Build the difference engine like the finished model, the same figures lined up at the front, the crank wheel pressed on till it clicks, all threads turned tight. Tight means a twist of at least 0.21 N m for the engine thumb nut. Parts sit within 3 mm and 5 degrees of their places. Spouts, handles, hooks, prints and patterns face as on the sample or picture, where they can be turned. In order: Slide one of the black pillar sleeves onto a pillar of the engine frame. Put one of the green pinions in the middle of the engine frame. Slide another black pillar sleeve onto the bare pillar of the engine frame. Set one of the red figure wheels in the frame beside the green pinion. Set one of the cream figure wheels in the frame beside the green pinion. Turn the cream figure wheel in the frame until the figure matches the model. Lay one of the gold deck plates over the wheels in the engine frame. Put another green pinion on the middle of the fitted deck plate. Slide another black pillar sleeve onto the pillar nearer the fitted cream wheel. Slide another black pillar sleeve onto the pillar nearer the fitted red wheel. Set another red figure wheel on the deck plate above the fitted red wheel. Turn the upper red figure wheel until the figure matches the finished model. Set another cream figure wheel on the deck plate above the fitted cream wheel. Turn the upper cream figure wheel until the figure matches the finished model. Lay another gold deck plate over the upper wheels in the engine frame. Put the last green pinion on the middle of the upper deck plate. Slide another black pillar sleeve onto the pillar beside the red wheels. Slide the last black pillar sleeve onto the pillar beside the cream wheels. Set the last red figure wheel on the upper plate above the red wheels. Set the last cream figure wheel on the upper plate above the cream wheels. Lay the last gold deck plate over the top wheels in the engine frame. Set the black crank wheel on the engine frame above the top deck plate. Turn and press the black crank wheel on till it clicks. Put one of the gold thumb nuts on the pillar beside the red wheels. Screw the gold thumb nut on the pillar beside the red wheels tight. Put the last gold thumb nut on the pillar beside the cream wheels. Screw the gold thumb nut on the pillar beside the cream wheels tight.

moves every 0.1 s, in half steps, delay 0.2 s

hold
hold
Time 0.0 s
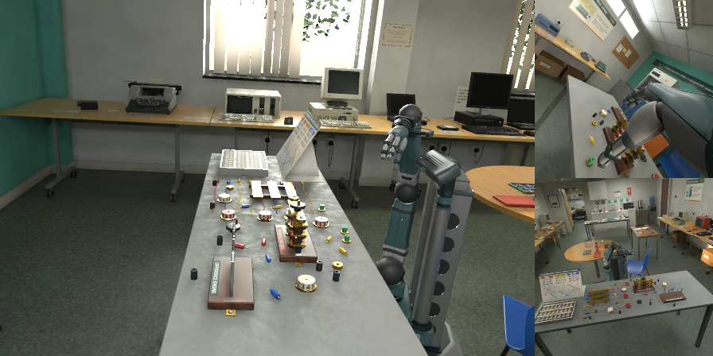C518 R604587581476588458449452428096t515488623i524605624m506606625e648636657

Ri501500500
Ri502500500m501500500
Rm502500500
Rm502500500
hold
Ri501500500
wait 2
R500498500
R500492500e500492500
R500484500e501484502
R500476500e501474502
R500468500e501468502
R500460500e500460500
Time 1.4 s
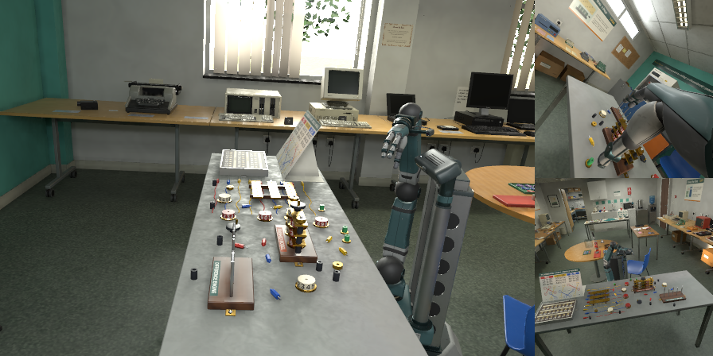C518 R604585581476588458449452428096t515488623i524605624m506606625e648634657

R500454500e499456496
R500448500e493454488
R500450500e494454489
R500454500e496456495
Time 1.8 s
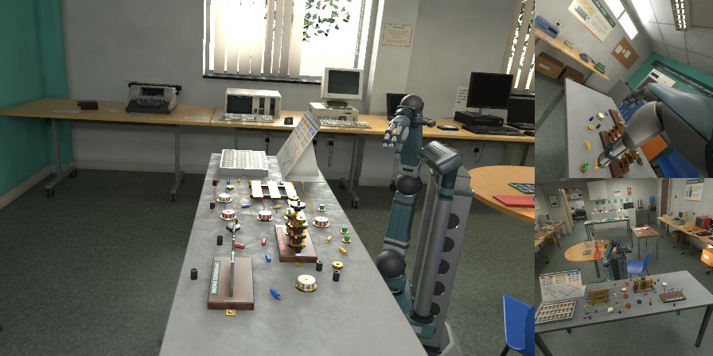C518 R604577581476588458449452428096t515488623i524605624m506606625e647627656

R501456502e500458500
R500456500e500458500
R500456500e500456500
R500456500e500456500
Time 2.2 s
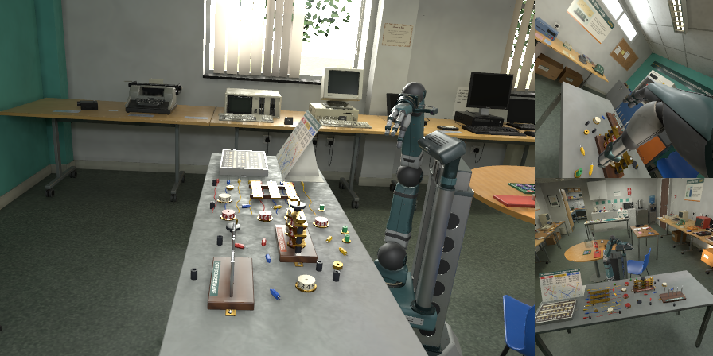C518 R604567581476588458449452428096t515488623i524605624m506606625e646617655

R500458500e501458504
R500458500e500458500
R500458500e500458500
R500458500e501458502
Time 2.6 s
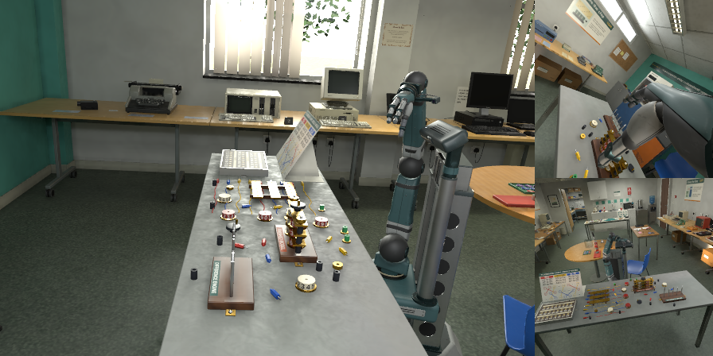C518 R604558581476588458449452428096t515488623i524605624m506606625e646608654

R500456500e500456500
R500458500e501458502
R500460500e501458504
R500456500e500458500
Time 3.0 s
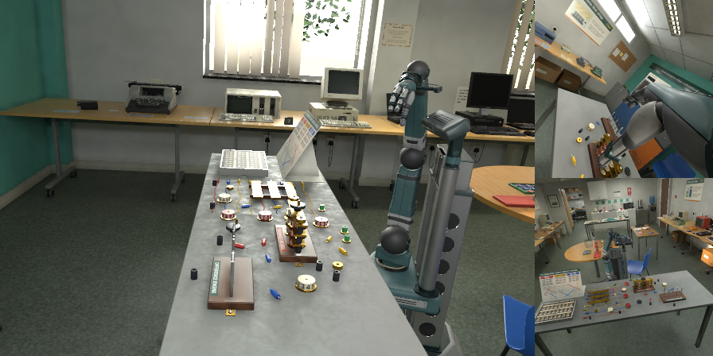C518 R604549581476588458449452428096t515488623i524605624m506606625e646599654

R500456500e500456500
R500456500e500456500
R501454502e499456498
R500458500e501458502
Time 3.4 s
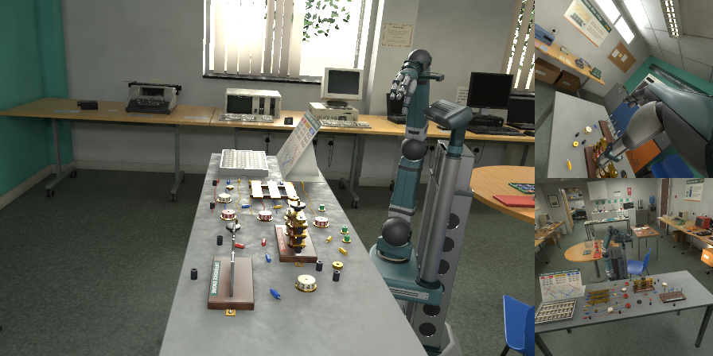C518 R604540581476588458449452428096t515488623i524605624m506606625e646590654

R500460500e501458502
R500458500e500458500
R500456500e500458500
R500458500e501458504
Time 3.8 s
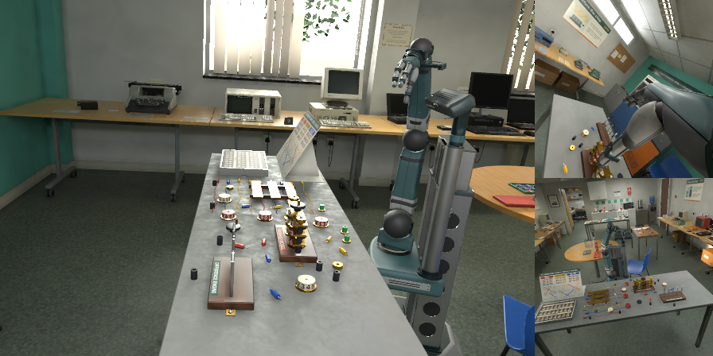C518 R604531581476588458449452428096t515488623i524605624m506606625e646581655

R500458500e501458504
R500456500e500456500
R500456500e500456500
R500456500e500456500
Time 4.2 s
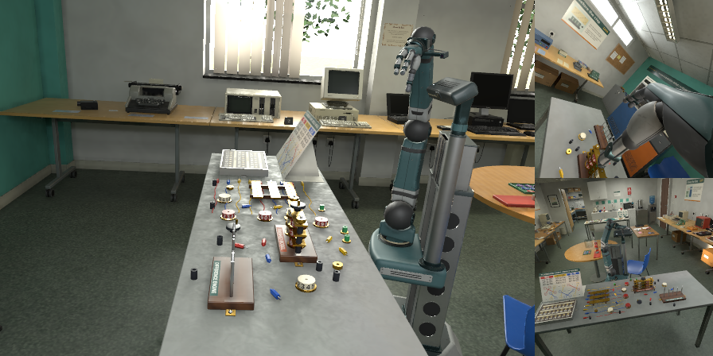C518 R604522581476588458449452428096t515488623i524605624m506606625e647572655

R500458500e501458502
R500462500e504458505
R500468500e509460514
R501476502e509468514
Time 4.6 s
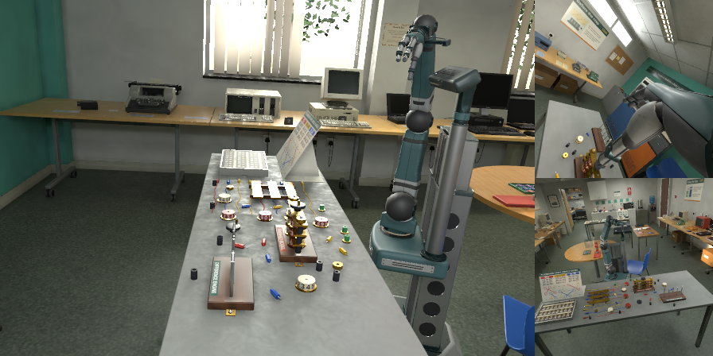C518 R604513581476588458449452428096t515488623i524605624m506606625e646563655

R501484502e505482507
Re500492500
hold
hold
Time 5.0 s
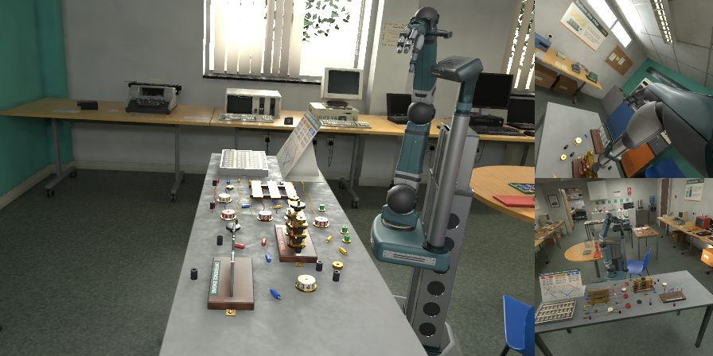C518 R604508581476588458449452428096t515488623i524605624m506606625e648556657

hold
R500496500
R500488500e499490498
R500480500e500480500
R500472500e501472502
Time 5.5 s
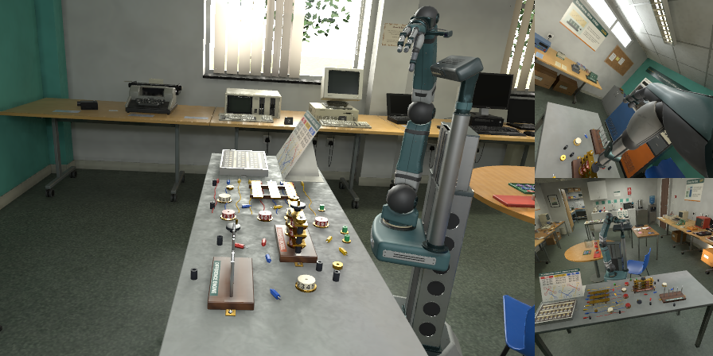C518 R604507581476588458449452428096t515488623i524605624m506606625e648556657

R500466500e501466502
R499458498e500458500
R500452500e496454495
R500446500e491454486
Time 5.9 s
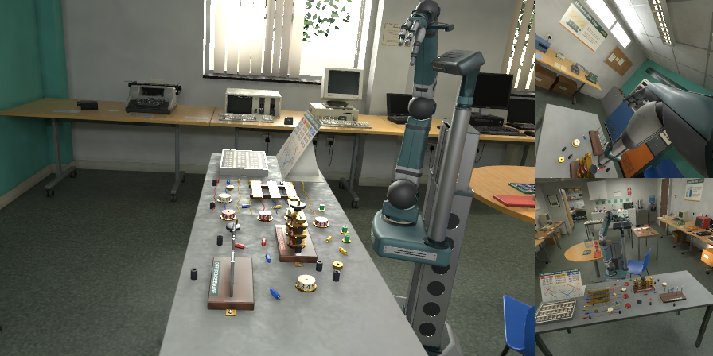C518 R604502581476588458449452428096t515488623i524605624m506606625e648551657

R500448500e491456488
R500454500e499456496
R501458502e501458504
R500458500e501458502
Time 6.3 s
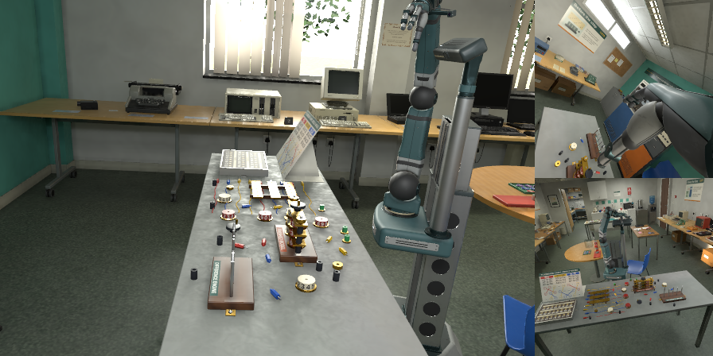C518 R604491581476588458449452428096t515488623i524605624m506606625e646541654

R500456500e499458498
R500454500e499456496
R500458500e501456502
R500458500e501456502
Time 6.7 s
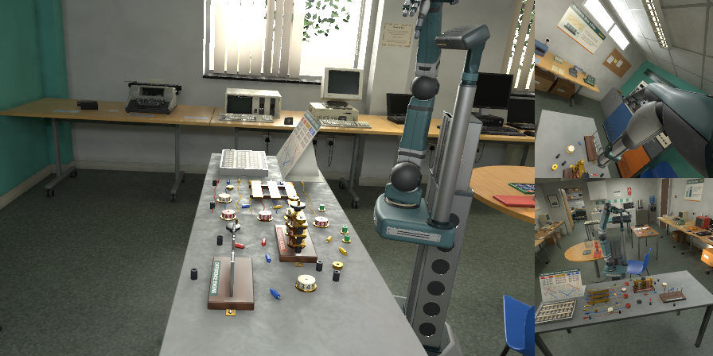C518 R604482581476588458449452428096t515488623i524605624m506606625e646532654

R500458500e501458502
R500458500e501458502
R500456500e500458500
R500456500e500456500
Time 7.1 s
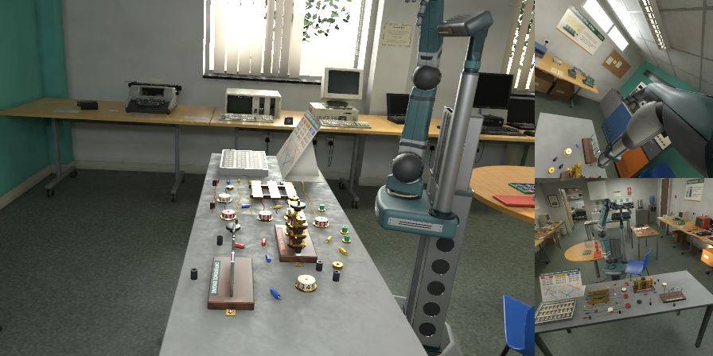C518 R604473581476588458449452428096t515488623i524605624m506606625e646523655

R500456500e499456498
R500458500e500458500
R500458500e501458502
R500458500e501458502
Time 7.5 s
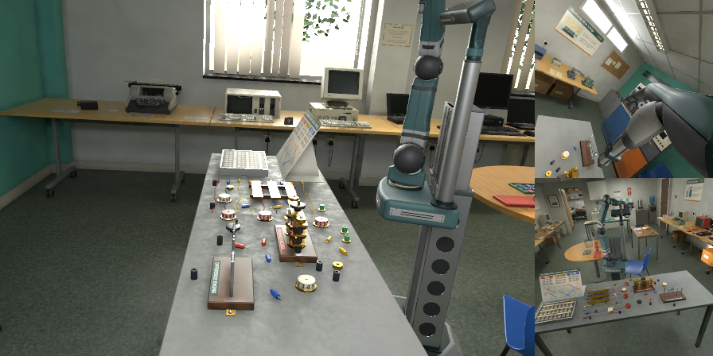C518 R604464581477588458449452428096t515488623i524605624m506606625e646514654

R501458502e501458502
R500458500e500458500
R500456500e499458498
R500456500e499458498
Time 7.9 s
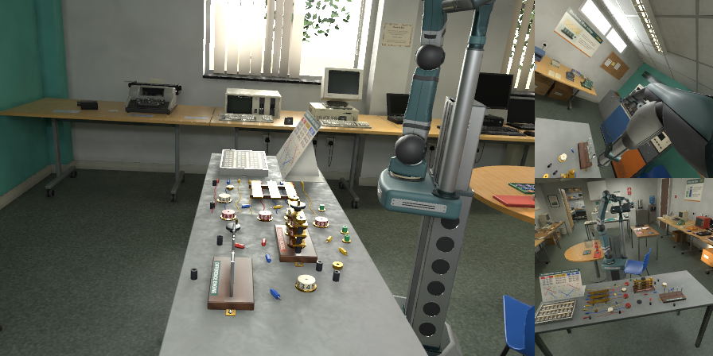C518 R604455581476588458449452428096t515488623i524605624m506606625e646505655

R500458500e501458502
R500458500e500458500
R500458500e501458502
R500458500e501458502
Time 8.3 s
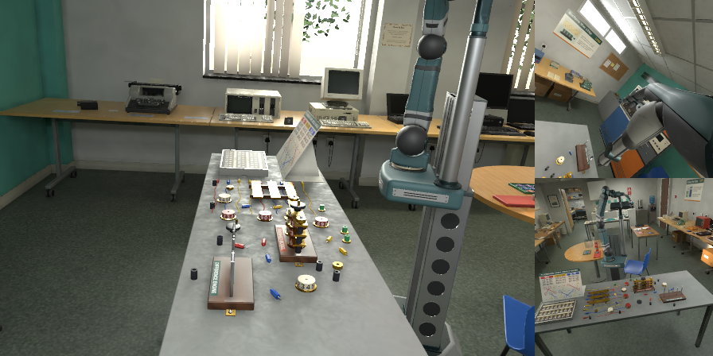C518 R604446581476588458449452428096t515488623i524605624m506606625e646496654

R500458500e501458502
R501456502e500458500
R500458500e501458502
R500464500e505460509
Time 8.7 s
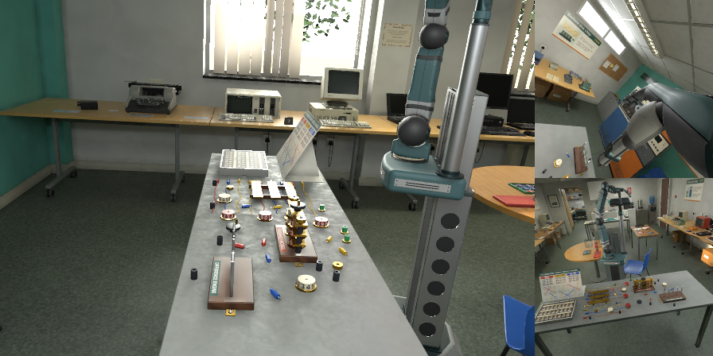C518 R604437581476588458449452428096t515488623i524605624m506606625e646487655

R500470500e511462517
R501476502e509470514
R501486502e504484505
hold
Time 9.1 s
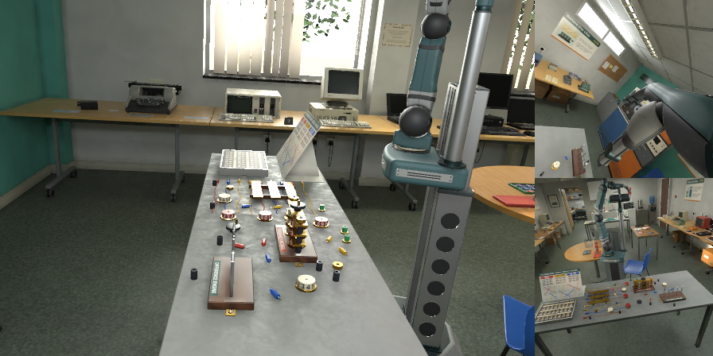C518 R604429581476588458449452428096t515488623i524605624m506606625e647479656

hold
hold
R496498500t500501500i500499500m500499500
R478502500500508500500t500511501i500485501m500488500
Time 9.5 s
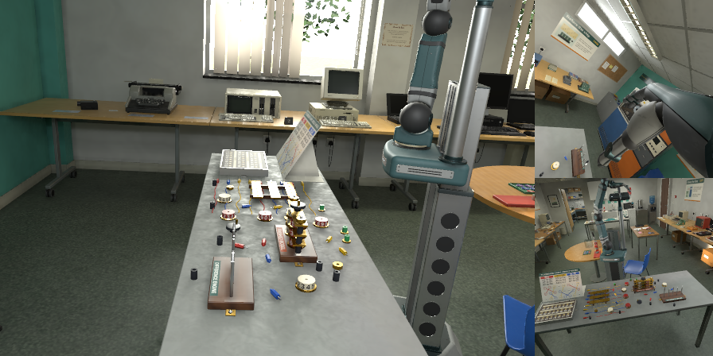C518 R604428581476588458449452428096t515488623i524605624m506606625e648477657

R455508500500516500500t500513501i500485501
R428516501500524500500t500514501i500488500m500488500
R407522503500528500500t500513500i500489500m500488500
R396532507502530499500t500513500i500488500m500488500
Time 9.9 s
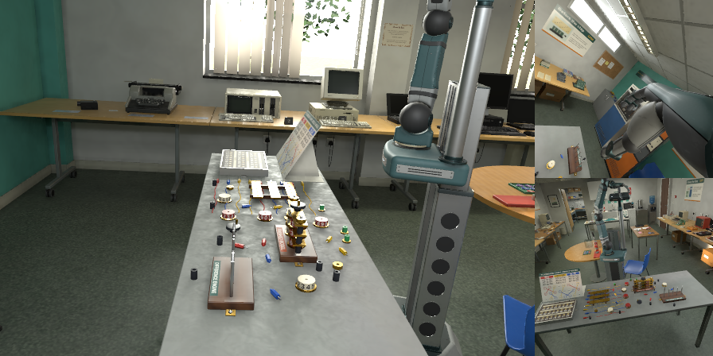C518 R598429581474588460444452432079t515499624i524591625m506595625e648476656

R393540512502530499500t500512500i500488500m500488500
R396548518502528499500t500511500i500488500m500488500
R400554523502526499500t500510500i500488500m500488500
R405558525504524499500t500509500i500495500m500488500
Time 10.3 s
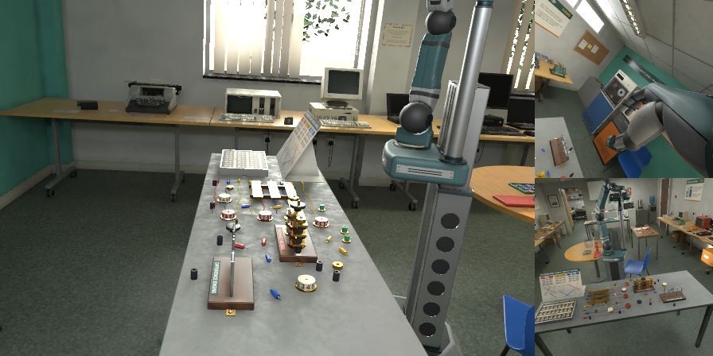C518 R577436582467588467431454445049t515515625i524577625m506580625e650476653

R408564528504522499500t500504500i500496500m500495500
R411568531503522497500t500503500m500496500
R417572535503520497500t500502499m500498499
R422576538503518497500t501513497i499493498m500493498
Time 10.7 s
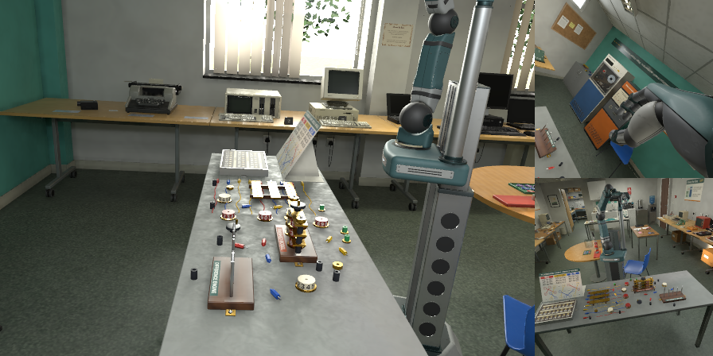C518 R557449587464590474422456456030t515524625i524568626m506569626e651476651

R426580543505518496500t500504499i500497499m500498499
R431584545504518494500t501510498i499495499m500495499
R438586547502518495500t499495501i500504501m500503501
R445590548502516495500t499495502
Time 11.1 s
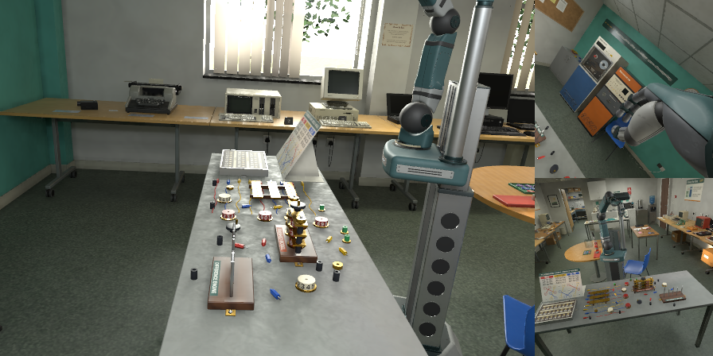C518 R542465594464591481415460466017t516531623i524563624m506564624e652476649

R451590552504516494500
R454592554504514494500
R458592554504514494500
R460592553504514492500
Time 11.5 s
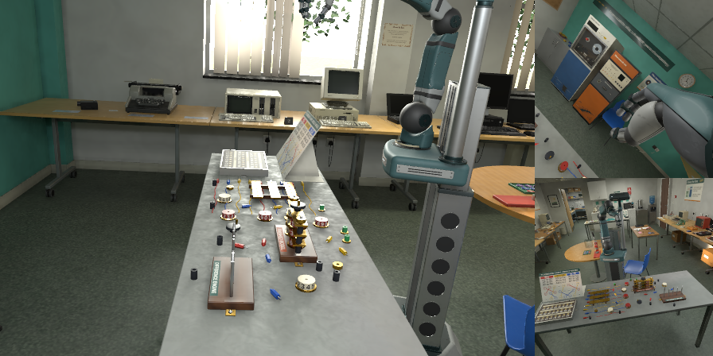C518 R531484604467593487410464475025t515527625i523567625m506566625e652476647

R461592555504514492500
R460594553504514492500
R460592553502514493500
R460592553502512493500
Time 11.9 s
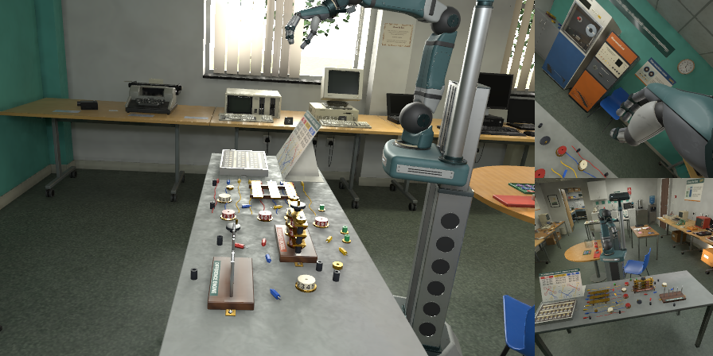C518 R522504615470595492406470484025t515527625i523567625m506567625e651476645

R460594553504512492500
R459594551502512493500
R459594551502512493500
R458594552502512493500
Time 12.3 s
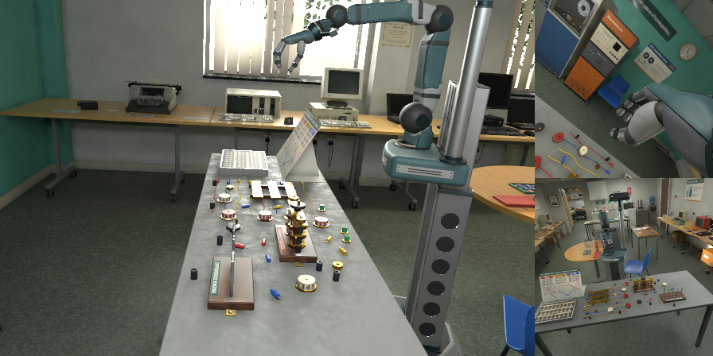C518 R514523625476597496403475492025t515527625i523567625m506567625e644475643

R456592553502510493500
R456592553502510493500
R456592553502510493500
R456590553502510493500
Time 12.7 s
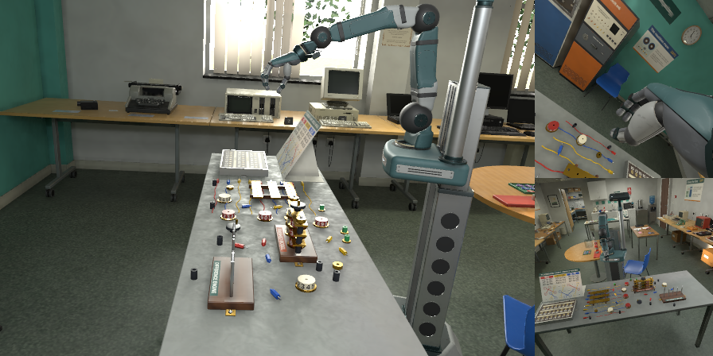C518 R506543635481598498402481499025t515527625i523567625m506567625e631475642

R455590555502510493500
R456590555500510494500
R456590555500510494500
R456590555500510494500
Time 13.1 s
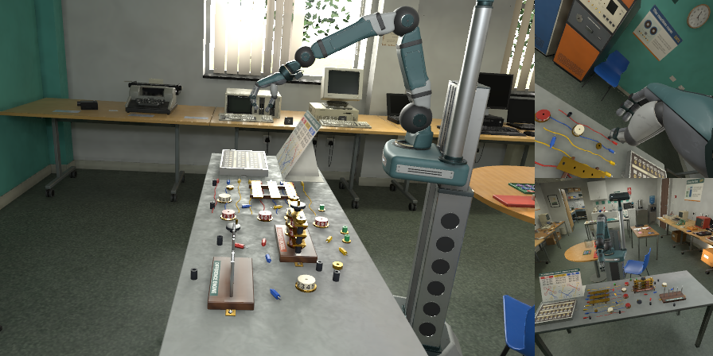C518 R496562646486599500401486506025t515527625i523567625m506567625e615478644

R454590554500508494500
R454590554500508494500
R452588554500508494500
R449586553500506496500
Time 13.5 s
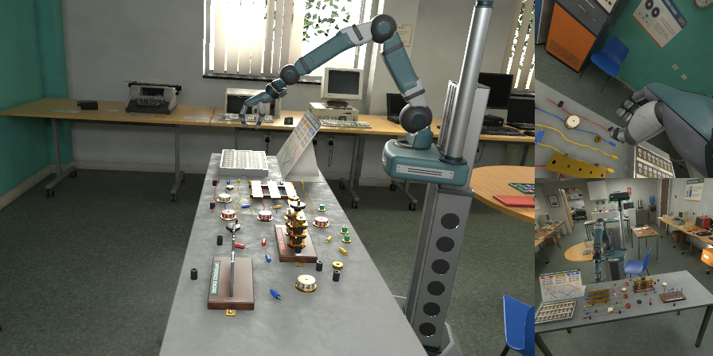C518 R487582657492600500401492513025t515527625i523567625m506567625e598485647

R446586550500506496500
R444586549500506496500
R443586547500506496500
R441584548499506498500
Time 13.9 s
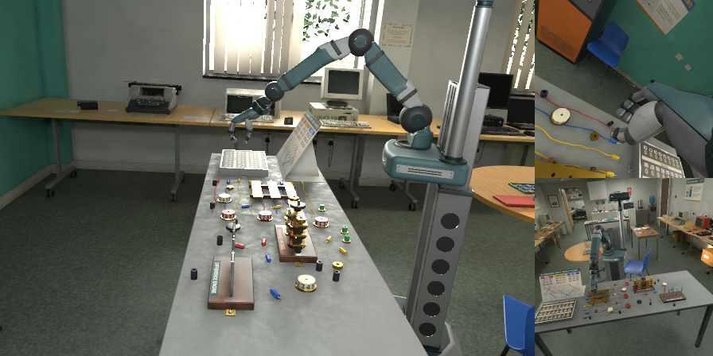C518 R476600667497600500402497518025t515527625i523567625m506567625e581498652

R438584547499504498500
R440584544500504500500
R441586541500504500500
R446584537
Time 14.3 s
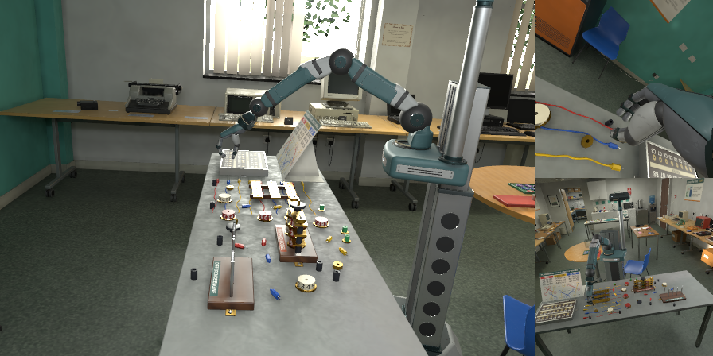C518 R464618677500600500402500522025t515527625i523567625m506567625e567516658

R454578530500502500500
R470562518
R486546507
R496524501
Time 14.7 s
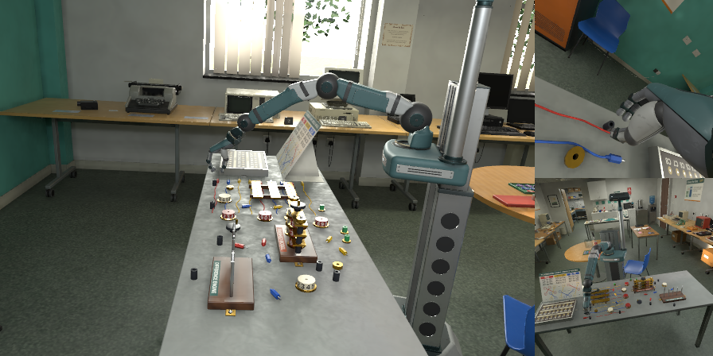C518 R454635684501600500403501524025t515527625i523567625m506567625e558539662

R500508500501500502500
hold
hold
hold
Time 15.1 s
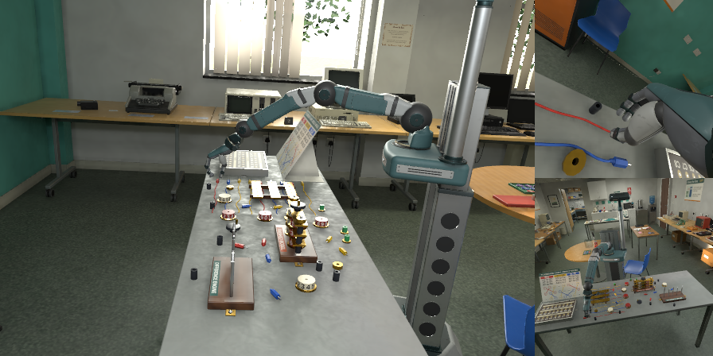C518 R453640684500600500403500524025t515527625i523567625m506567625e557546663

hold
hold
R493496486500498500500
R484494470500494500500
R475494452500492500500
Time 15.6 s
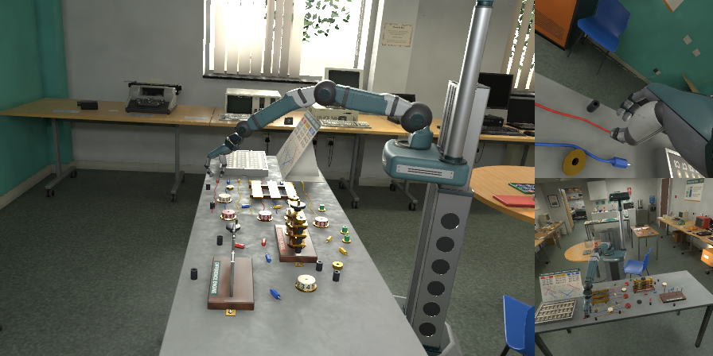C518 R453640684500600500403500524025t515527625i523567625m506567625e557545663

R473498444500492500500
R479512455500492500500
R488526473
R493534488
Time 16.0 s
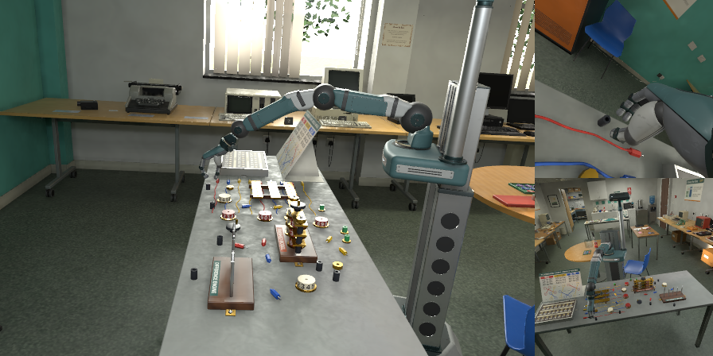C518 R448639674500600500402500518025t515527625i523567625m506567625e556549659

R496530495
R499518498
hold
hold
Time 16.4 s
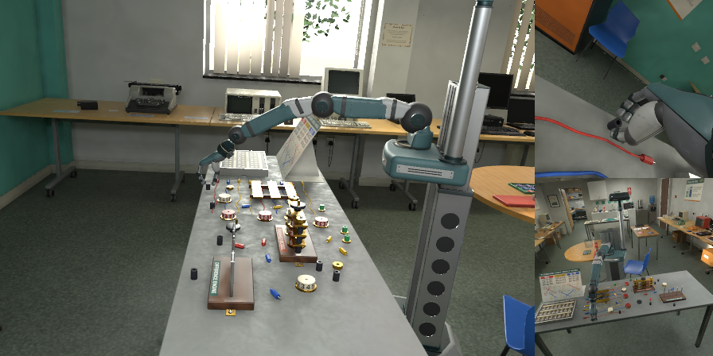C518 R446645672500600500401500517025t515527625i523567625m506567625e555556657

R500500500t500507500i500495500m500496500
hold
Rt500507499i500495500m500495500
Rt500506499i500495500m500495500
Rt500503500i500495500m500495500
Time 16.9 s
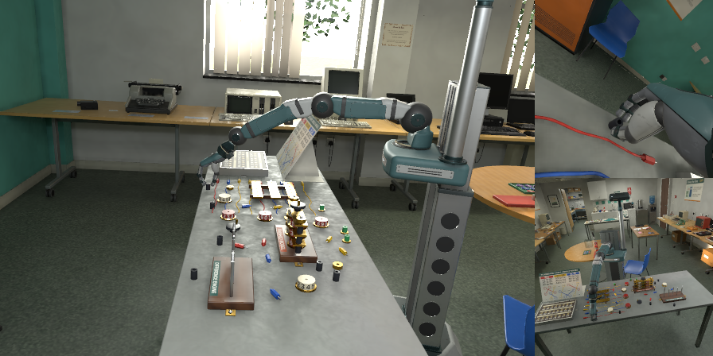C518 R446646672500600500401500517017t515532625i523563625m506564625e555556657

Rt500499500i500500499m500495500
Rt501502499i500498499m501500500
Rt501507498i500497499m500500499
Rt501510497i499495499m500499498
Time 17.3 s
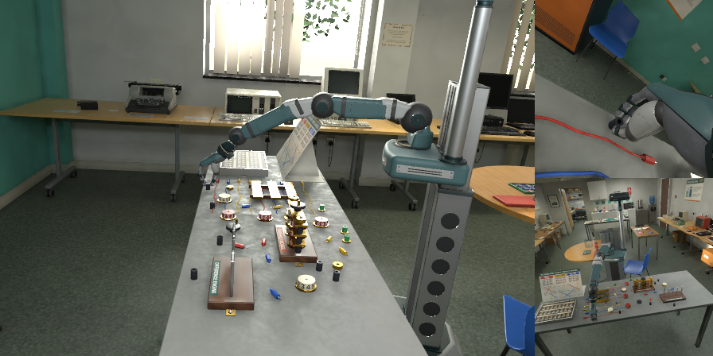C518 R446646672500600500401500517012t514533625i524561626m506559626e555556657

Rm500497499
Ri499494499
hold
Ri499494498
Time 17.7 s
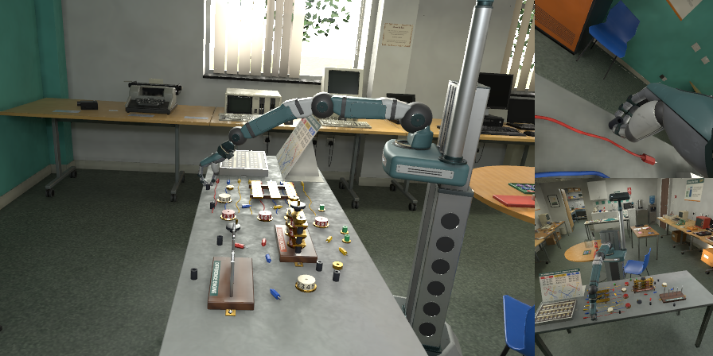C518 R446646672500600500401500517010t515535624i524561626m506559625e555556657

hold
hold
R500480500t502508498
R504460505m499498499
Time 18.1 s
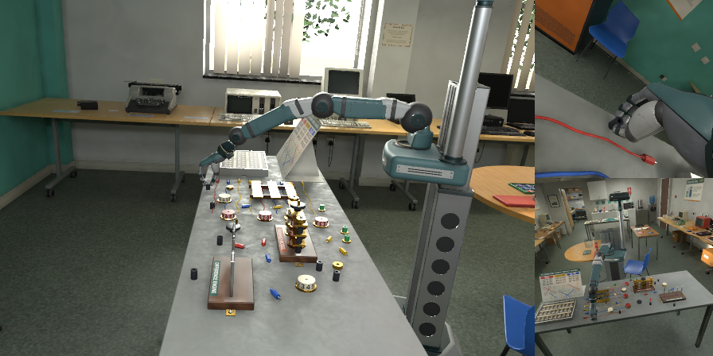C518 R446646672500600500401500517009t515535624i524561626m507558625e555556657

R522450524500504500500t502509497i499494498m499497498
R541454547500508500500i499493498
R557468566500512500500t502509497m500498499
R565482576500512500500i498492498
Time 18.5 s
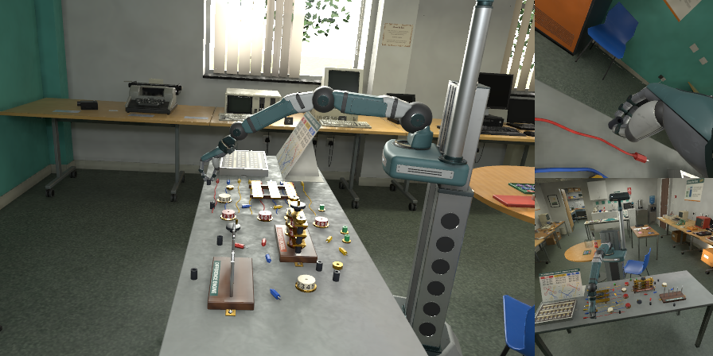C518 R448639674500600500402500518009t515535624i524561626m506558624e556548658

R568492579500514500500
R568494579499514498500t501509498
R567498575499514498500
R561498571500514500500
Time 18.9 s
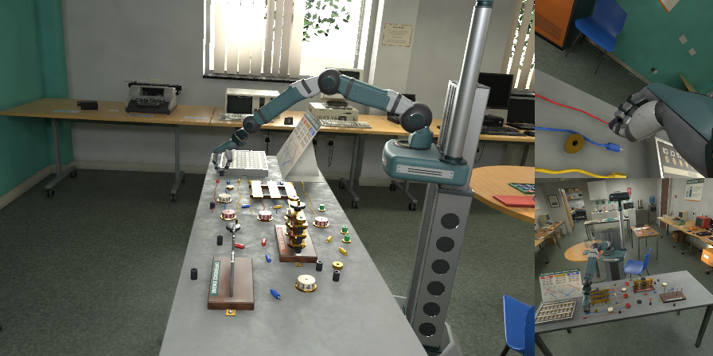C518 R461635689499600500404499527008t515536624i524561626m506557624e561533664

R548500559500512500500
R535500542499508498500
R519502523
hold
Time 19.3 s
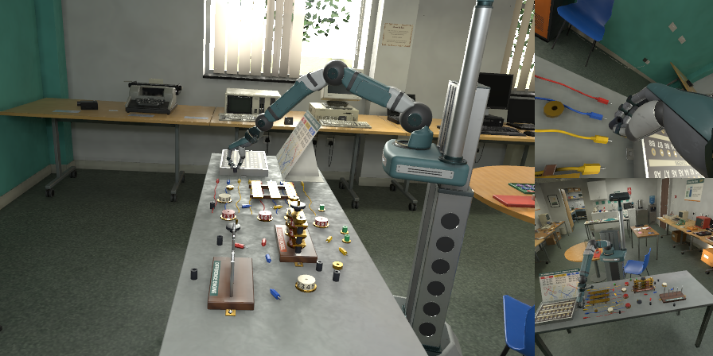C518 R473634703499600500407499536008t514536624i524561626m506557624e566526671

R501500502
hold
R500498500
R500494500
R500484500e500484500
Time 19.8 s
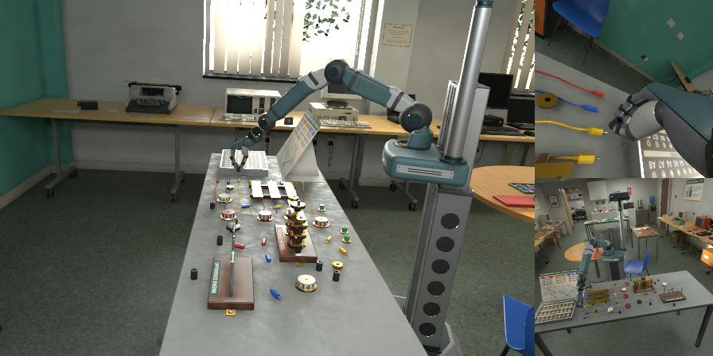C518 R475634705500600500407500538008t514536624i524561626m506557624e566526672

R500474500t503509497i498491497m500499500e500472500
R500464500e500462500
R500456500e500456500
R500446500e502448499
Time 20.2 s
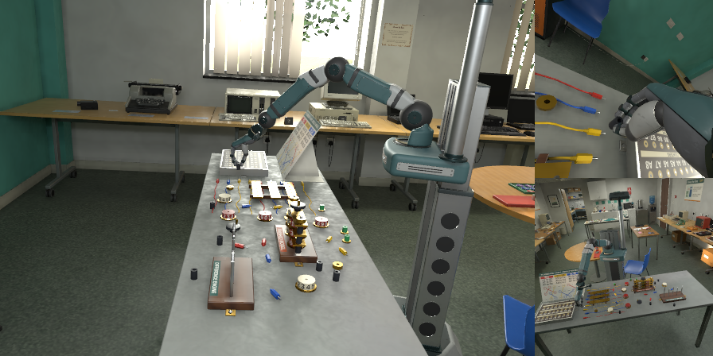C518 R475631705500600500407500538008t514536624i524561626m506557624e567523672

R500442500e504446499
R500448500e502450499
R500454500e500454500
R500454500e500454500
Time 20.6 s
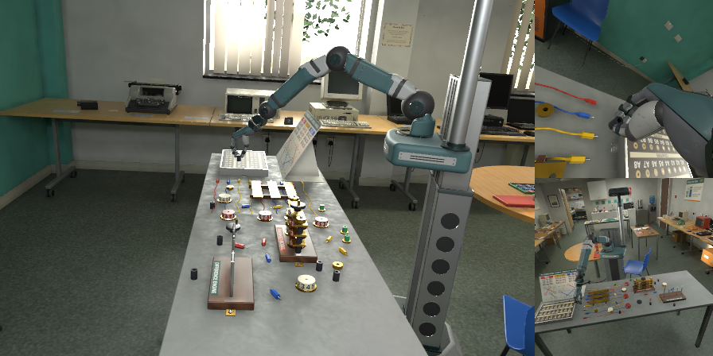C518 R475621705500600500407500538008t515536624i524561626m506557624e567512672

R500454500e500454500
R500454500e500454500
R500454500e500454500
R500454500e500454500
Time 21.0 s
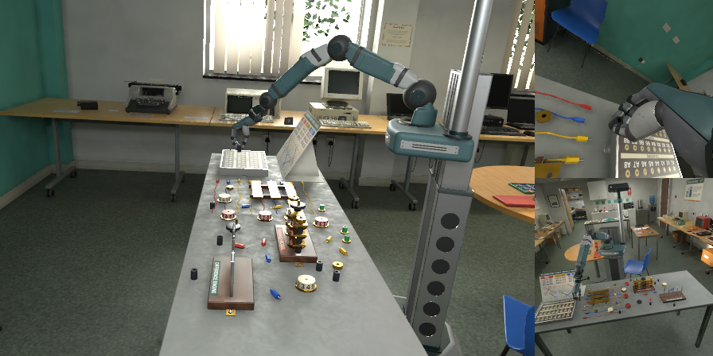C518 R475611705500600500407500538008t515536624i524561626m506557624e567503672

R500454500e500454500
R500456500m501500500e500454500
R500454500e500454500
R500454500e502454499
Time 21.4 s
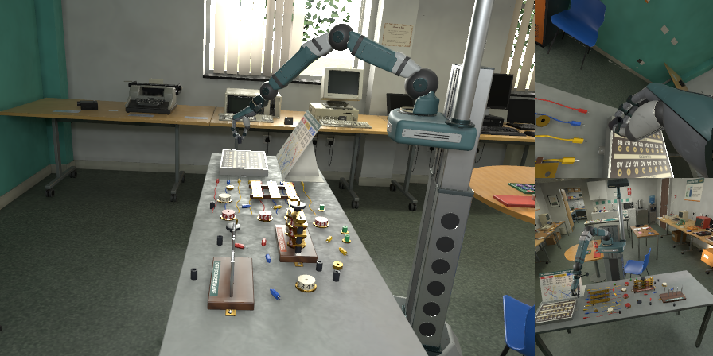C518 R475601705500600500407500538008t515536624i524561626m506557624e567493672

R500456500e500456500
R500454500e500454500
R500454500e500454500
R500456500e500454500
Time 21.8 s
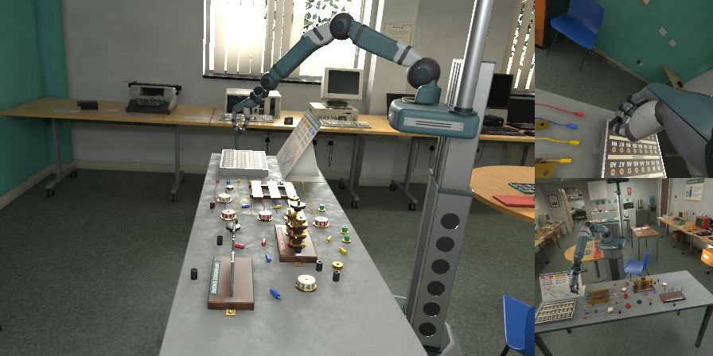C518 R475592705500600500407500538008t515536624i524561626m507557624e567483672

R500462500e498460501
R501472502e498466501
R501484502
hold
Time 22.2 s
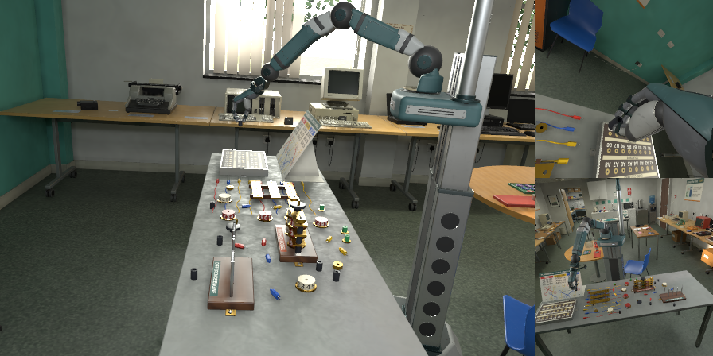C518 R475583705500600500407500538008t515536624i524561626m507557625e567474672

hold
hold
hold
B500500501
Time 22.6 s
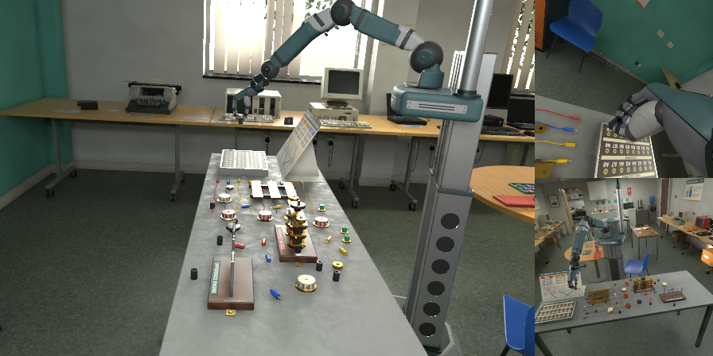C518 R475581705500600500407500538008t515536624i524561626m507557625e566472672

B500500505
B500500512
B500500521
R501498497 B500500529
R500498496 B500500537
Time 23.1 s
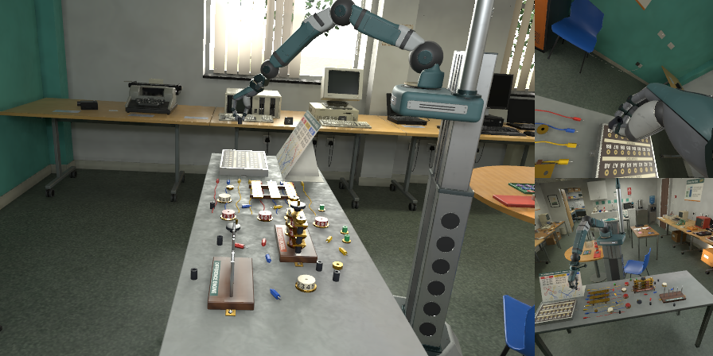C518 R474581703500600500407500537008t515536624i524561626m507557625e566472671

B500500544
B500500550
B500500556
R500498500 B500500563
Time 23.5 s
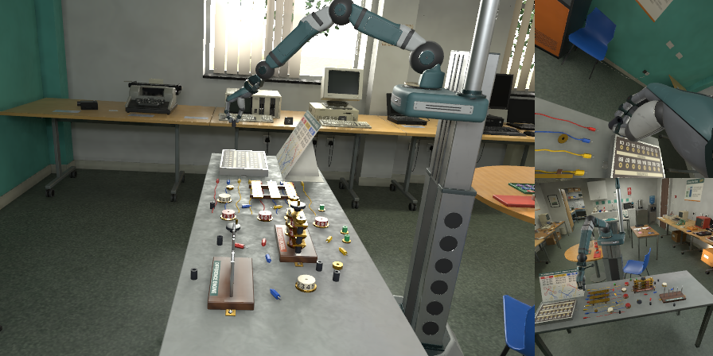C518 R469581684500600500404500527008t515536624i524561626m507557625e563472662

R499498498 B500500568
B500500573
B500500577
B500500581
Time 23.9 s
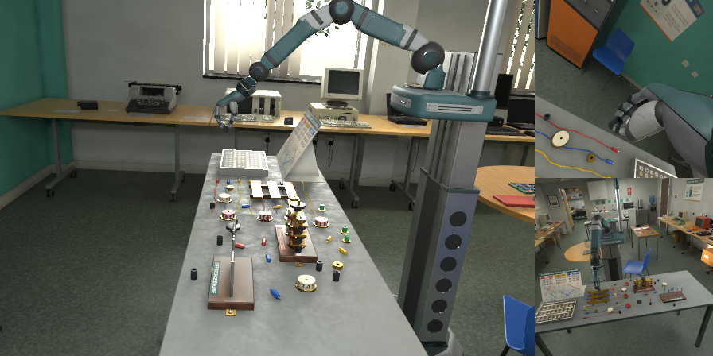C518 R464580650500600500400500509008t515536624i524561626m507557625e561472645

B500500583
Ri498490496m500501500 B500500585
R502500499 B500500587
B500500587
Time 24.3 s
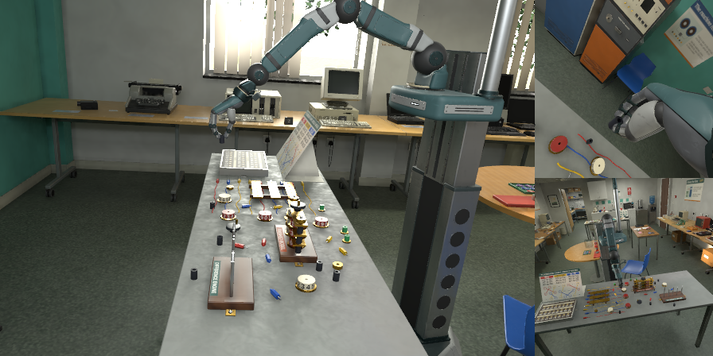C518 R466580606500600500401500486008t515536624i524561626m507557625e562472624

B500500587
B500500586
B500500584
B500500581
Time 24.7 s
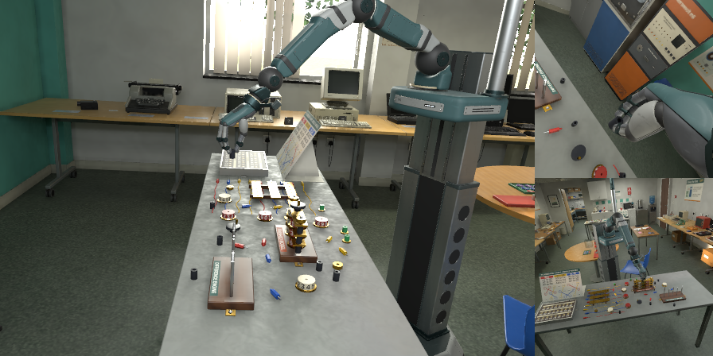C518 R481581561500600500408500462009t515536624i524561626m507558624e569472601

B500500578
B500500575
B500500570
B500500564
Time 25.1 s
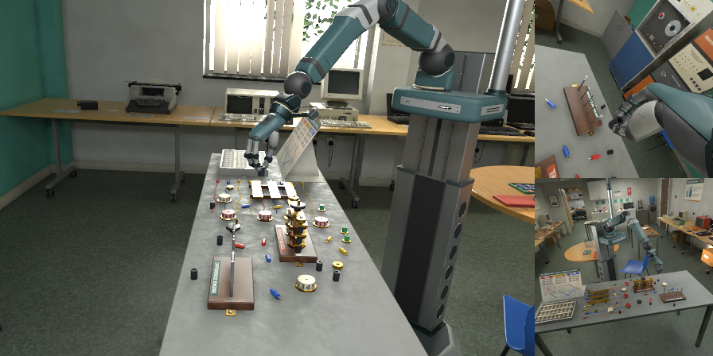C518 R504581522500600500419500441009t515536624i524561626m507558624e580472582

B500500559
R498500501 B500500553
B500500546
B500500539
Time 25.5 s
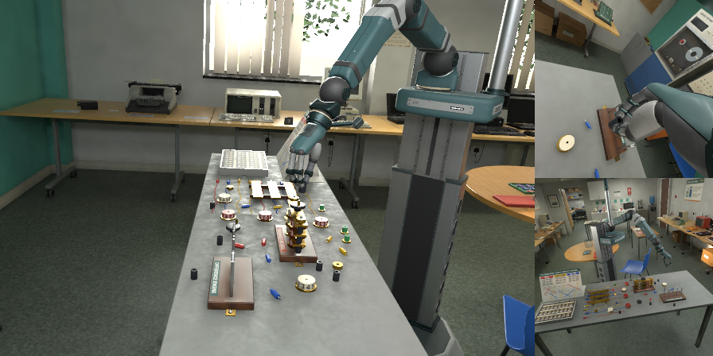C518 R529581495500600500432500427009t515536624i524561626m507558624e592472569

B500500531
R498498501 B500500523
B500500516
R498500501
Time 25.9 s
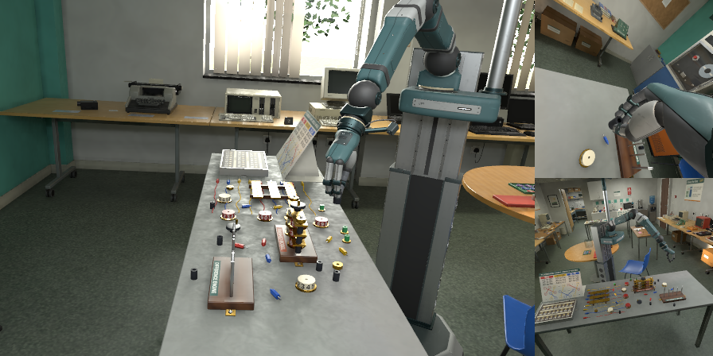C518 R547581482500600500441500419009t515536624i524561626m507558624e601472562

R498500501 B504500502
B513500500
R499500498 B525500500
R500504496500500500500 B537500500
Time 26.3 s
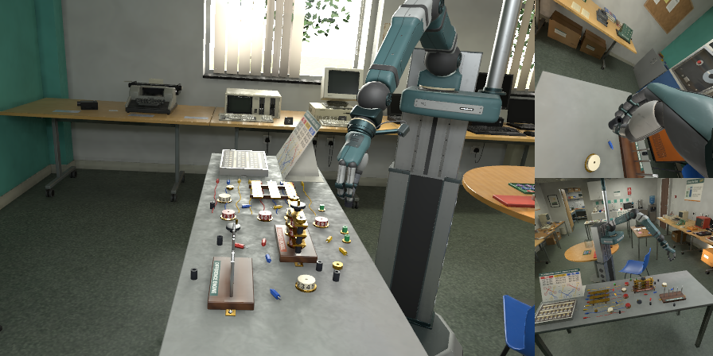C518 R551580479500600500444500417009t515536624i524561626m507558624e603472561

B547500499
B556500499
R497500499 B562500500
B566500500
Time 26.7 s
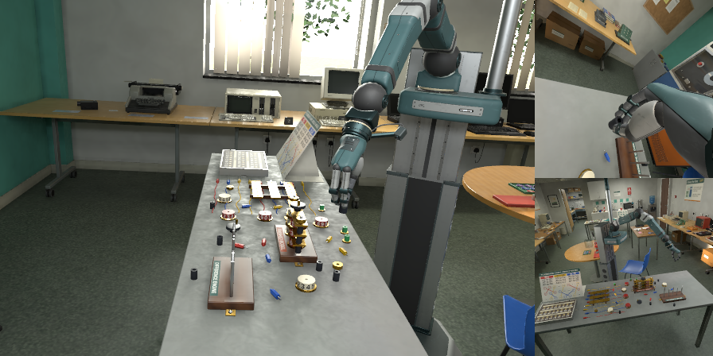C518 R546580466500600500444500417009t515536624i524561625m507558624e597472548

B568500500
B568500500
B564500500
B559500500
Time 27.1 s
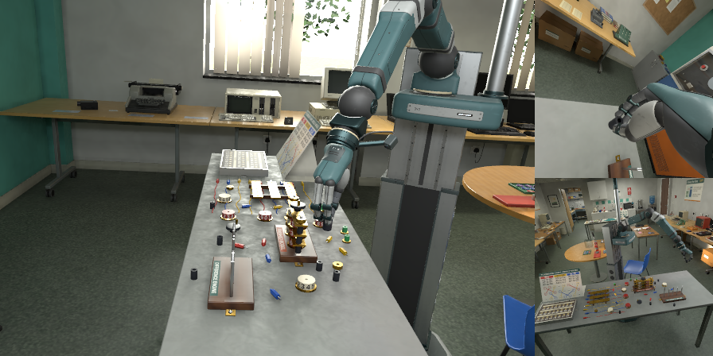C518 R534581441500600500444500417009t515536624i524561626m507558624e585472524

B552500500
B543500500
B533500500
B521500500
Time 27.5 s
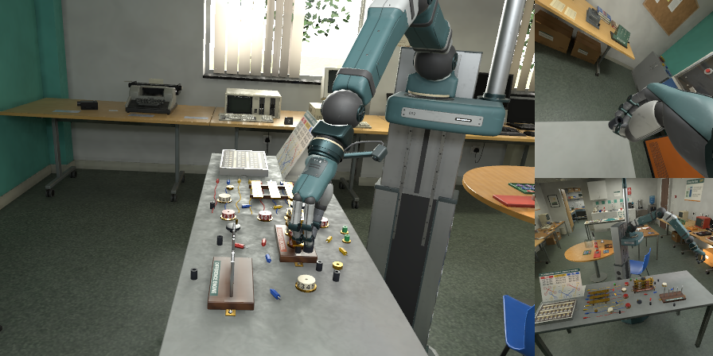C518 R523581418500600500444500417009t515536624i524561626m507558624e575472501

hold
hold
hold
R493502522500502500500 B501500500
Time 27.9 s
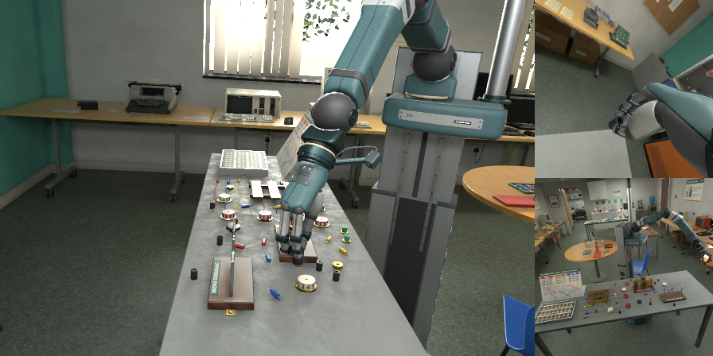C518 R518581409500600500444500417009t515536624i524561626m507558624e570472492

R485510544500506500500
R476514573500510500500
R471514594500514500500
R467516606500516500500
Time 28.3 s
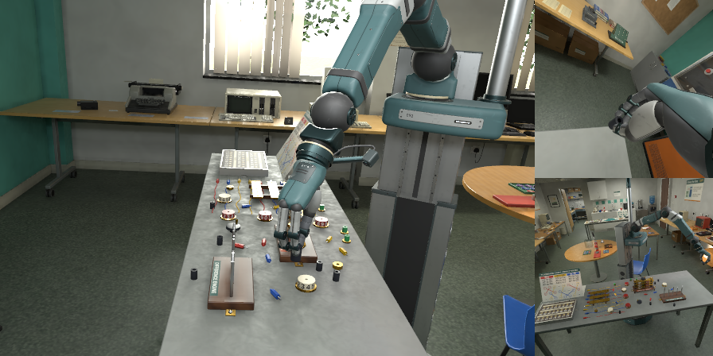C518 R517581414500600500442500419009t515536624i524561626m507558624e569470494

R466520609500518500500
R464520610502518499500
R464518610502518499500
R464518610502518499500
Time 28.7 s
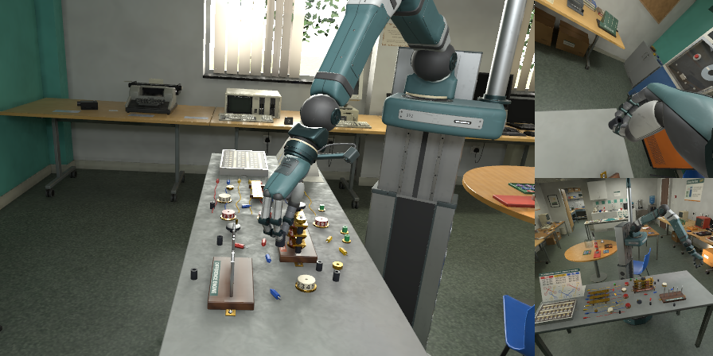C518 R511585435500600499433499425009t515536624i524561625m507558624e565465501

R465520611500520500500
R462520610500520500500
R462518610500520500500i498491497m500500501
R463518612502522499500
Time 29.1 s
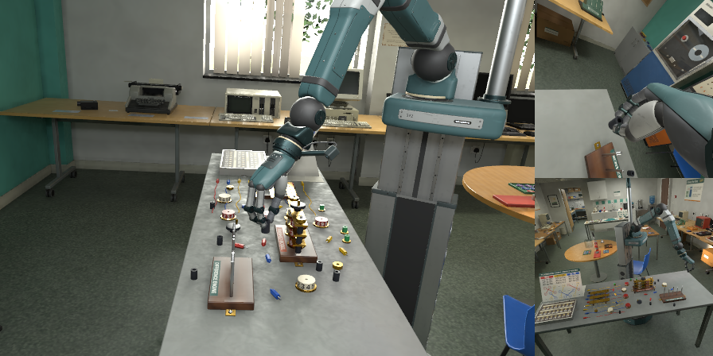C518 R504589457500600500424500435009t515536624i524561625m507558624e559462509

R465520611502522499500
R465520611500522500500
R465522611500522500500
R465524611500524500500
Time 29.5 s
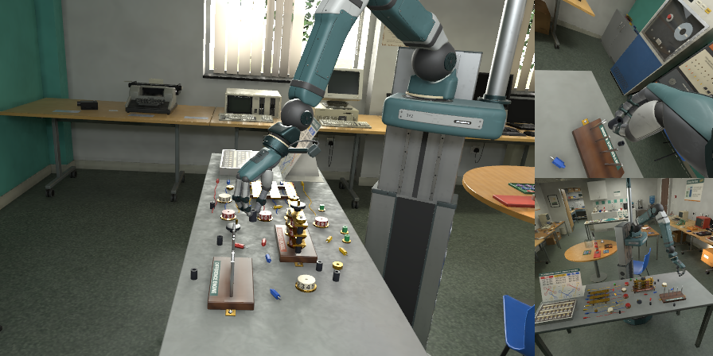C518 R497593480500600500415500448008t515536624i524561626m506558625e553461518

R466528609500522500500
R469538599502520499500
R472546585500518500500
R482548556500512500500
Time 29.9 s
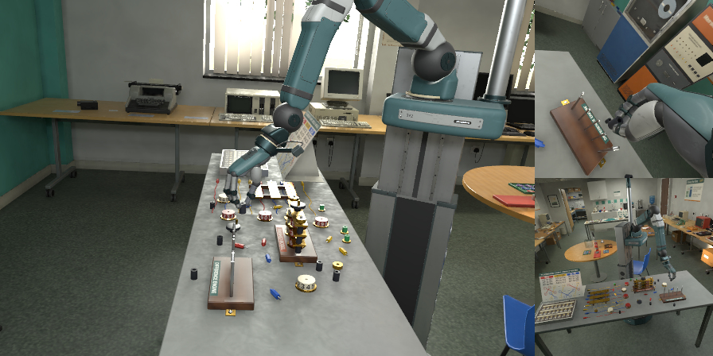C518 R490598502500600499407500463008t515536624i524561626m506558625e546464529

R491542527
R497526510
hold
hold
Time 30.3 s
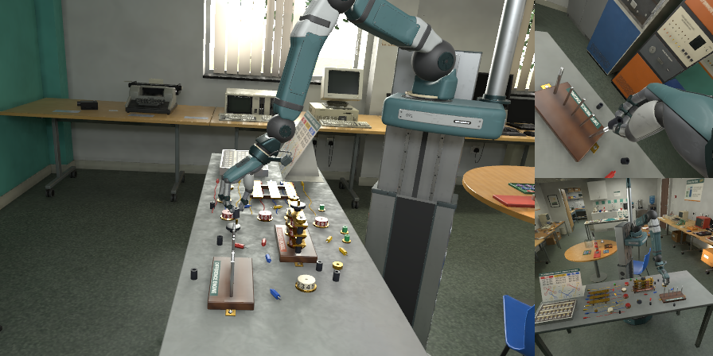C518 R486608514500600500404500472008t515536624i524561626m506558625e540471534

hold
R500500500
R500500500500500500500
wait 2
R501502497504492505500
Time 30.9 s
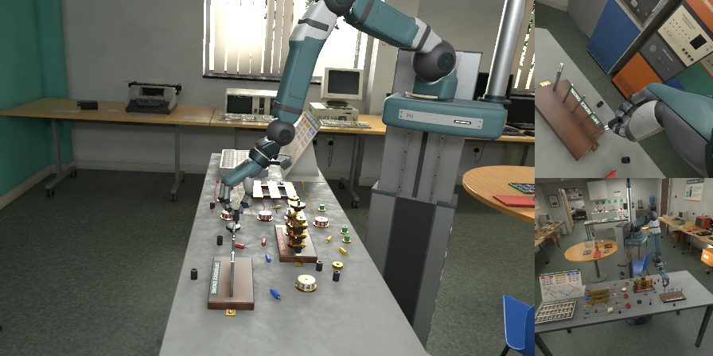C518 R486609514500600500404500472008t515536624i524561626m506558625e539473534

R501502497509486507500
R501504497509484507500
R501504497510484509500
R500504496512482508500
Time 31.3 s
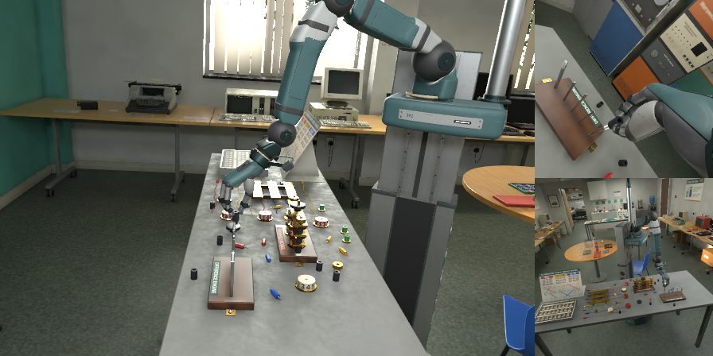C518 R486609514497600504406498465008t515536624i524561626m506558625e539473534

R502504495511482507500
R502504495511484507500
R501506497509486507500
R501510497507490506500
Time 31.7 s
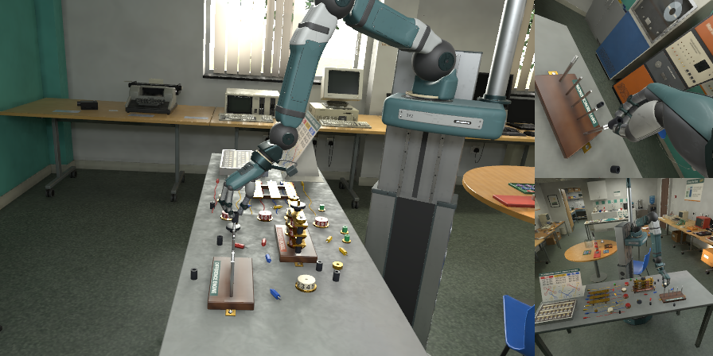C518 R486610514490599511411496454008t515536624i524561626m506558625e539474533

R502514499
R500512500
R500504500
hold
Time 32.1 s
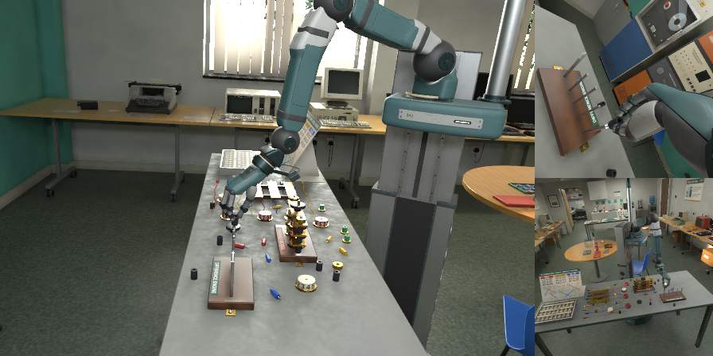C518 R486613514486598514414495448008t515536624i524561626m506558625e538476532

hold
R498518501498504494500
R498538501495510491500
R498554501493514488500
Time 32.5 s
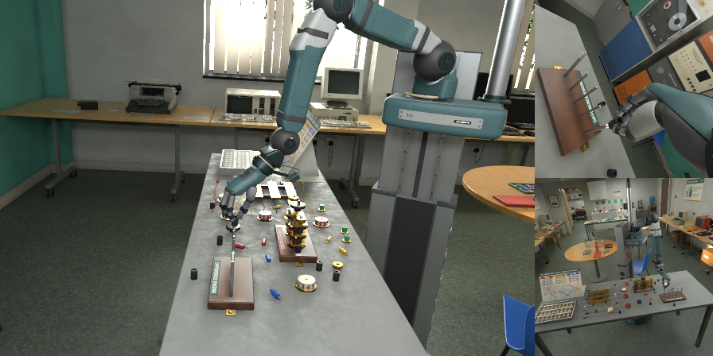C518 R486613514487598513414495449008t515536624i524561626m506558625e538477532

R497564499493516486500
R499570498493516486500t505510497i499492498m500498499
R500566500491516488500
R500562500491516488500
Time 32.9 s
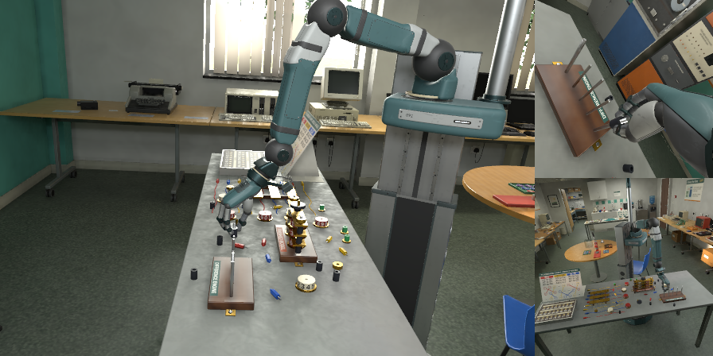C518 R485624514497600509409501458009t513535624i524560625m506559626e535485532

R502560499493516488500
R502550499495512491500
R502536499495510493500t505508498i499495498
R502520499t502503500i500498500m500499500
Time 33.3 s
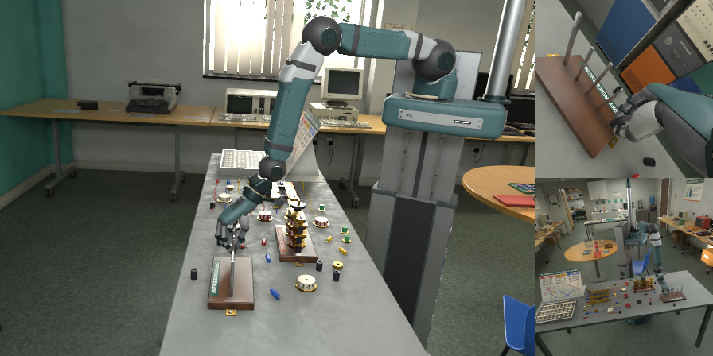C518 R485637514506600504405507468009t513535624i524560625m506559625e533496532

R503508497t500499500i500501500m500501500
Rt500497500i500503500m500504500
Rt500495500i500505500m500506500
Rt501495500i500505500m500506500
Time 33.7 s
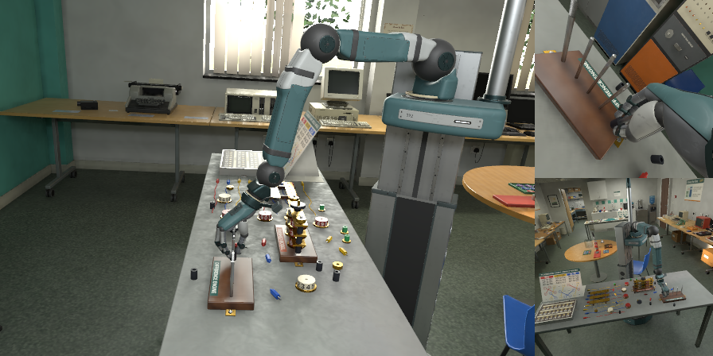C518 R485640514508600502405508471012t512533625i524560626m506560626e533501532

Rt502497500
Rm500501500
hold
hold
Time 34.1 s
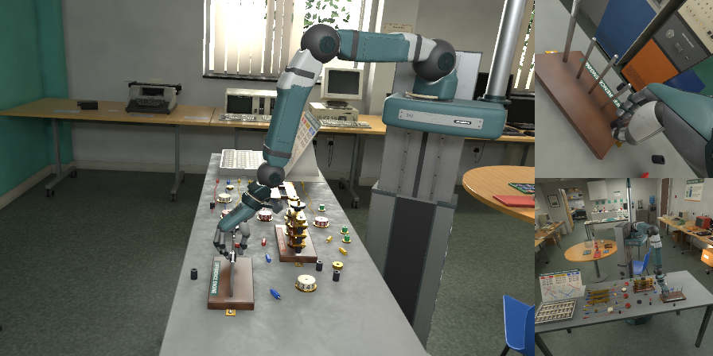C518 R486640513508600502405509471022t514529624i524566626m506566626e533501532

R500478500499500503500
R500454500498500505500
R500428500498500507500
R503416501497500510500t501499500
R505408502497500510500
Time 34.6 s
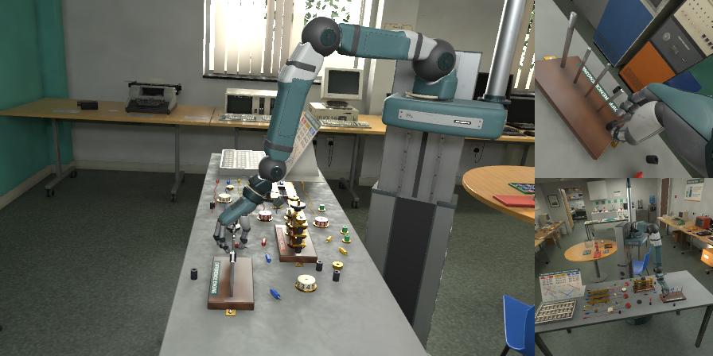C518 R486634514506600502404506471022t515529624i524566626m506566625e533497532

R512410508498502507500
R529420527499504503500
R551436549500508500500
R568456567500510500500
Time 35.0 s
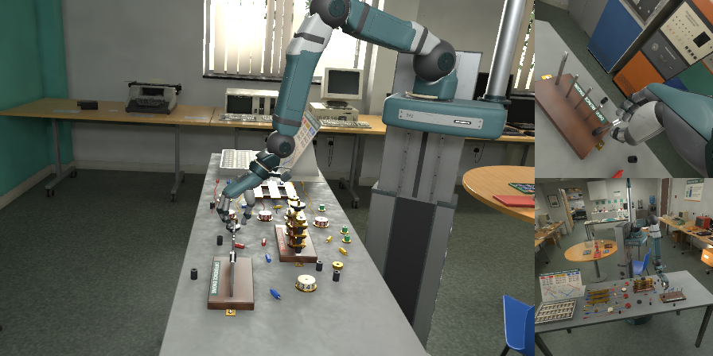C518 R487615515499600500404499472023t515528624i524566626m506566625e537480533

R574472577500514500500
R575484581500516500500
R576488583501516497500
R575490585501518497500
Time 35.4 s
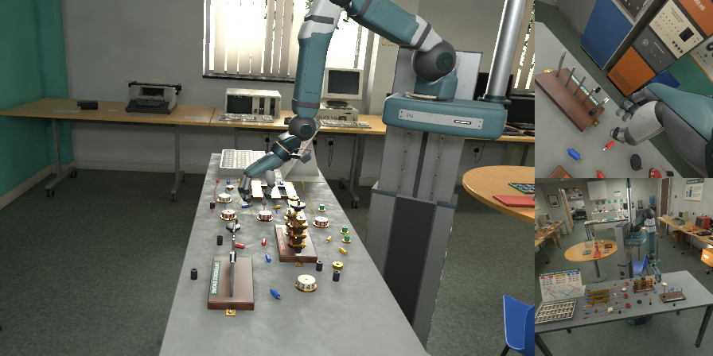C518 R501606529499600499402499480023t515528624i524566626m506566625e540467540

R573494588500522500500
R572498590500524500500
R572500590502526499500
R572508589502526499500
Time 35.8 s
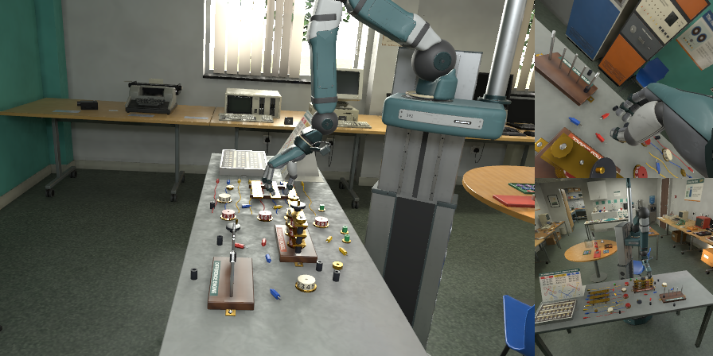C518 R517604546499600499400499494023t515528624i524566626m506566625e541464550

R574518583502528499500
R577534574499528498500
R580548566499528498500
R583556556502526499500
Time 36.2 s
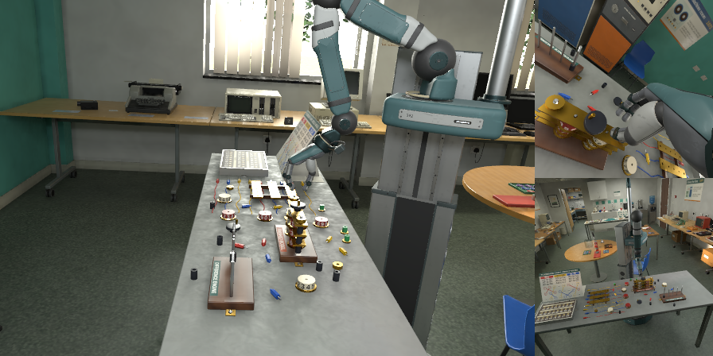C518 R532607563499600500401499514023t515528624i524566626m506566625e539468564

R588556548502526499500
R591554543500528500500
R593554542500532500500
R592554540502534499500
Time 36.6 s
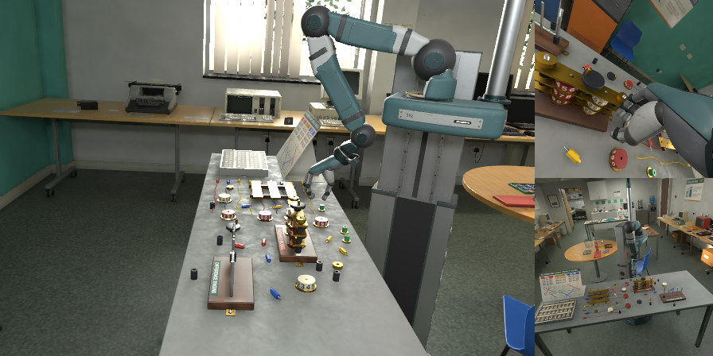C518 R550618574500600500406500533023t515528624i524566626m506566625e535487581

R591554537502536499500
R579560528500534500500
R563564519500528500500
R537558512502518499500
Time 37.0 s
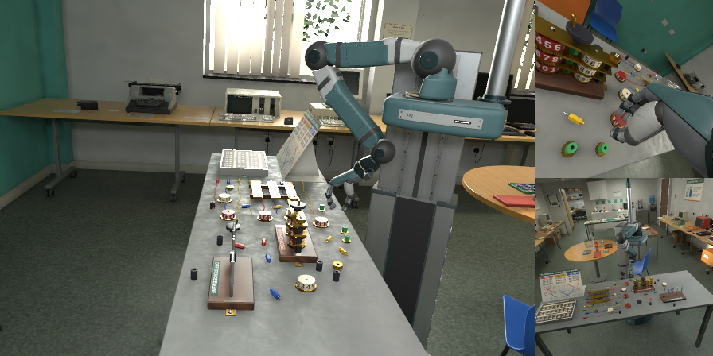C518 R569629582499600500417500555023t515528624i524566626m506566625e541511601

R515546507
R503526503
hold
hold
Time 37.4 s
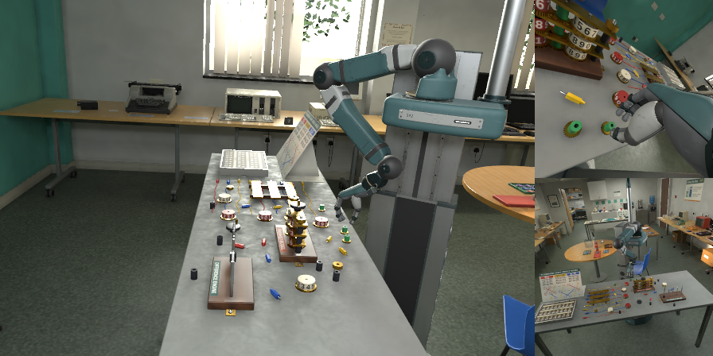C518 R575641584499600500423499564023t515528624i524566626m506566625e550526609

hold
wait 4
R497512499
R495524498500498500500
R497530497
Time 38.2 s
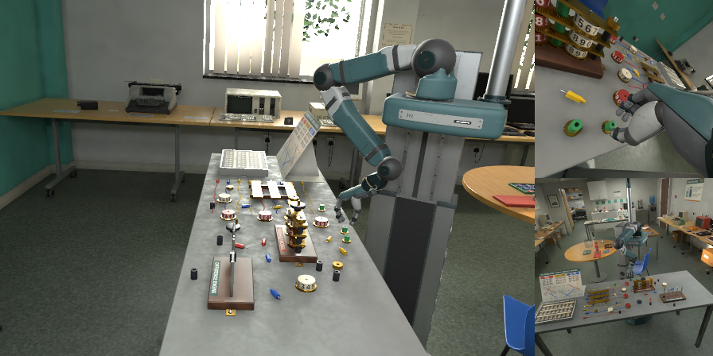C518 R575641584500600500423499564023t515528624i524566626m506566625e550527609

R499526498
R500516500
hold
hold
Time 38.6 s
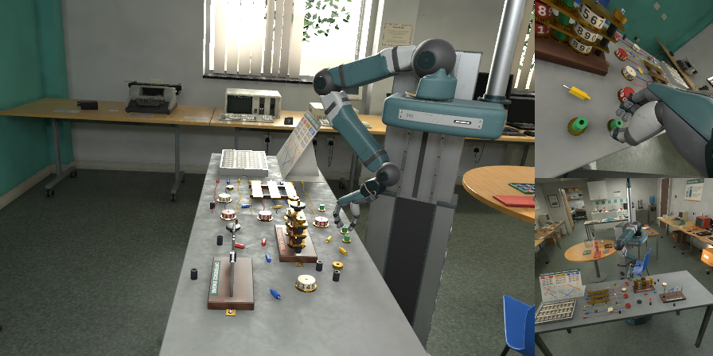C518 R575646583499600500422499563023t515528624i524566626m506566625e551531608

Rt500505500i500494500m500495500
hold
Rt500505500i499494500m500495500
Rt500505500i499494500m500494500
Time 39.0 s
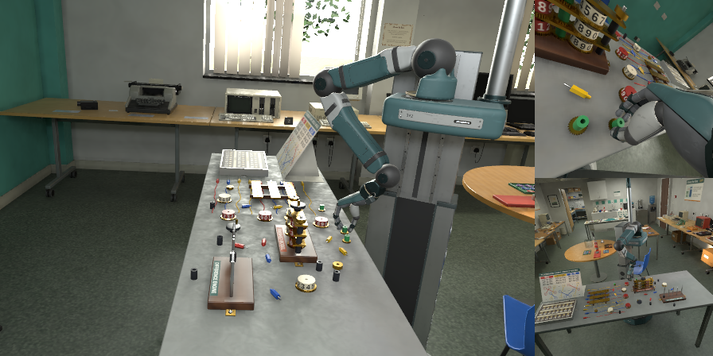C518 R574647584499600500422499563018t515530624i524563626m506563626e551532608

Rt500505500i500494500m500495500
Rt500502499i500498499m500499499
Rt500506497i499498498m500498498
Rt501511496i499497498m500497497
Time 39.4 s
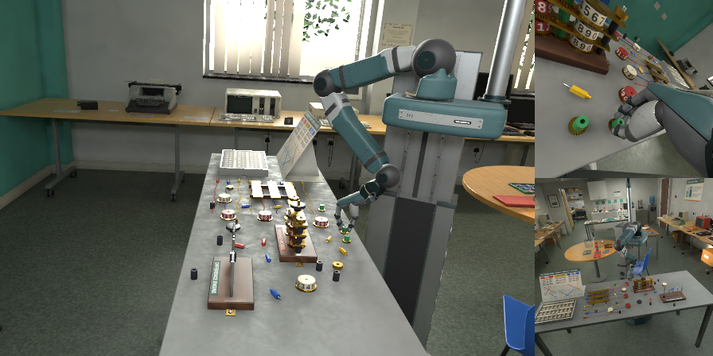C518 R574647584499600500422499563011t515532625i524557626m506558626e551532608

Rt501511497i499495499m500495498
Ri499495498
hold
hold
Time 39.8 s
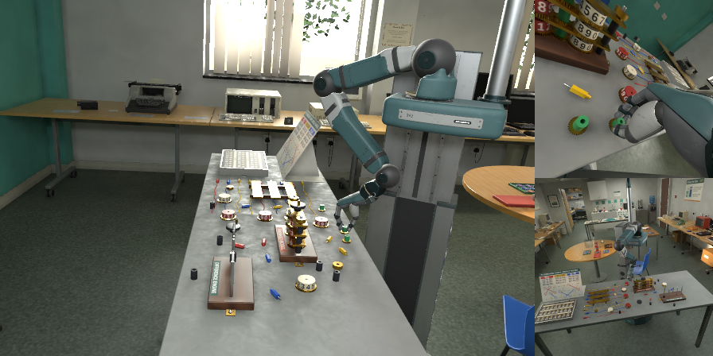C518 R574647584499600500422499563009t515534624i524558626m507559625e551532608

Ri499496499
hold
hold
hold
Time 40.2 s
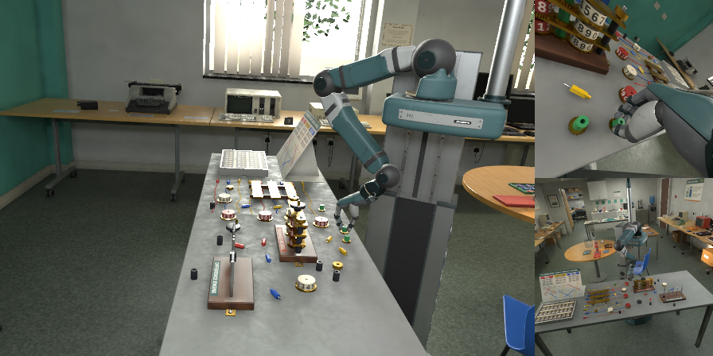C518 R574647584499600500422499563009t515534624i524558625m507559625e551532608

R499478498500498500500
R497456493500496500500
R488444474500484500500
R481448456499472498500
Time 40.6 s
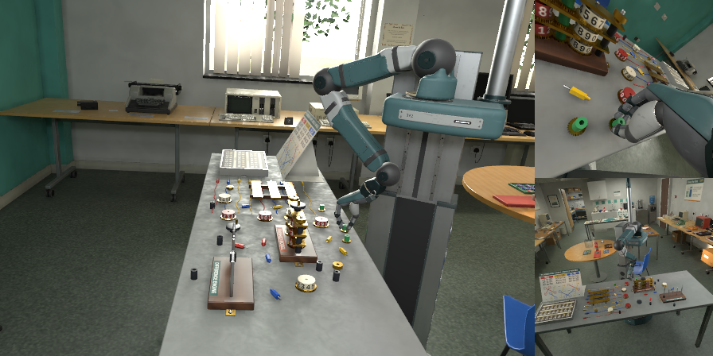C518 R574644583500600500422499562009t515534624i524558625m507559625e550530608

R473456444500464500500
R468464442500462500500
R466470442500460500500
R465472441500460500500
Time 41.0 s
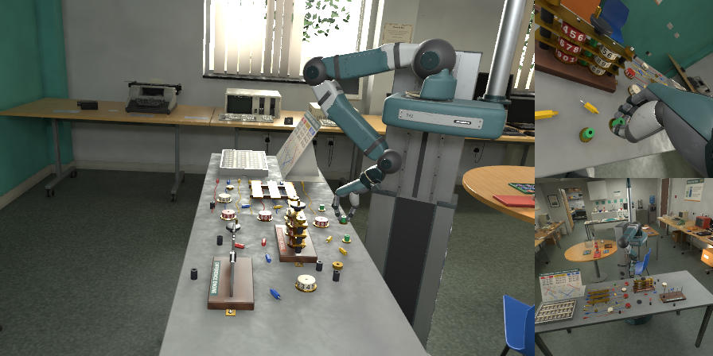C518 R570634574500600500411500545009t515534624i524558625m507559625e541522597

R462472437500462500500
R457472435498462501500
R449468432500462500500
R441462428500462500500
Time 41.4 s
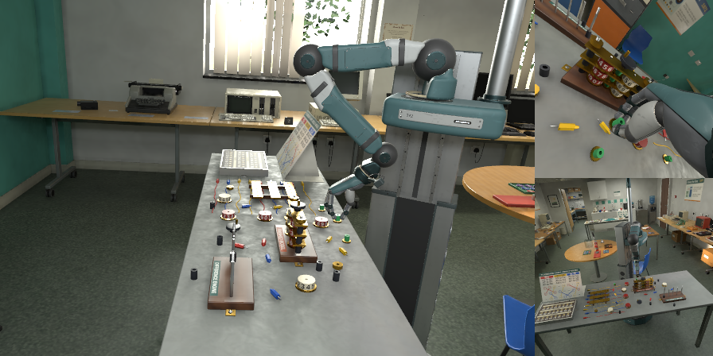C518 R562628562500600500402500518009t515534624i524558625m507559625e531513575

R432454432500468500500
R427446436498474501500t502509497m499494497
R423436441498480501500
R424434445500484500500
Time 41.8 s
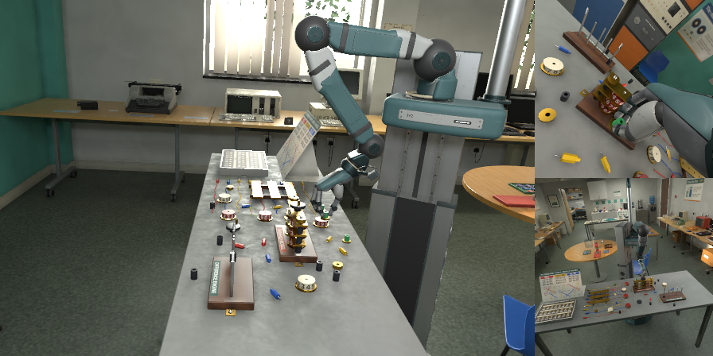C518 R549619548500600500400500493009t515534624i524558625m507559625e530495553

R421442444500484500500
R417456437500484500500
R412474430500486500500
R413486426500486500500
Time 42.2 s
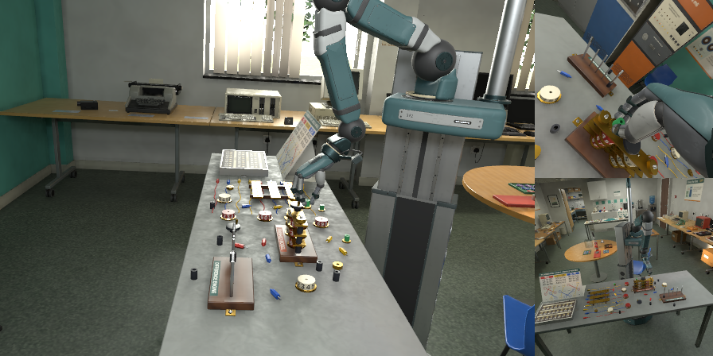C518 R533607537500600500402500480009t516534624i524558625m506559625e538471542

R414490423500486500500
R415490421499486503500
R419494421499488503500
R421498421500488500500
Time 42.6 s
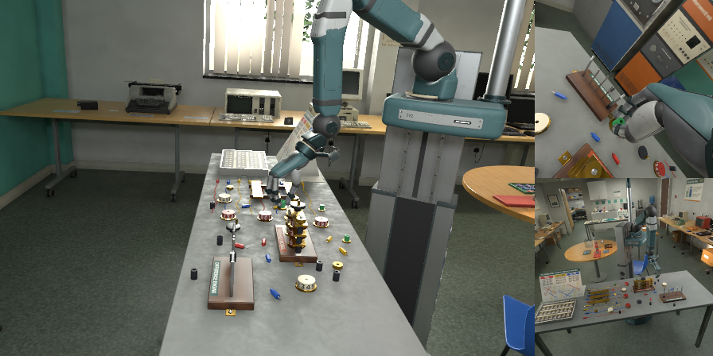C518 R515604521500600500405501470009t516534624i524558625m506559625e544463535

R420502419500488500500
R422506416498490501500
R430520422498492501500
R441532433498492501500
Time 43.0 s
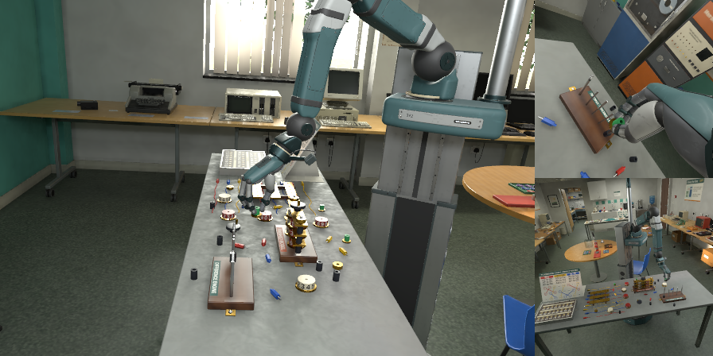C518 R498604505500600501408500462009t516534624i524558625m506558625e545465529

R462540456
R482538479
R495524493
Ri499495498m500496498
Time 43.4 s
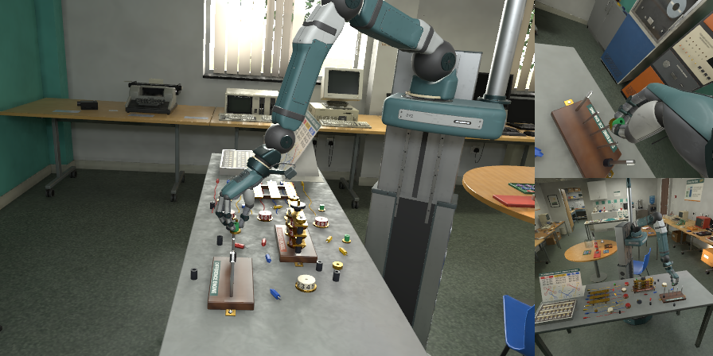C518 R487611493501600500409501458009t516534624i524558625m506559625e542475523

hold
hold
hold
hold
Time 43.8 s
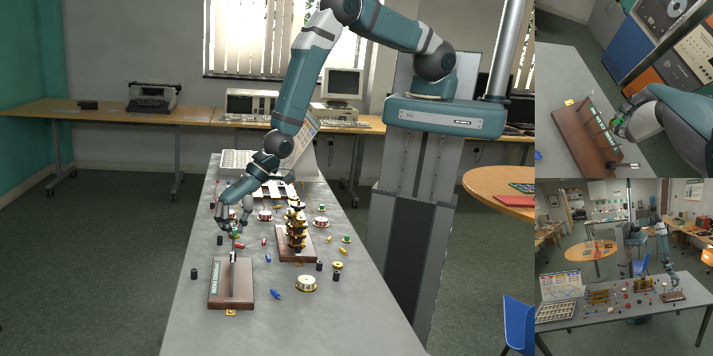C518 R487613492500600500409500458009t516534624i524558625m506559625e541479522

hold
hold
hold
R501500502
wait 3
R501504502500498500500
R503510501
R500512500
R500512500500500500500
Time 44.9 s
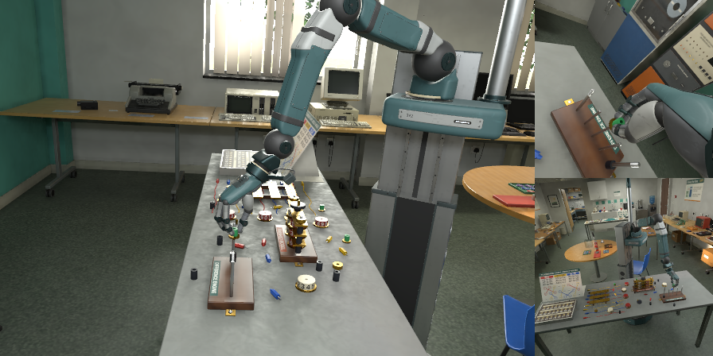C518 R487613493500600500409500458009t516534624i524558625m506559625e541479522

hold
hold
hold
R500518500501500497500
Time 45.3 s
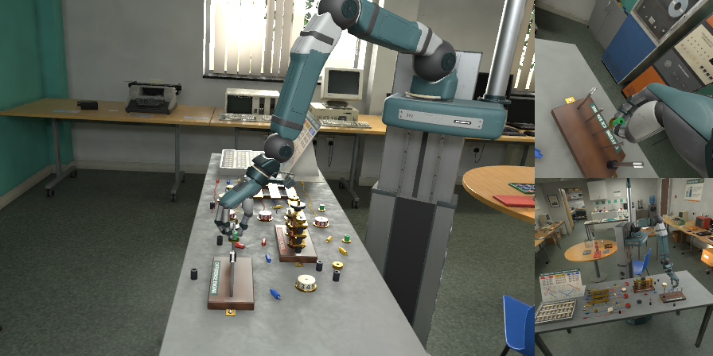C518 R487615493500600500409500457009t516534624i524558625m506559625e541481522

R500538500
R500552500502500495500
R500556500502500495500
R500560500502500495500
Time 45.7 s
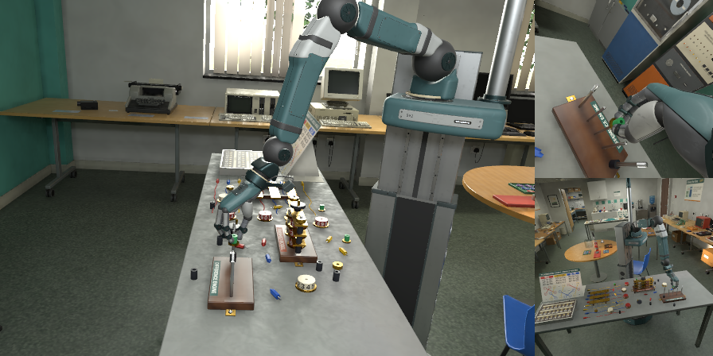C518 R487619493501600501409501457009t516535624i524558625m506559625e540484521

R502560499502500495500
R500560500502500495500
R500556500502500495500
R503544501t500509498m500496499
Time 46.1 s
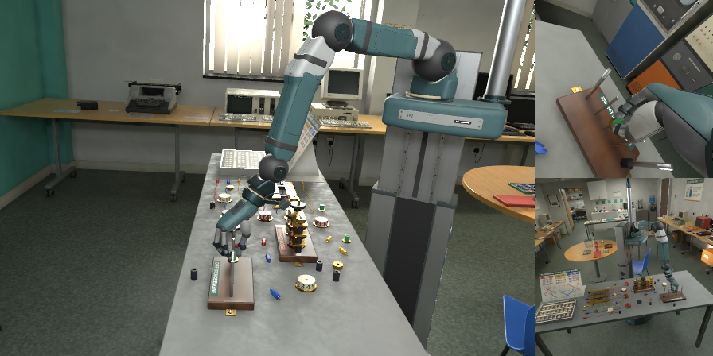C518 R487631493505600502410505458009t516535624i524558625m506559625e538495520

R503530501501500497500t500507498i499496499m500497499
R503516501t500502500i500499500m500499500
Rt501499500i500501500m500501500
Rt501497500i500503500m500503500
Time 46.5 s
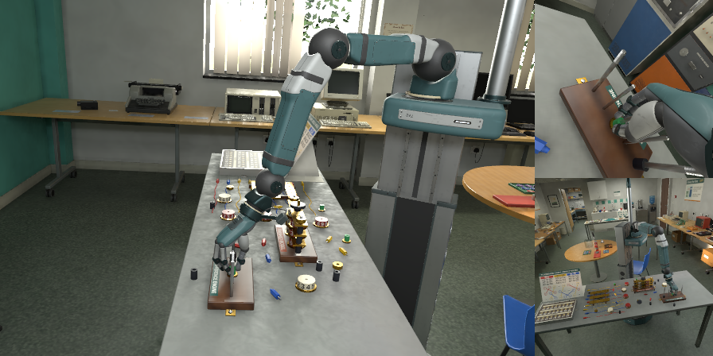C518 R487641493508600504410508458009t515535624i524558625m506559625e537504520

Rt501496499i500504499m500503499
R500500500t500497500
Ri500501500
Ri500502500
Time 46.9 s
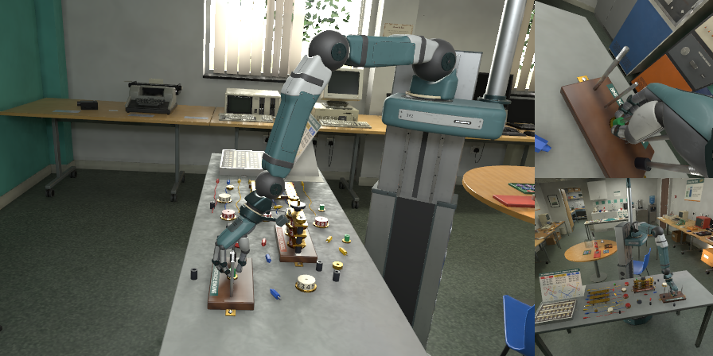C518 R487641493508600504410509458015t516532624i524561625m506563625e537505520

Rt500499500
Rm500501500
Ri500501501m500501501
hold
Rt499499500
R500498500
R502480499499500503500
R502456499498500505500
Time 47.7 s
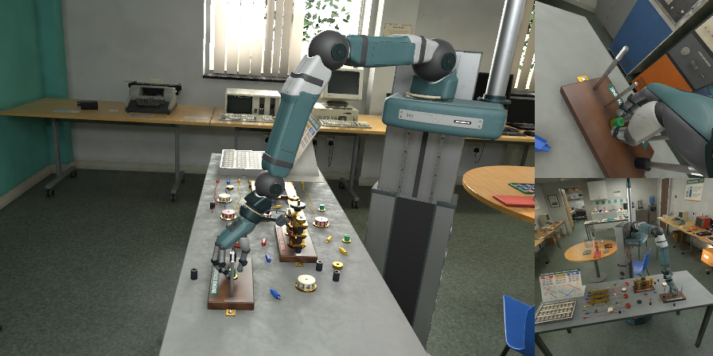C518 R487641493508600504410509458020t516529624i524565626m506564625e537505520

R502432499496500508500
R502418499496500508500t500498501i500502500m500502500
R501412502496500508500
R500416511498502505500t500499500m500502500
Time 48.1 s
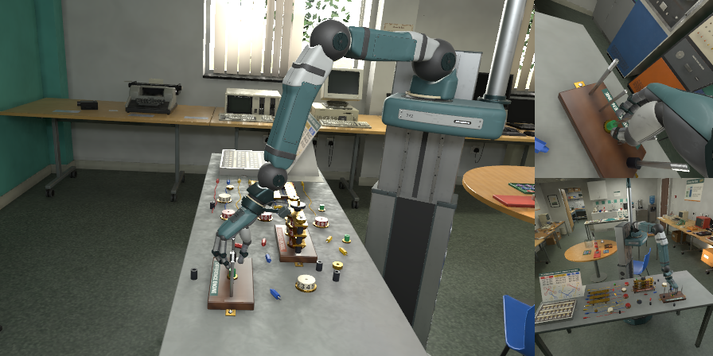C518 R487633493505600502410505457021t515529624i524565626m506564625e537497520

R491428540499508503500
R484446572498514501500
R481466597500520500500
R480484606500522500500
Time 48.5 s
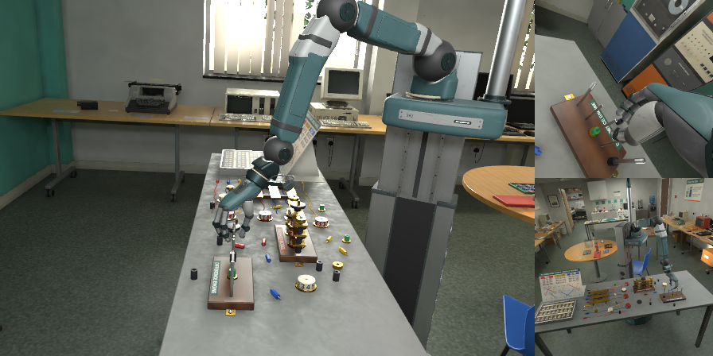C518 R486616496500600500409500460024t515527624i524567626m506567625e540481524

R477498609500522500500
R477508609500522500500
R477514609500522500500
R475516610500522500500
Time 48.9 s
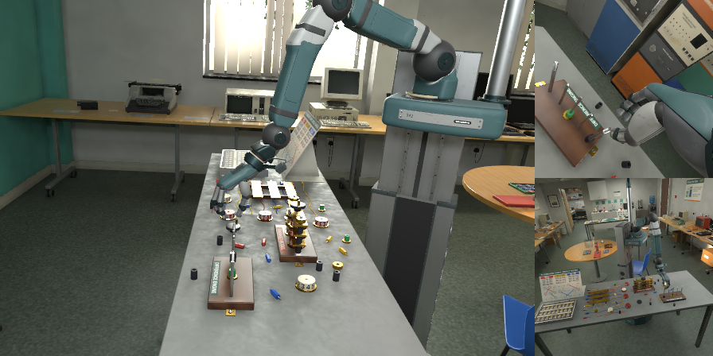C518 R482611517500600500403500474025t515527624i524567626m506567625e537476535

R475518610500522500500
R475520610500522500500
R475520610500522500500
R475520610500520500500
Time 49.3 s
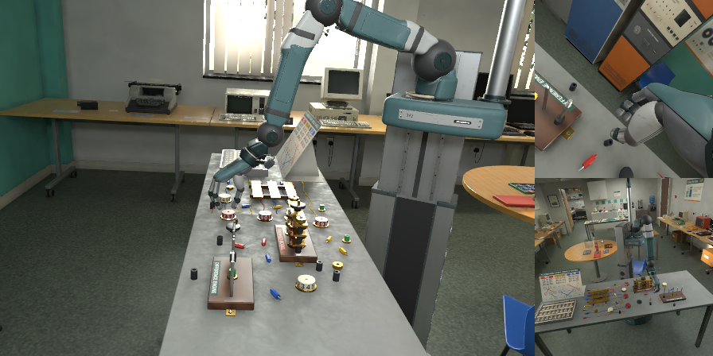C518 R477615538500600500400500490025t515527624i524567626m506567625e534479548

R477520609502520499500
R477518609500520500500
R477518609500520500500
R477520609501520502500
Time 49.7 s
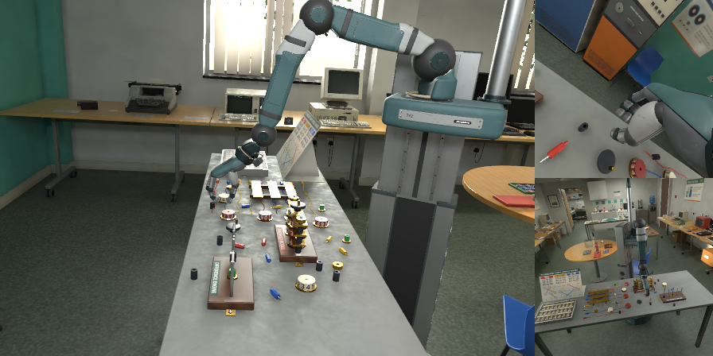C518 R472619560500600500400500506025t515527624i524567626m506567625e532484561

R476520607501518502500
R476520607500518500500
R476520607500518500500
R476522607501518502500
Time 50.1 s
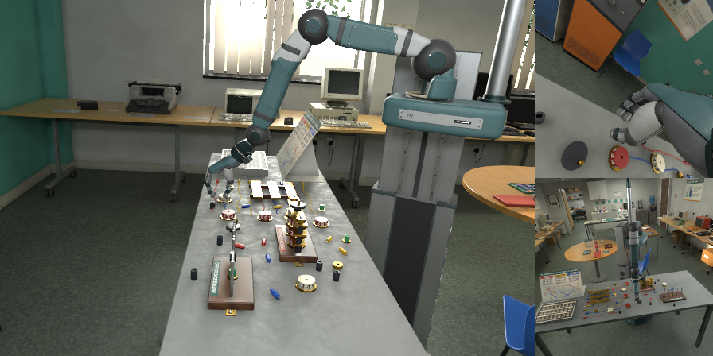C518 R467623582500600500402500520025t515527624i524567626m506567625e532491573

R478526606501516502500
R478530602500514500500
R481538591500512500500
R483546575501510502500
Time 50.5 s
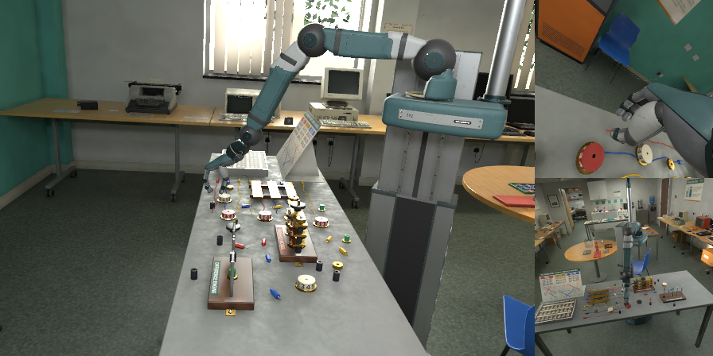C518 R462628604500600500405500532025t515527624i524567626m506567625e534500584

R492548546501506502500
R499542520
R500524504
R500508500
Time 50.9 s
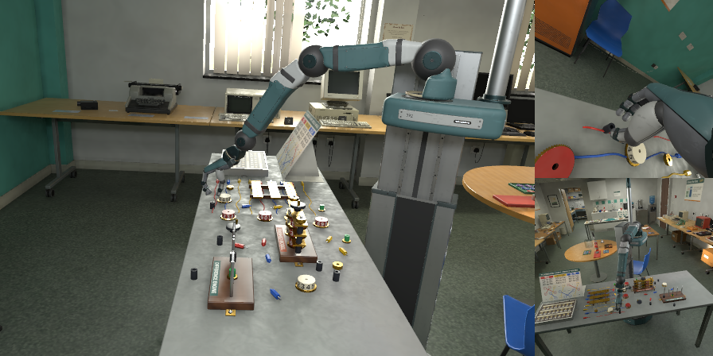C518 R458637619501600500408501539025t515527624i524567626m506567625e536515590

hold
hold
hold
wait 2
R498512501
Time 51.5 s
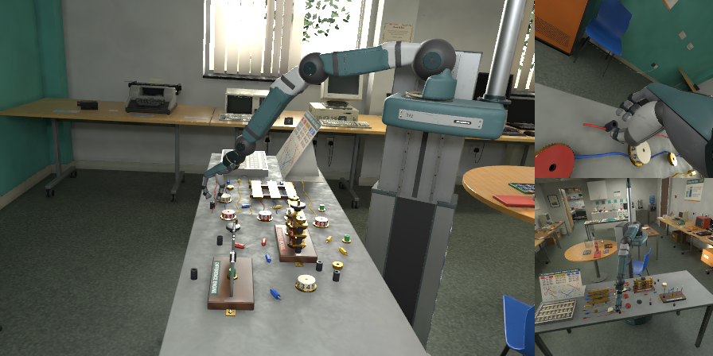C518 R458640620500600500408500540025t515527624i524567626m506567625e537519590

R496524501
R498530501
R498526501
R500516500
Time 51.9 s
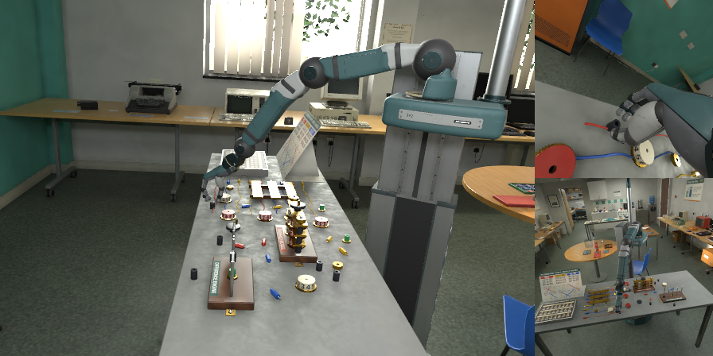C518 R457643620500600500408500540025t515527624i524567626m506567625e537522590

hold
hold
Rt500505500i500494500m500495500
hold
Rt500505500i500493500m500495500
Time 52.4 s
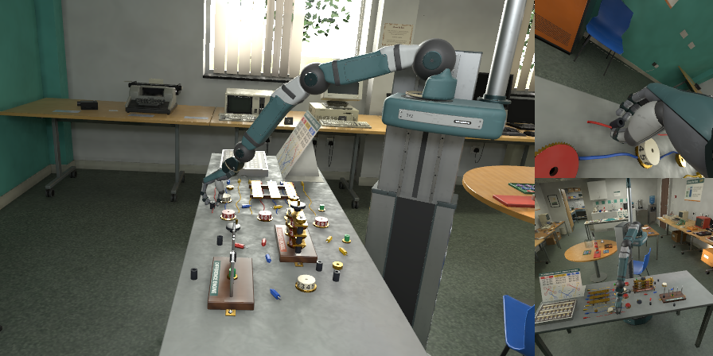C518 R457646620500600500408500540025t515527624i524567626m506567625e538527589

Rt500504500i499493500m500494500
Rt500504500i499493500m500495500
Rt501500500i500497499m500499500
Rt501505498i500497498m500499498
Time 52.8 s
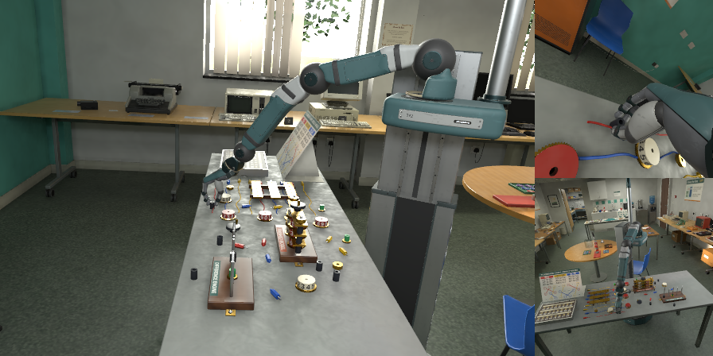C518 R457646620500600500408500540013t515532624i524559626m506561626e538527589

Rt501510497i499497498m500497498
Rt501512496i499495498m500495498
hold
hold
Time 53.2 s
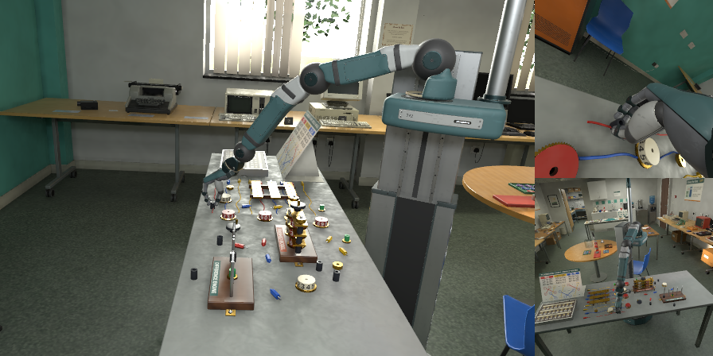C518 R457646620500600500408500540011t515533624i524557625m506560625e538527589

R500480500
R502458493
R506444466500496500500
R514444435500490500500
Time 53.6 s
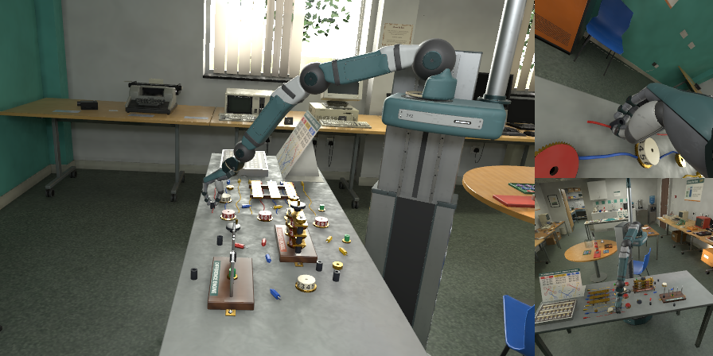C518 R457645620500600500408500540009t515534624i525557625m507560626e538525589

R516452413500486500500
R519460401499486498500
R519468397499484498500
R518472395500482500500
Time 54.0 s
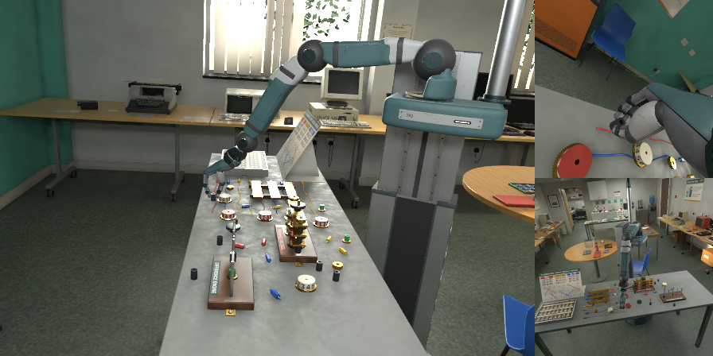C518 R460634609499600501406499534009t515534624i525557625m507560626e534508586

R520474392500482500500
R520474392499482498500t502509498m499494497
R520474392499482498500
R518476393499482498500
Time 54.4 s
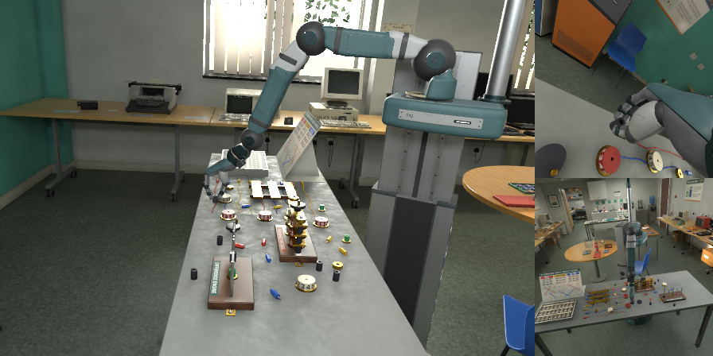C518 R464628588499600501402499522009t515534624i525557625m507560626e532496575

R520476392500480500500
R520476392500480500500
R520476392500480500500
R520476392499480498500
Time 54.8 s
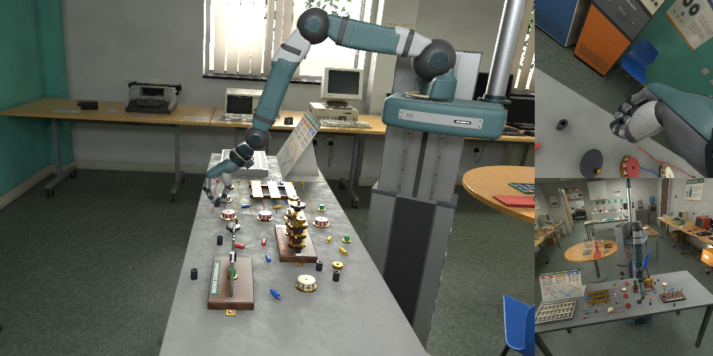C518 R468622566500600501400500508009t515534624i525557625m506559625e531489564

R520476392499480498500
R520476392500480500500
R521476392500478500500
R521474392500478500500
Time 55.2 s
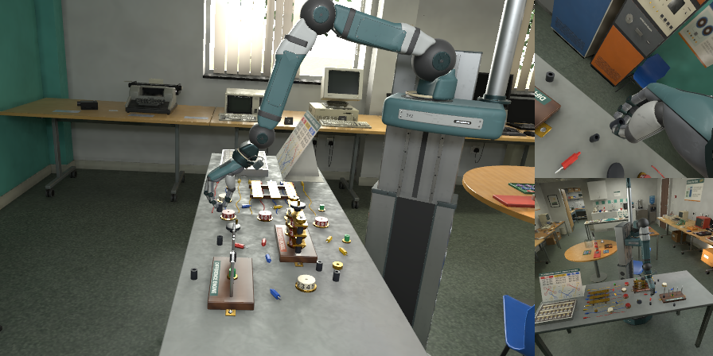C518 R472617544500600500400500494009t515534624i525557625m506559625e533482551

R521476392500480500500
R521476392500480500500
R521476392500480500500i498494498m500496499
R523476391500480500500
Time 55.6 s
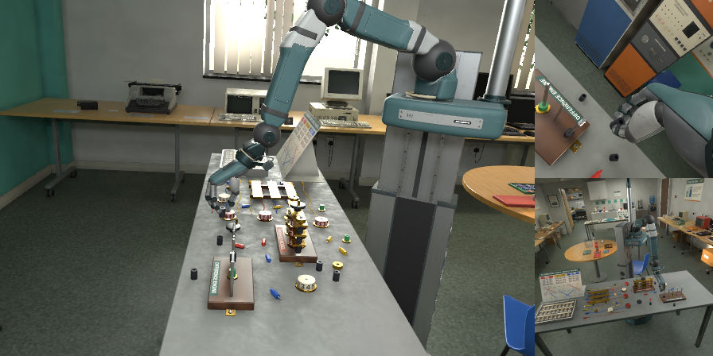C518 R476612522500600500402500478009t515534624i525557625m506559625e536478539

R524478393500480500500
R524480393500480500500
R525482390500480500500
R526486392500480500500
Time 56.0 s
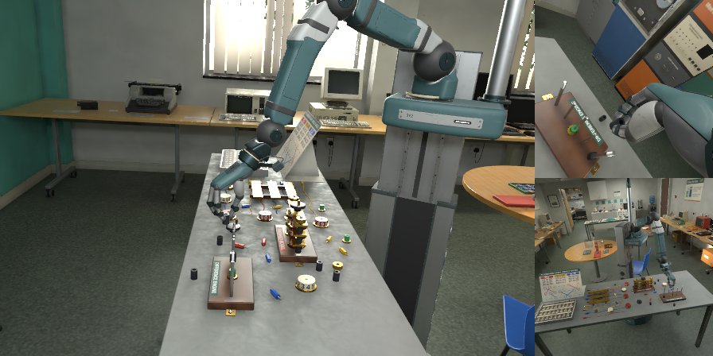C518 R481607501500600500407500463009t515534624i524557625m506559625e540475528

R524498399500482500500
R522514411500484500500
R514526441500490500500
R508532471
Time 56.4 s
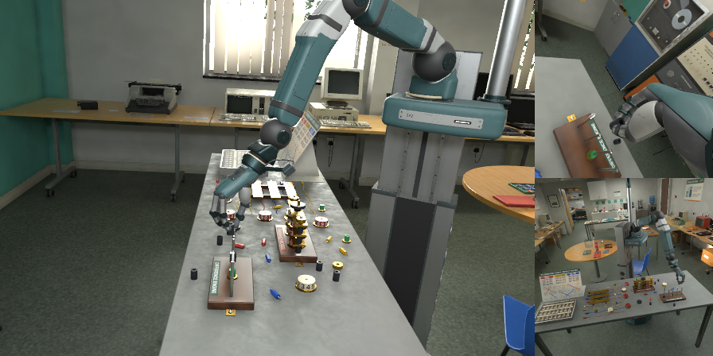C518 R486605479500600500413500450009t515534624i524557625m506559625e545475517

R504522492
hold
R502500499
R502500499500500500500
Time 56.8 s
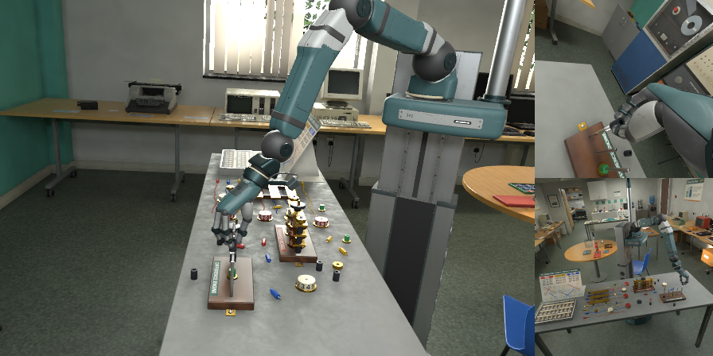C518 R488610471500600500416500446009t515534624i524557625m506559625e546480513

hold
hold
hold
R502504499
R503510501
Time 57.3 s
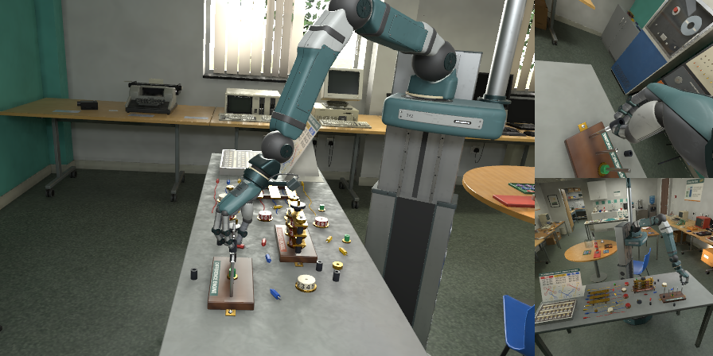C518 R488611471500600500416500446009t515534624i524557625m506559625e546481513

R503512501
R500512500
hold
hold
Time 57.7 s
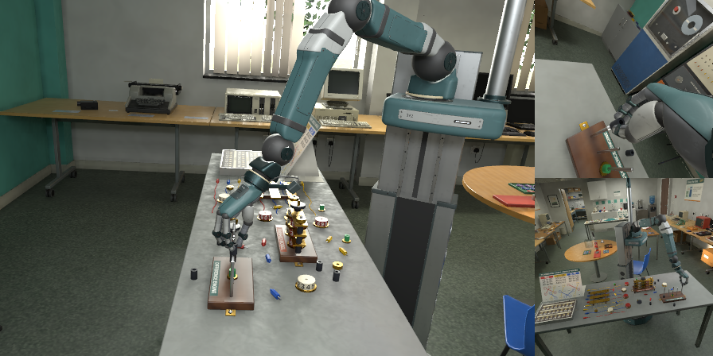C518 R488612471500600500416500446009t515534624i524557625m506559625e545482512

hold
R501518502
R500538500501500497500
R500554500503500497500
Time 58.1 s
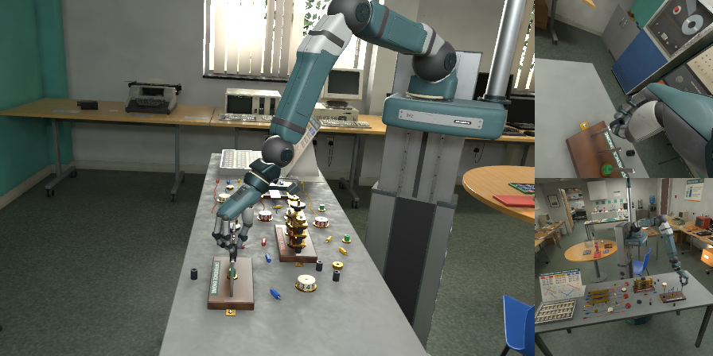C518 R488613471500600500416500446009t515534624i524557625m506559625e545483512

R499560498504500494500
R500562500
R500562500503500497500
R500562500503500497500
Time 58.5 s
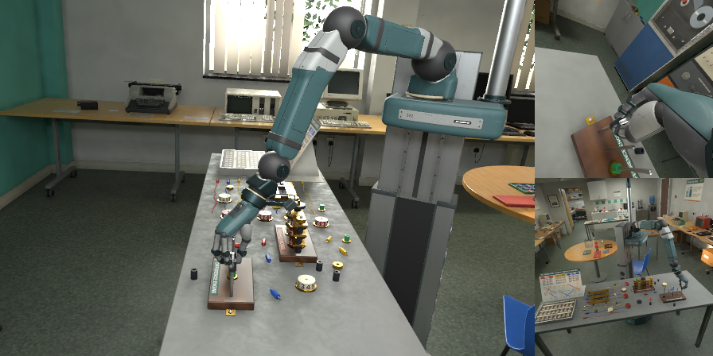C518 R488625471503600502416504446009t515534624i524557626m506559625e543492511

R500558500502500495500
R500544500503500497500
R500530500t501507498i499496499m500497499
R501516502t500503499i500499499m500499499
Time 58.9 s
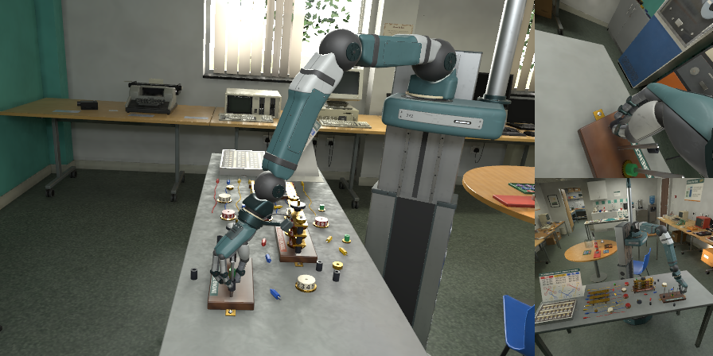C518 R488637471506600504416508446009t515534624i524557626m506559625e542504510

R501506502500500500500t500499500i500501500m500501500
Rt500497500i500503500m500503500
Rt500495500i500505500m500505500
Rt500494500i500508500m500505500
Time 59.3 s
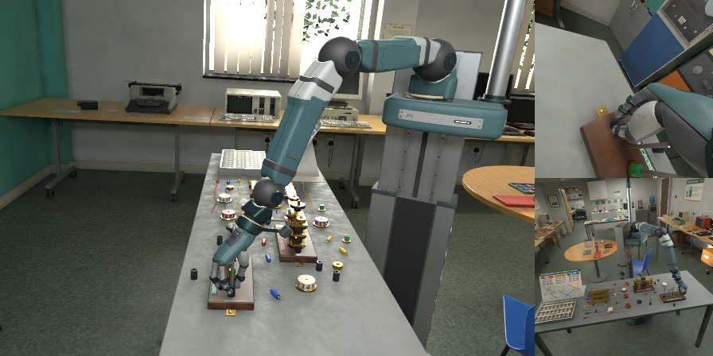C518 R488640471507600505416508446012t515533624i525559626m506560625e542508510

Rt500497500i499505500
hold
hold
hold
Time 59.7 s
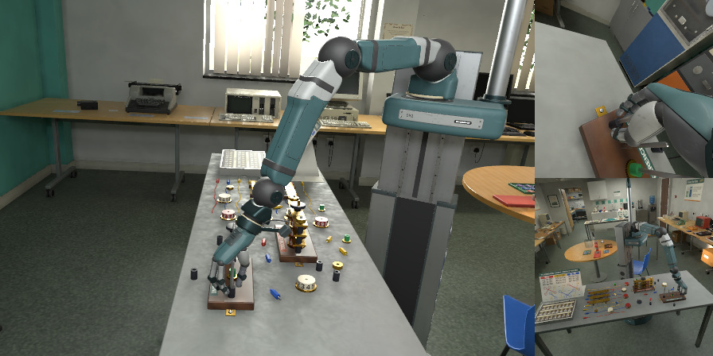C518 R488640472507600505416508446023t514528624i524566626m506565625e542508511

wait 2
R506480493
R508456493497502503500
R505430492494500507500
R505416496495500508500t501494500i500506500m500506500
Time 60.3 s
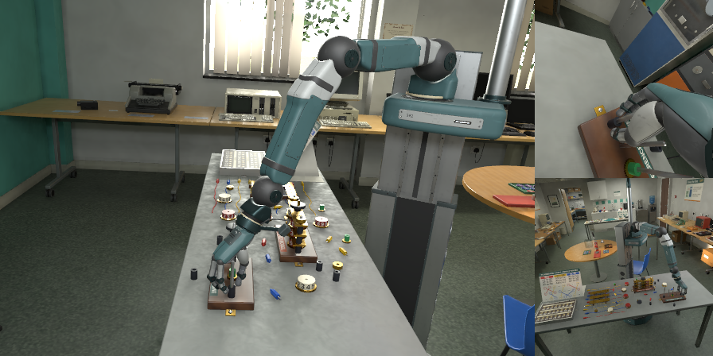C518 R487639472507600505416509446023t515528624i523566626m506566625e542506511

R503410503495500508500t501485500i500515500m500515500
R503414514496502506500
R509430546497508503500t500491500
R514450578498512501500
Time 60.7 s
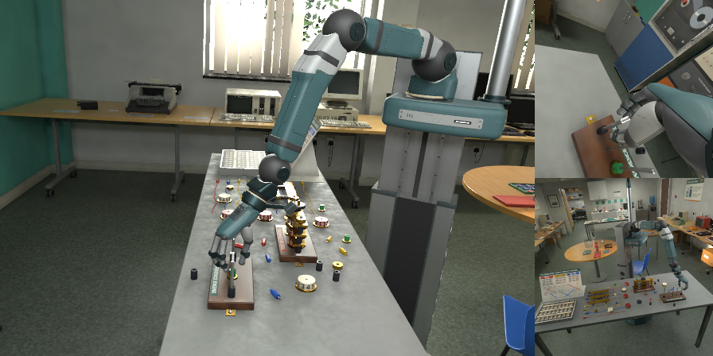C518 R488622472501600501416502446036t515522624i524572626m506572625e543491511

R516472601500516500500
R517486609499518498500
R519496613501520497500
R518498611502520499500
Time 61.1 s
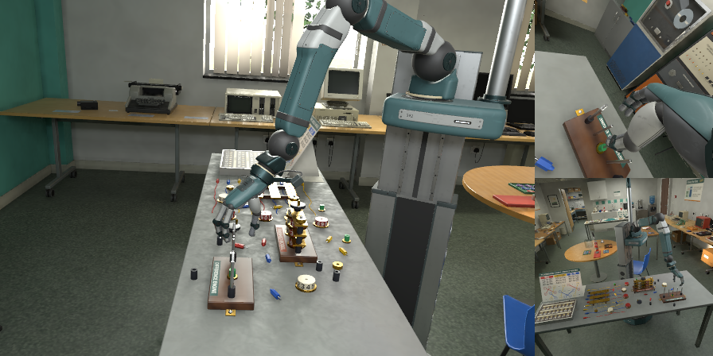C518 R491611486499600500412499453053t515513624i524581626m506580625e544477518

R518504611500520500500
R517508613500522500500
R515514614500524500500
R515518614500524500500
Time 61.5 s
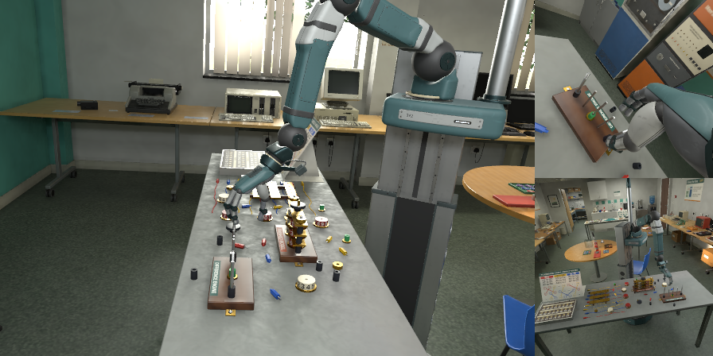C518 R495610508500600499406499466053t515513624i524581626m506580625e541473529

R514522612502524499500
R512524613501526497500
R512524613500528500500
R515524614500528500500
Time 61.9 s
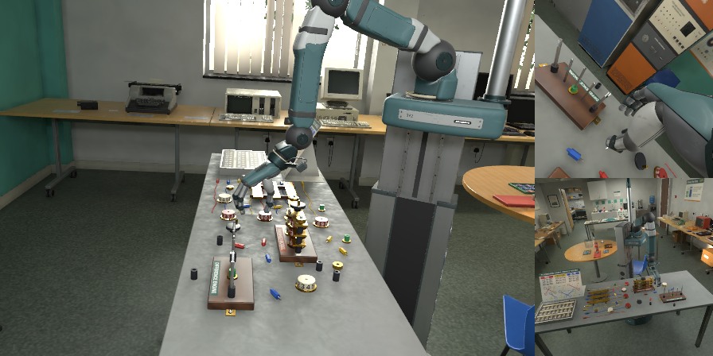C518 R498614531499600499401499483053t515512624i524581626m506580625e537474542

R515526614500528500500
R514526612500528500500
R514526612500528500500
R514526612500528500500
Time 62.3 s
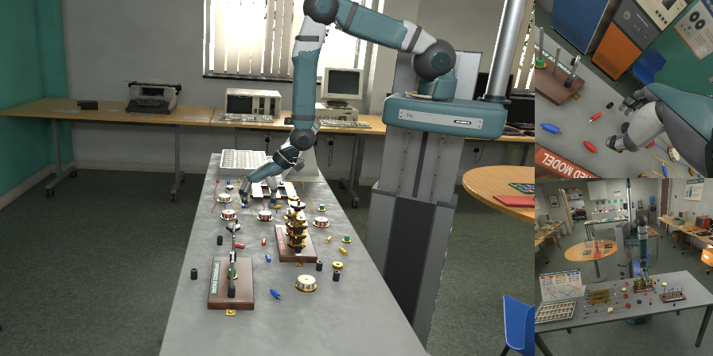C518 R501619554500600499400500503053t515512624i524581626m506580625e534478557

R516528611500528500500
R516528611502528499500
R516530611502526499500
R517536607502526499500
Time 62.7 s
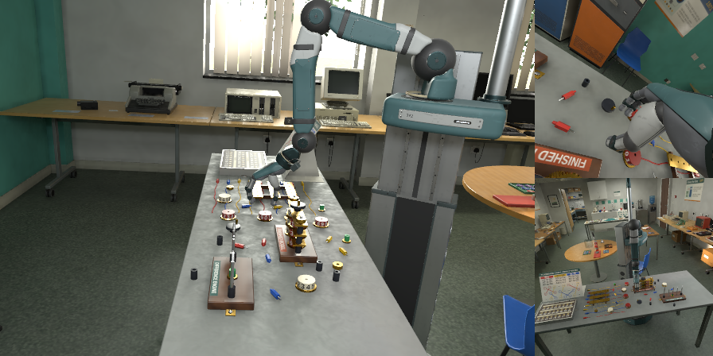C518 R504625576500600498403500524053t515512624i524581626m506580625e534484574

R514544595501522502500
R512552579501518502500
R510550550500512500500
R506542521
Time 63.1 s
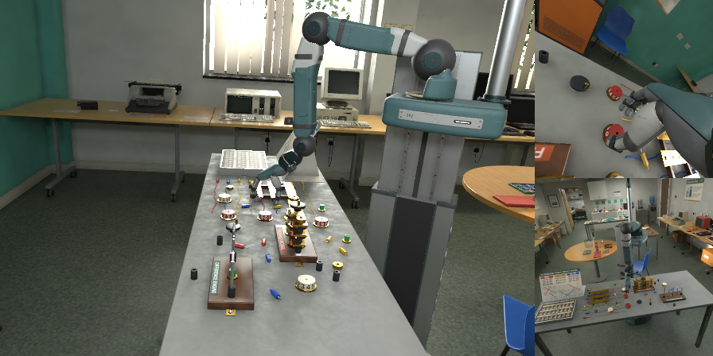C518 R507633597499600498409500541053t515512624i524581626m506580625e537492589

R502524506
hold
R501500502
hold
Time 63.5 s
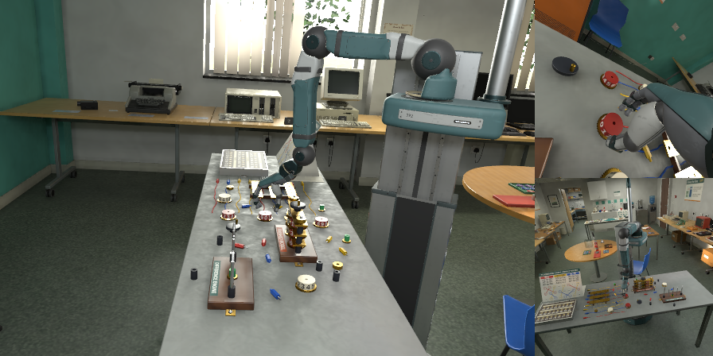C518 R508641603499600498411500546053t515512624i524581626m506580625e538500593

hold
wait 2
R500500500496510506500
R501502502489522511500
R501506502485528512500
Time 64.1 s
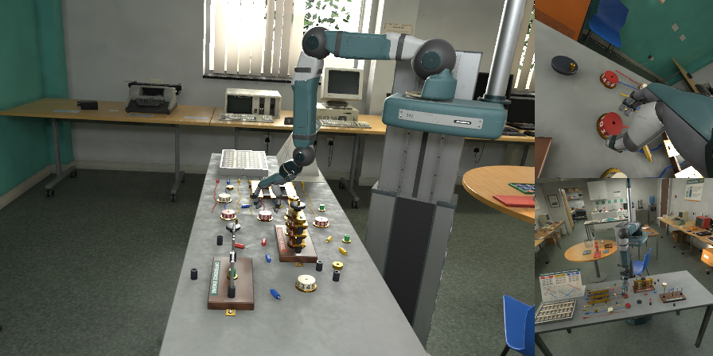C518 R508641604499600498411500546053t515512624i524581626m506580625e538501594

R501506502484528515500
R501504502484528515500
R501504504484526515500
R503504503484526515500
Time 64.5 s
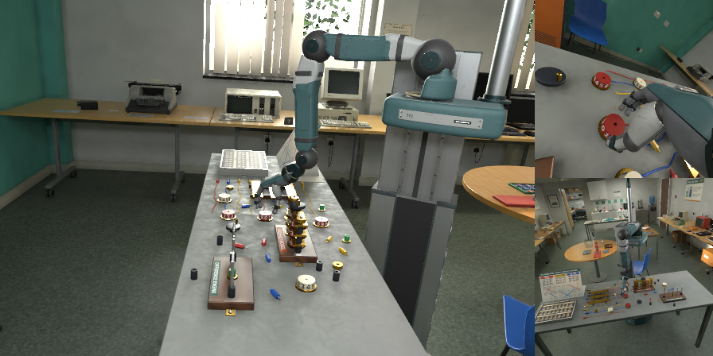C518 R507642604488599489422498563053t515512624i524581626m506580625e538503595

R503506501484526515500
R501506502484524515500
R501510502485522512500
R501518502490514508500
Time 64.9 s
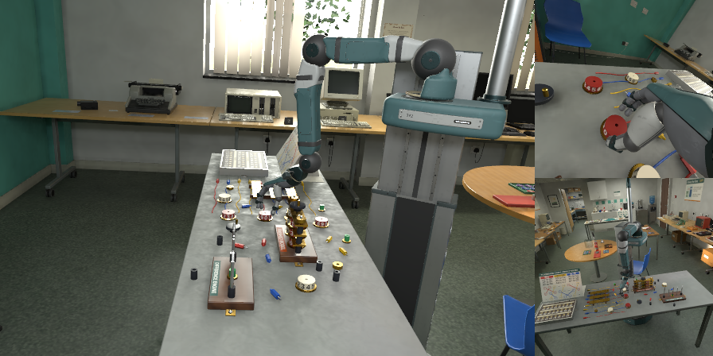C518 R507643604475595481436498576053t515512624i524581626m506580625e539506596

R500526500
R502520499
hold
hold
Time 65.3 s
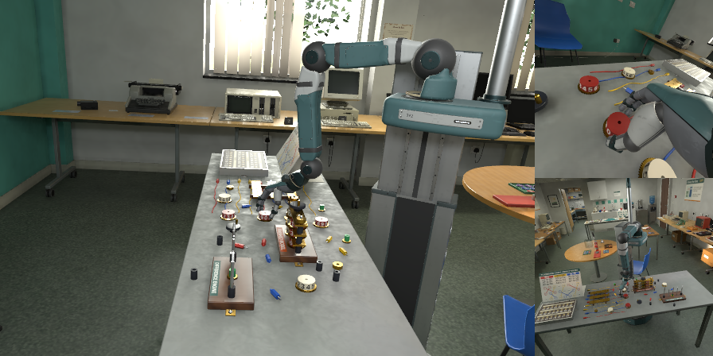C518 R507647604469592478442500582053t515512624i524581626m506580625e539511596

Rt500506500i500495500m500495500
hold
Rt500505500i500495500m500495500
Rt500504500i500494500m500495500
R500500500t500504500i500494500m500495500
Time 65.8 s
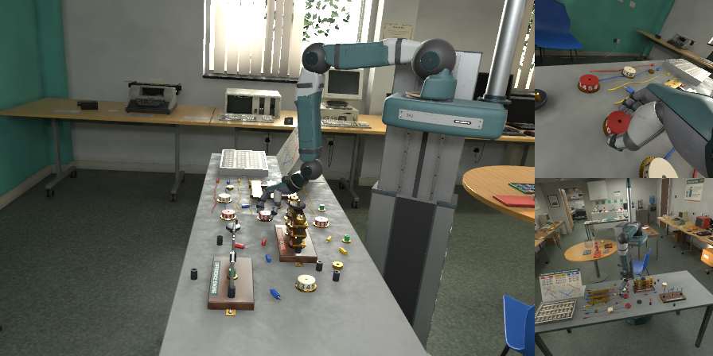C518 R507647604469592478442500582046t515516624i524577626m506577625e539512596

Rt500501500i500499500m500499500
Rt500506499i500498499m500498499
Rt501512498i499495499m500496498
Rt501515497i499493498m500494498
hold
Rt501515497i499492498m500493498
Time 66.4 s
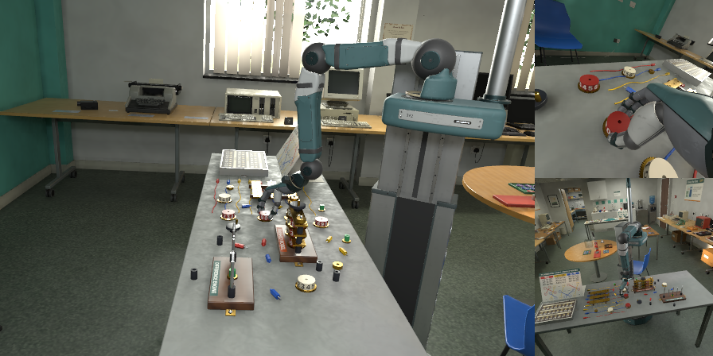C518 R507647604469592478442500582040t515519624i524574626m506574625e539512596

hold
hold
R499478498
R499456492
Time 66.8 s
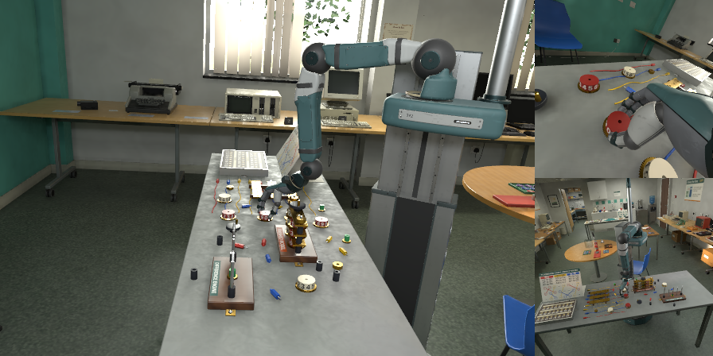C518 R507647604469592478442500582039t516520624i524573625m506573625e539512596

R494440466501492502500
R489434436500484500500
R486440411500478500500
R484450399500476500500
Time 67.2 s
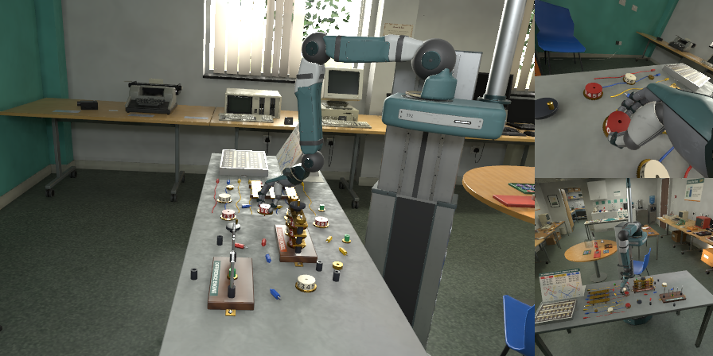C518 R507638599469592477439500579039t515520624i524573625m506573625e538505594

R484460395500474500500
R483462391500472500500
R484464389500472500500
R486464388498472501500
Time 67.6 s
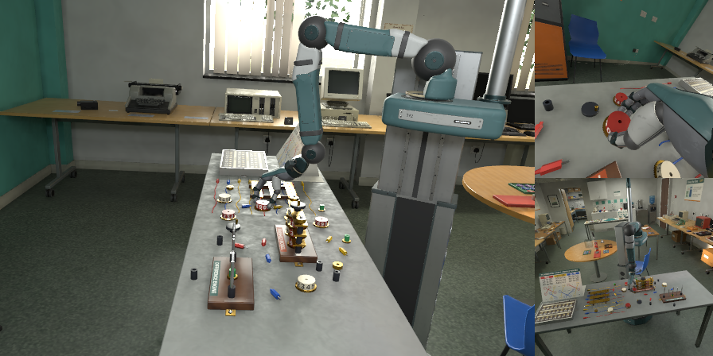C518 R504628579474593472426500567039t515520624i524573625m506573625e534494581

R486466388498474501500
R486468388498472501500
R486468388500472500500
R488468387500472500500
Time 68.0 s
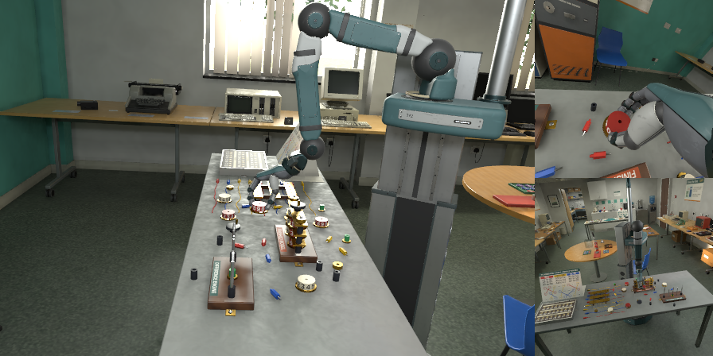C518 R501621557480592467414500552039t515520624i524573625m506573625e532486564

R486468388500474500500
R486470388499474498500
R483472387499476498500
R481474387498476501500
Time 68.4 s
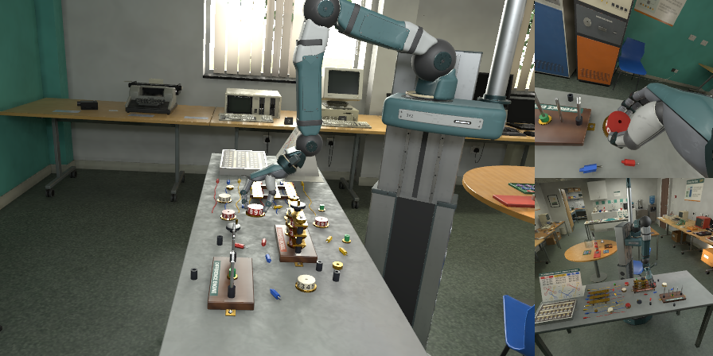C518 R498614534487593464406500534039t515520624i524573625m506573625e534480548

R479478388498476501500
R475482388500478500500
R471486389500480500500
R471492389498480501500
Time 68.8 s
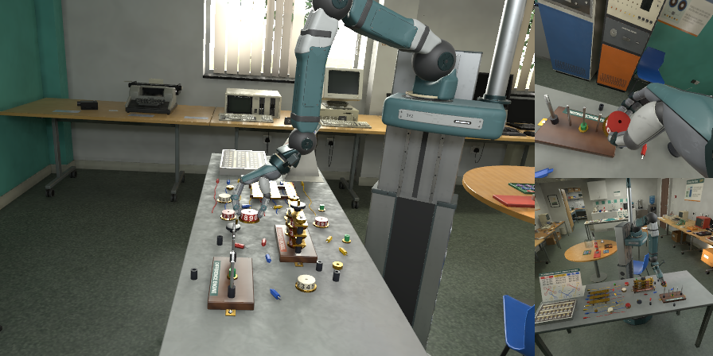C518 R494610511494593463401500517039t515520624i524573625m506573625e538475534

R472508397498482501500
R475524411500486500500
R483534442500492500500
R495534474498496501500
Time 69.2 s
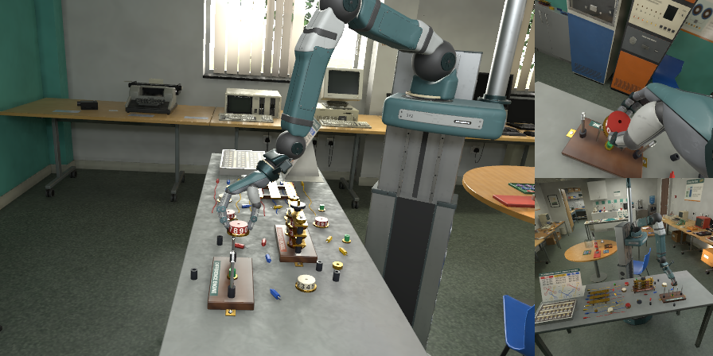C518 R488610489499592462400500503039t515520624i524573625m506573625e541477524

R500522494
hold
R500500500
hold
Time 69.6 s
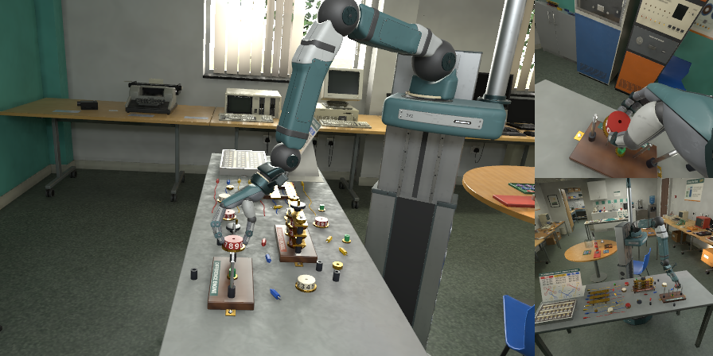C518 R487616484500592462400500501039t515520624i524573625m506573625e541484519

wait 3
R500500500506494498500
R499502498511490496500
R499502496513488495500
R499504496511490496500
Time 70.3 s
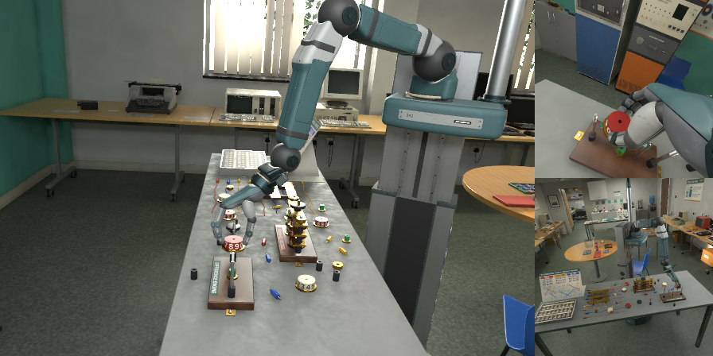C518 R487616484500593463400500499039t515520624i524573625m506573625e541485519

R499508498507494497500
R499512498
hold
hold
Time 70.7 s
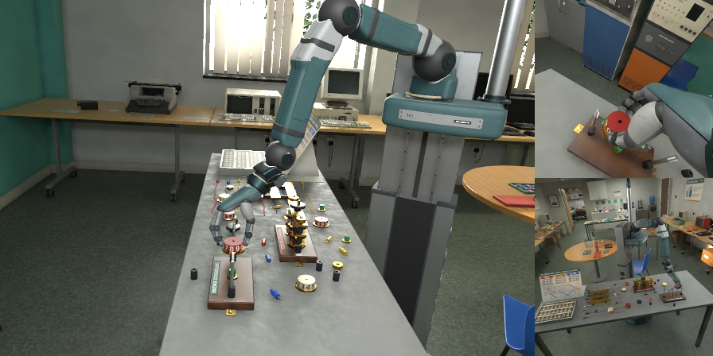C518 R487617483506595470400504493039t515520624i524573625m506573625e541485519

R500500500
R502494499
R500490500
R500486500500500500500
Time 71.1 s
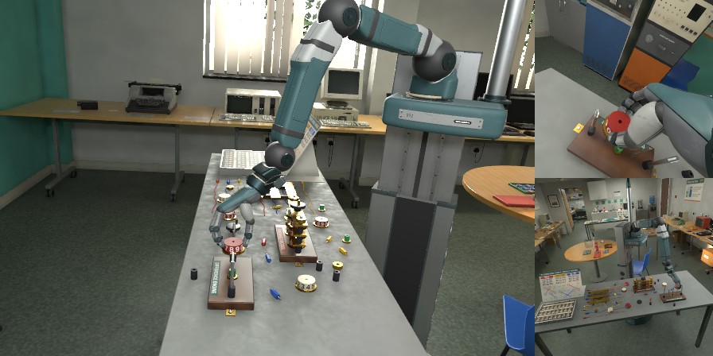C518 R487617483506595471400504492039t515519624i524573625m506573625e541485519

R501488502
R500494500
hold
hold
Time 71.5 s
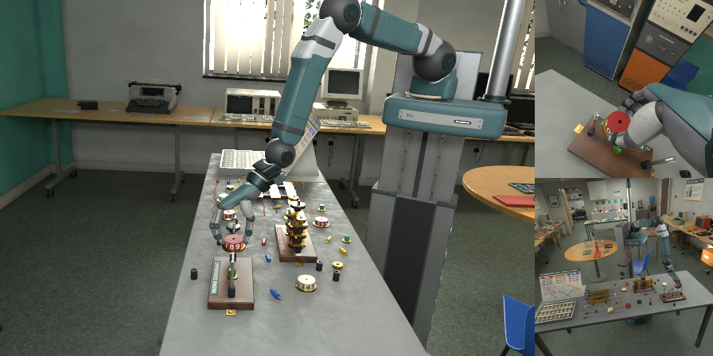C518 R487615483506595471400504492039t515519624i524573625m506573625e541483519

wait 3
R502506499
R502512499
R502514499
R500512500
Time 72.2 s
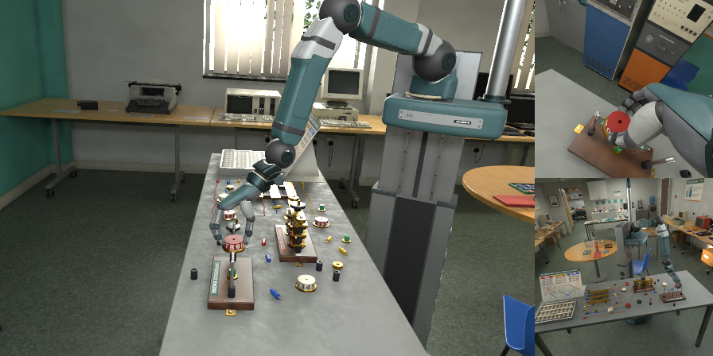C518 R487616483506595471400504492039t515519624i524573625m506573625e541483519

R500508500t500515497i500493499
hold
hold
hold
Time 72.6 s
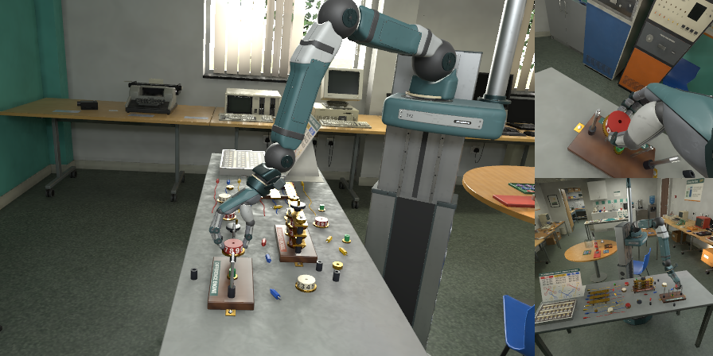C518 R487618483506595471400504492039t515520624i524573625m506573625e541486519

R502516499509490501500
R501534497516478503500
R500546496519472506500
R501548497520472508500
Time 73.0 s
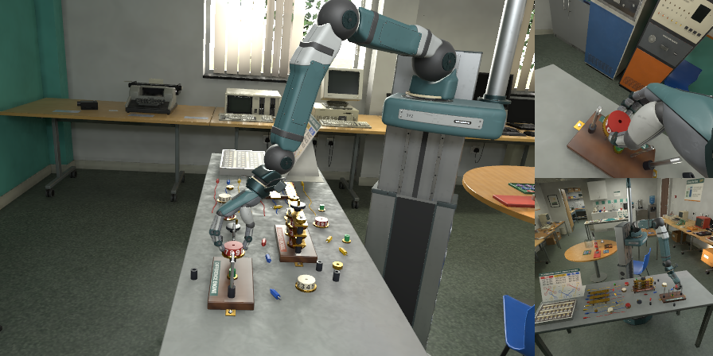C518 R487620483507596474401504488038t515520624i525573625m506573625e540487518

R501548497520470508500
R501548497519470510500
R501550497519470510500
R501548497517472511500
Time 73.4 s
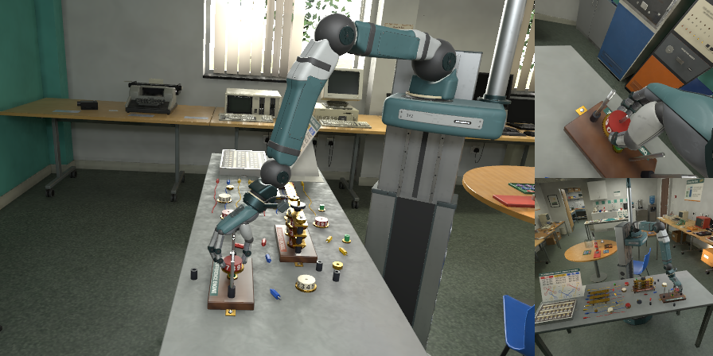C518 R487631483506599490405502467038t515520624i525573625m506573625e539495517

R501542497514474510500
R502532499512480508500t501511498i498494499m500495499
R500518500507488506500t500504500i499498500m500498500
Rt500499500i500501500m500501500
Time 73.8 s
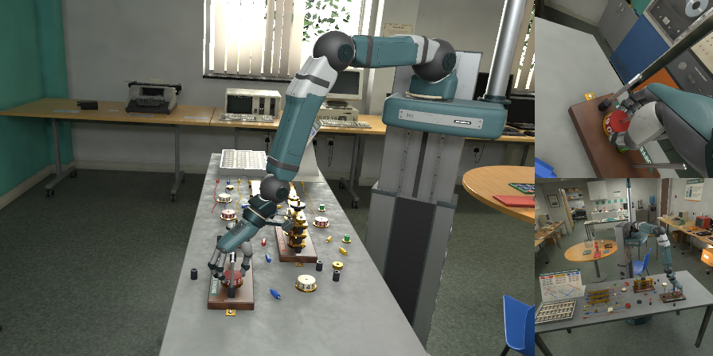C518 R487640483499600502414500450038t515520624i525573625m506573625e539505515

R500500500500500500500t500497500i501503500m500503500
Rt500496500i500504500m500504500
Rt500497500i500503500
hold
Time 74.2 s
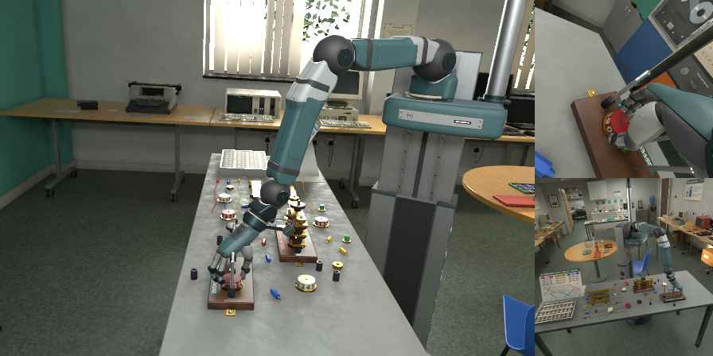C518 R487642483498600504415500447043t515518624i525576625m506576625e540507515

Rm500501500
Ri499501500
Rt501499500m501501500
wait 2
R501478502500502500500
R499452503497504499500
R498426501497506497500
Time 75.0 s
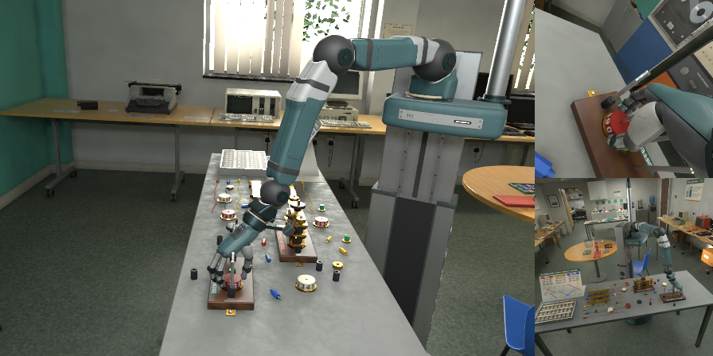C518 R487642483498600503415500447049t515515624i524579625m507579626e540507515

R500414504497508497500t500498500i500502500m500502500
R499414520497508499500
R496426542497510499500
R491452574500512500500
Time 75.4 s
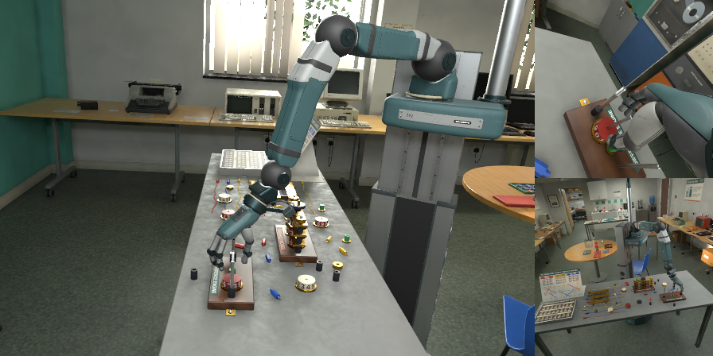C518 R487628483499600501413500450050t515514624i524579625m507579626e540494516

R488482600503514501500
R489500613505514502500
R488506616506512504500
R486510616508512505500
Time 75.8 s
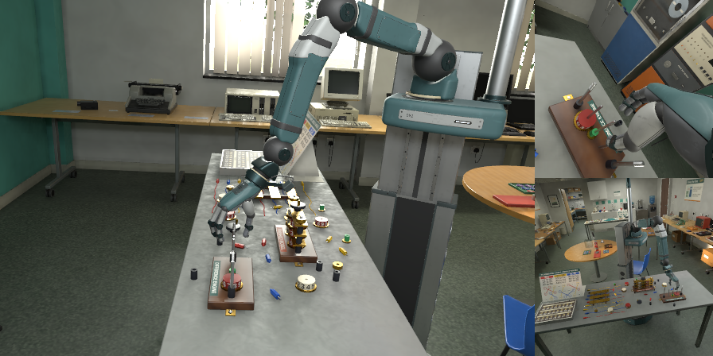C518 R486617497498600501409499458053t515513624i524580625m507581626e539482524

R486512616508512505500
R486512616510510505500
R486512616510508505500
R486512616513508506500
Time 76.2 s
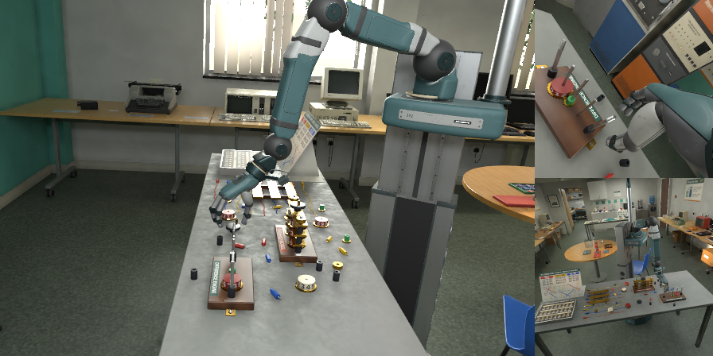C518 R483619520495600506406498466053t515513624i524580625m507581626e535482536

R486512616513508506500
R484512617513508506500
R484512617515508505500
R486512616514506503500
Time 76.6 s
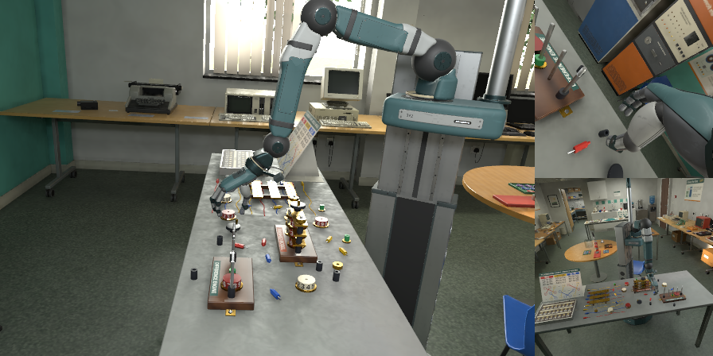C518 R480622544492599515404496472053t515513624i524580625m507581626e532485550

R486512616514506503500
R486512616514506503500
R485512614514506503500
R485512614513506501500
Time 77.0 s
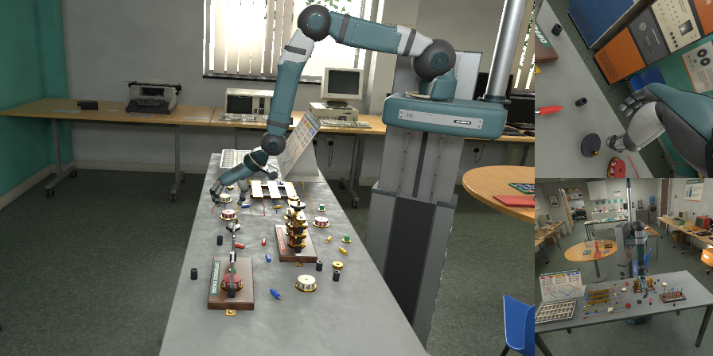C518 R477624568490596525403496477053t515513624i524580625m507581626e531488563

R488514616513506501500
R486512616513508501500
R485512614513508500500
R485512614511508500500
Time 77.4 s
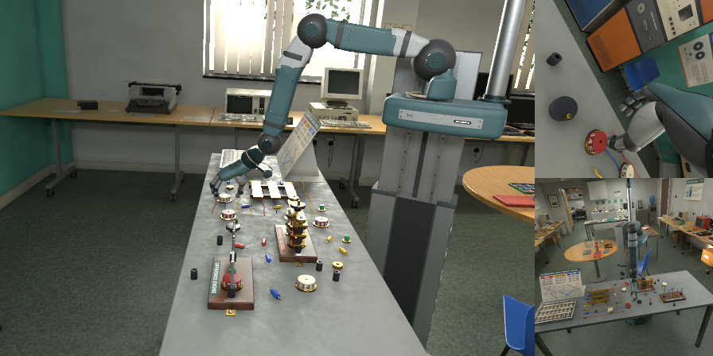C518 R473627592490593535402497481053t515513624i524580625m507581626e532493576

R487516614511508500500
R487518614511508500500
R486520610508510499500
R487530603506510500500
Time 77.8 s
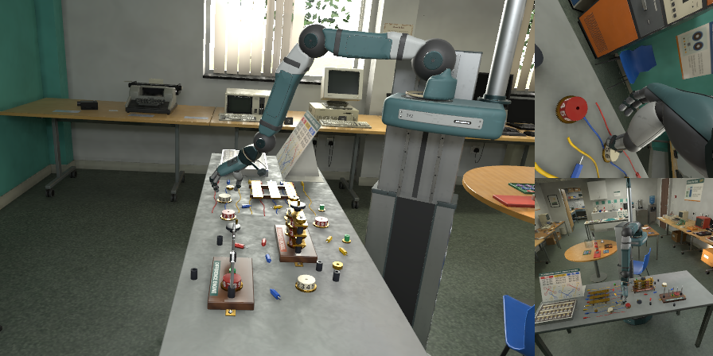C518 R470630616493590543401499486053t515513624i524580625m507581626e535500588

R490540587504510500500
R494544553
R498540522
R500526504
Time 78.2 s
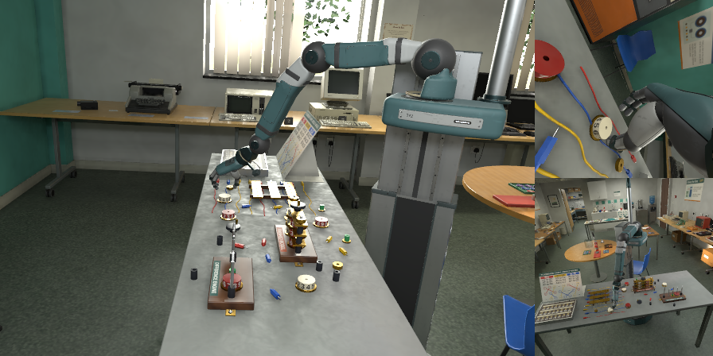C518 R467636637497588547400500493053t515513624i524580625m507581626e539513596

R500510500500500500500
hold
hold
hold
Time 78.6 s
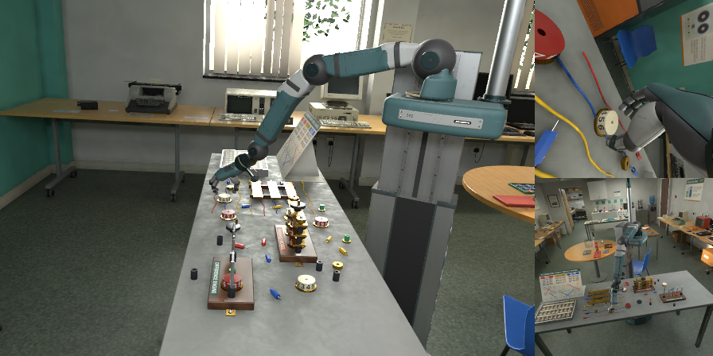C518 R467642640497588547400500494053t515513624i524580625m507581626e540520597

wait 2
R498510501
R496522501
R496528501
R498526501
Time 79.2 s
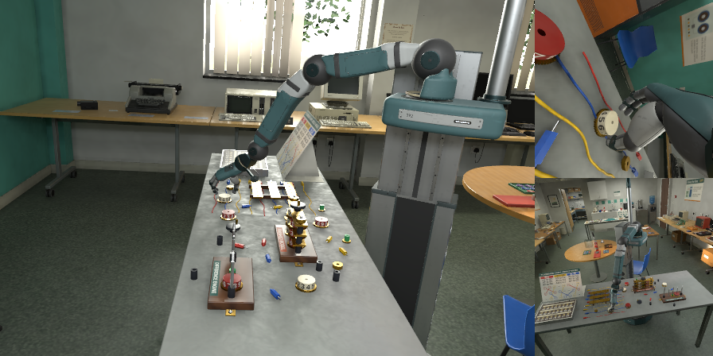C518 R467642640497588547400500494053t515513624i524580625m507581626e541521597

R500516500
hold
hold
Rt500506500i500495500m500495500
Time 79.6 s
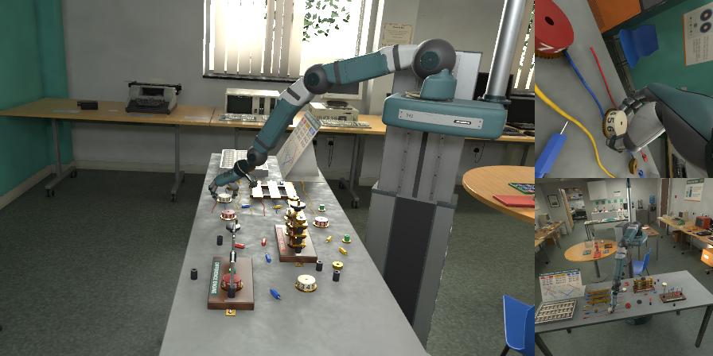C518 R466647641497588547400500494053t515513624i524580625m507581626e542528596

hold
Ri500495500m500495500
Rt500504500i500495500m500495500
Ri500495500m500495500
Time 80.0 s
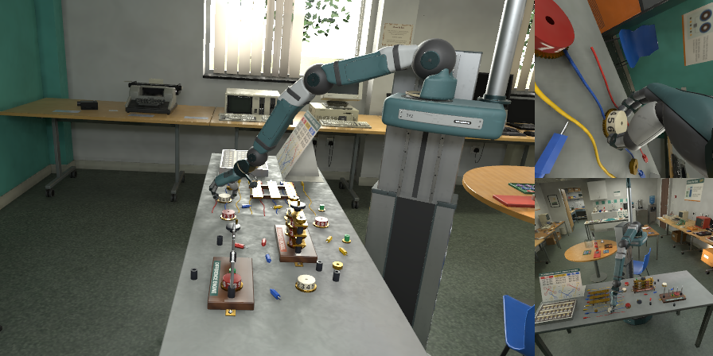C518 R466647640497588547400500494044t515518624i524576625m507576626e542528596

Rt500501500i500499500m500499499
Rt500507499i500498500m500497499
Rt501513498i499496499m499495498
Rt501515497i499494499m499494498
Rt501515497i499492499m500492498
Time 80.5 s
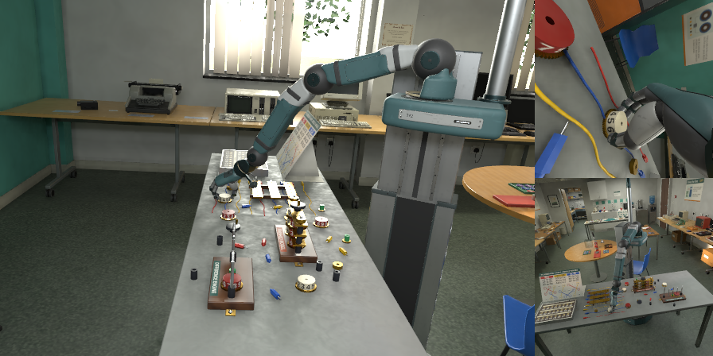C518 R466647640497588547400500494040t515519624i524574625m507574625e542528596

hold
hold
R500480500
R502458493
R504442466500496500500
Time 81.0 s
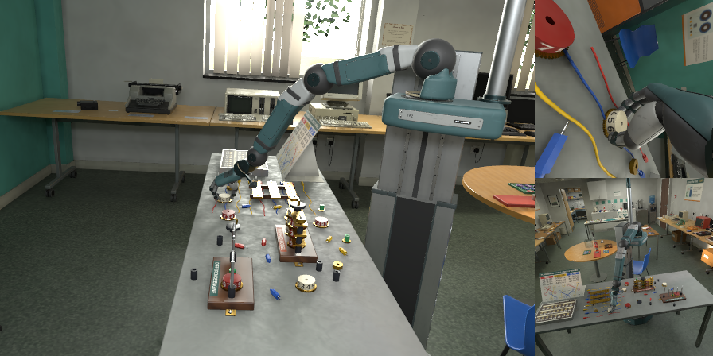C518 R466647640497588547400500494038t515520624i524573626m507574625e542528596

R510442434500490500500
R513450414500488500500
R515460403500486500500
R517468397499484498500
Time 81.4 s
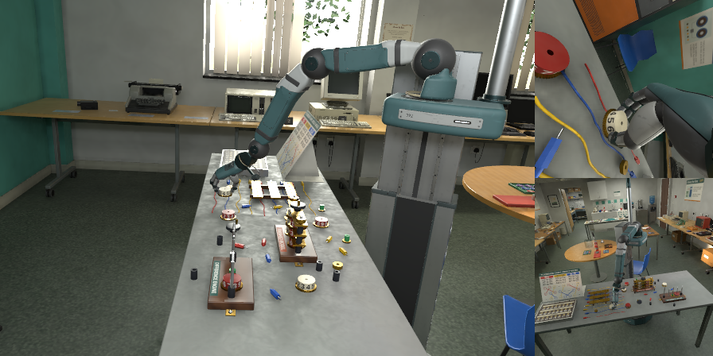C518 R467637634495588547400499491038t515520624i524573626m507574625e538513595

R516472396499484498500
R516474396500482500500
R516474394500482500500
R516474394499482498500
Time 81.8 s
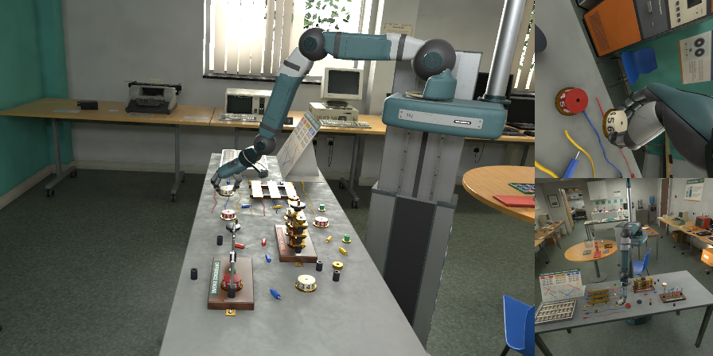C518 R471630613490588546402500480038t515520624i524573626m507574625e535500586

R516474394499482498500
R516474394500480500500
R515476392500480500500
R516476394500480500500
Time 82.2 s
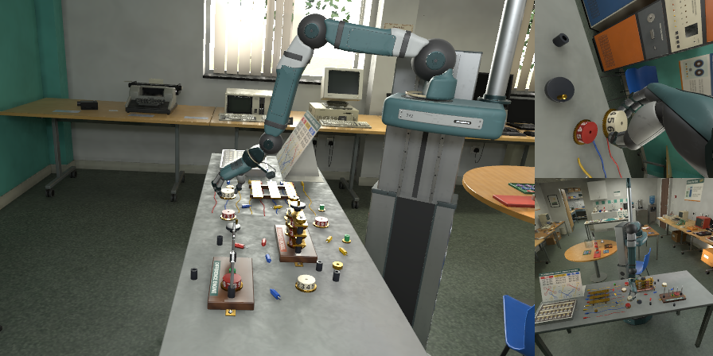C518 R474624591484588545406500467038t515520624i524573626m507574625e532492575

R516474394500478500500
R518476393499478498500
R517476391499478498500
R515474392500478500500
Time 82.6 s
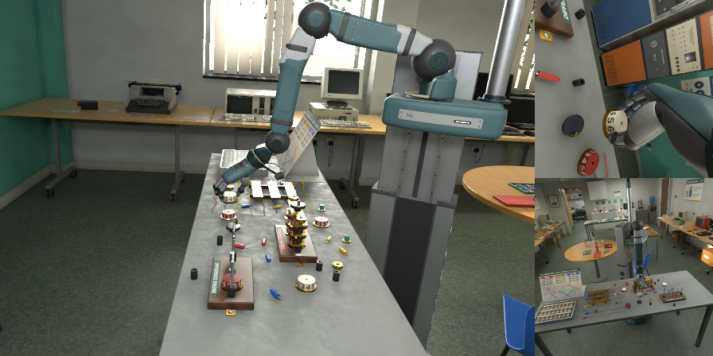C518 R477619569477588542412500453038t515520624i524573626m507574625e532485562

R518476393500478500500
R516476394498478501500
R518476393500478500500
R517476391500478500500
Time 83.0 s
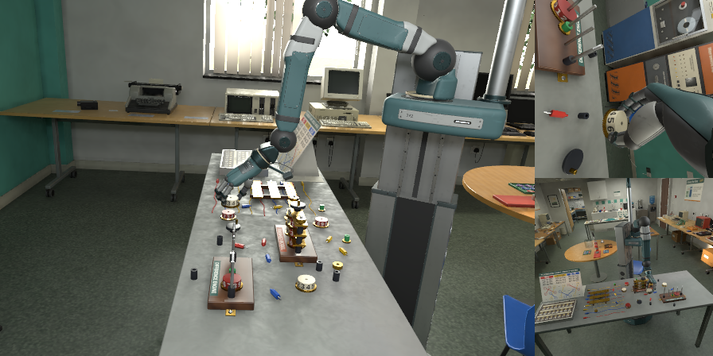C518 R480614547471588538421500439038t515520624i524573626m507574625e534480549

R517478391500478500500
R515482392500478500500
R516488394500478500500
R515508403500480500500
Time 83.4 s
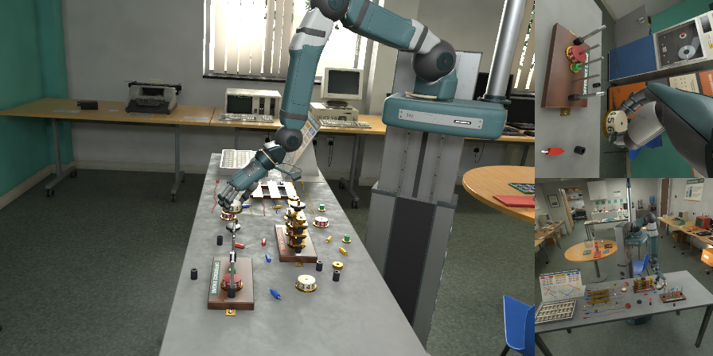C518 R483609525465588532432500427038t515520624i524573626m507574625e537475536

R513526416500484500500
R510538447500490500500
R504536475
R502524493
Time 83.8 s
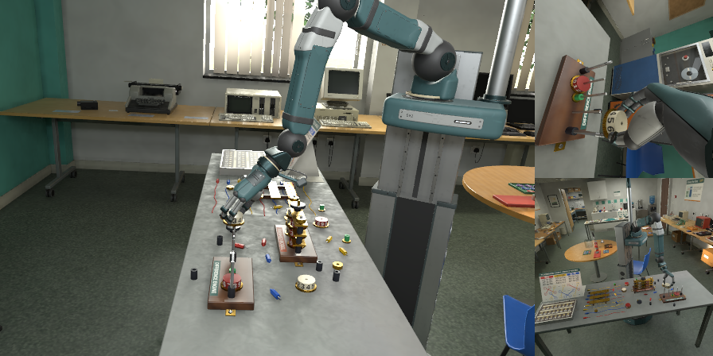C518 R486611505461588527443500418038t515520624i524573626m507574625e540477525

hold
R501500497500500500500
hold
hold
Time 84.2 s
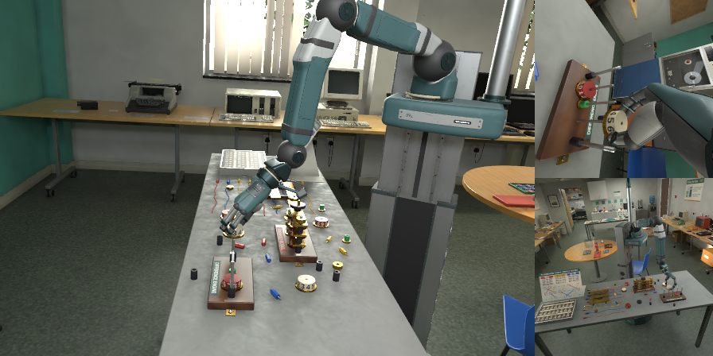C518 R486616502461588526444500417038t515520624i524573626m507574625e540482523

hold
hold
R502504499
R503508501
R503512501
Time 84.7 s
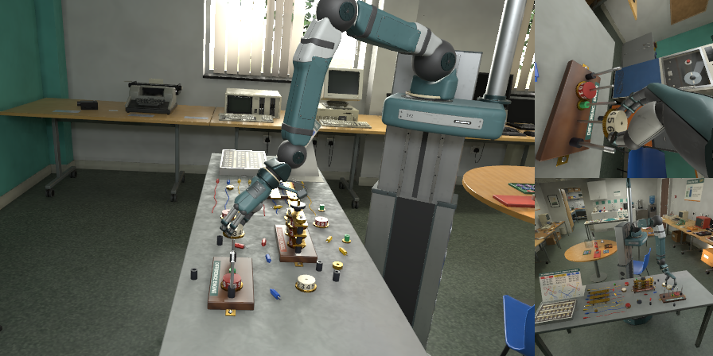C518 R486616502461588526444500417038t515520624i524573626m507574625e540482523

R500512500
hold
R500502500
hold
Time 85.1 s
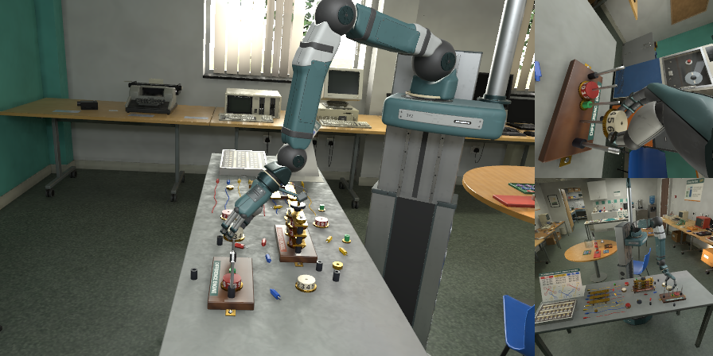C518 R487618502461588526445500417038t515520624i524573626m507574625e539484523

hold
R498504501493512492500
R496510501487522483500
R494512502483528478500
R496514501482530481500
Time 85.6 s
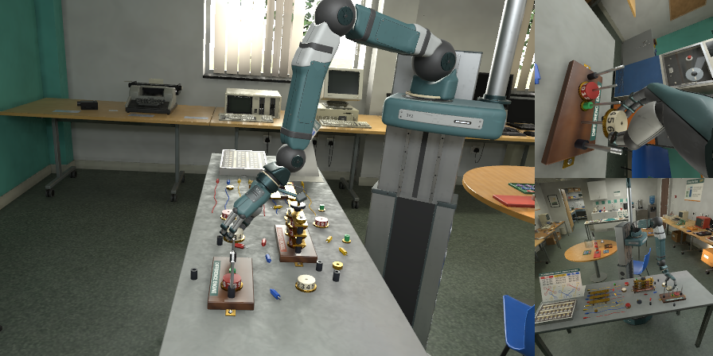C518 R487619502465590525440499420038t515520624i524573626m507574625e539485523

R496514501482530481500
R496514501483530483500
R497514503482530485500
R497516503481532488500
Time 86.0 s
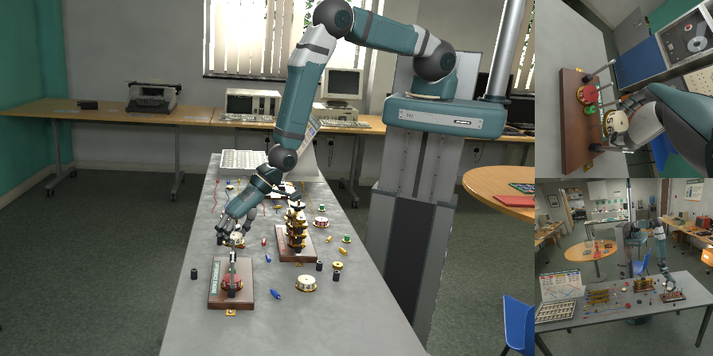C518 R486622502484597519425500434038t515520624i524573626m507574625e538486524

R497516503481532488500
R499518503481530488500
R499526503484526491500t499514498
R499536503487518494500
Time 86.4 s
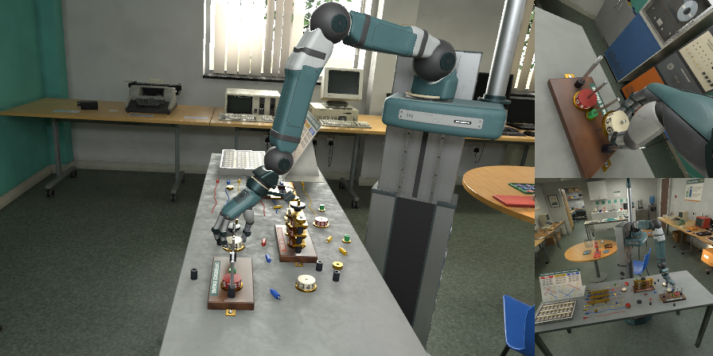C518 R486626502496600507412500453038t516520624i524573626m507573625e537489525

R501552502493510498500
R501560502
R500554500500500500500
R500542500t500511498i499495499m500495499
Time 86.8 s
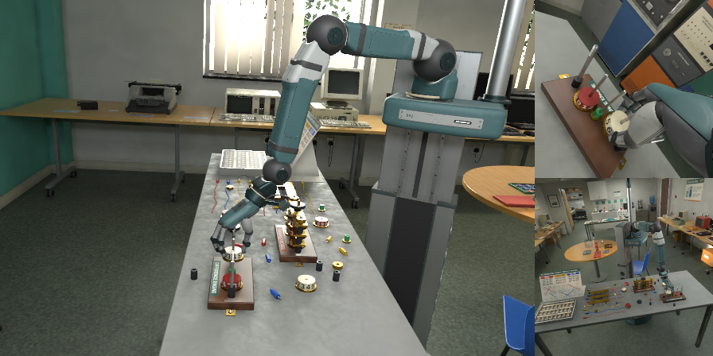C518 R486634502500600500407500464038t515520624i524573626m507573625e535496526

R500524500t500504500i500498500m500498500
Rt500499500i500501500m500501500
Rt500497500i500503500m500503500
Rt500495500i500505500m500505500
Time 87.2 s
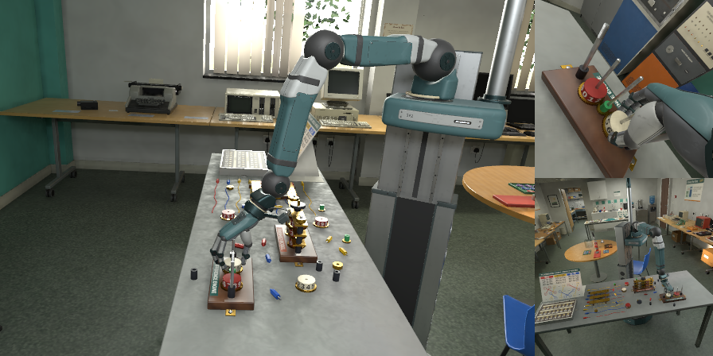C518 R486642503500600500407500464040t515519625i524573626m507574625e535504525

Ri500506500m500505500
Rt500498500i500503500m500502500
hold
hold
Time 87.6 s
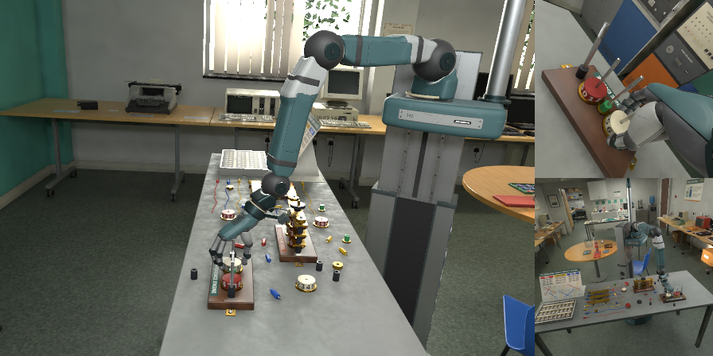C518 R486642503500600500407500464050t515515625i524579626m507579625e535505526

hold
R503500501
hold
R496498500
R488498496
R488500496
R494500496
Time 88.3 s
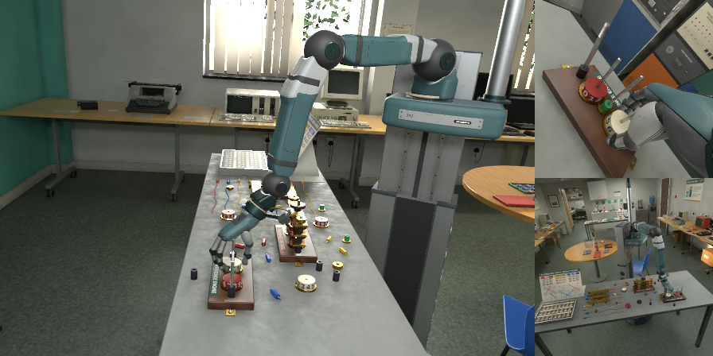C518 R486642503500600500407500464050t515515625i524579626m507579625e535505525

R498500490500498500500
R503500484t500502500
R506500487500498500500t500503499
R506500493t500504499
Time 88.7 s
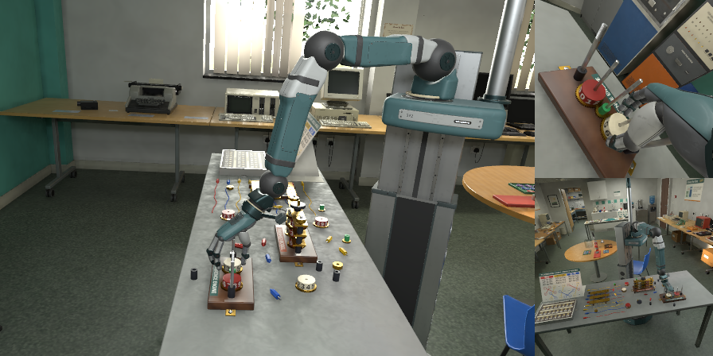C518 R484642501500600500407500463052t515512625i524579626m507579625e535505525

R510500498
R512500504t500503500
R505500519500502500500t500501500
R492500535500506500500t500499501
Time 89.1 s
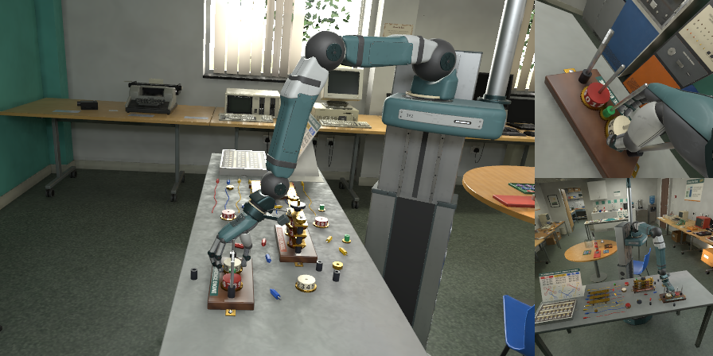C518 R486642500500600500407500462049t515515624i524579626m507579625e535505524

R478500538500510500500
R471500532500508500500t500499500
R477500513
R485500495500500500500
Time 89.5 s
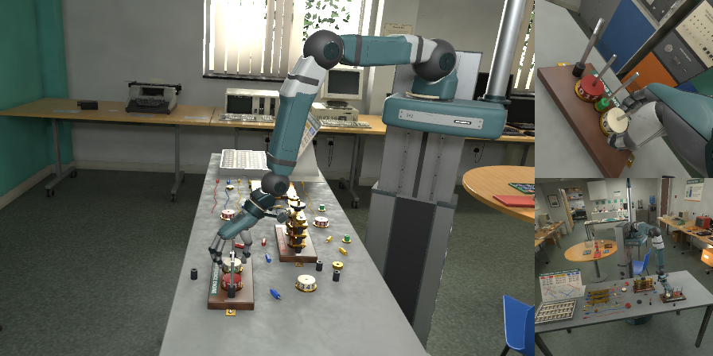C518 R485642505500600500406500466049t515515625i524579626m507579625e534505527

R494500489
R499500492500498500500
R505498492
R512498487500496500500
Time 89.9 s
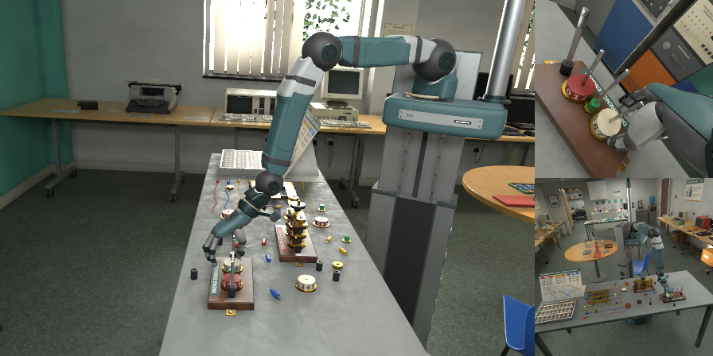C518 R481642506500600500406500467050t514514624i524579626m507579625e534506528

R515500484500496500500t502502500
R512500481500496500500
R508500480500496500500t503503500
R505500479500496500500
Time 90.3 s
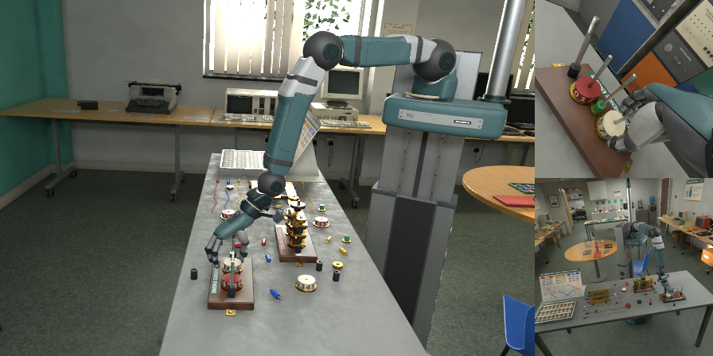C518 R483642504500600500406500465051t514513624i524579626m507579625e534505526

R505500485t502504500
R506500493t501505500
R511500500500498500500
R513500501t500504500
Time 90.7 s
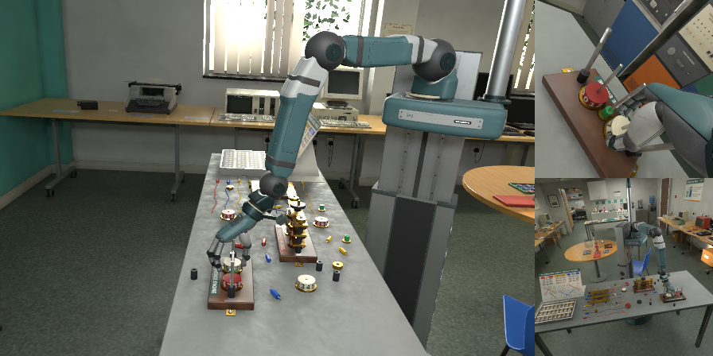C518 R485642500500600500407500462051t516513624i524579626m507579625e535505524

R509500512500502500500t499501500
R501500521500504500500t499499500
R496500518500504500500t499498500
Rt499498500
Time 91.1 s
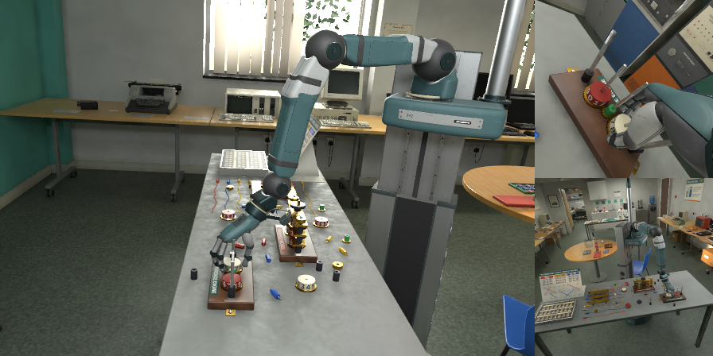C518 R487642501500600500407500462047t516517624i524579626m507579625e535504524

hold
hold
hold
hold
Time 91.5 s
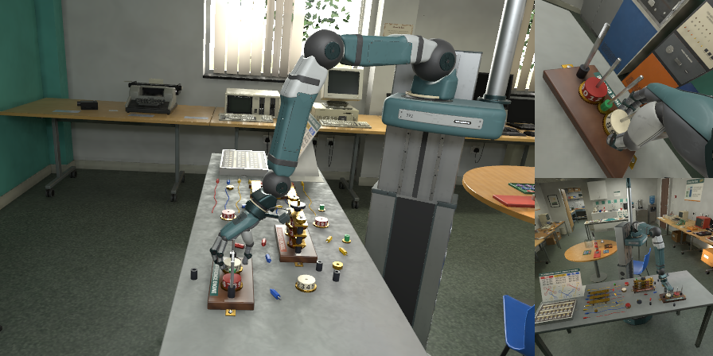C518 R486642503500600500407500464049t515515624i524579626m507579625e535504525

hold
R499500498505490502500
R499500496510482505500t500505500i500494500m499495500
R499500496508486505500
Rt500505500i500493499m500495500
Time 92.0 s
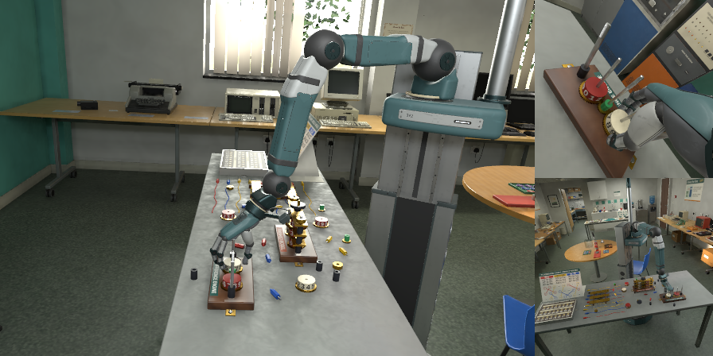C518 R486642503499600502408500462049t515515624i524579626m507579625e535504525

Rt500499500i500493500m500495500
R500500500t500502500i499497500m500499500
Rt500507499i499497499m500498499
Rt501512498i499496498m500497498
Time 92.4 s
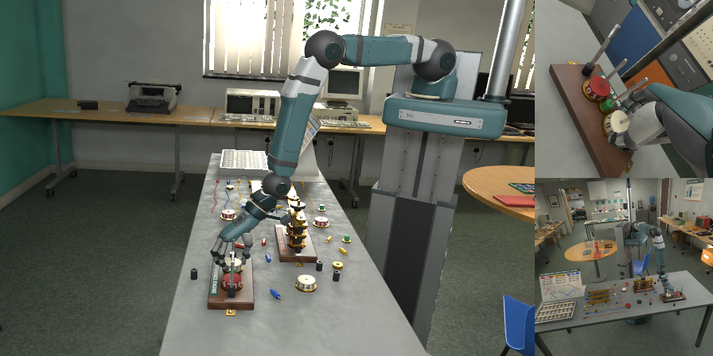C518 R486642502497600505410499456041t515518625i525573626m506574626e535504525

Ri499495499m500496499
R500500500499502498500t501511498i499493499m500494499
R499500503492512496500
R497500503485524493500
R500500504480532492500
R500500504478532493500t500508499i500495499m500496499
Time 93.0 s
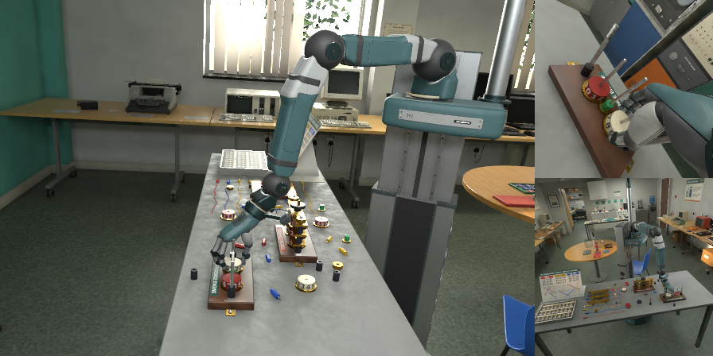C518 R486642503498600503409500459039t515520624i524573626m506574625e535505525

R499500503486520497500t500503500i500498500m500499500
R501500502t500499500i500501500m500501500
Rt500497500i500504500m500503500
R500500500t500496500i500505500m500504500
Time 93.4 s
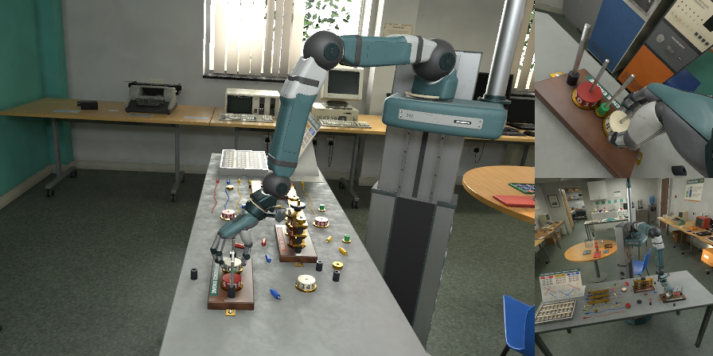C518 R486642503502599490402500478039t515519624i524573626m506574625e534505526

hold
Rm500502500
hold
hold
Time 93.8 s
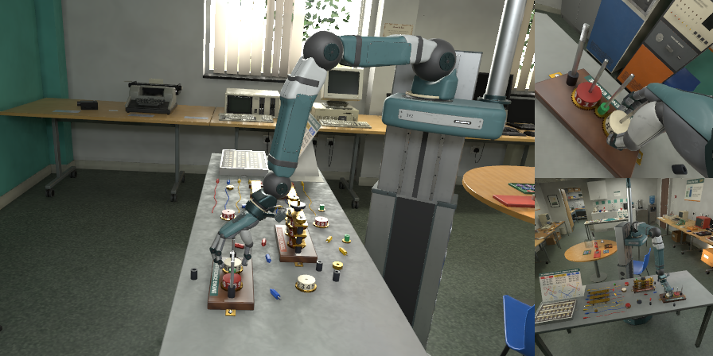C518 R486642503502599490402500478048t515515624i524578626m507578625e534505526

hold
R500478500504496500500
R499452498507490502500
R501428497510486503500
R502416499511484502500t500502500i499499500m500499500
R500412513511488502500t500506499i499497499m500497499
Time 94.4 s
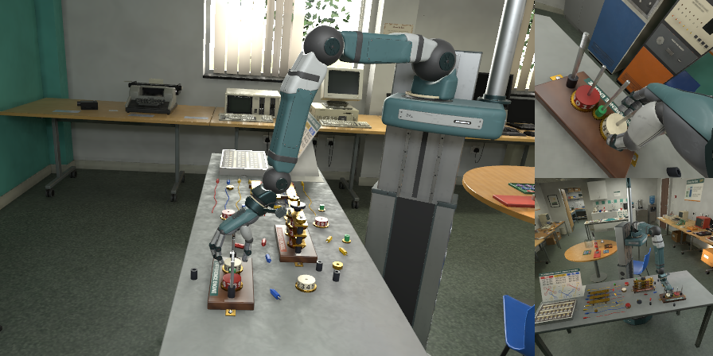C518 R486637503501600492403499475049t515515624i524578626m507579625e535500526

R499420530509494501500t500501500i500499500m500499500
R499448565504506500500m500499500
R501478594502516499500
R509502610500522500500
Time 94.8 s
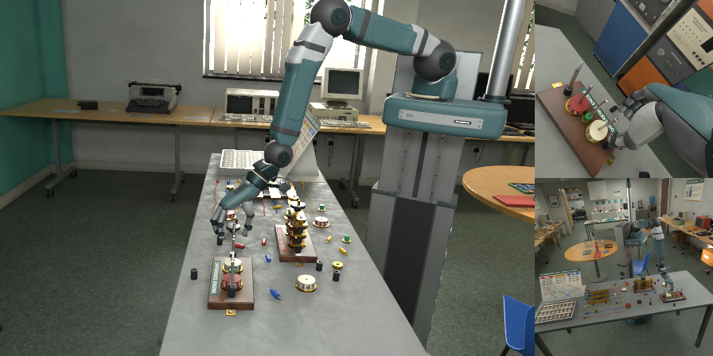C518 R486620506500600499406500467043t515518624i524576625m507577625e537483528

R517512613500522500500
R525518612500522500500
R529522611500524500500
R531524610500524500500
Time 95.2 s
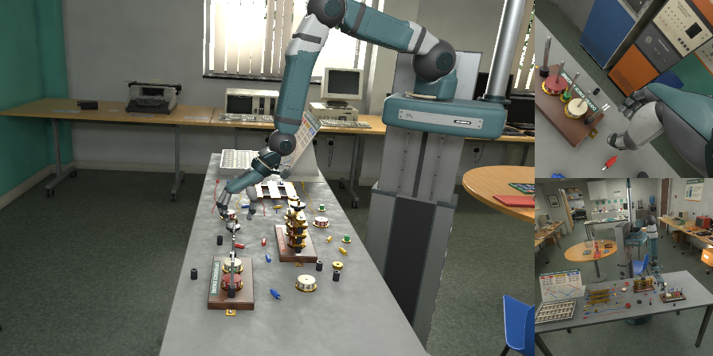C518 R488618527500600500402500480046t515517624i524577626m507577625e535480540

R533524611502524499500
R533524611502524499500
R535524611500526500500
R534524609500528500500
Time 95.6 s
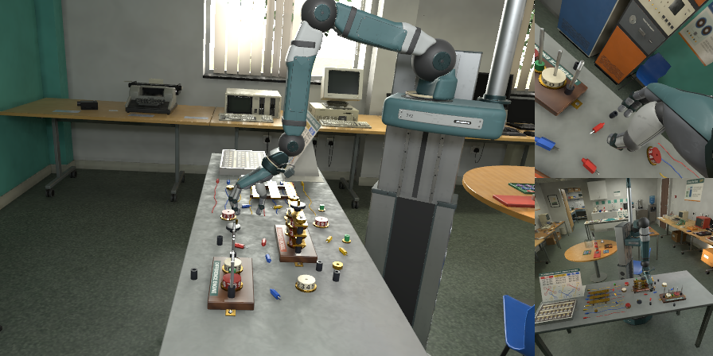C518 R494623549500600500400500497046t515517624i524577626m507577625e532482554

R535524611500528500500
R537526610502528499500
R537526610502528499500
R537526606502526499500
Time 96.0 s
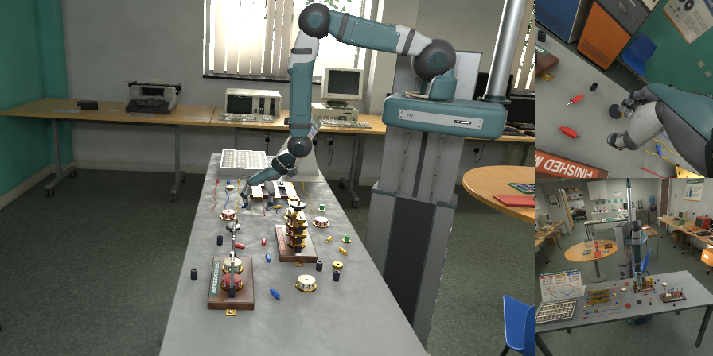C518 R501628571500600499401500517046t515517624i524577626m507577625e532487570

R535524600500526500500
R530520581500522500500
R522512558500514500500
R513506529502506499500
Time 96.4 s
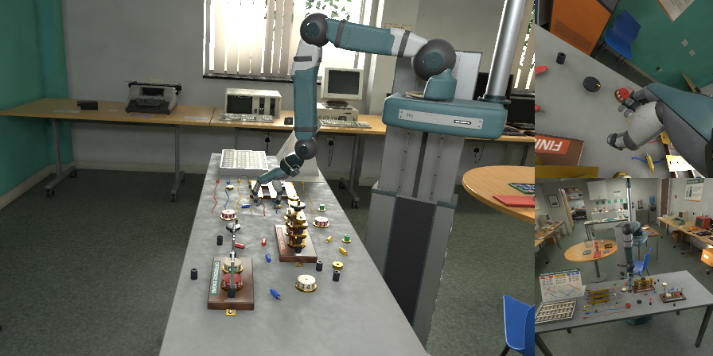C518 R508633592500600500407500536046t515517624i524577626m507577625e535492586

R506502511
R501500504
hold
hold
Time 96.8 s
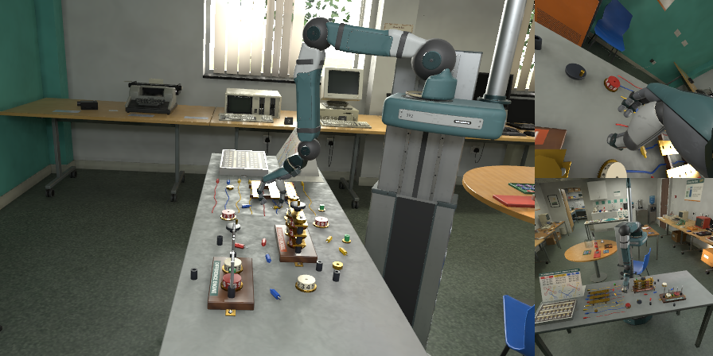C518 R511635599500600500409500542046t515517624i524577626m507577625e537494591

B496500502
B489500506
B481500512
B474500517
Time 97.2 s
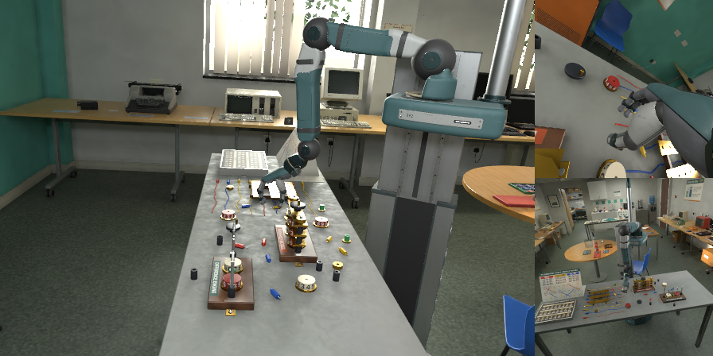C518 R511635600500600500409500542046t515517624i524577626m507577625e538494592

B467499521
B460499526
B453499529
B447498532
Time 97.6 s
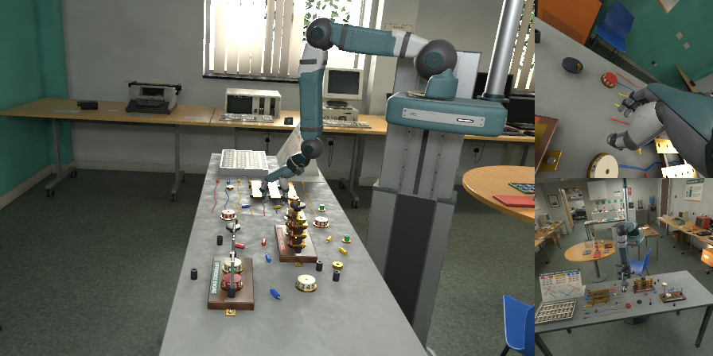C518 R514635604500600500407500537046t515517624i524577626m507577625e541494598

R500500500 B442498536
B438498538
B434498539
B430497543
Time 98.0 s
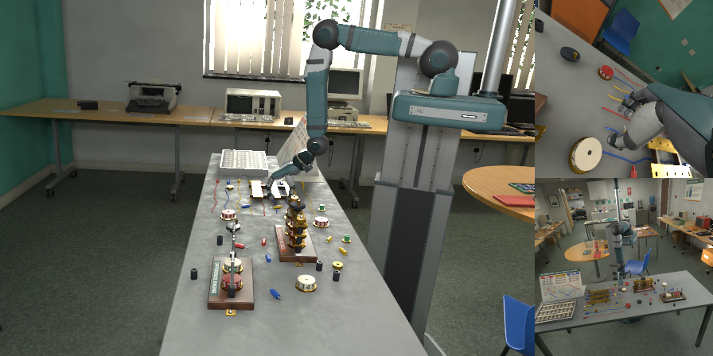C518 R520635614500600500404500528046t515517624i524577626m507577625e547494610

B427497545
B426497545
B426497545
B426497546
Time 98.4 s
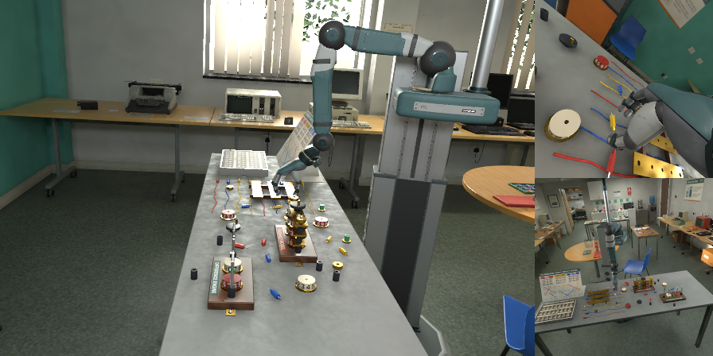C518 R526635628500600500401500516046t515517624i524577626m507577625e553494627

B427497545
B427497544
R500500500 B430497543
B433497541
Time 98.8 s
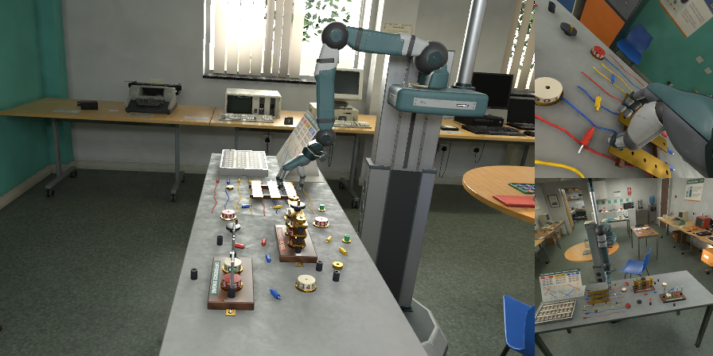C518 R530635644500600500400500503046t515517624i524577626m507577625e558494646

B438497538
B443498534
B448498530
B453498528
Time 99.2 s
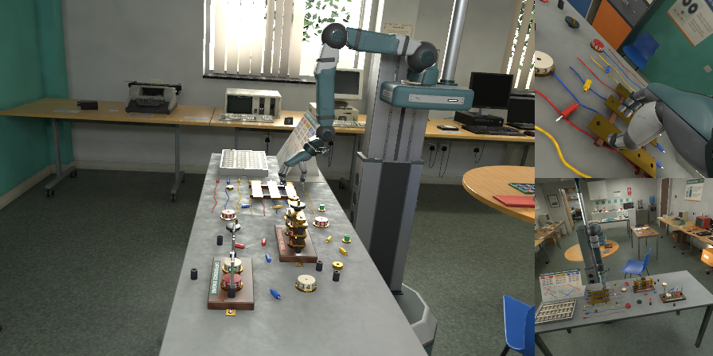C518 R533635658500600500400500491046t515517624i524577626m507577625e559494664

B460498524
R500500500 B467499519
B474499514
R500500500 B481499510
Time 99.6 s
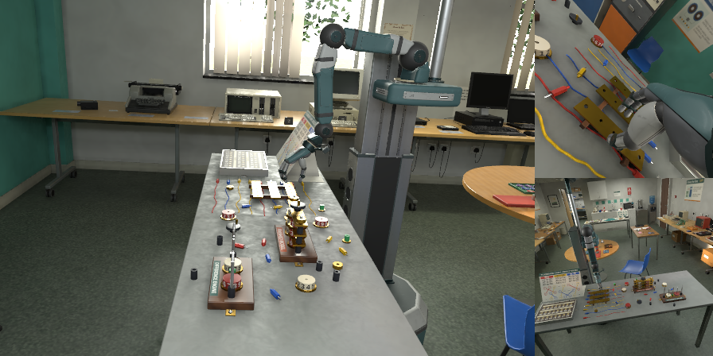C518 R533635669500600500402500482046t515517624i524577626m507577625e559494677

B490499506
hold
hold
R499504492494508500500 B500500500
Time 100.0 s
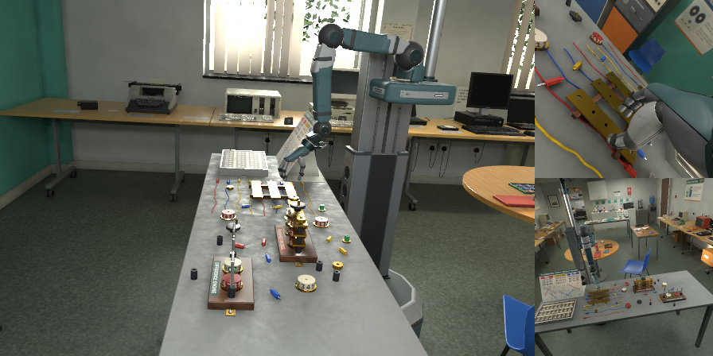C518 R533635674500600500402500479046t515517624i524577626m507577625e559494683

R498510488487516499500
R498518488485516499500
R498526490489512500500
R502530493494506500500
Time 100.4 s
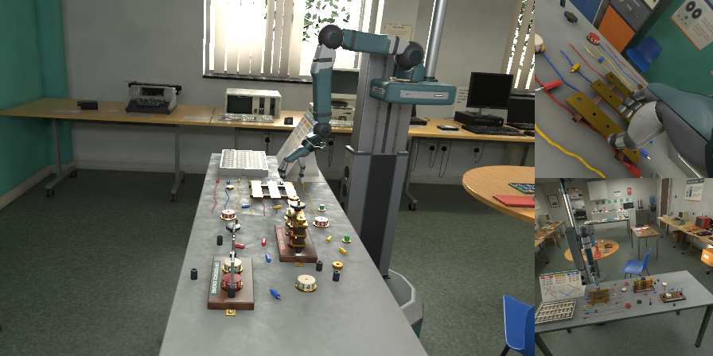C518 R532636673500600496401500485046t515517624i524577626m507577625e558495683

R501530497
R502520499
R500508500500500500500
hold
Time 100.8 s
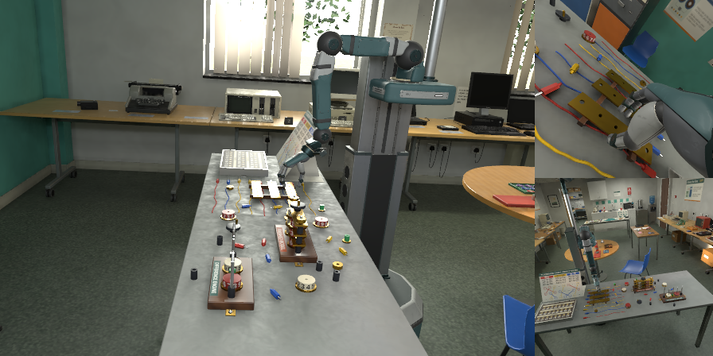C518 R532642671500600490400499490046t515517624i524577626m507577625e558502682

hold
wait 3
R498506505500502500500
R497514510
R496520508
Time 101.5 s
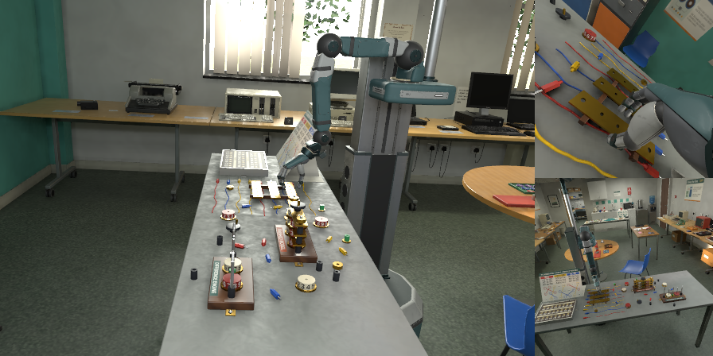C518 R532643671500600490400499490046t515517624i524577626m507577625e558503682

R499522503
hold
R500504500
hold
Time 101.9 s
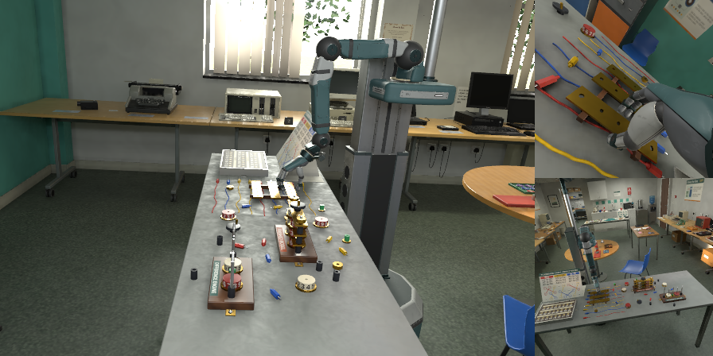C518 R532646672500600491400499491046t515517624i524577626m507577625e558506683

Rt500505500i500494500m500495500
hold
Rt500505500i500494500m500495500
Rt500504500i500494500m500495500
Rt500501500i500499500m500501500
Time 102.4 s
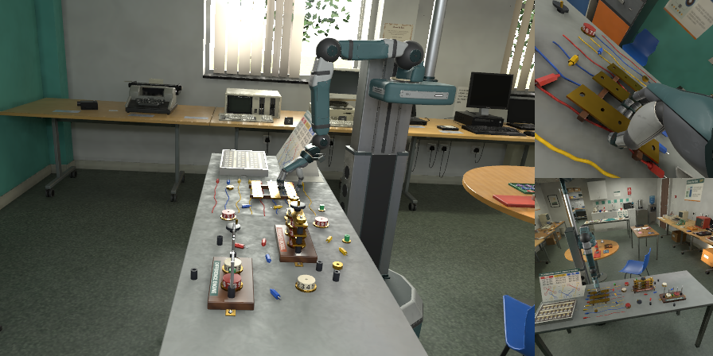C518 R532647672500600491400499491038t515520624i524573626m506573625e558507683

Rt500508499i499495499m500497499
Rt501517496i498491497m500493497
Rt502524493i498487496m499488496
hold
Ri499486497m499488497
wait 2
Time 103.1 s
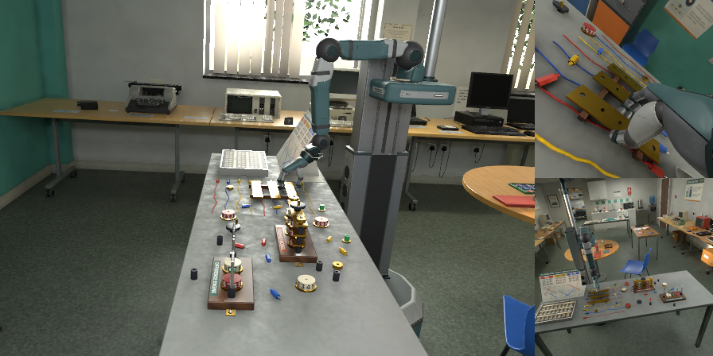C518 R532647672500600491400499491032t515523624i524570625m506571625e558507683

hold
R500484500
R500468500
R500454496
R501446487500496500500
R504438464500490500500
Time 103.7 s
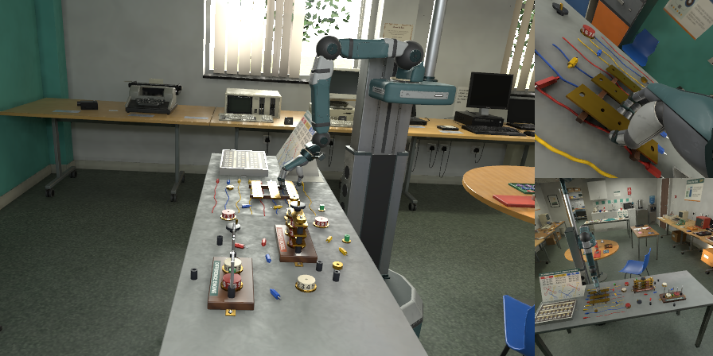C518 R532644672500600491400499491032t515523624i524570626m506570625e558504683

R508432441500486500500
R510434424500482500500
R511438415500480500500
R511440410500478500500
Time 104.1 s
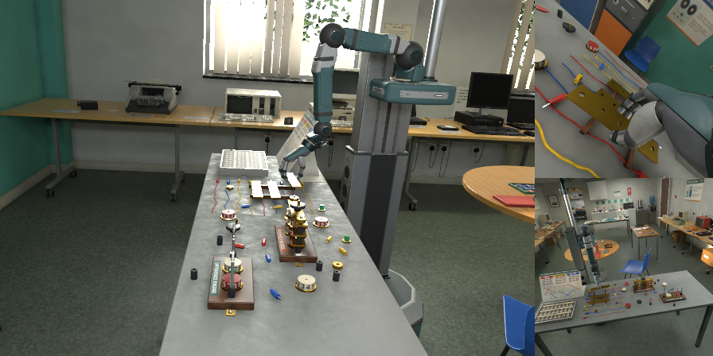C518 R533632666500600491401499486032t515523624i524570626m506570625e560492678

R512440408500478500500
R512442406500480500500
R512444408500480500500
R511446410500482500500
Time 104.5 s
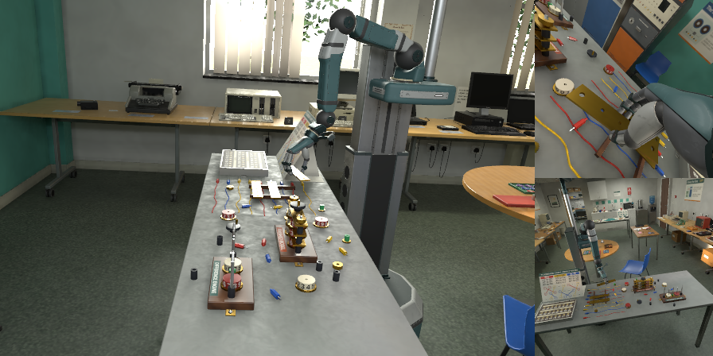C518 R535619648501600491404499470032t515522624i524570626m506570625e567480668

R512450417500484500500
R510460434500488500500
R508470452500490500500
R505484474
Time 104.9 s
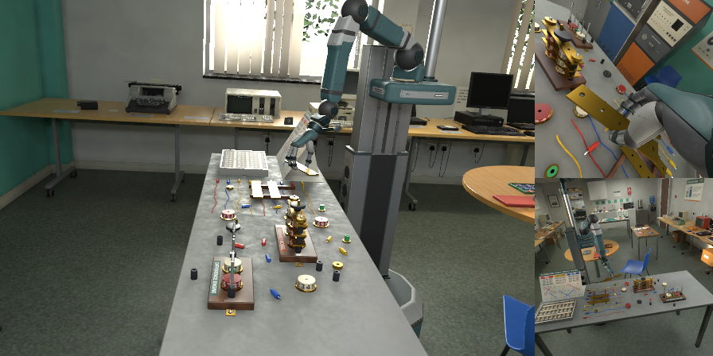C518 R537608630503600491409499458032t515522624i524570626m506570625e575470660

hold
R501498497
hold
hold
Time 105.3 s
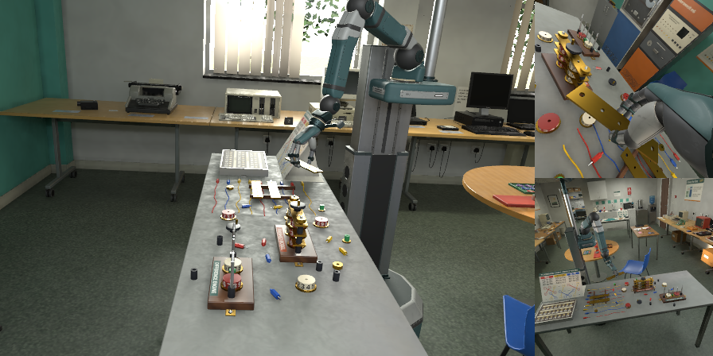C518 R538605624503600492411499454032t515523624i524570626m506570625e578468658

B504500498
B511500495
B520500492
B528500489
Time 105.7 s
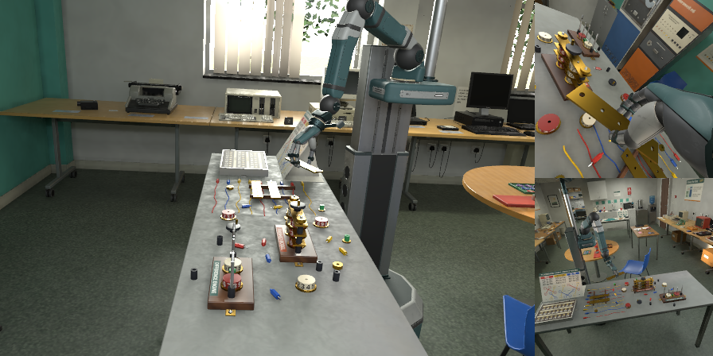C518 R538605623503600491411499454032t515522624i524570626m506570625e579468657

B535500486
B542499482
B549499479
R500500500 B555499477
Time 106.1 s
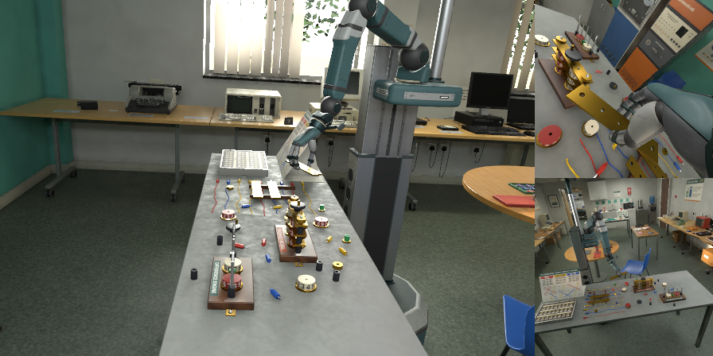C518 R537605615503600491410499457032t515522624i524570626m506570625e579468649

B560499476
B564499473
B568498471
B571498469
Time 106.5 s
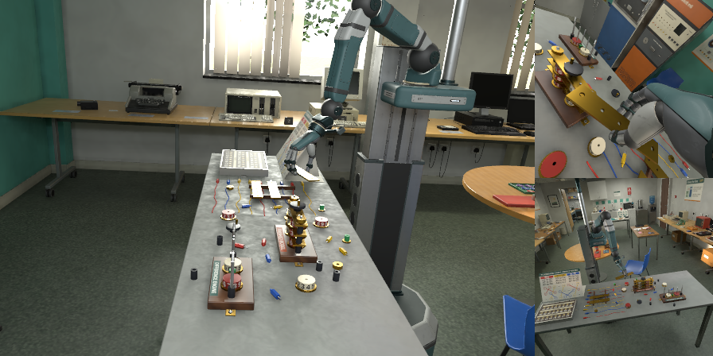C518 R534605599502600491407499464032t515523624i524570626m506570625e578468631

B573498469
B574498469
B574498468
B573498469
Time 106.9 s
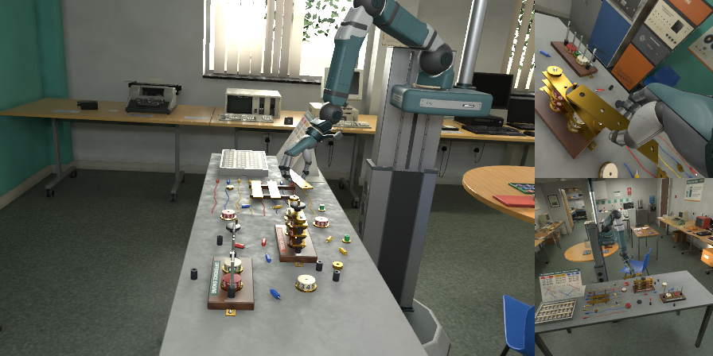C518 R528605579502600491404499472032t515523624i524570626m506570625e575468607

B571498470
B568498470
B564498473
B560498475
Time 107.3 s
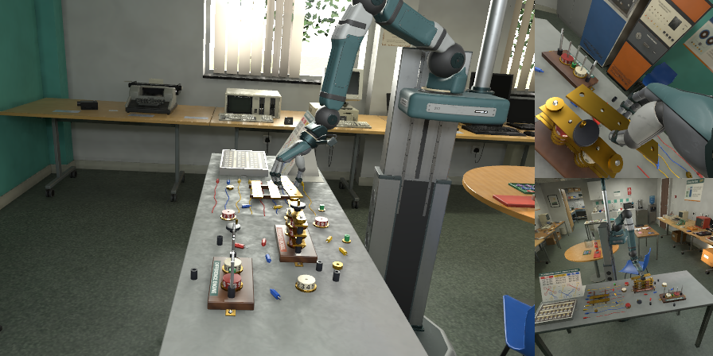C518 R521605560501600491402499481032t515523624i524570626m506570625e570468583

B555498477
B549499480
B542499484
B535499486
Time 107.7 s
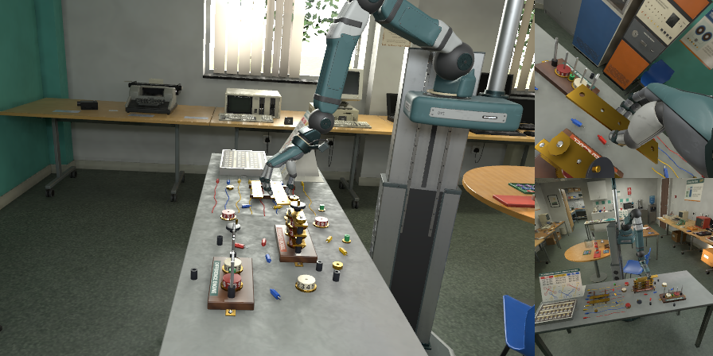C518 R513605545500600491401499489032t515523624i524570626m506570625e564468564

B527499488
B519499493
B511500496
R503496501
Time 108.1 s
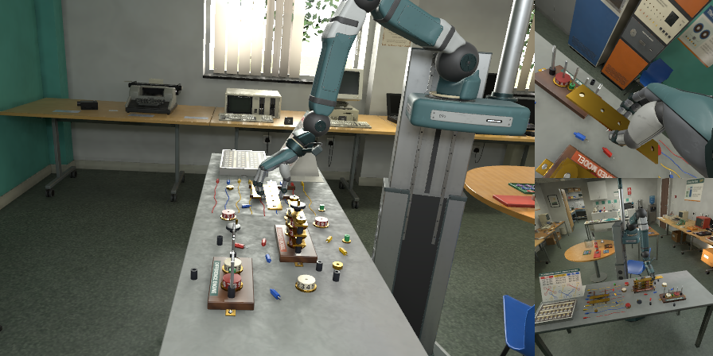C518 R509605536500600491400499493032t515523624i524570626m506570625e560468552

hold
B501500498
B503500497
B504500497
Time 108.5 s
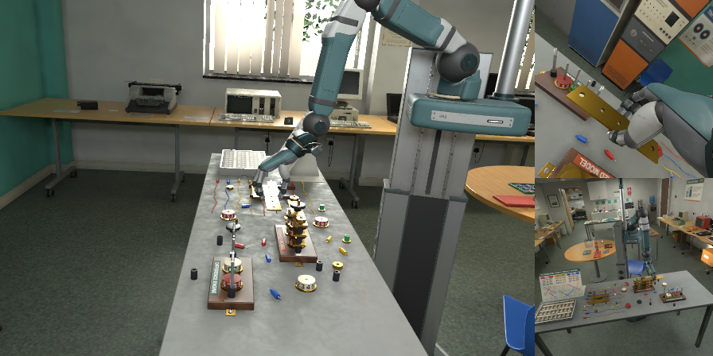C518 R509605535500600491400499493032t515523624i524570626m506570625e560468550

R499498498 B505500497
B505500497
B506500497
B507500497
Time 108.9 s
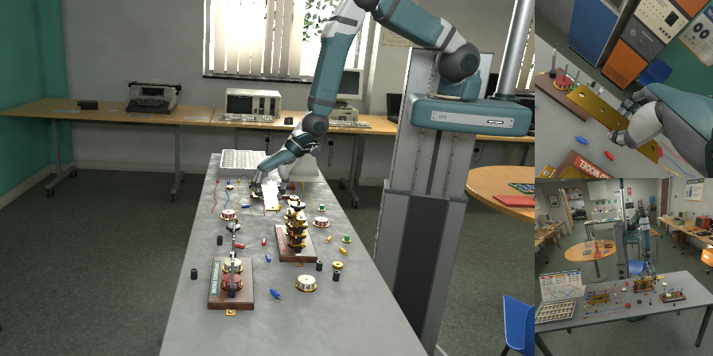C518 R508605534500600491400499494032t515523624i524570626m506570625e559468549

B508500497
B508500497
B509500497
B510500496
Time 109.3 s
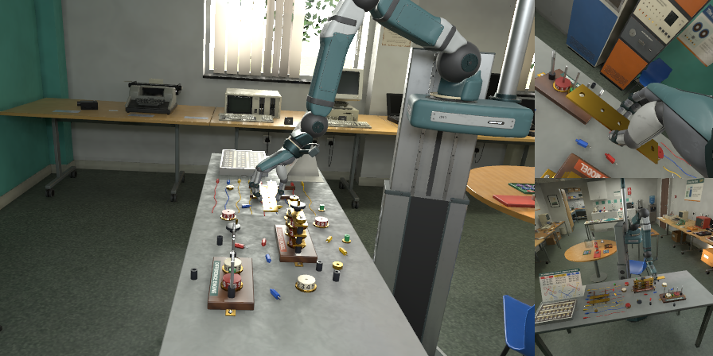C518 R507605532500600491400499494032t515523624i524570626m506570625e558468547

B510500496
B510500495
B511500495
B511500495
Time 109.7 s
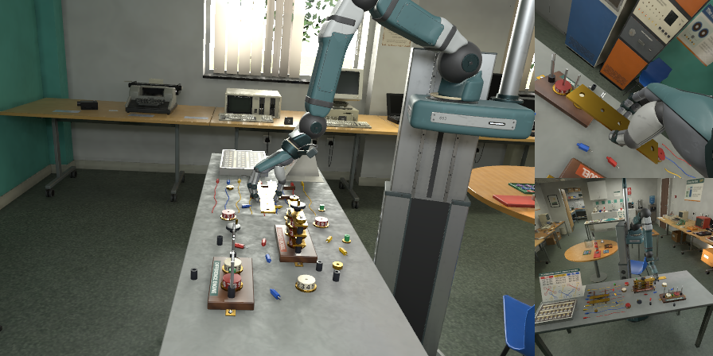C518 R505605530499600491400499496032t515523624i524570626m506570625e557468544

B511500496
B511500496
B512500495
B511500495
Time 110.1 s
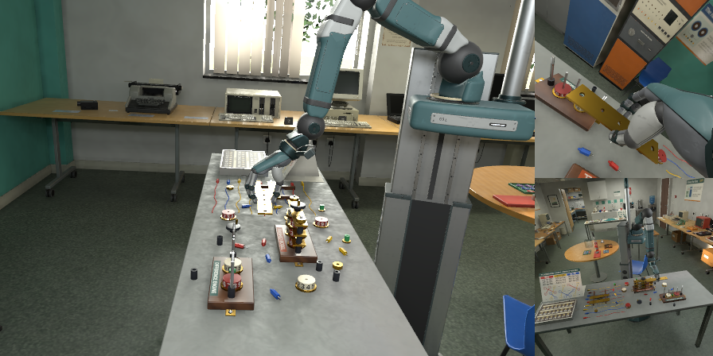C518 R504605527499600491400499497032t515523624i524570626m506570625e555468540

B511500495
B511500496
B510500496
B509500496
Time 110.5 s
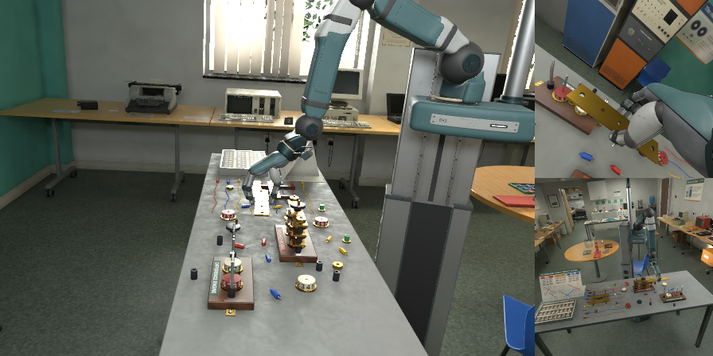C518 R502605524499600491400499498032t515523624i524570626m506570625e554468537

B509500495
B509500496
B508500496
B507500497
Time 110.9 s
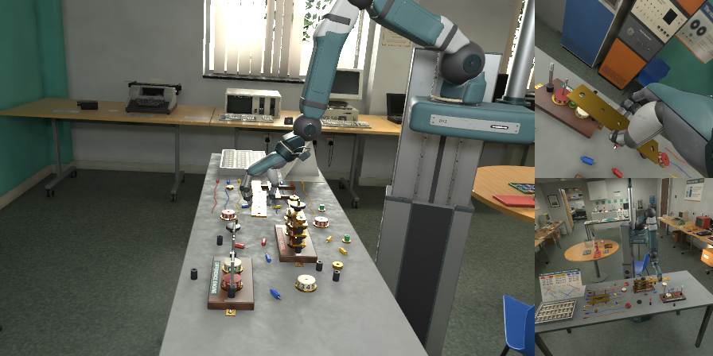C518 R501605522499600491400499500032t515523624i524570626m506570625e552468534

B507500497
B506500498
B505500498
B504500498
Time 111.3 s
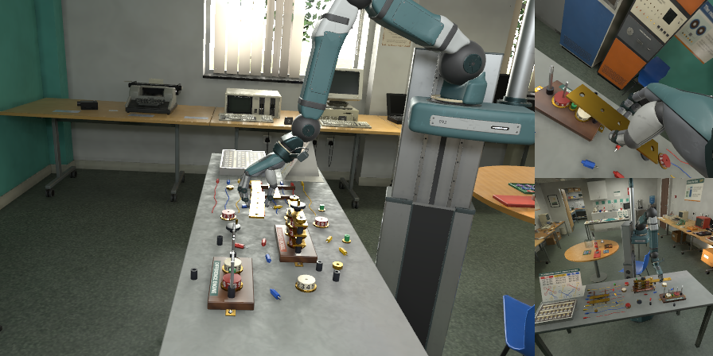C518 R499605520499600491400499500032t515523624i524570626m506570625e551468532

hold
B502500499
hold
hold
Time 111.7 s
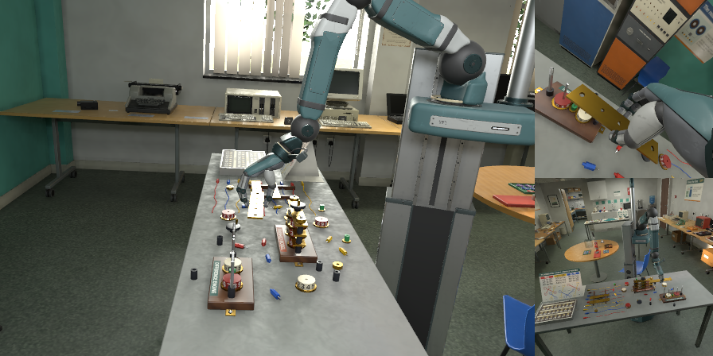C518 R499605519499600491400499501032t515523624i524570626m506570625e551468530

hold
hold
hold
Rt501523494m500489496
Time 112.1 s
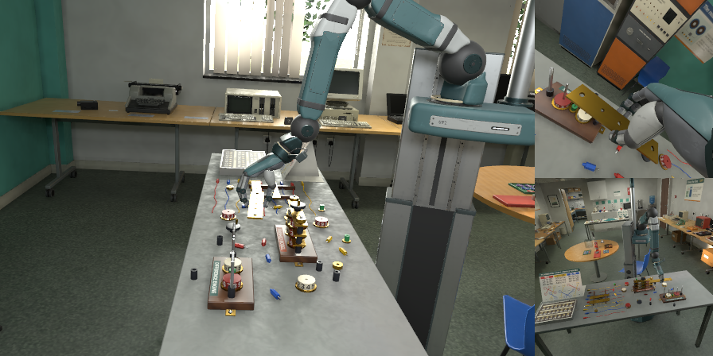C518 R499605519499600491400499501032t515523624i524570626m506570625e551468530

hold
hold
hold
hold
hold
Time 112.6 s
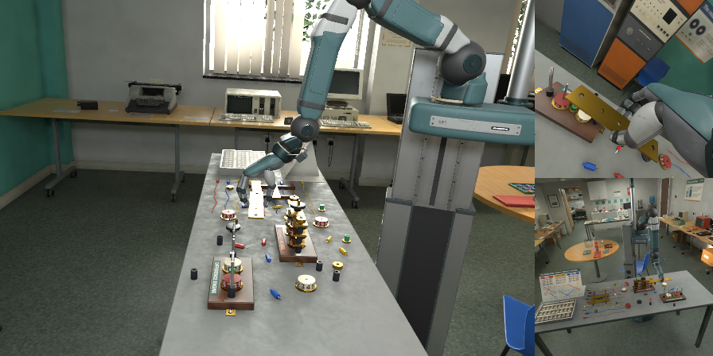C518 R499605519499600491400499501032t514522624i524569626m507570625e551468530

hold
hold
hold
Rt503524493i498488497m500489495
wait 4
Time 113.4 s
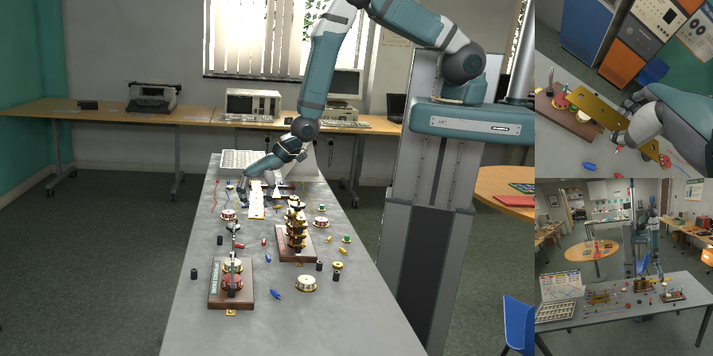C518 R499605519499600491400499501032t514522624i524569626m507570625e551468530

hold
B500500498
hold
hold
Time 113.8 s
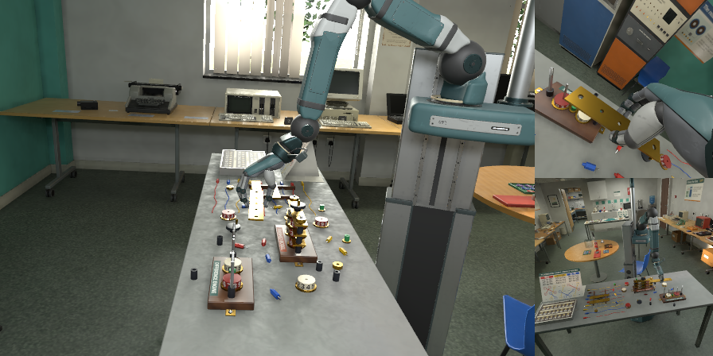C518 R499605519499600491400499501032t514522624i524569626m507570625e551468530

Rt504524493m499489496
hold
hold
hold
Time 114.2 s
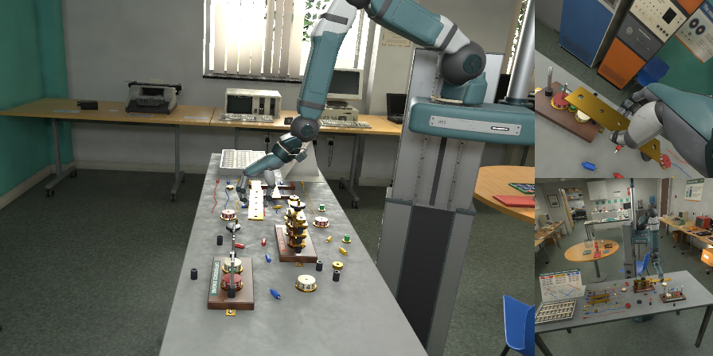C518 R499605520499600491400499501032t515522624i524569626m507570625e551468530

hold
hold
hold
hold
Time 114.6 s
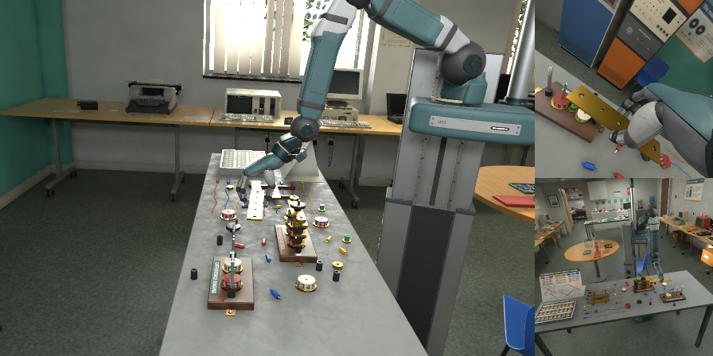C518 R499605520499600491400499501032t516522624i524570626m507570625e551468530

hold
hold
hold
hold
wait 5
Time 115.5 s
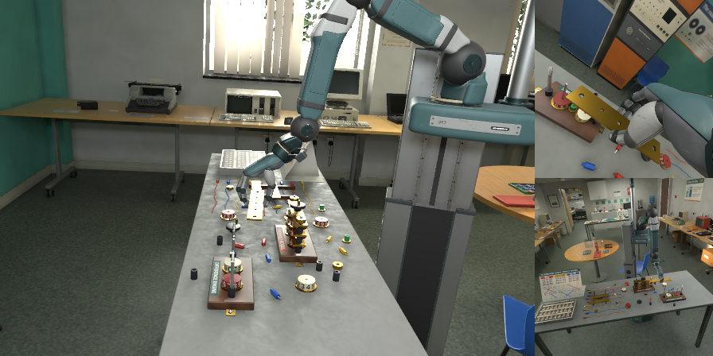C518 R499605520499600491400499501032t516522624i524570626m507570625e551468530

hold
B498500500
B488500500
B473500500
B457500500
B448500500
B447500500
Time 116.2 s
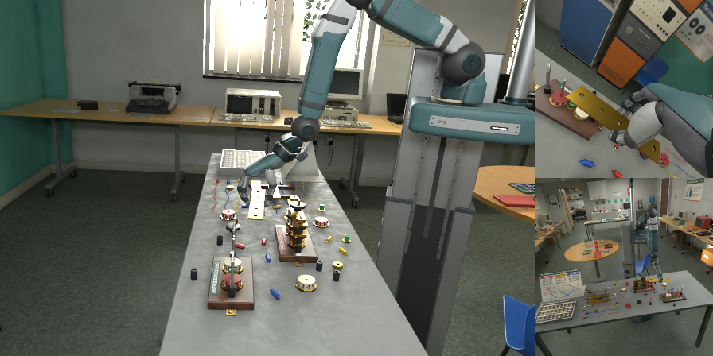C518 R500605524499600491400499501032t516522624i524570626m507570625e552468535

B454500500
B467500500
B483500500
B496500492
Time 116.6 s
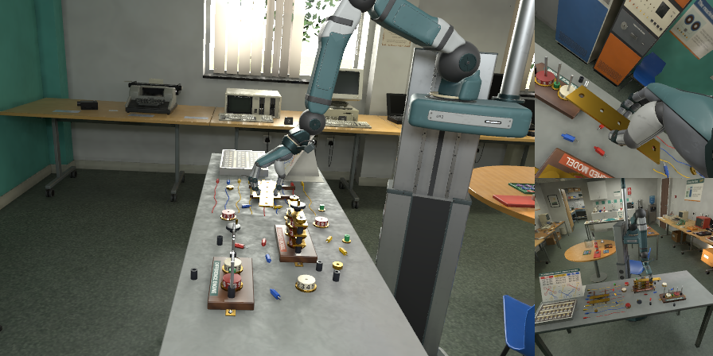C518 R506605545499600491400499501032t516522624i524570626m507570625e558468555

B501500476
B501500458
R500498506 B500500450
B500500454
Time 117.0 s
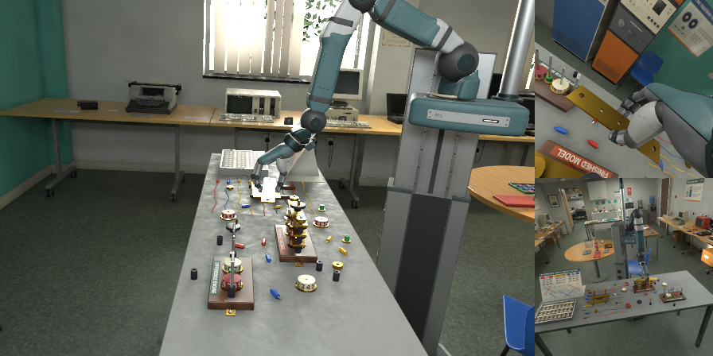C518 R507605552499600491400499504032t516522624i524570626m507570625e559468561

B500500469
Rt501524494m499489497 B502500488
R501496497 B511500499
B526500502
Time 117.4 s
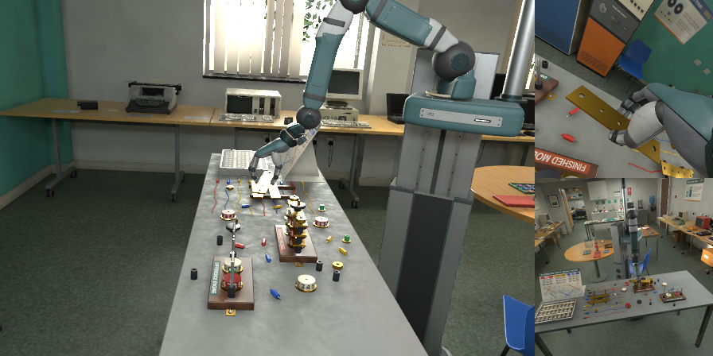C518 R504605569498600491401499517032t516522624i524570626m507570625e557468572

B541500501
B552500500
B558500500
R501498502 B561500499
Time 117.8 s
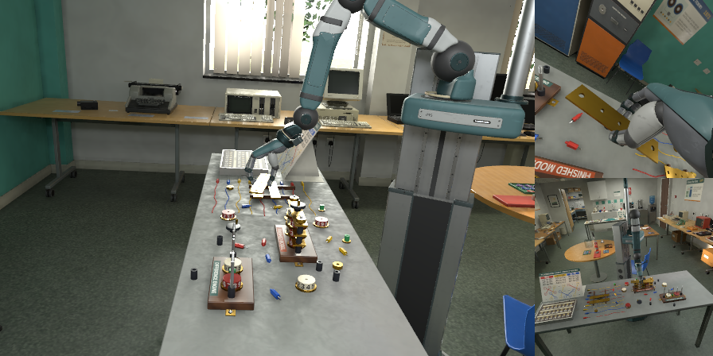C518 R500605561497600491401499517032t515522625i524570626m506570625e553468563

B558500499
B552500499
B541500500
B527500500
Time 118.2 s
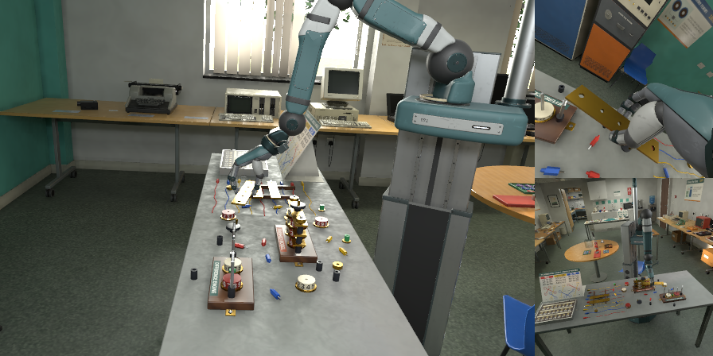C518 R489605539497600491401499517032t515522625i524570626m506570625e542468541

B511500500
hold
hold
hold
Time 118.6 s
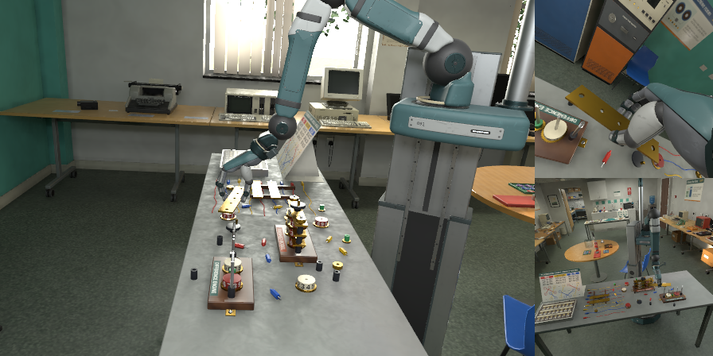C518 R483605527498600491401499517032t515522625i524570626m506570625e536468530

hold
hold
hold
B500500499
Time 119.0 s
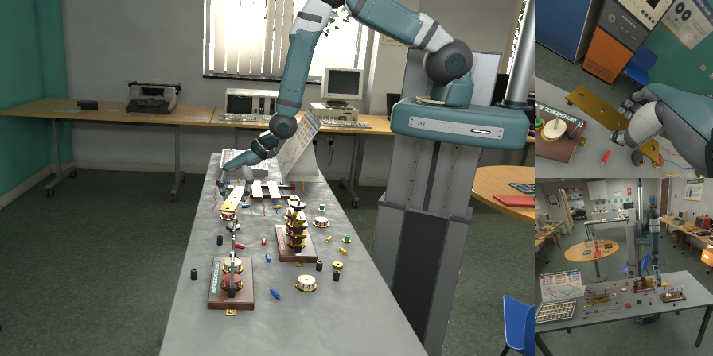C518 R484605528498600491401499517032t515522625i524570626m506570625e537468530

Rt503524493 B504500490
B510500474
R500498500 B517499455
B522499442
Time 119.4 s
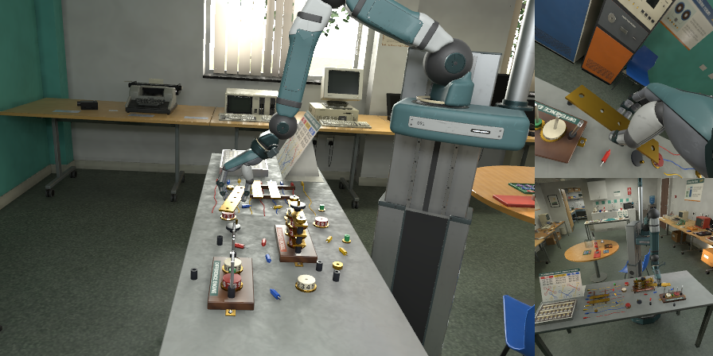C518 R484605529497600491402499518032t515522625i524570626m506570625e536468531

R499498503 B525499436
B525499436
B522499441
B517499452
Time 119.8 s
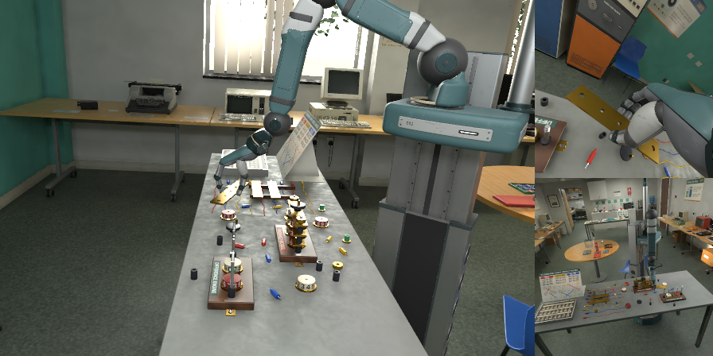C518 R479605542496600492405499532032t515523625i524570626m506570625e532468536

R500498500 B511499471
R502498499 B505500489
R501498497
hold
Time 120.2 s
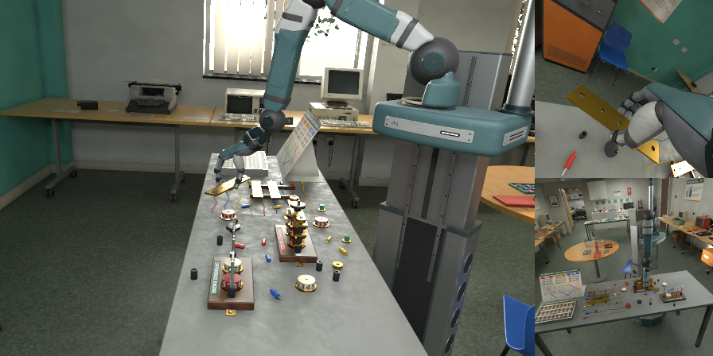C518 R477605556495600492411499546032t515523625i524570626m506570625e528468542

hold
hold
R500482500
R501464497
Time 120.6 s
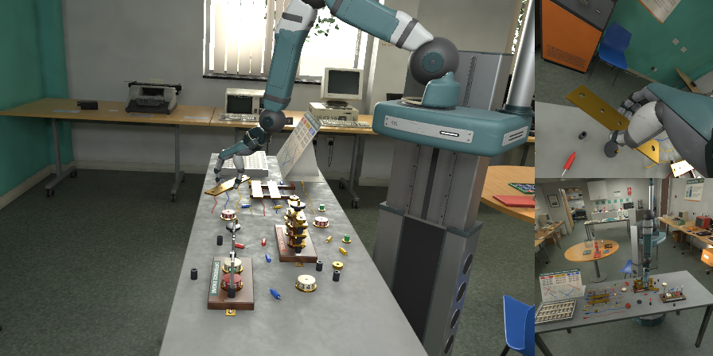C518 R477605555495600492411499546032t515523625i524570626m506570625e528468542

R502452489500498500500
R505454473500494500500
R509468443500488500500
R513486414500482500500
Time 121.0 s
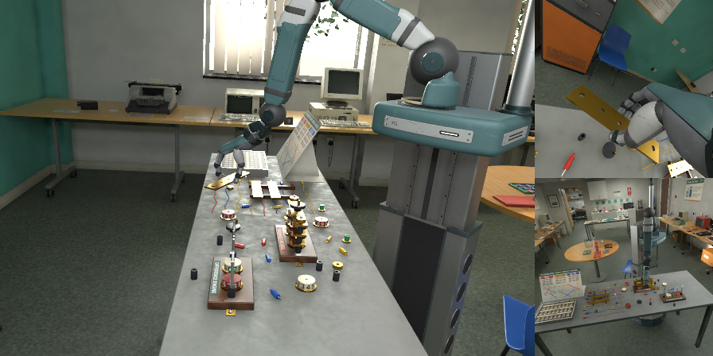C518 R477599554495600492411499545032t515523625i524570626m506570625e530463540

R515500396500478500500
R514510390500476500500
R516518387500474500500
R516520387500474500500
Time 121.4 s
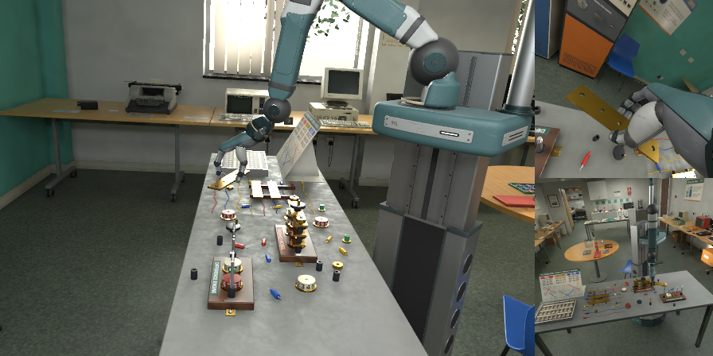C518 R479595539496600492406499534032t515523625i524570626m506570625e531458532

R516522389500474500500
R516524389500474500500
R514530390500474500500
R512534395500474500500
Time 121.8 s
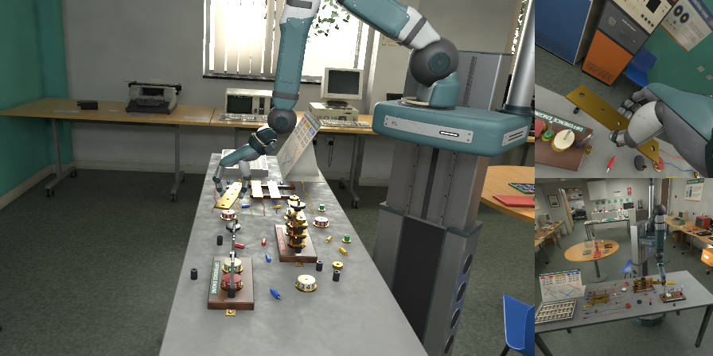C518 R483600517497600492401498516032t515523625i524570626m506570625e527461519

R512544417500480500500
R510546441498486501500
R505542468
R502532489
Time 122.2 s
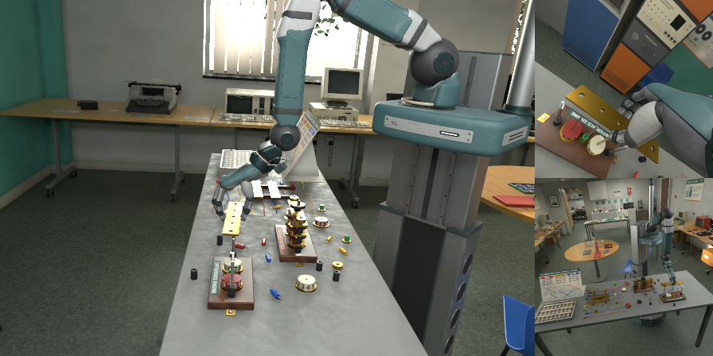C518 R485608497499600492400499498032t515523625i524570626m506570625e524468506

R501518497
R499504498500500500500
R500498500
hold
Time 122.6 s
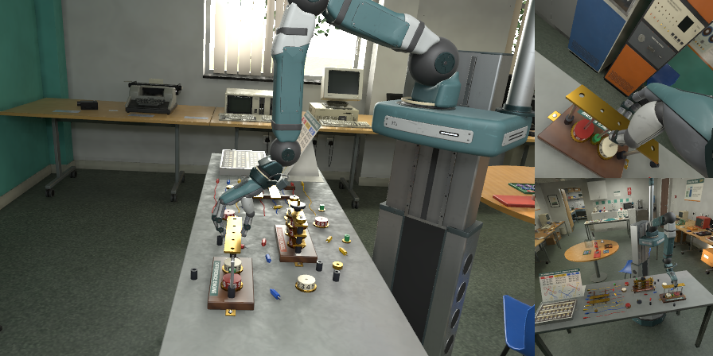C518 R486615493499600491400498496032t515523625i524570626m506570625e521475503

hold
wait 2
R502500499502498499500
R502504499
hold
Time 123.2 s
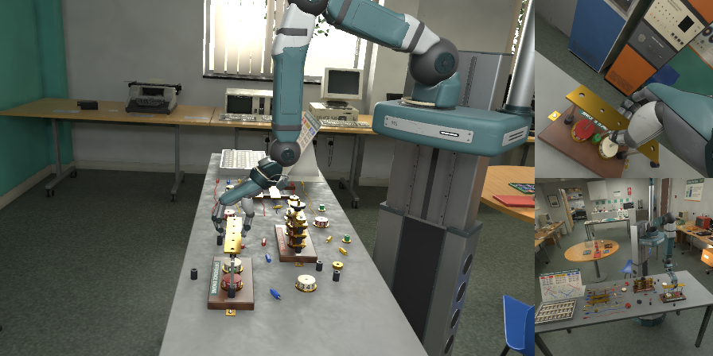C518 R486615493499600491400499496032t515523625i524570626m506570625e521475503

hold
R500500500
R500504500
R500506500
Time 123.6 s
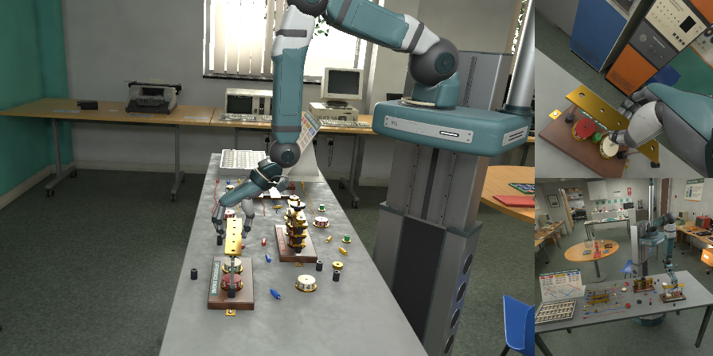C518 R486616493499600492400499495032t515523625i524570626m506570625e521476503

R500506500
hold
hold
hold
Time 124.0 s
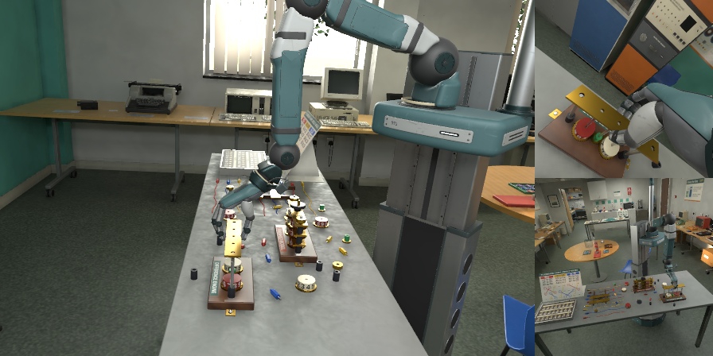C518 R486617493499600492400499495032t515523625i524570626m506570625e520477503

R500510500
R500522500
R500532500
R500534500
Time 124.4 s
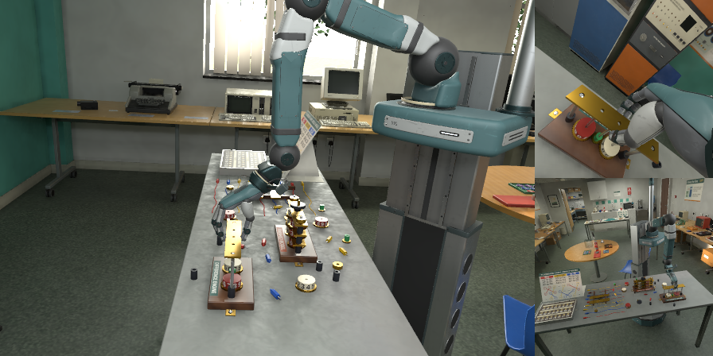C518 R486618493499600492400499495032t515523625i524570626m506570625e520478503

R502540499
R502546499
R500550500
R501548502
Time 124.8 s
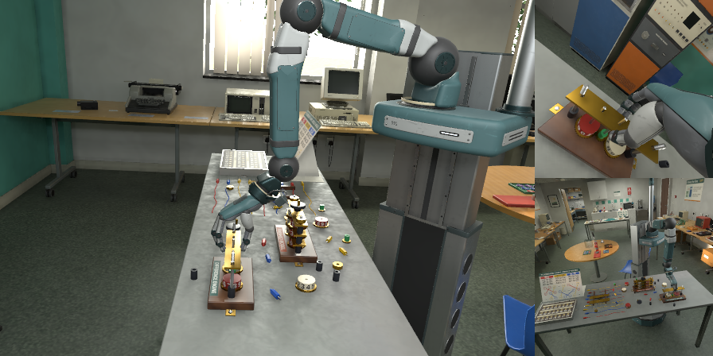C518 R486626493499600492400499495032t515523625i524570626m506570625e518486502

R501542502
R500532500t502518495i499491498m499492497
R500518500t501506499i500497499m500497499
Rt500499500i500501500m500501500
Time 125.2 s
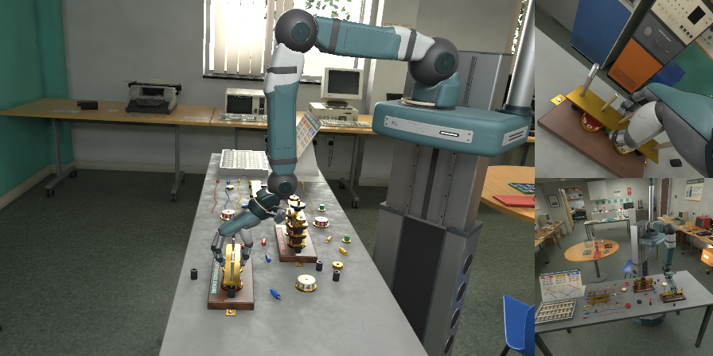C518 R486636493500600492400499495032t515523625i524570626m506570625e516496502

Rt500497500i500503500m500503500
Rt500496500i500505500m500505500
Rt500496500i500506500m500505500
Rt500498500i500503500m500503500
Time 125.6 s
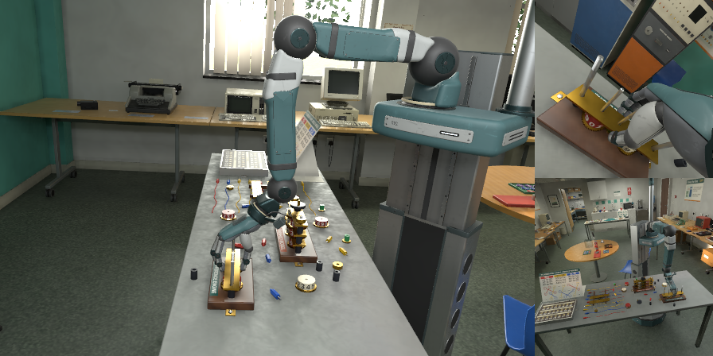C518 R486639493499600492400499495037t515520625i524572626m506572625e515499502

hold
Rt500501500
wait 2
R500478500504496499500
R499452498506492500500
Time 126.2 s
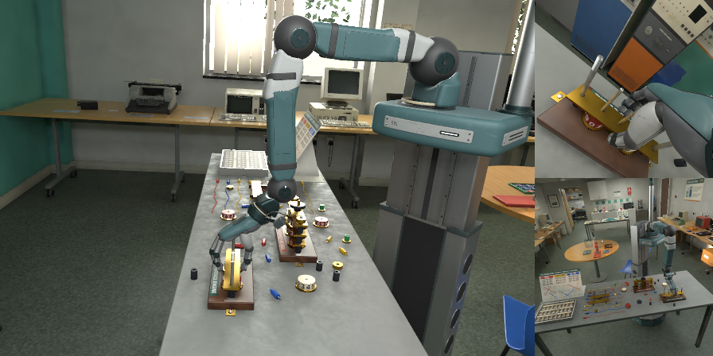C518 R486639493499600492400499495044t515518625i524576626m506576625e515499502

R499426498508488499500
R502414499509488501500t500505500i500494500m500495500
R507412514508492499500
R513420534506500500500t500505500i500494500m500495500
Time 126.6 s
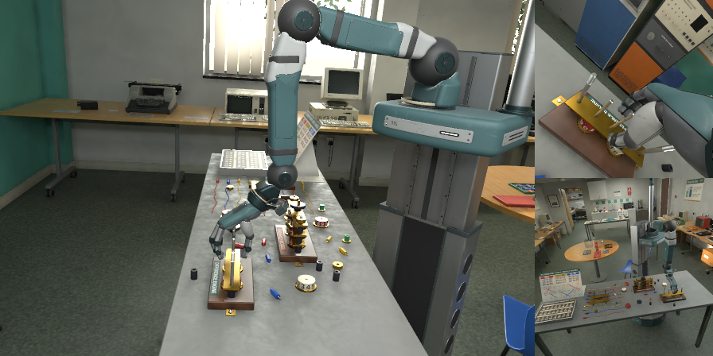C518 R486627493500600497401500488043t515518625i524576626m506576625e517489502

R524440564502512499500t500505500i500494500m500495500
R534462590502520499500t500505500m500495500
R537480606500526500500t500503499i500497499m500498499
R539490609500530500500t501510497i499494498m500495498
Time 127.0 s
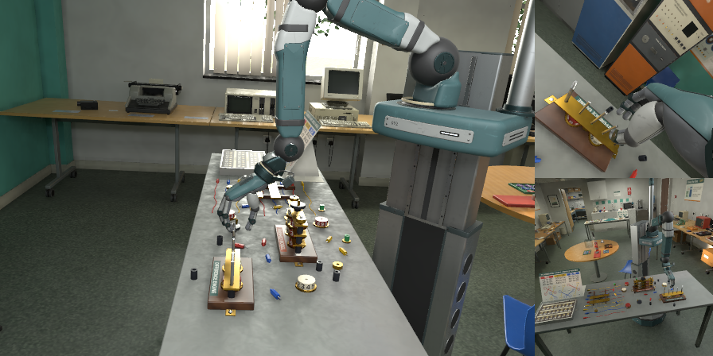C518 R490613502500600500400500492029t515525625i524568626m506569625e521473507

R539496609500530500500t500501500i500501500m500499500
R539498611502530499500i500502501
R539498611502532499500
R540500613500534500500
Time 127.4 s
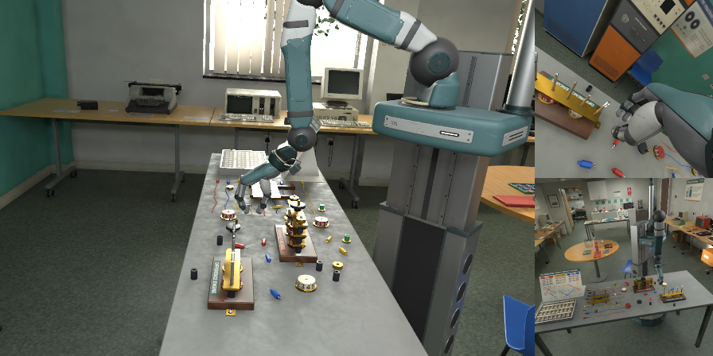C518 R498611524499600500401500512020t516530624i523565625m506566625e523470523

R542500612500534500500
R542502612502534499500
R542502612502532499500
R542502612502532499500
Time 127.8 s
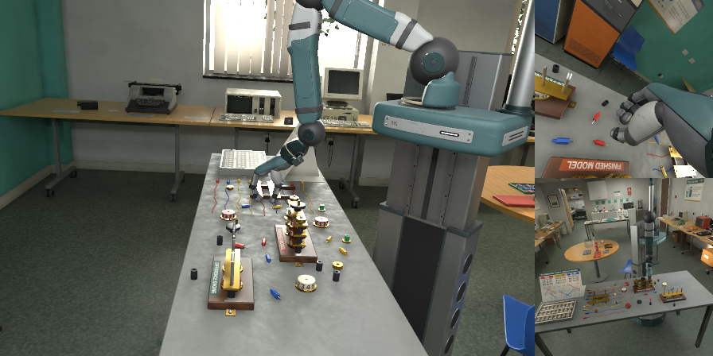C518 R506610546500600499407500536024t515528624i524566626m506566625e526470540

R542502612500532500500
R541504611500532500500
R545510609500532500500
R545516609502530499500
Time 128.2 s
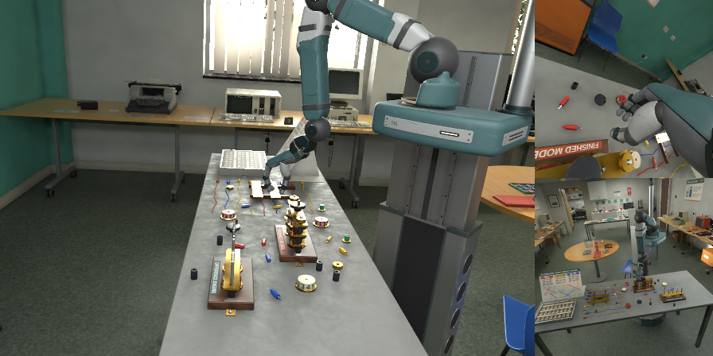C518 R514611569500600500418500557024t515528624i524566626m506566625e534470557

R549530603502528499500
R551544596502526499500
R551556590500524500500
R550562584500524500500
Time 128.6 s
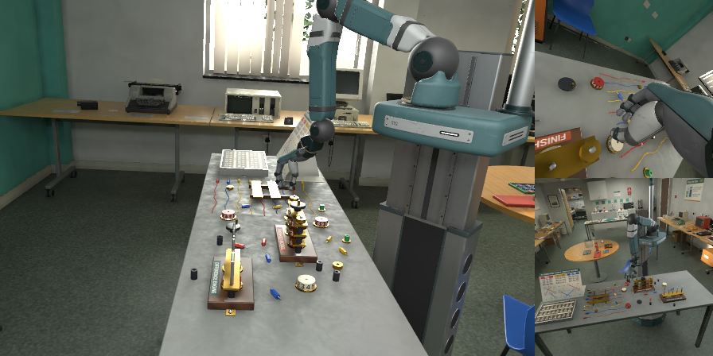C518 R523616590500600500432500573024t515528624i524566626m506566625e544474571

R551564579500522500500
R549560574502520499500
R540548560502514499500
R531534542502510499500
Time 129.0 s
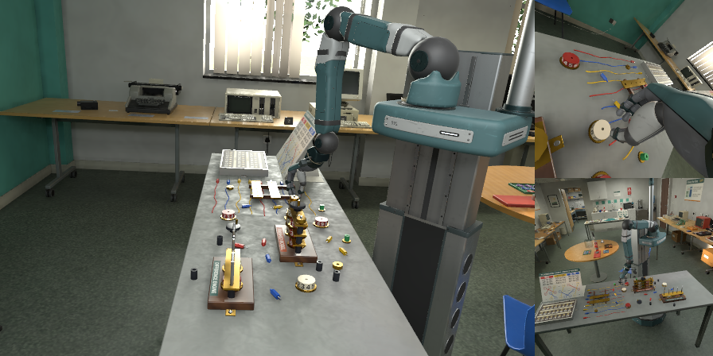C518 R533629607500600499445500583024t515528624i524566626m506566625e552486583

R517518522500506500500
hold
hold
hold
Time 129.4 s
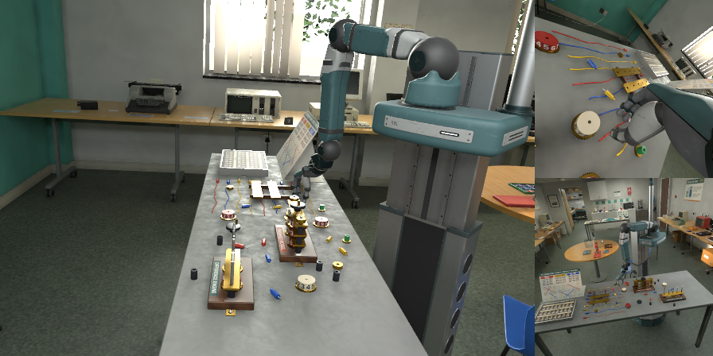C518 R538635614500600499450500587024t515528624i524566626m506566625e557494589

B500500495
B500500481
B500500462
R503500501 B500500447
B500500440
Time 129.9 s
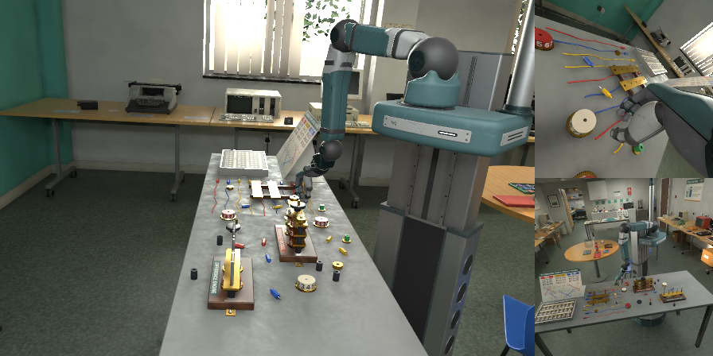C518 R541635617500600500453500588024t515528624i524566626m506566625e559494590

B500500442
B500500452
B500500470
hold
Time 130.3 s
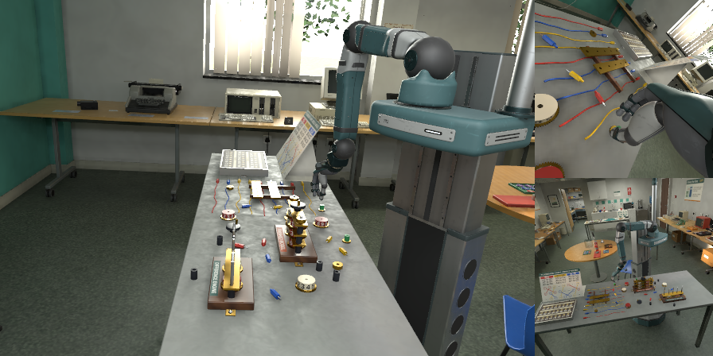C518 R557635627500600500469500595024t515528624i524566626m506566625e570494597

R497500499
hold
R500500500
hold
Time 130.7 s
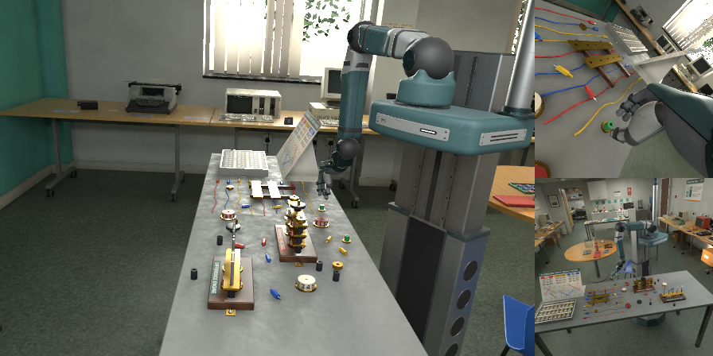C518 R561635629500600500472500596024t515528624i524566626m506566625e573494599

hold
R498512507
R496522512
R497528510
R499528503
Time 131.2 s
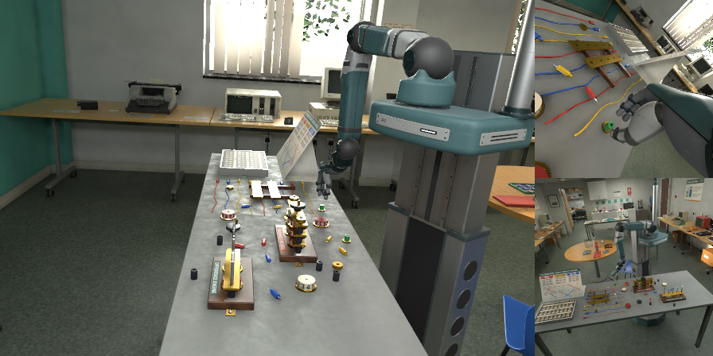C518 R560636629500600500472500596024t515528624i524566626m506566625e573495599

R501518502
hold
hold
hold
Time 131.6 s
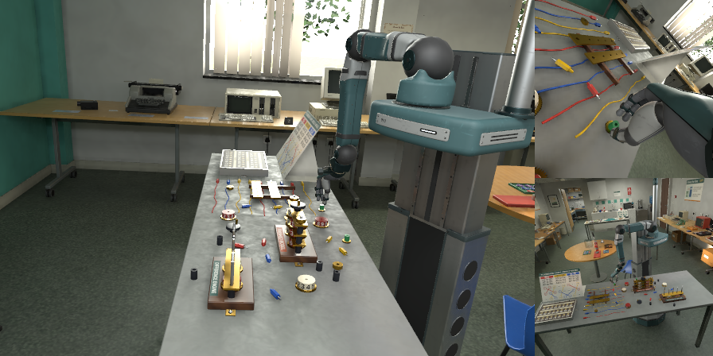C518 R560641630500600500472500596024t515528624i524566626m506566625e573500600

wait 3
R501512504
R504522509500502500500
R505528507
R501526504
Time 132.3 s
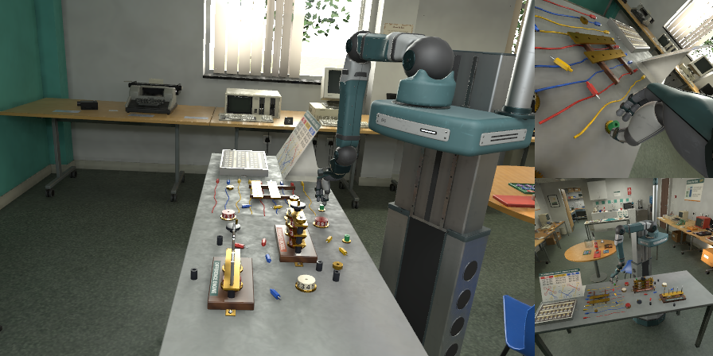C518 R560643631500600500472500596024t515528624i524566626m506566625e573501600

R500518500
R500506500
hold
Rt500505500i500494500m500496500
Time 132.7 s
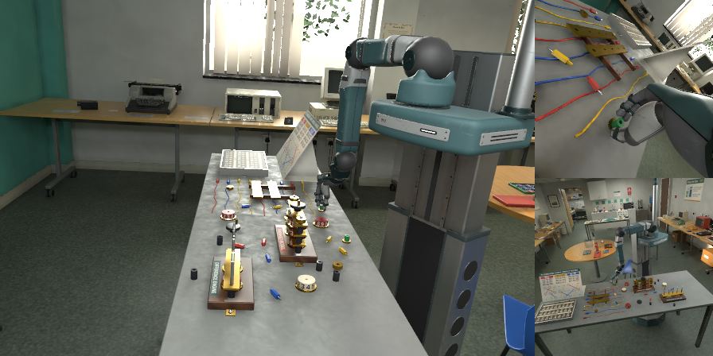C518 R560647632500600500473500596024t515528624i524566626m506566625e574506600

hold
Rt500505500i500493499m500495500
Rt500504500i500493499m500495500
Rt500504500m500495500
Rt500499500i500501500m500495500
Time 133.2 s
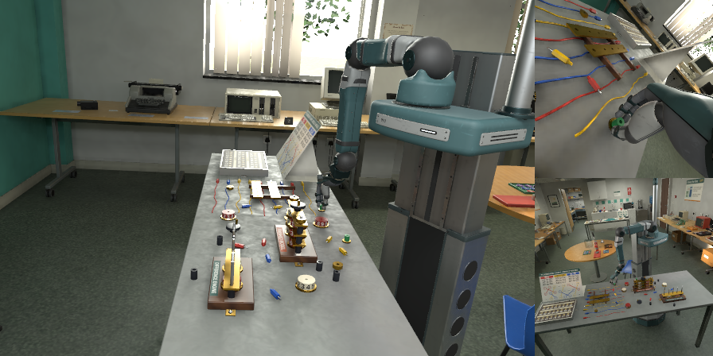C518 R561647632500600500473500596014t515532624i524560626m506562625e574506600

Rt500502500i500499500m500499500
Rt501507498i499497499m500499499
Rt501511497i499495498m500498498
Rt501509497
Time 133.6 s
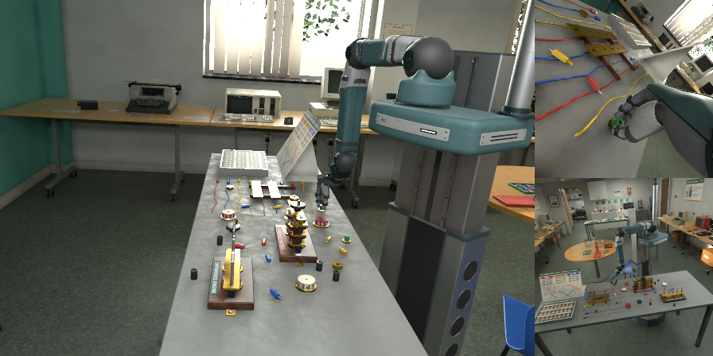C518 R561647632500600500473500596012t515532625i524559626m506558626e574506600

Ri499495499m500496499
Rt501508498m500496499
hold
hold
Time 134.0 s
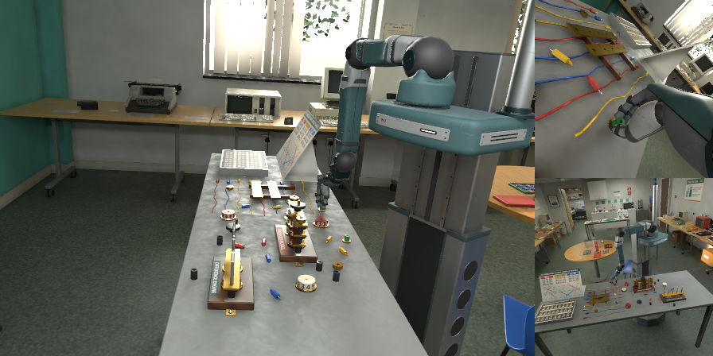C518 R561647632500600500473500596009t515534624i524558625m506559625e574506600

hold
R499478498t502509497i499495498
R495454493502498499500
R481436471502494499500
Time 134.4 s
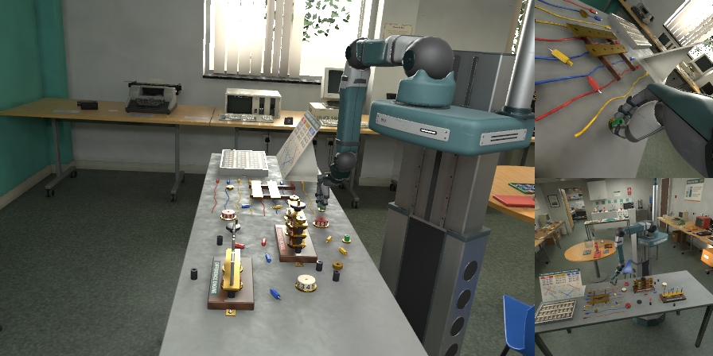C518 R561647632500600500473500596009t515534624i524558626m507558625e574506600

R466430444500488500500t502510497m499495497
R456432427500484500500t502511497i499494498
R450440418500480500500m500495498
R447444415500478500500m500496499
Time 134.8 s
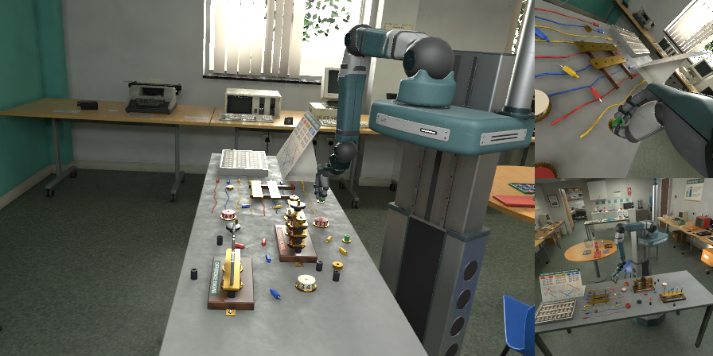C518 R557635626500600501468499595008t515534624i524558626m506558625e570495598

R444448414498478501500
R443450410498476501500
R442450408500474500500
R444452408500472500500
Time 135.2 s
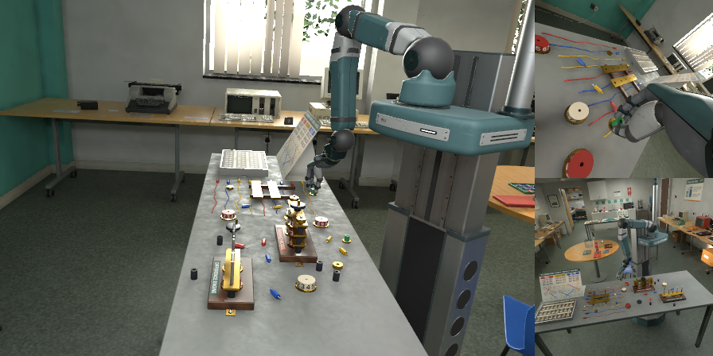C518 R547623609500600501454499589008t515535624i525558626m506557625e560483591

R444454408498472501500
R442458407498470501500
R441462405500468500500
R440470403500466500500
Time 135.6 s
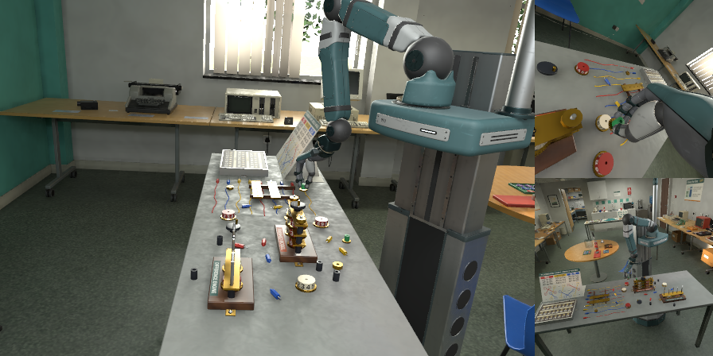C518 R536613590500600501438499578008t515535624i525558626m506557625e549473580

R441480398498466501500
R442486396498464501500
R444492395500462500500
R444494395500462500500
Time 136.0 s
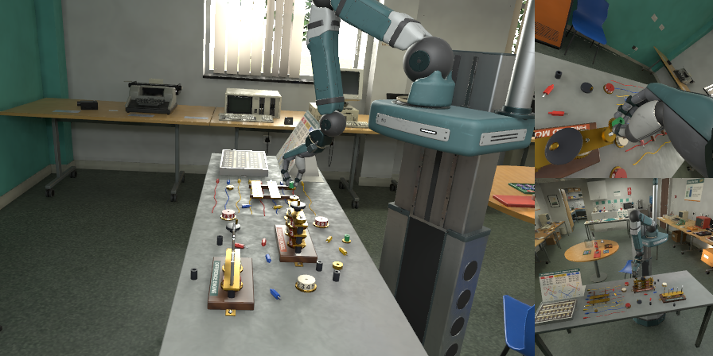C518 R525606571500600501421499561008t515535624i525558626m506557625e538467565

R447498392498464501500
R446498390498464501500
R448498389498464501500
R449498391498464501500
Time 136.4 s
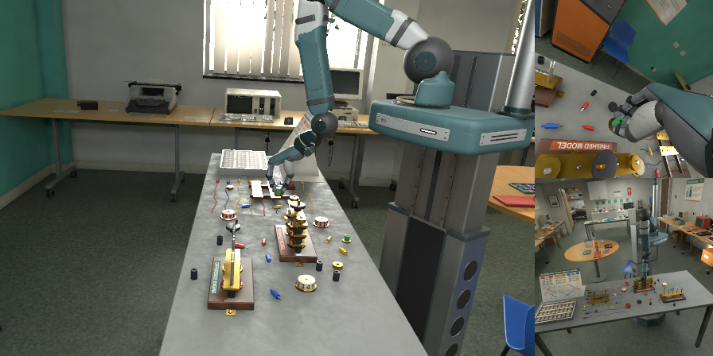C518 R514605549500600501408499538008t515535624i525558626m506557625e528465547

R449500391498466501500
R449500391498466501500t503510497i498493498m500496498
R449500391500468500500
R449502391498470501500
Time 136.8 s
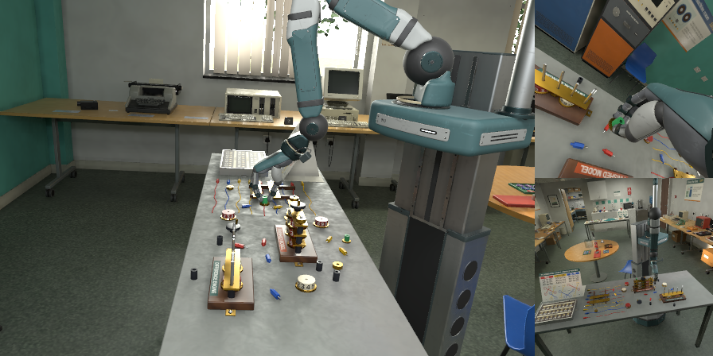C518 R504605528500600501401500513008t515535624i525558626m506557625e524464529

R451506392498472501500
R456516399498476501500
R460526410500480500500
R473536440500486500500
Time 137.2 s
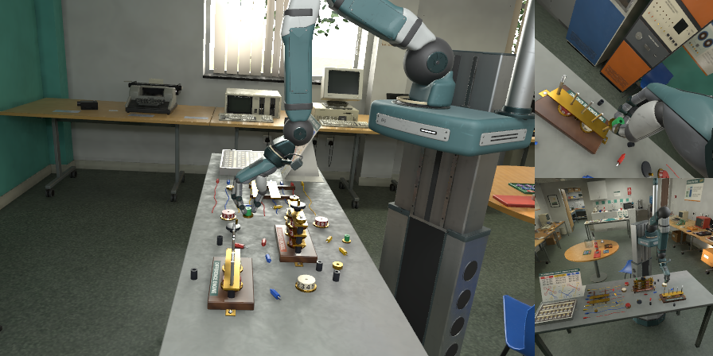C518 R493605506500600500400500491008t515535624i524558626m506557625e523464512

R487536471
R498524490
hold
hold
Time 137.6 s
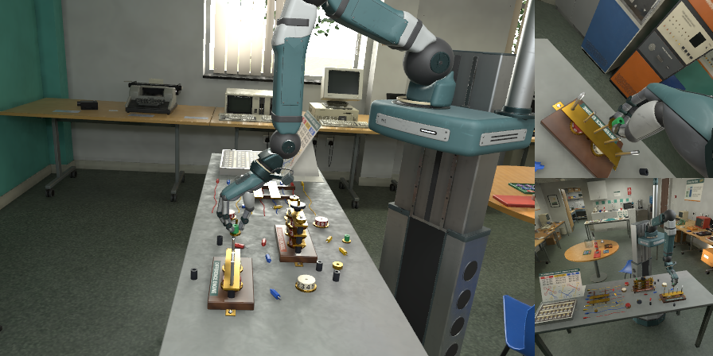C518 R487612493500600501402500481008t515535624i524558626m506557625e521471504

hold
R500500500500500500500
hold
hold
R498504501
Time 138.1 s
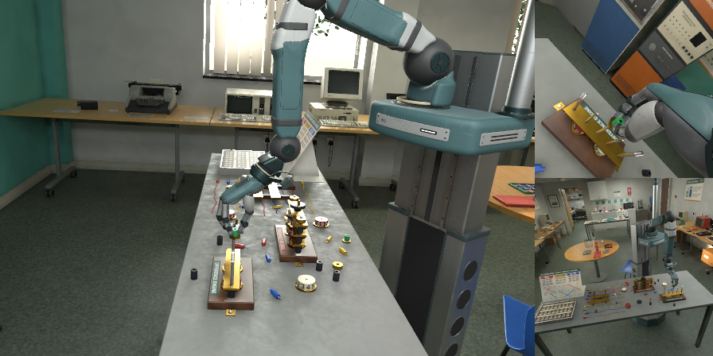C518 R487613493500600500402500481008t515535624i524558626m506557625e520472503

R498510501
R498512501
R500510500
R500510500
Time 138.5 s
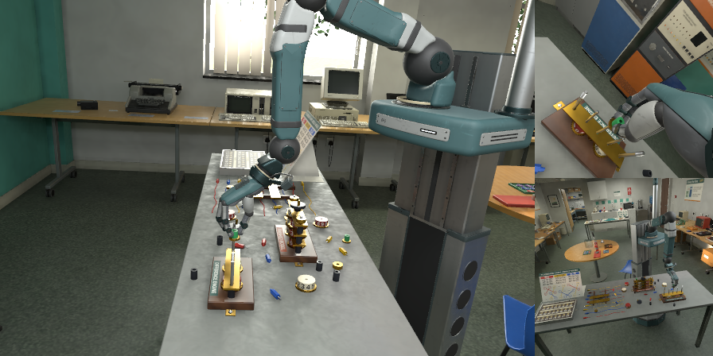C518 R487614493500600500402500481008t515535624i524558626m506557625e520473503

hold
hold
Rt501510497i498493497m500498499
hold
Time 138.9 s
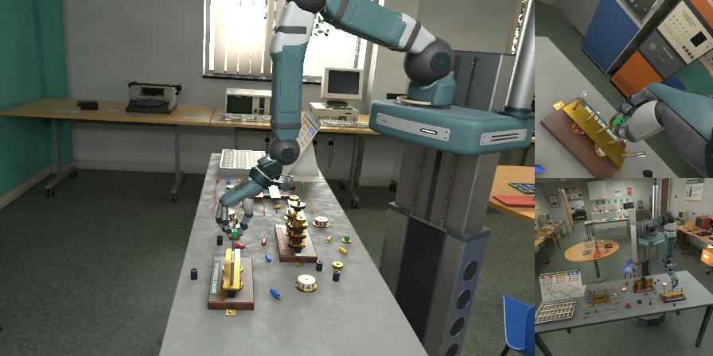C518 R487615493499600500402499481008t516534624i524557626m506556624e520474503

R500500500
R500492500
R500488500
R502486499
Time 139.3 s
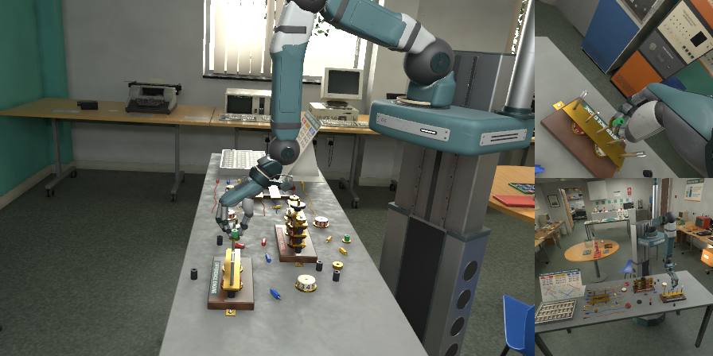C518 R487615493500600500402500481008t515534624i524557625m506557624e520474503

R502490499
hold
hold
hold
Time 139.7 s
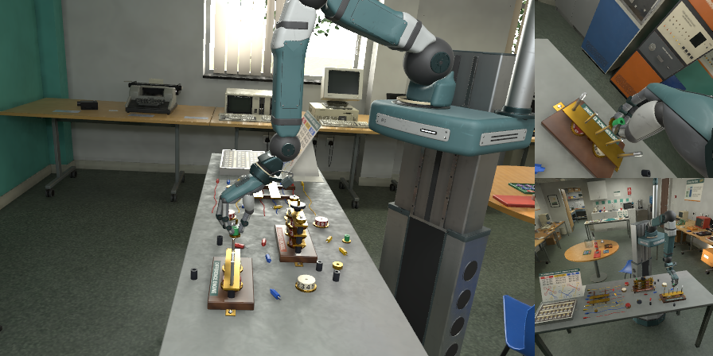C518 R487612493500600500402500481008t515534624i524557625m506557624e521472503

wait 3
R500506500
R499512498
R499516498
R500516500
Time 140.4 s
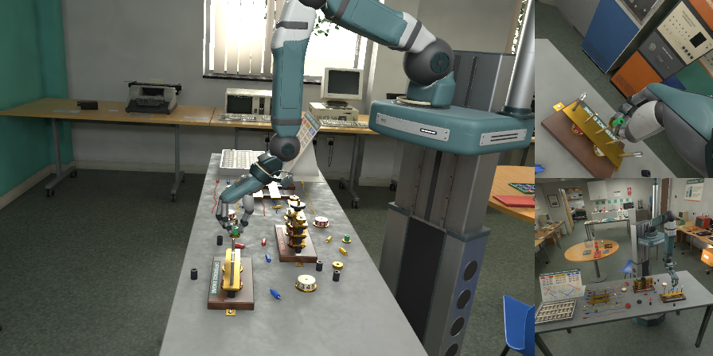C518 R487613493500600500402500481008t515534624i524557625m506557624e521472503

R502510499
hold
hold
hold
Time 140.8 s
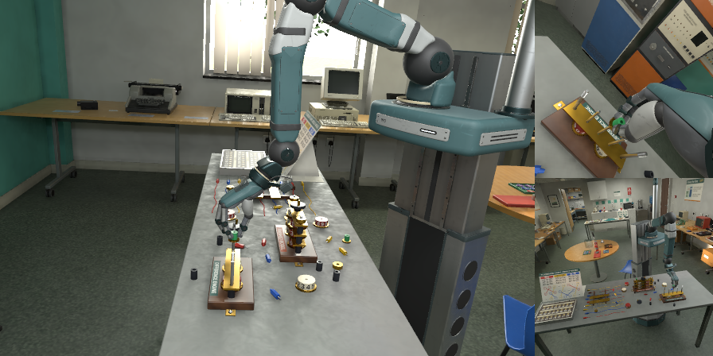C518 R487616493500600500402500481008t515534624i524557625m506557624e519475503

R503518501
R500536500
R500552500
R500556500
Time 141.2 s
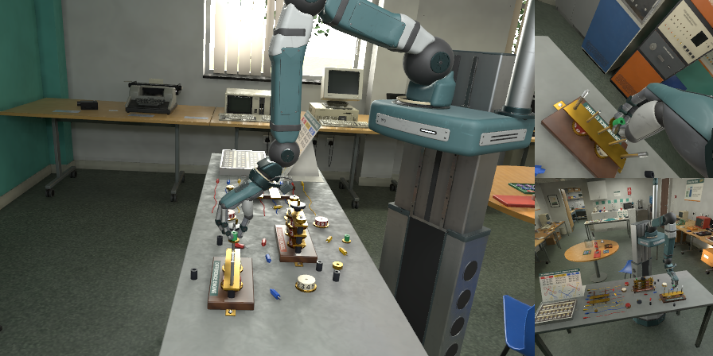C518 R487617493500600500402500481008t515535624i524557625m506558624e519476503

R500554500
R500548500
R500538500
R500526500t501507498i499494498m500498499
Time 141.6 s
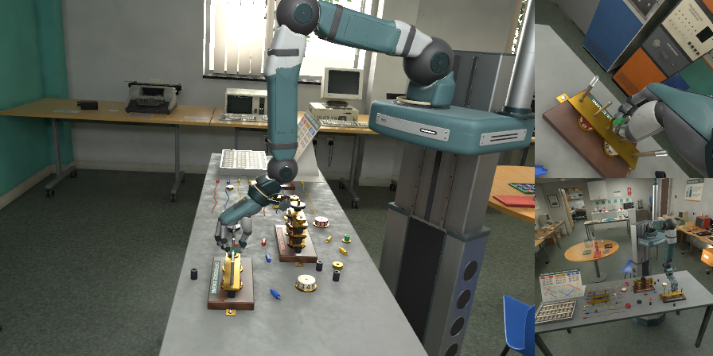C518 R487628493500600500402500481008t515535624i524557625m506558624e516487502

R500514500t500502500i500498500m500499500
Rt500499500i500501500m500501500
Rt500497500i500503500m500503500
Rt500496500i500505500m500505500
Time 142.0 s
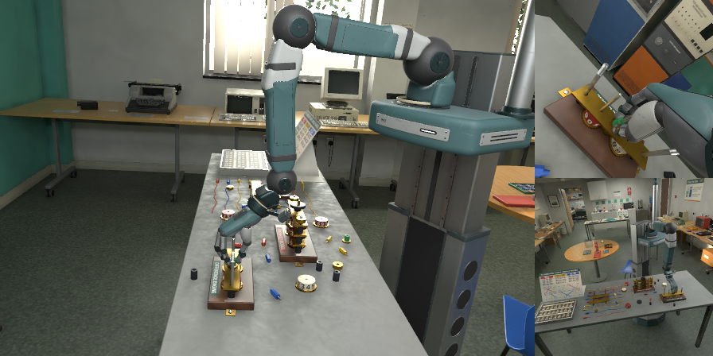C518 R487634493500600500402500481009t514534624i524558625m506558625e514493502

hold
Ri500504500
Rt501499500
Rm500501501
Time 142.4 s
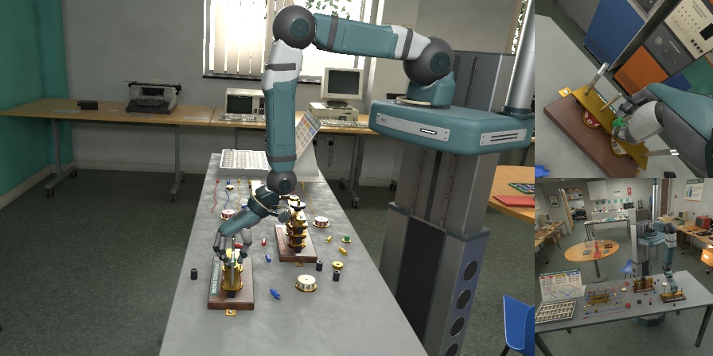C518 R487634493500600500402500481017t514530624i524562626m506562625e514493502

hold
Rm500501500
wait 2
R500478500
R500452500
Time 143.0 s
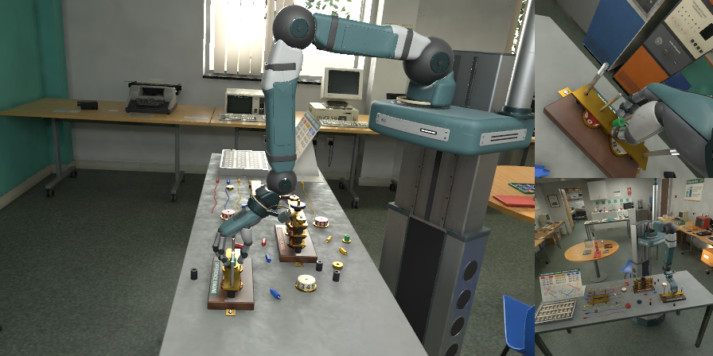C518 R487634493500600500402500481020t515530624i524564626m506564625e514493502

R500428500
R504416500t500497500i500502500m500503500
R528420507
R556436513
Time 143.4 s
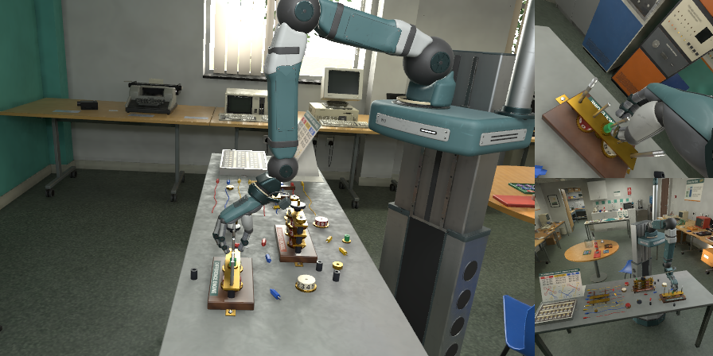C518 R487623493500600500402500481020t515529624i524565626m506564625e516485502

R584470518
R599502520
R608524521
R608530521
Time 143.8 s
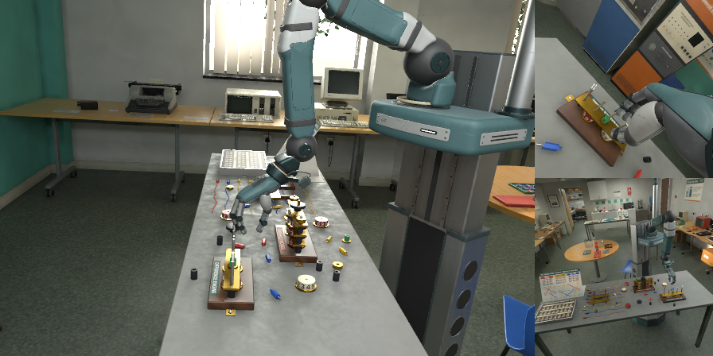C518 R500613495499600500402499481025t515527624i524566626m506567625e521472503

R608532520
R608534520
R606536520
R604538521
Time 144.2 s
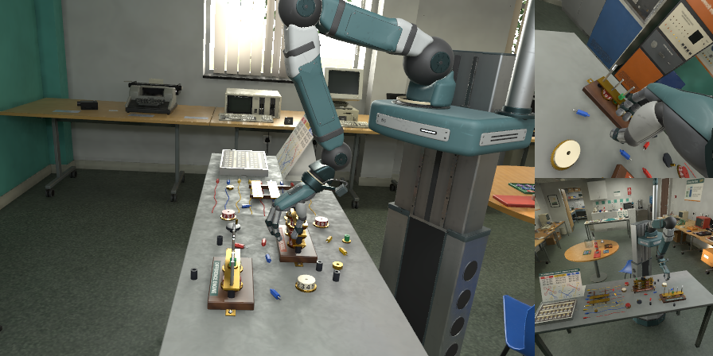C518 R522619500500600500402500481025t515527624i524566626m506567625e517483503

R604540521
R601544520
R587552516
R569558513
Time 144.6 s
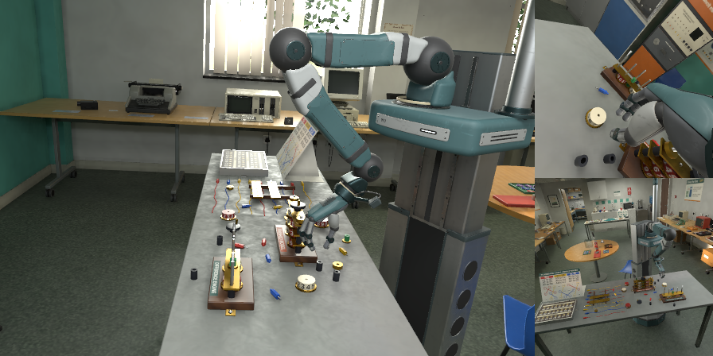C518 R544627504500600500402500481025t515527624i524566626m506567625e513505502

R541556508
R517546504
R503526501
R500510500
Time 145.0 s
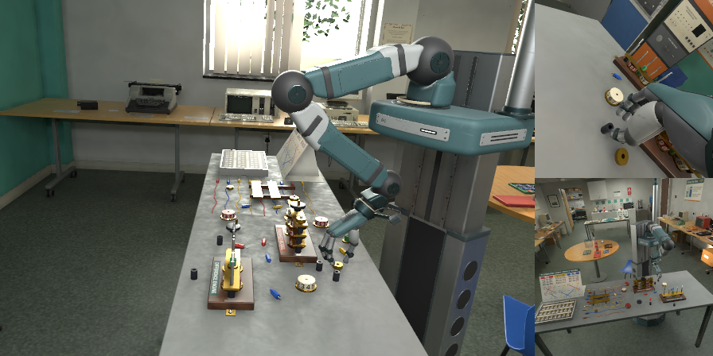C518 R557638506500600500402500481025t515527624i524566626m506567625e516528502

hold
hold
hold
hold
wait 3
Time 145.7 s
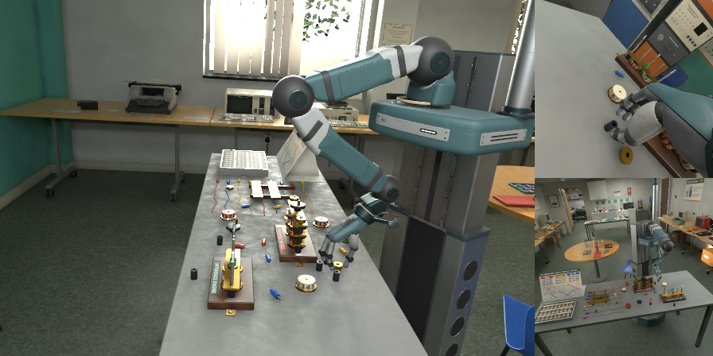C518 R557640506500600500402500481025t515527624i524566626m506567625e517531503

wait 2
R498512501
R496524500500498500500
R496528500
R500526500
R500516500500500500500
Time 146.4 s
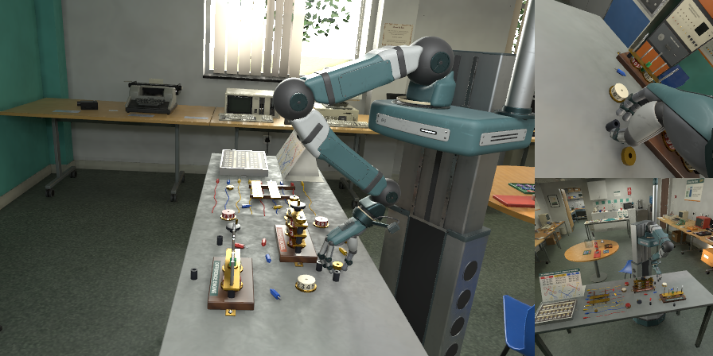C518 R556643506500600500402500480025t515527624i524566626m506567625e517533503

R500506500
hold
Rt500506500i500494500m500496500
hold
Rt500506500i500494500m500496500
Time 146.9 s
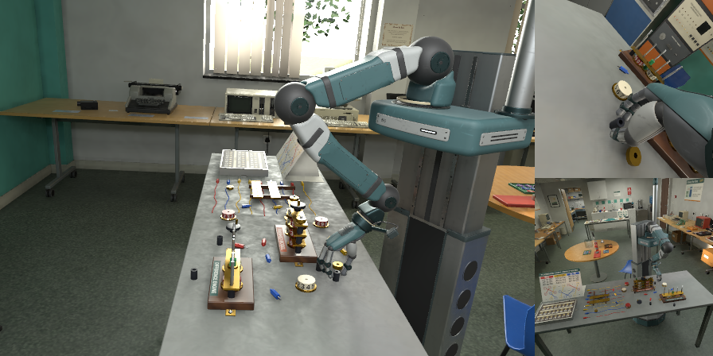C518 R556646506500600500402500480025t515527624i524566626m506567625e518535503

Rt500505500i499494500m500496500
Rt500505500i499494500m500496500
Rt500499499i500499499m500496500
Ri500500499m500495500
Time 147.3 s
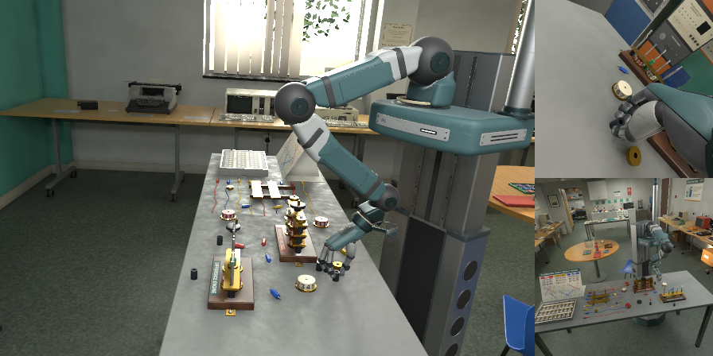C518 R556646506500600500402500480014t515533625i524560626m506562625e518535503

Rt501506499i499495499m500500499
Rt501512498i499493499m500500499
hold
Rm500498499
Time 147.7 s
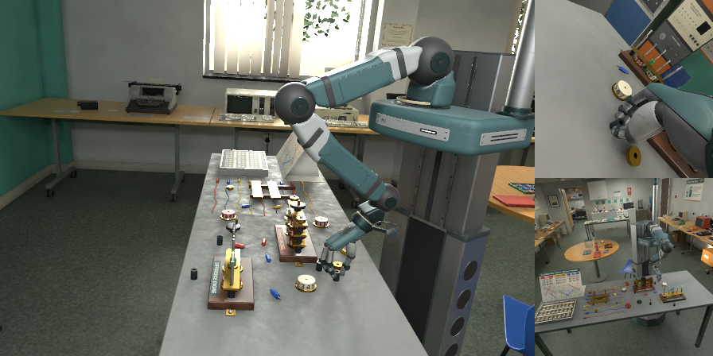C518 R556646506500600500402500480011t515532624i524558626m506558625e518535503

Rt501508498m500497499
hold
hold
R498478501
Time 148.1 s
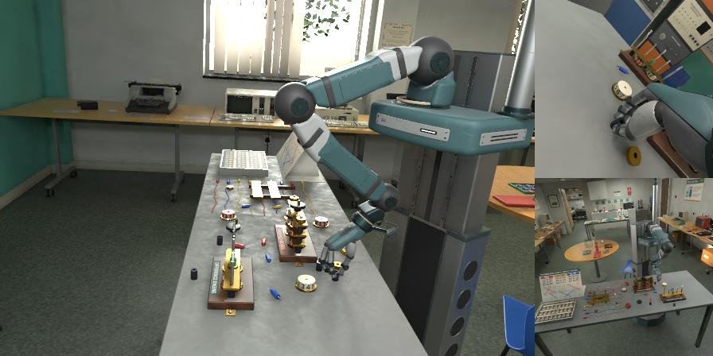C518 R556646506500600500402500480009t514535625i525557626m506560625e518535503

R492454501
R469436503500504500500
R445430506500510500500
R422432508500512500500t502510497i498493497m500496498
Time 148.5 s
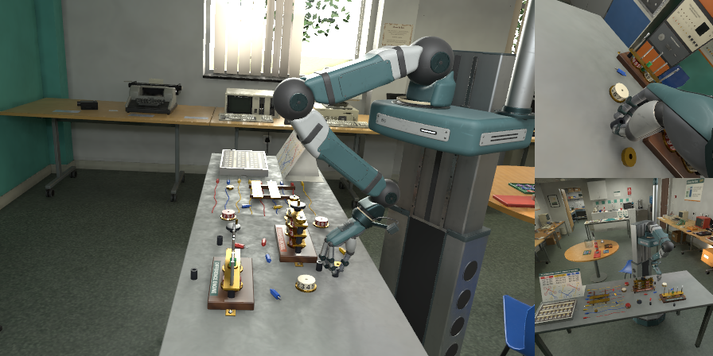C518 R555642506500600501402500480009t514535625i524557626m506560625e517531503

R408438511500512500500
R404444510500510500500t503511496i498492497
R402446511500510500500
R400450512500508500500t502509497i499493498m500497499
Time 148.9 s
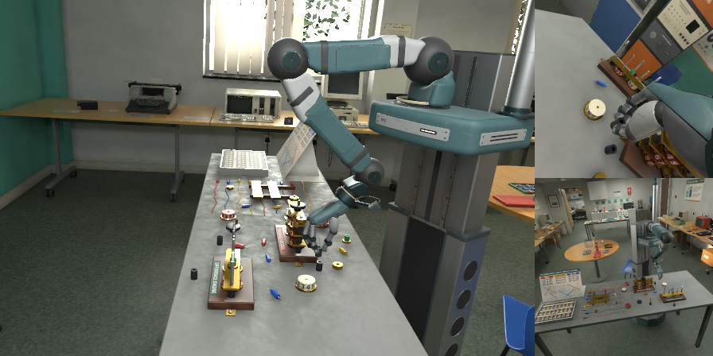C518 R540628508500600501401500488009t514535625i524557626m506560625e512507508

R400450512501506502500t502508498i499494498m500498499
R397450511501506502500
R397452511500506500500i498494498
R397454511
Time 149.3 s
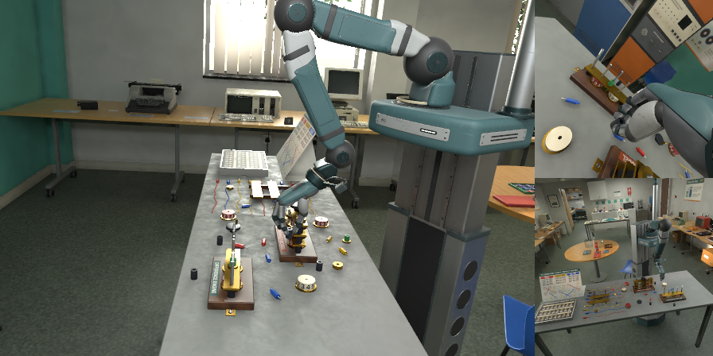C518 R520617510500600501400500493009t515535624i525557626m506560625e515483513

R398458513500504500500
R402472511
R412490510500504500500
R441514507
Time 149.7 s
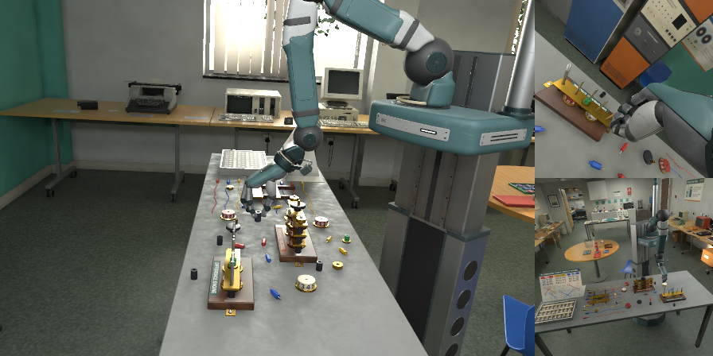C518 R498608512500600501400500497009t515534624i524557626m506560624e522467516

R474530503i498493498
R494524500501500502500t502510497m500497499
Ri498492497
hold
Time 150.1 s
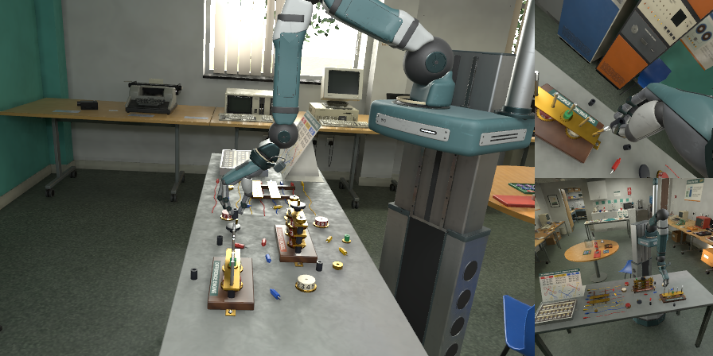C518 R485609514500600500400500499009t515535624i524557626m506560624e521469518

hold
hold
hold
hold
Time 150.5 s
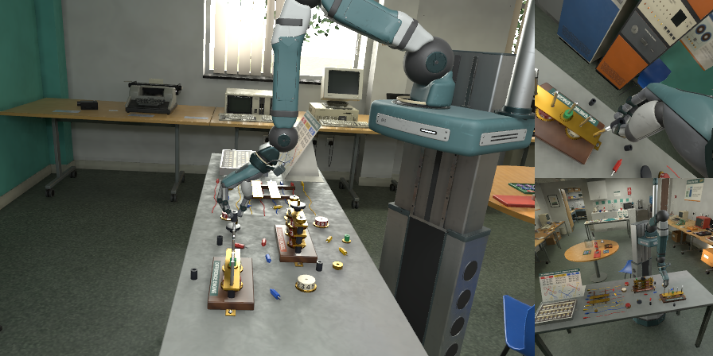C518 R485610514500600500400500498009t515535624i524557626m506560625e520470518

hold
R502506499t502511497
R502510499
R499514498
R499512498
hold
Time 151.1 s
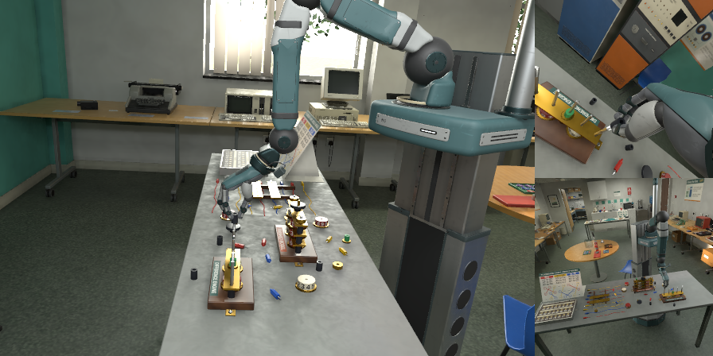C518 R485612513500600500400500498009t515535624i524557626m506560625e520471517

hold
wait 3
R502502499
hold
hold
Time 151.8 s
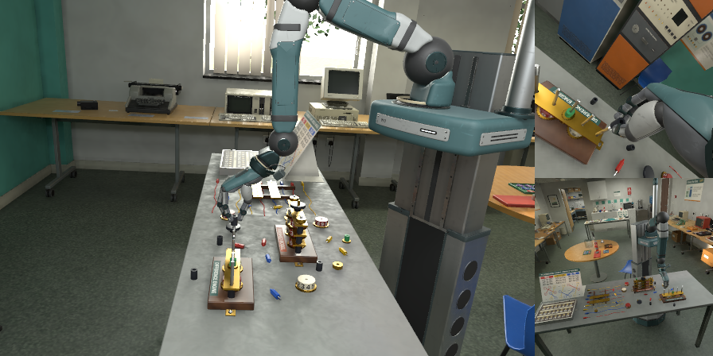C518 R485613513500600500400500498009t515535624i524557626m506560625e519473517

R500498500500500500500
hold
R500502500
R500520500
R500538500
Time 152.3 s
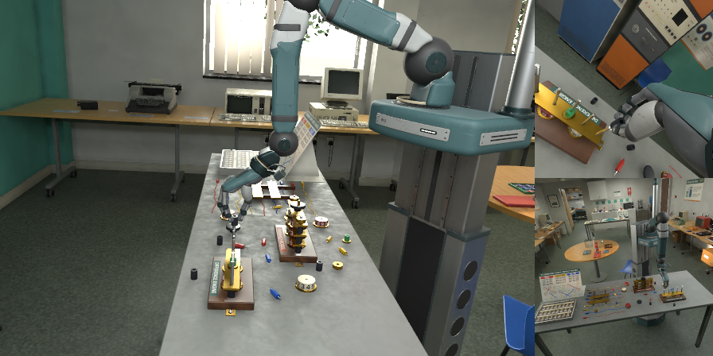C518 R486613513500600500400500498009t515535624i524557626m506560625e519473517

R498552501
R500560500
R501560502
R501552502
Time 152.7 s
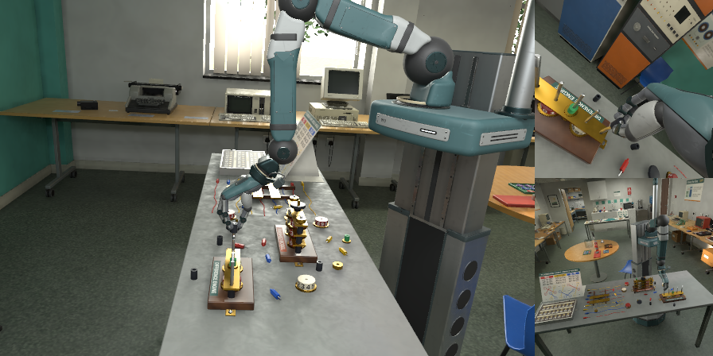C518 R485620513500600500400500498009t515535624i524557626m506560625e516479517

R500540500
R502528499t501508498i499493498m500498500
R502514499t500503499i500498499m500499500
R500504500t500499500i500501500m500501500
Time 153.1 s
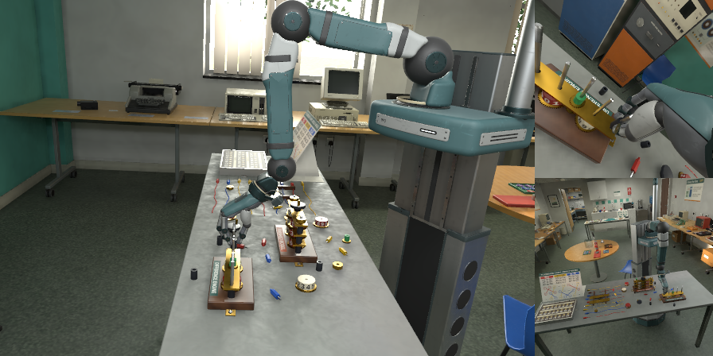C518 R485631513500600500400500498009t515535624i524557626m506560625e513491517

Rt501497500i500503500m500503500
Rt501495500i500505500m500505500
Rt501494500i500509500m500507500
Rt500496500i499506500m500503500
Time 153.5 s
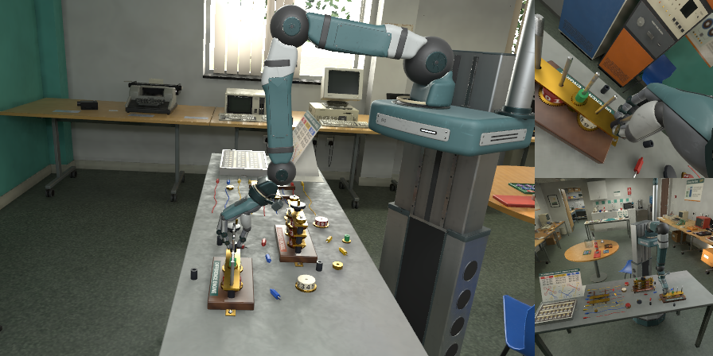C518 R486633513500600500400500498012t514533625i525559626m506562625e513492517

Rm500499500
Rm500498500
Ri500499500m500499500
hold
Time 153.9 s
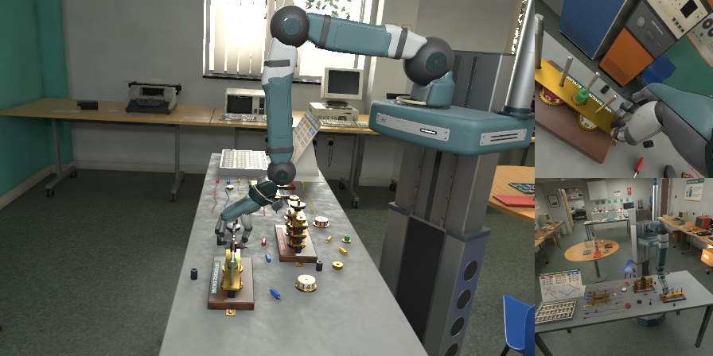C518 R486633513500600500400500498023t515528625i524566626m506566625e513492517

Rt500501500
hold
R500496500
R500480500
R500460500
R500438500
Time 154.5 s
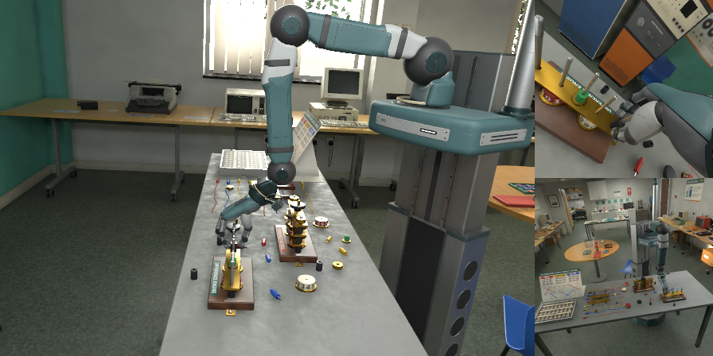C518 R486633513500600500400500498022t515529624i524565626m506565625e513492517

R503422501t500498500i500502499m500502500
R518418502
R538426505500502500500m500501500
R567460507
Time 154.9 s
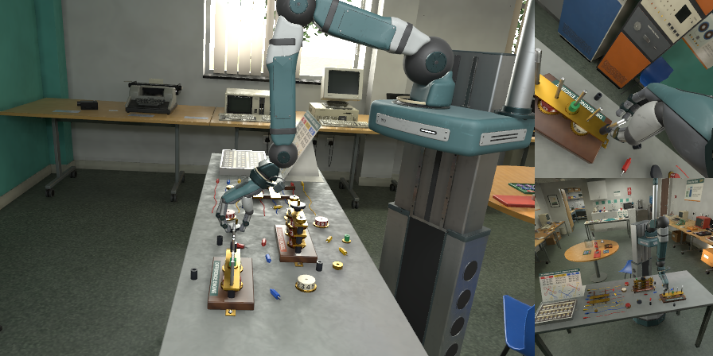C518 R486619513499600500400499498023t515528625i524566625m506566625e516480517

R589494509499502498500
R597520509499502498500
R599532508500504500500
R600538510
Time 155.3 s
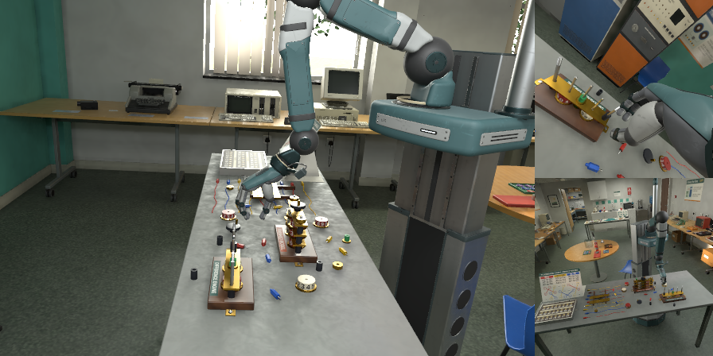C518 R501612515500600500400500500025t515527625i524567625m506567625e519471518

R597540509500504500500
R597542509499504498500
R597544509499504498500
R593546508500504500500
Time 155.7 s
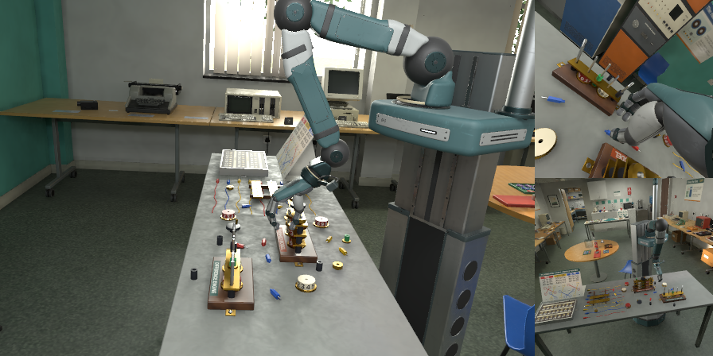C518 R521620517499600500400499503025t515527625i524567625m506567625e515485520

R589548509500506500500
R576554508500506500500
R558558506500504500500
R533554503
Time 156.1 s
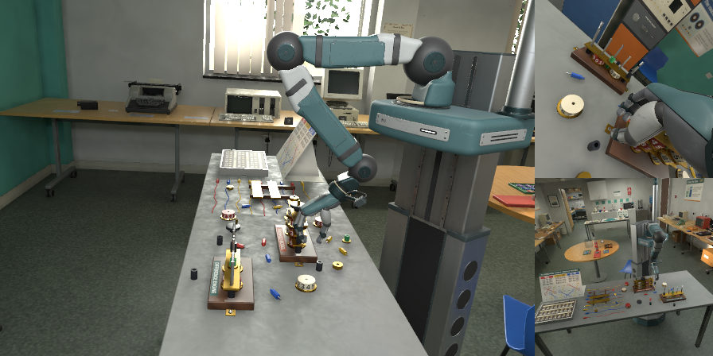C518 R541630518500600500400500506025t515527625i524567625m506567625e512507523

R513544500
R500524500
hold
hold
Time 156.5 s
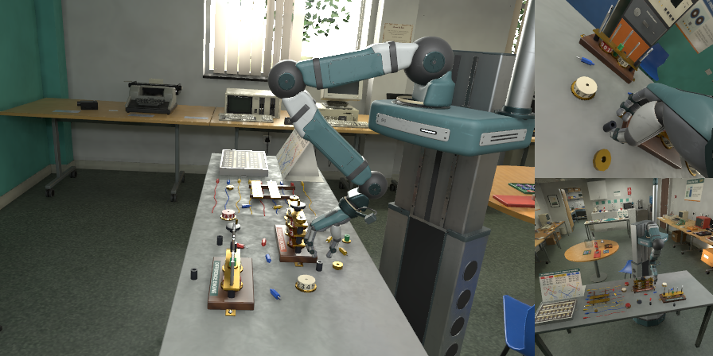C518 R547640519499600500400499508025t515527625i524567625m506567625e514524525

R500500500
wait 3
R500512500
R497524499
R497528499
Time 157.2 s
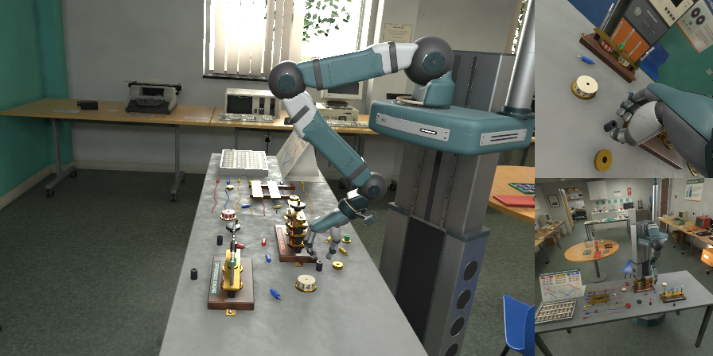C518 R546640519500600501400499508025t515527625i524567625m506567625e514524525

R497526499
R500516500
hold
hold
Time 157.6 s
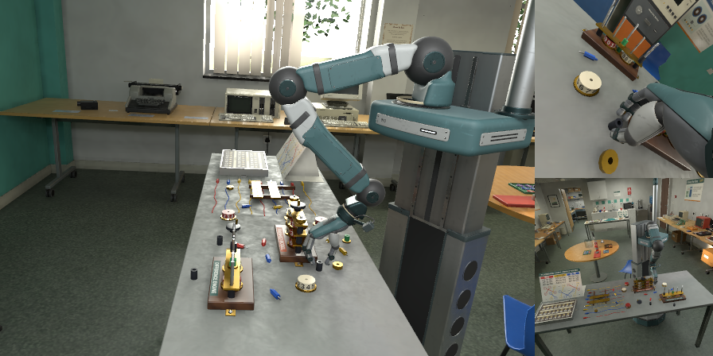C518 R546646519500600500400499507025t515527625i524567625m506567625e515528525

Rt500506500i500497500m500495500
hold
Rt500506500i500497500m500495500
Rt500505500i500496500m500495500
Rt500505500m500495500
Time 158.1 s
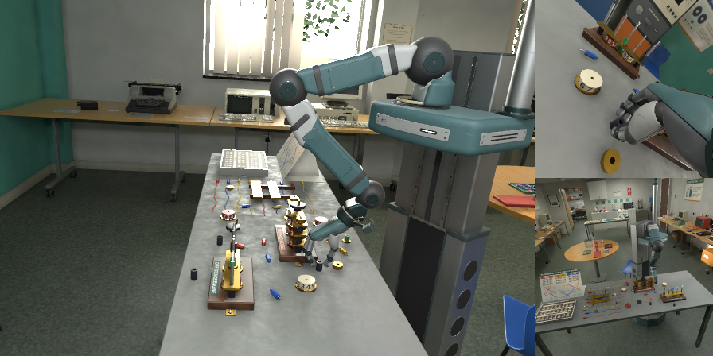C518 R546646519500600500400500507018t515531625i524565625m506563625e515529525

Rt500500499i500496501m500499500
Rt500500499i500496500
Rt500505499i500500499m500498499
Rt501510498i499500499m500496499
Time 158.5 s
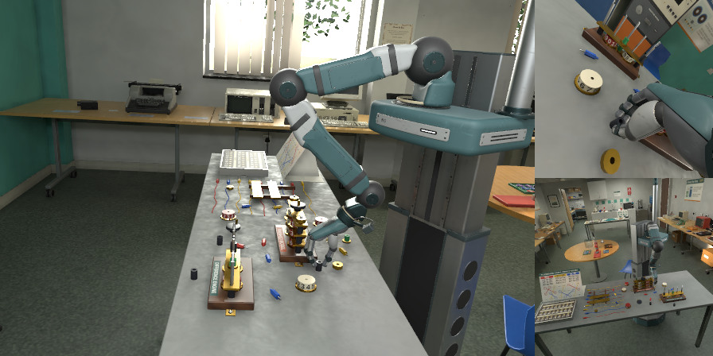C518 R546646519500600500400499507012t515534625i524562626m506560626e515529525

Rt501511497i499499499m500495498
Rt501508498i499497499
Rt500507498
hold
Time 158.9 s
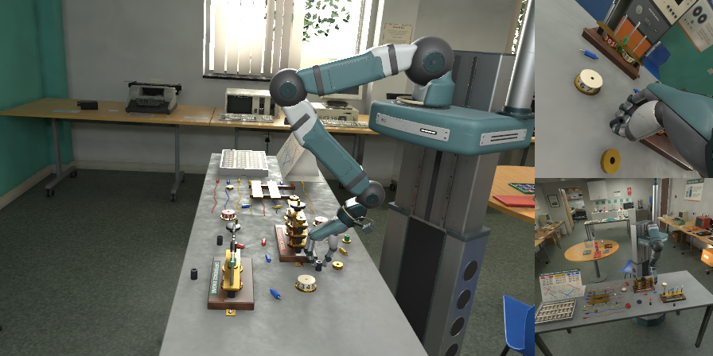C518 R546646519500600500400499507010t515536624i524562625m507560626e515529525

hold
R499478498
R494452496499496498500
R473434480499488498500
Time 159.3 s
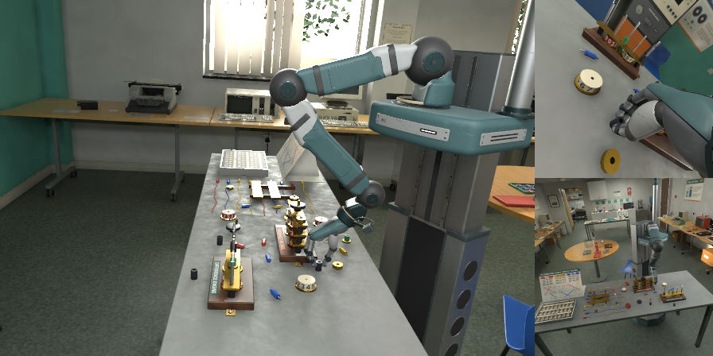C518 R546646519500600500400500507010t516536624i524562625m507559625e515529525

R452428463500480500500
R435432447500474500500
R427438437500474500500t499509498i500496499m499495498
R422444433500476500500t499510497i500495499m499494498
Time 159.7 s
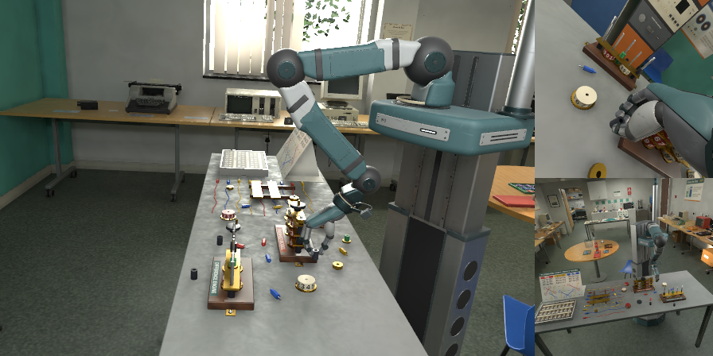C518 R541634515500600500400500500010t516536624i524562625m507559625e512514518

R420448434500478500500
R419450432500480500500t500506498i499497499m500495498
R419450432500482500500
R419452432498486501500
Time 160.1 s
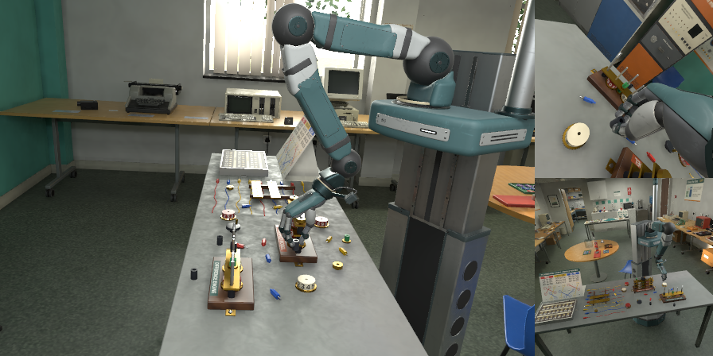C518 R525622502500600501402500482009t515536624i524561625m506559626e515490504

R419452432498488501500
R416454431500488500500
R416458431500488500500
R419472432500490500500
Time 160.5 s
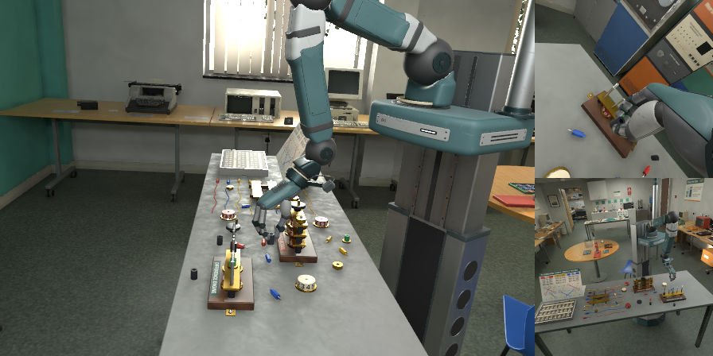C518 R508612488500600500404500471010t515535624i524561625m506559625e522472496

R428490439498492501500
R453514460t499508497
R478530482t499509497
R494526496t499510497i499496499m500495498
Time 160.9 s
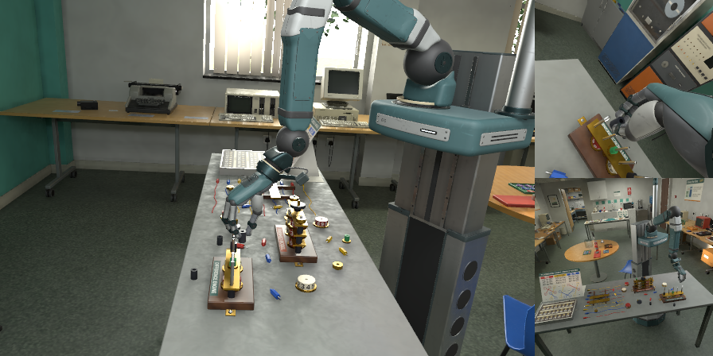C518 R491606474500600501407501464010t515535624i524561625m506559625e527466492

Rt499507498i500497499m500496498
hold
hold
hold
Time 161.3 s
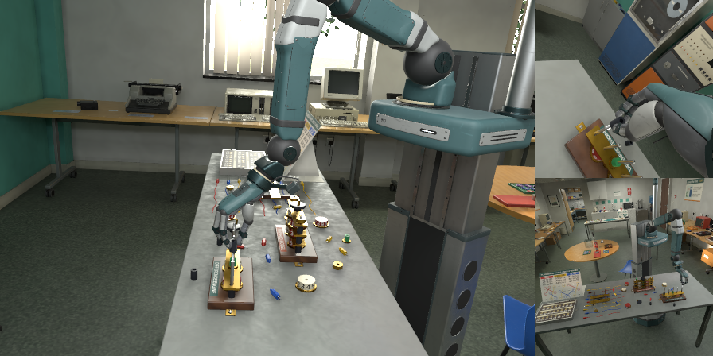C518 R488611472500600500407500464009t515536624i524561625m506559625e525471490

hold
hold
R502504499500498500500
R502510499
R502512499
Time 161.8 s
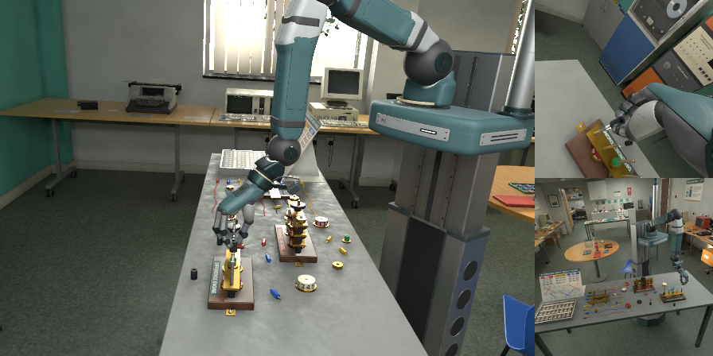C518 R488611472500600500407500464009t515536624i524561625m506559625e525471490

R500512500500500500500
hold
hold
R500500500
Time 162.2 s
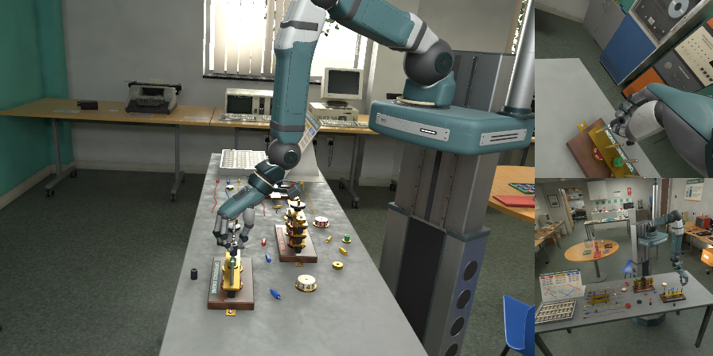C518 R489613472500600500407500463009t515536624i524561625m506559625e524473490

hold
R500502500
R500518500
R500538500
R500554500
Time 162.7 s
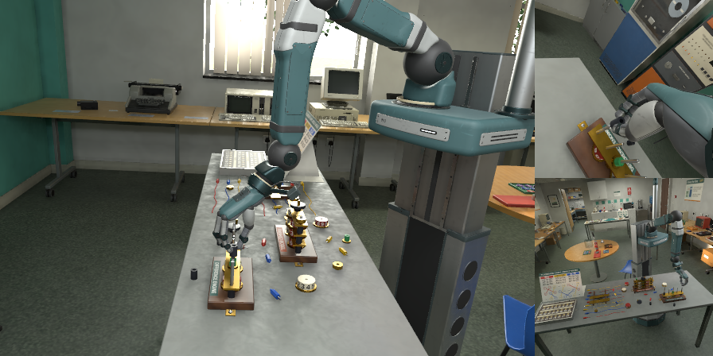C518 R489614472500600500407500463009t515536624i524561625m506559625e524473490

R500560500
R502560499
R502552499i499497499m500495498
R502540499t501509498i499496499
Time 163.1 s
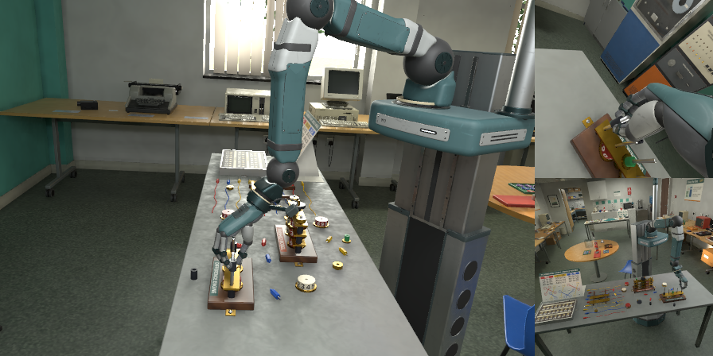C518 R489625472500600500407500463009t514536624i524561625m506559625e521483488

R502528499t501507498i499497499m500496498
R502514499t500502500i500499500m500499500
Rt500499500i500501500m500501500
R500500500t500496500i500503500m500503500
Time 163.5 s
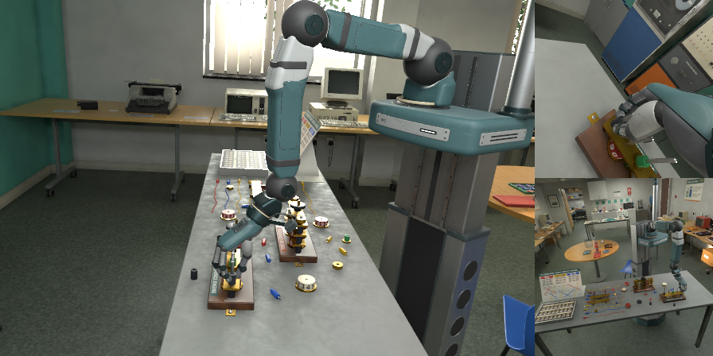C518 R489633472500600500407500463009t514536624i524561625m506559625e519492487

Rt500495500i500505500m500504500
R500500500
Rt500496500i500501500m500502500
Ri500499500
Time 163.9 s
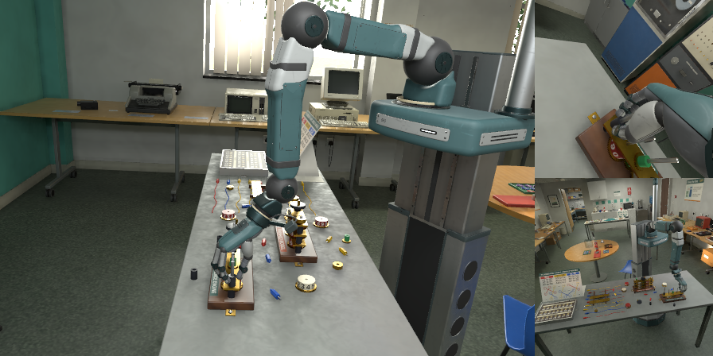C518 R489633472500600500407500463018t514532625i524565625m506563625e519492487

Rt501498500m500501500
hold
hold
R500478500
R500454500
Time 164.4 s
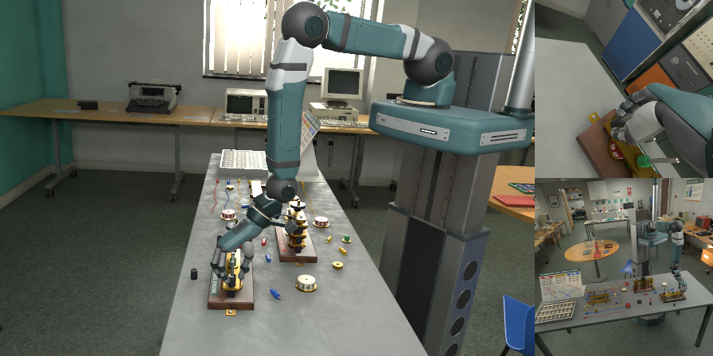C518 R489633472500600500407500463021t515529625i524565625m506565626e519492487

R500430500
R502420506t500494500i499506501m500506500
R512422527500504500500t500484500i499516501m500516500
R524434553500510500500i500515500
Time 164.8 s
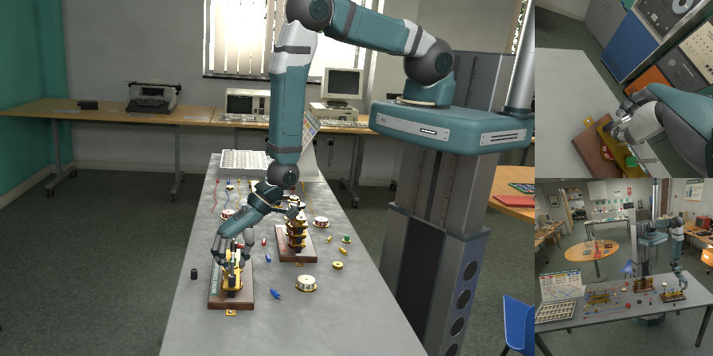C518 R489622472500600500407500463022t515528625i524565625m506565626e521484488

R535454577500516500500
R541472593500520500500
R546484600499524498500
R545488603499526498500
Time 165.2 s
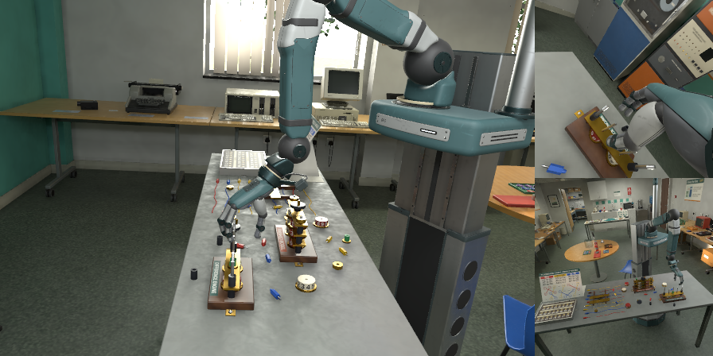C518 R494610484499600500404499471052t515513625i524581625m506581626e524470495

R543492603502526499500
R543494603502528499500
R542494606502530499500
R540494607500532500500
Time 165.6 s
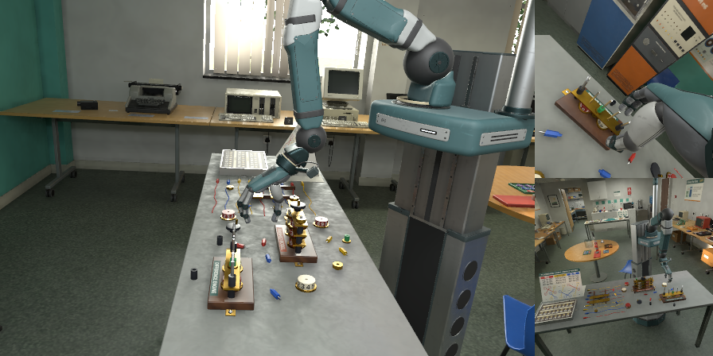C518 R504608504500600500401500489054t515513625i524581625m506581626e522468508

R541496609500534500500
R541496609500536500500
R541496609502536499500
R540494607502536499500
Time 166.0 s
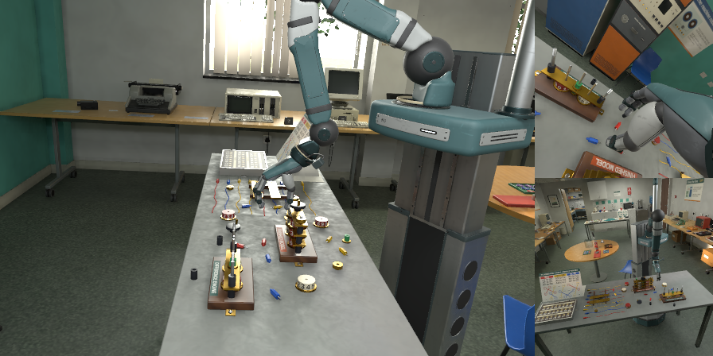C518 R512607526500600500401500513054t515513625i524581625m506581626e522468526

R542496606502538499500
R543498603500538500500
R549500601500538500500
R552504598502538499500
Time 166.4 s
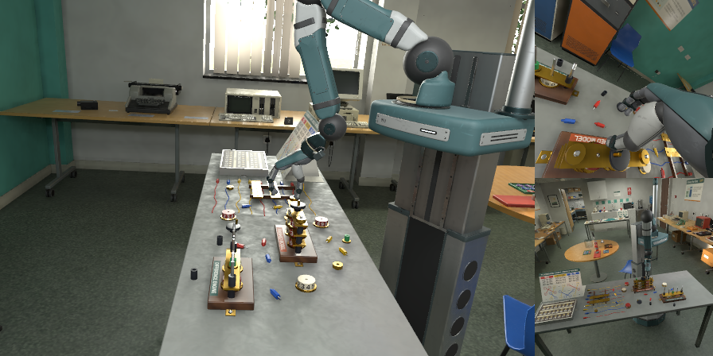C518 R521606547500600500408500539054t515513625i524581625m506581626e526468546

R559516595502538499500
R562528592502538499500
R561540588502536499500
R559548585502534499500
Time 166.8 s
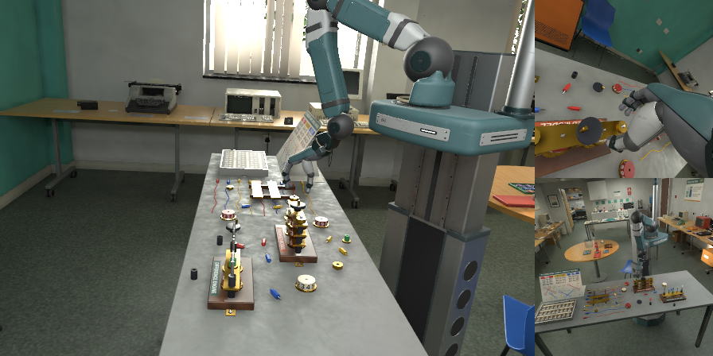C518 R531608566500600500422500563054t515513625i524581625m506581626e536469564

R562556579502532499500
R562562575500530500500
R560568569500528500500
R556570564500526500500
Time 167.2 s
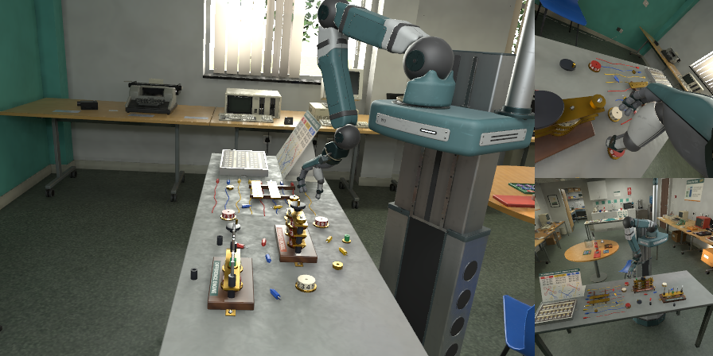C518 R543618583500600500440500580054t515513625i524581625m506581626e546480581

R551572556500522500500
R543570546502518499500
R527560526502510499500
R512546510
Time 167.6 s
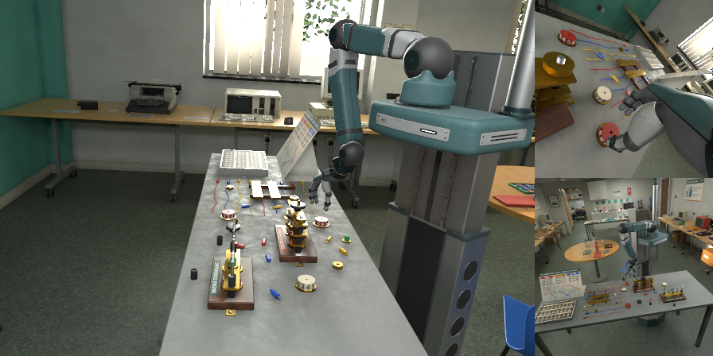C518 R554633595500600499455500589054t515513625i524581625m506581626e558494593

R503524503
hold
hold
hold
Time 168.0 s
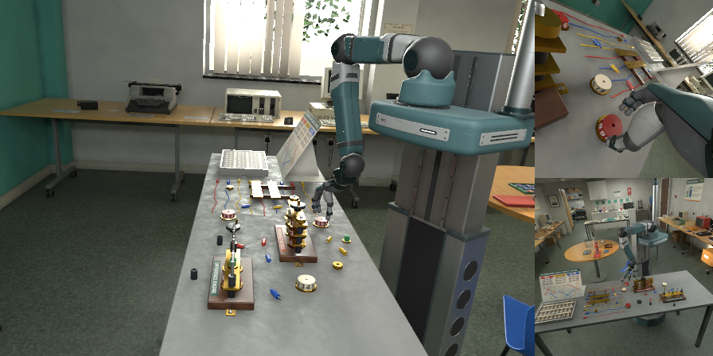C518 R556641598500600500458500591054t515513625i524581625m506581626e561504596

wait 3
R499512498
R497524497
R497530497
R499526498
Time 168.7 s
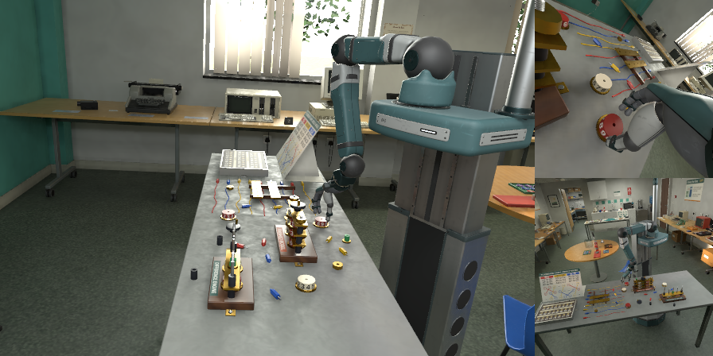C518 R556643597500600500458500591054t515513625i524581625m506581626e561505596

R500516500500500500500
hold
hold
Rt500506500i500495500m500495500
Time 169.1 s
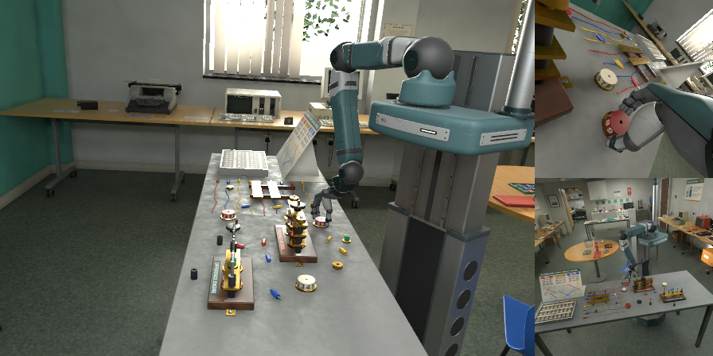C518 R556647597500600500458500591054t515513625i524581625m506581626e561510595

hold
Rt500506500i500495500m500495500
Rt500504500i500495500m500495500
Rt500504500i500495500m500495500
Rt500500499i499500500m500499500
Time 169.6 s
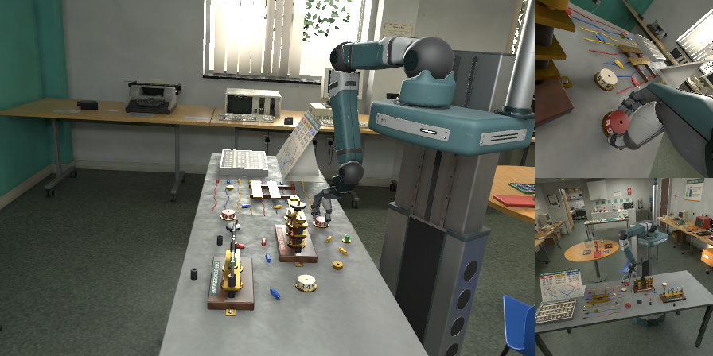C518 R556647597500600500458500591044t515518625i524576625m506576626e561510595

Rt500506499i499498500m500498499
Rt501512498i499496499m500496498
Rt501515498i500493499m500493498
hold
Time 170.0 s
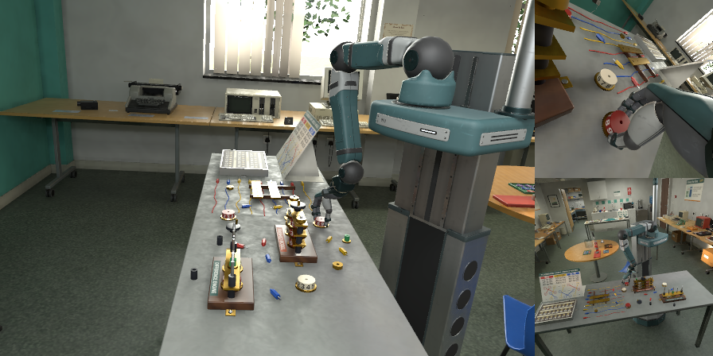C518 R556647597500600500458500591041t515518624i524574626m506574626e561510595

Rt501515497i499492499m500492498
hold
hold
R499478498
R499452496
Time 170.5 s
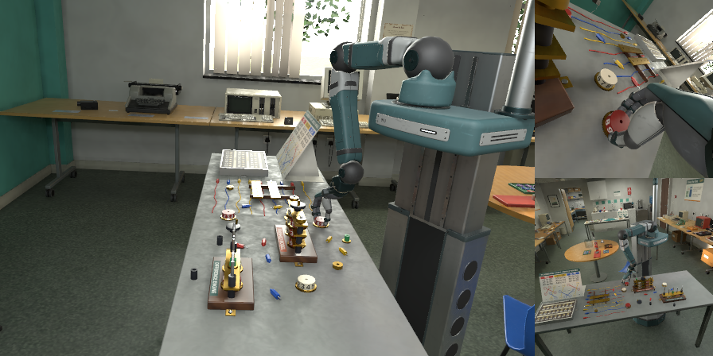C518 R556647597500600500458500591038t515520624i524574626m506573625e561510595

R490426485500494500500
R482410468500490500500
R471404456500486500500
R466406449500482500500
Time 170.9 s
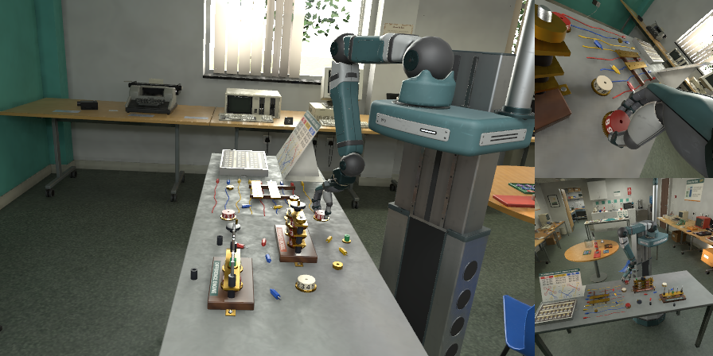C518 R555639596500600500456500590038t515520624i524574626m506573625e560501595

R458410445500478500500
R450418442500474500500
R439430435498470501500
R429442430498468501500
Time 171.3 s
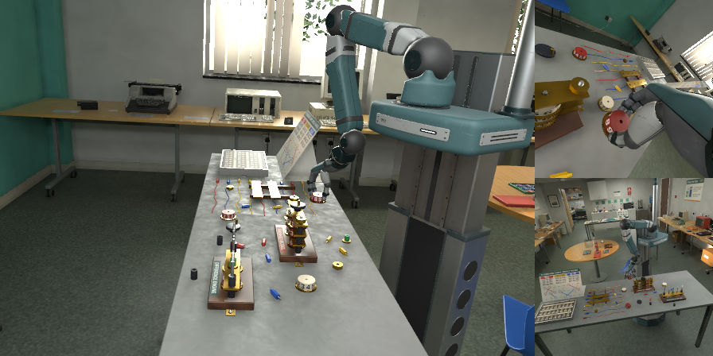C518 R549619586500600501445499584038t515520624i524574626m506573625e553482587

R421452427498464501500
R420462423500462500500
R424476415500462500500
R429486407498462501500
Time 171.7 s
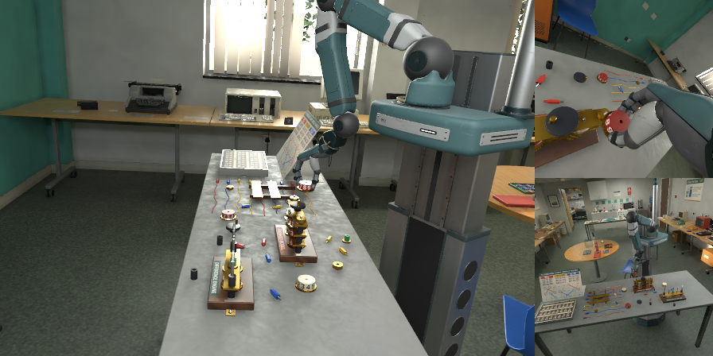C518 R535606573500600500428500569038t515520624i524574626m506573625e542468571

R437494400498462501500
R442500396500460500500
R447506392500460500500
R450506390498462501500
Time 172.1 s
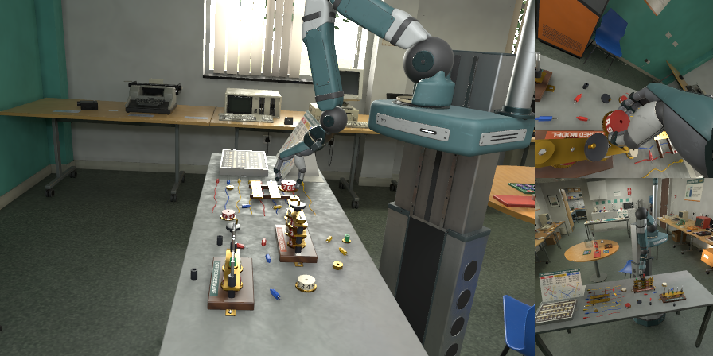C518 R521602555500600500411500547038t515520624i524574626m506573625e533463553

R452508390498464501500
R452508390498464501500t500514497i500492498m500493498
R452510390498464501500
R450510390498466501500
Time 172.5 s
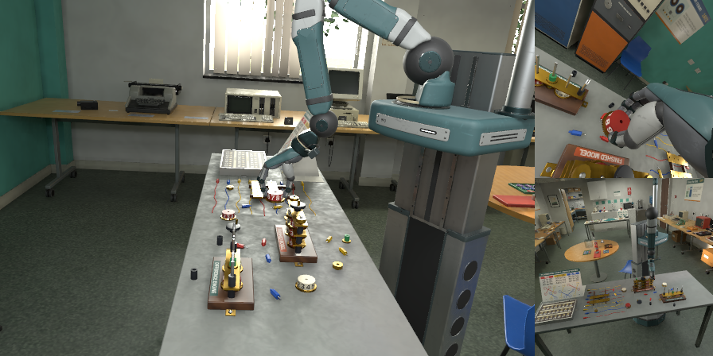C518 R511603533500600501402500520038t515520624i524574626m506573625e525463534

R450510390498468501500
R450508390498470501500
R451510392498472501500
R450514395498474501500
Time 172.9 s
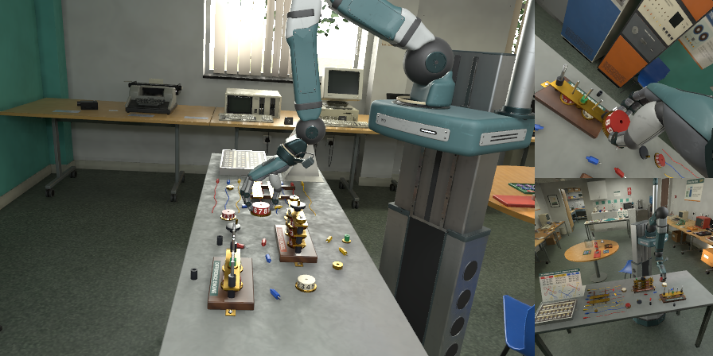C518 R501605511500600501400500496038t515520624i525573625m506573625e523464516

R453526402500478500500
R461536414500482500500
R475540443498488501500
R488538473
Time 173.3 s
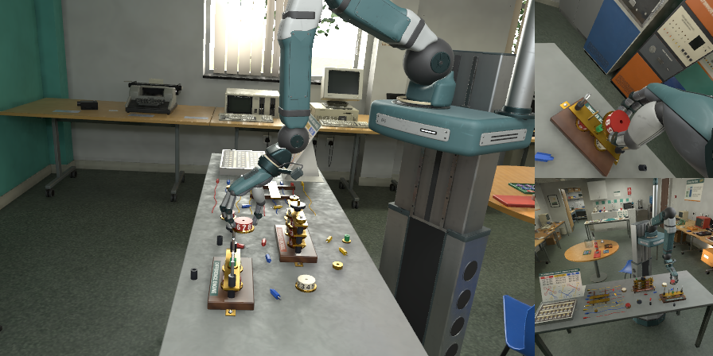C518 R491608491500600501403500477038t514520624i525573625m506573625e523467502

R496524491
hold
hold
hold
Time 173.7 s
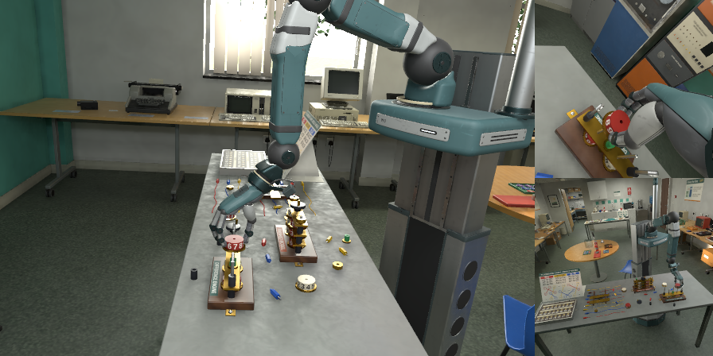C518 R487616483500600500404500472038t514520624i525573625m506573625e521475496

R501500502
hold
hold
Rt502515497
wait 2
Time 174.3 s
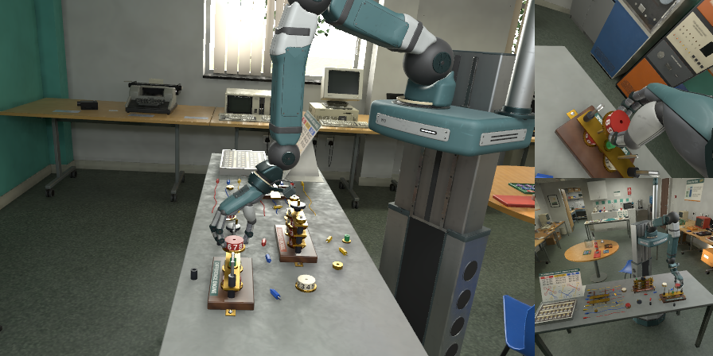C518 R488616483500600500404500472038t515520624i525573625m506573625e521475496

R500504500
R500510500
R500512500
R499512498
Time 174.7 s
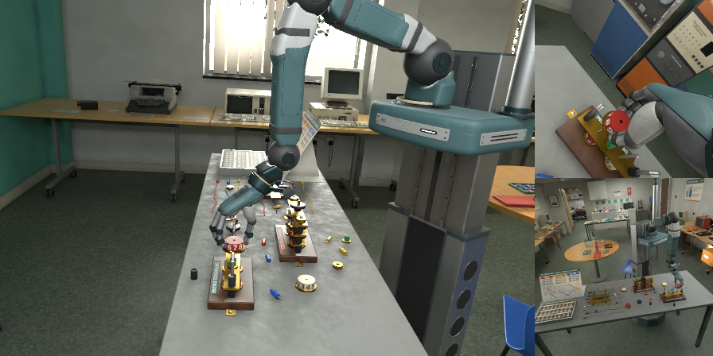C518 R488616483500600500404500472038t515520624i525573625m506573625e521476496

hold
hold
hold
R501522502
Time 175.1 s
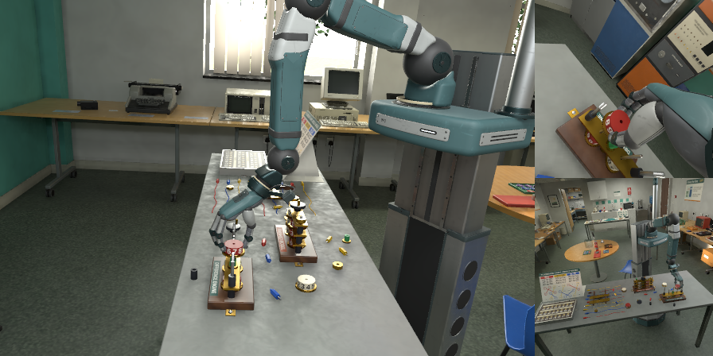C518 R487618483500600500404500472038t515520624i525573625m506573625e520478496

R500544500
R500558500
R502560499
R502550499
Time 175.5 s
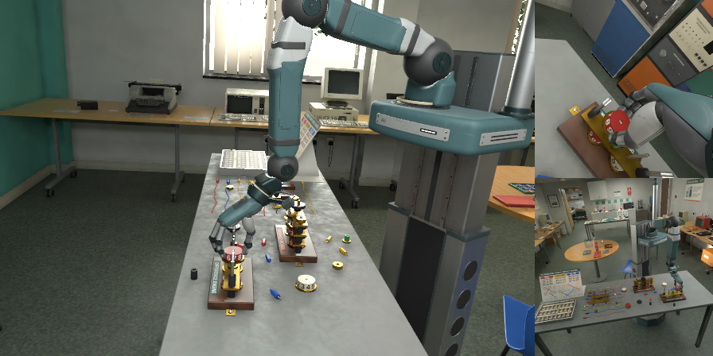C518 R487624483500600500404500472038t515520624i525574625m506573625e519482496

R502536499t501511498i499494499m500495499
R502518499t501504500i500498500m500498500
Rt500499500i500501500m500501500
Rt500497500i500503500m500503500
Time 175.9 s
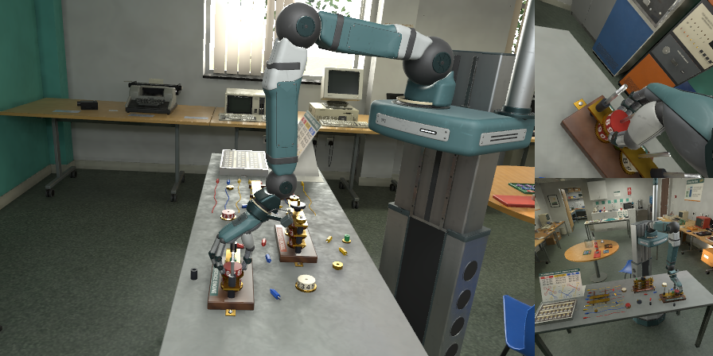C518 R487634483500600500404500472039t515520624i524574625m506574625e516493495

Rt500496500i500504500m500504500
R500500500
Rt500497500
hold
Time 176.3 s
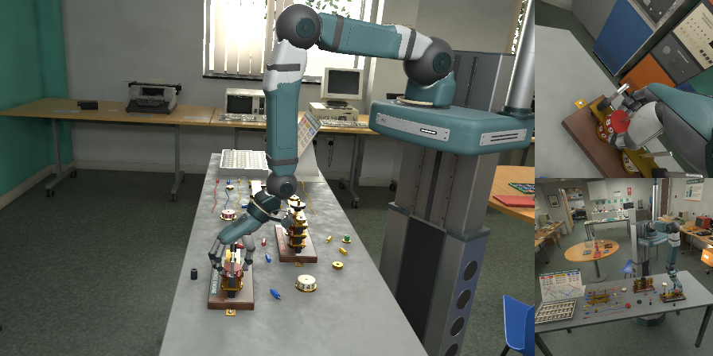C518 R488634483500600500404500472046t515517624i525578625m506577626e516493495

Ri499500500
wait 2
R503500486500496500500
R504498475500492500500
R495498481
R485500493500500500500
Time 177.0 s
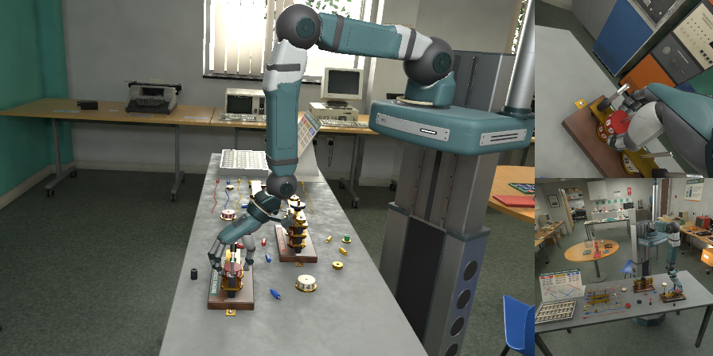C518 R488634482500600500404500471049t515515624i524578625m506578626e516493494

R485500501
R493500503
R497500510500502500500t500502500
R498500518500504500500
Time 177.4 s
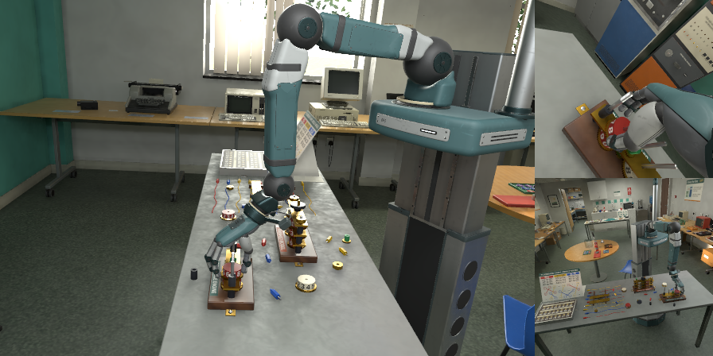C518 R486634479500600500405500470050t515513624i524578625m506578626e517493493

R494500524500506500500
R489500523500506500500t499504500
R486500520500506500500
R483500517t499505500
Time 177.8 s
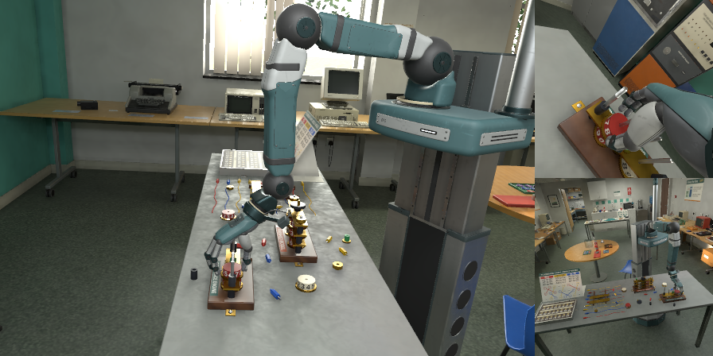C518 R485634482500600500404500472051t516512625i524578625m506578626e516493495

R488500513501502502500
R495500510501502502500t501506499
R504500511500504500500
R508500510
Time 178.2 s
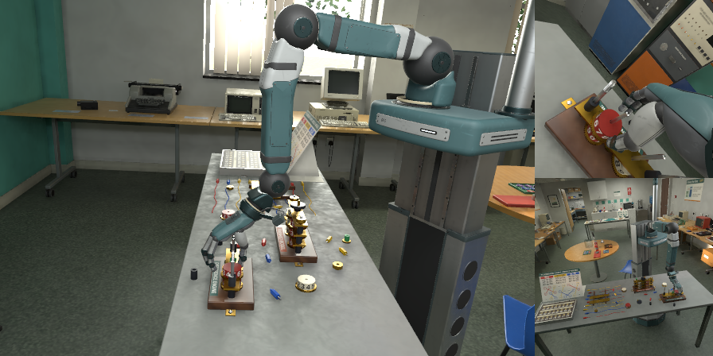C518 R483634486500600501403500475050t514513625i524578625m506578626e515493498

R515500499500500500500t501501500
R520500486500496500500t500498501
R521500477500492500500t500497501
R516500475500492500500
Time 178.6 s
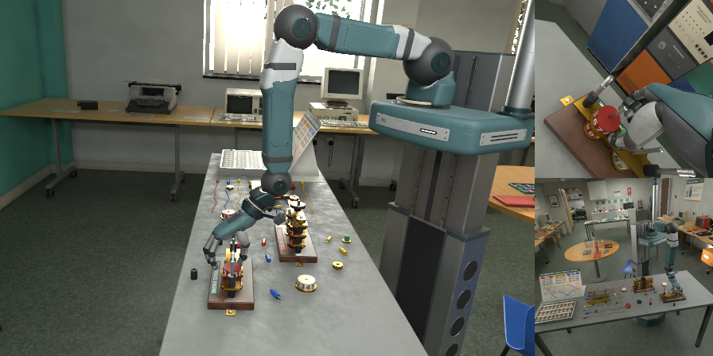C518 R484634487500600500403500476045t515518624i524578625m506578626e515493499

R510500481
hold
hold
hold
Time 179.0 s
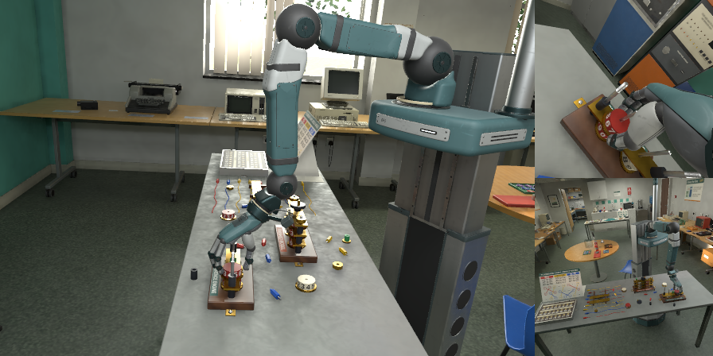C518 R488634483500600500404500472048t515515625i524578625m506578626e516493495

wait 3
R497500499
R496500500t500506500i500495500m500494500
hold
Ri500495500m500494500
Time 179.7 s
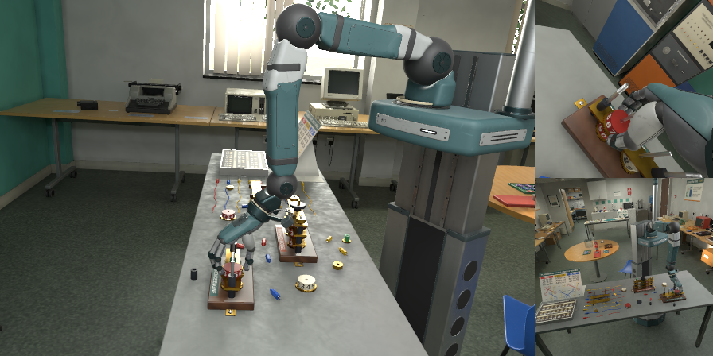C518 R488634483500600500404500472048t515515625i524578625m506578626e516493495

Rt500501500i500499500m500499500
Rt501505499i500498500m500497499
Rt501509498i500497499m500496498
Rt501511498i499495499m500495498
R500500500495508498500
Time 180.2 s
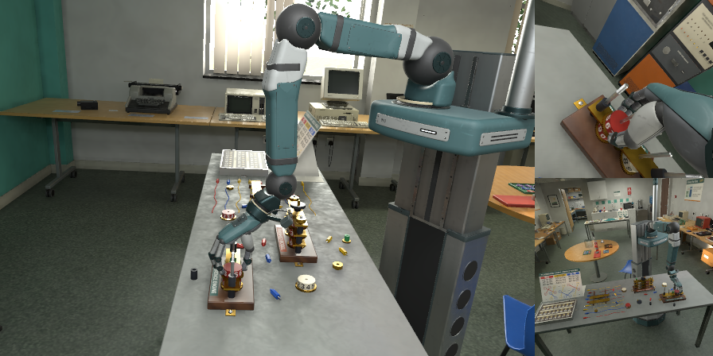C518 R487634483500600500404500472040t515519625i524575626m506574626e516493495

R499500503490516497500t500508499
R499500503491512499500t500503500i500499500m500498500
Rt500499500i501501500m500501500
Rt500497500i500504500m500504500
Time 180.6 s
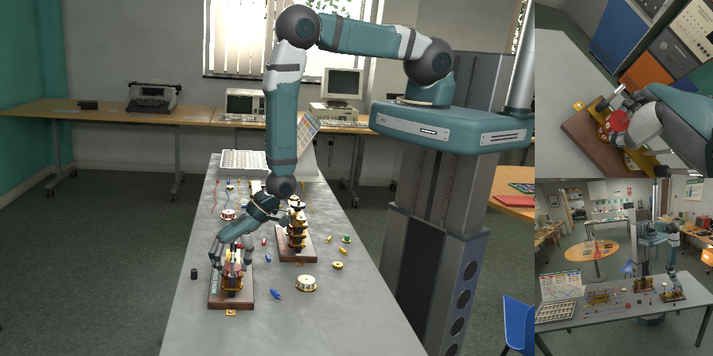C518 R487634483501600496402500479039t515520624i523574625m506573625e516493495

Rt500496500i500504500m500504500
Rm500503500
Ri500501500m500502500
hold
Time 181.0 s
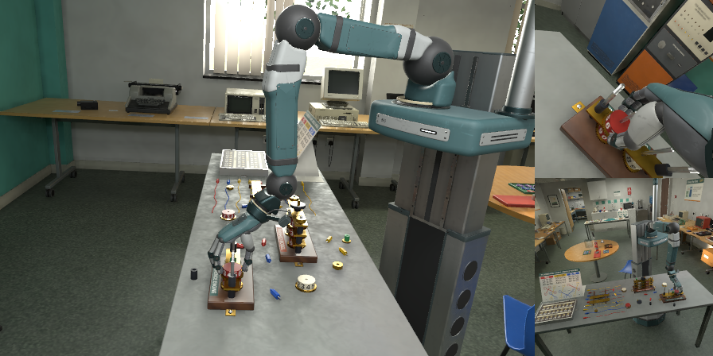C518 R487634483501600495402500479046t515516625i524578625m506577625e516494495

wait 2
R500476500502496499500
R502452499504494500500t500498500i500502500m500502500
R504430505507492502500
R506420517507494502500
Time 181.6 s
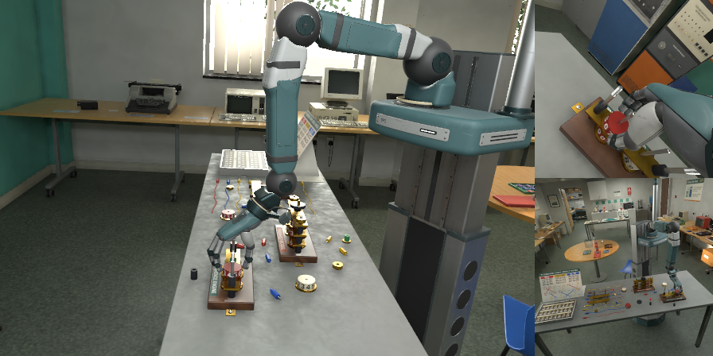C518 R487631483501600496403500478049t515515625i524579625m507579625e516492495

R514428548504504500500
R524444581502516499500
R530462602500524500500
R530476608500526500500
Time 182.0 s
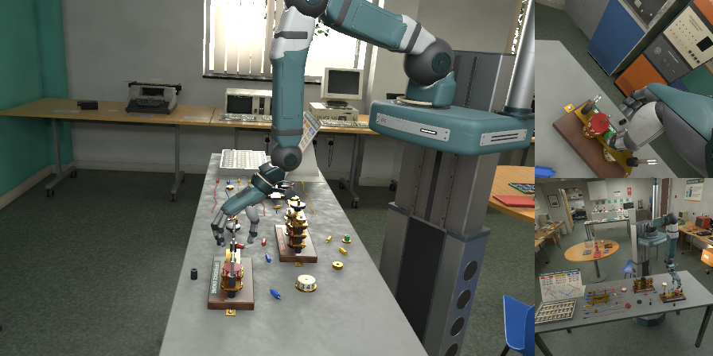C518 R490616490500600500403500478052t515514625i524580625m507581625e520477499

R532486610502528499500
R531488612502530499500
R532492614500532500500
R533496616500534500500
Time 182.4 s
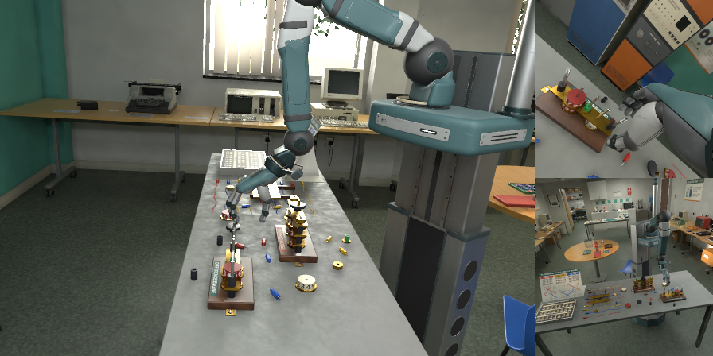C518 R496611511500600500400500497052t515513625i524580625m507581625e520471514

R533498616502534499500
R533498616502534499500
R533500616502534499500
R533500616502534499500
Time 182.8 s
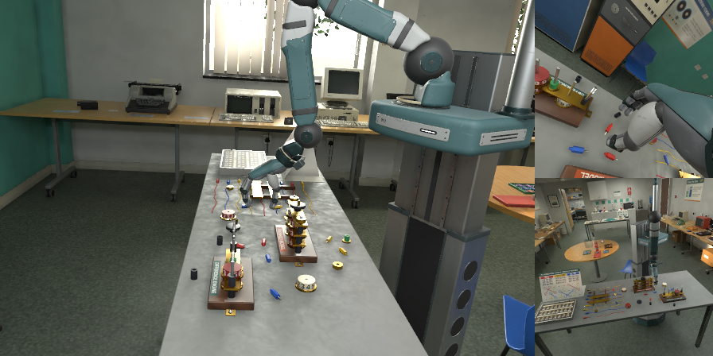C518 R503610534500600500402500521052t515513625i524580625m507581625e521470532

R535502615500534500500
R536502614500534500500
R538504614502534499500
R541506615502532499500
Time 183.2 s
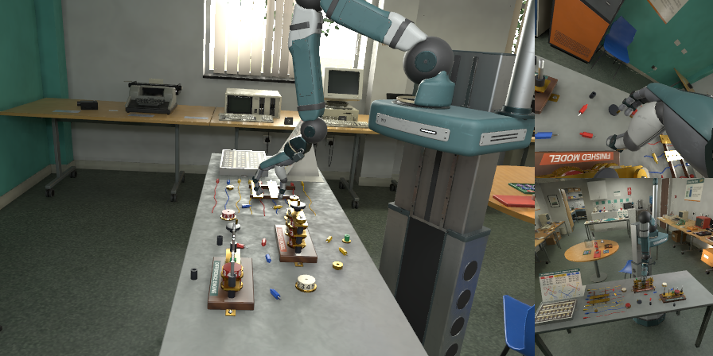C518 R509610557500600500410500545052t515513625i524580625m507581625e527470550

R542510612502532499500
R545518609500532500500
R546536600500528500500
R548552593502526499500
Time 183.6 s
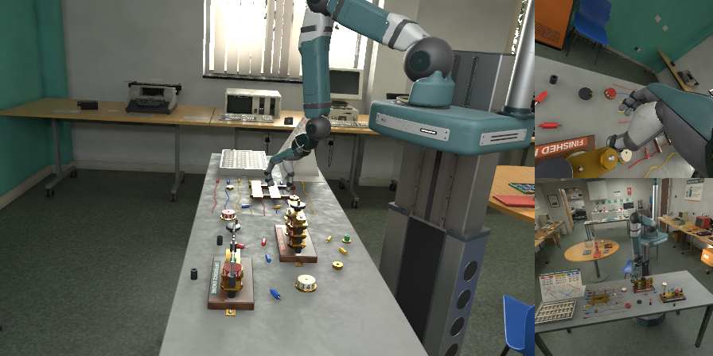C518 R517612580500600500423500564052t515513625i524580625m507581625e536471566

R546568583502524499500
R543578574500520500500
R538582561502516499500
R530580546502512499500
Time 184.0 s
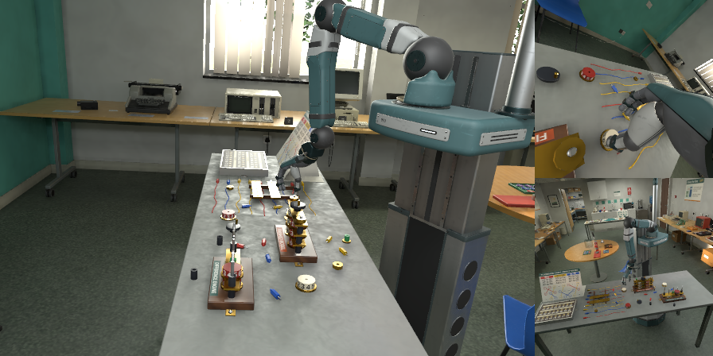C518 R526624598500600500437500577052t515513625i524580625m507581625e544481580

R519568527500508500500
R511550511
R503526503
hold
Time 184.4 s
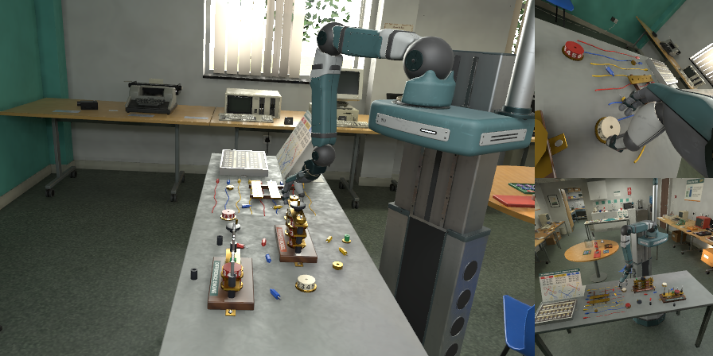C518 R531639606500600499443501582052t515513625i524580625m507581625e548497588

R501500502
hold
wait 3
R497512499
R497524499
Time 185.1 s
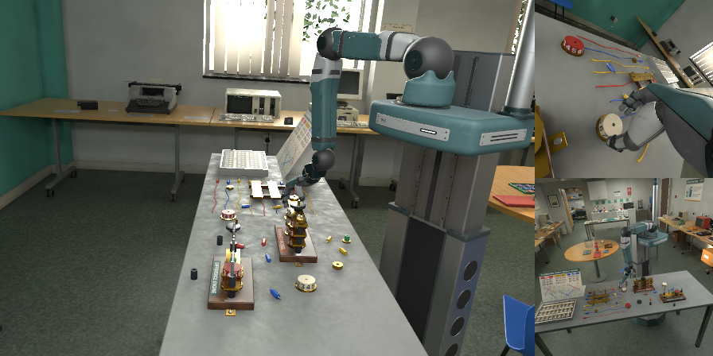C518 R531641607500600500443500582052t515513625i524580625m507581625e549500588

R499530498
R498526501
R500516500
hold
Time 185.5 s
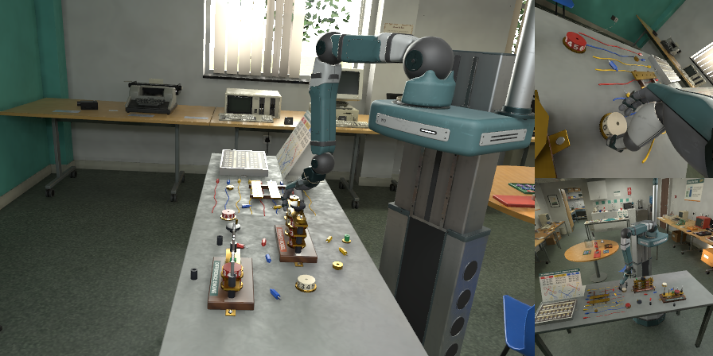C518 R531645606500600500443500582052t515513625i524580625m507581625e548504588

hold
Rt500506500i500495500m500495500
hold
Ri500495500m500495500
Rt500504500i500495500m500495500
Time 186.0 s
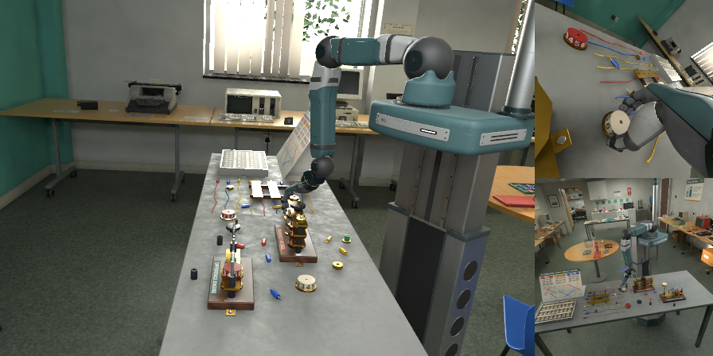C518 R531647606500600500443500582050t515515625i524579625m507579625e548506588

Rt500504500i500495500m500495500
Rt500501500i500499500m500499500
Rt501507499i500498500m500498499
Rt501513497i499496499m500496498
Rt501516497i499494499m500494498
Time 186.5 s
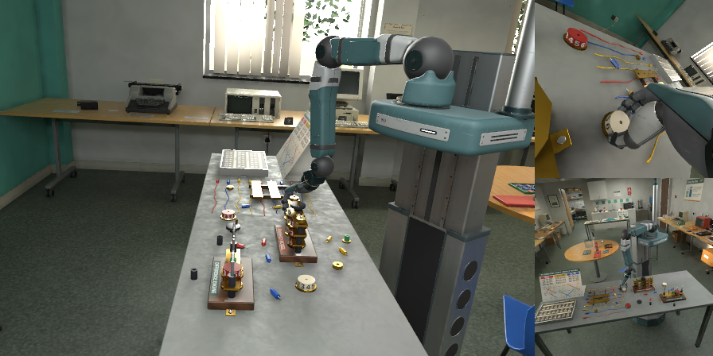C518 R531647606500600500443500582041t515518625i524574626m507573626e548506588

Rt501514497
Rt501514497i499491498m500492498
hold
hold
R500478500
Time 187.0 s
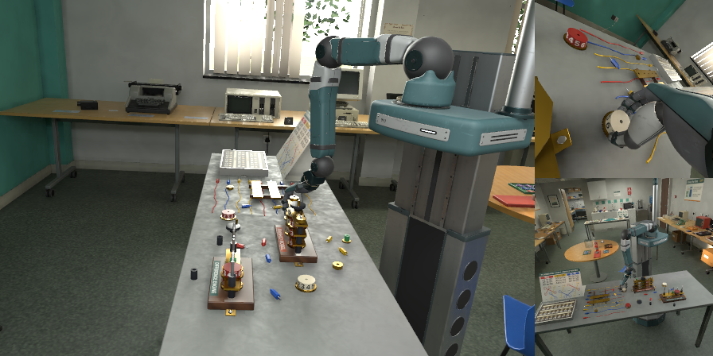C518 R531647606500600500443500582038t515521624i524574625m507574625e548506588

R496454495503498501500
R479430484503492501500
R461420470500486500500
R443420457500482500500
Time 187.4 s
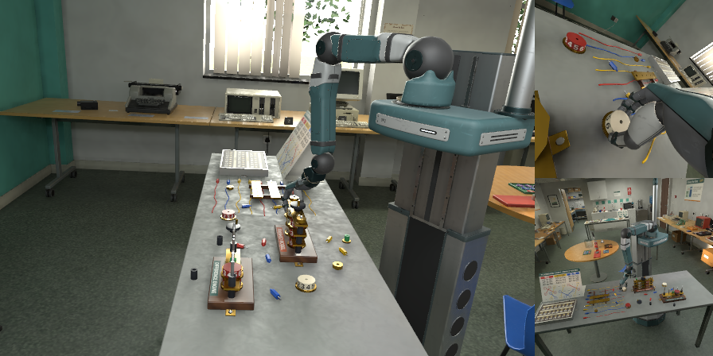C518 R531643606500600500442500582038t515520624i524573625m507573625e548502588

R437426445500480500500
R435434435498478501500
R437438428499476498500
R441448417500474500500
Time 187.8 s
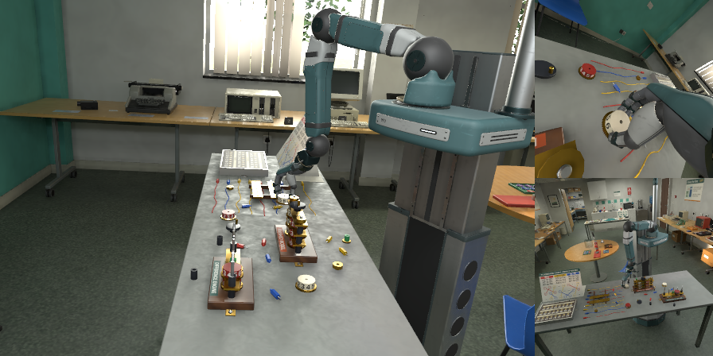C518 R521627598500600501433499574038t515520624i524573625m507573625e542486580

R449456408500474500500
R454464400500472500500
R459470396500472500500
R464474392498472501500
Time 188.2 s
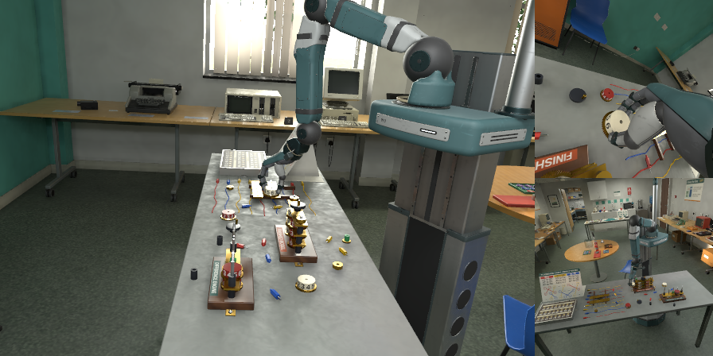C518 R509615582500600501421499561038t515520624i524573625m507573625e534475567

R468478390498472501500
R469482390500470500500
R469484388500468500500
R469486388500468500500
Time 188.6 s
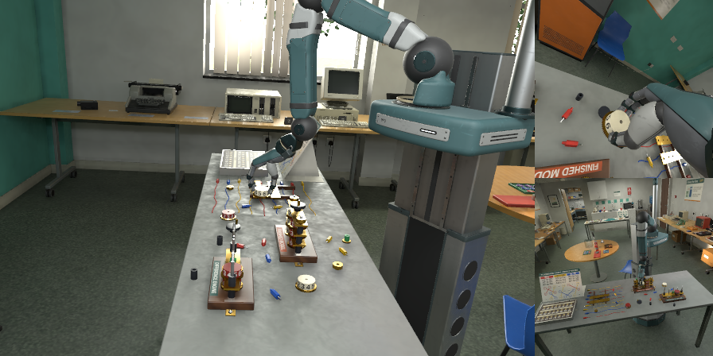C518 R502610560500600501410499543038t515520624i524573625m507573625e528469552

R470486385498470501500
R470488385498470501500
R471492387498470501500
R471498387500470500500
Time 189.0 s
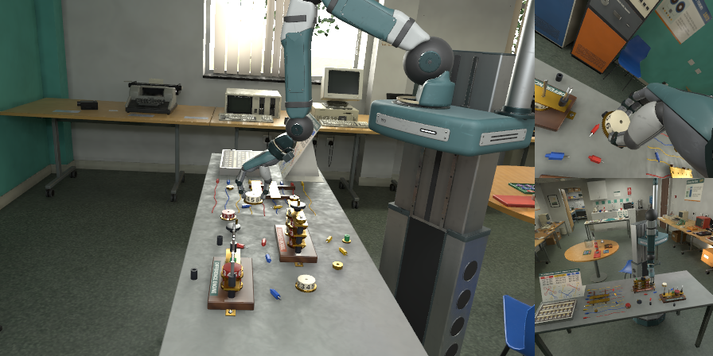C518 R496607538500600501402499522038t515520624i524573625m507573625e524466535

R471506389500470500500
R474522397499474498500
R476536413498480501500
R485544444498488501500
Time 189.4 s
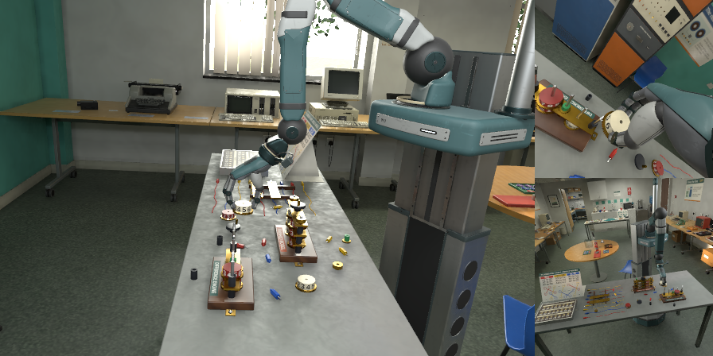C518 R490606515500600501400500500038t515520624i524573625m507573625e522466519

R495540474
R499524492500498500500
hold
R499500498
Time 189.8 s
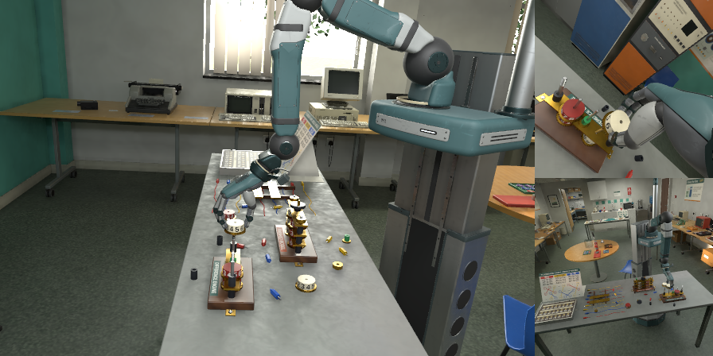C518 R486615503500600500401500490038t515520624i524573625m507573625e519474510

hold
hold
hold
hold
R500504500
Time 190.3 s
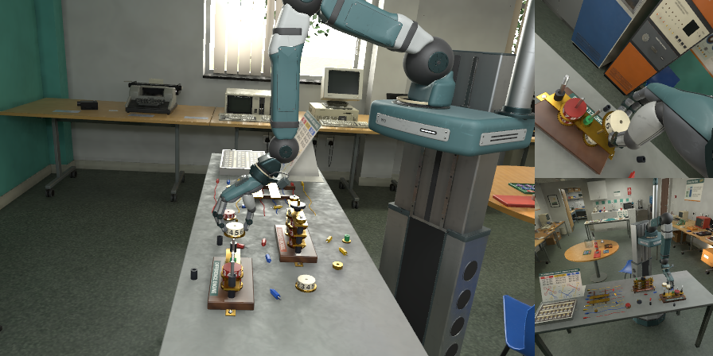C518 R486616503500600500401500489038t515520624i524573625m507573625e518475510

R500510500
R500512500
R500512500
hold
Ri499494499
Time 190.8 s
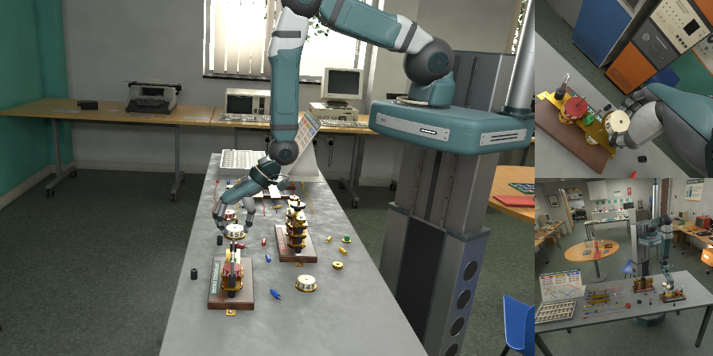C518 R486617503500600500401500489038t515520624i524573625m507573625e518477510

hold
hold
R500500500
R500494500
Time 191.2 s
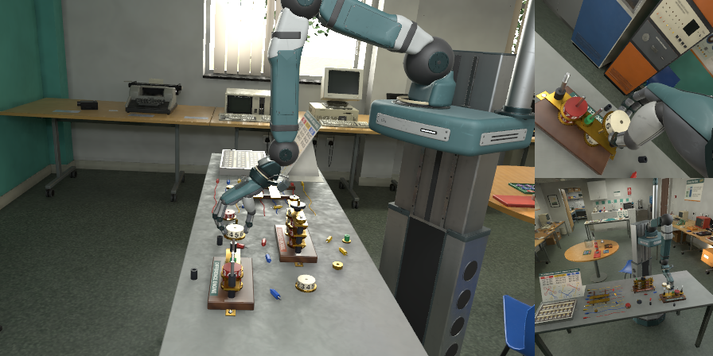C518 R486618503500600500401500489038t515520624i524573625m507572625e518477510

R500488500
R500484500
hold
hold
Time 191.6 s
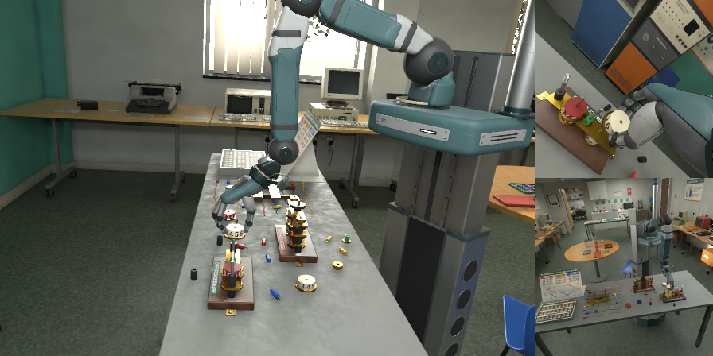C518 R486616503500600500401500489038t515520624i524573625m507573625e518476510

hold
hold
hold
hold
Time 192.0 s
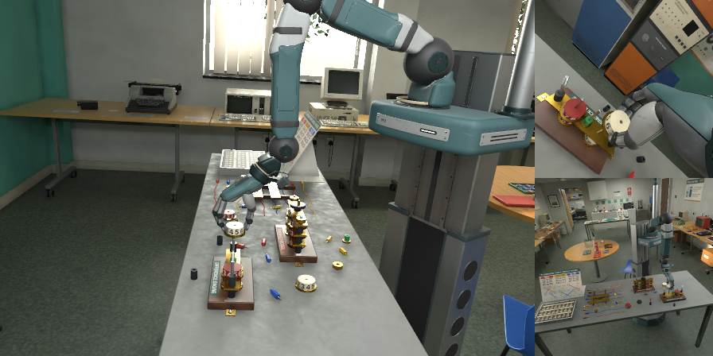C518 R486615503500600500401500489038t515520624i524573625m507573625e519475510

hold
R500506500
R500512500
R500516500
R500514500
R500508500
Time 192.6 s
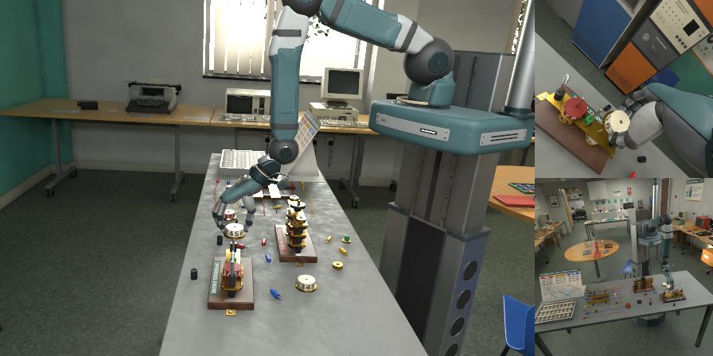C518 R486617503500600500401500489038t515520624i524573625m507573625e518476510

hold
hold
hold
R500522500
R500544500
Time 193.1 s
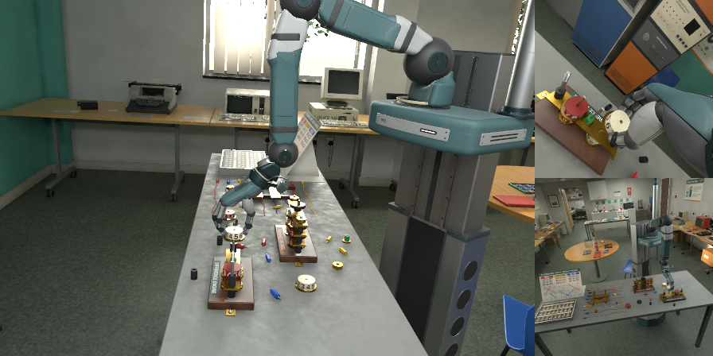C518 R486619503500600500401500489038t515520624i524573625m507573625e517478510

R500558500
R500560500
R500550500
R498536501t501512498i500494499m499495499
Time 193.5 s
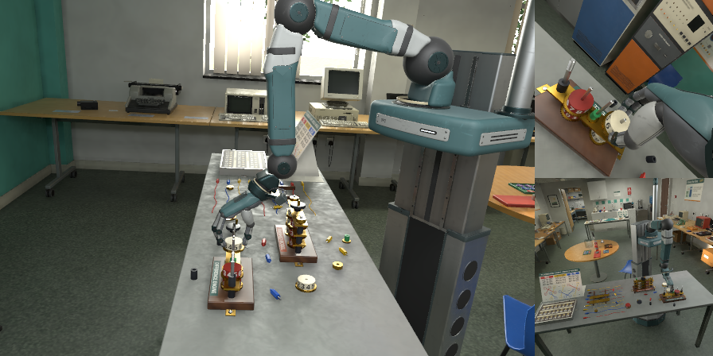C518 R486628503500600500401500489038t515520624i524573625m507573625e515485509

R498518501t500504500i500498500m500498500
Rt500499500i500501500m500501500
Rt500497500i500503500m500503500
Rt500496500i500504500m500504500
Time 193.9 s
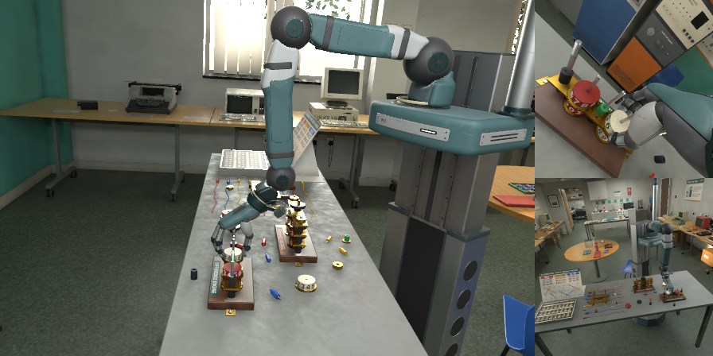C518 R486634503500600500401500489040t515519624i524574625m506573625e513493509

hold
Rm500503500
hold
Ri500501500
hold
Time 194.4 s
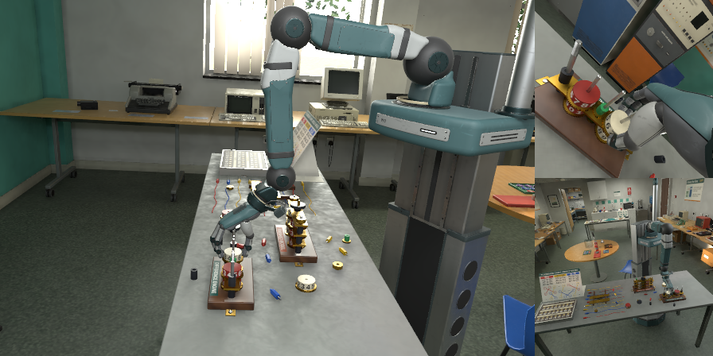C518 R486634503500600500401500489048t515515624i524578625m506578625e513493509

hold
R504498500
hold
R496498500
R487500499
R487500499
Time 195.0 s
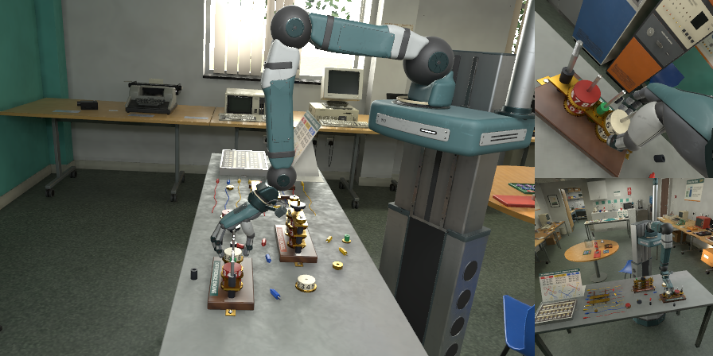C518 R486634503500600500401500489049t515515624i524578625m506579625e513493509

R493500498
R496498491t501501500
R498500484500496500500t501502500
R495500481t501503500
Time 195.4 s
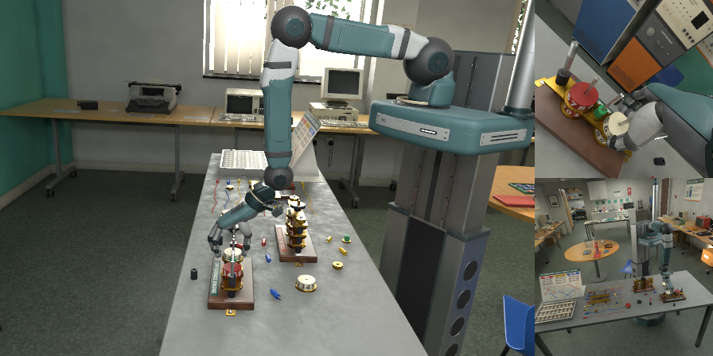C518 R484634503500600500401500489051t514513624i524578625m506579625e513493509

R492500479500496500500t501504500
R490500480500496500500
R489500483500496500500t500505500
R493500488t499505499
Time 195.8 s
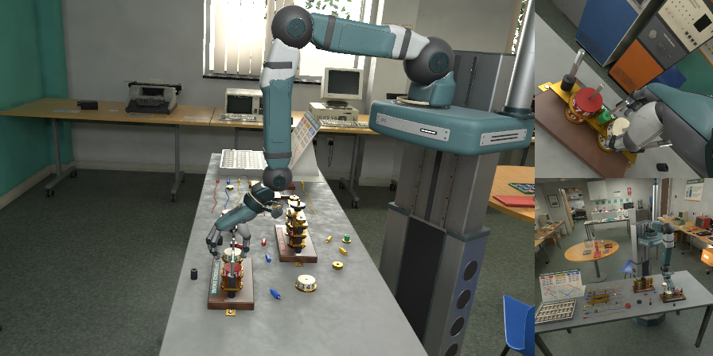C518 R484634499500600500401500486052t516512625i524578625m506579625e514493507

R499500492501498502500t499505499
R505500492501498502500t498505499
R511500489500498500500
R517500504500500500500t498502500
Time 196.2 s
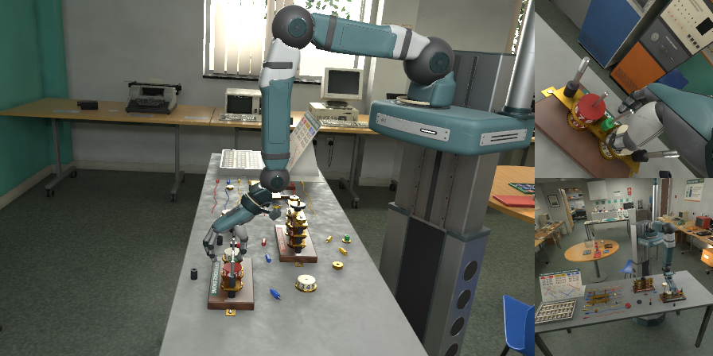C518 R482634496500600500401500484049t517515624i524578625m506579625e514493505

R519500523500504500500t499498500
R516500537500508500500t500497501
R508500540500510500500
R505500524
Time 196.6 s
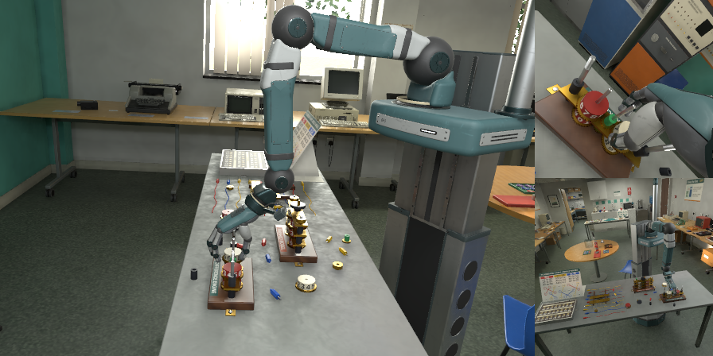C518 R485634497499600500401499485046t515518624i524578625m506579625e514493506

R502500510
hold
hold
hold
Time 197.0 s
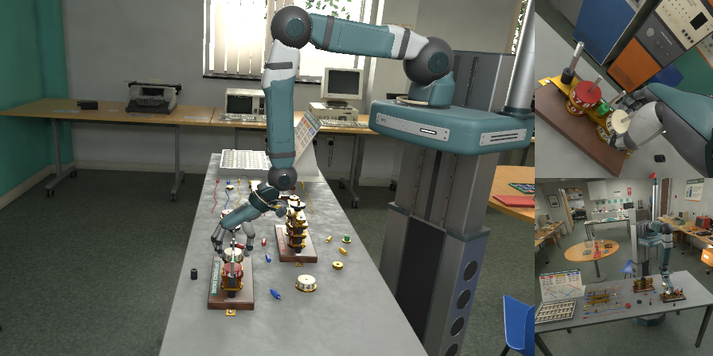C518 R487634502499600500401499489049t515515625i524578625m506579625e513493509

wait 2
R497500499
Rt500506500i500495500m500495500
R497502499
Rt500505500i500495500m500495500
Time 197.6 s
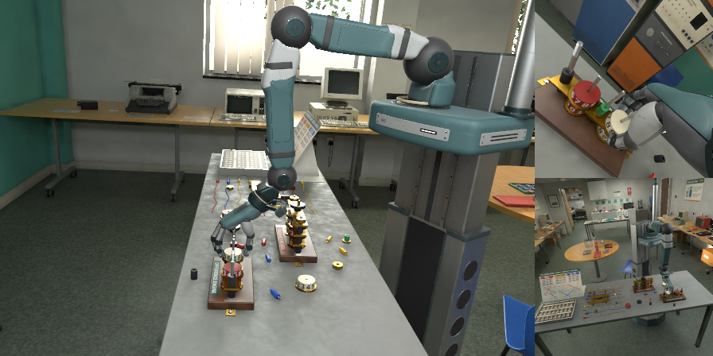C518 R486634503499600500401499489048t515515625i524578625m506579625e513493509

R500500500t501500500i500495500m500499500
Rt501503499i499500500
Rt501507499i499499500m500497499
Rt501512498i499497499m500495498
Ri500495499
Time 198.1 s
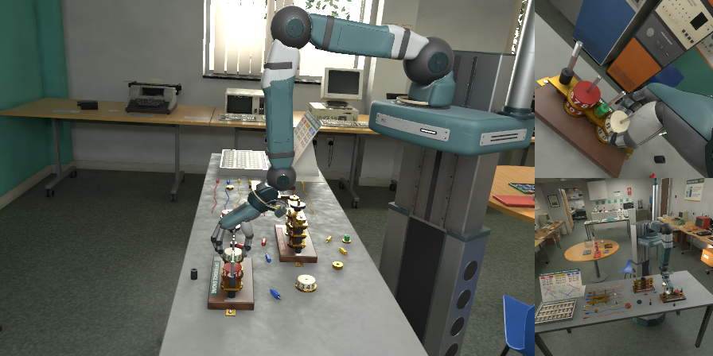C518 R486634502499600500401499489041t515518625i524573625m506575626e513493509

R500500500502498499500t500511498m500494499
R499500498507490502500i500495499
R501500497513480501500t500508499i499496500m500496500
R501500497511484502500t500503500i500499500m500499500
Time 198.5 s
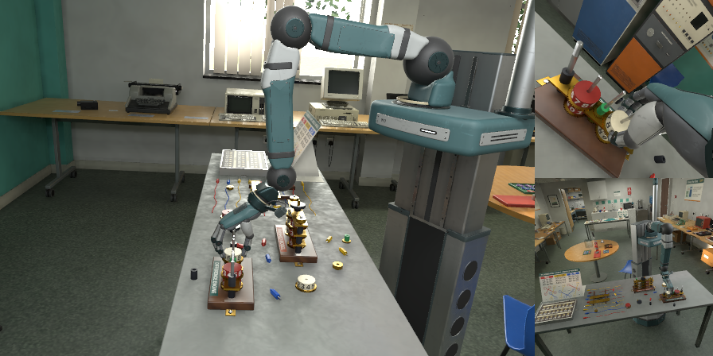C518 R486634503500600501401500488039t515520624i524574625m506574625e513493509

Rt500499500i500501500m500501499
R500500500t500497500i500503500m500503499
Rt500496500i500504500m500504500
Rm500503500
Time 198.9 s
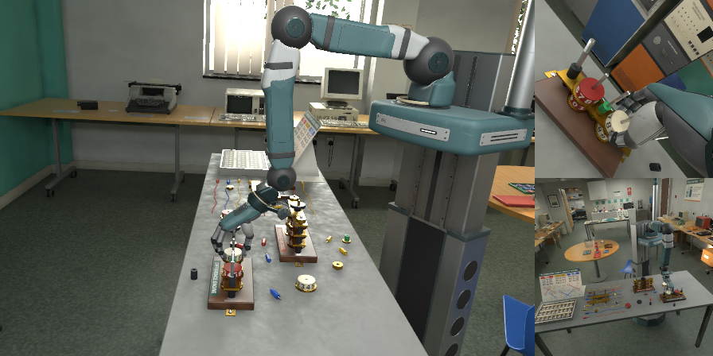C518 R486634502498600507402499479041t515519625i524574625m507575625e513493508

Rm500501500
hold
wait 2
R500480500497504499500
R501456502495510498500t500502500
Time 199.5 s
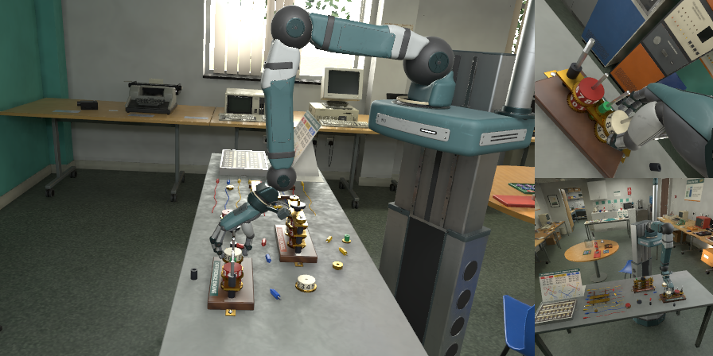C518 R486634502498600507402499479048t515515625i524578625m507579625e513493508

R500434506490514497500t500506499i500498500m500498500
R499426515490518497500t500501500i499500500m500500501
R500440545493522498500i500499500m500499500
R502466580497524499500
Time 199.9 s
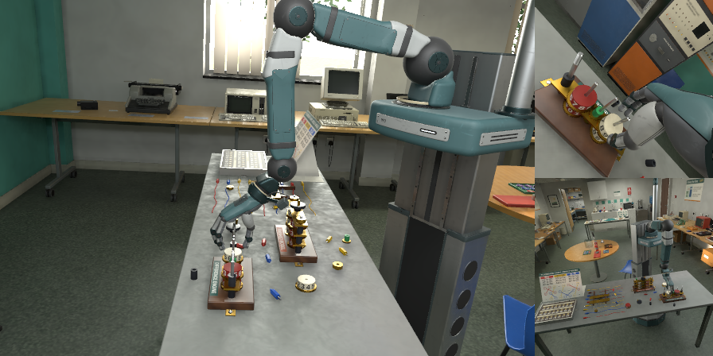C518 R486626503499600503401500485045t515518624i524578625m507578625e515485509

R504490601500526500500
R502504608500526500500
R502512608500528500500
R505516609500528500500
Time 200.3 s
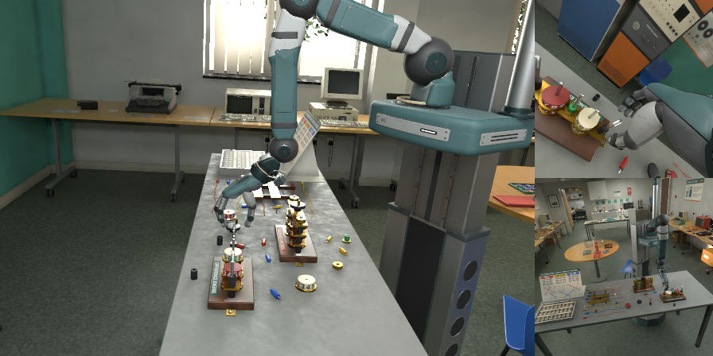C518 R486618516500600500400500502045t515517625i524577625m507577625e517477520

R505518609500526500500
R503518610503526501500
R503518612502526499500
R505518609500526500500
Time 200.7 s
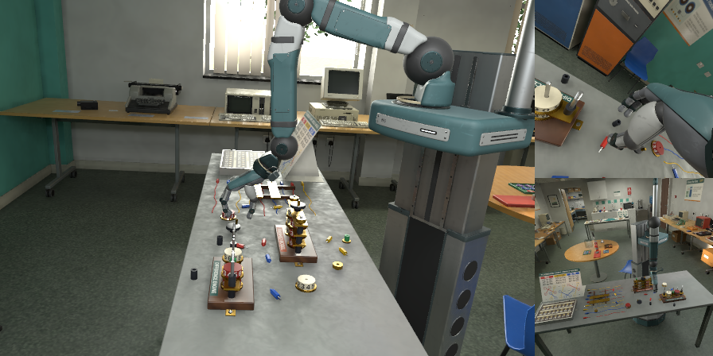C518 R487621538500600499402500522045t515517625i524577625m507577625e518480535

R505518609500524500500
R505520609503524501500
R505520609503522501500
R506520609500522500500
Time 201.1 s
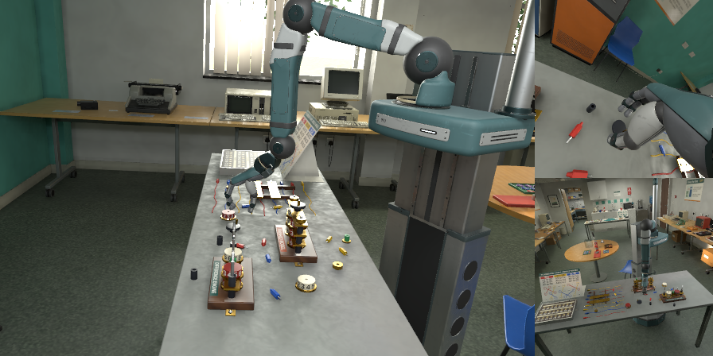C518 R487625560500600499408500539045t515517625i524577625m507577625e521484550

R506518609500522500500
R506518609500520500500
R506518607502518499500
R506518607502518499500
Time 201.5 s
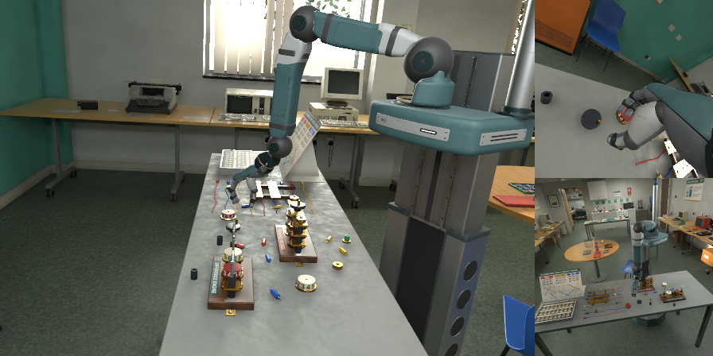C518 R488629583500600499416500554045t515517625i524577625m507577625e526489563

R507516604501518502500
R506516596501516502500
R505512577502512499500
R503508554502508499500
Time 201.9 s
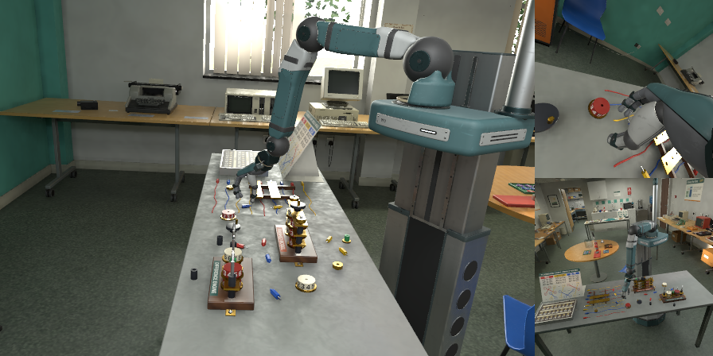C518 R489633604500600499424500565045t515517625i524577625m507577625e532496573

R504504528
hold
hold
hold
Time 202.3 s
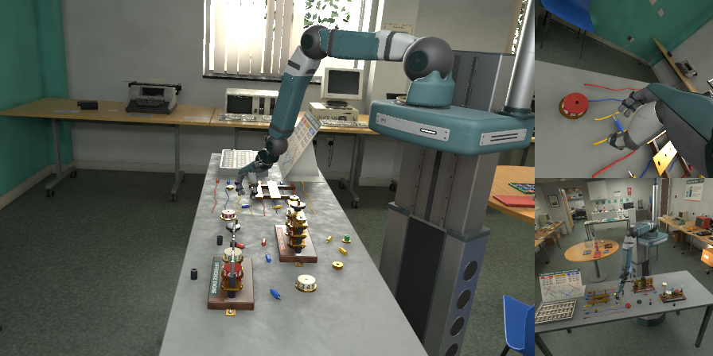C518 R489635616500600500428500569045t515517625i524577625m507577625e536500577

B500500501
R500500500500500500500 B500500511
B500500528
R499500498 B500500546
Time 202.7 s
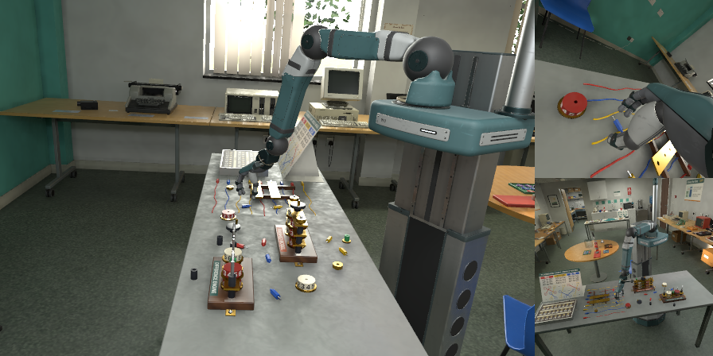C518 R489635616500600500428500569045t515517625i524577625m507577625e536500577

R499500496 B500500557
B500500559
B500500551
B500500535
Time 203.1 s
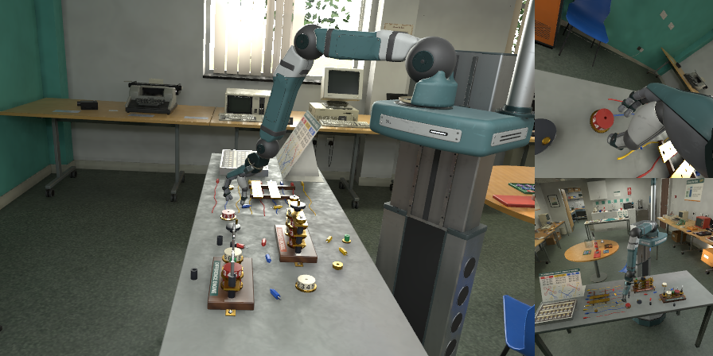C518 R478635599500600500419500559045t515517625i524577625m507577625e530500568

B500500517
R501500502 B497500512
B491500522
R500498500 B485499540
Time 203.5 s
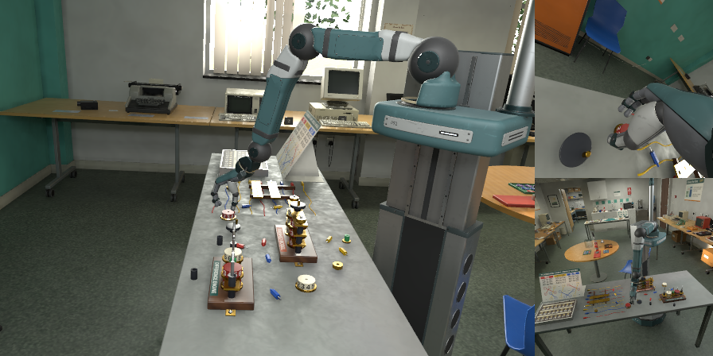C518 R472635587500600500414500551045t515517625i524577625m507577625e526500559

B480499555
R499498498 B476499565
B474498569
B474498570
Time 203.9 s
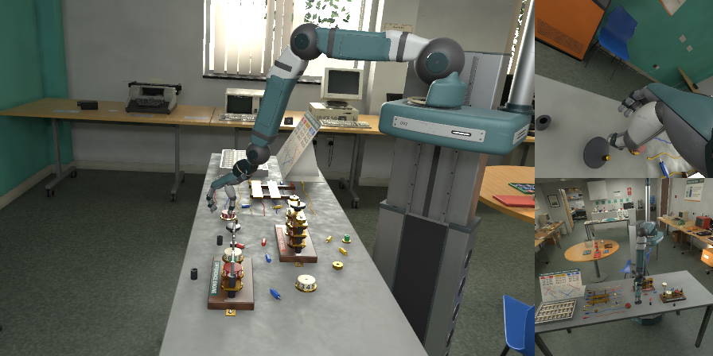C518 R470635574500600500408500540045t515517625i524577625m507577625e527500555

R500500500 B476499564
B480499553
B485499541
R500500500 B491500525
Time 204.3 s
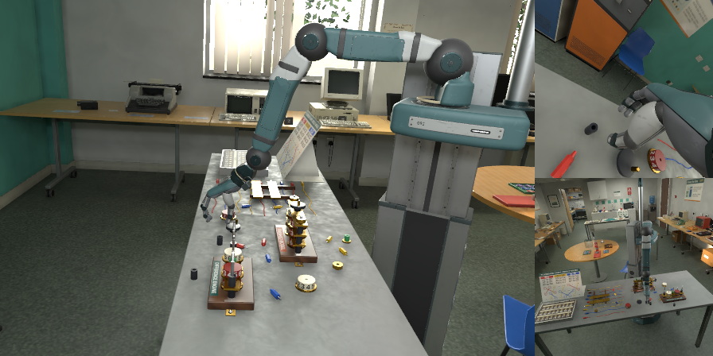C518 R470635555500600500402500522045t515517625i524577625m507577625e530500546

B496500509
R499500503 B496500502
B490500502
R501500502 B482500505
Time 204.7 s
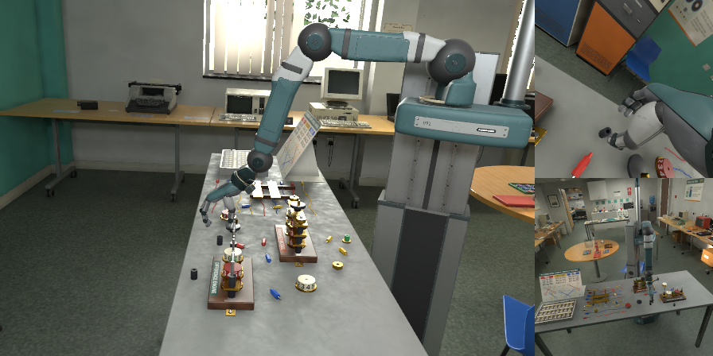C518 R471635548500600500401500515045t515517625i524577625m507577625e531500543

B476500508
B470499510
B463499512
B457499512
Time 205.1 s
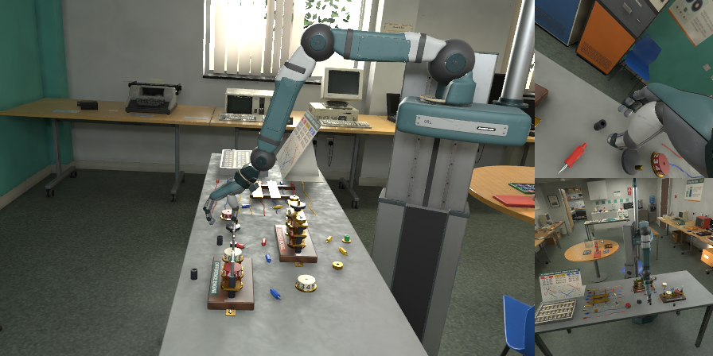C518 R474635554500600500401500514045t515517625i524577625m507577625e534500548

B452499512
B448499515
B443499517
B439499519
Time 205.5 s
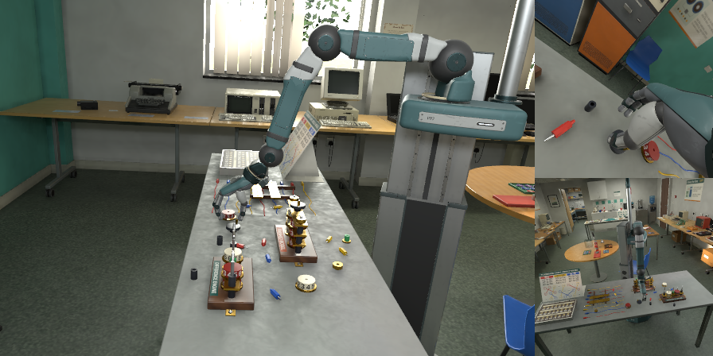C518 R480635565500600500400500510045t515517625i524577625m507577625e540500561

B435499520
R500500500 B432499521
B429499522
B427498523
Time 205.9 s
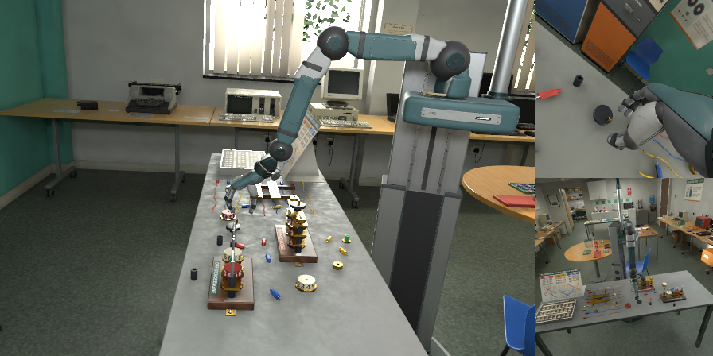C518 R488635581500600500400500504045t515517625i524577625m507577625e548500580

B424498523
B424498522
B423498522
B424498523
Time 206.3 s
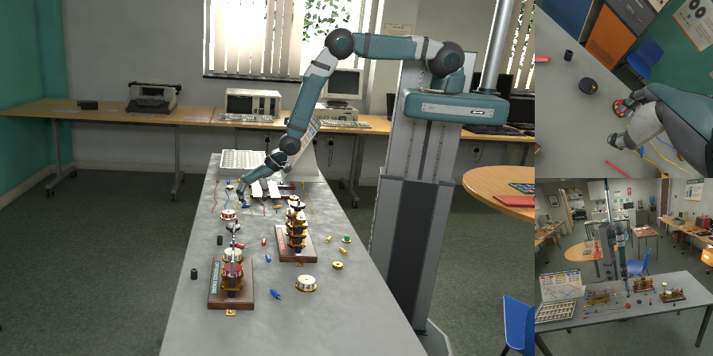C518 R496635601500600500400500498045t515517625i524577625m507577625e556500603

B425498522
B426498522
B428498522
B430499520
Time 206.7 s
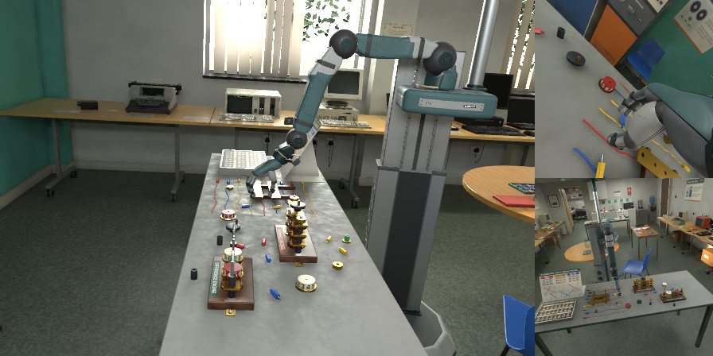C518 R503635622500600500400500491045t515517625i524577625m507577625e563500629

B434499519
B437499519
B441499520
B445499517
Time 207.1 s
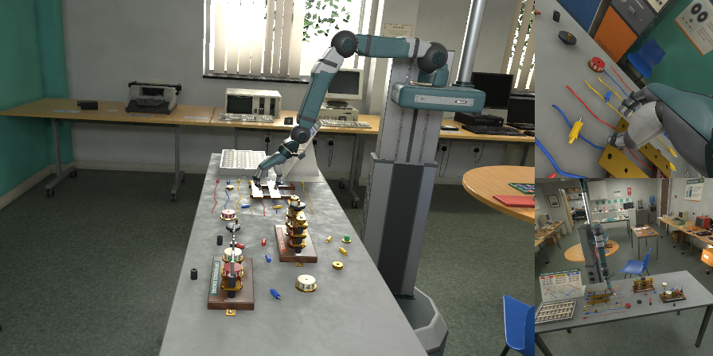C518 R508635642500600500401500485045t515517625i524577625m507577625e567500653

R500500500 B450499515
B455499513
B461499511
B467499510
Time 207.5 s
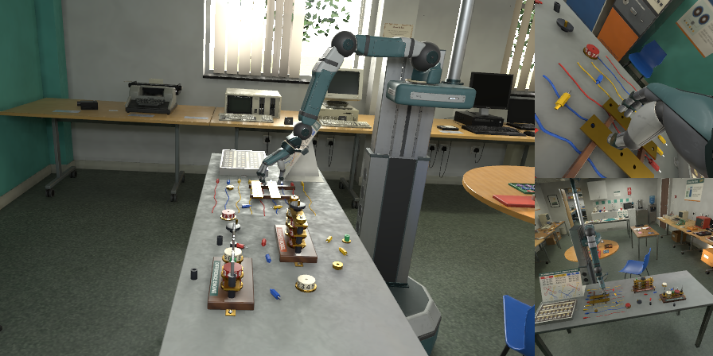C518 R512635658500600500402500480045t515517625i524577625m507577625e570500672

B473500508
B480500505
B486500504
B492500504
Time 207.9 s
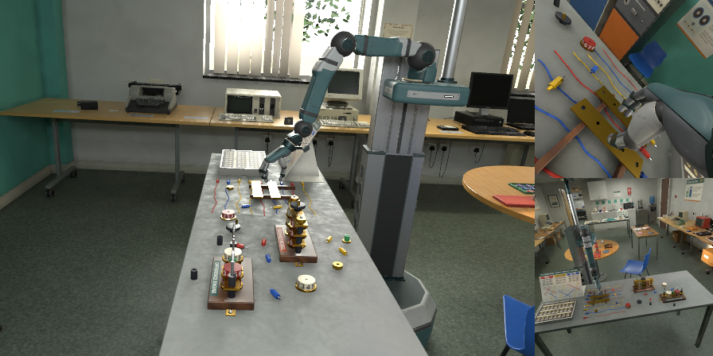C518 R513635667500600500403500477045t515517625i524577625m507577625e571500684

hold
hold
hold
R504504500494510500500 B500500500
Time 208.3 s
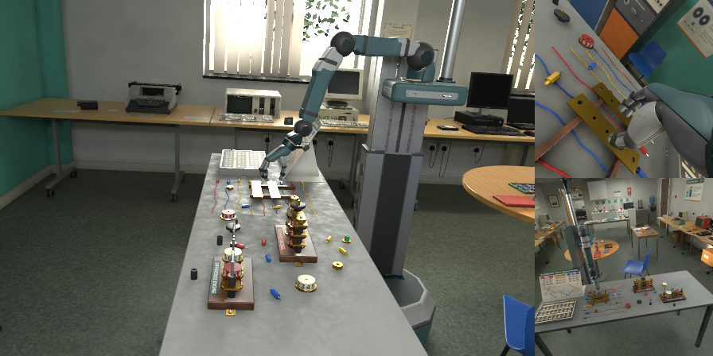C518 R513635670500600500403500477045t515517625i524577625m507577625e571500687

R508510504485520499500
R508518504485522499500
R507524502489516498500
R504530499494508500500
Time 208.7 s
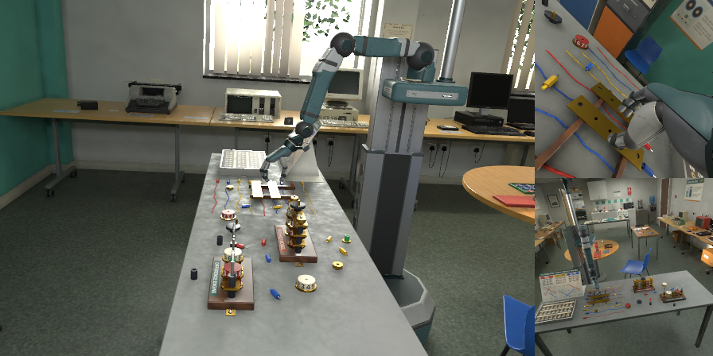C518 R514636670500600493401499486045t515517625i524577625m507577625e571501688

R500530500
R500522500
hold
hold
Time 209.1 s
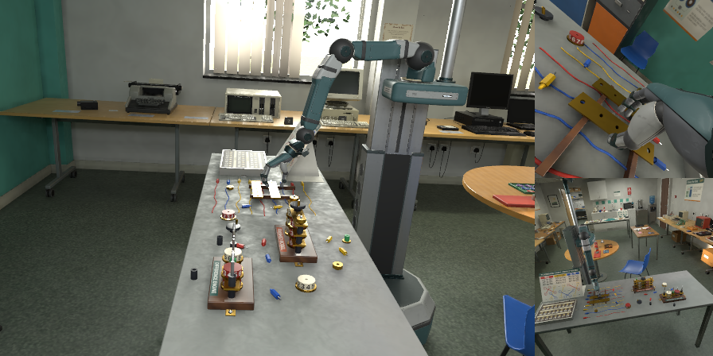C518 R515642669500599489400499491045t515517625i524577625m507577625e571507688

hold
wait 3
R498506505499502498500
R497514510
R499520509
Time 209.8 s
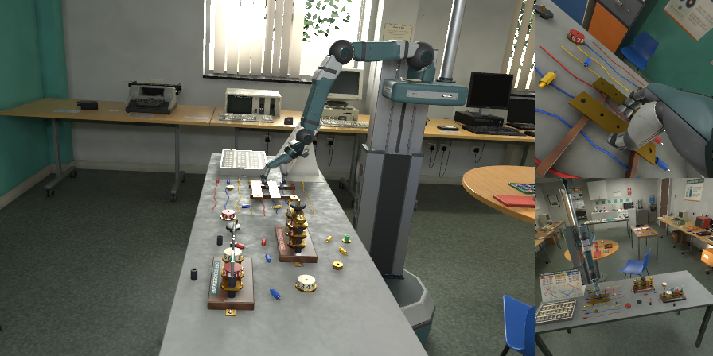C518 R515643669500599489400499491045t515517625i524577625m507577625e571508688

R500522504500500500500
hold
R500504500
hold
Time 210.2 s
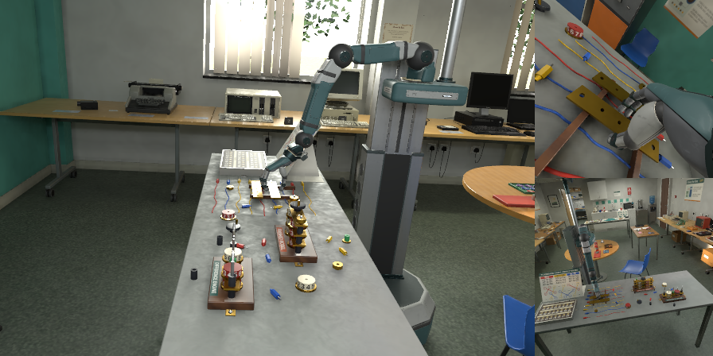C518 R514647671500599489400499492045t515517625i524577625m507577625e571511689

Rt500505500i500495500m500495500
hold
Rt500505500i500495500m500495500
Rt500505500i500495500m500495500
Rt500501500i499500500m500501500
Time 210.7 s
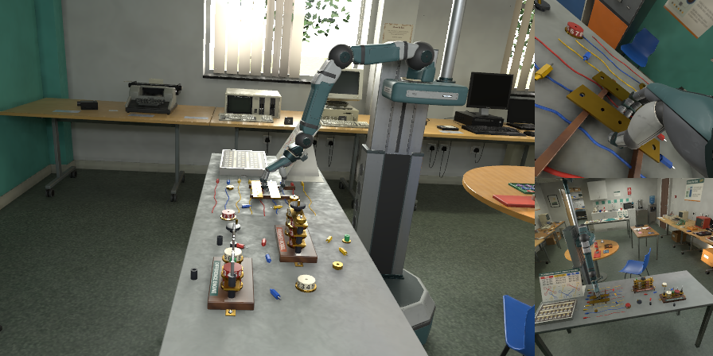C518 R514647671500599489400499492038t515520625i524573625m507574625e571512689

Rt501508498i499496499m500497499
Rt501517495i499492498m500492497
Rt502523493i499488497m499488496
hold
Rt502522494i499487497
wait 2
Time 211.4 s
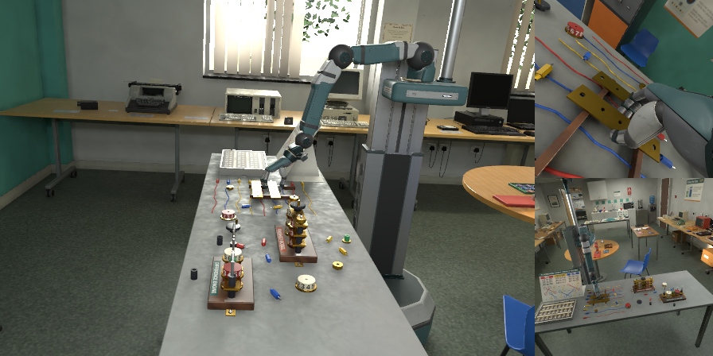C518 R514647671500599489400499492033t515524624i524571625m506572625e571512689

R500482500
R502466499
R507452495
R519446489500496500500
R541442474500492500500
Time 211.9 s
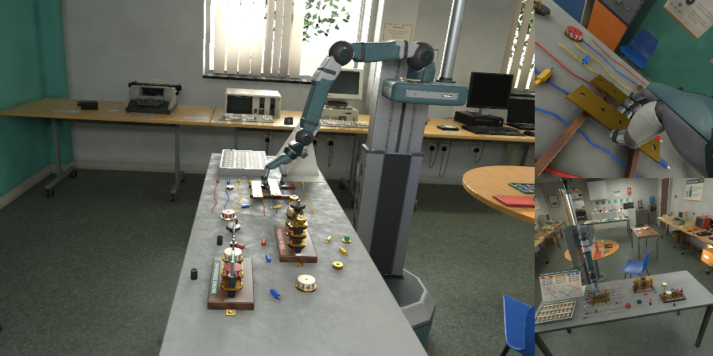C518 R515643671500599489400499492033t515524624i524571625m506571625e571509689

R566446458500488500500
R581454448500486500500
R586460444500484500500
R589464441499482498500
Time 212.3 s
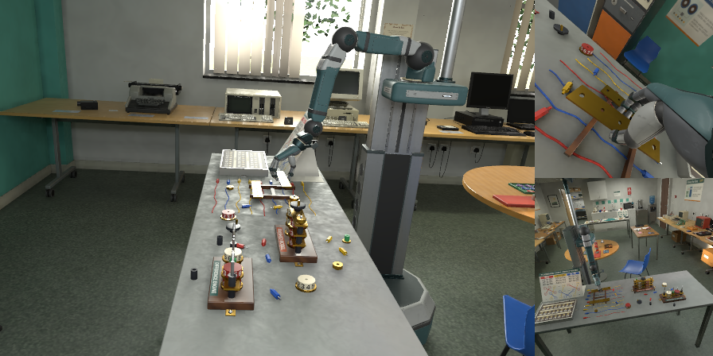C518 R525632665500599490401499485033t515524624i524571625m506571625e573496685

R591466440499480498500
R593468440500478500500
R593468440500478500500
R592470438499478498500
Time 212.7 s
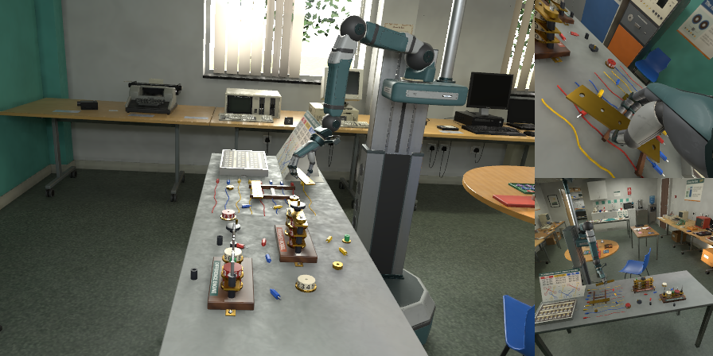C518 R543624653502599490404499473033t515524624i524571625m506571625e578486675

R592470438499478498500
R592468438499476498500
R593468440501474497500
R593468440500474500500
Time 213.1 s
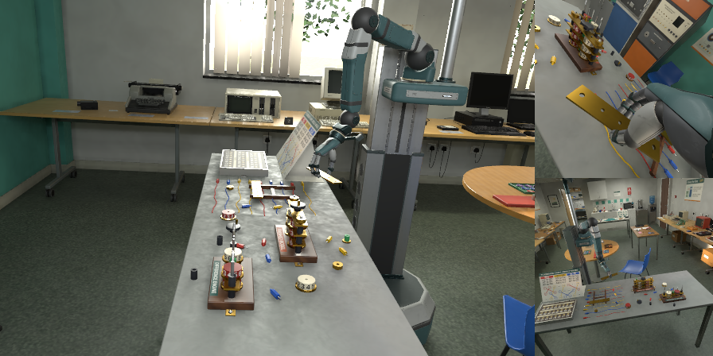C518 R562618641504599490410499457033t515524624i524571625m506571625e586479665

R593470440500474500500
R595470439499472498500
R595470439499472498500
R591470440500472500500
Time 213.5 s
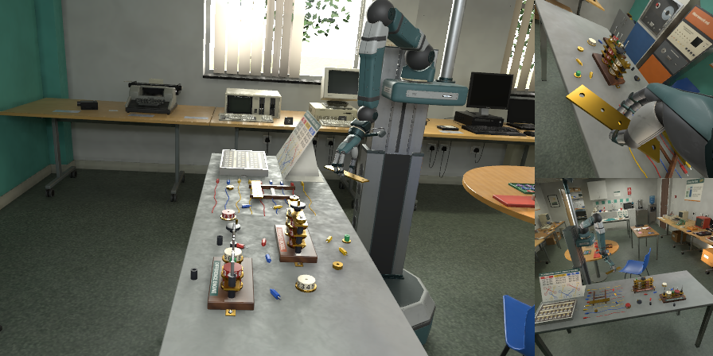C518 R581612630506599491419499441033t515524624i524571625m506571625e597473654

R586472444500474500500
R569476455500478500500
R550482468499486498500
R527490481499492498500
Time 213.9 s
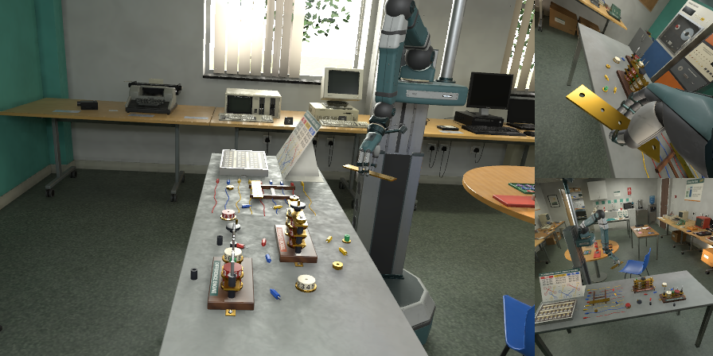C518 R599606618507599493433500426033t515524624i524571625m506571625e610467646

hold
hold
hold
hold
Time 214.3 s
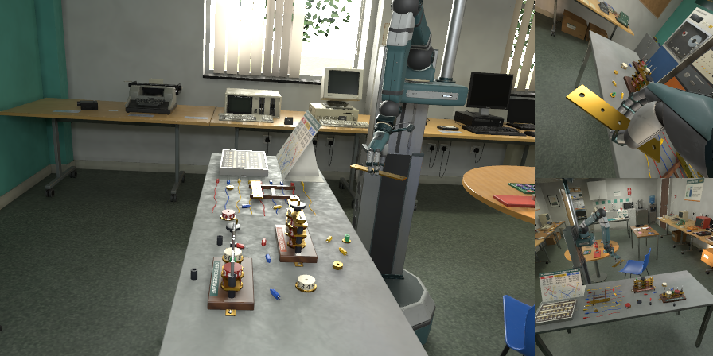C518 R604605615508599493436500423033t515524624i524571625m506571625e615465644

B503500499
B508500497
B515500495
B522500493
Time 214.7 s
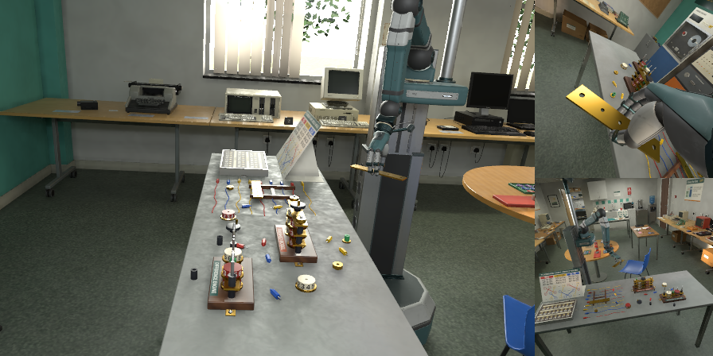C518 R603605615508599493436500423033t515524624i524571625m506571625e615465644

B529500491
B535500489
B541500488
B546499486
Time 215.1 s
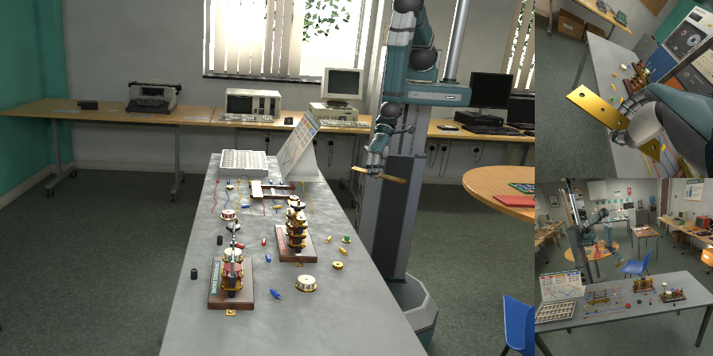C518 R601605606508599493435500424033t515524624i524571625m506571625e614465636

B551499484
B555499483
B560499483
B564499480
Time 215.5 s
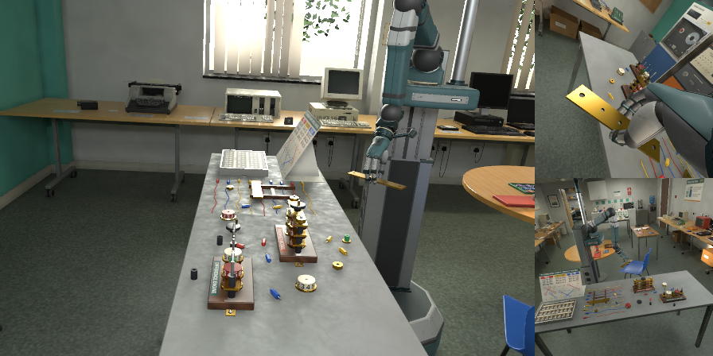C518 R596605588508599493431500427033t515524624i524571625m506571625e610465619

R499498498500500500500 B567499479
B570499478
B573498477
B574498477
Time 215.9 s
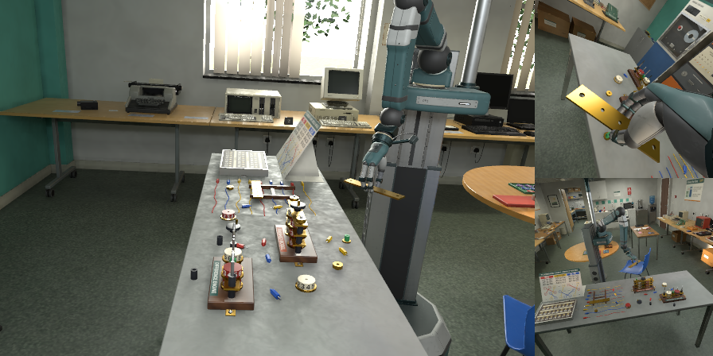C518 R588605565507599492427500431033t515524624i524571625m506571625e604465595

B576498477
B576498478
R501498502 B576498477
B576498478
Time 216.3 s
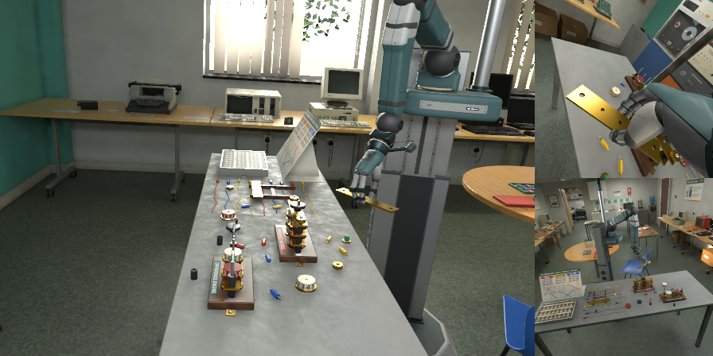C518 R576605538507599492423500437033t515524624i524571625m506571625e595465568

B575499478
B573499478
B571498478
B568498478
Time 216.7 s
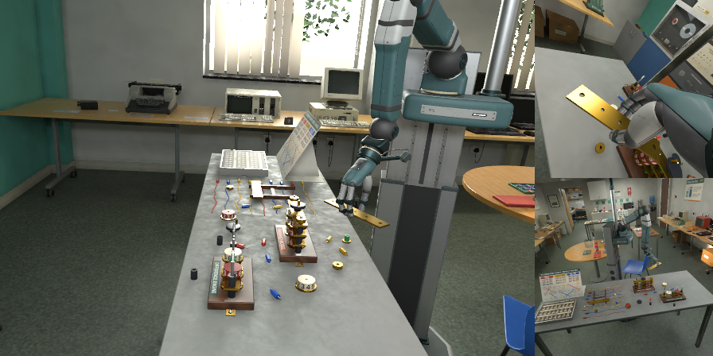C518 R564605512506599491419500442033t515524624i524571625m506571625e583465540

B565499481
B561499483
B557499482
B552499483
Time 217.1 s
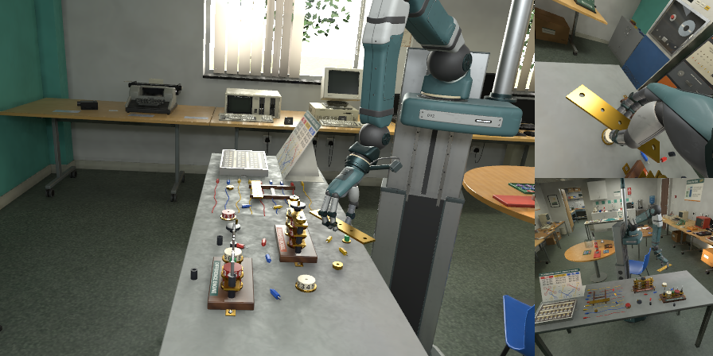C518 R550605490505599491415500447033t515524624i524571625m506571625e572465516

B547499486
B541499488
B536499490
B530500492
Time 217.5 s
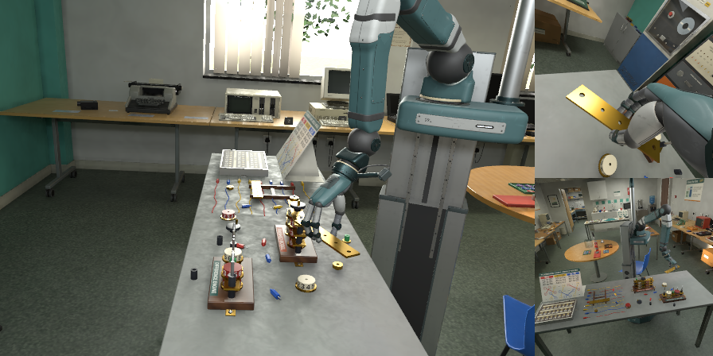C518 R539605474505599491413500451033t515524624i524571625m506571625e561465498

B524500494
Rt501522494i498488497m500489497 B517500494
B511500495
B505500496
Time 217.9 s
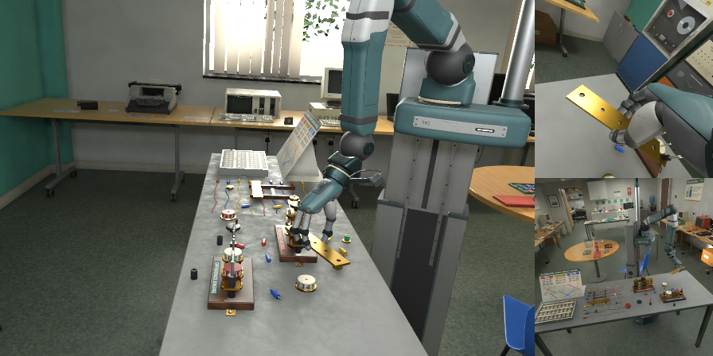C518 R533605465505599491412500453033t515524624i524571625m506571625e555465488

B503500492
B504500481
B508499468
R497500499 B512499456
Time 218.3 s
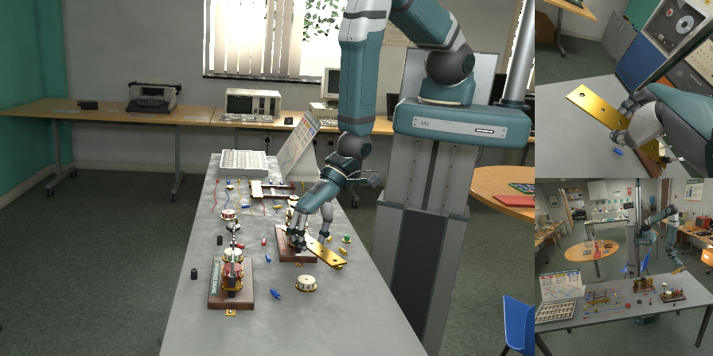C518 R531605464505599491411500455033t514524624i524571625m506571625e553465486

B515499446
R498498501 B518499438
B520498430
B521498425
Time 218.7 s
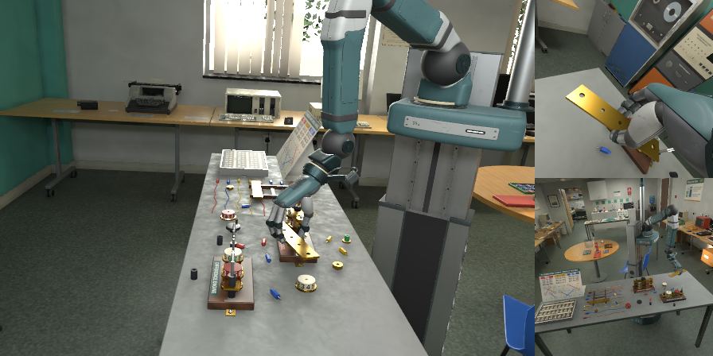C518 R519605472503599490406500467033t514524624i524571625m506571625e545465490

B522498423
B522498423
R501498502 B521498424
B520498427
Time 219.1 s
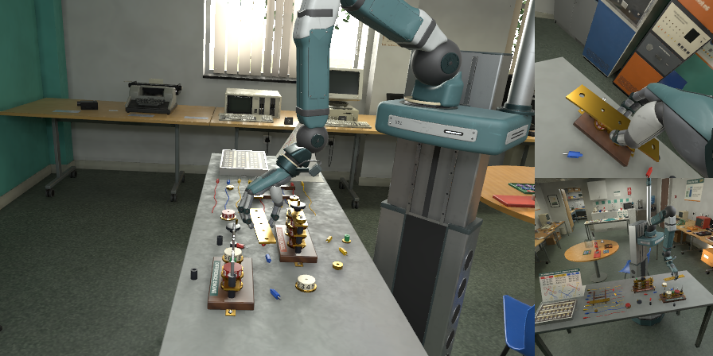C518 R501605489501599490401500489033t514524624i524571625m506571625e531465500

R501498502 B519498432
B517499440
B514499450
B511499461
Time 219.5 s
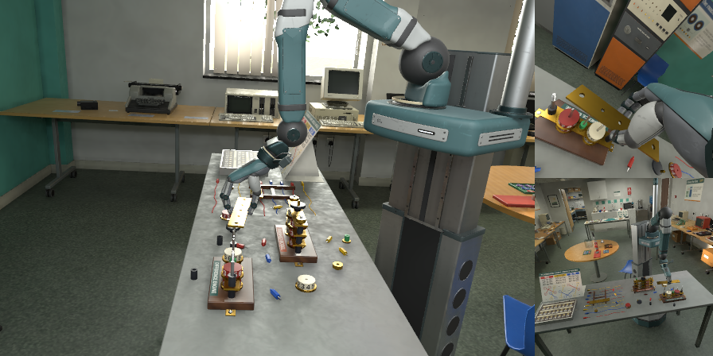C518 R488605507499599490401500510033t514524624i524571625m506571625e520465512

B507499472
R502498499 B504499484
R501498497
hold
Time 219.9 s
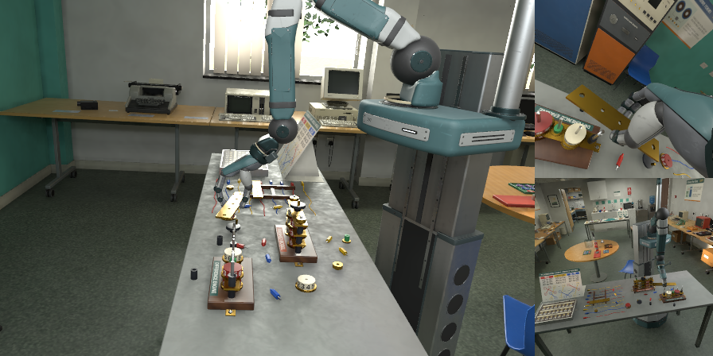C518 R483605517498599490402500520033t514524624i524571625m506571625e515465520

Rt503522494
hold
hold
hold
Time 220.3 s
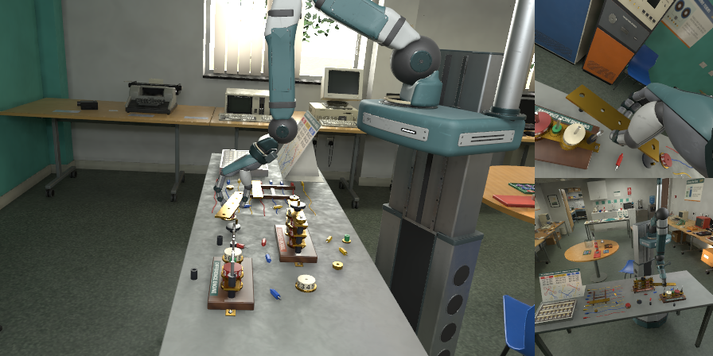C518 R483605517498599490402500520033t514524624i524571625m506571625e514465520

R501498497 B500500500
R503500484500496500500
R506500466500490500500
R509502443502482499500
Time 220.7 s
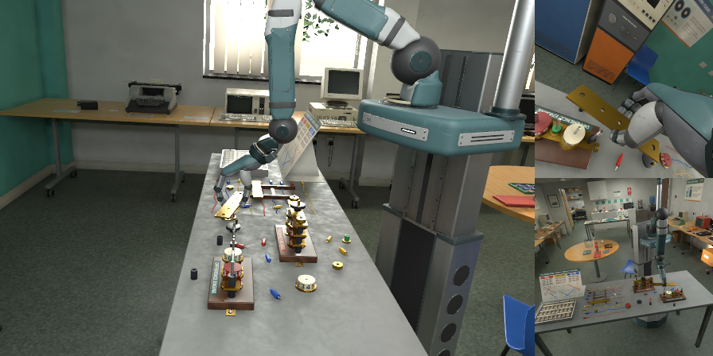C518 R483605517498599490402500520033t515524624i524571625m506571625e514465520

R512504425502478499500
R513510416502474499500
R514516418502474499500
R508526437500482500500
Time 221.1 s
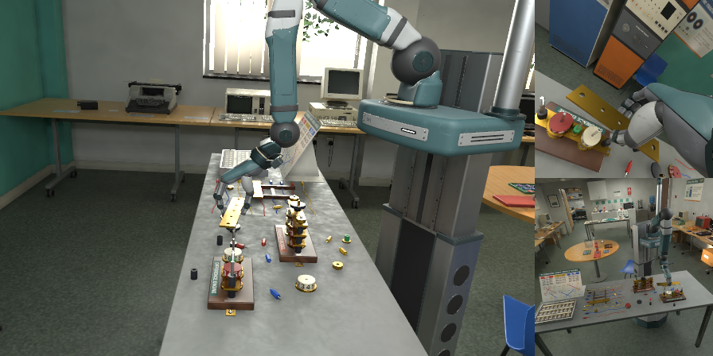C518 R485606504499600490400500507033t515524624i524571625m506571625e514466513

R504532460500490500500
R504532482500494500500
R502526493
R502514499
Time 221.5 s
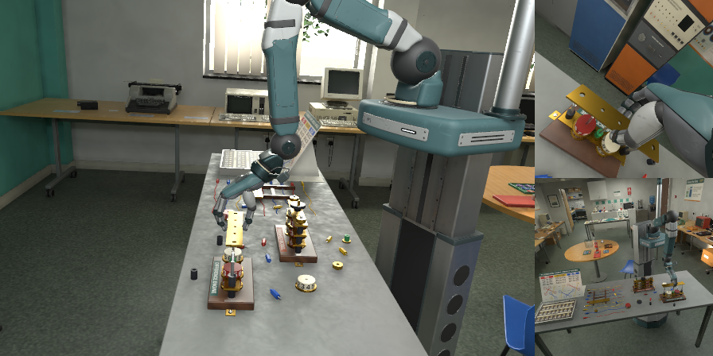C518 R487612493501600492400500495033t515524624i524571625m506571625e512471503

hold
R500498500
hold
hold
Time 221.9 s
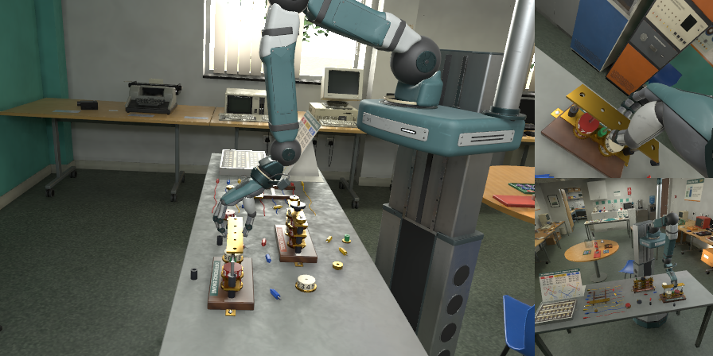C518 R487615493501600492400500494033t515524624i524571625m506571625e510475502

hold
hold
R497500499499502503500
R495502498498502505500
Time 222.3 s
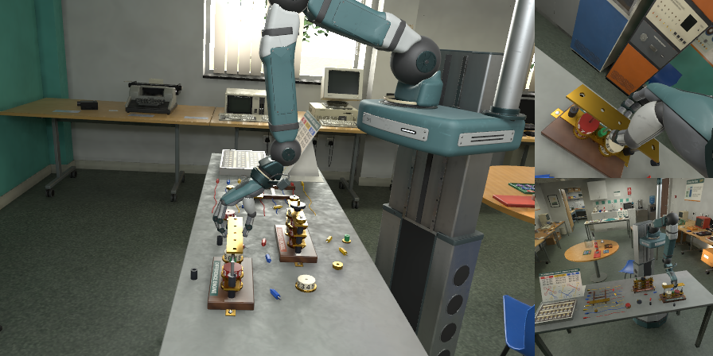C518 R487615493501600492400500494033t515524624i524571625m506571625e510475502

hold
R499500498
R500502500
R500506500
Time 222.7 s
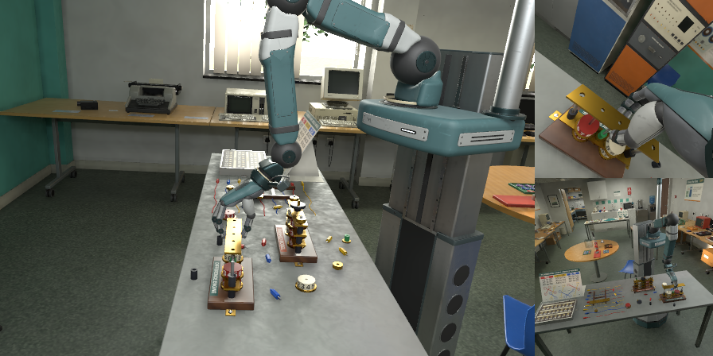C518 R486616493498600490400498495033t515524624i524571625m506571625e510476502

R500506500
R500506500
hold
hold
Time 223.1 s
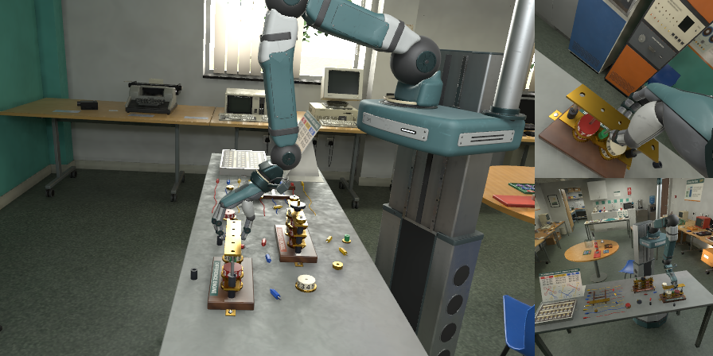C518 R486617493498600490400498495033t515524624i524571625m506571625e509477502

hold
R503508501
R503520501
R500526500
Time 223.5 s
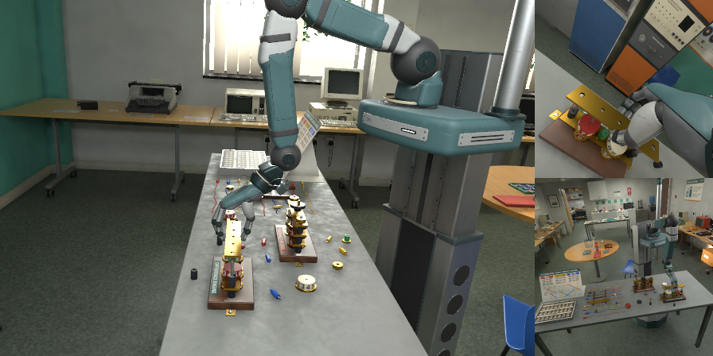C518 R486618493498600490400498495033t515524624i524571625m506571625e509478502

R500528500
R500534500t503522494m499488495
R500540500
R500536500
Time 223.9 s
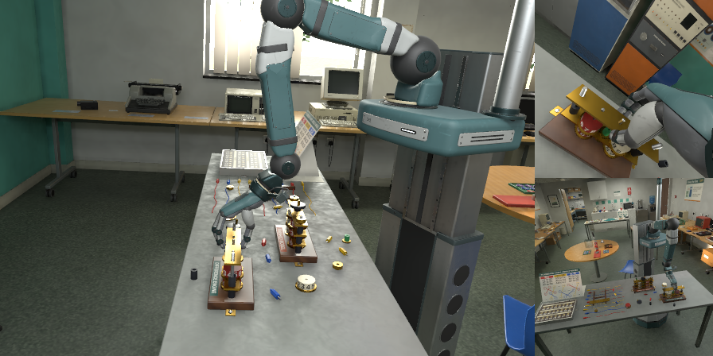C518 R487624493499600490400498495033t515524624i524571625m506571625e508483501

R500528500t502517496i499491498m500492497
R500514500t501506499i500497499m500497499
Rt500499500i500501500m500501500
R501500502t500497500i500503500m500503500
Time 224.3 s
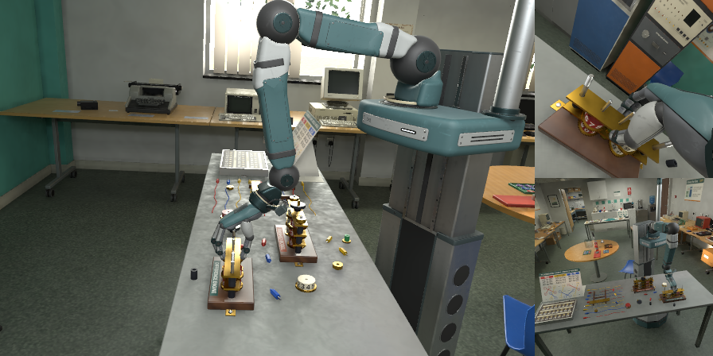C518 R486631493498600490400498495033t515523624i523571625m506571625e506491501

Rt500497500i500504500m500504500
hold
Rt500498500i500501500m500501500
Rt500498500
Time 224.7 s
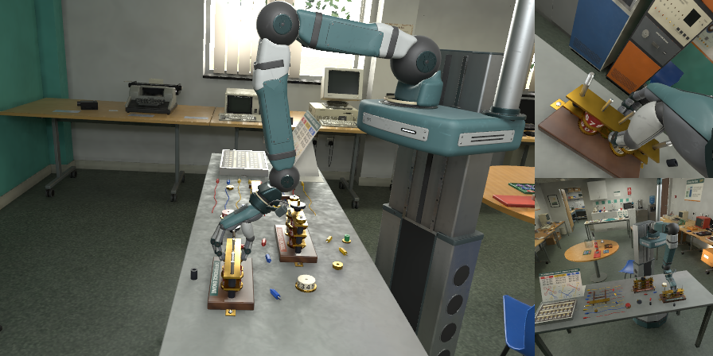C518 R487631493498600490400498495040t515520624i524575625m506575625e506492501

hold
Ri500501500
Rm500501500
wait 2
R499478498504494500500
R499454498510486498500t500505500i500495500m500495500
R504432500513482500500i500490500m500490500
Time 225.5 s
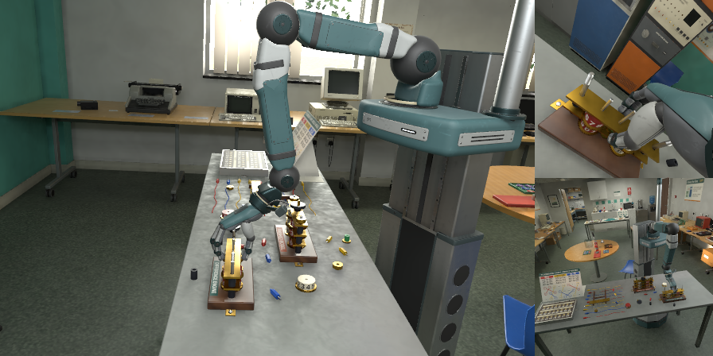C518 R487631493498600490400498495043t515518624i524576625m506576625e506492501

R511424507513484500500t500505500i500496500m500494500
R534434528508494499500t500504500i500496500m500496500
R559452550504508499500t500504500i500497500m500498500
R573476569500518500500t500501500i500499500m500501500
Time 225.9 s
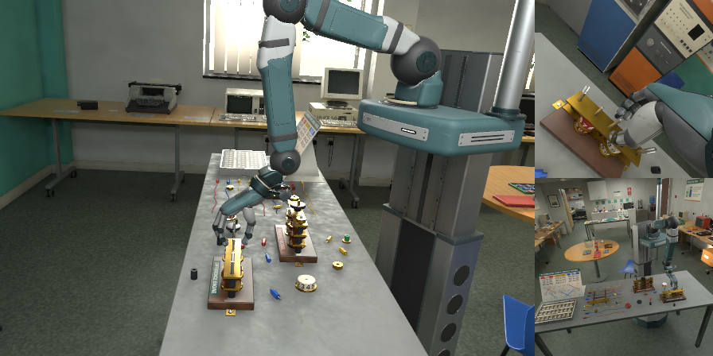C518 R487619493499600498401499485031t515522624i524569625m506568625e509479501

R572492578500522500500t501506499i500498500m500497500
R563500588500528500500t500502500i500499500m500499500
R551498596500532500500t501508498i500496499m500497499
R530490602502534499500t500499500i500501500m500501500
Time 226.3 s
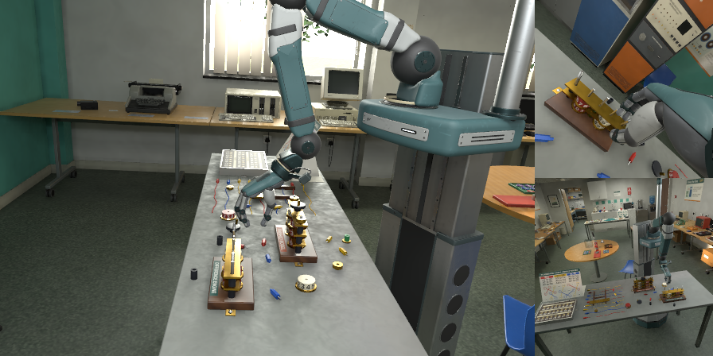C518 R501612506499600500400499494026t515526624i524567625m506568625e510474510

R513486608501536497500i500501501m500500501
R515490608499538498500t499497501i500501501
R530498602500538500500
R554510589502534499500
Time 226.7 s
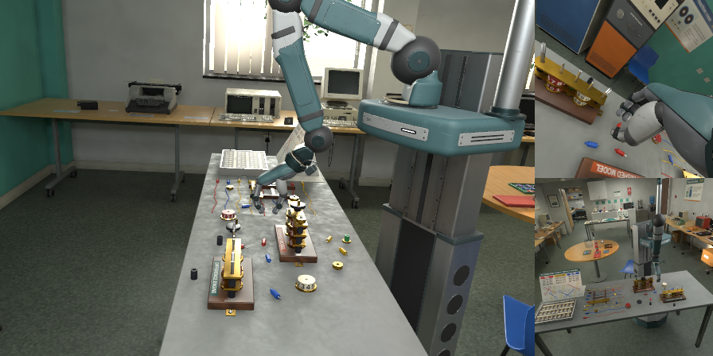C518 R508610526499600500402500518023t515529624i524566625m506566625e511474529

R577520574502534499500
R591528560500534500500
R595532548500534500500
R598534540502534499500
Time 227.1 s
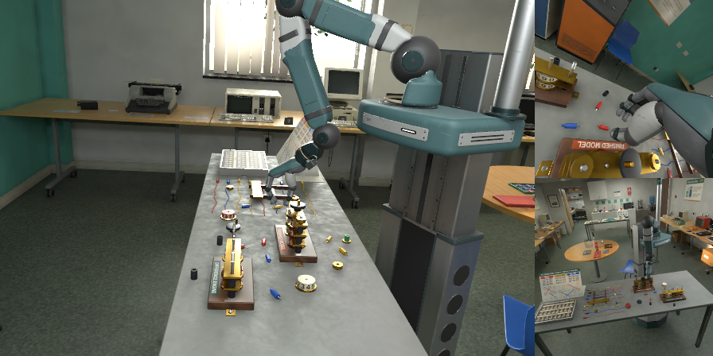C518 R518612544500600500410500543024t515527624i524566626m506566626e516477549

R601536535502536499500
R609540530499538496500t500502500i497492499m498488497
R614538524496540495500t501509498i493474497m499483495
R603530517497540497500t501517495i495465496m500492496
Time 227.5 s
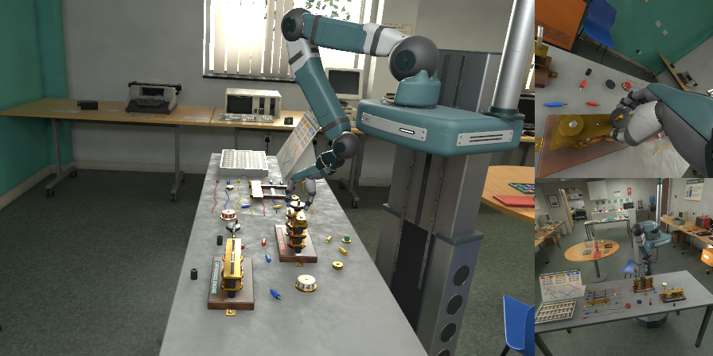C518 R534618553497600502423497564044t515527624i531587627m508585629e523492568

R582538520499538496500t502521492i496475494m499491496
R571528529499538498500t501513495i498492498m499494498
R571524529499538498500t499484505i501508503m500502503
R569522525500538500500
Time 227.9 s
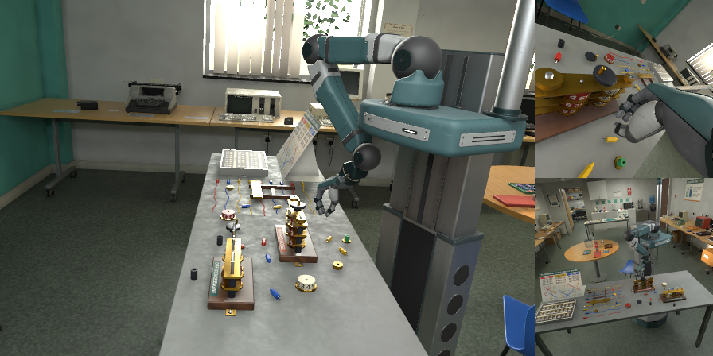C518 R554625558499600500444499583003t516543620i523558623m506564623e540507585

R565524525502536499500
R555536528501532497500
R545548528499526498500i500501500
R528548517500516500500
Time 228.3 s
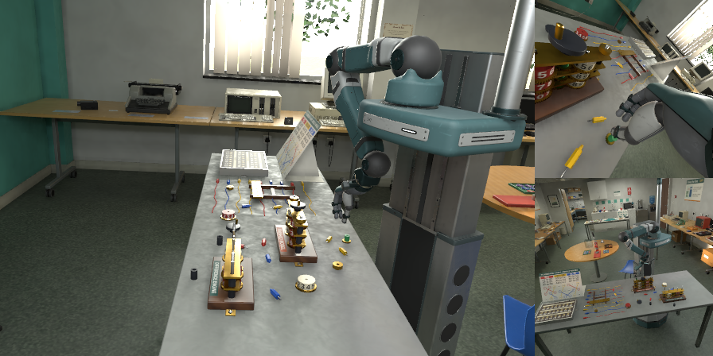C518 R568630563499600500468499595021t515529625i524565626m506566625e561514596

R513542506
R503524501
R501510502
hold
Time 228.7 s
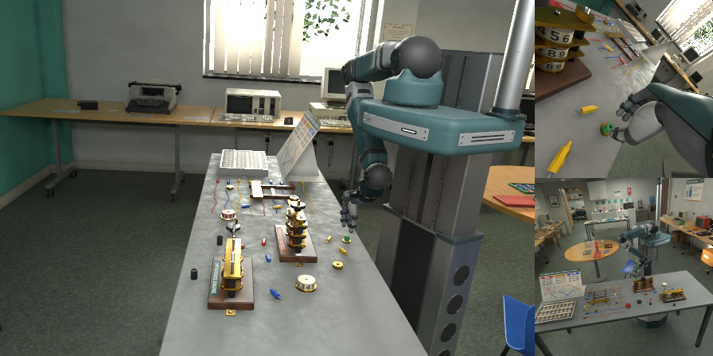C518 R574640567499600501481499598024t515527625i524566626m506566626e571522598

hold
hold
hold
hold
hold
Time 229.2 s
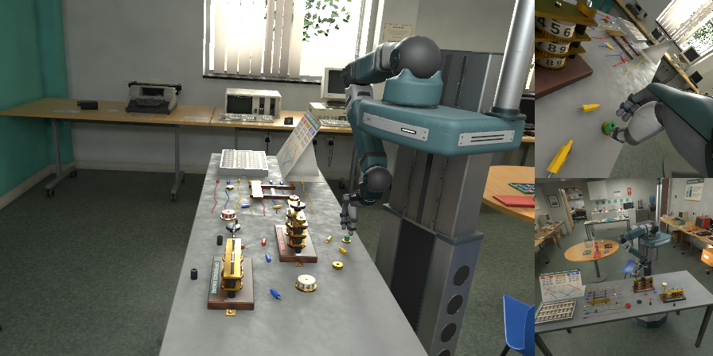C518 R574641567499600501481499598024t515527625i524566626m506566626e572523597

hold
R499498498
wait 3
R497514499500498500500
R497526497
R497530499
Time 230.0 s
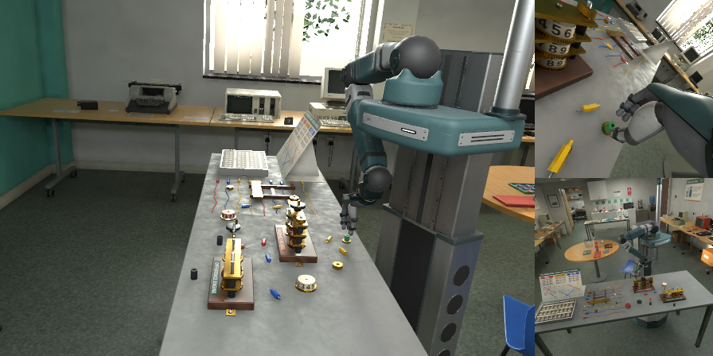C518 R574641567499600501481499598024t515527625i524566626m506566626e572523597

R500526500
R500516500
hold
hold
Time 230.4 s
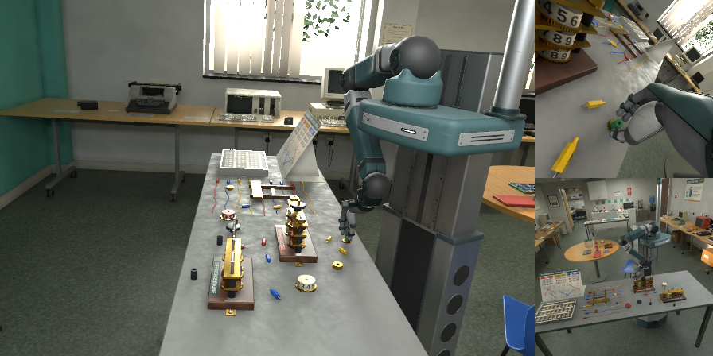C518 R573646567499600501480499598024t515527625i524566626m506566626e571527596

Rt500507500i500494500m500494500
hold
Rt500507500i500494500m500494500
Rt500506500i500494500m500494500
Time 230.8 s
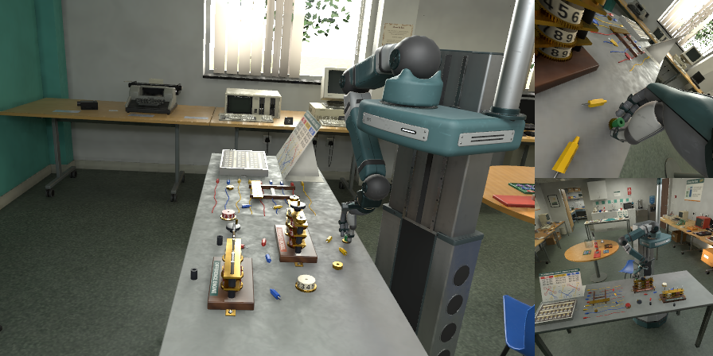C518 R573647567499600501480499598018t515530625i524563626m506563626e571528596

Rt500502500i500494500m500494500
Rt500504499i499498499m500498499
Rt500509497i499498499m500498498
Rt501513495i499497498m500497497
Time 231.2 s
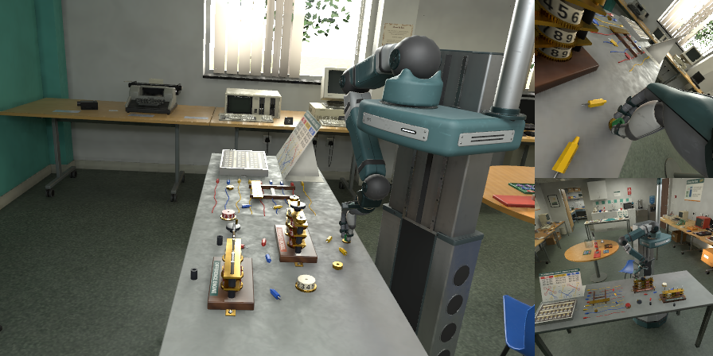C518 R573647567499600501480499598010t515533626i524557626m506558627e571528596

Rt501513496i499495498m500495497
Rt500511496
Rt500510497
hold
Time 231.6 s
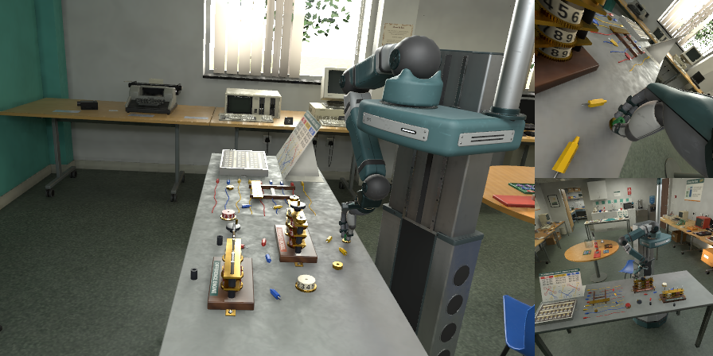C518 R573647567499600501480499598008t516536624i524559626m507559625e571528596

hold
R500478500
R499454503
R495434508499496498500
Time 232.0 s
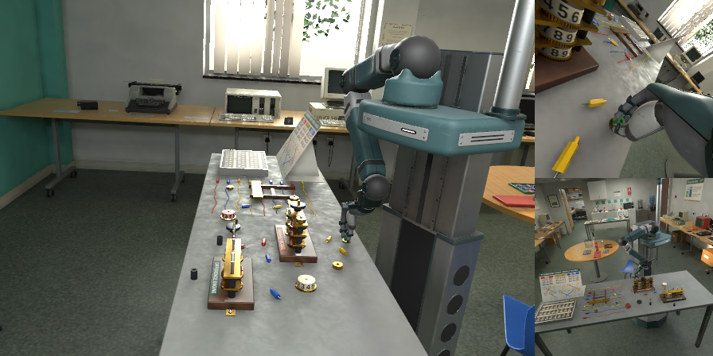C518 R573647567499600501480499598008t516536624i524558626m507559625e571528596

R485430510497492499500
R463440497500480500500
R441456479500468500500
R429468471500462500500
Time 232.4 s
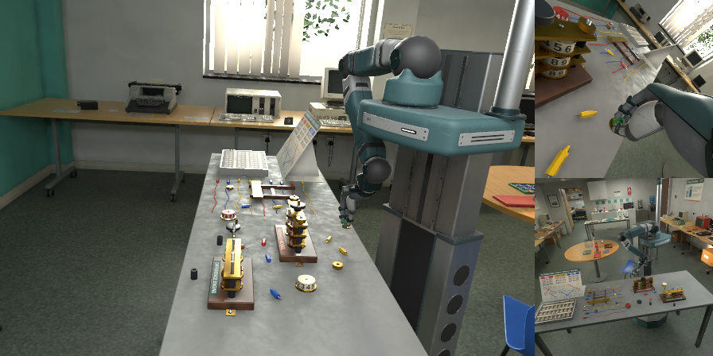C518 R571633568500600500476500597008t516536624i524558626m507559625e569516598

R429470471500462500500
R429470469500462500500
R426470468500462500500
R422470467500460500500
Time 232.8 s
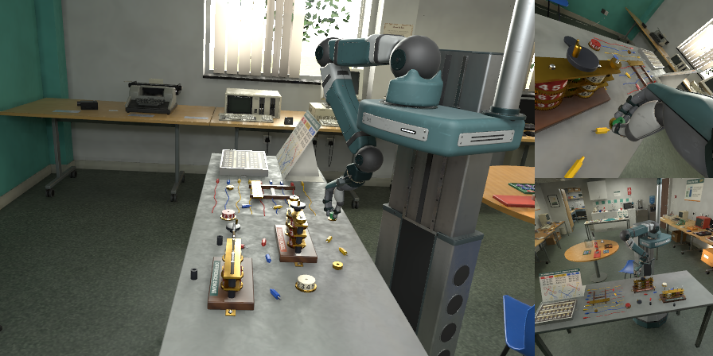C518 R557626562500600500451500587008t516536624i524558626m507559625e549508591

R419470466500462500500
R416468463498462501500
R411466461501462502500
R503502501500502500500
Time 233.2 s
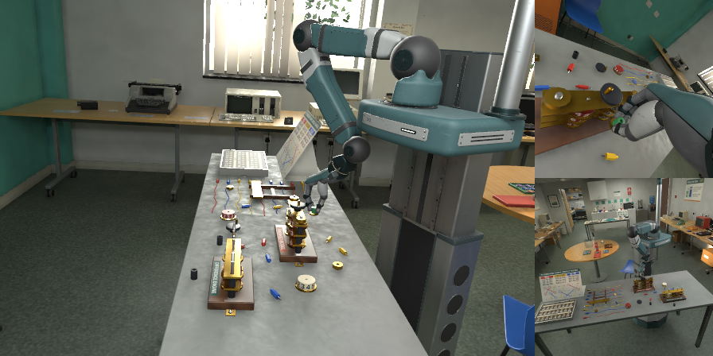C518 R542620556501600500428501570008t515535625i523557625m507559625e530497576

hold
hold
hold
hold
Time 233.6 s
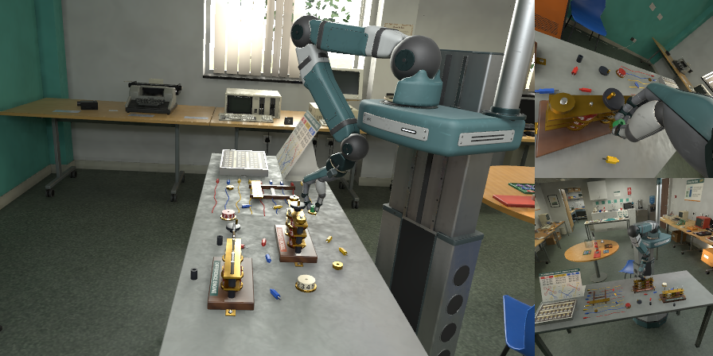C518 R542619555501600499428501570008t514533625i522555625m507558625e528494574

R514514497502504499500
R529528493502508499500
R542536486500510500500
R546538481500510500500t501510497
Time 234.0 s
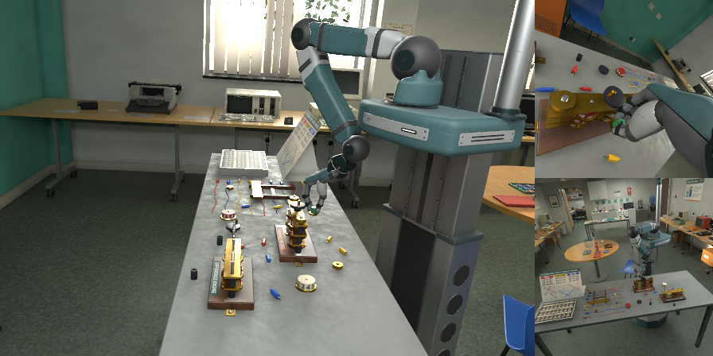C518 R543621555500600499429501571008t514534625i523557625m507558625e528496574

R540536470500502500500i499496498
R527534458502494499500
R515528448499484498500
R508524441499478498500
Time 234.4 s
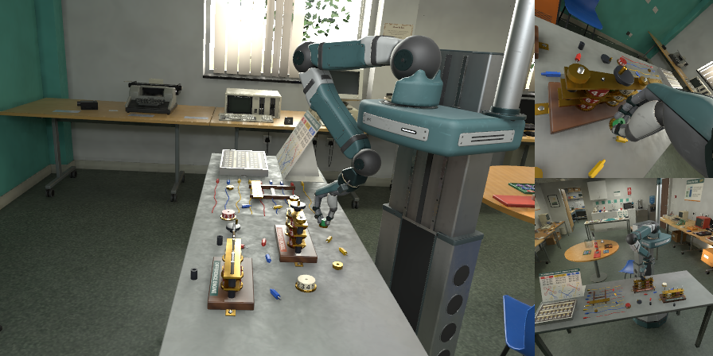C518 R551629550500600500432500573008t515535625i524557625m507559625e531512578

R503520439500472500500t501511497i499495499
R500518438500468500500m499494498
R498514437500464500500
R495510440500462500500
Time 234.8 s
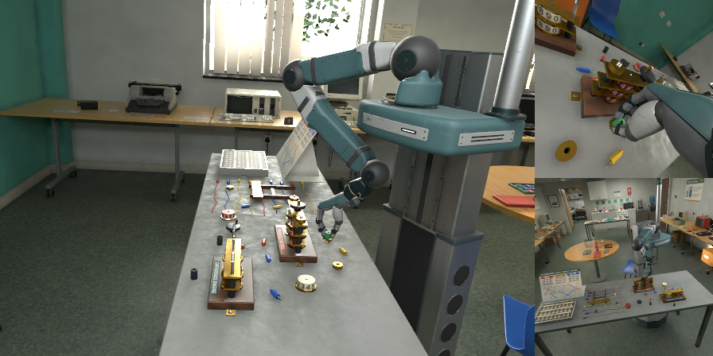C518 R553634538501600500420501561008t515535625i524557625m507559625e524524568

R492508445500462500500
R491506448500462500500
R487502449500462500500
R482496451500462500500
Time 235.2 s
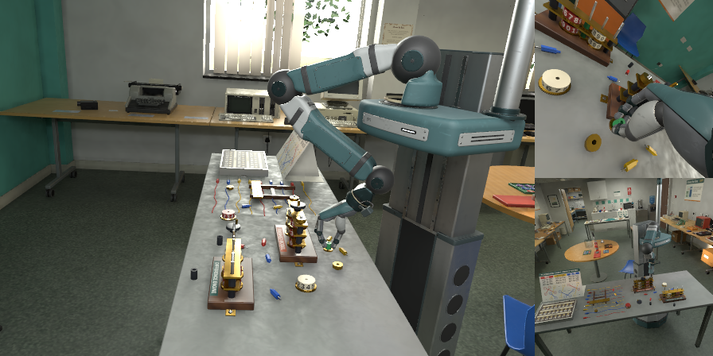C518 R552636526501600500407501537008t515535625i524557625m506559625e514531549

R474488452498462501500
R464478454498466501500
R444464459500472500500
R430452466500478500500
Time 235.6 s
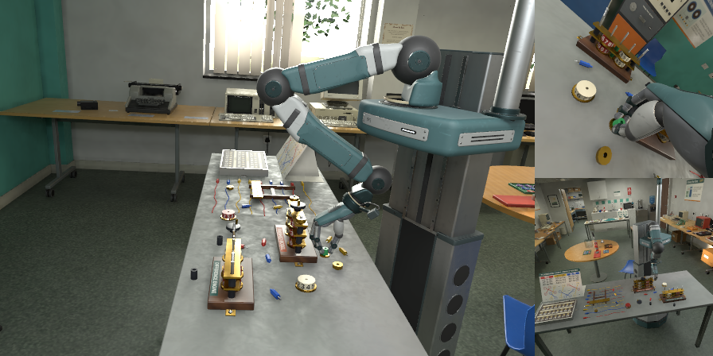C518 R548635516501600500401501510008t515535625i524557625m506558625e507529527

R422446467500482500500
R421446466500484500500
R420448464500486500500
R420452462500488500500
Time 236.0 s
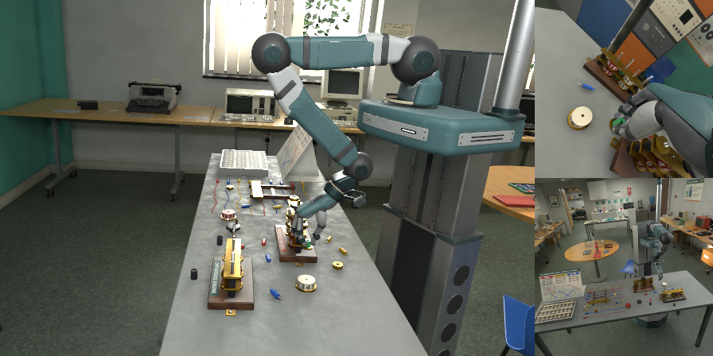C518 R533625509501600501400501494008t515535625i524557625m506558625e503508512

R418456462498490501500t500510497i499494498m500494497
R416458463498490501500
R412460465500492500500
R411464467500494500500
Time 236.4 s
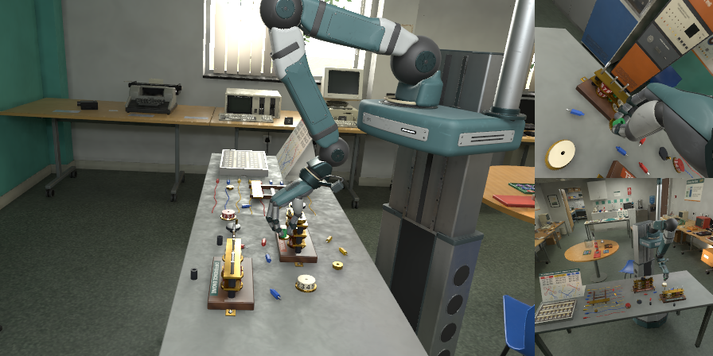C518 R516615501501600500401501486008t515535625i524556625m506558625e507484504

R413470473500496500500
R421478476
R431492481
R446510488
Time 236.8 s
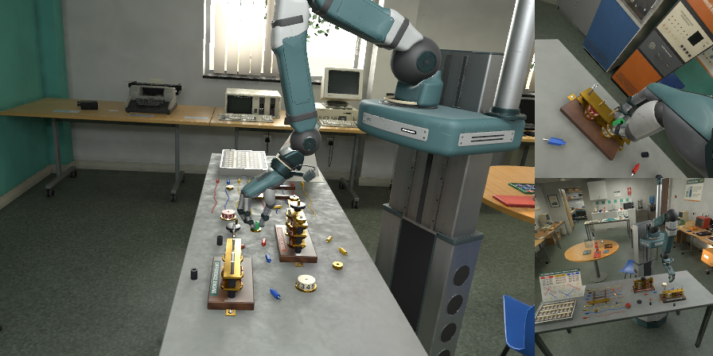C518 R498608495501600501402501481008t515534625i524556625m506558625e513469502

R462524495
R476530498
R489522500
hold
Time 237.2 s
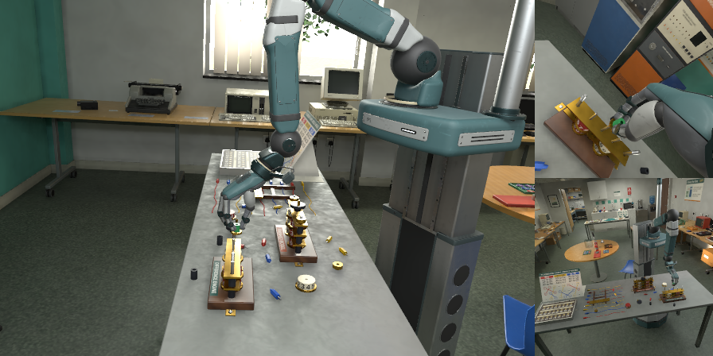C518 R488611492501600500402501481008t515534625i524556625m506558625e513469501

R500500500
hold
hold
hold
hold
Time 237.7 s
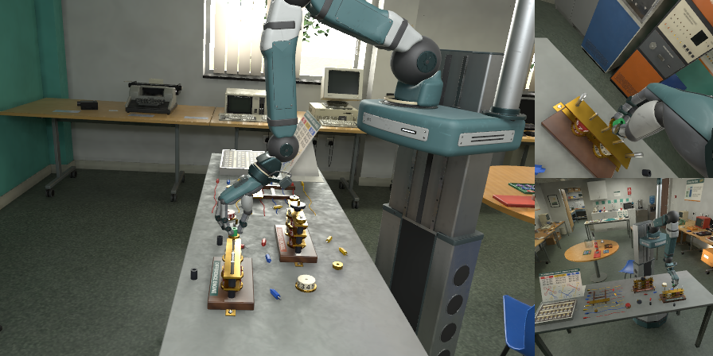C518 R487613492501600500402501481008t515534625i524556625m506558625e512472501

hold
hold
R501500502
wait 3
R499500498504496499500
R499502496506492498500
R500504494507490497500
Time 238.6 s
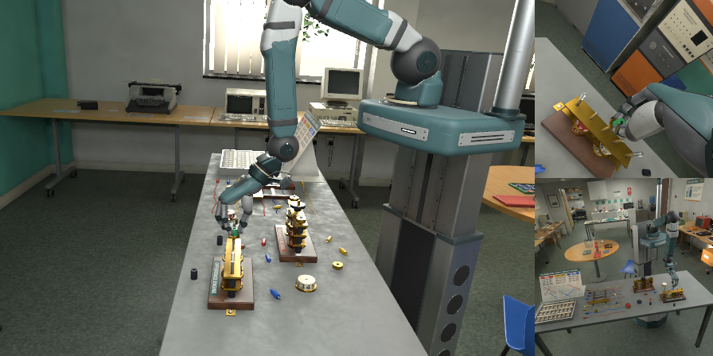C518 R487613493501600501402501481008t515534625i524556625m506558625e512472501

R500508496506490498500
R499510498504494499500
R500512500
hold
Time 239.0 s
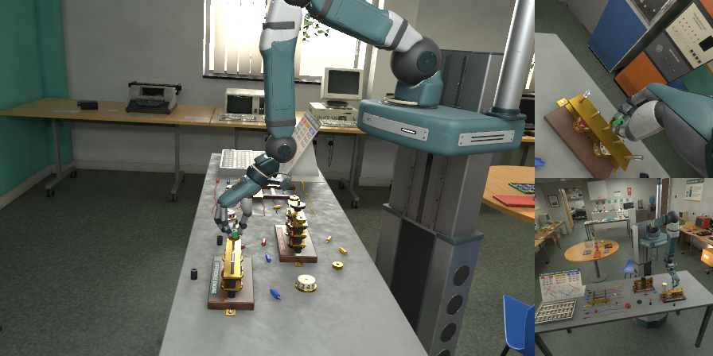C518 R487614492502600505403504475008t515534625i524556625m506558625e512472500

hold
hold
R500514500
R500528500499500503500
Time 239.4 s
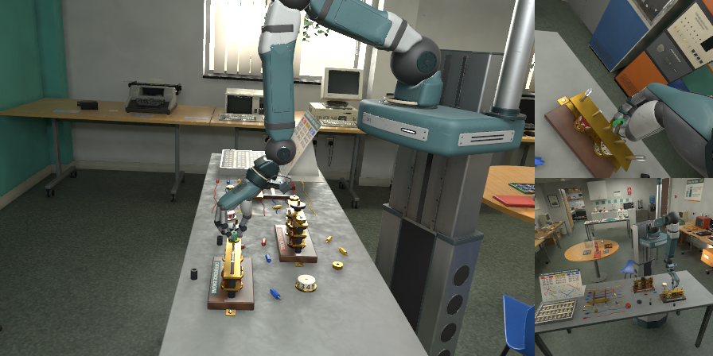C518 R487616492503600505403504474008t515534625i524556625m506558625e511474500

R501538502500500504500
R503540501498500505500
R503536501500500504500
R502526499499500503500t499508497i499496498m500496498
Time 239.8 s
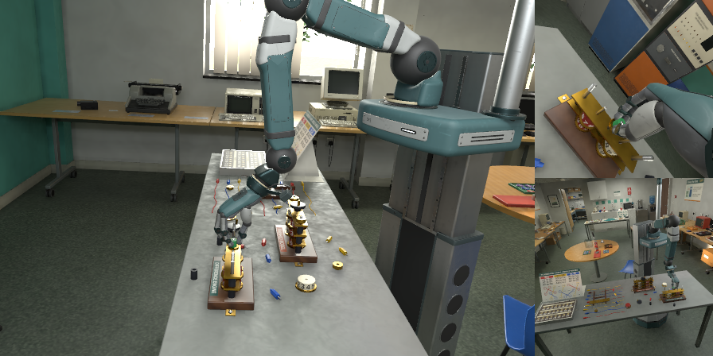C518 R487622492501600505403502474008t514534625i524556625m506558625e509479500

R500512500t500503499i500499499m500498499
Rt500499500i500501500m500501500
Rt501497500i500504500m500503500
Rt501495500i500505500m500505500
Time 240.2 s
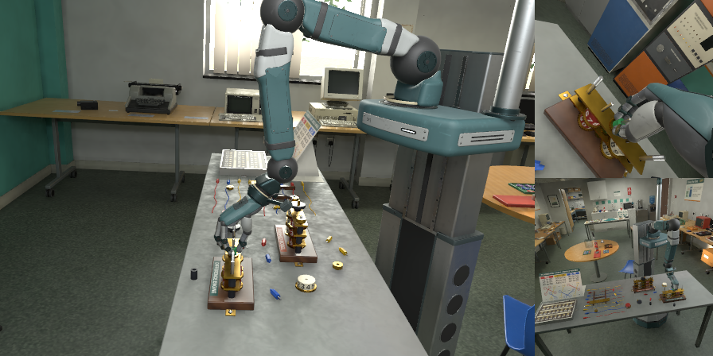C518 R487626492499600505403500475009t514533625i524556625m506559625e507485499

Rt501495500i500508501m500506500
Rt501497500i500505501m500503500
Rt501500500
Rt500501500
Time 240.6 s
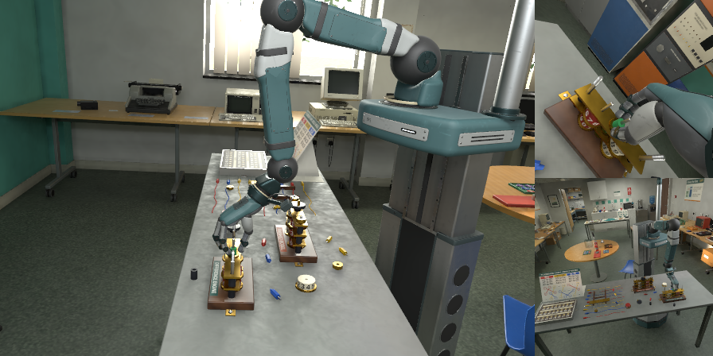C518 R487626492499600505403500475021t515528625i524563625m506565625e507485499

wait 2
R501480502496504500500
R497456503494510500500t500498500i500503500m500502500
R480438510494512500500
R463440516496512500500i500502500
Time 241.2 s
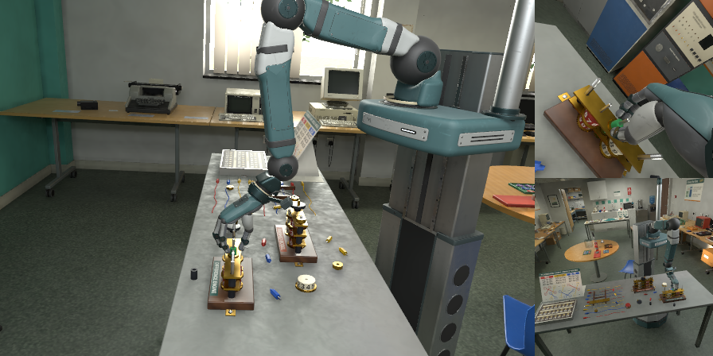C518 R487623492499600503403500477021t515529625i524564625m506565625e508484499

R437476519497512499500
R419524517499510498500
R416562516500506500500
R428578512500504500500
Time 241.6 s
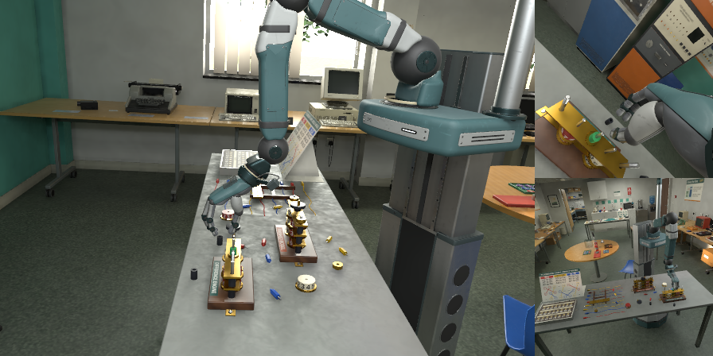C518 R477616495500600500401500485025t515527625i524567626m506567625e510474503

R447582511500504500500
R463580510
R481568505
R494550502
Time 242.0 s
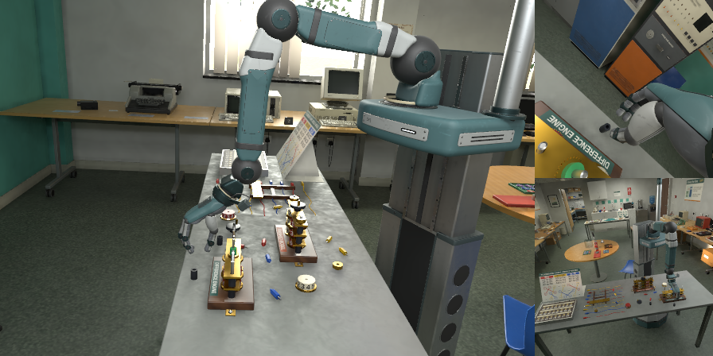C518 R464631497501600500401501489025t515527625i524567626m506567625e505489506

R501524502
R501508502
hold
hold
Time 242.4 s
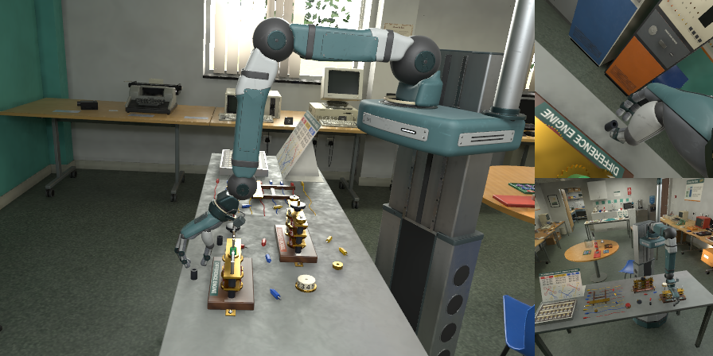C518 R462640498500600500401500489025t515527625i524567626m506567625e504500506

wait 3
R497512499
R495524498
R496528500
R498526501
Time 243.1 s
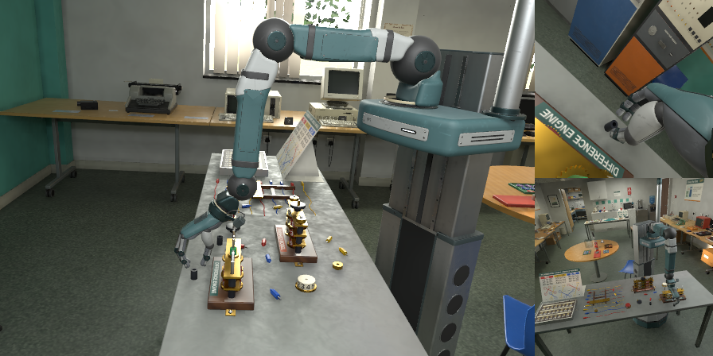C518 R462641498500600500401500489025t515527625i524567626m506567625e504501506

R501516502
R500506500
hold
Rt500507500i500495500m500495500
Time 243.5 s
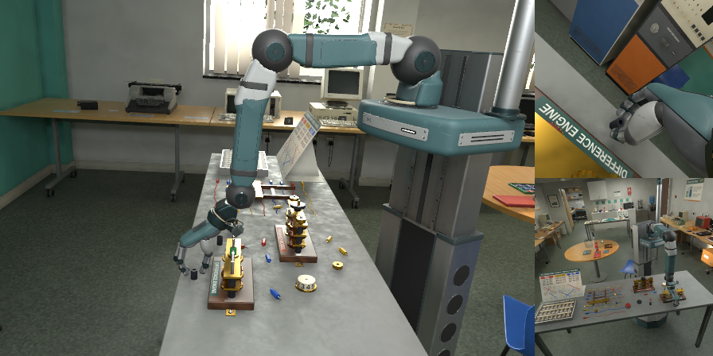C518 R461646498500600500401500489025t515527625i524567626m506567625e504506506

hold
Rt500507500i500494500m500495500
Rt500506500i500494500m500495500
Rt500506500i500494500m500495500
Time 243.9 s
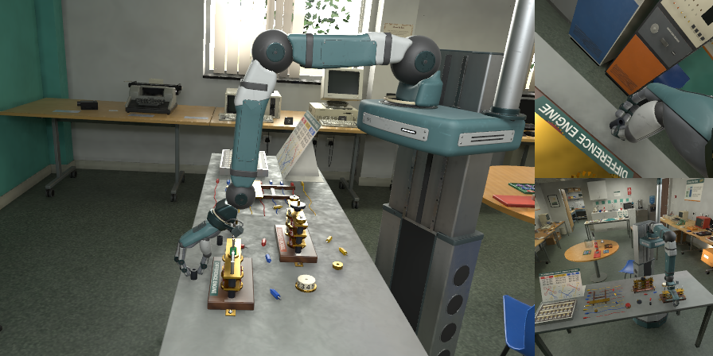C518 R461646498500600500401500489015t515532625i524562626m506563625e504507506

Rt500503499i500498499m500499499
Rt501507497i499498498m500498498
Rt501511496i499496498m500497498
Rt501512496i499495498m500495498
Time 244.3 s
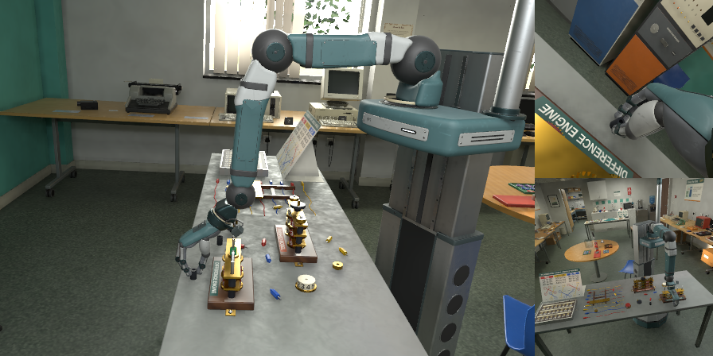C518 R461646498500600500401500489011t515534625i524559626m506560625e504507506

Ri499494498
Rt501510497
hold
hold
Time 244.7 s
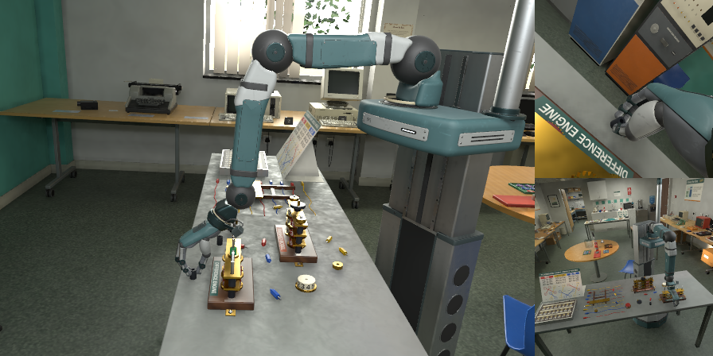C518 R461646498500600500401500489009t515536624i524560625m507560625e504507506

R500478500
R502456499
R512432487498498501500
R526420473500494500500
R541416461500490500500
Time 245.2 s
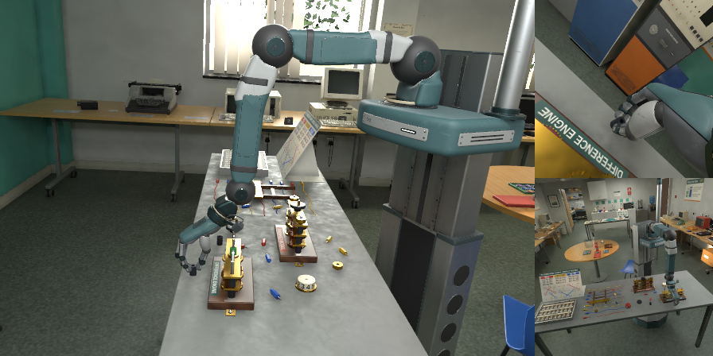C518 R461642498500600500401500489009t515536624i524560625m507560625e504502506

R551420453500488500500
R555424447500486500500
R556428443500484500500
R557430442499482498500
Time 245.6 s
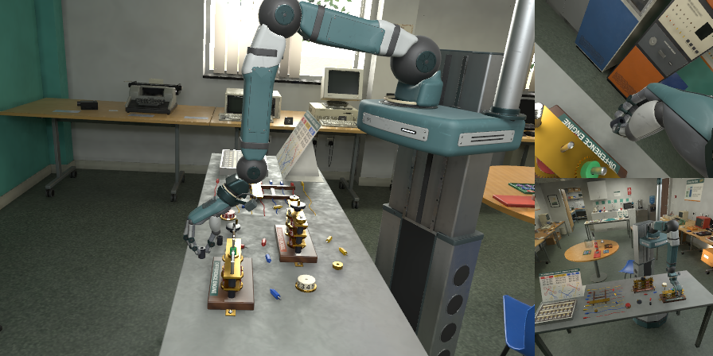C518 R469625491499600500402499483009t515536624i524559625m507560625e507485501

R559434442499482498500
R559450442499482498500
R554472445499482498500
R535504463
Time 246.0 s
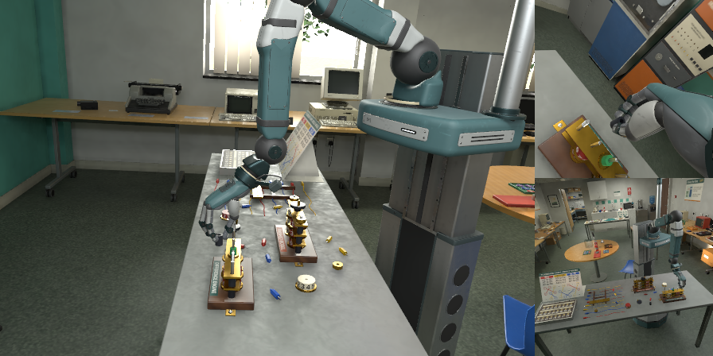C518 R481610479499600500404499471009t515536624i524559625m507560625e515470493

R515526482500496500500
R504524494
R501510497500500500500
hold
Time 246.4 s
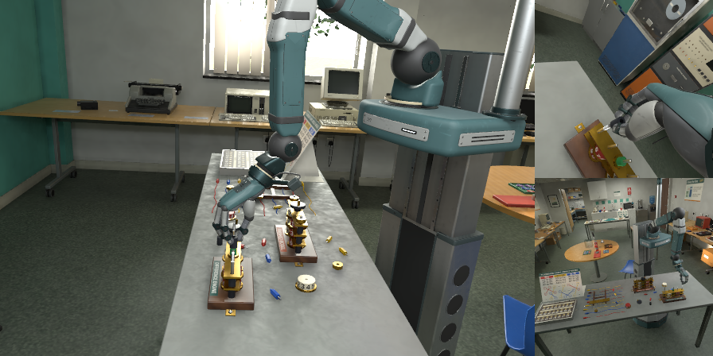C518 R488609472500600500407500463009t515536624i524559625m507560625e517469487

R502500499500500500500
R500500500
hold
hold
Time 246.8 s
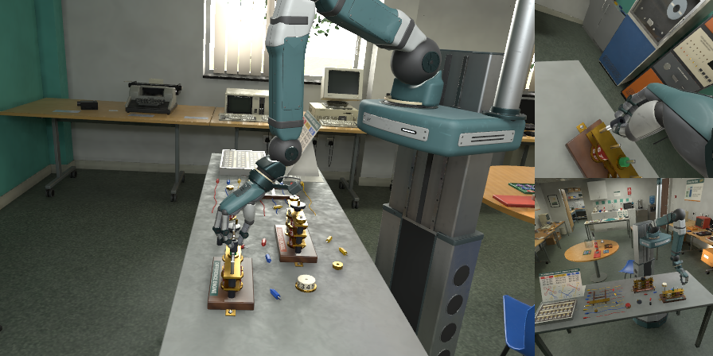C518 R489611471500600500407500463009t515536624i524559625m507560625e517470487

hold
R500504500
R500510500
R500514500
R500512500
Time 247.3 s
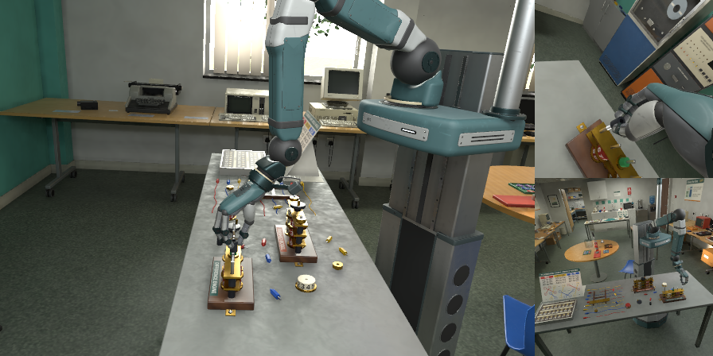C518 R489611471500600500407500463009t515536624i524559625m507560625e517470487

R500506500
hold
hold
R500516500
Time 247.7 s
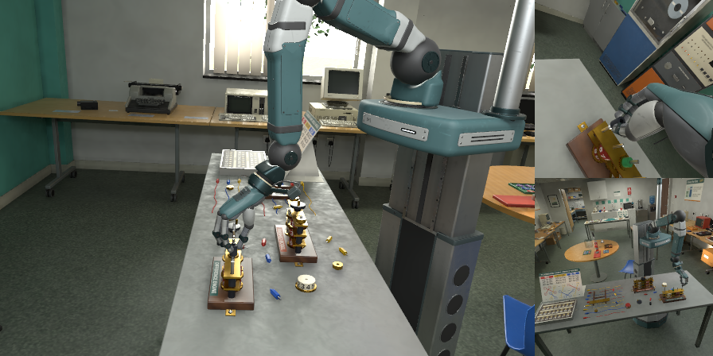C518 R489613471500600500407500463009t515536624i524559625m507560625e516473486

R500534500
R500546500
R500546500
R502540499
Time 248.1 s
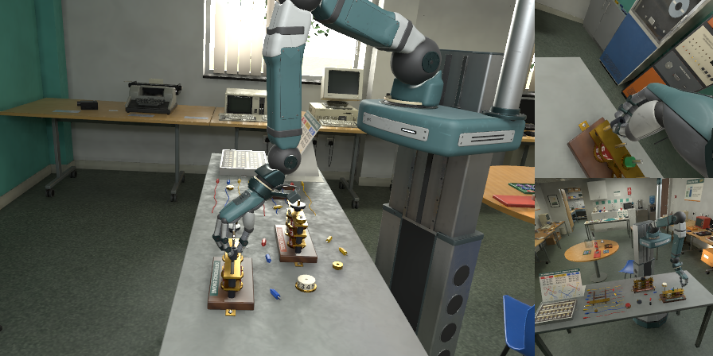C518 R489617471500600500407500463009t515536624i524559625m507560625e515476486

R503528501t502508498i499496499m500496499
R500514500t501503500i500499500m500499500
R500504500t500499500i500501500m500501500
Rt500497500i500503500m500503500
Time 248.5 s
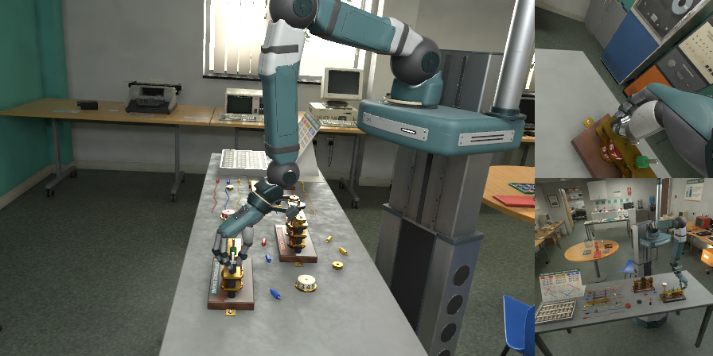C518 R489625471500600500407500463009t515536624i524560625m507560625e512484485

Rt500495500i500505500m500505500
Rt500493500i499506500m500506500
Rt500495500i499502500m500502500
hold
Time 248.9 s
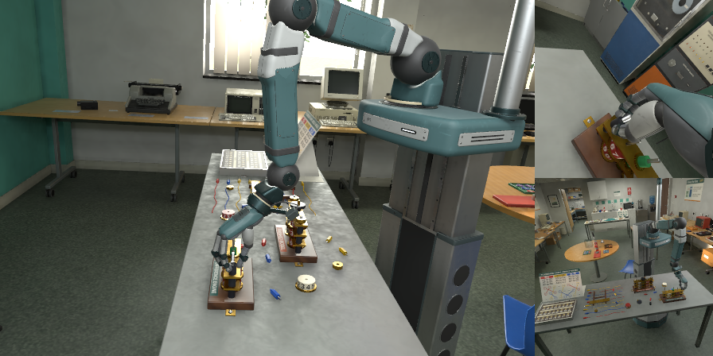C518 R489625471500600500407500463016t515533625i525563625m507564625e512485485

Ri500499500
Rm500499500
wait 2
R500478500
R500454504t500499500i500502500m500502500
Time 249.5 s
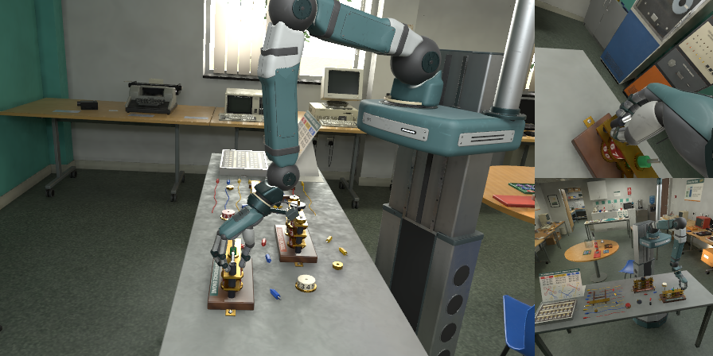C518 R489625471500600500407500463022t515528625i524565625m507565625e512485485

R495434521500506500500
R489430545500512500500i500501500m500501500
R481448575500520500500
R478470600500526500500
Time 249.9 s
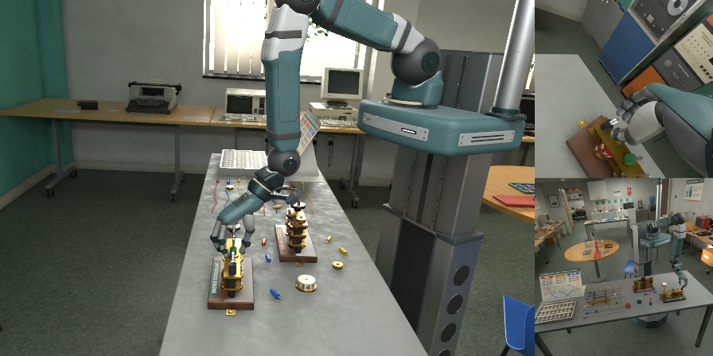C518 R488615474499600500406499465025t515527625i524567625m507567625e514477487

R477488611500530500500
R477496615500532500500
R478504617502530499500
R478510617502530499500
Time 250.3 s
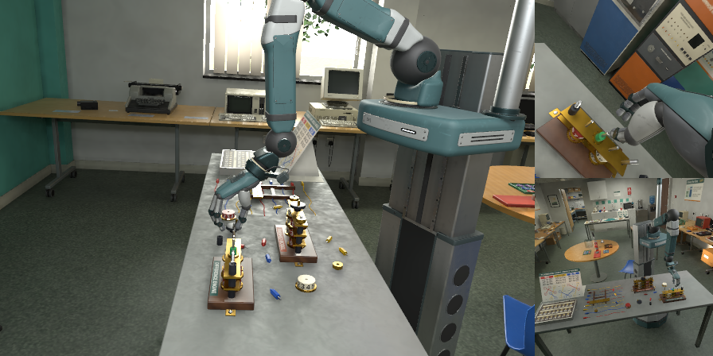C518 R484609494499600500401499484025t515527625i524567625m507567625e513469501

R477520615500530500500
R478532613500528500500
R480546608502526499500
R482554605502524499500
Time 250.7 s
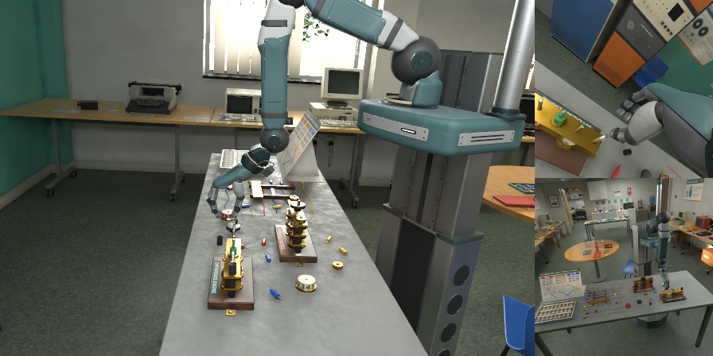C518 R479612517500600499400500506025t515527625i524567625m507567625e511471517

R481560599501522502500
R484566594501522502500
R487570580500518500500
R490572564502512499500
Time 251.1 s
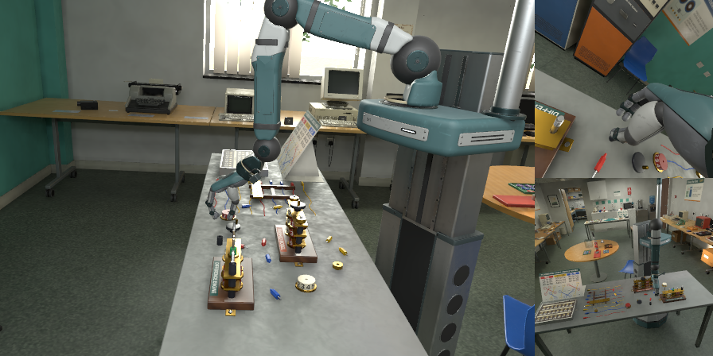C518 R475624538500600500403500523025t515527625i524567625m507567625e509482532

R495564538503506501500
R500548517
R500526506500502500500
hold
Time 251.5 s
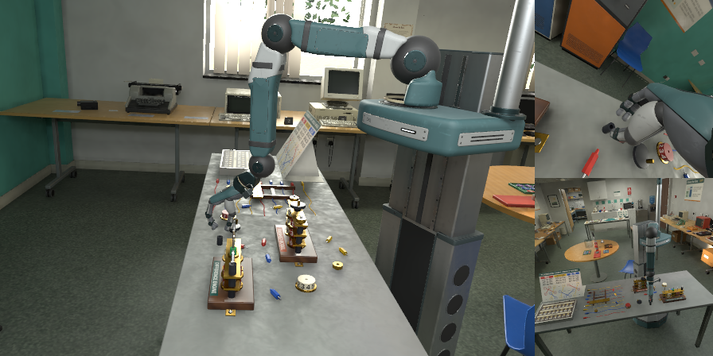C518 R473638548500600500405500530025t515527625i524567625m507567625e508496541

hold
hold
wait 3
R497512499
R496524500
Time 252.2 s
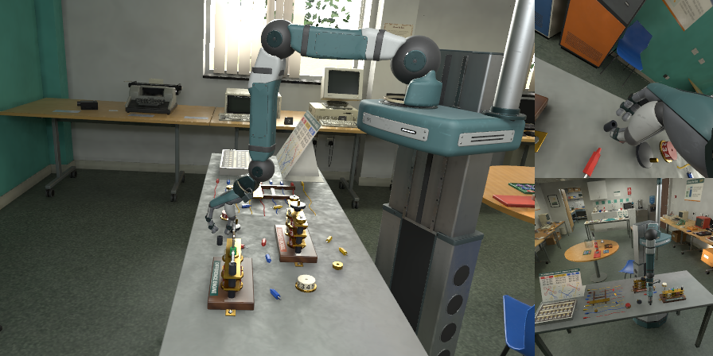C518 R473640549500600500405500531025t515527625i524567625m507567625e508500542

R496530500
R500526500
R500516500
hold
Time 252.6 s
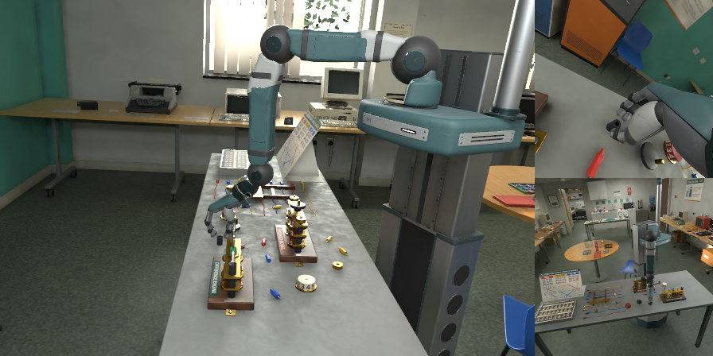C518 R472644549500600500405500531025t515527625i524567625m507567625e507504542

hold
Rt500506500i500495500m500495500
hold
Rt500506500i500495500m500495500
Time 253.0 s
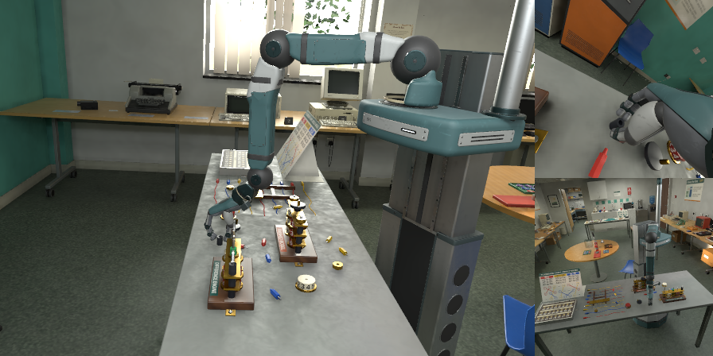C518 R472646549500600500405500531024t515527625i524566625m507567625e507506542

Rt500506500i500495500m500495500
Rt500506500i500495500m500495500
Rt500503499i500499499m500499499
Rt501507497i499498498m500498498
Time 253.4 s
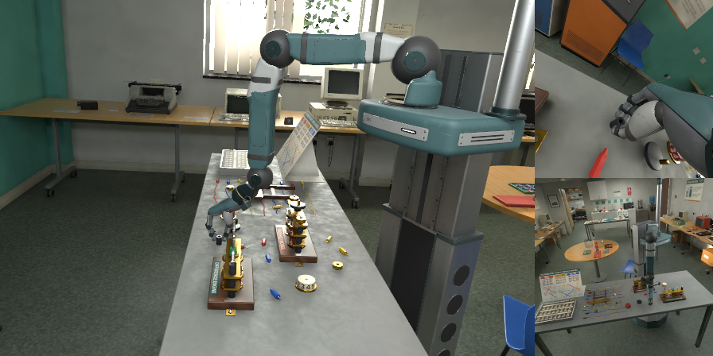C518 R472646549500600500405500531012t515533625i524561626m507561626e507506542

Rt501511496i499496498m499496497
Rt501511496i499495499m499495498
Ri499494499
hold
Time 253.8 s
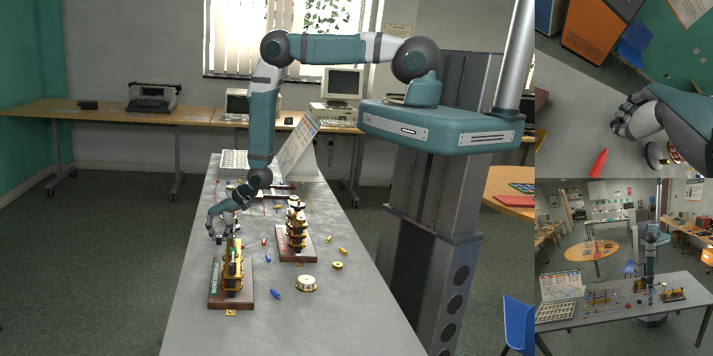C518 R472646549500600500405500531011t515535624i524561625m506560625e507506542

hold
R500480500
R500456496501498502500
R506432483501496502500
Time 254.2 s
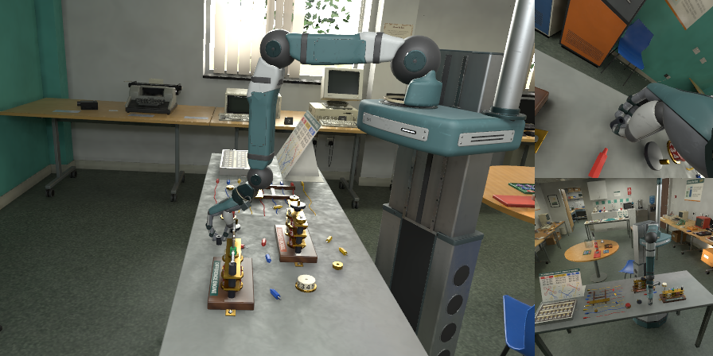C518 R472646549500600500405500531010t515535624i524561626m506560625e507506542

R513420467500494500500
R520416450500490500500
R525420435499486498500
R527424428499484498500
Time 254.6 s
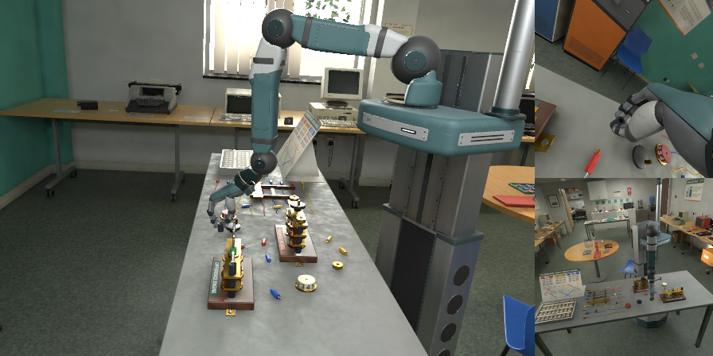C518 R474631544499600500404499528010t515535624i524561626m506560625e508493539

R528428426500482500500
R529430423500482500500
R530436420499482498500
R528450421499480498500
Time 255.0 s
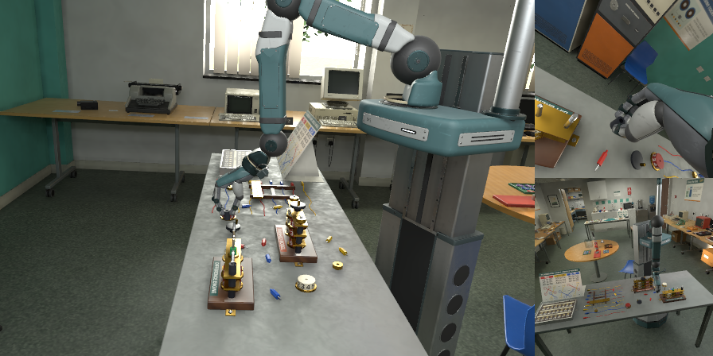C518 R480616530499600501401499516010t515535624i524561626m506560625e510477530

R526472426500482500500
R516502451500488500500
R507526478
R500524494
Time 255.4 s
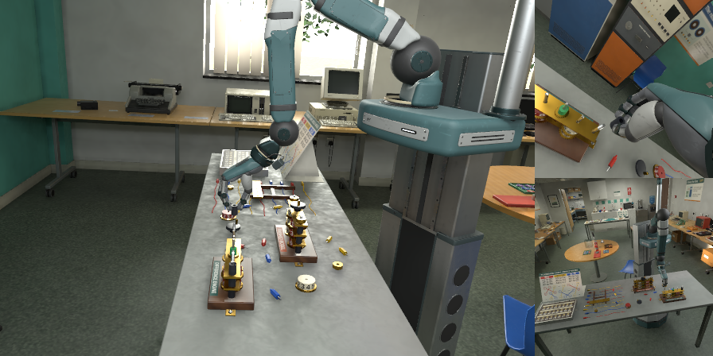C518 R486607515499600501400499503010t515535624i524561626m506560625e513466519

R499510498
R501500497500500500500t500509497i499493497
R502500499
R500500500
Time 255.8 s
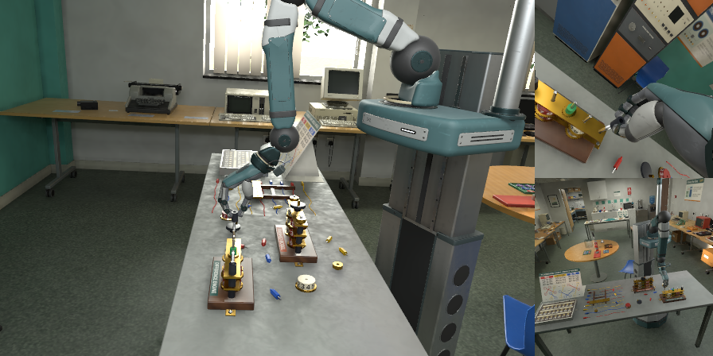C518 R486611514500600500400500502010t515535624i524561626m506560625e511470517

hold
hold
hold
R499504498
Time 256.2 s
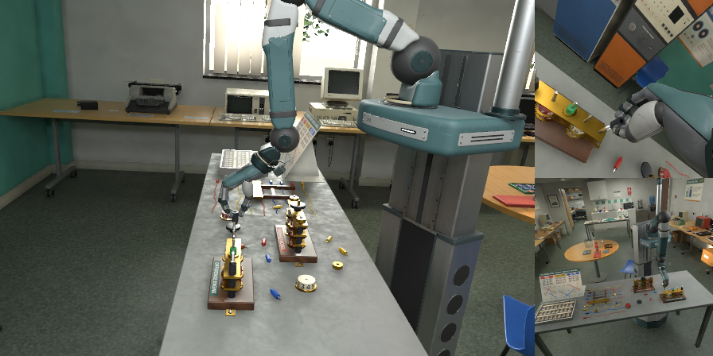C518 R486611514500600500400500502010t514535624i524560625m506560625e511470517

R497510499
R497514499
R500512500
R500508500
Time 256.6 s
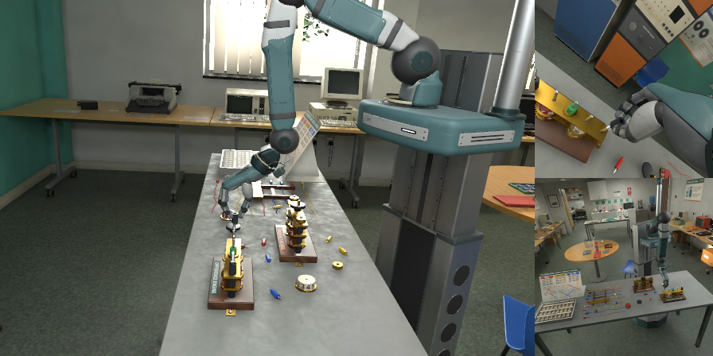C518 R486612514500600500400500502010t514535624i524560625m506560625e511471517

hold
hold
hold
R500514500
R500532500
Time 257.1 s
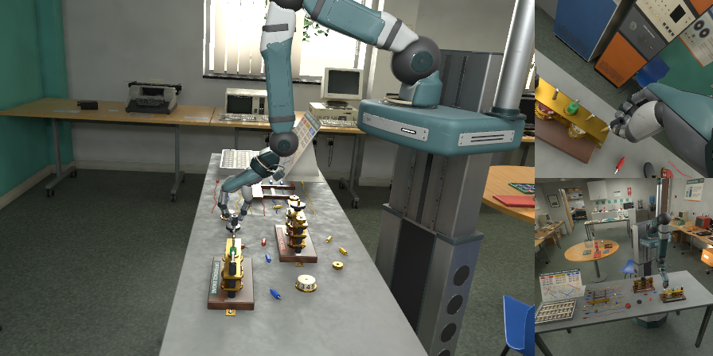C518 R486613514500600500400500502010t514535624i524560625m506560625e510473517

R500544500
R502546499
R503540501
R503528501t502507498i499496499m500497499
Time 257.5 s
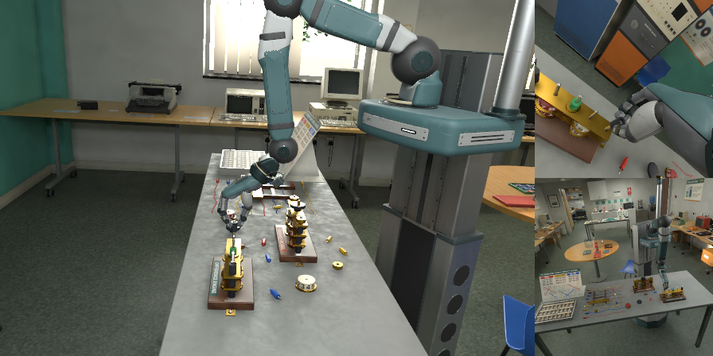C518 R486619514500600500400500502010t514535624i524559625m506560625e508478517

R502514499t501502500i500499500m500499500
Rt500499500i500501500m500501500
Rt500497500i500503500m500503500
R500500500t500496500i500504500m500504500
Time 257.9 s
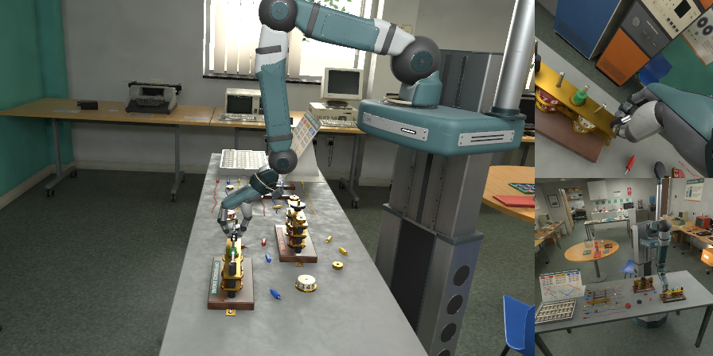C518 R486625514500600500400499502011t514534624i524560625m506560625e506485517

hold
R500500500t500497500i500501500
hold
Rt501499500i499500500
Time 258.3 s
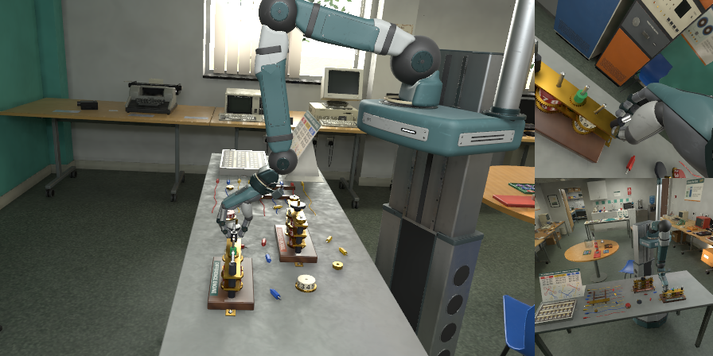C518 R486625514500600500400500502019t514530624i524564625m506564625e506485517

Rt501499500i499501500
hold
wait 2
R500480500
R500458504t500494500i500506500m501506500
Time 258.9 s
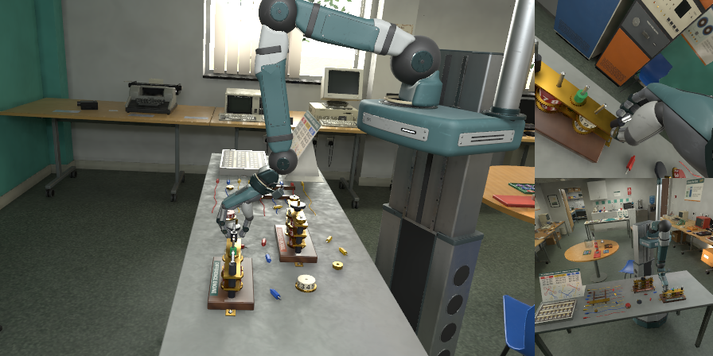C518 R486625514500600500400500502022t515528624i523565625m506565625e506485517

R497444520500504500500t500484500i500516500m501516500
R495444543502510499500
R491466572504514500500t500491500
R488492594506518500500
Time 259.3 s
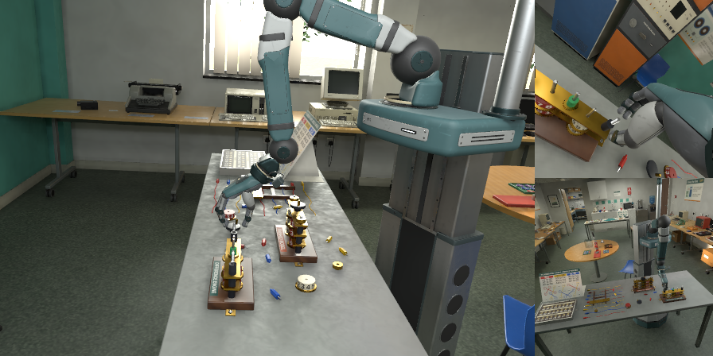C518 R485617516499600501400499504042t515519624i523576625m507575626e508478518

R485512604506518500500
R484518606508514499500
R486522606511512500500
R488522605510510498500
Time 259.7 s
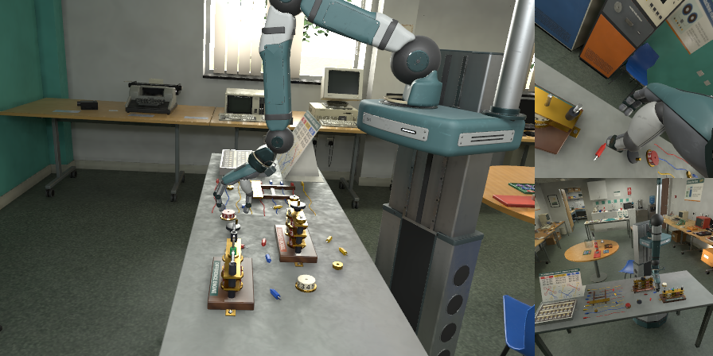C518 R483616535500600504401499516053t515513624i523581625m507581626e511474530

R488524605510510498500
R488524605512508498500
R488524605512506498500
R488524605510506498500
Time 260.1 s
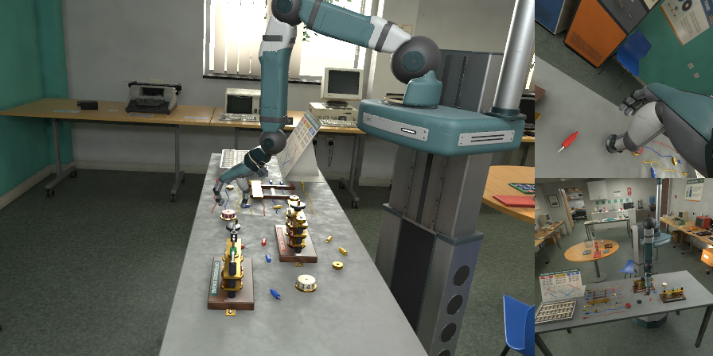C518 R480620557502599511403499523053t515513624i523581625m507581626e513479544

R488526605510508498500
R487528603509506496500
R489532602507506497500
R490536598507508497500
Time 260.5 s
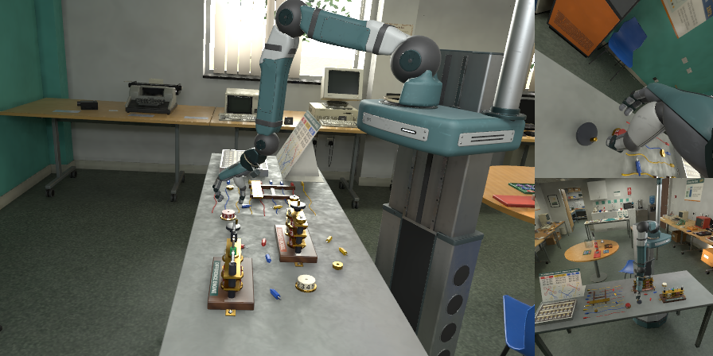C518 R477626578504598518404499528053t515513624i523581625m507581626e516486555

R491544584506506498500
R493550567504506499500
R495548538
R499540515
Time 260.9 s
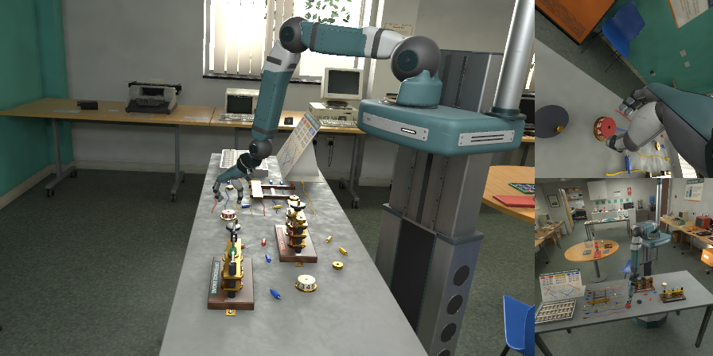C518 R475634597508597522405500532053t515513624i523581625m507581626e519496564

R501524502
hold
hold
hold
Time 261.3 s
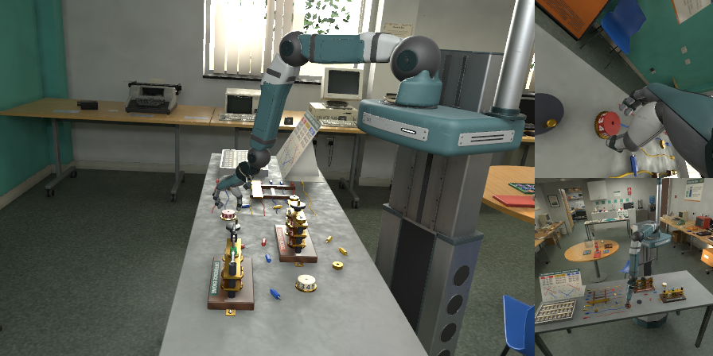C518 R474641601508597522406500533053t515513624i523581625m507581626e520505566

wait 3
R497512499
R496524500
R497530499
R500526500
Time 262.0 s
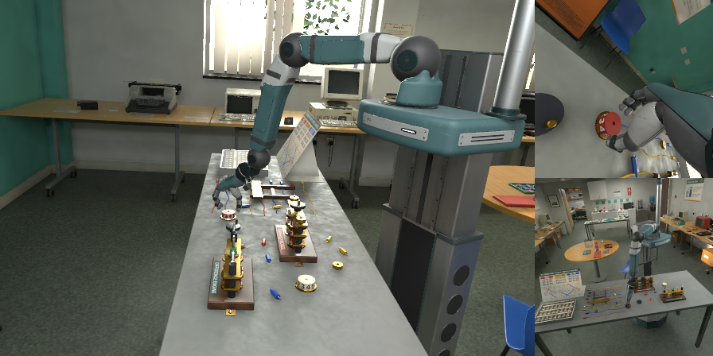C518 R474643600508597523406500533053t515513624i523581625m507581626e520506566

R500516500
hold
hold
Rt500506500i500495500m499495500
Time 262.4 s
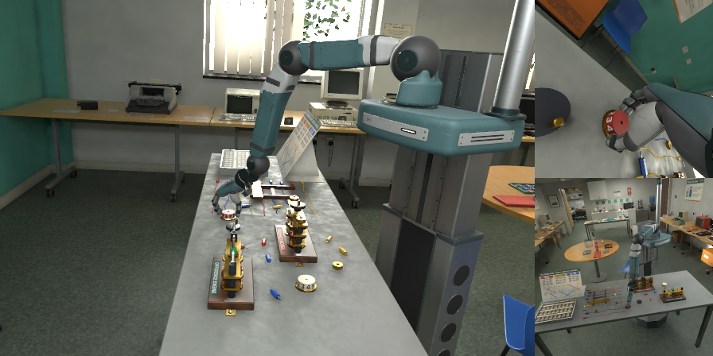C518 R474647601508597522406500533053t515513624i523581625m507581626e520511566

hold
Rt500505500i500495500m500495500
Rt500504500i500495500m500495500
Rt500504500i500495500m500495500
Rt500500499i501500500m500499500
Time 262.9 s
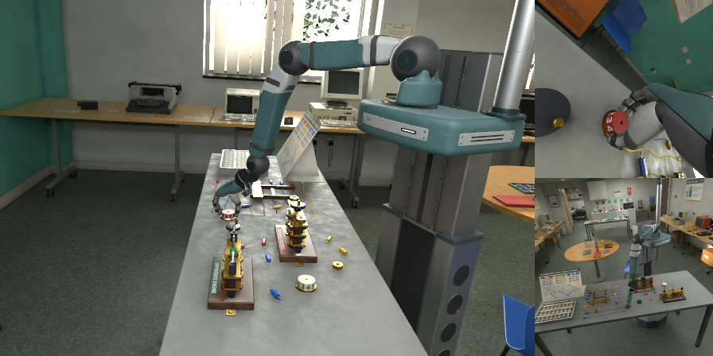C518 R474647601508597523406500533043t515518624i523576625m506576626e520512566

Rt501506499i500499500m500498499
Rt501512498i499496499m500496498
Rt501515498i499494499m500493498
Ri499493499
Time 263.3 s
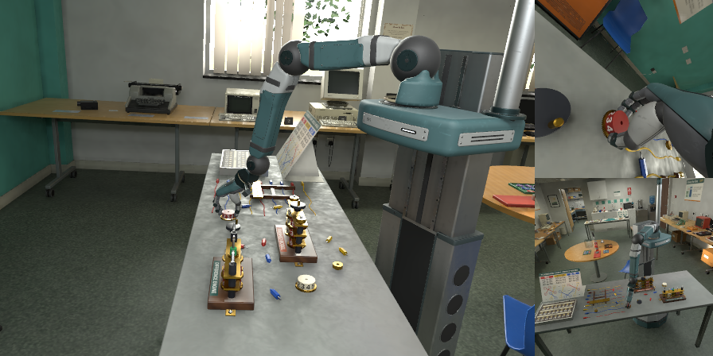C518 R474647601508597523406500533040t515519624i524575625m506574626e520512566

Rt501514497i499492499m500492498
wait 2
R501478497502498499500
R502456493
R503438467501494502500
R507434438500490500500
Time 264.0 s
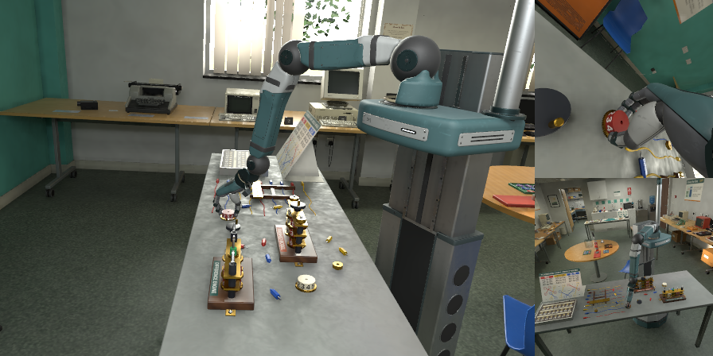C518 R474646600508597523405500532039t515520624i524574625m506573625e520510566

R511438415500486500500
R511448404500484500500
R513454397500482500500
R512458395499482498500
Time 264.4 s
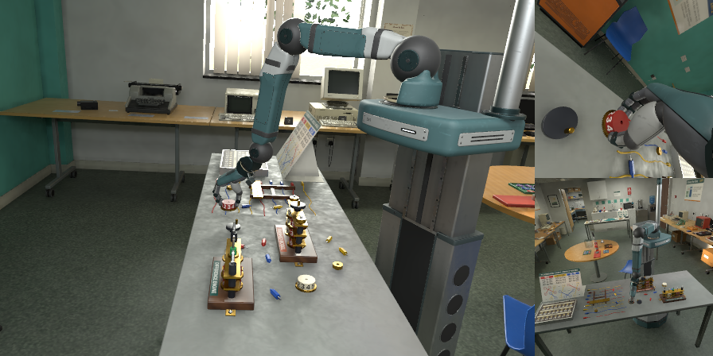C518 R475633589506597524403499526039t515520624i524574625m506573625e518496562

R512462395499480498500
R511462393500480500500
R511462393500478500500
R511462393499476498500
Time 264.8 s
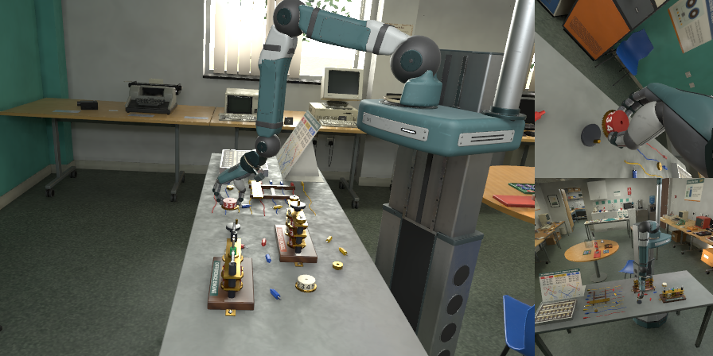C518 R478624568503597525401499513039t515520624i524574625m506573625e514485551

R511464393499476498500
R511464391498476501500
R511466391498474501500
R511468391500472500500
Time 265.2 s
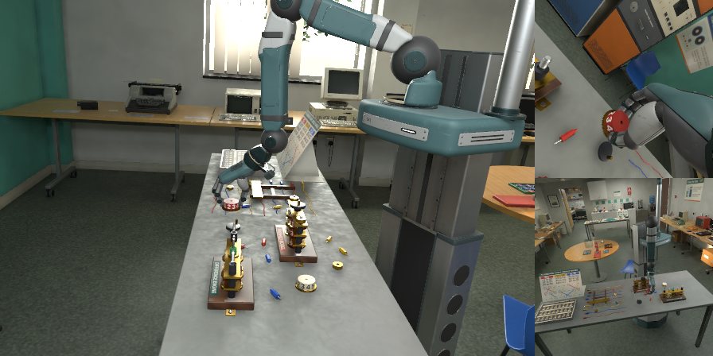C518 R480616546499597525400500496039t515520624i524574625m506573625e512476537

R512474389499472498500t500514497
R513478386499472498500
R513486386500470500500
R513490386498470501500
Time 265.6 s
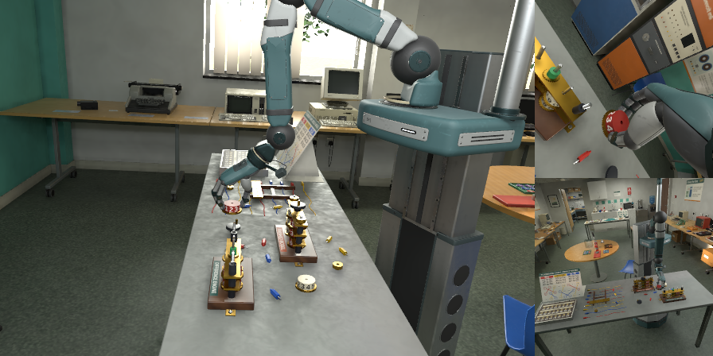C518 R482609524494597524403500477039t515520624i524574625m506573625e512469522

R515498386498470501500
R515504386500470500500
R514516394500472500500
R512528408500476500500
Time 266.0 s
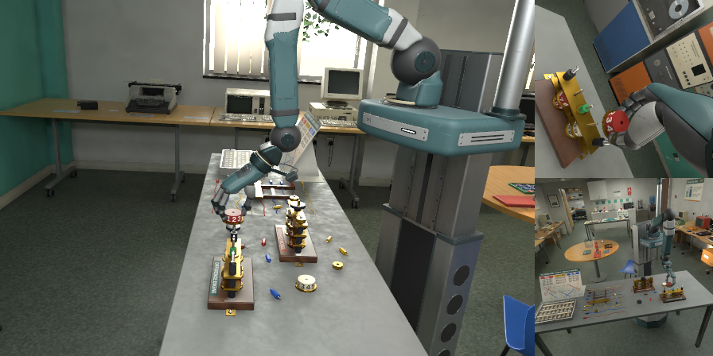C518 R485607501489597522410500456038t515520624i523574625m506573625e513467505

R509538439500484500500
R503538469
R502524489
hold
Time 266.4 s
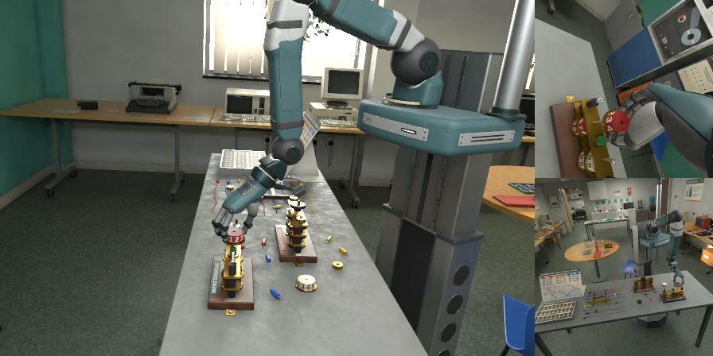C518 R487613484485597521419500441038t515520624i523574625m506573625e514473492

R502500499500500500500
R500498500
hold
hold
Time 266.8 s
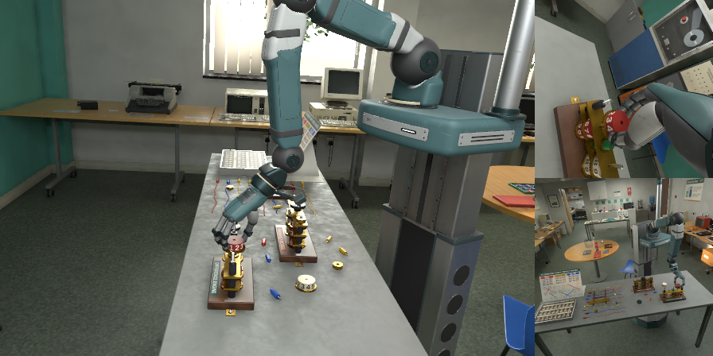C518 R488616482485597520419500441038t515520624i523574625m506573625e513476491

hold
R499504498
R499510498
R499512498
R500512500
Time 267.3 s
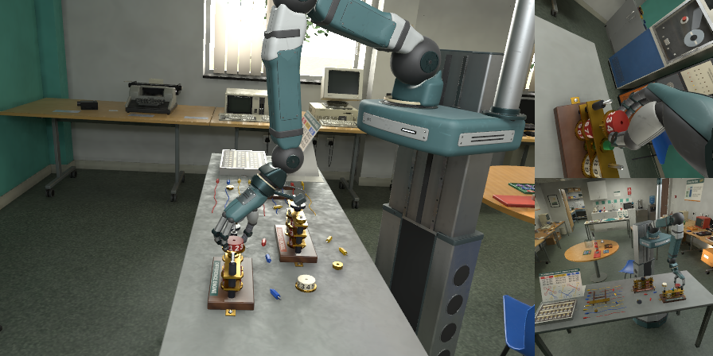C518 R488616482485597520419500441038t515520624i523574625m506573625e513476491

hold
hold
hold
R498504501492514495500
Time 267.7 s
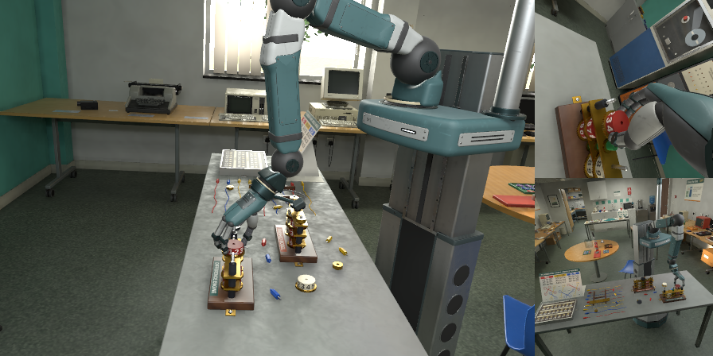C518 R488618482485597520419500441039t515520624i523574625m506573625e512478490

R497510503484526491500
R497512503481532488500
R499512503479532491500
R499512503479532491500
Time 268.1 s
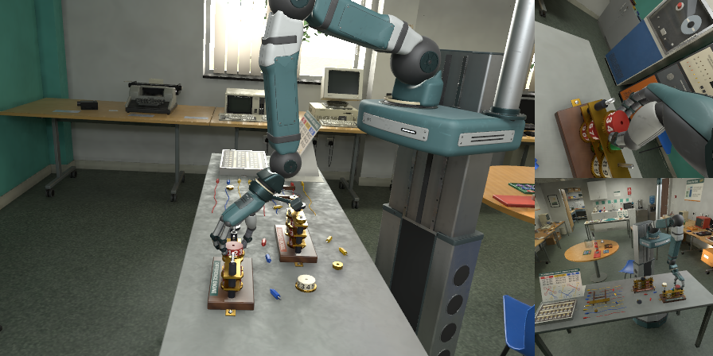C518 R487620482491599514413499451038t514520624i523574625m506573625e511479491

R500512504480532492500
R500512504478532493500
R500512504479532495500
R501514504480530497500
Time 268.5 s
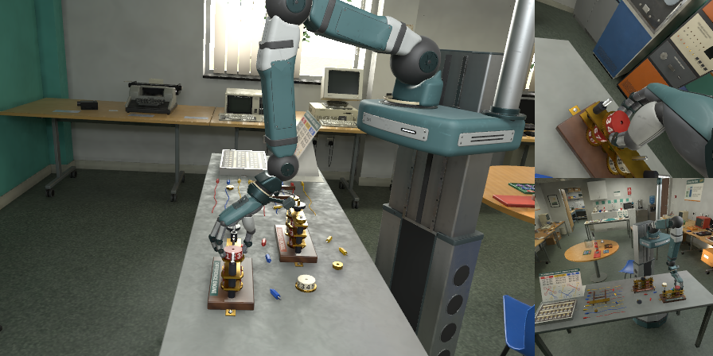C518 R487622482499600500404499472038t514520624i523573626m506573625e510481493

R501514504480530497500
R501512504480528497500t503514498m500493499
R501512504480526499500t502511499i500494499m500495499
R503508503487516500500t500504500i500498500m500498500
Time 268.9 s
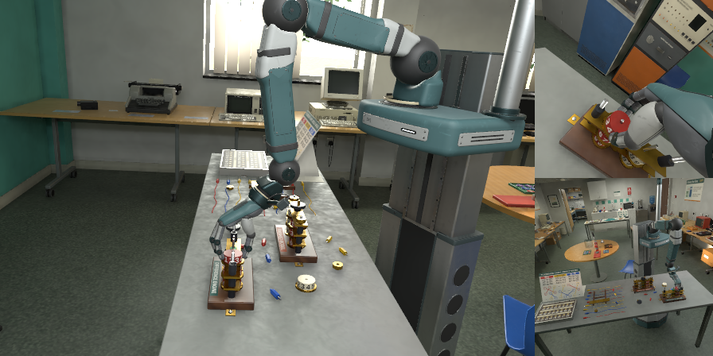C518 R487625483501599485400500494038t514520624i523574626m506573625e509485494

Rt499499500i500501500m500501500
Rt499497500i499503500m500503500
R500500500t500496500i499504500m500504500
hold
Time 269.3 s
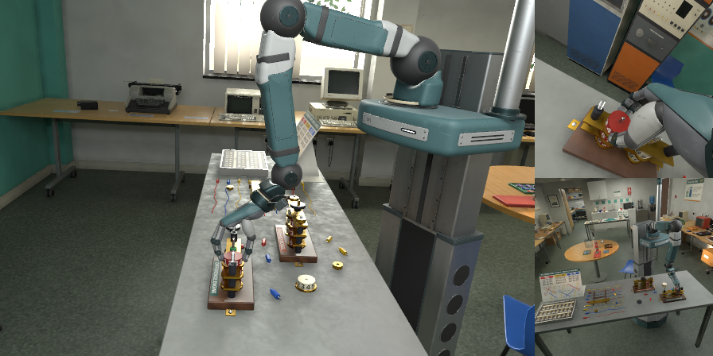C518 R487626483499597478400500504041t514519624i524575626m506574625e508488495

Ri500502500m500502500
hold
Rt501499500m500501500
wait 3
R499482498506492500500
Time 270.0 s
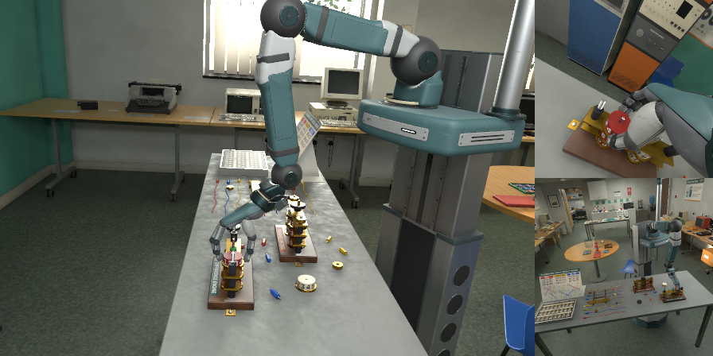C518 R487626483499597478400500504049t515515624i523579626m506579625e508488495

R504460499511486500500t500498500i501502500m500502500
R523444504509488501500
R547446510504494500500
R571470518
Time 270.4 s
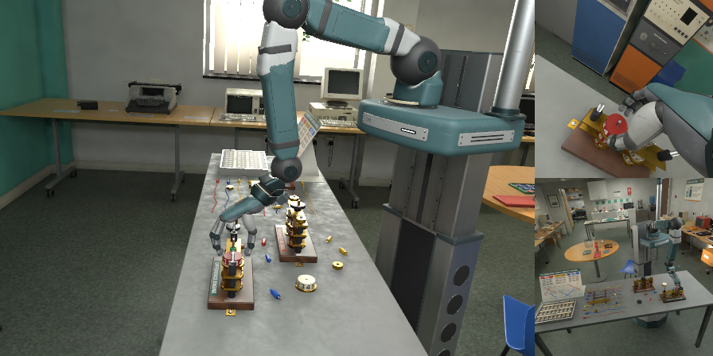C518 R488621483500598482400499498051t515514624i524580626m506580625e509484495

R588498523
R593522525
R593534525502498499500
R592542523
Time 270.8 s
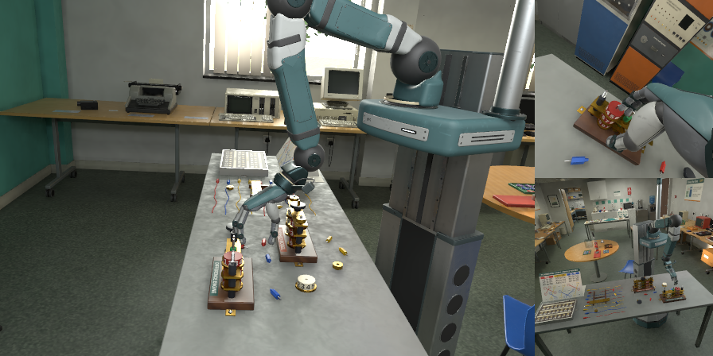C518 R503616487500599483400499496053t515513624i524581626m506580625e510479495

R590544524
R586550523
R581554521
R566558518
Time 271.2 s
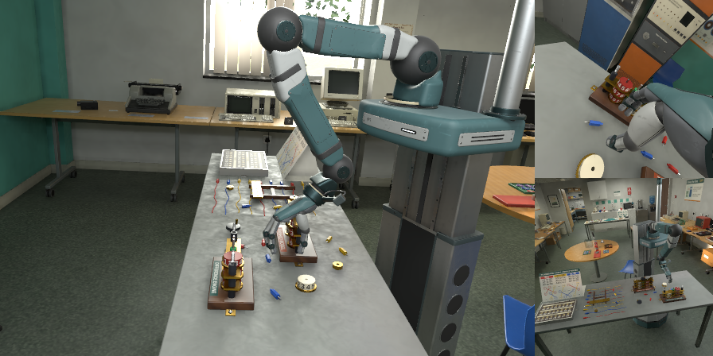C518 R522625492500599484400499495053t515513624i524581626m506581625e507495494

R548560514
R526554507
R510542503
R501522502
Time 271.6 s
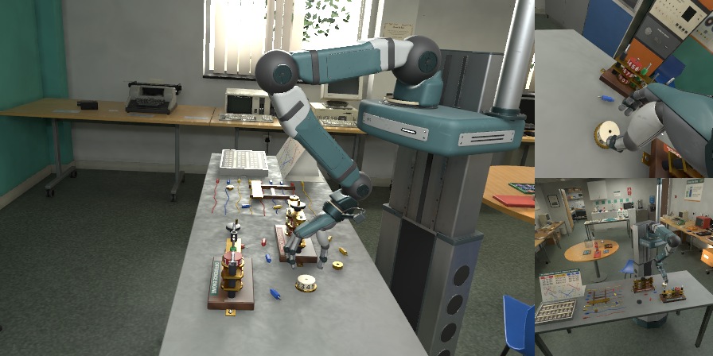C518 R535637496500599484400499495053t515513624i524581626m506581625e506517494

R500508500
R500500500
hold
hold
hold
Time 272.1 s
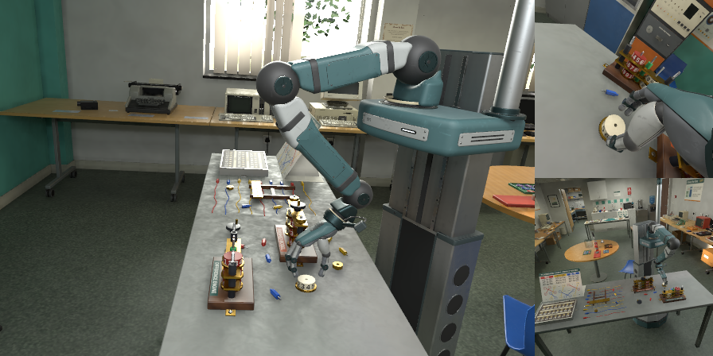C518 R535641496500599484400499495053t515513624i524581626m506581625e507523495

hold
R497512499502498499500
R495524498
R495528498
R498526501
R500516500
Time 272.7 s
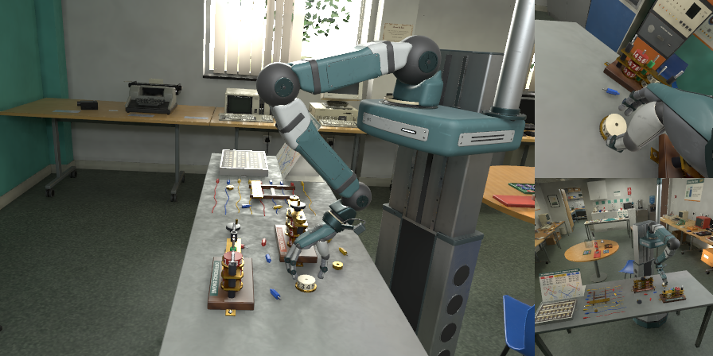C518 R535644496501599485400500494053t515513624i524581626m506581625e508525494

R500506500
hold
Rt500506500i500495500m500495500
hold
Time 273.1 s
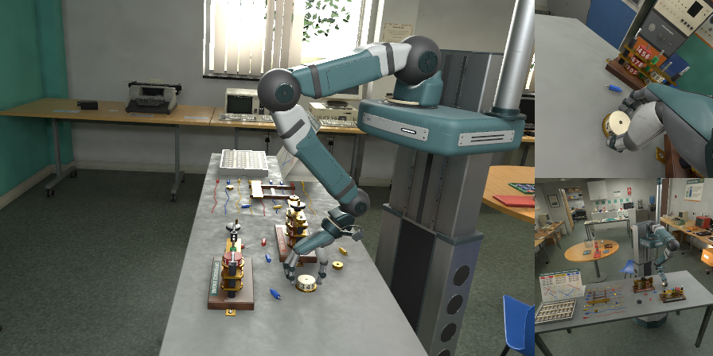C518 R535647496501599485400500494053t515513624i524581626m506581625e508527495

Ri500494500m500495500
Rt500504500i500494500m500495500
Rt500504500i500493500m500495500
Rt500501500i500498500m500499500
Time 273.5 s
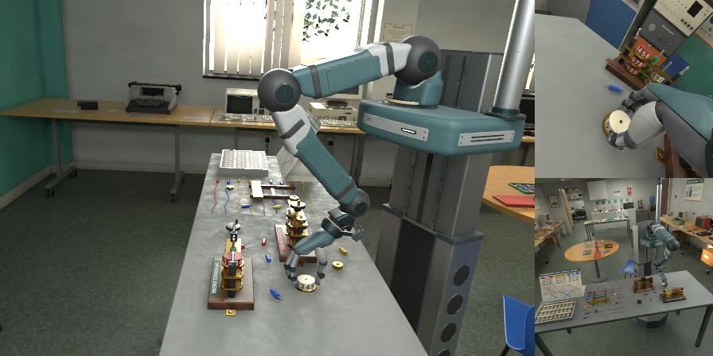C518 R535647496501599485400500494042t515518625i524575626m506575625e508527495

Rt501507499i499497499m500498499
Rt501513497i499495498m500496498
Rt501516497i499492498m500494498
hold
Ri499491498m500493498
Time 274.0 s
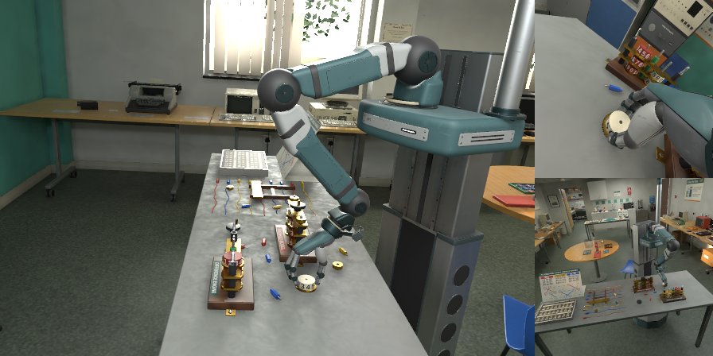C518 R535647496501599485400500494039t515519624i524573626m506573625e508527495

hold
Rt502515497
R500496500
R500480500
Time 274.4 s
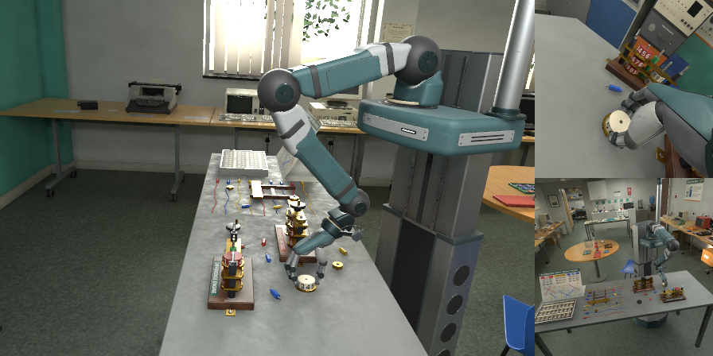C518 R535647496501599485400500494038t515520624i524573625m506573625e508527495

R498462501
R480442503500502500500
R460430507500506500500
R440428510500510500500
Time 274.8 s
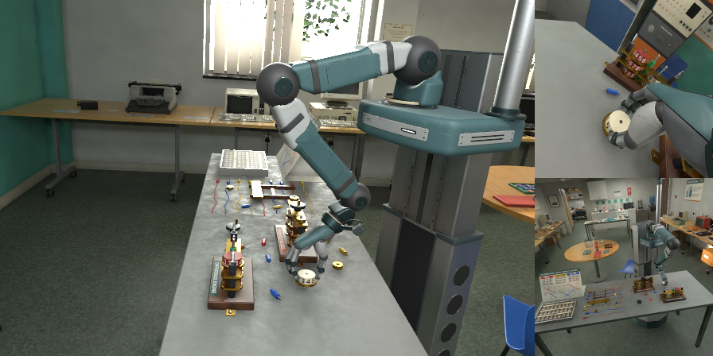C518 R534642496501599485400500495038t515520624i524573625m506573625e508524495

R428434512500510500500
R419440513500510500500
R417442512500510500500
R415444513500510500500
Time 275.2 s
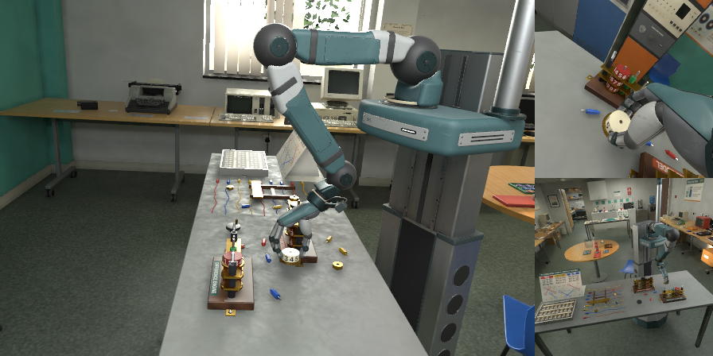C518 R521628498499599486400500501038t515520624i524573625m506573625e505504500

R416446514500508500500
R414450515500508500500
R411454514500508500500
R416472514501506502500
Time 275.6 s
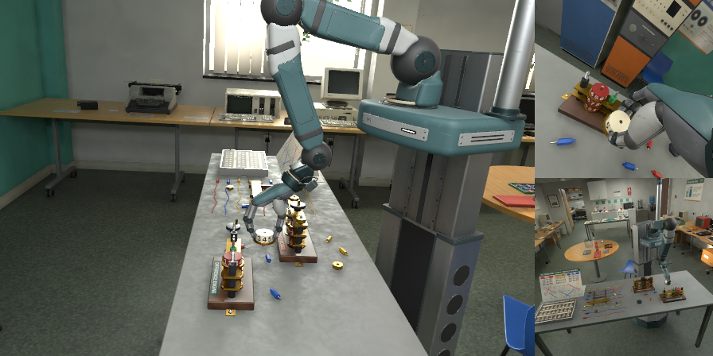C518 R503616500499599486400500508038t515520624i524573625m506573625e507482506

R428492512501504502500
R456514508
R482526503500502500500
R498522501
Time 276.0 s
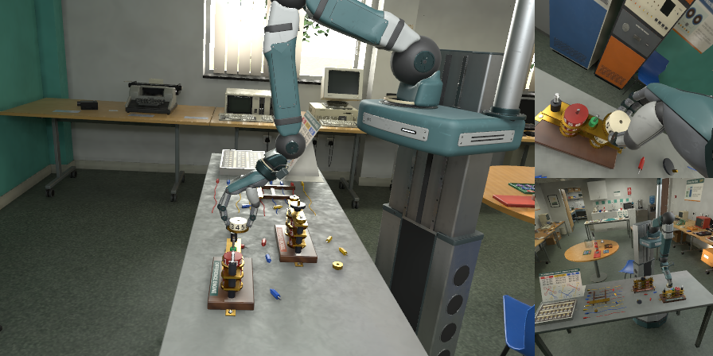C518 R487612503498599486401499512038t515520624i524573625m506573625e510473510

hold
R501500502
hold
hold
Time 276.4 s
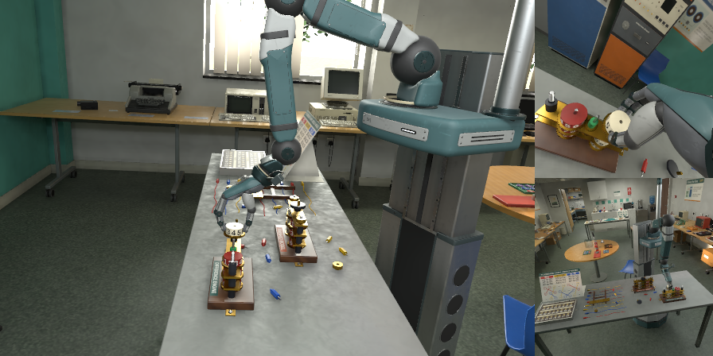C518 R486616503498599486401500512038t515520624i524573625m506573625e509476510

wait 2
R497502499502496495500
R497506497505492492500
R497512497
R499514498501498497500
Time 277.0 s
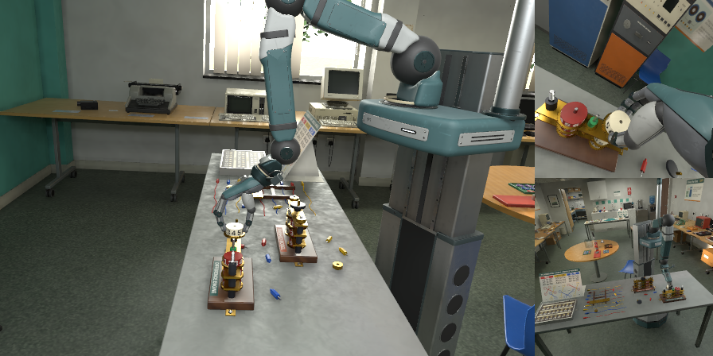C518 R486616503500599487401502511038t515520624i524573625m506573625e509476510

R500510500
hold
hold
hold
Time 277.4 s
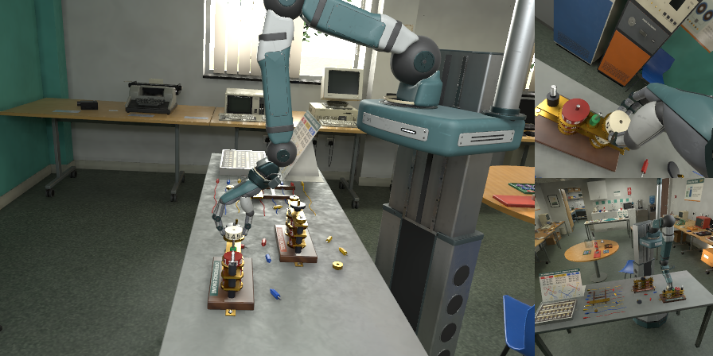C518 R486619503502599488400504509038t515520624i524573625m506573625e508478510

R500506500506488500500
R499514498513478501500
R501520497516474503500
R501520497517474504500
R501518497517474504500
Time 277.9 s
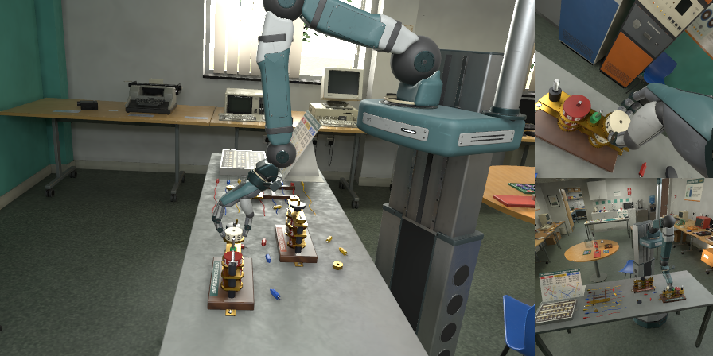C518 R486620503503600493400503502038t515520624i524573625m507573625e508479509

R501518497517474504500
R503518497515476505500
R501518497512480504500t500511498i499494499m500495499
R502510499508488504500t500504500i500498500m500498500
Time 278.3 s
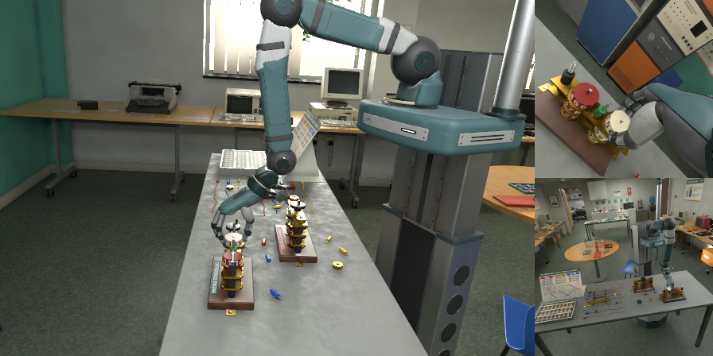C518 R486624502500600506401501483038t515520624i524573625m507573625e507483507

Rt501499500i500501500m500501500
Rt501497500i500503500m500503500
Rt501496500i500504500m500504500
hold
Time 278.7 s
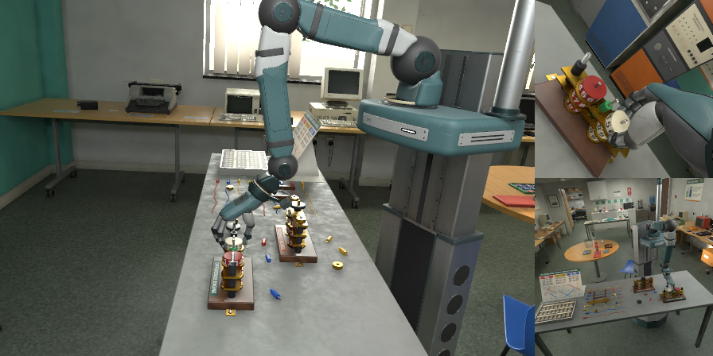C518 R486626502496599512404499474040t515518624i525574625m507574626e506486506

Rt500498500i500502500m500502500
Rm500502500
Ri499501500
hold
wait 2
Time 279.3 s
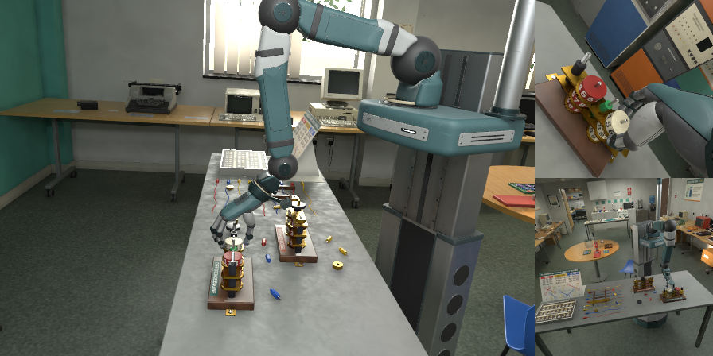C518 R486626502496599512403500474049t516515624i524578625m507579625e506486507

R499480503495508498500
R499460509490518497500t500501500m500499500
R499454537490524497500t500506499i500498500m500497499
R501464570496526500500t500501500i501500500m500499500
R501482594497528499500t500505500i500497500m500497500
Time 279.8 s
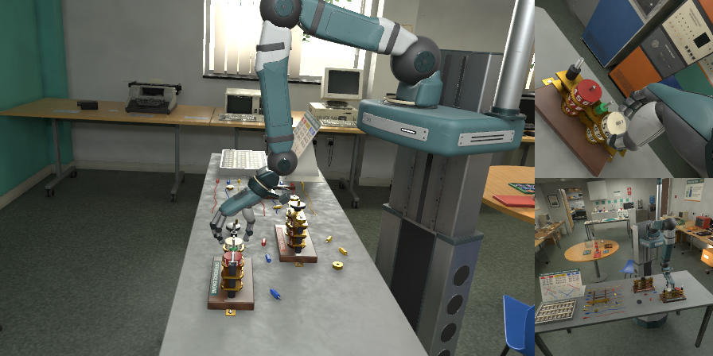C518 R486622503498600508402500480049t516515624i524578625m507579626e507482508

R501498606500530500500t499499500i500499500m500500501
R501508611500532500500
R503512612500532500500m500501500
R503516612500532500500t500499500
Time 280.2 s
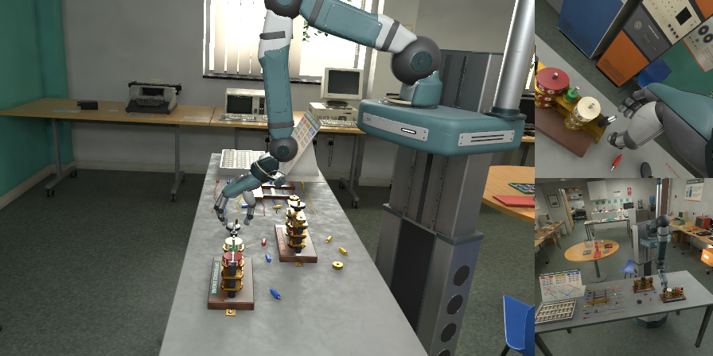C518 R486618520500600506400500500042t516519624i524576625m507576625e509477521

R502516614500532500500
R502514614500530500500
R503514612498530501500
R505516611498530501500
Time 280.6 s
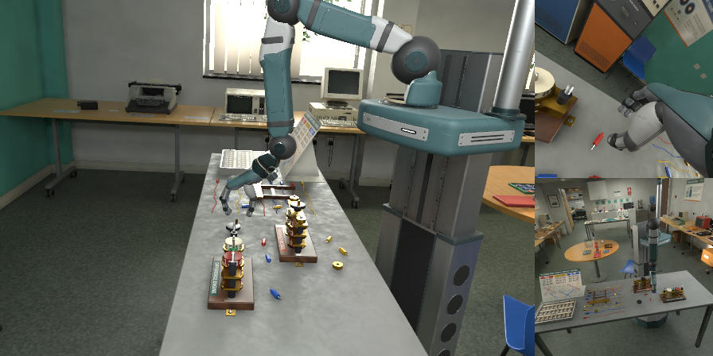C518 R486621542501600504403500523045t515517624i524576625m507577626e511480538

R505516611498528501500
R503514612501526502500
R505514611501526502500
R505514611500524500500
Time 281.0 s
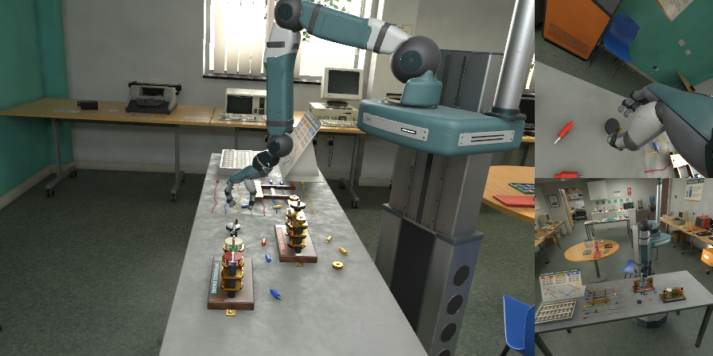C518 R487624565502600502410500543045t515517624i524576625m507577626e516483553

R505516611498524501500
R505516611498522501500
R505514611501522502500
R506514609501520502500
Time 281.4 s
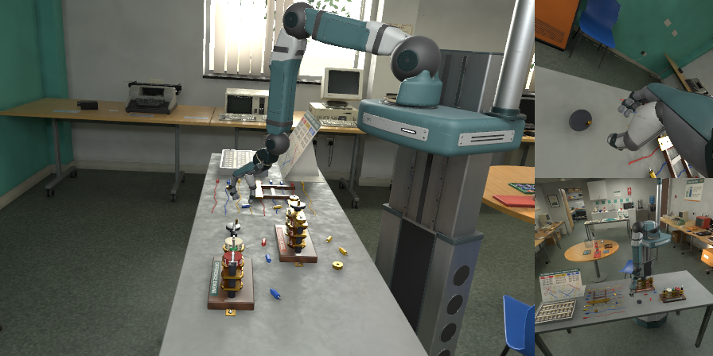C518 R487627587501600501419500559045t515517624i524576625m507577626e522487565

R505516609501518502500
R505516609500518500500
R505514609500516500500
R505514605501514502500
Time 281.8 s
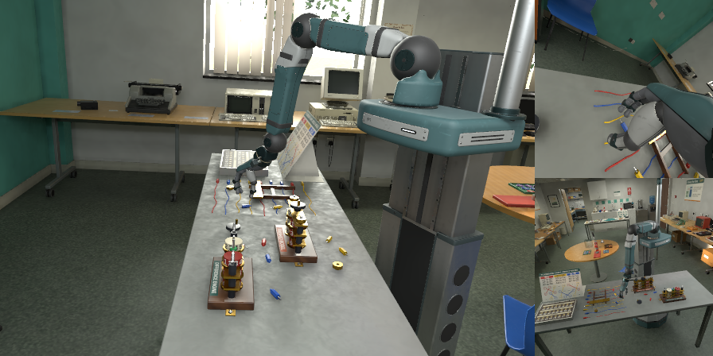C518 R488631610501600500428500570045t515517624i524576625m507577626e529494575

R504514597501514502500
R505510577501510502500
R503506554502506499500
R502504527
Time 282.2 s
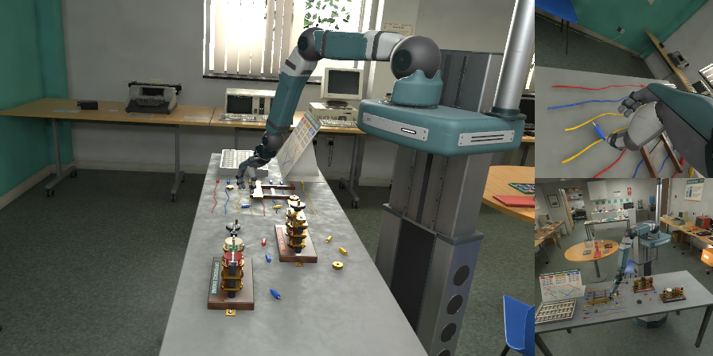C518 R488634631500600499437500577045t515517624i524576625m507577626e534503581

R502500510
R503500501
hold
hold
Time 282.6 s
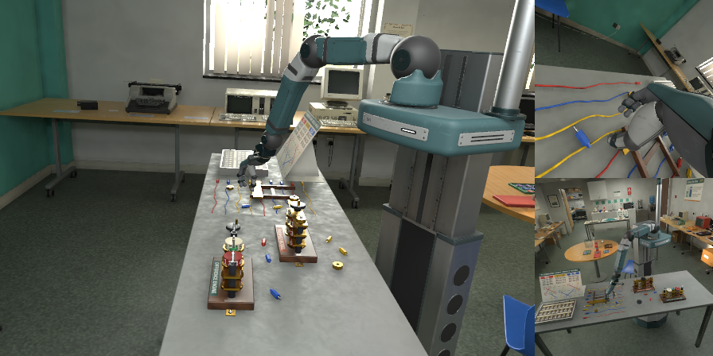C518 R488635639500600500439500579045t515517624i524576625m507577626e536506583

hold
hold
hold
R499500498
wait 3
B499500502
B497500511
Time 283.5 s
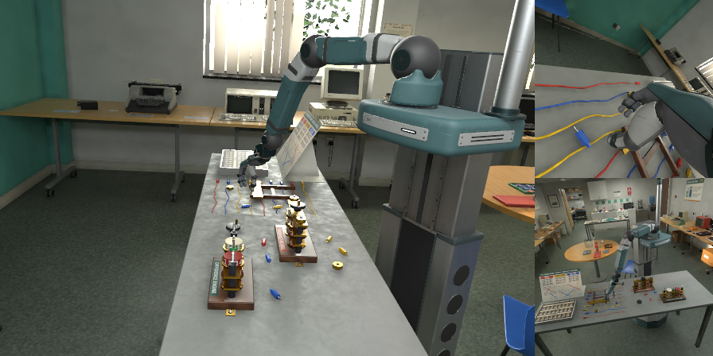C518 R488635639500600500439500579045t515517624i524576625m507577626e536506583

R502500499 B493500524
R501500497 B489500538
B485499549
B482499559
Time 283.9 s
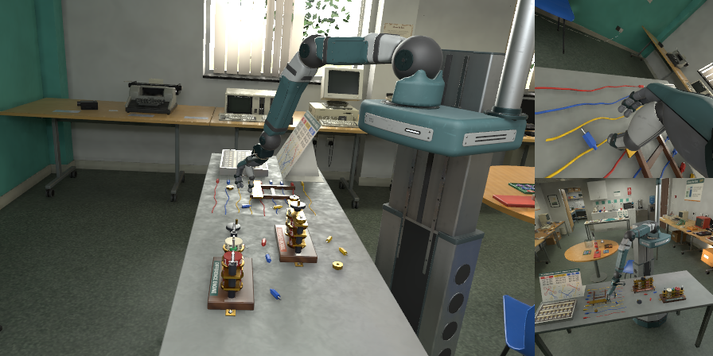C518 R485635634500600500435500576045t515517624i524576625m507577626e536506581

R497500499500500500500 B480499567
B479499573
B477498578
B476498580
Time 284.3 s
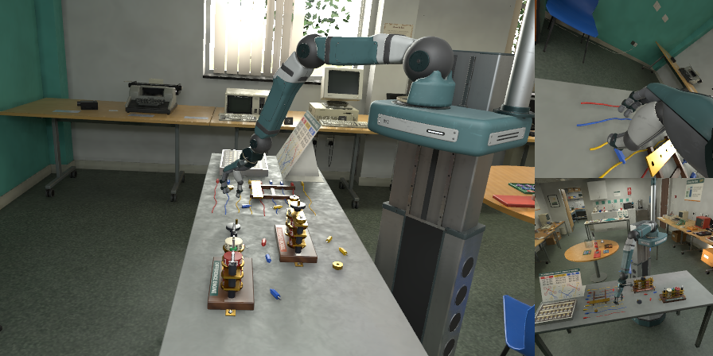C518 R473635616500600500423500564045t515517624i524576625m507577626e533506574

B476498579
B478498575
B479498571
B481499565
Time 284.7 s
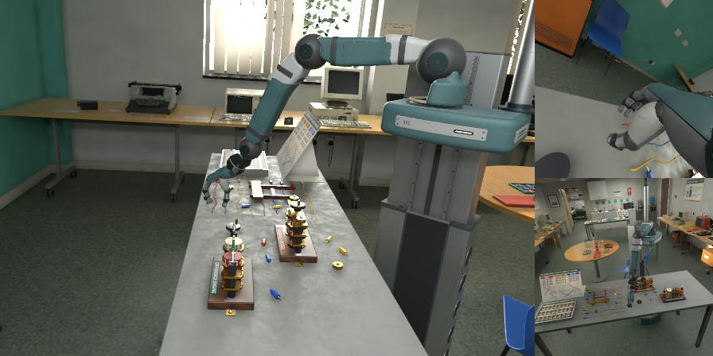C518 R463635590500600500410500544045t515517624i524576625m507577626e531506562

B483499556
B486499546
R500500500 B490499535
B494499521
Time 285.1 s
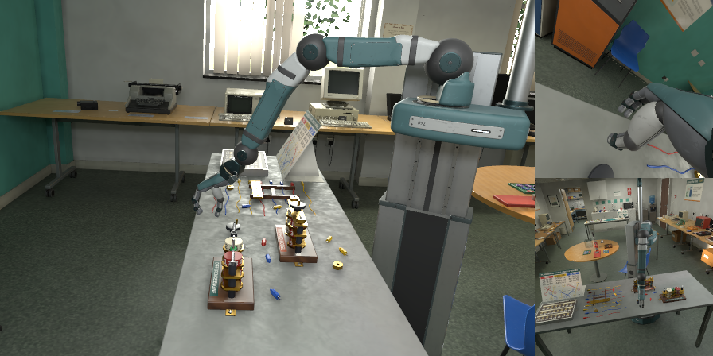C518 R460635568500600500404500527045t515517624i524576625m507577626e531506552

R500500500 B497500509
R501500502 B496500503
B492500503
B485499505
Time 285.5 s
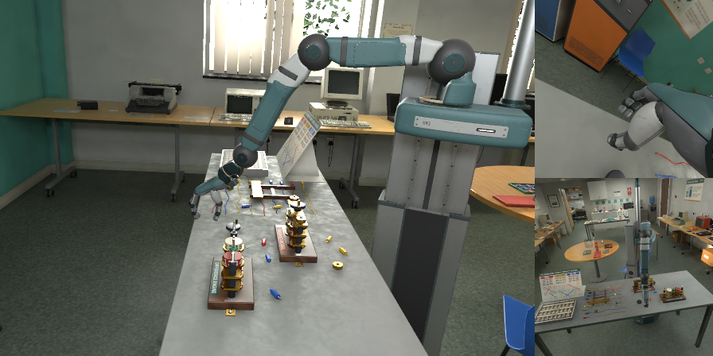C518 R460635562500600500402500522045t515517624i524576625m507577626e532506549

B477499507
B471499508
B465499509
B459499511
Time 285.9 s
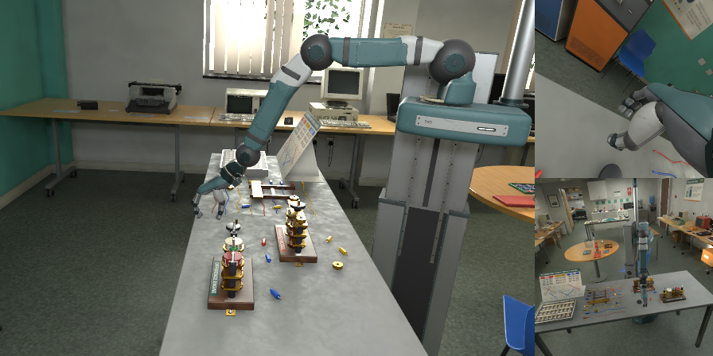C518 R462635565500600500402500520045t515517624i524576625m507577626e534506553

B453499513
B448499515
B444499518
B439499520
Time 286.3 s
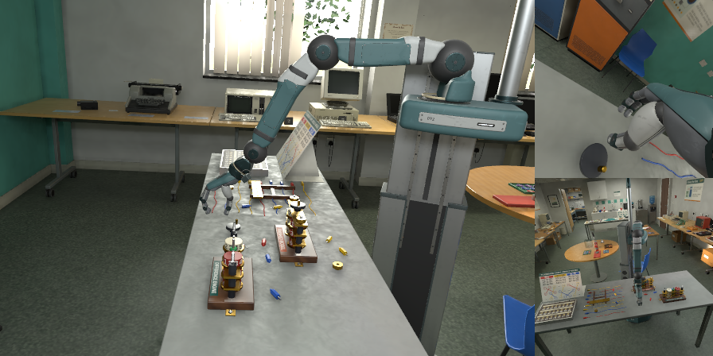C518 R468635575500600500401500516045t515517624i524576625m507577626e540506565

R499500498 B436499522
B432498523
B430498524
B427498524
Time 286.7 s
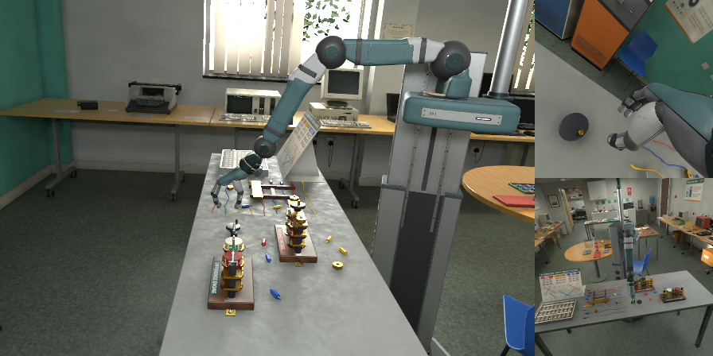C518 R475635590500600500400500510045t515517624i524576625m507577626e547506584

B426498523
B424498524
B424498524
B425498525
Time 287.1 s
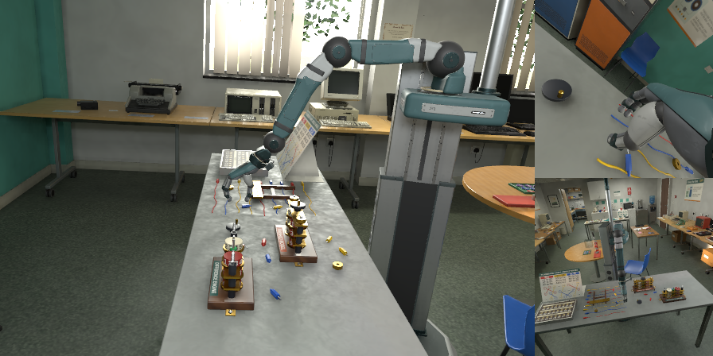C518 R483635608500600500400500502045t515517624i524576625m507577626e555506606

B425498525
B426498524
B428499522
B431499521
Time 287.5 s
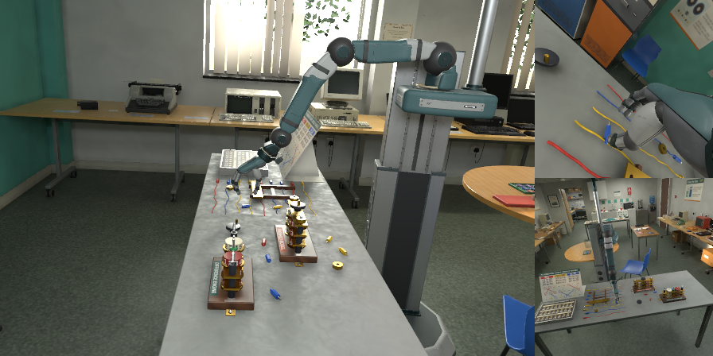C518 R489635627500600500400500495045t515517624i524576625m507577626e562506631

B434499522
B438499522
B441499519
B445499518
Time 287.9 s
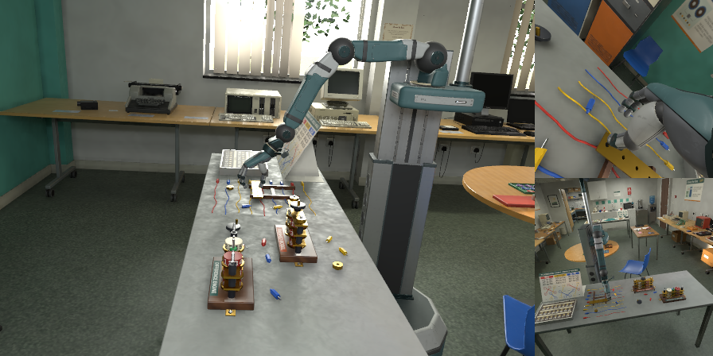C518 R494635645500600500401500488045t515517624i524576625m507577626e566506655

R499500503 B451499517
R500500500 B456499515
B462500512
B468500510
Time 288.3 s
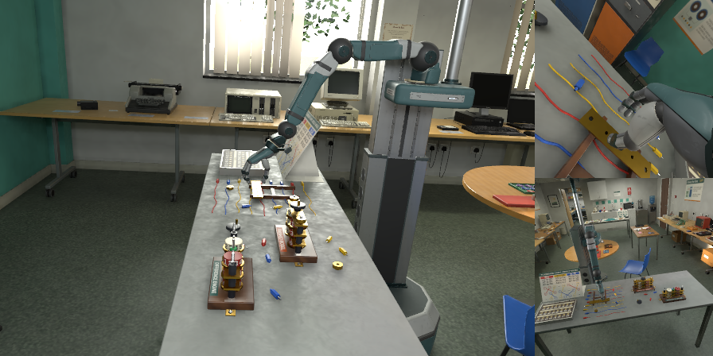C518 R496635659500600500401500483045t515517624i524576625m507577626e568506673

B474500509
B480500508
B487500505
B494500503
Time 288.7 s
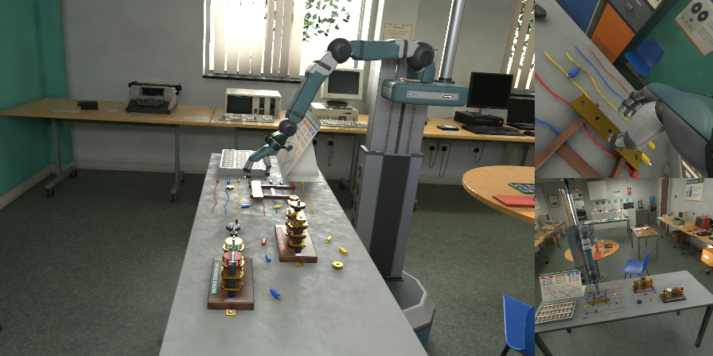C518 R497635668500600500402500480045t515517624i524576625m507577626e569506685

hold
hold
R500504496494508500500 B500500500
R501510491487516500500
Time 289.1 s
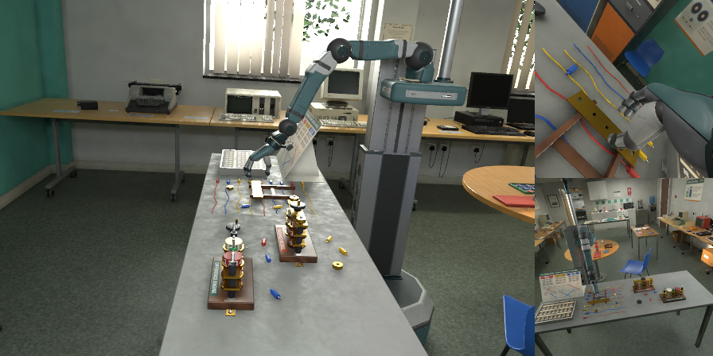C518 R497635669500600500402500480045t515517624i524576625m507577626e569506688

R503520490487516500500
R502526493491510499500
R501530497496506500500
R500528500
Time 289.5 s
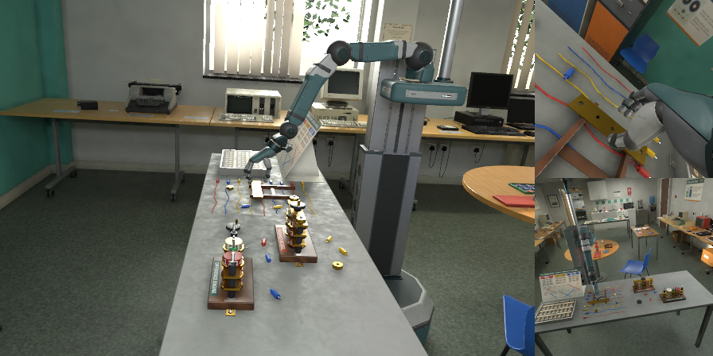C518 R498638668500600493401499489045t515517624i524576625m507577626e569509687

R500518500
R500506500
hold
hold
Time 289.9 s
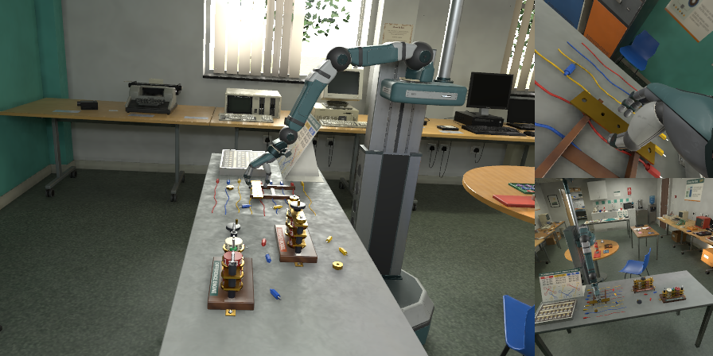C518 R498643667500600492400499490045t515517624i524576625m507577626e569514687

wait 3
R498506507
R494514513500502500500
R495522510
R497522503
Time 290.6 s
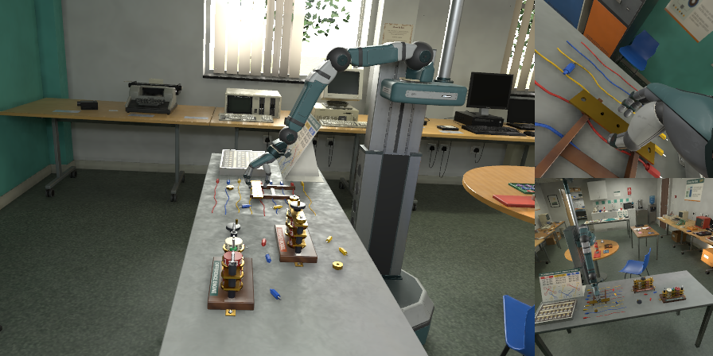C518 R497643668500600492400499491045t515517624i524576625m507577626e569515688

hold
R500504500
hold
Rt500505500i500495500m500495500
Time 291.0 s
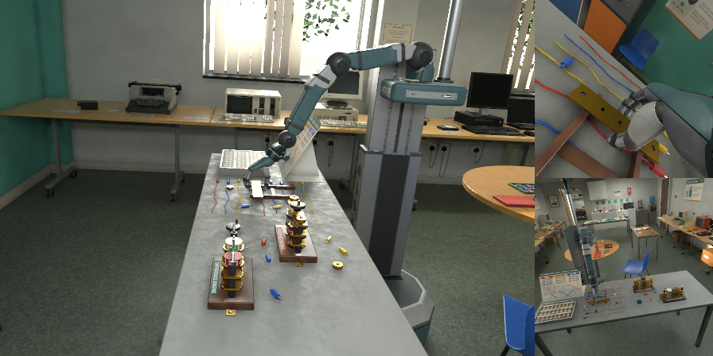C518 R497647669500600492400499491045t515517624i524576625m507577626e569519688

hold
Ri500495500m500495500
Rt500504500i500500501m500494500
Rt500499500i500499500m500499500
Rt501507499i499495499m500496498
Rt501516497i499491498m499492497
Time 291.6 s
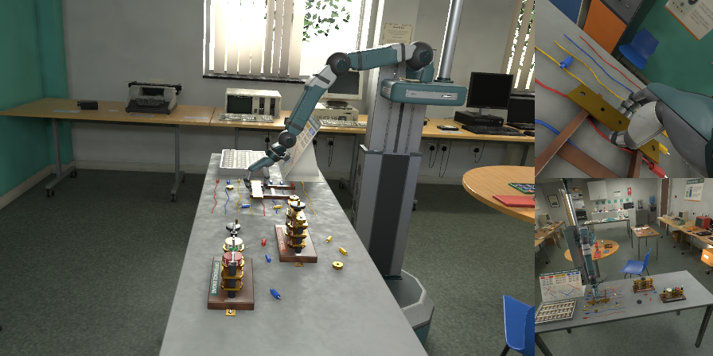C518 R497647669500600492400499491035t515521624i524572626m507572626e569519689

Rt502523494i499489497m499489496
hold
Rt502523493i499488497m500488496
Rt502522494
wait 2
R500482500
R502464499
R505452492501498502500
R518450480500496500500
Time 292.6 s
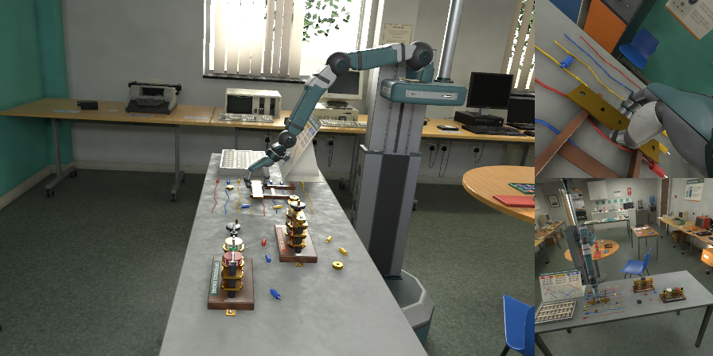C518 R497646669500600492400499491033t515523624i524570625m507571625e569518688

R540458457500490500500
R559470435500486500500
R572484424500484500500
R570492425499484498500
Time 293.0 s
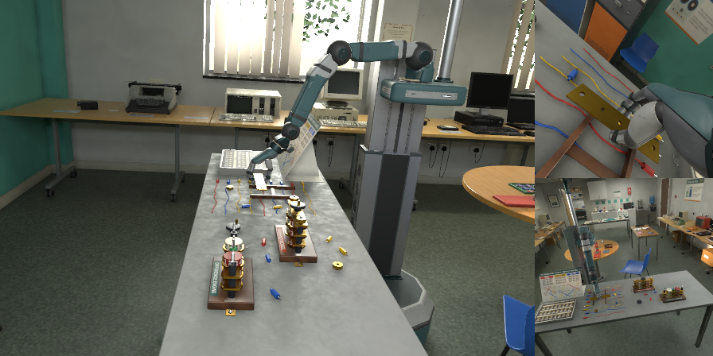C518 R501637665499600492401498488033t515523624i524570625m507571625e569507686

R556496438501486497500
R538496454500488500500
R522498475500494500500
hold
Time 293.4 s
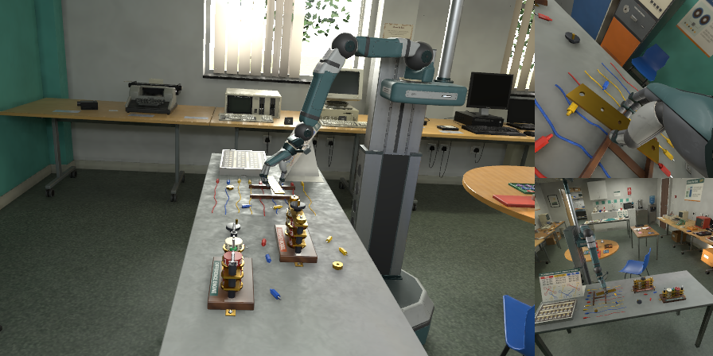C518 R514635651501600492403499477033t515523624i524570625m507571625e572501676

hold
hold
hold
hold
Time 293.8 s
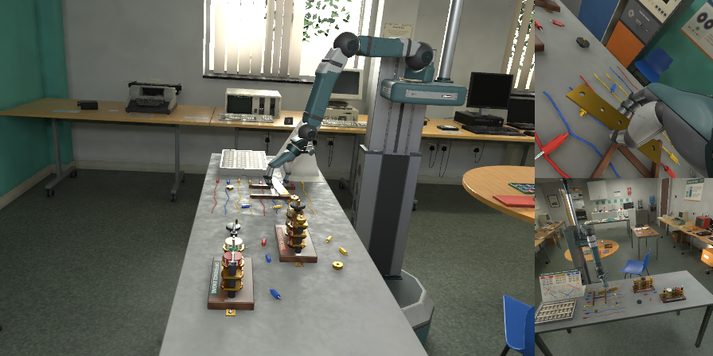C518 R517635648501600492403499474033t515523624i524570625m507571625e573501674

B503500499
B509500497
B516500494
B523500492
B530500490
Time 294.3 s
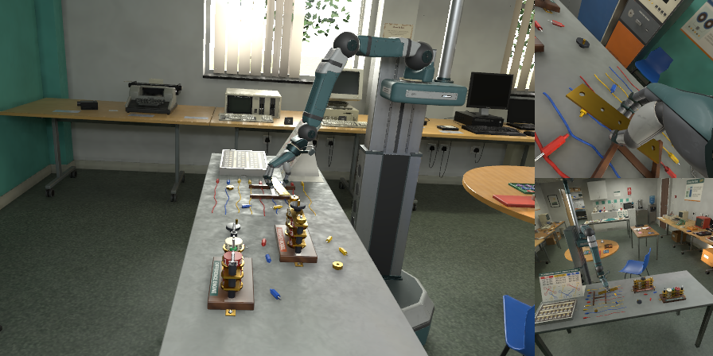C518 R517635647501600492403499474033t515523624i524570625m507571625e573501673

B536500488
B542500486
B547499484
B552499482
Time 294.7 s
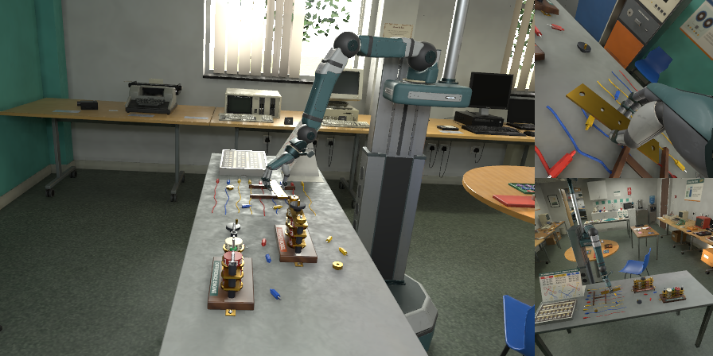C518 R515635639501600492403499477033t515523624i524570625m507571625e572501663

B557499481
B562499480
Rt501523493 B566499477
B568498477
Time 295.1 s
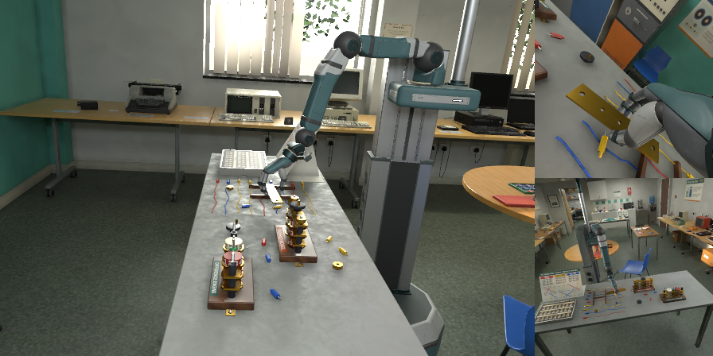C518 R512635624500600492402499482033t515523624i524570625m507571625e569501646

B571498476
B573498476
R500498500 B575498476
B576498475
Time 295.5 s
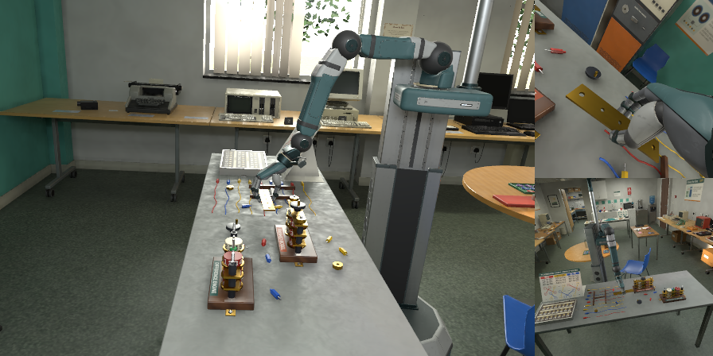C518 R506635606500600492401499489032t515523624i524570625m507571625e564501624

B575498475
B575498475
B574498475
B573498476
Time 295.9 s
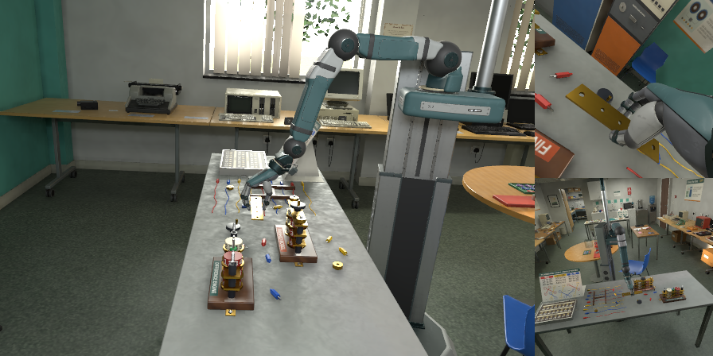C518 R497635585499600492400499496032t515523624i524570625m507571625e558501599

B571498477
B568498478
B564499479
B560499480
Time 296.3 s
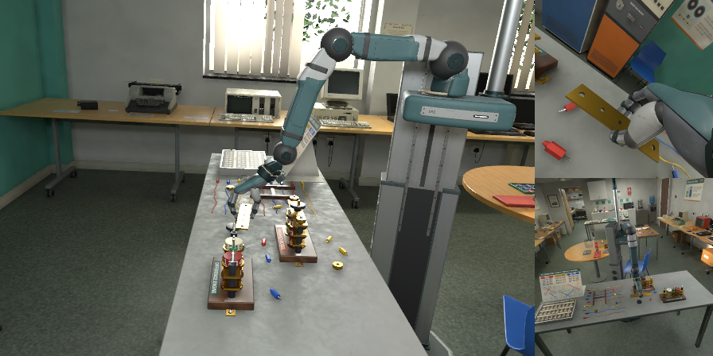C518 R488635566499600492400499504032t515523624i524570625m507571625e549501575

B556499481
B551499482
B545499485
B539499487
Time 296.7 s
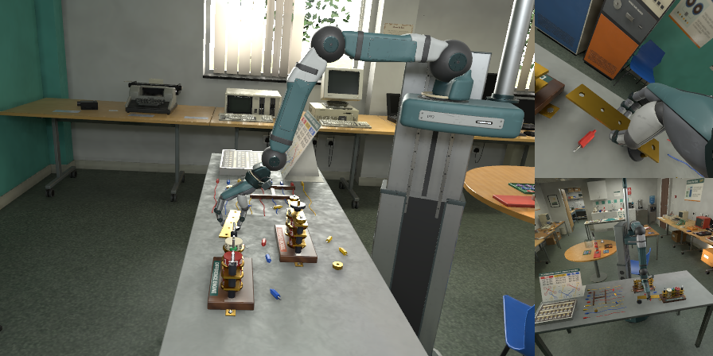C518 R479635551498600492400499510032t515523624i524570625m507571625e541501556

B533499489
Rt503523493 B528499492
B521500494
B514500497
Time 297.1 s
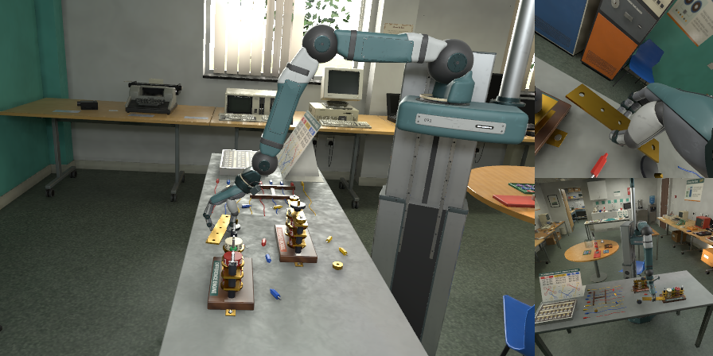C518 R473635541498600492401499514032t515523624i524570625m507571625e534501544

B507500497
B504500492
B507500478
B514499460
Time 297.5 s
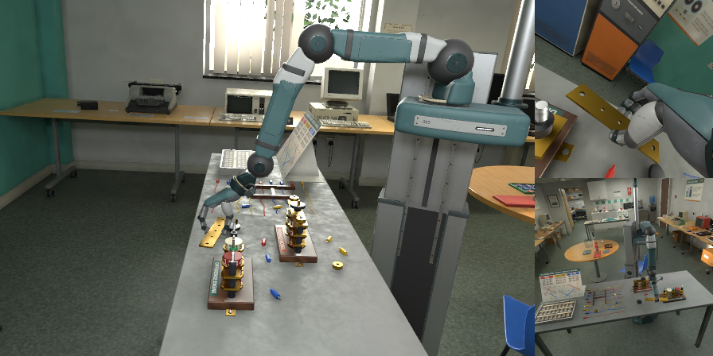C518 R470635536498600492401499515032t515523624i524571625m507571625e532501539

R499498498 B520499445
B524498439
R501498502 B525498438
B522499444
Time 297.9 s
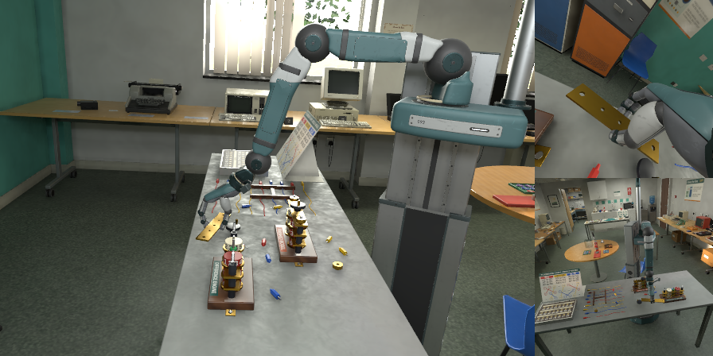C518 R468635548497600492403499525032t515523624i524571625m507571625e529501543

R500498500 B517499456
B511499471
B505500487
R501496497
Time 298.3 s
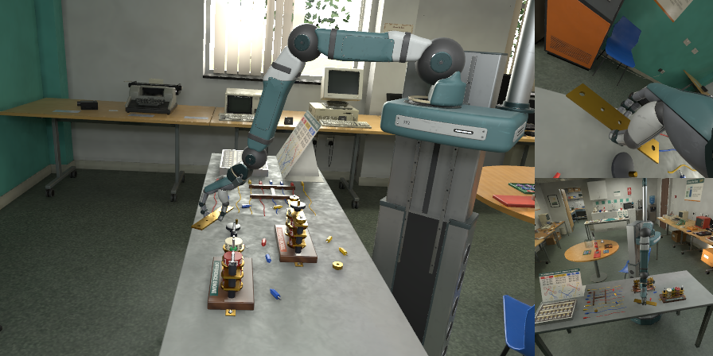C518 R465635565496600493409499540032t515523624i524571625m507571625e525501550

hold
hold
hold
hold
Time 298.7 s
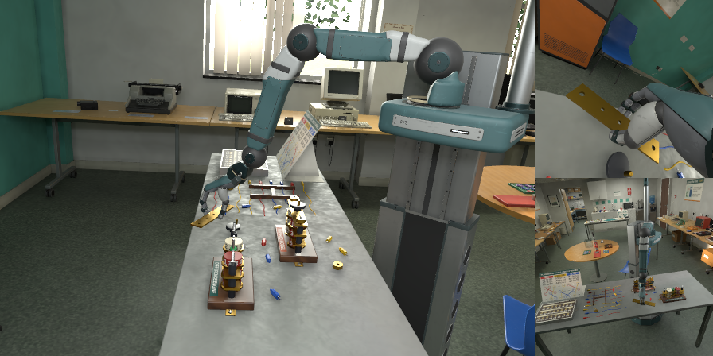C518 R465635566496600493409499542032t515523624i524571625m507571625e525501551

R500498500
hold
hold
R506488481500496500500
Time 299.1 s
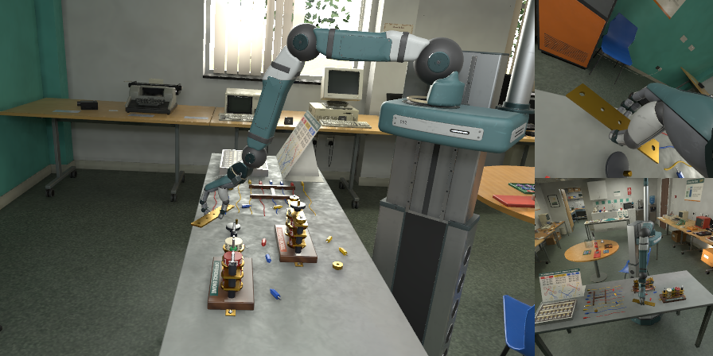C518 R465635567496600493409499542032t515523624i524571625m507571625e525501551

R512476459500494500500
R519462435500490500500
R524456416500486500500
R526450405500484500500
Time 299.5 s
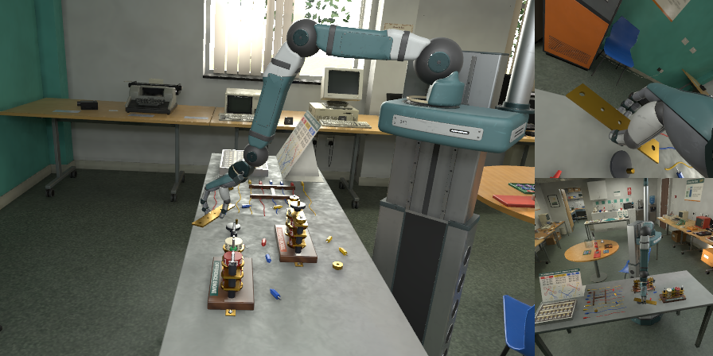C518 R467632561496600493408499540032t515523624i524571625m507571625e524498549

R527450402498484501500
R527450400498482501500
R529450400497482499500
R528452398497480499500
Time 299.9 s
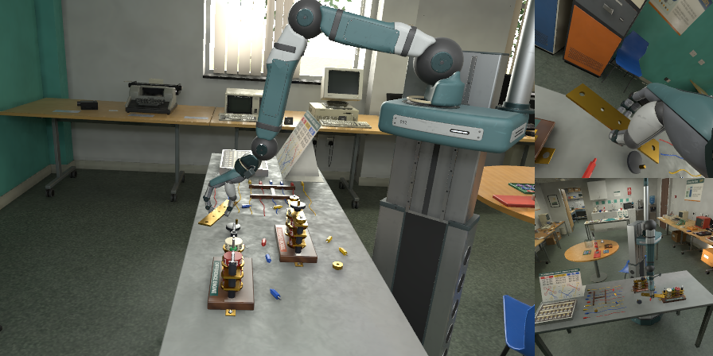C518 R473622542496600492404498529032t515523624i524570625m507571625e524486539

R527456396497480499500
R527460394497480499500
R528466393498478501500
R531476390498476501500
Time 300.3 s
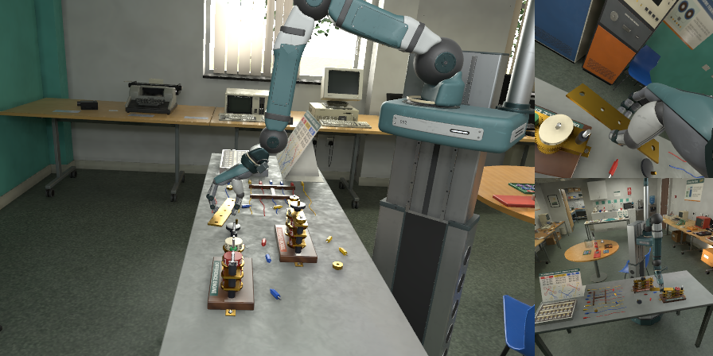C518 R478613522497600491401499515032t515523624i524571625m507571625e526476527

R530486393497478499500
R525502407497480499500
R521520430500484500500
R512530459
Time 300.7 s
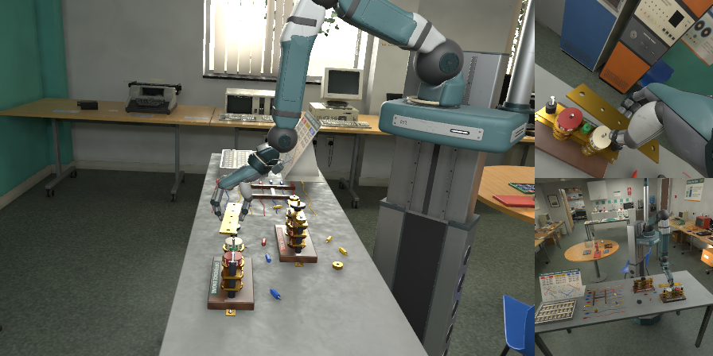C518 R484609500499599490400499499032t515523624i524571625m507571625e529470514

R504530483
R500518496
R501506497500500500500
hold
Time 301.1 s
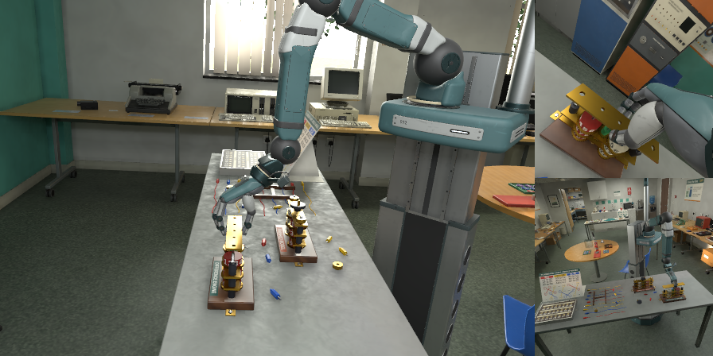C518 R487615494500599489400499493032t515523624i524571625m507571625e528475507

hold
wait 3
R499500498
R497502497499502498500
hold
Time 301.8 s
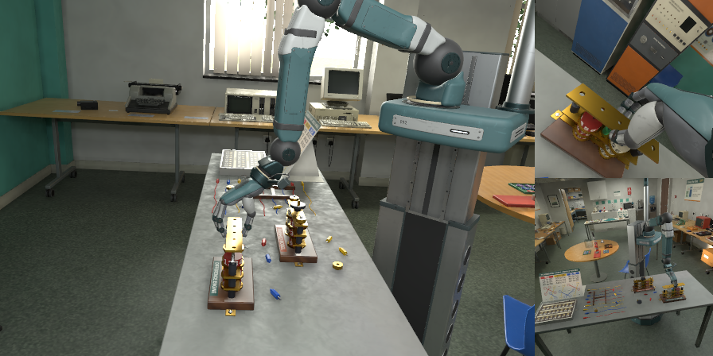C518 R487615493500599489400499493032t515523624i524571625m507571625e527476507

Rt501523493i499489498
R500500500
R500504500
R500508500
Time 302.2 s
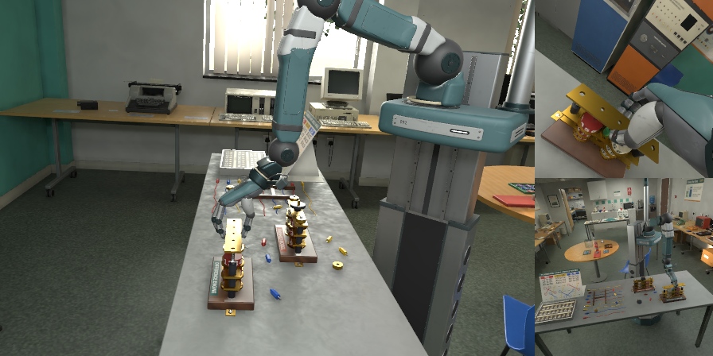C518 R486616493501599489400500494032t515523624i524571625m507571625e527477507

R500508500
R502506499
R502506499
hold
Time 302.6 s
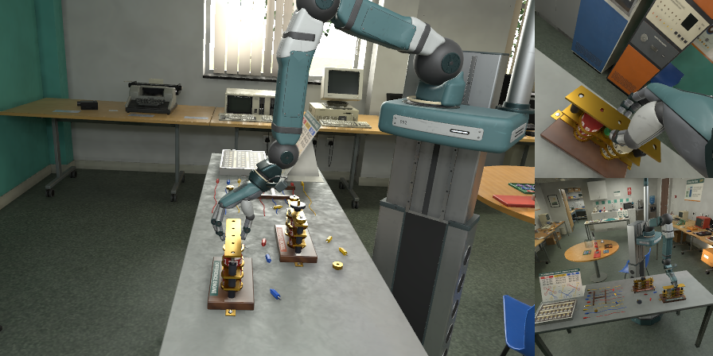C518 R486617493501599489400500494032t515523624i524571626m507571625e527478507

hold
hold
hold
hold
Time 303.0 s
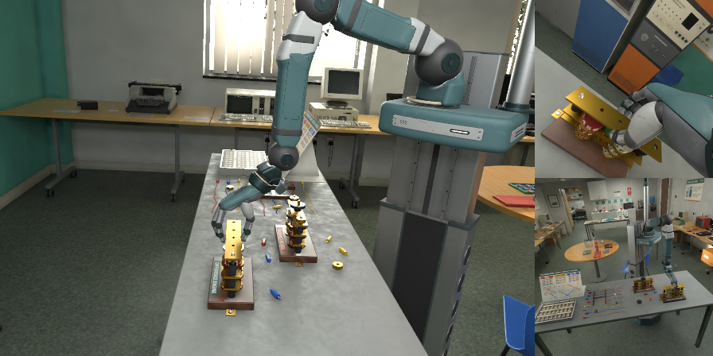C518 R486618493501599489400500494032t515523624i524571626m507571625e526479507

hold
R499496498
hold
Rt503523493
R500498500
R500500500
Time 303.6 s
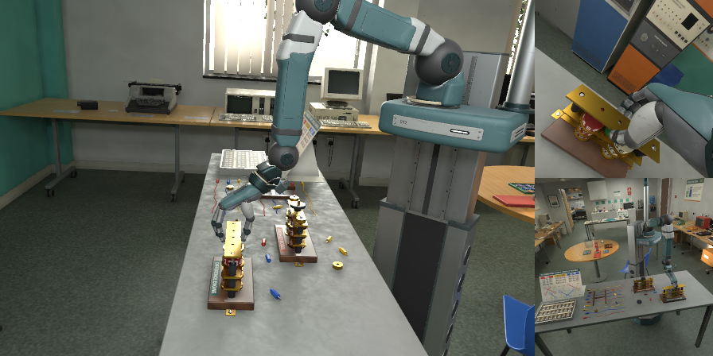C518 R486618493501599489400500494032t515523624i524571626m507571625e526479507

R500510500
R500520500
R500524500
R500524500t501518495i499492498m499491497
R500514500t500506499i499497499m500497499
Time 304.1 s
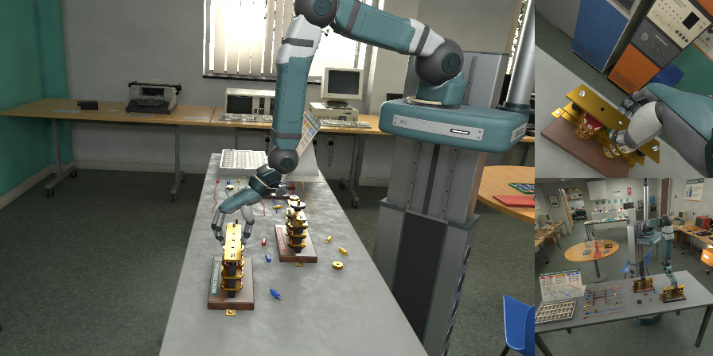C518 R486621493500599489400500494032t516523624i524571626m507571625e526481506

Rt500499500i500501500m500501500
Rt500497500i500503500m500503500
Rt500496500i500505500m500505500
Ri500504500
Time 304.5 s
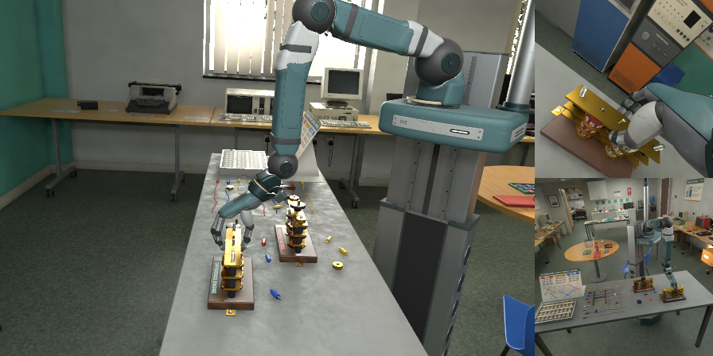C518 R486624493500599489400500494036t515521624i524572626m507572625e525484506

Ri500503500m500502500
Ri500501500
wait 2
R499480498506492500500i500499500
R499460503511486500500t500494500i500505500m500506500
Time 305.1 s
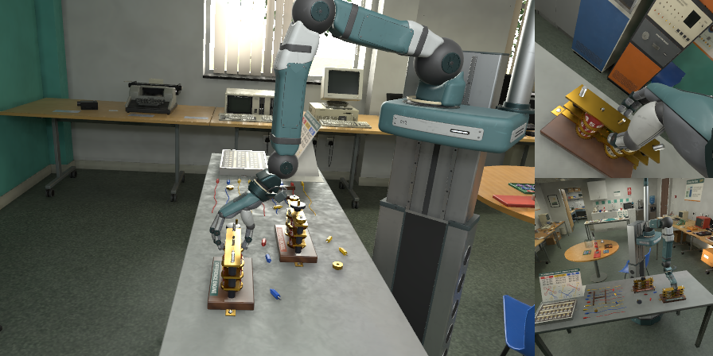C518 R486623493500599489400500494044t515518624i524576626m507576625e525484506

R499454530509494501500
R499466565504508500500
R493486590503516501500
R492504603502520499500
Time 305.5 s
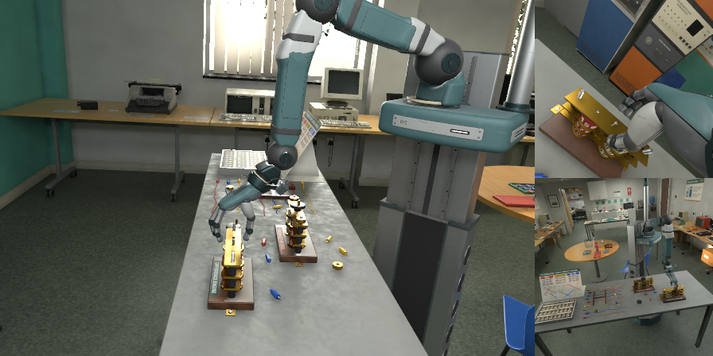C518 R486617495500600494401500489052t515514624i524580626m507580625e527478508

R493518607502522499500
R494522609502522499500
R494522609503522501500
R494522609504520500500
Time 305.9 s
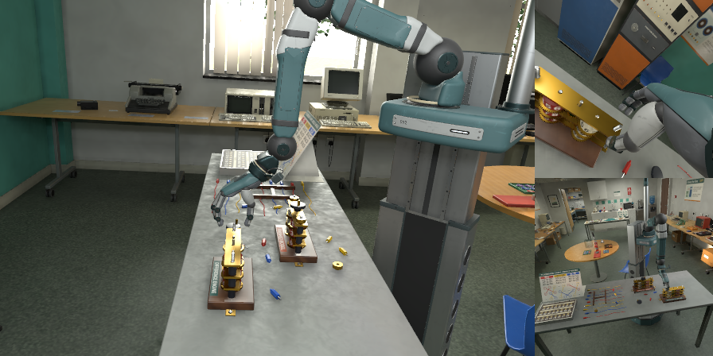C518 R485617515500600495400500502055t515512624i524581626m507582625e525477521

R494524609504520499500
R496526608502520499500
R496526608503520501500
R496528608502520499500
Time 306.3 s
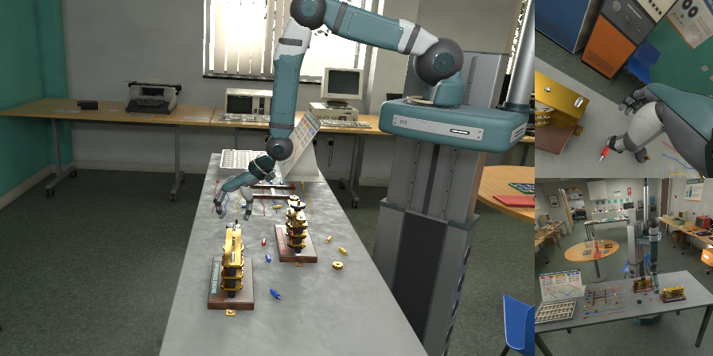C518 R483622537500600497402500517055t515512624i524581626m507582625e524482535

R495532607502518499500
R495536602502518499500
R496546587502516499500
R496552570503512501500
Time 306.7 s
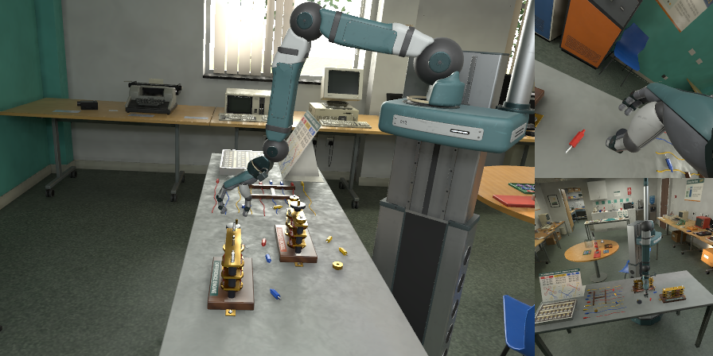C518 R482628558500600499405500532055t515512624i524581626m507582625e526489549

R498550541
R500542517
R502524506
R503508501500500500500
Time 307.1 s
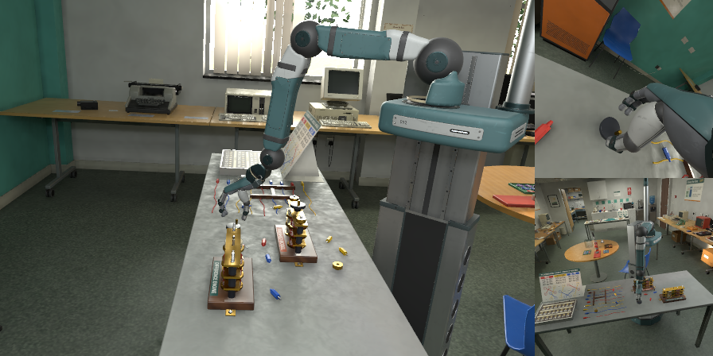C518 R481638573500600500408500540055t515512624i524581626m507582625e527500557

hold
hold
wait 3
R497502499507490497500
R497506497514480497500
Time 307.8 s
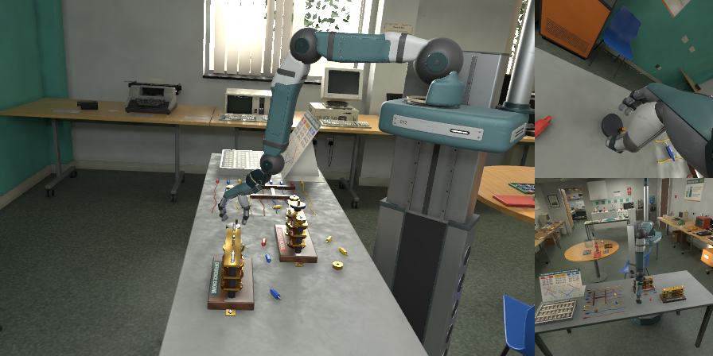C518 R481641573500600500408500540055t515512624i524581626m507582625e527503557

R497508497518474496500
R497508497518474496500
R497510497518476496500
R499512496516480496500
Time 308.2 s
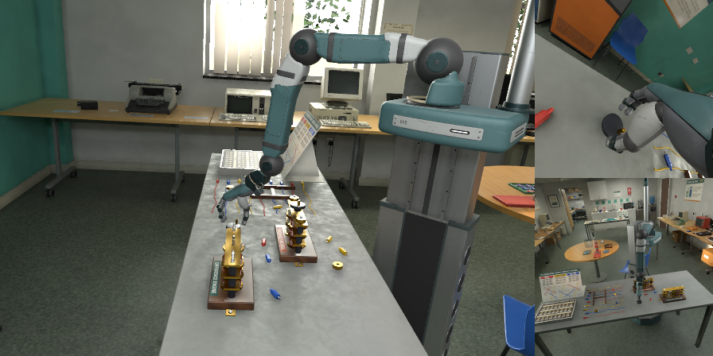C518 R481642573502600508404499529055t515512624i524581626m507582625e527504557

R499520498509488496500
R499526498
R500518500
R500506500500500500500
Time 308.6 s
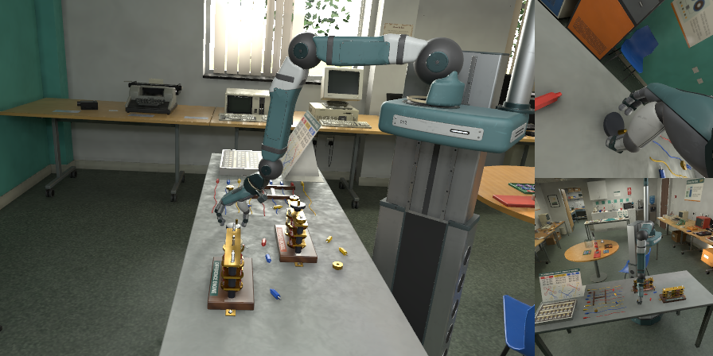C518 R480645573502598518401500514055t515512624i524581626m507582625e526507556

hold
Rt500506500i500495500m500495500
hold
Rt500506500i500495500m500495500
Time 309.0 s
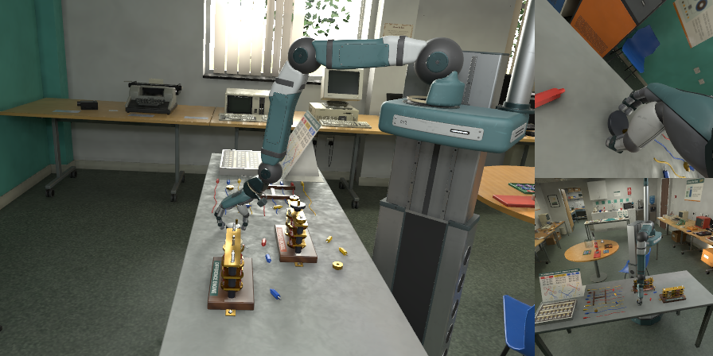C518 R480647573503598519401500514054t515512624i524581626m507582625e526509556

Rt500504500i500494500m500495500
Rt500499500i500494500m500495500
Rt500499500i499499500m500499500
Rt501508499i499498499m500498499
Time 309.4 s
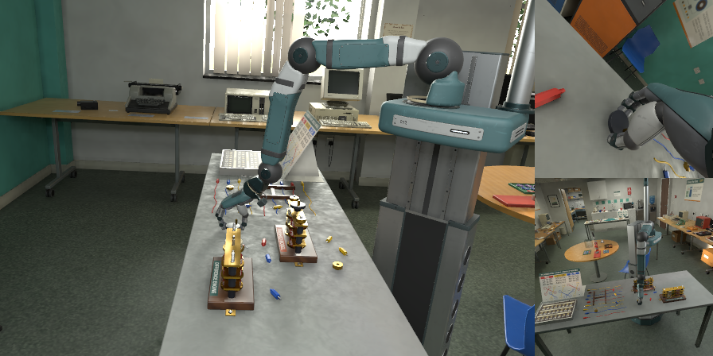C518 R480647573503598519401500514043t515517624i524575626m507575625e526509556

Rt501517498i499495499m500496499
Rt502520496i499491498m499493498
hold
Rt501519496i499489498m500490497
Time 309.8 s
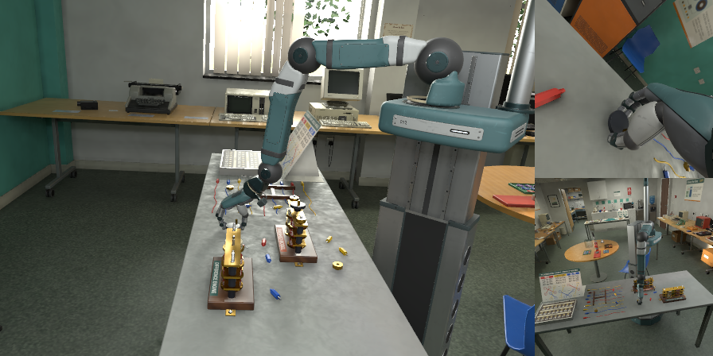C518 R480647573503598518401500514041t515519624i524575626m507575625e526509556

hold
hold
R501478497
R502454493500498500500
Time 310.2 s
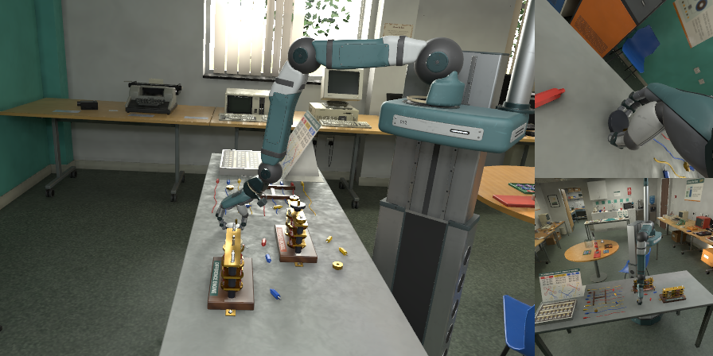C518 R480647573503598518401500514040t515519624i524574625m507574625e526509556

R502432471500494500500
R504424447500490500500
R506426425500486500500
R508434412500482500500
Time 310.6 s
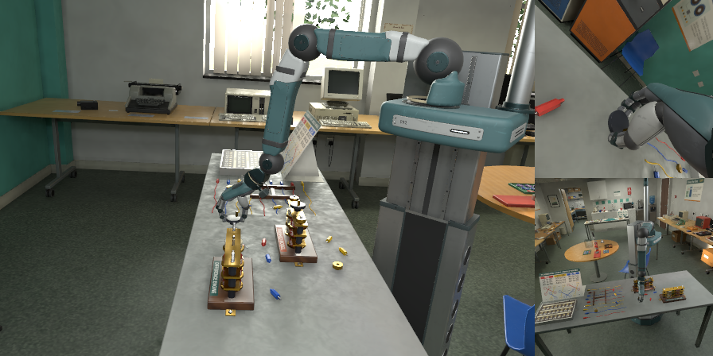C518 R481637569502598519401500511040t515519624i524574625m507574625e526501554

R507440405500480500500
R508442401500478500500
R510444400499478498500
R509448398499478498500
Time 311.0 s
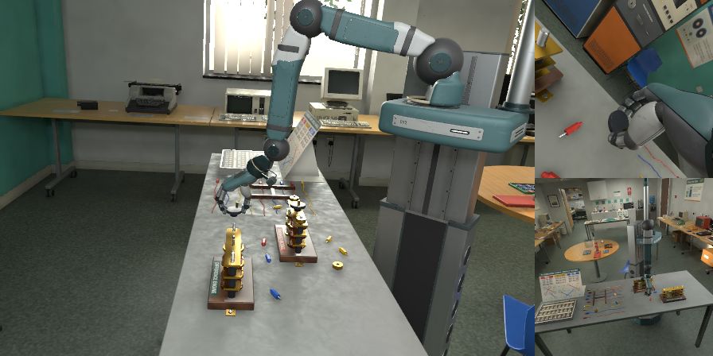C518 R482623551499598519400499498040t515519624i524574625m507574625e525486544

R508450397500478500500
R508454395500476500500
R509460392500476500500
R508466390499476498500
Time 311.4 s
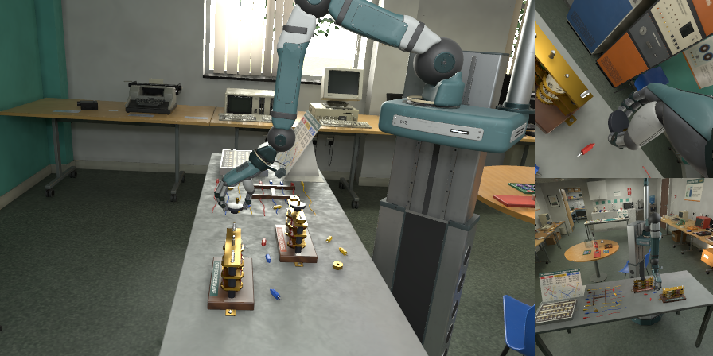C518 R484612531496598519402499482040t515519624i524574625m507574625e527474530

R507476388499474498500
R509488388500474500500
R509506394498476501500
R507520405498480501500
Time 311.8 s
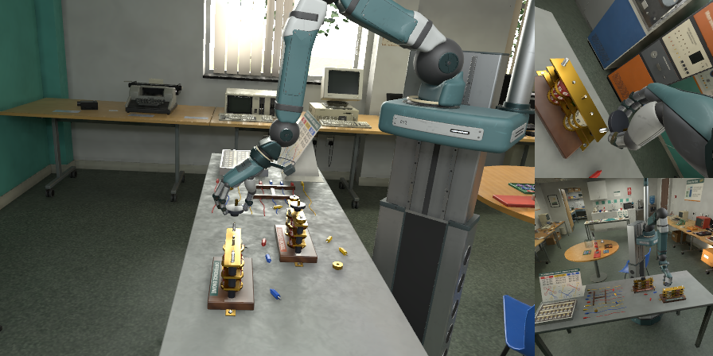C518 R486606509493598518407500464040t515519624i524574625m507574625e530467516

R505534438500486500500
R502536471
R503524490
hold
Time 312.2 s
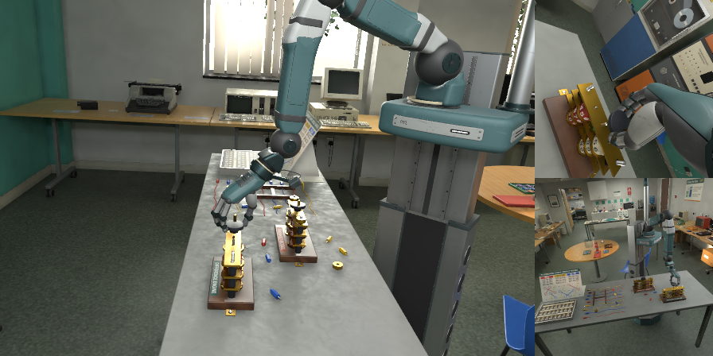C518 R487611493491598517412500452040t515519624i524574625m507574625e530471505

R501500497
R502500499500500500500
R500500500
hold
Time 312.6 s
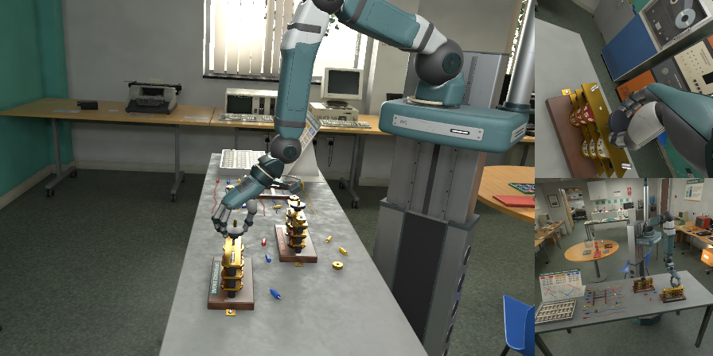C518 R487613492491598517412500452040t515519624i524574625m507574625e529474504

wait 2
R500504500
R499510498
R499514498
R500512500
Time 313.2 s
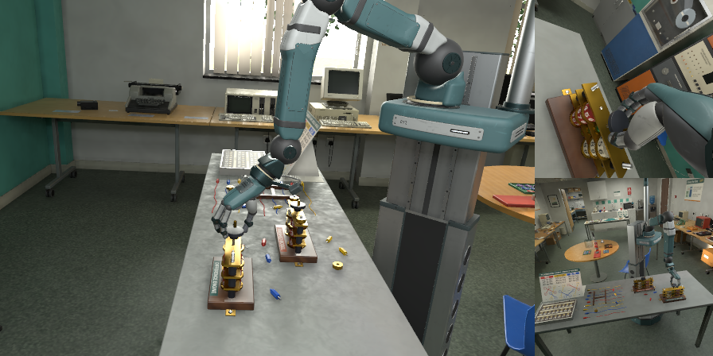C518 R487614492491598517412500452040t515519624i524574625m507574625e529474504

R500508500
hold
R500500500
hold
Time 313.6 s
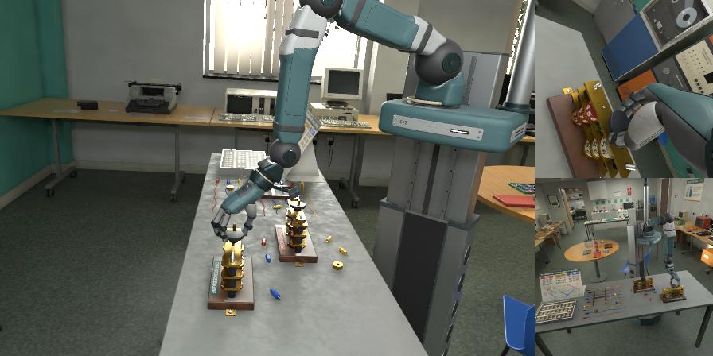C518 R487616492491598517412500452040t515519624i524574625m507574625e528476504

R500500500497502499500
R498500501492510496500
R499502503487518494500
R499502503485524493500t503519496m499491498
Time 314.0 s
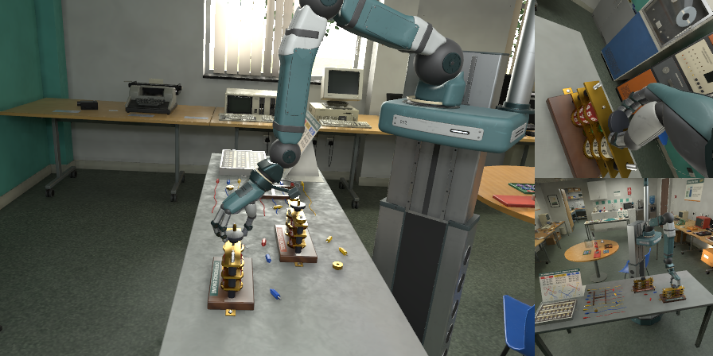C518 R487616492492598516411500454040t514519624i524574625m507574625e528477504

R499502503483524494500
R499504503483524496500
R499504503485522495500t502514498i499492499m500493499
R501502502490514497500t501505500i500497500m500498500
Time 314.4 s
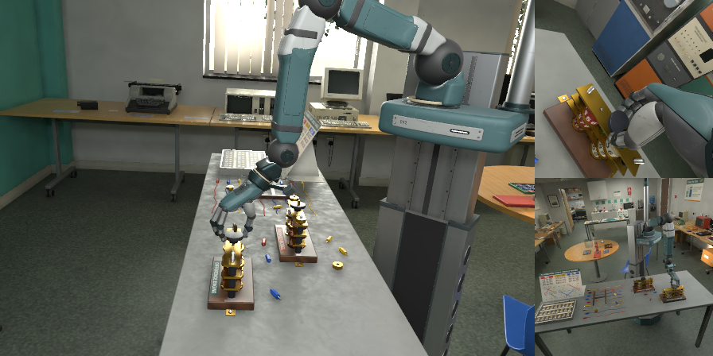C518 R487617492498600506405500469040t515519624i524574625m506574625e528477505

Rt500499500i500501500m500501500
Rt500497500i500503500m500503500
R500502500t500496500i500505500m500505500
hold
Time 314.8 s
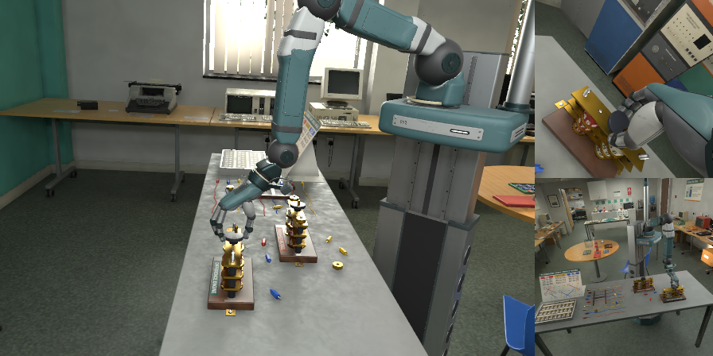C518 R487617492499600500403499477043t515517624i524575626m506576625e527477506

Rm500502500
hold
R501500502500502500500
R497500514500504500500
R494500524500506500500
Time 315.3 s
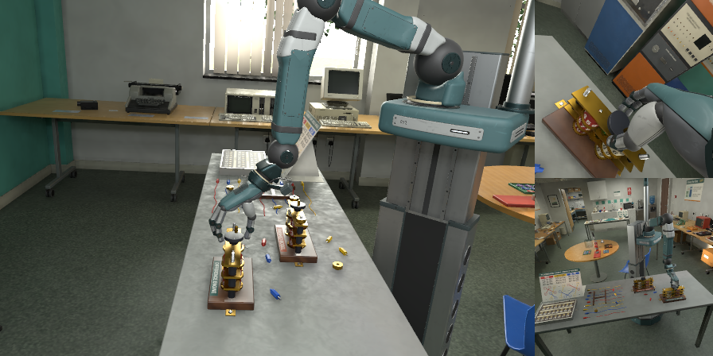C518 R487617492499600500403499477051t515514625i524580626m506580625e527477505

R496500518
hold
hold
hold
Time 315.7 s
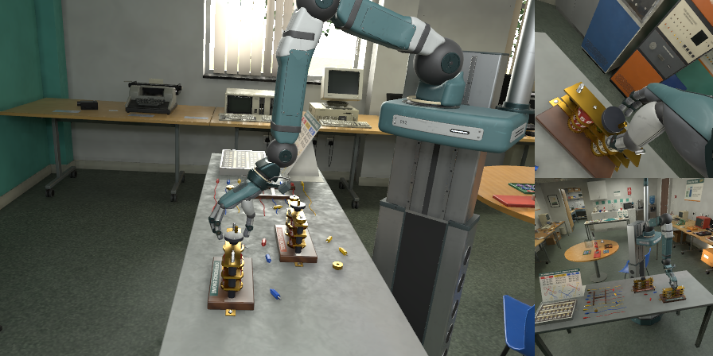C518 R486617496499600500402499480051t515514625i524580626m506580625e527478508

hold
hold
R497500486500498500500
R492500473500494500500
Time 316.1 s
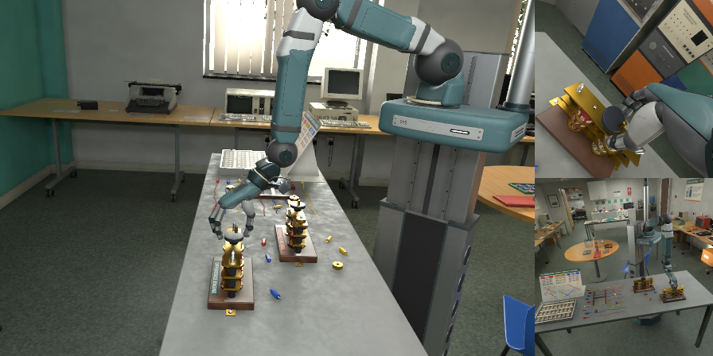C518 R486617496499600500402499480051t515514625i524580626m506580625e527478508

R493500477
R496500489t501500500
R498500490500498500500t501502500
R498500484500496500500t501503500
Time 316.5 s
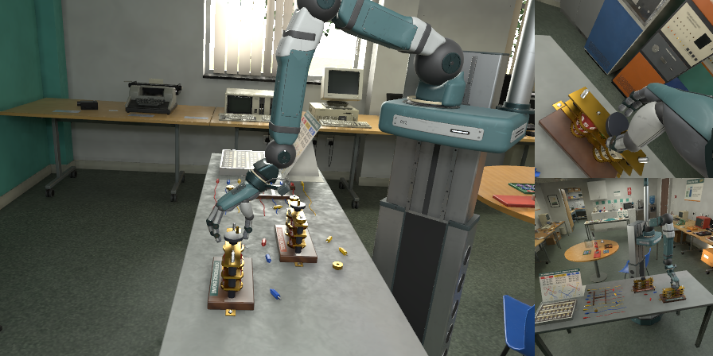C518 R485617492500600500403500477053t514512625i524580626m506580625e527478506

R497500480500496500500t501504500
R496500478500496500500t501505500
R492500479
R489500483500498500500t500506499
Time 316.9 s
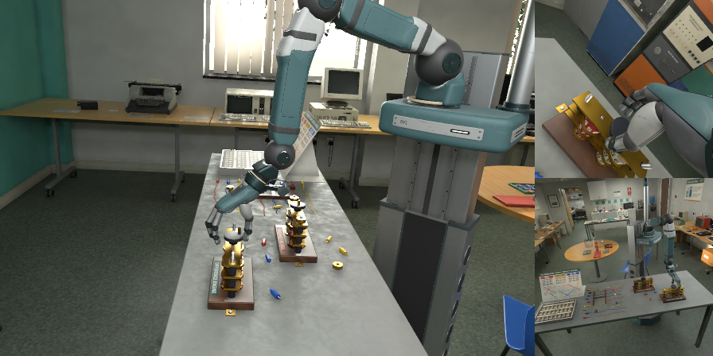C518 R485617489500600500403500475054t516511625i524580626m506580625e527478504

R493500488500498500500t499506499
R501500491500498500500t497506499
R507500489500496500500
R512500491t497503500
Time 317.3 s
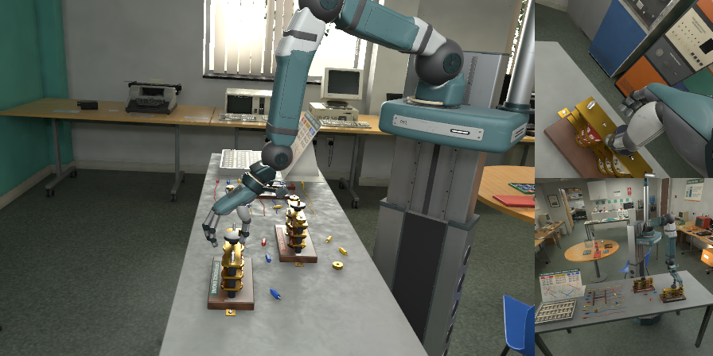C518 R484617486500600500404500473050t518514624i524580626m506580625e528478502

R515500507500500500500t498501500
R518500525500504500500t500498501
R511500536500508500500t500497501
R505500541500510500500t501497500
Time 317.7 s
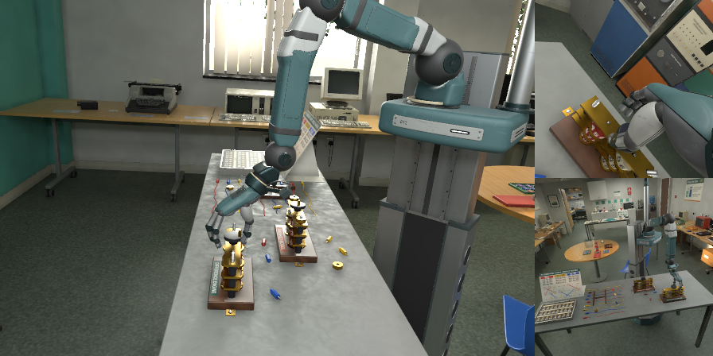C518 R486617486500600500404500473047t514517624i524580626m506580625e528478501

R492500541500510500500
R486500537500508500500
R484500519
R485500499
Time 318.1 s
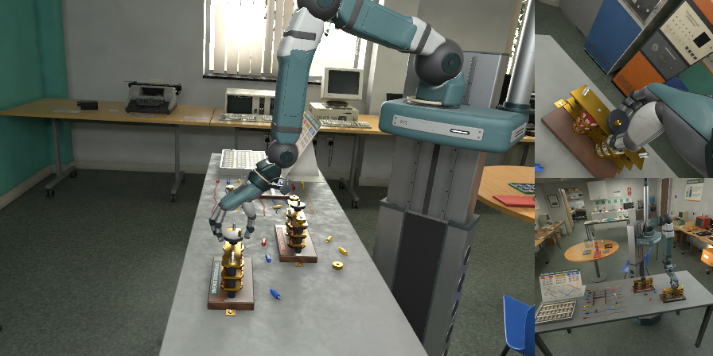C518 R486617494500600500402500479051t515514624i524580626m506580625e527477506

R489500493
R494500496
R501500491500498500500
R504500483500496500500t501504501
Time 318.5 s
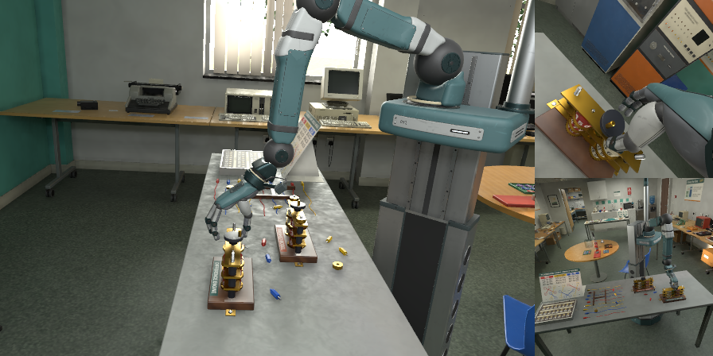C518 R484617495500600500402500480053t514511624i524580626m506580625e527478507

R507500478500494500500
R504500477500494500500t502505500
R500500477500494500500t502506500
R495500476
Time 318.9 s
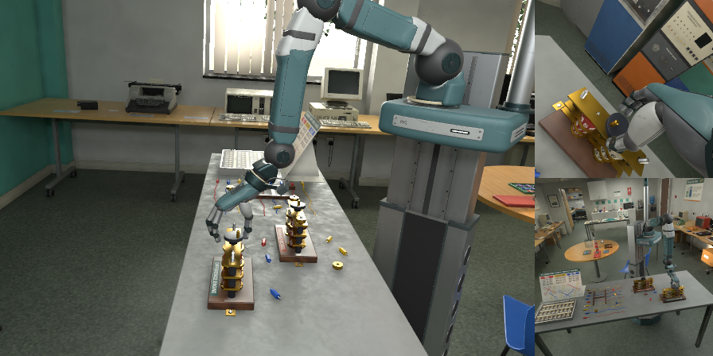C518 R485617492500600500403500477054t514511625i524580626m506580625e527478506

R492500478500496500500t500506500
R488500479501496502500t499506499
R493500486
R500500489500498500500t497506499
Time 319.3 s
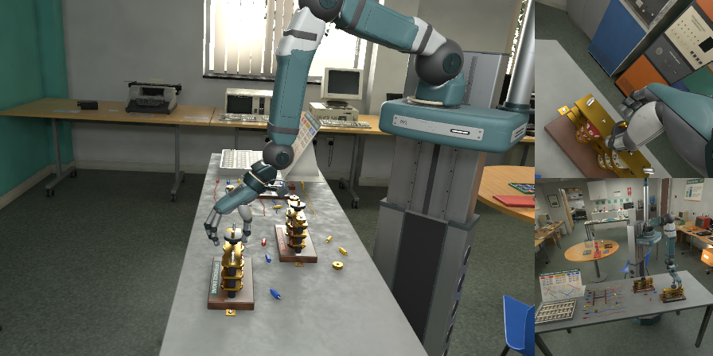C518 R484617487500600500403501474053t517512625i524580626m506580625e528478503

R507500489500498500500
R512500491t496504500
R515500507t497502500
R518500525500504500500t499498500
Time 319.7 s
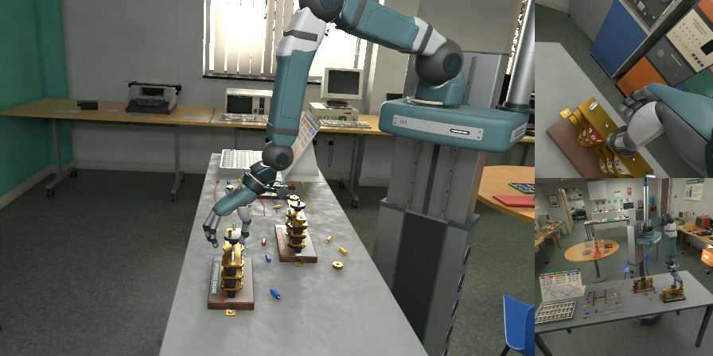C518 R484617485500600500404500473048t516517624i524580626m506580625e528478501

R512500538500508500500t501496500
R505500541500508500500t501496500
R499500526500506500500
hold
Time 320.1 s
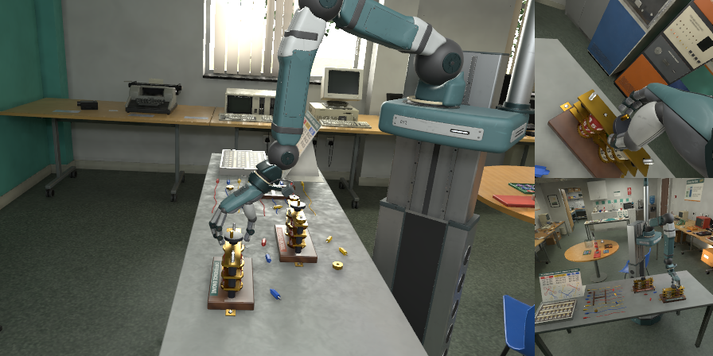C518 R487617490500600500403500476049t515516624i524580626m506580625e528478504

hold
hold
hold
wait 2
R498500501493510498500
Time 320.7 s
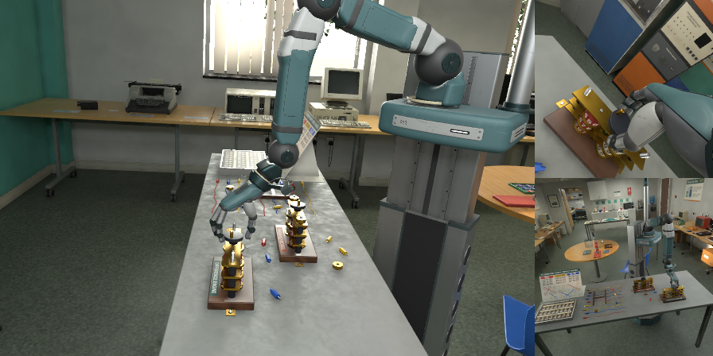C518 R487617493500600500403500478050t515514624i524580626m506580625e527477506

R496502501489518498500t500505501i500494500m501495500
R497502503491514499500
R498500501t500505500i500494500m500495500
Rt500501500i499498500m500499500
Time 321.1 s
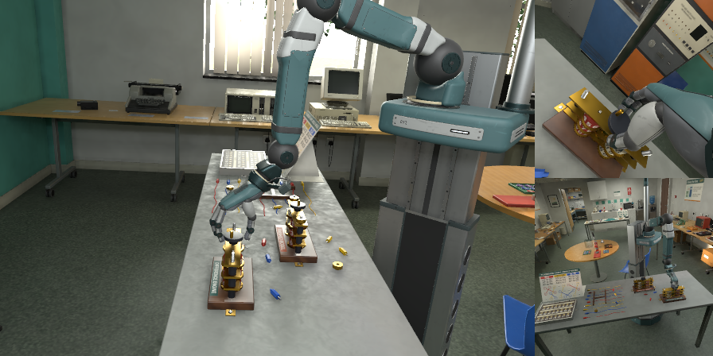C518 R487617493501600495401500485046t515516625i524577626m506577625e527478506

R500500500500500500500t500505499i499497499m500498499
Rt501510499i499495499m500496499
Rt501512498i499494499m500495499
R499500498507490502500
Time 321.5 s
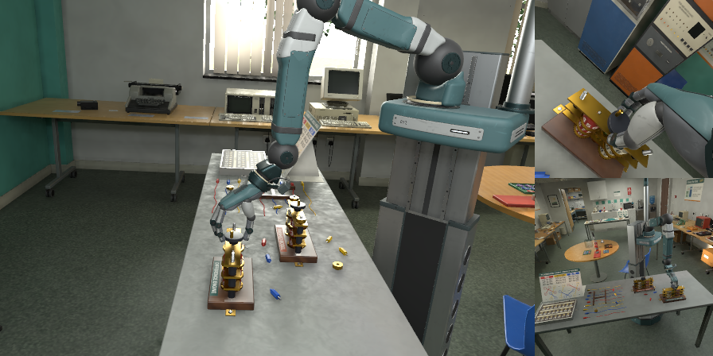C518 R487617493501600494401500486043t515517625i524575626m507576625e527478506

R501500497514480503500t500512498i500493499m500494499
R501498497517476504500t500511498
R501500497517476504500
R500500496517476504500
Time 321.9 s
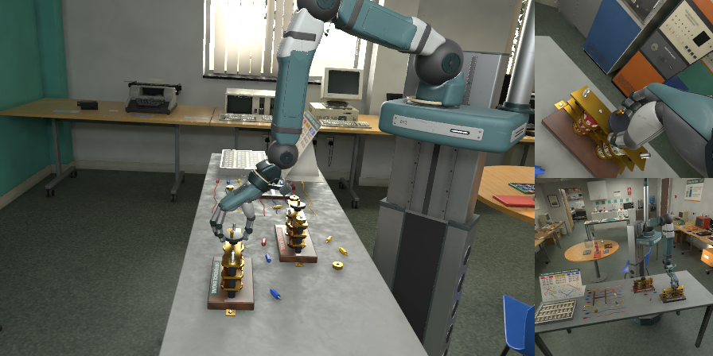C518 R487617493499600500403500477041t515518625i524574626m507575626e527478506

R501500497517474504500
R501500497517474506500
R503500497515476507500t500509499i499495499m500496499
R502500499508486505500t500503500i500498500m500499500
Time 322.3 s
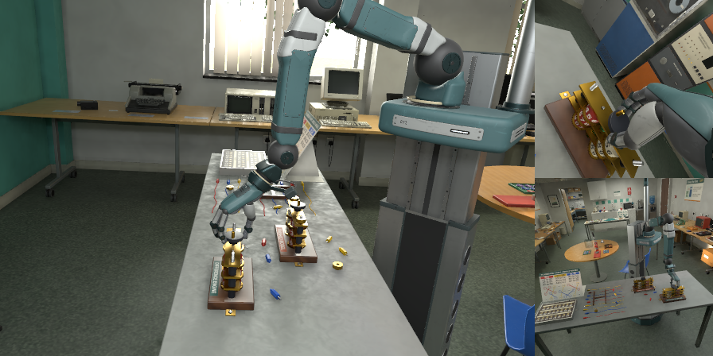C518 R487617492495599512408500460041t515518624i525574626m507575626e527478504

Rt500499500i500501500m500501500
Rt500497500i500503500m500503500
Rt500496500i500505500m500505500
hold
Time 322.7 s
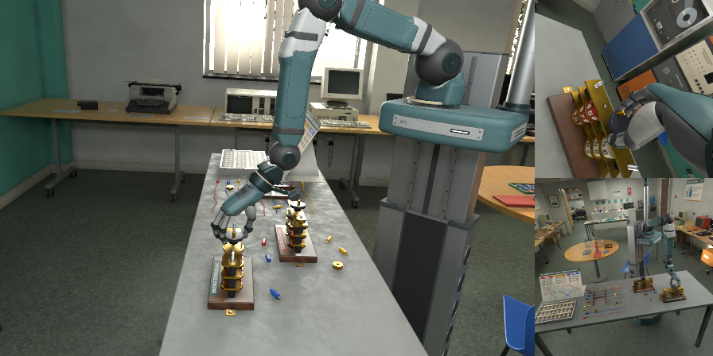C518 R487617492490598517412500452044t515517625i525575626m507576626e527478504

Ri500503500
Ri499501500
hold
Rt500501500
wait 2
R500500500497504497500
R500500500494510496500t500505500i500495500m500494500
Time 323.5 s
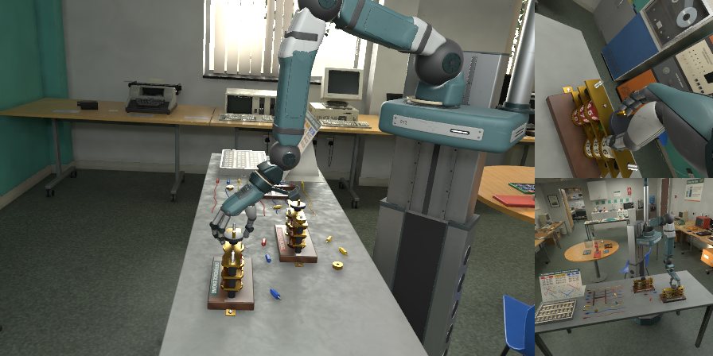C518 R487617492491598517412500452052t515514625i524580626m507580626e527478504

R498500501495508498500
Rt500505500i500495500m500494500
R500500500t500500499i500494500m500499500
Rt500502500i500498500m499498499
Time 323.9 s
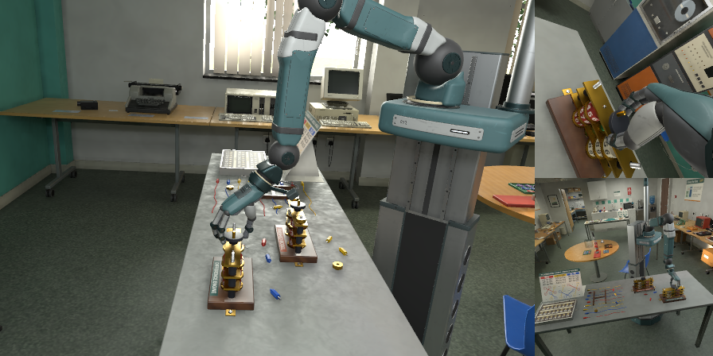C518 R487617492493599514410500456045t515517625i524576626m507576626e527478504

Rt500507499i499498499m499496498
Rt501512498i499496499m500494498
hold
Rt500511498i500494499m500494499
R500500500503494501500
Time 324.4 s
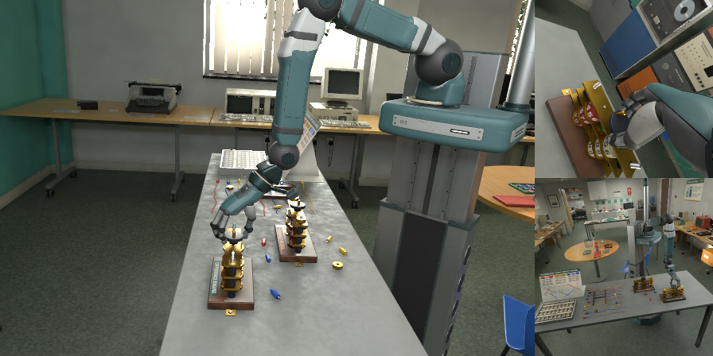C518 R487617492493599514410500456042t515518624i524575625m506574625e527478504

R502500499506490504500t500508499i499496499m500496499
R502500499505492502500t500503500i499499500m500499500
Rt500499500i500502500m500501500
Rt500497500i500503500m500503500
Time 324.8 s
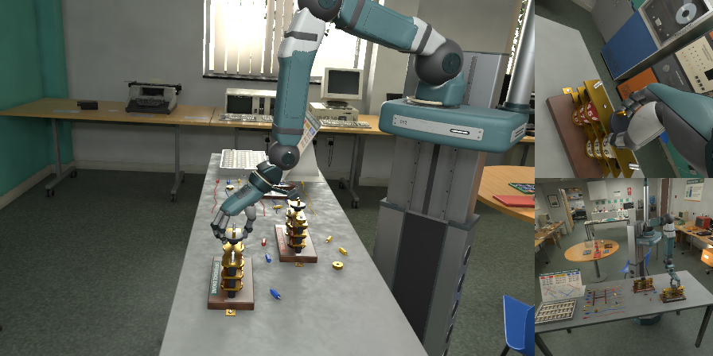C518 R487618492491598516412500453042t515518624i524574625m506574625e527478504

Rt500496500i500504500m500504500
hold
Rt500499500
hold
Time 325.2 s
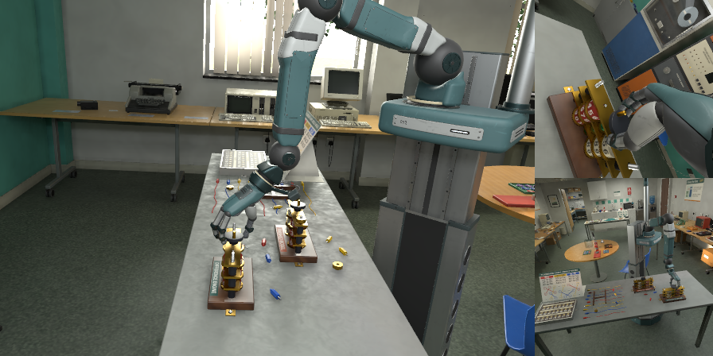C518 R487618492491598517412500452048t515515624i524578625m506578626e527478504

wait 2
R498494501493512498500
R498488501485524495500
R499484503480528492500
R497484503480528492500
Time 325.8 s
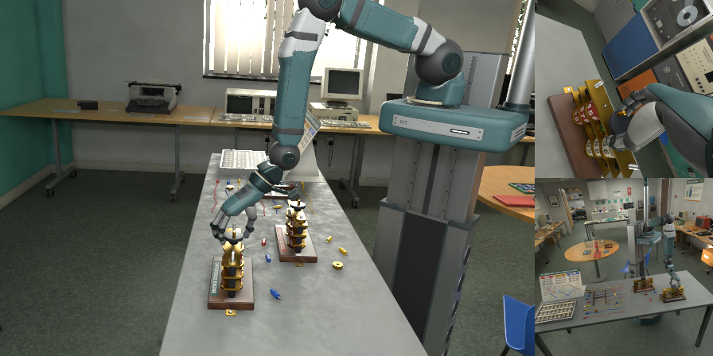C518 R487617492492599515411500455051t515514624i524579625m506579626e528478504

R490482502483524494500
R480482499488518496500
R464492494493510498500
R456504491
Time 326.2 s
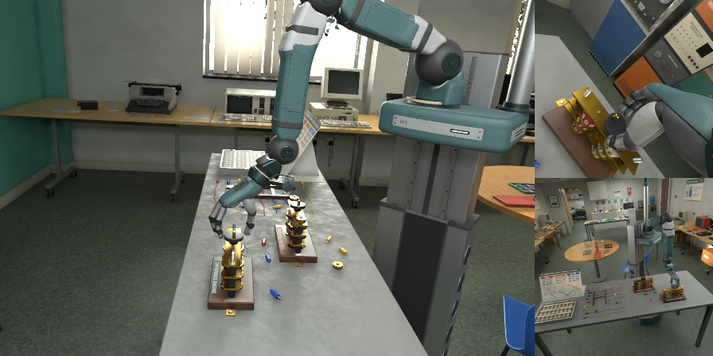C518 R486614492499600503404500473051t515514624i524579625m506579626e528474505

R467512493
R487516499
R498518501
R501524502
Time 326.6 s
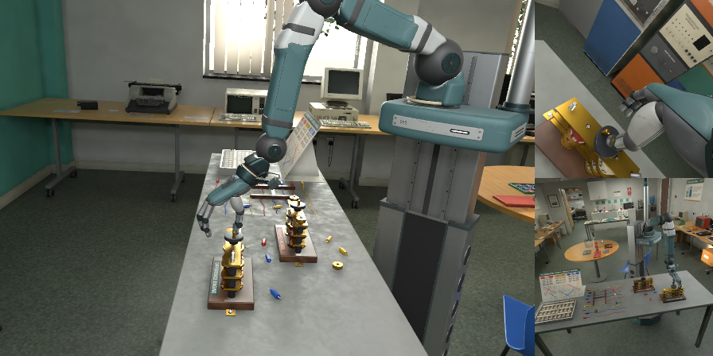C518 R479614490500600500403500478051t515514624i524579625m506579626e528476506

R500528500t499502500
R501532502
R503532501t499504501
Rt499505501
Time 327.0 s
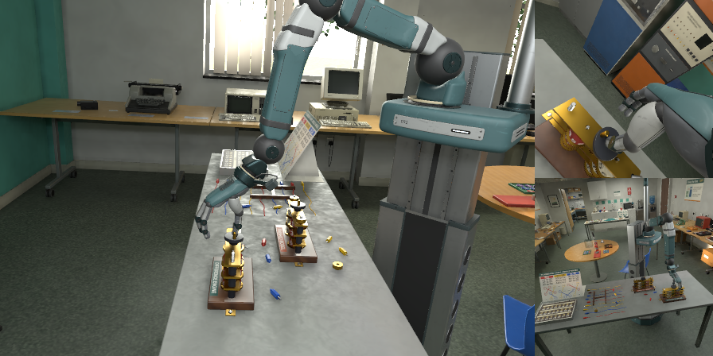C518 R478614490501600500403501478054t516511624i524579625m506579626e527477506

Rt499506501
R505532502
R505530502t499507501
R503518503t499507501
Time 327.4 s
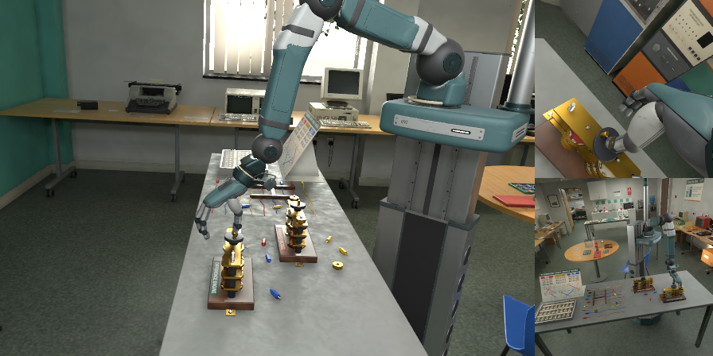C518 R478615490502600500403502478054t516511624i524579625m506579626e527477505

R505506502t499507501
R510494503t498506501
R519488506t498505500
R536492510t499501500
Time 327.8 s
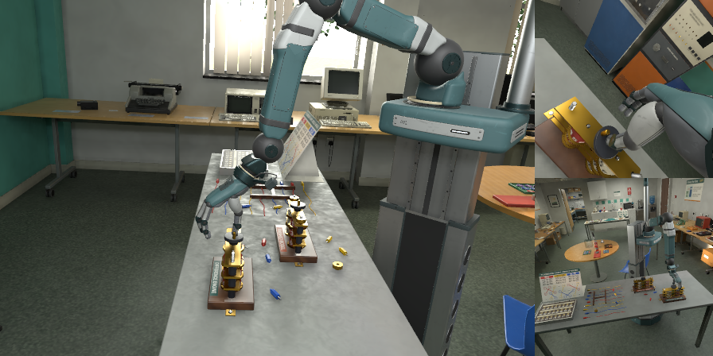C518 R479614491502600500403502478049t516515625i524579625m506579626e528476506

R545506511t501497499
R533522507t501496500
R511530502500500500500t501496500
R500522500t500498500
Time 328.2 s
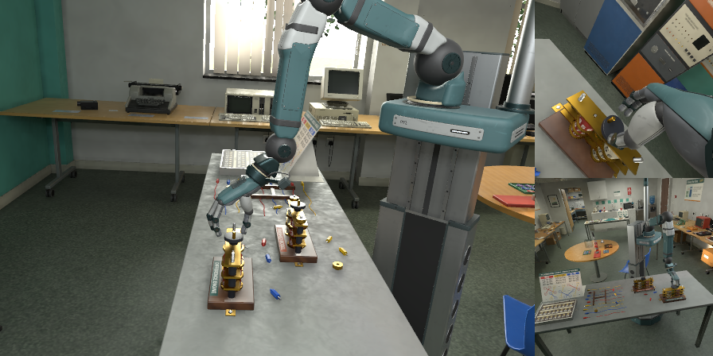C518 R486614492500600500403500478048t515517625i524579625m506579626e528474506

R500508500
hold
Rt500505500i500495500m500494500
hold
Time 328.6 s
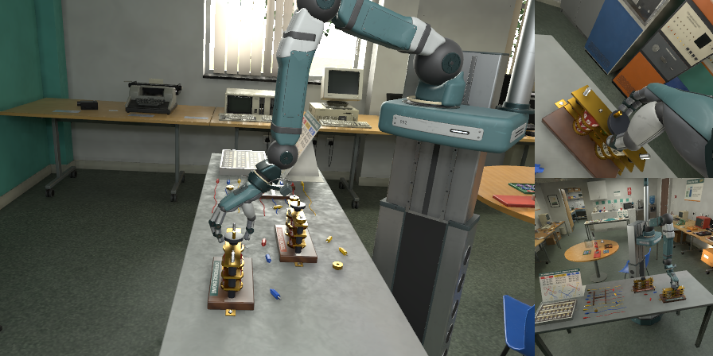C518 R487618493500600500403500478051t515514625i524579625m506579626e527478506

Rt500505500i500495500m500494500
Rt500500499i500498500m500500499
Rt500506499i500498500m500497499
Rt501512498i499495499m500493498
Rt501517497i499492498m500491497
R500496500m500491498
R500494500i499492499
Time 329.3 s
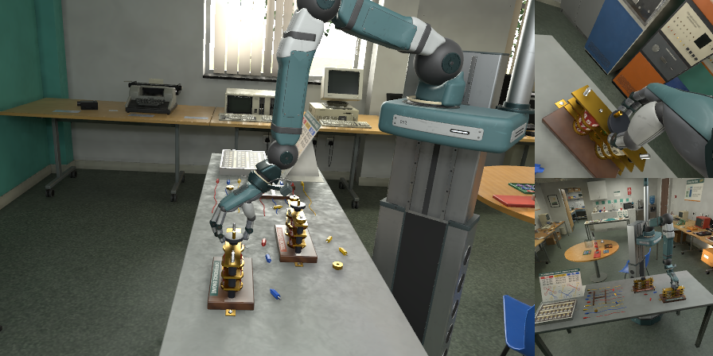C518 R487618492500600500403500478041t515519624i524575625m507575625e527478506

R500494500
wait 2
R500498500
R500500500t501512498i500494499m500493498
R500500500t500504500i500498500m500498500
Rt500499500i500501500m500501500
Rt500497500i500504500m500503500
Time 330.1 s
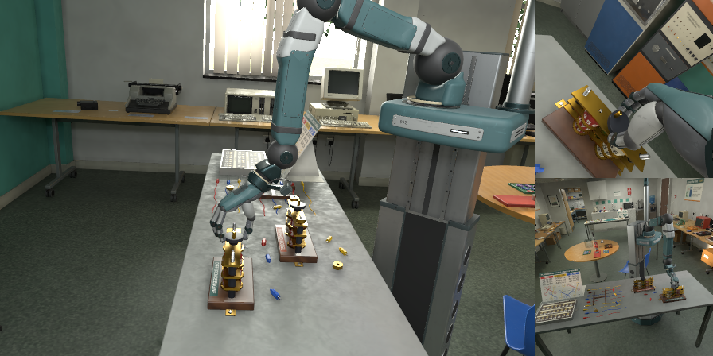C518 R486618492500600500403500478041t515518624i524574625m507574626e527478506

Rt500496500i500505500m500505500
hold
hold
hold
hold
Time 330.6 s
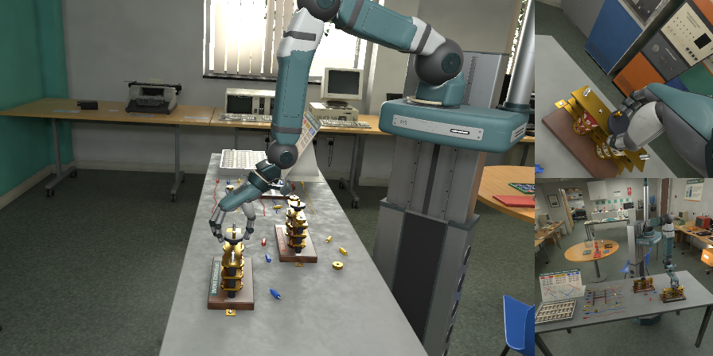C518 R486617492500600500403500478050t515514625i524579626m507579626e527478506

hold
R502478499t500506500i500495500m500494500
R505456502
R528442513t500506500i500494500m500494500
R556446524500502500500t500504499i500498499m500498499
R581470534500504500500t500502500i500498500
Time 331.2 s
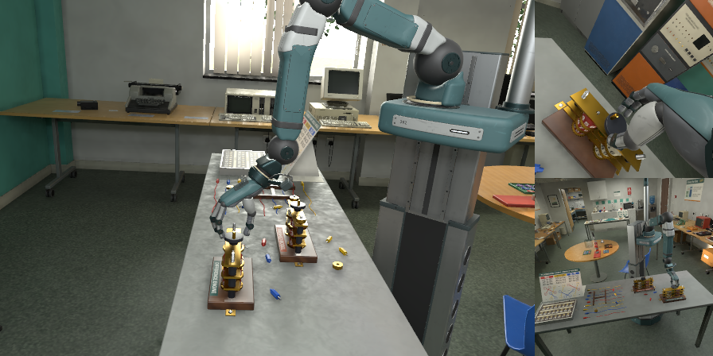C518 R487613493500600500403500478043t515517625i524576626m507575626e529474506

R593500538499506498500
R598524538499506498500
R598536540500506500500
R596544539500506500500
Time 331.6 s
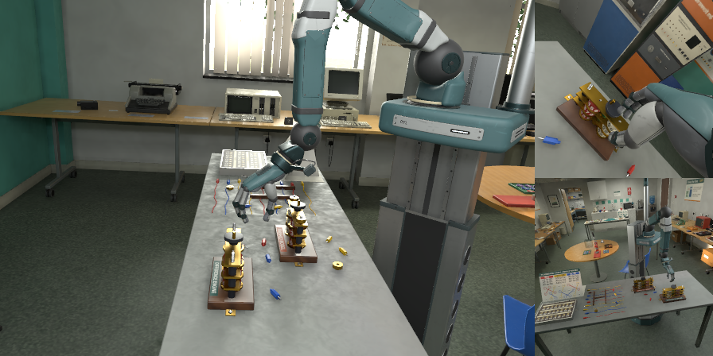C518 R502607499499600500402499480038t515521624i524573625m507573625e532466509

R596546539502506499500
R593548538502508499500
R593548538500510500500
R593548538500510500500
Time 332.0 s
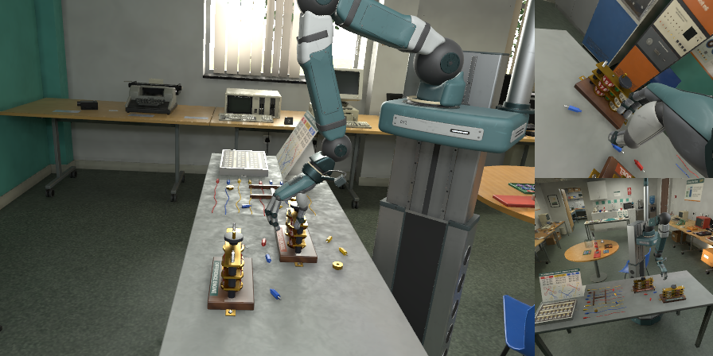C518 R522615507499600500401500485037t515521625i524573626m507573625e526478511

R593548538500512500500
R594550540499514498500
R589552537499516498500
R577558533500516500500
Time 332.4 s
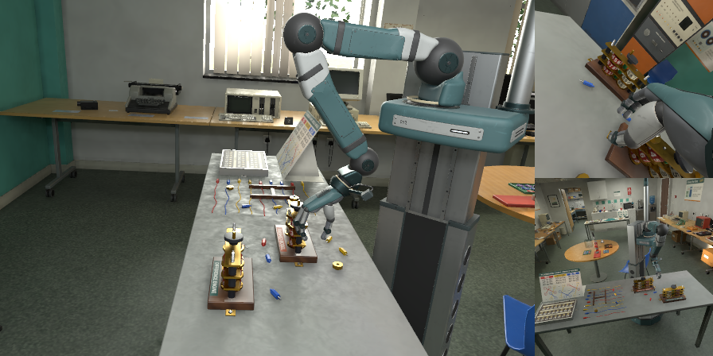C518 R542625515499600500400499492037t515521625i524573626m507573625e521499517

R563562526500514500500
R538558516500508500500
R514546508500504500500
R501526502
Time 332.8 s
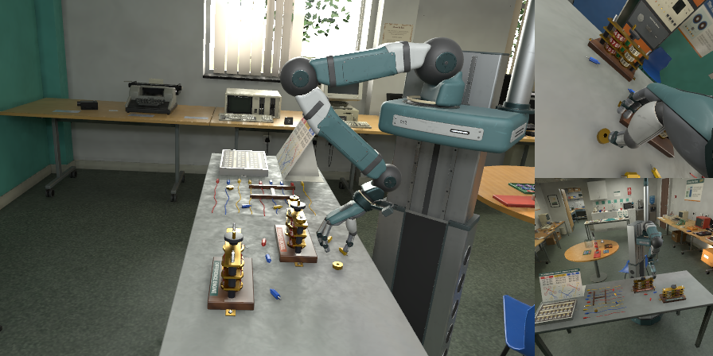C518 R558637521500600500400500503037t515521625i524573626m507573625e522524526

hold
hold
hold
hold
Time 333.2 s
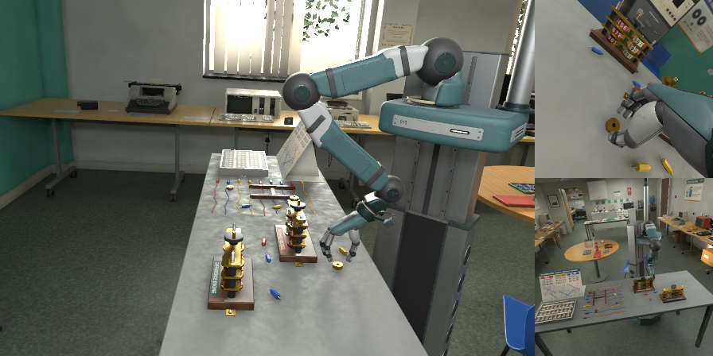C518 R560643522500600500400500505037t515521625i524573626m507573625e524531527

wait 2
R498512501
R497524499502498499500
R497530499
R499526498
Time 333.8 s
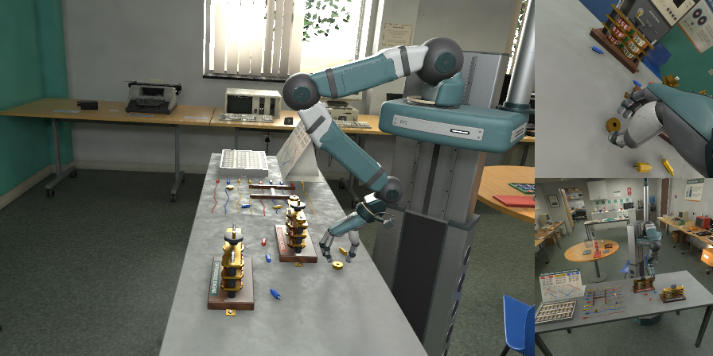C518 R560645522500600500400500505037t515521625i524573626m507573625e524531528

R500516500
hold
hold
Rt500505500i500494500m500496500
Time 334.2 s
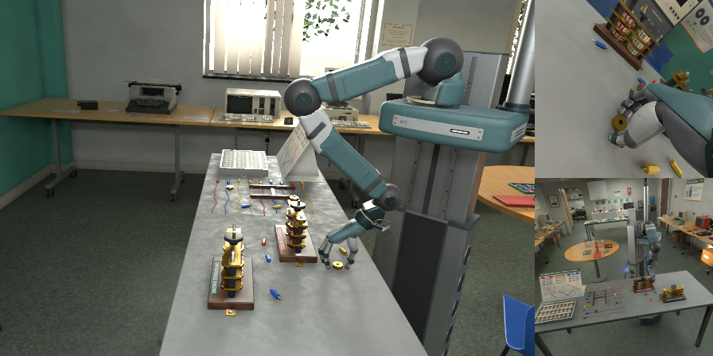C518 R559649522500600500400500504037t515521625i524573626m507573625e525535527

hold
Rt500505500i500494500m500496501
Rt500505500i500494500m500496501
Rt500505500i500494500m500495500
Rt500500499i500499500m500494500
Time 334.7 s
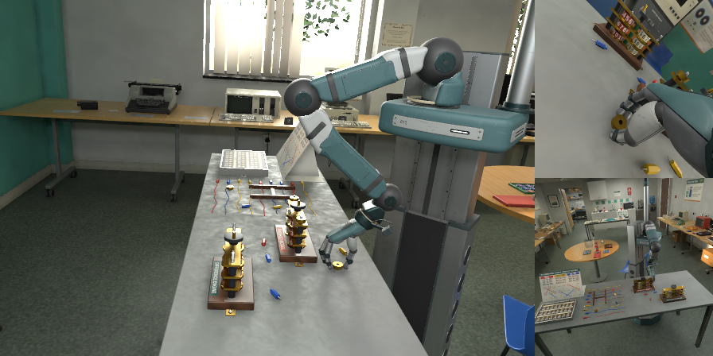C518 R559649522500600500400500504028t515525625i524567626m507570625e525534527

Rt500500499m500494499
Rt501506499i499495499m500499499
Rt501512498i499493498m500498498
Rt501513498
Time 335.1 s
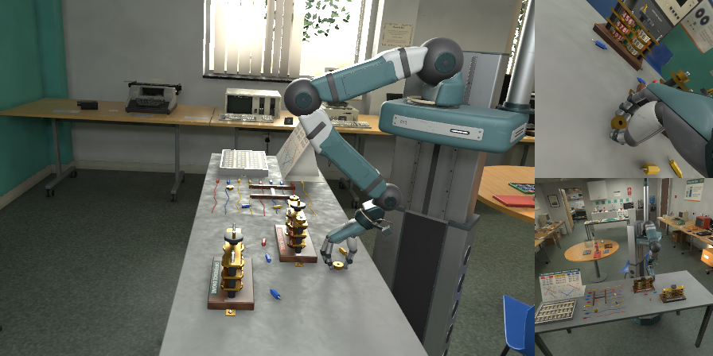C518 R559649522500600500400500504025t515525624i524565626m507564626e525534527

Rt501511498
Rm499496499
hold
Ri499493498
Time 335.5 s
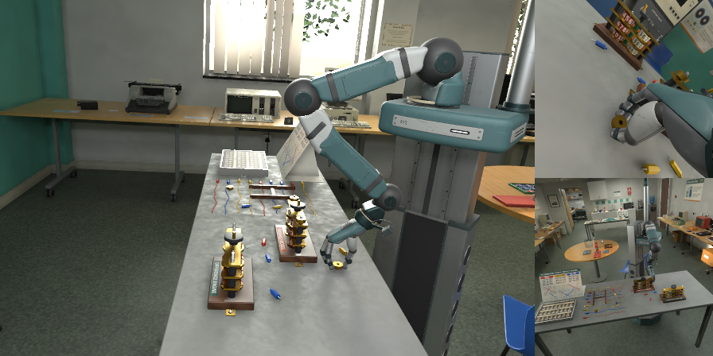C518 R559649522500600500400500504022t515527625i524564626m507565625e525534527

Rt501511497
R500496500
R500480500
R497460497500498500500t501511497m500495498
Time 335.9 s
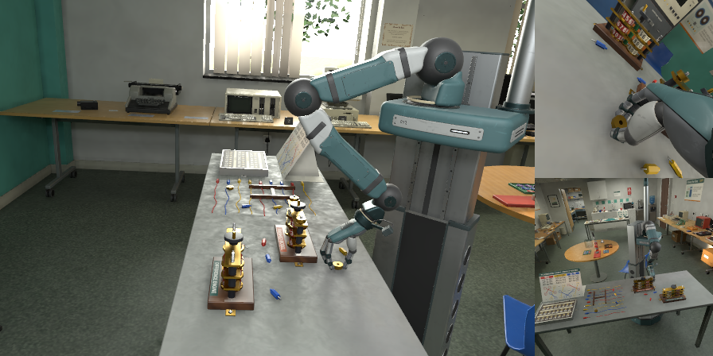C518 R559649522500600500400500504022t515527625i525563626m506565625e525534527

R479444484500490500500i498493498
R456436469500482500500t501512497i498492498
R438438455500478500500t501513497
R429446448500478500500m500495498
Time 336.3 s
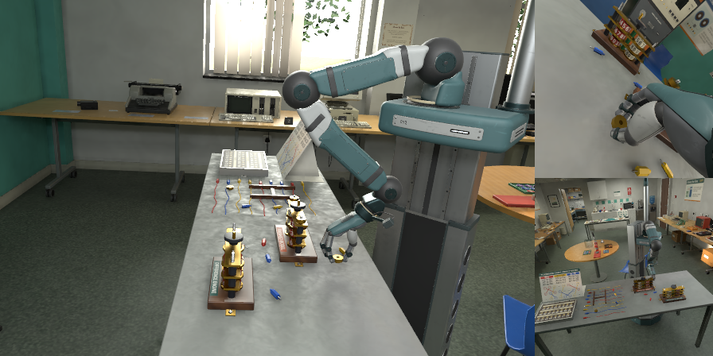C518 R558642521500600500400500501022t515528624i524563626m506565625e523528525

R424454445500478500500
R421456444500480500500
R421458442500482500500
R421460442498486501500
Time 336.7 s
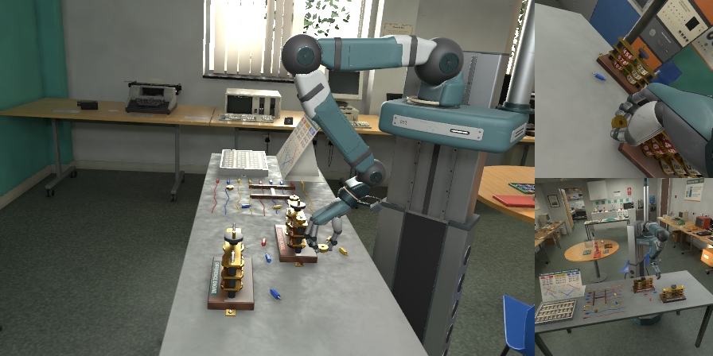C518 R544630511500600501401500485022t514528624i524563626m506565625e521505511

R421462442498488501500
R421462442500488500500
R420460440500488500500
R420460440500490500500
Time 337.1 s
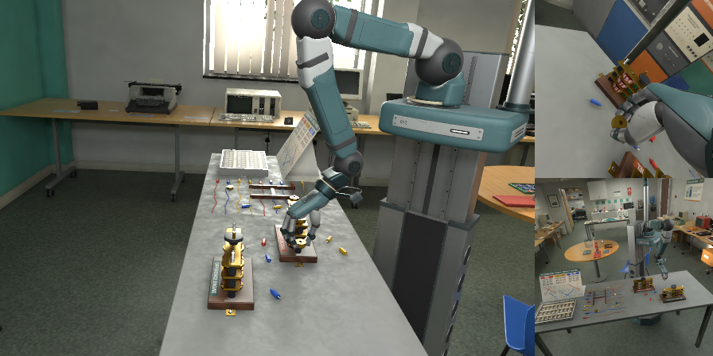C518 R527622499500600500403500474022t514527624i524563626m506565625e525486502

R421462442500492500500
R419464443500492500500
R418466441498494501500
R420470440499494503500
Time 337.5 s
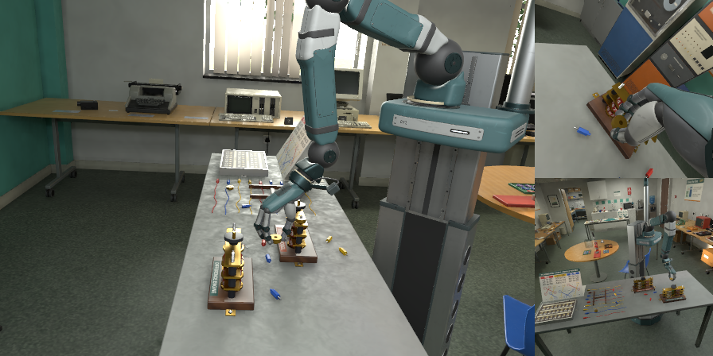C518 R510614487500600501406501467022t514527624i524563626m506565625e531473498

R426486444501494502500
R433502452500494500500
R457520471
R482530487
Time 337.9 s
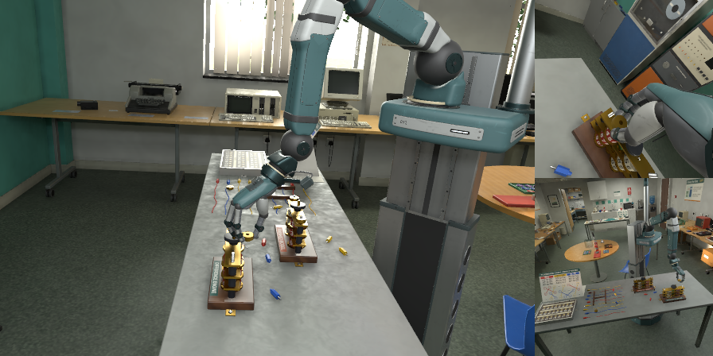C518 R494609475500600500407500463022t514527624i524563626m506565625e534469495

R497522497
hold
R503502501
hold
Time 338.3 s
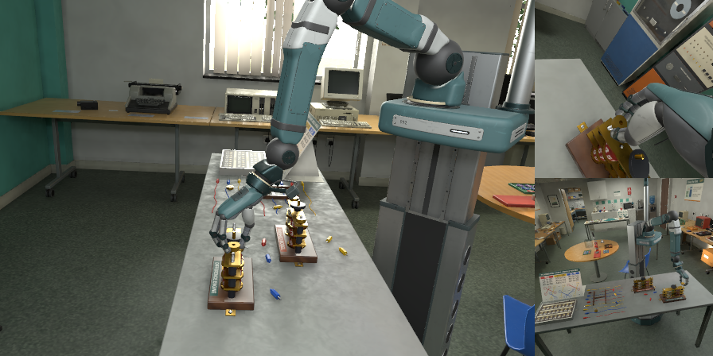C518 R488613471500600501408500461022t514527624i524563626m506565625e532475493

hold
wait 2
R502504499
R504508499
R501512497
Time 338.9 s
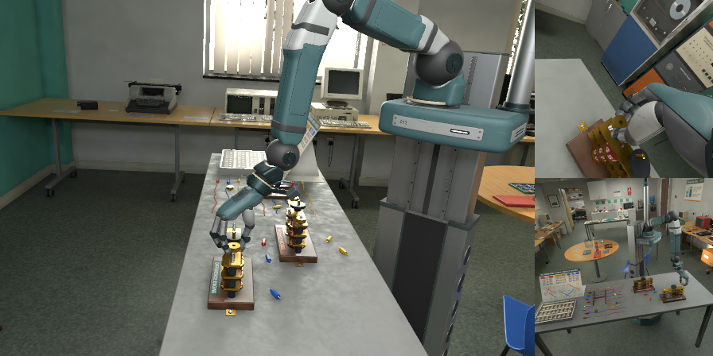C518 R488613471500600500408500461022t514527624i524563626m506565625e532475493

R499512498
R500508500
hold
hold
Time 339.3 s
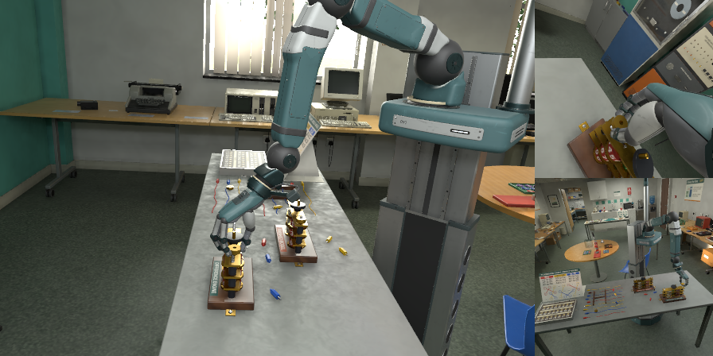C518 R488615471500600500408500461021t514527625i524563626m506564625e532477493

R500500500
R500494500
R500490500
R500486500
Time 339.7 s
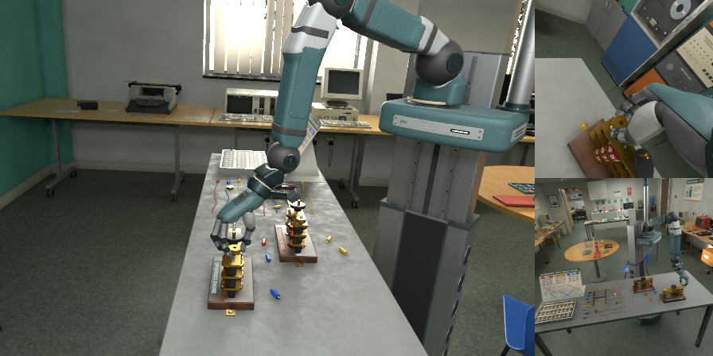C518 R488615471500600500408500461021t514527625i524563626m506564625e532476493

R500488500
hold
hold
R500500500
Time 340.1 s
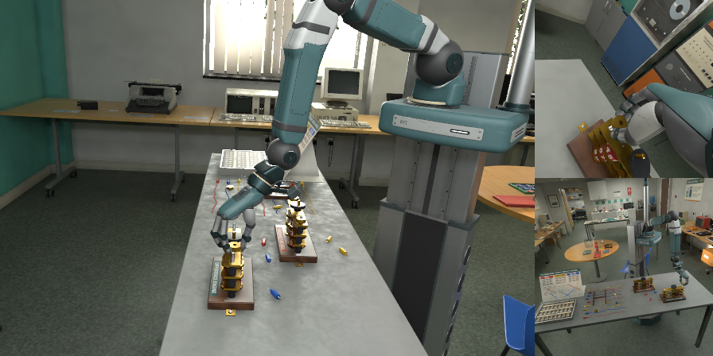C518 R488613471500600500408500461022t514527625i524563626m506565625e532474493

hold
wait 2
R502506499
R502512499i499492497m500496499
R502516499
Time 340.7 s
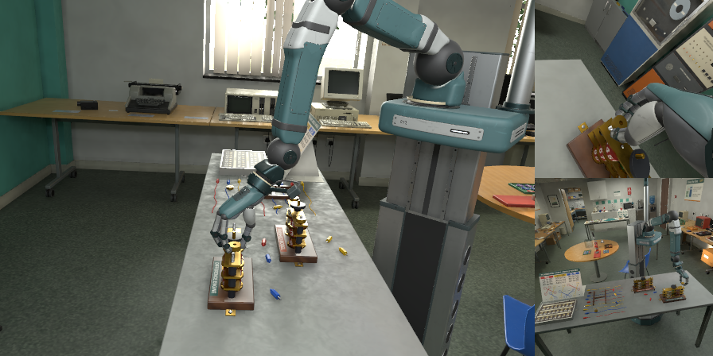C518 R488613471500600500408500461022t514527625i524563626m506565625e532474493

R500516500
hold
hold
hold
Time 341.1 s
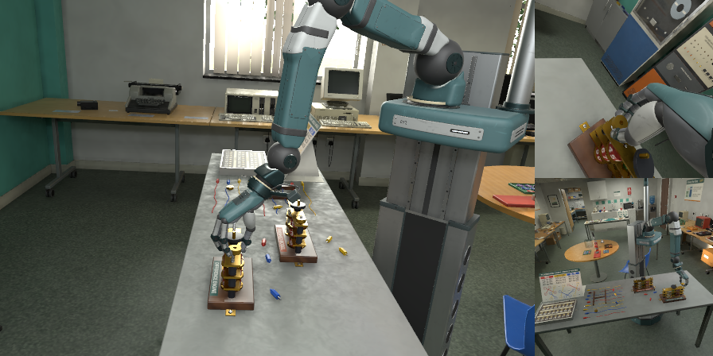C518 R489615471500600500408500461021t514527625i524562625m506565625e532477493

R501500502
R501494502
R500490500
R500486500
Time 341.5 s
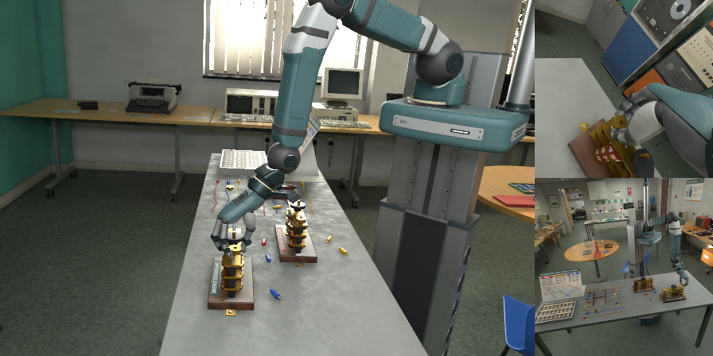C518 R489615471500600500408500461021t514527625i525562625m506565625e532476493

R502488499
hold
hold
hold
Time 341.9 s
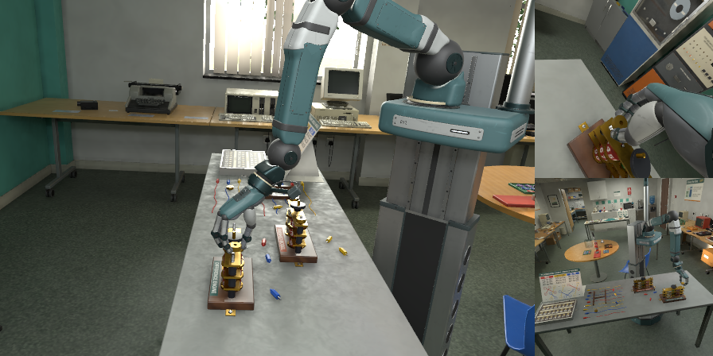C518 R489613471500600500408500461021t514527625i525562625m506565625e532474493

hold
R500500500
hold
Rt503514497
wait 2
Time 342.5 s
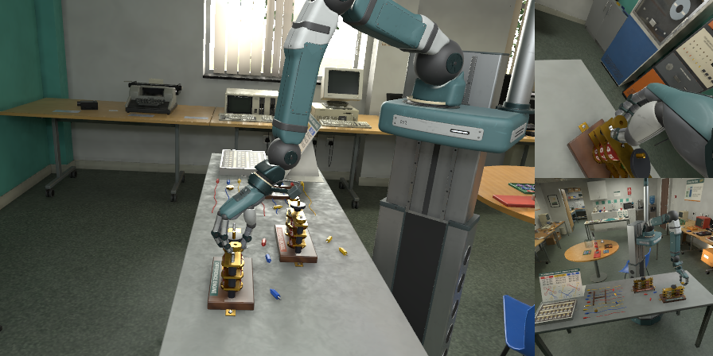C518 R489613471500600500408500461021t514527625i525562625m506565625e532474493

R496506501
R494512502
R496516501
R500516500
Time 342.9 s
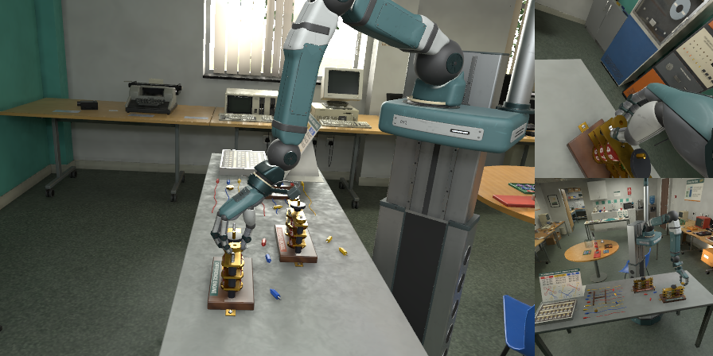C518 R488614471500600500408500461021t515527625i525563625m506565625e532475493

hold
hold
hold
R502512499
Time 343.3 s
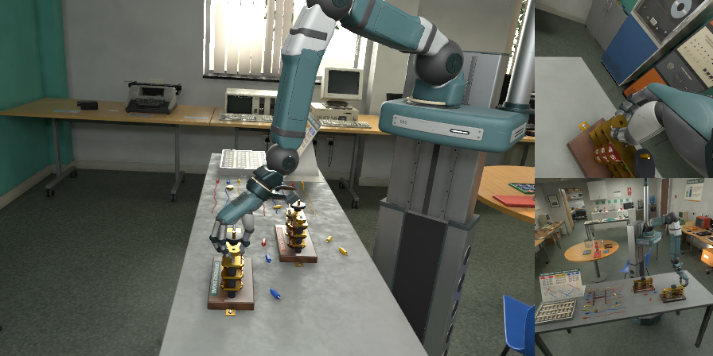C518 R488616471500600500408500461021t515528625i525563625m506565625e531477493

R502522499t502510498i498494499m500497499
R504520499t501503500i499498500m500499500
Rt500499500i500501500m500501500
Rt500496500i501503500m500503500
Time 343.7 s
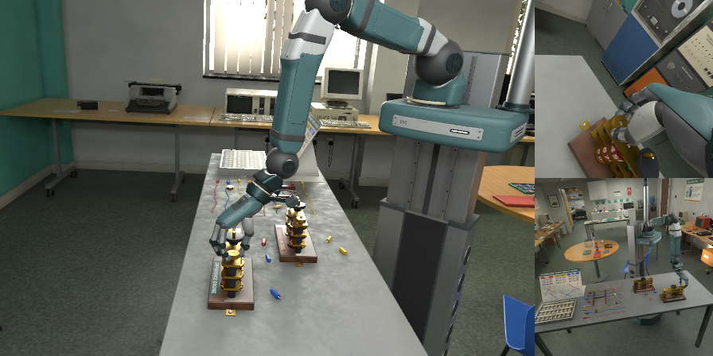C518 R488619471500600500408500461022t514528625i524563626m506566626e531480492

Rt500495500i501505500m500504500
R500500500t501494499i500508499m500507499
Rm500505499
Rt501498500i499503500m500502500
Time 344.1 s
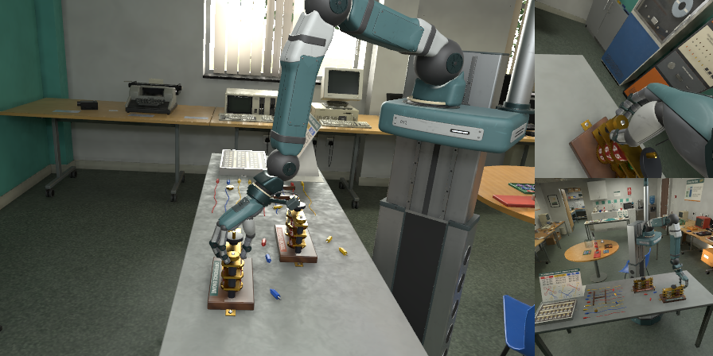C518 R489619471500600500408500461030t514524625i525567626m506570626e530480492

Rm500499500
hold
Rt500501500
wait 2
R489498481500496500500
R476498464500494500500
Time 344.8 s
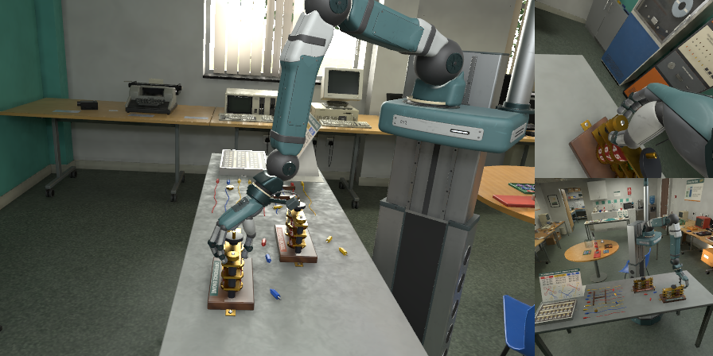C518 R488619471500600500408500461036t515521625i524572625m506573625e530480492

R463498465
R457498476
R454500498499504503500t499506499
R460500519499506503500t496508499
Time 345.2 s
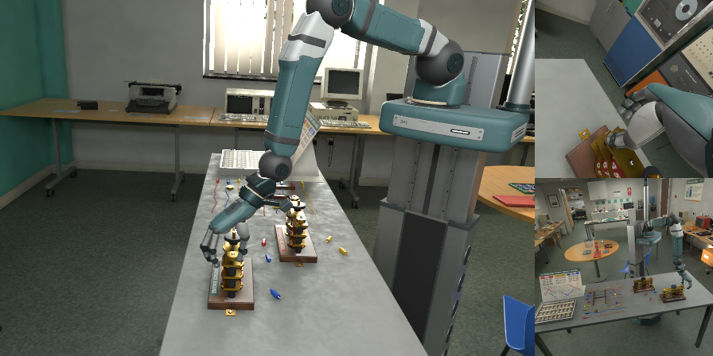C518 R484619465500600501409501459042t518515625i524572625m506573625e531482490

R477500536500508500500t492507499
R501502542500508500500t490502499
R524502536t492498500
R538502522t494495500
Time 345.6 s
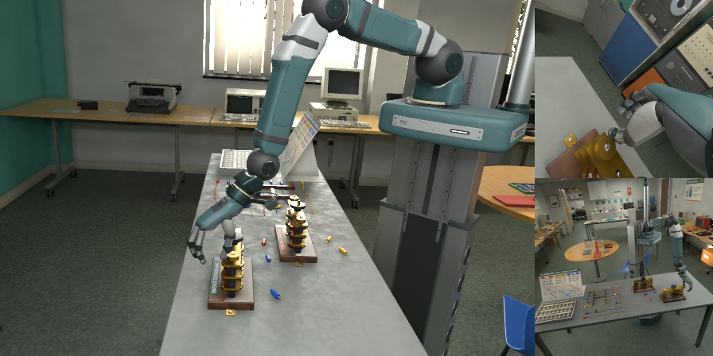C518 R477619469500600500407500463030t518527624i524572625m506573625e529483493

R541502502500496500500t498493501
R539502483500494500500t501491502
R524502467500492500500t505492502
R503500456500492500500t508496502
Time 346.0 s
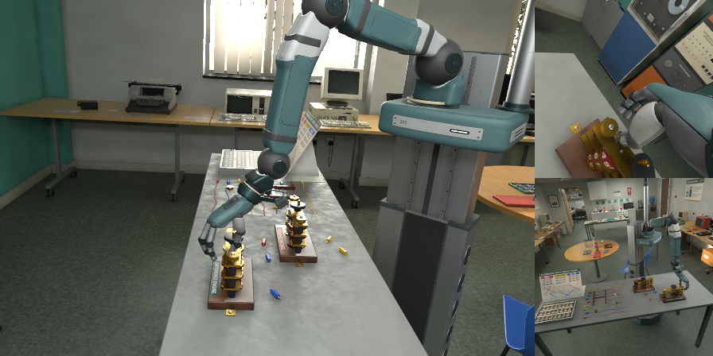C518 R483619472499600500407499463032t507525623i524572625m506573625e529481494

R479500461500494500500t510500501
R463500475500498500500t509506500
R455500500500504500500t505509499
R460500519500508500500t500511499
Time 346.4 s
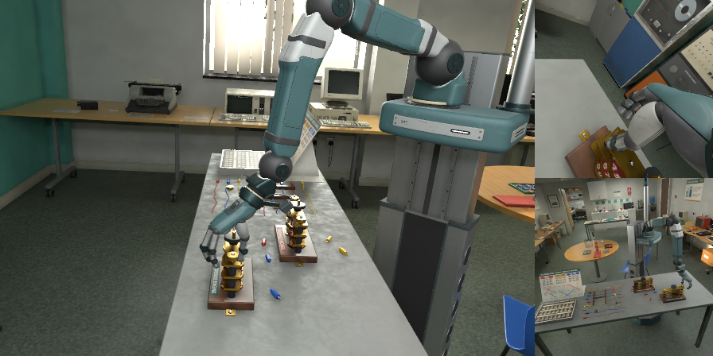C518 R484619465500600500409500459046t516511625i524572625m506573625e531482490

R477500534500508500500t495510499
R499502543500506500500
R522502537501504502500t491500500
R540502521t491496500
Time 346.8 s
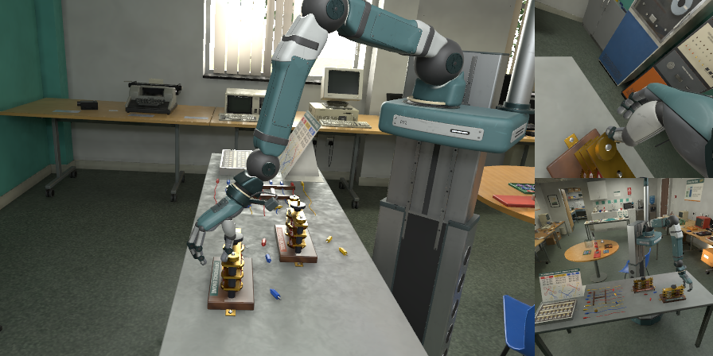C518 R477619469500600500407500463030t522527624i524572625m506573625e529483493

R546502502500498500500t494492501
R543504484500494500500t498488502
R526502467500492500500t504487503
R505502456500492500500t510491502
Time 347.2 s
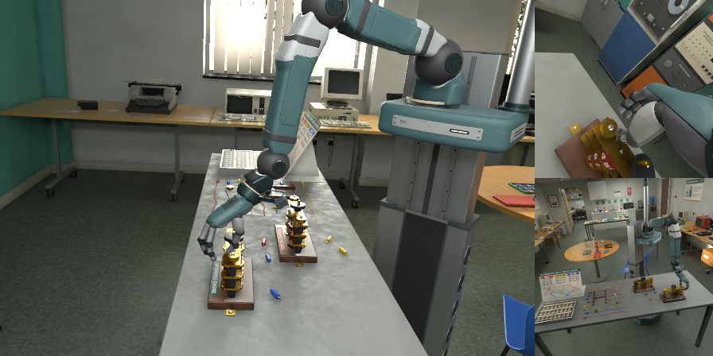C518 R483619472499600500407499464028t506529622i524572625m506573625e529481494

R479500461500494500500t511498501
R463500475500498500500t509504500
R455500500500504500500t506508500
R460500519500508500500t501510500
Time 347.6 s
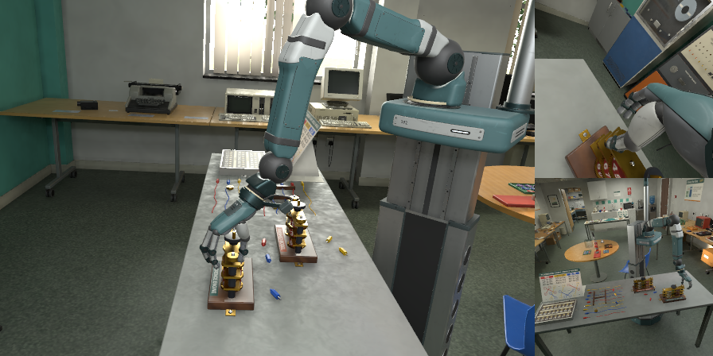C518 R483620465500600500409500459046t516511625i524572625m506573625e531482490

R477500536500508500500t496511499
R499500543500508500500t493507499
R522502537t491500500
R538502522t490495501
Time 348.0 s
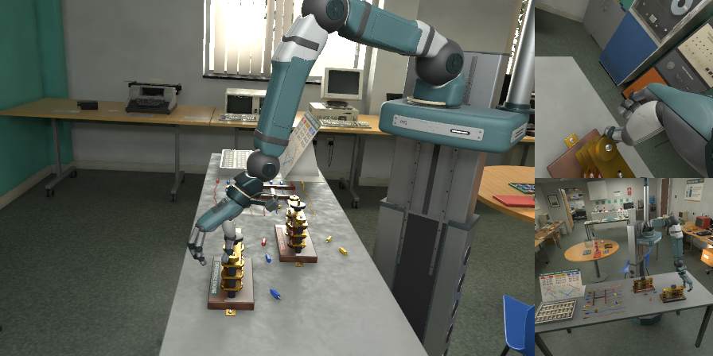C518 R477619469500600500407500463031t524527624i524572625m506573625e529484493

R546504502500496500500t491491502
R546504485500492500500t496486502
R529504468500490500500t502484503
R507504457500492500500t509486503
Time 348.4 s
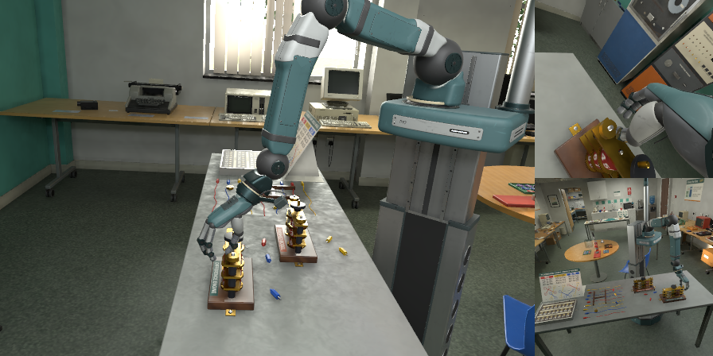C518 R483619472499600500407499464025t506532622i524572625m506573625e529482494

R481500460500496500500t512495502
R463500475t511502501
R455500500500504500500t507508500
R460500519500506500500t502511499
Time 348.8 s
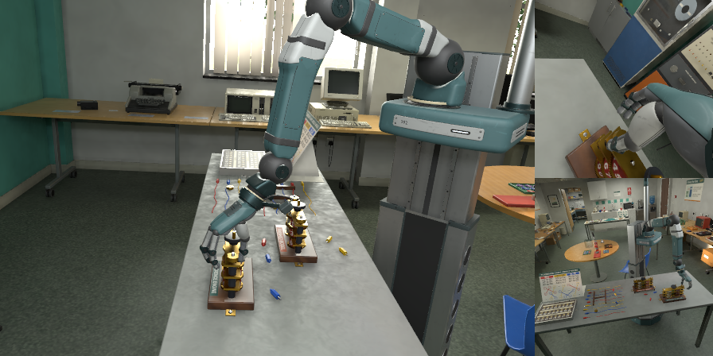C518 R484620465500600500409500459048t514509625i524572625m506572625e531482490

R477500534499508503500t496513499
R495500543499508503500t489511499
R519502540t487504500
R539504524502500499500t489497500
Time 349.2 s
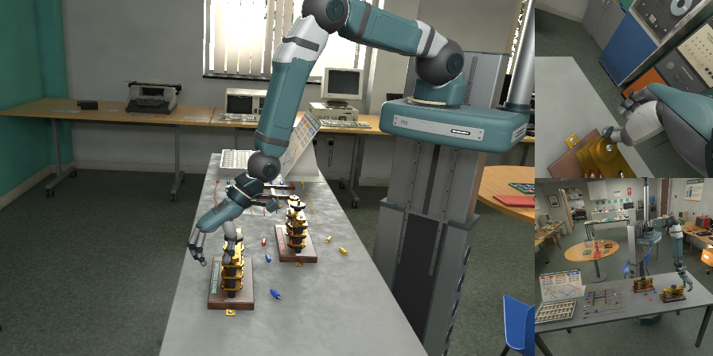C518 R477620469499600500407499464032t527525624i524572625m506572625e529484493

R547504500502496499500t492493501
R544504479502492499500t496489501
R527502464500490500500t502487502
R508502454500492500500t509491502
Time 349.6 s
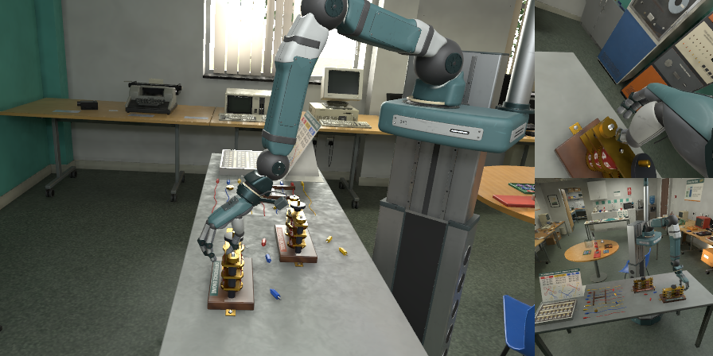C518 R483620472499600500407500463028t507529622i524572625m506572625e529482494

R482500458500494500500t512498502
R462500472500498500500t511505501
R452500499498504501500t507508500
R456498525498508501500t502511499
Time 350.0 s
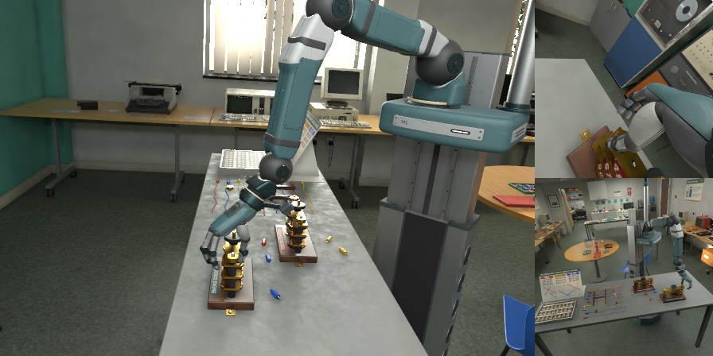C518 R484620464500600501409500458046t515512625i524572625m506572625e531483490

R474498544500510500500t497508499
R494500553500510500500t494506500
R523502545t491500500
R544502526t492496501
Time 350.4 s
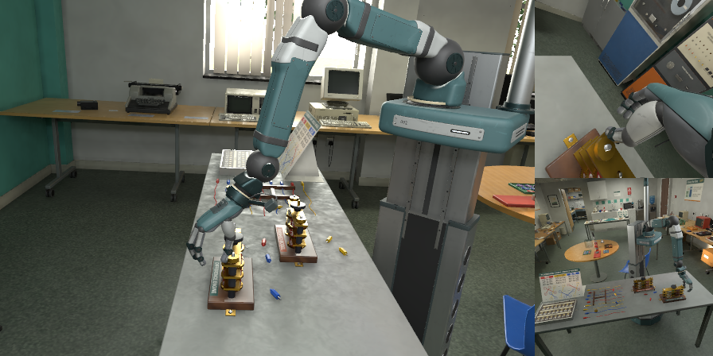C518 R476620469500600500407500464031t523526623i524572625m506572625e529484493

R551502498500496500500t493493501
R541502474500492500500t497493501
R521500458500490500500t501495501
R501500451500490500500
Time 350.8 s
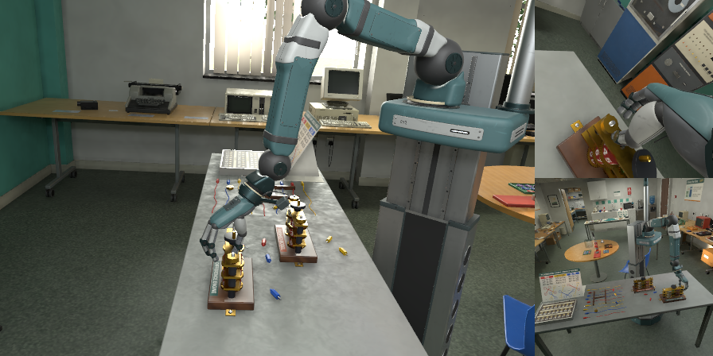C518 R484620473500600500407500464034t510523624i524572625m506572625e529482495

R478498459t505501500
R460498472t506506500
R450498497500504500500t504509499
R452498520499508503500t500514499
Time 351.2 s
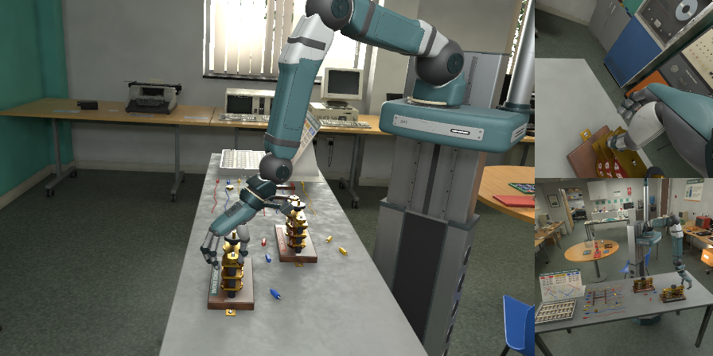C518 R484620465500600500409500459047t514511625i524572625m506572625e531483490

R470498541499510503500t495514498
R489500551501508502500t491515498
R513500546501506502500t483514499
R534500534t475508501
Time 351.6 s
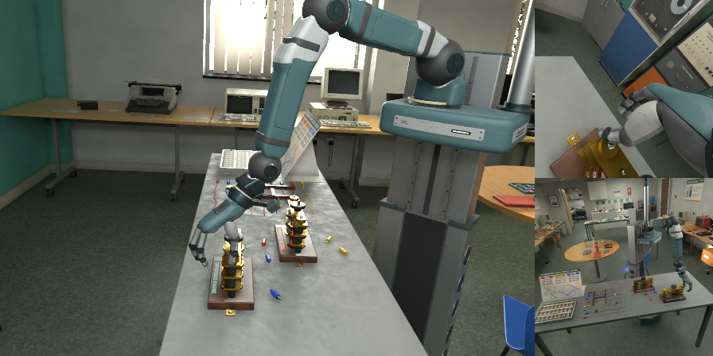C518 R478620469500600500407500464040t537518623i524572625m506572625e529484493

R549502512502494499500t469500503
R554500490504488499500t464491504
R545500490t461482506
R531500497t462473506
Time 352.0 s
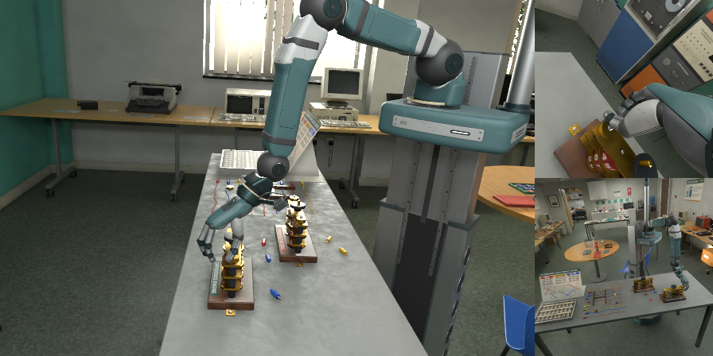C518 R483620472499600499406499466013t541544617i524572625m506572625e529482495

R524500502501496497500t463466506
Rt462460505
Rt461454504
R520498514t458450501
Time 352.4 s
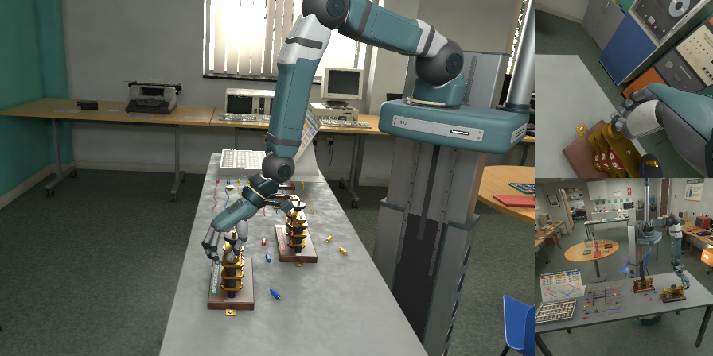C518 R485620470498600499407498463010t530547616i524572625m506572625e530482493

R521488516t460447500
R525476521t459448497
R529466521t459450495
R529466519t457454493
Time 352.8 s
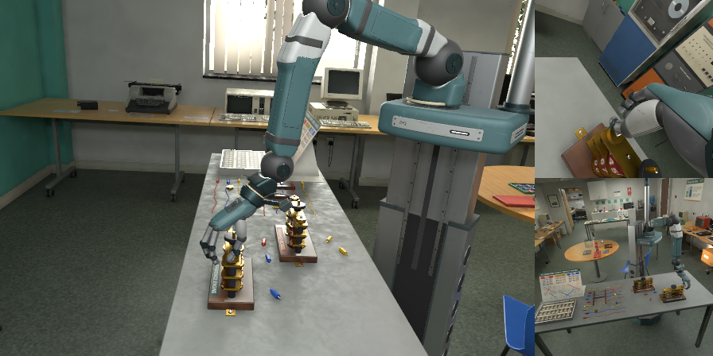C518 R484619469498600499407498463018t528539622i524572625m506572625e530481492

R506478500t499499499
R500494489t520521506
Rt523524506
Rt515516502
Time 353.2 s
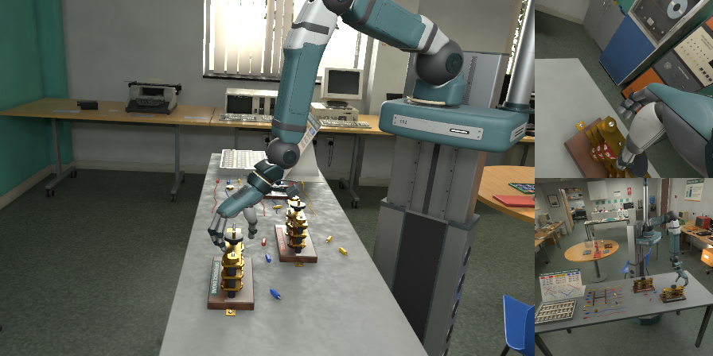C518 R488613472500600500407500463057t494500621i524572625m506572625e532475494

Rt508508500
hold
hold
R499500503
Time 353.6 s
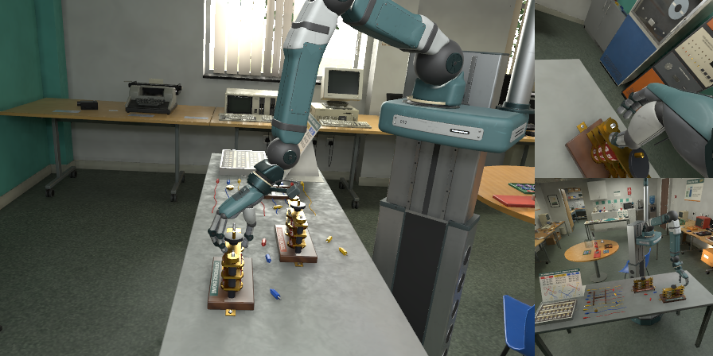C518 R488613471500600500407500462037t514521624i524572625m506572625e532475493

hold
hold
R500514500
R500530500
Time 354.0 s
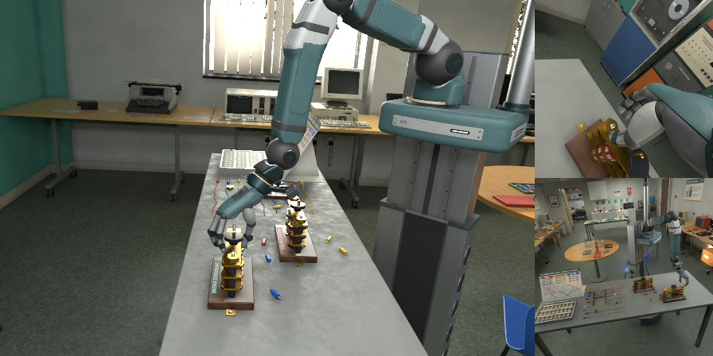C518 R488613471500600500407500462036t515521624i524572625m506572625e532475493

R500536500
R500532500
R500520500
hold
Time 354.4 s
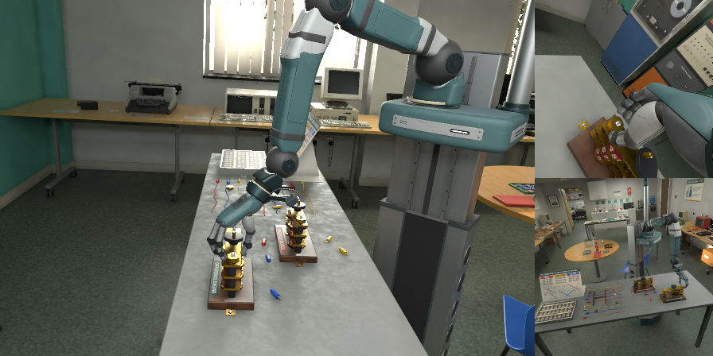C518 R488619471500600500407500462036t515521624i524572625m506572625e531479493

hold
hold
R501500497508488504500t500502500i500498500m500499500
R501500497515476507500t501507499i499496499m500497499
R501500497519470510500t500503500i500498500m500499500
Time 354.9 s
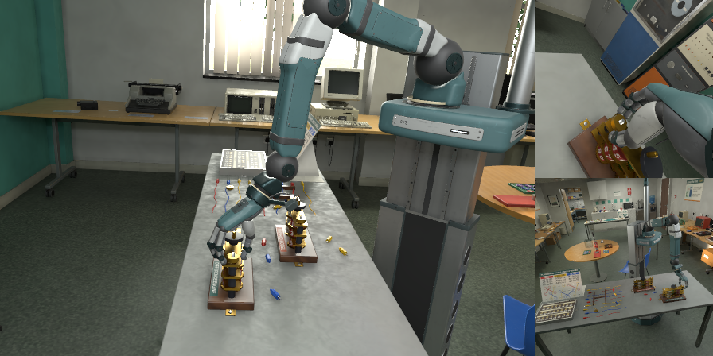C518 R488620471500600500407500462036t515521624i524572625m506572625e530482493

R503500497519470512500t500499500i500501500
R503500497518470513500t499497501
R503500497518472513500
R505500496516472513500t500499500i500501500
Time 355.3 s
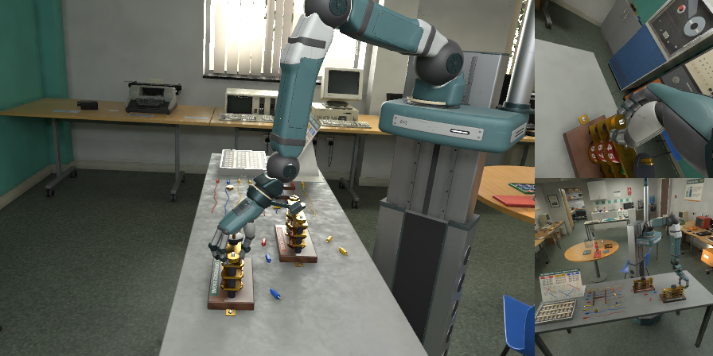C518 R488620471492599511417500445031t515525624i524570625m506571625e530482491

R506502498516472515500
R506502498517472517500
R504502499515474516500
R502502499508484510500
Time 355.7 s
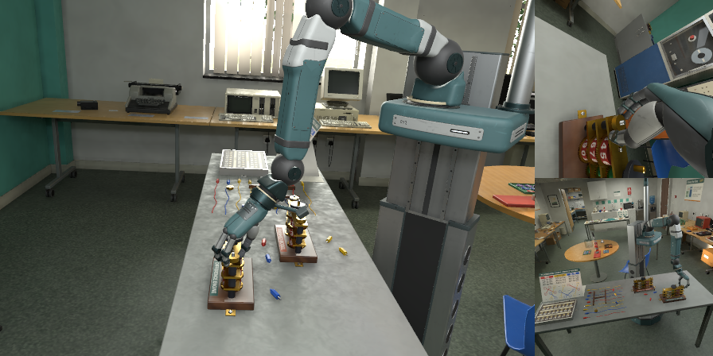C518 R488620471479596520430499429034t515523624i524571625m506571625e531482490

R502500499
R500500500500500500500
R500500500500500500500t500505500i500495500m500496500
hold
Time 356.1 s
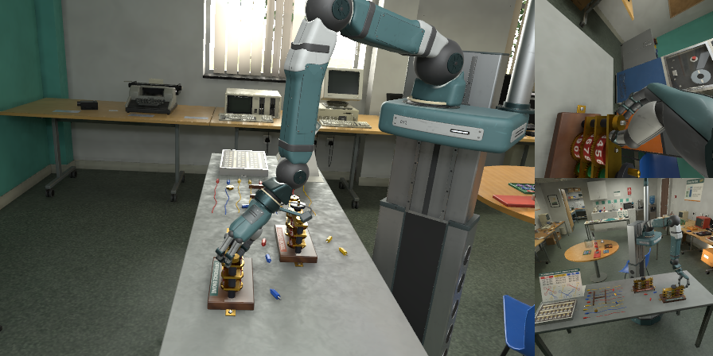C518 R488620471469592524439500421034t515523624i524571625m506571625e531483489

Rt500505500i500495500m500496500
Rt500504500i500495500m500496500
Rt500499500i500501500m500496500
Rt500505499i499497499m500498499
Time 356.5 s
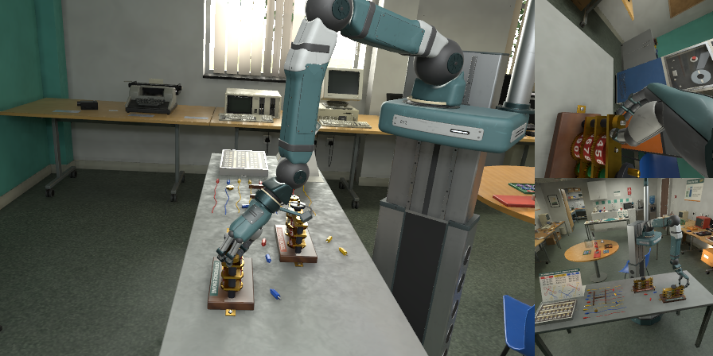C518 R488620471469592524439500421025t515527625i524566626m506566625e531483489

Rt502517495i499491497m500494497
Rt503528490i498486496m500489495
R500500500499502498500t502521493i499489497m500491496
R498498501493510494500t502521493i498489497m499490496
R496498501489520487500t502522493i498489497
R494498502485526482500t503524492i498488497m499489496
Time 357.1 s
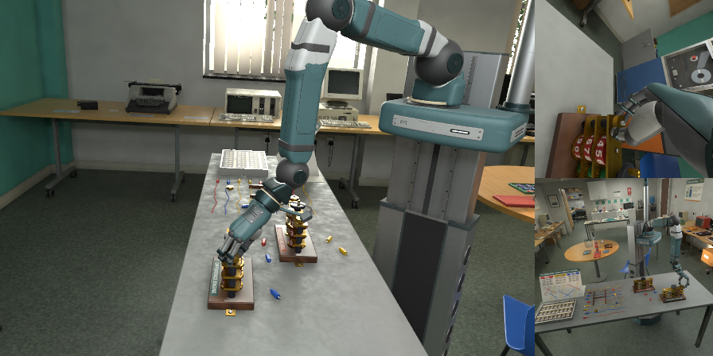C518 R488620471470592523438500422022t515529624i524565625m507566625e531483489

R494498502483528483500t504527490i498487496m500488495
R495498504482530485500t506530488i498486495m500487494
R495498504482530487500m500487495
R496498506482530487500t509530488
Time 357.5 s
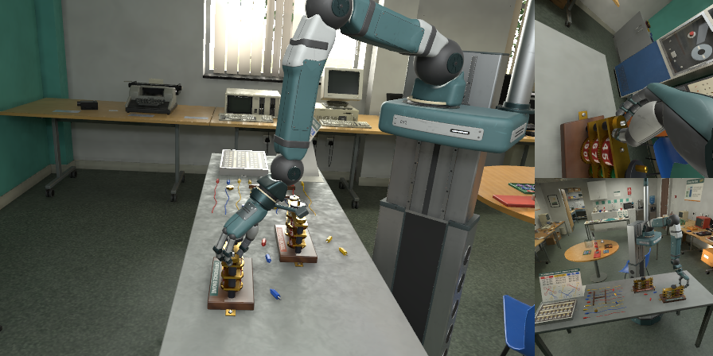C518 R488620471484597517425499434021t512529624i524564625m506565624e531482490

R496498506482530487500
R496498506483530489500
R496498506481530490500
R496498506482530492500t513529488
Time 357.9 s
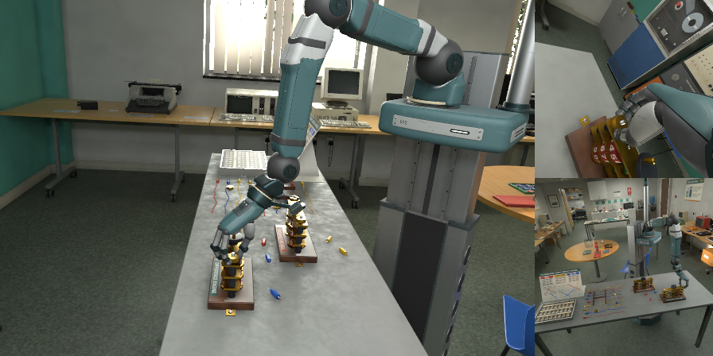C518 R488621471496600506412500452019t509530623i524563625m507565624e530482491

R498498505480530492500
R498498505481530494500t515529489m499487495
R498498505479530495500
R498498505479530495500t518529489
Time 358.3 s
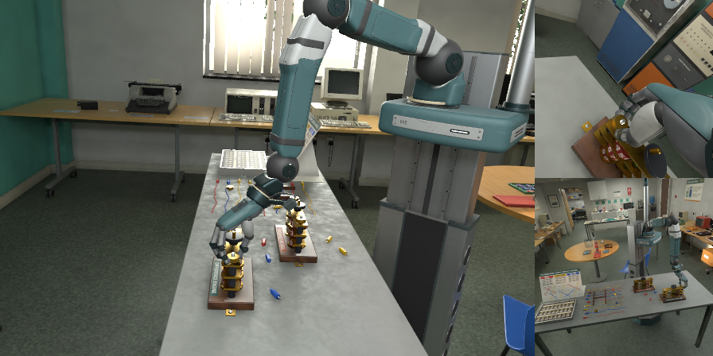C518 R488621471502600493404500471018t507531623i525563625m507565624e530482493

R498500505478530498500
R498500507478530498500t520529488i497487495m499486494
R500500504476530498500
R500500504477528500500
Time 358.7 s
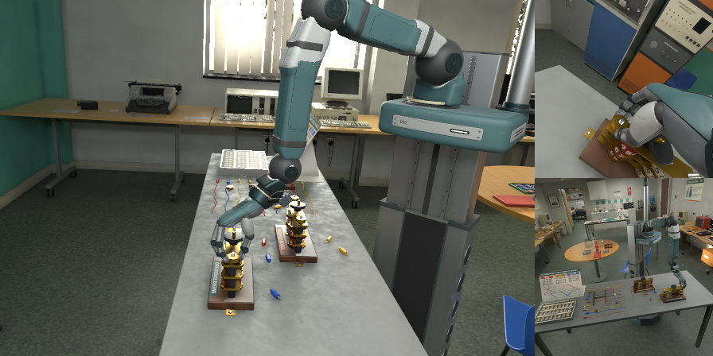C518 R488620471501597478400499492018t508531623i524563625m507565624e529483494

R500500504477526502500t520530488i497486495
R499500503485516501500
R498502501494508500500t521530487
R498502501
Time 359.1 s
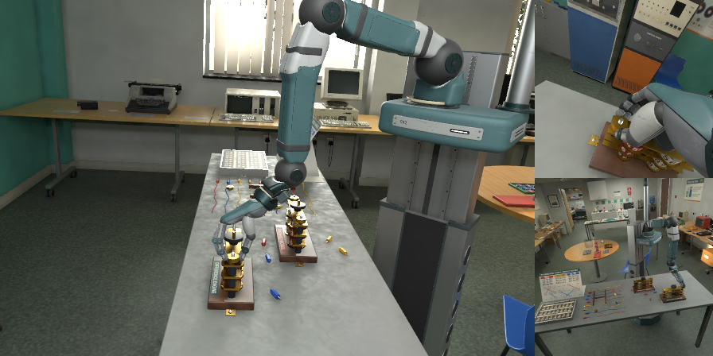C518 R488620472496593463401500510019t508531623i524563625m507565624e528485495

hold
Rt515523492i498489496m498489497
Rt506508498i499496499m499496499
Rt500499500i500501500m500501500
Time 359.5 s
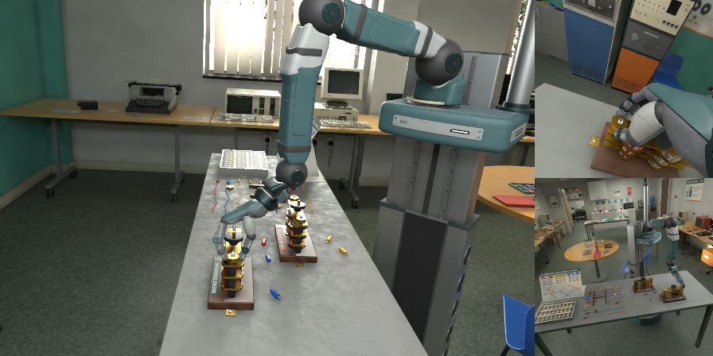C518 R488620472496592462401500511019t509530623i524564625m507565624e528485495

Rt500497500i500503500m501503500
Rt501496500i500505500m501505500
Rt505493501i500507500m500508501
Rt508494501i500504500m500509502
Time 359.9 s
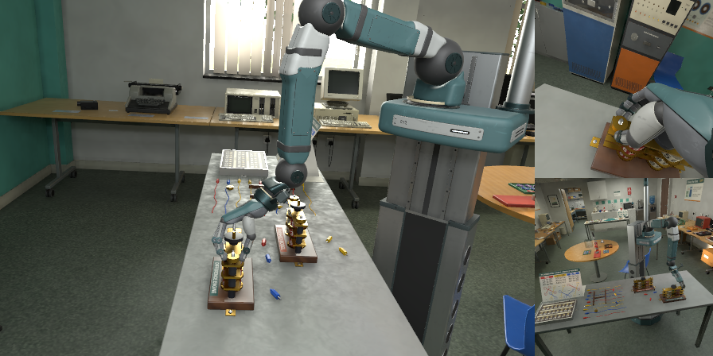C518 R488620472495592462401500512024t507527623i524566625m507567624e528485495

Rt506497501i500502500m499509502
Rt503500500m499500501
Rt501501500m500496500
Rm500495500
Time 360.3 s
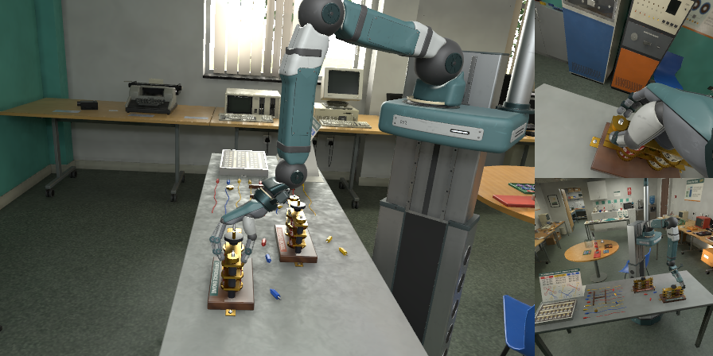C518 R488620472495592462401500512038t514521624i524571625m507577625e528486495

hold
hold
R500500500511488500500
R499500498521478499500
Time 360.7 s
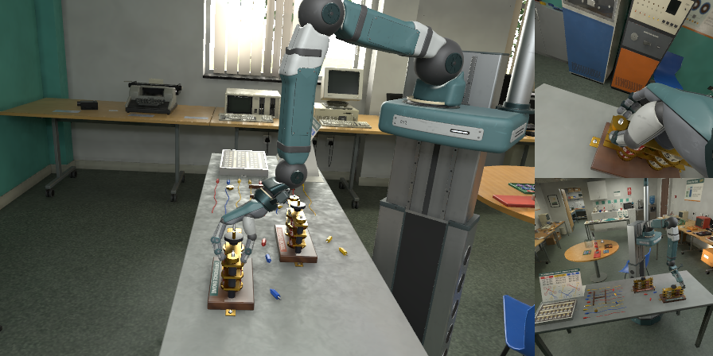C518 R488620472495592462401500512034t515522624i524571625m507571625e528486495

R499500496525472499500
R499498496523470500500
R499498496524470502500
R500498496522470502500
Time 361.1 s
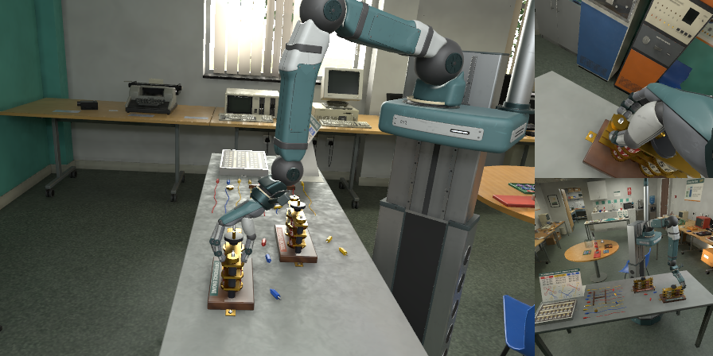C518 R488621472501597475400500496034t515522624i524571625m506571625e528484494

R502500495523470504500
R500500496521468505500
R500500496522468507500
R500498496520470508500
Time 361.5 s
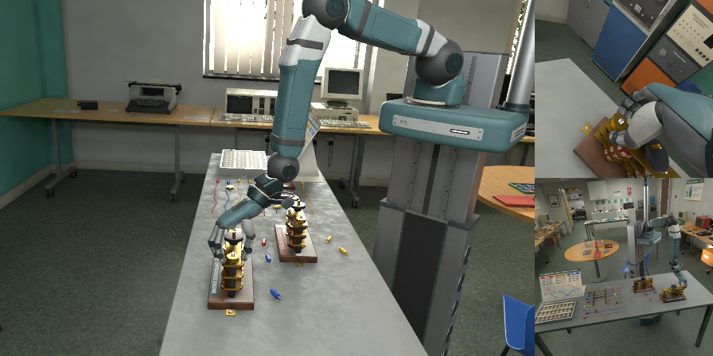C518 R488621472502600492403500474034t515522624i524571625m506571625e529482494

R502498495519470510500
R502500495519470510500
R502502495519468510500
R503500497519470512500
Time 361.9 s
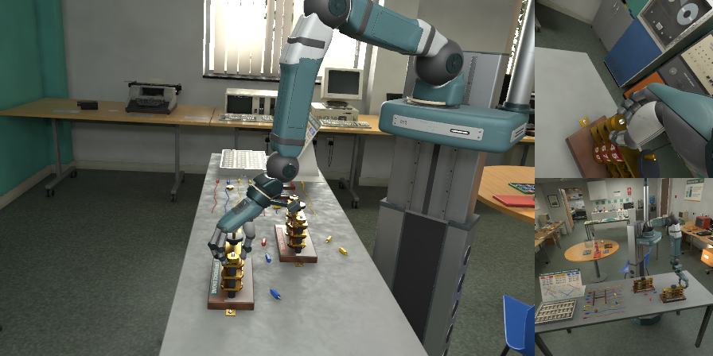C518 R488620471496600506412499453034t515522624i524571625m506571625e530482492

R505500496518470515500
R506500498518470515500
R506502498516470515500
R504502499516474515500
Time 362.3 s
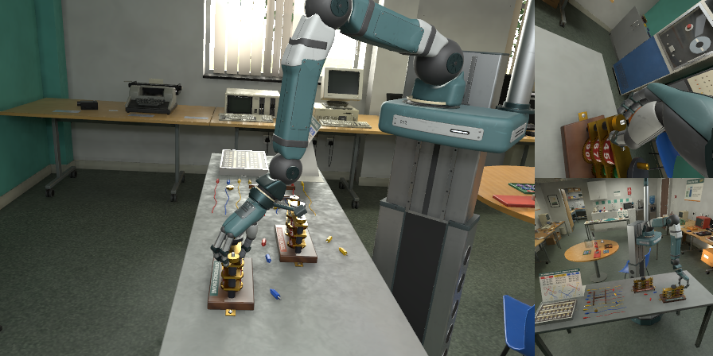C518 R488621471484597517425499434034t515522624i524571625m506571625e531482491

R502502499511484511500
hold
hold
R502500499500500500500t500504500i500495500m500495500
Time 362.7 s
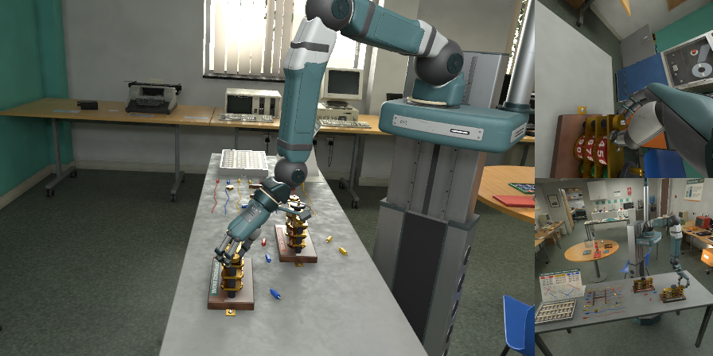C518 R488621471472593523436500423034t515522624i524571625m506571625e531483489

hold
Rt500504500i500495500m500495500
Rt500504500i500495500m500495500
Rt500505500i500499500m500499500
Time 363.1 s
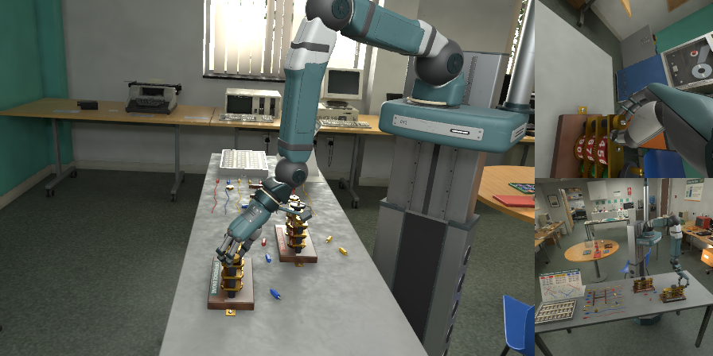C518 R489621471472593523436500423028t515524624i524567625m506567626e531483489

hold
R500502500t501503500
Rt502512497i499492498m500492497
Rt503523492i498485496m499485494
Rt504532487i497481494m499482492
R500500500499502498500
R498500501493512492500t505533487i497482494
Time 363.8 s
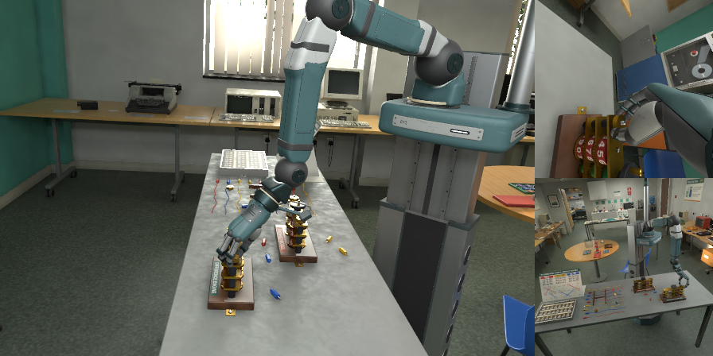C518 R488621471472593523436500423022t514528624i525565626m506564625e531483489

R497500503487522488500
R495498504484528485500t507533486m499484493
R495498504484530485500
R496498506484530485500
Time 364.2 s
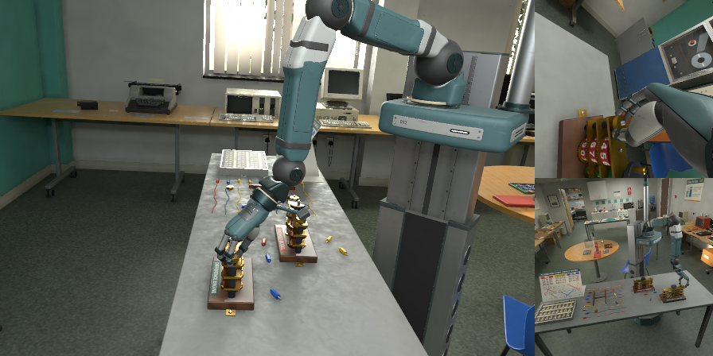C518 R488621471480596519428499430021t511528624i525563625m507564625e531483490

R496498506482530487500t510534486
R494500507482530487500
R495500508482530487500
R495500508481532490500
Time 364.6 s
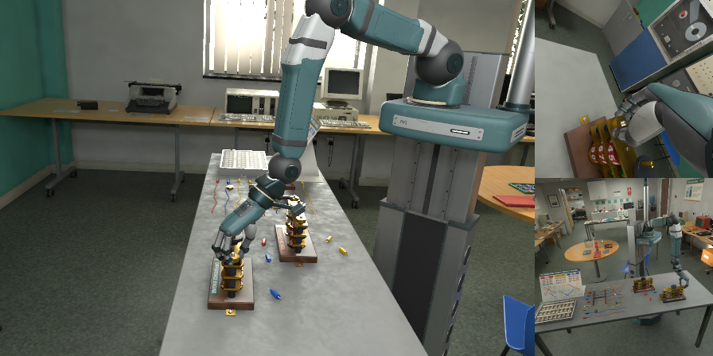C518 R488621470493599510415499447019t512529624i525560625m506565625e531482491

R496500508480532492500t510532486i496488495m499481492
R496500508480532492500
R495500510480532492500
R495500510479532495500
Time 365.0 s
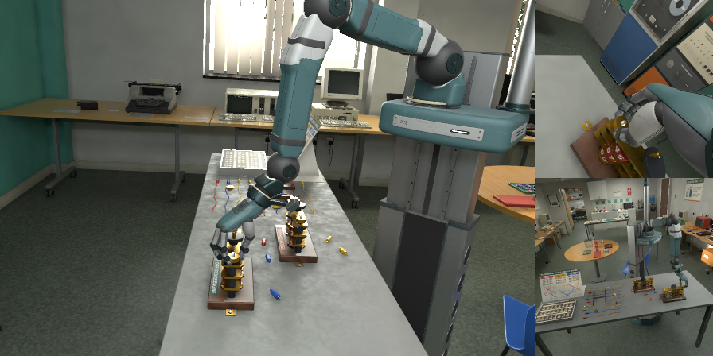C518 R488621470500600497406499466018t510530624i524560625m508566625e530482492

R498500511479532495500t513532487
R498502511477532496500
R498502511477530496500
R500502513476530498500t515533486
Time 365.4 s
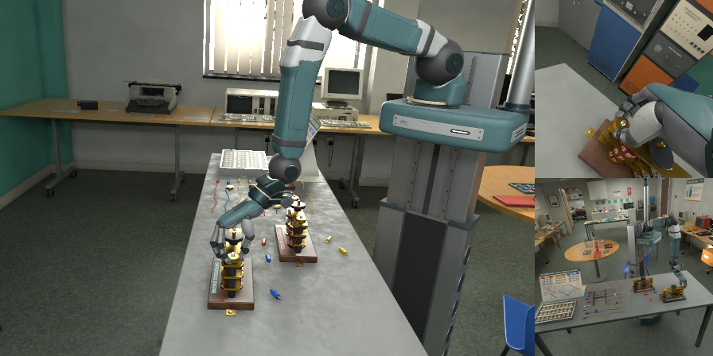C518 R488620470502598481401499486019t509529623i524560625m509566625e529482493

R500502513478528498500
R498504511485520499500t517533486
R498502511493510498500
hold
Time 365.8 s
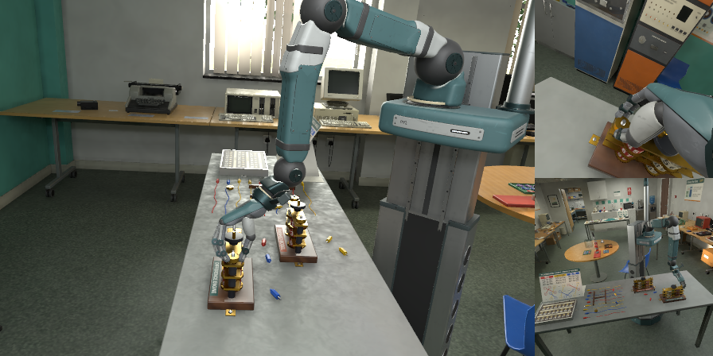C518 R488620470498594467400499505019t509529623i524560625m509567625e528484494

Rt518533486
Rt515526491i498491497m497484495
Rt505509498i499497499m498494499
Rt500499500i500501500m500501500
Rt500497500i500503500m500503500
R499504509t500496500i500505500m501505500
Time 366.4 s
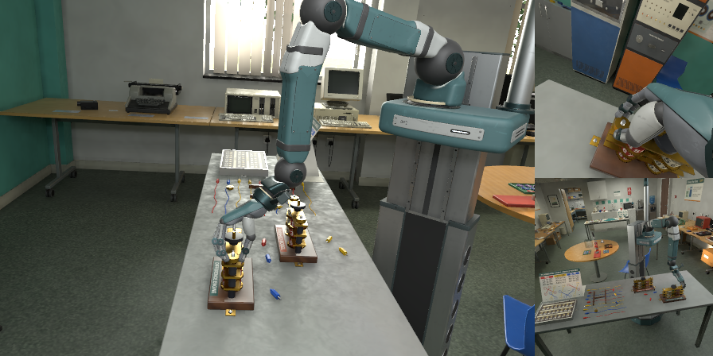C518 R488620470497594466400499506021t509528624i524561625m509567626e528485494

Rt504494500i499508500m499507500
Rt505495501i499509500m498502500
R502500499t505498501i500505500
Rm498498500
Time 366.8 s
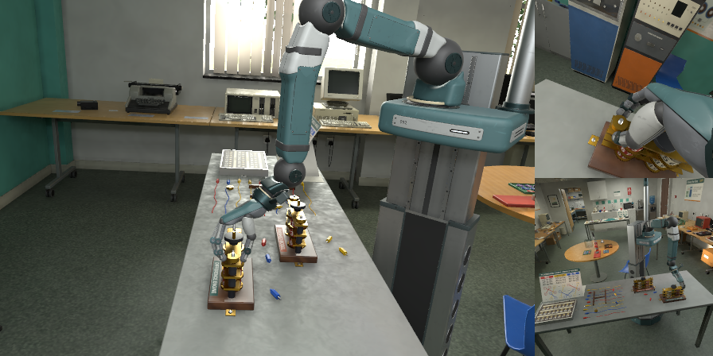C518 R488621472497594465400500508034t511522624i524568625m509573625e528485495

R498488501502498499500t502500500i500501500m499500500
R496466501508492499500i500501500
R476456511513490501500
R447464530516490503500
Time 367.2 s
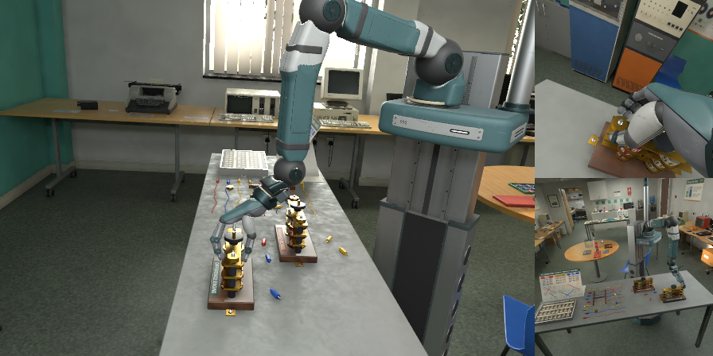C518 R488619472498594466400500507036t515521625i524572625m507572625e528484495

R422490542520490501500
R412520546524484502500
R415546547527482503500
R420558549525480504500
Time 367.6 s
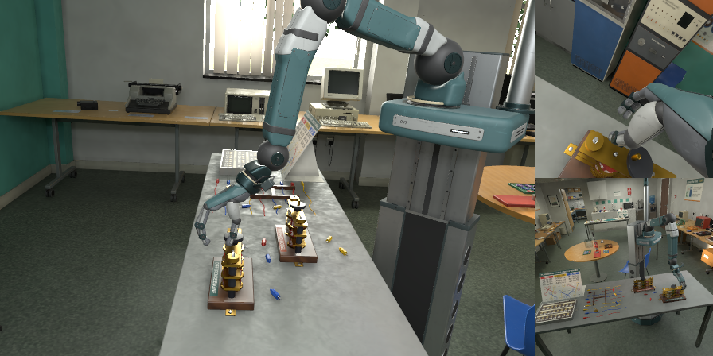C518 R476614478499598478400499498037t515521624i524573625m507573626e528478499

R427564551522484502500
R434566552519488499500
R447558546513494500500
R462546536507498502500
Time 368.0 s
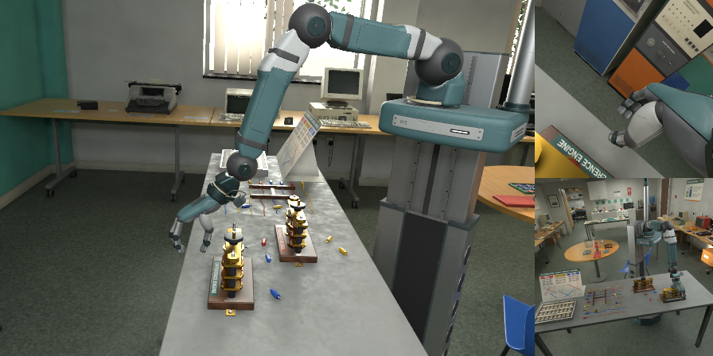C518 R460627489500600495401499485037t515521624i524573625m507573626e523492505

R479528523
R492512512
hold
hold
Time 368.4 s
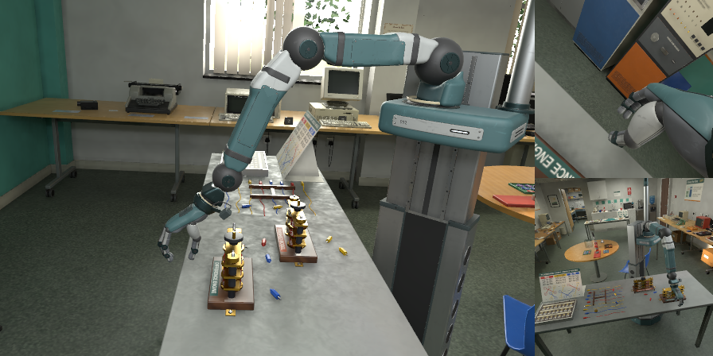C518 R453635495500600500401500483037t515521624i524573625m507573626e521504510

hold
B500500496
B500500489
B500500480
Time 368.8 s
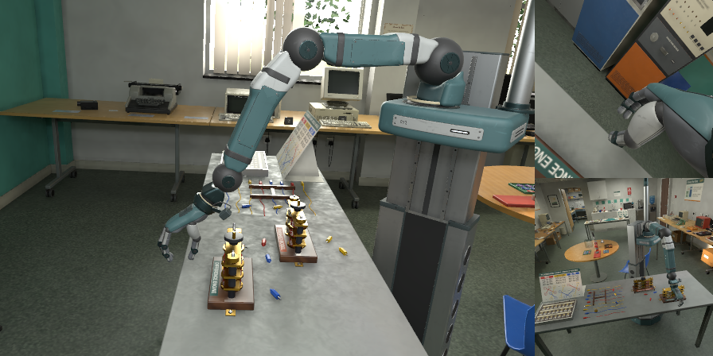C518 R453635495500600500401500484037t515521624i524573625m507573626e521504510

R499500503 B500500471
B500500463
B500500456
B500500449
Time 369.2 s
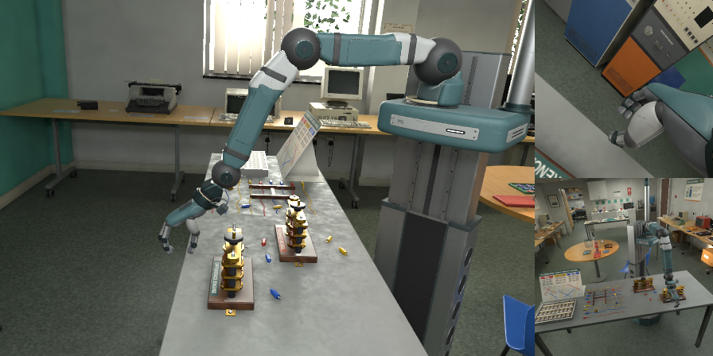C518 R450635506500600500400500490037t515521624i524573625m507573626e520504515

R500500500 B500500442
R501500502 B500500436
B500500431
B500500427
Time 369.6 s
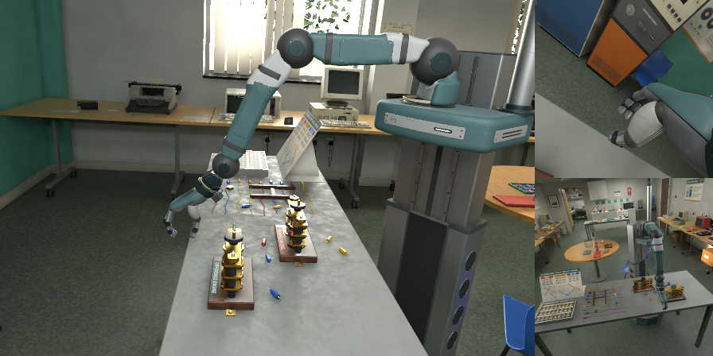C518 R448635532500600501400500506037t515521624i524573625m507573626e518504529

R500500500500500500500 B500500423
B500500419
R501500502 B500500416
B500500414
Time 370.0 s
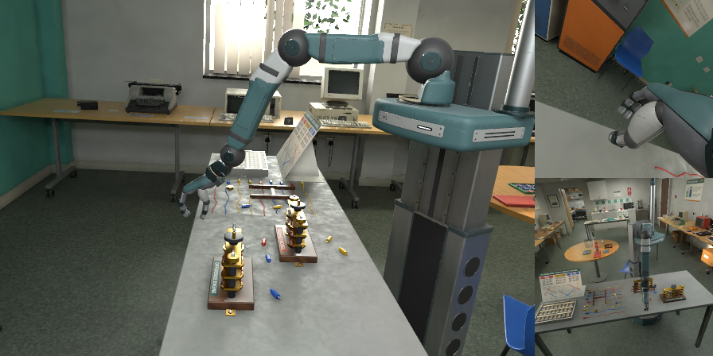C518 R451635568500600501404500527037t515521624i524573625m507573626e519504549

B500500413
R500500500 B500500413
B500500413
B500500416
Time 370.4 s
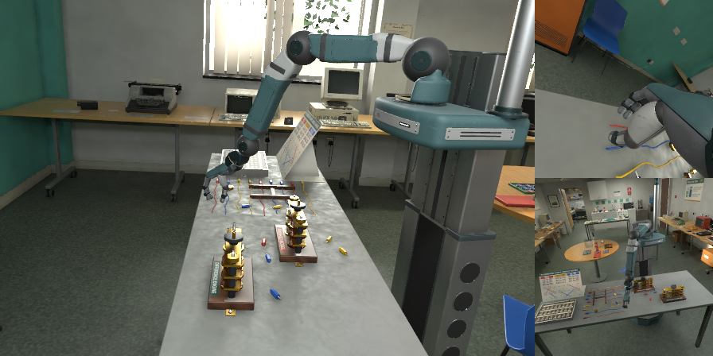C518 R465635608500600501413500550037t515521624i524573625m507573626e525504572

B500500418
B500500422
B500500426
B500500430
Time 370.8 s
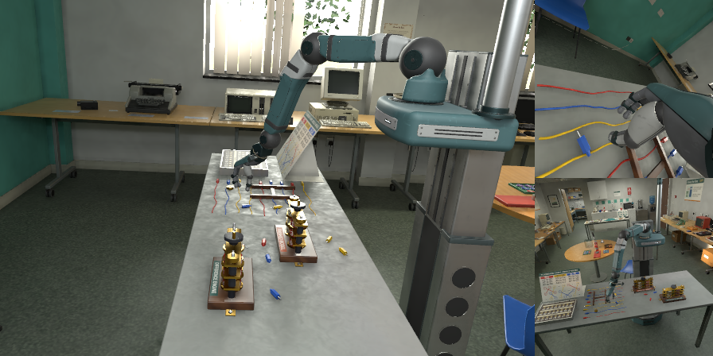C518 R486635642500600500428500570037t515521624i524573625m507573626e537504593

R500500500 B500500436
B500500442
B500500448
B500500456
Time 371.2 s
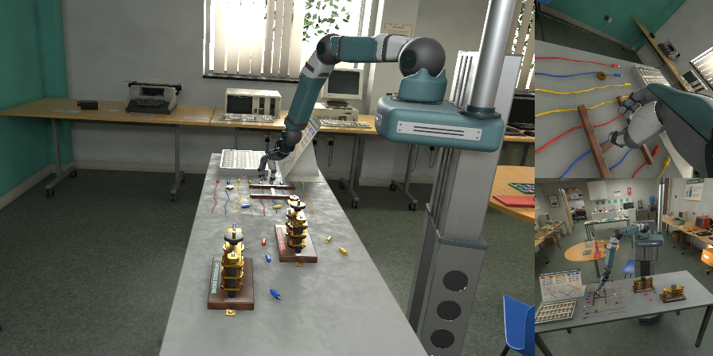C518 R510635665500600500443500582037t515521624i524573625m507573626e551504608

R499500498 B500500463
B500500471
B500500479
R500498500 B500500488
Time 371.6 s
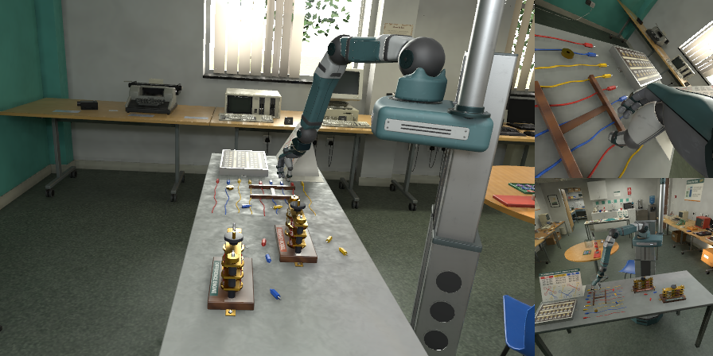C518 R527635677500600500454500589037t515521624i524573625m507573626e561505616

R497498499 B502500498
B508500512
B517501531
R496502501 B527501548
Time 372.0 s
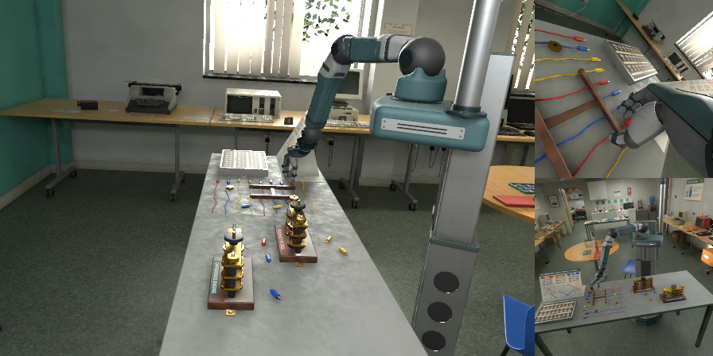C518 R530635679500600500456500590037t515521624i524573625m507573626e564504618

R496502500 B534502559
B538502564
R499500498500500500500 B537502564
B533502555
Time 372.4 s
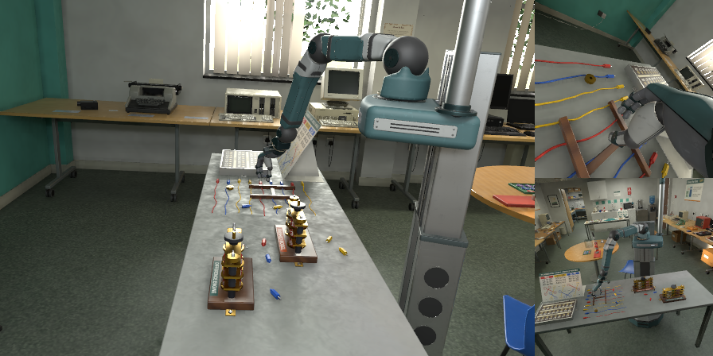C518 R498635669500600500444500583037t515521624i524573625m507573626e545504614

B524501542
R503500501 B513501523
R505498502
R505498502
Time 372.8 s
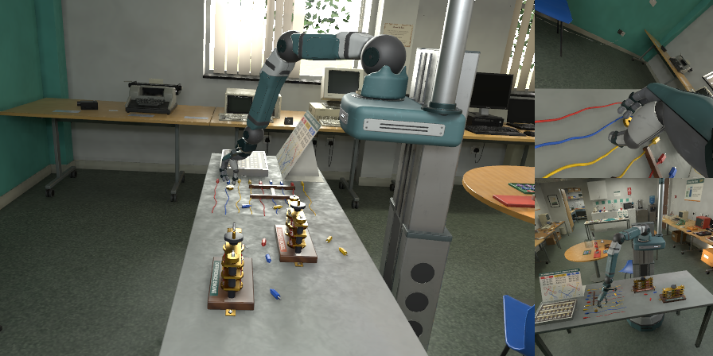C518 R468635654500600500432500574037t515521624i524573625m507573626e520504606

hold
hold
hold
hold
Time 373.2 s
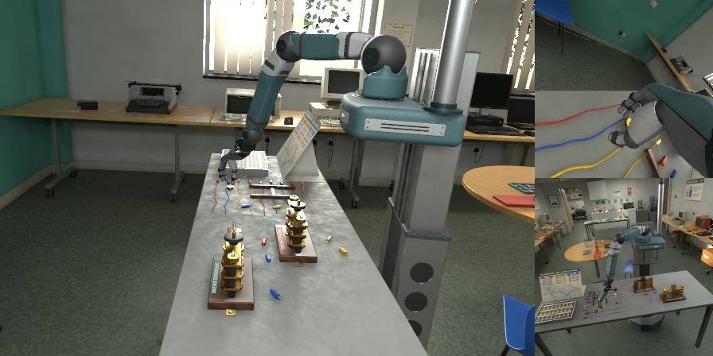C518 R468635654500600500432500573037t515521624i524573625m507573626e518505605

hold
R503500518500502500500 B500500500
R504502539500506500500
R507504564500508500500
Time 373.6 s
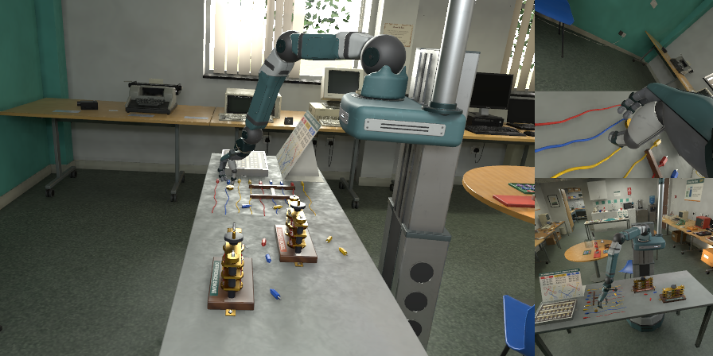C518 R468635654500600500432500573037t515521624i524573625m507573626e518505605

R508506578500510500500
R509516576500510500500
R508526561500508500500
R505534537
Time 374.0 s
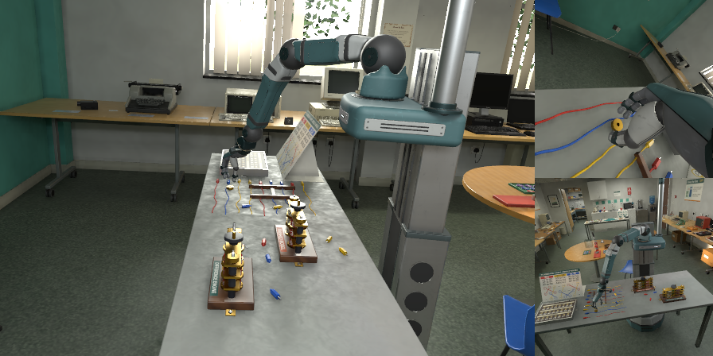C518 R469636668500600500437500578037t515521624i524573625m507573626e522510608

R503534514
R503522501
hold
hold
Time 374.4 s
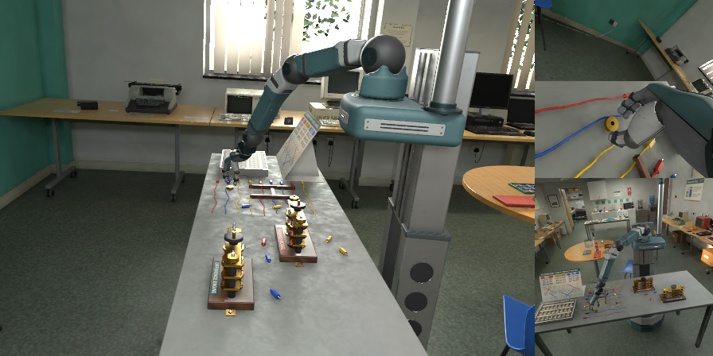C518 R470643674501600500439501579037t515521624i524573625m507573626e525522609

hold
hold
R500500500
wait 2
R494512502
R491522504501500502500
R492528501
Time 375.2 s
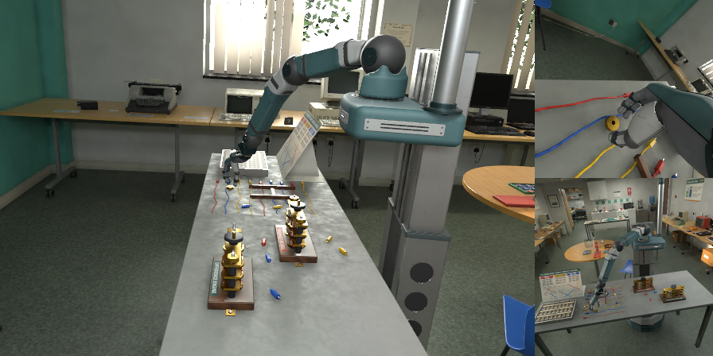C518 R470643674500600500439500579037t515521624i524573625m507573626e525523609

R497526499
R501516497
hold
hold
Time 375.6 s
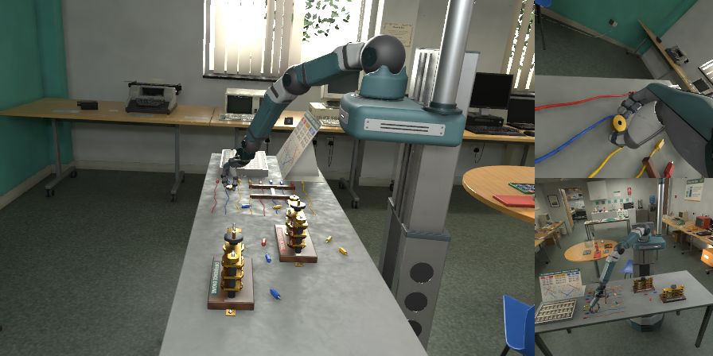C518 R469649674500600500439500579037t515521624i524573625m507573626e526530607

Rt500505500i500495500m500494500
hold
Rt500505500i500495500m500494500
Rt500504500i500495500m500494500
Rt500504500i500495500m500494500
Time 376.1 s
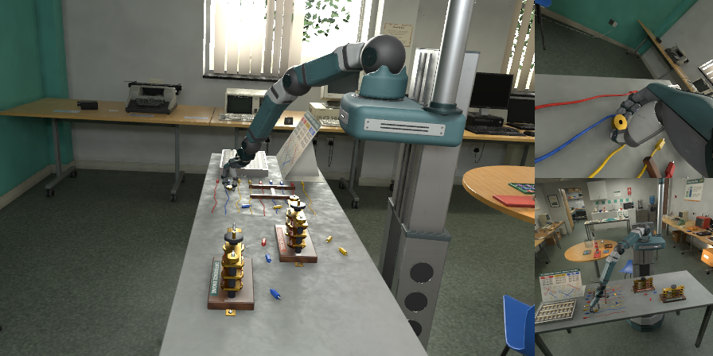C518 R469649674500600500439499579028t515525624i524569625m507567626e526531607

Rt500499500i500495500m500499500
Rt500502499i500499500m500498499
Rt500508498i500499499m499496498
Rt501513497i499497499m499494498
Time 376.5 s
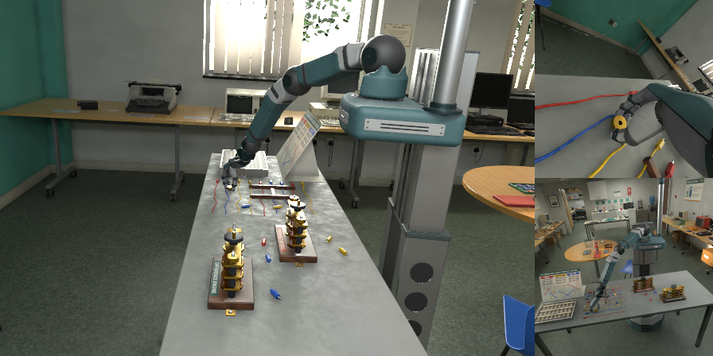C518 R469649674500600501439499579025t515525625i524564626m507565626e526531607

Rt501514497i499495499m499493498
Rm500493497
Ri499495498
hold
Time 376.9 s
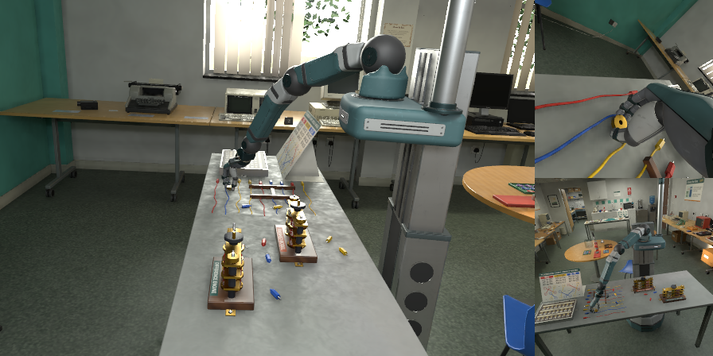C518 R469649674500600501439499579022t515527624i524564626m506564626e526531607

hold
R499478498
R501458491
R503444463500496500500
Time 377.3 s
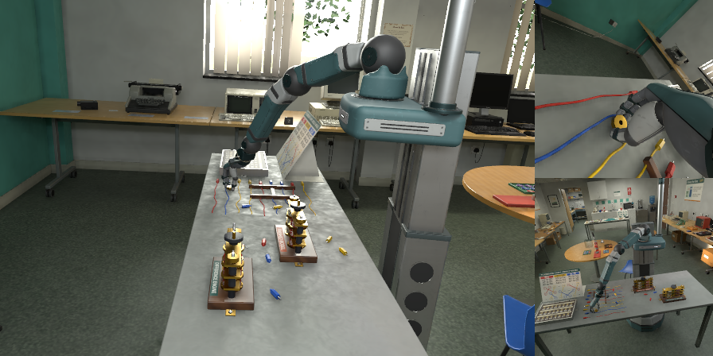C518 R469649674500600500439499579022t515527624i523564625m506564625e526531607

R507444427499492498500
R509450403499490498500
R511462391497490499500
R511470387497488499500
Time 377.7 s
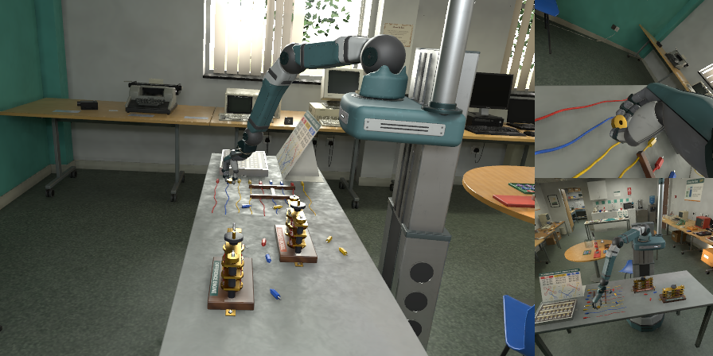C518 R470638664500600501436499577022t515527624i523564625m506564625e522514608

R509474388500488500500
R509476388500486500500
R509476386499484498500
R509476386497484499500
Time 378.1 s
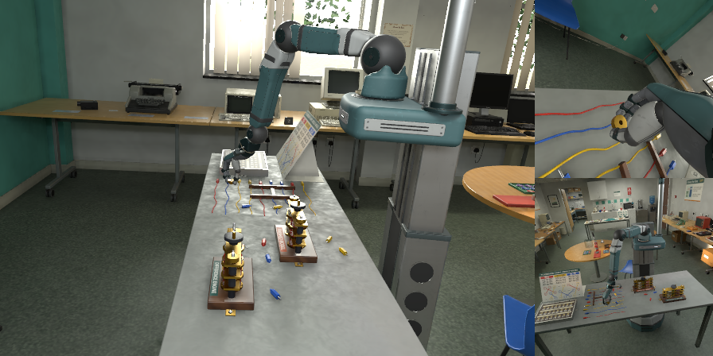C518 R473631642499600501430499571022t515527624i523564625m506564625e517497603

R509478386497484499500
R509478386499482498500
R509478386500480500500
R509476386500480500500
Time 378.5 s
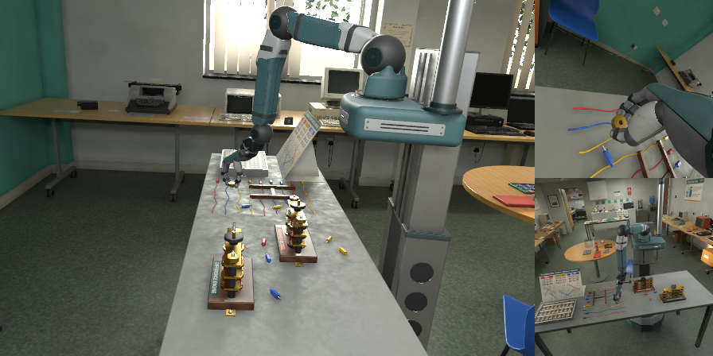C518 R475626618500600500422500562022t515527624i523564625m506564625e512488595

R509476386497480499500
R509476386497478499500
R509478386500476500500
R509478386500474500500t499512497
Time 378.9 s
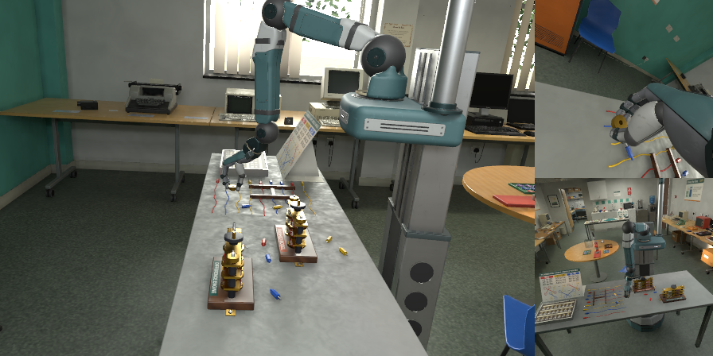C518 R477621595500600500413500550022t515527624i523564625m506564625e506481585

R509476386500472500500
R510476383500472500500
R510478383498470501500
R508478384497470499500
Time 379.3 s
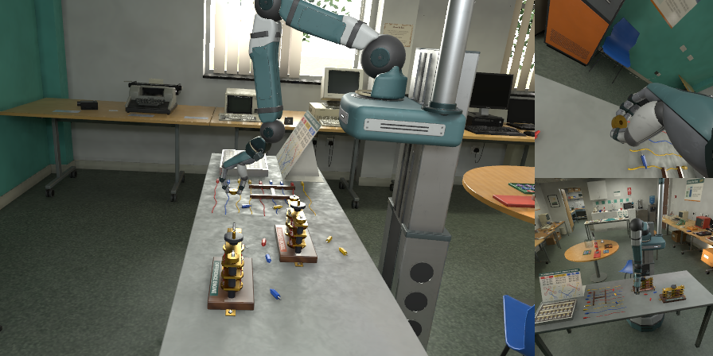C518 R480616572500600501405499532022t515527624i523564625m506564626e501477571

R509478386499468498500
R510478385500466500500
R512478382500466500500
R509480381498466501500
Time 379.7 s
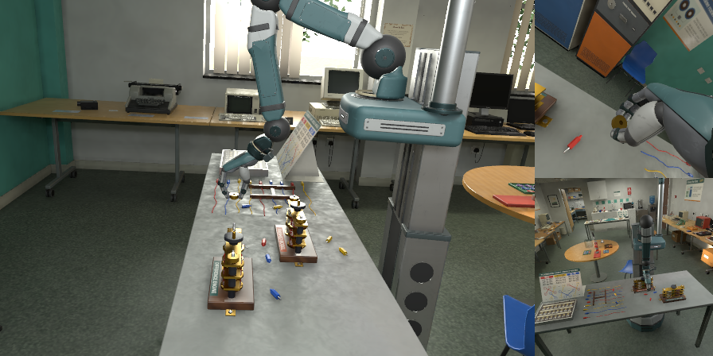C518 R482612549500600501401500510022t514527624i523564625m506564626e498472553

R510484383498466501500
R509496388500468500500
R510510400499470498500
R506526431499480498500
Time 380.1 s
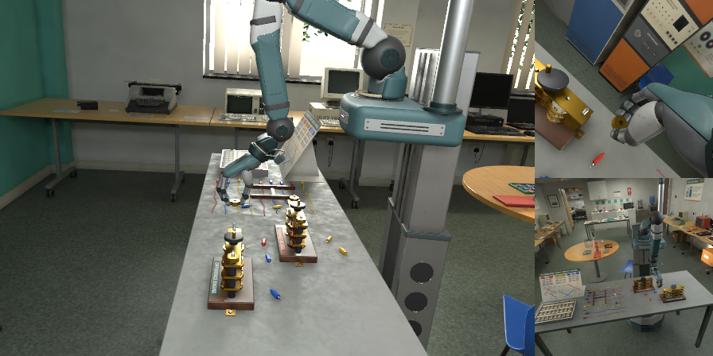C518 R484608526499600501401499485022t514527624i523564625m506564626e500468534

R504532464
R501522487498498501500
hold
Rt501512497i500496499
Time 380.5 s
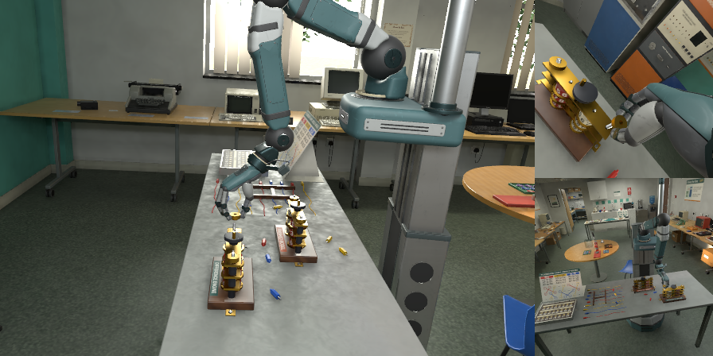C518 R485613514500600500403500474022t514527624i523564625m506564626e500472522

hold
R500500500
hold
hold
hold
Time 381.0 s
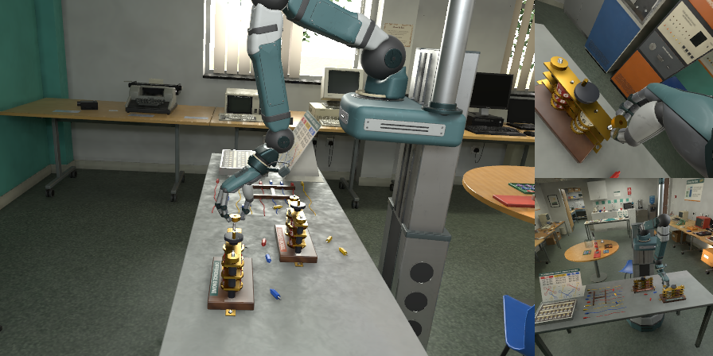C518 R485613514500600500404500474022t515527624i524564625m506564626e500473522

hold
hold
R501498502
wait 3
R497506499
R496510500
R497512499
R498512501
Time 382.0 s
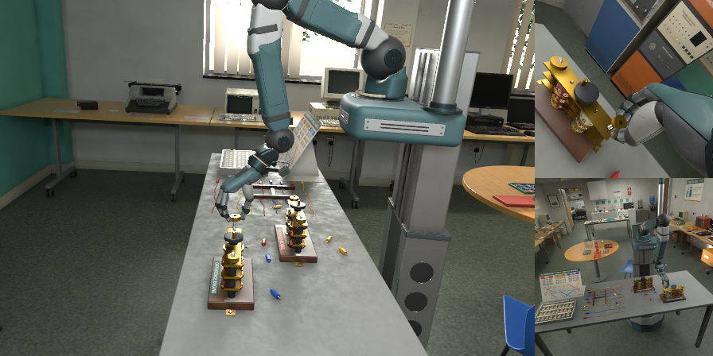C518 R485614514500600500404500474022t515527624i524564625m506564626e500474522

R500508500t502513497
hold
R500500500
hold
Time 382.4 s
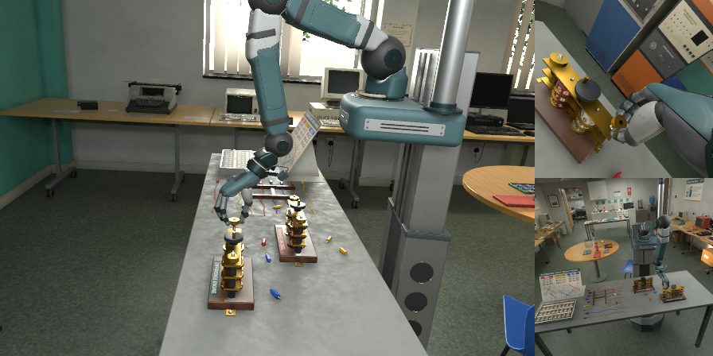C518 R485616514500600500404500474022t515527624i524564625m507564626e499476521

R500502500
R500512500
R500520500t500509497m500495498
R500516500t500503500i500499500m500498500
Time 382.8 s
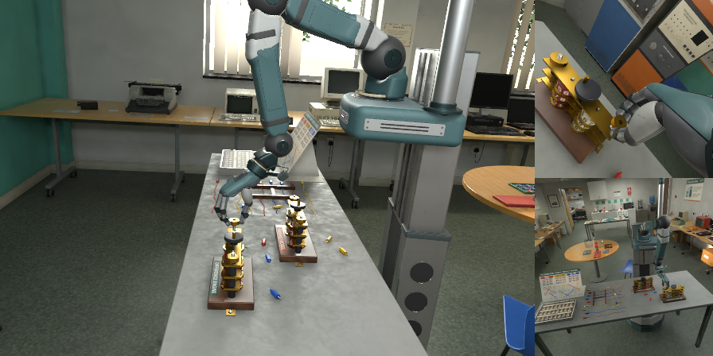C518 R485616514500600500404500474022t516527624i524564625m507564625e499476521

Rt500499500i500501500m500501500
Rt500497500i500504500m500503500
Rt500496500i500506500m500506500
Rt500495500i500506500m500508500
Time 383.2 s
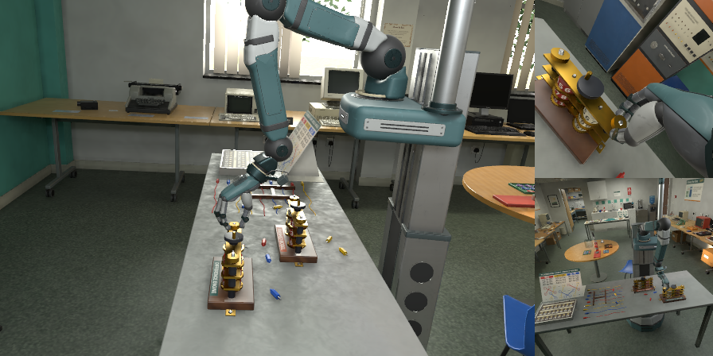C518 R485619514500600500404500474024t516526625i524564625m507565626e498479521

Rt500497500m500505500
Rt500499500
hold
hold
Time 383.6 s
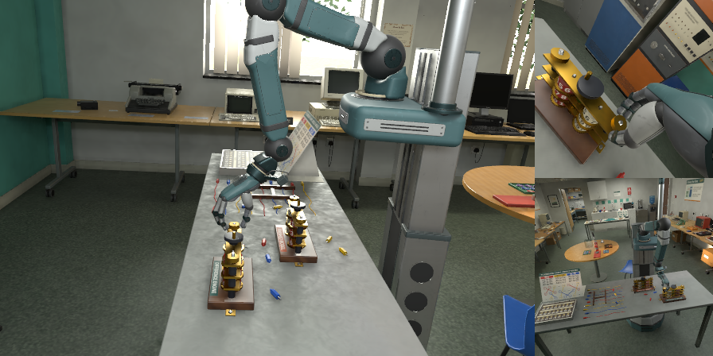C518 R485619514500600500404500474036t515521625i524571625m507572626e498479521

R489500481500496500500
R475500462500492500500
R463498465
R456498480i500501500
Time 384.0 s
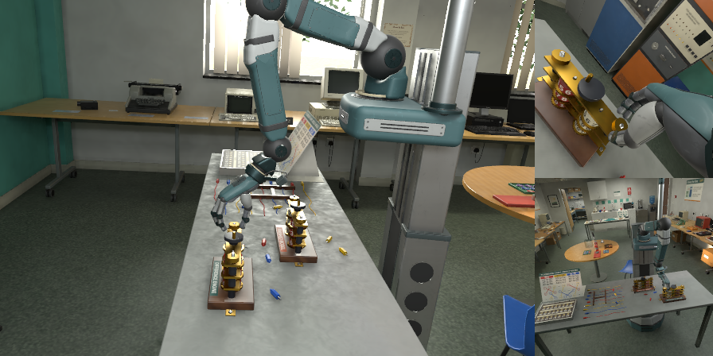C518 R484619511500600500404500472037t515520625i524571625m507572626e498479520

R455500504501504502500t499507499
R462500523501508502500t495509499
R480500537500510500500t491509499
R503500544500510500500t489504499
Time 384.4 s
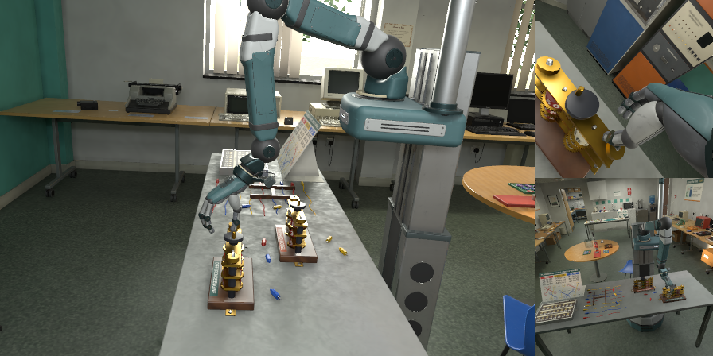C518 R476619509500600500404500472040t525518625i524572625m507572626e499478519

R528502534t491499499
R540502517t494496500
R541500495500496500500t498495501
R535500478500492500500t502493501
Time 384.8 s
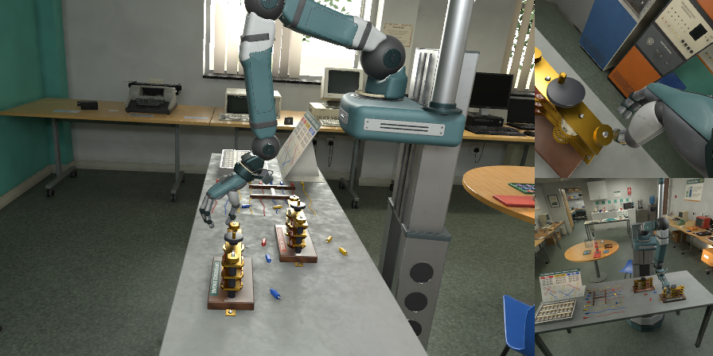C518 R477619516500600500403500478029t511528623i524572625m507572626e497479524

R517502466500488500500t505493502
R497502458500488500500t509496501
R474500465t511501501
R458500479t510507500
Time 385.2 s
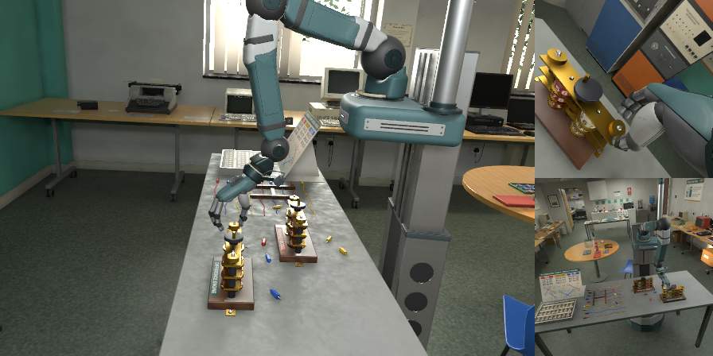C518 R483619512500600501404500471041t507516624i524572625m507572626e498479521

R454500502498504501500t505511500
R462500523500510500500t499513499
R480498537500510500500t495511499
R503500542500510500500t493505499
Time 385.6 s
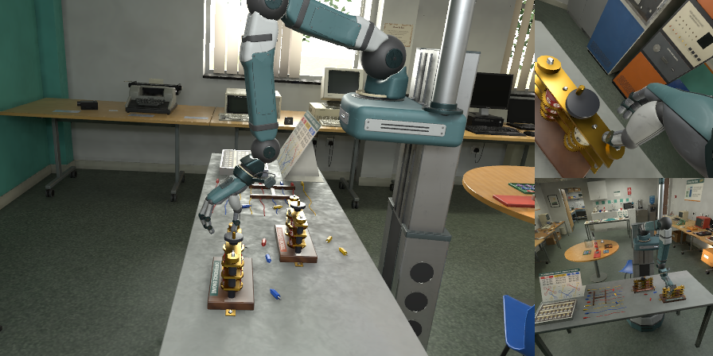C518 R476620509500600500404500472040t526518625i524572625m507572626e499479519

R525502533t491500500
R540502517t491496501
R544502497500496500500t493491501
R539502479500492500500t498487502
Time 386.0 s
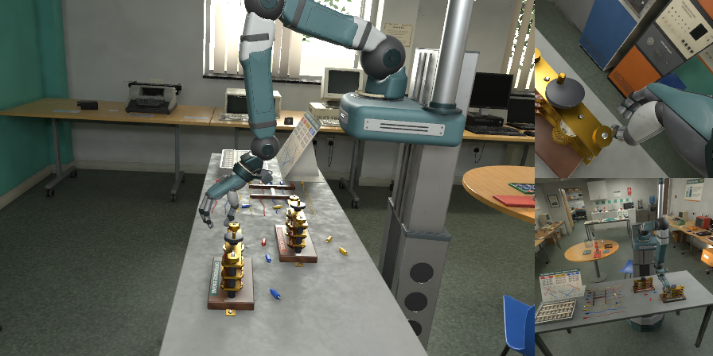C518 R476619516500600500403500478025t516533622i524572625m507572626e497479524

R521502464500488500500t503486502
R501502457500488500500t509490502
R476502464t512498502
R459500481t511504501
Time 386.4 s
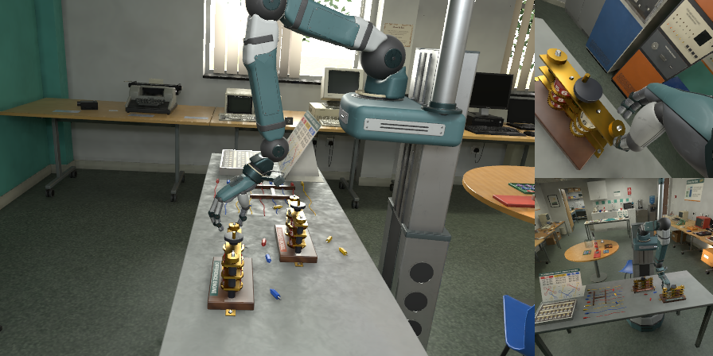C518 R483620511500600501404500471042t506516624i524572625m507572626e498479521

R455500504498506501500t507509500
R460500524498510501500t501513500
R479500536500510500500t496514499
R498498541501508502500t489514499
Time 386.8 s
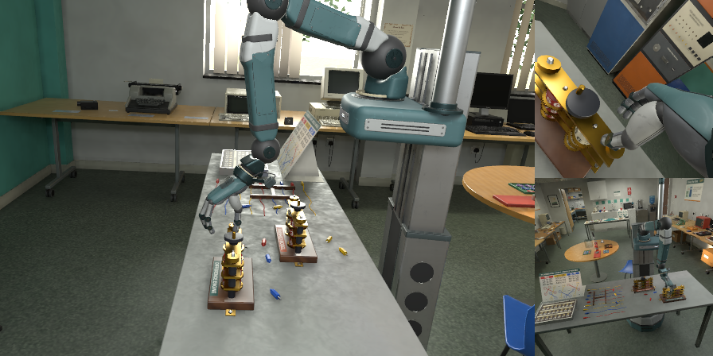C518 R476620509500600500404500472046t526511625i524572625m507572626e498479519

R522500535501504502500t483508499
R539502519t486499500
R545504494500496500500t490494501
R540502475500490500500t495490502
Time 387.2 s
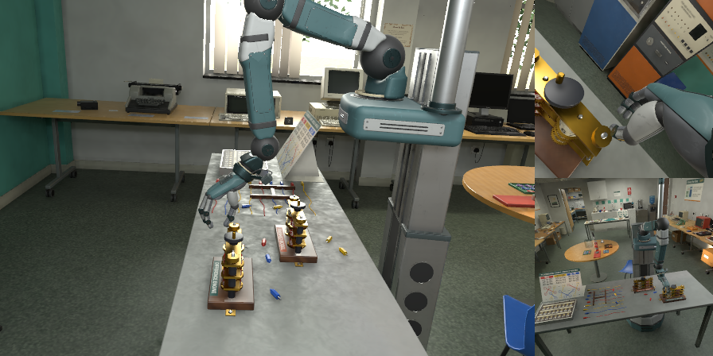C518 R476619516499600500402499478025t518532622i524572625m507572626e497479524

R520502463502488499500t501488503
R502502459500488500500t508489503
R478502463500494500500t513496502
R459502477t516504501
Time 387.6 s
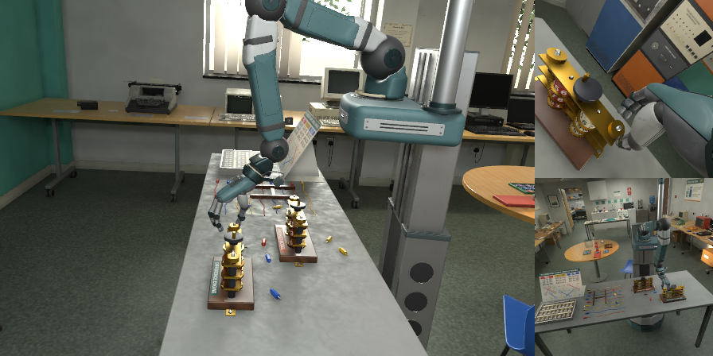C518 R482620512500600501404500471040t501518623i524572625m507572626e498480521

R452500503498506501500t513512500
R457500522498510501500t505517499
R477500536500510500500t497518499
R498500541501508502500t489514499
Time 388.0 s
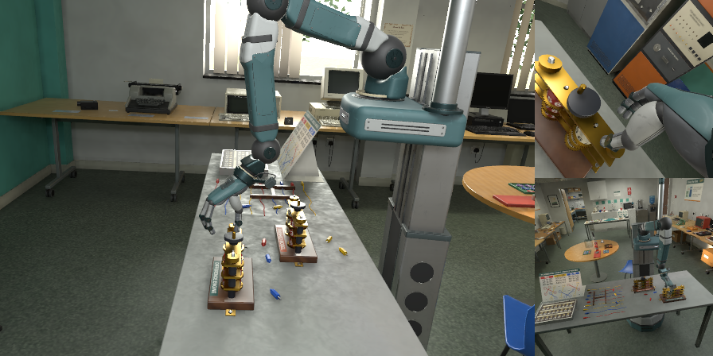C518 R476620509500600500404500472046t527511625i524572625m507572626e498479519

R523500534501506502500t489505499
R541502519t490499500
R545502496500496500500t492494501
R540502476502490499500t496488502
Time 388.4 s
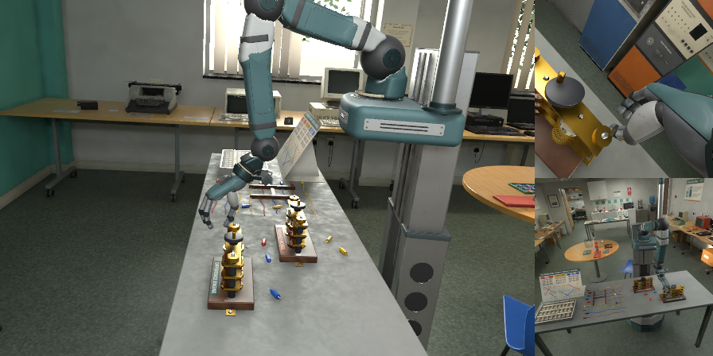C518 R476620516500600500402499478024t519533622i524572625m507572626e497479524

R524502461502486499500t501485503
R508502454499488498500t508484504
R480502458t514493503
R456502474t517502501
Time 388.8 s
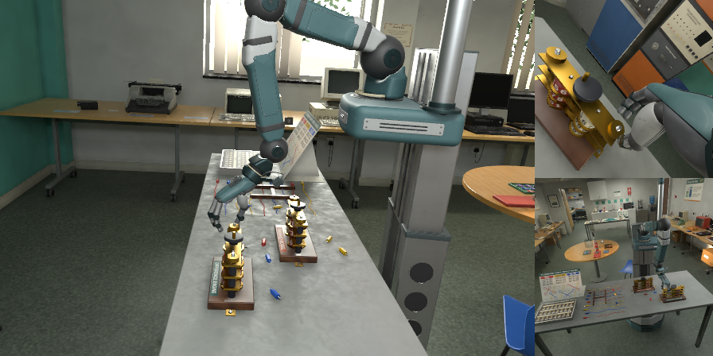C518 R482620512500600501404500471039t499519622i524572625m507572626e498480520

R448500504500504500500t513508500
R453498528501510502500t508514500
R477500547499514503500t500513499
R496500553499514503500t494515499
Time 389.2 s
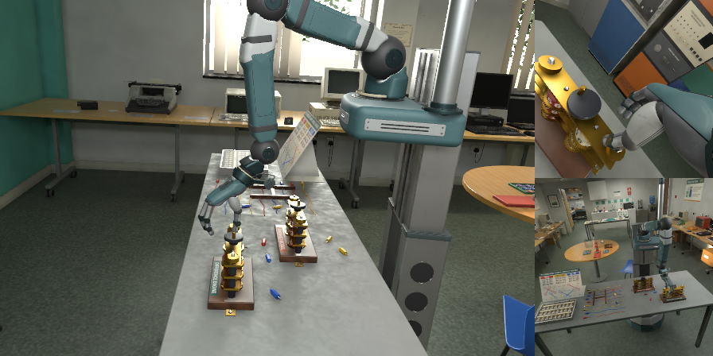C518 R476620509501600501404501471047t526510625i524572625m507572626e498479518

R522502543500508500500t487513500
R541502525t477508502
R549502499502492499500t471500504
R546500474502484499500t465491506
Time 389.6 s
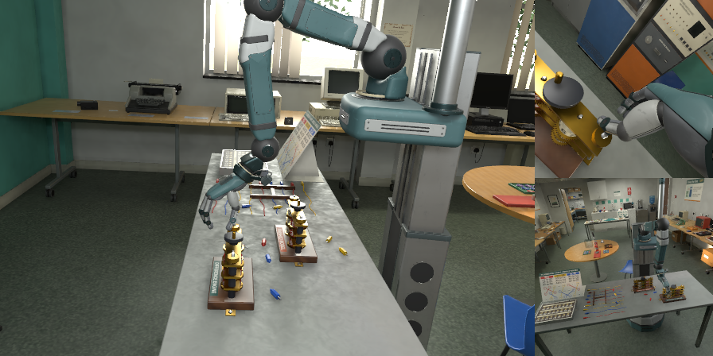C518 R476620517500600499402500480026t547531619i524572625m507572626e497479525

R531500458502482499500t464482506
R514500452501482497500t466474506
R491502459t469469504
R471502474t469469501
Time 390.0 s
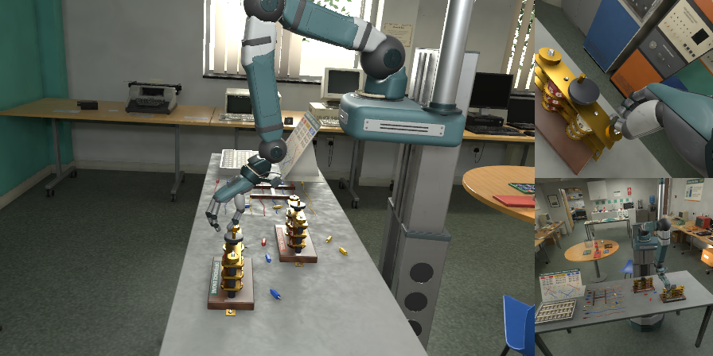C518 R481620512499600500404499473014t527543619i524572625m507572626e497480521

R465504503500502500500t473472499
R468504529500508500500t476478497
R485504551500512500500t474484496
R507506559502510499500
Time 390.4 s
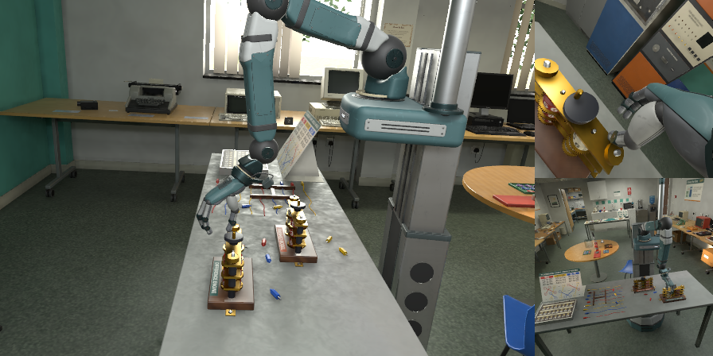C518 R475620508500600500404500473039t519519624i524572625m507572626e499479519

R537506542502504499500t486492498
R548500514t514509503
R551500487501494502500t520513504
R544500475501490502500t517511502
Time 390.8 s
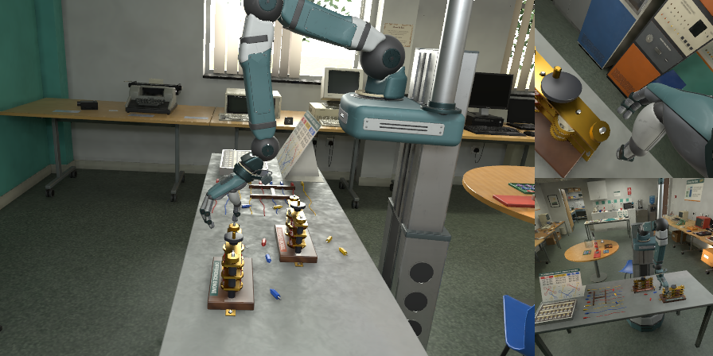C518 R477620518500600500402500479050t494508621i524572625m507572626e497480525

R526500479500490500500
hold
R501500497500500500500
Rt501501500
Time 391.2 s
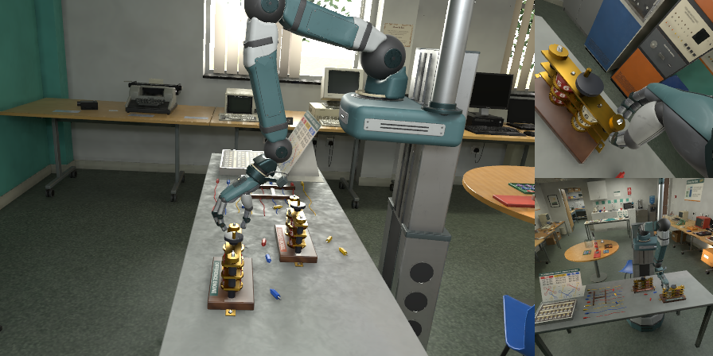C518 R485620514500600500404500474037t514520625i524572625m507572626e497481522

hold
R500500500502498499500m500499500
R501500497507488502500t500505499i499498500m500496499
R504502494515476505500t500501500i500501501m500499500
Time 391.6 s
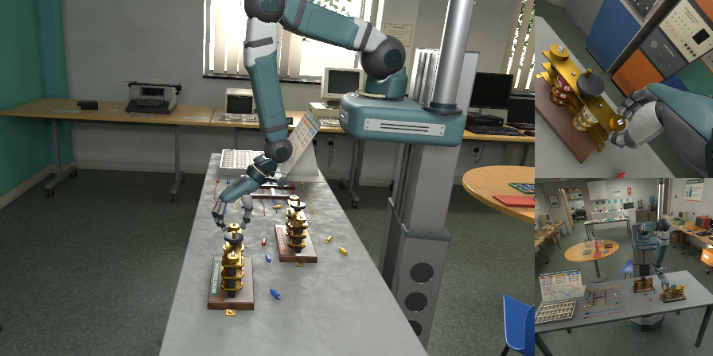C518 R485620514500600500404500474037t515521624i524572625m507572626e497481521

R505502496518470508500i500499500
R503500497520470508500
R503500497519470510500
R503500497519470510500
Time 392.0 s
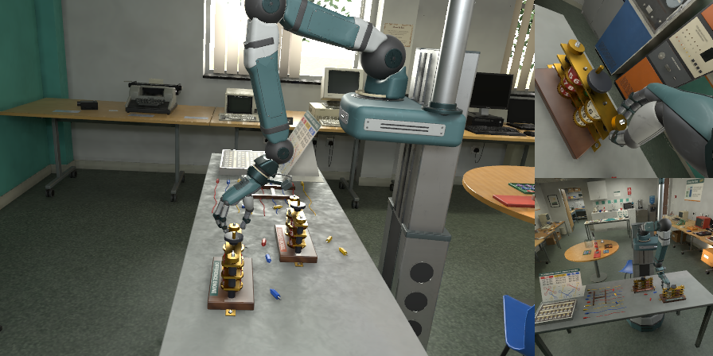C518 R485621514495599510409500458034t515522624i524572625m507571626e497481520

R505502496519470512500
R505502496518470513500
R507502497518472515500i500498500
R508502499516474513500i500497500
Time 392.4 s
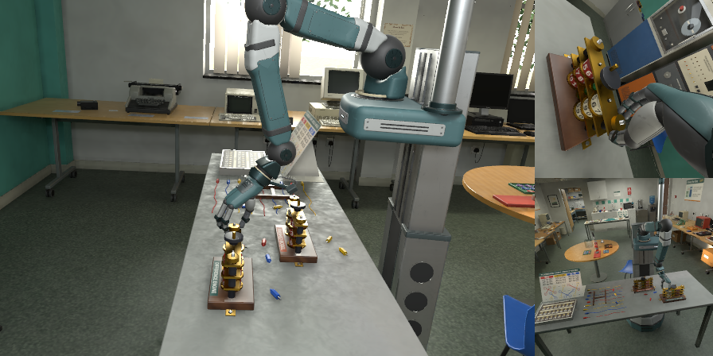C518 R485620514483596522421500439035t515522624i524573625m507571626e498482518

R507502497512484508500
R506502498i501495500
R504502499502498499500
Rt500505500i501498500m500494500
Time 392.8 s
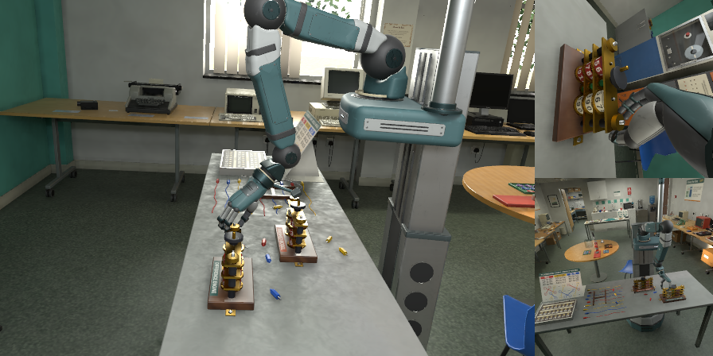C518 R485620514472592527431500428035t515522624i523574626m507571626e498485516

Ri501499499
Rt500505500m500494500
Rt500499500m500494500
Ri501499500m500494500
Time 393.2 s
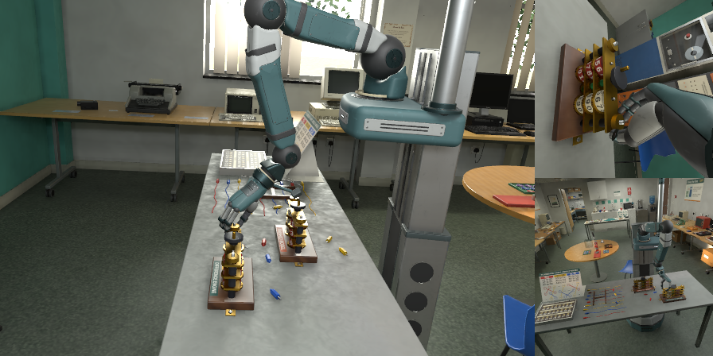C518 R485620514471592527431500428030t515525625i523574626m507566626e498485516

Rt500506499i501498500m500497499
Rt502518496i500492499m499493496
Rt503529490i499486497m499488493
R504502499499502496500t504531489i499483496m499485493
R504500499493512492500t504530488
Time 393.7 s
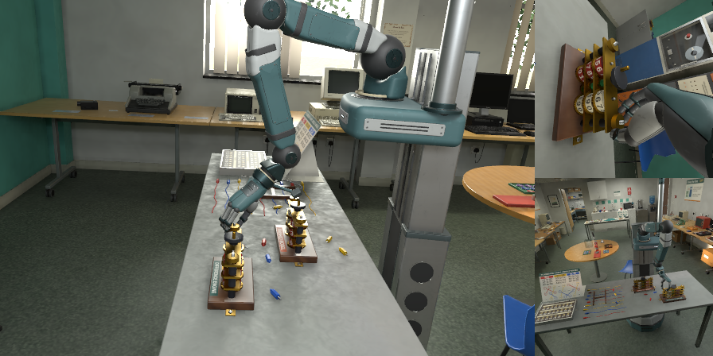C518 R485620514471592527431500428027t514527624i523575626m506563625e498485516

R502500499486522486500t505530489i500483496
R501500502484528485500
R501498502482530485500t508530488
R501500502482530485500
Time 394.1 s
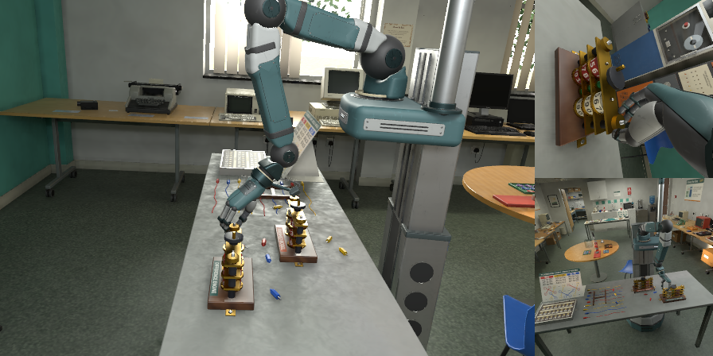C518 R485620514479595523424499435025t511528624i523573625m506562625e498483517

R500500500482530485500
R502498499481530488500
R502498499481532490500t511528489
R500498500479532491500
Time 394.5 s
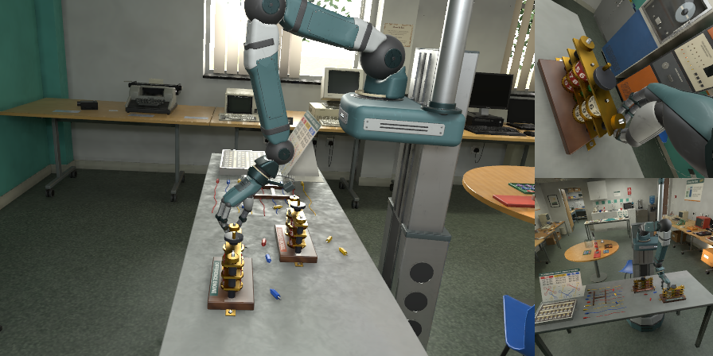C518 R485621514492599514412499452021t509530623i524570625m506561625e498481519

R500498500479532491500t514528489m499486494
R500498500480532492500i499493498m499485493
R500498500479532495500
R500500500478532498500t515528489
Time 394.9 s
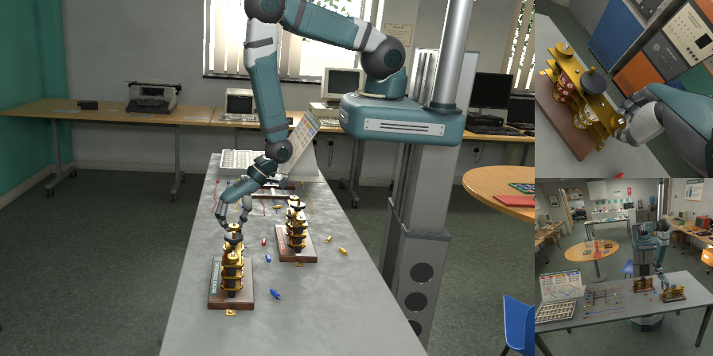C518 R485621514500600501404500473018t509530623i524565624m506562625e497481521

R500500500478532498500
R501500502478532498500
R499502503476532498500t516528489m499483492
R501502502477532500500
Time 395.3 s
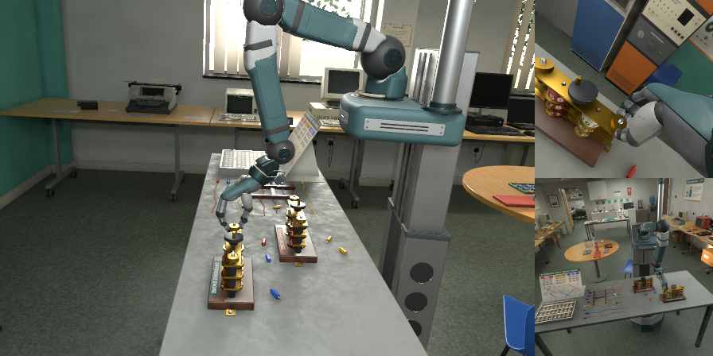C518 R485620514500599486400499494018t509531623i523565624m506563625e496482522

R501502502475530503500t517528489
R501504502475530503500
R501504502475528503500
R498504501484520502500t519528489i498493498m500485495
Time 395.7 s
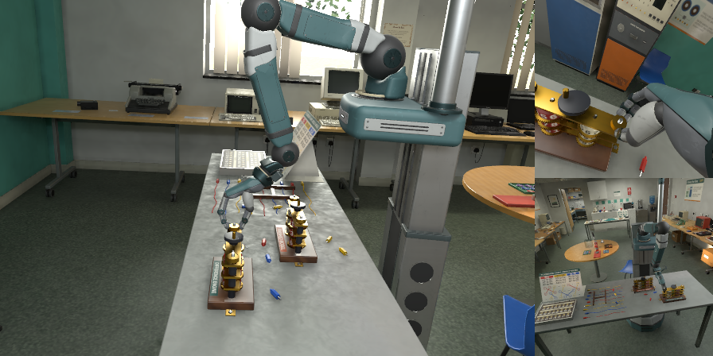C518 R485620514494595471401498514018t509531623i523565624m505563625e495485523

hold
R497504499t519529488m500483493
hold
Rt514522492i499494498m499487495
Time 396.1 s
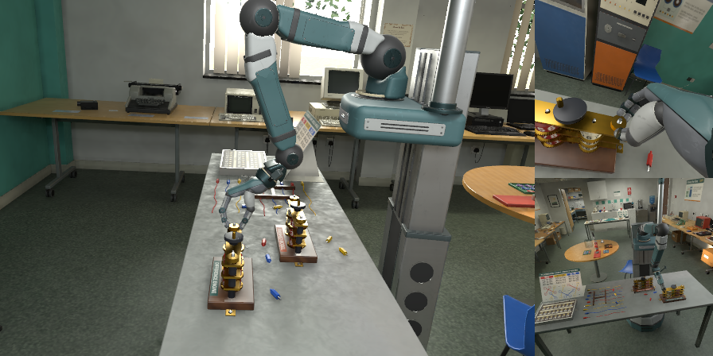C518 R485620514490593464403498524019t509531623i523566624m506564625e494488524

Rt505508499i500498500m499495499
Rt499499500i500501500m500501500
R497504497t500497500i500503500m500503500
Rt501496500i500505500m500505501
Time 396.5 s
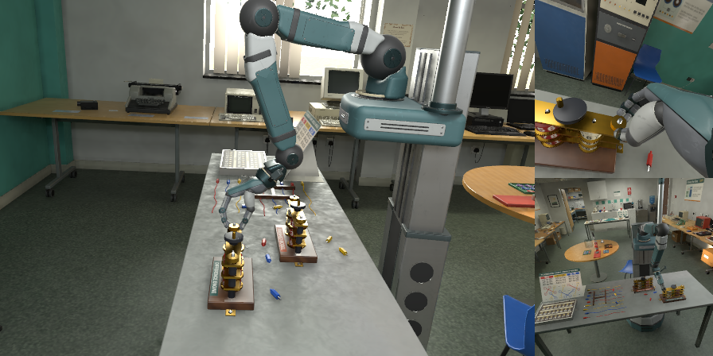C518 R485620514490593464403498524020t509530623i523566624m506564625e494488524

Rt505493500i500506500m500508501
Rt507493501i501503501m501509502
R499502498499500498500t505497501i501500501m501509502
R497502499509490496500m501508502
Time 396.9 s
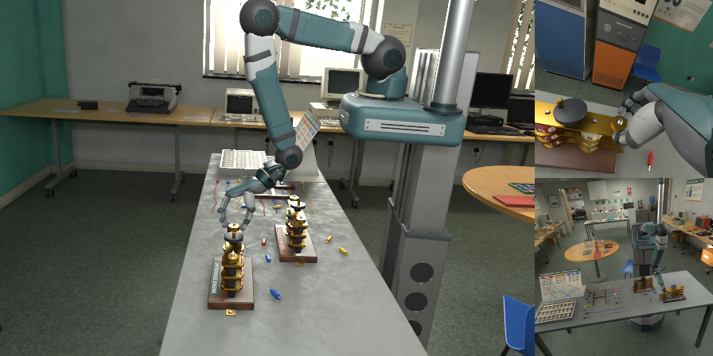C518 R485620514490592463403499524031t511524624i523572624m506567624e494489524

R497502497519478495500
R497502497524472495500
R498500494525470497500m500498500
R499498496523470498500m499496499
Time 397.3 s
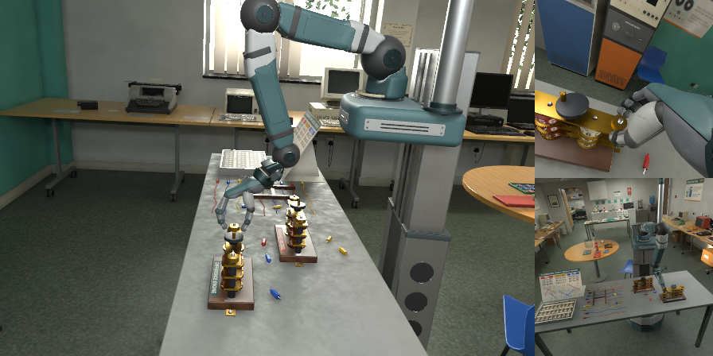C518 R485620514495596471401499514037t514522624i524571625m507575626e495487524

R498498494523470500500
R498498494522468500500
R500500496522468502500m500499500
R500500496520468503500
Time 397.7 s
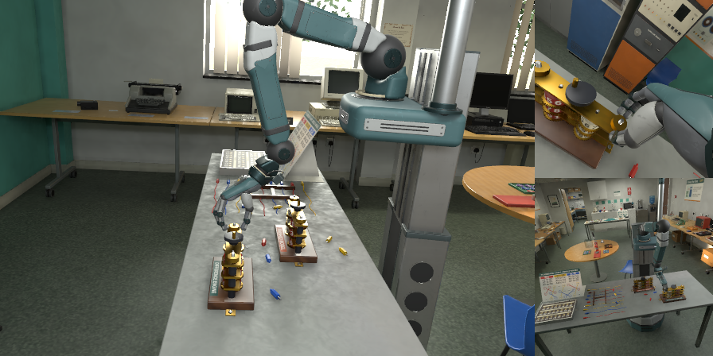C518 R485620514501599487400500492035t515522624i524571625m506572625e496483523

R500500496521468505500
R502500495519468506500
R503500497520468508500
R503500497521468509500
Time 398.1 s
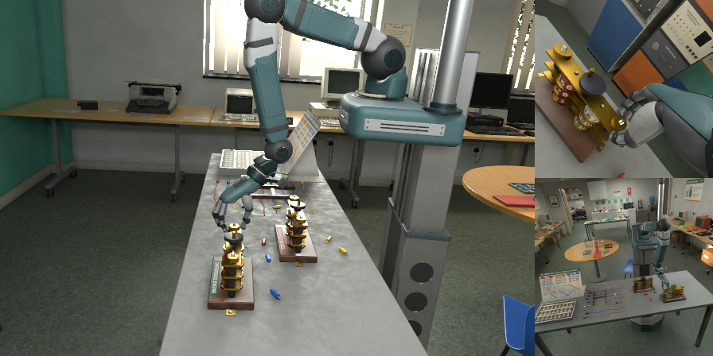C518 R485621514499600503405500469034t515522624i524571625m506571625e497481521

R503500497519468510500
R505500496519470510500
R505502496519470512500
R506502498520470514500
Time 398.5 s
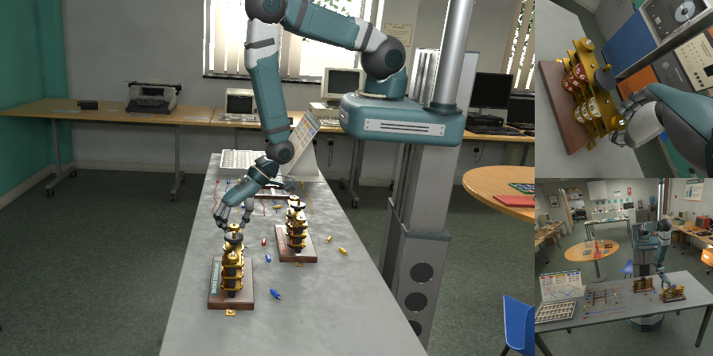C518 R485620514490598516415500448035t515522624i524572626m506571625e498481519

R507502497518472513500
R507502497512482508500
R506502498i500496499
Ri501496499
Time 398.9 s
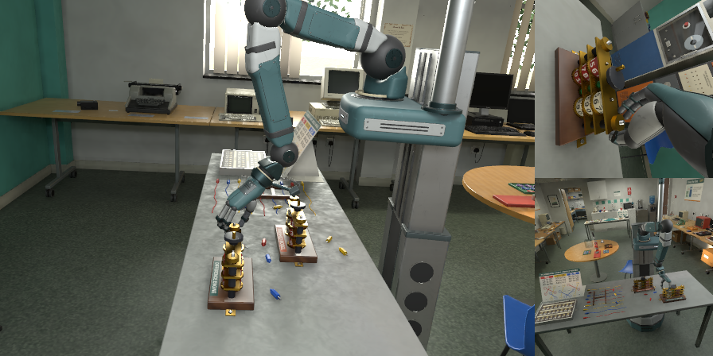C518 R485620514476594525427500432036t515522624i523574626m506571625e498483517

Rt501505500i501498499m500495500
Ri501499500
Rt500505500i501500500m500495500
Rt500505500m500495500
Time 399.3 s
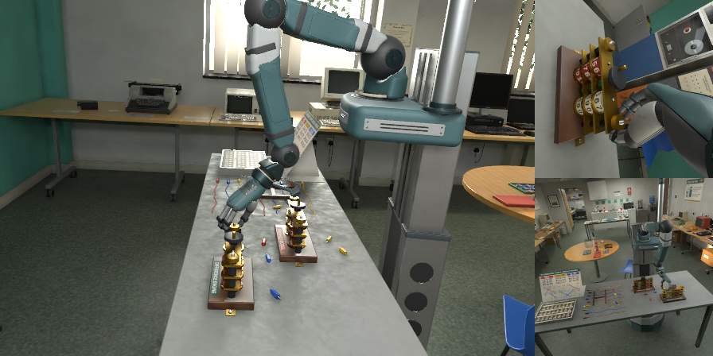C518 R485620514475593526428500431032t515524624i523574625m506569625e498484516

Rt500499500m500495500
Ri501499500m500495500
Rt501507499i500497500m500498499
Rt502521494i500490498m500492496
Rt503532488i499484496m499487493
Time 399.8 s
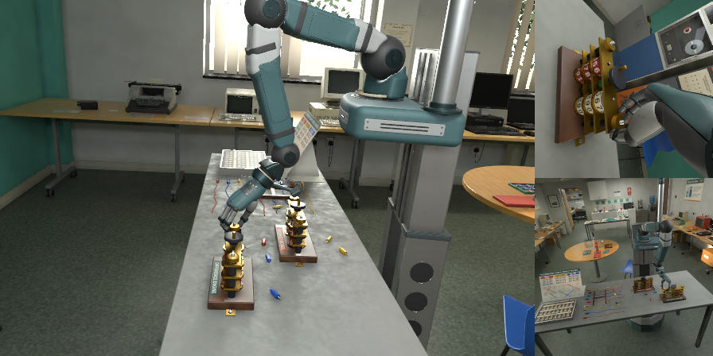C518 R485620514475593526428500431028t515526625i523575626m506563626e498484516

Rt504533487i499482496m499485493
R504500499499502498500i499481495
R502500499493512492500t505532487
R500500500486522486500
R498498501482528485500
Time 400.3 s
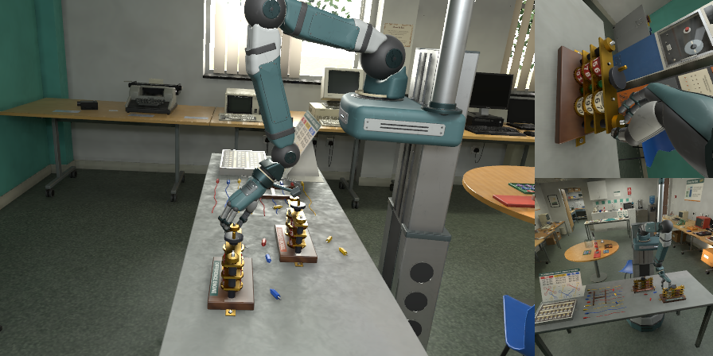C518 R485620514475593526428500431025t514529624i523575625m505562625e498484516

R498498501482530485500
R498498501480532486500
R500498500481532488500i499485496
R500500500479532491500t510533487i499487497
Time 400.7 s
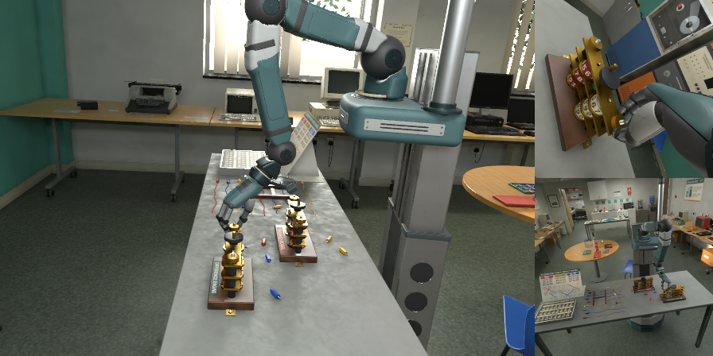C518 R485621514487598518417500445023t511529624i523572625m506562625e498482518

R498500501479532491500
R499500503479532491500
R499500503478534493500t515532487m500483493
R500500504479534495500
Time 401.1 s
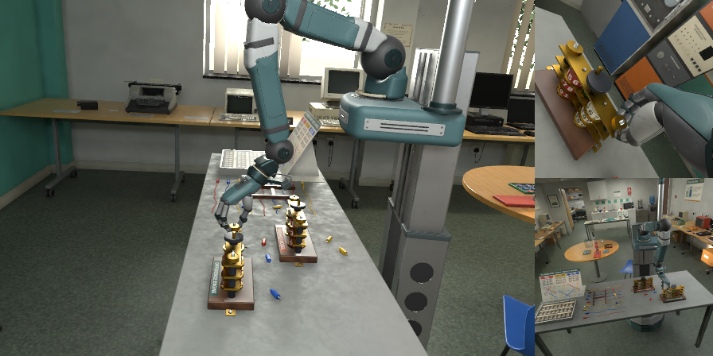C518 R485620514497600506407499464019t507530624i523564624m506564625e498481520

R500500504479534495500t518532486
R500500504477534496500
R501500502478534498500t521531487m498482492
R500500500477532500500t513529488m499485493
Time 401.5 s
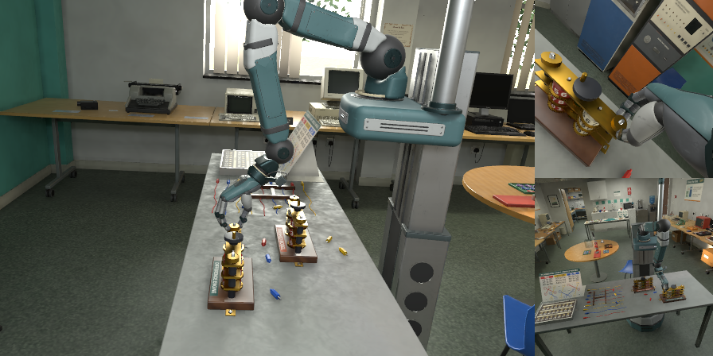C518 R485620514500600492401499485018t505531623i523565624m507564625e497482522

R498500501477532500500
R498500501475532501500
R500502500475530503500
R500502500484518502500t515529489i499489497m498482493
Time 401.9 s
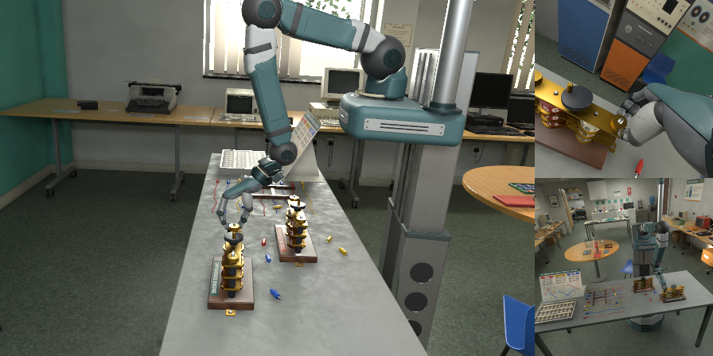C518 R485620514497597476400499507015t503535621i523566624m507563624e496484523

R499502498494508500500
R499502496
hold
Rm499481493
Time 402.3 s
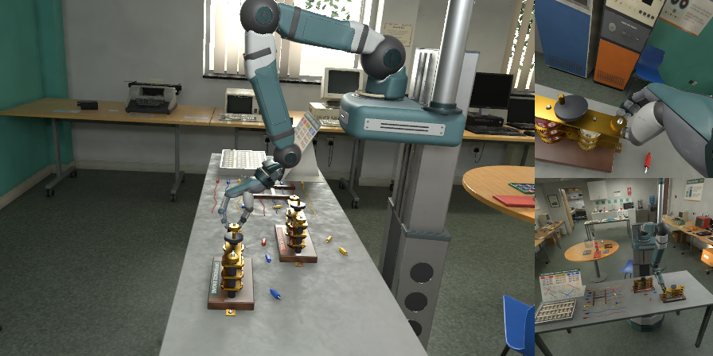C518 R485620514492594467402499520011t500538620i524565624m507563625e495487524

Rt516516495i499493498m499488496
Rt514498502i500501500m500499499
Rt513485504i500506501m500508500
Rt514484504i500507501m500509501
Rt516484504i500506501m500509501
Rt509492501i500502500
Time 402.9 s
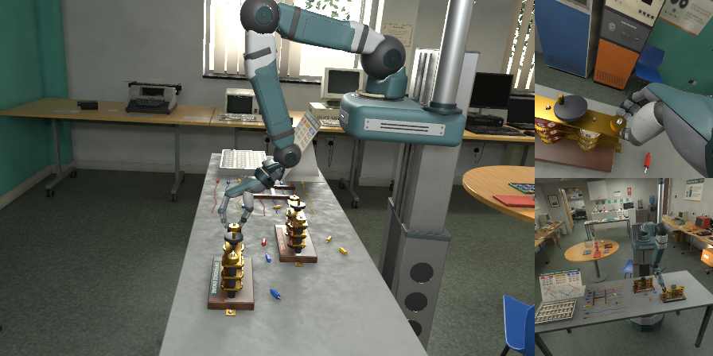C518 R485620515492594467402499520016t502535621i524567625m507565624e495487524

R497498499t502495500i500503500m499509501
R497478499504496499500t499499500m499509502
R498456501508490499500t498500500m500503501
R502450512515486505500m500498500
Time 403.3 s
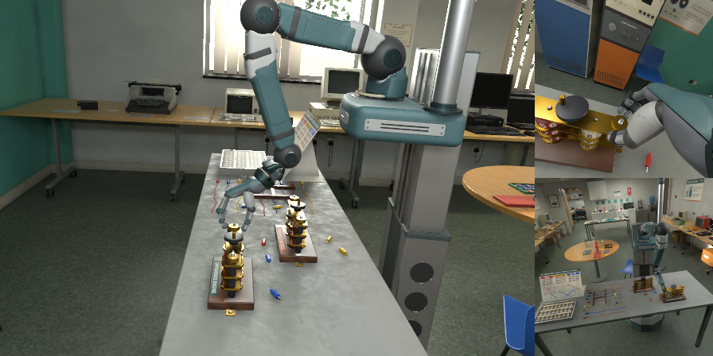C518 R485620514492594466402499520039t517519625i524572625m506573625e495487524

R507458525518484513500
R507472531522482518500
R508484533524480519500
R510492537527480520500
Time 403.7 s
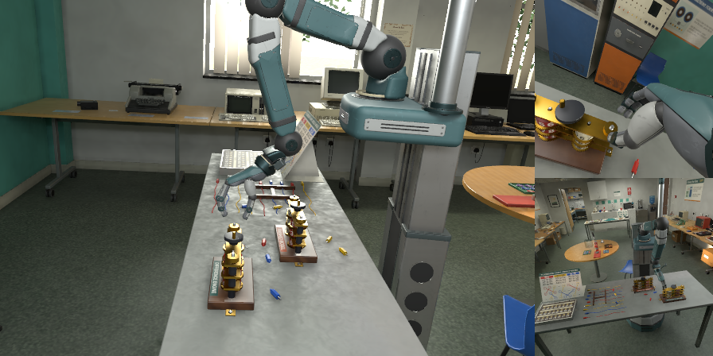C518 R486611517491596475401494511041t516519625i524574625m506575626e497478526

R508494540527484520500
R510494543523490515500
R507492542517496511500
R505494526
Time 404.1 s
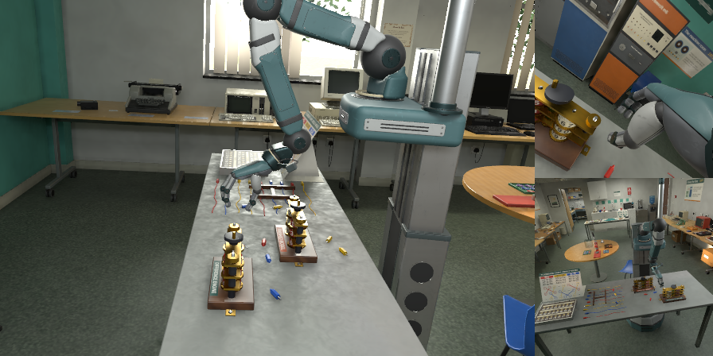C518 R487609525480598491402480495040t516519625i524574625m506575626e495480531

R502498510503500503500
hold
hold
hold
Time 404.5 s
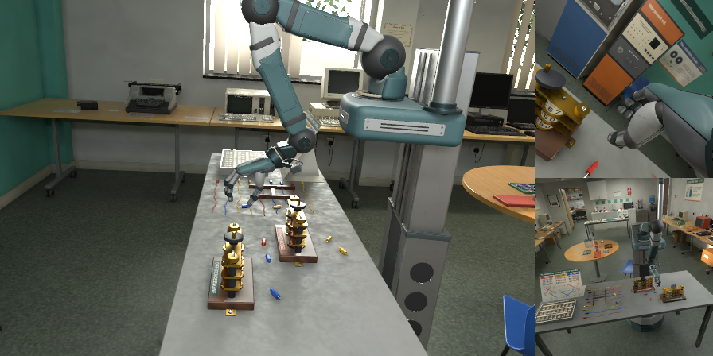C518 R488607531475597498404475491040t516519625i524574625m506575626e494482535

hold
hold
hold
hold
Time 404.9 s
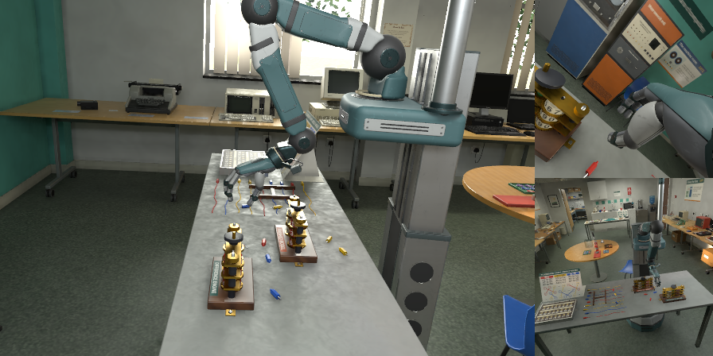C518 R488607531475597498404475491040t516519625i524574625m506575626e494482535

hold
hold
hold
hold
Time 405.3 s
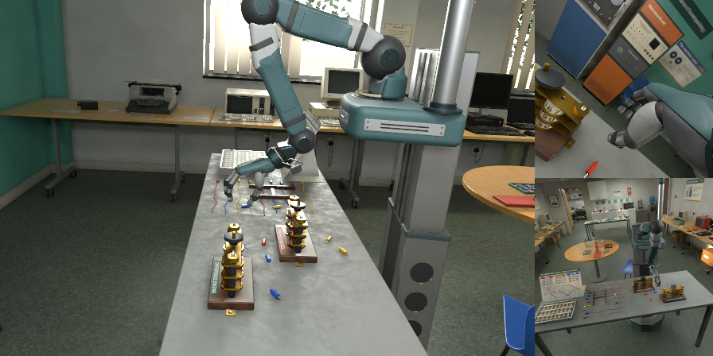C518 R488607531475597498404475491040t516519625i524574625m506575626e494482535

done
